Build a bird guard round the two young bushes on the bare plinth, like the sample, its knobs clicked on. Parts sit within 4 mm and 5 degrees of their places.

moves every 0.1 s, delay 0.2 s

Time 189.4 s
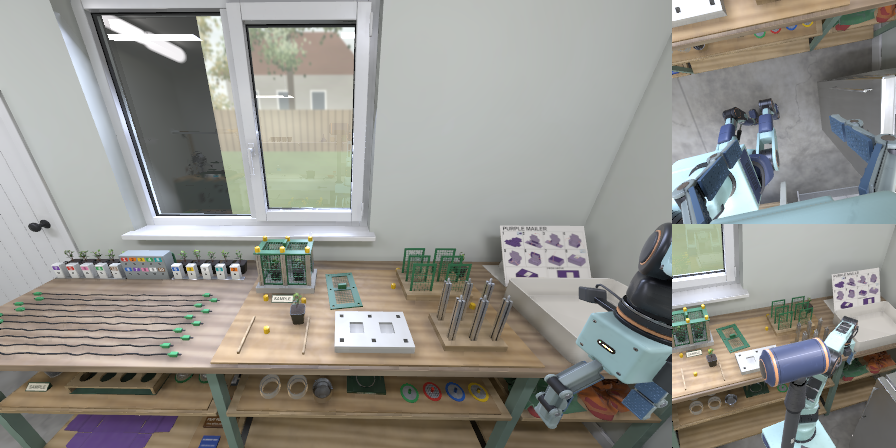C522 R597602304500600500600500507138e533511247 E496522

hold
R500498500
R500492500e500492500
R500485500e500484500
R500479500e500479500
R500474500e500479499
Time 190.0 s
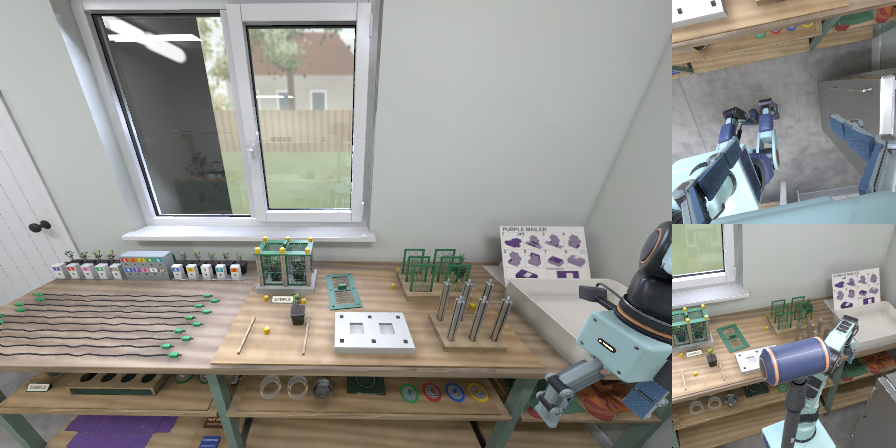C522 R597602304500600500600500507138e533511247 E496522

R500475500e500479499
R500478500e500480500
R500480500e500480500
R500481500e500480501
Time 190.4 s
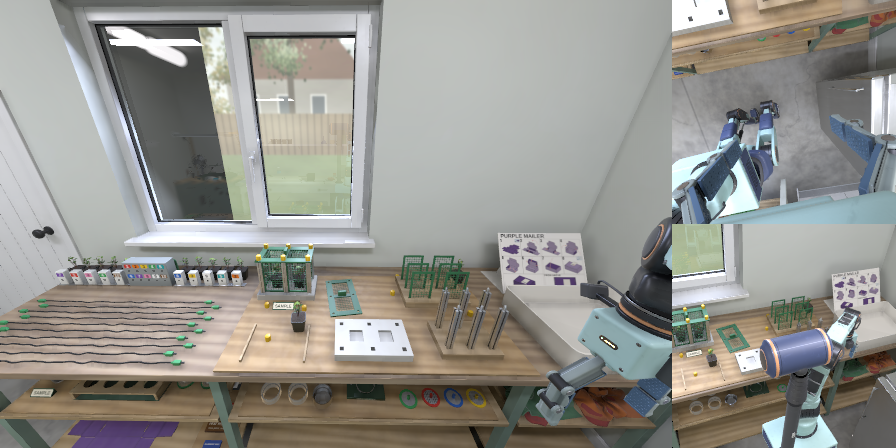C522 R597601304501600500600499507138e533512246 E496522

R500481500e500480500
R500481500e500480500
R500480500e500479500
R500482500e500479501
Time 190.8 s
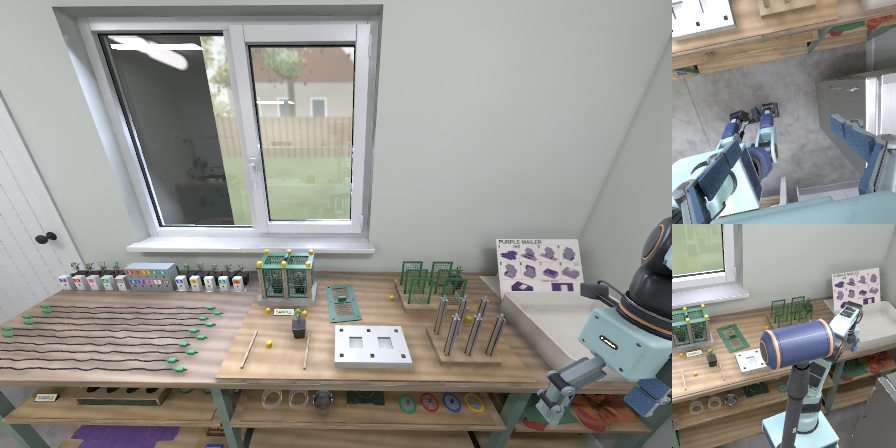C522 R597600304501600500600499507138e533512246 E496522

R500486500e501479502
R500493500e500487502
hold
hold
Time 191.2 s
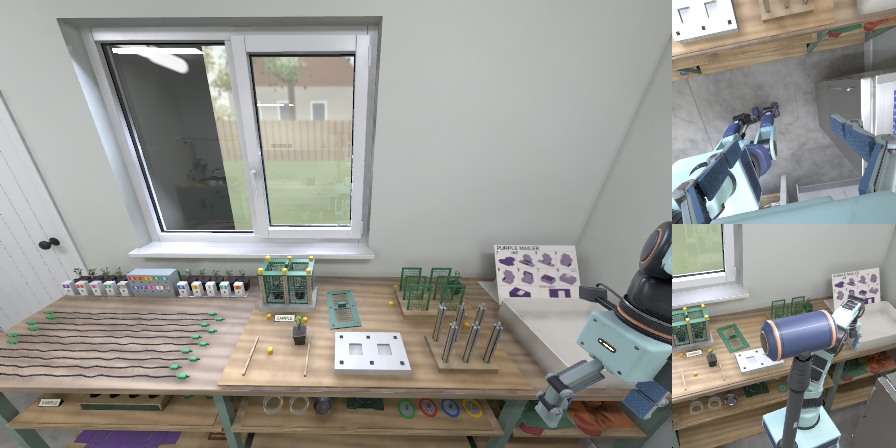C522 R597602304500600500600500507138e533511247 E496522

hold
hold
R499502512500500500460
R498506526500500500460
R496509540500500500460
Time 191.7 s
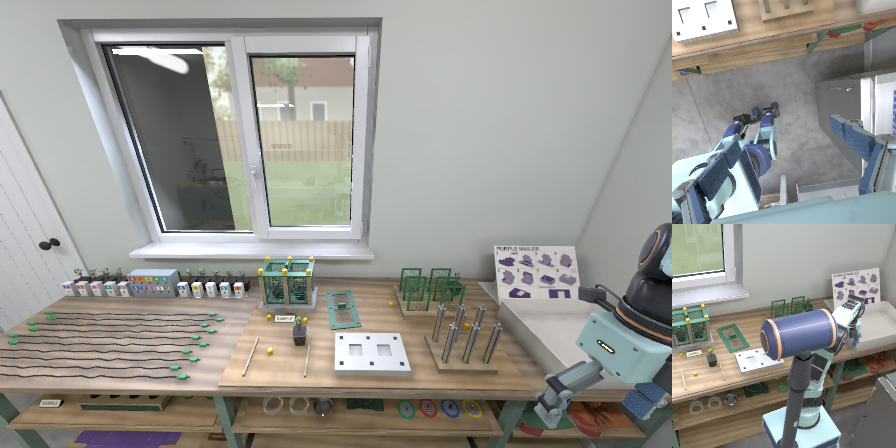C522 R597602304500600500600500507138e533511247 E496522

R495511550500500500460
R495512554500500500469
R494513554
R491513553501500499500
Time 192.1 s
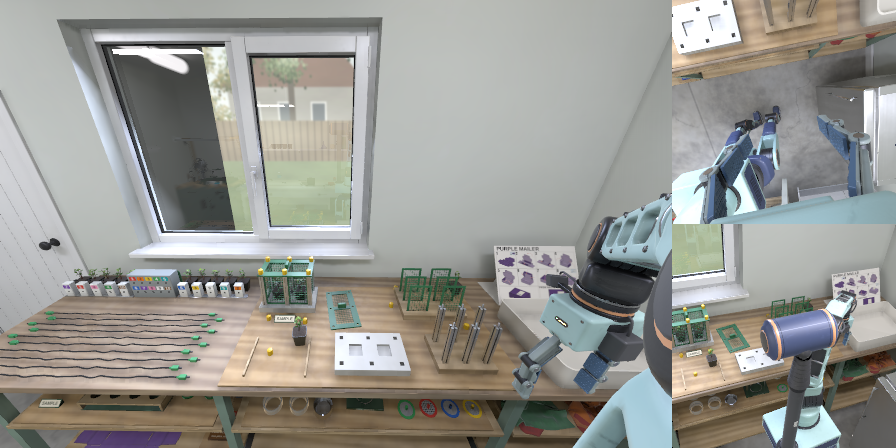C522 R596606320500600500600500507102e536510260 E496522

R486513551
R479514549
R474515546502499500500
R468515541
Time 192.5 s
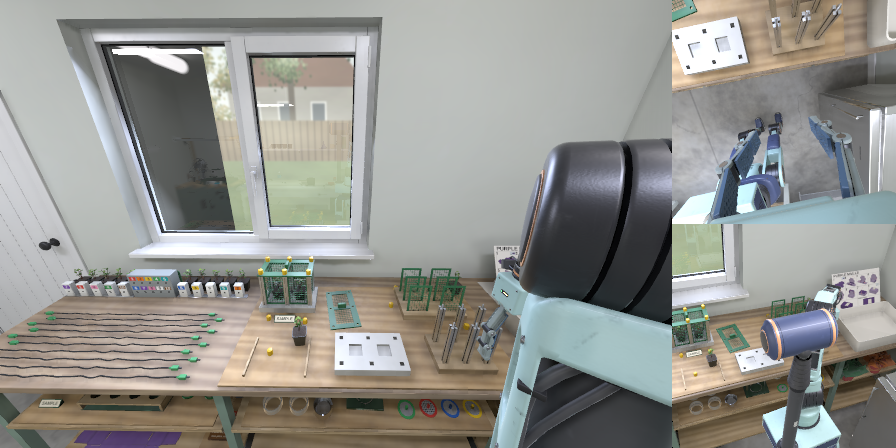C522 R591612343501600499600499507086e538513279 E496522

R463514536502500500500
R458514532502500499500
R455514528502500499500
R454514526502500500500
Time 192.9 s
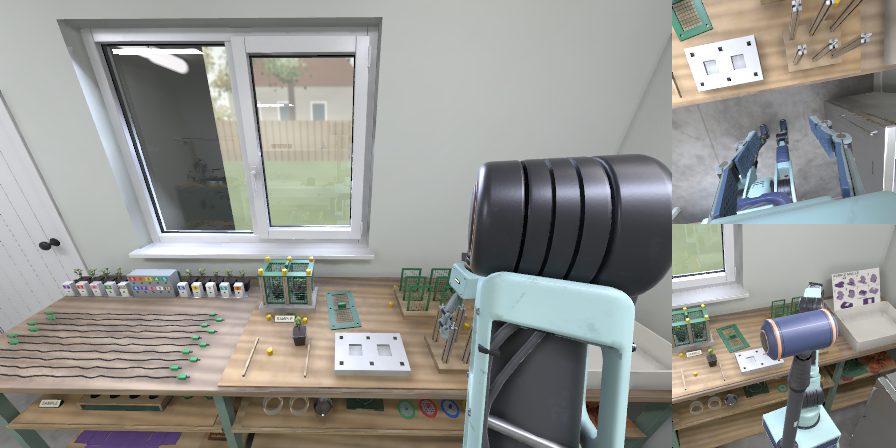C522 R577619361501600501600499507086e536516289 E496522

R454514525502500501500
R454514526502500501500
R454514526502499500500
R453514526502499500500
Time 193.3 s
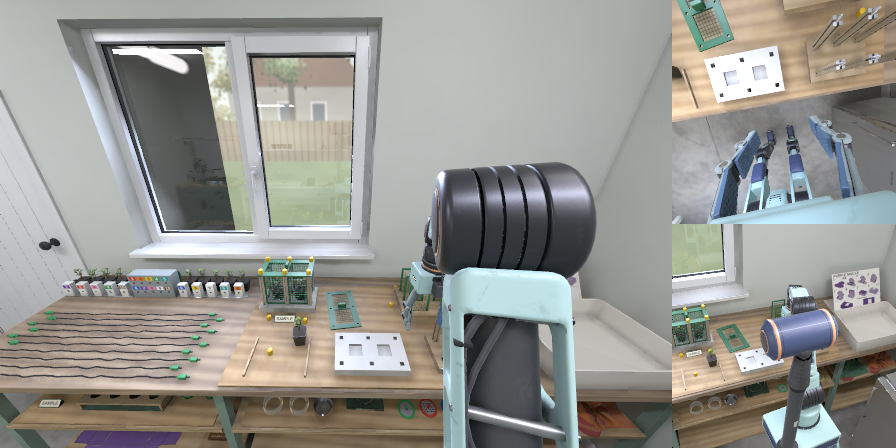C522 R557625373501600503600499507086e531518295 E496522

R453514526502500500500
R454514526502500500500e480512517
R453514527502500500500e478514518
R454514526502500501500e480515518
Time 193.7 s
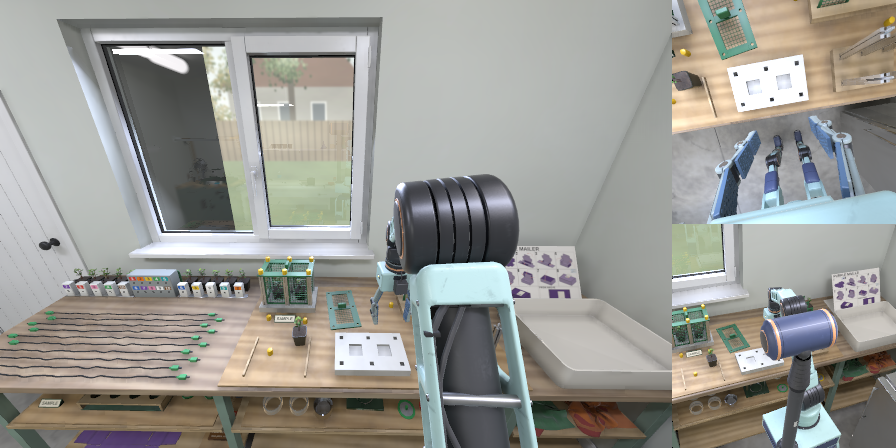C522 R537632384501600505600498508086e524522302 E496522

R454514526502500501500
R453515527502500500500
R453515526502499500500
R453514526503499500500
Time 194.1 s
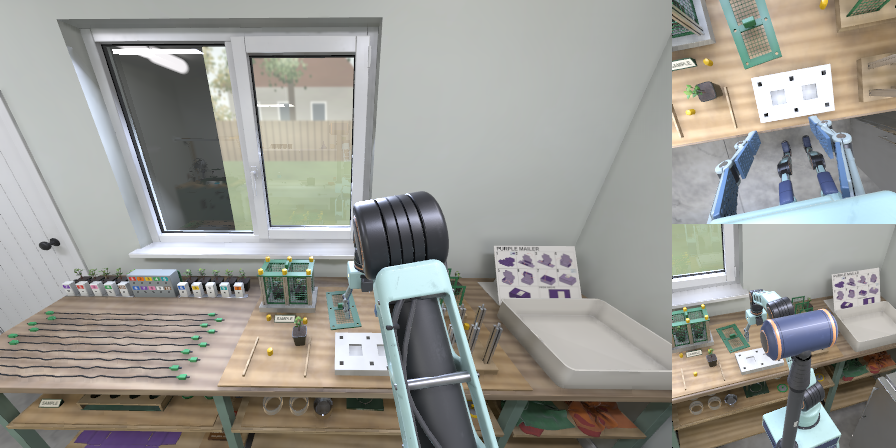C522 R516638395501600507600498507086e514530311 E496522

R454514526
R453514526502500501500
R453515527502500501500
R454514527503500501500
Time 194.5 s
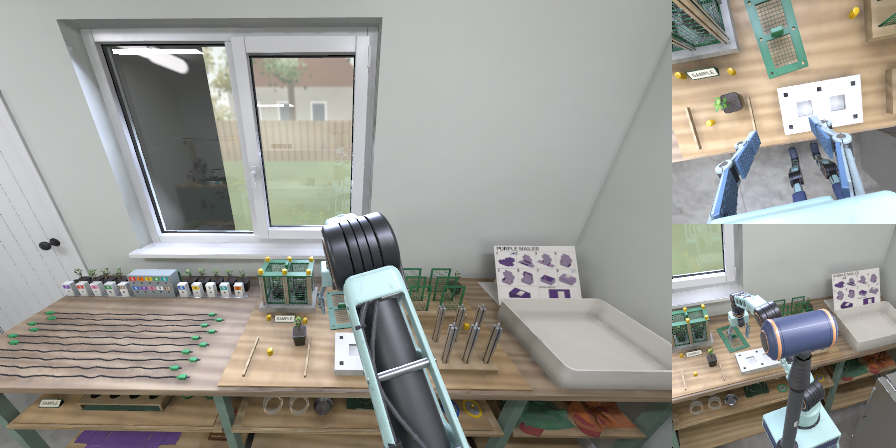C522 R495644406502600509600498508086e505540319 E496522

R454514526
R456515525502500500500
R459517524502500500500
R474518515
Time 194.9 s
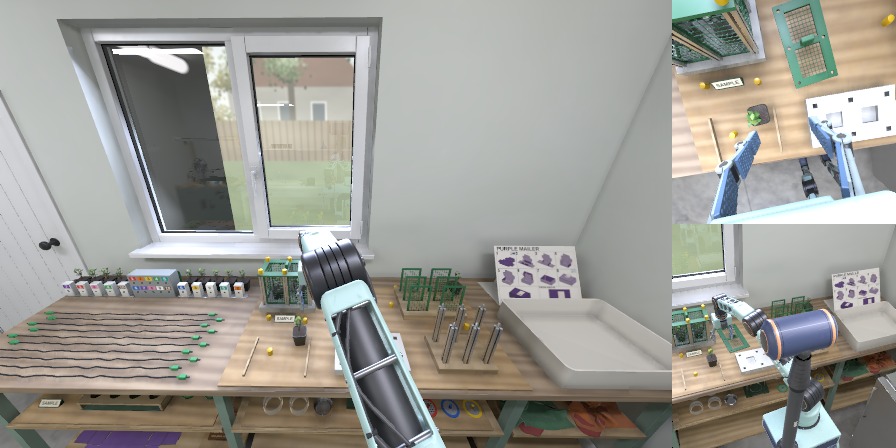C522 R475651417501599511600498508086e496556328 E496522

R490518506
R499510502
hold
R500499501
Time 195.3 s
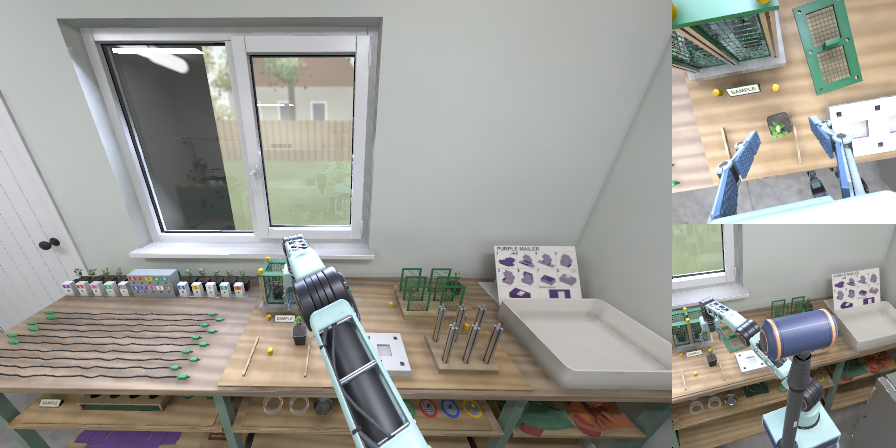C522 R463659423501599512600498507086e492572333 E496522

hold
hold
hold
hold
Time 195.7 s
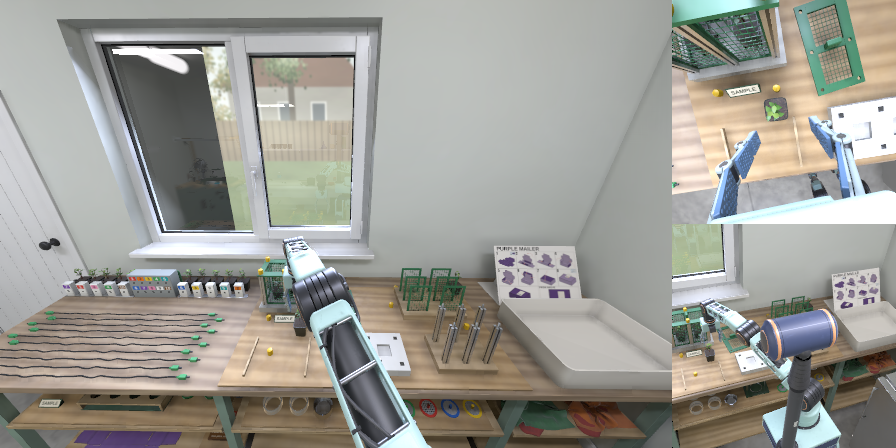C522 R463660424501599513600498508086e492572333 E496522

R498500504502502500500
R494499508505504500500
R491499511507507500500
R489498513508508500500
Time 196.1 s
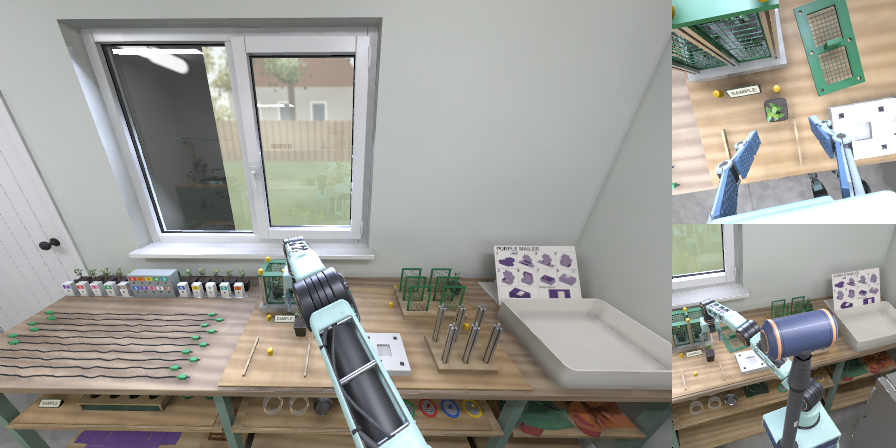C522 R463660424501599514600498506086e492572333 E496522

R491500511507507500500
R495502507504504500500
R498502504502502500500
hold
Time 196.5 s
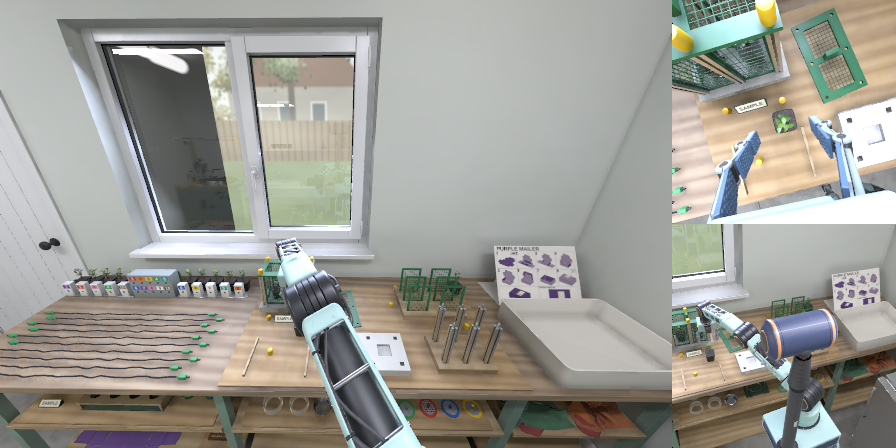C522 R459659429503597523600498497086e488573332 E496522

hold
hold
hold
R500512501
R500525502
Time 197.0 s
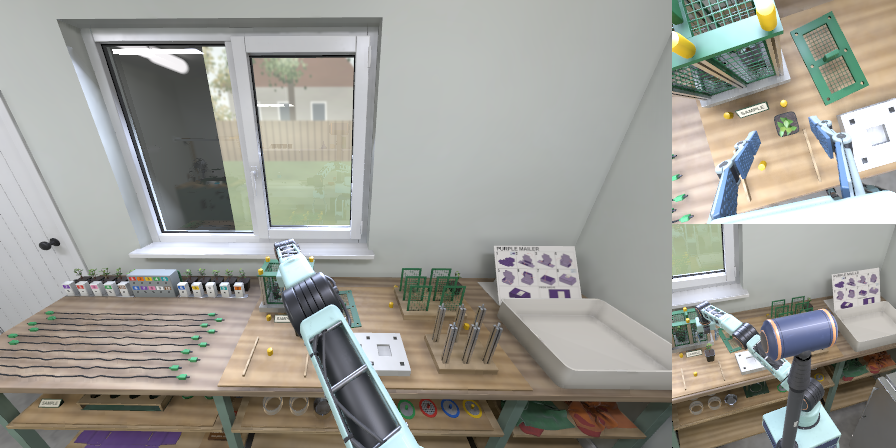C522 R458660430503597525600498494086e487574332 E496522

R500538502
R500541502
R500542501
R499538501
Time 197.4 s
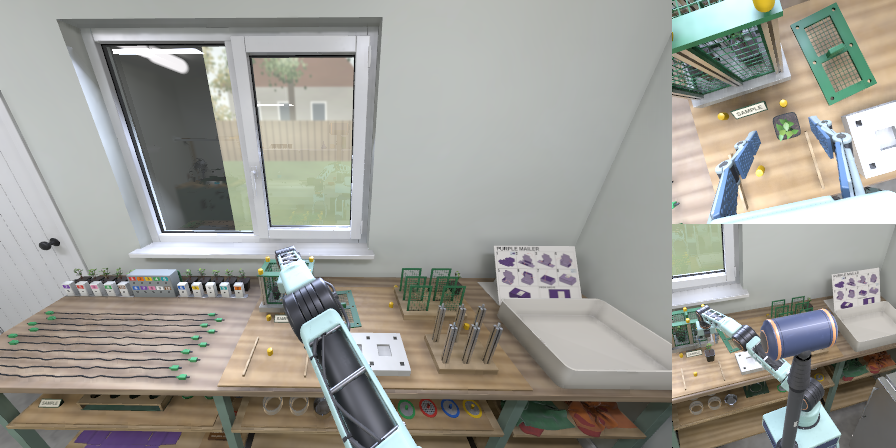C522 R458667431503597525600498494086e487579333 E496522

R500530500
R500521500
R500509500
hold
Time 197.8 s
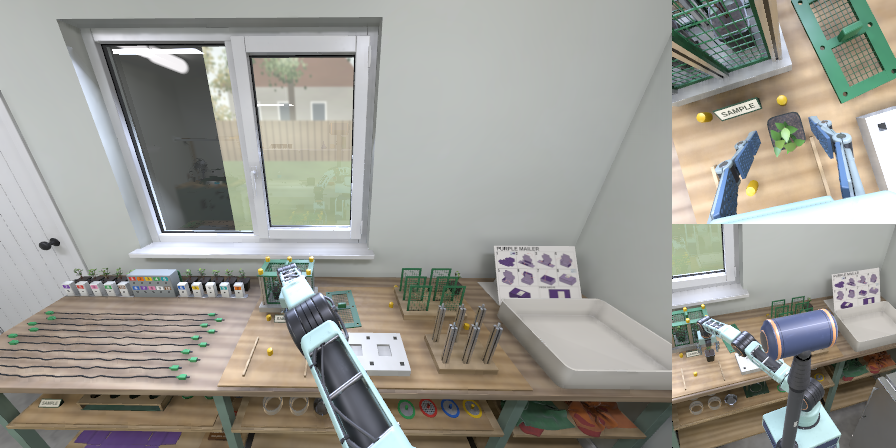C522 R459686430503597525600498494086e487590335 E496522

hold
R499500500500499500471
hold
R500500500
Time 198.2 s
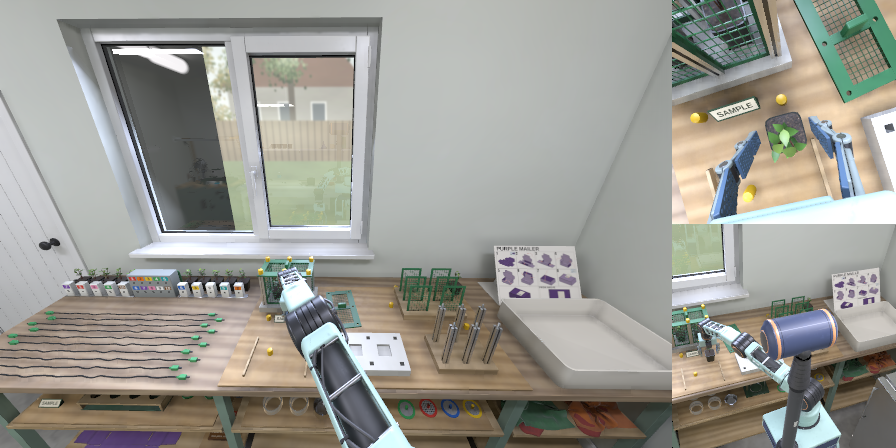C522 R459688431503597525600498494086e487591336 E496522

hold
hold
R500500500
hold
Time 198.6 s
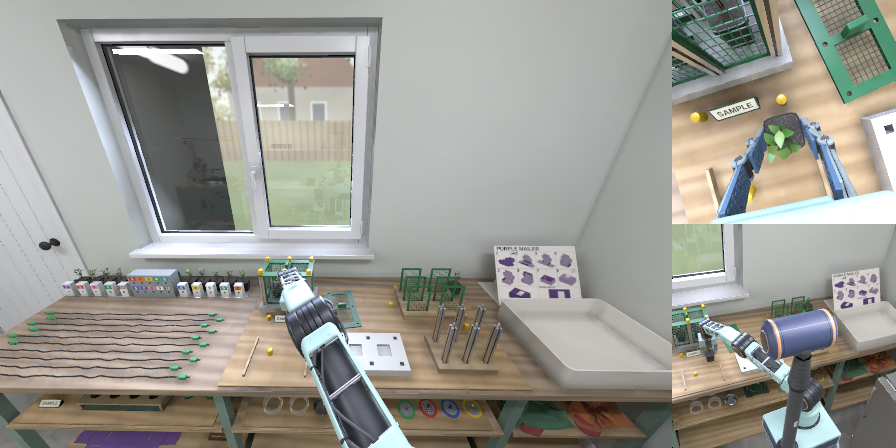C522 R458688431503597525600498495058e487591336 E496522

hold
R500488500
R503476499
R514468495
R528470489
R540479484
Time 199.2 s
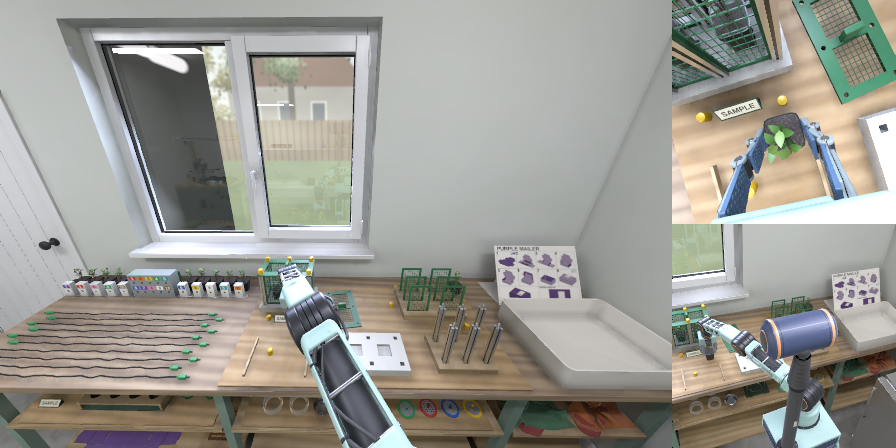C522 R459683430503597525600498495058e487586335 E496522

R548490480499499500500e514455489
R551496479
R552496480499499500500
R551497479
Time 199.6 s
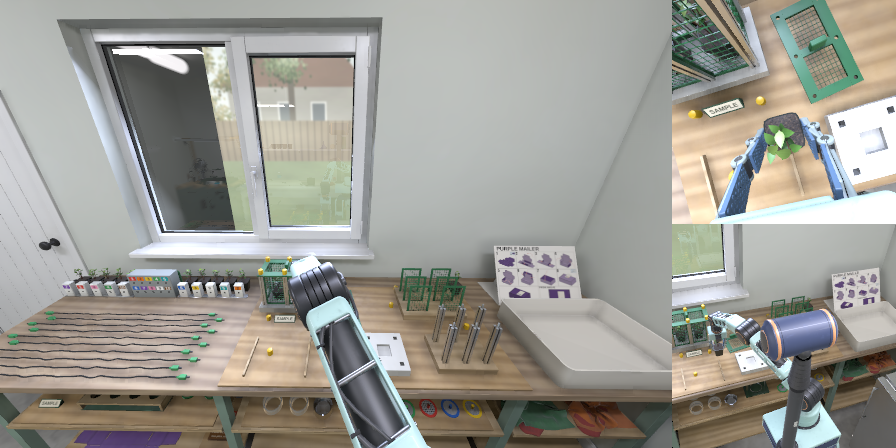C522 R474674425502597525600499496058e491565331 E496522

R551497479499499499500
R550496480499499499500
R550497480499499500500
R546500481
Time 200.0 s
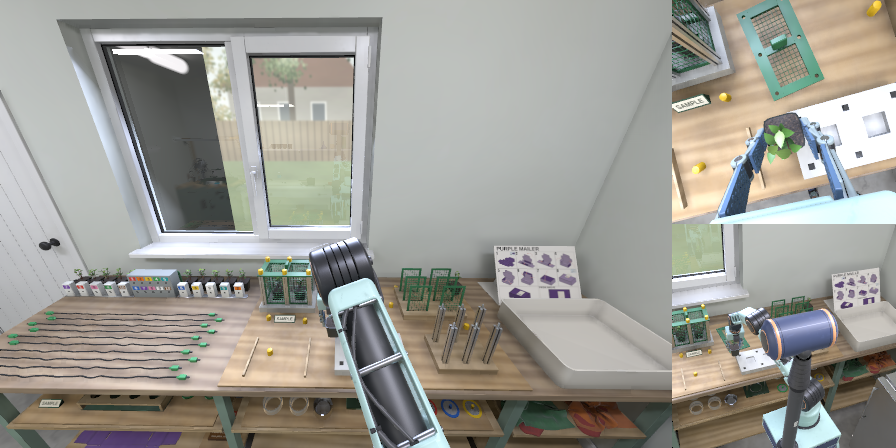C522 R497673416502597525600499497058e502552327 E496522

R540505484499499500500
R524512490
R509516496
R500511499
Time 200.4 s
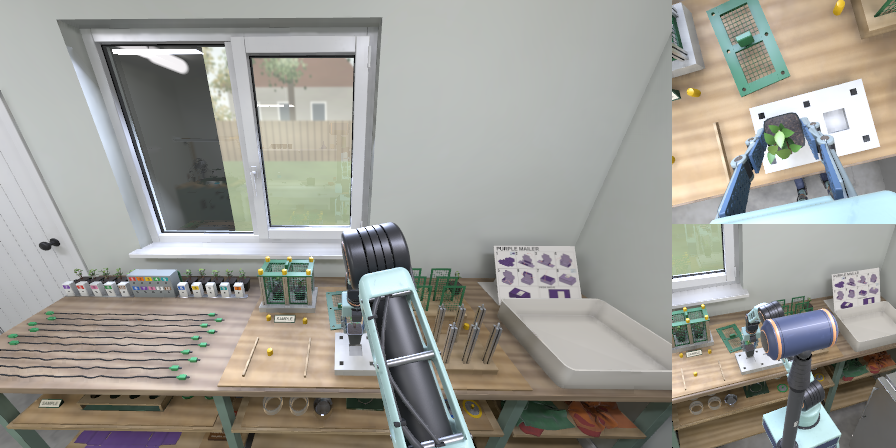C522 R516673408501597525600499499058e514544326 E496522

hold
hold
R500500500
hold
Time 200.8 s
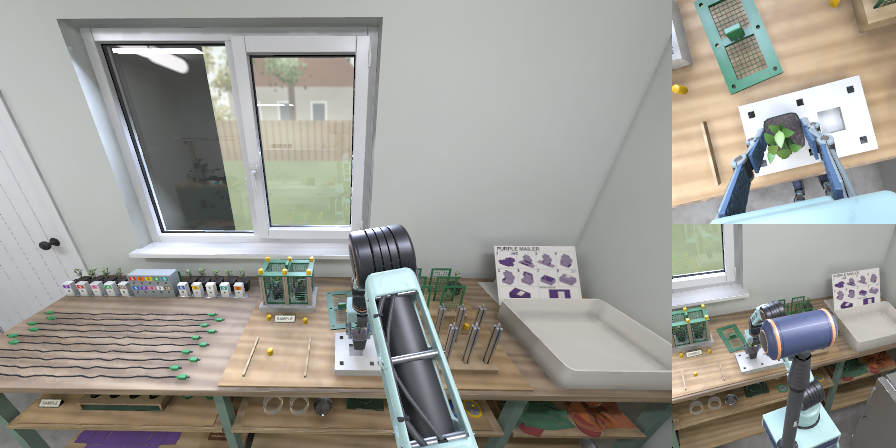C522 R519677407501597525600499499058e516546327 E496522

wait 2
R500504500500501500500
R500509499
R500511499499501501500
R500509499
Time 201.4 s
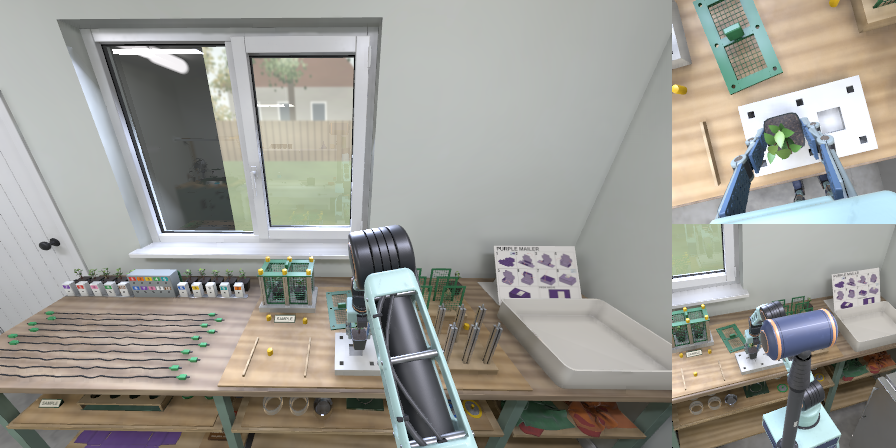C522 R519678407502597524600499498058e515547328 E496522

R500505500500500500500
hold
hold
hold
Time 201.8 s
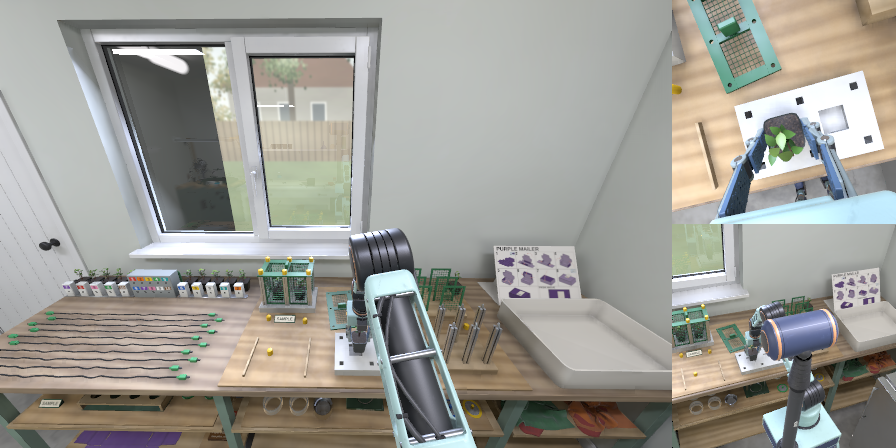C522 R519681407501597524600499498058e516549330 E496522

R499502500500500500524
hold
hold
hold
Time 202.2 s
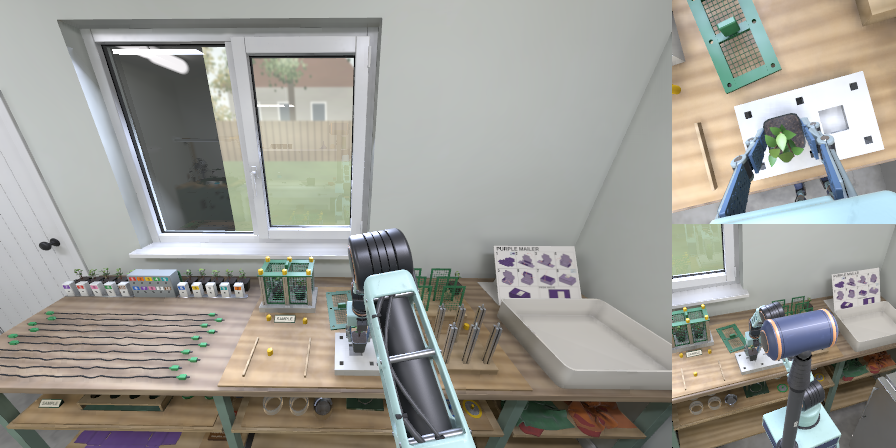C522 R519681407502597524600499498060e515549329 E496522

hold
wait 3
R500500500500500500474
hold
hold
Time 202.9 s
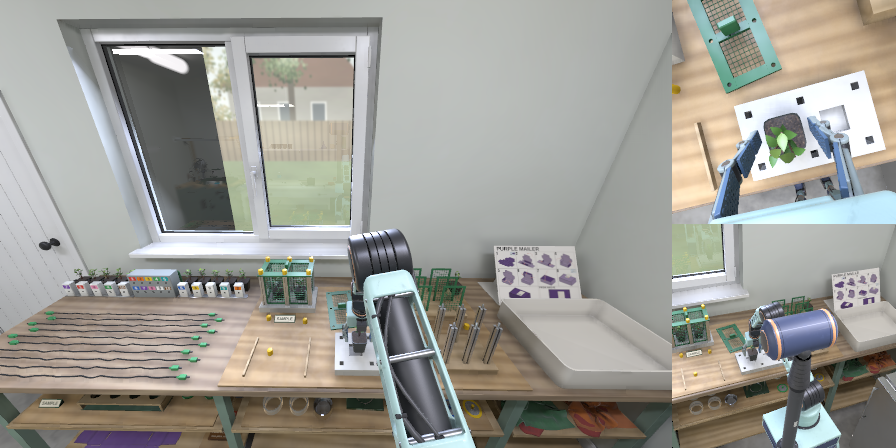C522 R519681407501597524600499498082e515549329 E496522

hold
hold
hold
R498500499
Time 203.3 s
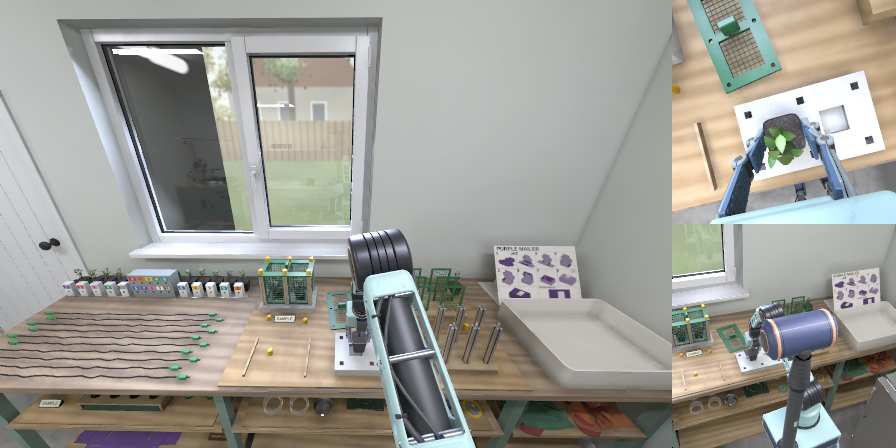C522 R519681407502597524600499498057e515549329 E496522

R495498497
R492498495
R493501495
R496506497
R498509499
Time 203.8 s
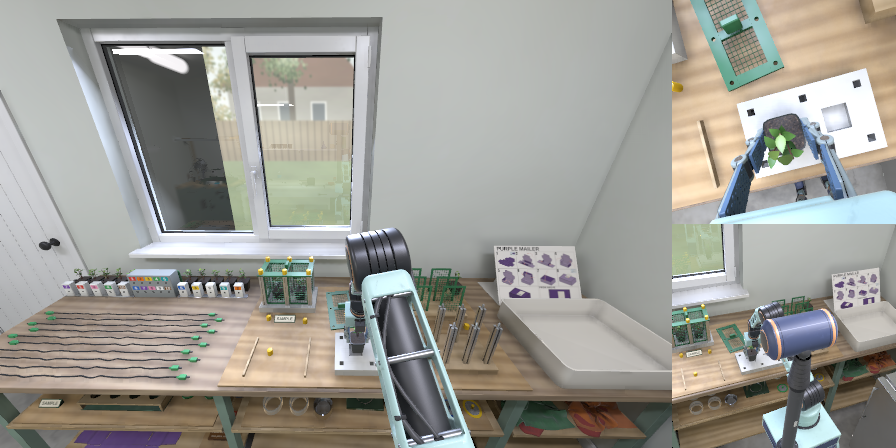C522 R517681406501597524600499498057e514548329 E496522

R499508500
hold
hold
hold
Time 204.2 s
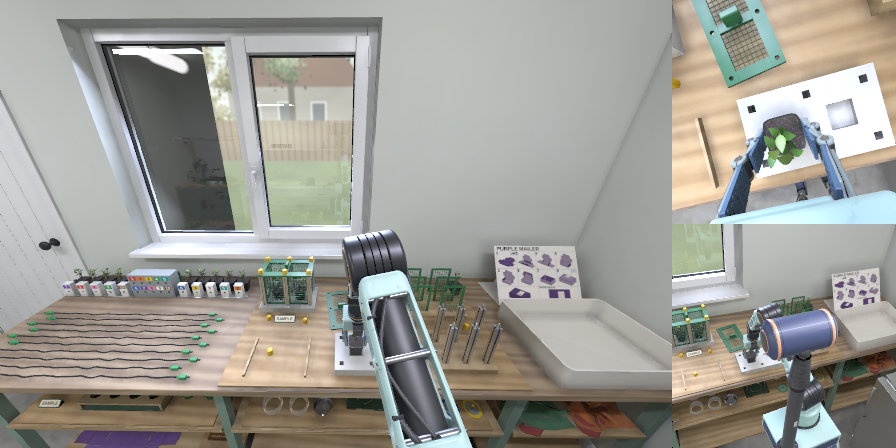C522 R516684405502597524600499498057e513549329 E496522

R500501500500500500525
hold
hold
hold
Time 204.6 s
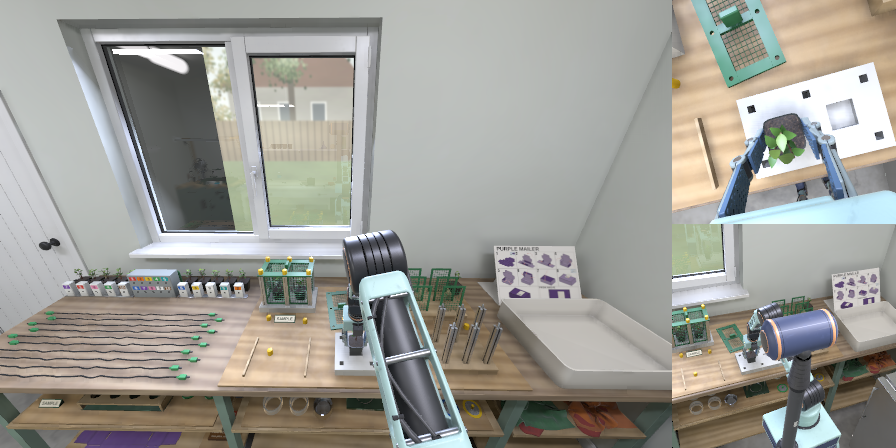C522 R516684405501597524600499498064e513549329 E496522

hold
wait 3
R500488500
R500474500
R500463499
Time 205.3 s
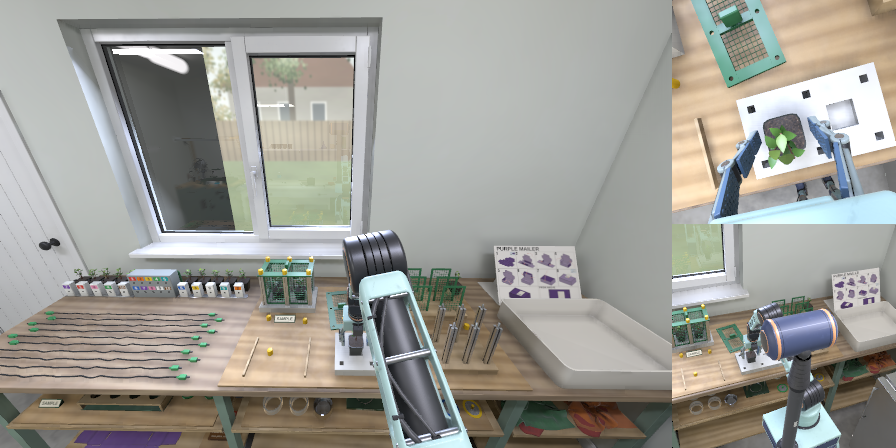C522 R516684405501597524600499498082e513550330 E496522

R501458499
R504455499499503501500
R509456499498507501500
R516463499498513502500
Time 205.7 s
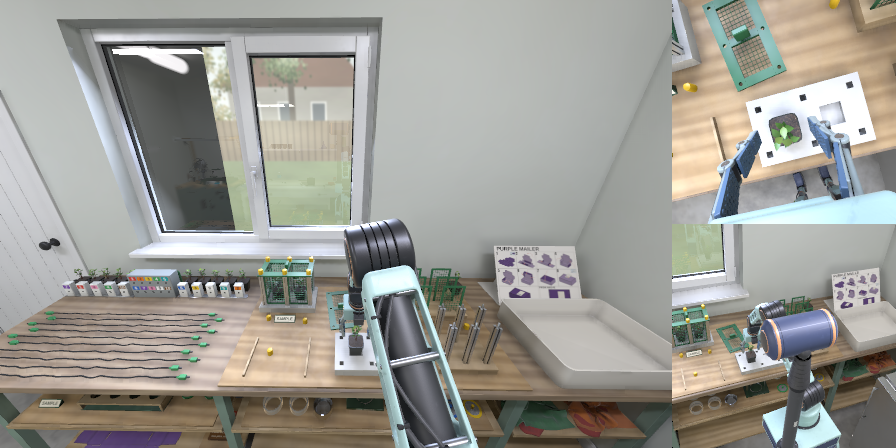C522 R516670405501597524600499498082e514541323 E496522

R521472499497517502503
R524479499497519502500
R524484499497519502500
R524486498497519503500
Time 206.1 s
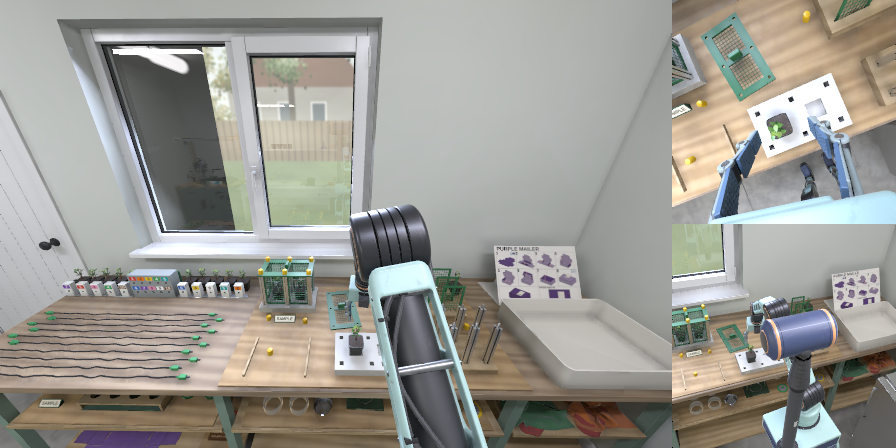C522 R521655405502597522599501484082e515535317 E496522

R525486498497519503500
R524486499498518502500
R524486499498518502500
R524485499497519502500
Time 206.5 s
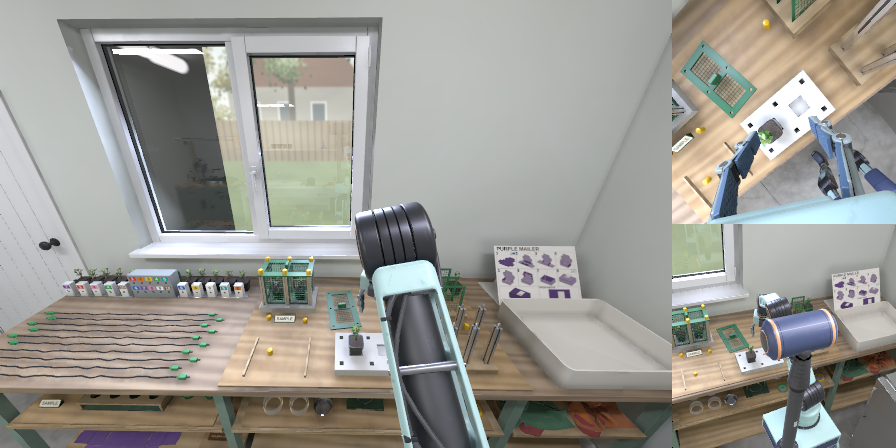C522 R533646404504599516588504453085e517534317 E496522

R525486498497519503500
R524486498497518503500
R524486498497518502500
R523486499497519502500
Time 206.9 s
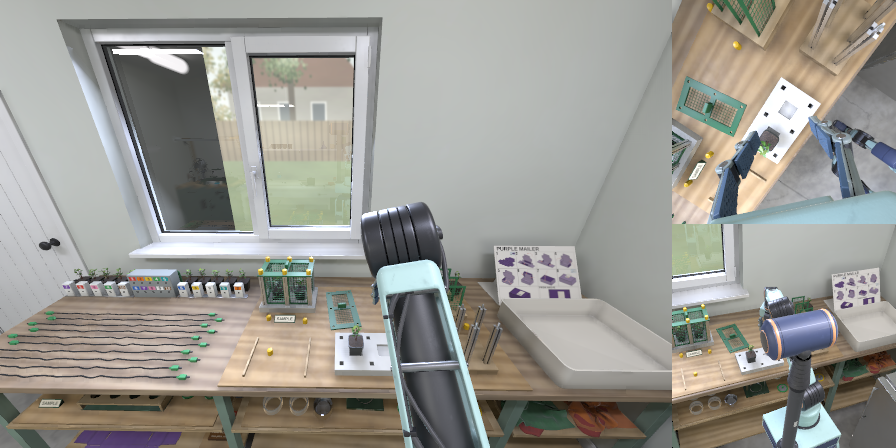C522 R543640404504599511572505430085e520534318 E496522

R524486499498519502500
R524486498498518502500
R524485498497518503500
R523486499497518503500
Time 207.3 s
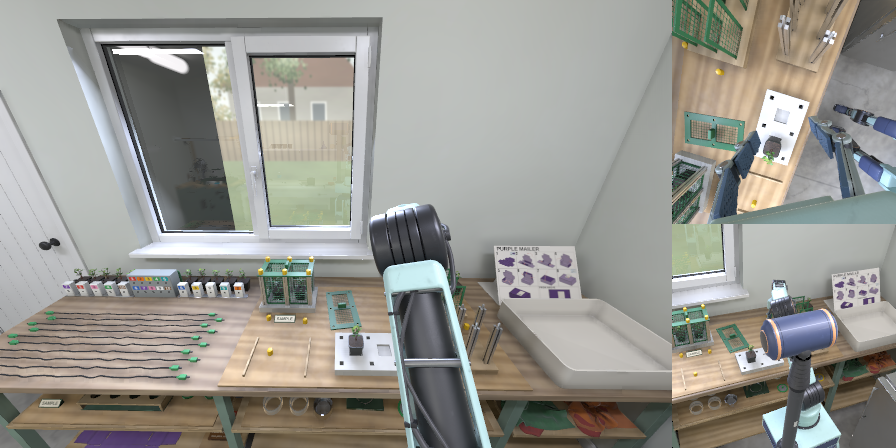C522 R554634403503600506549503413085e524536320 E496522

R522488499498517502500
R517491499498513501500
R511494499499509501500
R505498500
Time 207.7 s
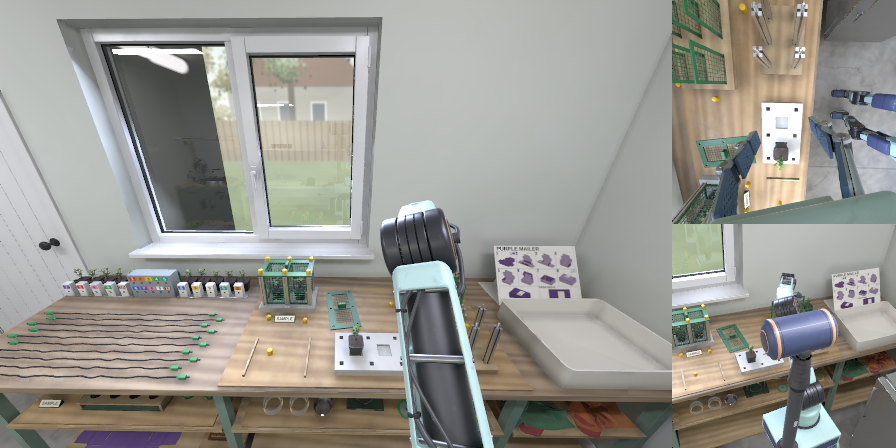C522 R564628402500600502524501403085e528538322 E496522

R501499500500501500500
hold
hold
hold
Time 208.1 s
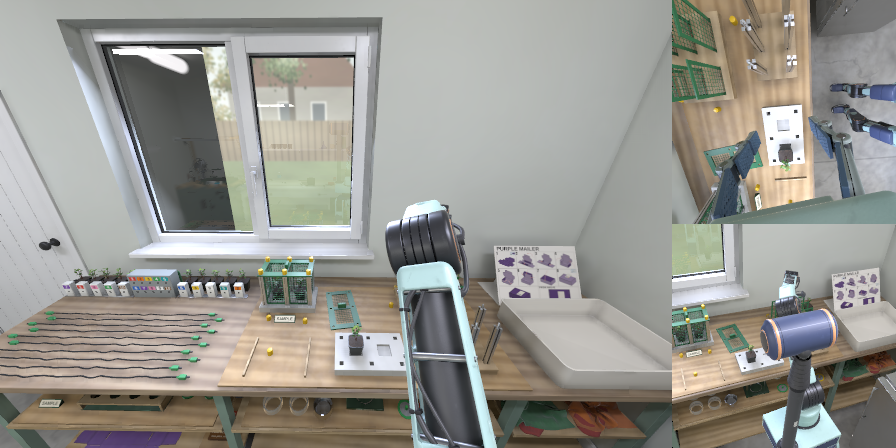C522 R567626402499600500516501401085e530539323 E496522

B501498500
R500500500 B504495499
B507490498
B510486498
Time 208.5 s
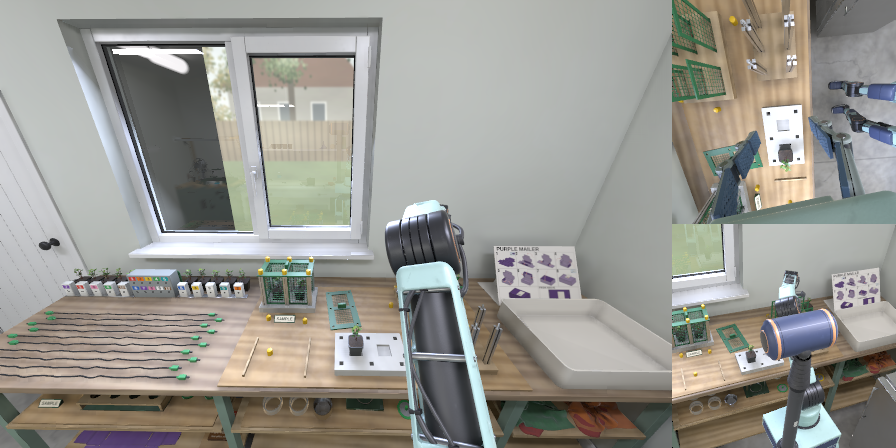C522 R567626402499600500516500401085e530539323 E496522

B512483497
B514480497
B517476496
B519473496
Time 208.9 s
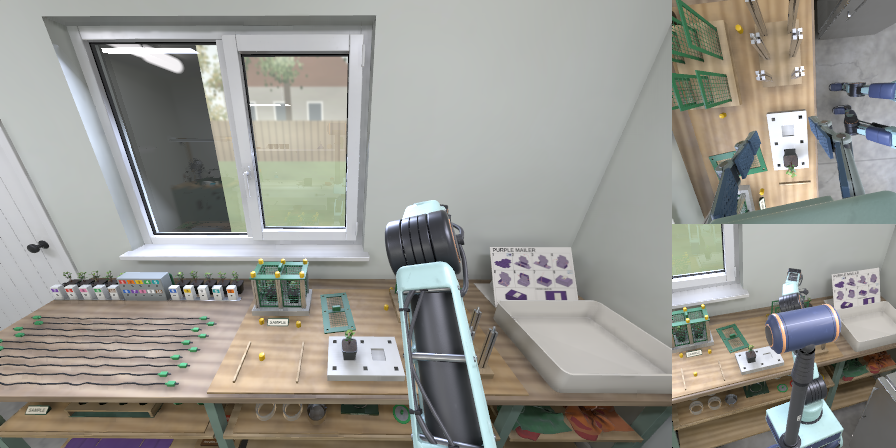C522 R567626402499600500516501401085e529539323 E496522

B521470495
B523468495
B524466494
B525464494
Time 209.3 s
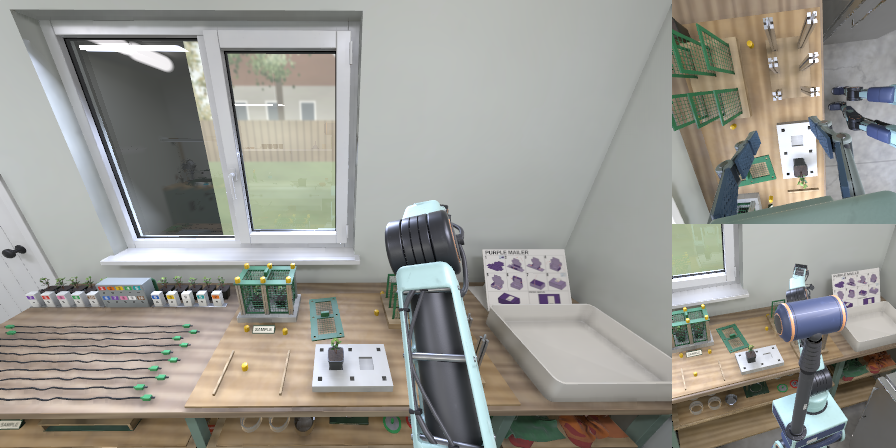C522 R567626402499600500516501401085e528539322 E496522

B526463494
B527461494
B527462494
B528461494
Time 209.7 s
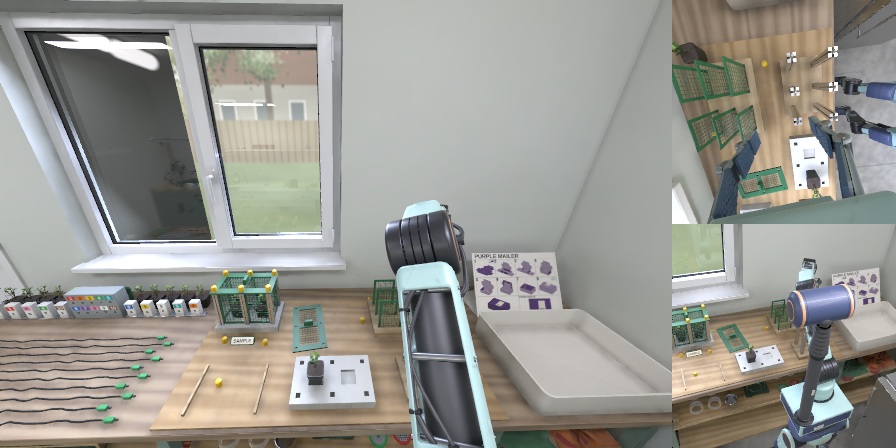C522 R567626402499600500516501401085e528539322 E496522

B527462493
B526462493
B526463494
B525465495
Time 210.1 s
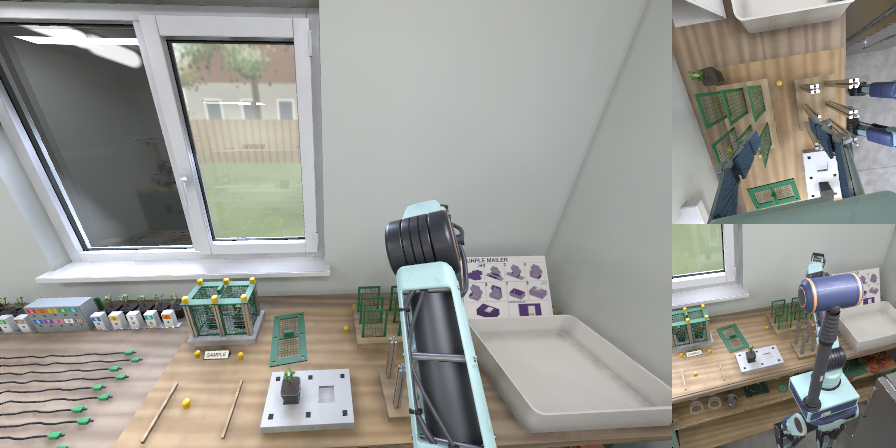C522 R567626402499600500516500401085e528539322 E496522

B523467495
B522469495
B520472495
B518475496
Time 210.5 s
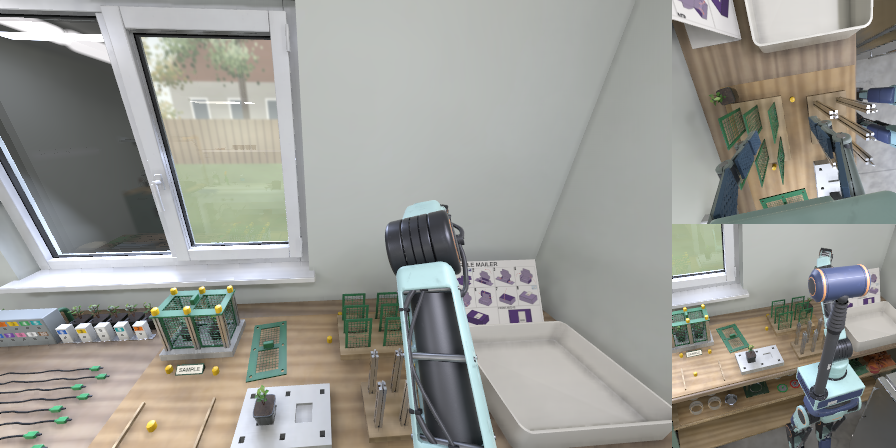C522 R567626402499600500516500401085e528539322 E496522

B516478496
B513481497
B511485497
B508489498
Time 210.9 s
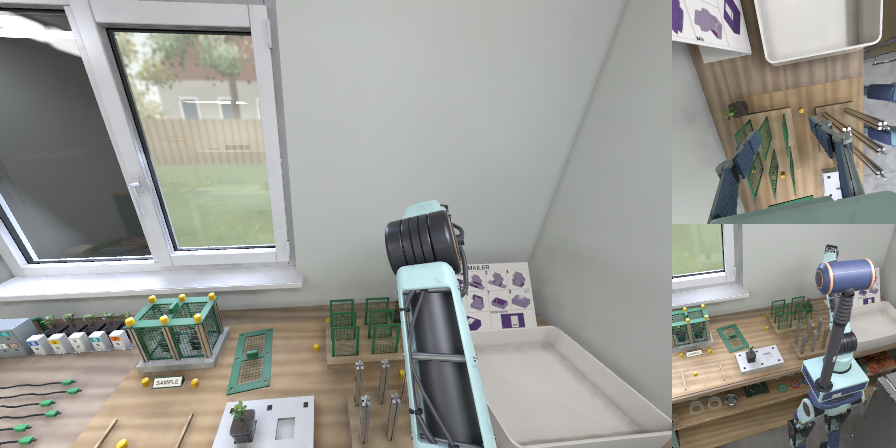C522 R567626402499600500516500401085e530539323 E496522

B505492499
hold
hold
hold
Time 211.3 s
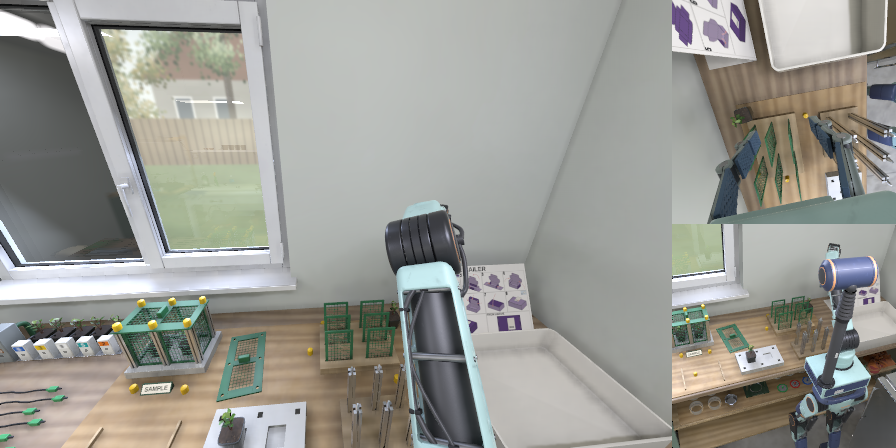C522 R567626402499600500516500401085e530539323 E496522

hold
hold
hold
hold
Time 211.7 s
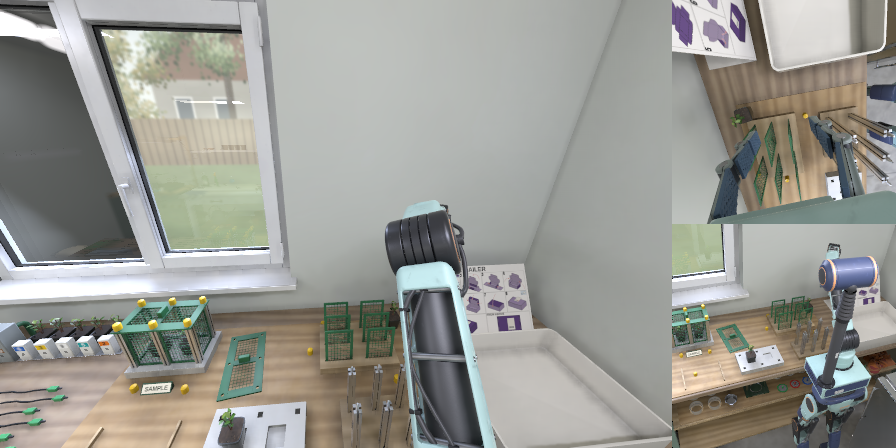C522 R567626402499600500516500401085e530539323 E496522

E501504
E503524
E508555
E512584
E514598
E512591
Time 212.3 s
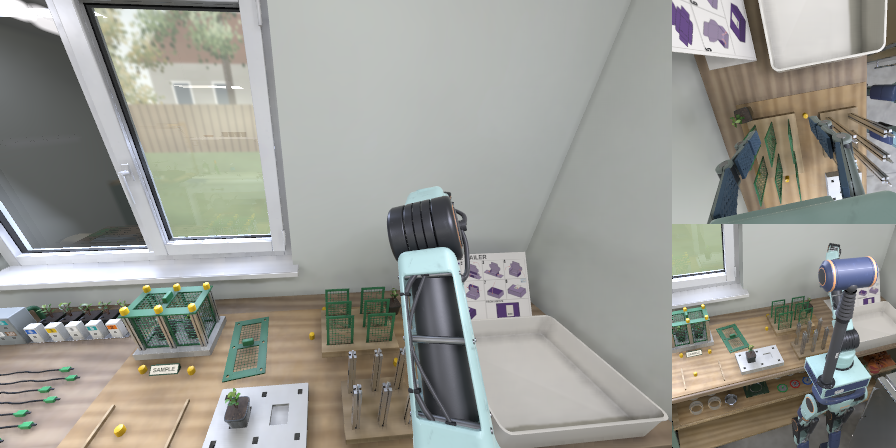C527 R569624402499600500515500401085e531537323 E497527

E508563
hold
hold
hold
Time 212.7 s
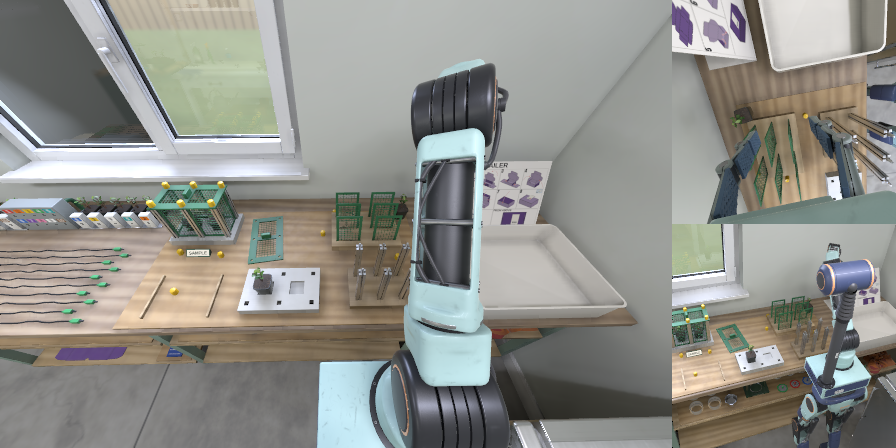C549 R578616401499600500510500401085e536529325 E500549

hold
hold
hold
R499507509501500500500
R498515520502499500500
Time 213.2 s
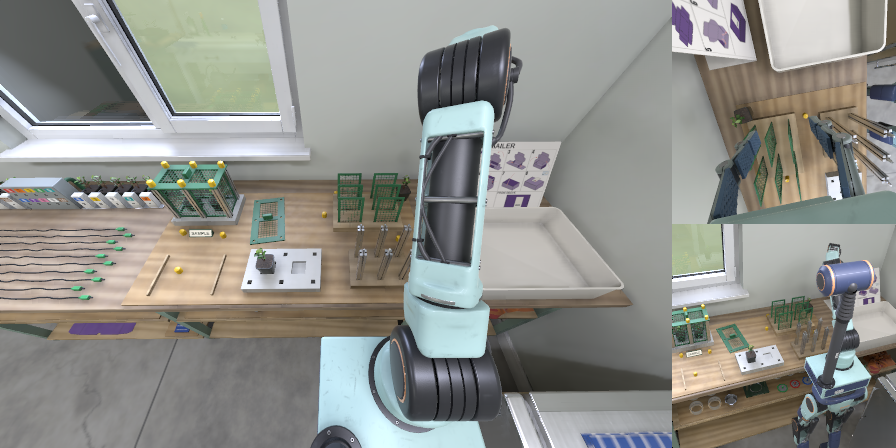C552 R579615401499600500509500400085e537528325 E500552

R497524531504499499500
R497529539505499499500
R496531542506498499500
R497532543506498499500
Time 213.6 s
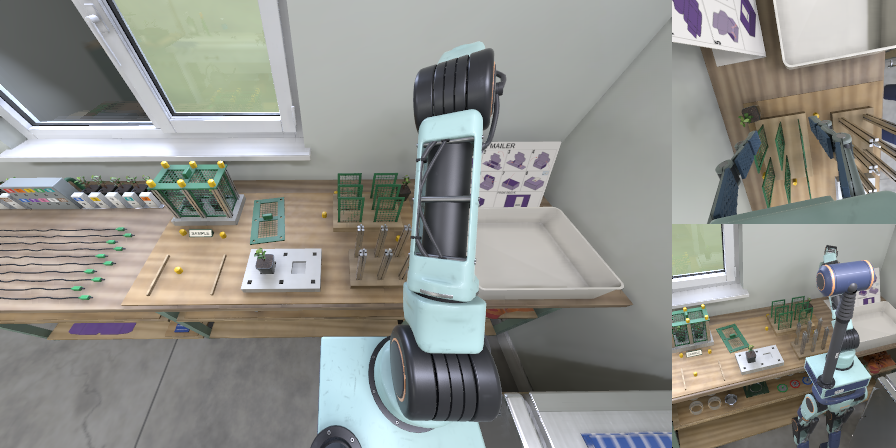C552 R577623411500600504510504401085e538534329 E500552

R496531544506498498500
R496532544506499498500
R497531540506499499500
R498530534506499499500
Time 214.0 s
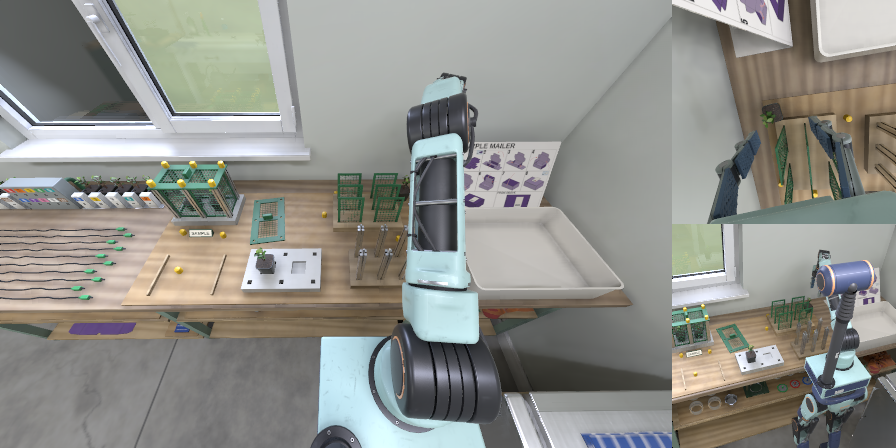C552 R575636429501599512513511402085e541550339 E500552

R499526522
R499521510
R500511503
hold
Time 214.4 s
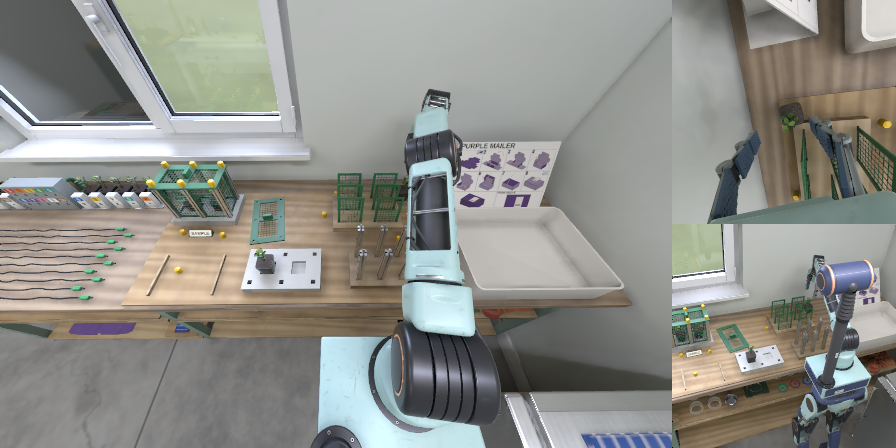C552 R574649441502599517514516402085e546568345 E500552

hold
hold
hold
R500512500500499500500
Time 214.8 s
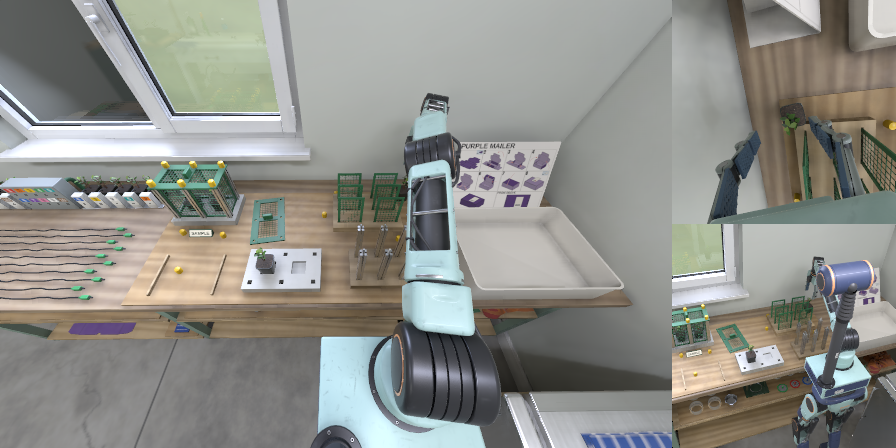C552 R574650441502598518514517403085e546570346 E500552

R500525500
R500537500
R500541500501500501500
R500543500
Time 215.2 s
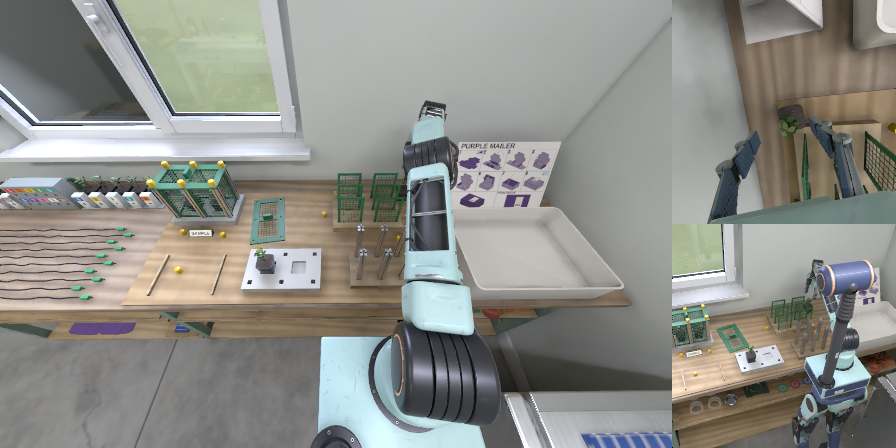C552 R574658441502598518515517403085e546572346 E500552

R500539500
R500530500
R500519500
R500509501
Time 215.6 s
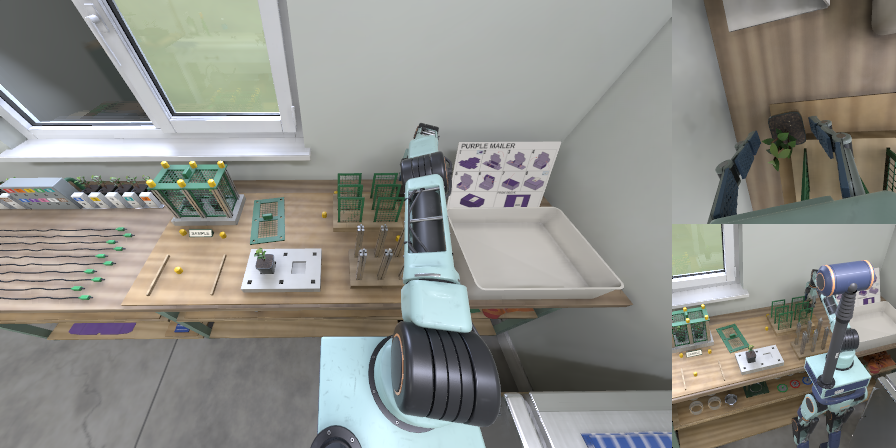C552 R574675441501598518515518403085e547581347 E500552

hold
hold
R500500500500500500471
R500500500
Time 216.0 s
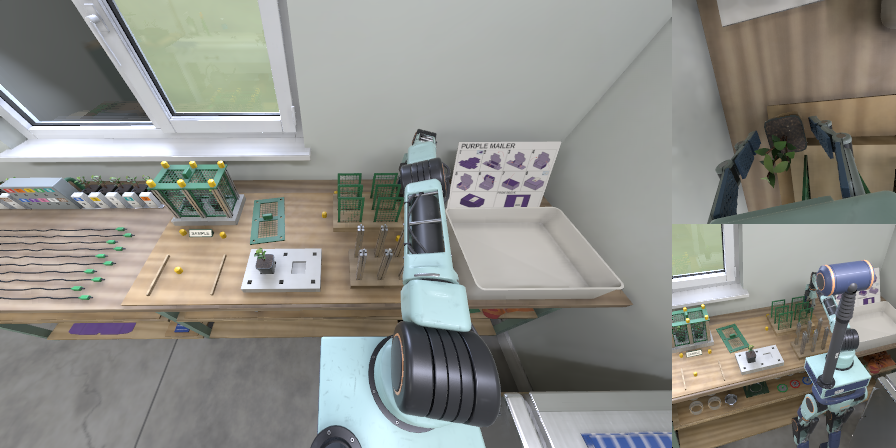C552 R574679441501598518515518403085e548585347 E500552

hold
hold
hold
hold
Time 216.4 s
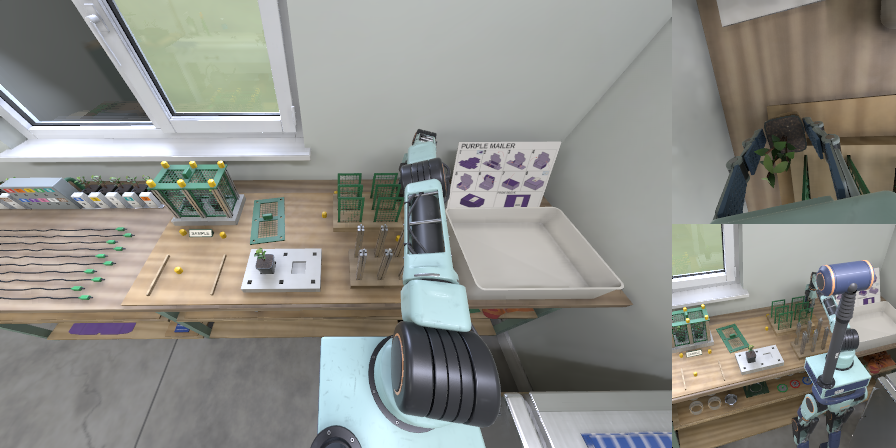C552 R574679441501598518515518403060e548585348 E500552

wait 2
R500489499
R500478499
R500468499
R501465496
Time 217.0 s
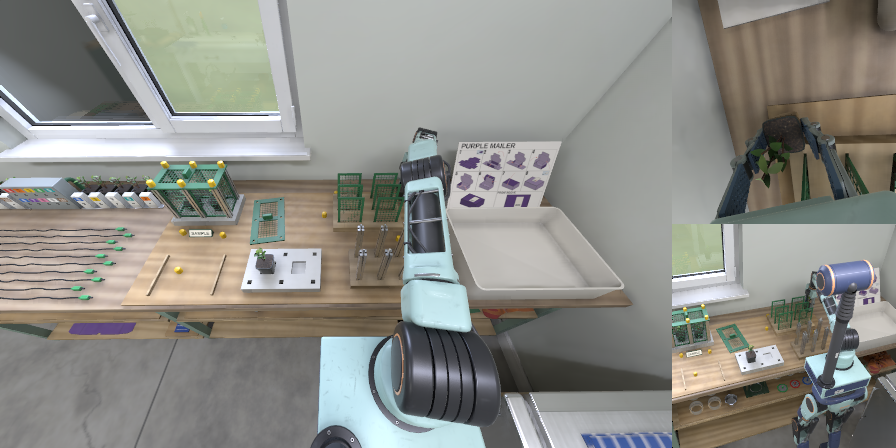C552 R574676441501598518515518403059e547584347 E500552

R502459493
R501453488
R500450485e488458490
R500449484
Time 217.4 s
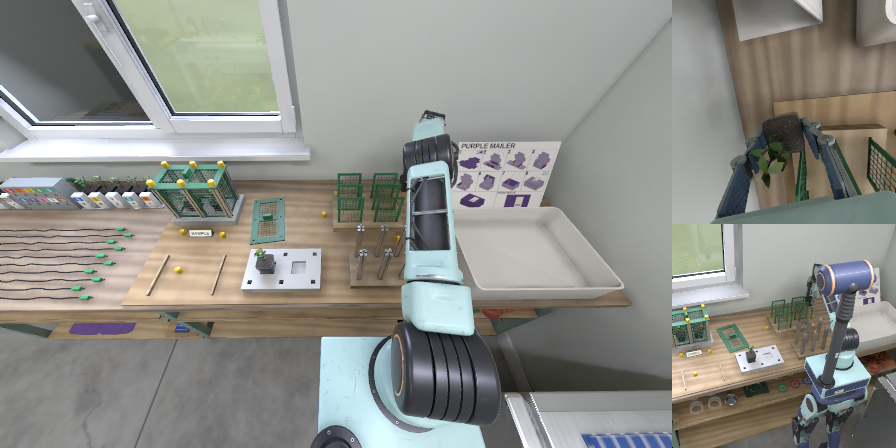C552 R575662439501598519515518403059e545570346 E500552

R498449482
R495452480
R484462475
R472473470499501500500
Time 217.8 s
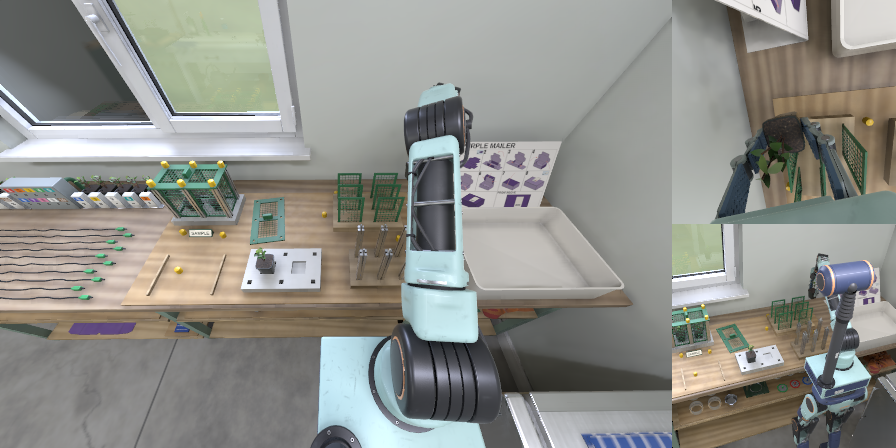C552 R574637432501598519515519403059e540551340 E500552

R462486467
R459496467499502499500
R457501468
R456501468499501500500
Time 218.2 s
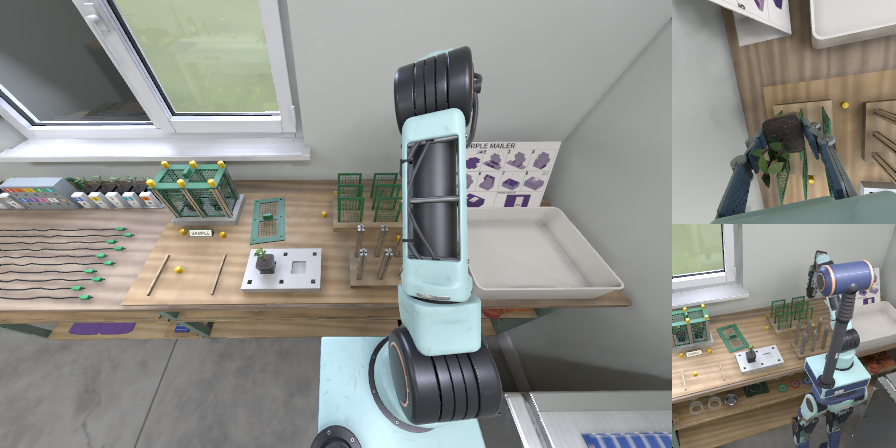C551 R562628419502598519514518403059e531533329 E500552

R457501468499501500500
R457501468499502500500
R456501468
R457501468499501500500
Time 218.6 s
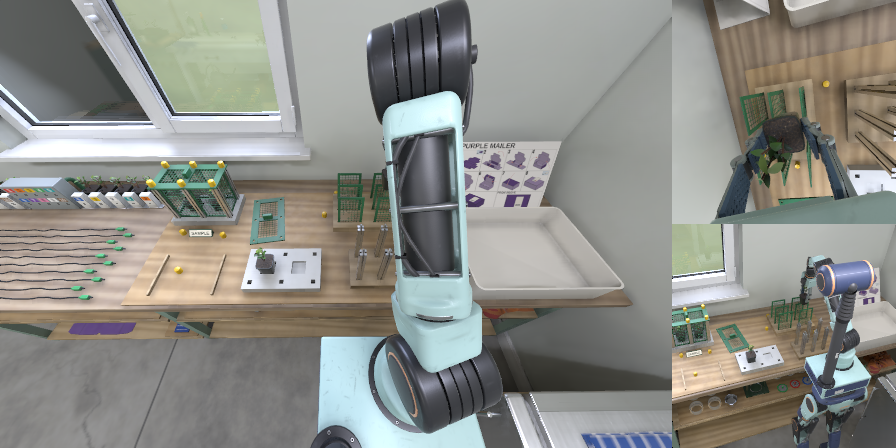C552 R543628405503598519512518402059e519522317 E500552

R457502468499502500500
R457503468
R457505468499501500500
R458507469499501501500
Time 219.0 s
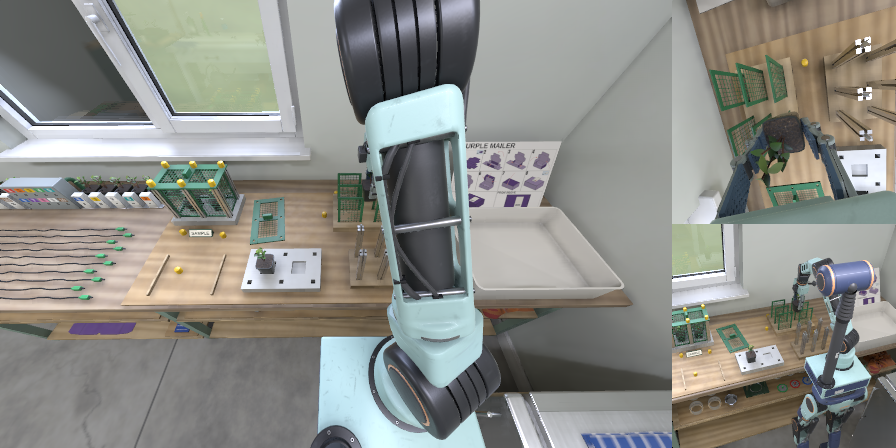C552 R524629391504598519510518402059e511514304 E500552

R458511470499502501500e483496481
R459515470
R460519470499501500500
R462522471499501500500
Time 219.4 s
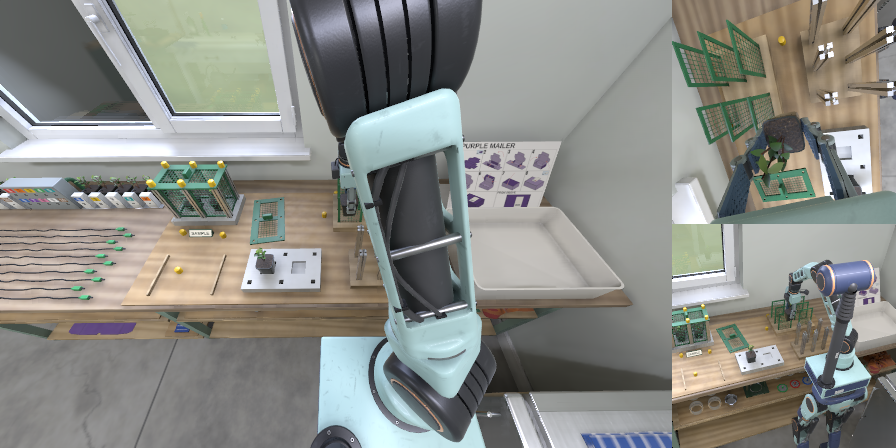C552 R506633377504598518507518402059e505511294 E500552

R462525472500502500500
R462526472
R463526473500501500500
R464526473499501500500
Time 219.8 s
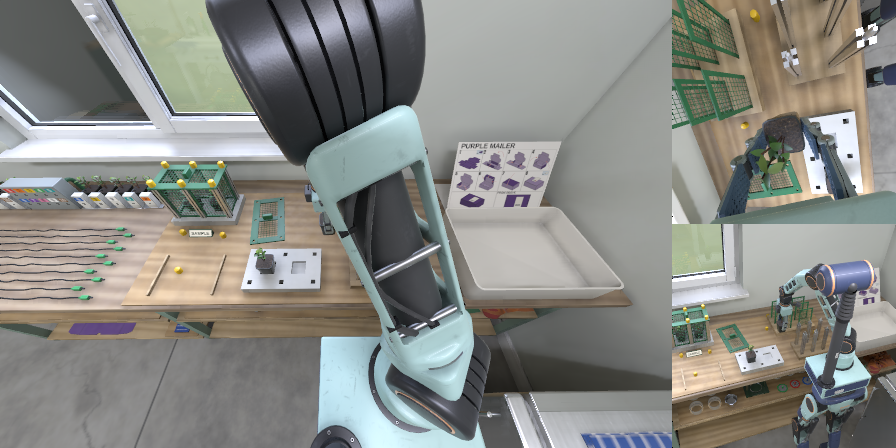C552 R489643364505598518505518402059e496512289 E500552

R463527473499501501500
R464528472500502501500
R468528475
R473527480500501500500
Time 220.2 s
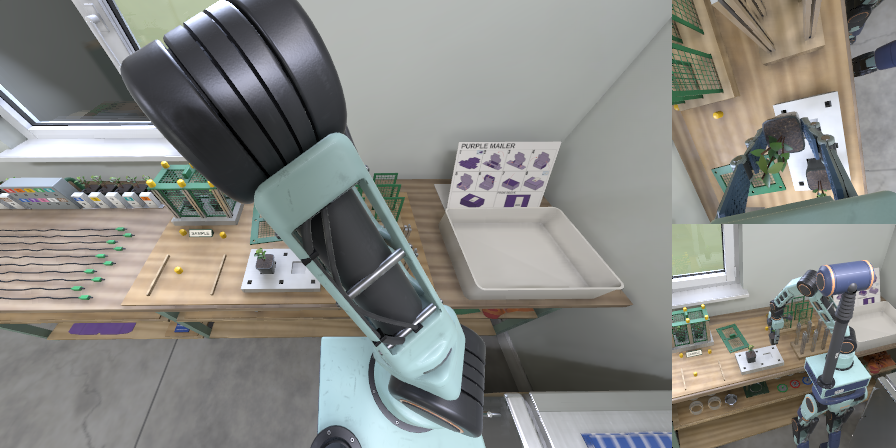C552 R473655352505598517503517402059e486517285 E500552

R484524489
R495519496
R500510500
hold
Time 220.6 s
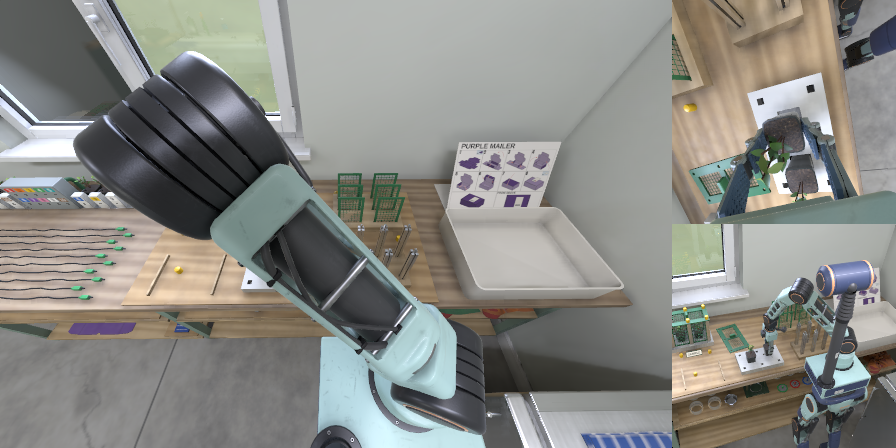C552 R464666345506598518502518402059e475524283 E500552

R500500500
hold
hold
hold
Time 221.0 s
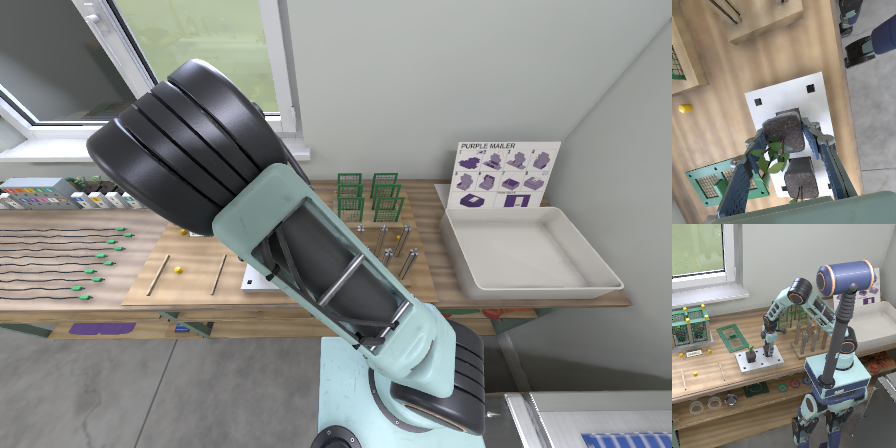C552 R464668345505598517502517402059e474525285 E500552

R500505500501500501500
R500511499502500501500
R500513499502500501500
R500511499
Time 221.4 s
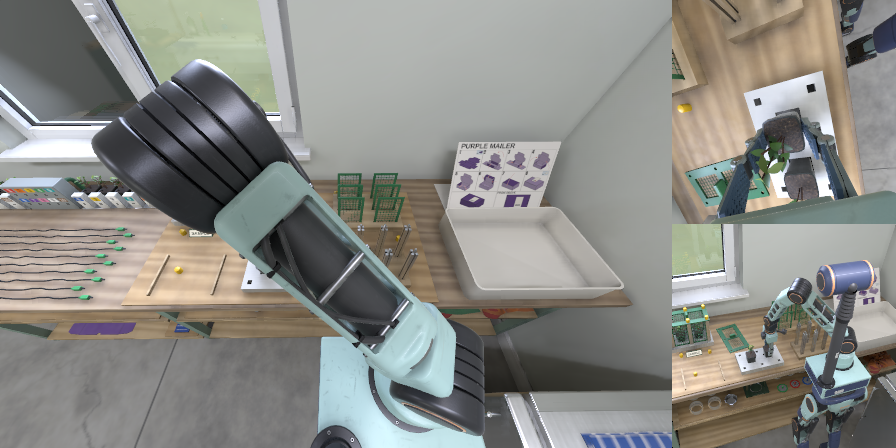C552 R464670345504598518501518402059e474526286 E500552

hold
R500501500
hold
hold
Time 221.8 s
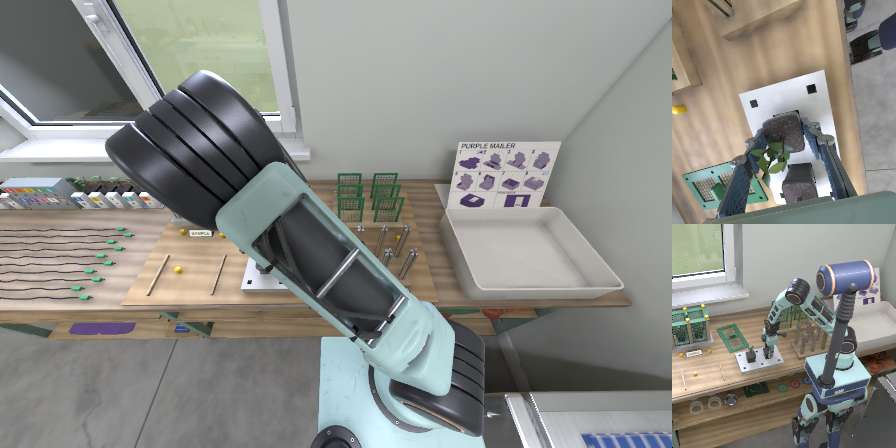C552 R464673344504598520501520402059e473528288 E500552

R500500500500500500523
hold
hold
hold
hold
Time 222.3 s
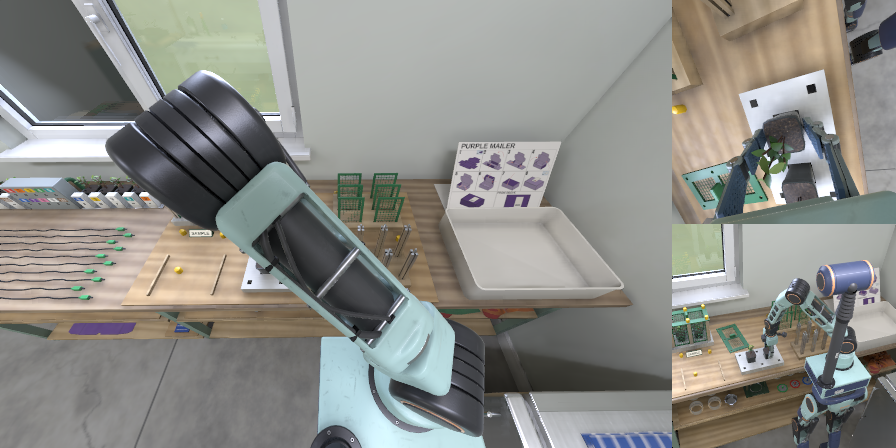C552 R464673344504598520501520402072e473528288 E500552

hold
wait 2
R500488501
R500475501
R501464500500499499500
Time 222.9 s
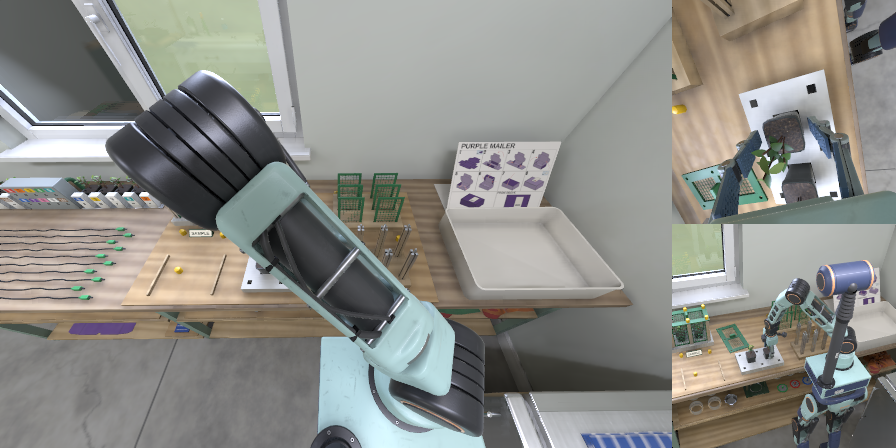C552 R464673344504598520501519402082e473528288 E500552

R504458500500497499500
R510456502499492499500
R517459504498486499500
R521468506497483498500
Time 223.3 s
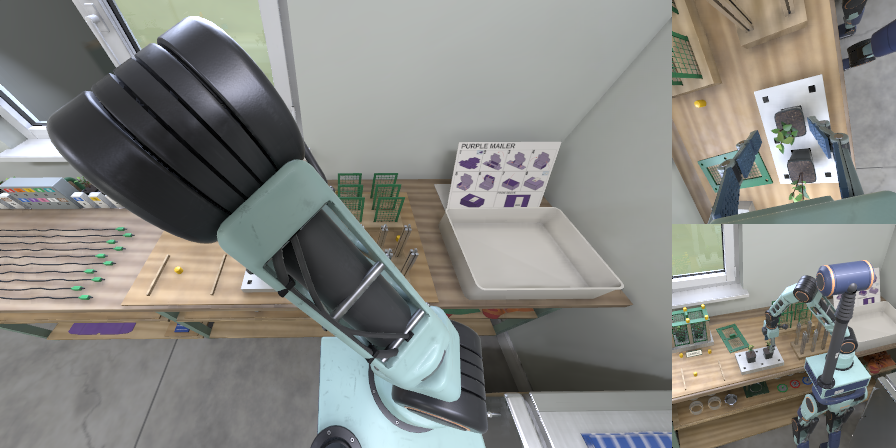C552 R465656345503598520505520402082e479520280 E500552

R522476507498482498500
R522482506498482498500
R522486505497481498460
R522489506497481498460
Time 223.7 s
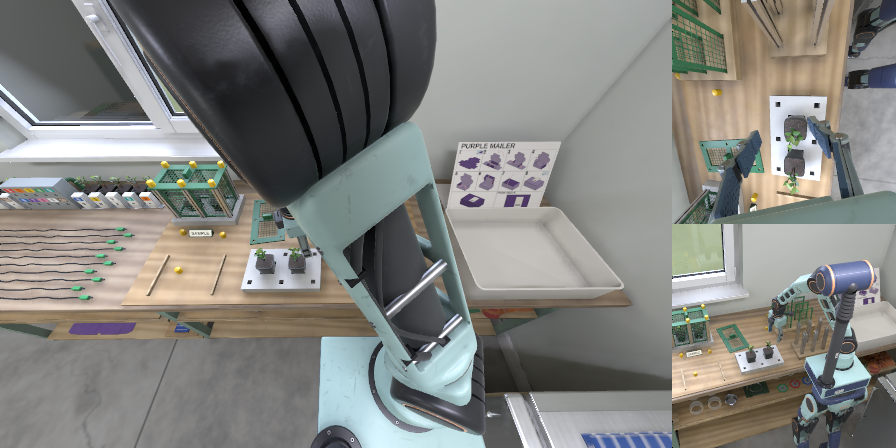C552 R474643347501598518530517406082e494510278 E500552

R522491506498481498461
R522491506498482499500
R522491506498482499500
R522492506498481498500
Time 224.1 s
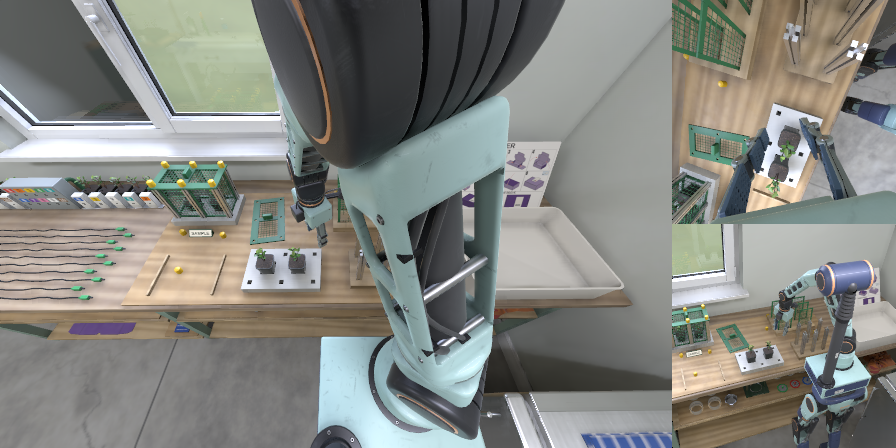C552 R483638350499599514556512418049e504507280 E500552

R522492505497481498500
R522492505497481498500
R523492506498481498500
R522492506498481498500
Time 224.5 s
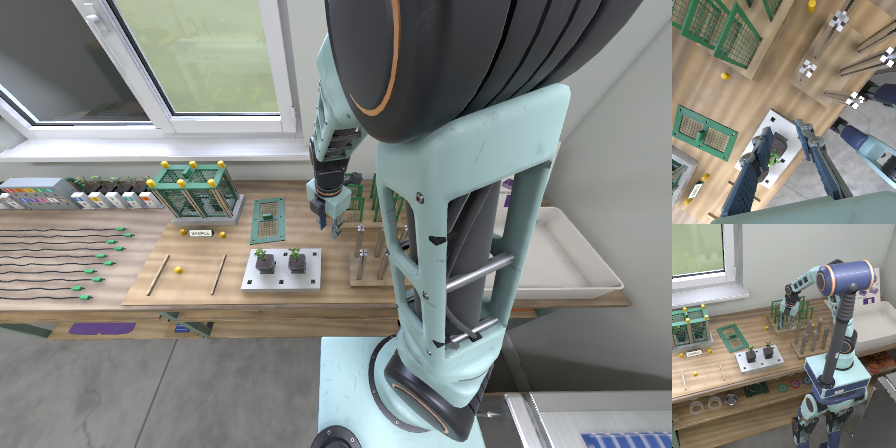C552 R493634352498600509577508437041e511505282 E500552

R522492506498482498500
R522492506498482499500
R522492506497481499500
R522492505497481498500
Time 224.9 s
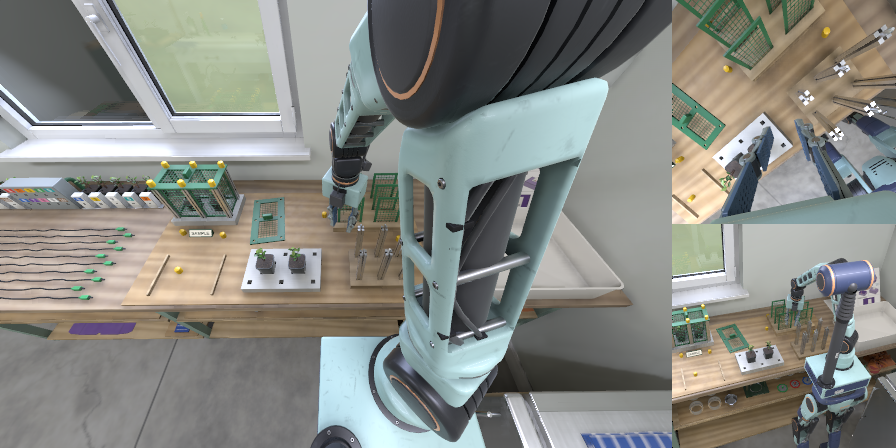C552 R503631355498600506592504460041e515504284 E500552

R522492506498481498500
R522495505498482498500
R520499505498484498500
R512509503499490499500
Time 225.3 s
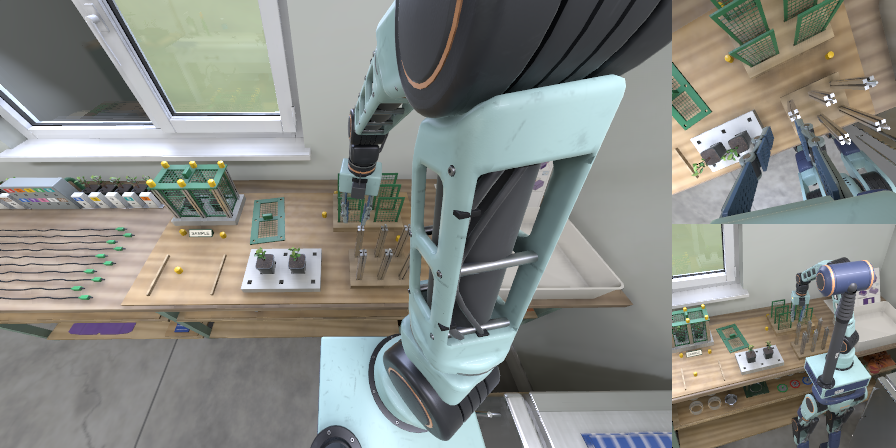C552 R511628357499600502599502484041e519504285 E500552

R504516501
R501512500500499500500
hold
hold
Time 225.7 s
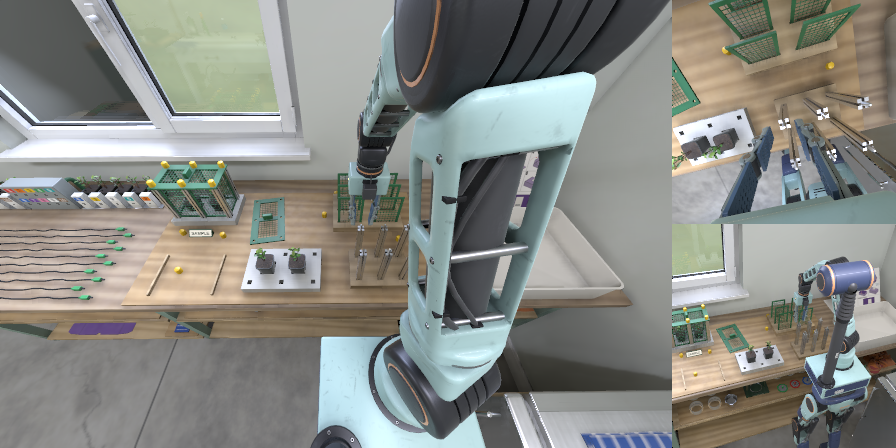C552 R517632359500600500600500500041e519506289 E500552

R500500500
hold
hold
R500510500
R500520500
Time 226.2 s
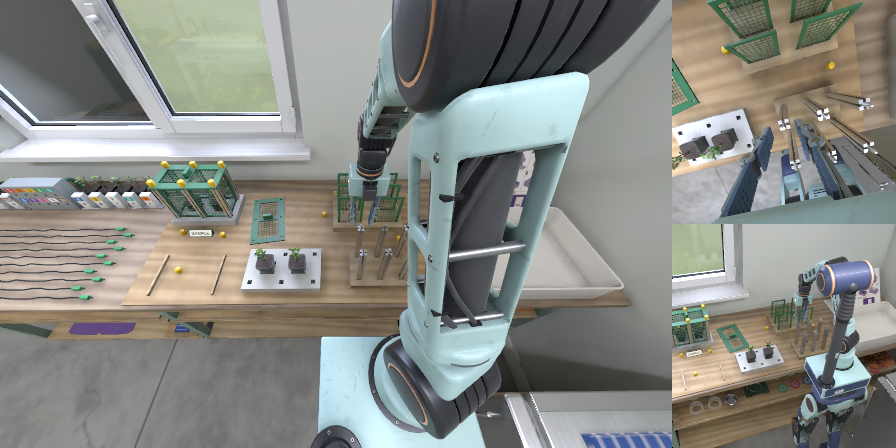C552 R517632359500600500600500501041e519506290 E500552

R500525500
R500524500
R500520500
R500515500
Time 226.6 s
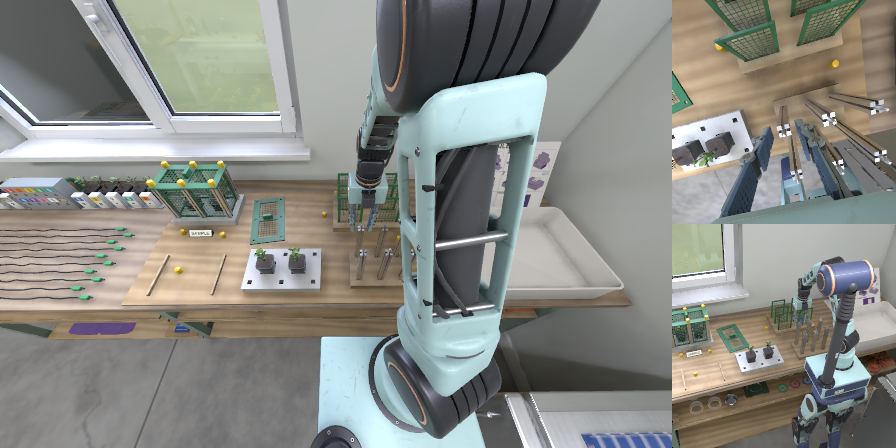C552 R517640359500600500600500501041e517508294 E500552

R500509500500500499500
hold
hold
R500499499500500500460
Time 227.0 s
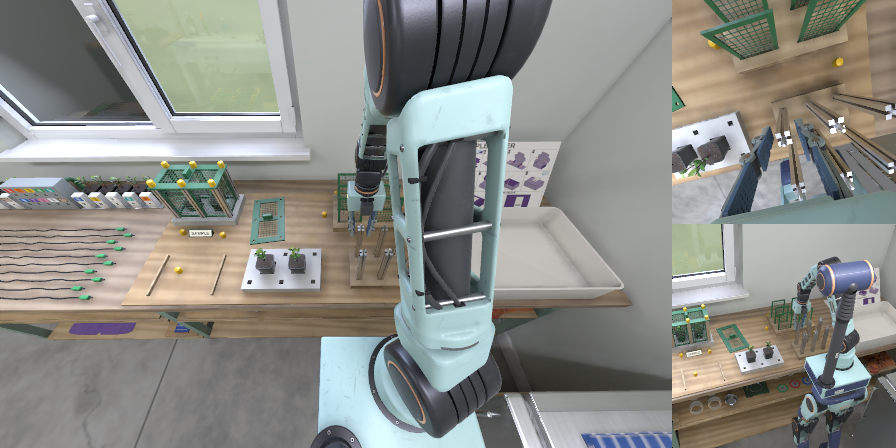C552 R517646359501600500600499501041e516510299 E500552

hold
R500500500
hold
hold
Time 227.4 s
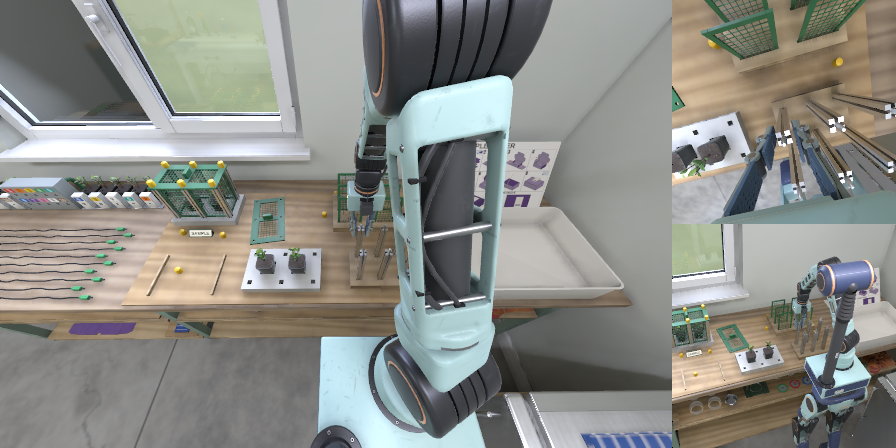C552 R517646359501600500600499501023e515510299 E500552

hold
hold
hold
R500492500
R500482500
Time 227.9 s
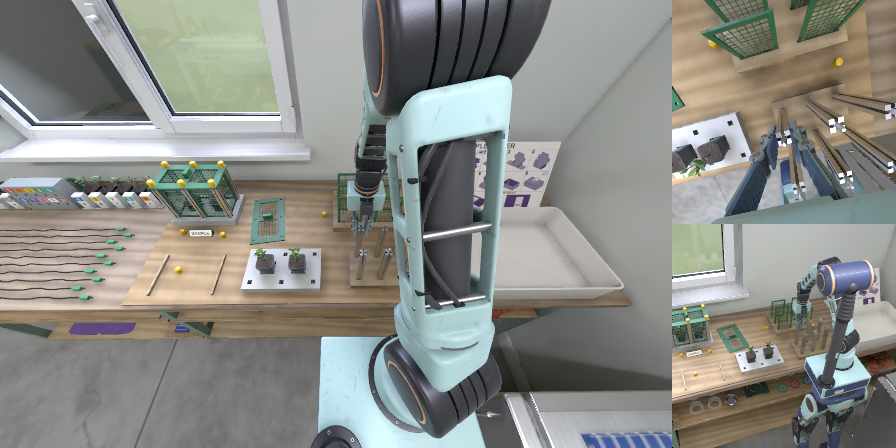C552 R517646359501600500600499501020e515510299 E500552

R499472500
R496468500
R481472500
R463480501
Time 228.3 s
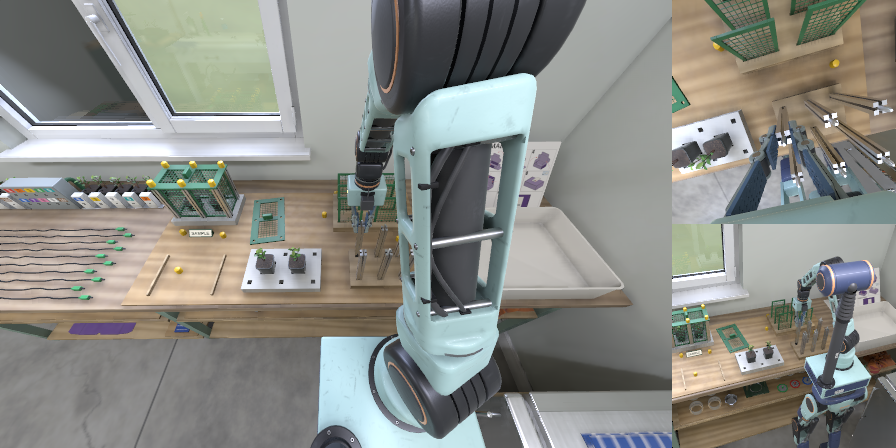C552 R517639359501600500600499501020e517508294 E500552

R452490501500500500500
R448497502
R448500502
R448500502e477508504
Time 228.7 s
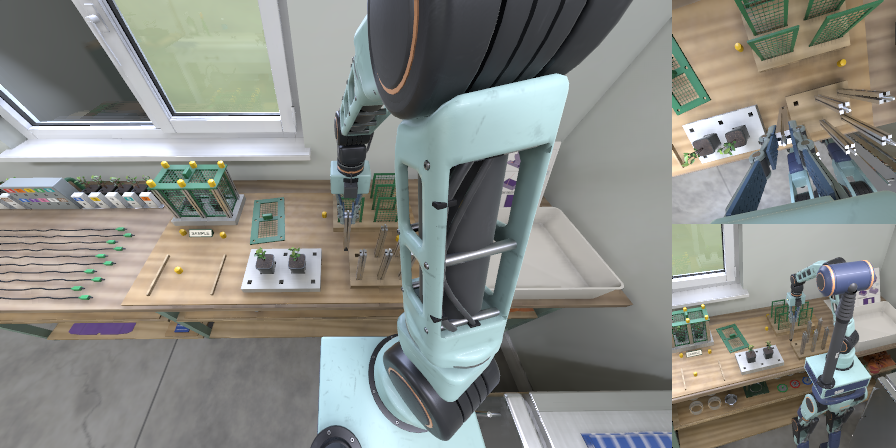C552 R503630359501600500600499501020e515506289 E500552

R447500502
R447500502
R448500503
R448500503
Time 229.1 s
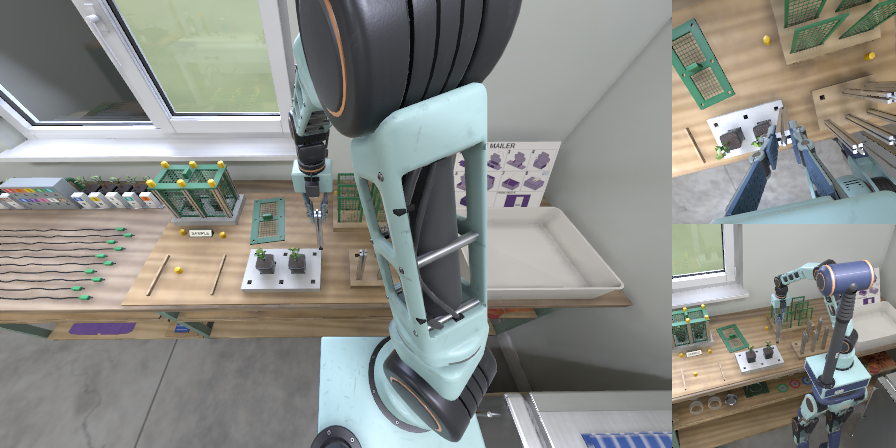C552 R480630359501600500600499501020e505510291 E500552

R448500502
R448499502
R448499502
R447500502
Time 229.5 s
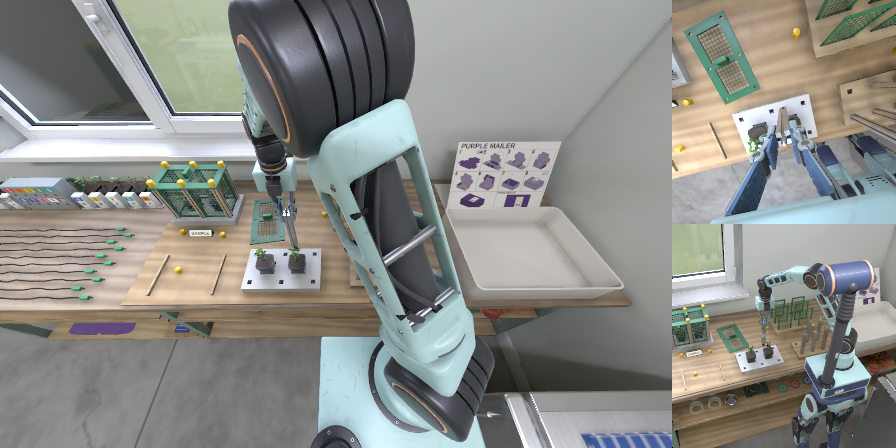C552 R457630360501600499600499500020e495515294 E500552

R447500499
R450501495
R461507493
R474514495
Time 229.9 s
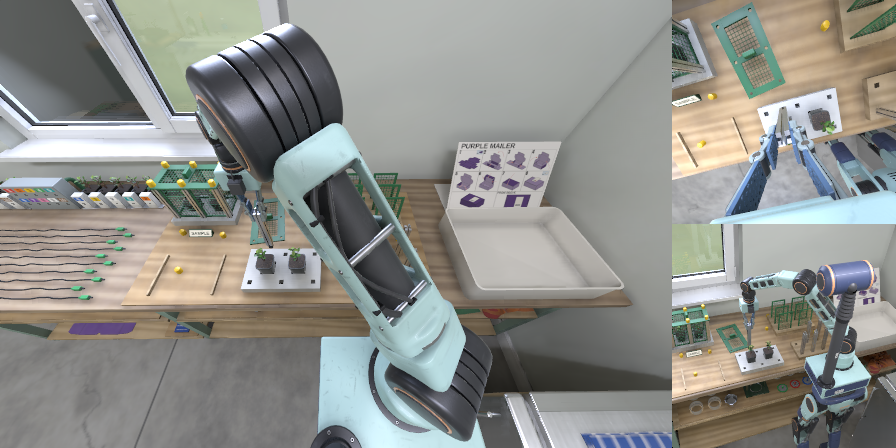C552 R435630360501600499600499501020e484523297 E500552

R488517498
R496515499
R500509500
hold
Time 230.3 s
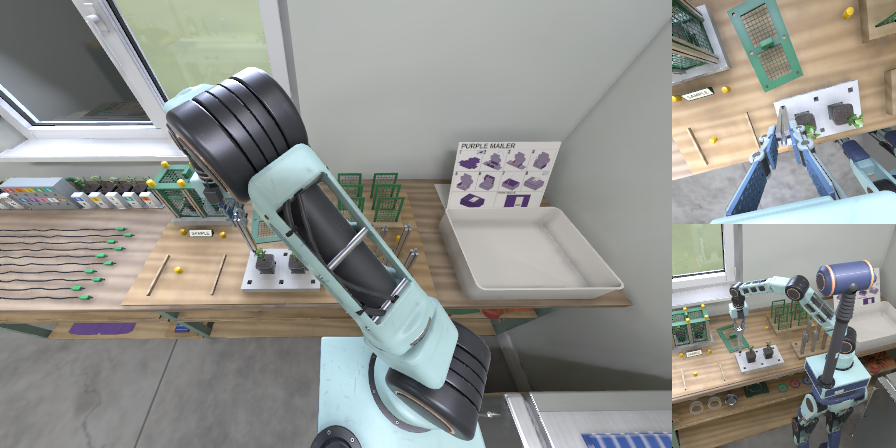C552 R422636358500600500600500501020e477530298 E500552

hold
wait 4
R500503499
R500507499e496502498
R500510499
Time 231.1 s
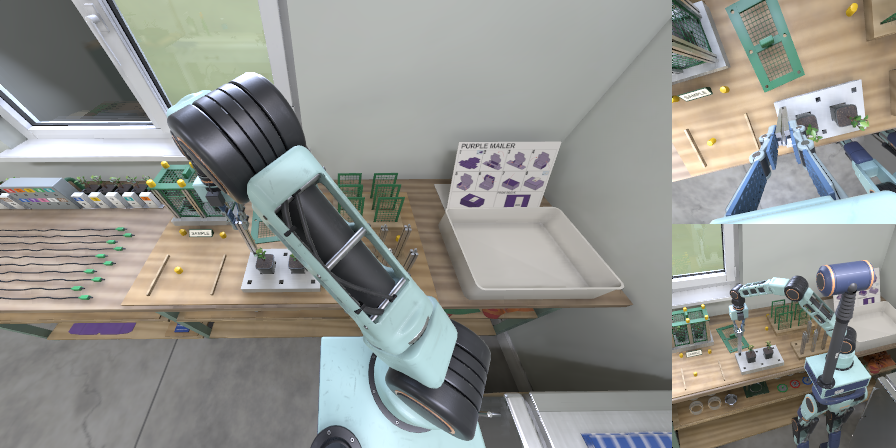C552 R422638358500600500600500500020e476531298 E500552

R500511500
R500512500
R500513500
R500509500
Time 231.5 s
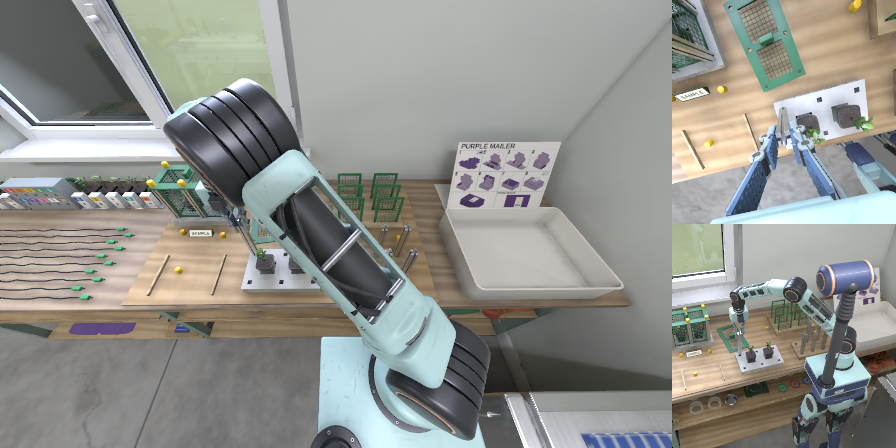C552 R422642357500600500600500501020e475532298 E500552

hold
hold
R501501500500500500520
hold
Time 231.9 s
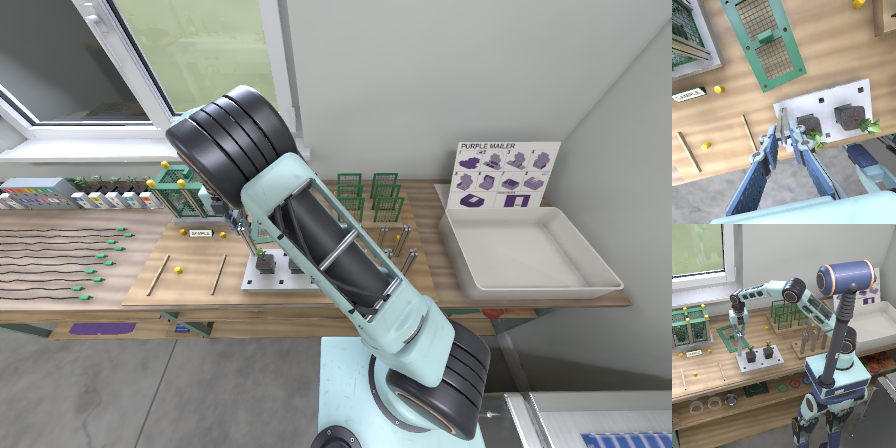C551 R422645357500600500600500501020e474534299 E500552

hold
hold
hold
hold
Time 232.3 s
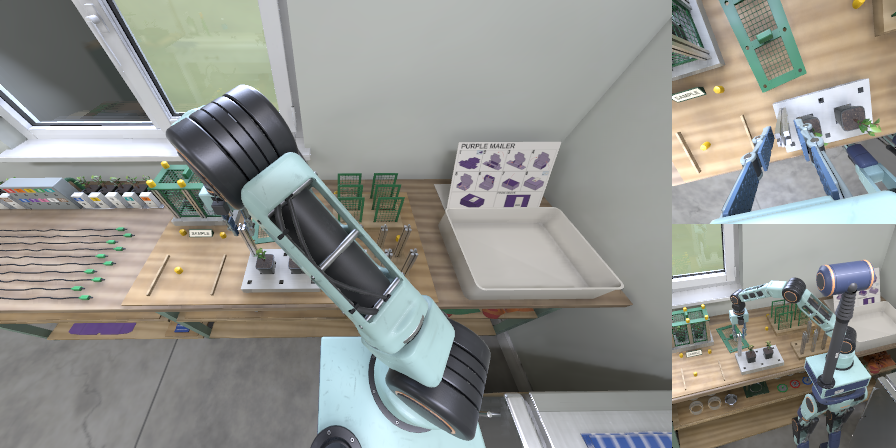C552 R422646357500600500600500501040e474534299 E500552

hold
hold
hold
R500489500
R501477500
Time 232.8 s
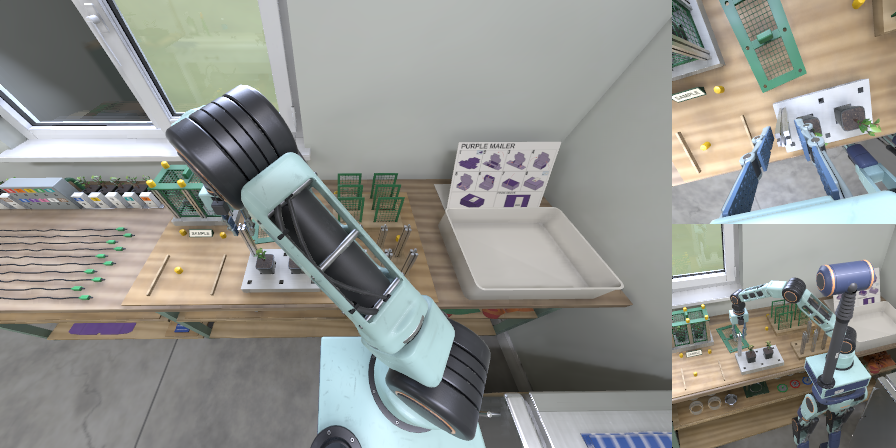C552 R422646357500600500600500501040e474534299 E500552

R506467500
R514465500
R529472500
R543481500
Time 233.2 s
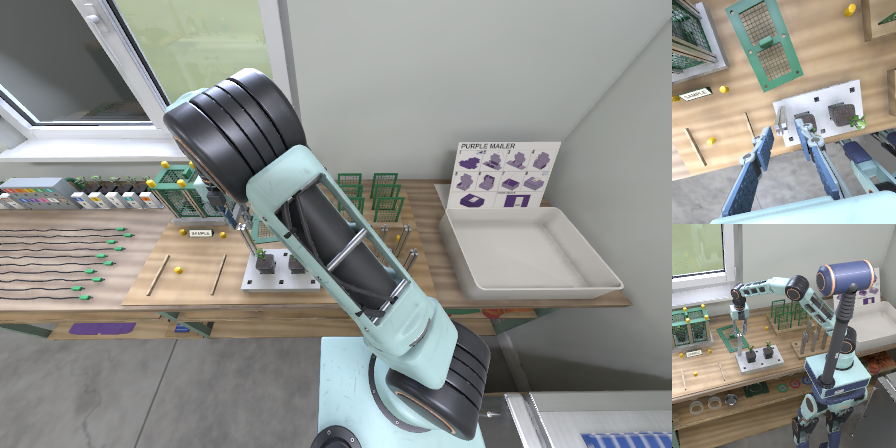C552 R424635357500600500600500501040e477530297 E500552

R551486500
R552488500
R551491499
R551494500
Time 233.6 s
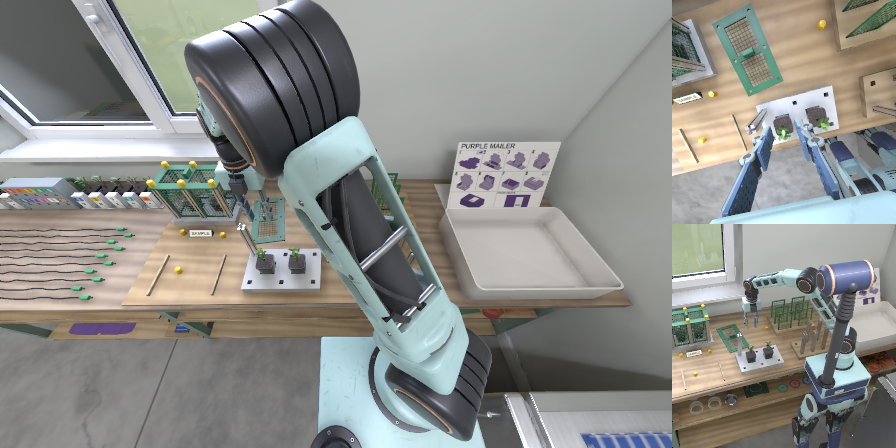C552 R442627358499600500600501501040e488519294 E500552

R552497500
R552499500
R552500500
R552500500
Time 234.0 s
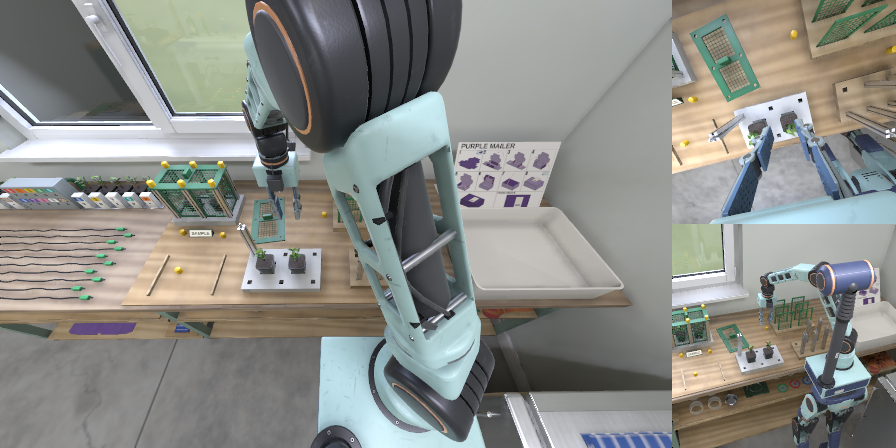C552 R465624358499600500600501501040e500511290 E500552

R553501500
R553501500
R552501500e515495495
R552501500e514496496
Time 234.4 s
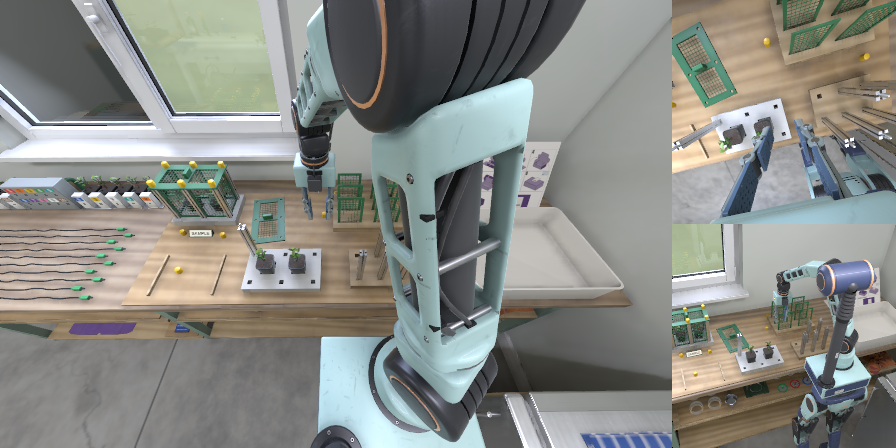C552 R488624358499600500600501501040e510507288 E500552

R551502500e514497498
R553502501
R552502500
R551502500
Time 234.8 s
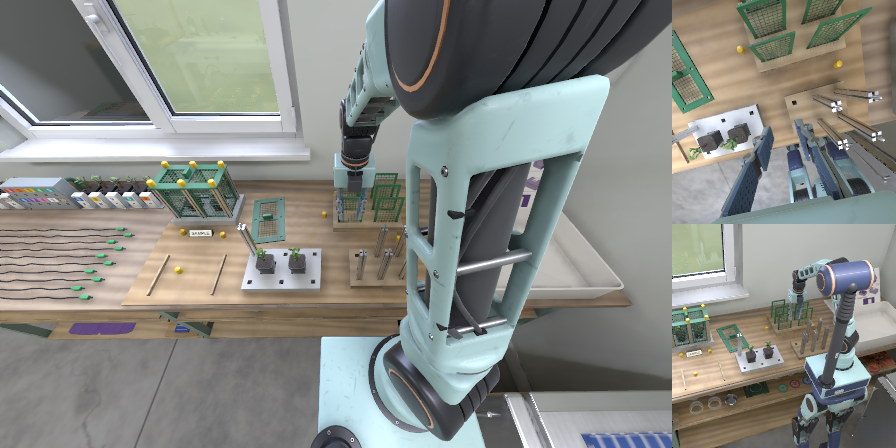C552 R511625359500600500600500501040e518505286 E500552

R547506500
R540510501
R525514501
R509516500
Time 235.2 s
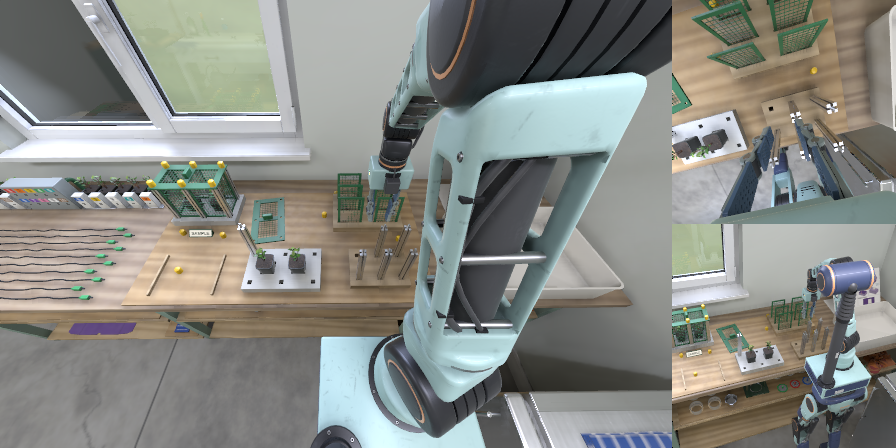C551 R532627359500600500600500501040e523504287 E500552

R500511500
hold
hold
R500500500
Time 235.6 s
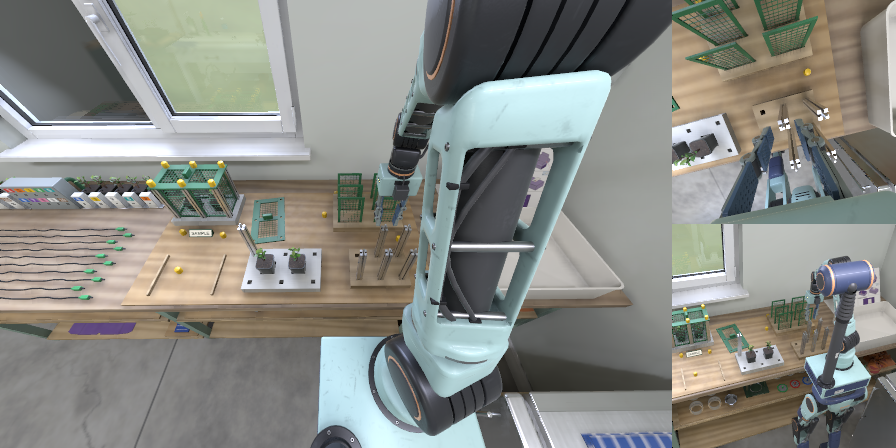C552 R536632359500600500600500501040e524506292 E500552

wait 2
R500510500
R500520500
R500525500500500501500
R500524500
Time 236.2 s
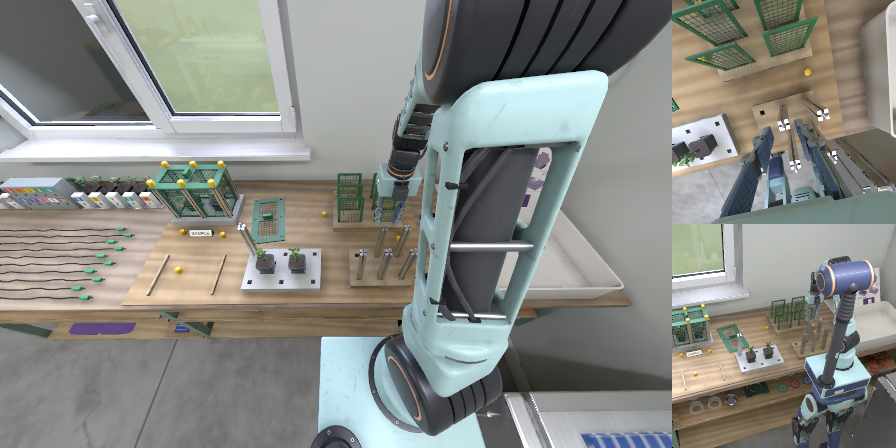C551 R536633359500600500600500501040e523506293 E500552

R500520500
R499516500
R499509500
R500502500
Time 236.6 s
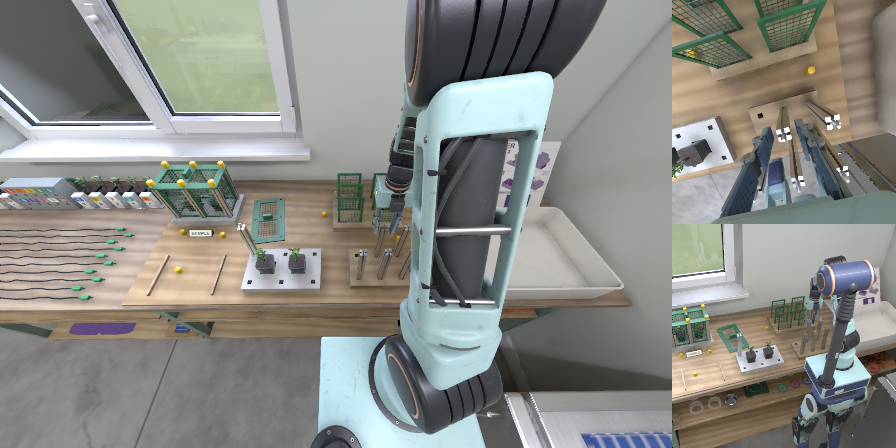C552 R536644359499600500600501500040e522510300 E500552

hold
R500500500500500500460
R500500500
hold
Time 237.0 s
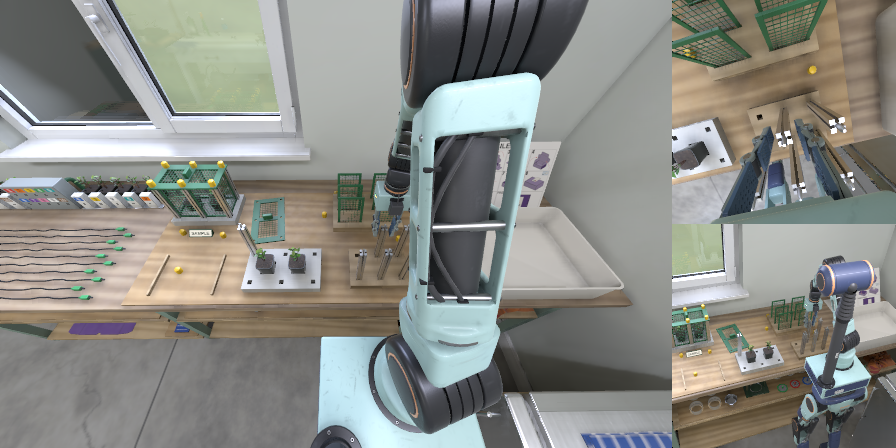C552 R536646359499600500600501501040e522510301 E500552

hold
hold
hold
hold
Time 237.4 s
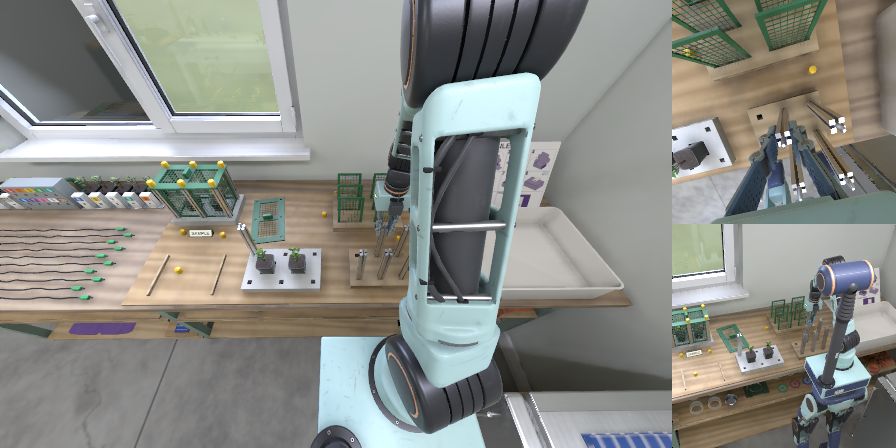C552 R536646359499600500600501501020e522510301 E500552

hold
R500491500
R500481500
R499471500
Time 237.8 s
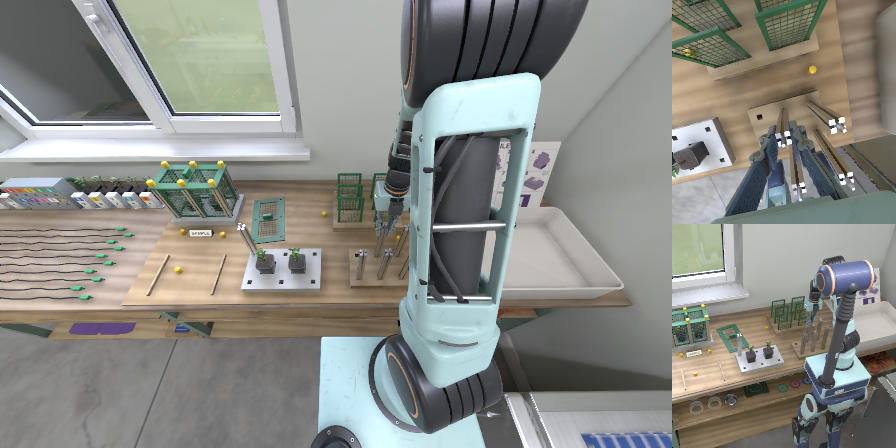C552 R536646359499600500600501501020e522510301 E500552

R495467499
R479472500
R461481500
R450491501e484499492
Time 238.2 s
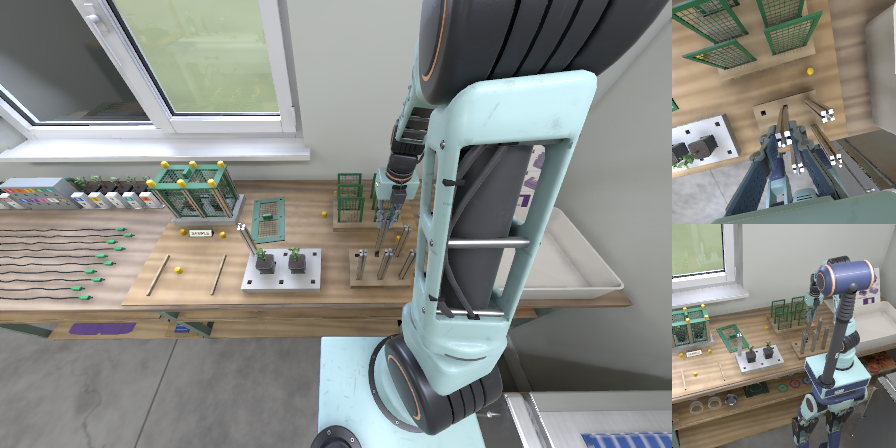C552 R534633359499600500600501500020e523507293 E500552

R446497503
R447500503
R446500503
R446500502
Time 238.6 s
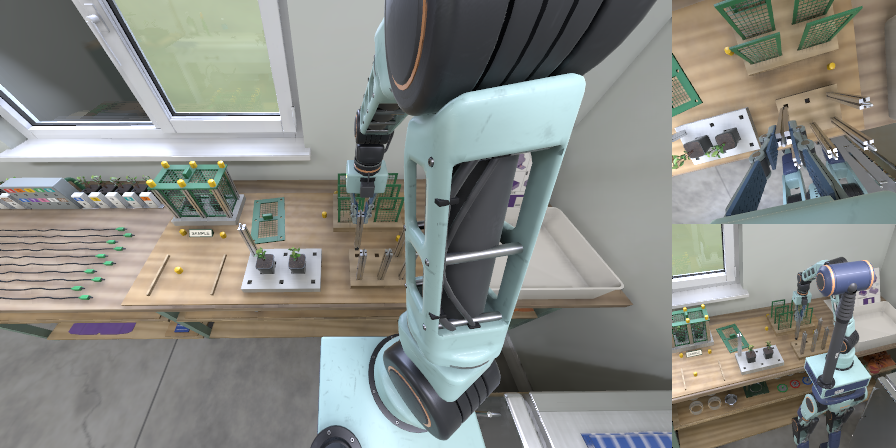C552 R513630360500600500600500501020e518506289 E500552

R446500503
R447500503
R447500503
R446499503
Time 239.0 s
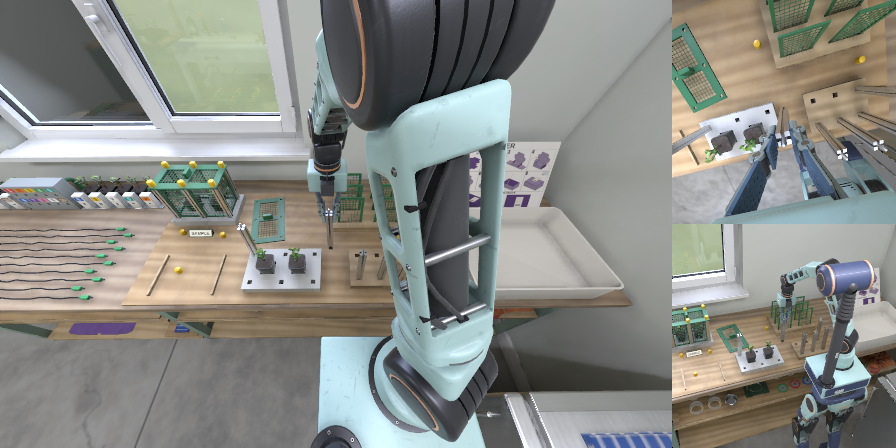C552 R489630360500600500600500501020e510508291 E500552

R446499502
R446500499
R449501495e474512500
R459507494e477512500
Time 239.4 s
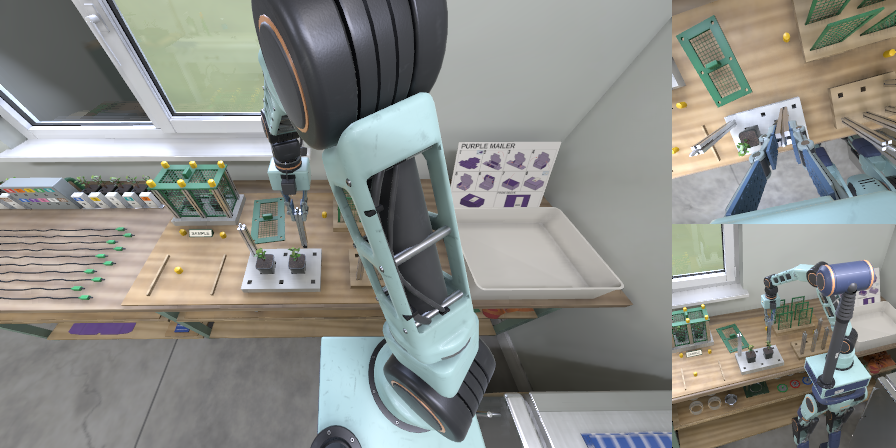C552 R466630361500600500600500500020e500512293 E500552

R472513495501500500500e484510502
R486517497
R496516499
R501510500
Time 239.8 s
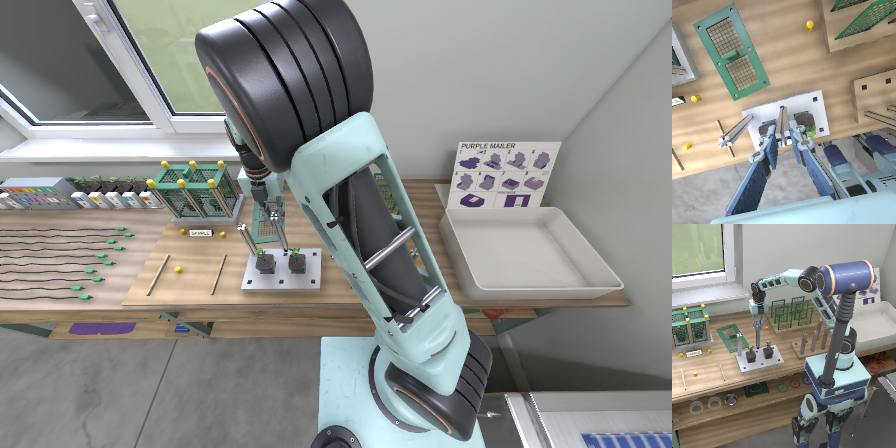C552 R451633359500600500600500501020e490517294 E500552

hold
hold
hold
R500499500
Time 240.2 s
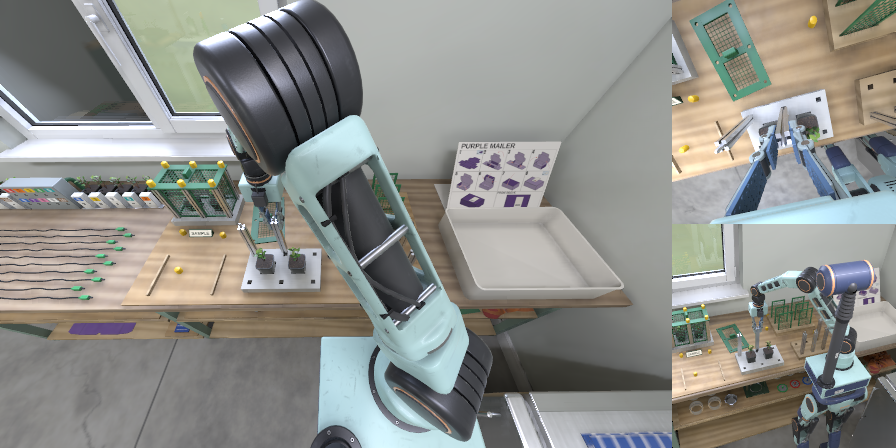C552 R450638358500600500600500500020e489519295 E500552

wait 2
R499503500
R498508500
R499510500
R500510500
R500513500
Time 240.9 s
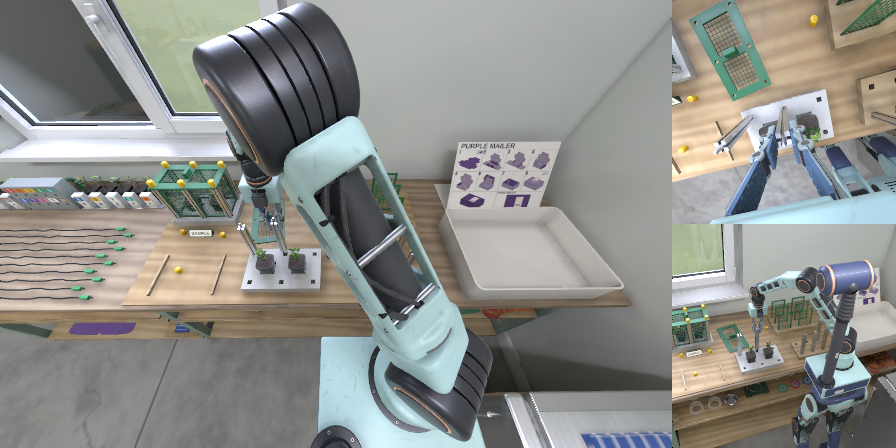C552 R449639358500600500600500500020e488520295 E500552

R500514500
R500509500
R500502499
hold
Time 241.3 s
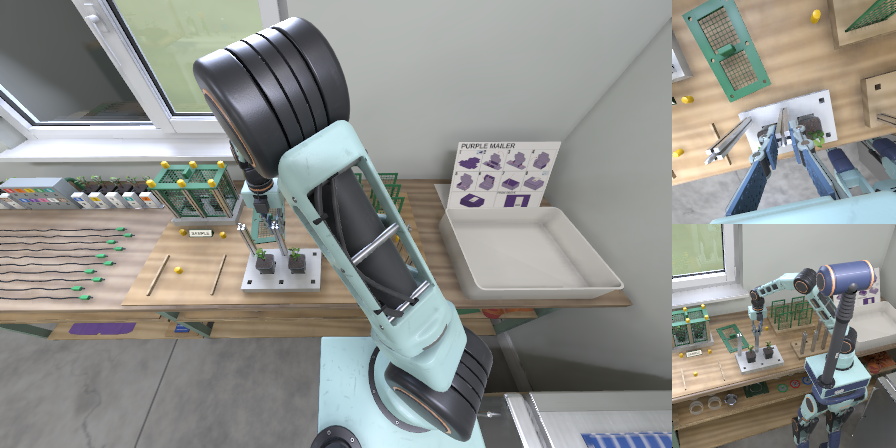C552 R449645358500600500600500500020e486522297 E500552

hold
R500501500499500500520
hold
hold
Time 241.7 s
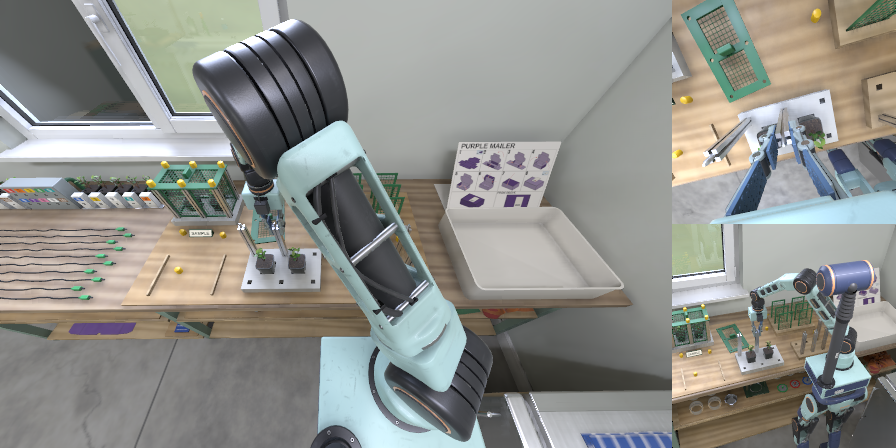C552 R449645358500600500600500500020e486522297 E500552

hold
hold
hold
hold
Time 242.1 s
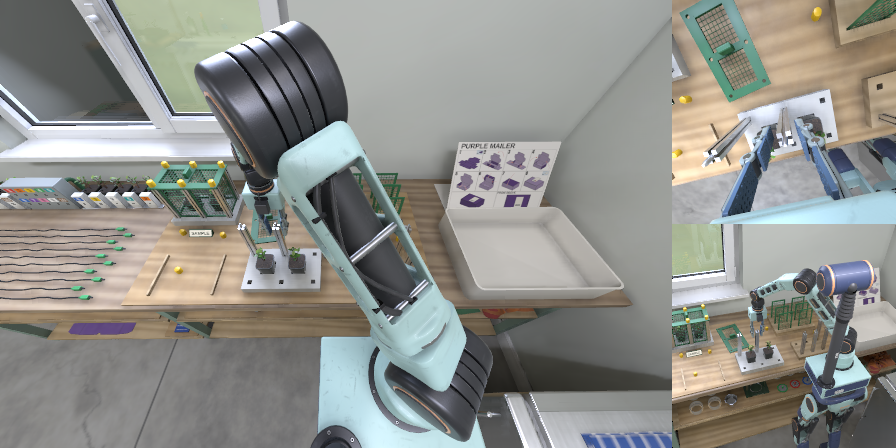C552 R449646358500600500600500500040e486522298 E500552

hold
R500489500
R502477500
R509466500
R519464500
R534474500
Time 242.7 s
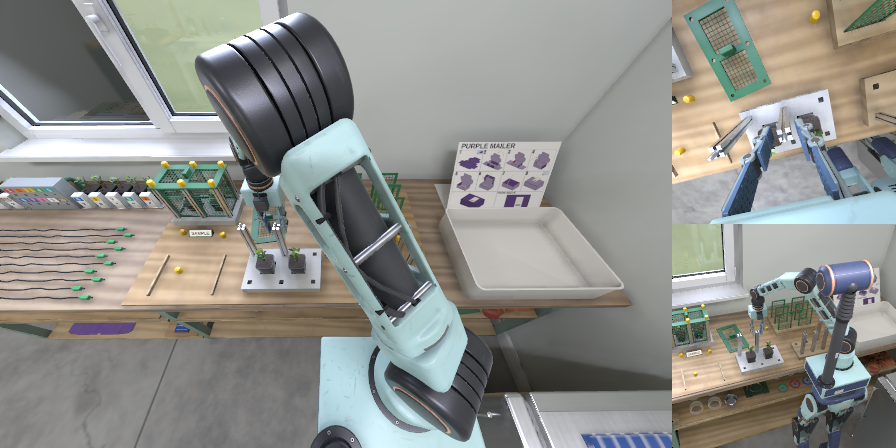C552 R449642358500600499600500500040e488520296 E500552

R546487500
R552495500
R552497500
R553497500
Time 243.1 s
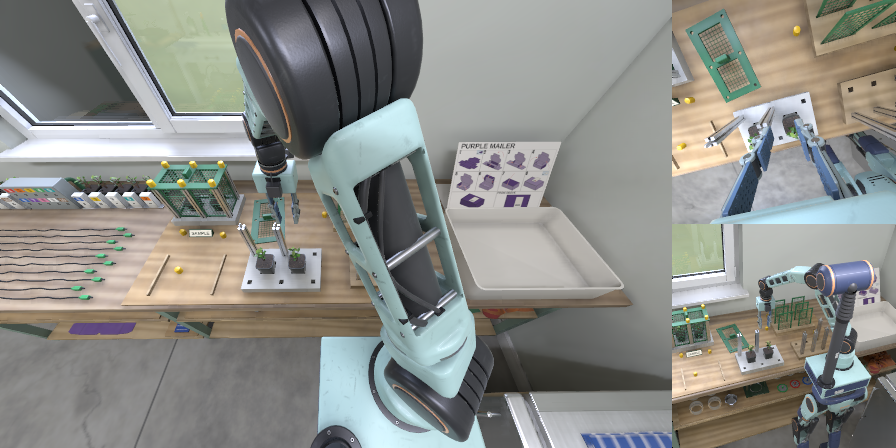C551 R460630358500600500600500500040e498513292 E500552

R553498500
R553498500
R552498500
R553498500
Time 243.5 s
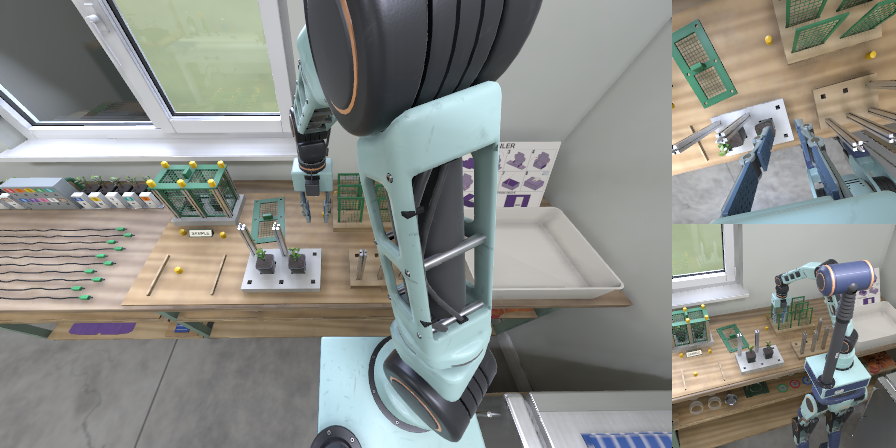C552 R486628359499600500600501500040e509508289 E500552

R553498500e514496496
R552498500e512497497
R551498500
R552499500
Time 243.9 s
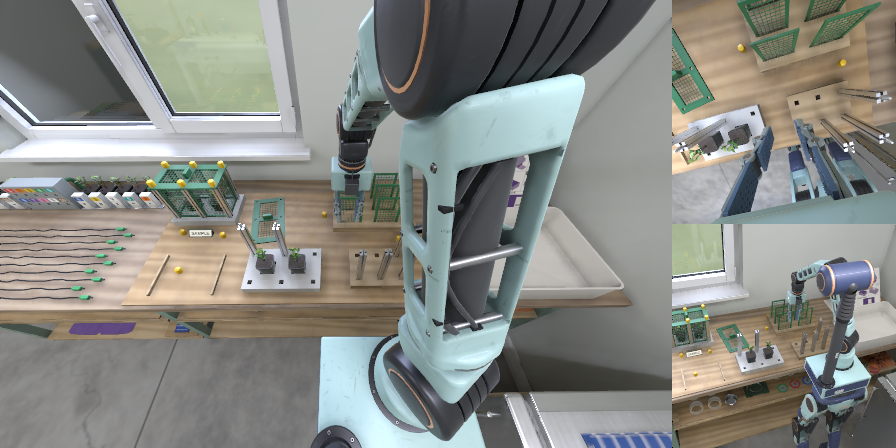C552 R509627359499600500600501500040e517505288 E500552

R552499500
R553498500
R552498500
R548502500
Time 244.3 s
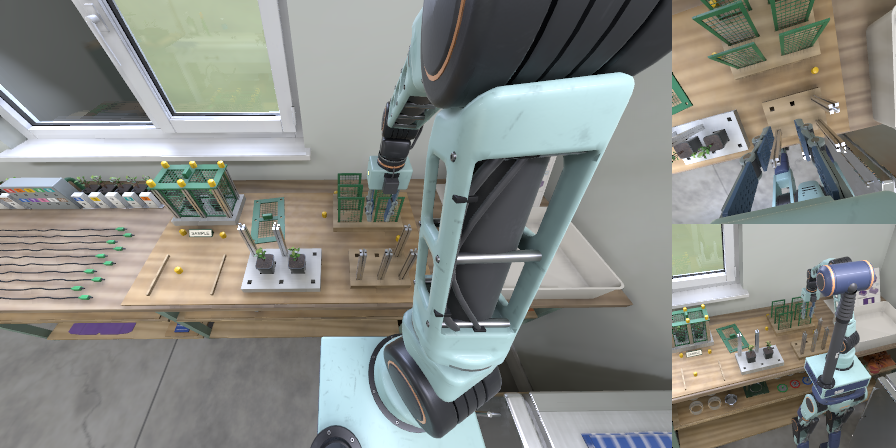C552 R532626359499600500600501501040e523505288 E500552

R542507500
R525513501
R509516501
R500511500
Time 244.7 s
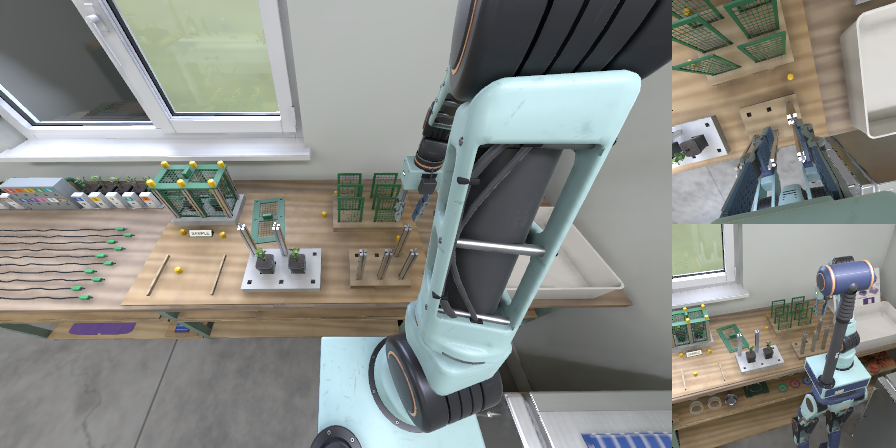C552 R553627360499600500600501500040e528506292 E500552

hold
hold
hold
hold
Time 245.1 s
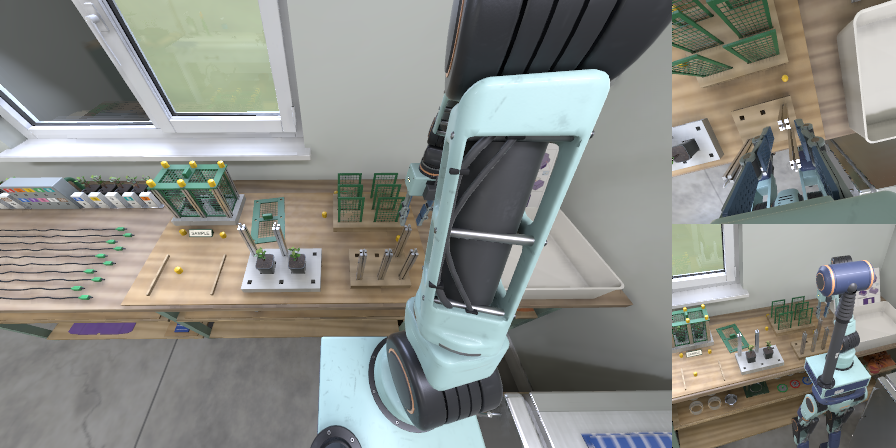C552 R555632360500600500600500500040e528507295 E500552

R500510500
R500520500
R500525500501500500500
R500525500
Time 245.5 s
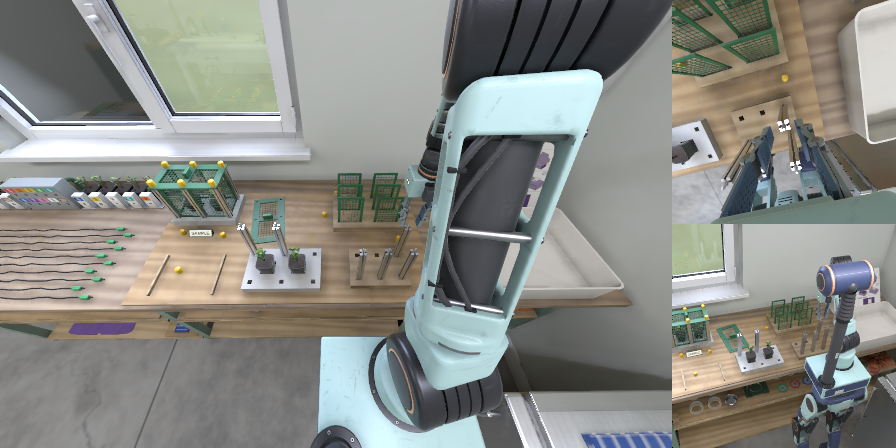C551 R555635360500600500600500500040e528507297 E500552

R500521499
R500516500
R500508500
R500502500
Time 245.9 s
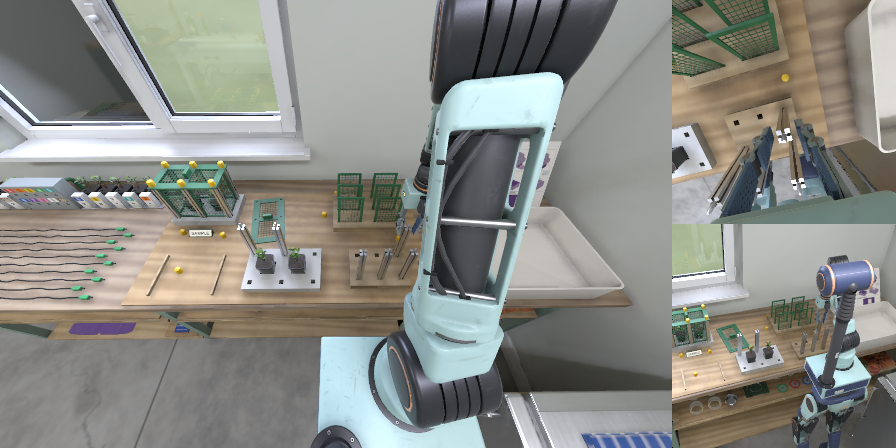C552 R555645359500600500600500501040e528511303 E500552

hold
R500500500500500500460
hold
hold
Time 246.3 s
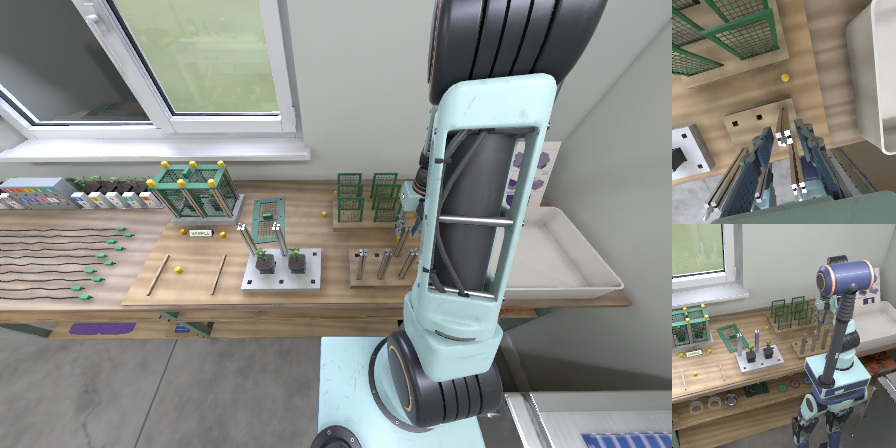C552 R555646359500600501600500500040e529511304 E500552

hold
hold
hold
hold
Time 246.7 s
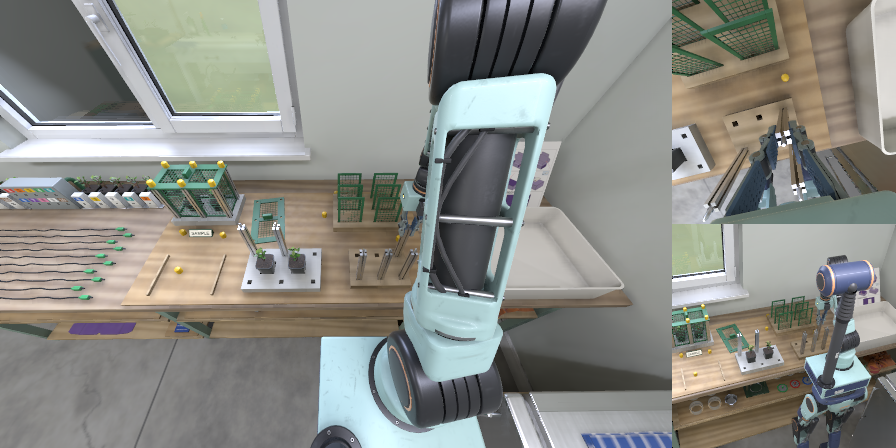C552 R555646359500600501600500500020e528511304 E500552

hold
R500491500
R500480500
R499470500
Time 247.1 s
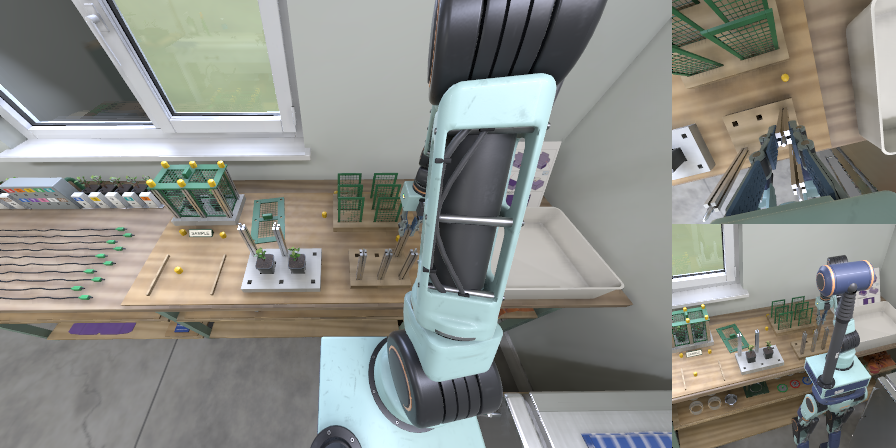C552 R555646359500600500600500500020e529511304 E500552

R494466500
R477472501
R459483500e486493483
R448492500
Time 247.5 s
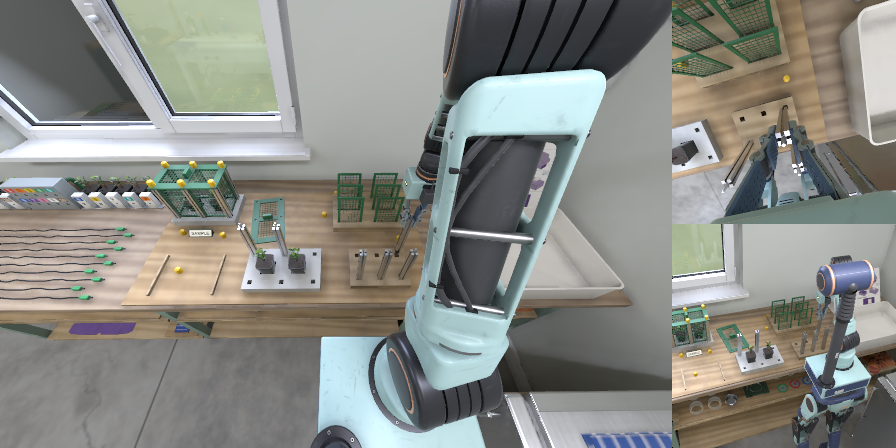C552 R554634360500600501600500500020e528507296 E500552

R445497500
R446500500
R445500501
R444500501
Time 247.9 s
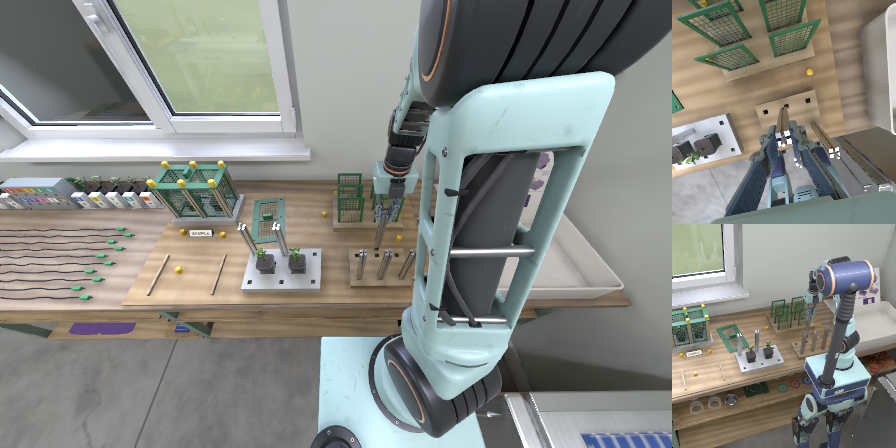C552 R531630359501600501600499500020e522505290 E500552

R444500500
R446500500
R445499500
R445499501
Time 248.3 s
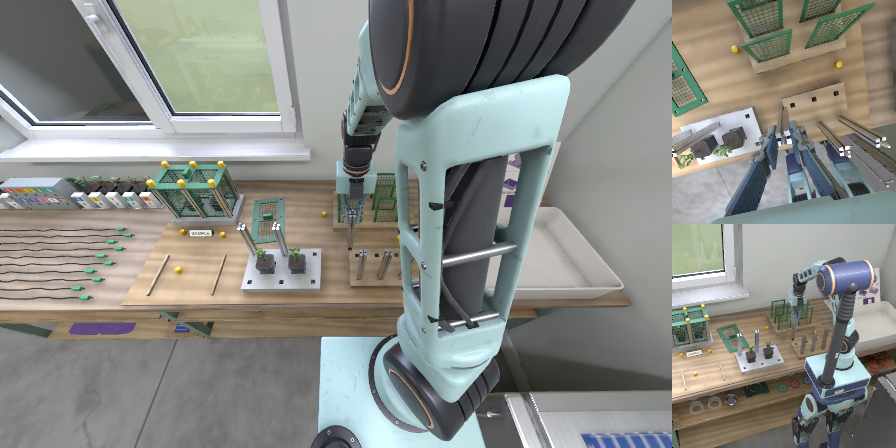C552 R506630359501600501600499500020e516506289 E500552

R446501501e477508503
R456507500e477510505
R469513500
R484516501500500501500
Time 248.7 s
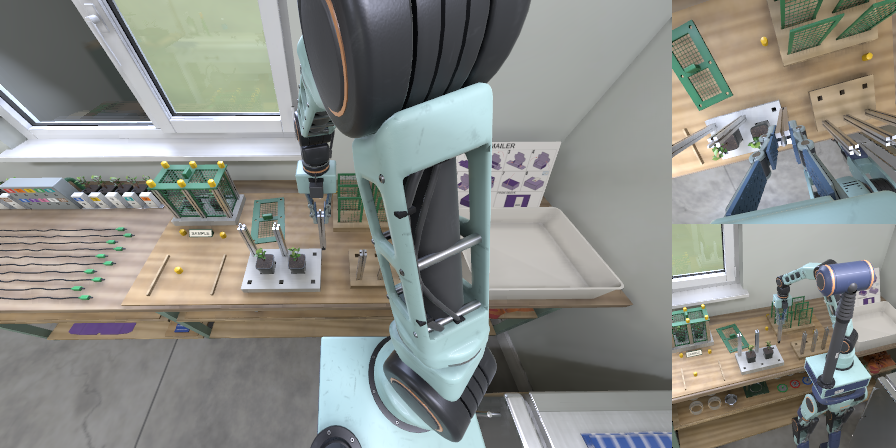C552 R483631359500600500600500500020e507509290 E500552

R495516501
R500510500
hold
hold
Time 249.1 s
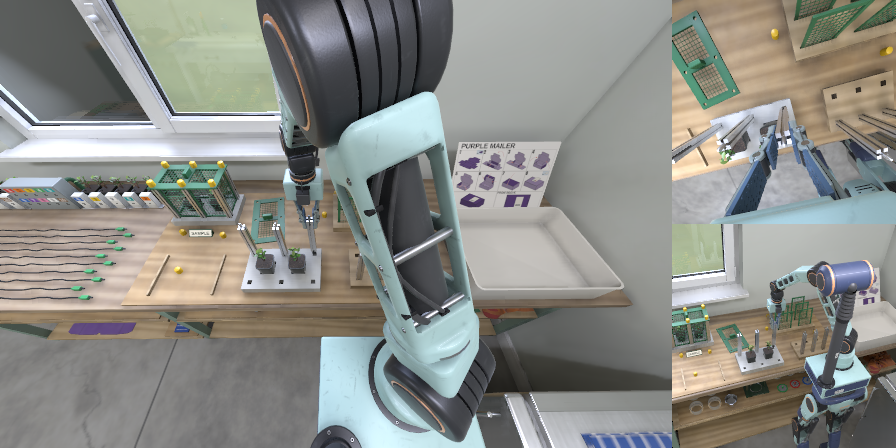C552 R477637359500600500600500500020e501512293 E500552

hold
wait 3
R500504500
R500508500
R500510500
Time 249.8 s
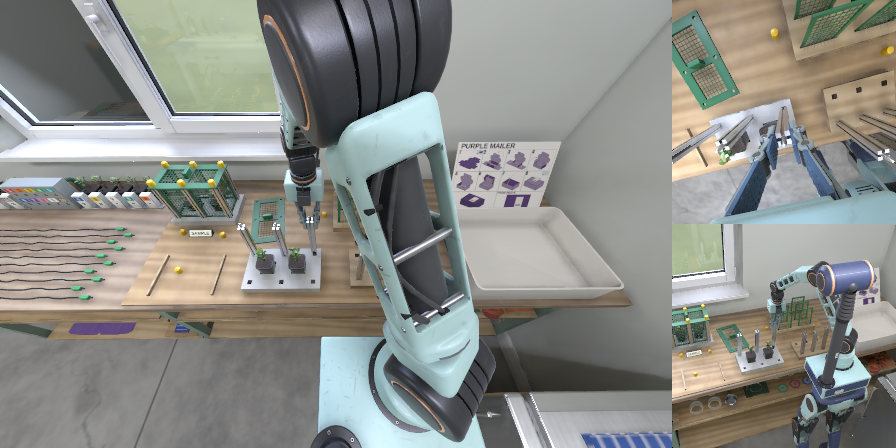C552 R477637359500600500600500500020e501512293 E500552

R500510500
R500513500
R500514500
R500509500
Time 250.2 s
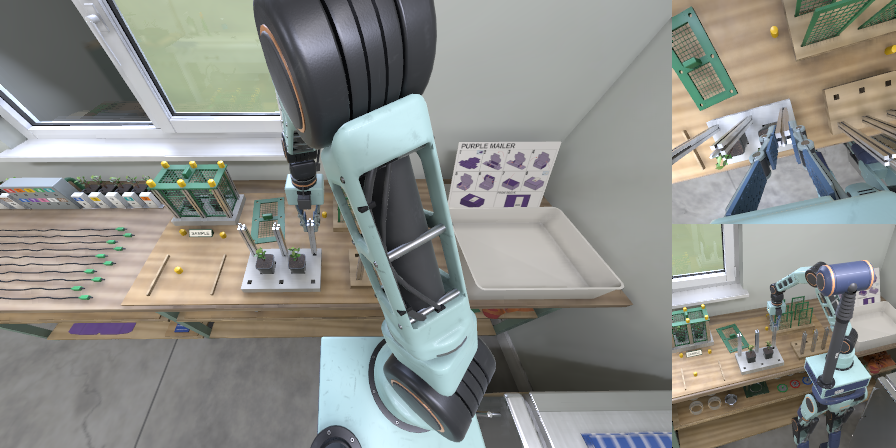C552 R477641359500600500600500500020e499514295 E500552

hold
hold
R500501500500500500520
hold
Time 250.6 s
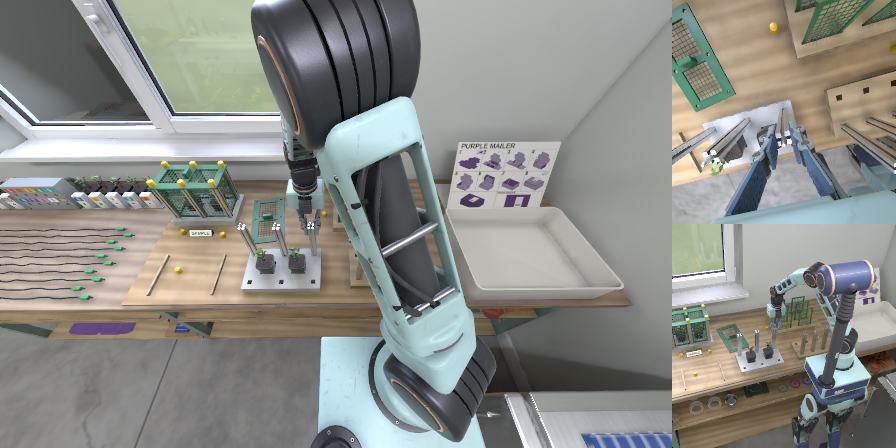C551 R477645359500600500600500500020e498515297 E500552

hold
hold
hold
hold
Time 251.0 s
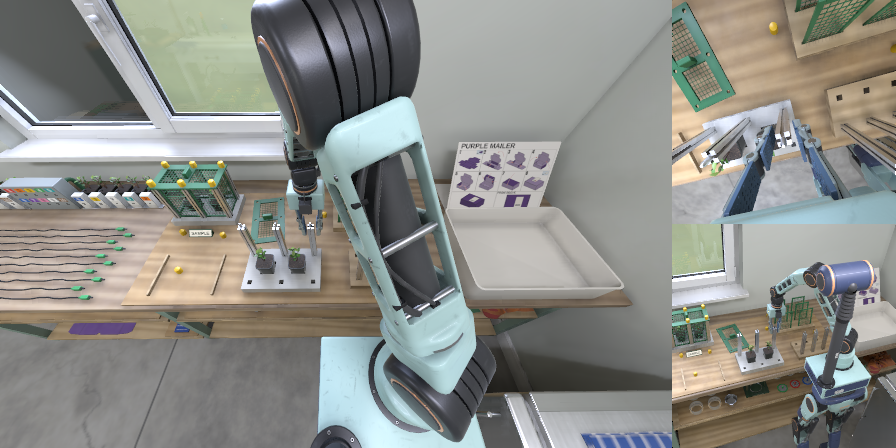C552 R477646359500600500600500500039e498515297 E500552

hold
hold
R500489500
R501478500
R505468497
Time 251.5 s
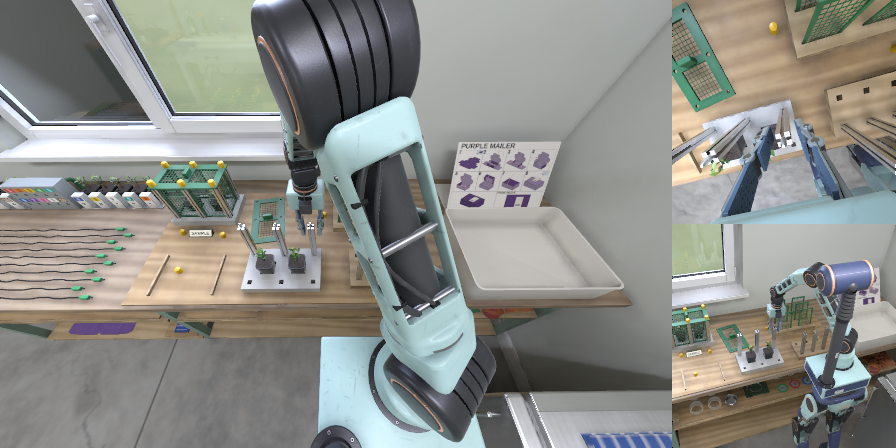C552 R477646359500600500600500500040e498515297 E500552

R511465493
R524471486
R537482479
R543487475
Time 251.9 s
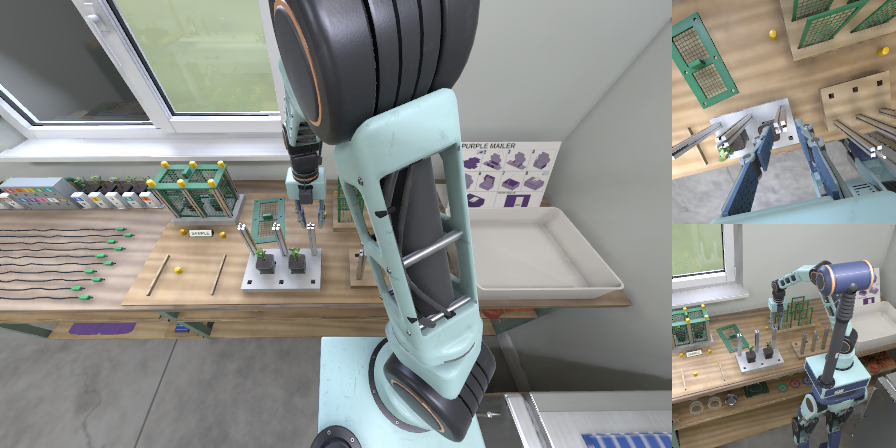C552 R479633358499600501600501500040e504510290 E500552

R544488475
R542492475
R542498475
R540507477
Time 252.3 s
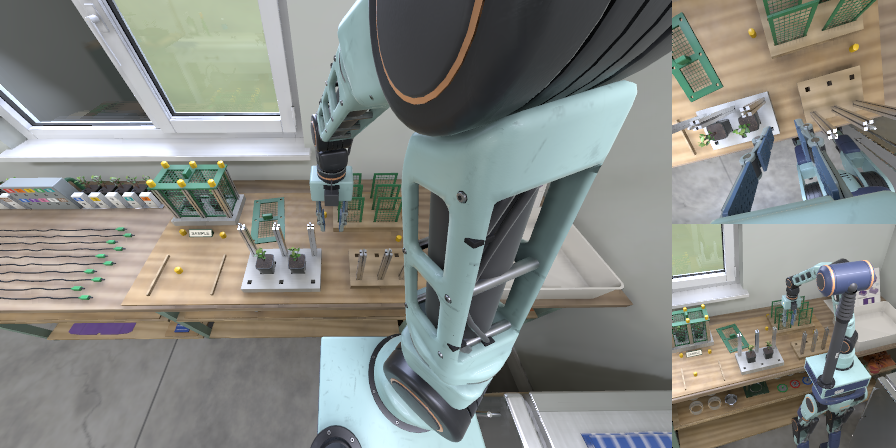C552 R497626348499600501600501500040e517503279 E500552

R536515480
R524517486
R513513492
R505507497
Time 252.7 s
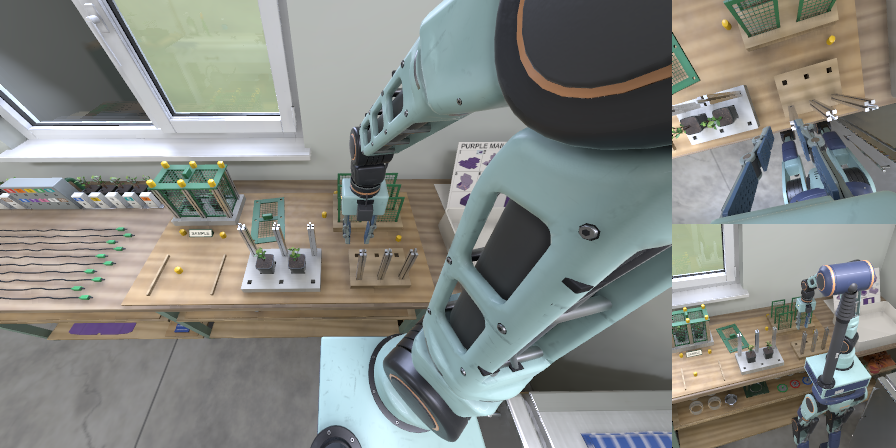C551 R514628339499600501600501500040e527500272 E500552

hold
hold
R500500500
hold
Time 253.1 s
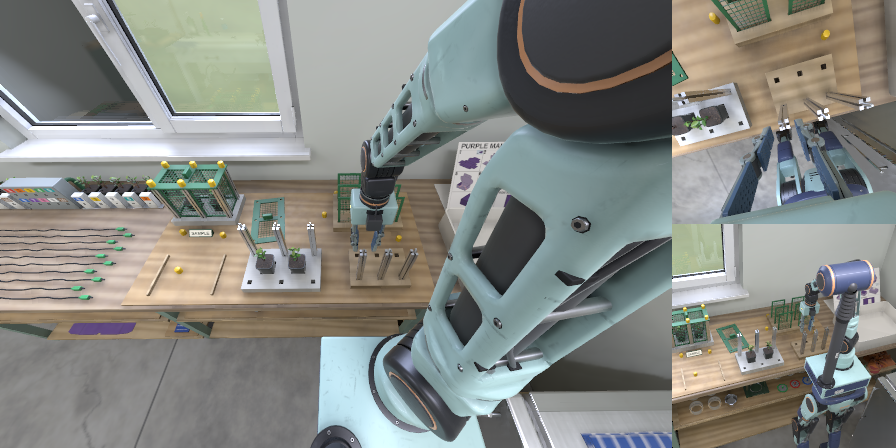C552 R518632336500600501600500500040e527500273 E500552

hold
R500510500
R500520500
R500524500
R499524500500499500500
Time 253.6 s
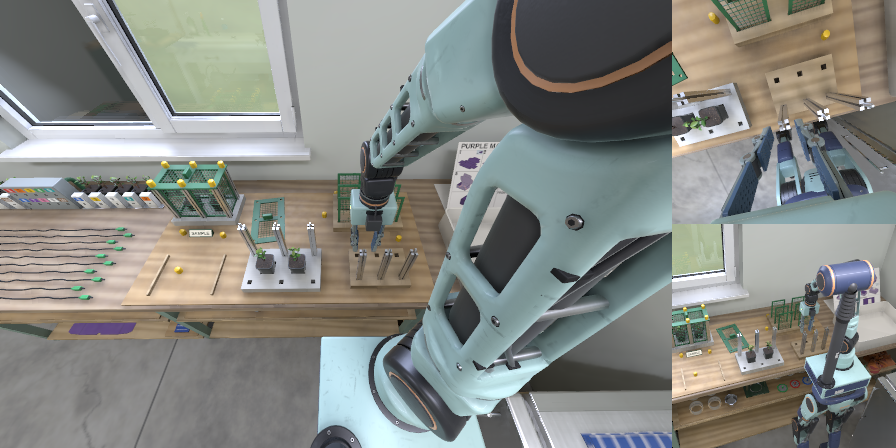C551 R518633337500600501600500500040e525501274 E500552

R499520500
R500516500
R500508500
R500502500500500500500
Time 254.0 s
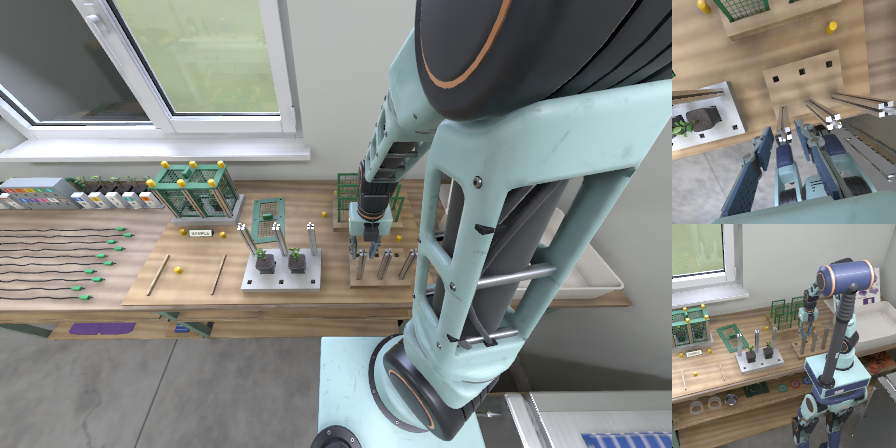C552 R518642336500600500600500501040e520503282 E500552

R500500500
R500500500500500500460
hold
hold
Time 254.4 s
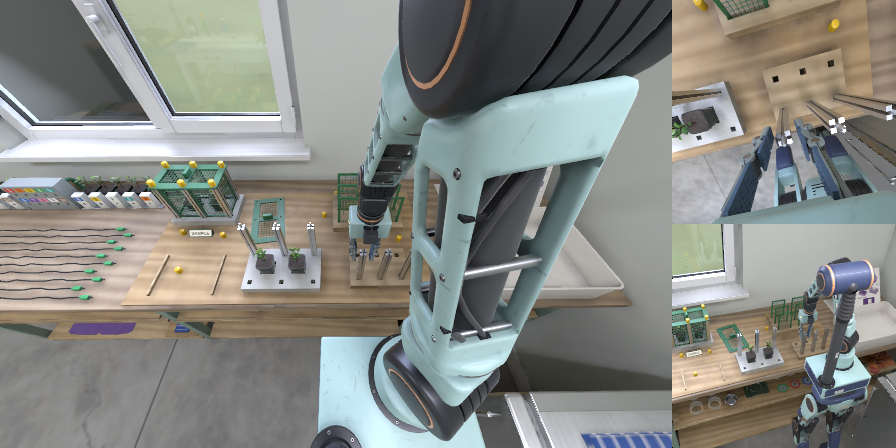C552 R518646336500600500600500501040e519504284 E500552

hold
hold
hold
hold
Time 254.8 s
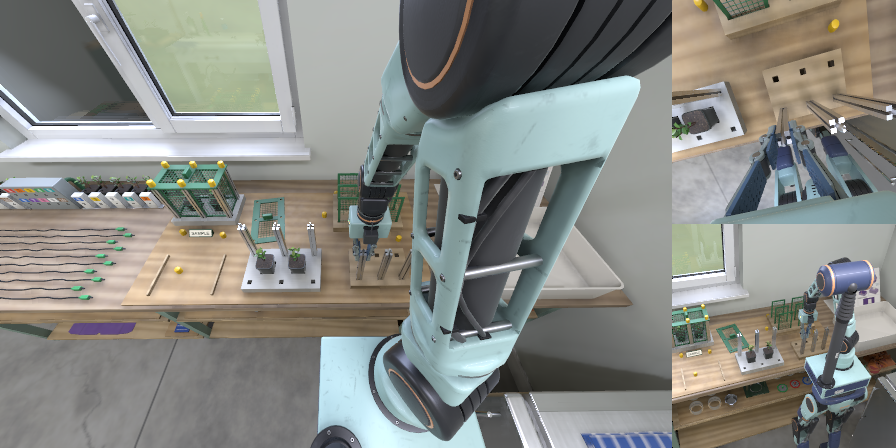C552 R518646336500600500600500501020e519504284 E500552

hold
R500491500
R499482500
R496473499
R489471497
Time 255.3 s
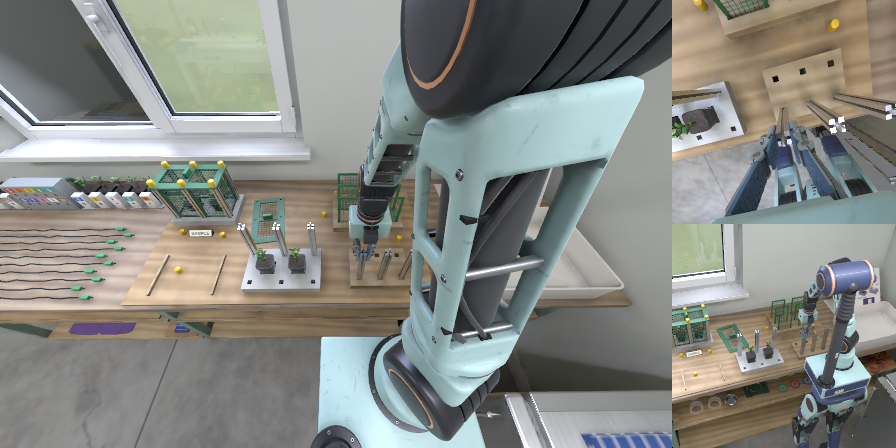C552 R518644336500600500600500501020e520503283 E500552

R473480493
R456491490
R448498492
R447499494
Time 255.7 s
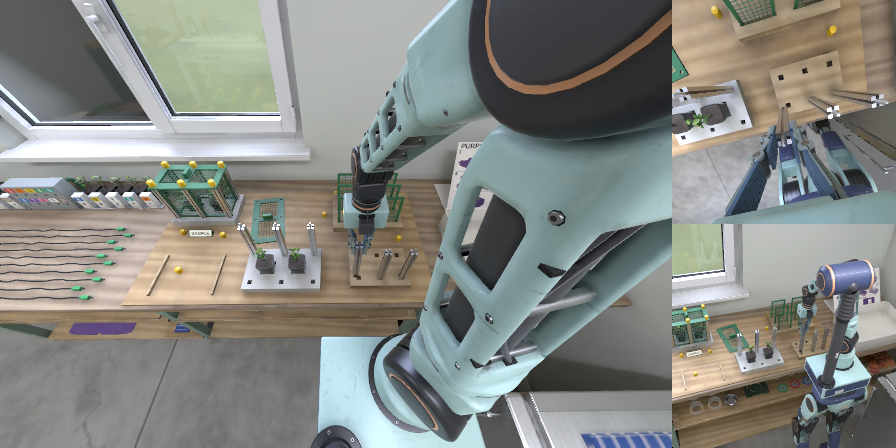C551 R511634335500600500600500501020e524501274 E500552

R447500496e477504505
R448500497
R447500498
R446500498
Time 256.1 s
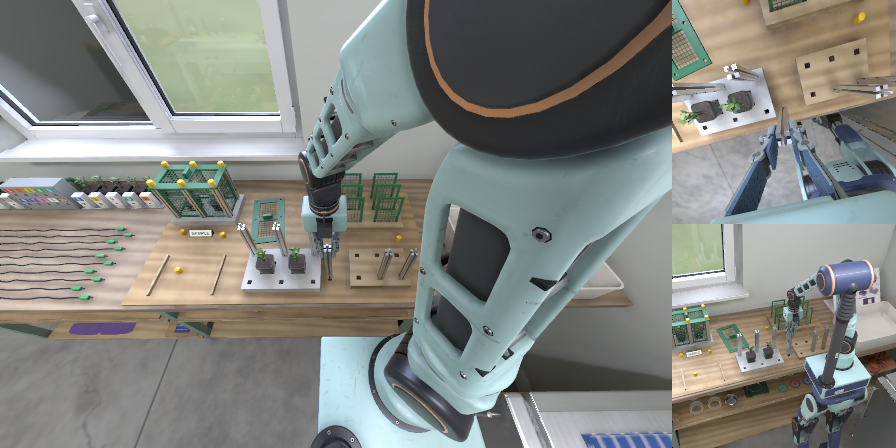C552 R492633332501600500600499501020e517502274 E500552

R446500498
R447500497
R448499497
R448499498
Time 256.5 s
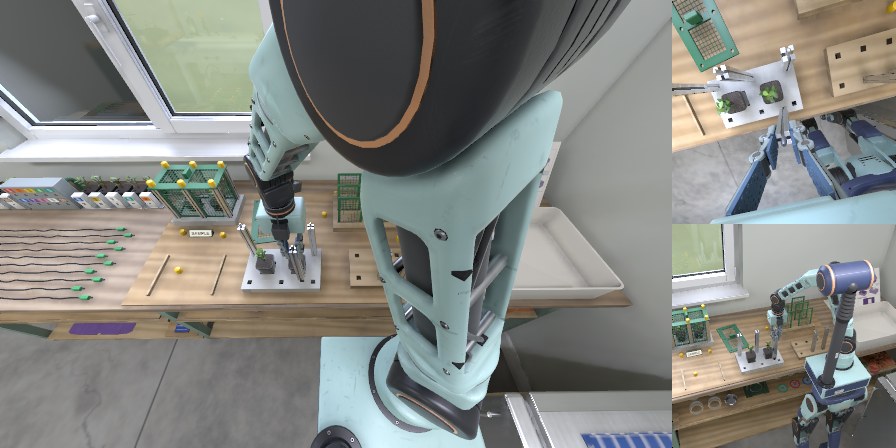C552 R468633330501600500600499501020e506505277 E500552

R448500499
R448500500
R450500503
R454502505
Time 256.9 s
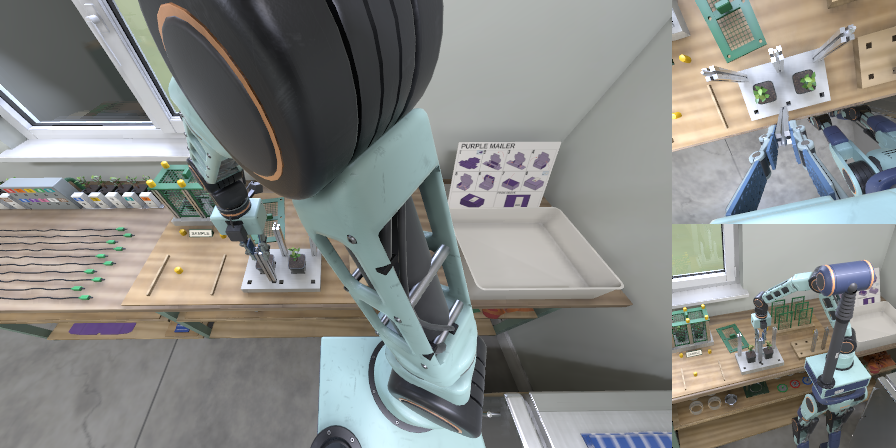C552 R442634329500600500600500501020e493511280 E500552

R470508505
R486512503
R496508501
hold
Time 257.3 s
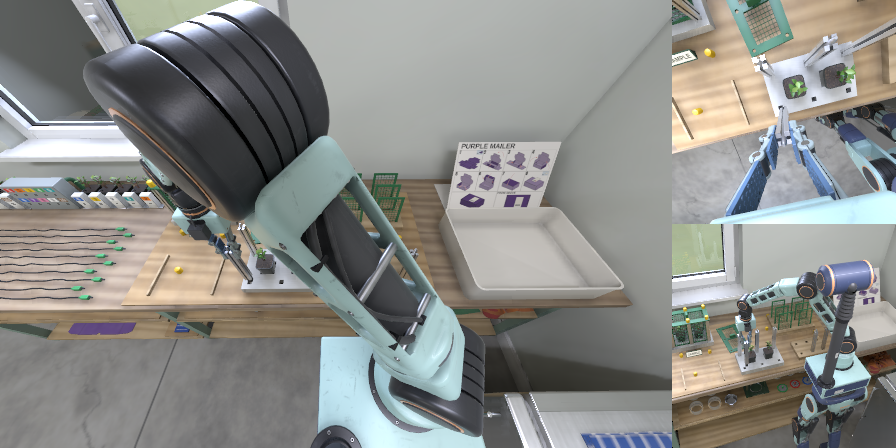C552 R424635330501600499600499501020e482518283 E500552

R500500500500501500500
hold
hold
hold
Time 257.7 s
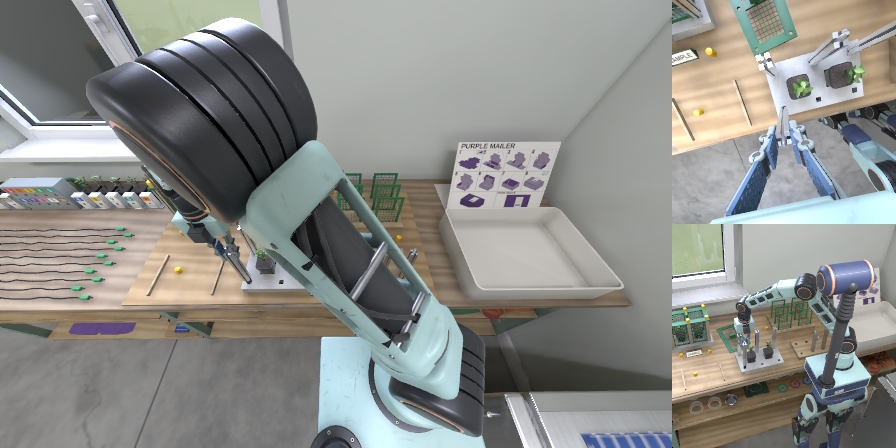C552 R422638330500600500600500501020e481520283 E500552

hold
R500503500
R500507500
R500510500e494504499
R500511500
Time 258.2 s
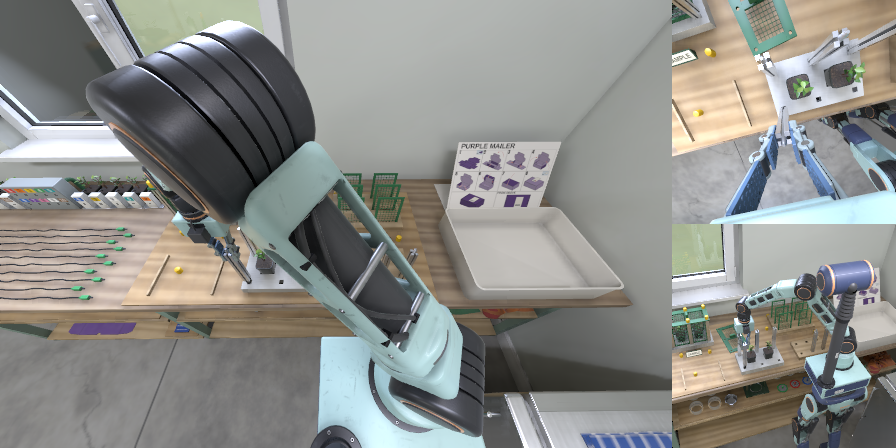C552 R422639330500600499600500500020e480520284 E500552

R500513500
R500513500
R500509500
hold
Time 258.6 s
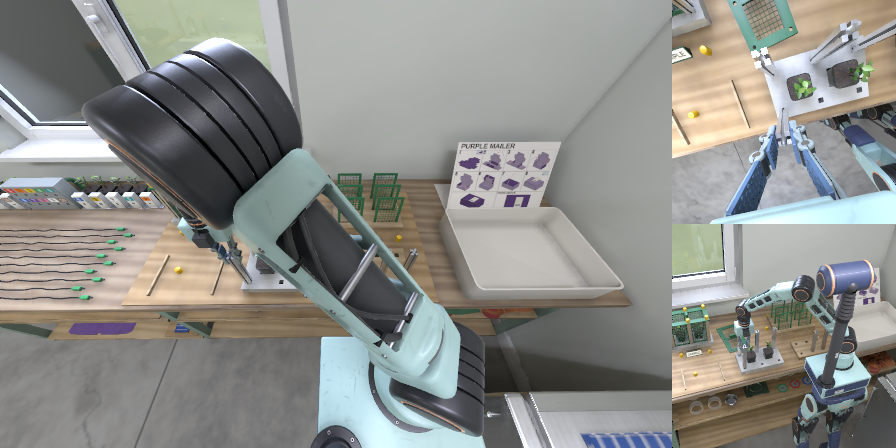C552 R422644330500600499600500500020e478522284 E500552

hold
R500501500500500500520
hold
hold
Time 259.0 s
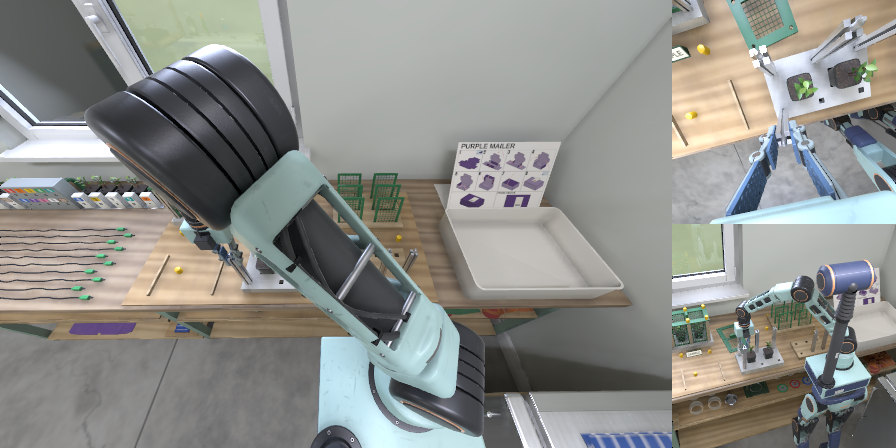C552 R422645330500600499600500500020e477523284 E500552

hold
hold
hold
hold
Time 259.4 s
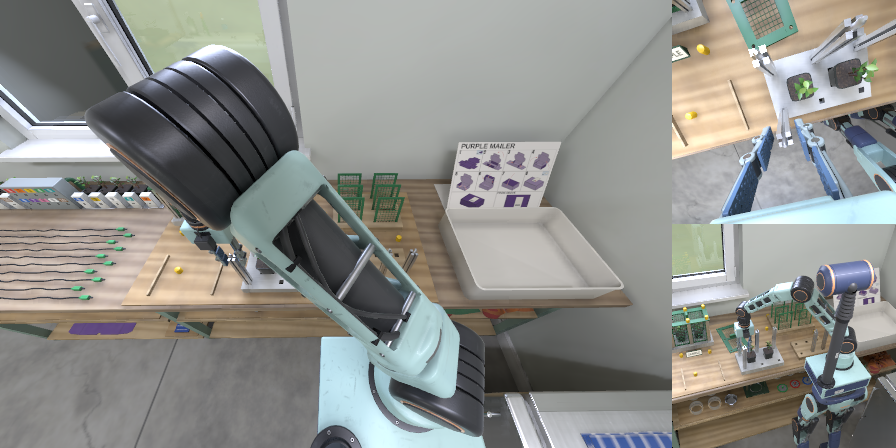C552 R422646330500600499600500500040e477523284 E500552

hold
hold
R500488500
R501475500
R508466500
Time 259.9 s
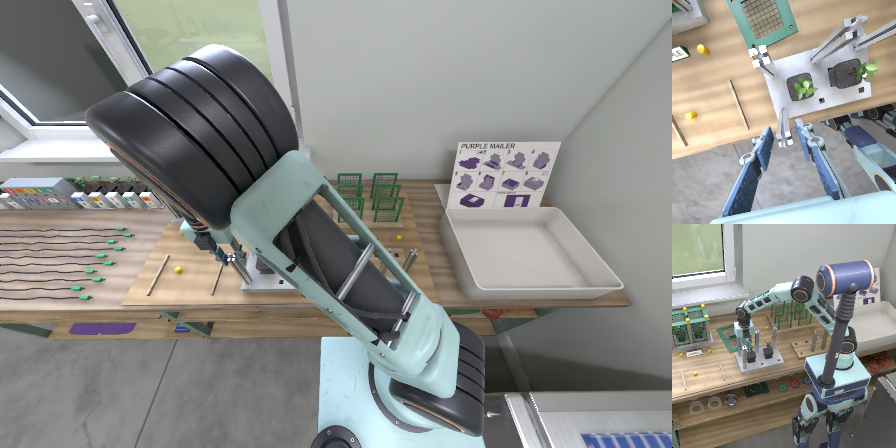C552 R422645330500600499600500500040e477523284 E500552

R519465501
R535475502500500500500
R548487502
R555495502
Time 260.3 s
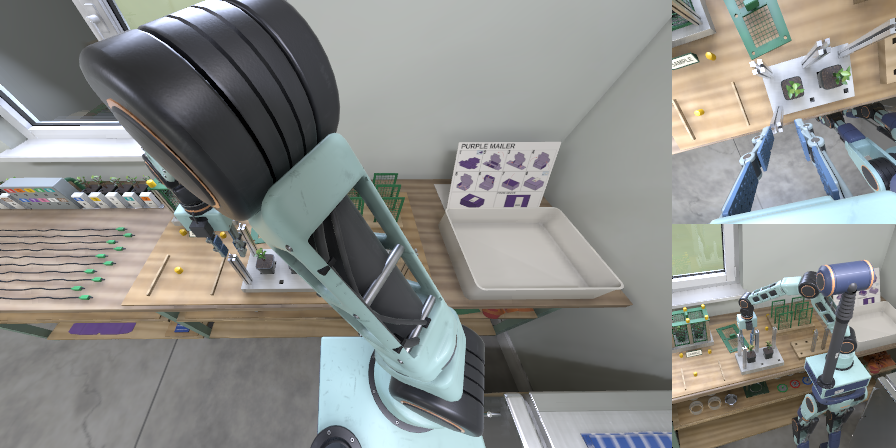C552 R428631331499600500600501500040e484516282 E500552

R554499502
R555501503
R556500503
R556500502
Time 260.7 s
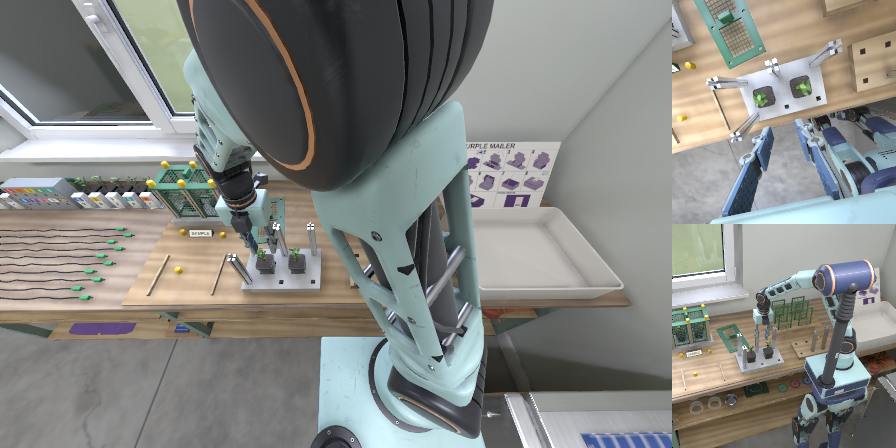C552 R451629332499600500600501500040e499508279 E500552

R555500502
R554500502
R555500503
R555500502
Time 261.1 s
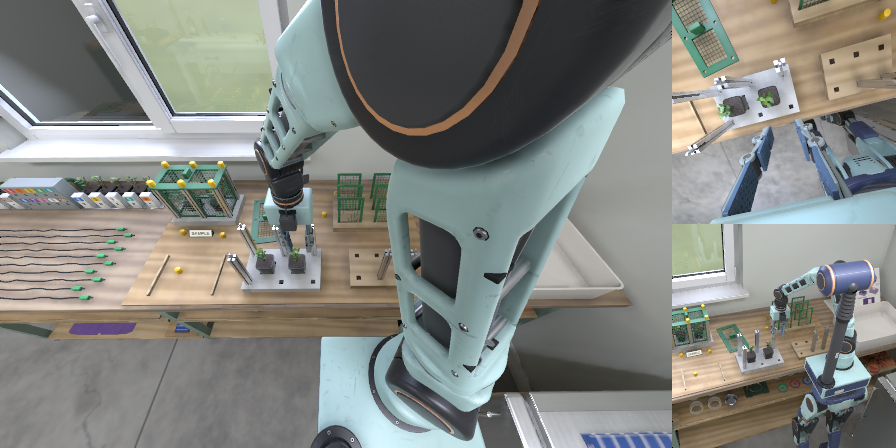C552 R475629333499600500600501500040e512503276 E500552

R554500502
R554500503
R555501503
R555502502
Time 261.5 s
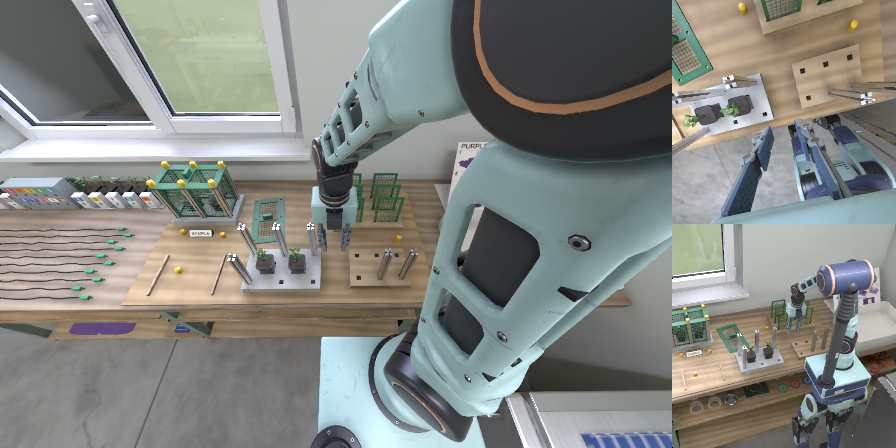C552 R499629335499600500600501500040e522501272 E500552

R554503502
R553502503
R549503502
R535505502
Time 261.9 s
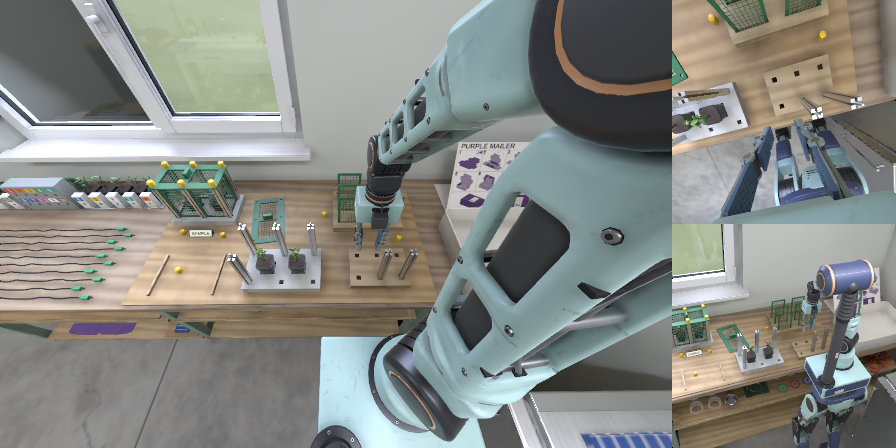C552 R523630336499600500600501500040e529500271 E500552

R521507502
R509504501
hold
R500500500
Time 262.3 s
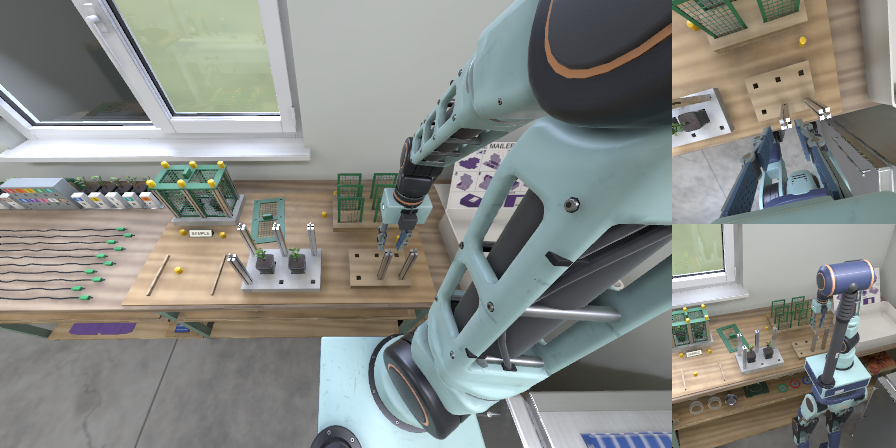C552 R537632337500600500600500500040e530500273 E500552

hold
hold
hold
R500510500
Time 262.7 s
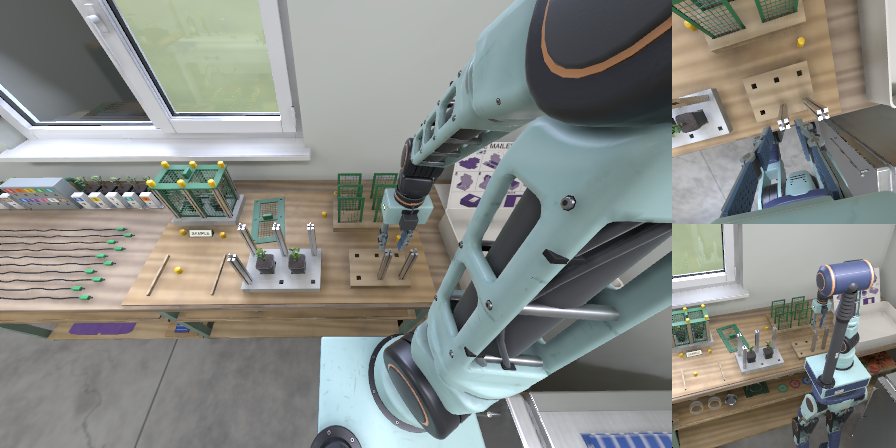C552 R537632337500600500600500500040e530500273 E500552

R499520501
R499525501e485506523
R499524500
R500521499
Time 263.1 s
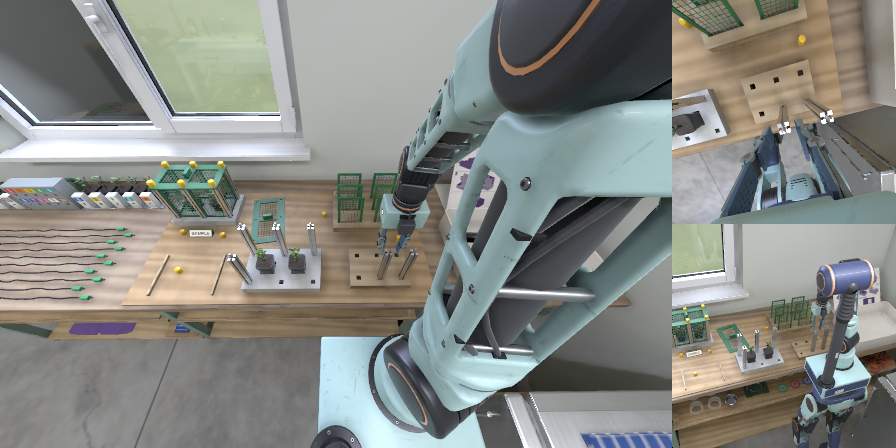C552 R537637337500600500600500500040e528501277 E500552

R500516500
R500508501
hold
R500500500
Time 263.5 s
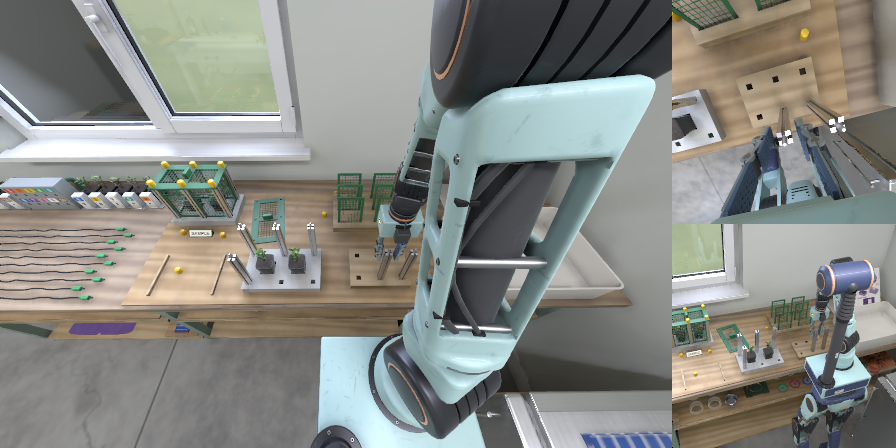C552 R537645337500600500600500500040e523504286 E500552

R500500500500500500460
hold
hold
hold
hold
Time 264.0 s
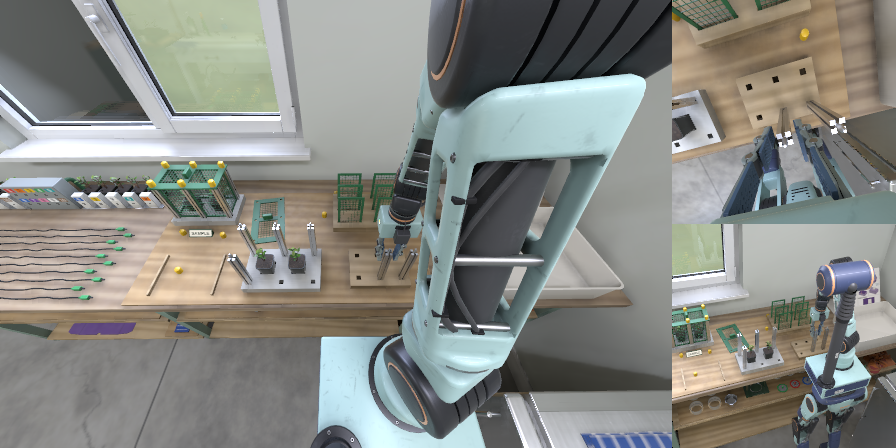C552 R537646337500600500600500500031e523504287 E500552

hold
hold
hold
R500491500
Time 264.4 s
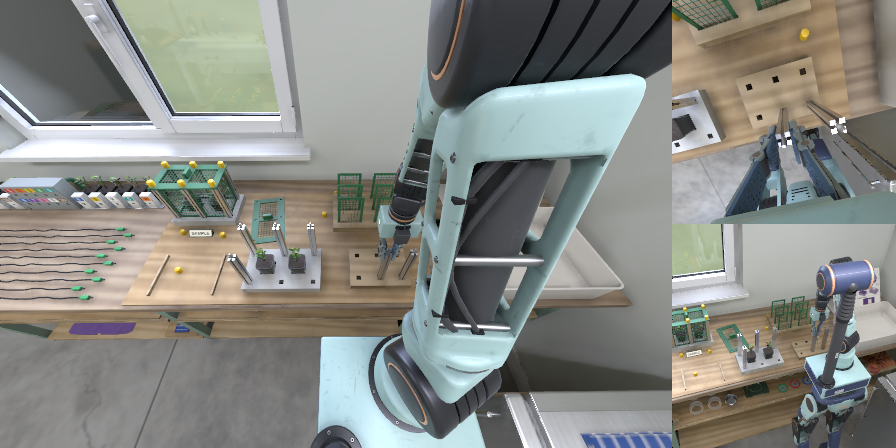C552 R537646337500600500600500500020e523504287 E500552

R499481500
R495473499
R487471499
R470479498
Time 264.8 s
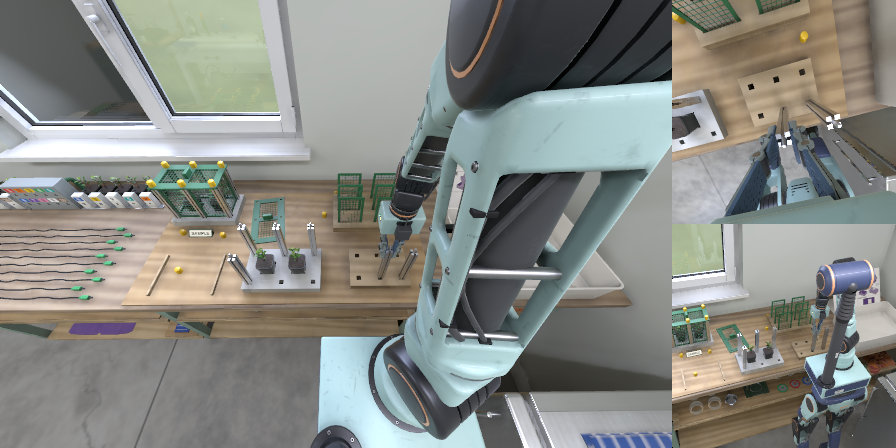C552 R536640337500600500600500500020e524503283 E500552

R454491497
R446498496
R446500495
R445500494
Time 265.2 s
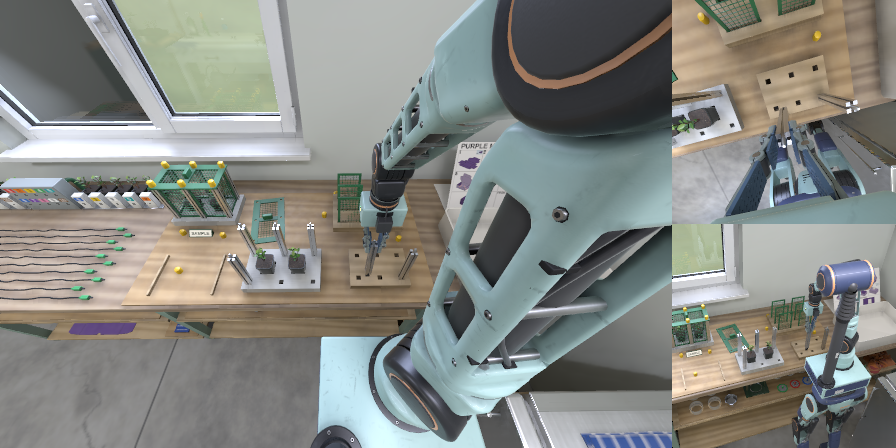C552 R521633336501600500600499500020e526500273 E500552

R446499494
R446500494
R446500495
R446500495e477505503
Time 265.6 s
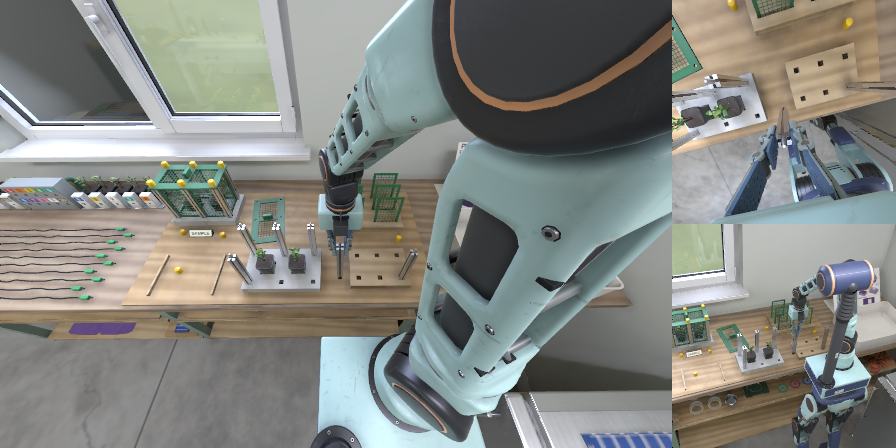C552 R497633333501600500600499500020e521501274 E500552

R445500495e474506502
R445500495
R447499497
R449500501
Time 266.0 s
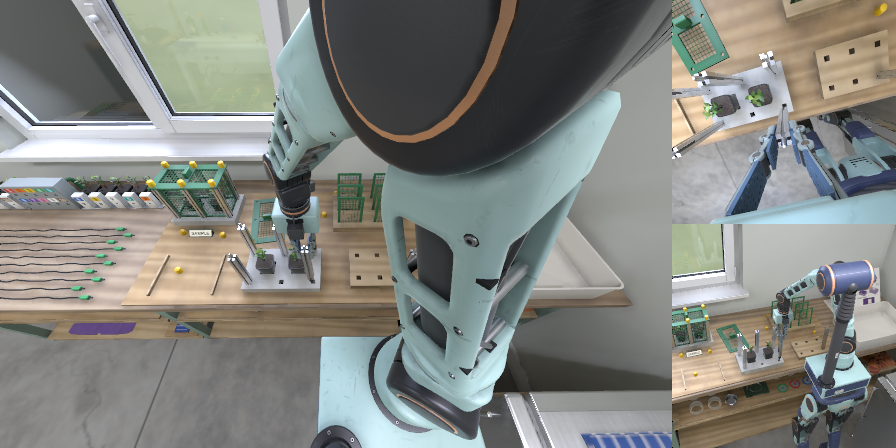C552 R473633330501600500600499500020e511503275 E500552

R453502505
R468508504
R484512503
R496509501
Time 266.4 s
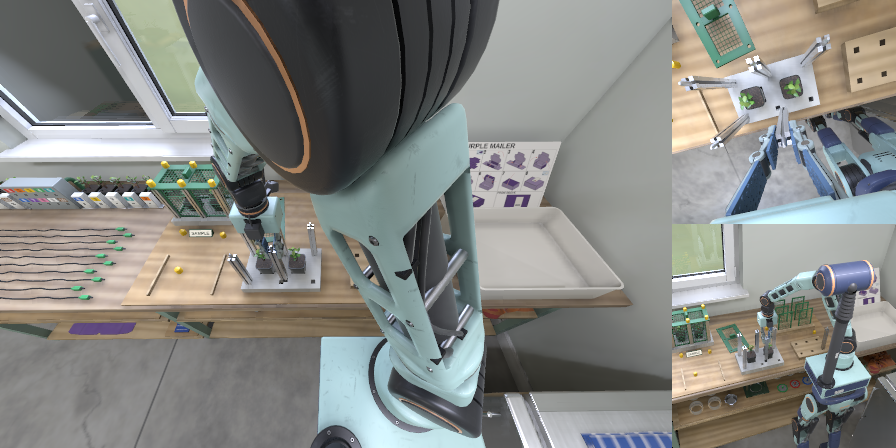C552 R452634330501600500600499500020e499508278 E500552

R500503501
hold
hold
hold
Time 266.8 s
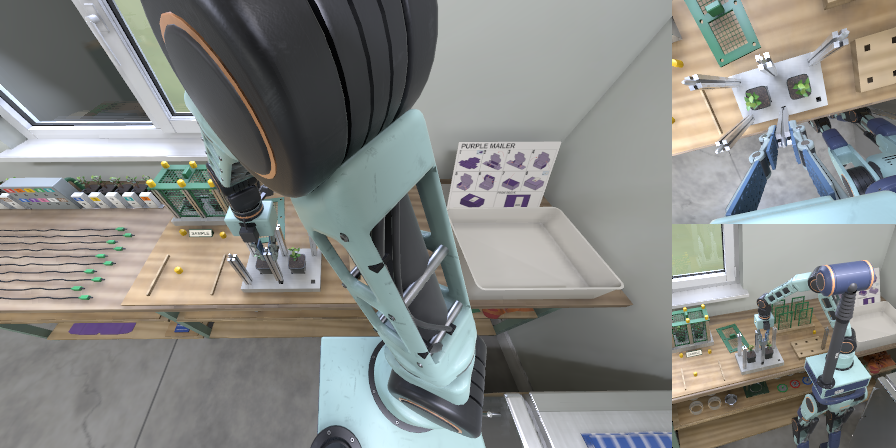C552 R450637331500600500600500500020e495510280 E500552

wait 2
R500503500
R499507501
R499510501
R500511500
R500513500
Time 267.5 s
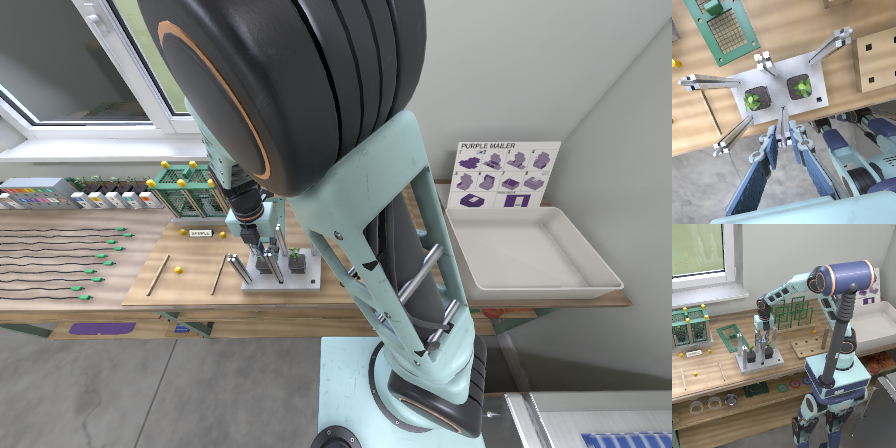C552 R450640331500600500600500500020e494511281 E500552

R500513500
R500508500
hold
R500500500
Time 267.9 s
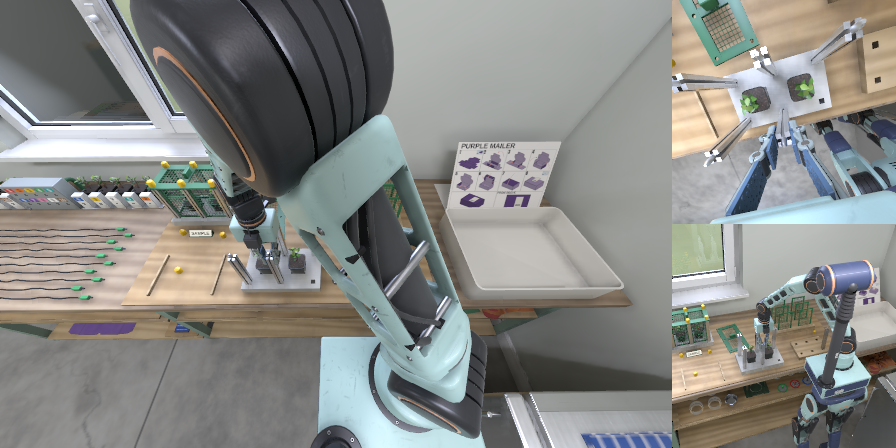C552 R450645331500600500600500500020e491513283 E500552

hold
R499501500500500500520
hold
R500500500
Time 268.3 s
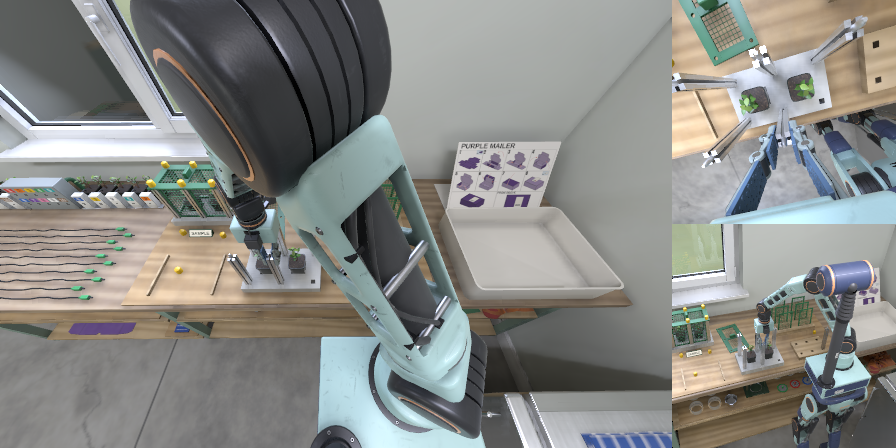C552 R450645331500600500600500500020e491513283 E500552

hold
hold
hold
hold
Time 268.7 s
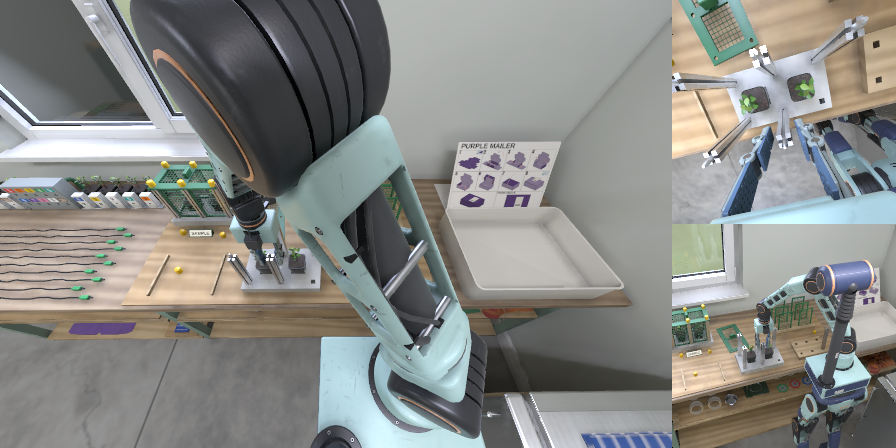C552 R450645331500600500600500500040e491513283 E500552

hold
hold
hold
R500488500
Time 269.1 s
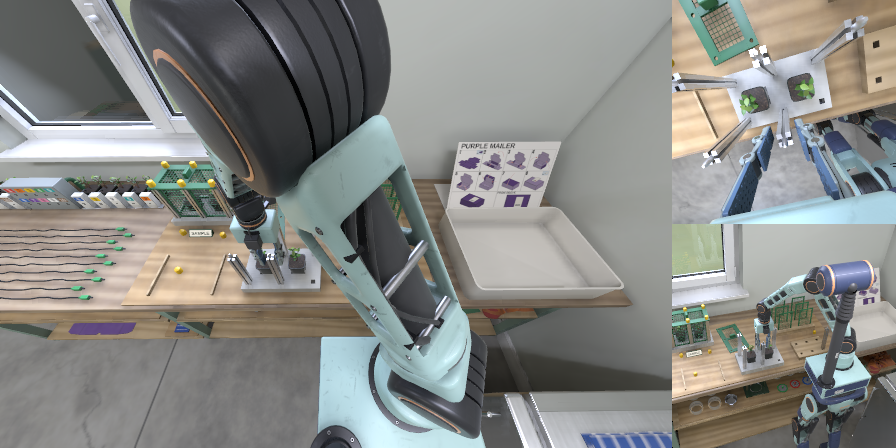C552 R450645331500600500600500500040e491513283 E500552

R501475500
R510465500
R521465501
R537476502
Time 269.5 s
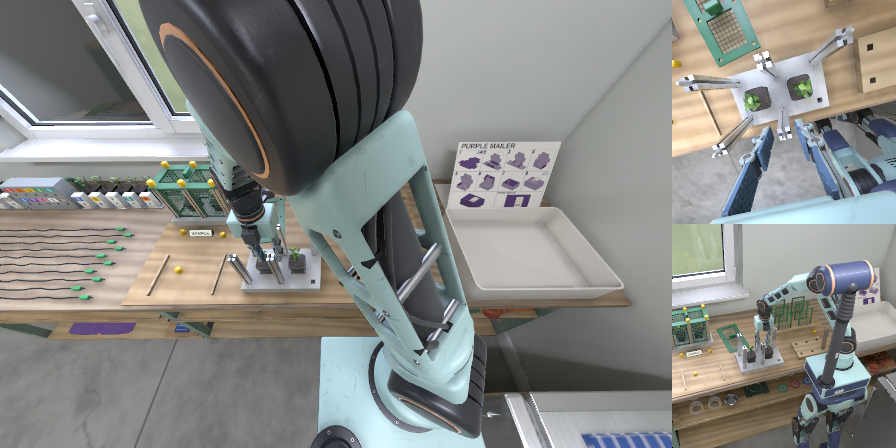C552 R450638331500600500600500500040e494511281 E500552

R549488502
R556496502
R556499502
R557500502
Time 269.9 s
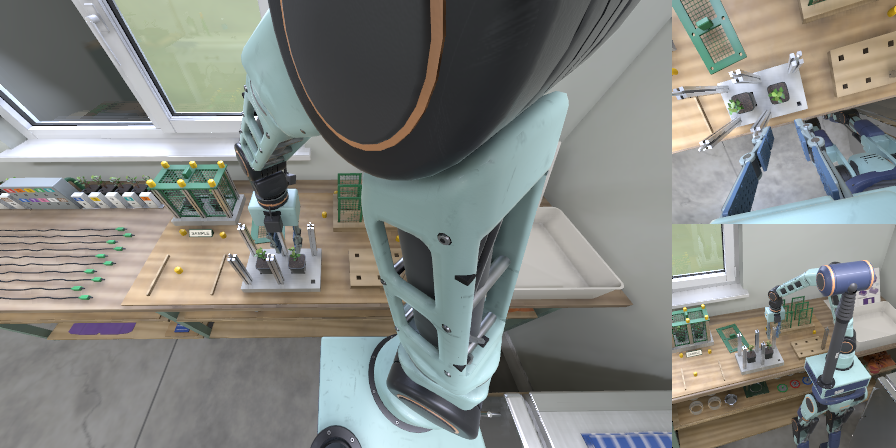C552 R467629332499600500600501500040e507504276 E500552

R556500503
R556501503
R556501503
R556500502
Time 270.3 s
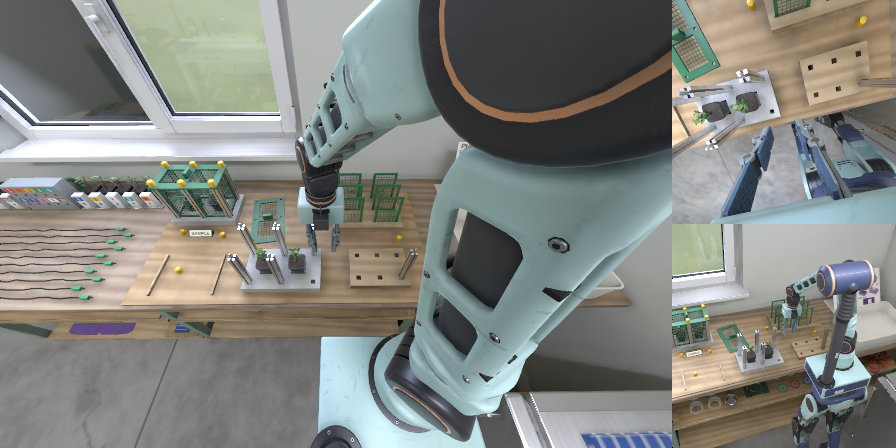C552 R492628334499600500600501500040e520501273 E500552

R556500502
R556500502
R556501503
R557502503
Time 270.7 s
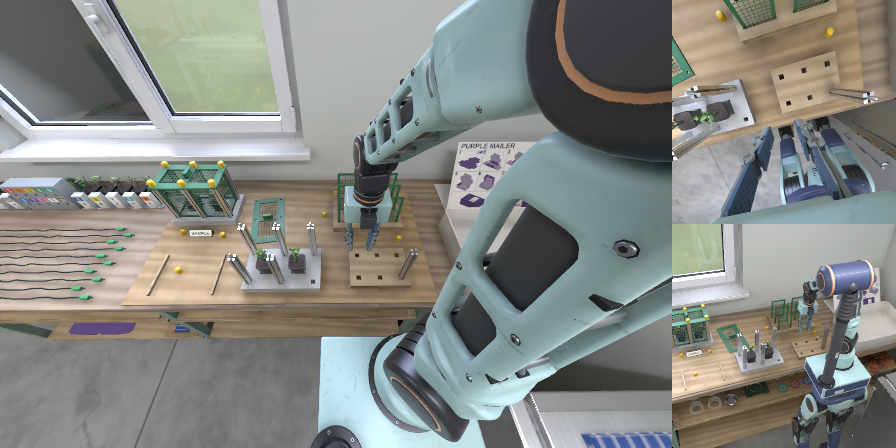C552 R517629335499600500600501500040e528500270 E500552

R555503503
R554503503
R550503503
R538504502e495503515
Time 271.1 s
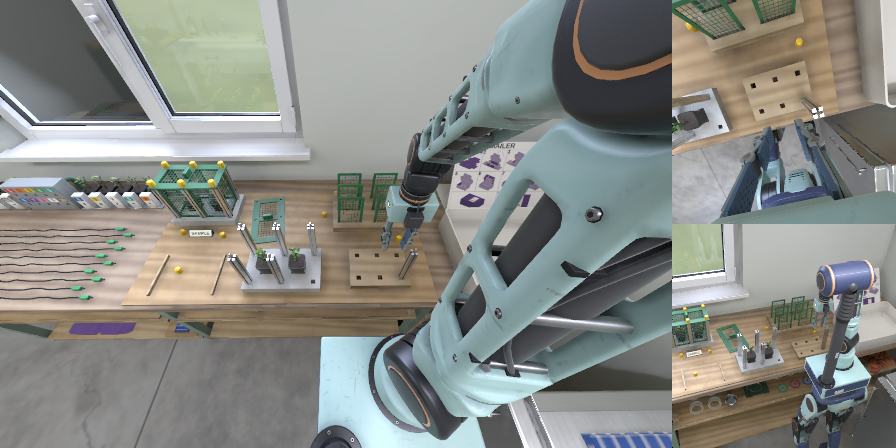C552 R541629336499600500600501500040e531500271 E500552

R522506502
R509505501
R503502501
hold
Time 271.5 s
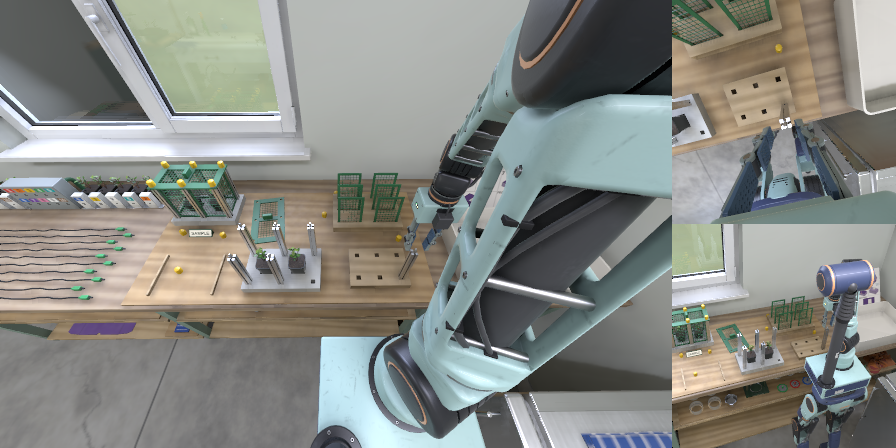C552 R556631337500600500600500500040e530501277 E500552

hold
hold
hold
R500510500
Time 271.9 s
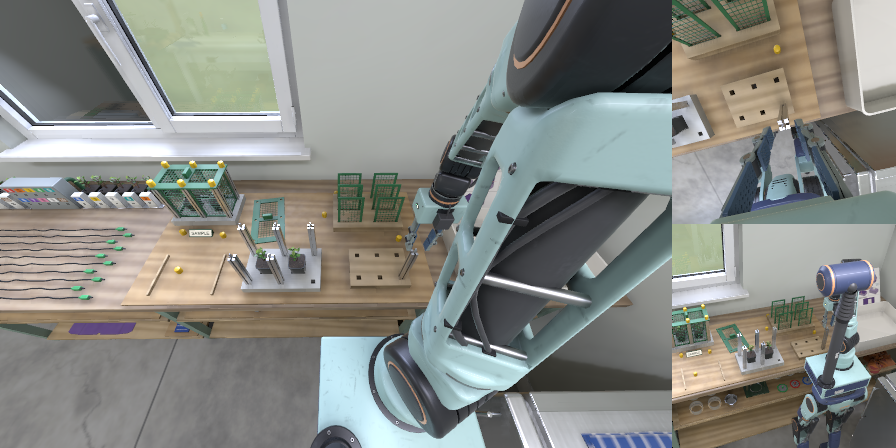C552 R556631337501600500600499500040e529501278 E500552

R499520500
R499525500
R500524500501500500500
R500520500
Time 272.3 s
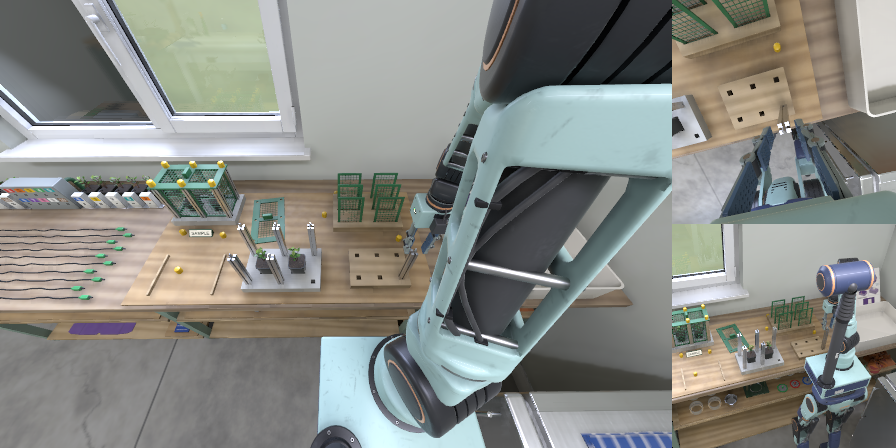C552 R556637337501600500600499500040e528502282 E500552

R500515500
R500509500
hold
hold
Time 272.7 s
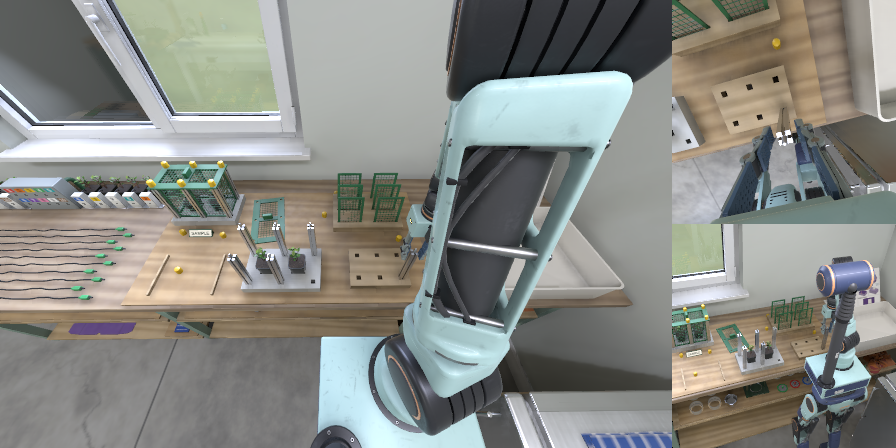C552 R556645337501600500600499500040e526505291 E500552

R500499500500500500460
hold
hold
hold
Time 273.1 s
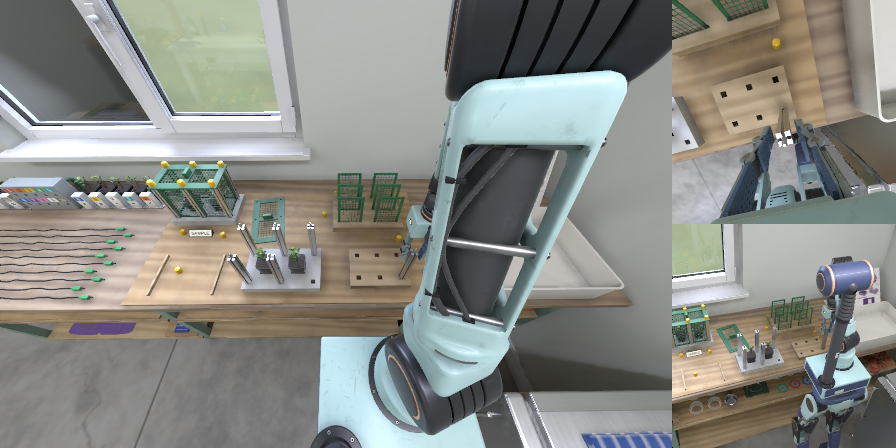C552 R556645337501600500600499500037e526505291 E500552

hold
hold
hold
hold
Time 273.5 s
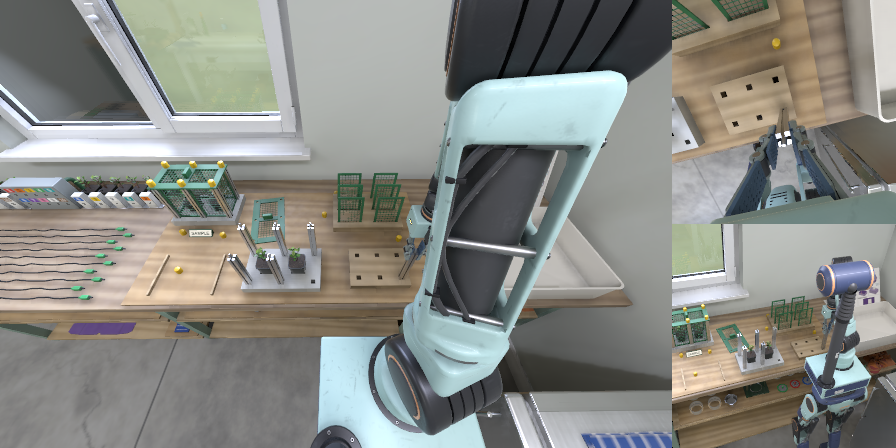C552 R556645337501600500600499501020e526505291 E500552

R500491500
R499481500
R493472500
R484471499
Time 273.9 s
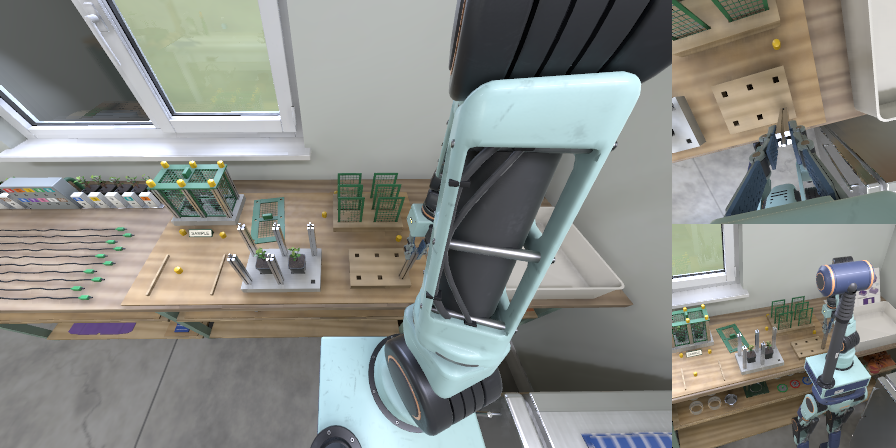C552 R556643337501600500600499501020e526505290 E500552

R468480498
R452492497
R445499496
R444499496
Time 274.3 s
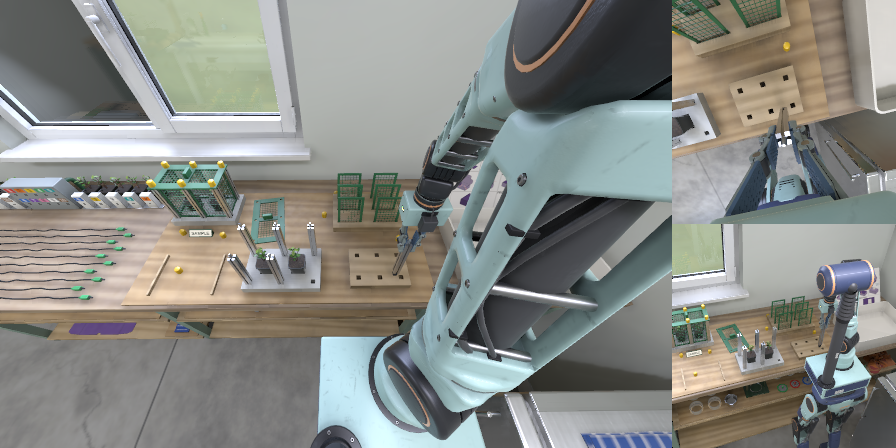C551 R545633337501600501600499500020e528501277 E500552

R444499496
R444500496
R445500497
R444500497
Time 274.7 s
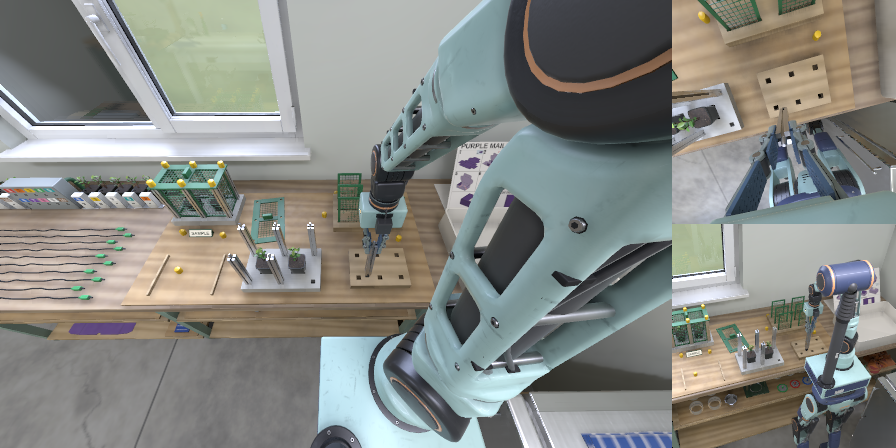C552 R521633335501600501600499501020e527500272 E500552

R444500497
R443500497e476504504
R445500497
R450501497
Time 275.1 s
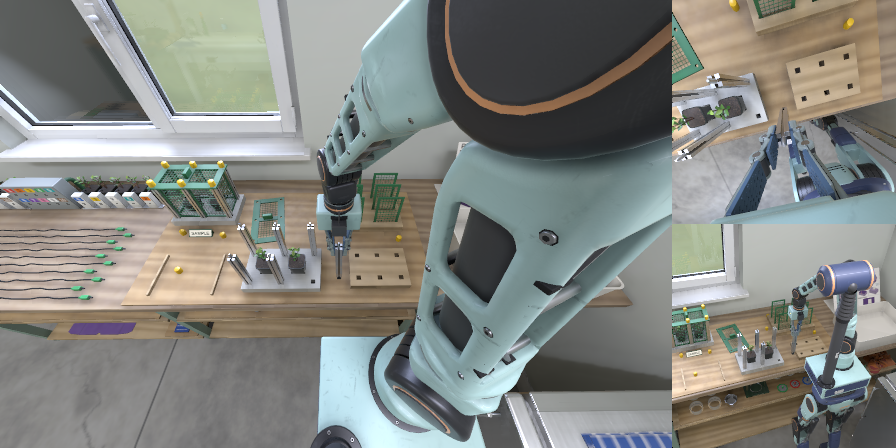C552 R496633333501600501600499500020e520501273 E500552

R467507498
R483513499
R494510500
hold
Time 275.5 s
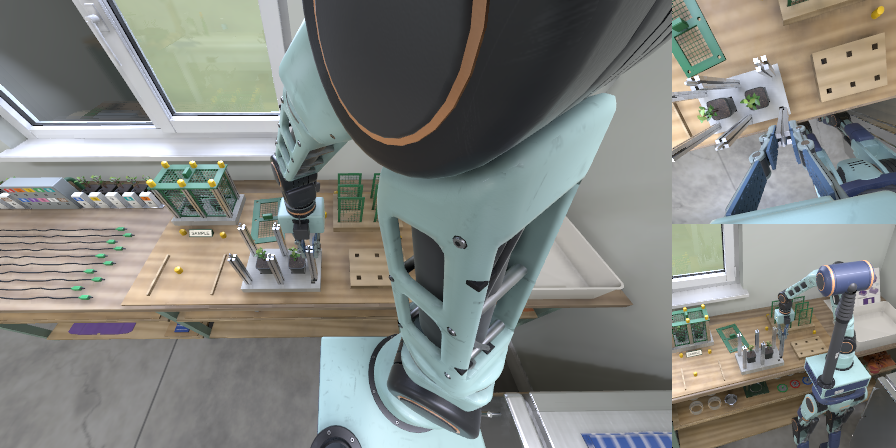C552 R478635332501600501600499501020e510503275 E500552

hold
hold
hold
hold
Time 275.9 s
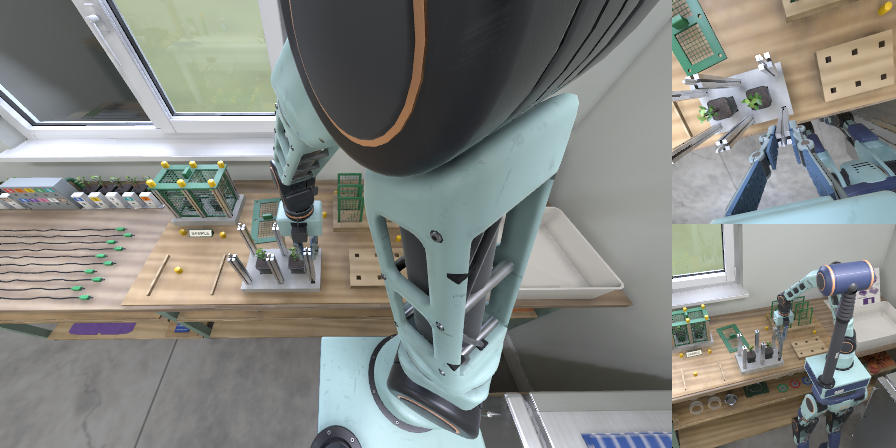C552 R477637332500600501600500500020e508504276 E500552

hold
R500504500
R500508500
R500510501
R500510501
R500512500
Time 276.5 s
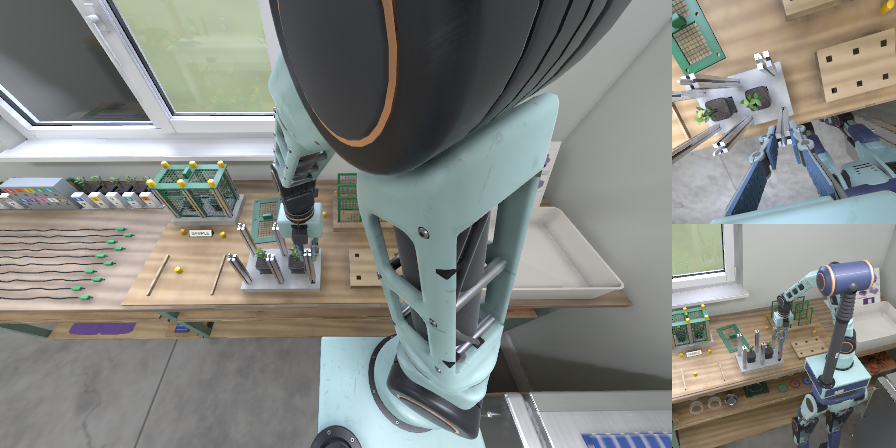C552 R478639332500600501600500500020e507505277 E500552

R500513500
R500509500
hold
hold
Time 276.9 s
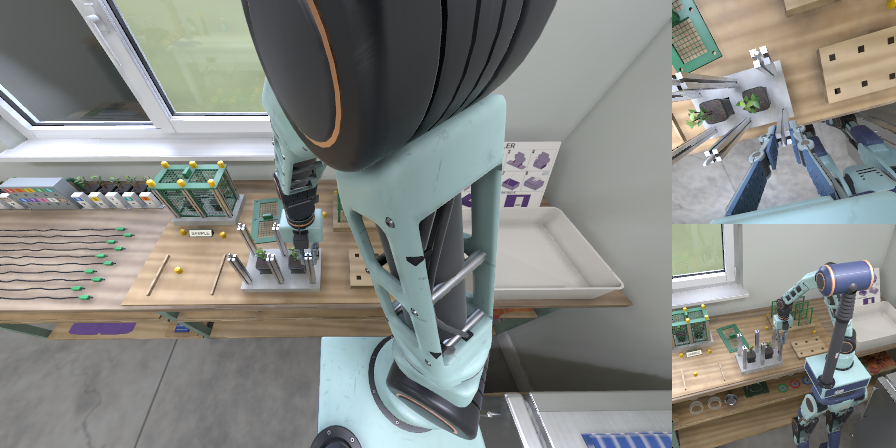C552 R478645332500600500600500500020e503507280 E500552

R500501500500500500520
hold
hold
hold
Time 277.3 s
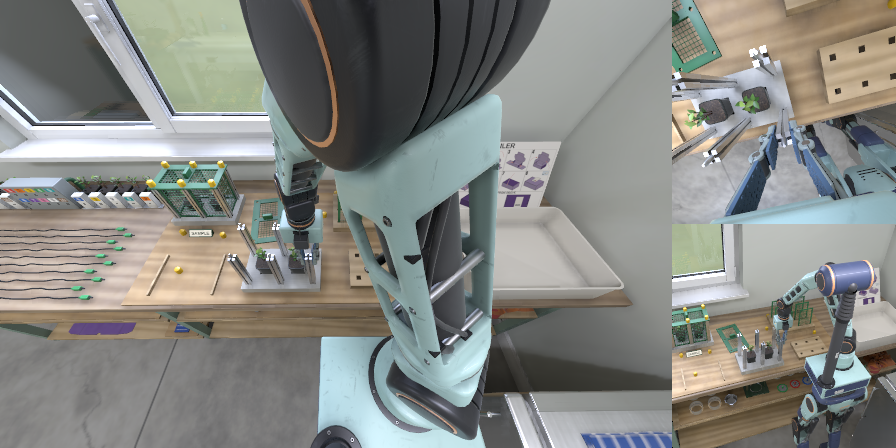C552 R478645332500600501600500501025e503507280 E500552

hold
hold
hold
hold
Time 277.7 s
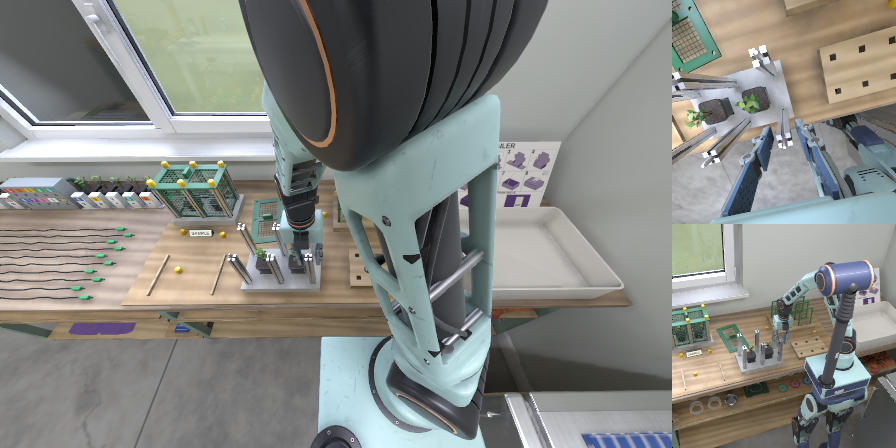C552 R478645332500600501600500501040e503507281 E500552

hold
hold
hold
hold
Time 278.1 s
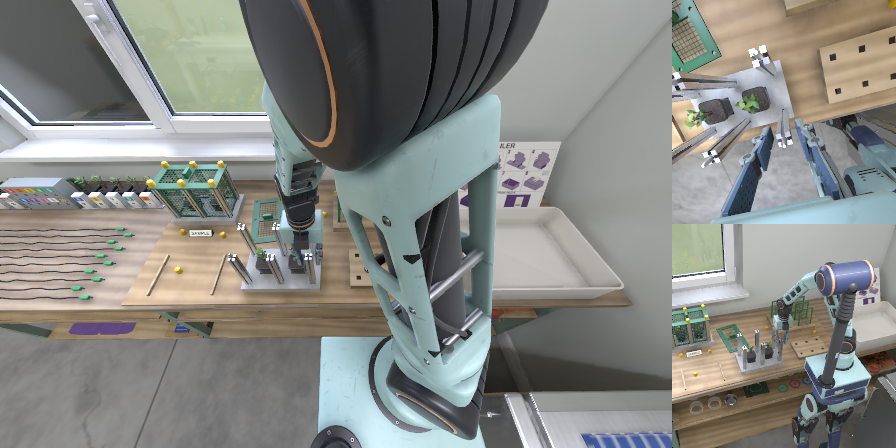C552 R478645332500600501600500501040e503507281 E500552

R500488500
R501475502500499500500
R504466509500494500500
R509467517500489500490
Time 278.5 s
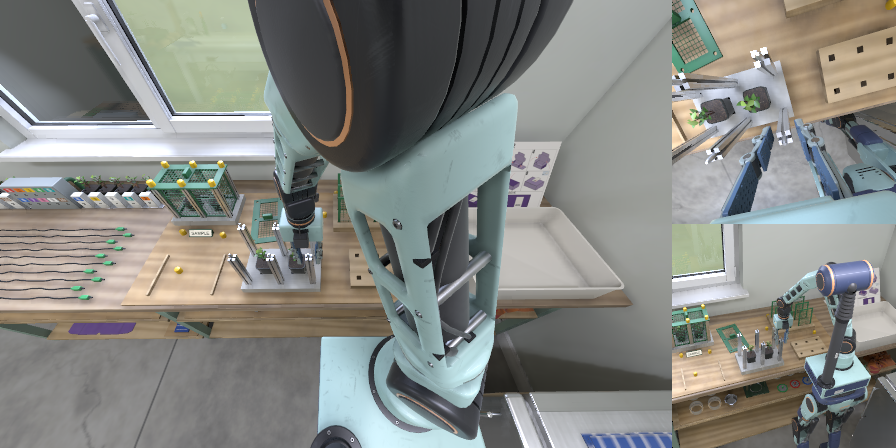C552 R478641332500600501600500501040e504506279 E500552

R512478524500484500500
R514491527499482499500
R514497529500480499500
R515500529500480500500
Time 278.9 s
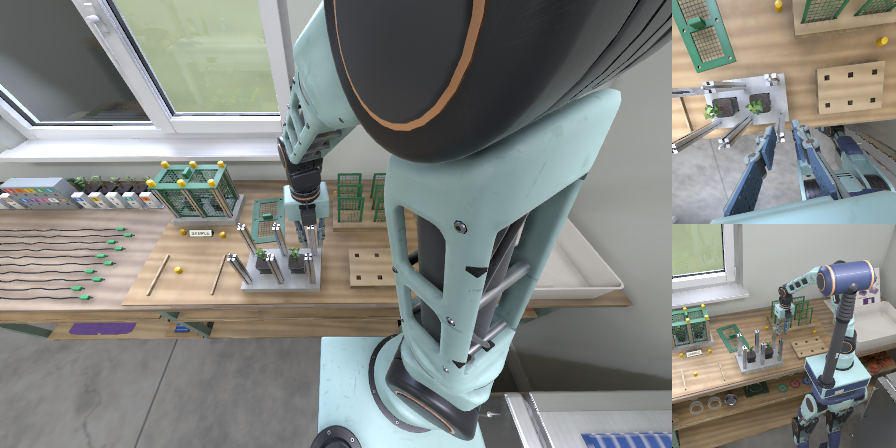C551 R481630340499600501598500519030e511503277 E500552

R515501528500481500500
R515503529500481500500
R514504529501481500500
R515504529501480500500
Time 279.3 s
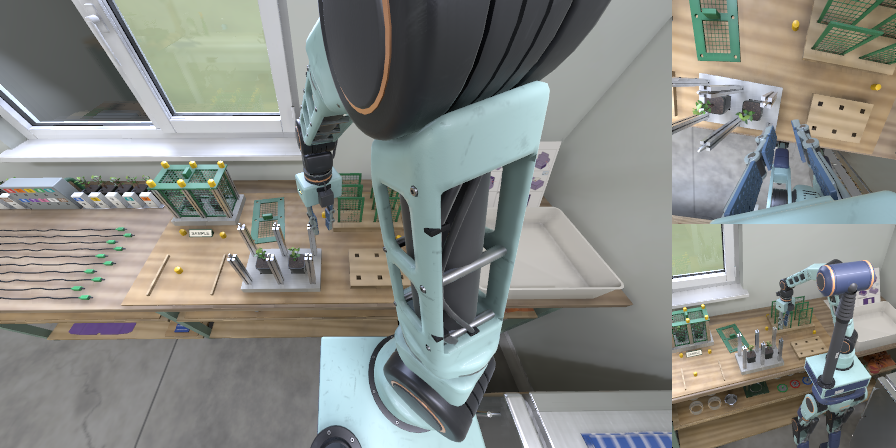C552 R488630352500600500589500547030e510506284 E500552

R515504529501480500500
R515505529500481500500
R514505528500481500500
R515504528501481500500
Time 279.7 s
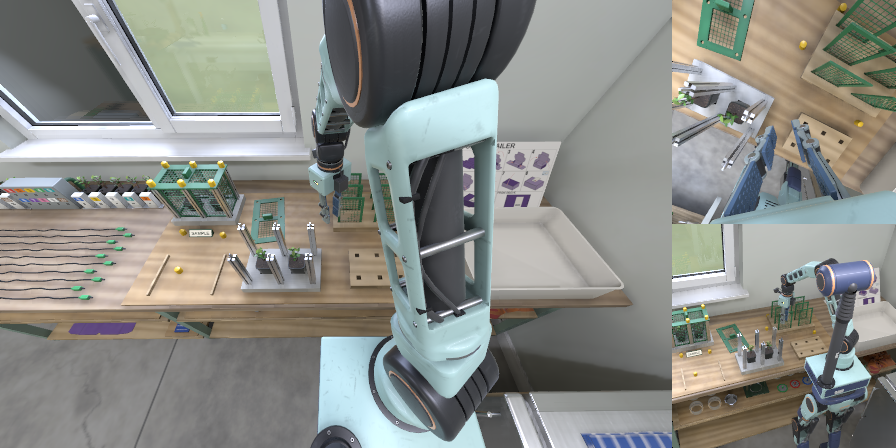C552 R494632365500600500571500570030e510509294 E500552

R515504528501481500500
R515504529501481500500e502512521
R514504529501480500500
R514504529501481500500
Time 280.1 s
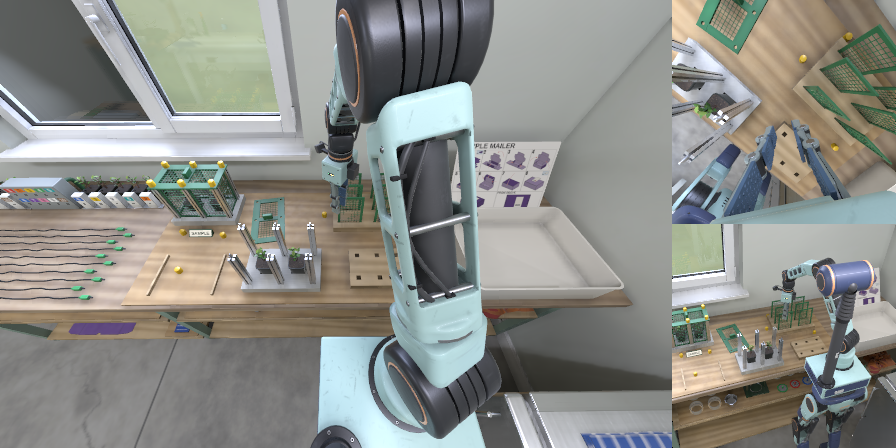C552 R500634377500600500548501588030e511514303 E500552

R515504528500481500500
R515505528500481500500
R514506527501481500500
R513507526501483500500
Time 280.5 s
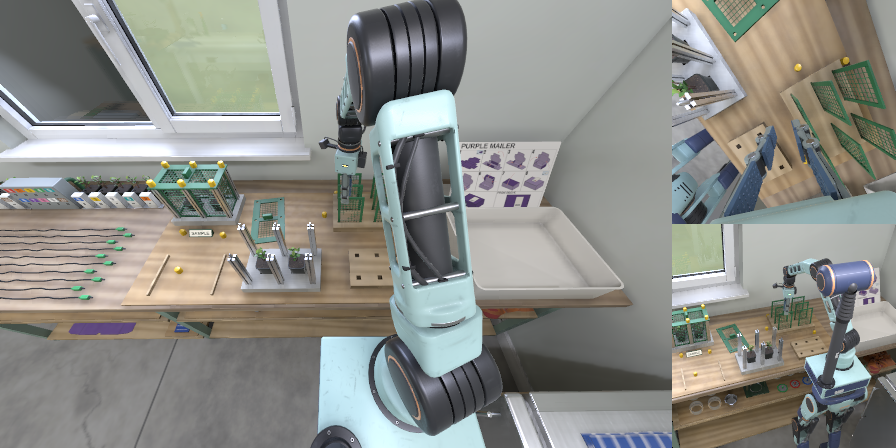C552 R506636389499600500524501597030e513520313 E500552

R509512517501489500500
R504517507501495500500
R500512501
hold
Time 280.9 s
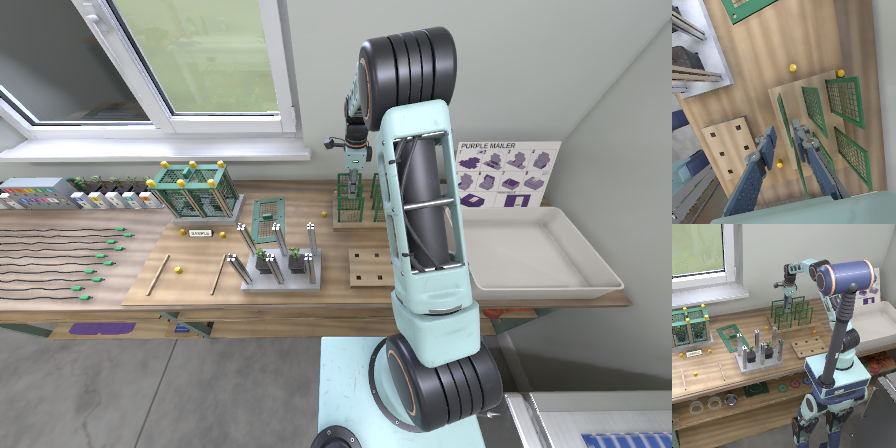C552 R511640399499600500500500600030e517526321 E500552

hold
hold
hold
R500507500
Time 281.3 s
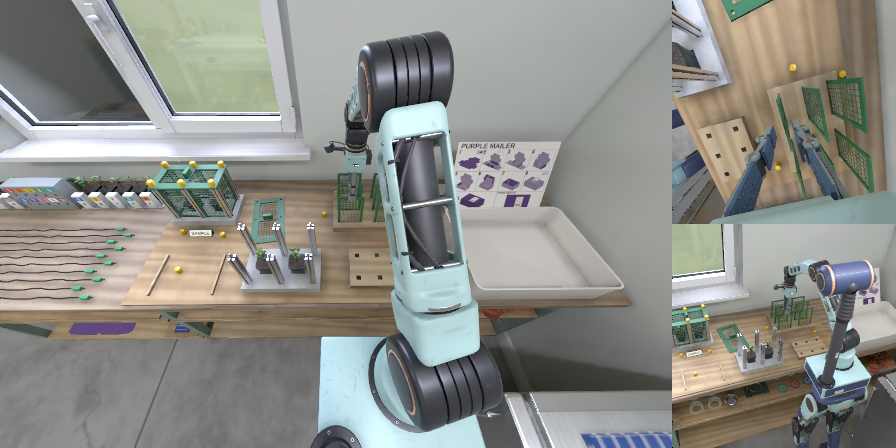C552 R511642399499600500499500600030e517527322 E500552

R500514500
R500518500
R499518500
R500515499
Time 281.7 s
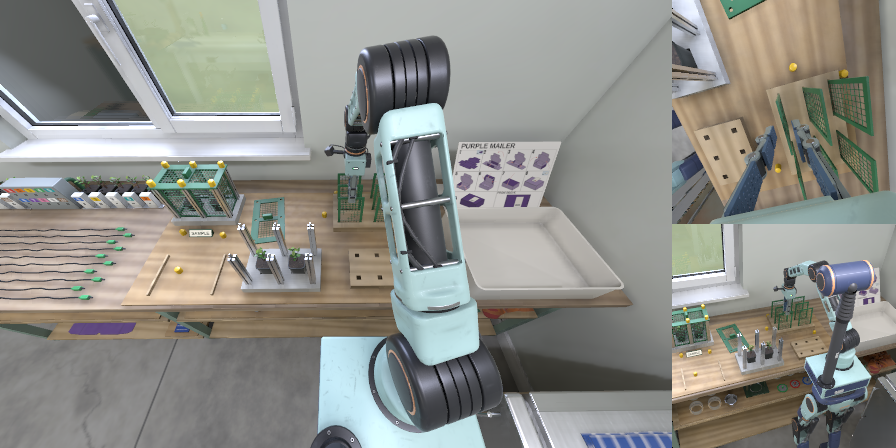C552 R511646399499600500499500600030e517528323 E500552

R500511500
R500507500
hold
hold
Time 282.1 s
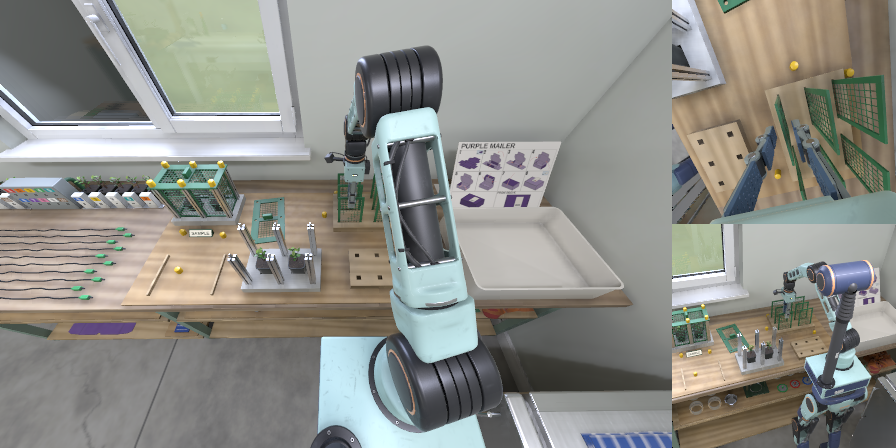C552 R511652399499600500500500600030e517531326 E500552

R500499500500500500470
hold
hold
hold
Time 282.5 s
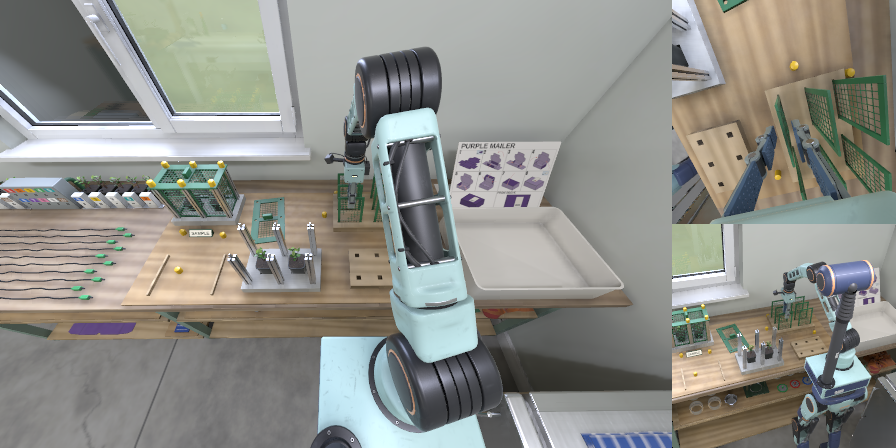C552 R511652399499600500500500600026e517531326 E500552

hold
hold
hold
hold
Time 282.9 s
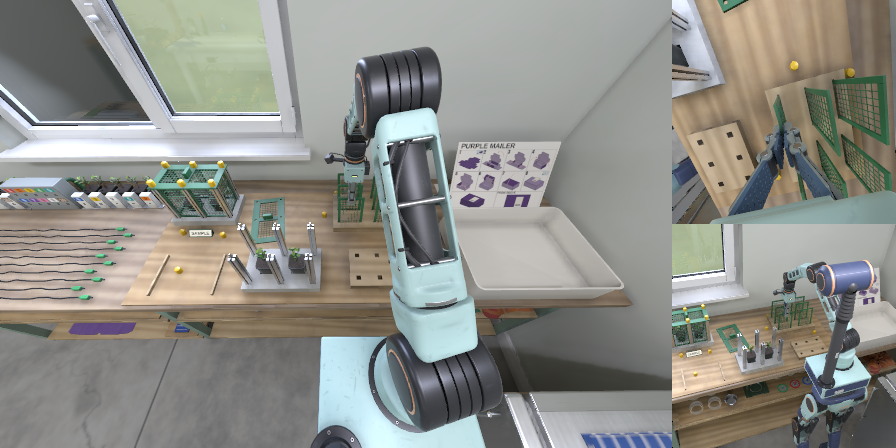C552 R511652399499600500500500600003e517531326 E500552

R500491500
R500482500
R500473499
R498470498
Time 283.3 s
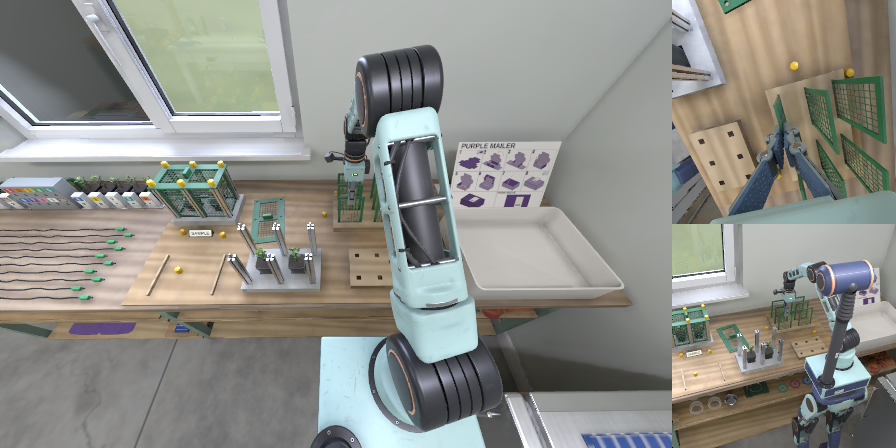C552 R511650399499600500499500600003e517531325 E500552

R490467494e494486485
R479465489
R468469483
R462474480
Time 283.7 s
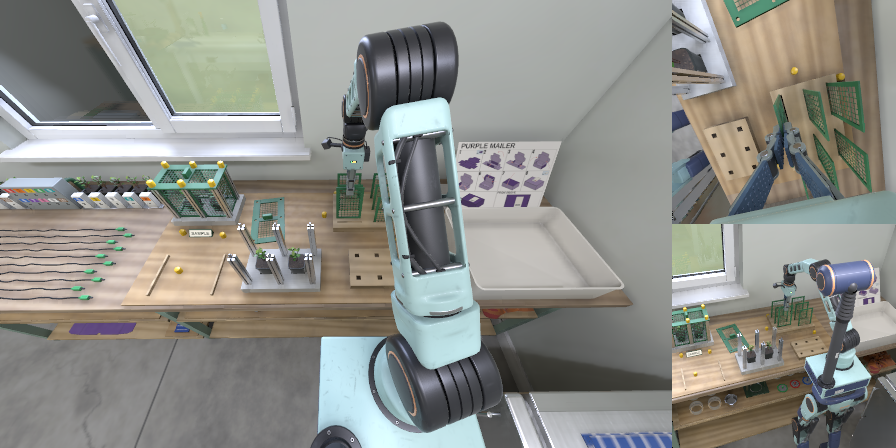C552 R508637397499600501500499600003e516525320 E500552

R458476478
R457476478
R458475478499500500500
R458475478
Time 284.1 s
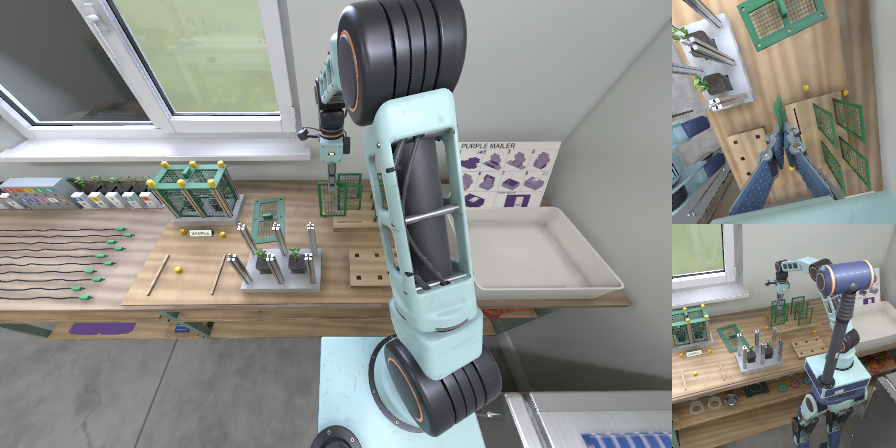C552 R492625388500600501500499600003e512518310 E500552

R459476478
R459476478
R459475479
R459476479
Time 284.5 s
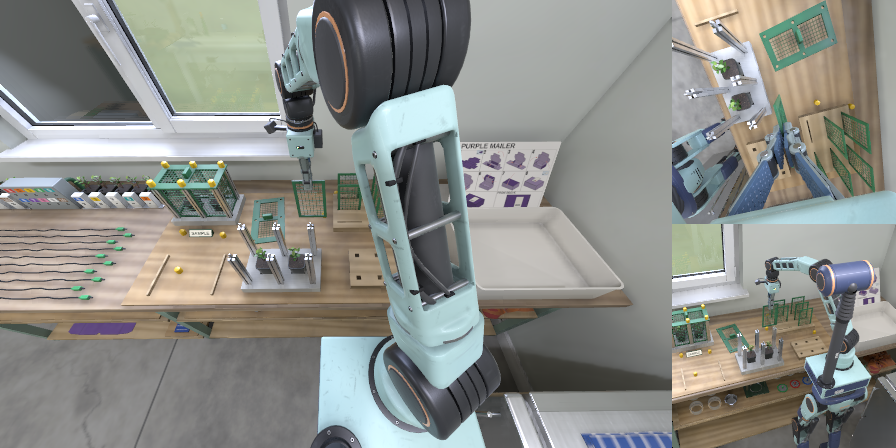C552 R473614378500600500499500600003e507514302 E500552

R457475478
R458475478
R459475478e486501490
R459477479e484502491
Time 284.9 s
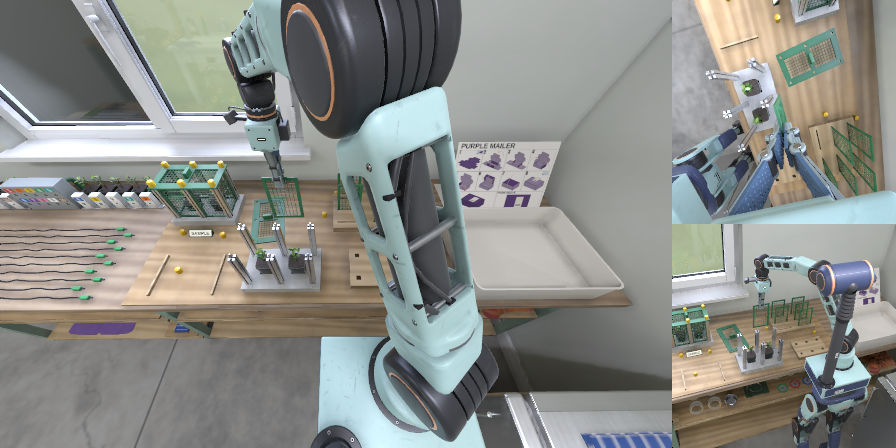C552 R455603369500600500499500600003e503513297 E500552

R462483480
R469491484
R482503491
R494511497
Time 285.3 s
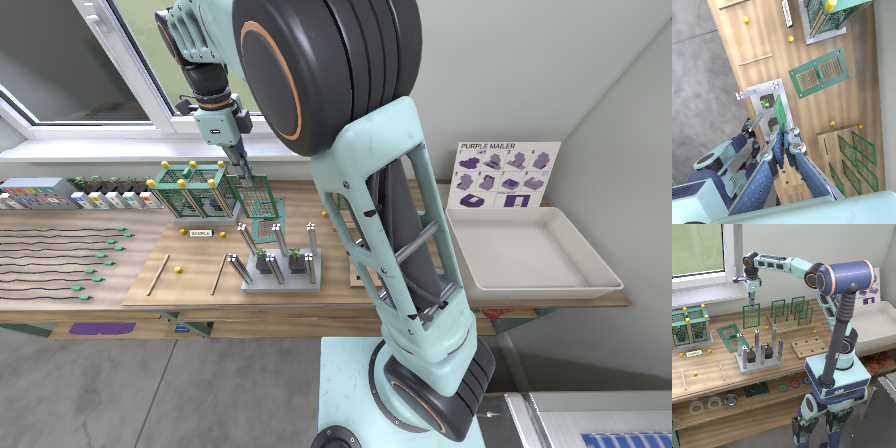C551 R439595360500600500499500600003e497514293 E500552

R500509500
hold
R500500500
hold
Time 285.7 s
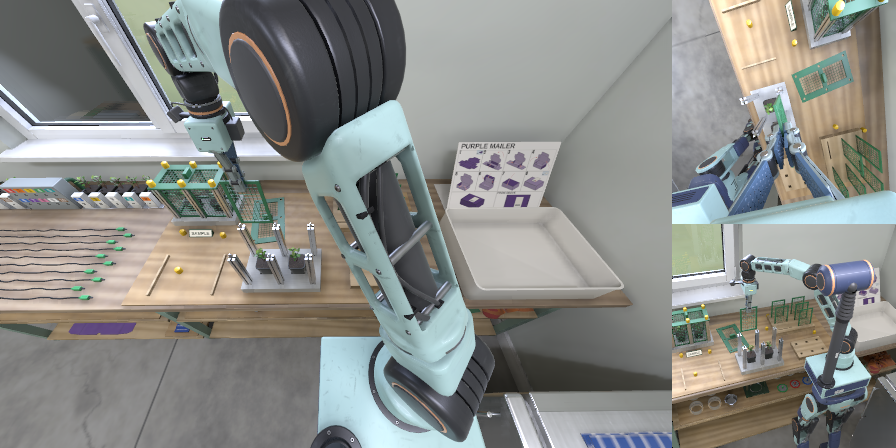C552 R436598358500600500499500600003e495515293 E500552

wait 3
R499506500
R499512501
R499513501
R500511500
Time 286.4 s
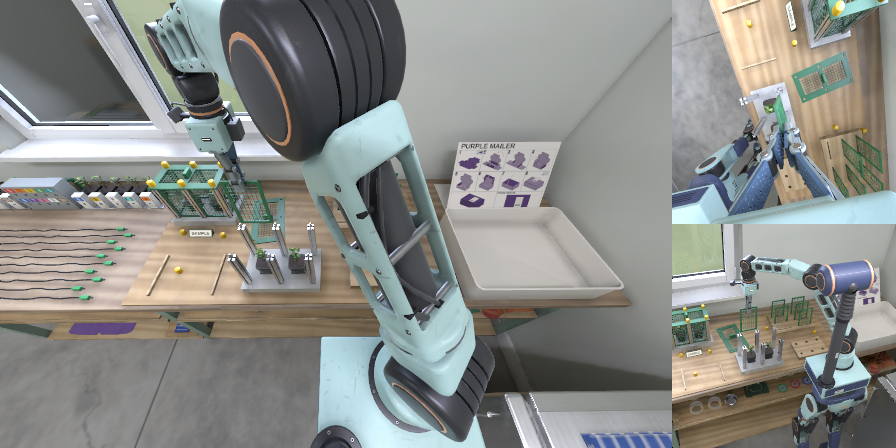C552 R435598358500600500499500600003e495515293 E500552

R500510499
R500512500
R500519500
R500528500
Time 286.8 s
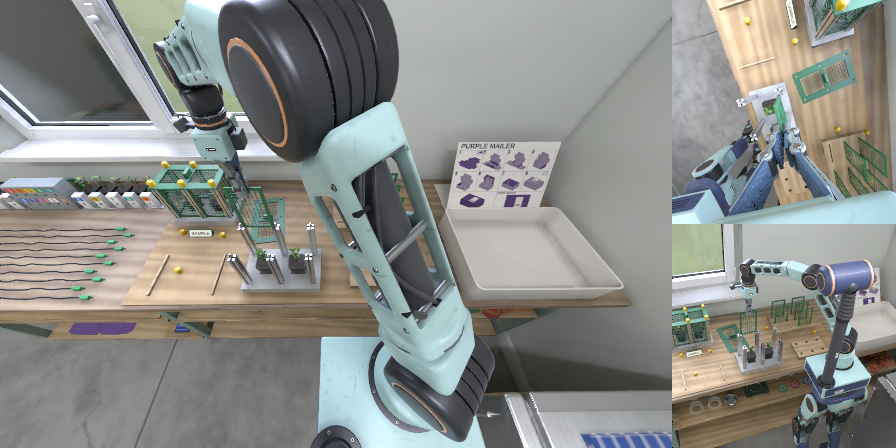C552 R435604358500600500499500600003e494516294 E500552

R500534500
R500538500
R500539500
R500538500
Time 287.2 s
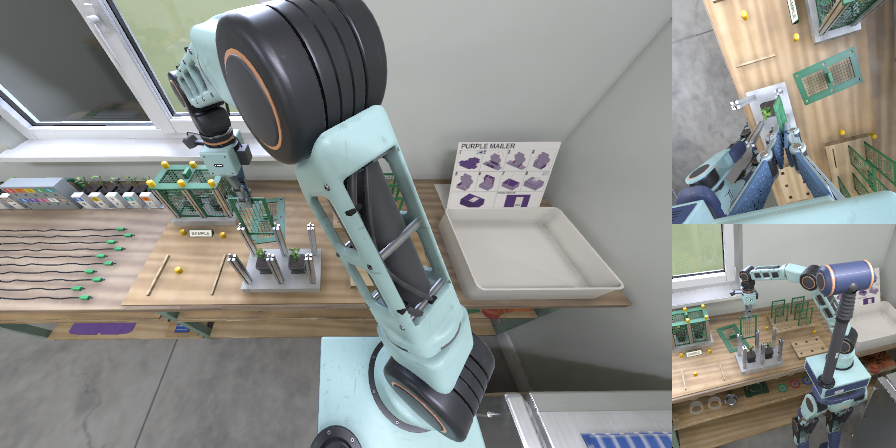C552 R435615358500600499499501600003e492517296 E500552

R500538500
R500537500
R500533500501499500500
R500527499e491509503
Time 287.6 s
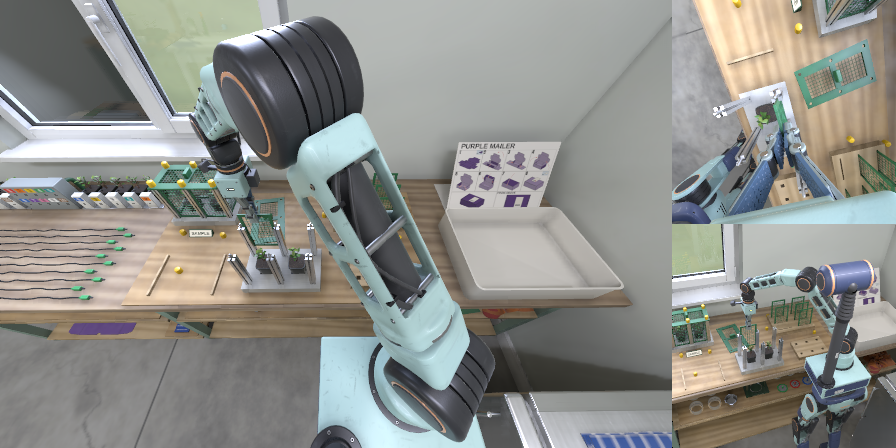C552 R435632358500600499500501600003e489522300 E500552

R500519500
R500513500
hold
hold
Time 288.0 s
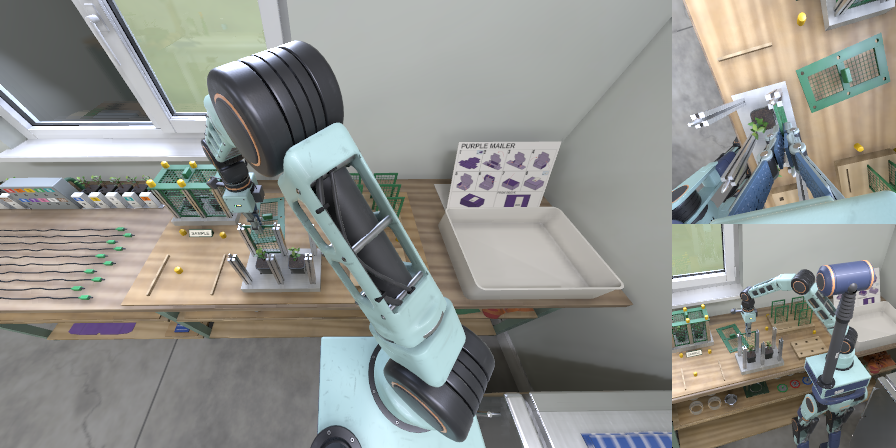C552 R435644358500600500499500600003e485526302 E500552

R500500500
hold
R500500500500500500516
hold
hold
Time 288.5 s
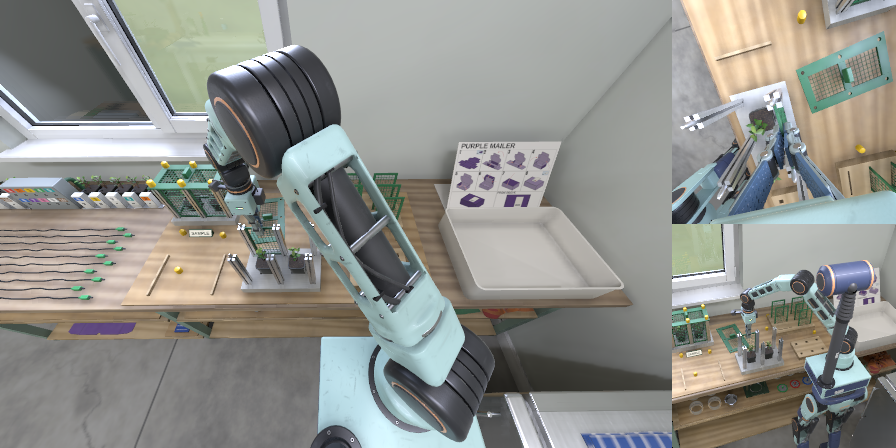C552 R435645358500600500499500600003e485526302 E500552

hold
hold
hold
hold
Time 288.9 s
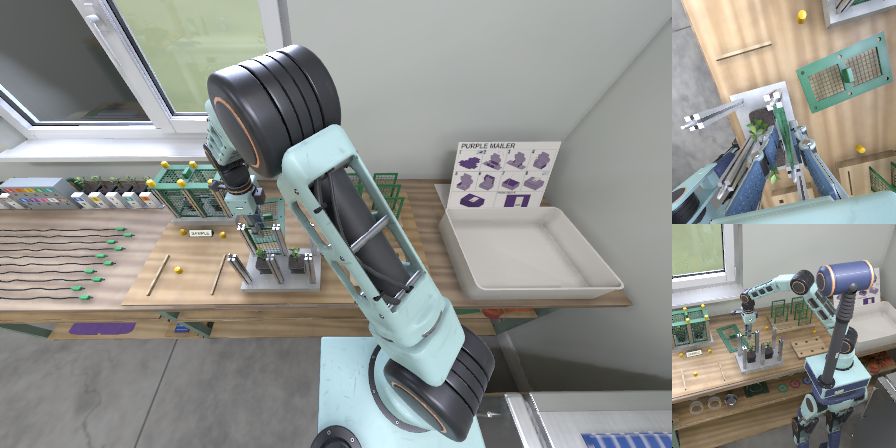C552 R435645358500600500499500600022e485526302 E500552

R501489501
R503476501500500500508
R512465504
R522462508
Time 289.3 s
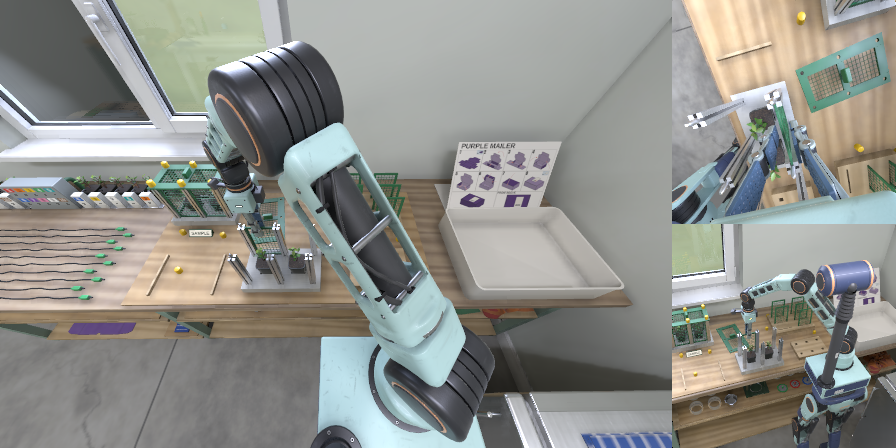C552 R436642358500600500499500600022e486525302 E500552

R534468513
R543478515
R549487517
R550493518
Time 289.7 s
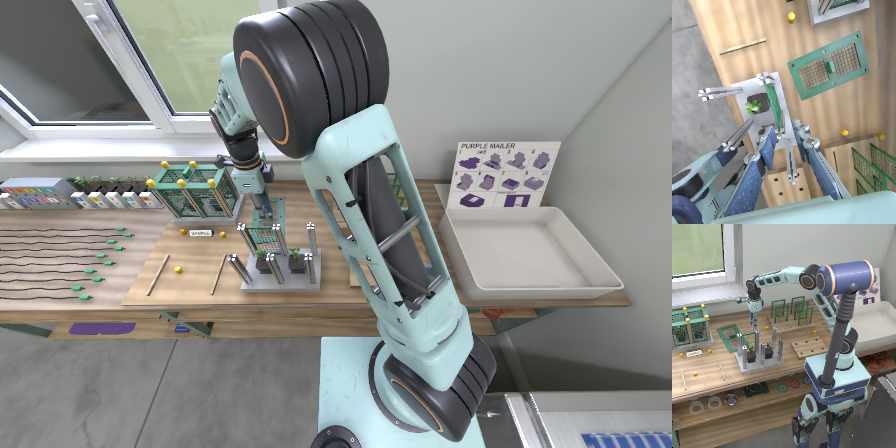C551 R447628362499600501499499600030e494518299 E500552

R551497518
R551499518e516495503
R550500518
R550501518
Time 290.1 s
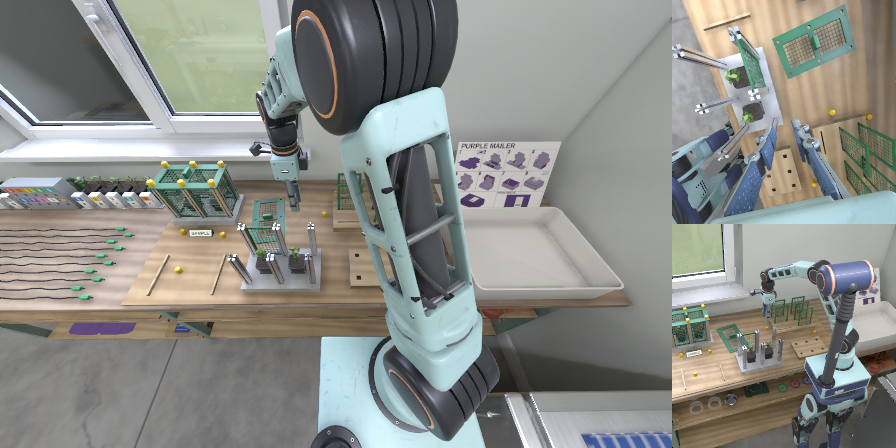C552 R469625370499600500499500600030e504514300 E500552

R552502519
R551503518500501500500
R550505518
R550507518
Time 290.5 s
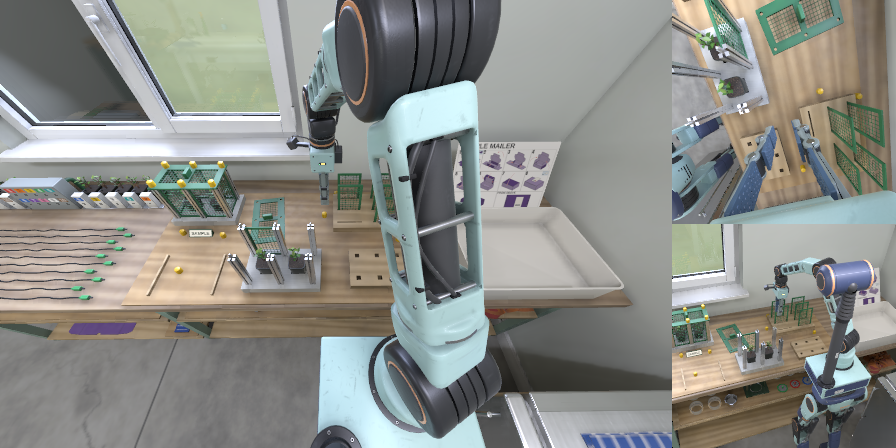C552 R491625379499600500499500600030e511513302 E500552

R549509518
R550510518
R549511517
R550511517
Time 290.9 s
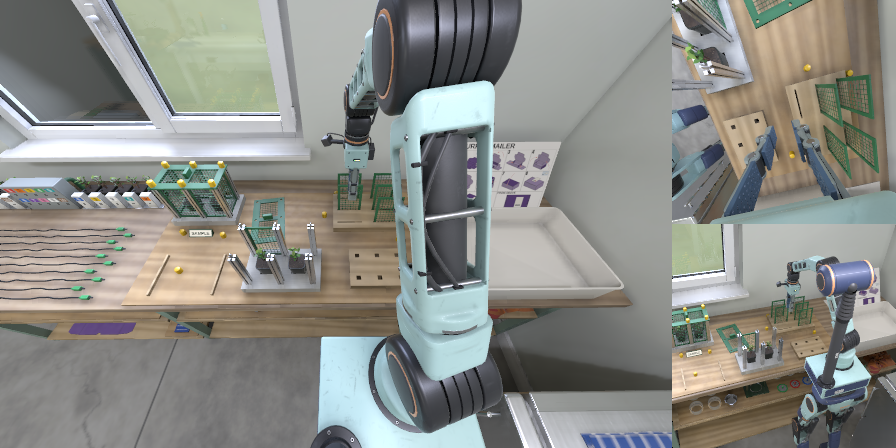C552 R513629387499600500499500600030e519515308 E500552

R550512518e515513518
R549512518
R548513517
R543514515
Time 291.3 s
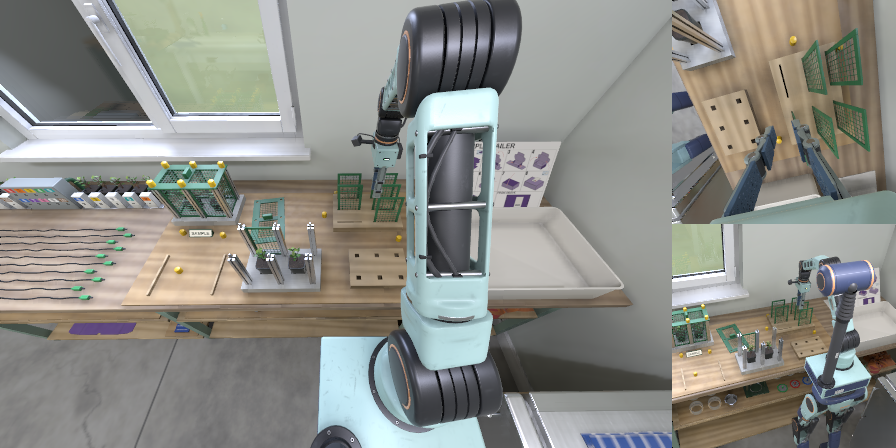C552 R534634395499600500499500600030e526520316 E500552

R526517509
R509517504
R501510501
R499503500
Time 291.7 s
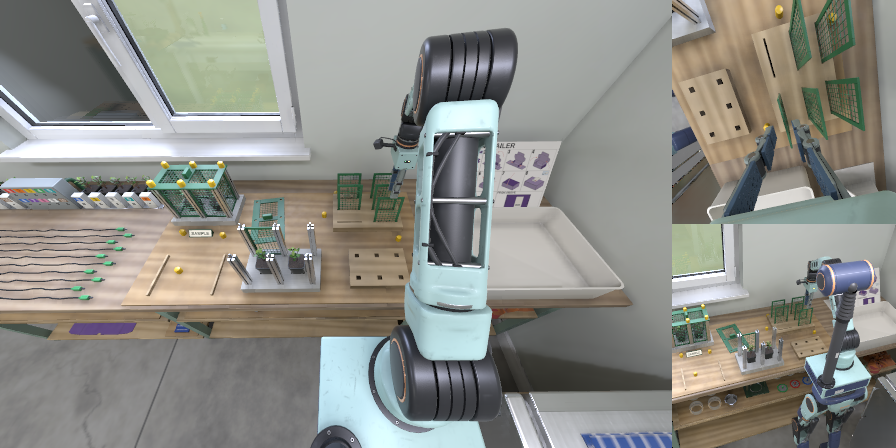C552 R549641400499600500499500600030e534527323 E500552

hold
hold
R500500500
hold
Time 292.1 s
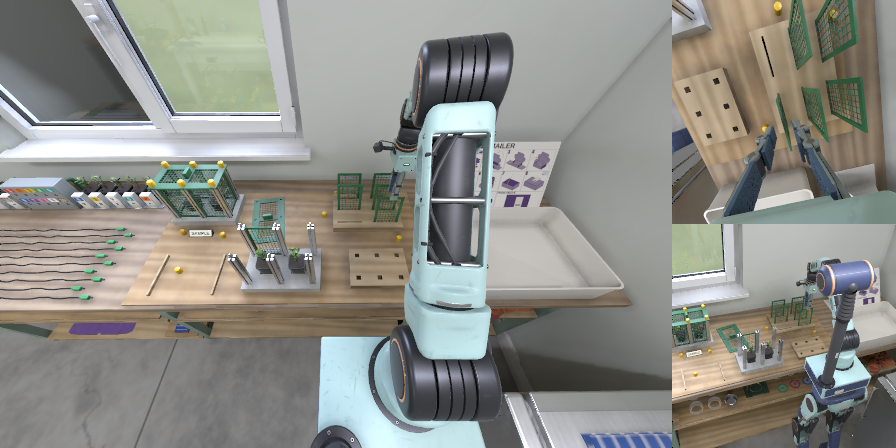C552 R549642400499600500499500600030e534528324 E500552

hold
R500507499
R500514499
R500519499
R499519500
R499516500
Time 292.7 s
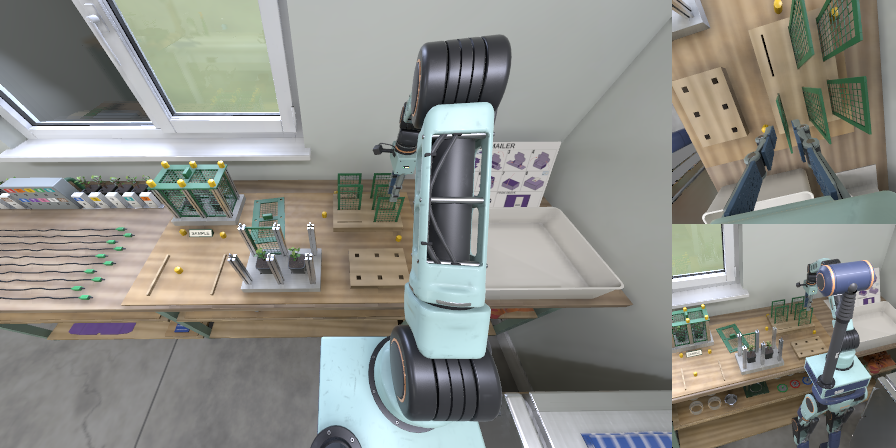C552 R549645400499600501500499600030e534529325 E500552

R500512500
hold
R500502500
hold
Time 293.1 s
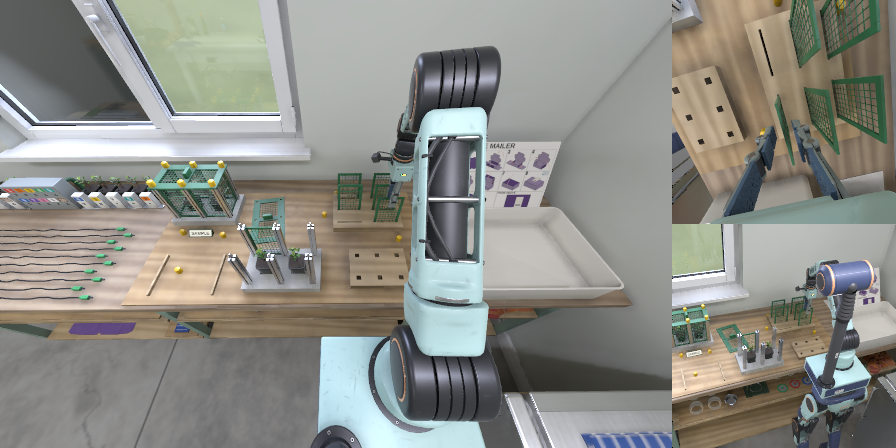C552 R549652400499600500500500600030e534531328 E500552

R500500500499500500470
hold
hold
hold
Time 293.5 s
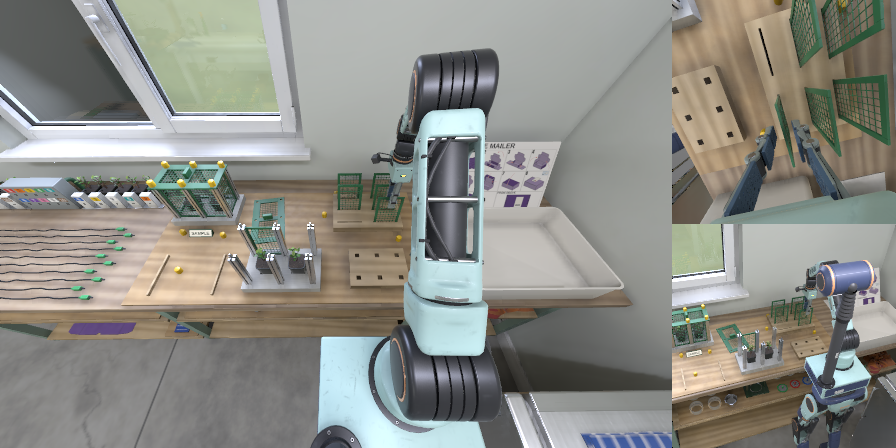C552 R549653400499600500500500600026e534532328 E500552

hold
hold
hold
hold
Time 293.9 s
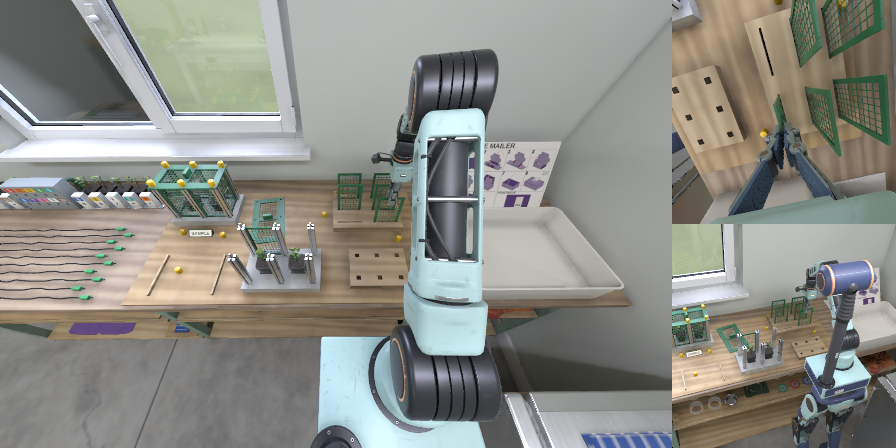C552 R549653400499600500500500600003e534532328 E500552

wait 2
R500490500
R500480500
R500471500
R497468498
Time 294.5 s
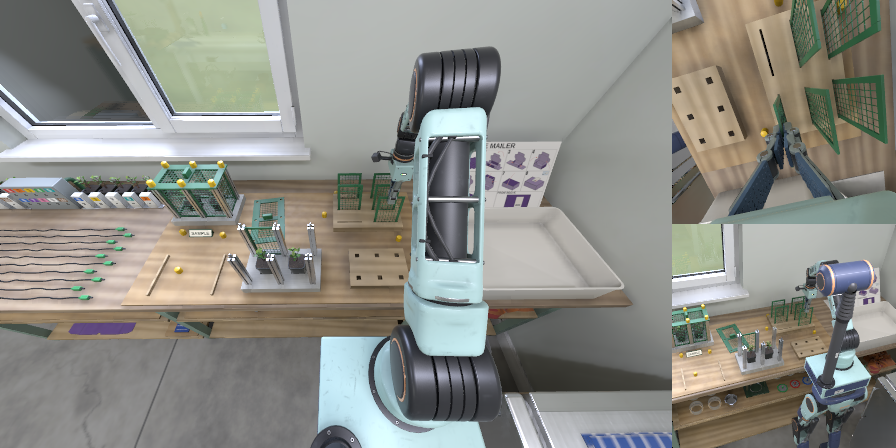C552 R549650399499600500500500600003e534531328 E500552

R486465493e488481482
R472467486e482479478
R461470482500500499500
R456474479
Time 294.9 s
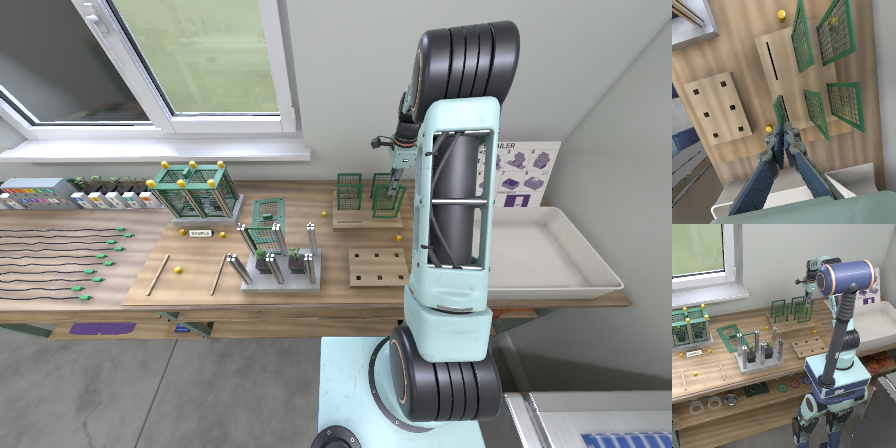C552 R545636397499600500499500600003e532525322 E500552

R454475478
R453476478
R454476479
R455477479
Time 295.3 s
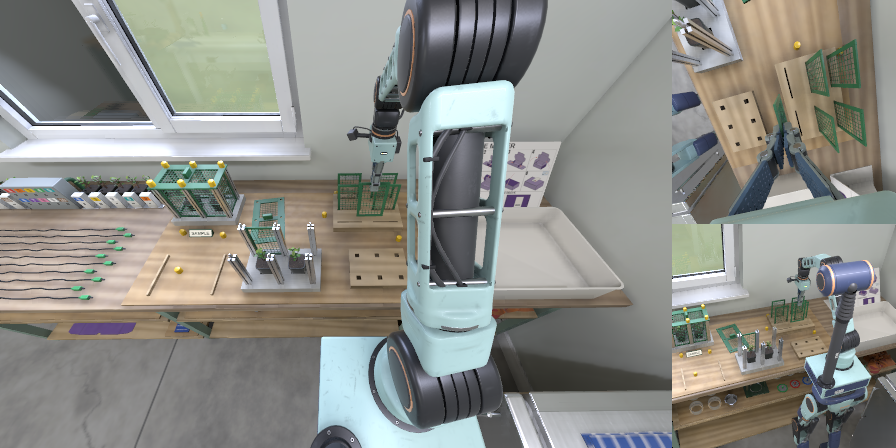C552 R526624388500600501499499600003e525516310 E500552

R453476479
R454476479
R454475479
R453475479
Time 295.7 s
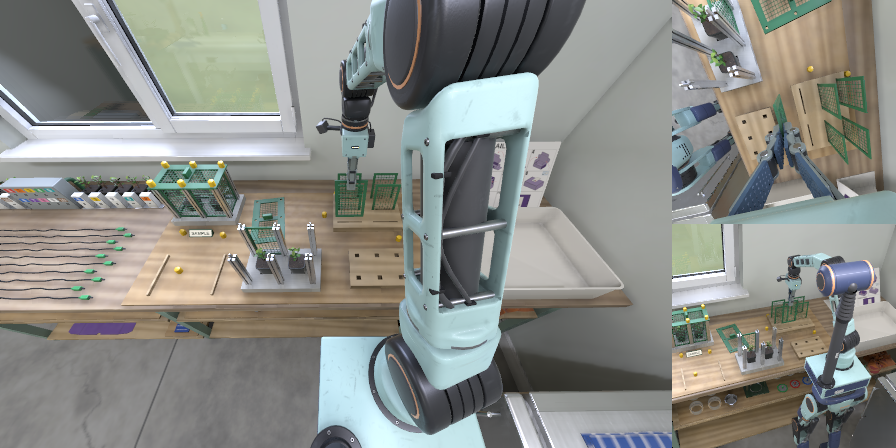C552 R506614379500600500499500600003e520510299 E500552

R454476479
R454476479
R455477479
R454477479500500501500
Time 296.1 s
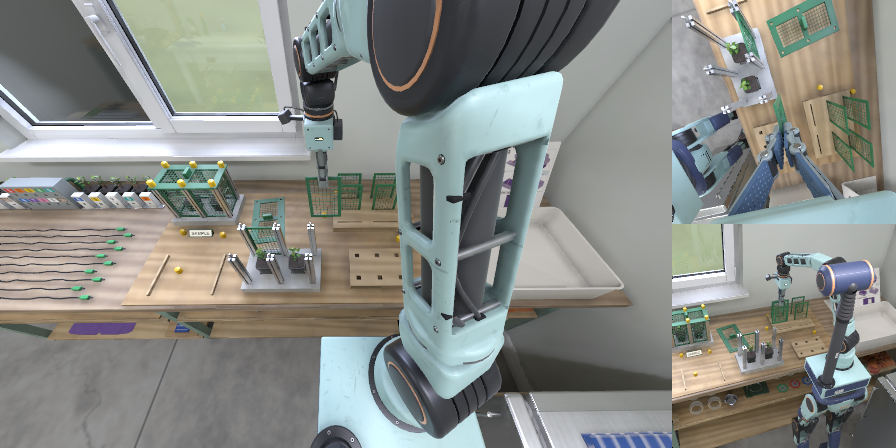C552 R486603370501600500499500600003e517507291 E500552

R457482480
R463488483
R478501490
R492512497
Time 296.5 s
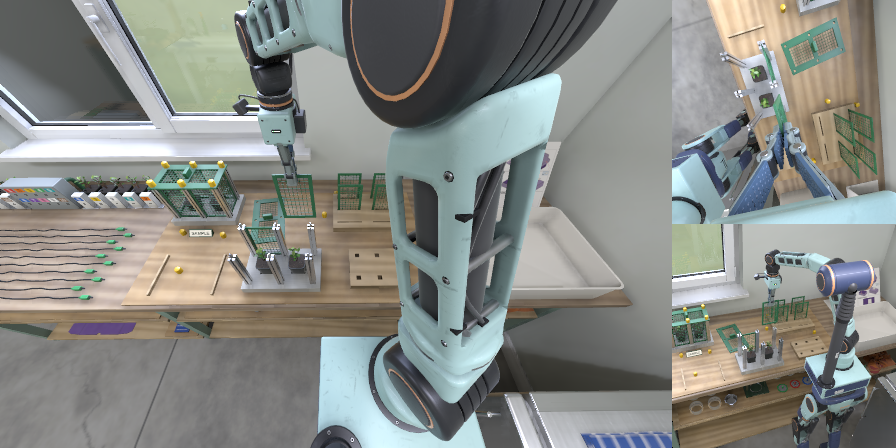C551 R467594360500600500499500600003e514506287 E500552

R500511500
hold
R500500500
hold
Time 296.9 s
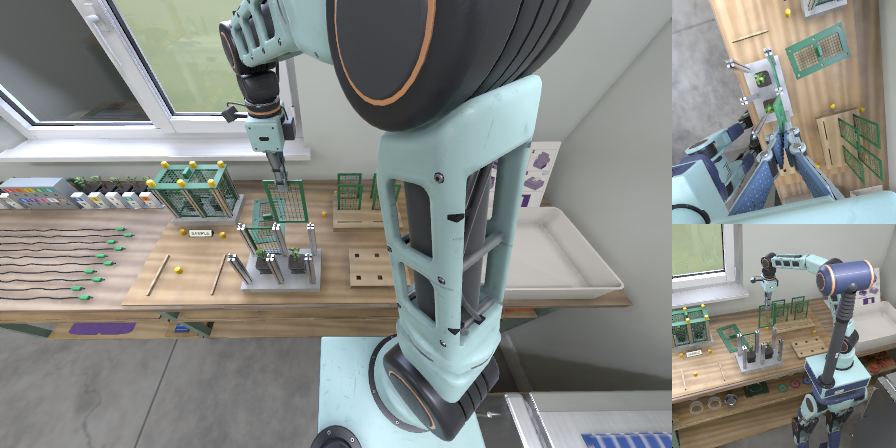C552 R463597358500600500499500600003e512506287 E500552

hold
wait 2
R500506500
R500512500
R500513500
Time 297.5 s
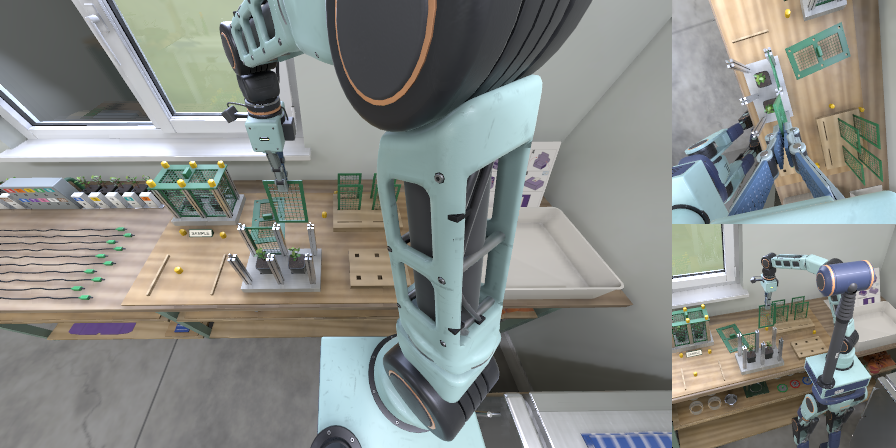C552 R463597359500600500499500600003e512506287 E500552

R500511500e495501500
R500510500
R500512500
R501520500
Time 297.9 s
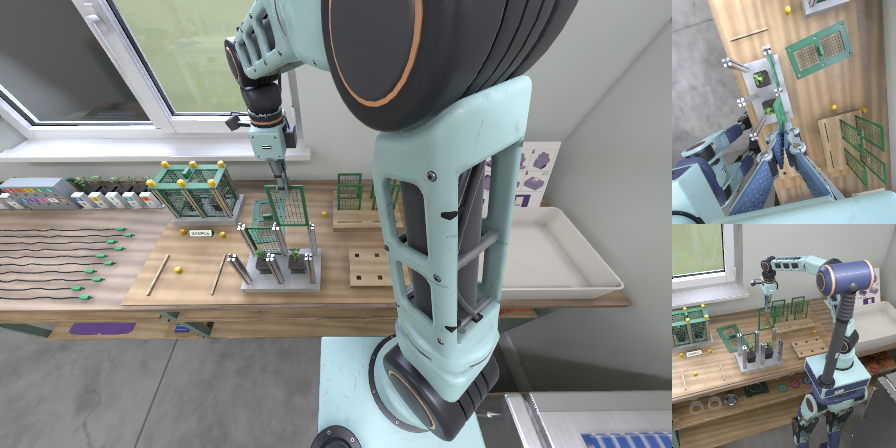C552 R463602359500600500499500600003e510507288 E500552

R500528500
R500534500
R500537500
R500538500
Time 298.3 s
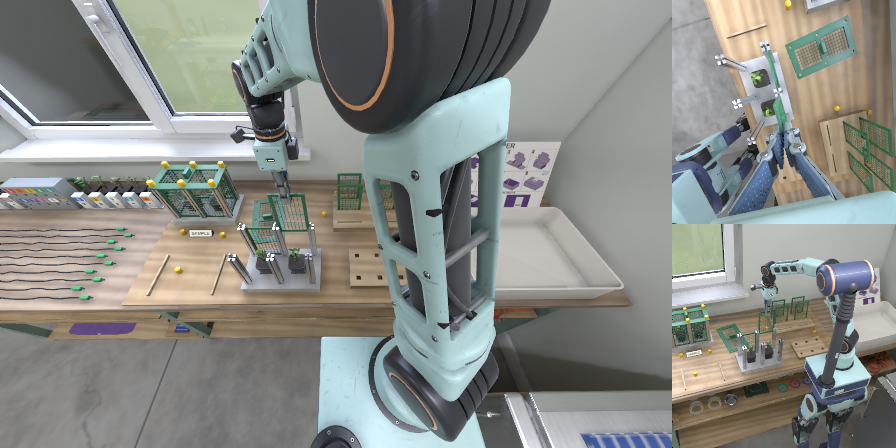C552 R463611359500600500499500600003e509508290 E500552

R500538500
R500538500
R500537500
R500533500
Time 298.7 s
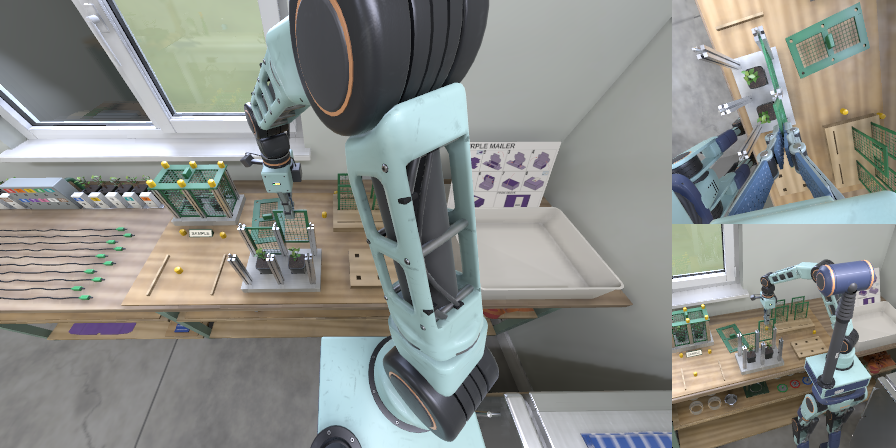C552 R463628359500600500500500600003e505512295 E500552

R500526500
R500519500
R500513500
R500506500
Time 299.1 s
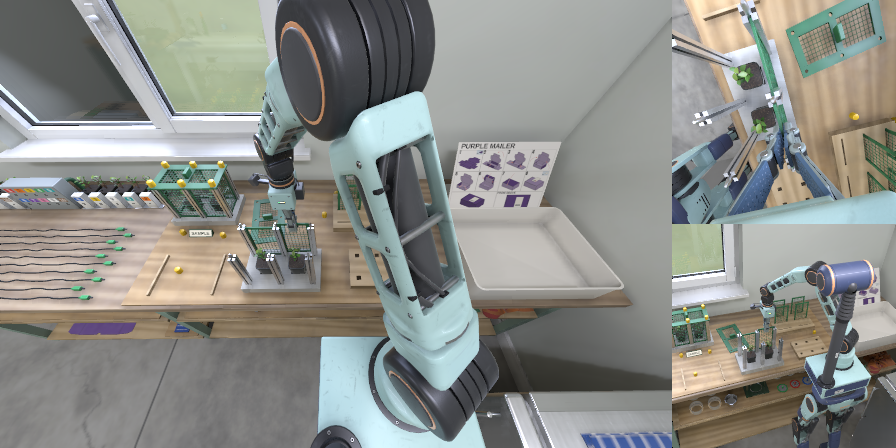C552 R463641358500600500500500600003e501516301 E500552

hold
R501500500
hold
R500500500500500500516
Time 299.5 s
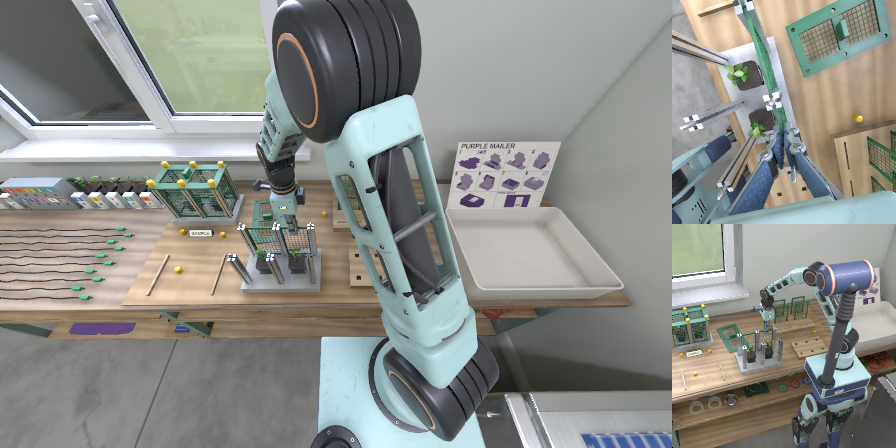C552 R463646359500600500500500600003e500517302 E500552

hold
hold
hold
hold
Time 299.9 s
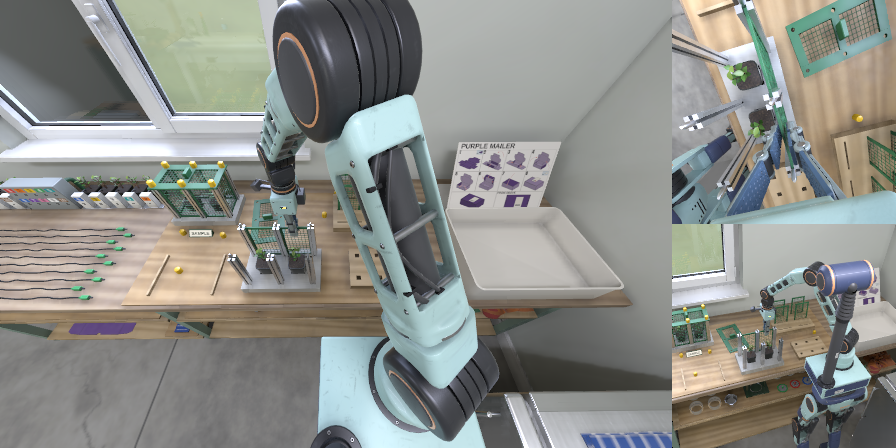C552 R463646359499600500500500600018e500517302 E500552

hold
hold
R500489500
R502477503500500500508
R510468511
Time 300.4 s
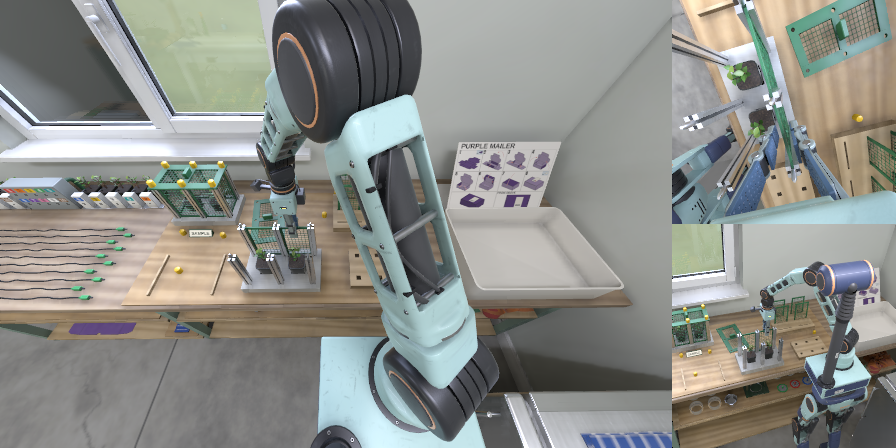C552 R463646359500600500500500600022e500517302 E500552

R519468522
R526476532e511499505
R531487537e508505513
R533497539
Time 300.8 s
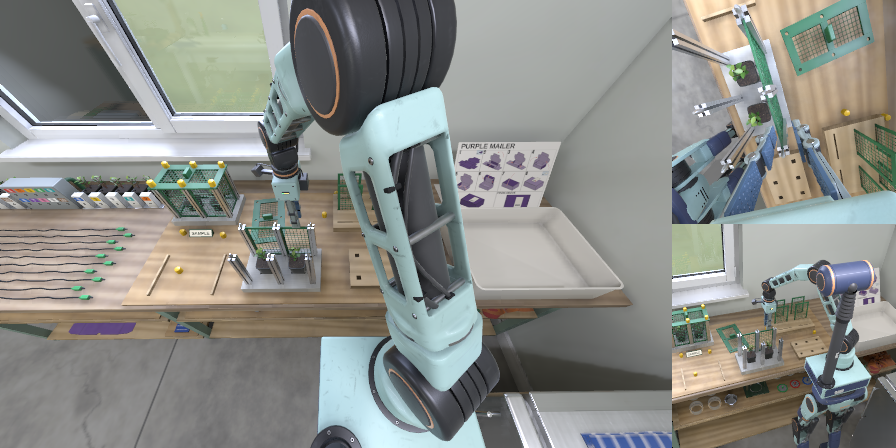C551 R467634364499600500500500600030e505514300 E500552

R534503540
R534507541
R534508540
R534507540
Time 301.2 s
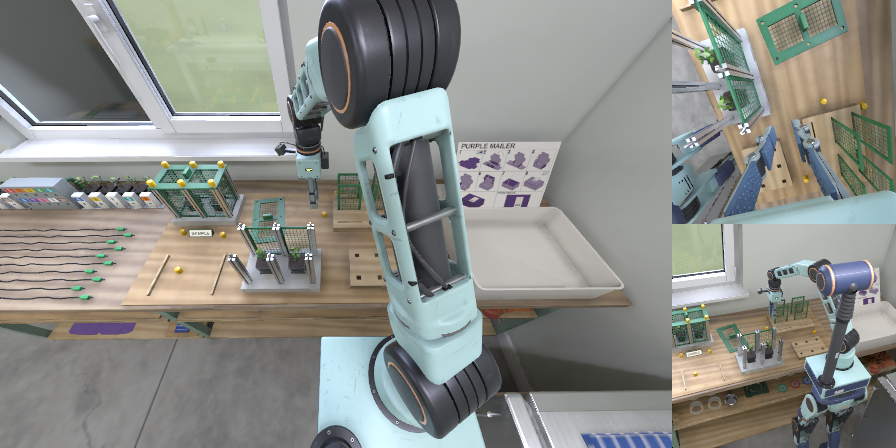C552 R479631378499600500499500600030e509517308 E500552

R534507540
R533507540
R533508539
R532509537
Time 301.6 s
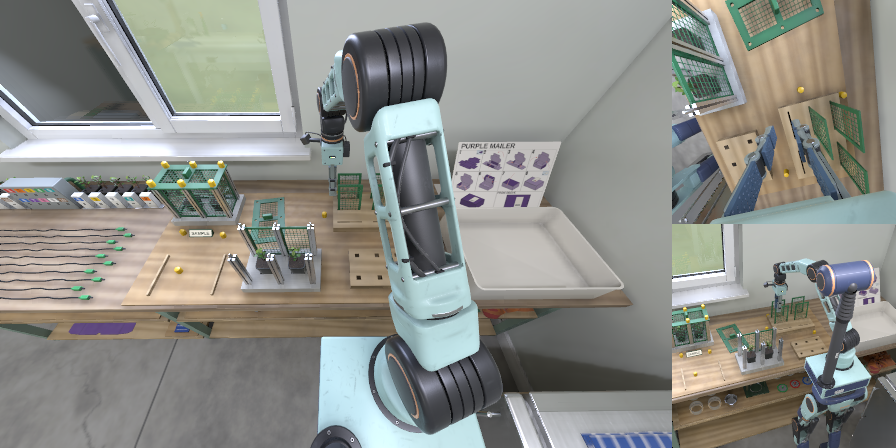C552 R496634398499600499499501600030e513526320 E500552

R528511533
R517514521
R506516509
R500510501
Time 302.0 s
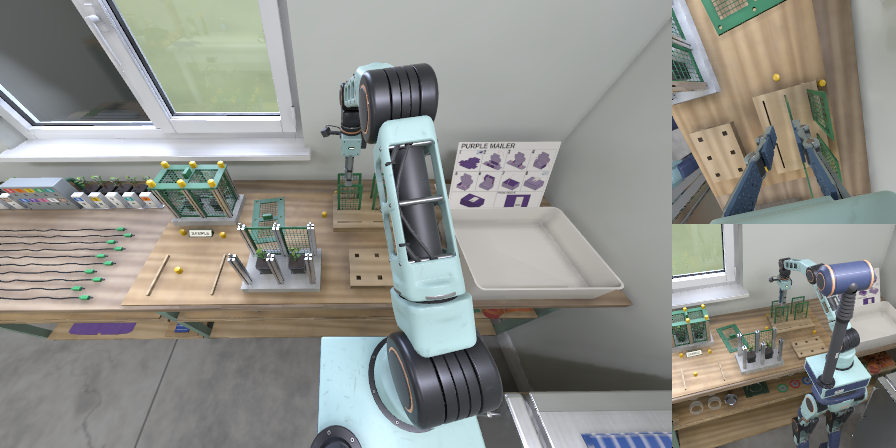C552 R509638414499600499499501600030e519538332 E500552

R500503500
hold
hold
hold
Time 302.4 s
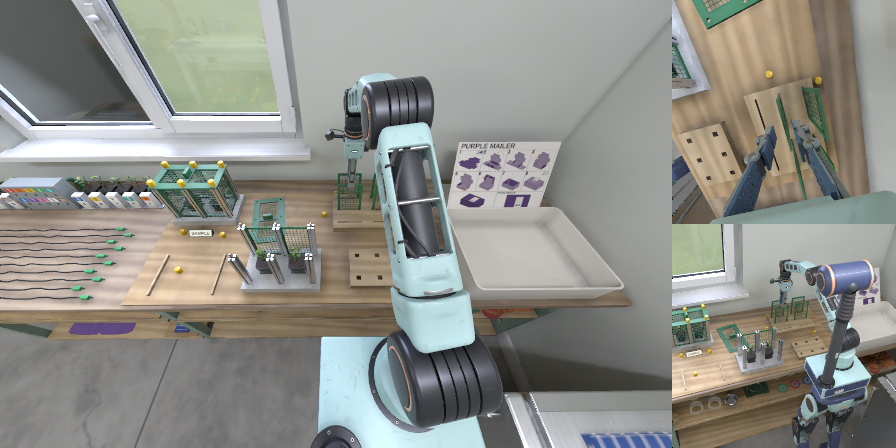C552 R511643416499600500500500600030e520541334 E500552

R499507499
R499514499
R500518500
R500518500
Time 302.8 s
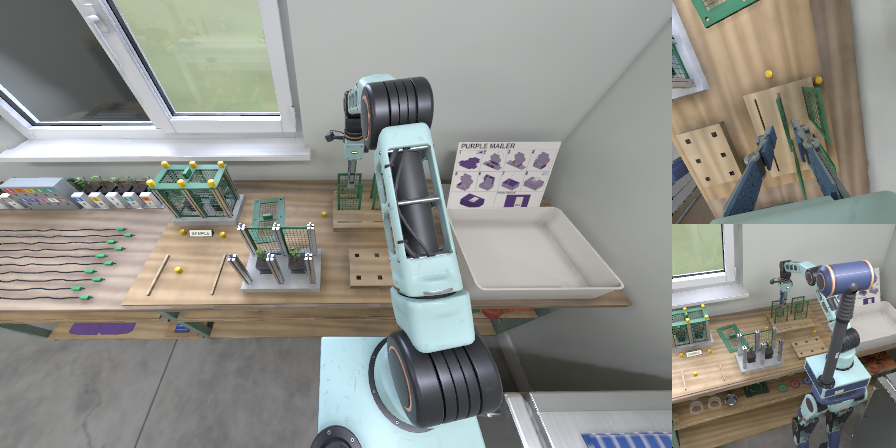C551 R511645416499600500500500600030e520541334 E500552

R500516500
R500512500
R500507499
hold
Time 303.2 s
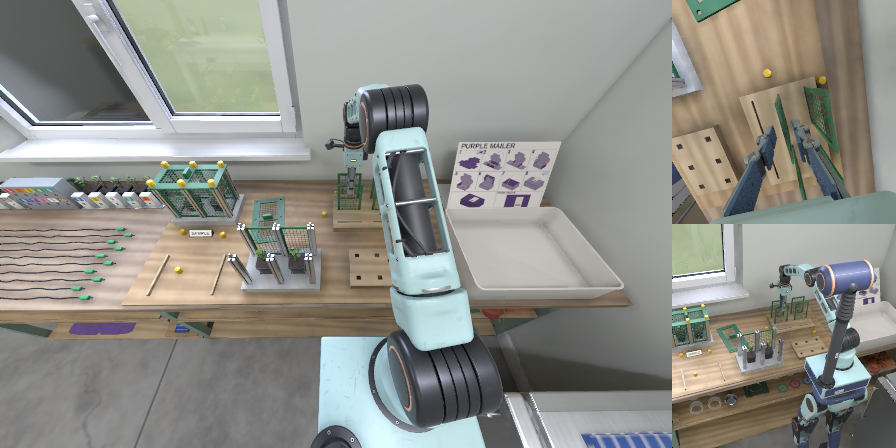C552 R511652416499600500500500600030e520544336 E500552

hold
R500499500500500500470
hold
hold
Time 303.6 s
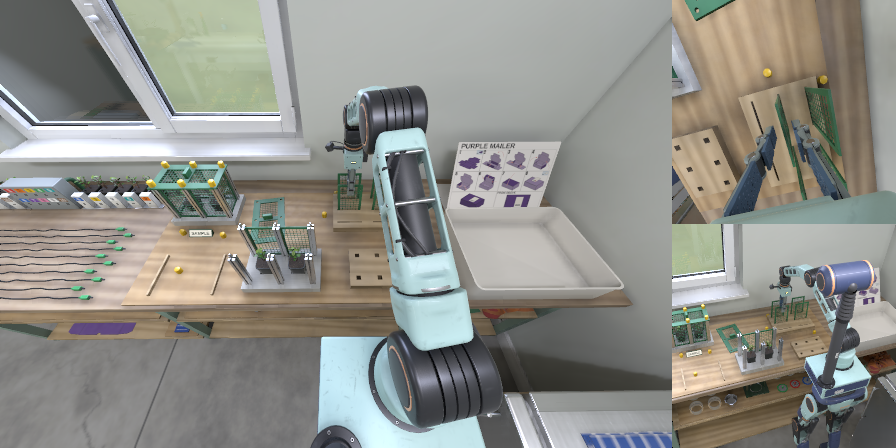C552 R511653416499600500500500600030e520545336 E500552

hold
hold
hold
hold
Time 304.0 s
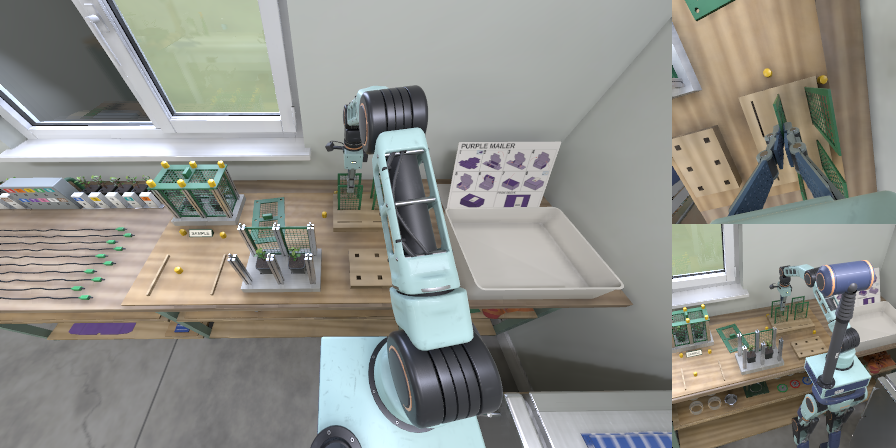C552 R511653416499600500500500600003e520545336 E500552

hold
R500491500e496497498
R500482500
R500473500
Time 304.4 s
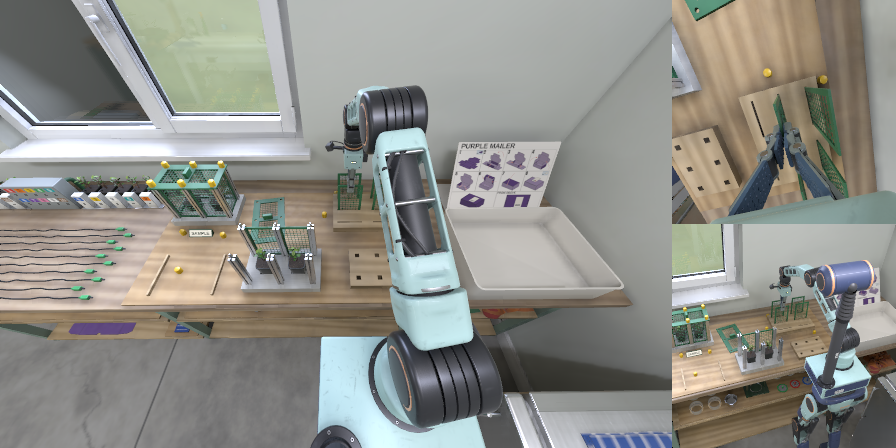C552 R511653416499600500500500600003e520545336 E500552

R499469498500501500500
R492464493500505500500
R483462487500509500500
R474464480499513500500
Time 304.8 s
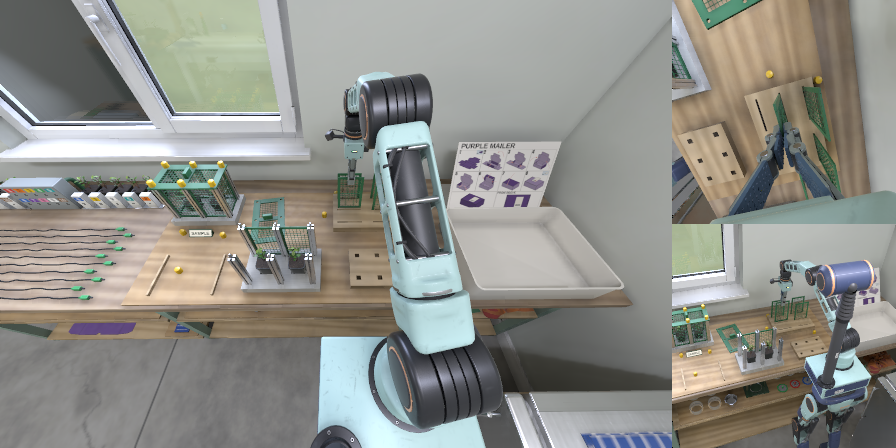C552 R511640415499600500501500600003e519540333 E500552

R470467476499517500500
R468468474499519500500
R468468474500518500500
R468468474499518500500
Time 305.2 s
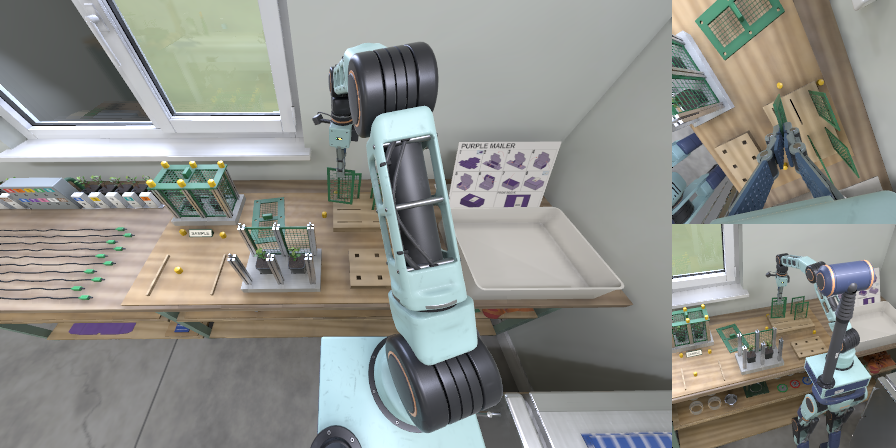C552 R499625407499600500523500597003e514530324 E500552

R467469474499518500500
R468469475499518500500
R468469474499518500500
R467472473500519500500
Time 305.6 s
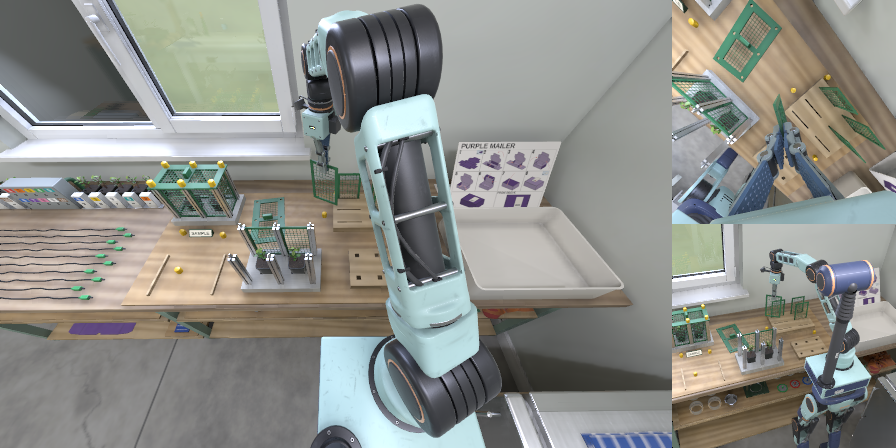C552 R485611395500600500548500588003e509521313 E500552

R466475473500519500500
R464478472499518500500
R463482471499518500500
R463487471500518500500e487495481
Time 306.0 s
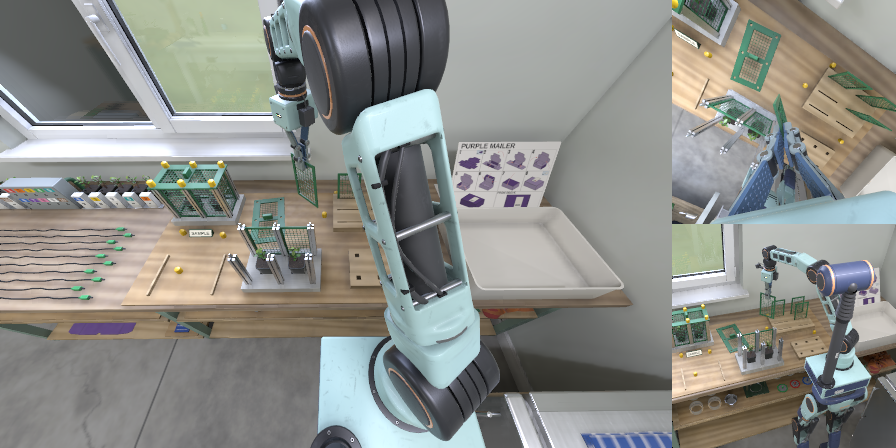C552 R471599383500600501570500571003e505516303 E500552

R462489470500518501500e487496481
R460493469500519501500
R460496468499519500500
R459497467499518500500
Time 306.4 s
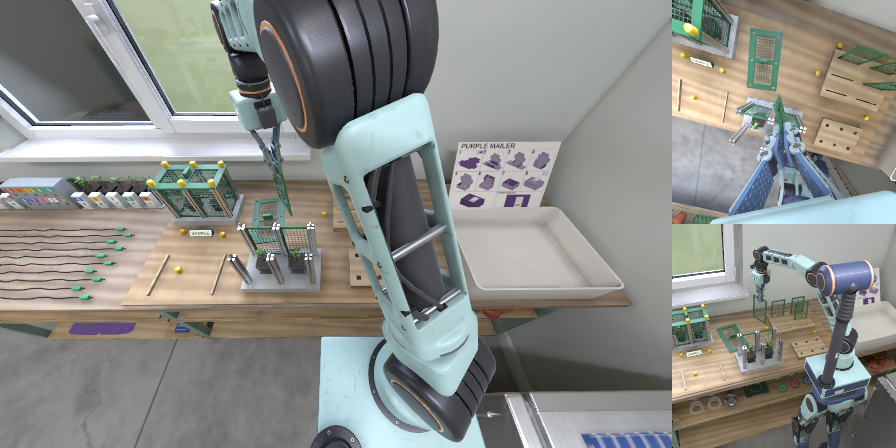C551 R454593370500600500587500550003e500513295 E500552

R460498468500518500500
R459498468500519500500
R460498468500518501500
R464502471500516501500
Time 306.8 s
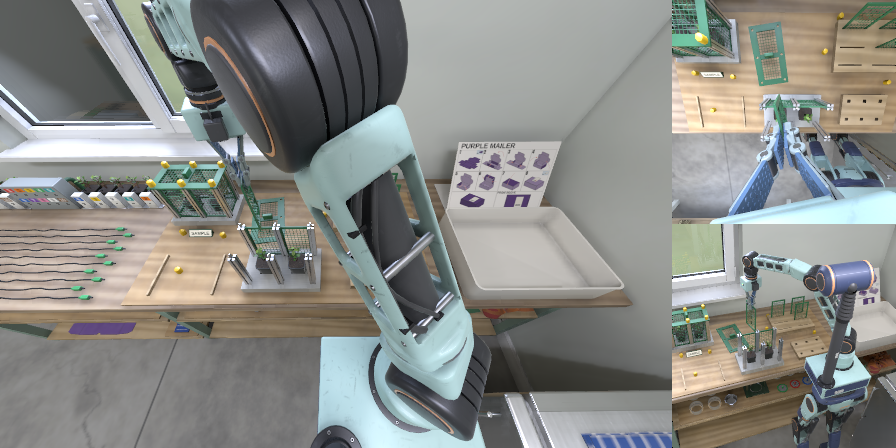C552 R437592356500600500597500524003e494513288 E500552

R471507477500513501500
R482513487499508501500
R494515496499503500500
R500510500
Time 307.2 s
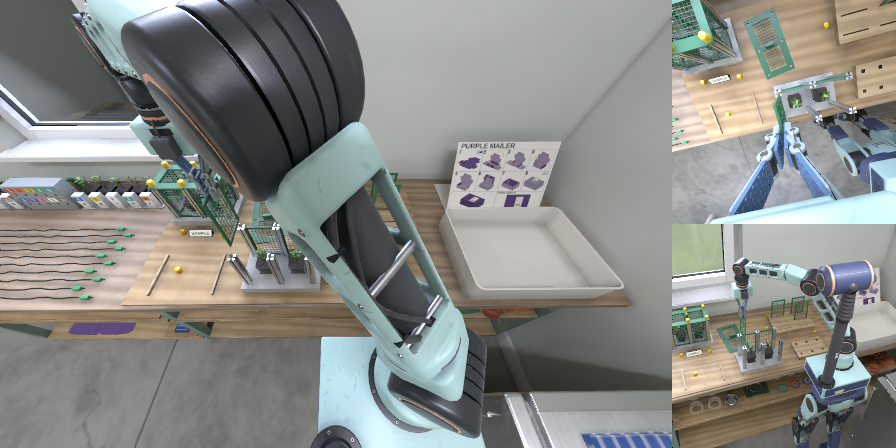C551 R423594344500600500600500502003e488515284 E500552

hold
hold
hold
hold
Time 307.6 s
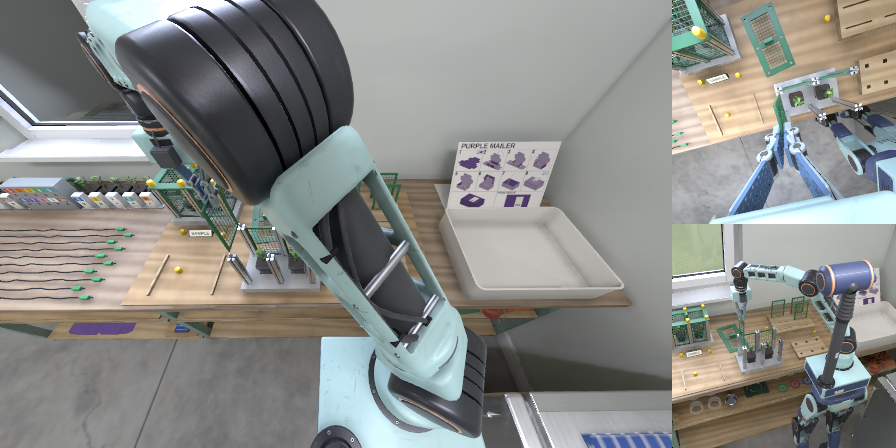C552 R422597344500600500600500501003e486516284 E500552

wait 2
R500506500
R500512500
R500513500
R500511500
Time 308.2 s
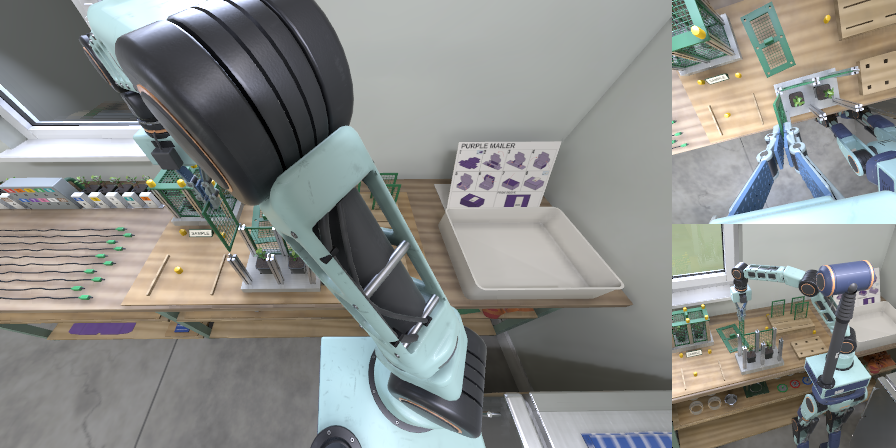C552 R422599344500600500600500501003e486516284 E500552

R500510500
R501512500
R500519500
R500528500
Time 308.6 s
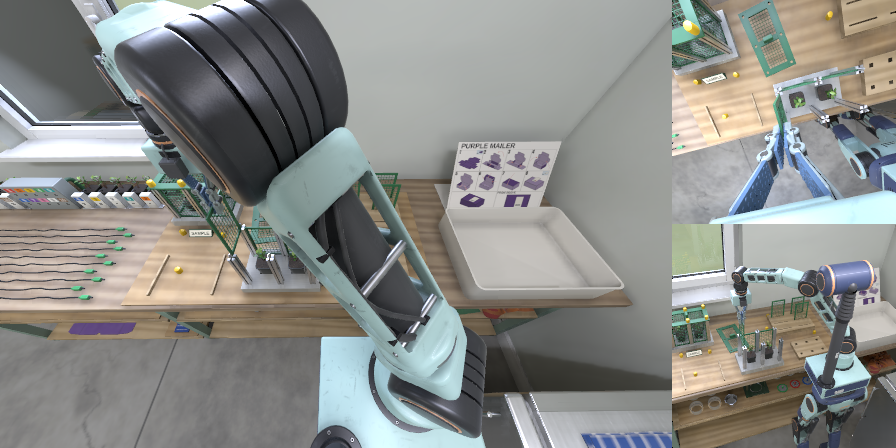C552 R422604344500600500600500501003e486517285 E500552

R500535500
R500537500e490507501
R500538500
R500538500
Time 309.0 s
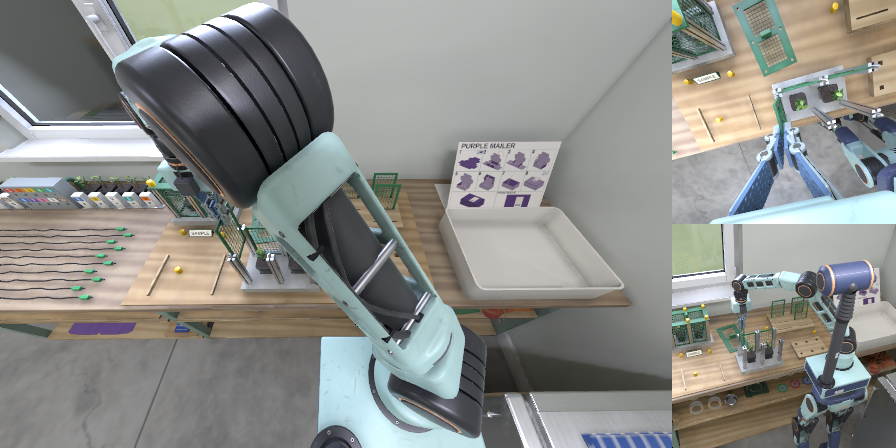C552 R422617344500600499600500501003e483518286 E500552

R500539500
R500537500
R500532500
R500525500
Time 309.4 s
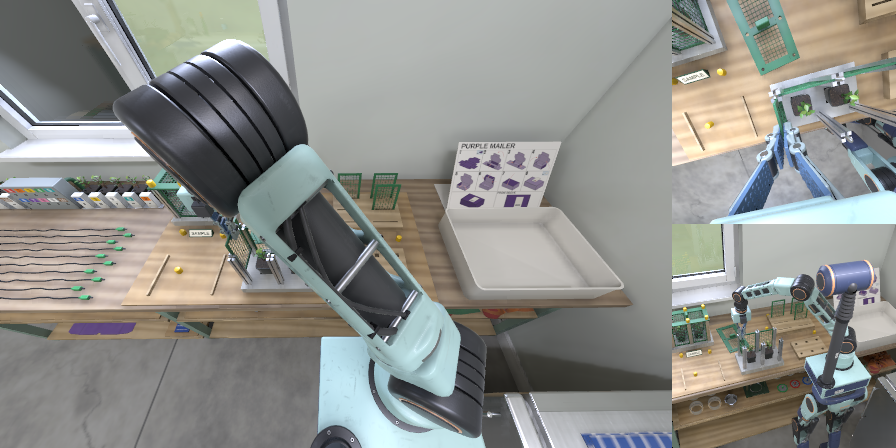C552 R422634344500600499600500501003e478523288 E500552

R500520499
R500513500
R500506500
hold
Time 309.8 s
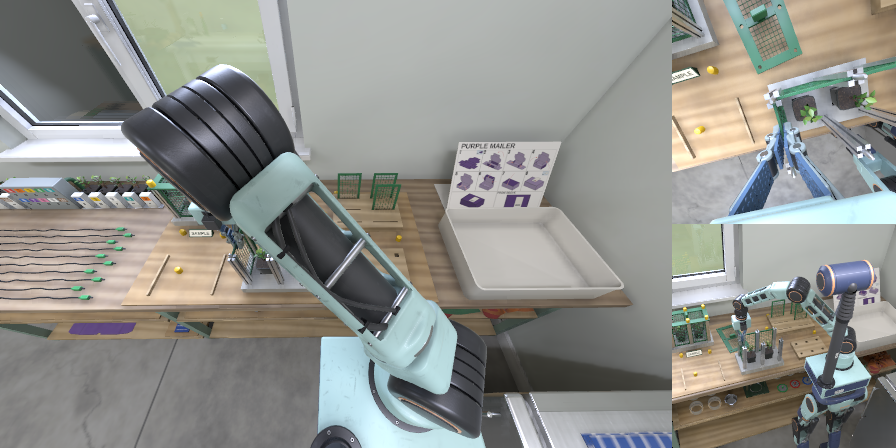C552 R422645344500600499600500501003e475527290 E500552

hold
R500500500500500500516
hold
hold
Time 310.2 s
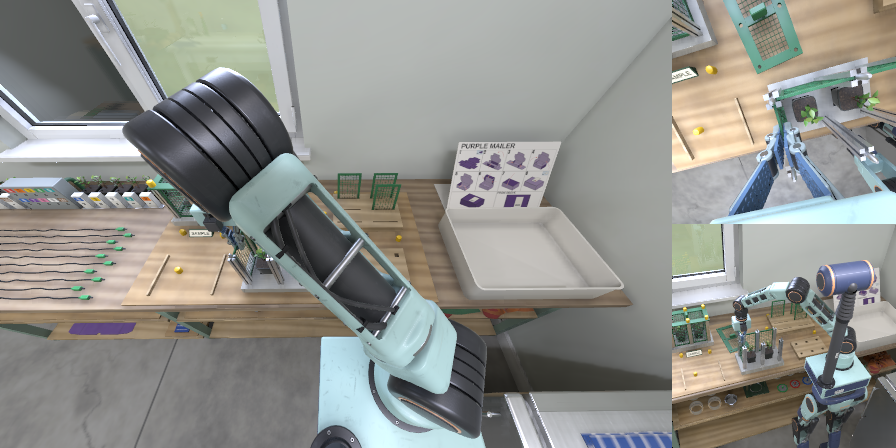C552 R422646344500600500600500501004e475528290 E500552

hold
hold
hold
R500488501
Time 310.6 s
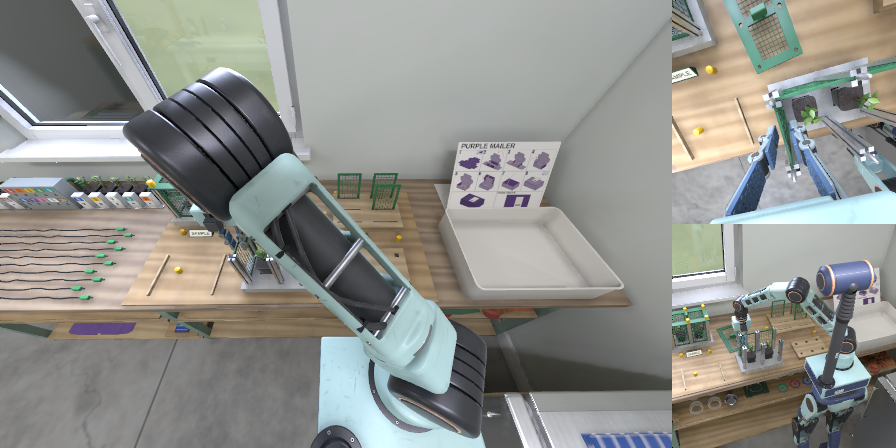C552 R422646344500600500600500501022e475528290 E500552

R503476502500499500508
R514469508500494500500
R527470515500490500500
R537475521500487500500
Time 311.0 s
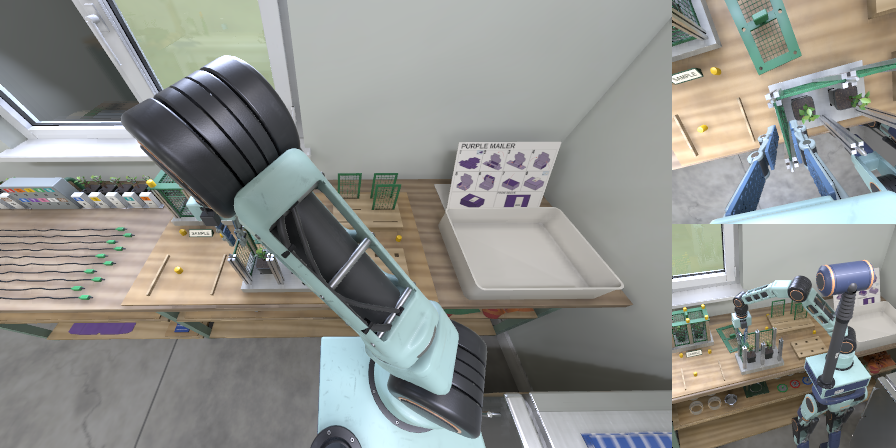C551 R423639344500600500600500503026e477526290 E500552

R543481524500484500500
R545486525500484500500
R546488526500484500500
R546491526500483499500
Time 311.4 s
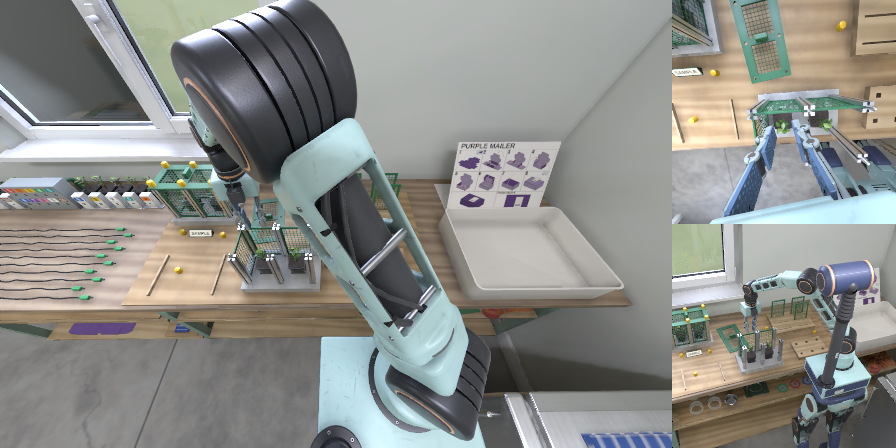C552 R440629354499600500597501523030e487518292 E500552

R547494527500483499500
R547497526500484499500e516498511
R546498526500484500500e515499511
R547499526500483500500
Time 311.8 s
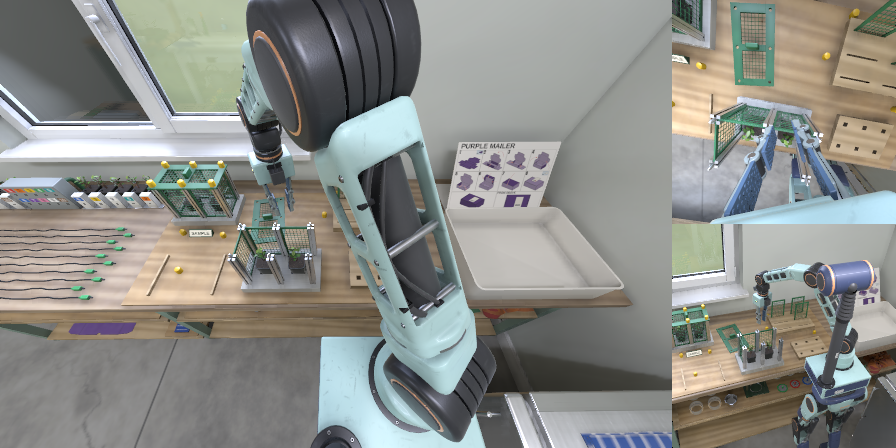C552 R460625366499600500589501546030e498515296 E500552

R547500527500484499500
R546501527500484499500
R546501527500483500500
R547502526501484500500
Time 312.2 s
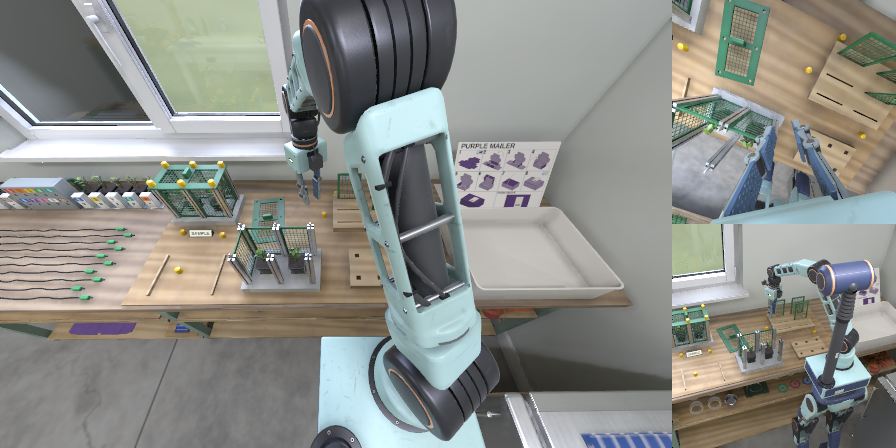C552 R480625378499600500575501566030e505515302 E500552

R547504526501484499500
R545505526500484499500
R546507526500484500500
R547509526501483500500
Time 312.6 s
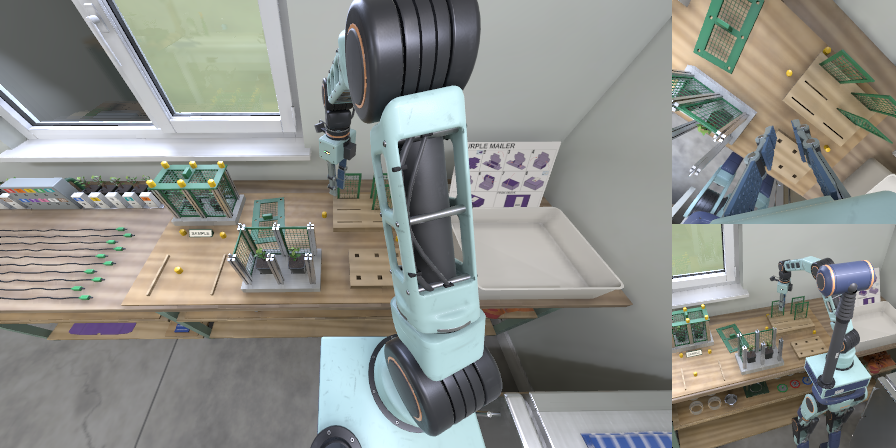C551 R500626390500600500556500583030e513517309 E500552

R546510526501483500500
R546511526500484500500
R545512526500484500500
R546512526501484500500
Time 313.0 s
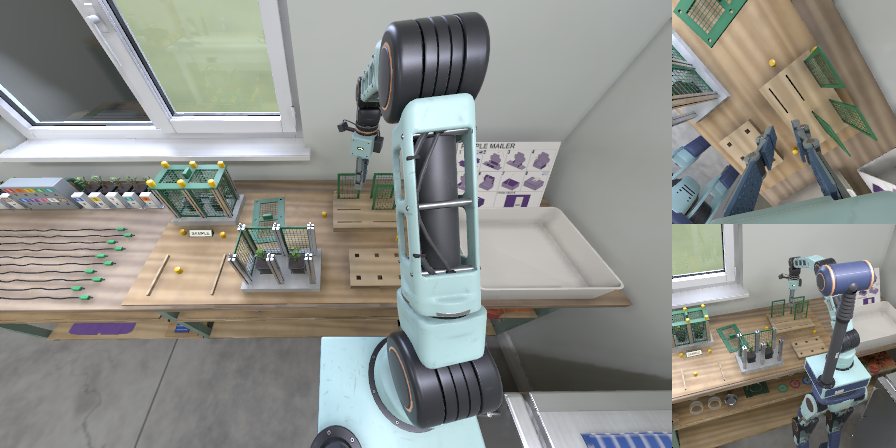C551 R520630401499600500534501594030e522523319 E500552

R545511526501484500500
R543512524501485499500
R538515521501486499500
R524517514501491500500
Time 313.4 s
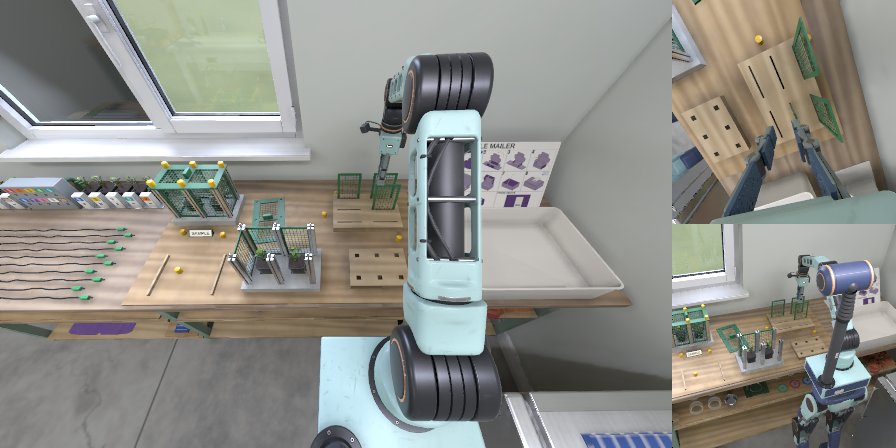C551 R538635411499600499513501599030e533533329 E500552

R509517506
R500511501
hold
hold
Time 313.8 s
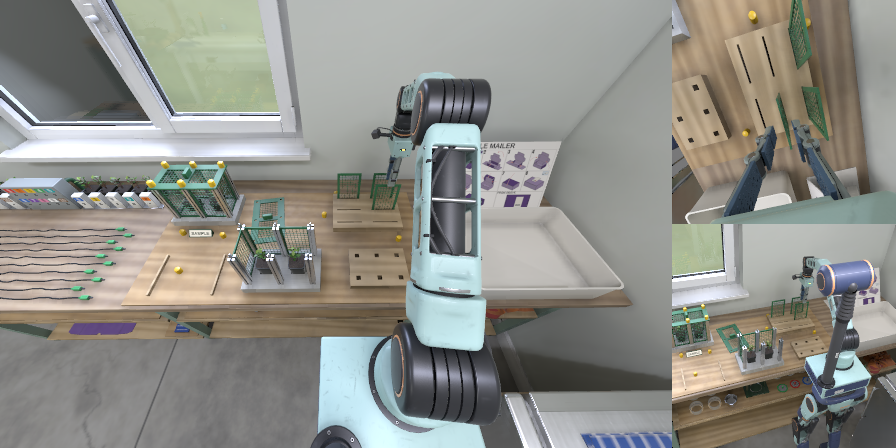C552 R549642417499600500500500600030e539541335 E500552

hold
hold
R500507500
R499514500500499499500
R499518499e495506504
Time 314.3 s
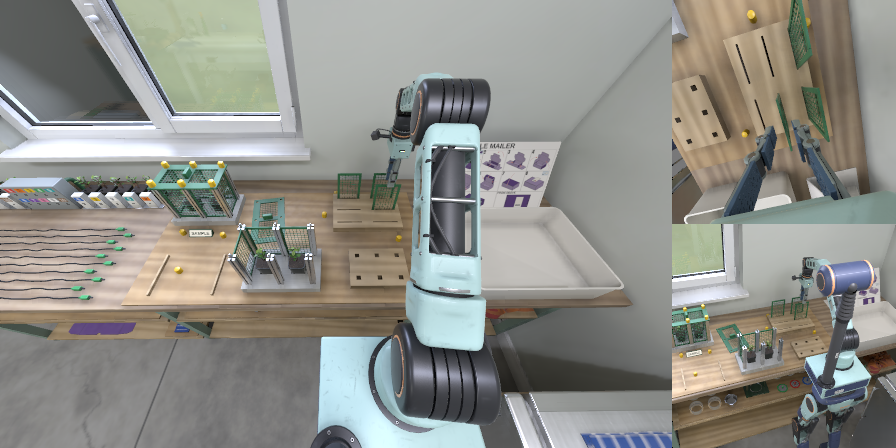C552 R549643417499600500500500600030e539541335 E500552

R499518499
R500516500
R500513500
R500507500
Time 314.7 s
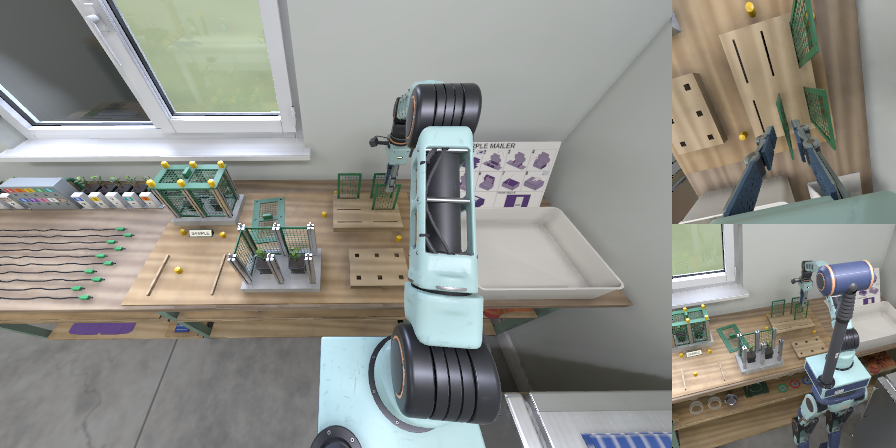C552 R548649417500600500499500600030e538544336 E500552

hold
hold
R500500500500500500470
hold
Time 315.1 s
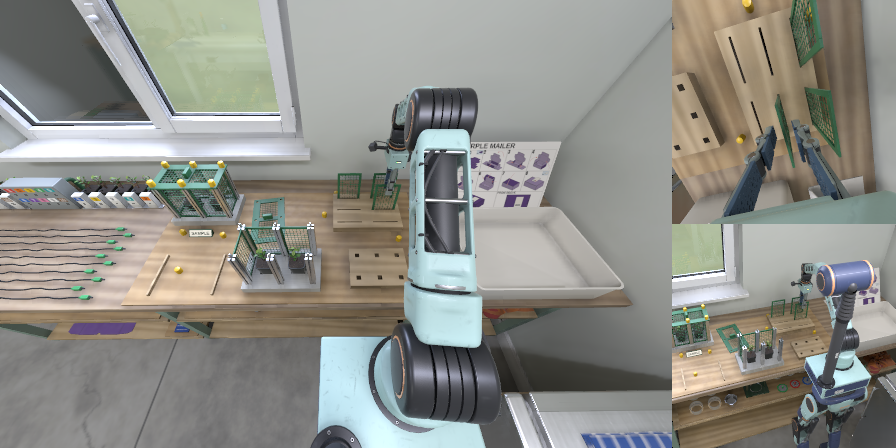C552 R548653417500600500499500600030e538545337 E500552

hold
hold
hold
hold
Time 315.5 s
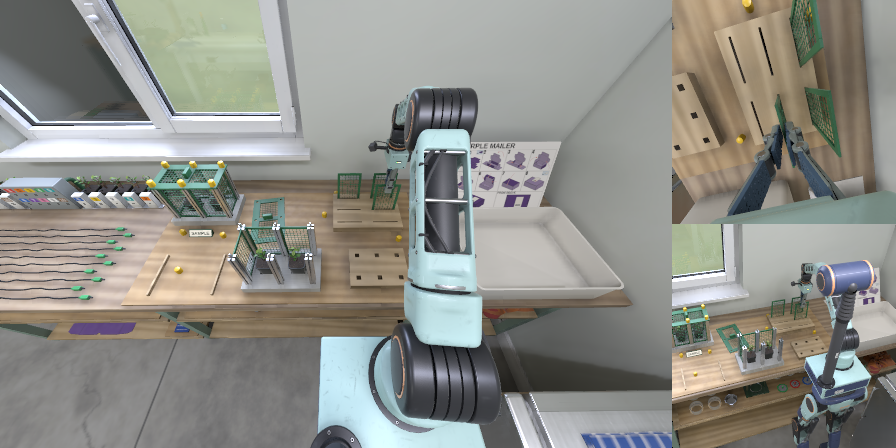C552 R548653417500600500499500600004e538545337 E500552

hold
hold
R500491500
R500481500
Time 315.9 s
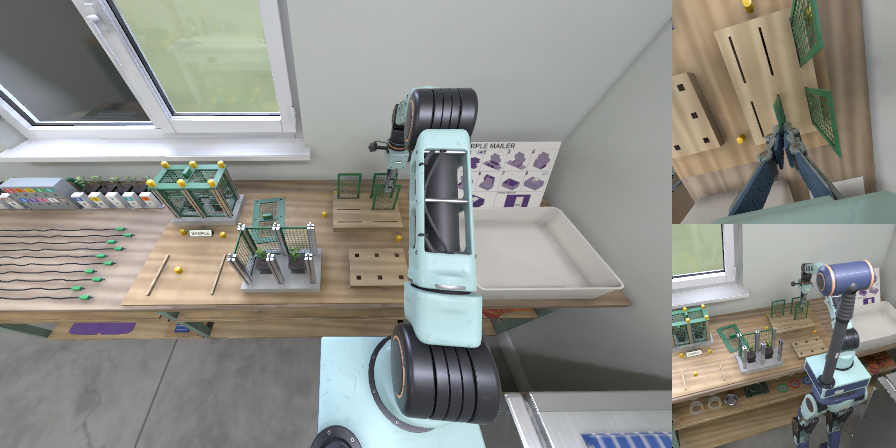C552 R548653417500600500499500600003e538545337 E500552

R500473500
R499470498500501500500
R493468491500505500500
R484468484500510500500
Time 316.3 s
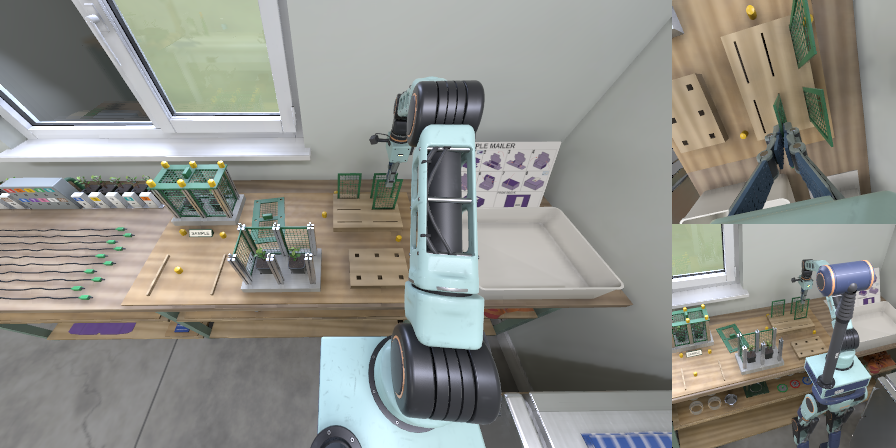C552 R548644417500600501499499600003e538542335 E500552

R476472477500514500500
R472478473499517500500
R472482472499518500500
R472483472499518501500
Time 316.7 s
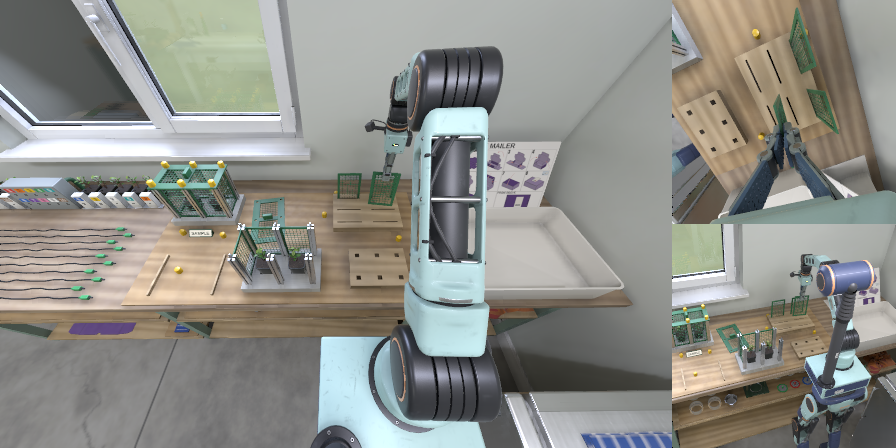C552 R541632409500600501516499599003e534531327 E500552

R471482471499518501500
R471482471499518500500
R471482472499518500500
R471482472499518500500
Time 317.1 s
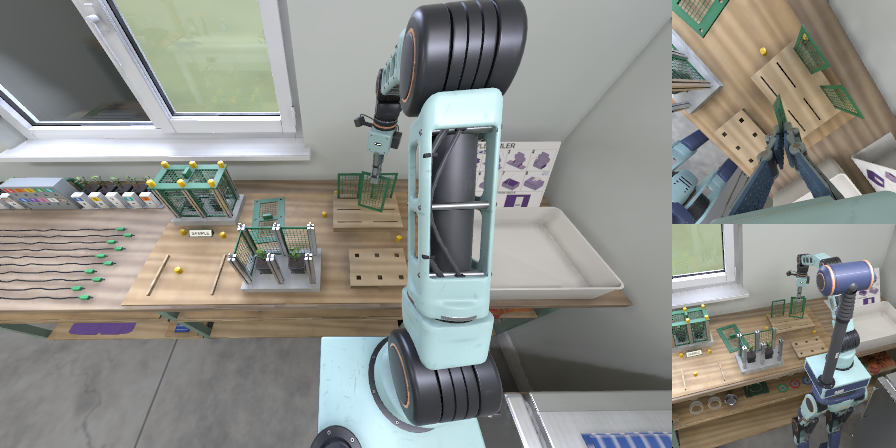C552 R528624397500600501542499591003e527520316 E500552

R472482471499518500500
R471482471499518500500
R471481472500518501500
R471482472500518501500
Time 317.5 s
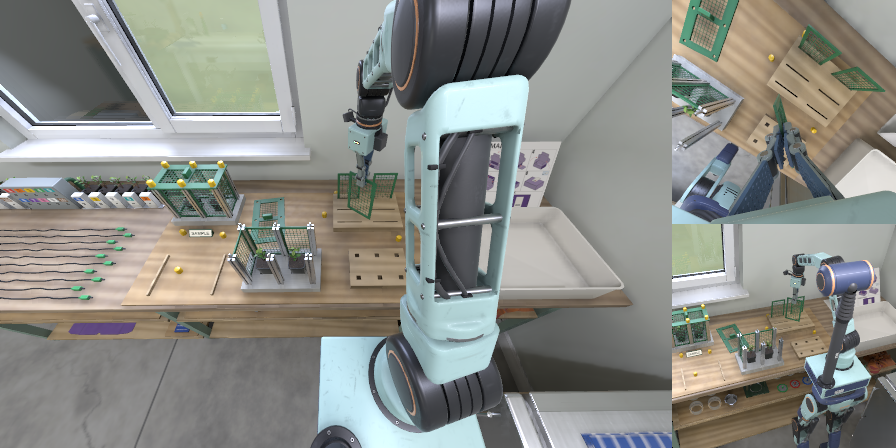C552 R517617386500600500562499578003e522512304 E500552

R472482471499519500500
R472482472499519500500
R471482472499518500500
R471482472499518500500
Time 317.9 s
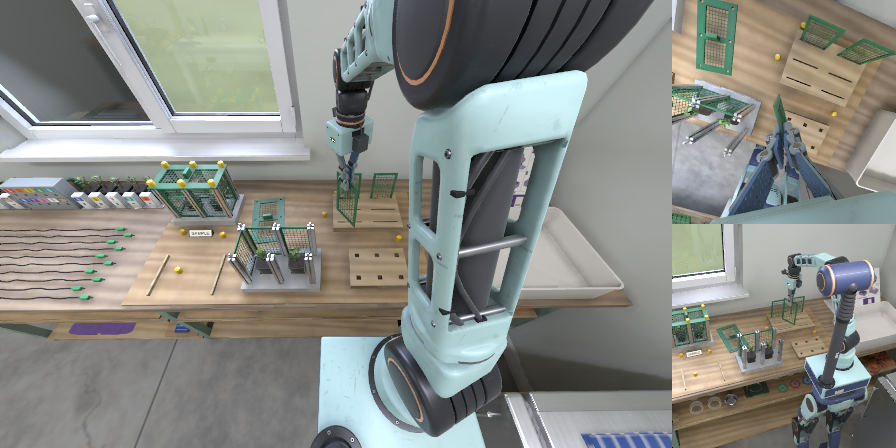C552 R503608372500600501583499555003e520506291 E500552

R471482471499518501500
R472482472500518501500
R472482472500518500500
R471483472499518500500
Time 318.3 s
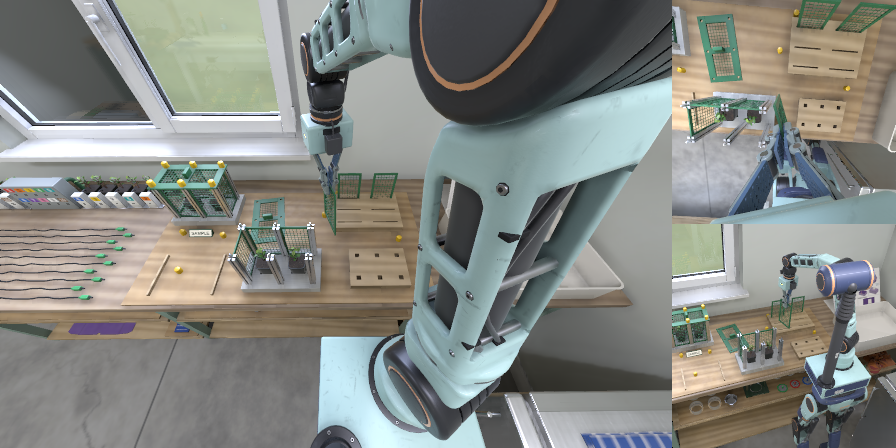C552 R491600359500600500595500531003e521503281 E500552

R474488475499517500500
R478495479500514501500
R487505487500508501500
R496512495499503500500
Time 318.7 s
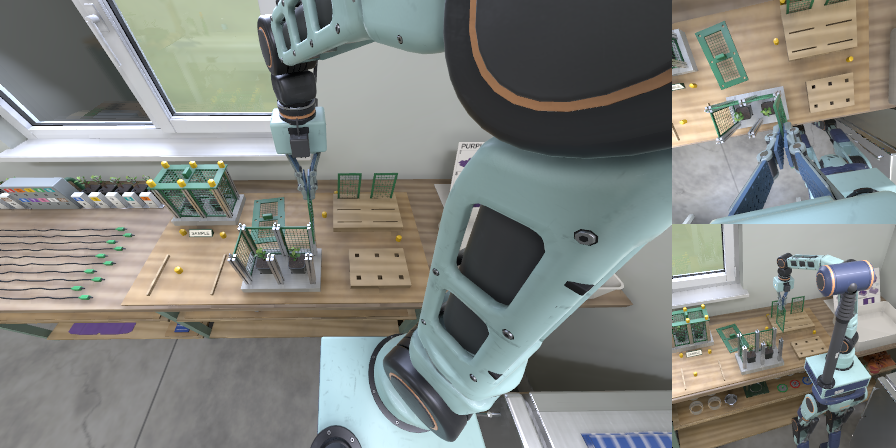C552 R479594348500600500600500506003e522501274 E500552

R500510501
hold
hold
hold
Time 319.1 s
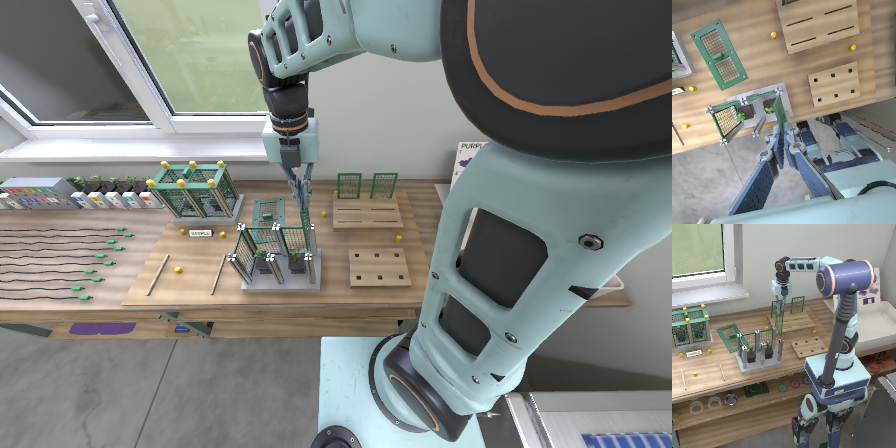C552 R477597345500600500600500501003e522501273 E500552

hold
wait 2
R500506500
R500512500
R500513500
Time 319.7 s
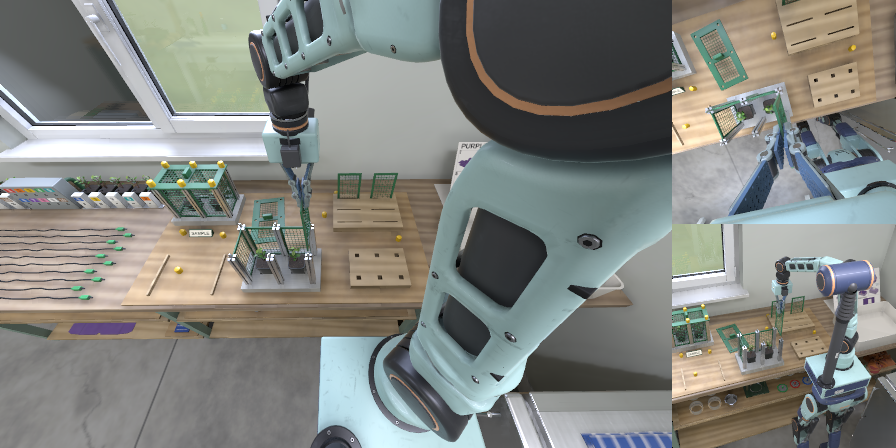C552 R477597345500600500600500501003e522501273 E500552

R500511500
R500510500
R500511499
R500519500
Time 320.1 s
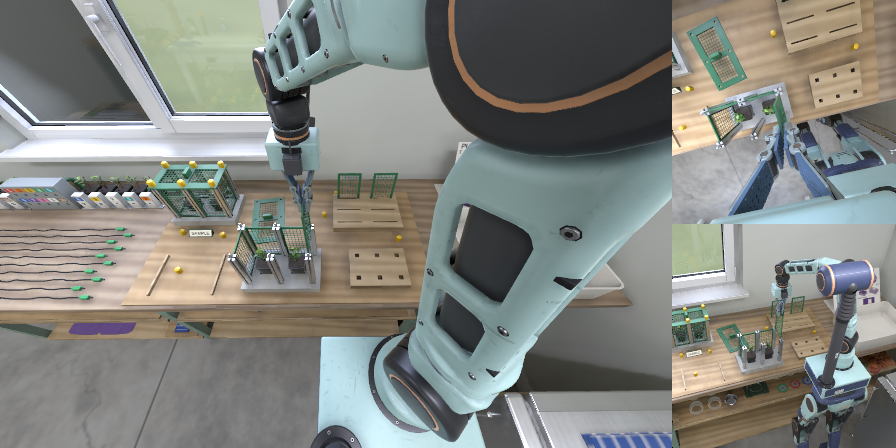C552 R477602345500600500600500501003e521501275 E500552

R500528500
R499534500e488504509
R499537500
R500538500
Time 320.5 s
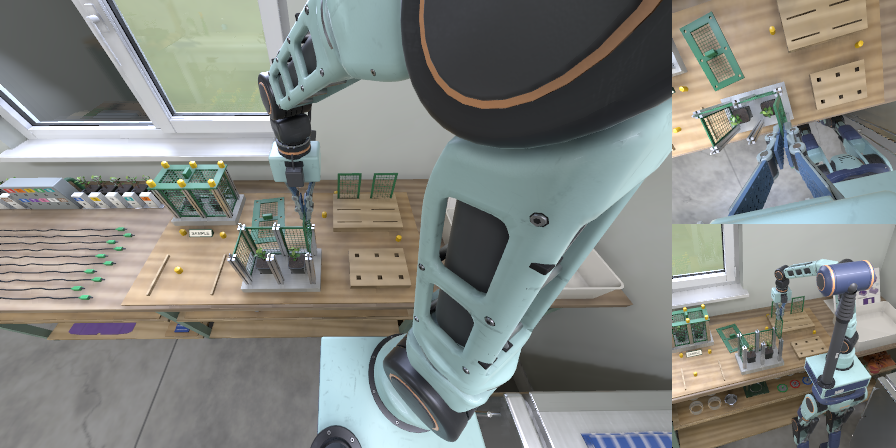C552 R477611345500600500600500501003e518502277 E500552

R500538501
R500538500
R500537500
R501533500
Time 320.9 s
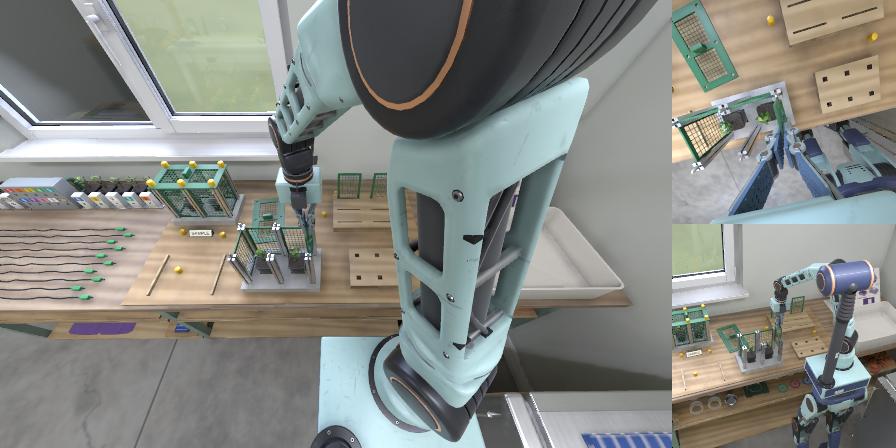C552 R477627345500600499600500501003e512505283 E500552

R500526500
R500519500
R500512500
R500506500
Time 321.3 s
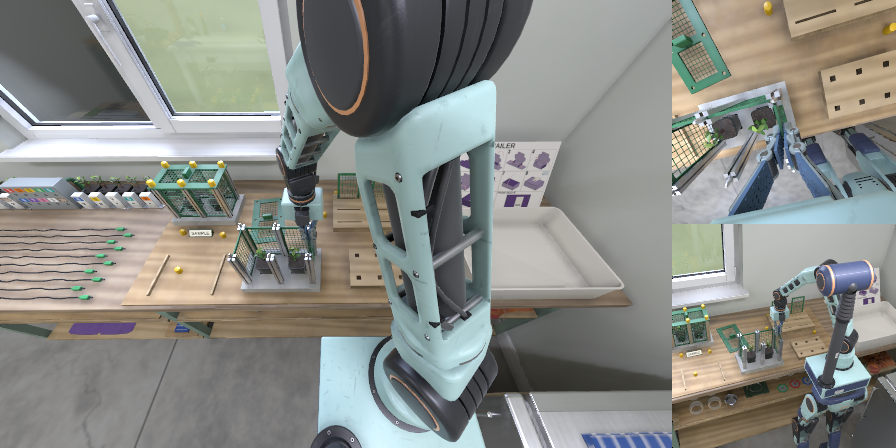C552 R477642345500600499600500501003e507509290 E500552

hold
hold
hold
R500500500500500500516
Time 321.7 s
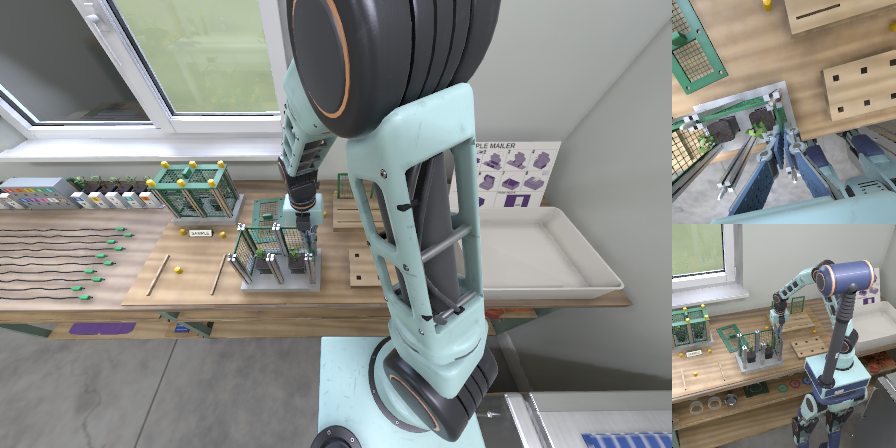C552 R477645345500600500600500501003e505510292 E500552

hold
hold
hold
hold
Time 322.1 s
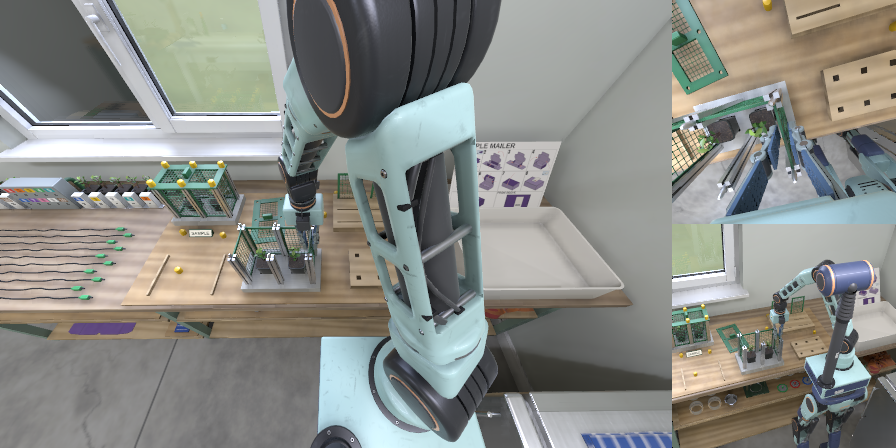C552 R477645345500600500600500501022e505510292 E500552

hold
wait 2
R500487501500499500500
R501474503500498500508
R504466511500493500500
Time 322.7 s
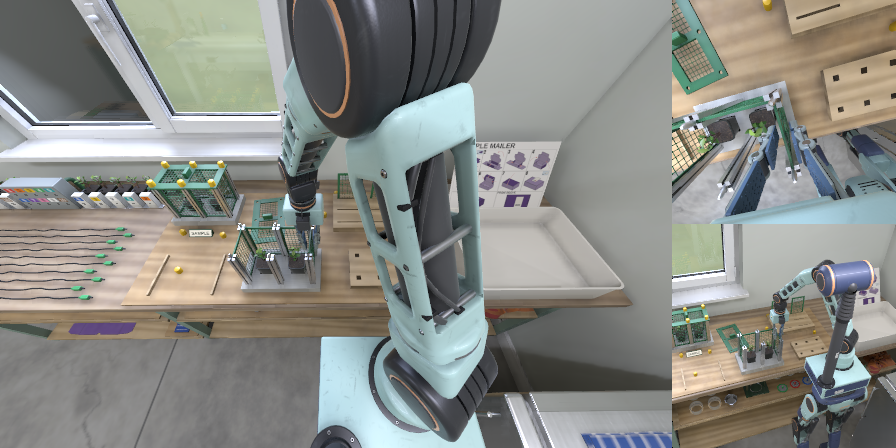C552 R477645345500600500600500501022e505510292 E500552

R508464520500487500500
R511470528500484500500
R513478532500482500500
R513487534500481500500
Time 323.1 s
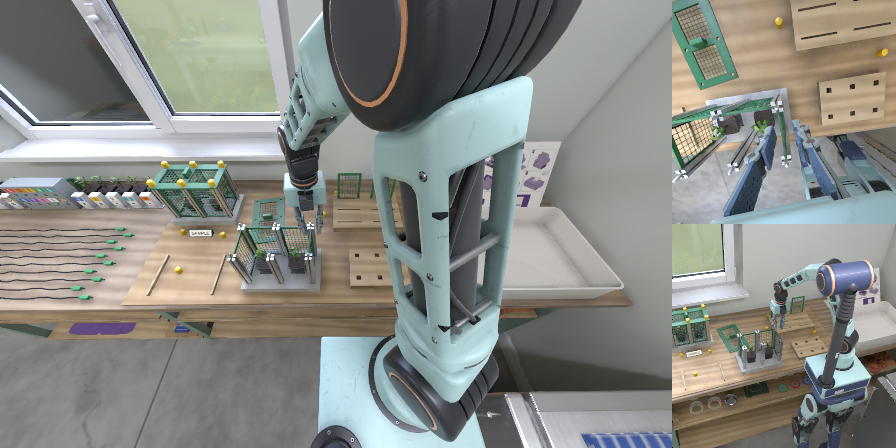C552 R479630352500600500599500515030e511507288 E500552

R514493536501481500500
R515497538501481499500
R515500538501481499500
R515502539501481500500
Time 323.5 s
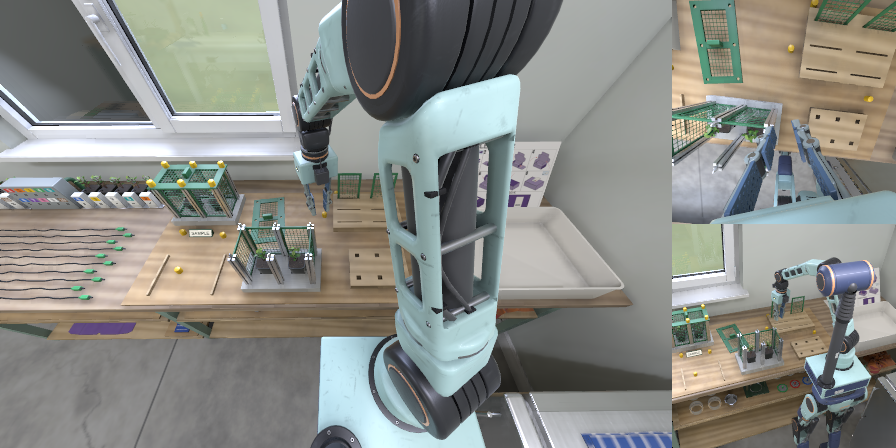C552 R485625367500600500591500542030e513509294 E500552

R516504539501481500500
R515506538501481500500
R515507539501480500500
R515508539501481500500
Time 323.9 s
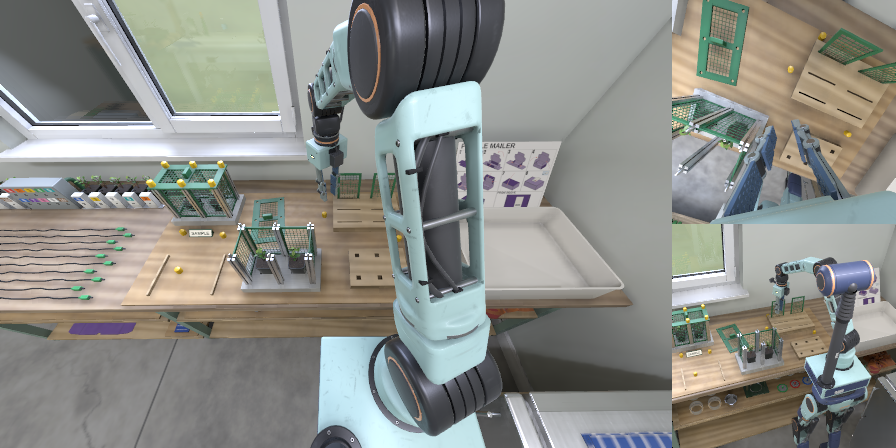C552 R492626383500600501576500566030e514514305 E500552

R515508538502481499500
R515508538502481499500
R515509538501481500500
R515510539501481500500
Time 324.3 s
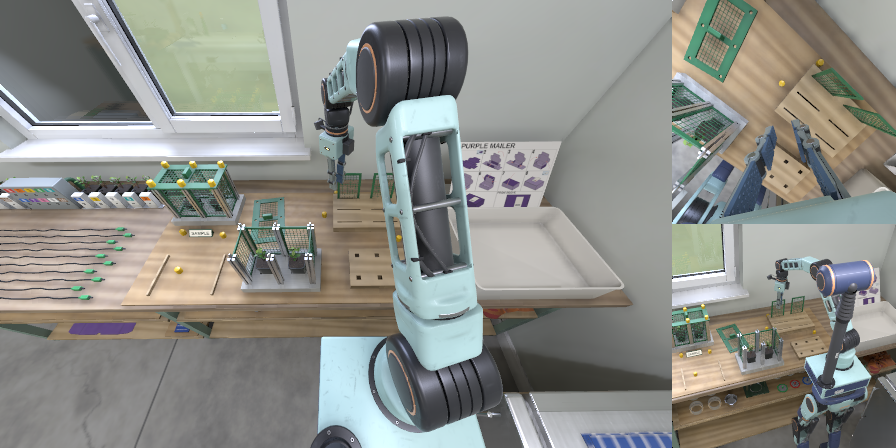C552 R498629400500600502553498585030e517523318 E500552

R515510538502481500500
R514509538502481499500
R515509539501481499500
R514511538501482500500
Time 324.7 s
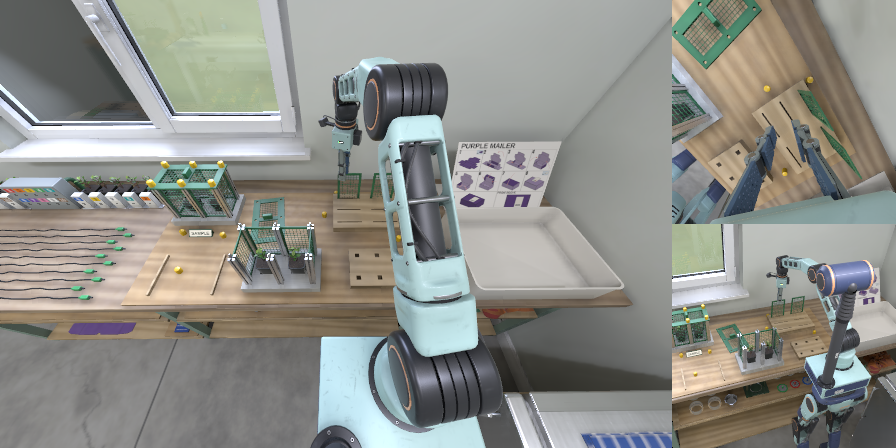C552 R505633417499600503527497596030e521536330 E500552

R513512534501483500500
R509515521502489500500
R503517510
R500510503
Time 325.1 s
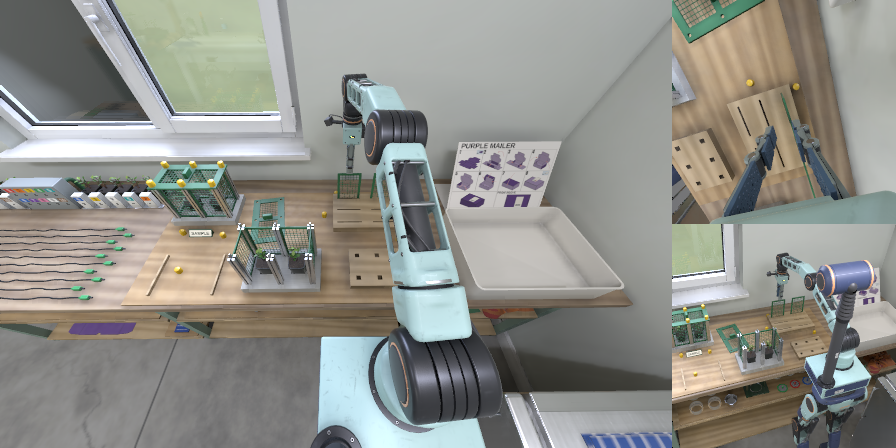C552 R510639431499600503501497600030e524555342 E500552

R500503501
hold
R500500500500500500500
hold
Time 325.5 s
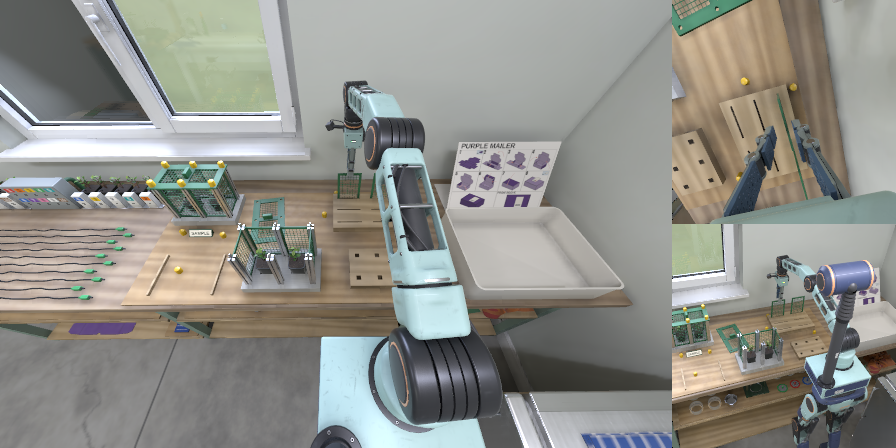C552 R511643433499600504500496600030e524559343 E500552

hold
hold
R500506500
R499514500
R499519500
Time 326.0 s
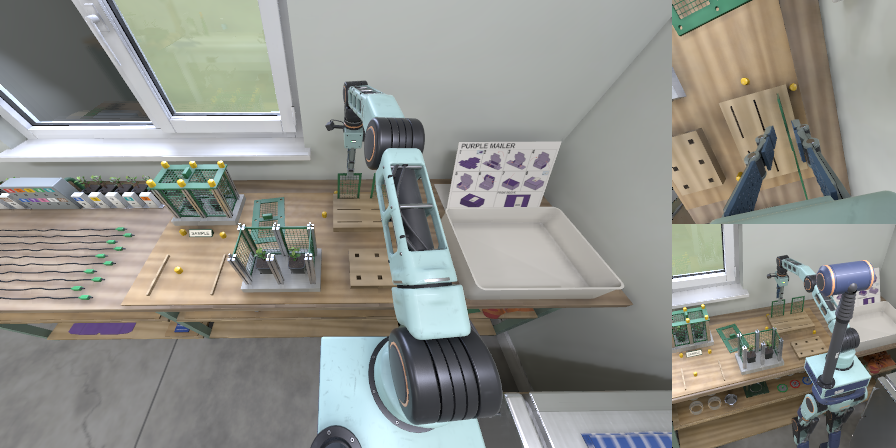C552 R511643433499600504500496600030e524559343 E500552

R499518500500499499500
R500515500
R500512500
hold
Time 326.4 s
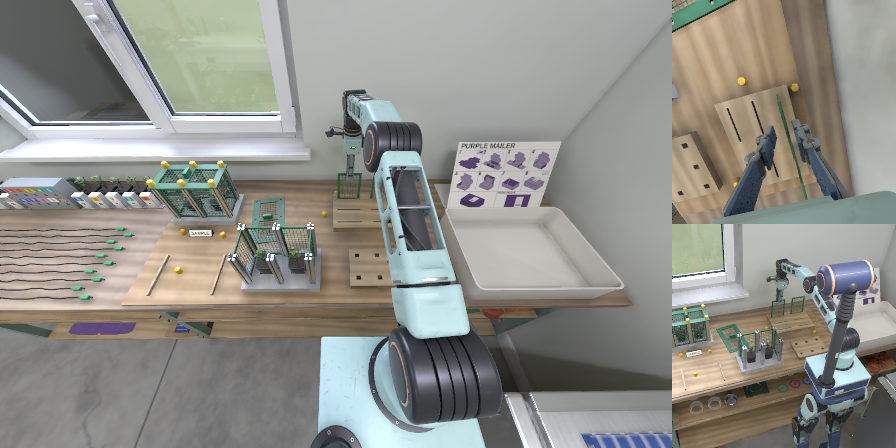C552 R511650433499600504499496600030e524562344 E500552

R500503500
R500500500
R500500500500500500470
hold
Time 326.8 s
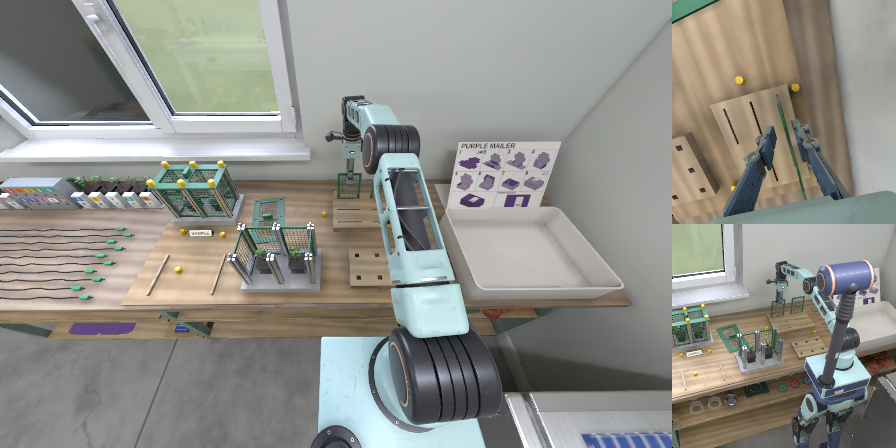C552 R511653433500600504499496600030e524563345 E500552

hold
hold
hold
hold
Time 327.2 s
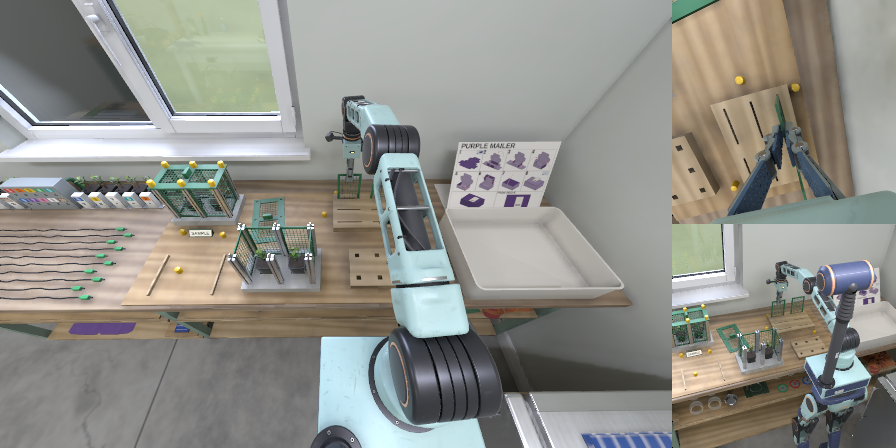C552 R511653433500600504499496600004e524563345 E500552

hold
hold
hold
hold
hold
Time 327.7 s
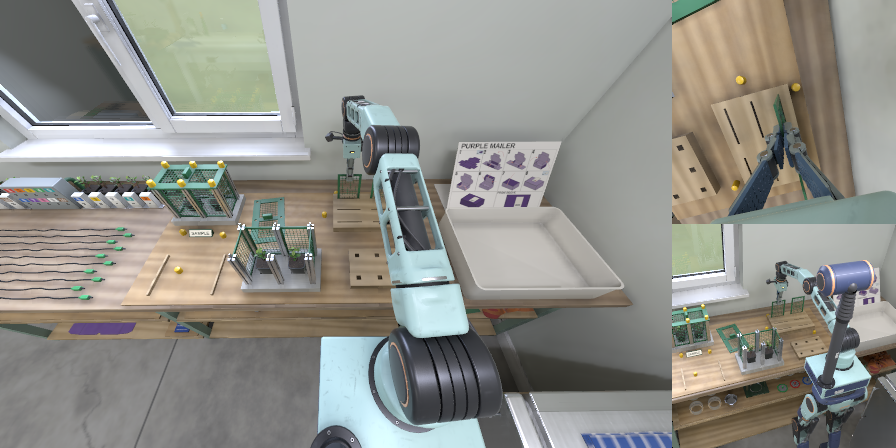C552 R511653433500600503499497600003e524564345 E500552

hold
hold
R500500502
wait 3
R500490500
R500480499
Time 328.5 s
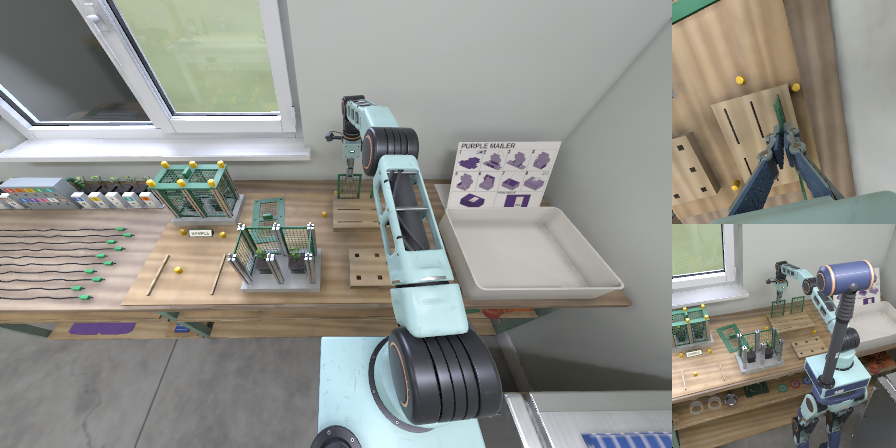C552 R511653433500600503499497600003e524565345 E500552

R500471498
R499468496
R493463488
R485461479
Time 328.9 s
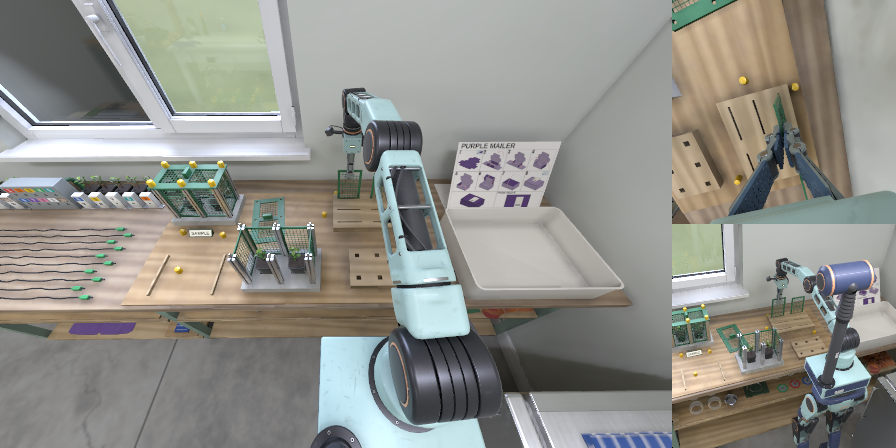C552 R511646432500600504499496600003e524560344 E500552

R478461471e489456476
R474464466499500500500e488457473
R474466464e490461472
R474466464498500500500e491467472
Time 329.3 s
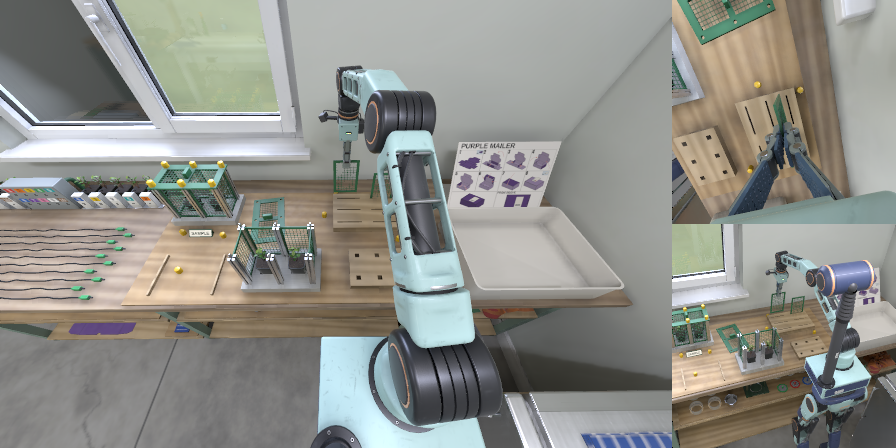C552 R505629425499600505499495600003e522543336 E500552

R474467465
R473467465
R473467463
R472468462
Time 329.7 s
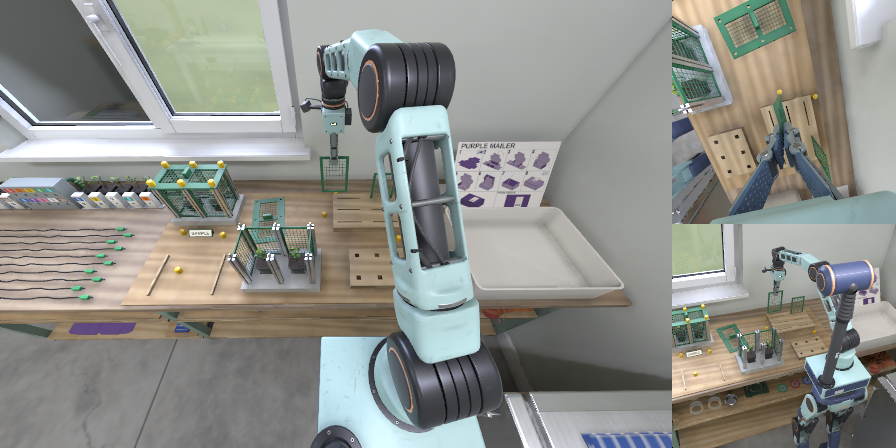C552 R494614409500600504499496600003e518527323 E500552

R471471462498500500500
R470475461
R469481459
R468485456
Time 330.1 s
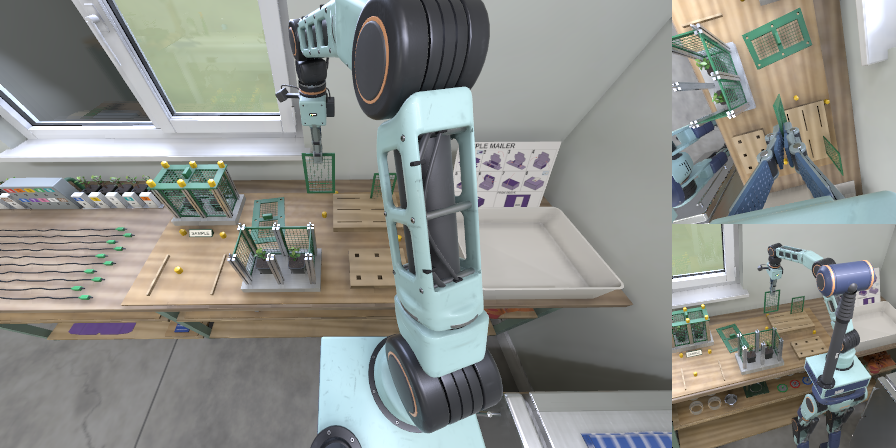C551 R482601393500600503499497600003e515517310 E500552

R467489456
R467493457
R467497457498500501500
R466498456
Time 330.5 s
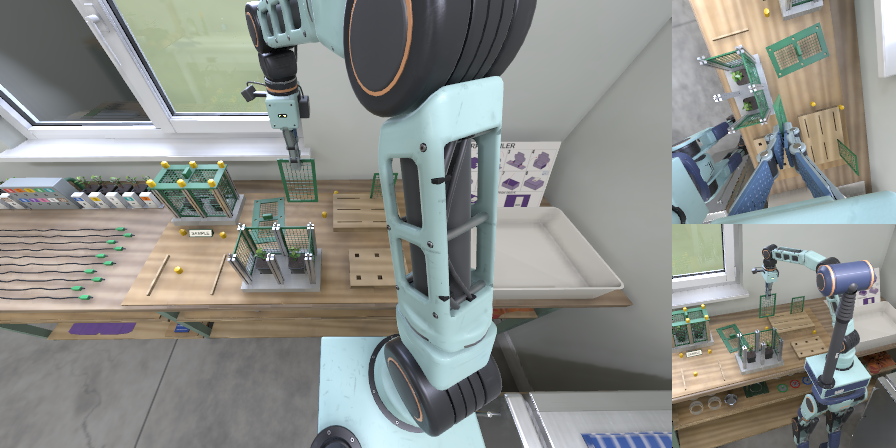C551 R468594374500600503499497600003e514510298 E500552

R466498455
R466497455499500500500
R467498456
R468499457
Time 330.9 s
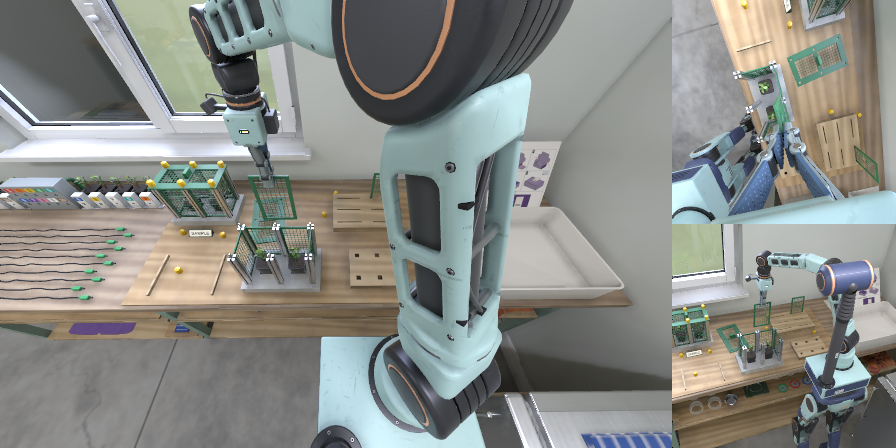C552 R453592355499600501499499600003e512507289 E500552

R470502460499500500500
R475506467
R485512480
R495515493
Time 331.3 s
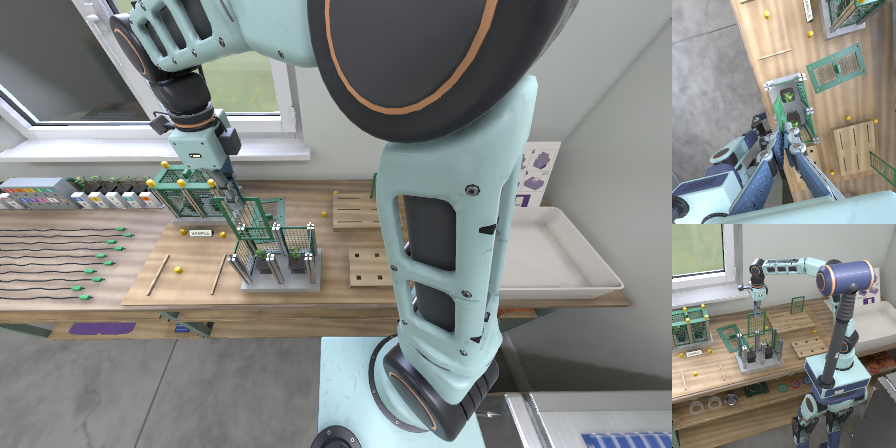C551 R440592336500600501499499600003e510505283 E500552

R500510500
R501504501
hold
R500500500
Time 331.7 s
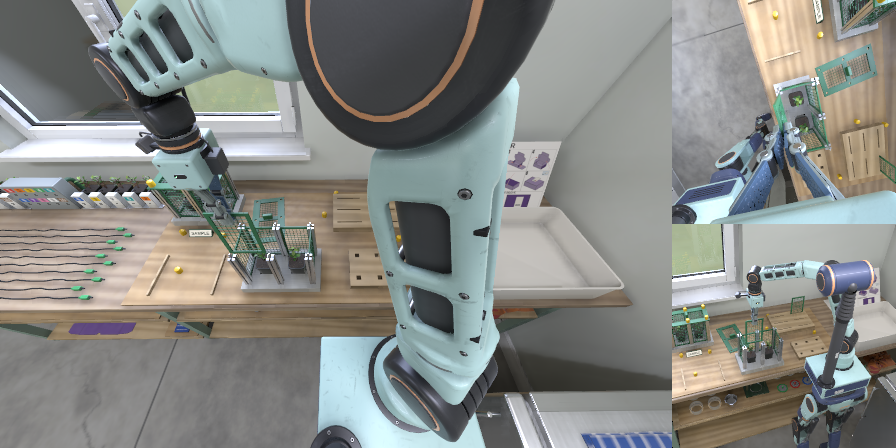C552 R436597330500600500499500600003e508506283 E500552

hold
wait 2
R500506500
R500512500
R500513500
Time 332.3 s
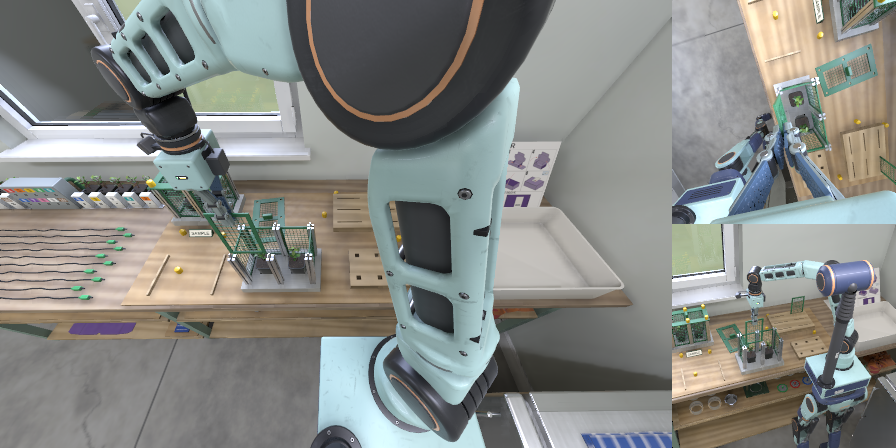C552 R436598331499600500499500600003e508506283 E500552

R501511500
R501510499
R500511500
R499519500
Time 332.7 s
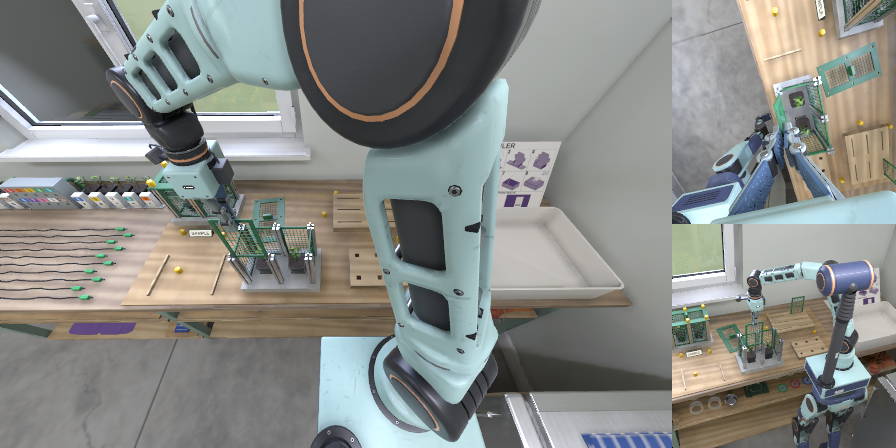C552 R436603330500600500499500600003e507506284 E500552

R500528500
R500534500
R500537500
R500538500
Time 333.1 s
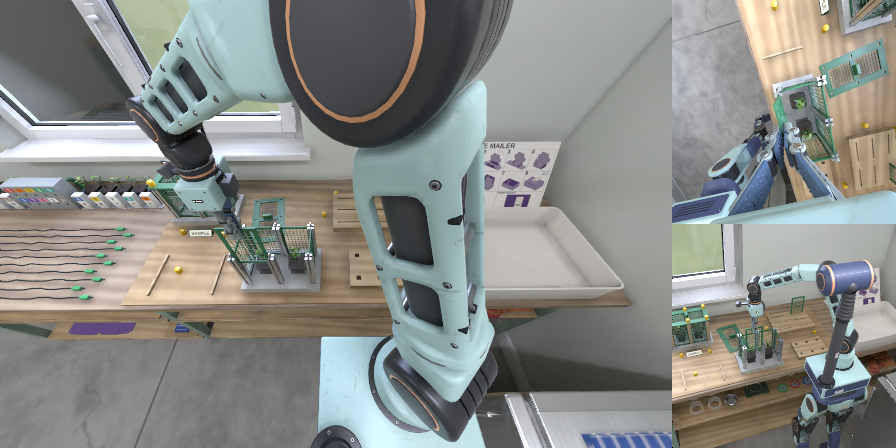C552 R436613330500600500499500600003e506508286 E500552

R499538500
R500538500
R500538500e484511510
R500532500
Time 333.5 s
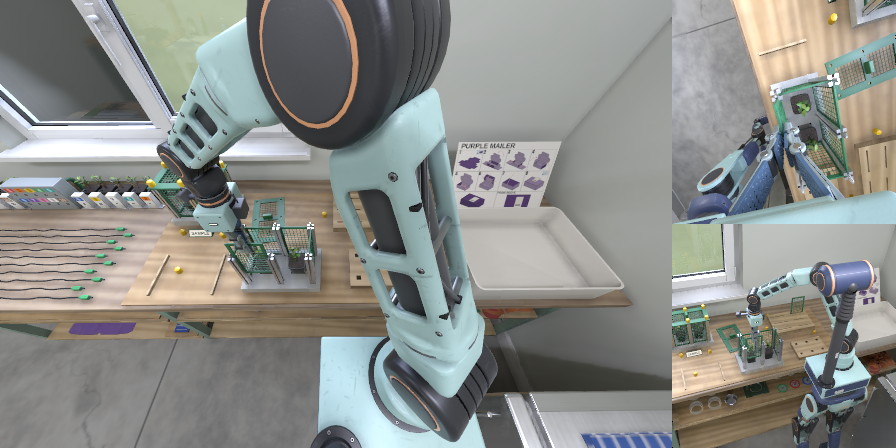C552 R436629330500600500499500600003e501511291 E500552

R500526500
R500519500
R500513500
R500506500500500499500
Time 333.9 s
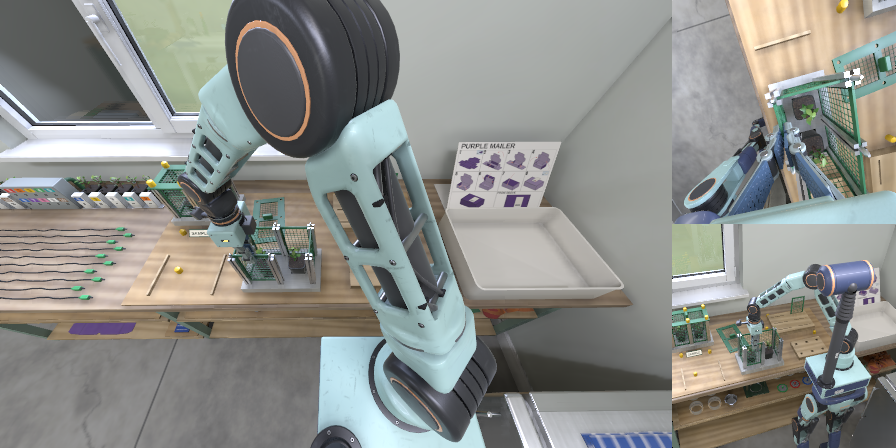C552 R436643330500600500499500600003e495516295 E500552

R500502500
hold
hold
R500500500500500500516
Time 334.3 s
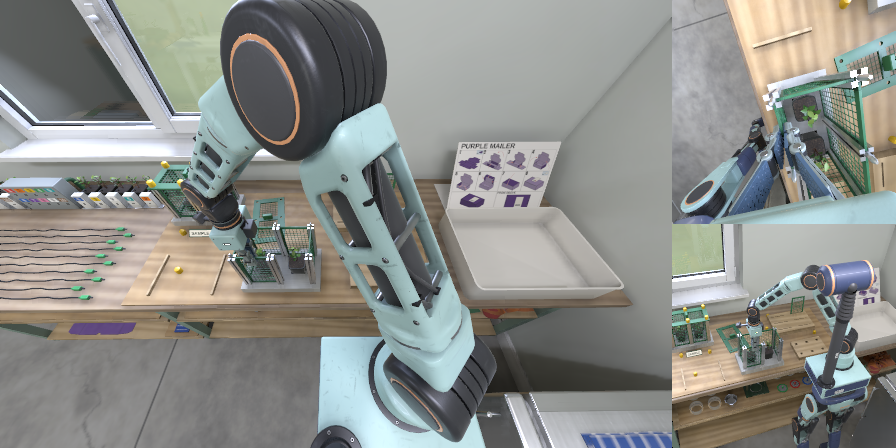C552 R436645330500600500499500600003e493517296 E500552

hold
hold
hold
hold
hold
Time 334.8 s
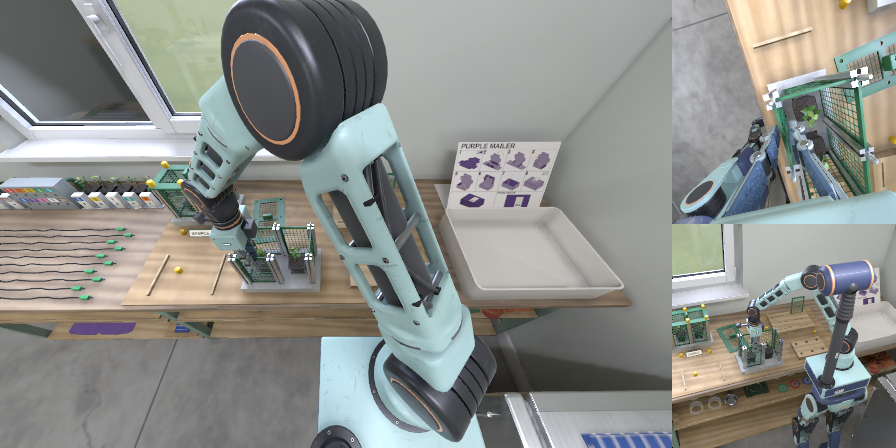C552 R436645330500600500499500600022e493517296 E500552

hold
hold
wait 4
R500489500
R502477501500500500508
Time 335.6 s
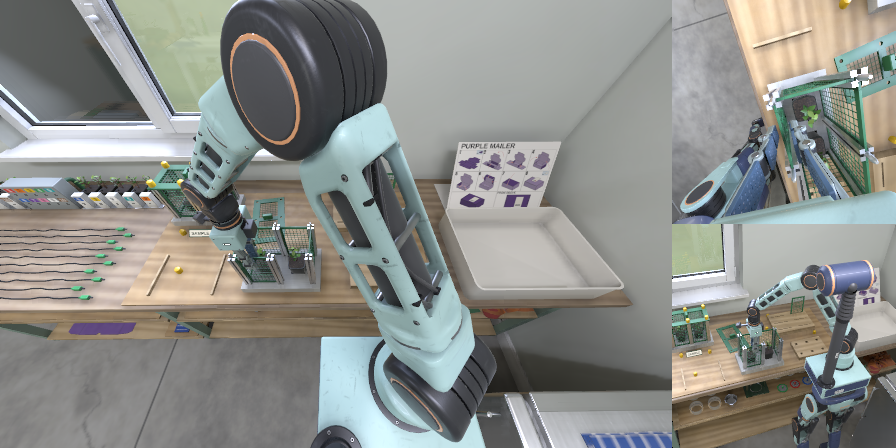C552 R436645330500600500499500600022e493517296 E500552

R509466507
R517462515
R525468524
R533477529500500500500
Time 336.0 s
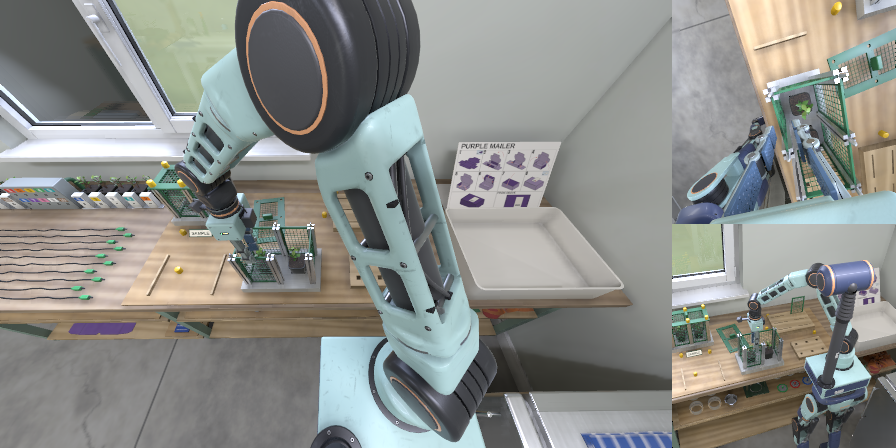C551 R438634332500600500499500600030e498514294 E500552

R538486534
R539492535
R539497536
R539499535501500500500
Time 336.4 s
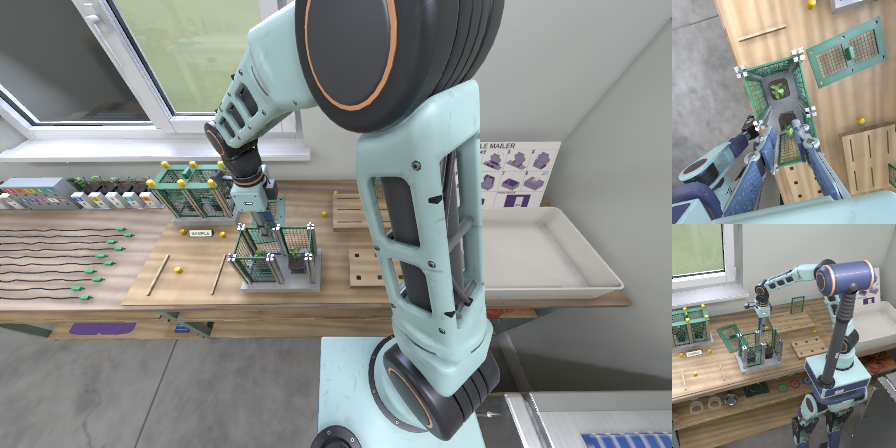C551 R453625346500600500499500600030e507510293 E500552

R540500536
R540500536
R539500536
R539500536
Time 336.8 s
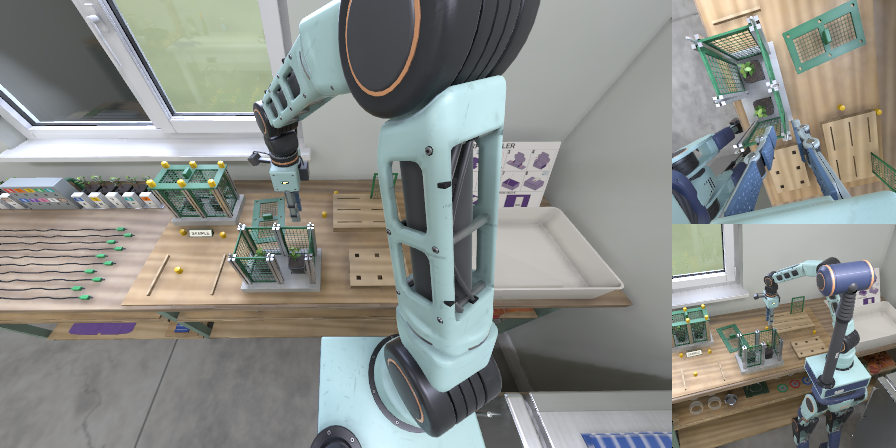C551 R470625362499600501499499600030e513510297 E500552

R540500535
R540500536
R539501536501500500500
R539501536502500500500
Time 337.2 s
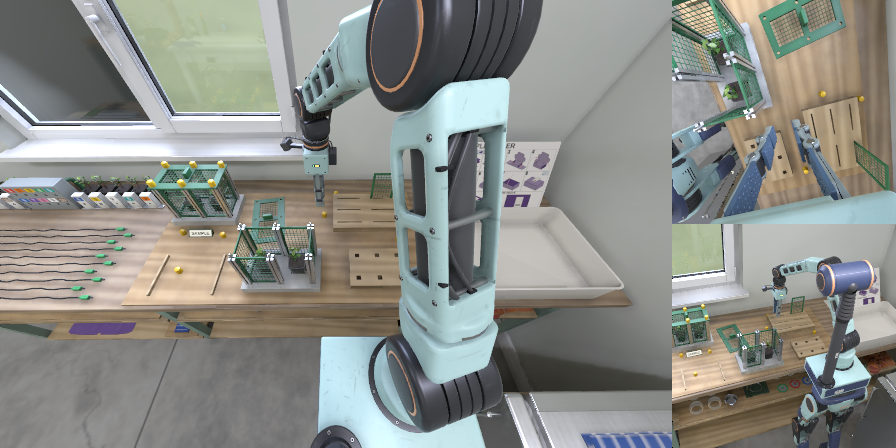C552 R487625377499600501499499600030e518512304 E500552

R540502535
R539504535
R539506536
R539508535
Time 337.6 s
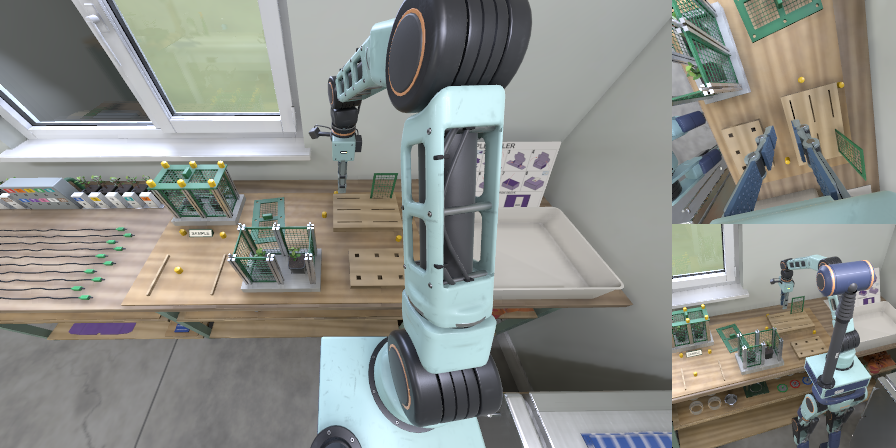C551 R504625393499600502499498600030e524517312 E500552

R539509535
R538510535
R538511535502500500500
R538511534
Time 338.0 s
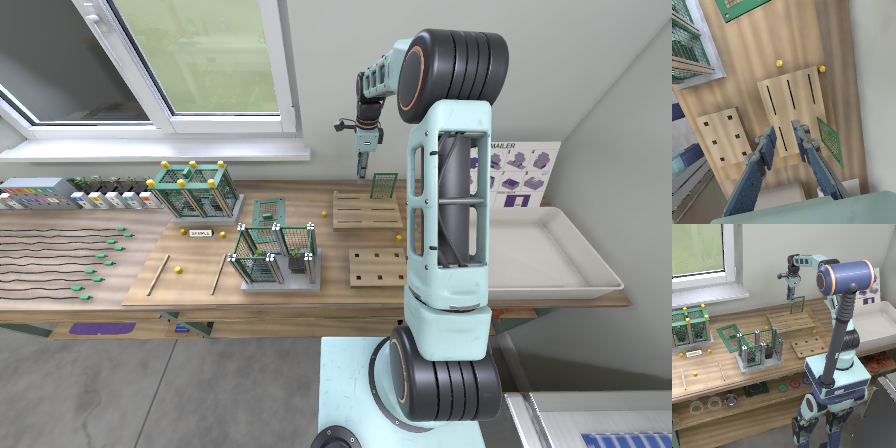C552 R521629409499600502499498600030e530526323 E500552

R538511534
R537512535
R535514533
R531514529
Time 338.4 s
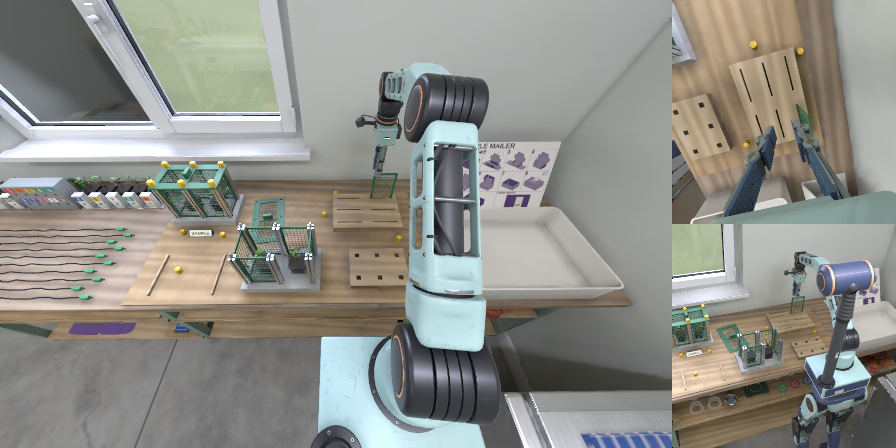C552 R537634424499600503499497600030e537540334 E500552

R520516518
R507516508
R501510502
hold
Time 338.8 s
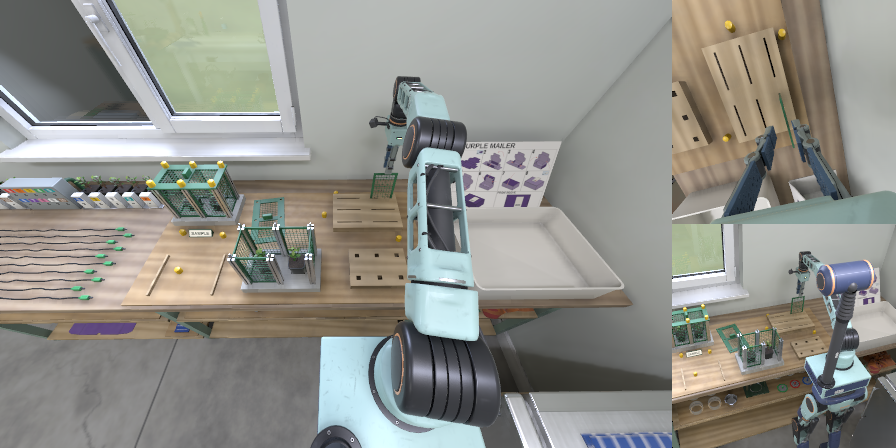C552 R548641433498600503499497600030e543560343 E500552

R500499501
hold
hold
hold
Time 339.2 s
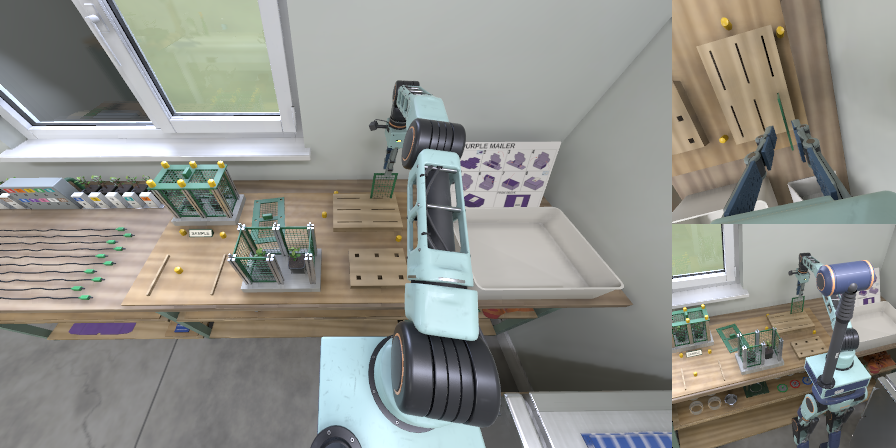C552 R549643434499600504499496600030e543561344 E500552

R500506500501500500500
R499514500
R499518500
R500518501
R500515501
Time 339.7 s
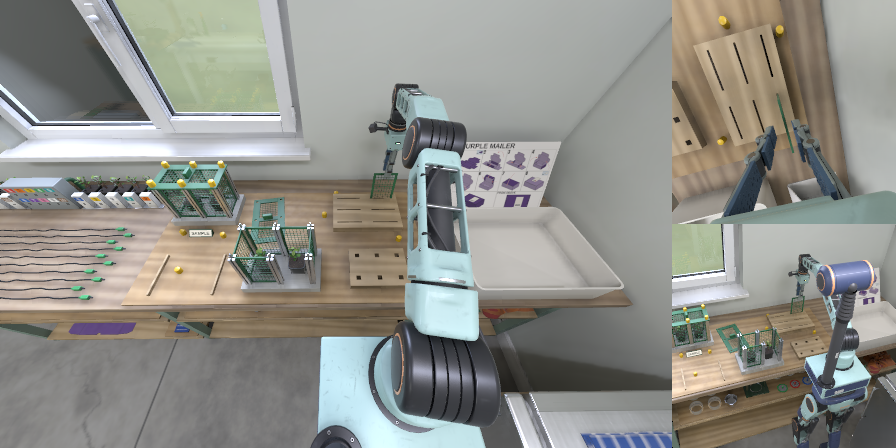C551 R548645434499600505499495600030e543560344 E500552

R500511500
R500506500
hold
hold
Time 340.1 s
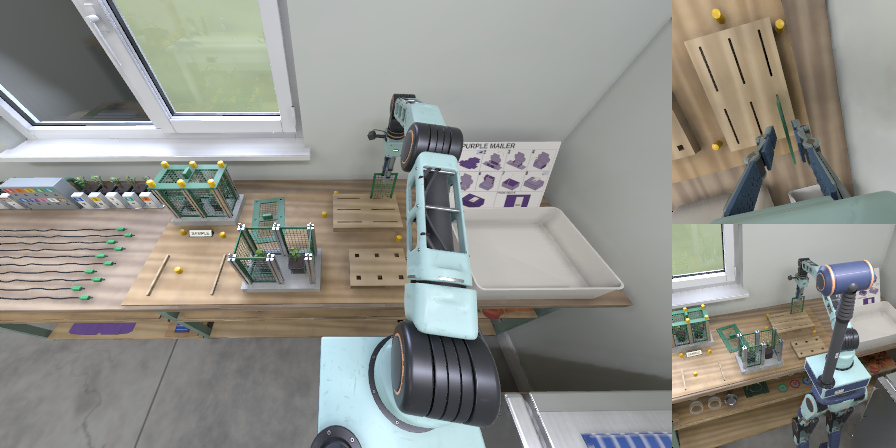C552 R548652434499600505499495600030e543563344 E500552

R500500500500501500470
hold
hold
hold
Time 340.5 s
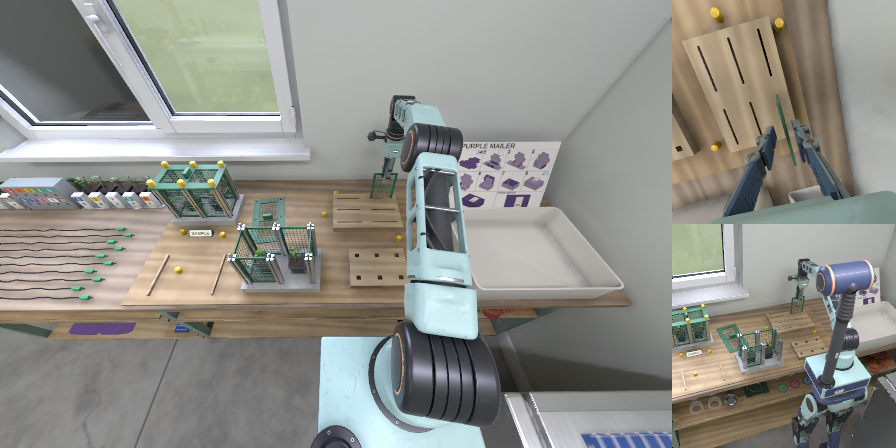C552 R548652434499600505500495600030e543563344 E500552

hold
hold
hold
hold
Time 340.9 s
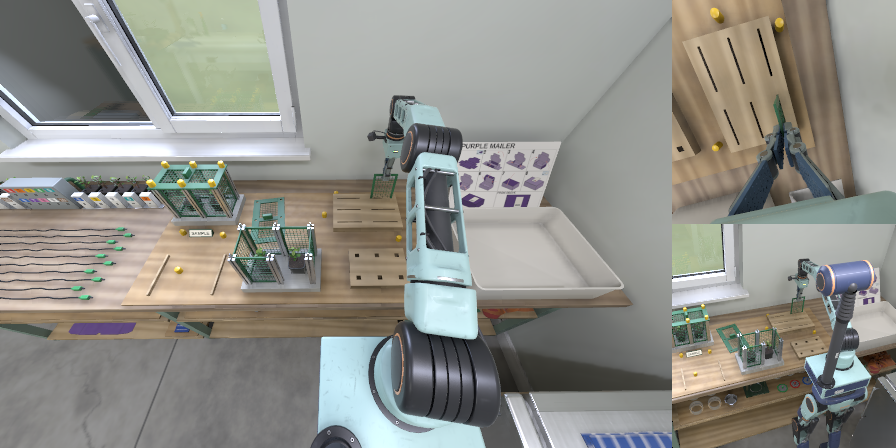C552 R548653434499600504500496600003e543564345 E500552

hold
hold
R500499502
hold
hold
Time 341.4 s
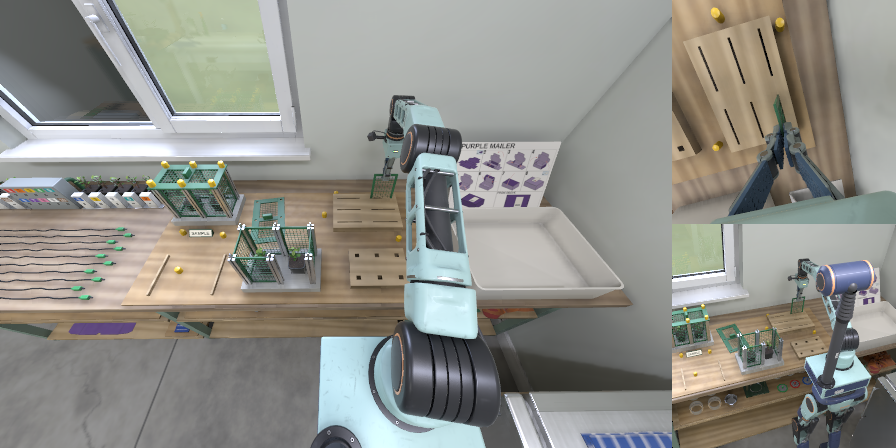C552 R548653433499600504500496600003e543564345 E500552

R500500502
hold
R500498502
R500491501
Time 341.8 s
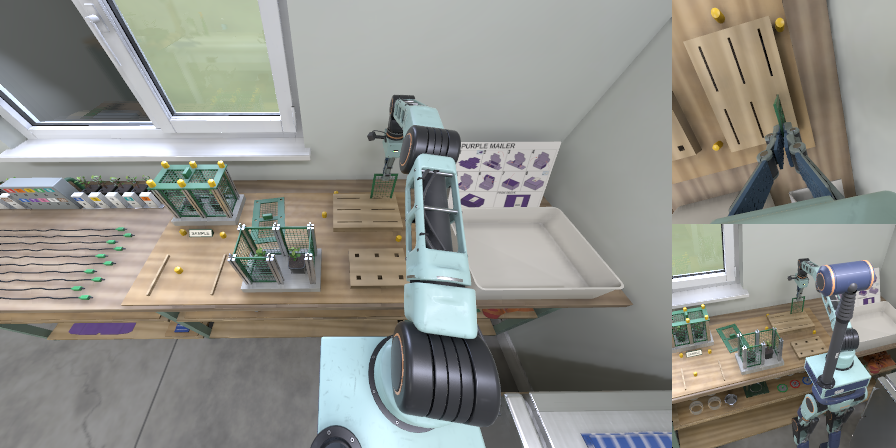C552 R548652434499600503500497600003e543565345 E500552

R500482500
R500473498
R499468496501500500500
R493464489
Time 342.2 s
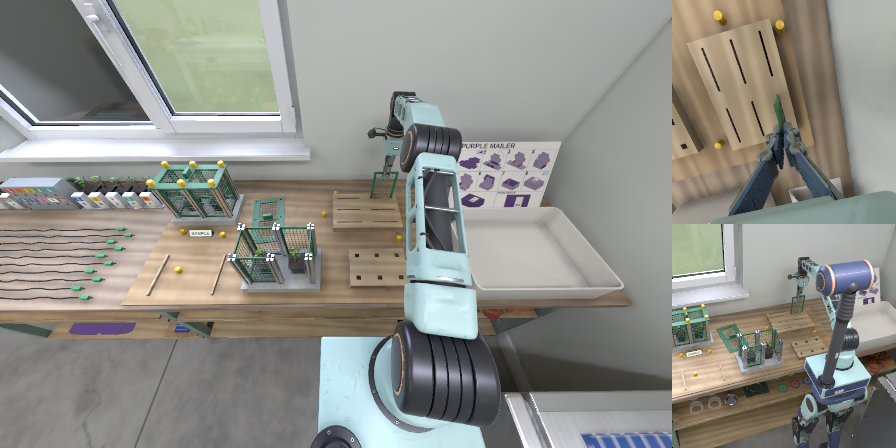C552 R548649434499600504500496600003e543563344 E500552

R485462481
R478463474
R473466469
R472468467498500500500e484459473
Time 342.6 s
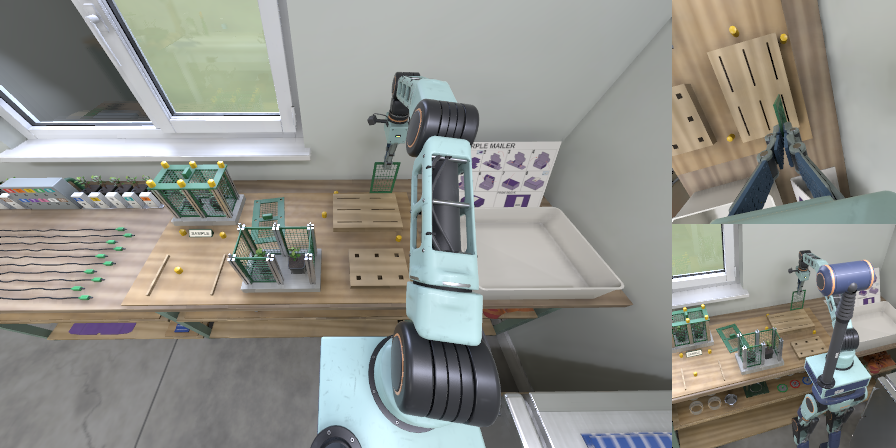C552 R546636430499600505500495600003e541548338 E500552

R472467467e484464472
R473467467
R473467467
R472467467
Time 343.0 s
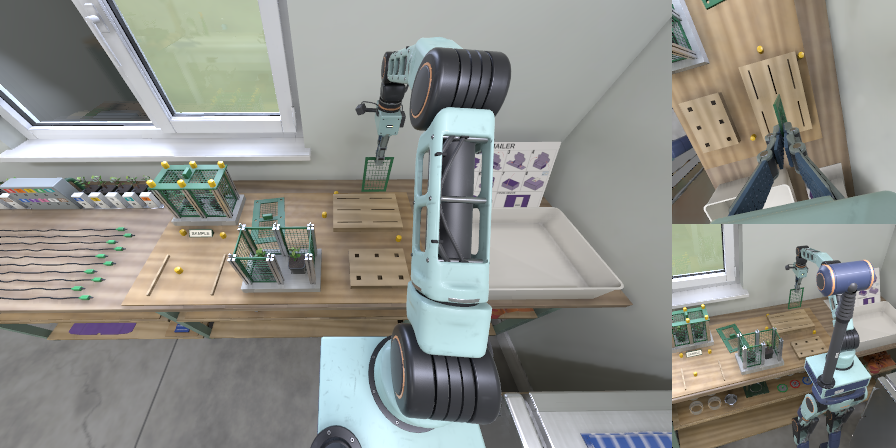C552 R533619416500600505500495600003e536529326 E500552

R471469466498500500500
R471472466
R470475464
R469479463
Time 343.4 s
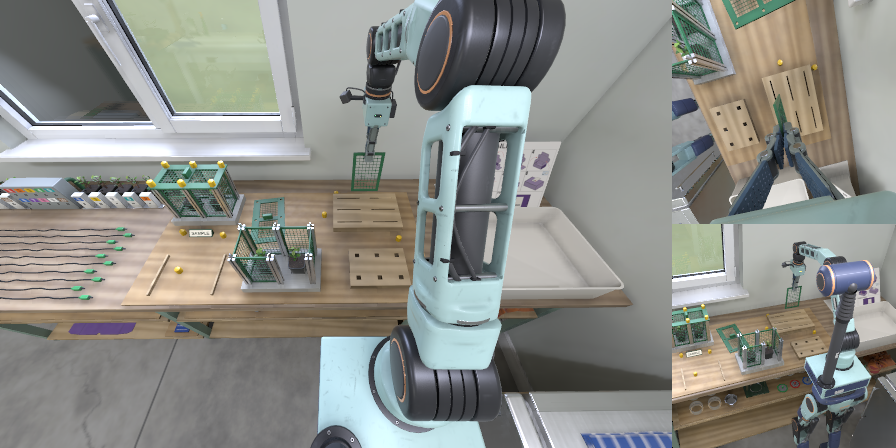C551 R523606403499600504500496600003e531517312 E500552

R467483462
R466488461498500500500
R466492459
R466495459
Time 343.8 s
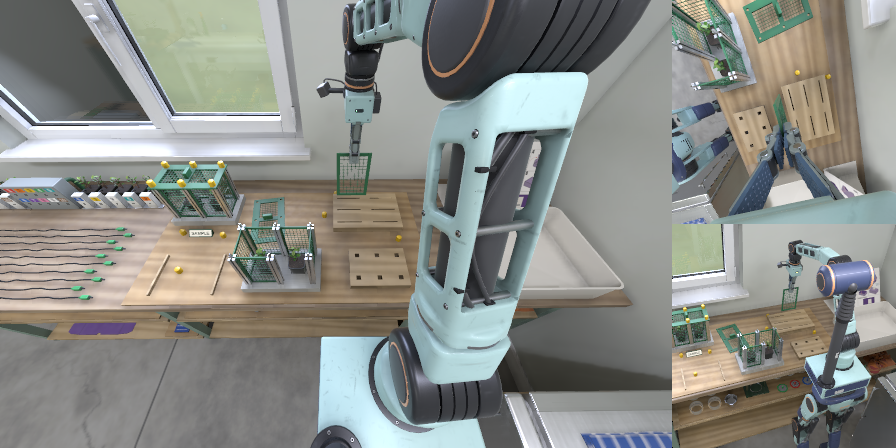C552 R508595385500600504500496600003e528508298 E500552

R466497459
R465498460498500501500
R464499459
R465499460
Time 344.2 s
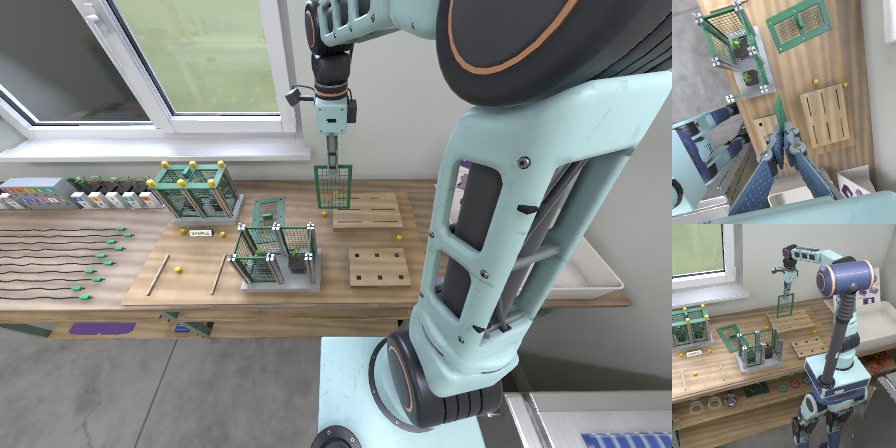C551 R493593367500600502500498600003e526503285 E500552

R465498459
R465498459
R466499460499500500500
R470502464
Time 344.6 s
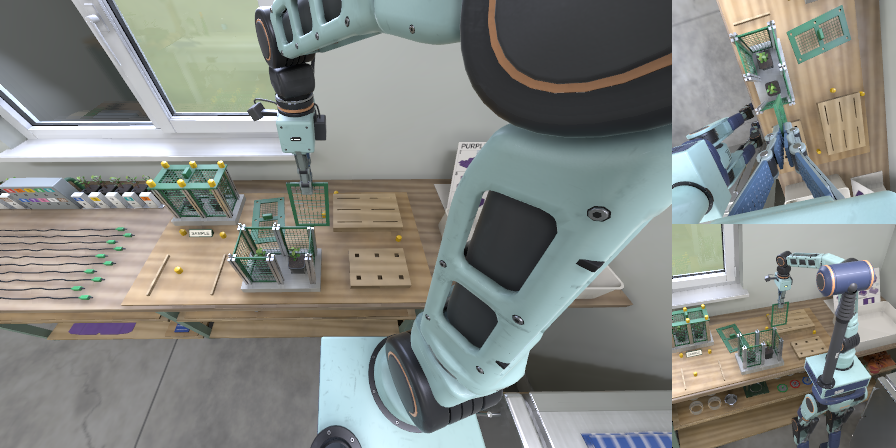C552 R478592349499600501500499600003e525501275 E500552

R475507470
R485512483
R495515494
R500510500499500501500
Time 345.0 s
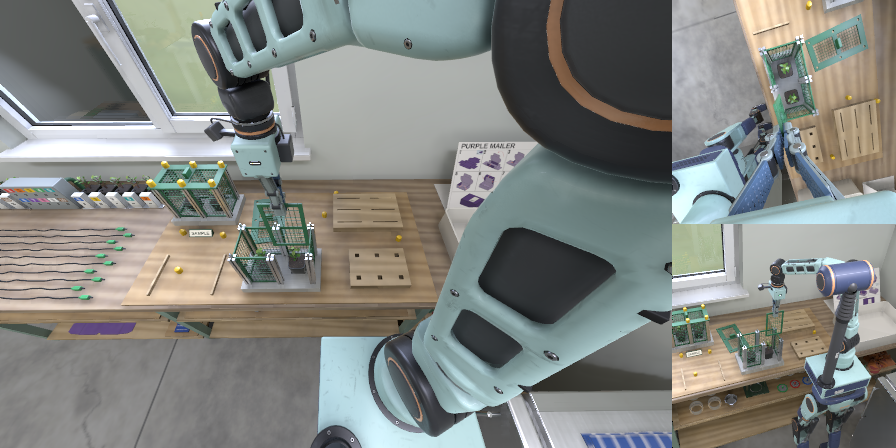C551 R465593333500600501500499600003e524500270 E500552

hold
hold
hold
hold
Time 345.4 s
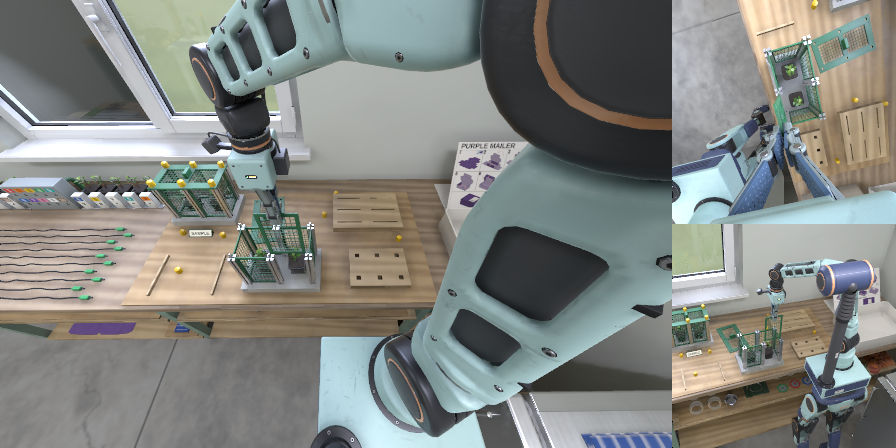C552 R463597331499600500500500600003e524500271 E500552

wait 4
R500501499
hold
hold
hold
R500506500
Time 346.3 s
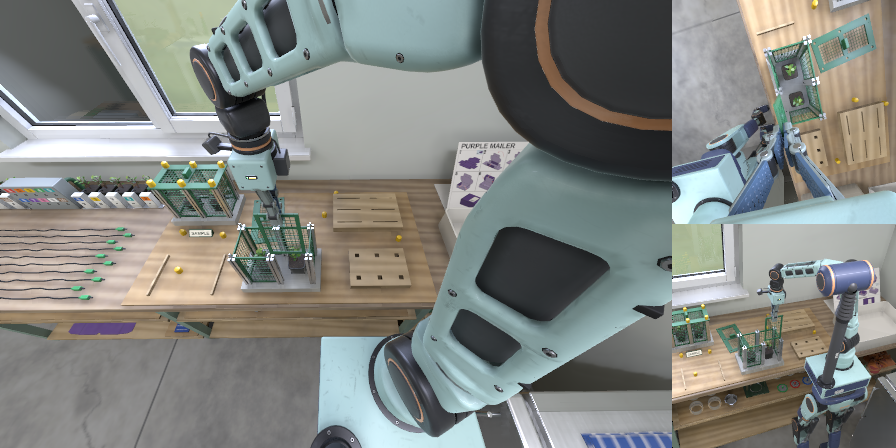C552 R463597331499600500500500600003e524500271 E500552

R500512499
R500513499
R500511499500499500500
R501509500
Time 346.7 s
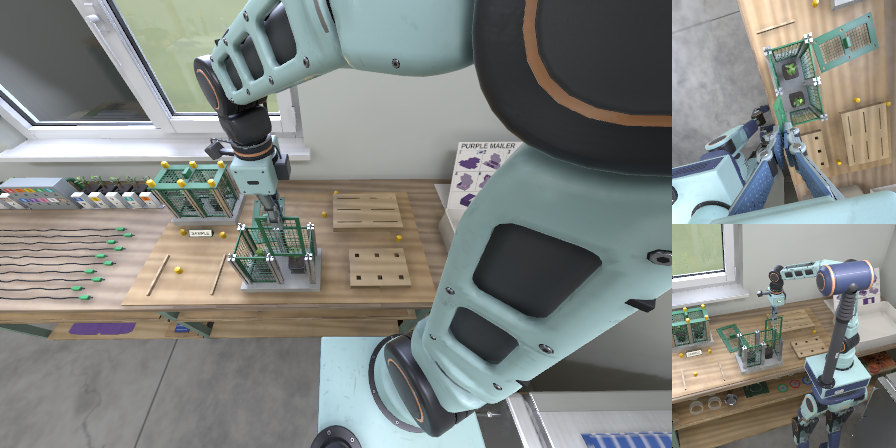C552 R463601331499600500500500600003e523501272 E500552

R500511500
R500520500
R500529500
R500535500
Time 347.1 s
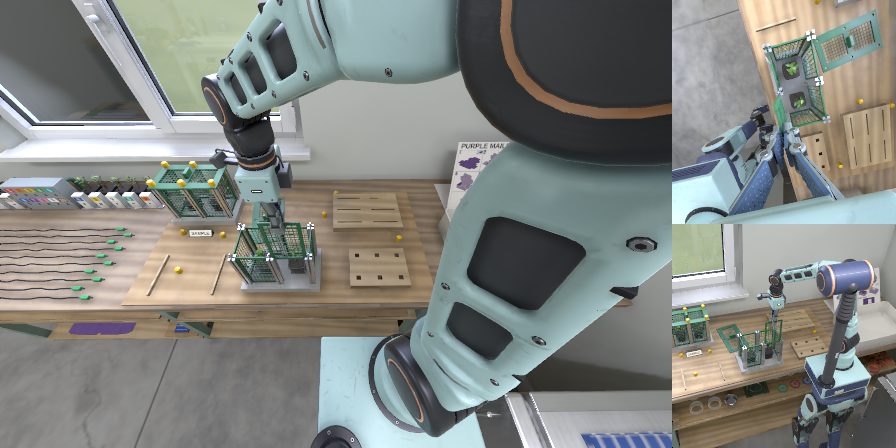C552 R463606331499600500499500600003e522501273 E500552

R500537500
R500538500
R500538500
R500538500
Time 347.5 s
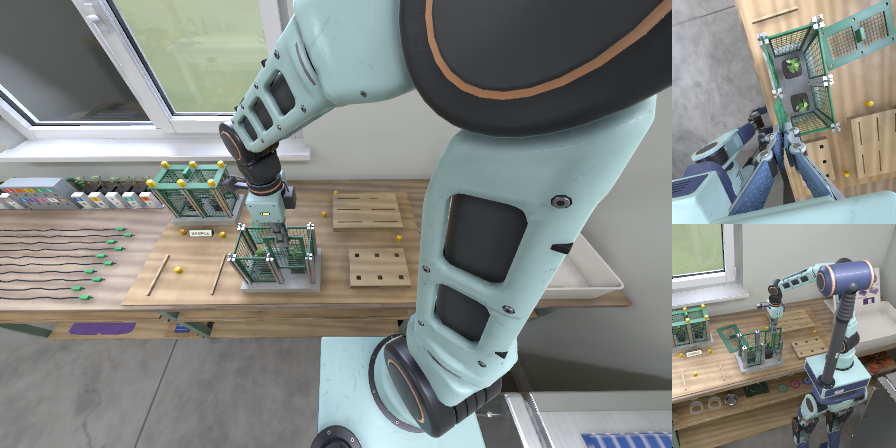C552 R463621331499600500499500600003e519503280 E500552

R500536500
R500533500
R500526500
R500519499
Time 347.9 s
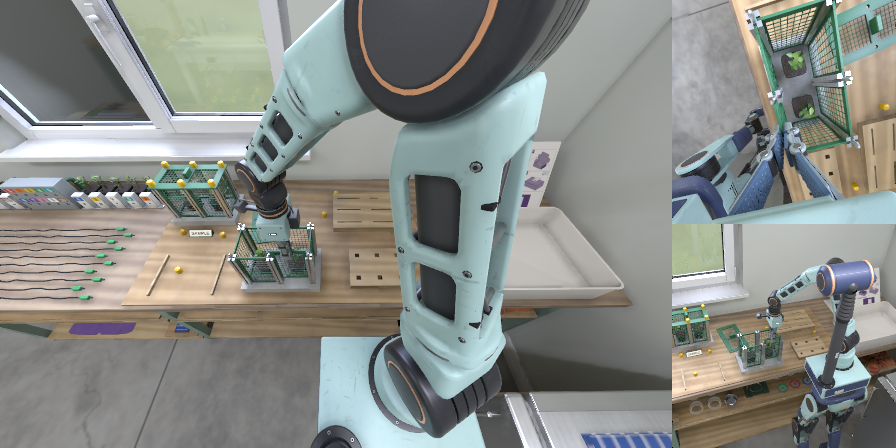C552 R463637331499600499499501600003e514506289 E500552

R500512500
R500506500
hold
R500501500
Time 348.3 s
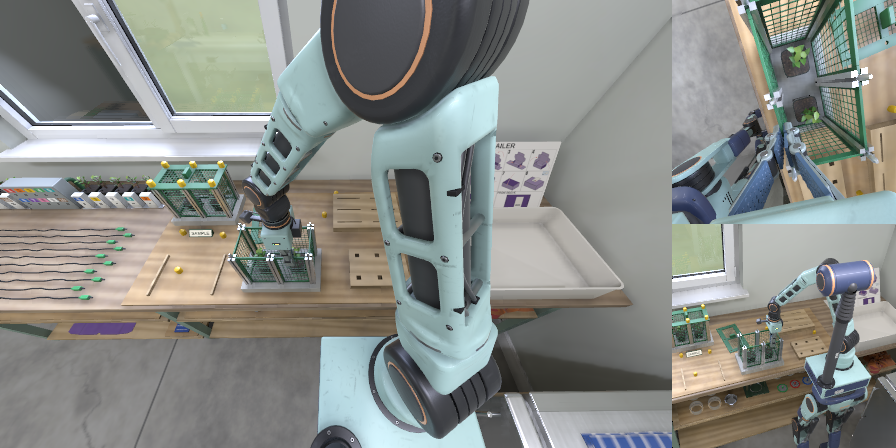C552 R463645331499600500499500600003e511509294 E500552

hold
R500501500500500500516
hold
hold
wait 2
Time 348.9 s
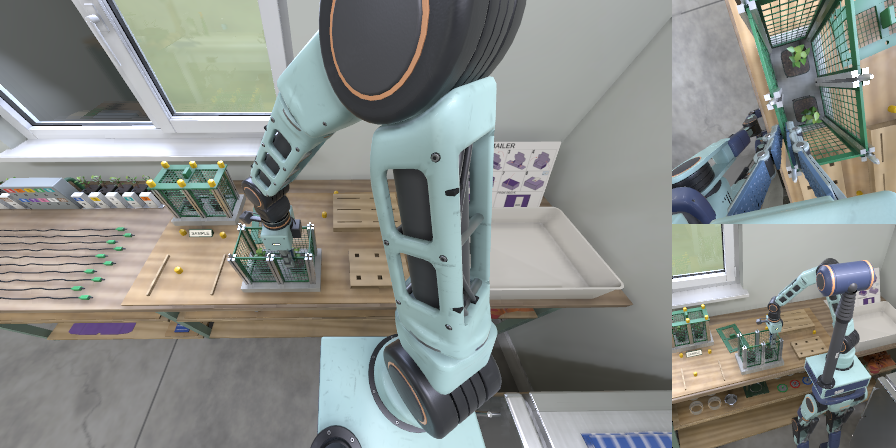C552 R463645331499600500499500600016e511509294 E500552

hold
R500488501
R499476503500500500518
R493469513500500502500
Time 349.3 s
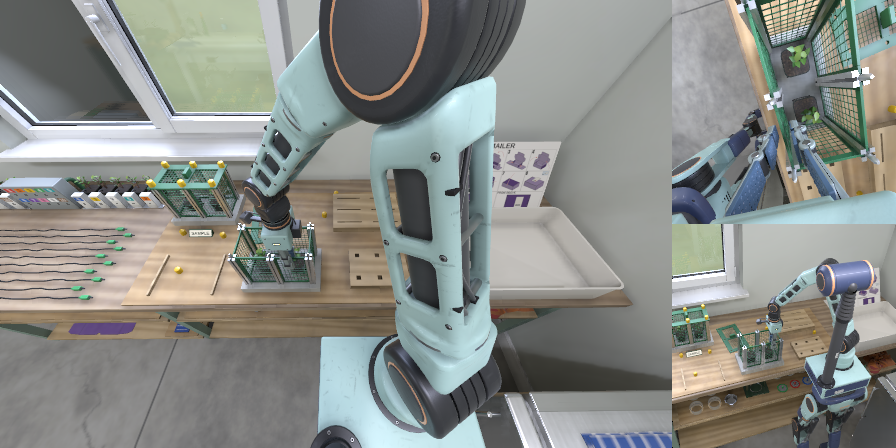C552 R463645331499600500499500600022e511509294 E500552

R486468525499499504500
R482471536498498505500
R479475541499498506500
R477477543499498506500
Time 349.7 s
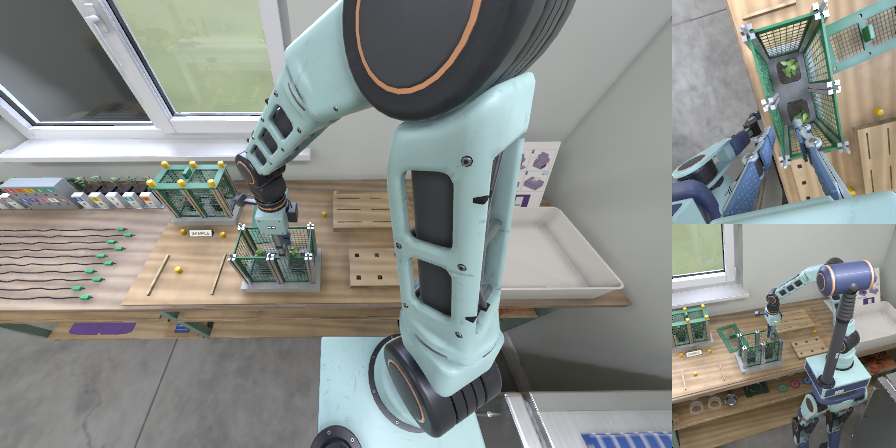C551 R460633336496600500498500600040e514507291 E500552

R478481542499498506500
R478496543500498507500
R479514542500498507500
R480526540500498507500
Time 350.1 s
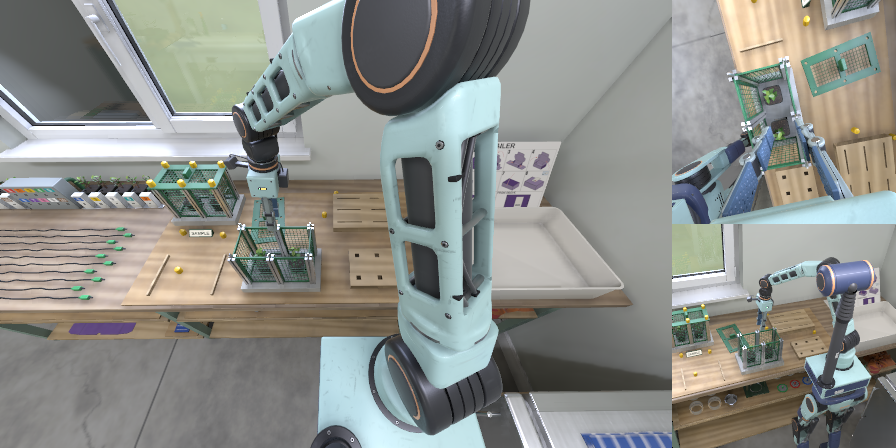C552 R451623354488599497495502600040e514511300 E500552

R480529540501498507500
R479530539501498507500
R479531539501498507500
R479532540500498507500
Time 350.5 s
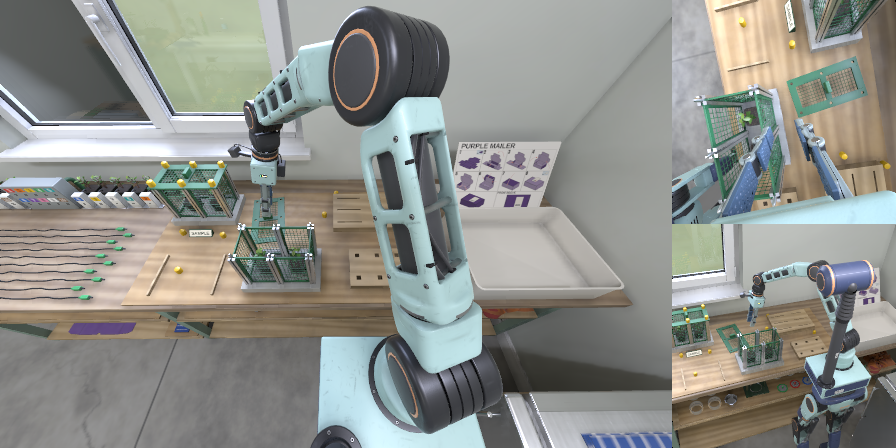C552 R442631372478597496492503600040e510524316 E500552

R480531540500498507500
R479531540501498508500
R479531539501499508500
R480531537501499507500
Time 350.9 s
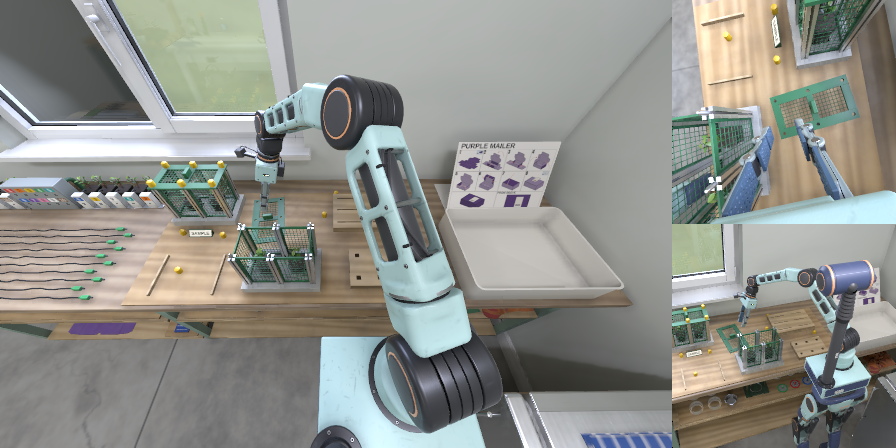C552 R433644389469595494488503599040e507542331 E500552

R482530533501499506500
R489527520
R495522507501500502500
R498511501
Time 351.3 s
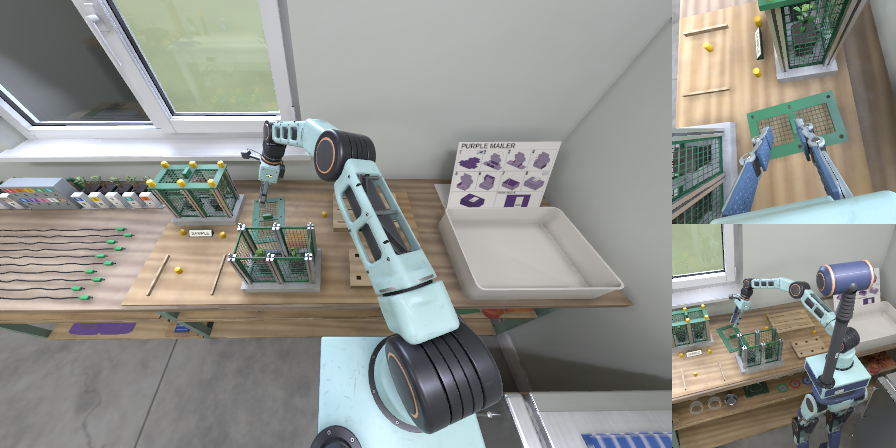C552 R425657405460592493486502599040e501567340 E500552

hold
hold
hold
hold
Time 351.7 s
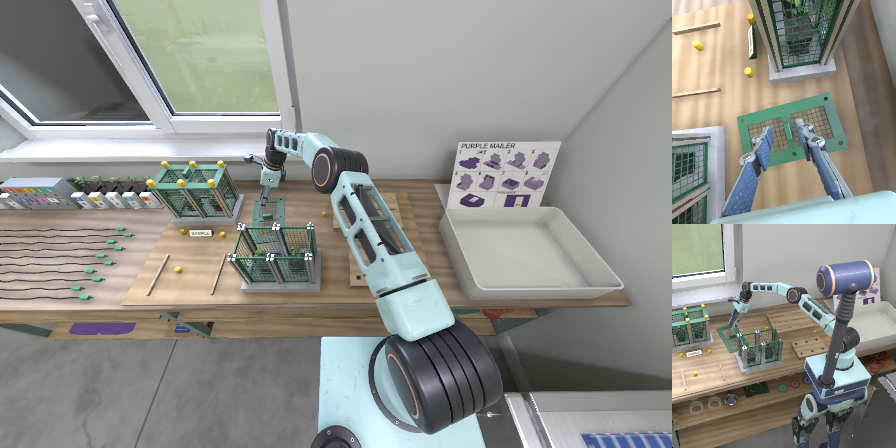C552 R424663407459591493486501599040e500574341 E500552

R500509500
R500519501
R499529501
R499533501
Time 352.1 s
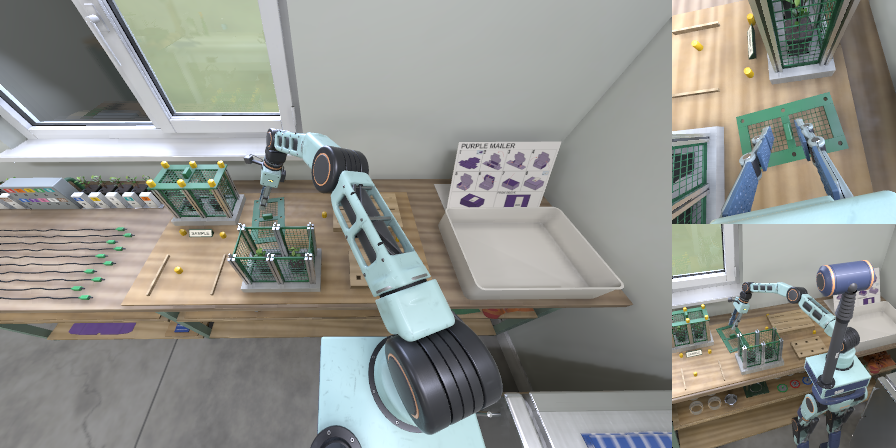C551 R424664407459591494486501599040e500574342 E500552

R499533500
R500529500
R500521500
R500515500
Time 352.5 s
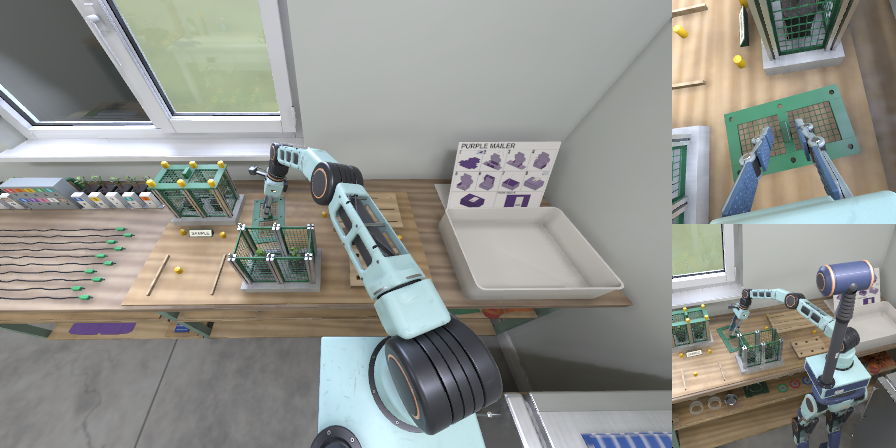C552 R424678407459591493486501599040e498584342 E500552

R499508500
R500502501
hold
R500500500500500500460
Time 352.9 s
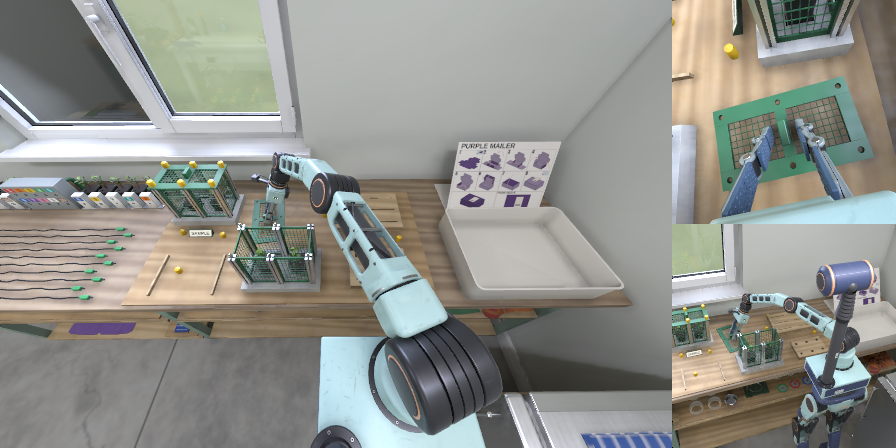C552 R424685407459591494486501599040e497590342 E500552

R500500500
hold
hold
hold
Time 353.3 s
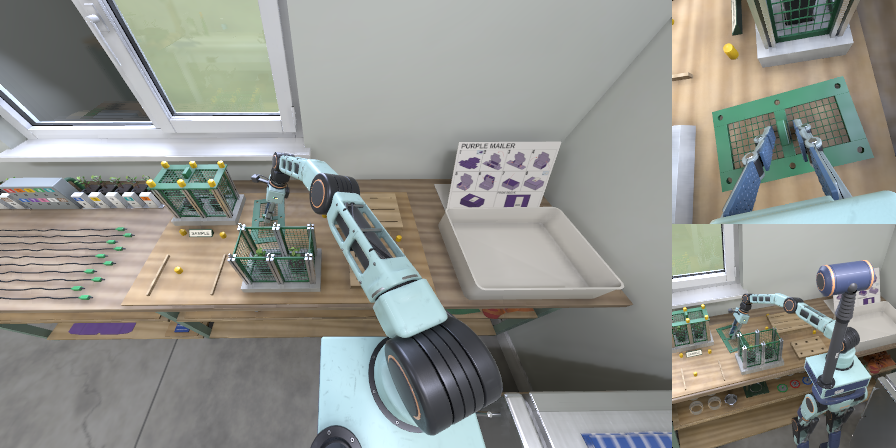C552 R424685407459591494486501599029e497590342 E500552

hold
hold
hold
R500489500
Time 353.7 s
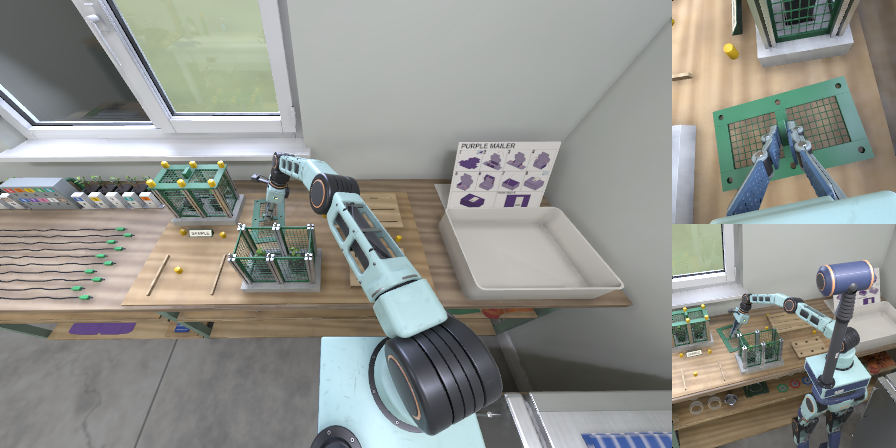C552 R424685407459591494486501599013e497590342 E500552

R500476500500501499500
R501462498500504499500
R502456495499508499500
R503455494499512498500
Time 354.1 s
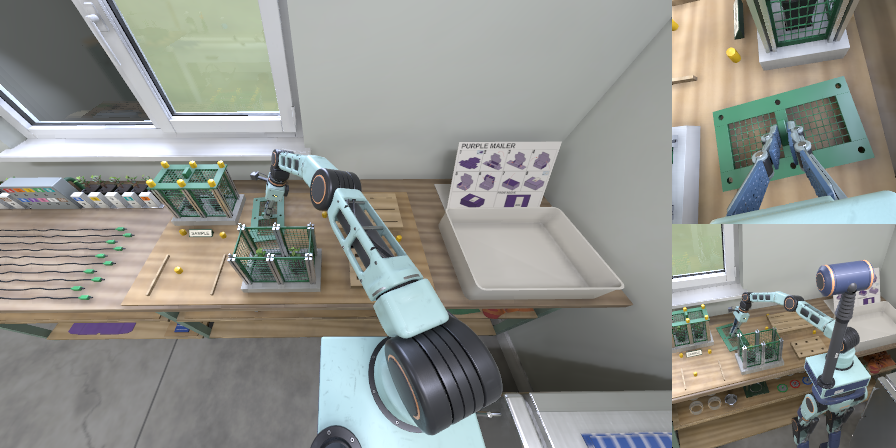C552 R424680407459591494487501599013e498586342 E500552

R504458492499516497500
R504462491499517497500
R504463492499518497500
R504463492498518496500
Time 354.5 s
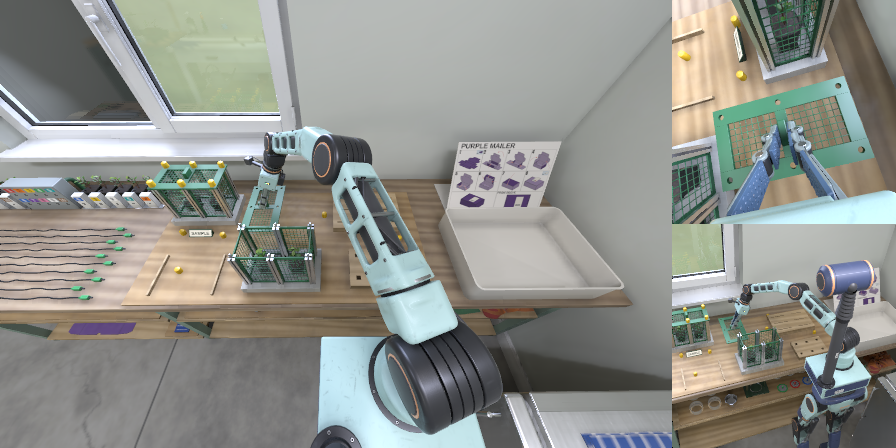C552 R425662405461592500504502600013e501563339 E500552

R503464491498517496500e491466477
R504466490499517497500e491467476
R505468488499517498500
R506471486499518498500
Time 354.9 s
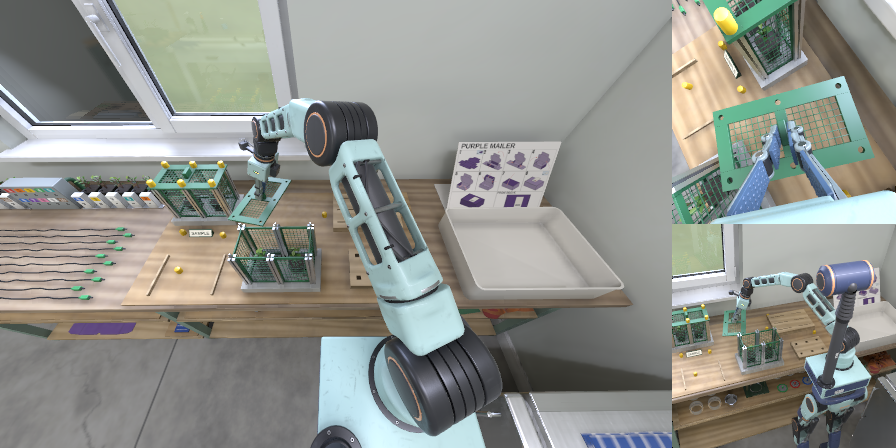C552 R426646401467594508531503595013e499546330 E500552

R507474484500518498500
R508477481500518498500
R510480479500518499500
R511484477501518499500
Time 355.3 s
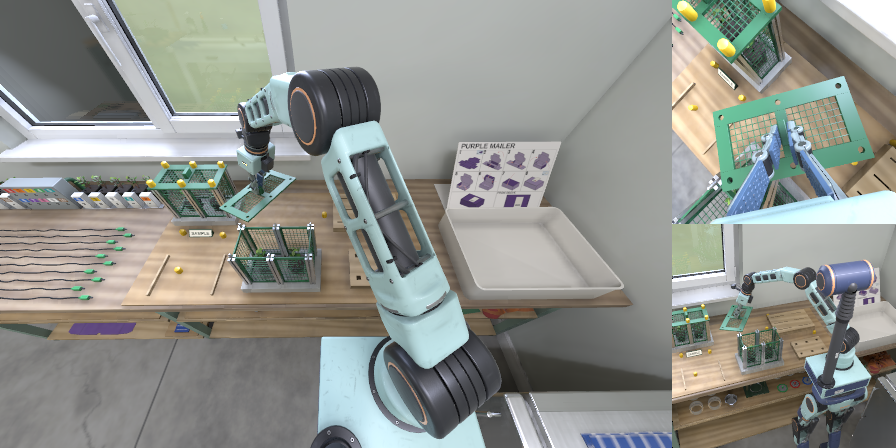C552 R429634395473595515555502584013e497532319 E500552

R511487475501518499500
R511490471501518500500
R512494470501517500500
R514497469502517500500
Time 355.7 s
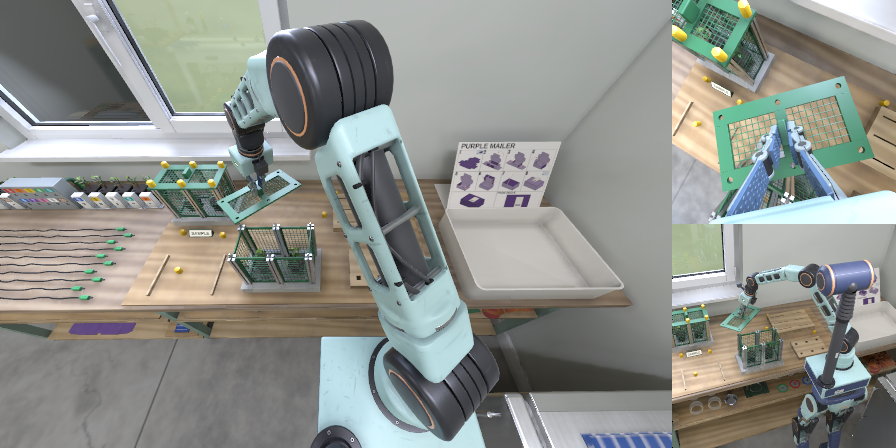C552 R433627387478595523573500568013e497521306 E500552

R514498467502518501500
R515499465502518501500
R515499466502518501500
R514499466502518501500
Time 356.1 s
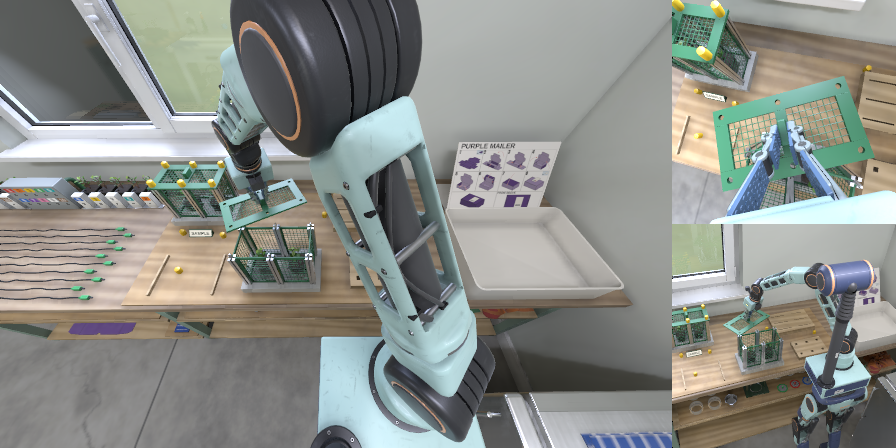C552 R439625372485594531590500544013e497513291 E500552

R514499466502518500500
R514500468502517500500
R513501470502516501500
R509505479501512501500
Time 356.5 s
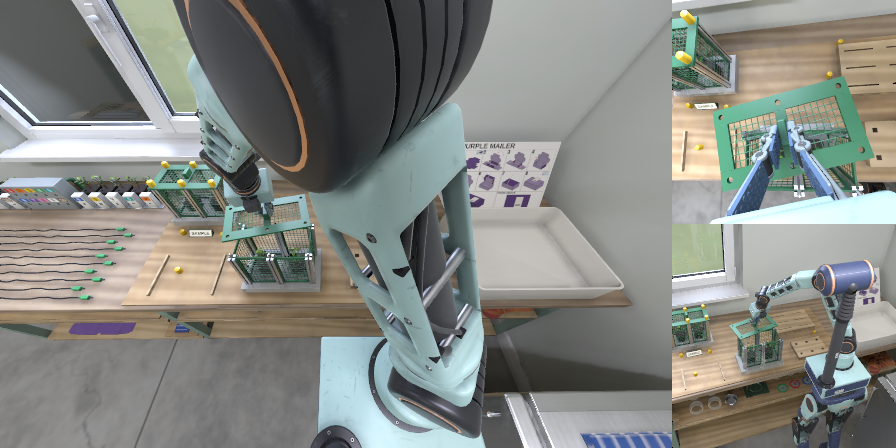C552 R445624357493592538598500519013e498508277 E500552

R504509490501506500500
R501508497
hold
R501500499
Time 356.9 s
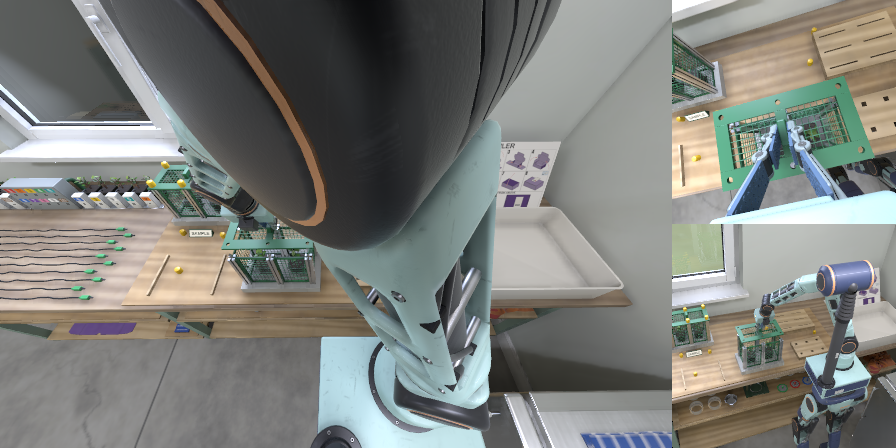C551 R449626348498591541600501502013e498506271 E500552

hold
hold
hold
hold
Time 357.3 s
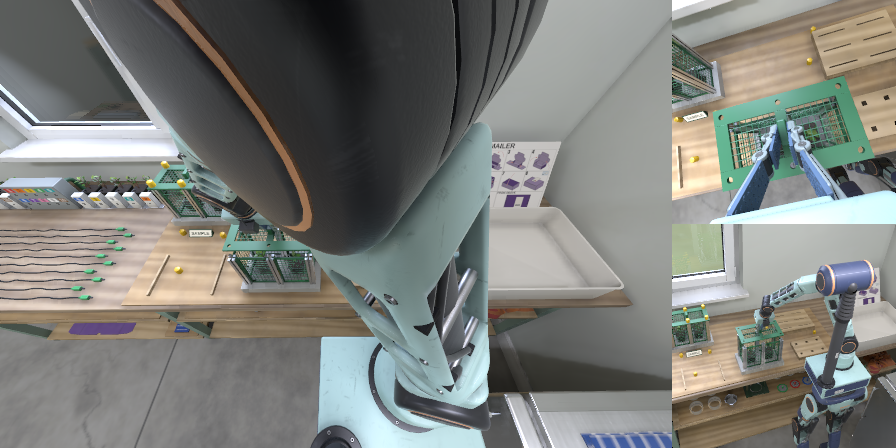C552 R450627348499591541600501501013e498507270 E500552

R500502493
R500505487500501500500
R500507489
R499509493e493503496
R500510497e492504498
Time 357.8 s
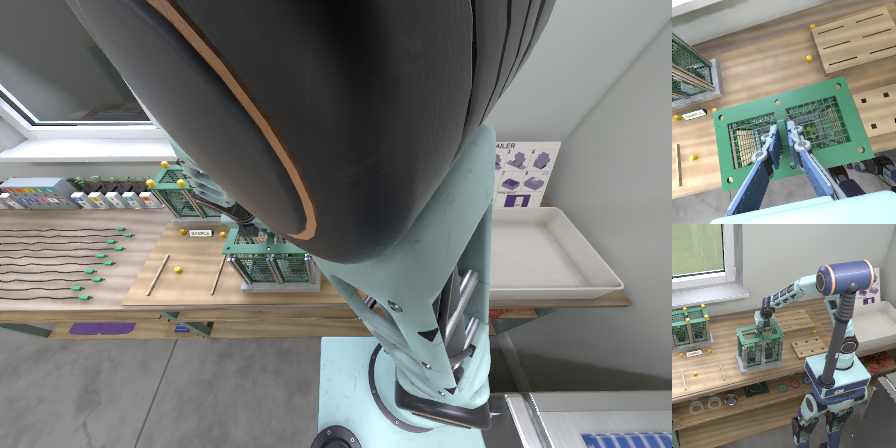C552 R450628345499591541600501501013e498506269 E500552

R500509499e492503500
R500508500e493503502
R500508500e494503502
R500506500e496503501
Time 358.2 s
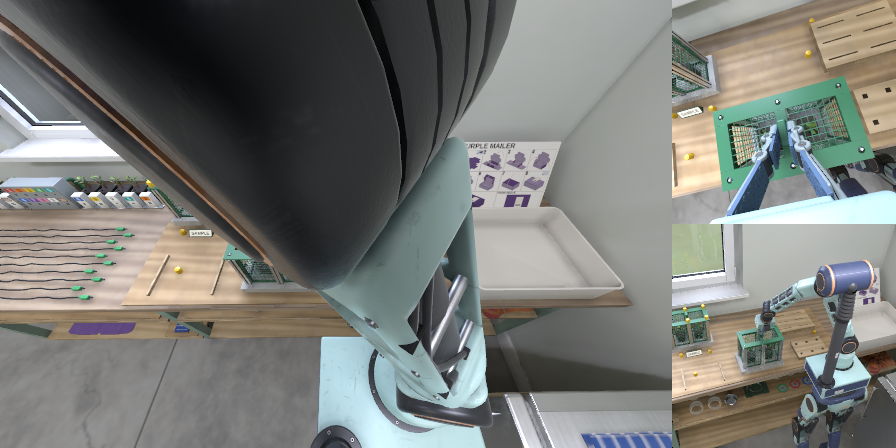C552 R450632343499591541600501500013e495508268 E500552

Re499501500
hold
hold
R500501500499500500525
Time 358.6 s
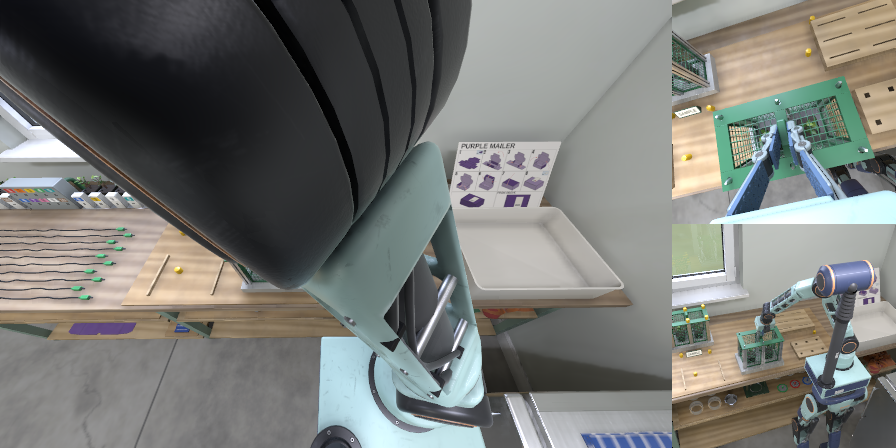C552 R449635343499591541600501500013e493509269 E500552

hold
R500501501500500500500
R500500500
hold
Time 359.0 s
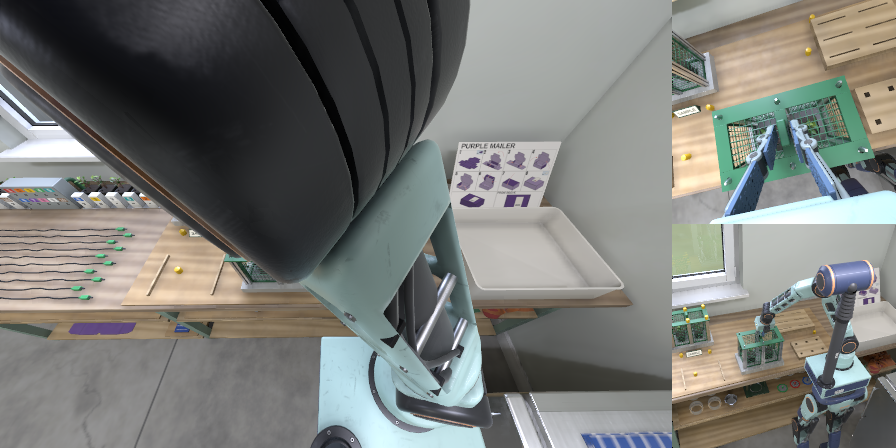C552 R450635343499592540600500500032e493509269 E500552

hold
R500491509499500500500
R500483519498500500500
R504478533493502501500
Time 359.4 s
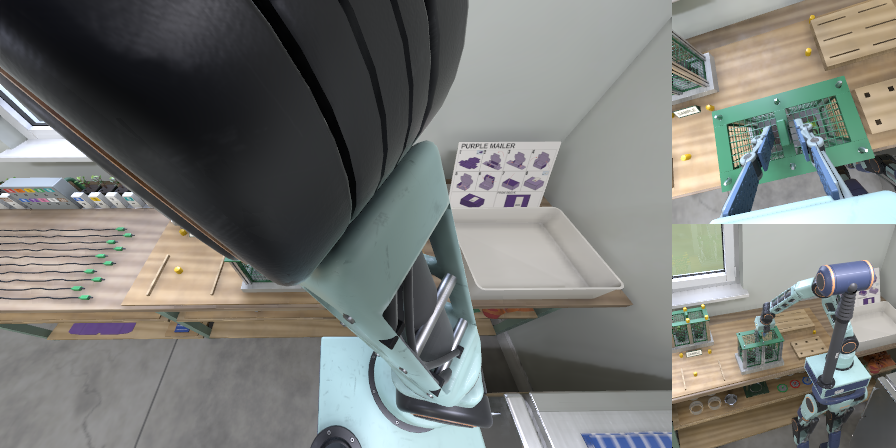C552 R450635343500591540600500501039e493509269 E500552

R507480540489505501500
R512494541490510503500
R516510535493515504500
R518518530495518503500
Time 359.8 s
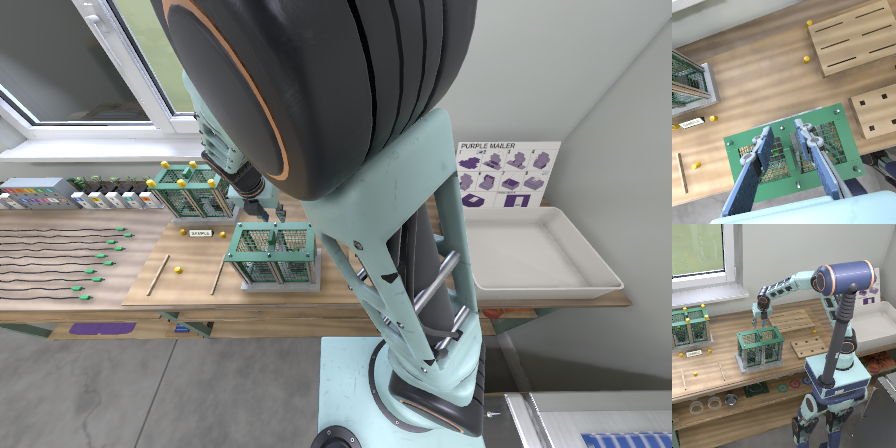C552 R451626358500595530600501495039e497509278 E500552

R518520529496519503500
R518521529497518504500
R518521528497518504500
R518520528497519503500
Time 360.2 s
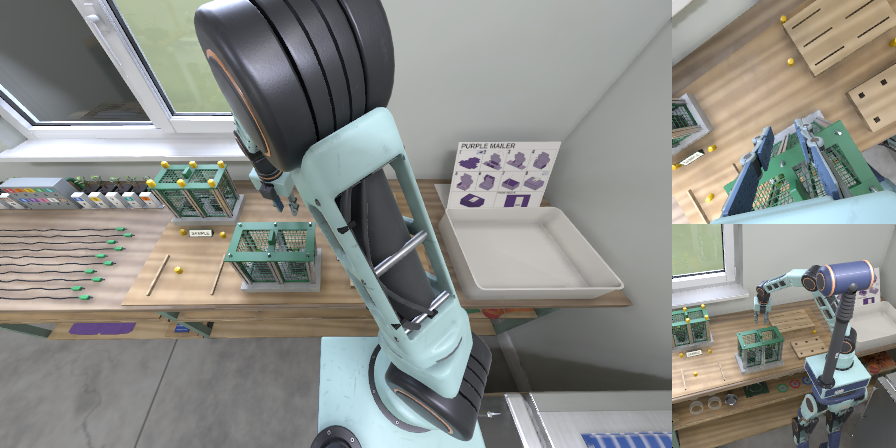C552 R459634371502598521595505468039e493515290 E500552

R517520528497518503500
R517520528497518504500
R518520528497518504500
R518521528496518503500
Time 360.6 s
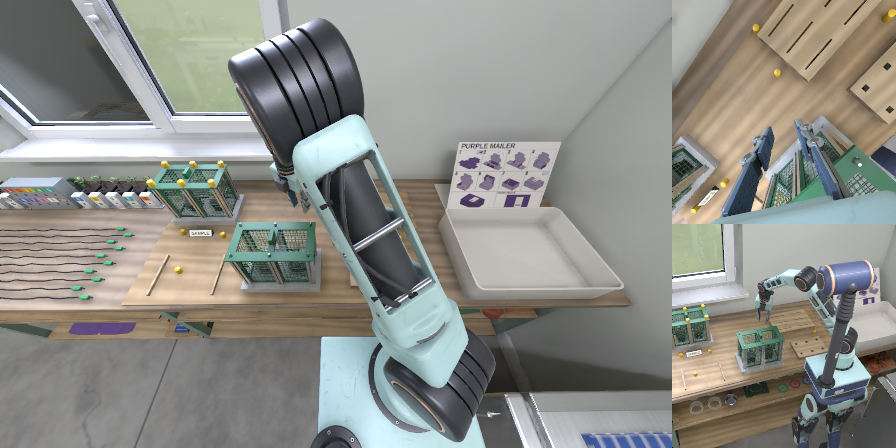C552 R467643384503599515582507443039e490523303 E500552

R517521528496518503500
R517522528497519503500
R517522527497518503500
R516524526497518502500
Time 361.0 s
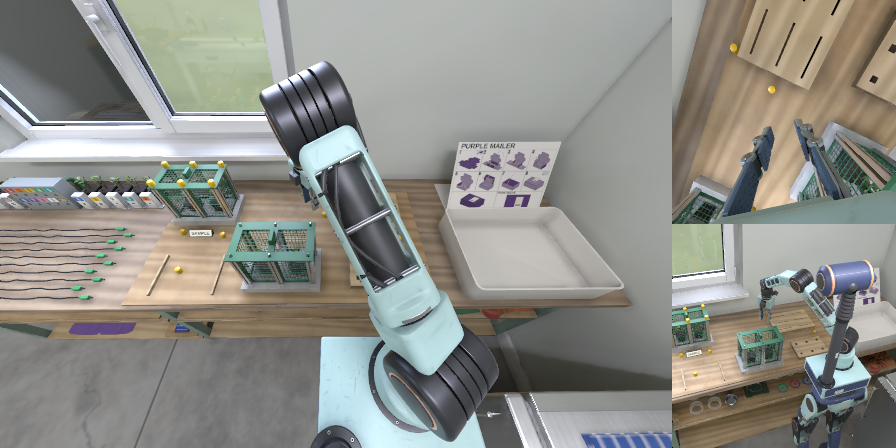C552 R474652396501600508563506422039e491534316 E500552

R516526525497518501500
R514527523497518501500
R512527521497516501500
R508526513498510501500
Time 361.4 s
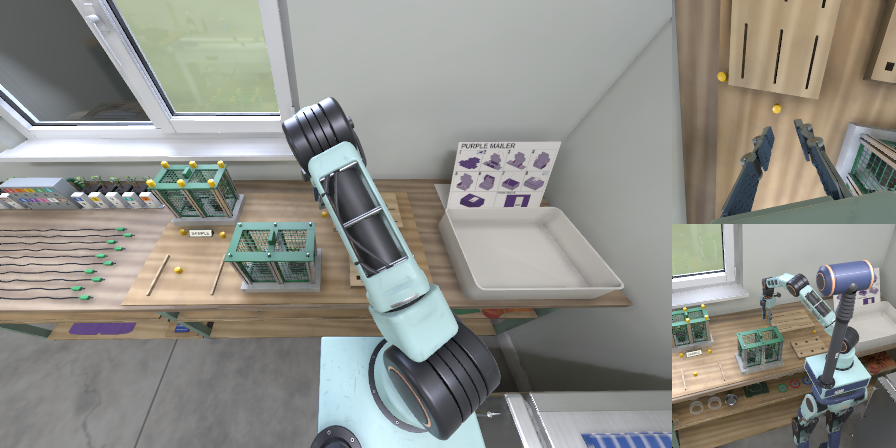C552 R481663407500600502539502408039e493548328 E500552

R504522505500504500500
R500511501501501500500
hold
hold
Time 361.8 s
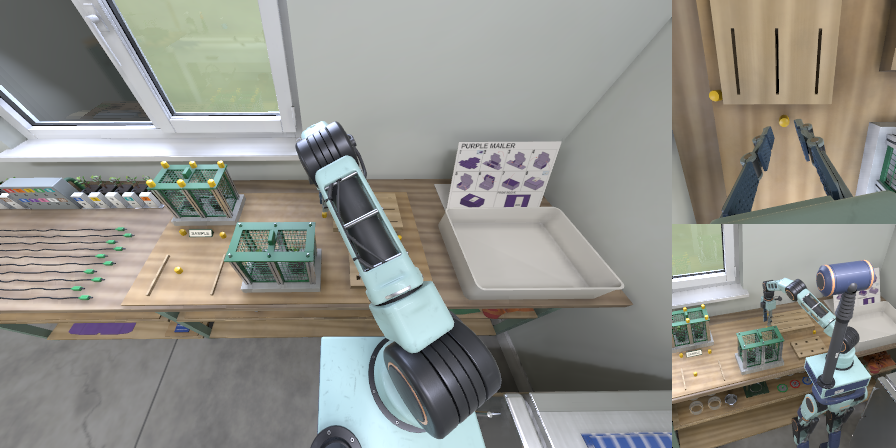C552 R484674412500600499526499404039e495560335 E500552

R500500500
hold
hold
R500508500
R500516500
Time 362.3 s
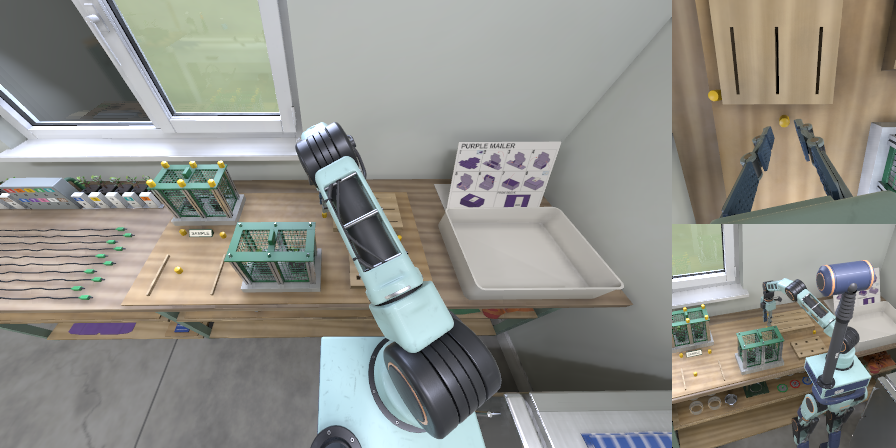C552 R484674412500600500527500404039e495561335 E500552

R500523500
R500524500
R500520500
R501514500
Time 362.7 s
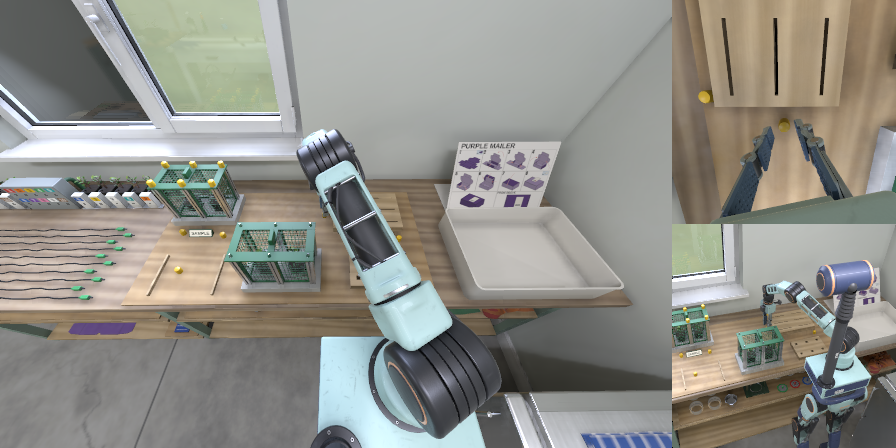C552 R484681412500600500527500404039e494565337 E500552

R501508500
hold
hold
R499499500500500500462
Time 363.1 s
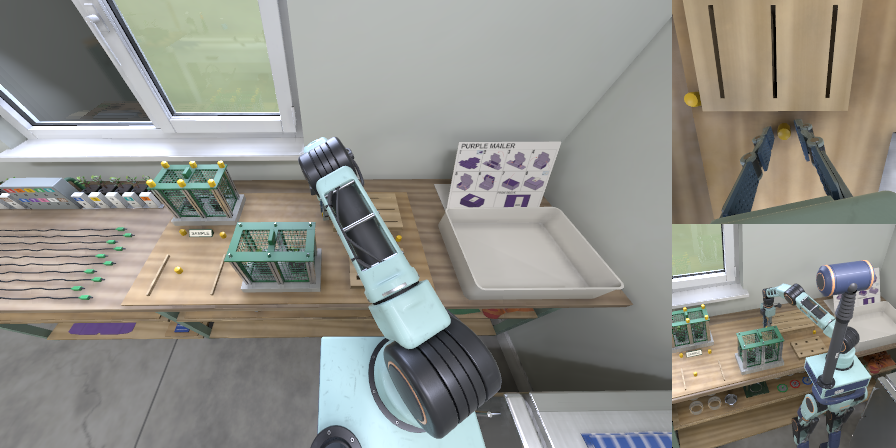C552 R484687412500600500526500404039e494569338 E500552

hold
hold
hold
hold
hold
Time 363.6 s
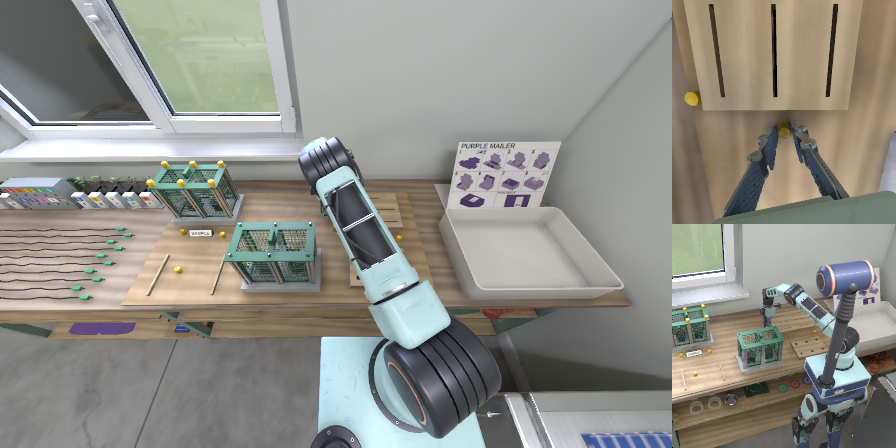C552 R484686412500600500526500404021e494569338 E500552

hold
hold
R500489500
R500477499
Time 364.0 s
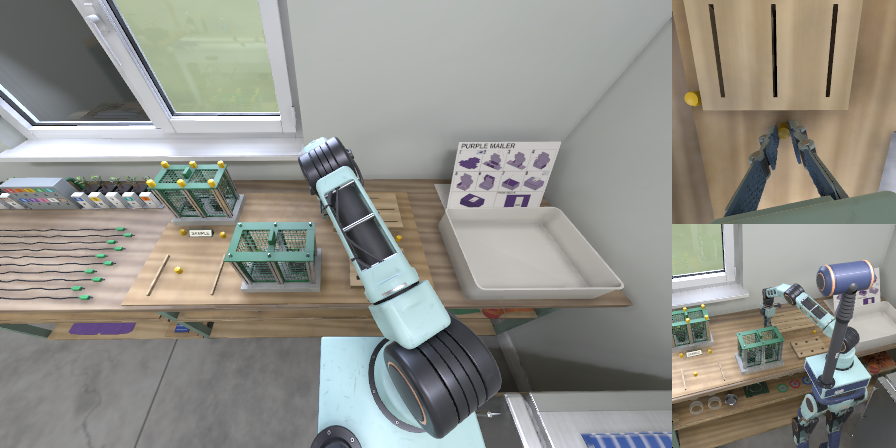C552 R484686412500600500526500404021e494569338 E500552

R500465493
R499459486
R498456478
R497458470
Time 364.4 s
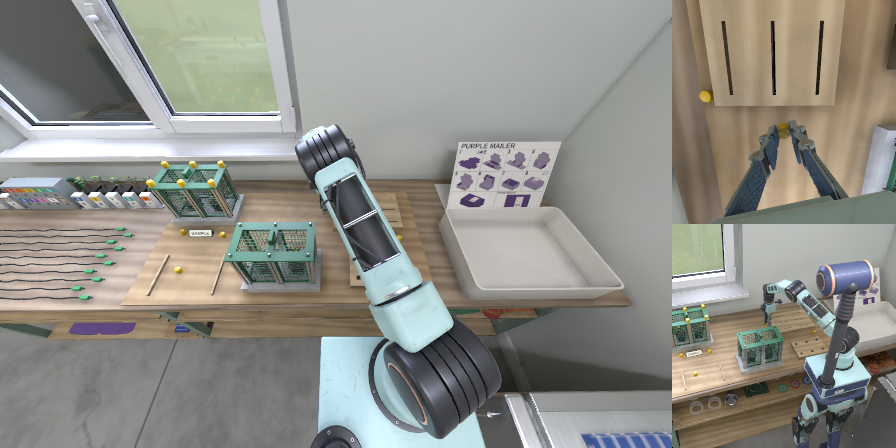C552 R484675410499600500526500404021e494562335 E500552

R497459467e494458470
R497459467
R497460466
R497461466
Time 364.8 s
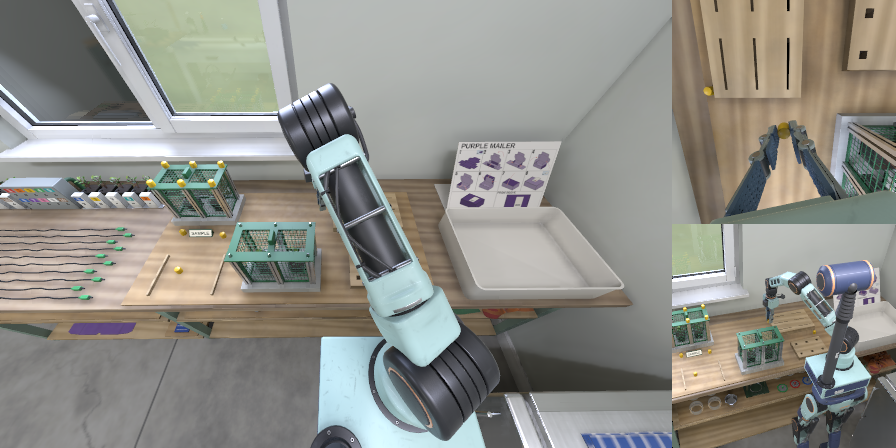C552 R483659400499600501527501404021e492542324 E500552

R497463465
R496464462
R496467459
R496471458
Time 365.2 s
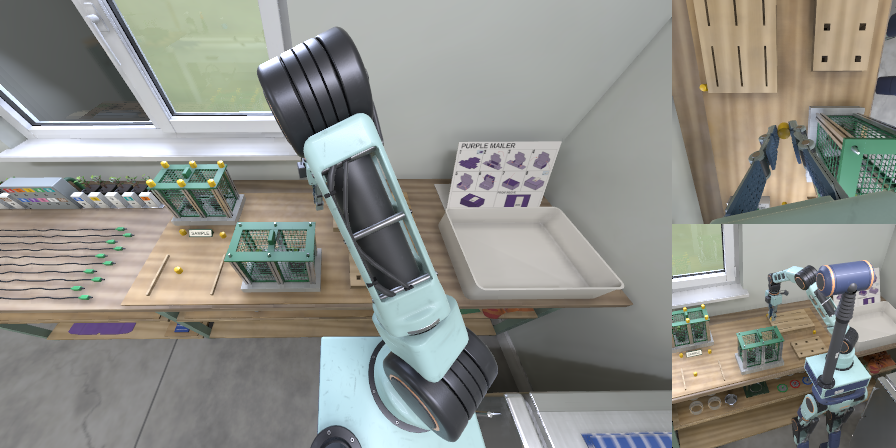C552 R482640383500600501527501404021e494526309 E500552

R497474458
R497479461
R497491472
R498502486
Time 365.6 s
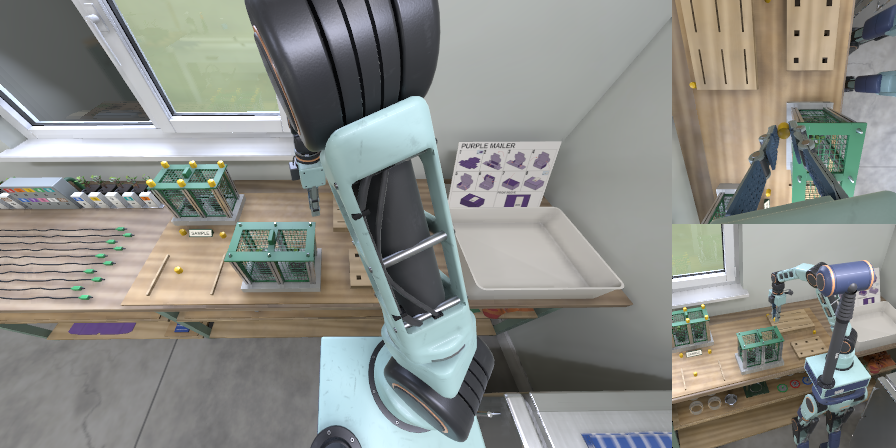C552 R480627365500600501527501404021e499513293 E500552

R499505496
hold
hold
hold
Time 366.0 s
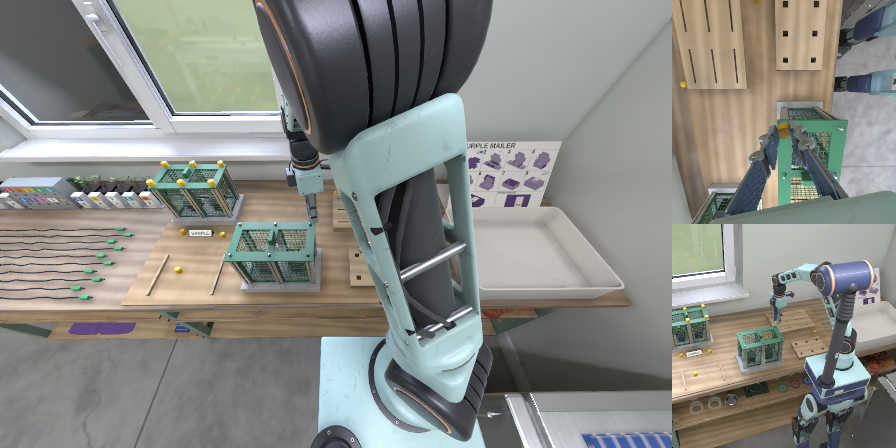C552 R480627359500600500527500404021e502509287 E500552

hold
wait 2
R496506500
R492511500
R493512501
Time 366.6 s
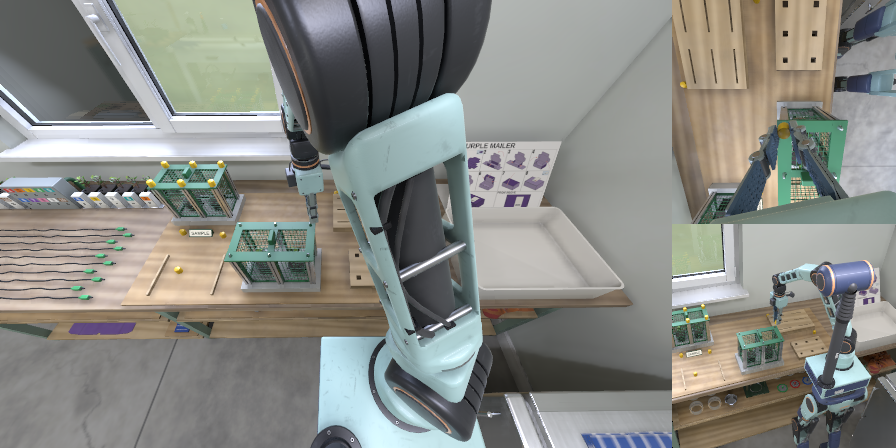C552 R479627359500600500527500404021e502509287 E500552

R496511500
R499511500
R500511500
R500507500
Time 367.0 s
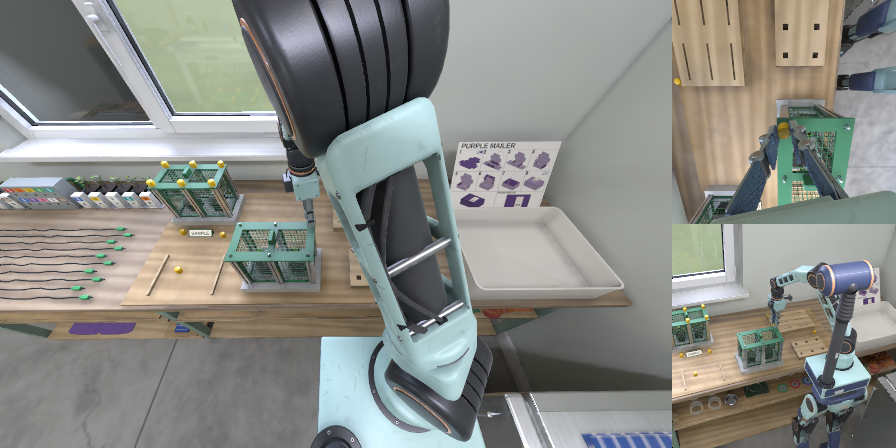C552 R477632359500600500527500404021e499511289 E500552

hold
R500502500
hold
R500502500500500500511
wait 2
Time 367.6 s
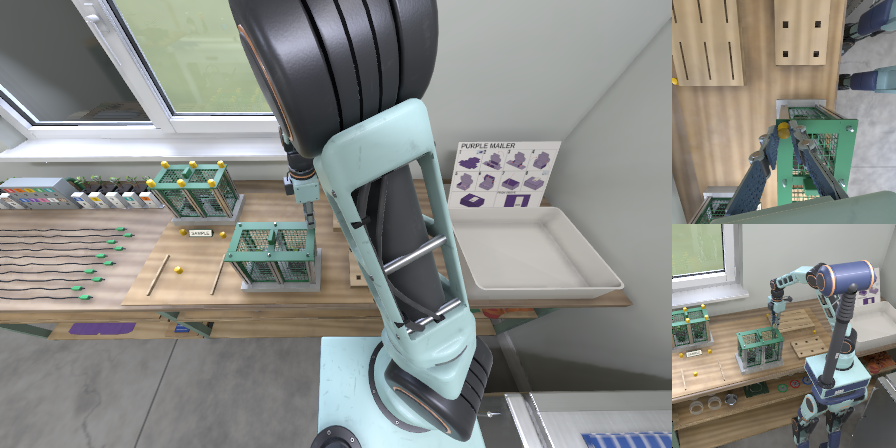C551 R477634359500600500527500404021e498512291 E500552

hold
R500498500
R500493500
R500488500
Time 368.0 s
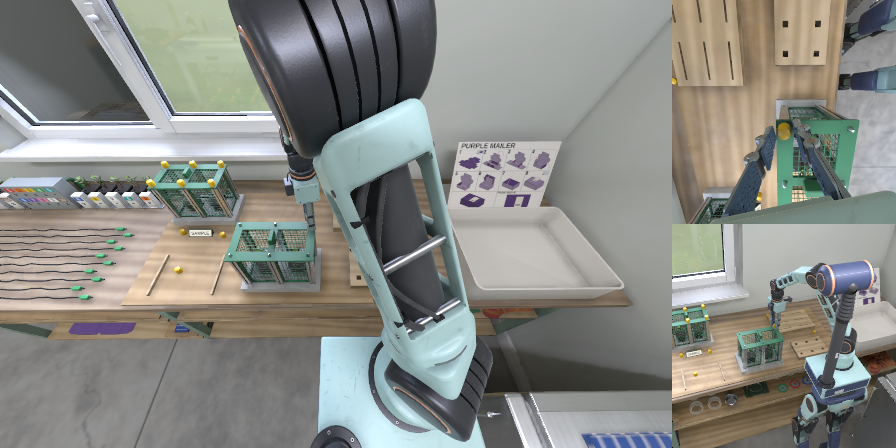C552 R477635359500600500526500404032e498512291 E500552

R500486500
R500488500
hold
R500498500
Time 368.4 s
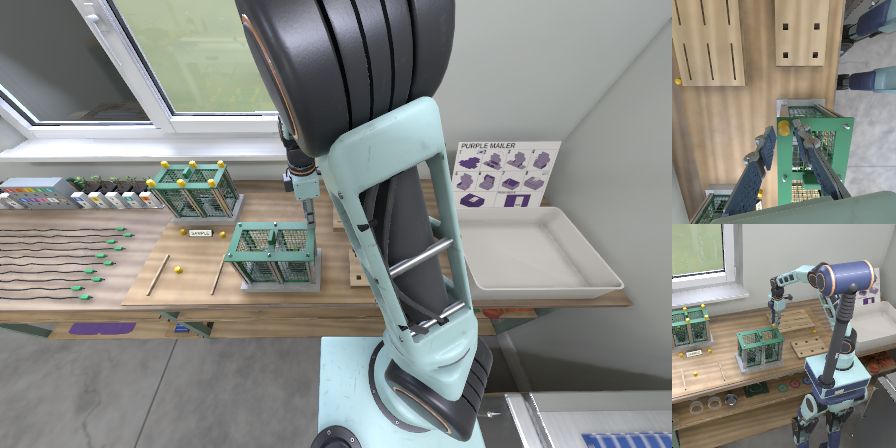C552 R477630359500600500527500404032e499511289 E500552

R500500500
R500500500500500500468
hold
hold
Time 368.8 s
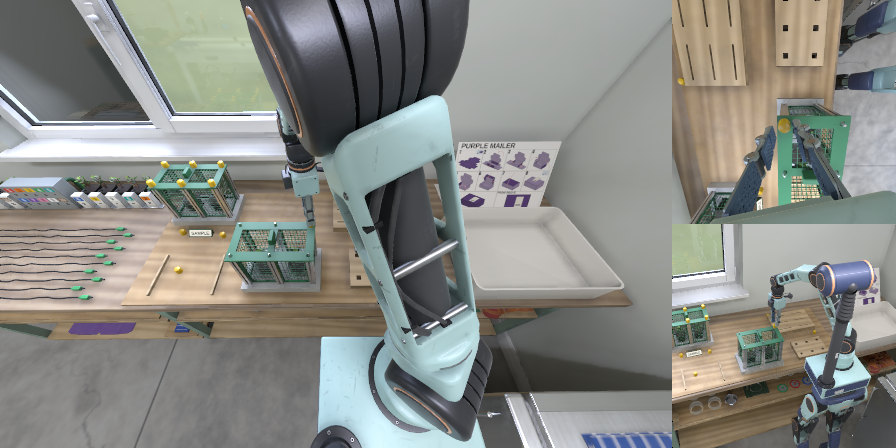C552 R477629359500600500527500404032e500510288 E500552

hold
hold
hold
R500503500
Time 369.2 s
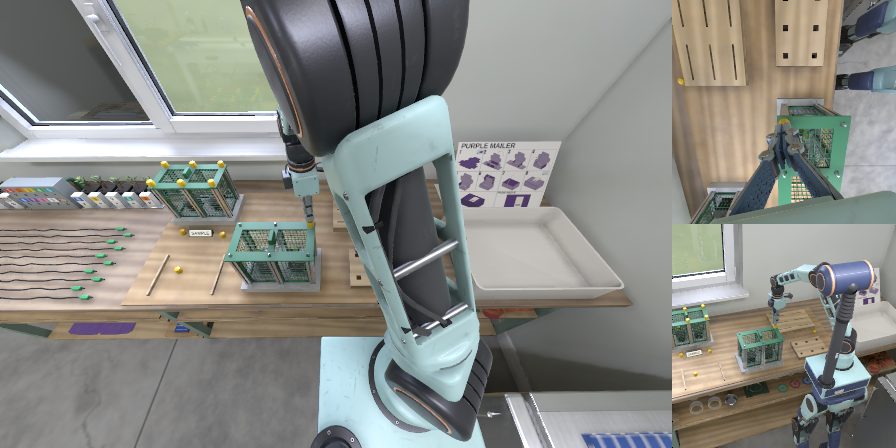C552 R477629359500600500527500404000e500510288 E500552

R500507500
R500510500
R500510500
R500513500
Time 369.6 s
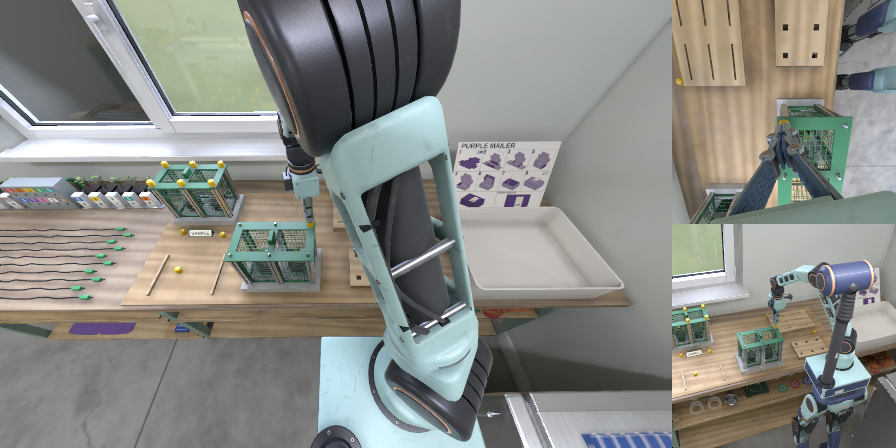C552 R477630359500600500527500404000e500511289 E500552

R500517500
R500518499
hold
R500519499
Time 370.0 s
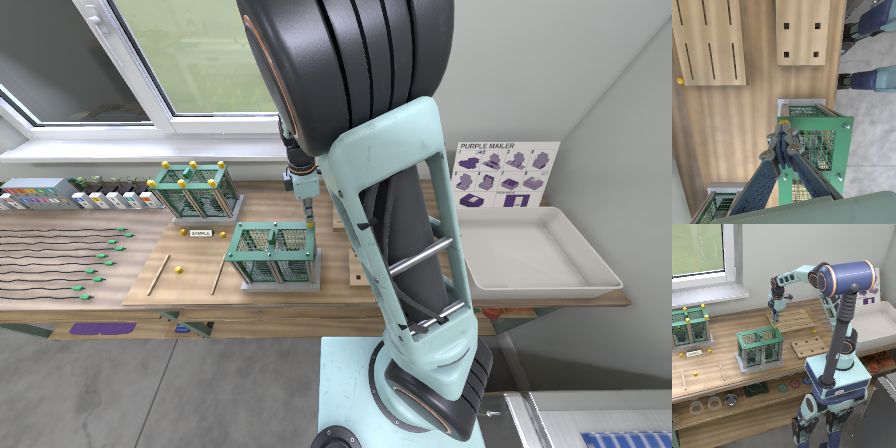C551 R477631360499600501526501404000e499511290 E500552

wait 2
R500509499
R502500500499500499532
R512496503500497500500
R524496506500493500500
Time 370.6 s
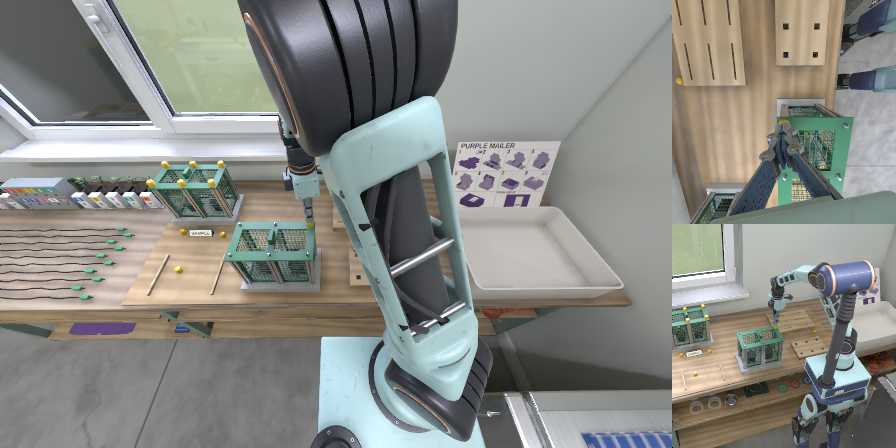C551 R477630360500600501527501404000e499511290 E500552

R536505509500490500500
R542517511500489500500
R545523512500488500500
R547523512500488500500
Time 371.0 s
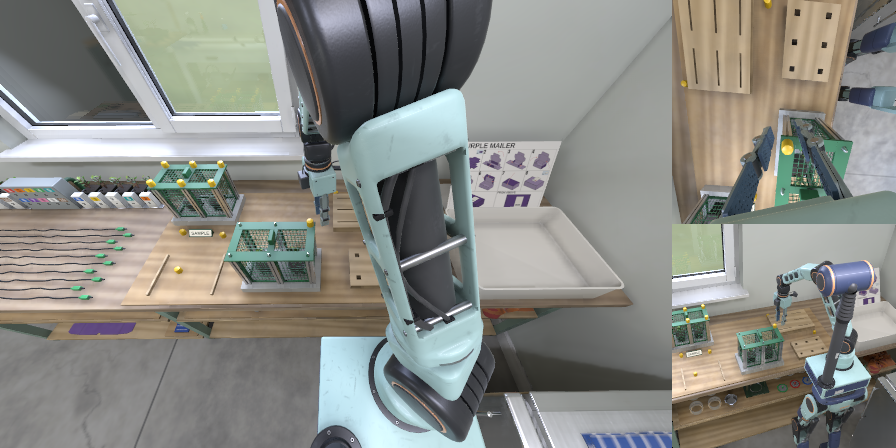C551 R489631363500600500537500407038e503510291 E500552

R545522511500488500500
R545523511501488500500
R546523512501488499500
R546523512500488499500
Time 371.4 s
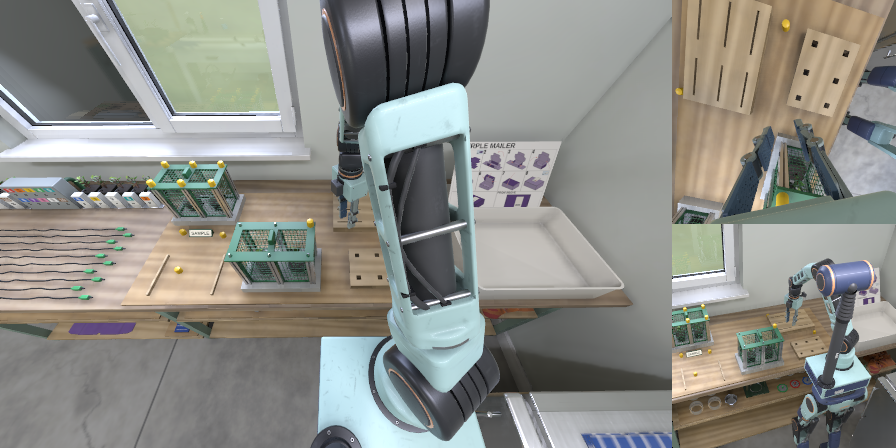C552 R509642368500600500553500415038e509513300 E500552

R545523512500487500500
R545523511501488500500
R546523511501488500500
R545522512500488500500
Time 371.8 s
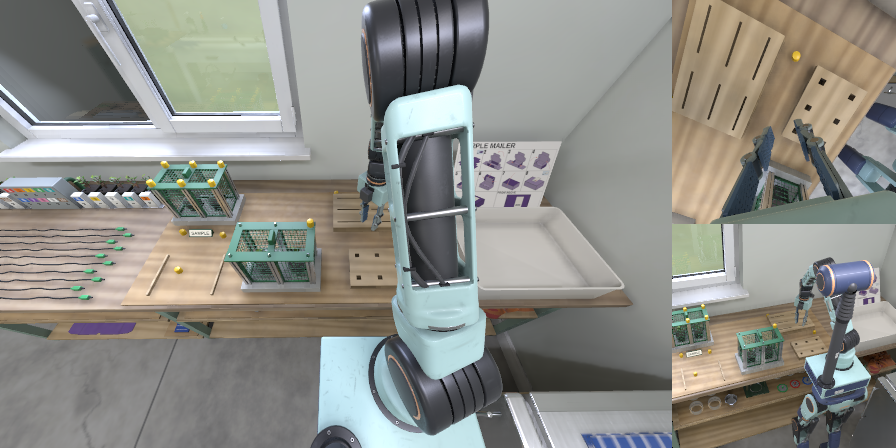C552 R529652373500600500568500427038e516517311 E500552

R545522512500488499500e523518523
R545523512501487499500e525519522
R542523511501488500500e527519519
R538523509501490500500
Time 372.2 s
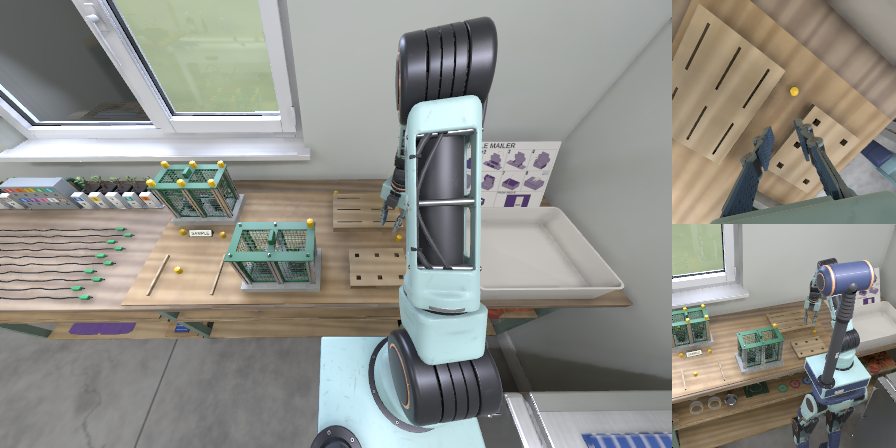C552 R548662378500600499580500440038e527525321 E500552

R523522506500494500500
R508519502
R500511500
hold
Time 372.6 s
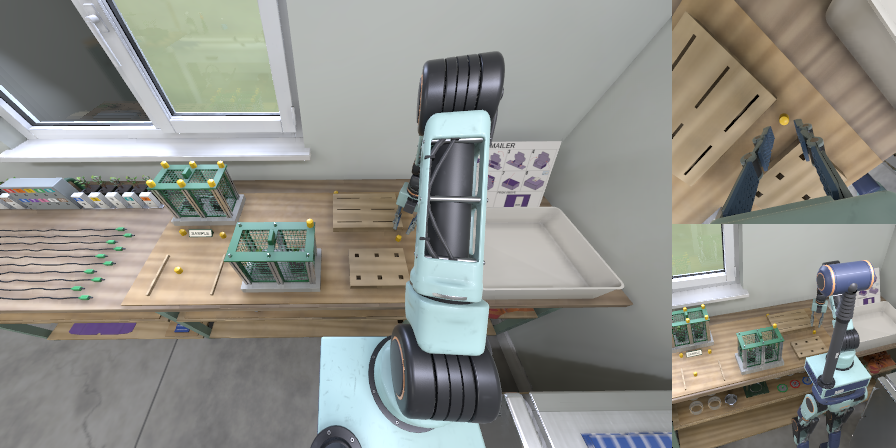C552 R561672381499600499587501451038e537533329 E500552

hold
hold
hold
R500508500501500499500
R500517500
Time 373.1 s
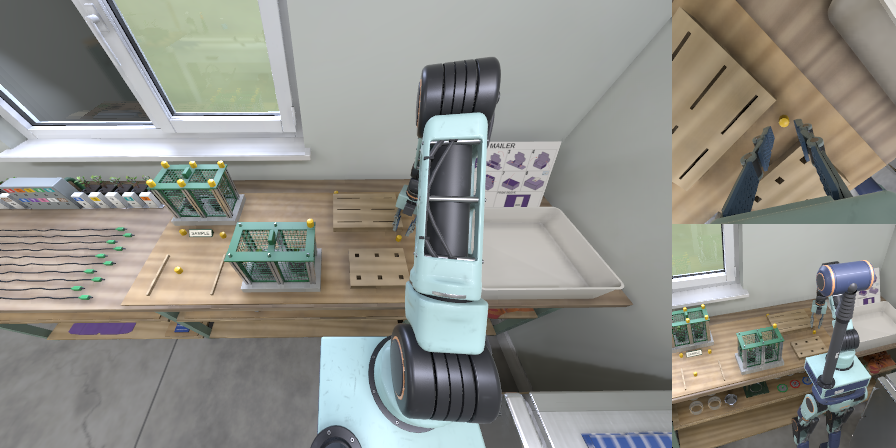C552 R561673381499600500587500450038e538535330 E500552

R499523500
R500524501
R499520500
R500514500
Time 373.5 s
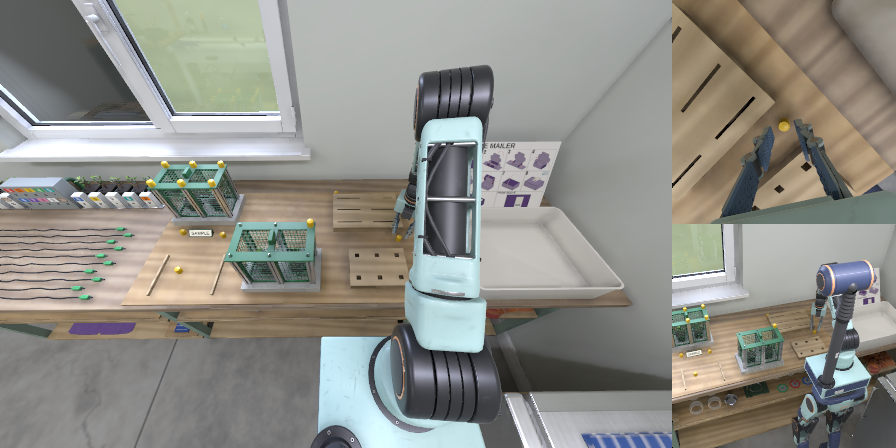C552 R561679381500600500587500450038e539538333 E500552

R500507499
hold
hold
R500500500500500500462
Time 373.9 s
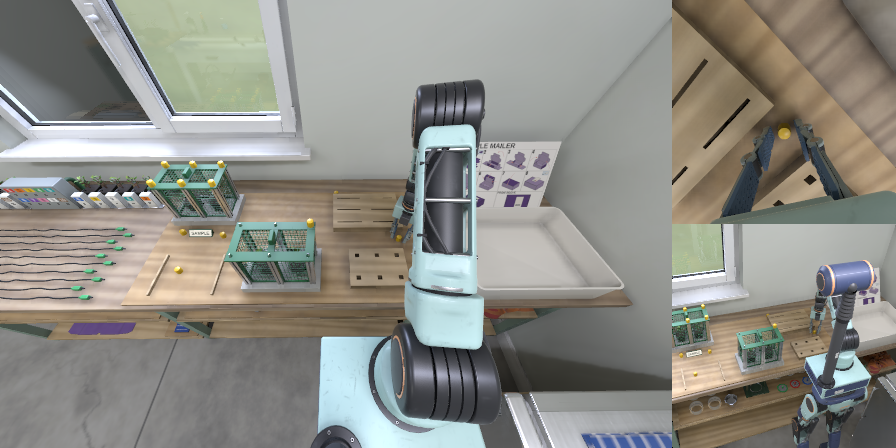C552 R561686381500600500587500450038e540543335 E500552

hold
hold
hold
hold
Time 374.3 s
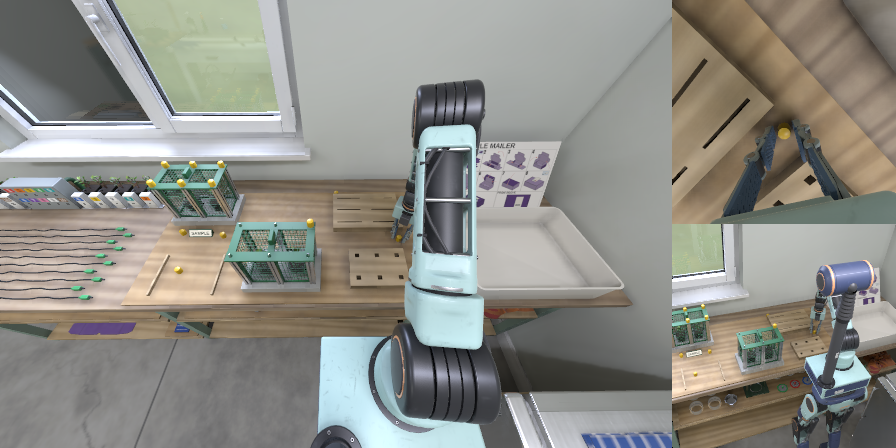C552 R561686381500600501587500450026e540543335 E500552

hold
hold
hold
R499487500
R497474499
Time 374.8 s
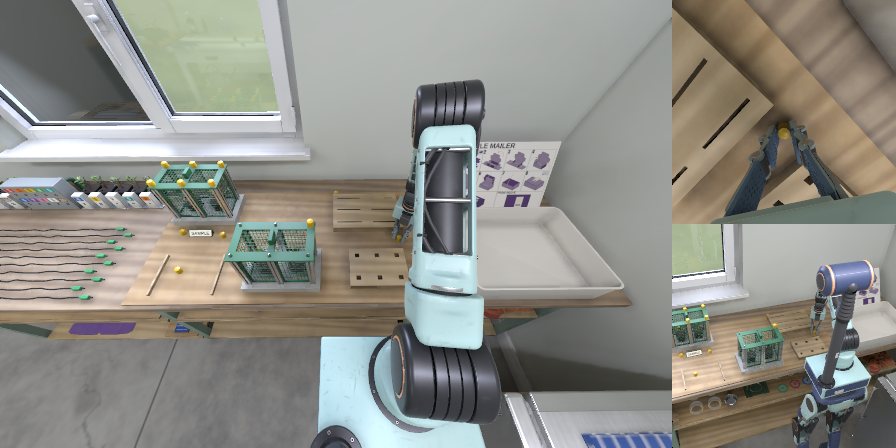C552 R561686381500600501587500450021e540543335 E500552

R488465493
R477464486
R466466481
R460471477
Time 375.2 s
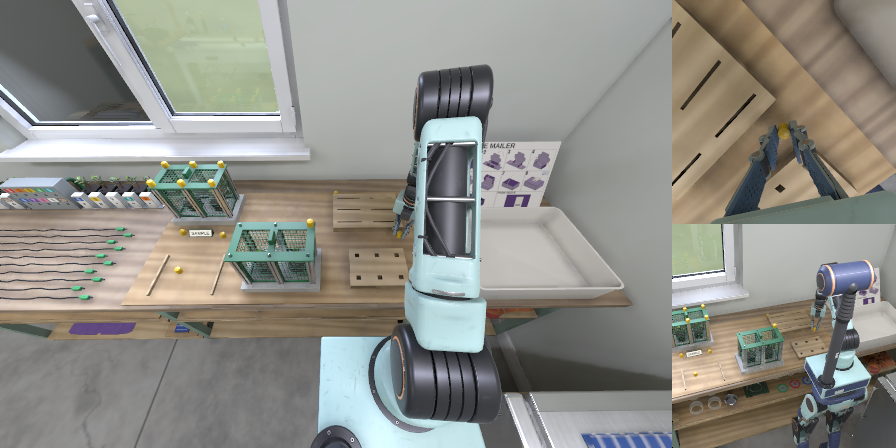C552 R559677380500600501587500450021e537535331 E500552

R458474476
R457474475
R457474475
R457474475
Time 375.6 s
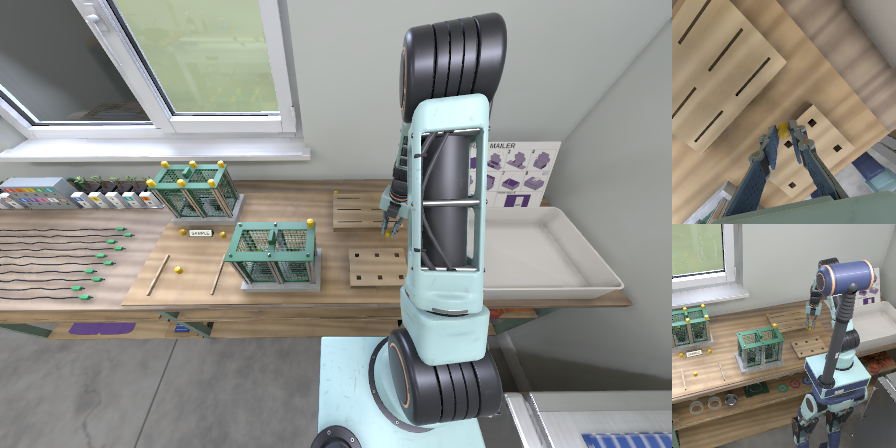C552 R543663371501600501587500451021e527522319 E500552

R457474475
R458474476
R457474476
R458475476
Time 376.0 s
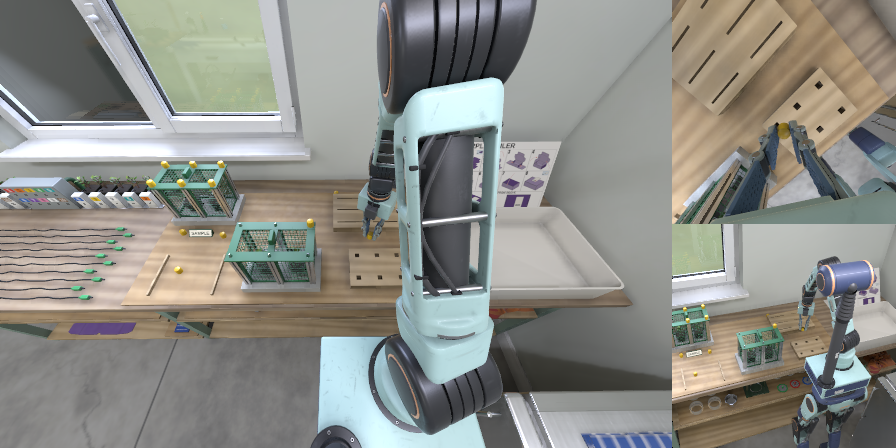C552 R524651360501600501587500450021e518512304 E500552

R458475475499500501500
R457474475
R457474475
R457474476
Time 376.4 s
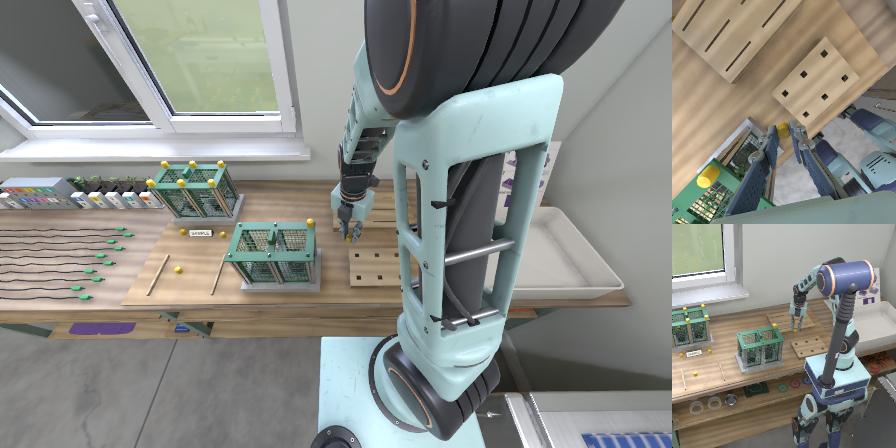C552 R506640349501600501587500450021e516506288 E500552

R459475477
R462478479
R473490485
R485501492
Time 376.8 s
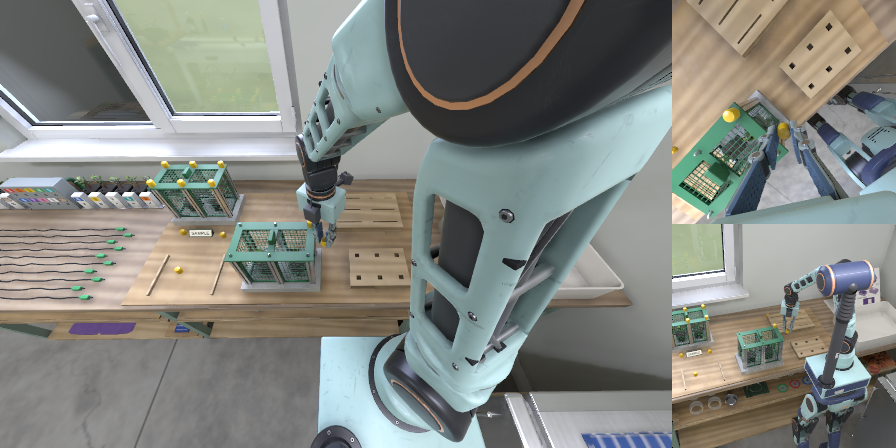C552 R487628338500600501587500451021e518502276 E500552

R495505497
hold
hold
R500500500
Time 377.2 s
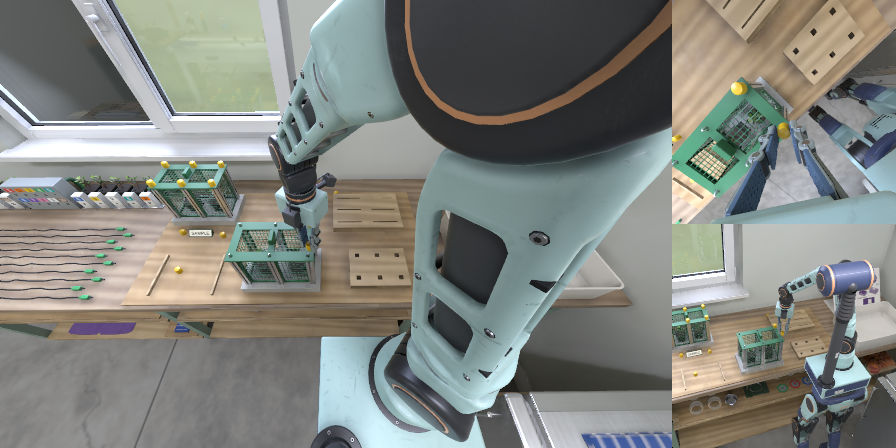C552 R479627333500600500587500450021e517502274 E500552

hold
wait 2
R497505498
R495510495
R495512495
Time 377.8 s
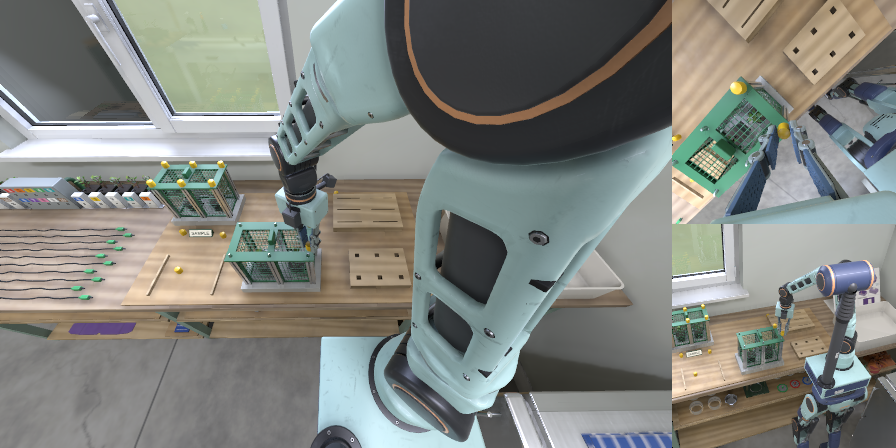C552 R479627333500600500587500450021e517502274 E500552

R497512497
R499512499
R500510500
R500506500
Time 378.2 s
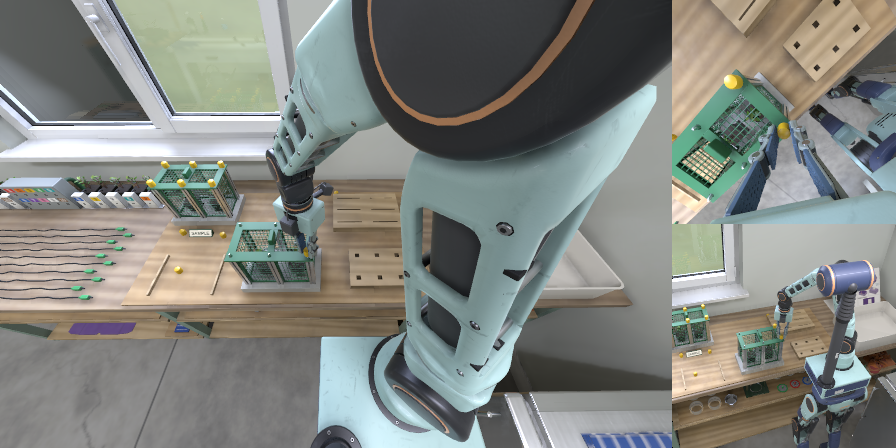C552 R477632332500600500587500450021e514503276 E500552

hold
hold
R501503500500500500511
hold
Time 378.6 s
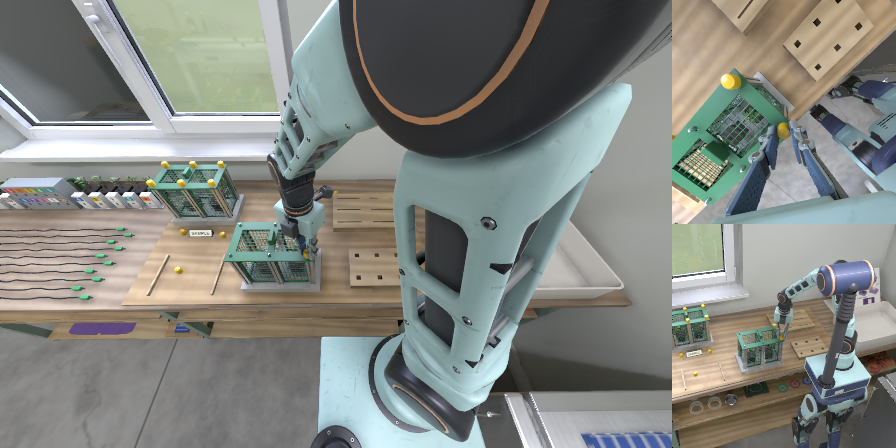C551 R477634332500600500587501450021e513503277 E500552

hold
hold
R500496500
R499490500
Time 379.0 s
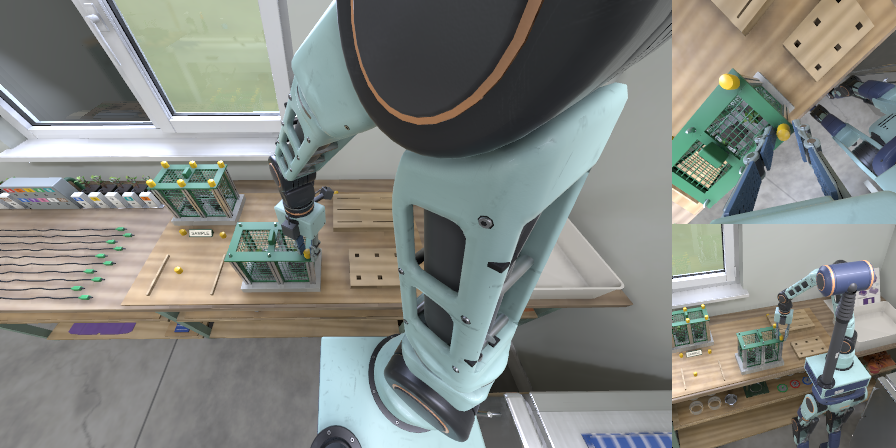C552 R478634331500600500587500450032e513503277 E500552

R499486500
R500487500
R500491500
R500496500
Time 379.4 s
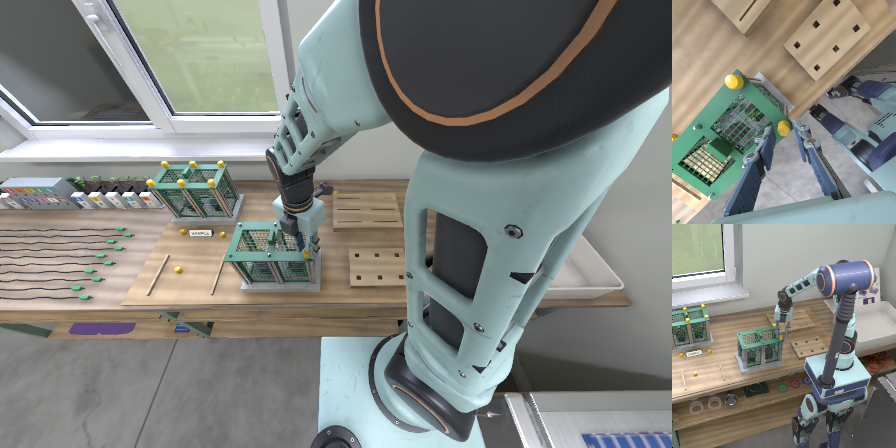C552 R477630332500600501587501451032e515502276 E500552

hold
hold
R500500500499500500468
hold
R500500500500500500500
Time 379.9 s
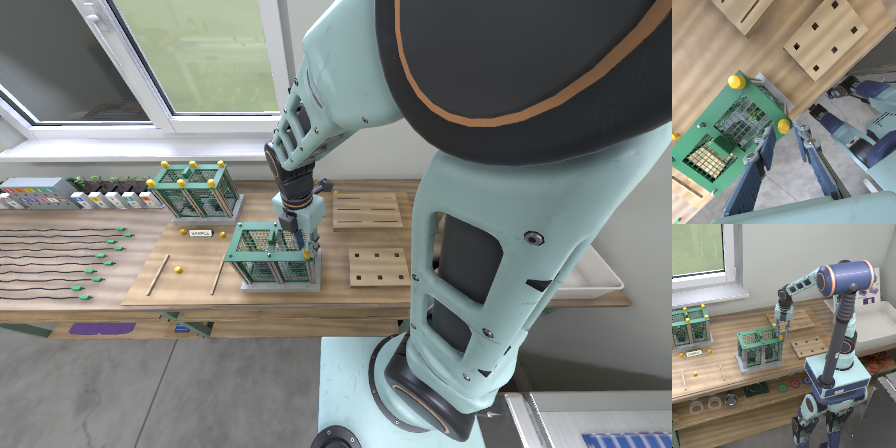C552 R477628332500600501587501450032e516502275 E500552

hold
hold
hold
R500503500
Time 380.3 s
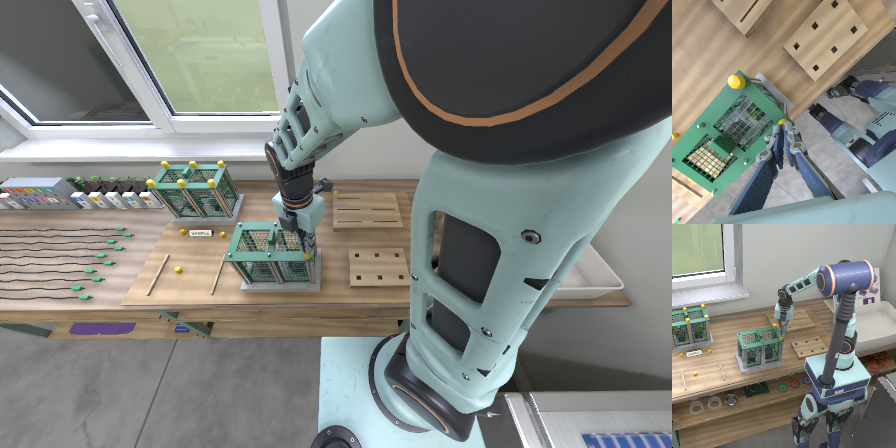C552 R477628332500600500587500450000e516502275 E500552

R500507500
R500510500
R500511500
R500514500
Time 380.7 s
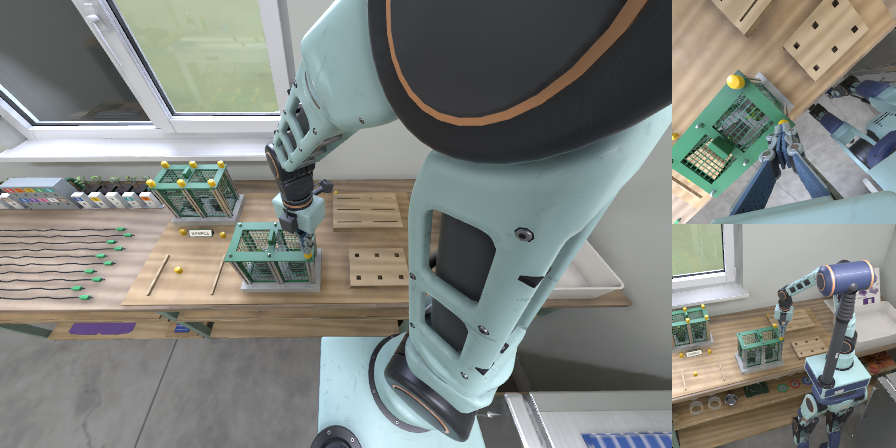C552 R477630332500600500587500450000e515502275 E500552

R500516500
R501518499
R501518499
hold
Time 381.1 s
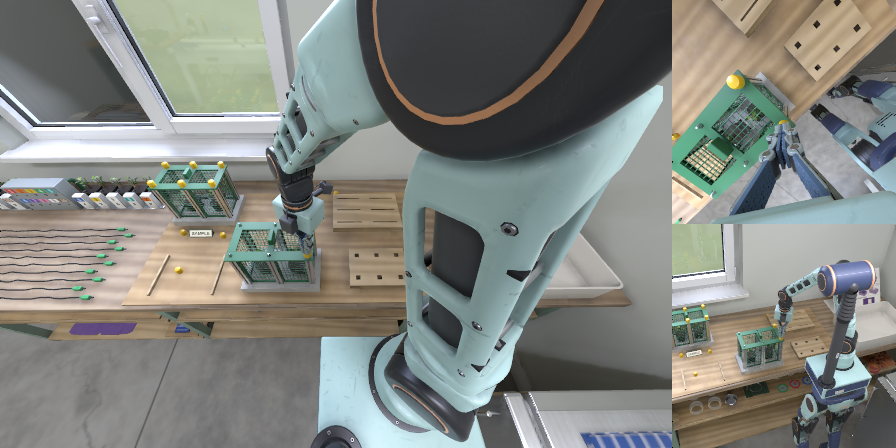C551 R477630333499600501587502450000e514503277 E500552

hold
R501508499
R501497501499500499532
R503489515501498499500
R506483530503496499500
R508488544503495499500
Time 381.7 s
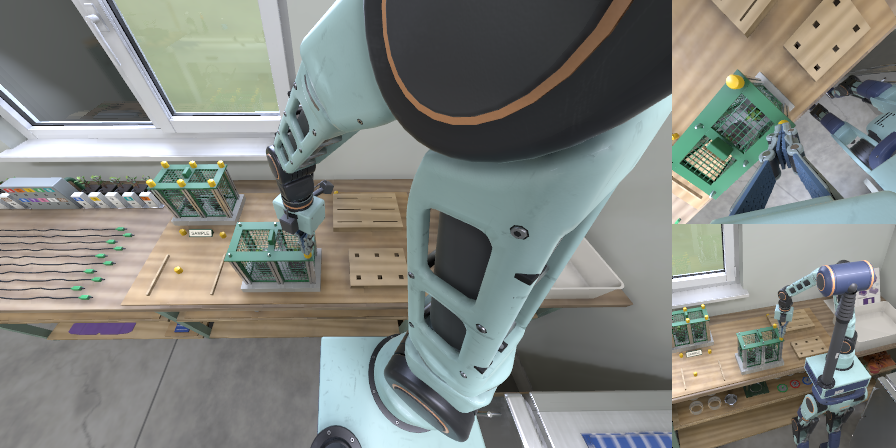C552 R478630332499600500587501450000e516502275 E500552

R509496552504494499500e485507520
R510499557505494500500
R509499555506493500500
R510499556506493499500
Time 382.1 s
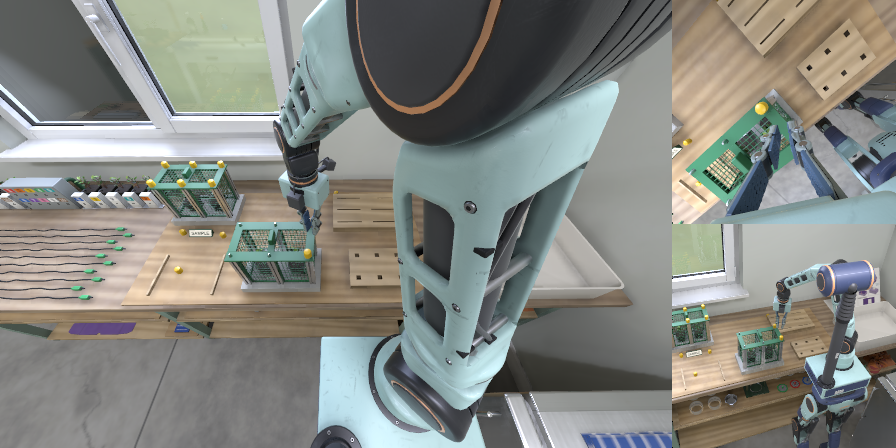C552 R481625349501600505590502457022e513504281 E500552

R509501555505494499500
R509505555506494500500
R510509554506493500500
R510513554506493499500
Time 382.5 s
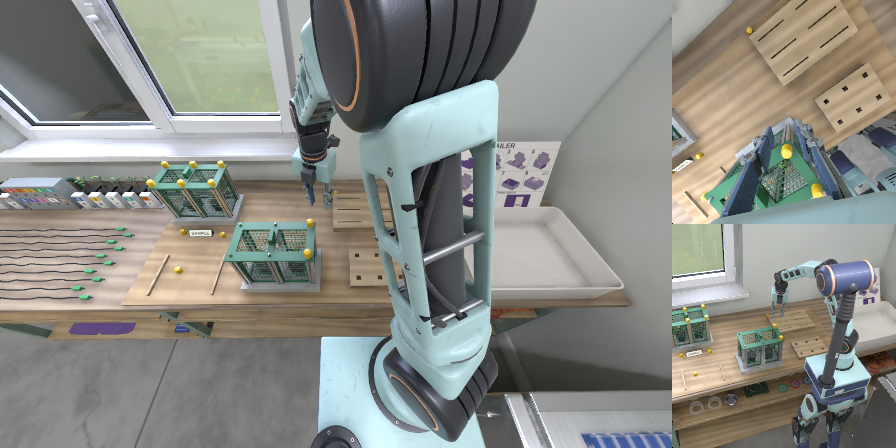C552 R484625373500599511594504466038e508510293 E500552

R508519552506493499500
R508524550506493499500
R509528548506494498500
R507531546507494498500
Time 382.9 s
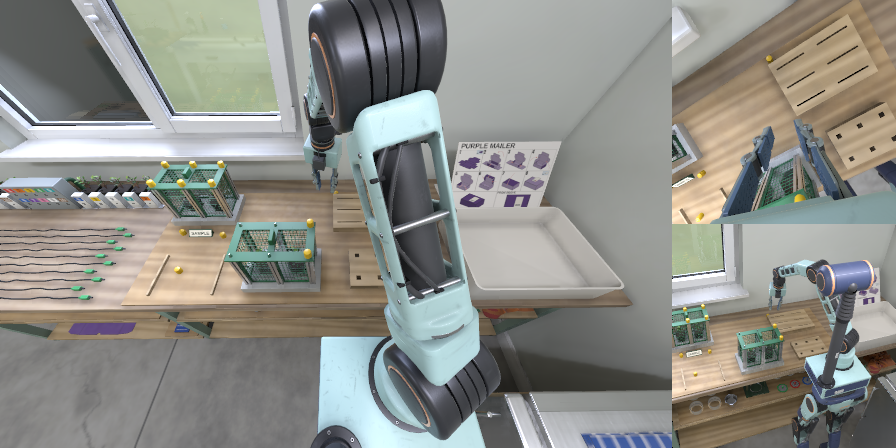C552 R488631396500598519597505476038e506519308 E500552

R506533544507494499500
R507533543506494499500
R508534544506494499500
R507535544506493499500
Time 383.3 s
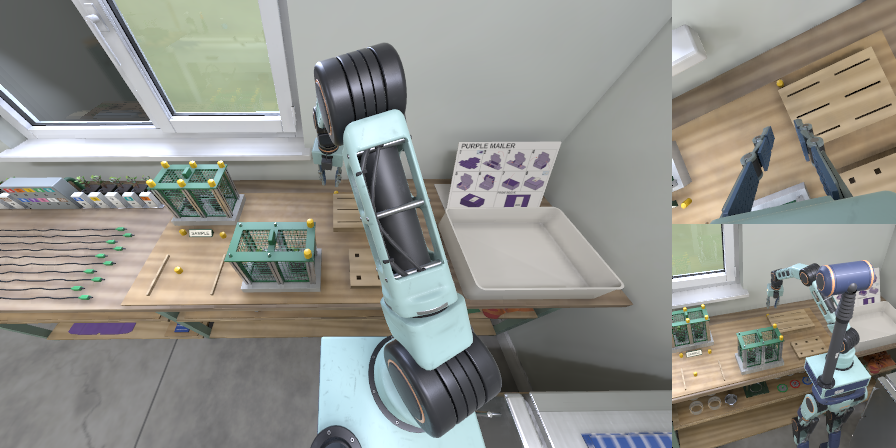C552 R492644416500597526599504486038e505532323 E500552

R506534543506494498500
R506533541506494498500
R505532537505495499500
R504528524504497500500
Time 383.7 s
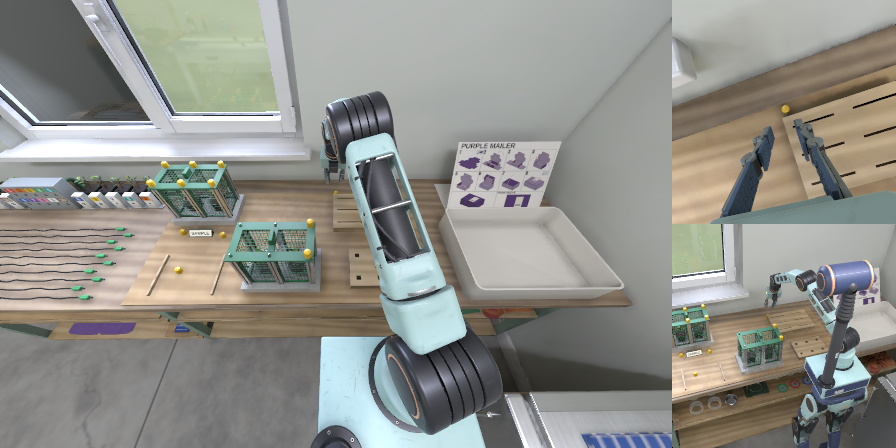C552 R495659435500594533600502495038e507550336 E500552

R501522510
R498511502
hold
hold
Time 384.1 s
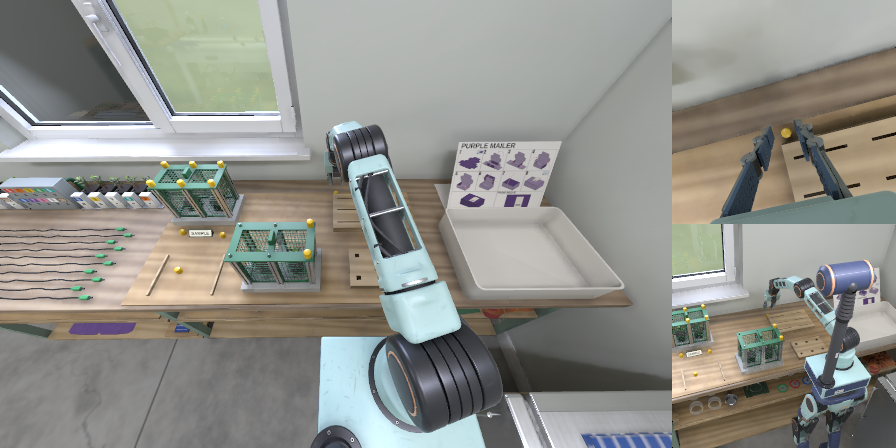C552 R497672445499593537600501500038e510565342 E500552

hold
hold
R499509500500499500500
R499517500
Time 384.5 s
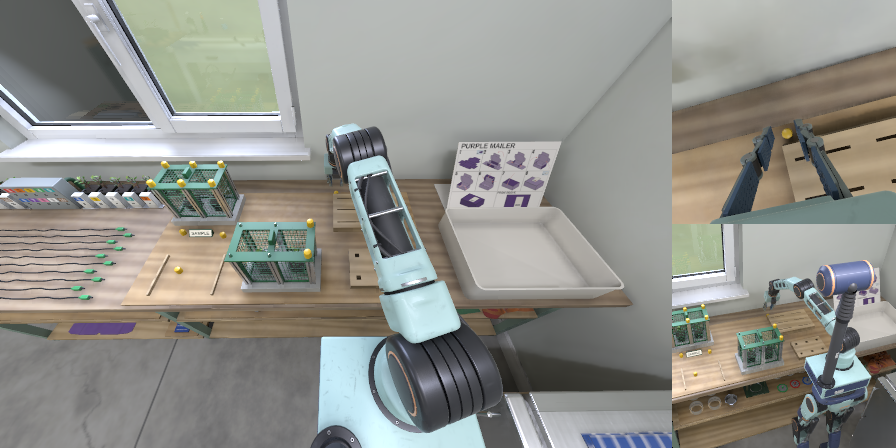C552 R497672446499593538600502500038e509565342 E500552

R500524500
R500524500
R500521499
R499514500
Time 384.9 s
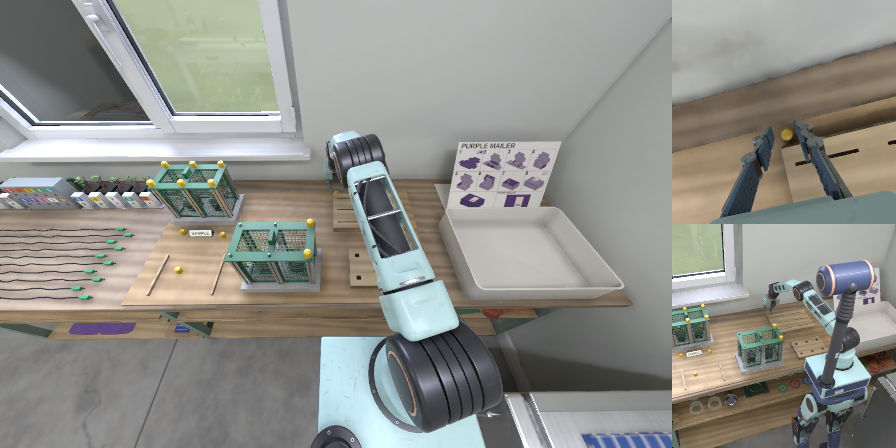C552 R497680445498593537600501501038e509569344 E500552

R500507500
hold
hold
R500500500500500500462
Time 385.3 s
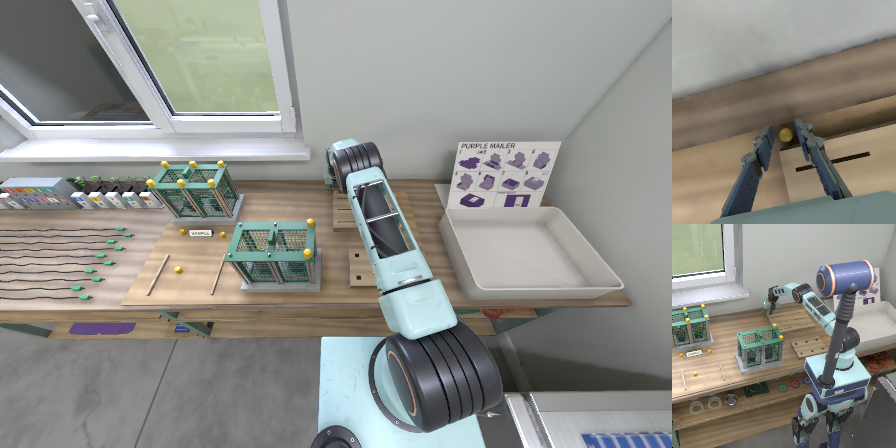C552 R497685445498593538600501501038e509574345 E500552

hold
hold
hold
hold
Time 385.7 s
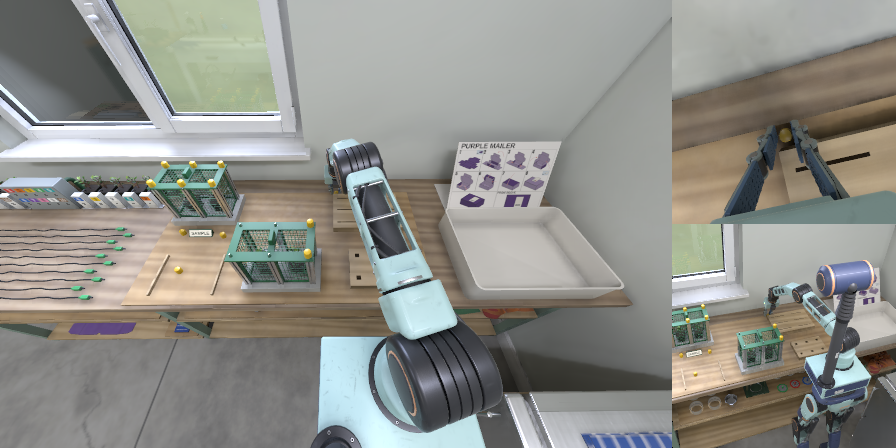C552 R497685445498593538600502501026e509574345 E500552

hold
hold
hold
R500489500
R499477498
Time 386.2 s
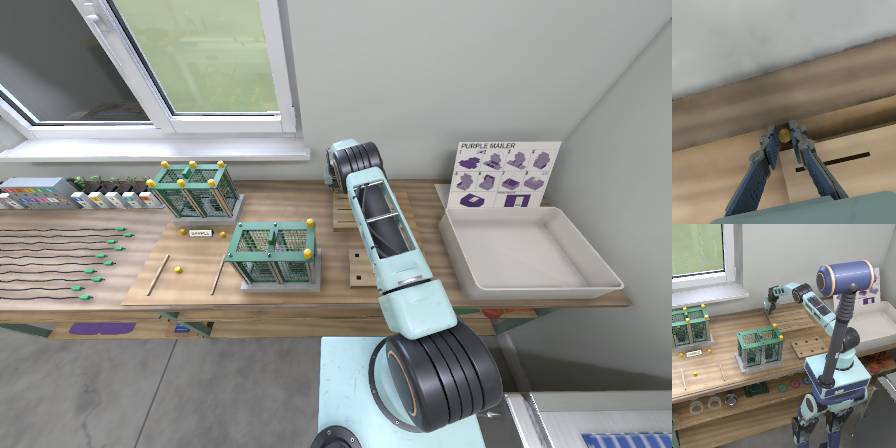C552 R497685445498593538600502501021e509574345 E500552

R494466489
R488464480
R482466470
R480472462
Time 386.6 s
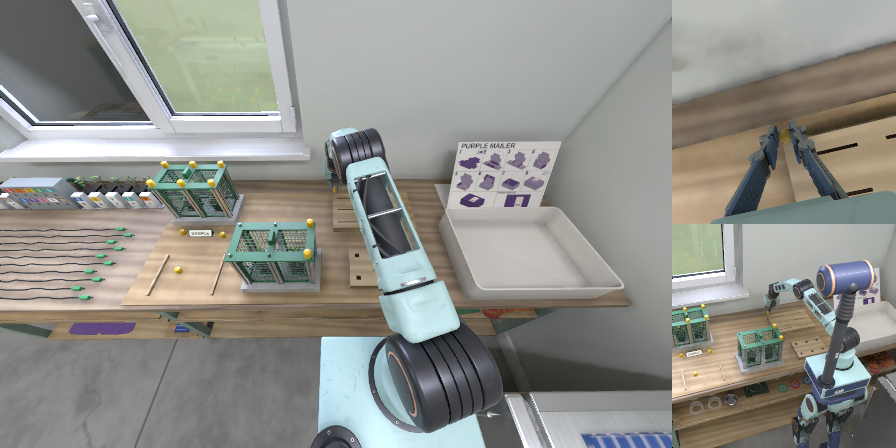C552 R495675442498592538600502501021e509566342 E500552

R478476459
R477477458
R478477459
R477476459
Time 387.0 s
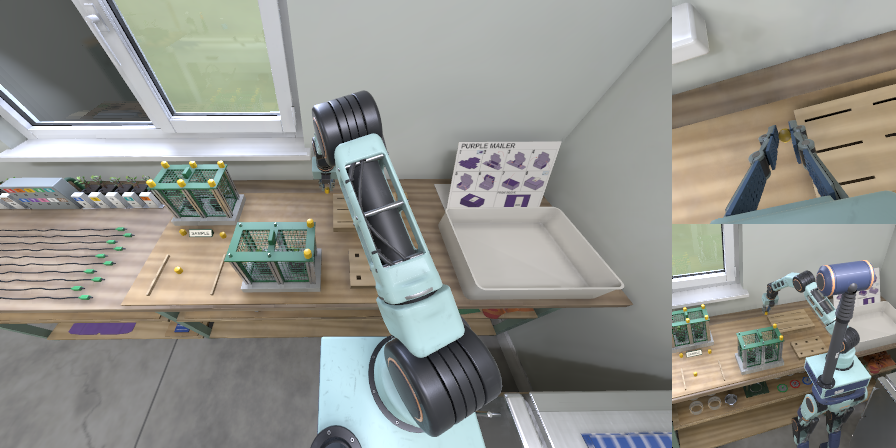C552 R486663427498592538600502501021e502546332 E500552

R477476459
R477476459
R477476459
R477476459
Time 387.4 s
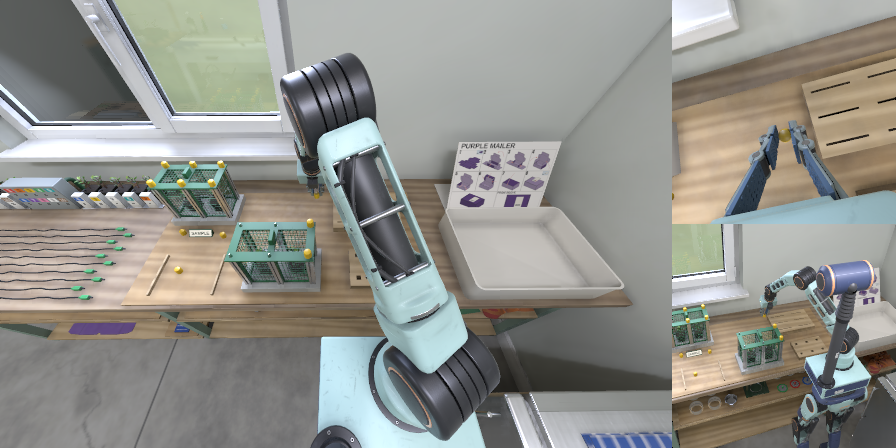C552 R476652408498592538600501501021e496532318 E500552

R477477459
R477476459
R477476460
R477476459
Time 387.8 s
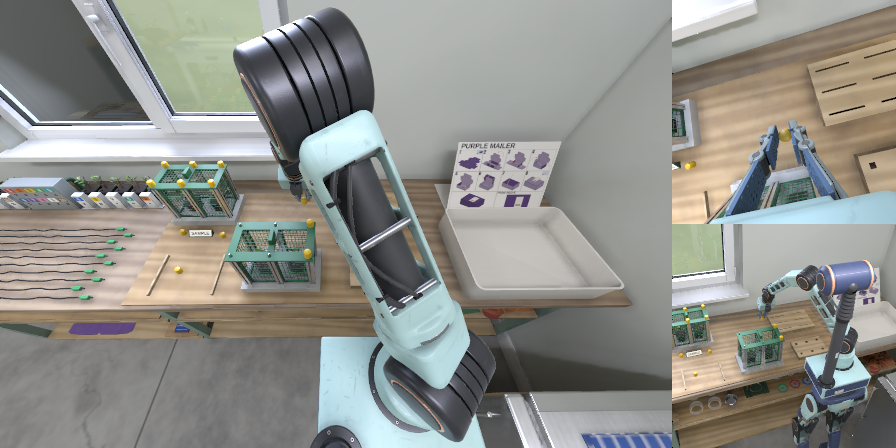C552 R468643393498592538600501501021e492521302 E500552

R477477459e498486463
R477477459e500487464
R479478462
R481480466
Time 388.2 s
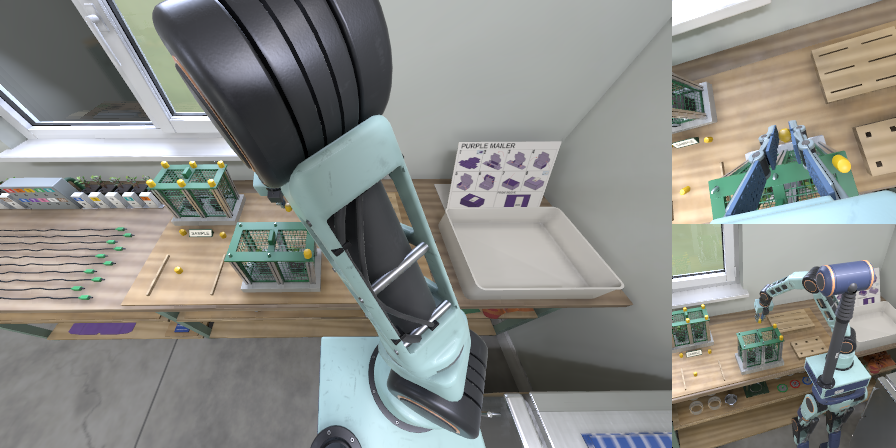C552 R457631372498592538600501501021e491513285 E500552

R487492476
R492503487
hold
R499502499
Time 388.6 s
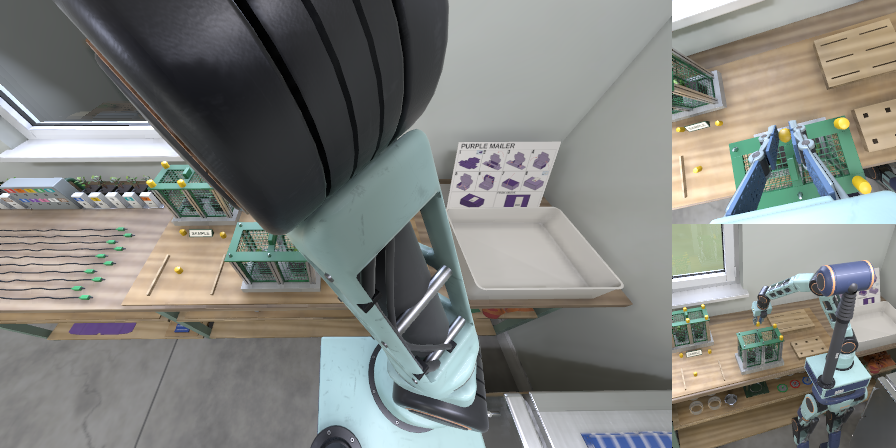C551 R450625360499592538600501501021e493509274 E500552

hold
hold
hold
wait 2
R500506500
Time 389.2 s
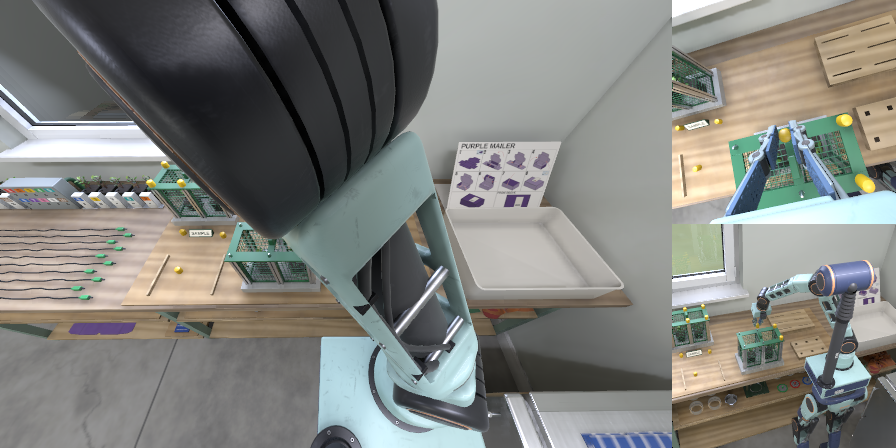C552 R449626359499593538600501501021e493510274 E500552

R500512499
R500514499
R500511500
R500510500
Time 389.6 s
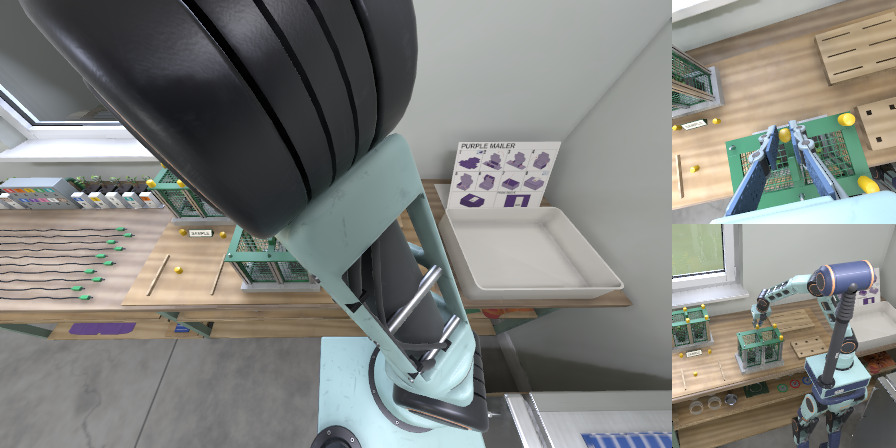C552 R449629359499593538600501501021e491510274 E500552

R500509500
R500506500
hold
R500503500
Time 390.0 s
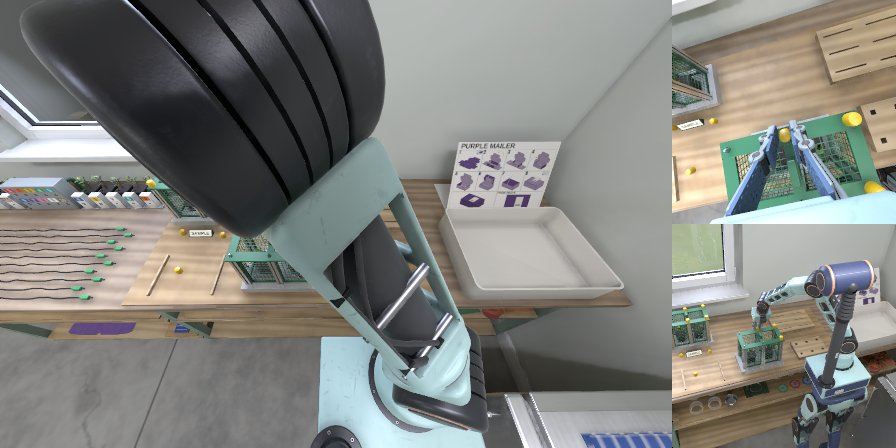C551 R449633359499593538600501501021e489512276 E500552

hold
R500503500500500499512
hold
hold
hold
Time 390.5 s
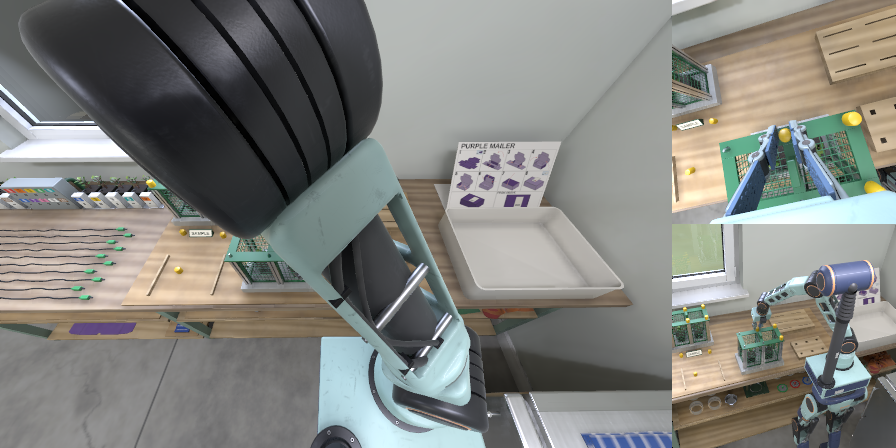C552 R449633359499593538600500501025e489512276 E500552

R500499500499500501500
R500498500496500500500
R500496500492500500500
R500494500487500500500
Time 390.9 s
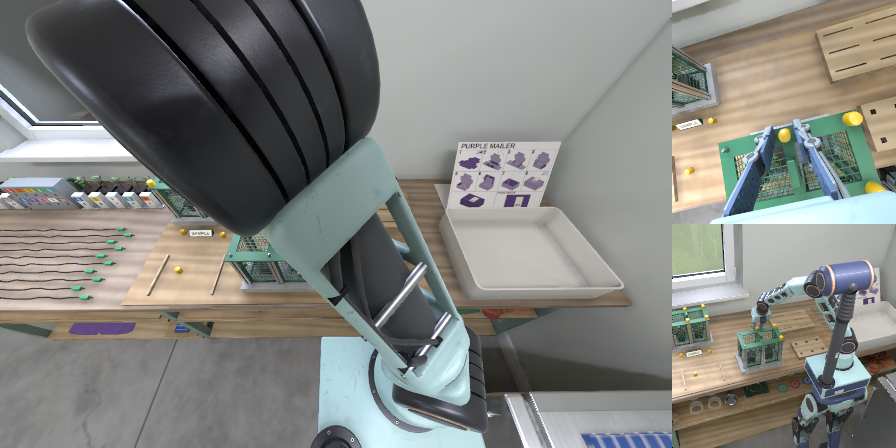C551 R449634359499593537600501501033e489512276 E500552

R500493500483500500500
R500493500482500500500
R499493500483500500500
R499495499487499500500
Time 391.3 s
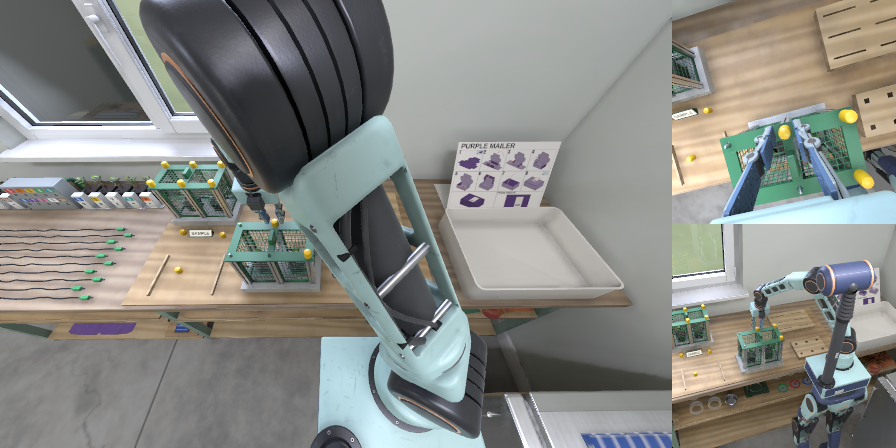C552 R449631359500599517600500501033e491513284 E500552

R499496499492499500500
R500498500496500500500
hold
hold
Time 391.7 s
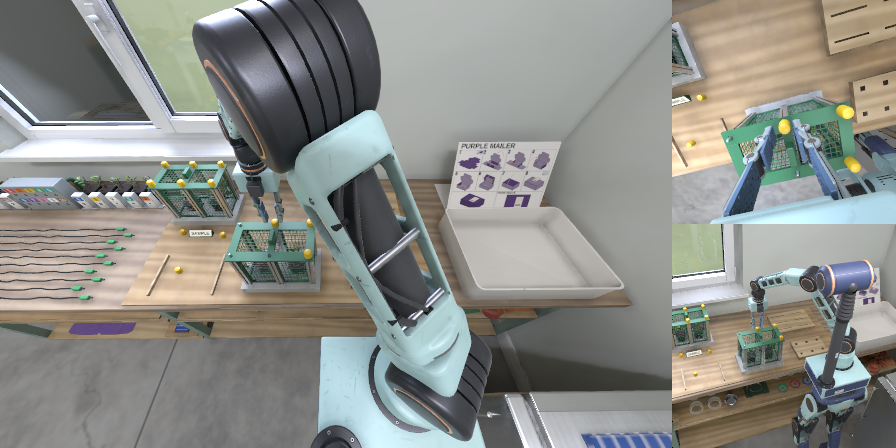C552 R449629358500600500600500502033e491516292 E500552

R501500500500500500468
hold
R500500500
hold
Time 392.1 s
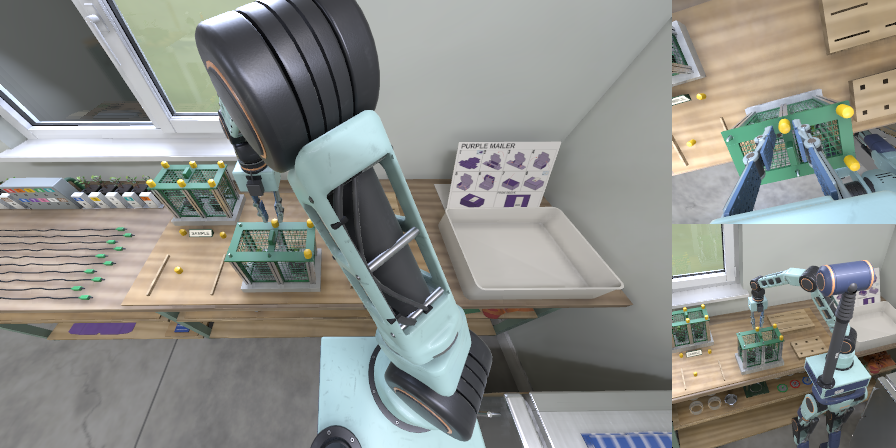C552 R449629359500600500600500501031e491517293 E500552

hold
hold
R500501500
R500505500
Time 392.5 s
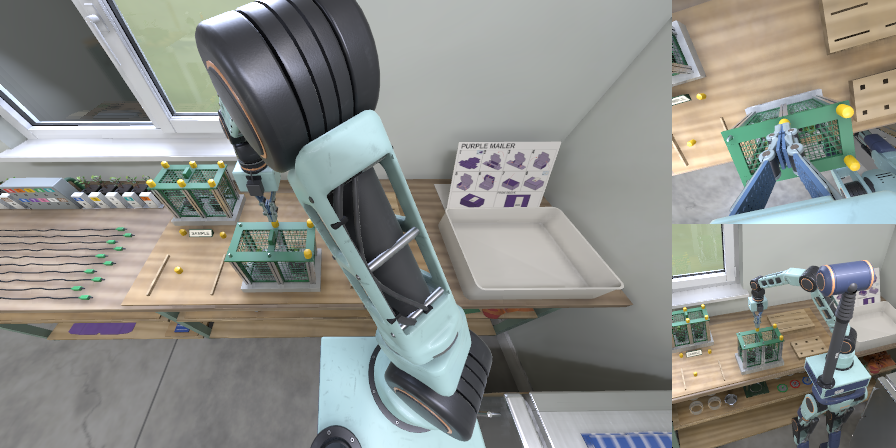C552 R449629358500600500600500501000e491517293 E500552

R500509500
R501511501
R501512500
R500515500
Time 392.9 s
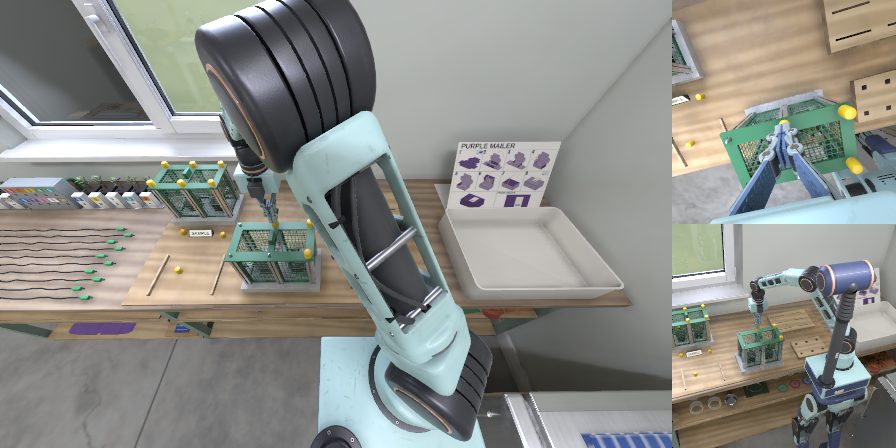C551 R449630359500600500600500501000e491517293 E500552

R500518500
hold
R501518499
hold
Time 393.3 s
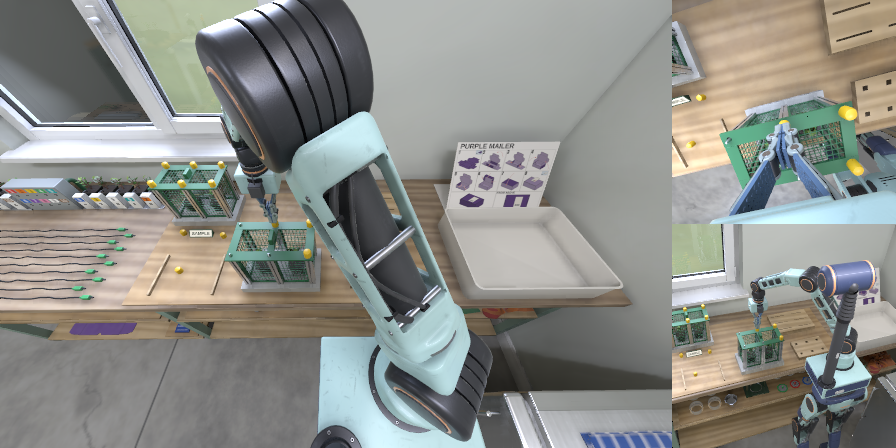C551 R448631360499600501600501501000e490518295 E500552

hold
R500508500
R502498500499500499532
R510486502
R522475503
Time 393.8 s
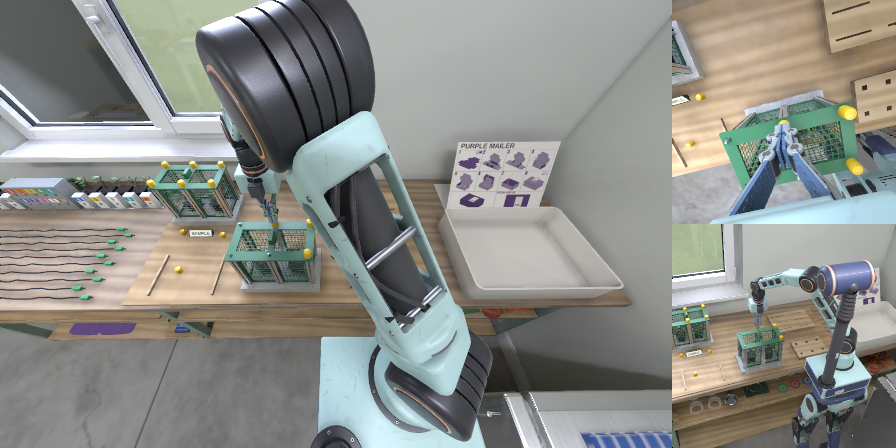C551 R449631359500600500600500501000e490517294 E500552

R535473506
R543478508
R544482509500501500500
R542484507
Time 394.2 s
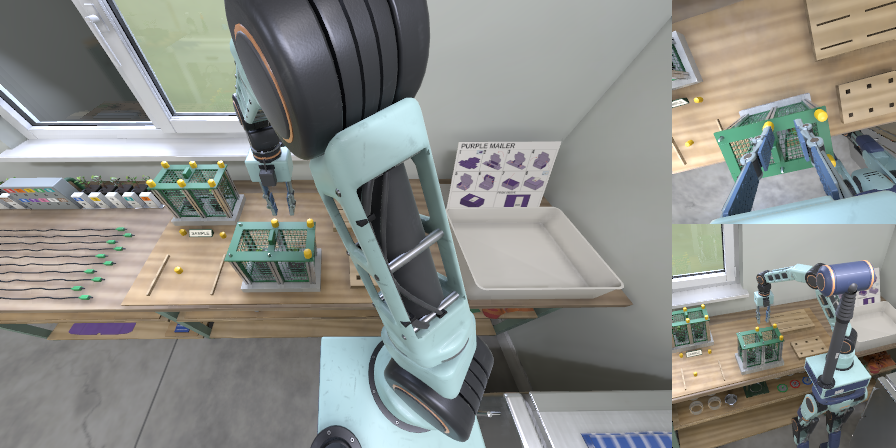C551 R460621361500600500600500501038e497513291 E500552

R531489505
R519494504
R509497503
hold
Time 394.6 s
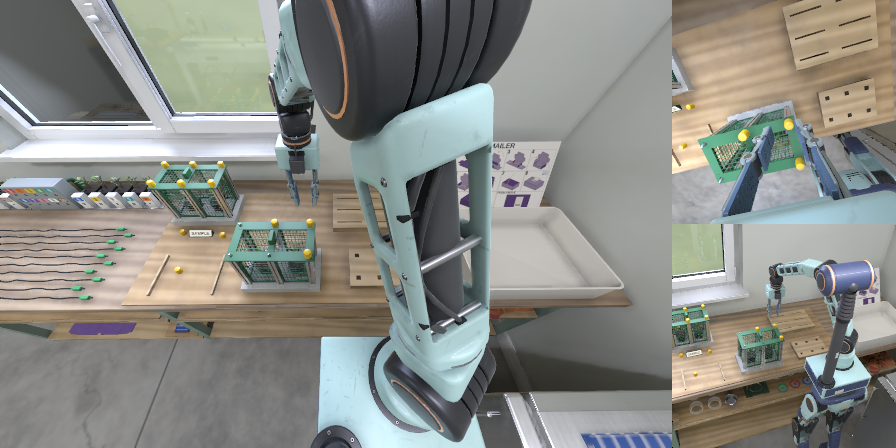C552 R476615364499600500600501501038e506508289 E500552

hold
hold
hold
B500502500
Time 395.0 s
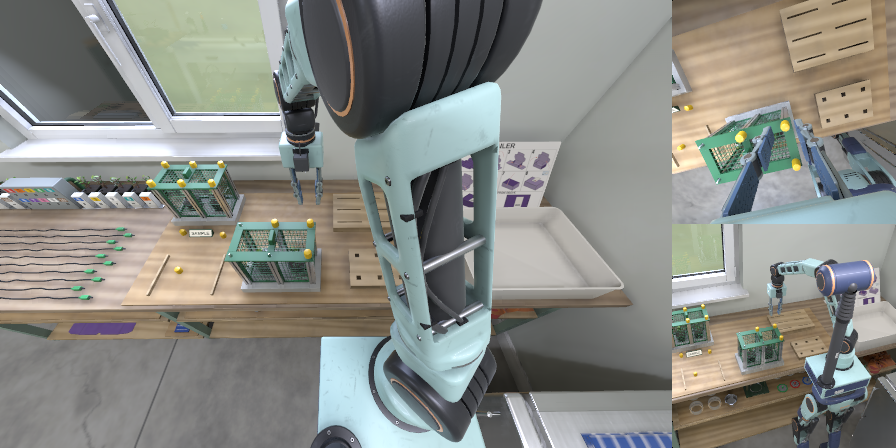C552 R478615364500600500600500501038e507508289 E500552

B499504500
B499507500
B498509500
B498512500
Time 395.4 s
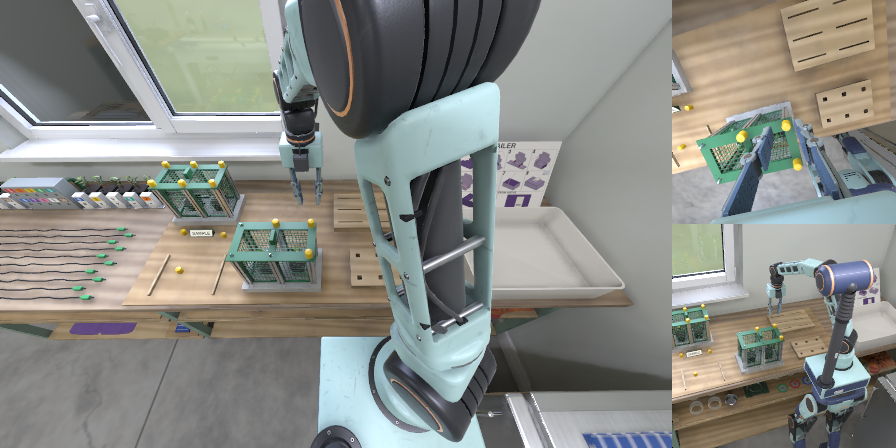C552 R477615364500600500600500501038e507508289 E500552

B498515500
B498518501
B497520501
B496522500
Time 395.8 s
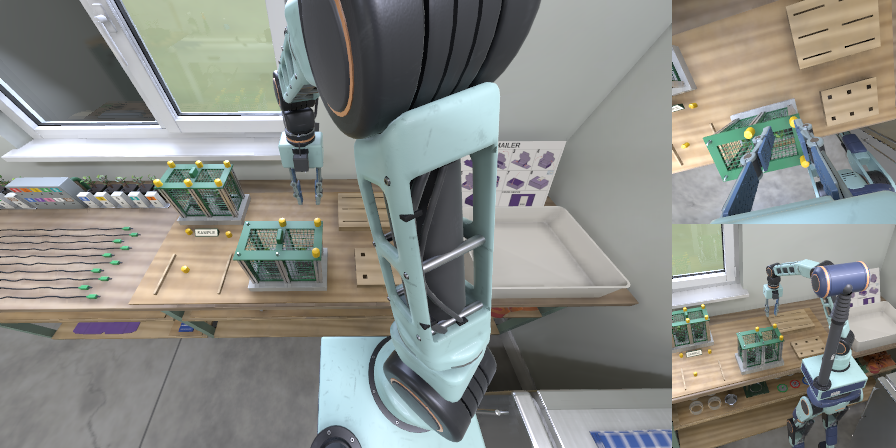C551 R477615364500600500600500501038e507508289 E500552

B496524500
B496527500
B495529501
B495531501
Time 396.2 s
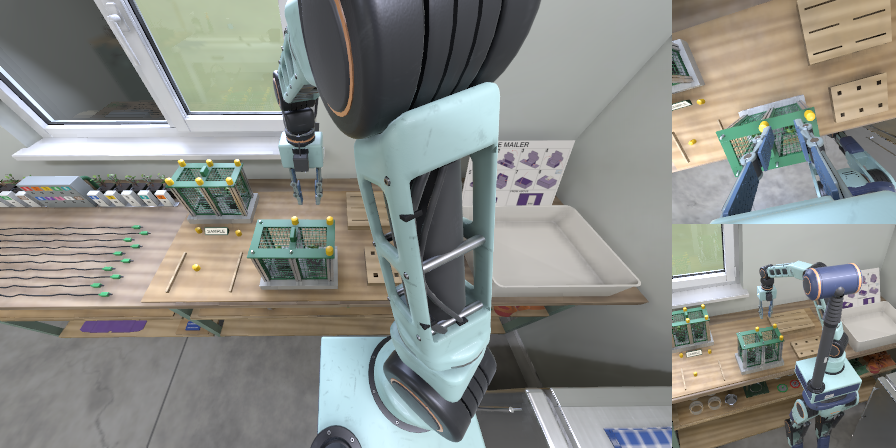C552 R477615364500600500600500501038e508508289 E500552

B495533501
R500500500 B495534500
B495535500
B494537500
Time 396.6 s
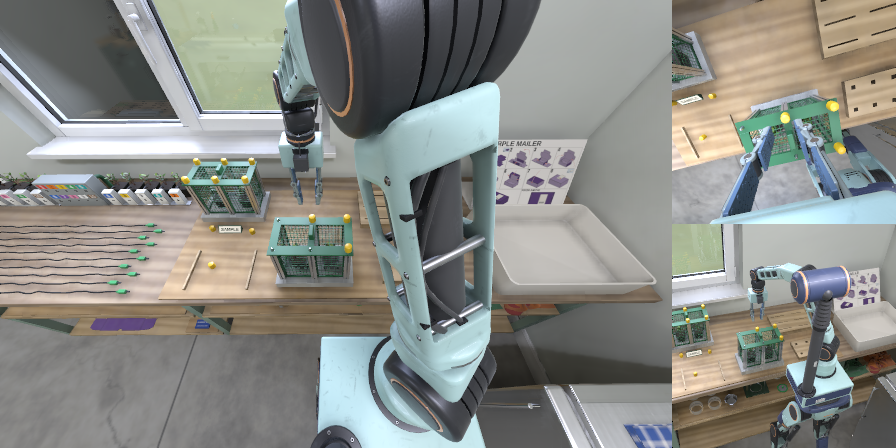C551 R477615364500600500600500501038e507508289 E500552

B494538501
B494538501
B494539501
B494540500
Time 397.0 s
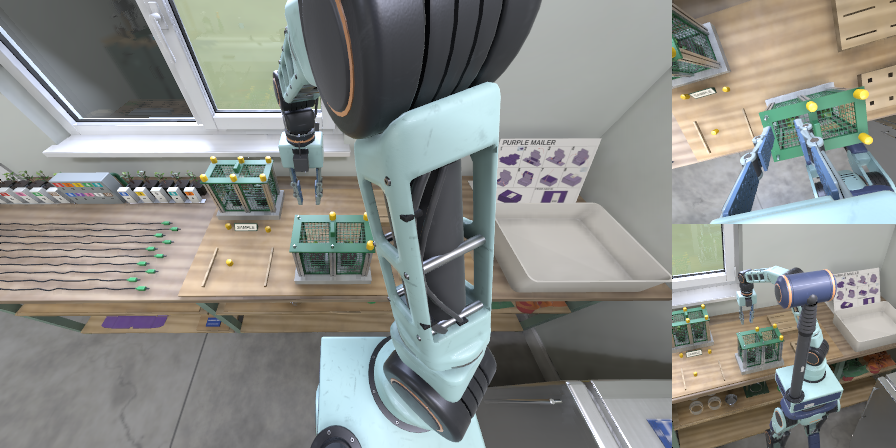C551 R478615364500600500600500501038e509508289 E500552

B494540500
B493540501
B493540501
B494540501
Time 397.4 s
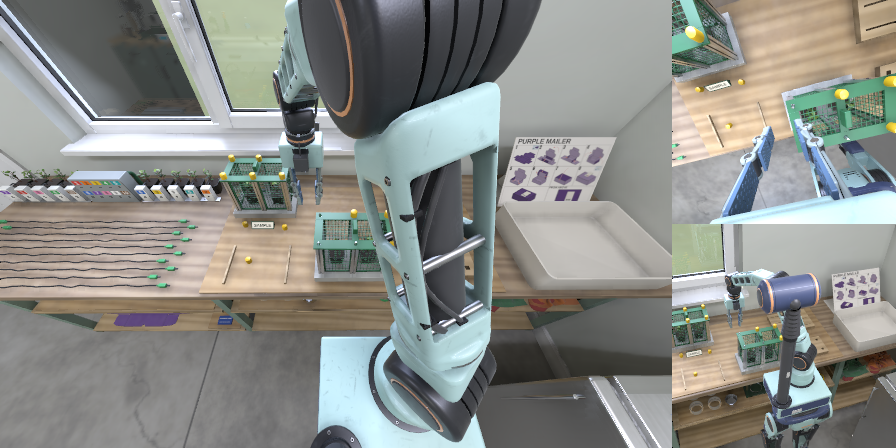C552 R477615364500600500600500501038e509508289 E500552

B494540501
B494538501
B494537500
B494537500
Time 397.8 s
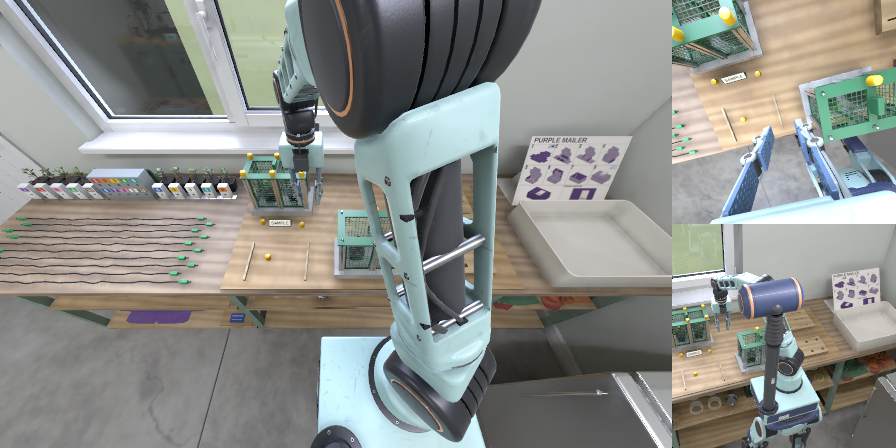C552 R478615364500600500600500501038e509508289 E500552

B495536500
B495534501
B495532501
B495531501
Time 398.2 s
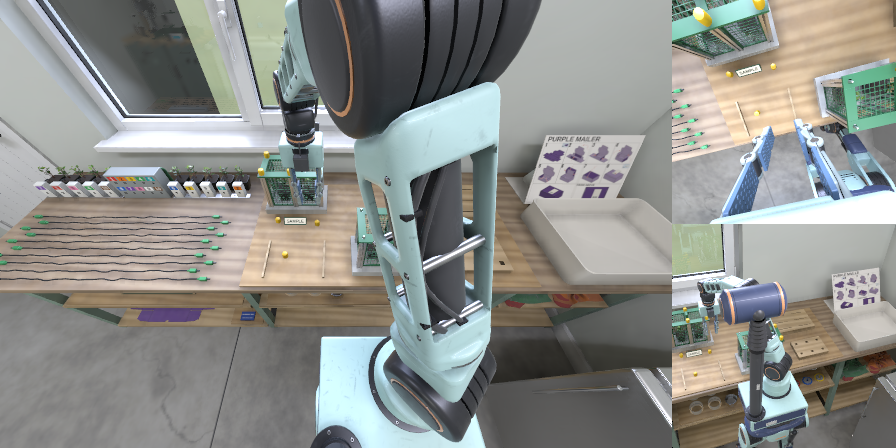C551 R478615364500600500600500501038e509508289 E500552

B496528500
B496526500
B496524500
B496522501
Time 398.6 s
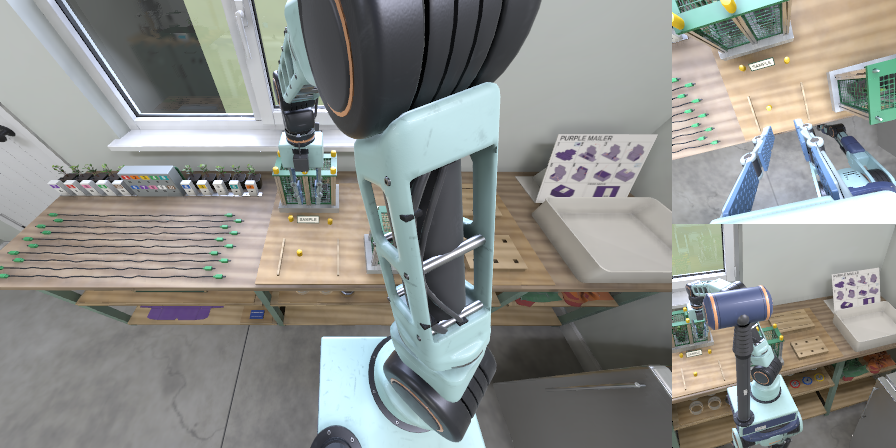C552 R478615364500600500600500501038e507508289 E500552

B497520501
B497517500
B498515500
B498512500
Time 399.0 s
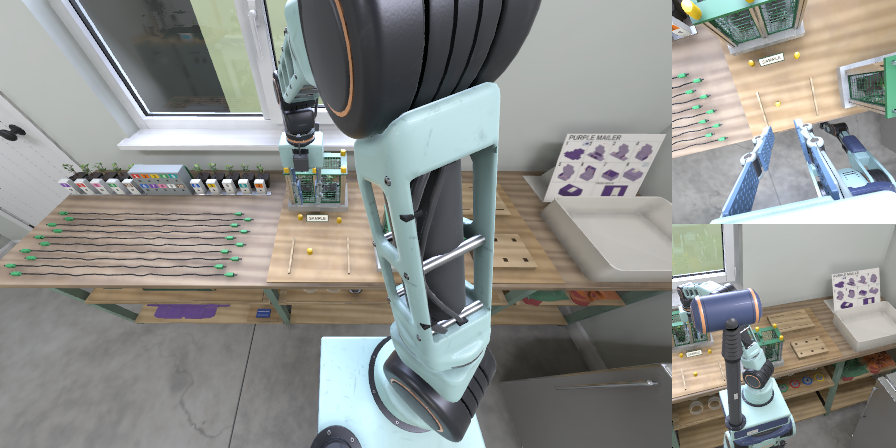C551 R478615364500600500600500501038e507508289 E500552

B499510500
B499507500
B499504500
hold
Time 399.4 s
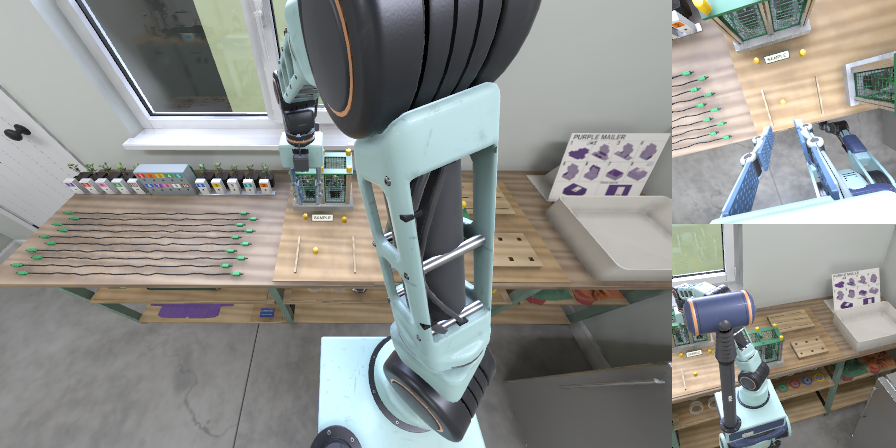C552 R477615364500600500600500501038e508508289 E500552

hold
hold
hold
hold
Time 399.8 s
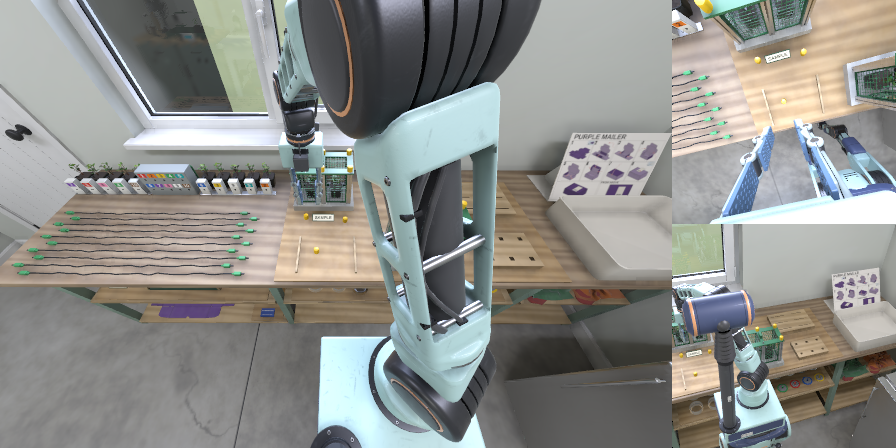C552 R477615364500600500600500501038e507508289 E500552

R500512500
R500527501
R500542502
R500551502
R500554501
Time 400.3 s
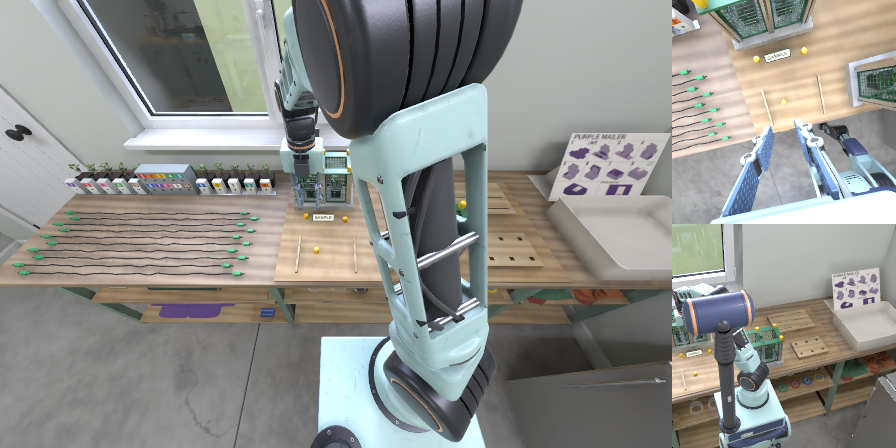C551 R477620365500600500600500501038e506509291 E500552

R500555502
R501555502500501500500
R501555502
R500554501
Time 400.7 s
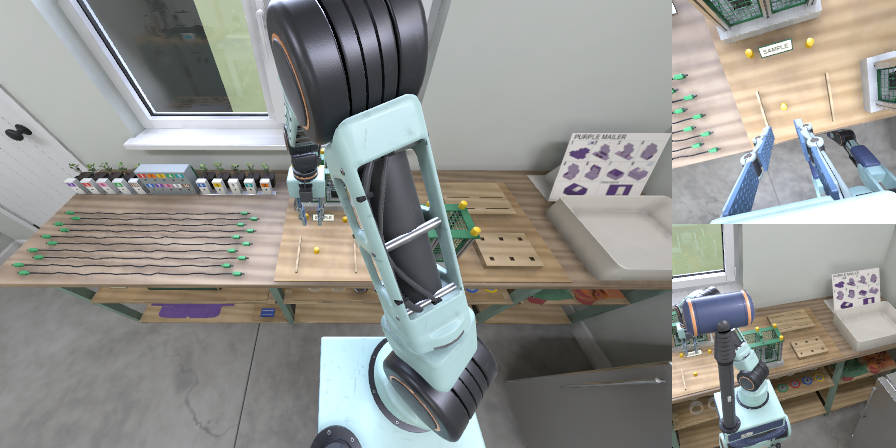C552 R478643365500600500600500501038e499517301 E500552

R500548501
R500538501
R500525501501500501500
R500511500
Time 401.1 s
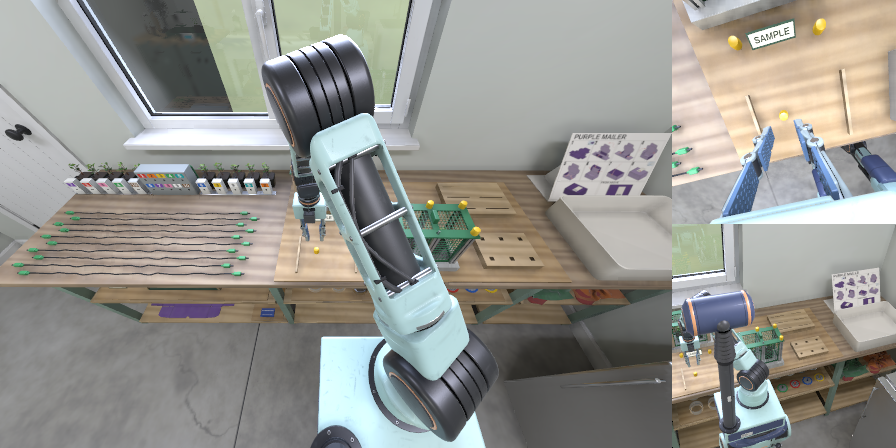C552 R478667366500600499600500499038e493528312 E500552

hold
hold
R500500500
hold
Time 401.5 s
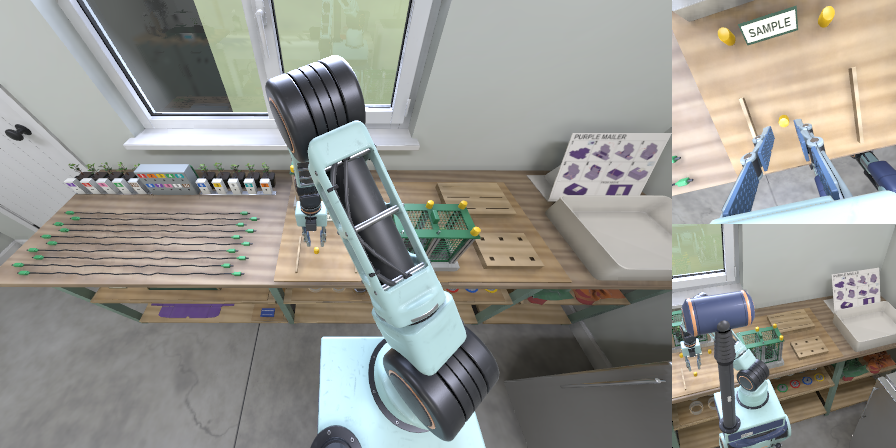C552 R478674366500600500600500499038e493532316 E500552

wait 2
R499508500
R499517500
R500523501
R500524501
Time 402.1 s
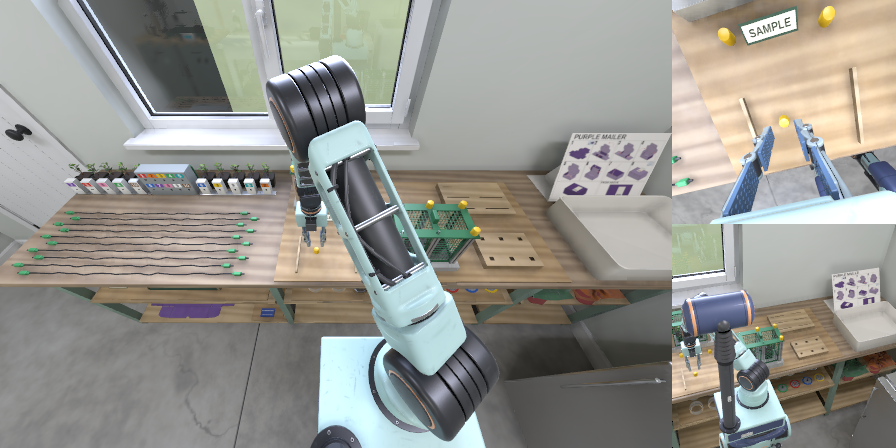C551 R478675366499600500600501499038e492532316 E500552

R500520500
R500514500
R500507500
hold
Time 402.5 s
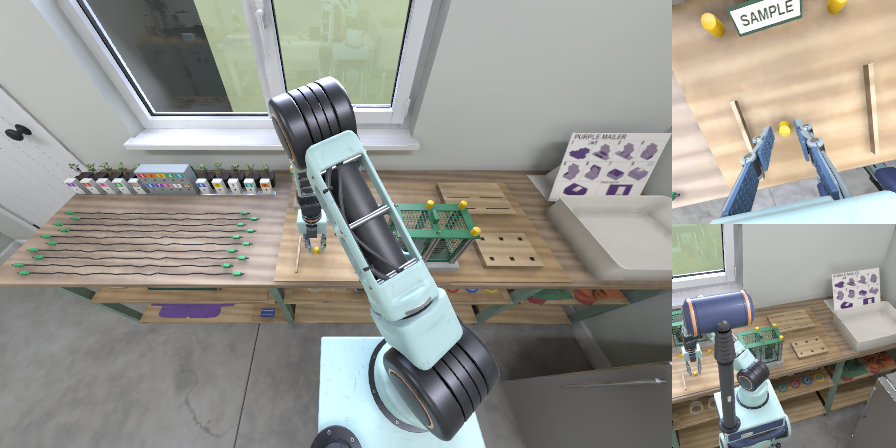C552 R478684366500600500600500499038e491539321 E500552

hold
R500499500500500500462
hold
R500500500
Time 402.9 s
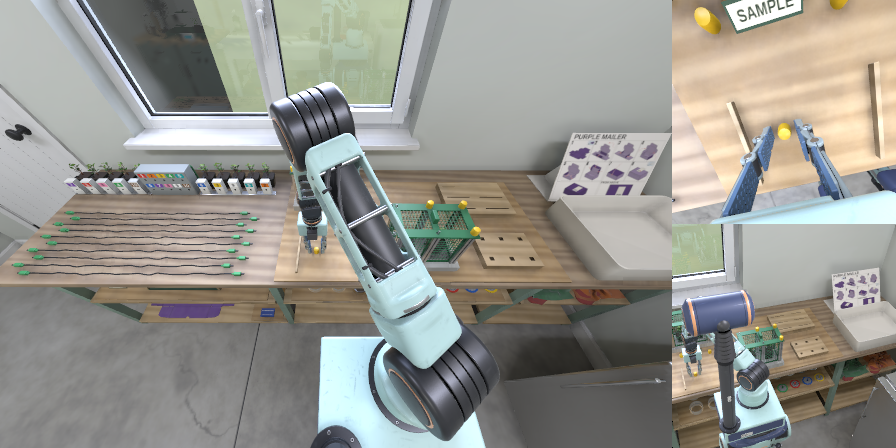C552 R478686366499600500600501499038e491540322 E500552

hold
hold
hold
hold
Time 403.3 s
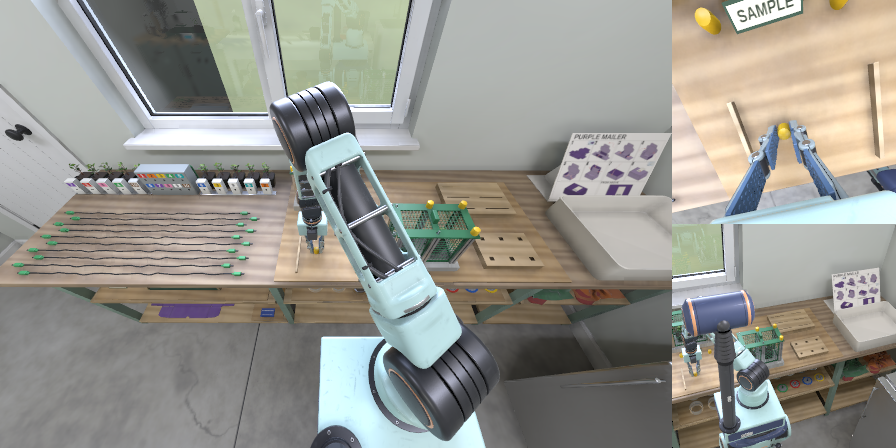C552 R478686366500600500600500499021e491540322 E500552

hold
R500489500
R502477500
R510465498e506475482
R520461496e512471480
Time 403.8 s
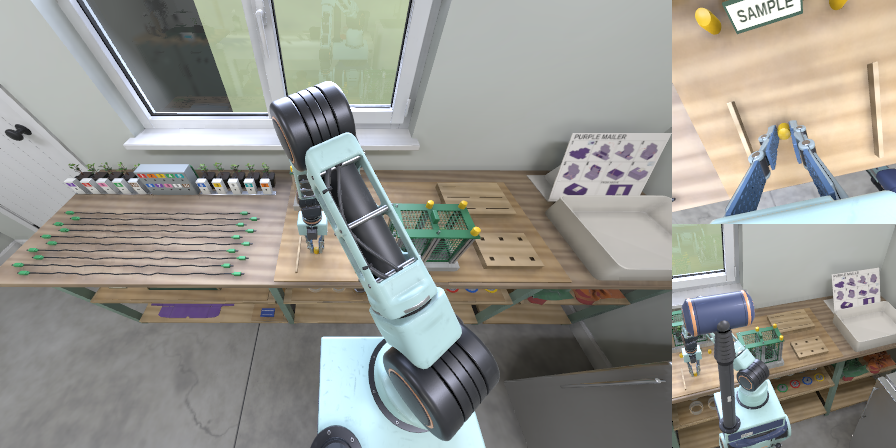C552 R478685366499600500600501499021e491539321 E500552

R530462495e521470482
R538466494e526472484
R541468493e527474484
R541468493e526476483
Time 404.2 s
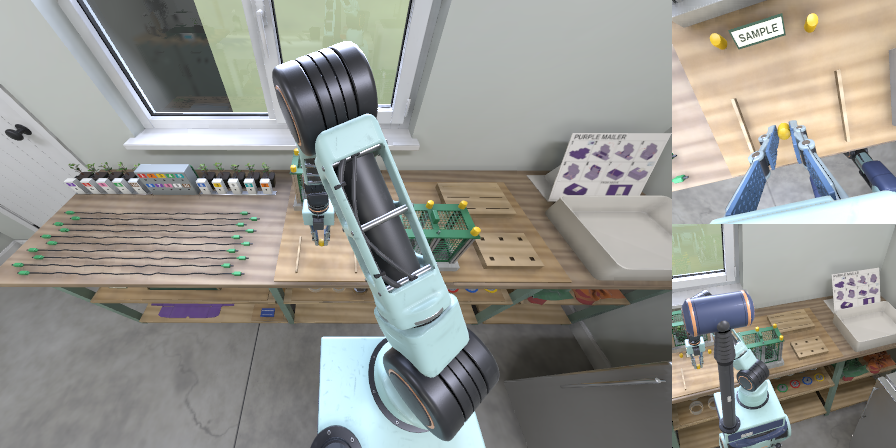C551 R486669365499600501600501499021e497527313 E500552

R541468492e526477481
R542468492
R542468493
R541468493
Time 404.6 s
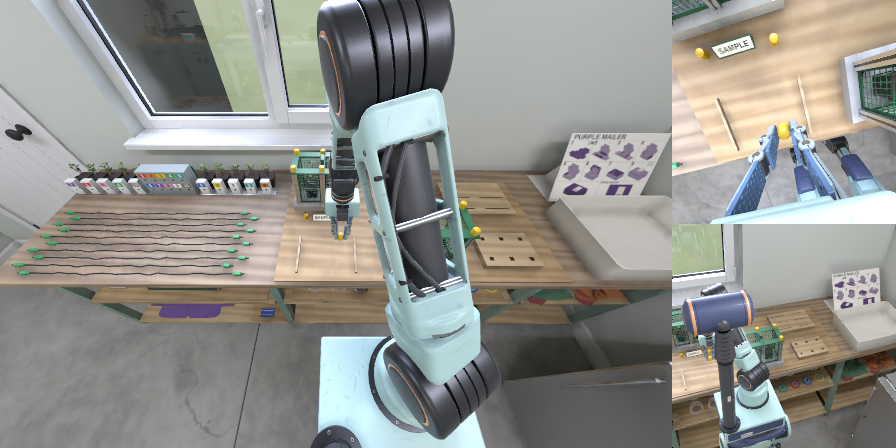C552 R504654362499600501600501500021e509516305 E500552

R541469493
R542470493
R543471493
R543472492
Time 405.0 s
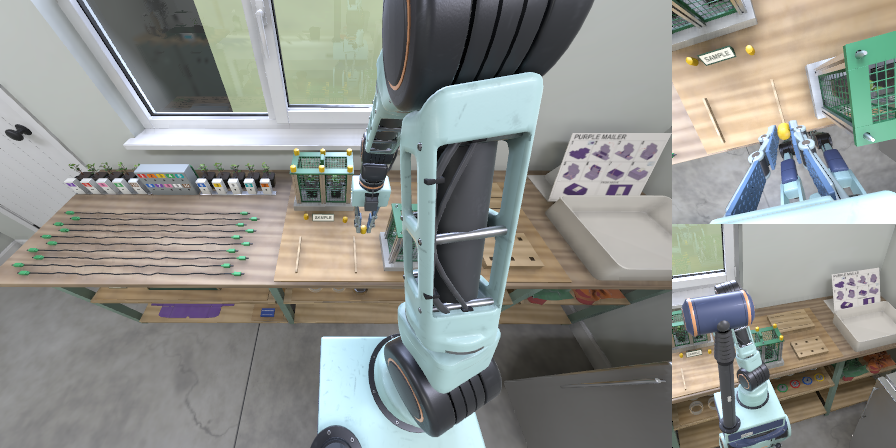C552 R522640359499600501600501499021e520508296 E500552

R544474492
R541480493
R529492496
R515503498
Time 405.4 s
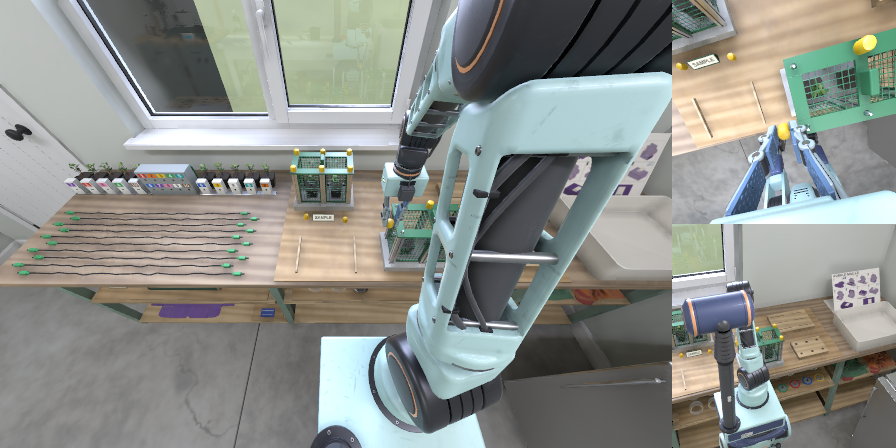C552 R541628356499600501600501500021e528504287 E500552

R505506499
hold
hold
hold
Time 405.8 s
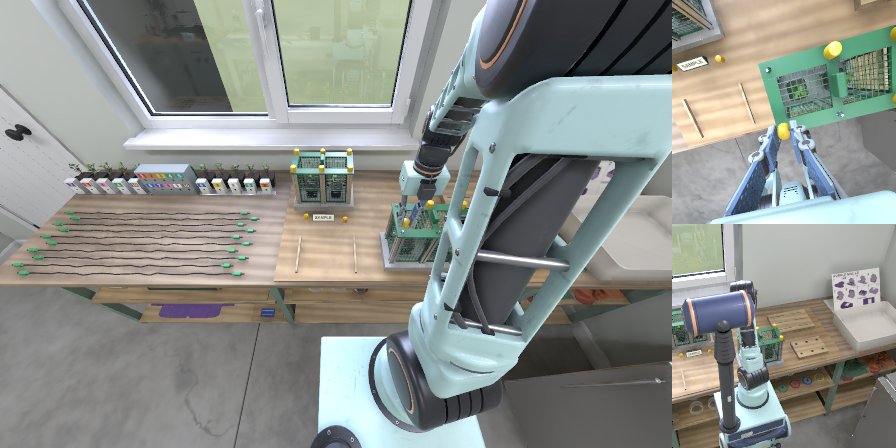C552 R549627355500600500600500499021e530504286 E500552

hold
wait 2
R499505497
R499511494
R499512495
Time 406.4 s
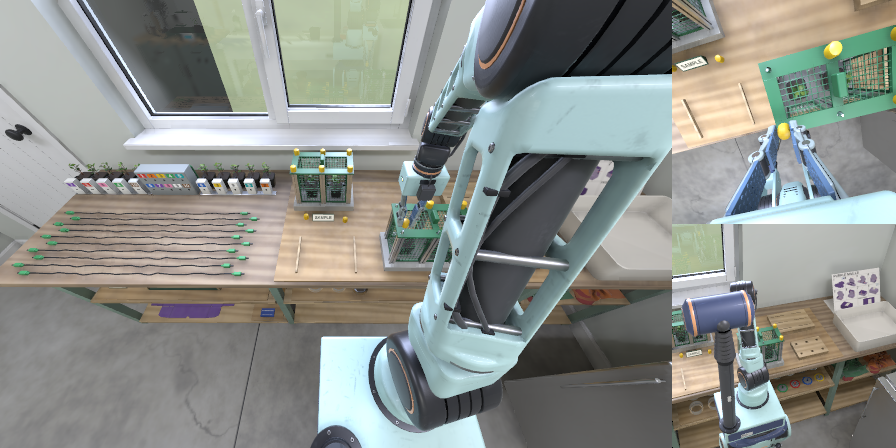C552 R549627355500600500600500500021e530504287 E500552

R499511497
R499511499
R500510500
R500506500
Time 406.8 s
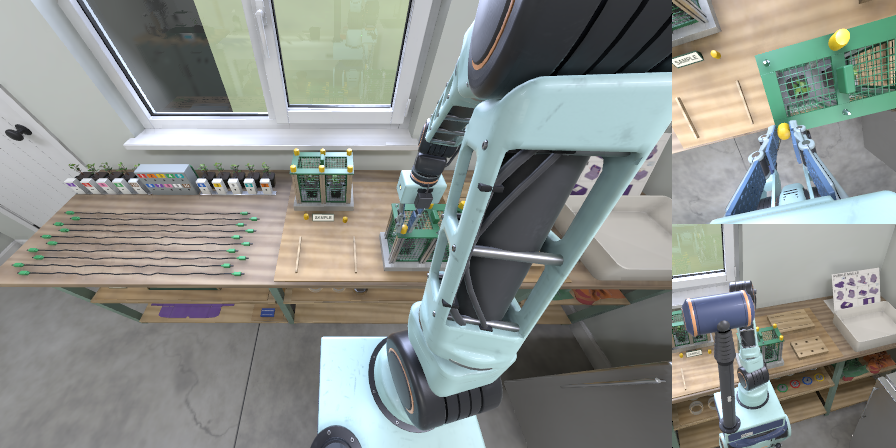C552 R549632353500600500600500500021e530504288 E500552

hold
hold
hold
R500503500500500500511
hold
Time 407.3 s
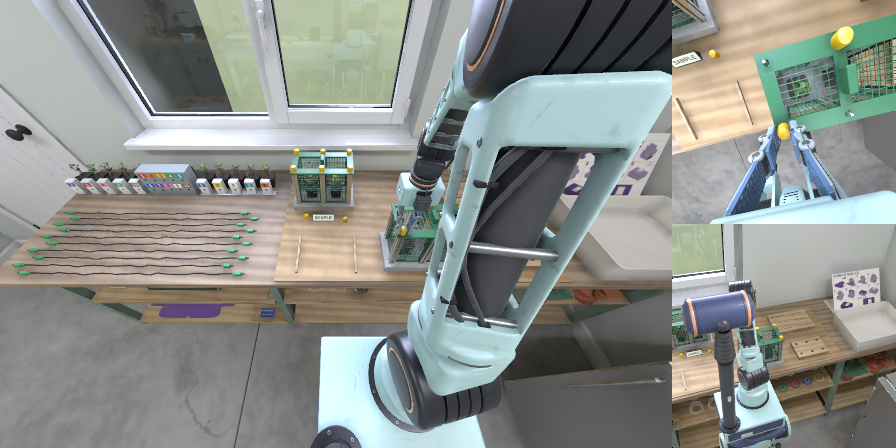C551 R549634353500600500600500499021e529505290 E500552

hold
hold
R500497500
R500491500
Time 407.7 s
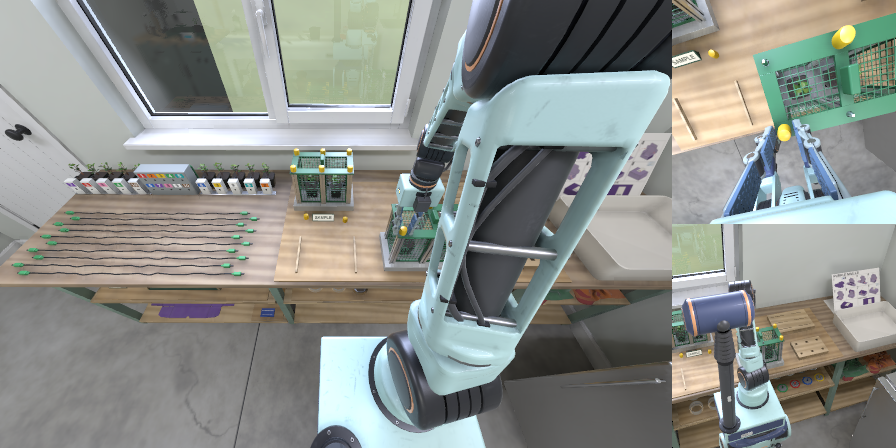C552 R549635353500600500600500499032e529505290 E500552

R500487500
R500486499
R500490500
hold
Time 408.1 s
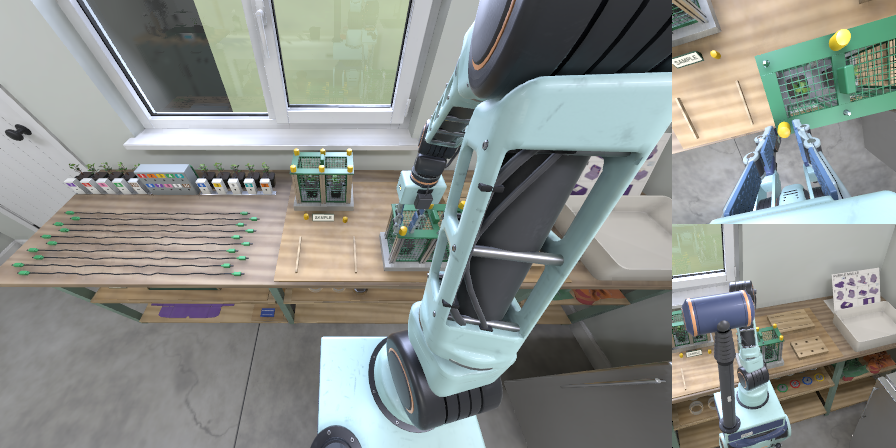C552 R549631353500600500600500500032e530504288 E500552

hold
R500500500500500500468
hold
hold
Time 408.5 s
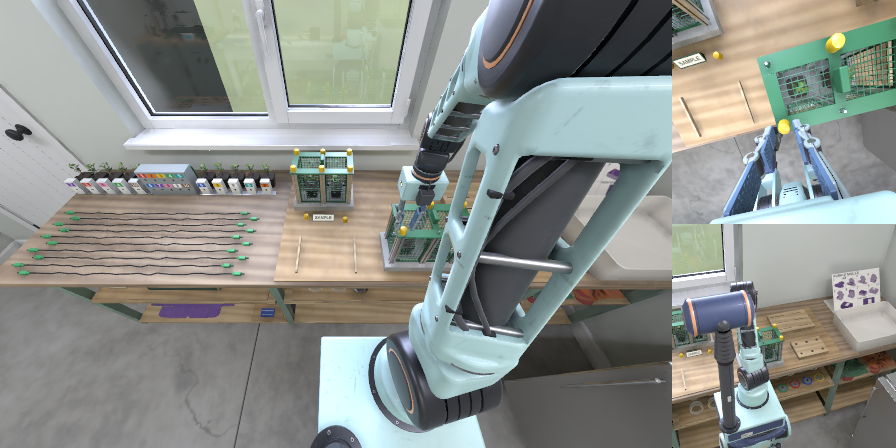C552 R549629353500600500600500499032e530503286 E500552

hold
hold
hold
R500501500
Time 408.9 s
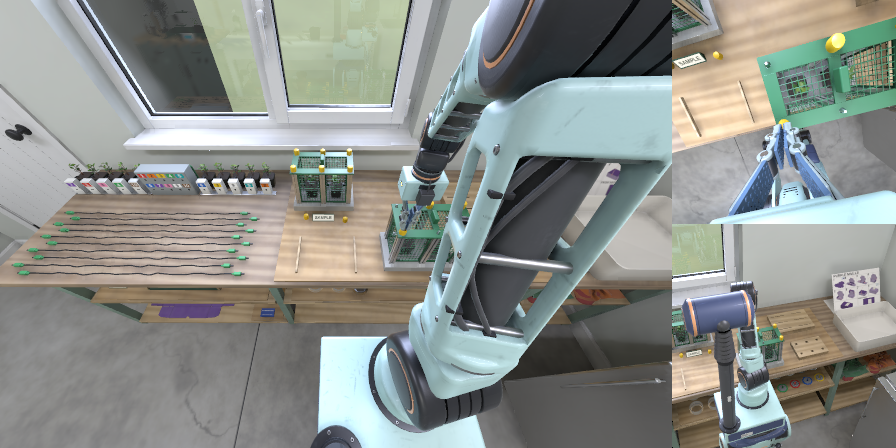C552 R549629353500600500600500499000e530503286 E500552

R500505500
R500509500
R500510500
R499513499
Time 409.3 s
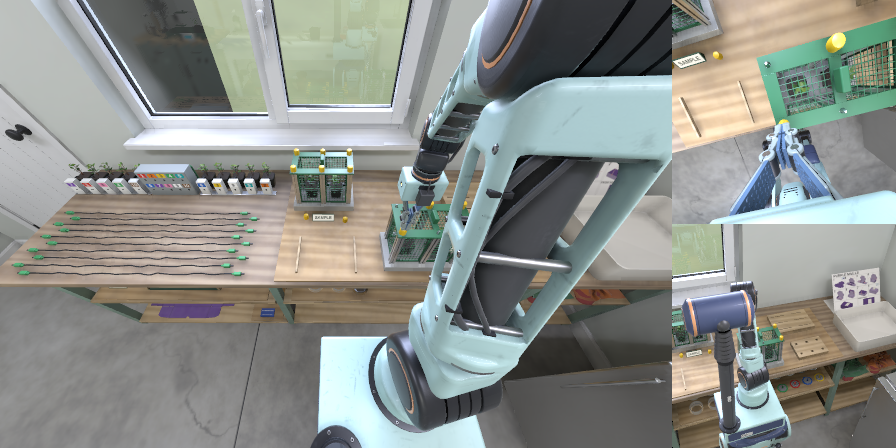C552 R549630353500600500600500499000e530503286 E500552

R499516500
R500518499
R500519499
hold
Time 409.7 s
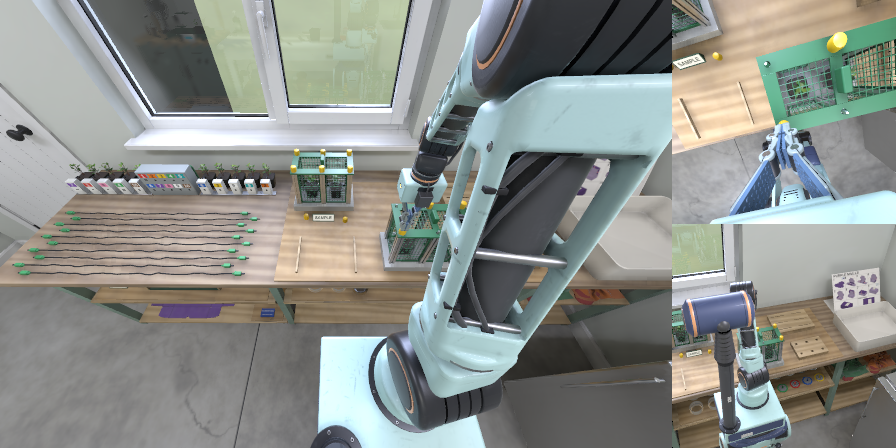C551 R549631354500600501600500499000e530504288 E500552

hold
R499510499
R498501500499500500532
R492494508500498500500
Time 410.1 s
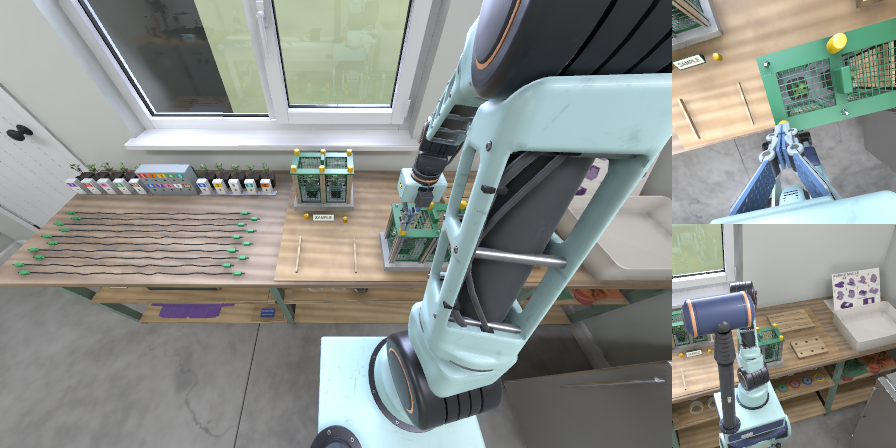C551 R549630354500600501600500499000e530504288 E500552

R485490518501495501500
R478497529501493501500
R473508537502492501500
R470514539502491501500
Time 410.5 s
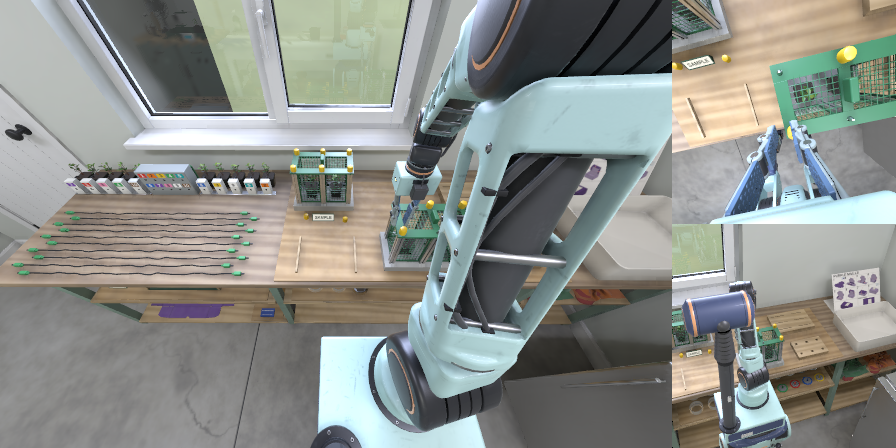C551 R544628358499600502600500504031e529504287 E500552

R470516538503491501500
R471519537503490501500e486517530
R472523537503490501500
R474527535504491501500
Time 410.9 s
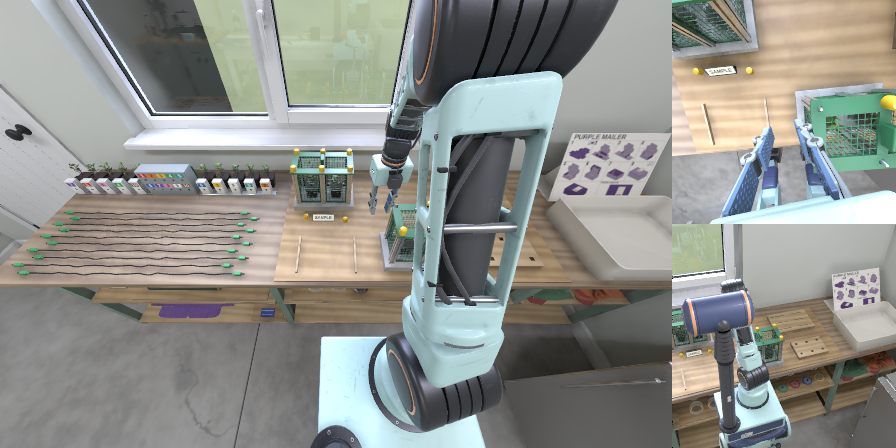C551 R531634375498600504598501518038e525509300 E500552

R476529533504491501500
R477532531504490501500
R477535530503490501500
R479537528503491501500
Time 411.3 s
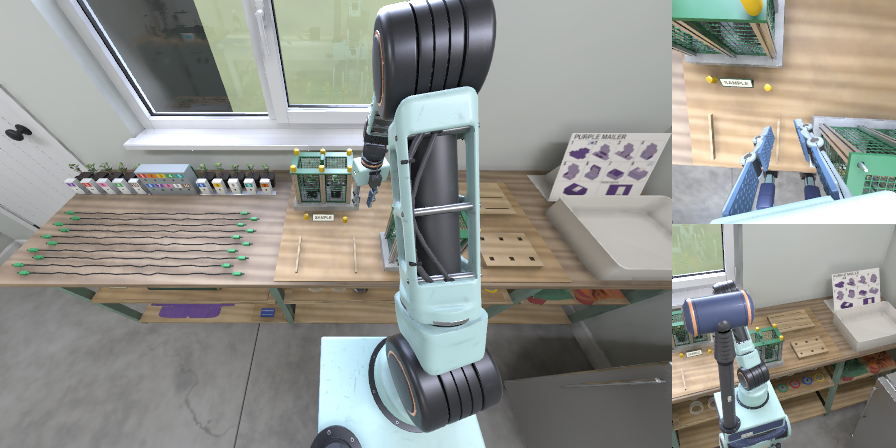C551 R519646389496600507595502532038e519519314 E500552

R480537528504491501500
R481536525504492501500
R484534522503493501500
R491527513502496500500
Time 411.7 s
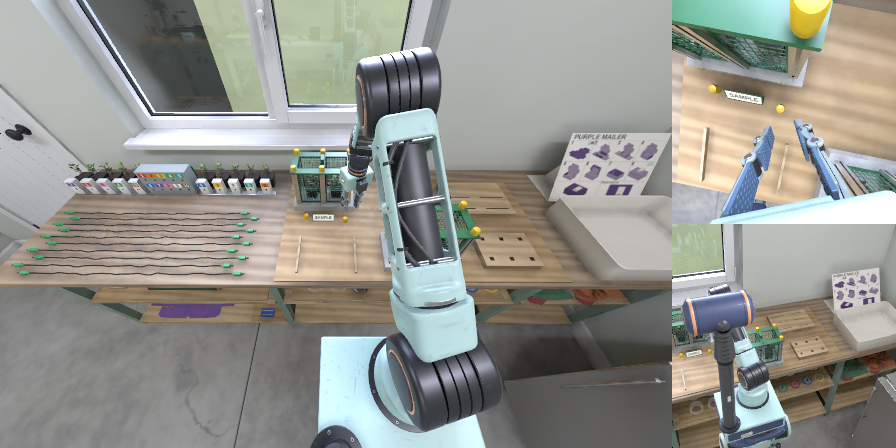C552 R510662401493599510589501545038e517532326 E500552

R497519504
R499510500
R501503500
hold
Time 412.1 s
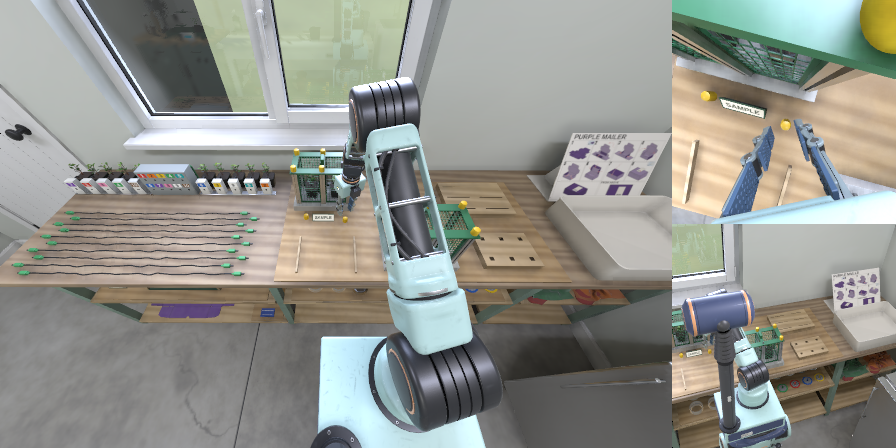C552 R506673405493599511587501549038e515542333 E500552

hold
R500500500
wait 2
R500508500
R500517500
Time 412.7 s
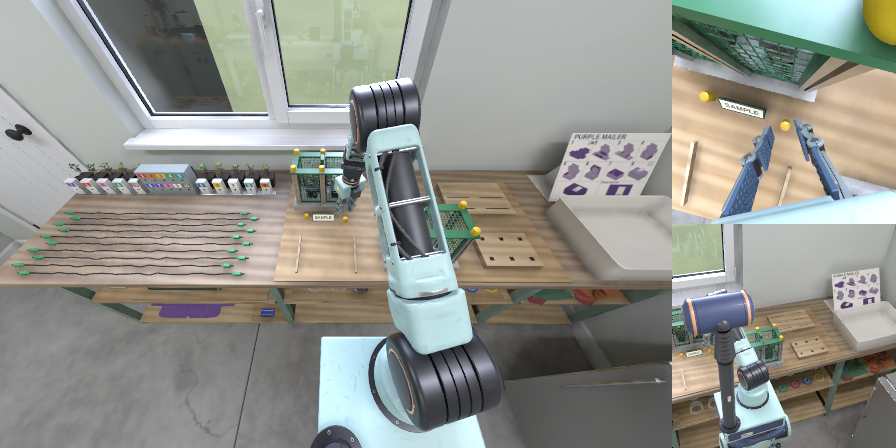C552 R507673405493599512587501549038e516542334 E500552

R501523499501499500500
R501524500
R500520499500500501500
R499514500
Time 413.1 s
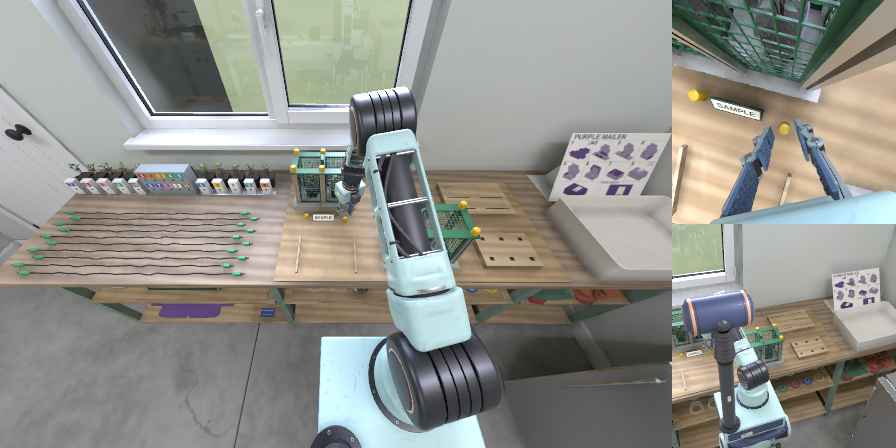C552 R507681405493599512587500550038e516545336 E500552

R500507500
hold
hold
R500500500500500500462
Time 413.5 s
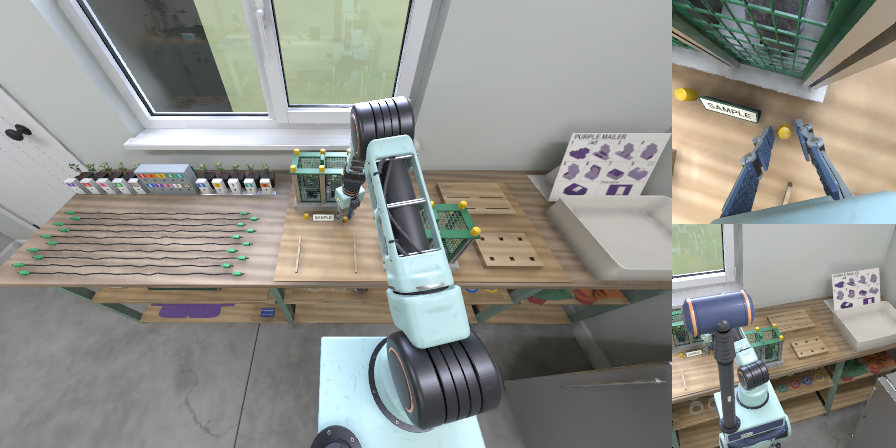C552 R507686405492599512587501549038e517550338 E500552

hold
hold
hold
hold
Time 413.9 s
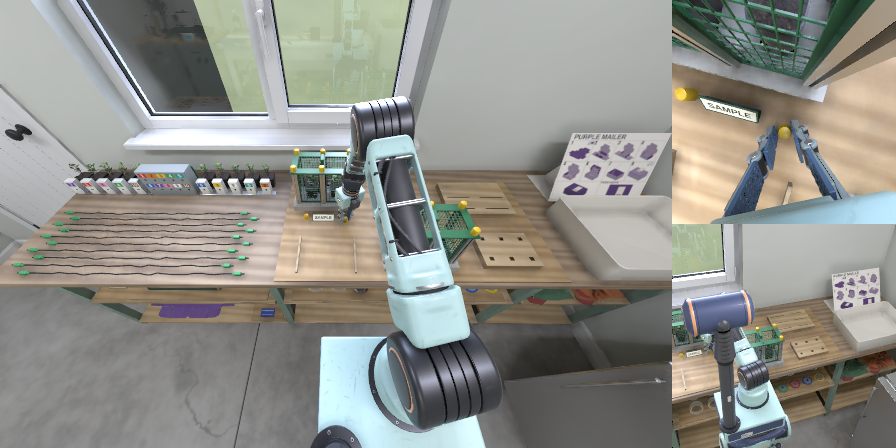C552 R507686405492599512587501549022e517550338 E500552

hold
hold
hold
R501487500
R502474499
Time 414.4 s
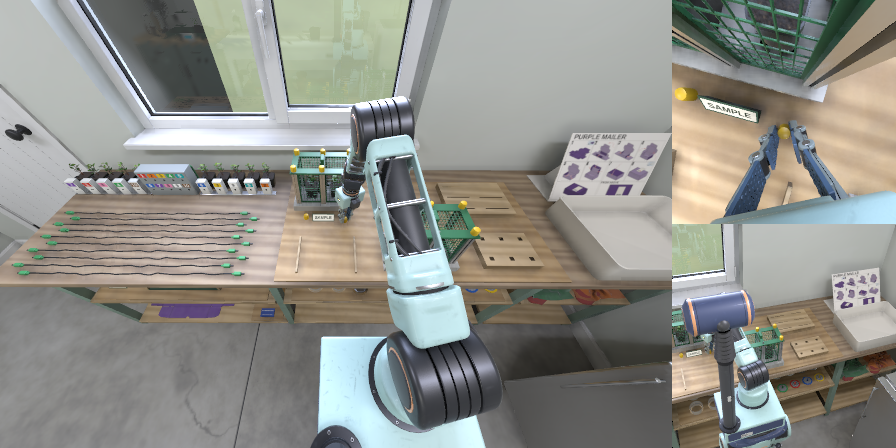C552 R507686405492599512587501549021e517550338 E500552

R507461496
R514457491e504468480
R523454487e509465477
R527455483e514465475
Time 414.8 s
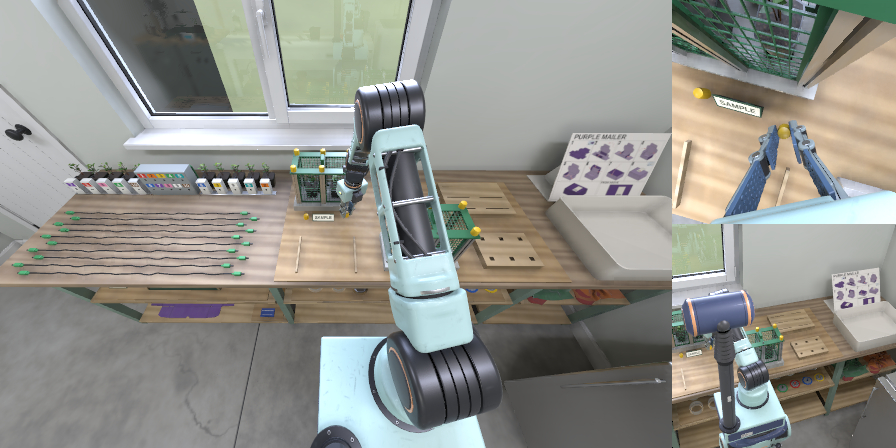C552 R509674404492599513587501549021e518543334 E500552

R530456482e516467474
R530458481e515470473
R531458481499500499500e515472472
R531459481
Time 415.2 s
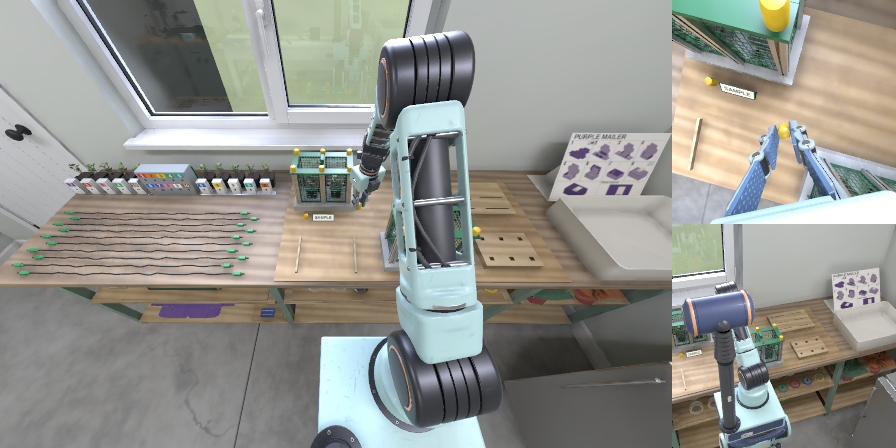C552 R521654397492599513587501549021e523527323 E500552

R532460481
R534462480
R535465479
R533470480
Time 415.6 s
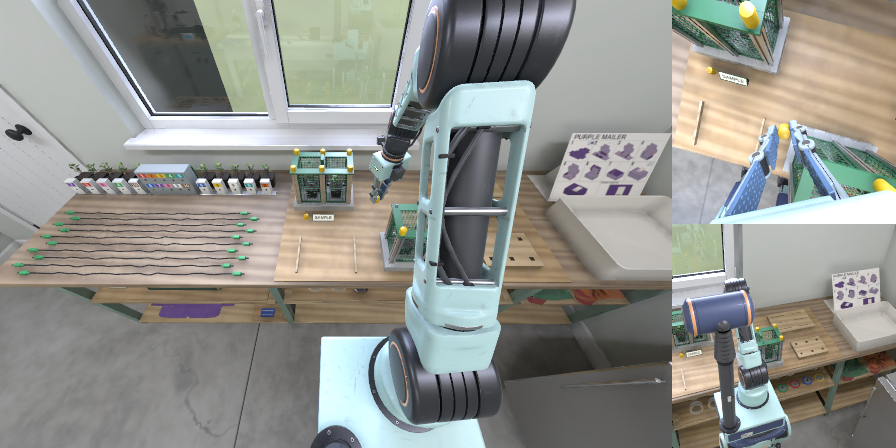C552 R535636389492599513587500550021e530515310 E500552

R524485485
R514499492
R506505497
hold
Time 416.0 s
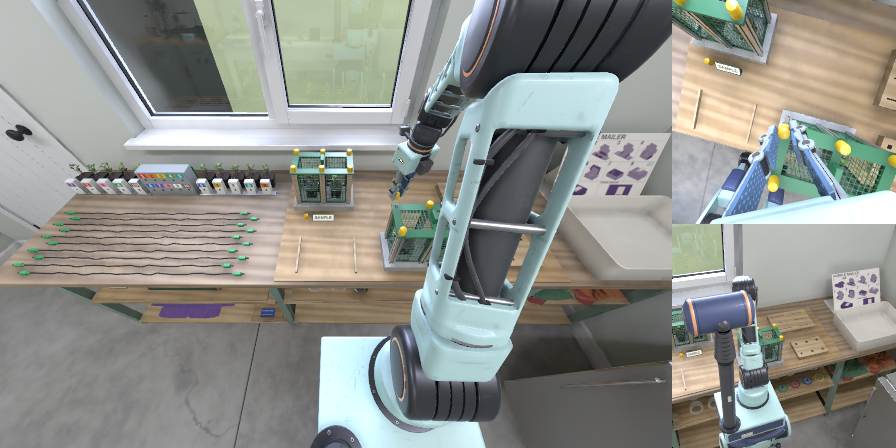C551 R547626382492599513587500550021e534509300 E500552

hold
hold
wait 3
R500506498
R501511496
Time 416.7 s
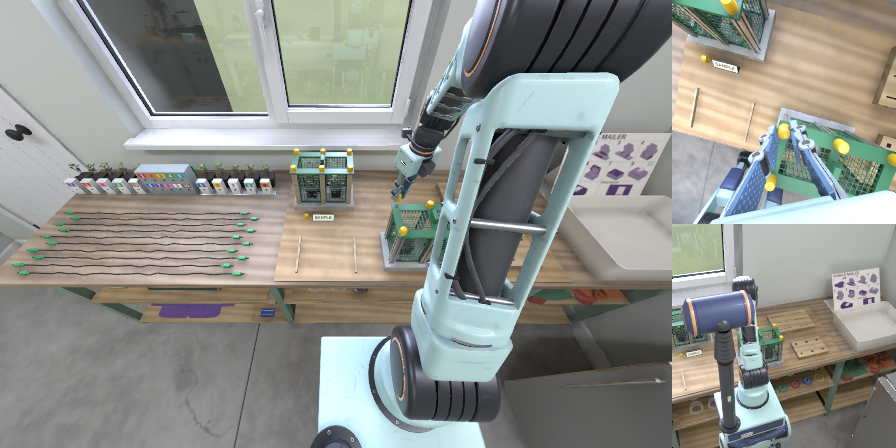C552 R548627381493599512587500550021e535509300 E500552

R501512496
R501511498
R500511499
R500510500
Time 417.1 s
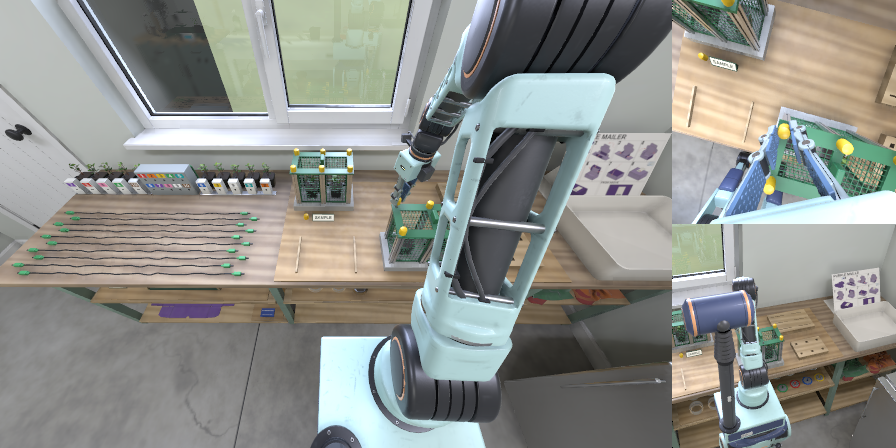C552 R548631380493599512587500550021e535510301 E500552

R500506500
hold
hold
R500503500500500500511
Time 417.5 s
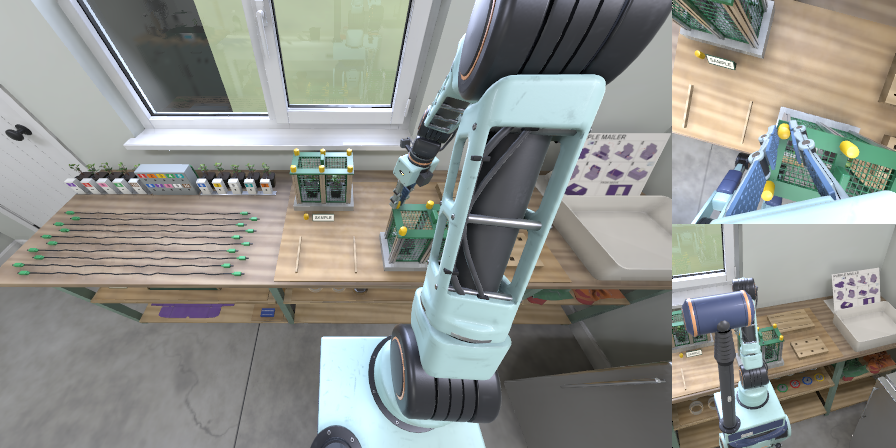C551 R548634380493599512587500550021e536511303 E500552

hold
R500502501
hold
R500499500499500500500
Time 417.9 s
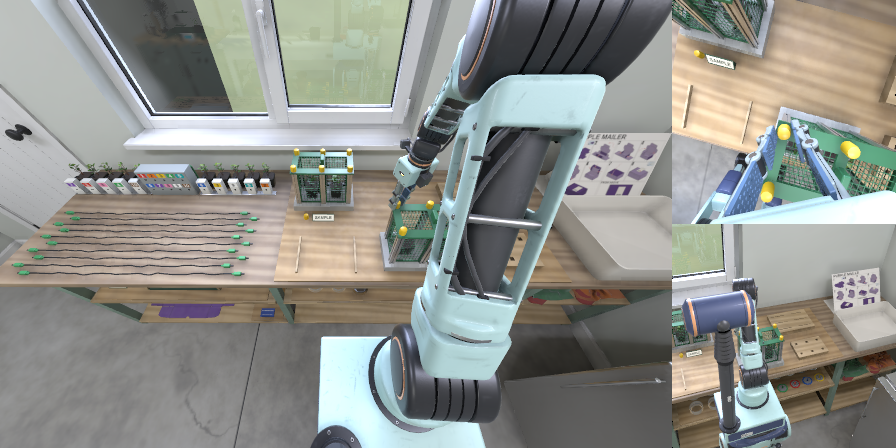C552 R548635380493599513587500550032e536511303 E500552

R500497500498500499500
R500494501496500498500
R499490501494500497500
R499488501493500496500
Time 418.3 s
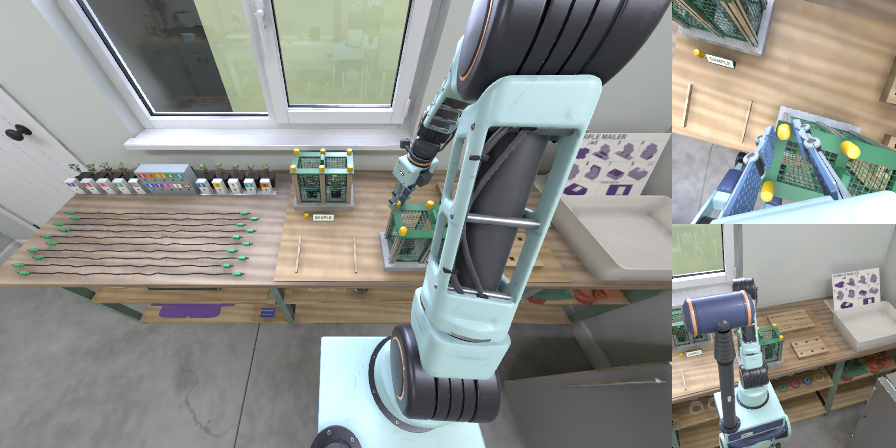C552 R548634380493599511587500550032e535511303 E500552

R500490500494500496500
R500493500496500497500
R500497500498500498500
hold
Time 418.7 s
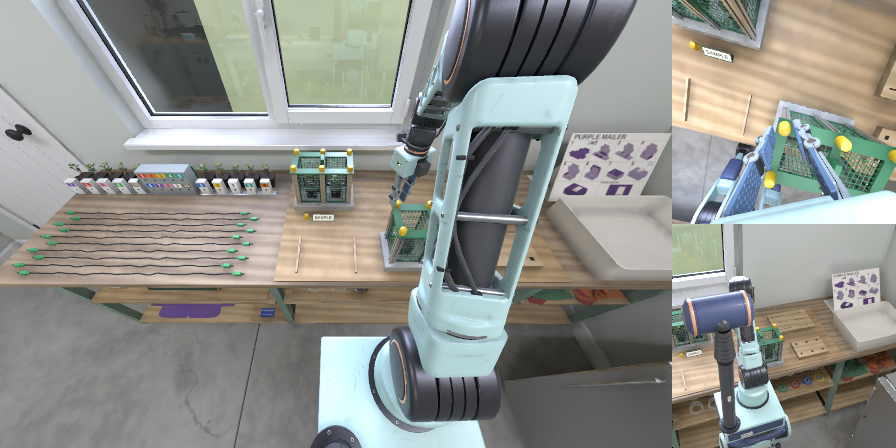C552 R548630380498600502587500550032e533512305 E500552

hold
R500500500500500500468
hold
hold
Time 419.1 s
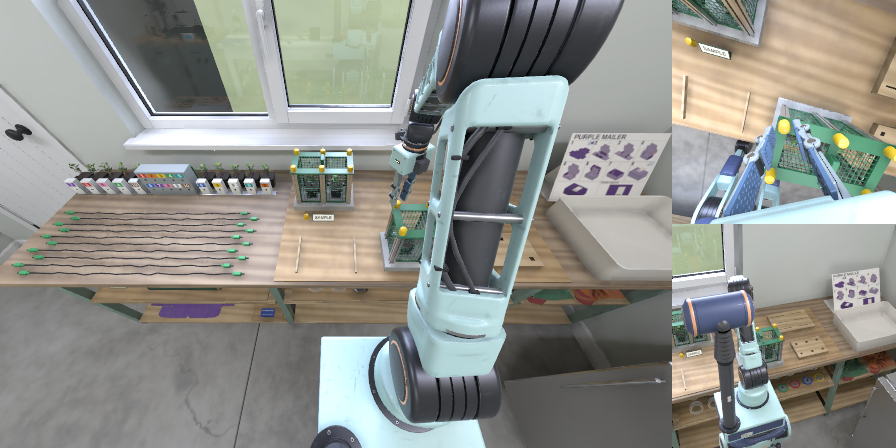C552 R548629380500600500587500550032e532512306 E500552

hold
hold
hold
R500501500
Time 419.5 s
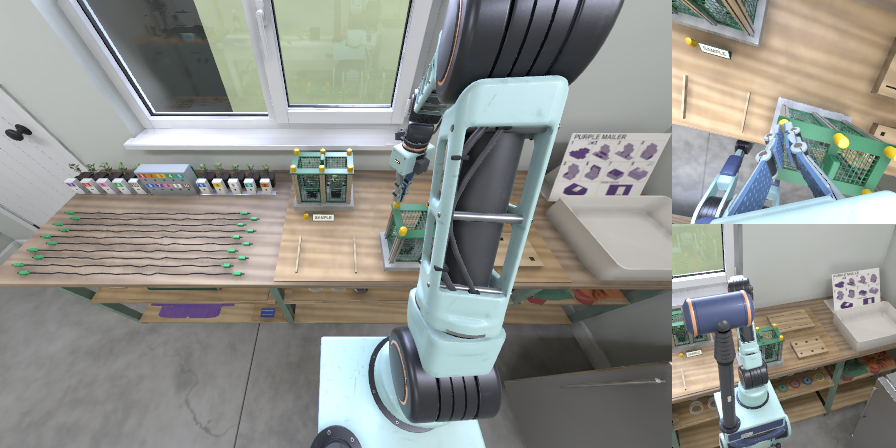C552 R548629380500600500587500550000e532512306 E500552

R500505500
R500509500
R500511500
R500513500
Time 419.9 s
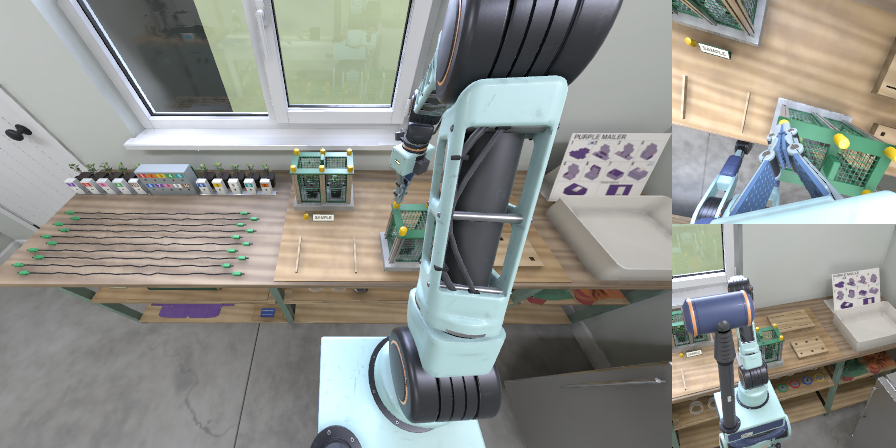C552 R548630380500600500587500550000e532513306 E500552

R500516500
R500518500
R500519499
hold
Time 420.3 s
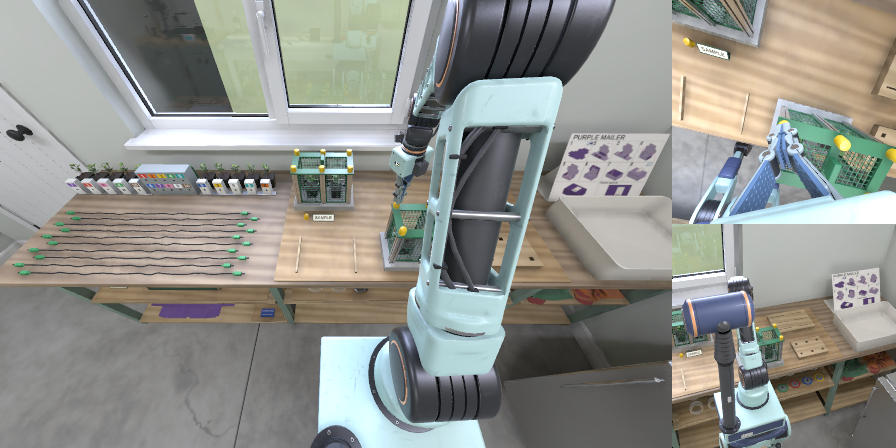C551 R548631381500600502587499550000e532513308 E500552

hold
R499509499
R498499499498501501532
R489492503500505500500
R479488506502510498500
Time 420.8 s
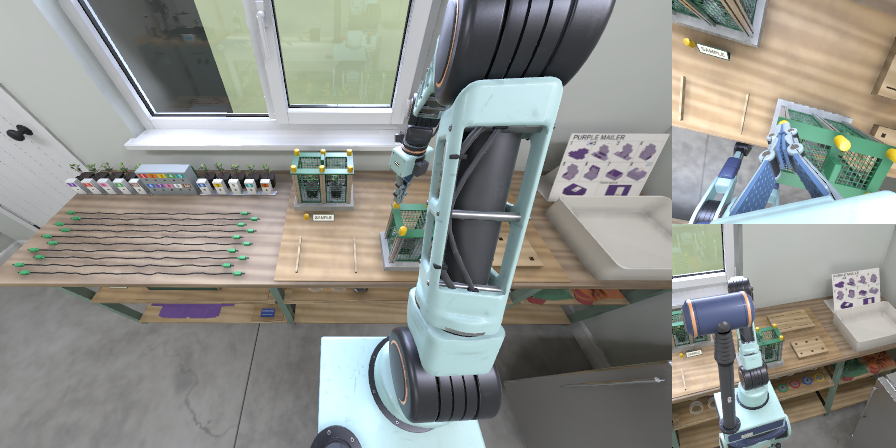C551 R548631381500600501587499550000e532513307 E500552

R469492509502514497500
R464501512503516497500
R463507514503517497500e474505505
R462507513503518498500e473507506
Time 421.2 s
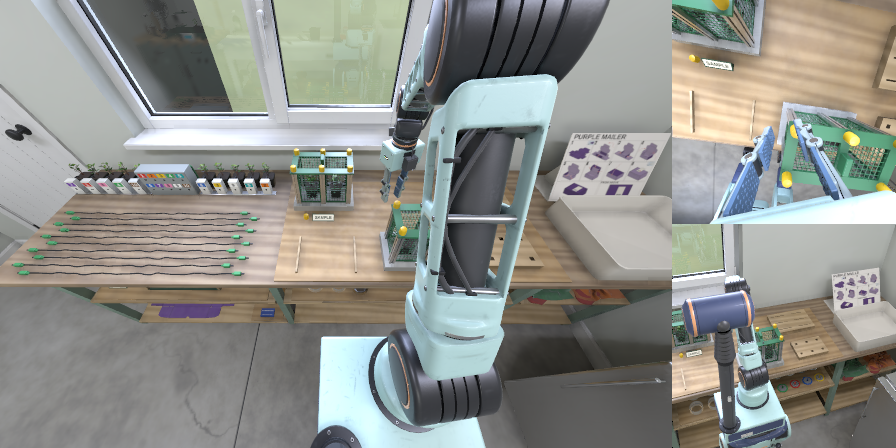C551 R540627383502600503593497537038e528512305 E500552

R462508512504518498500
R464511512504518497500
R464513512504517498500
R465515512505517498500
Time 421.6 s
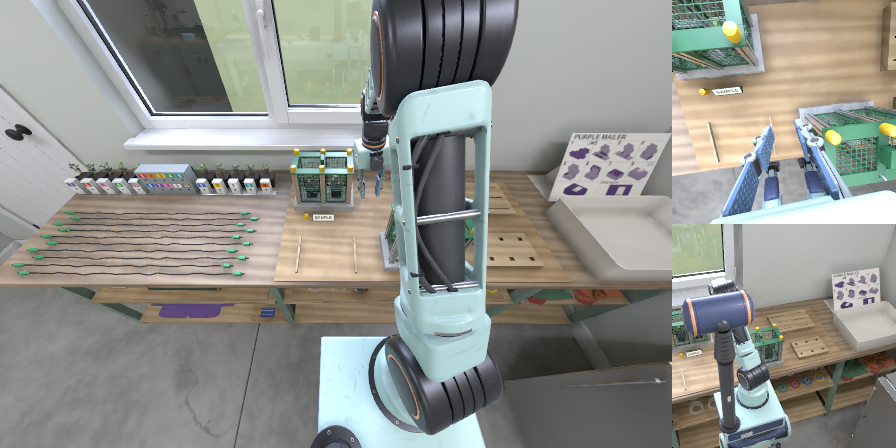C552 R525630387507600505599492515038e517515307 E500552

R466516511506518498500
R466518511506518499500
R466520511506518499500
R468521511506517499500
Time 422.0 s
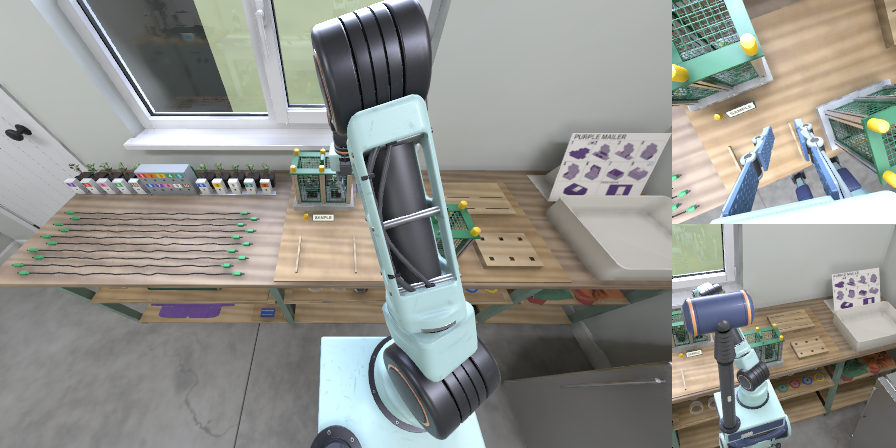C552 R508637393513599510598488485038e504521310 E500552

R468522511506517499500
R467523511506517499500
R468523511506517499500
R467524510507517499500
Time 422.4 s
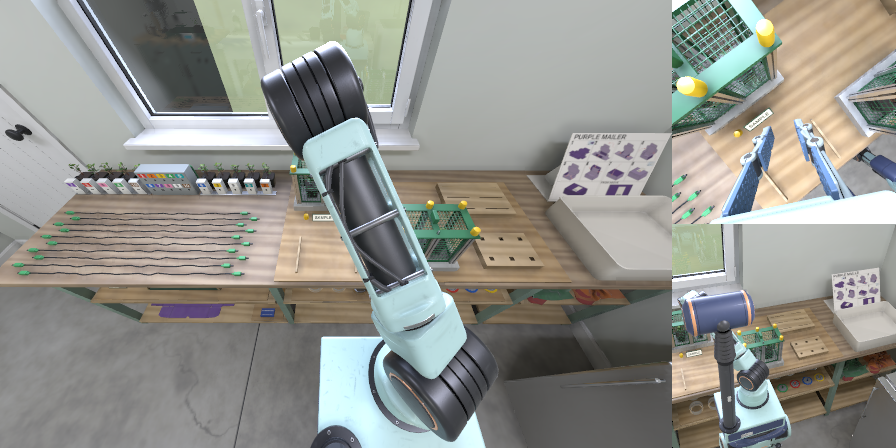C552 R495645397517598514592489461038e491530313 E500552

R469523510507517499500
R469523510507517500500
R468523511507518500500
R468523512506518499500
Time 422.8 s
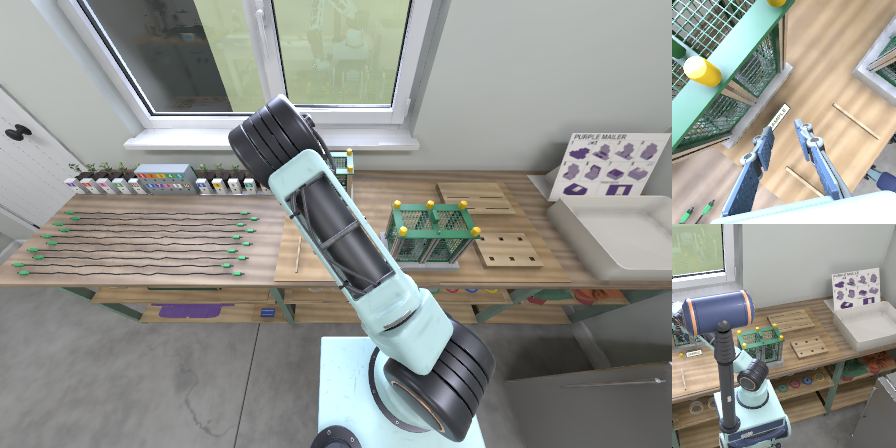C552 R479656401524596517576492436038e478544315 E500552

R469524511506516499500
R473525509506514499500
R483523505504509500500
R493519502
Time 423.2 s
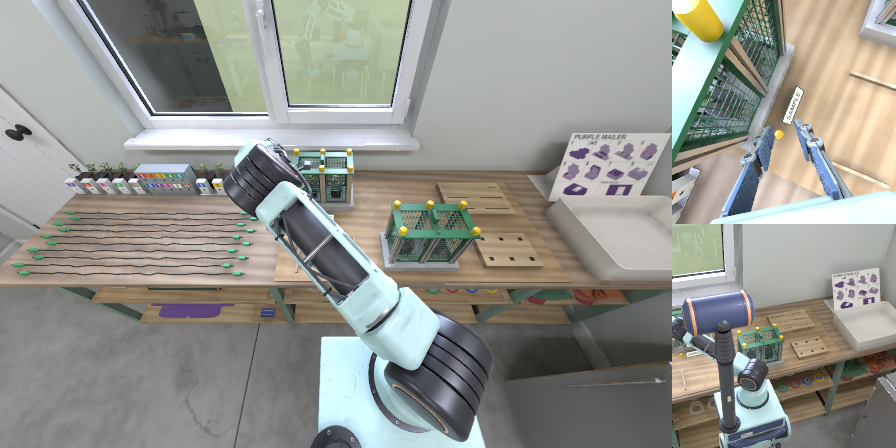C552 R466666406530594518557498418038e469562317 E500552

R500511501
hold
hold
R500500500
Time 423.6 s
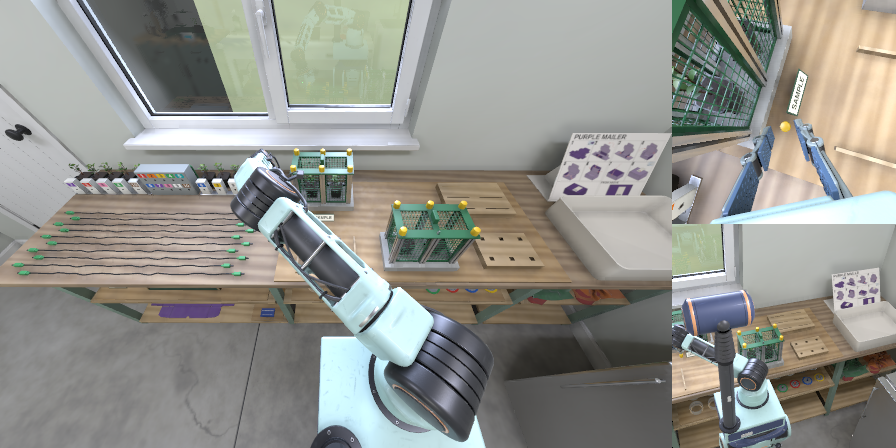C552 R461674407532593519550500413038e468572319 E500552

hold
hold
R500508500
R500517501
R501523501
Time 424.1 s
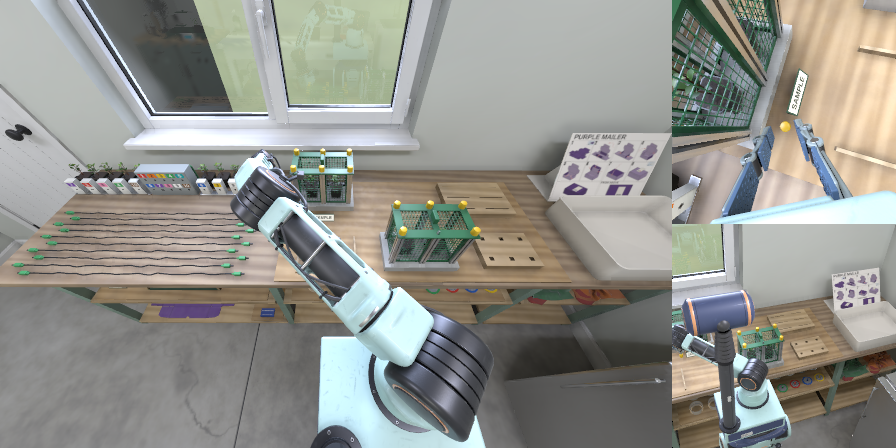C552 R461675407532593519550500413038e468572319 E500552

R501524501500501500500
R500520500
R500514500
R499507500
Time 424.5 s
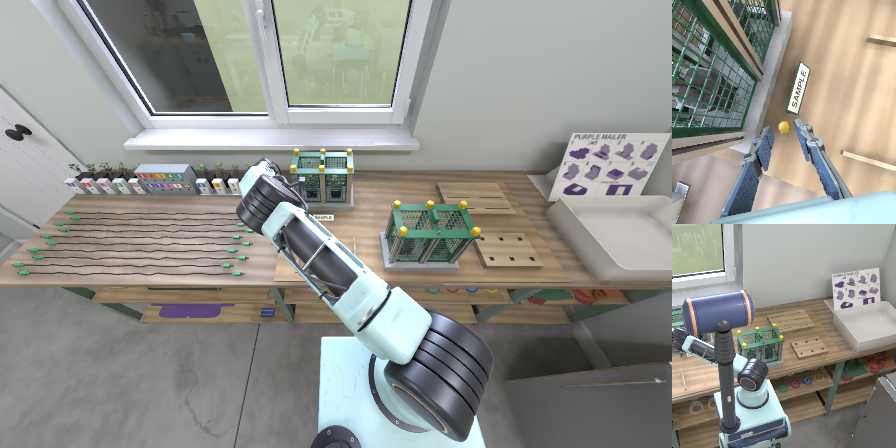C552 R461683407532593518549500413038e468578321 E500552

hold
hold
R500500500500500500462
hold
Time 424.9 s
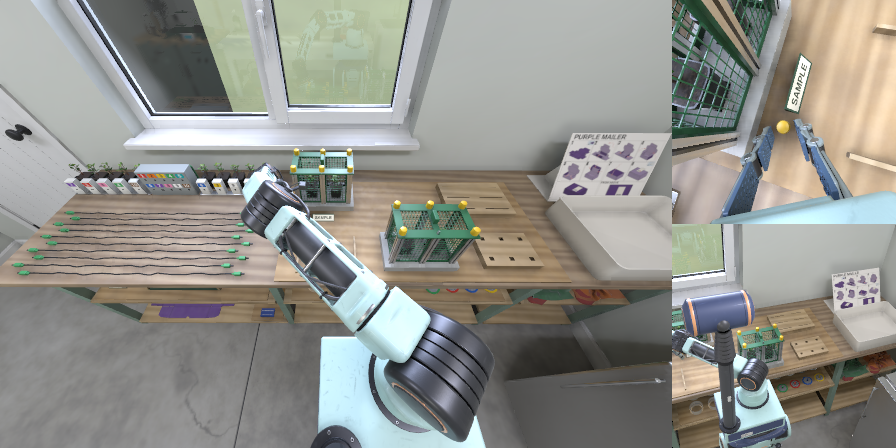C552 R461687407532593518549500413038e468581322 E500552

hold
hold
hold
hold
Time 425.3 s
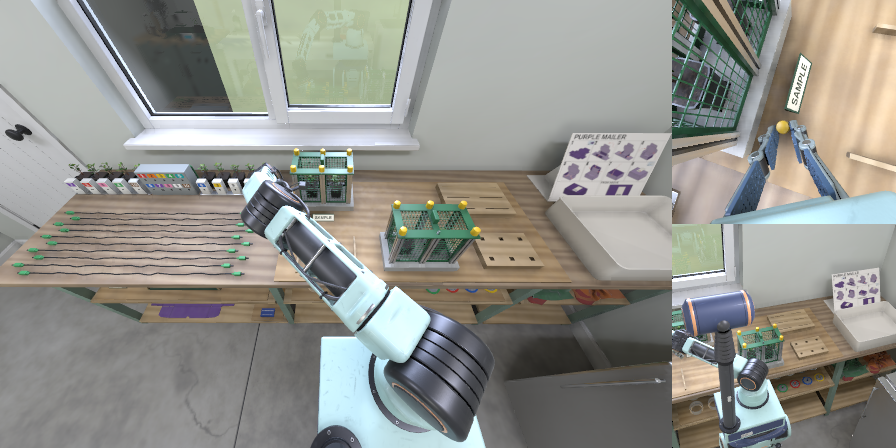C552 R461687407532593518549500413021e468581322 E500552

hold
hold
R501487499
R502474499500499500500
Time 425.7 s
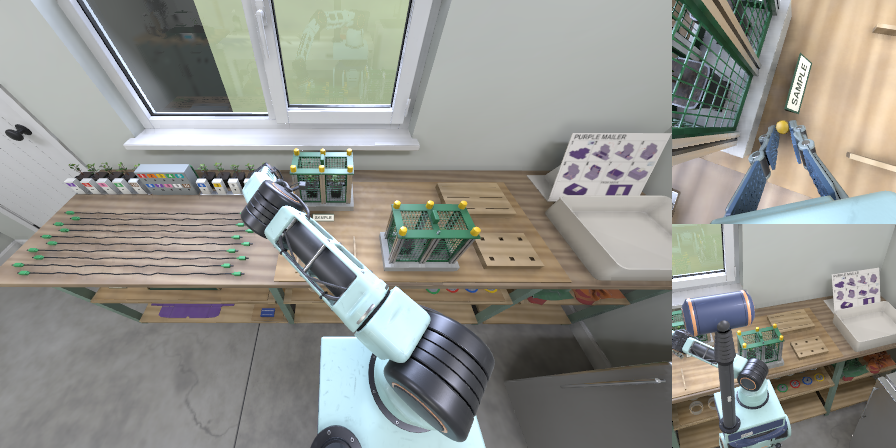C552 R461687407532593518549500413021e468581322 E500552

R510462495500496500500e496463487
R521459490499492500500
R530459484499489501500
R537463481498487501500
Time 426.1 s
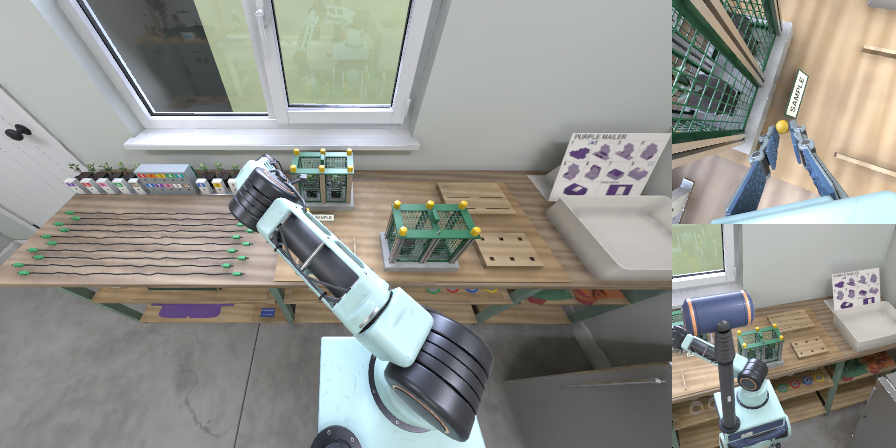C552 R465675406531593520553501415021e467572318 E500552

R540465478498486500500
R540467479498486500500
R540466479498486500500
R541466479497486500500
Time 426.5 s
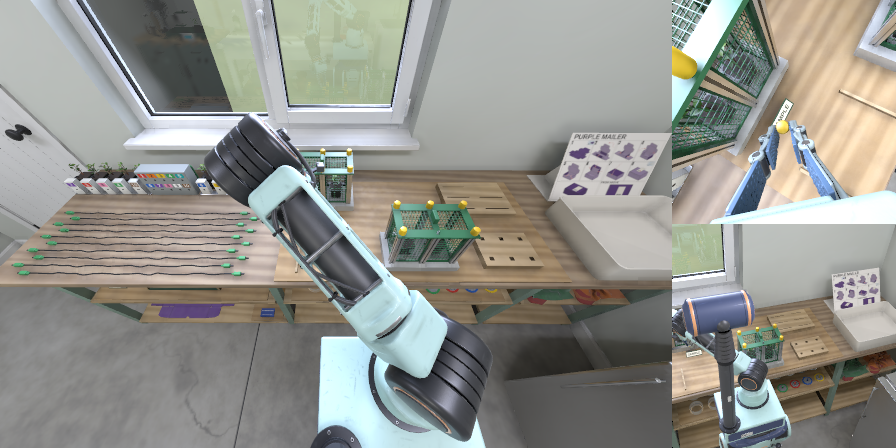C552 R480659398524594525569501428021e473545310 E500552

R540468479497486500500
R541468479498486501500
R543471478499485501500
R544475477499485500500
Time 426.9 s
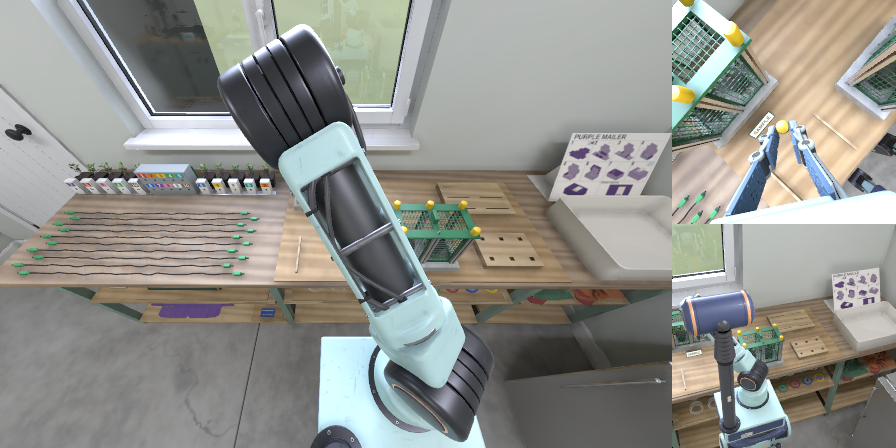C552 R497644389518595527583500445021e488524303 E500552

R545479476499486500500
R547483476499486500500
R548487476500485500500
R549490476501485499500
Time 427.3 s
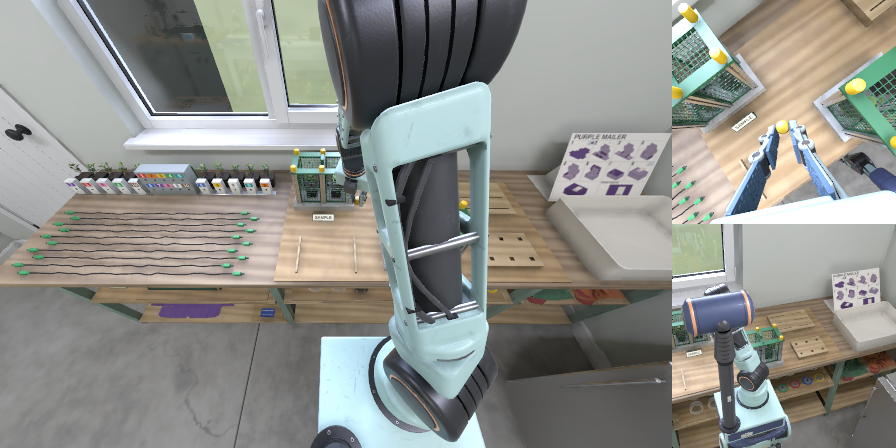C552 R517633380510595530594501465021e509509293 E500552

R549493475501486499500
R549494474501486499500
R549495474501485500500
R549495475501485500500
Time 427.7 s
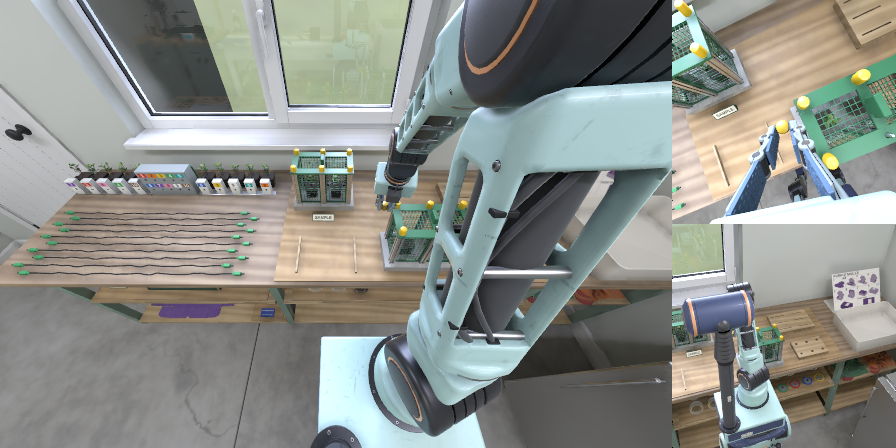C552 R539629369504594534599501486021e526503283 E500552

R550495475501485499500
R549495475501485499500
R548495475502486499500
R544496478502487499500
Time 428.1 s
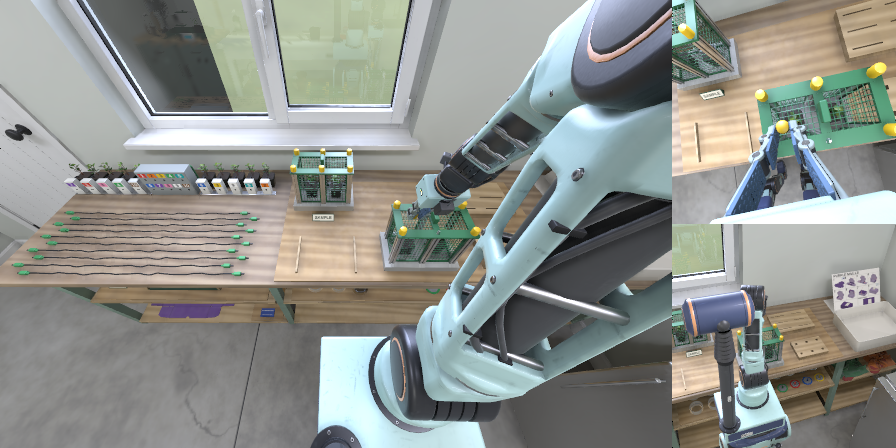C552 R560626358496593536600502508021e536501275 E500552

R531503484501490499500
R516509492500495499500
R506507498499498499500
hold
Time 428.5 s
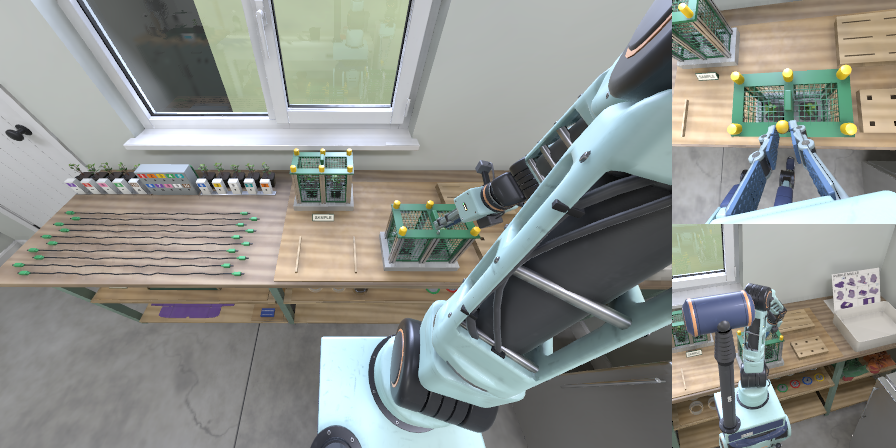C551 R576626350490592537597501524021e540501275 E500552

R500500500
hold
hold
hold
hold
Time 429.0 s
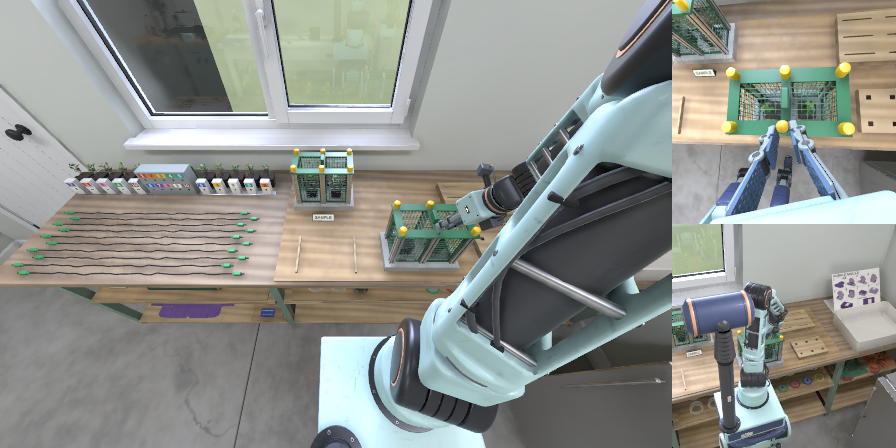C552 R578627350490593536597501525021e541501277 E500552

R500506499
R500512498
R501513499
R501511500
R500511500
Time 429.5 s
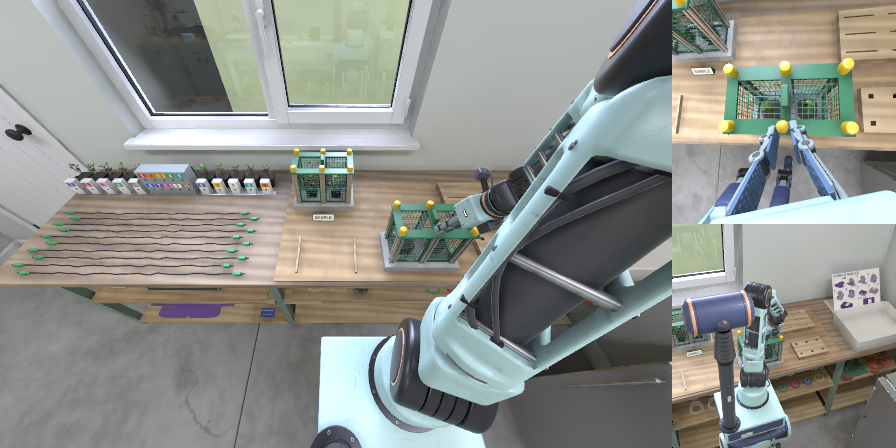C552 R577631349490593536597501525021e542502278 E500552

R499510499
R500506499
hold
hold
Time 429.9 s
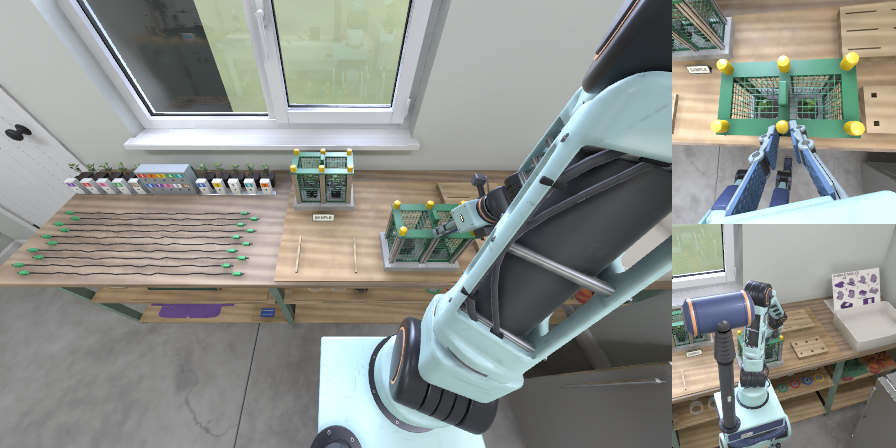C551 R578634349490593536597501525021e544503282 E500552

R500504500499500500512
hold
hold
hold
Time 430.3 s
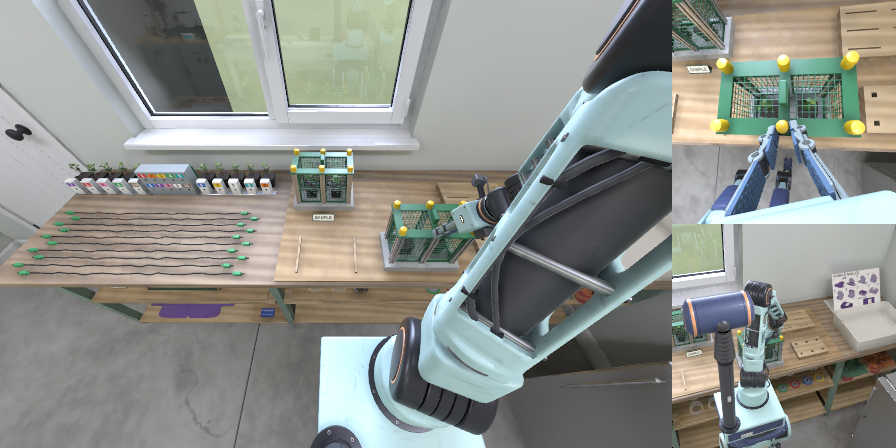C551 R578635349490593536597501525025e544503282 E500552

R500501500499500500500
R499499501496500499500
R499497503492500498500
R498494505488500497500
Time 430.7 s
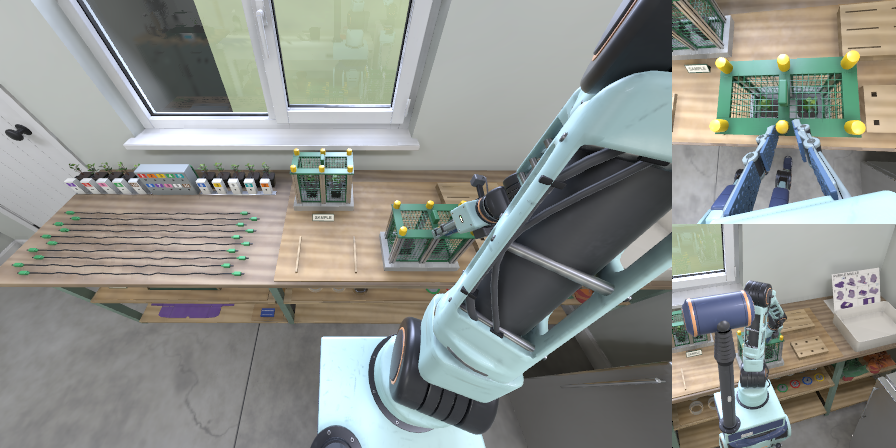C551 R578635349491593535597500525032e544503282 E500552

R499491506484500496500
R499490505483500495500
R500490504484500495500
R500493503488500497500
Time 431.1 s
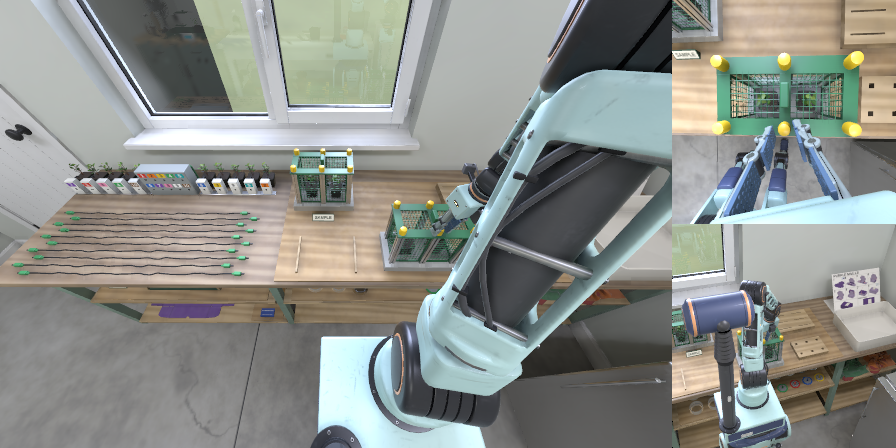C552 R577632351495599517597500525033e540504286 E500552

R500495503492500498500
R500498501496500499500
hold
hold
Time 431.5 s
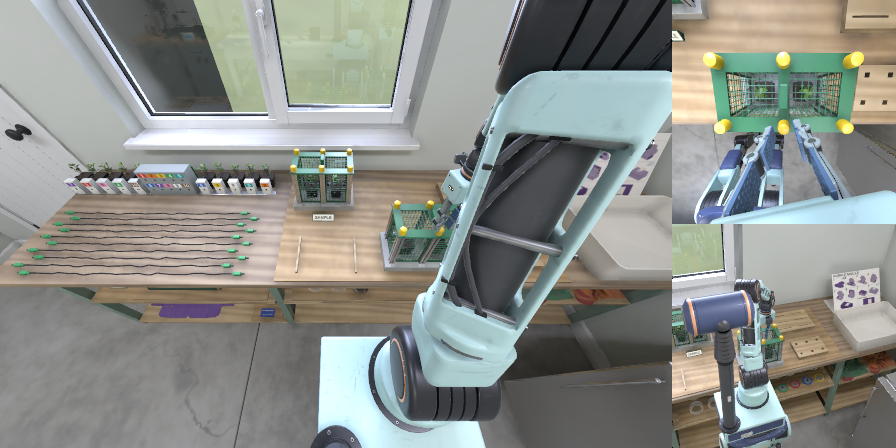C552 R576629353500600501597500525033e537506293 E500552

R500500500500500500468
hold
hold
hold
hold
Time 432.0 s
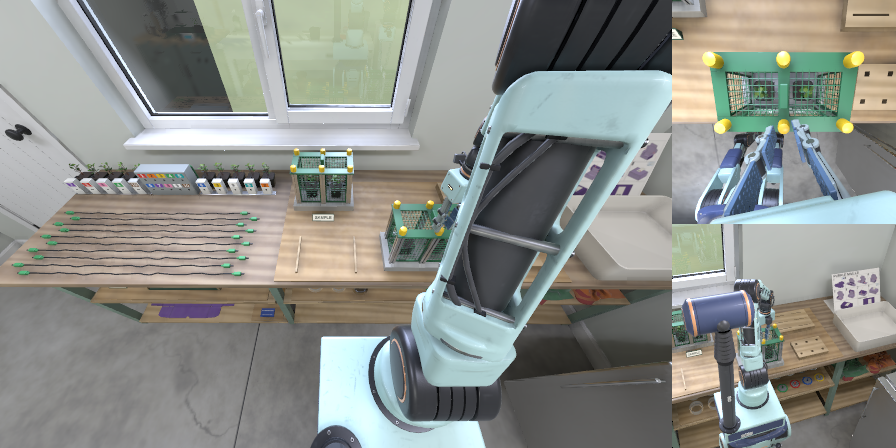C552 R576629353500600500597500525025e536506293 E500552

hold
R499501500
R500505500
R500509500
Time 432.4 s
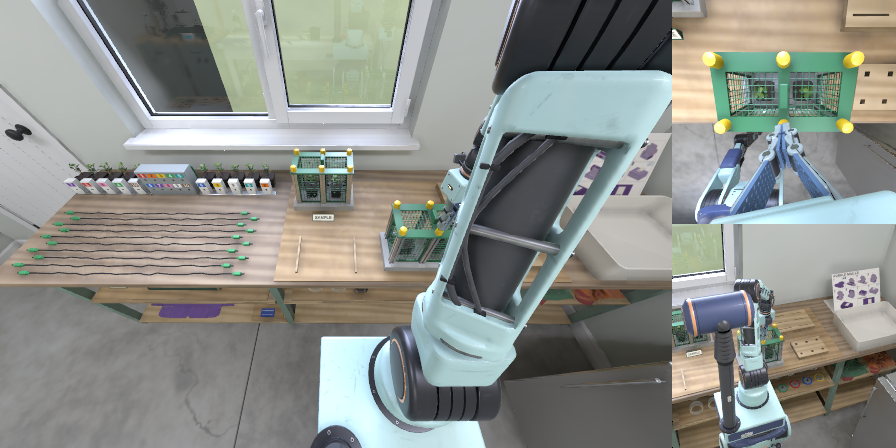C552 R576629353500600500597500525000e536506293 E500552

R500510500
R500513500
R500516500
R499519500
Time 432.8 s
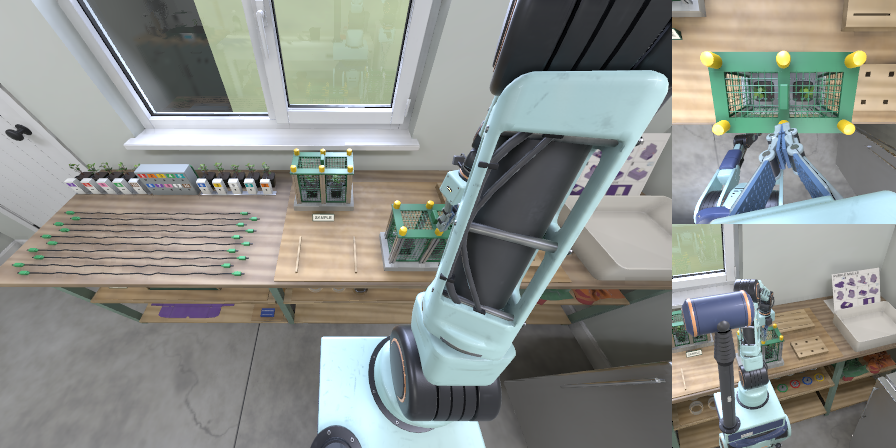C551 R577630353500600500597499525000e537507295 E500552

R499519499
hold
hold
R499511499
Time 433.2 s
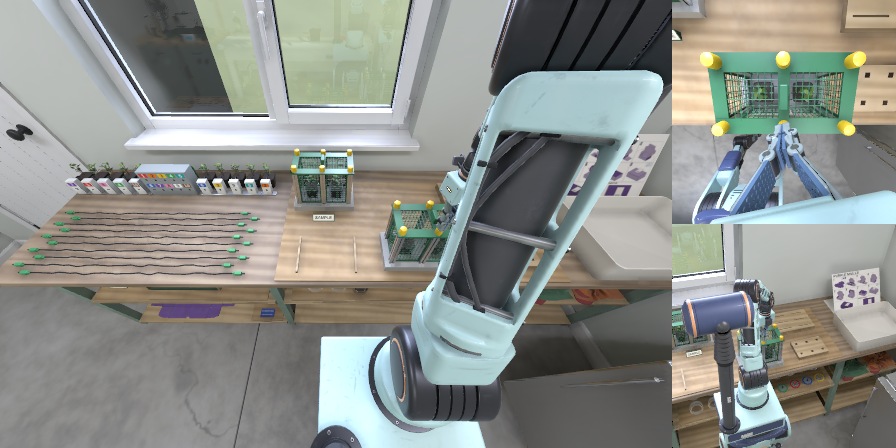C551 R577631354501600501597499525000e537507296 E500552

R499502499
R500489500
R500474500
R502463502
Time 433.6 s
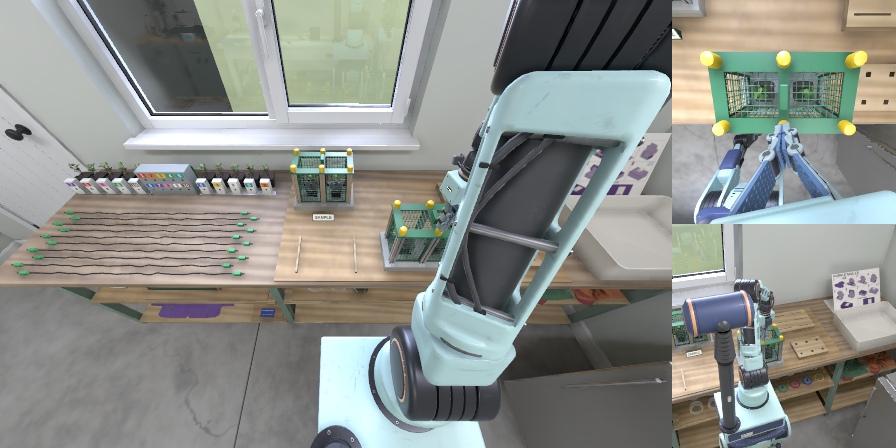C552 R576630352500600500597500525000e536506294 E500552

R503460506500500500540
R505462510500500500540
R505466512500500500540
R505476509500500500540
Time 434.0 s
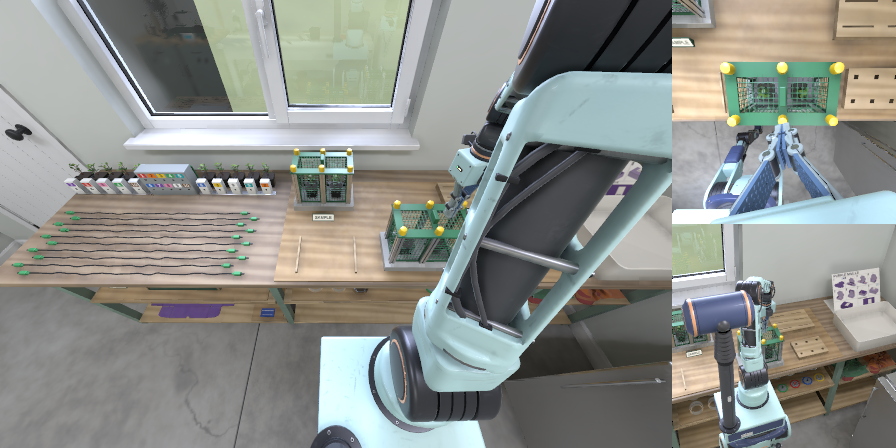C552 R577614355500600501597499525001e536504287 E500552

R503485506500500500540
R502493503500500500540
R501498501500500500540
R500501500500500500530
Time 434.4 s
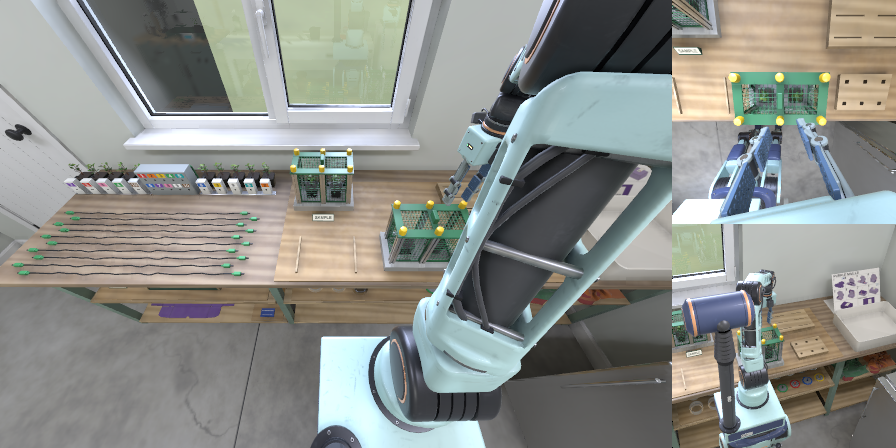C552 R579605358500600501597499526046e536503286 E500552

hold
hold
hold
hold
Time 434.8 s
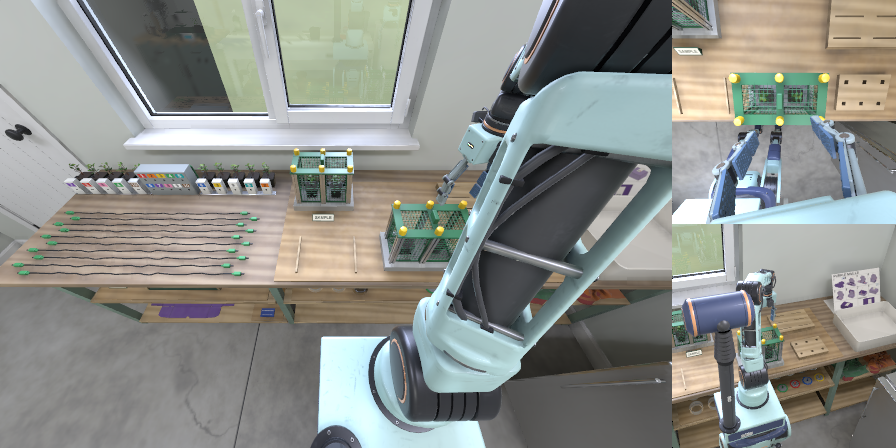C552 R579605358501600501597499526091e536503286 E500552

hold
hold
hold
hold
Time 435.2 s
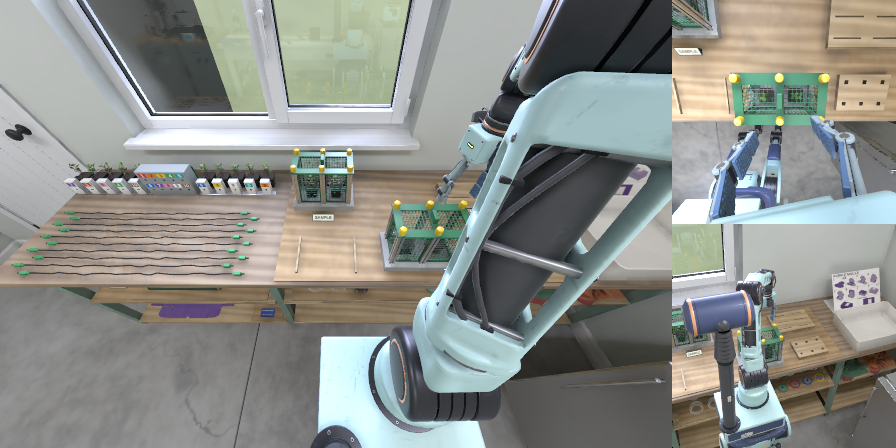C552 R579605358501600501597499526090e536503286 E500552

hold
hold
hold
hold
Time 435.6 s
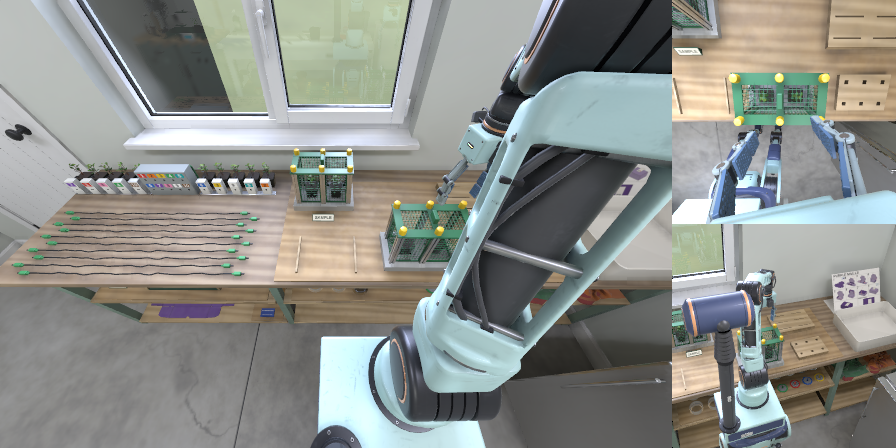C552 R579605358501600501597499526090e536503286 E500552

done
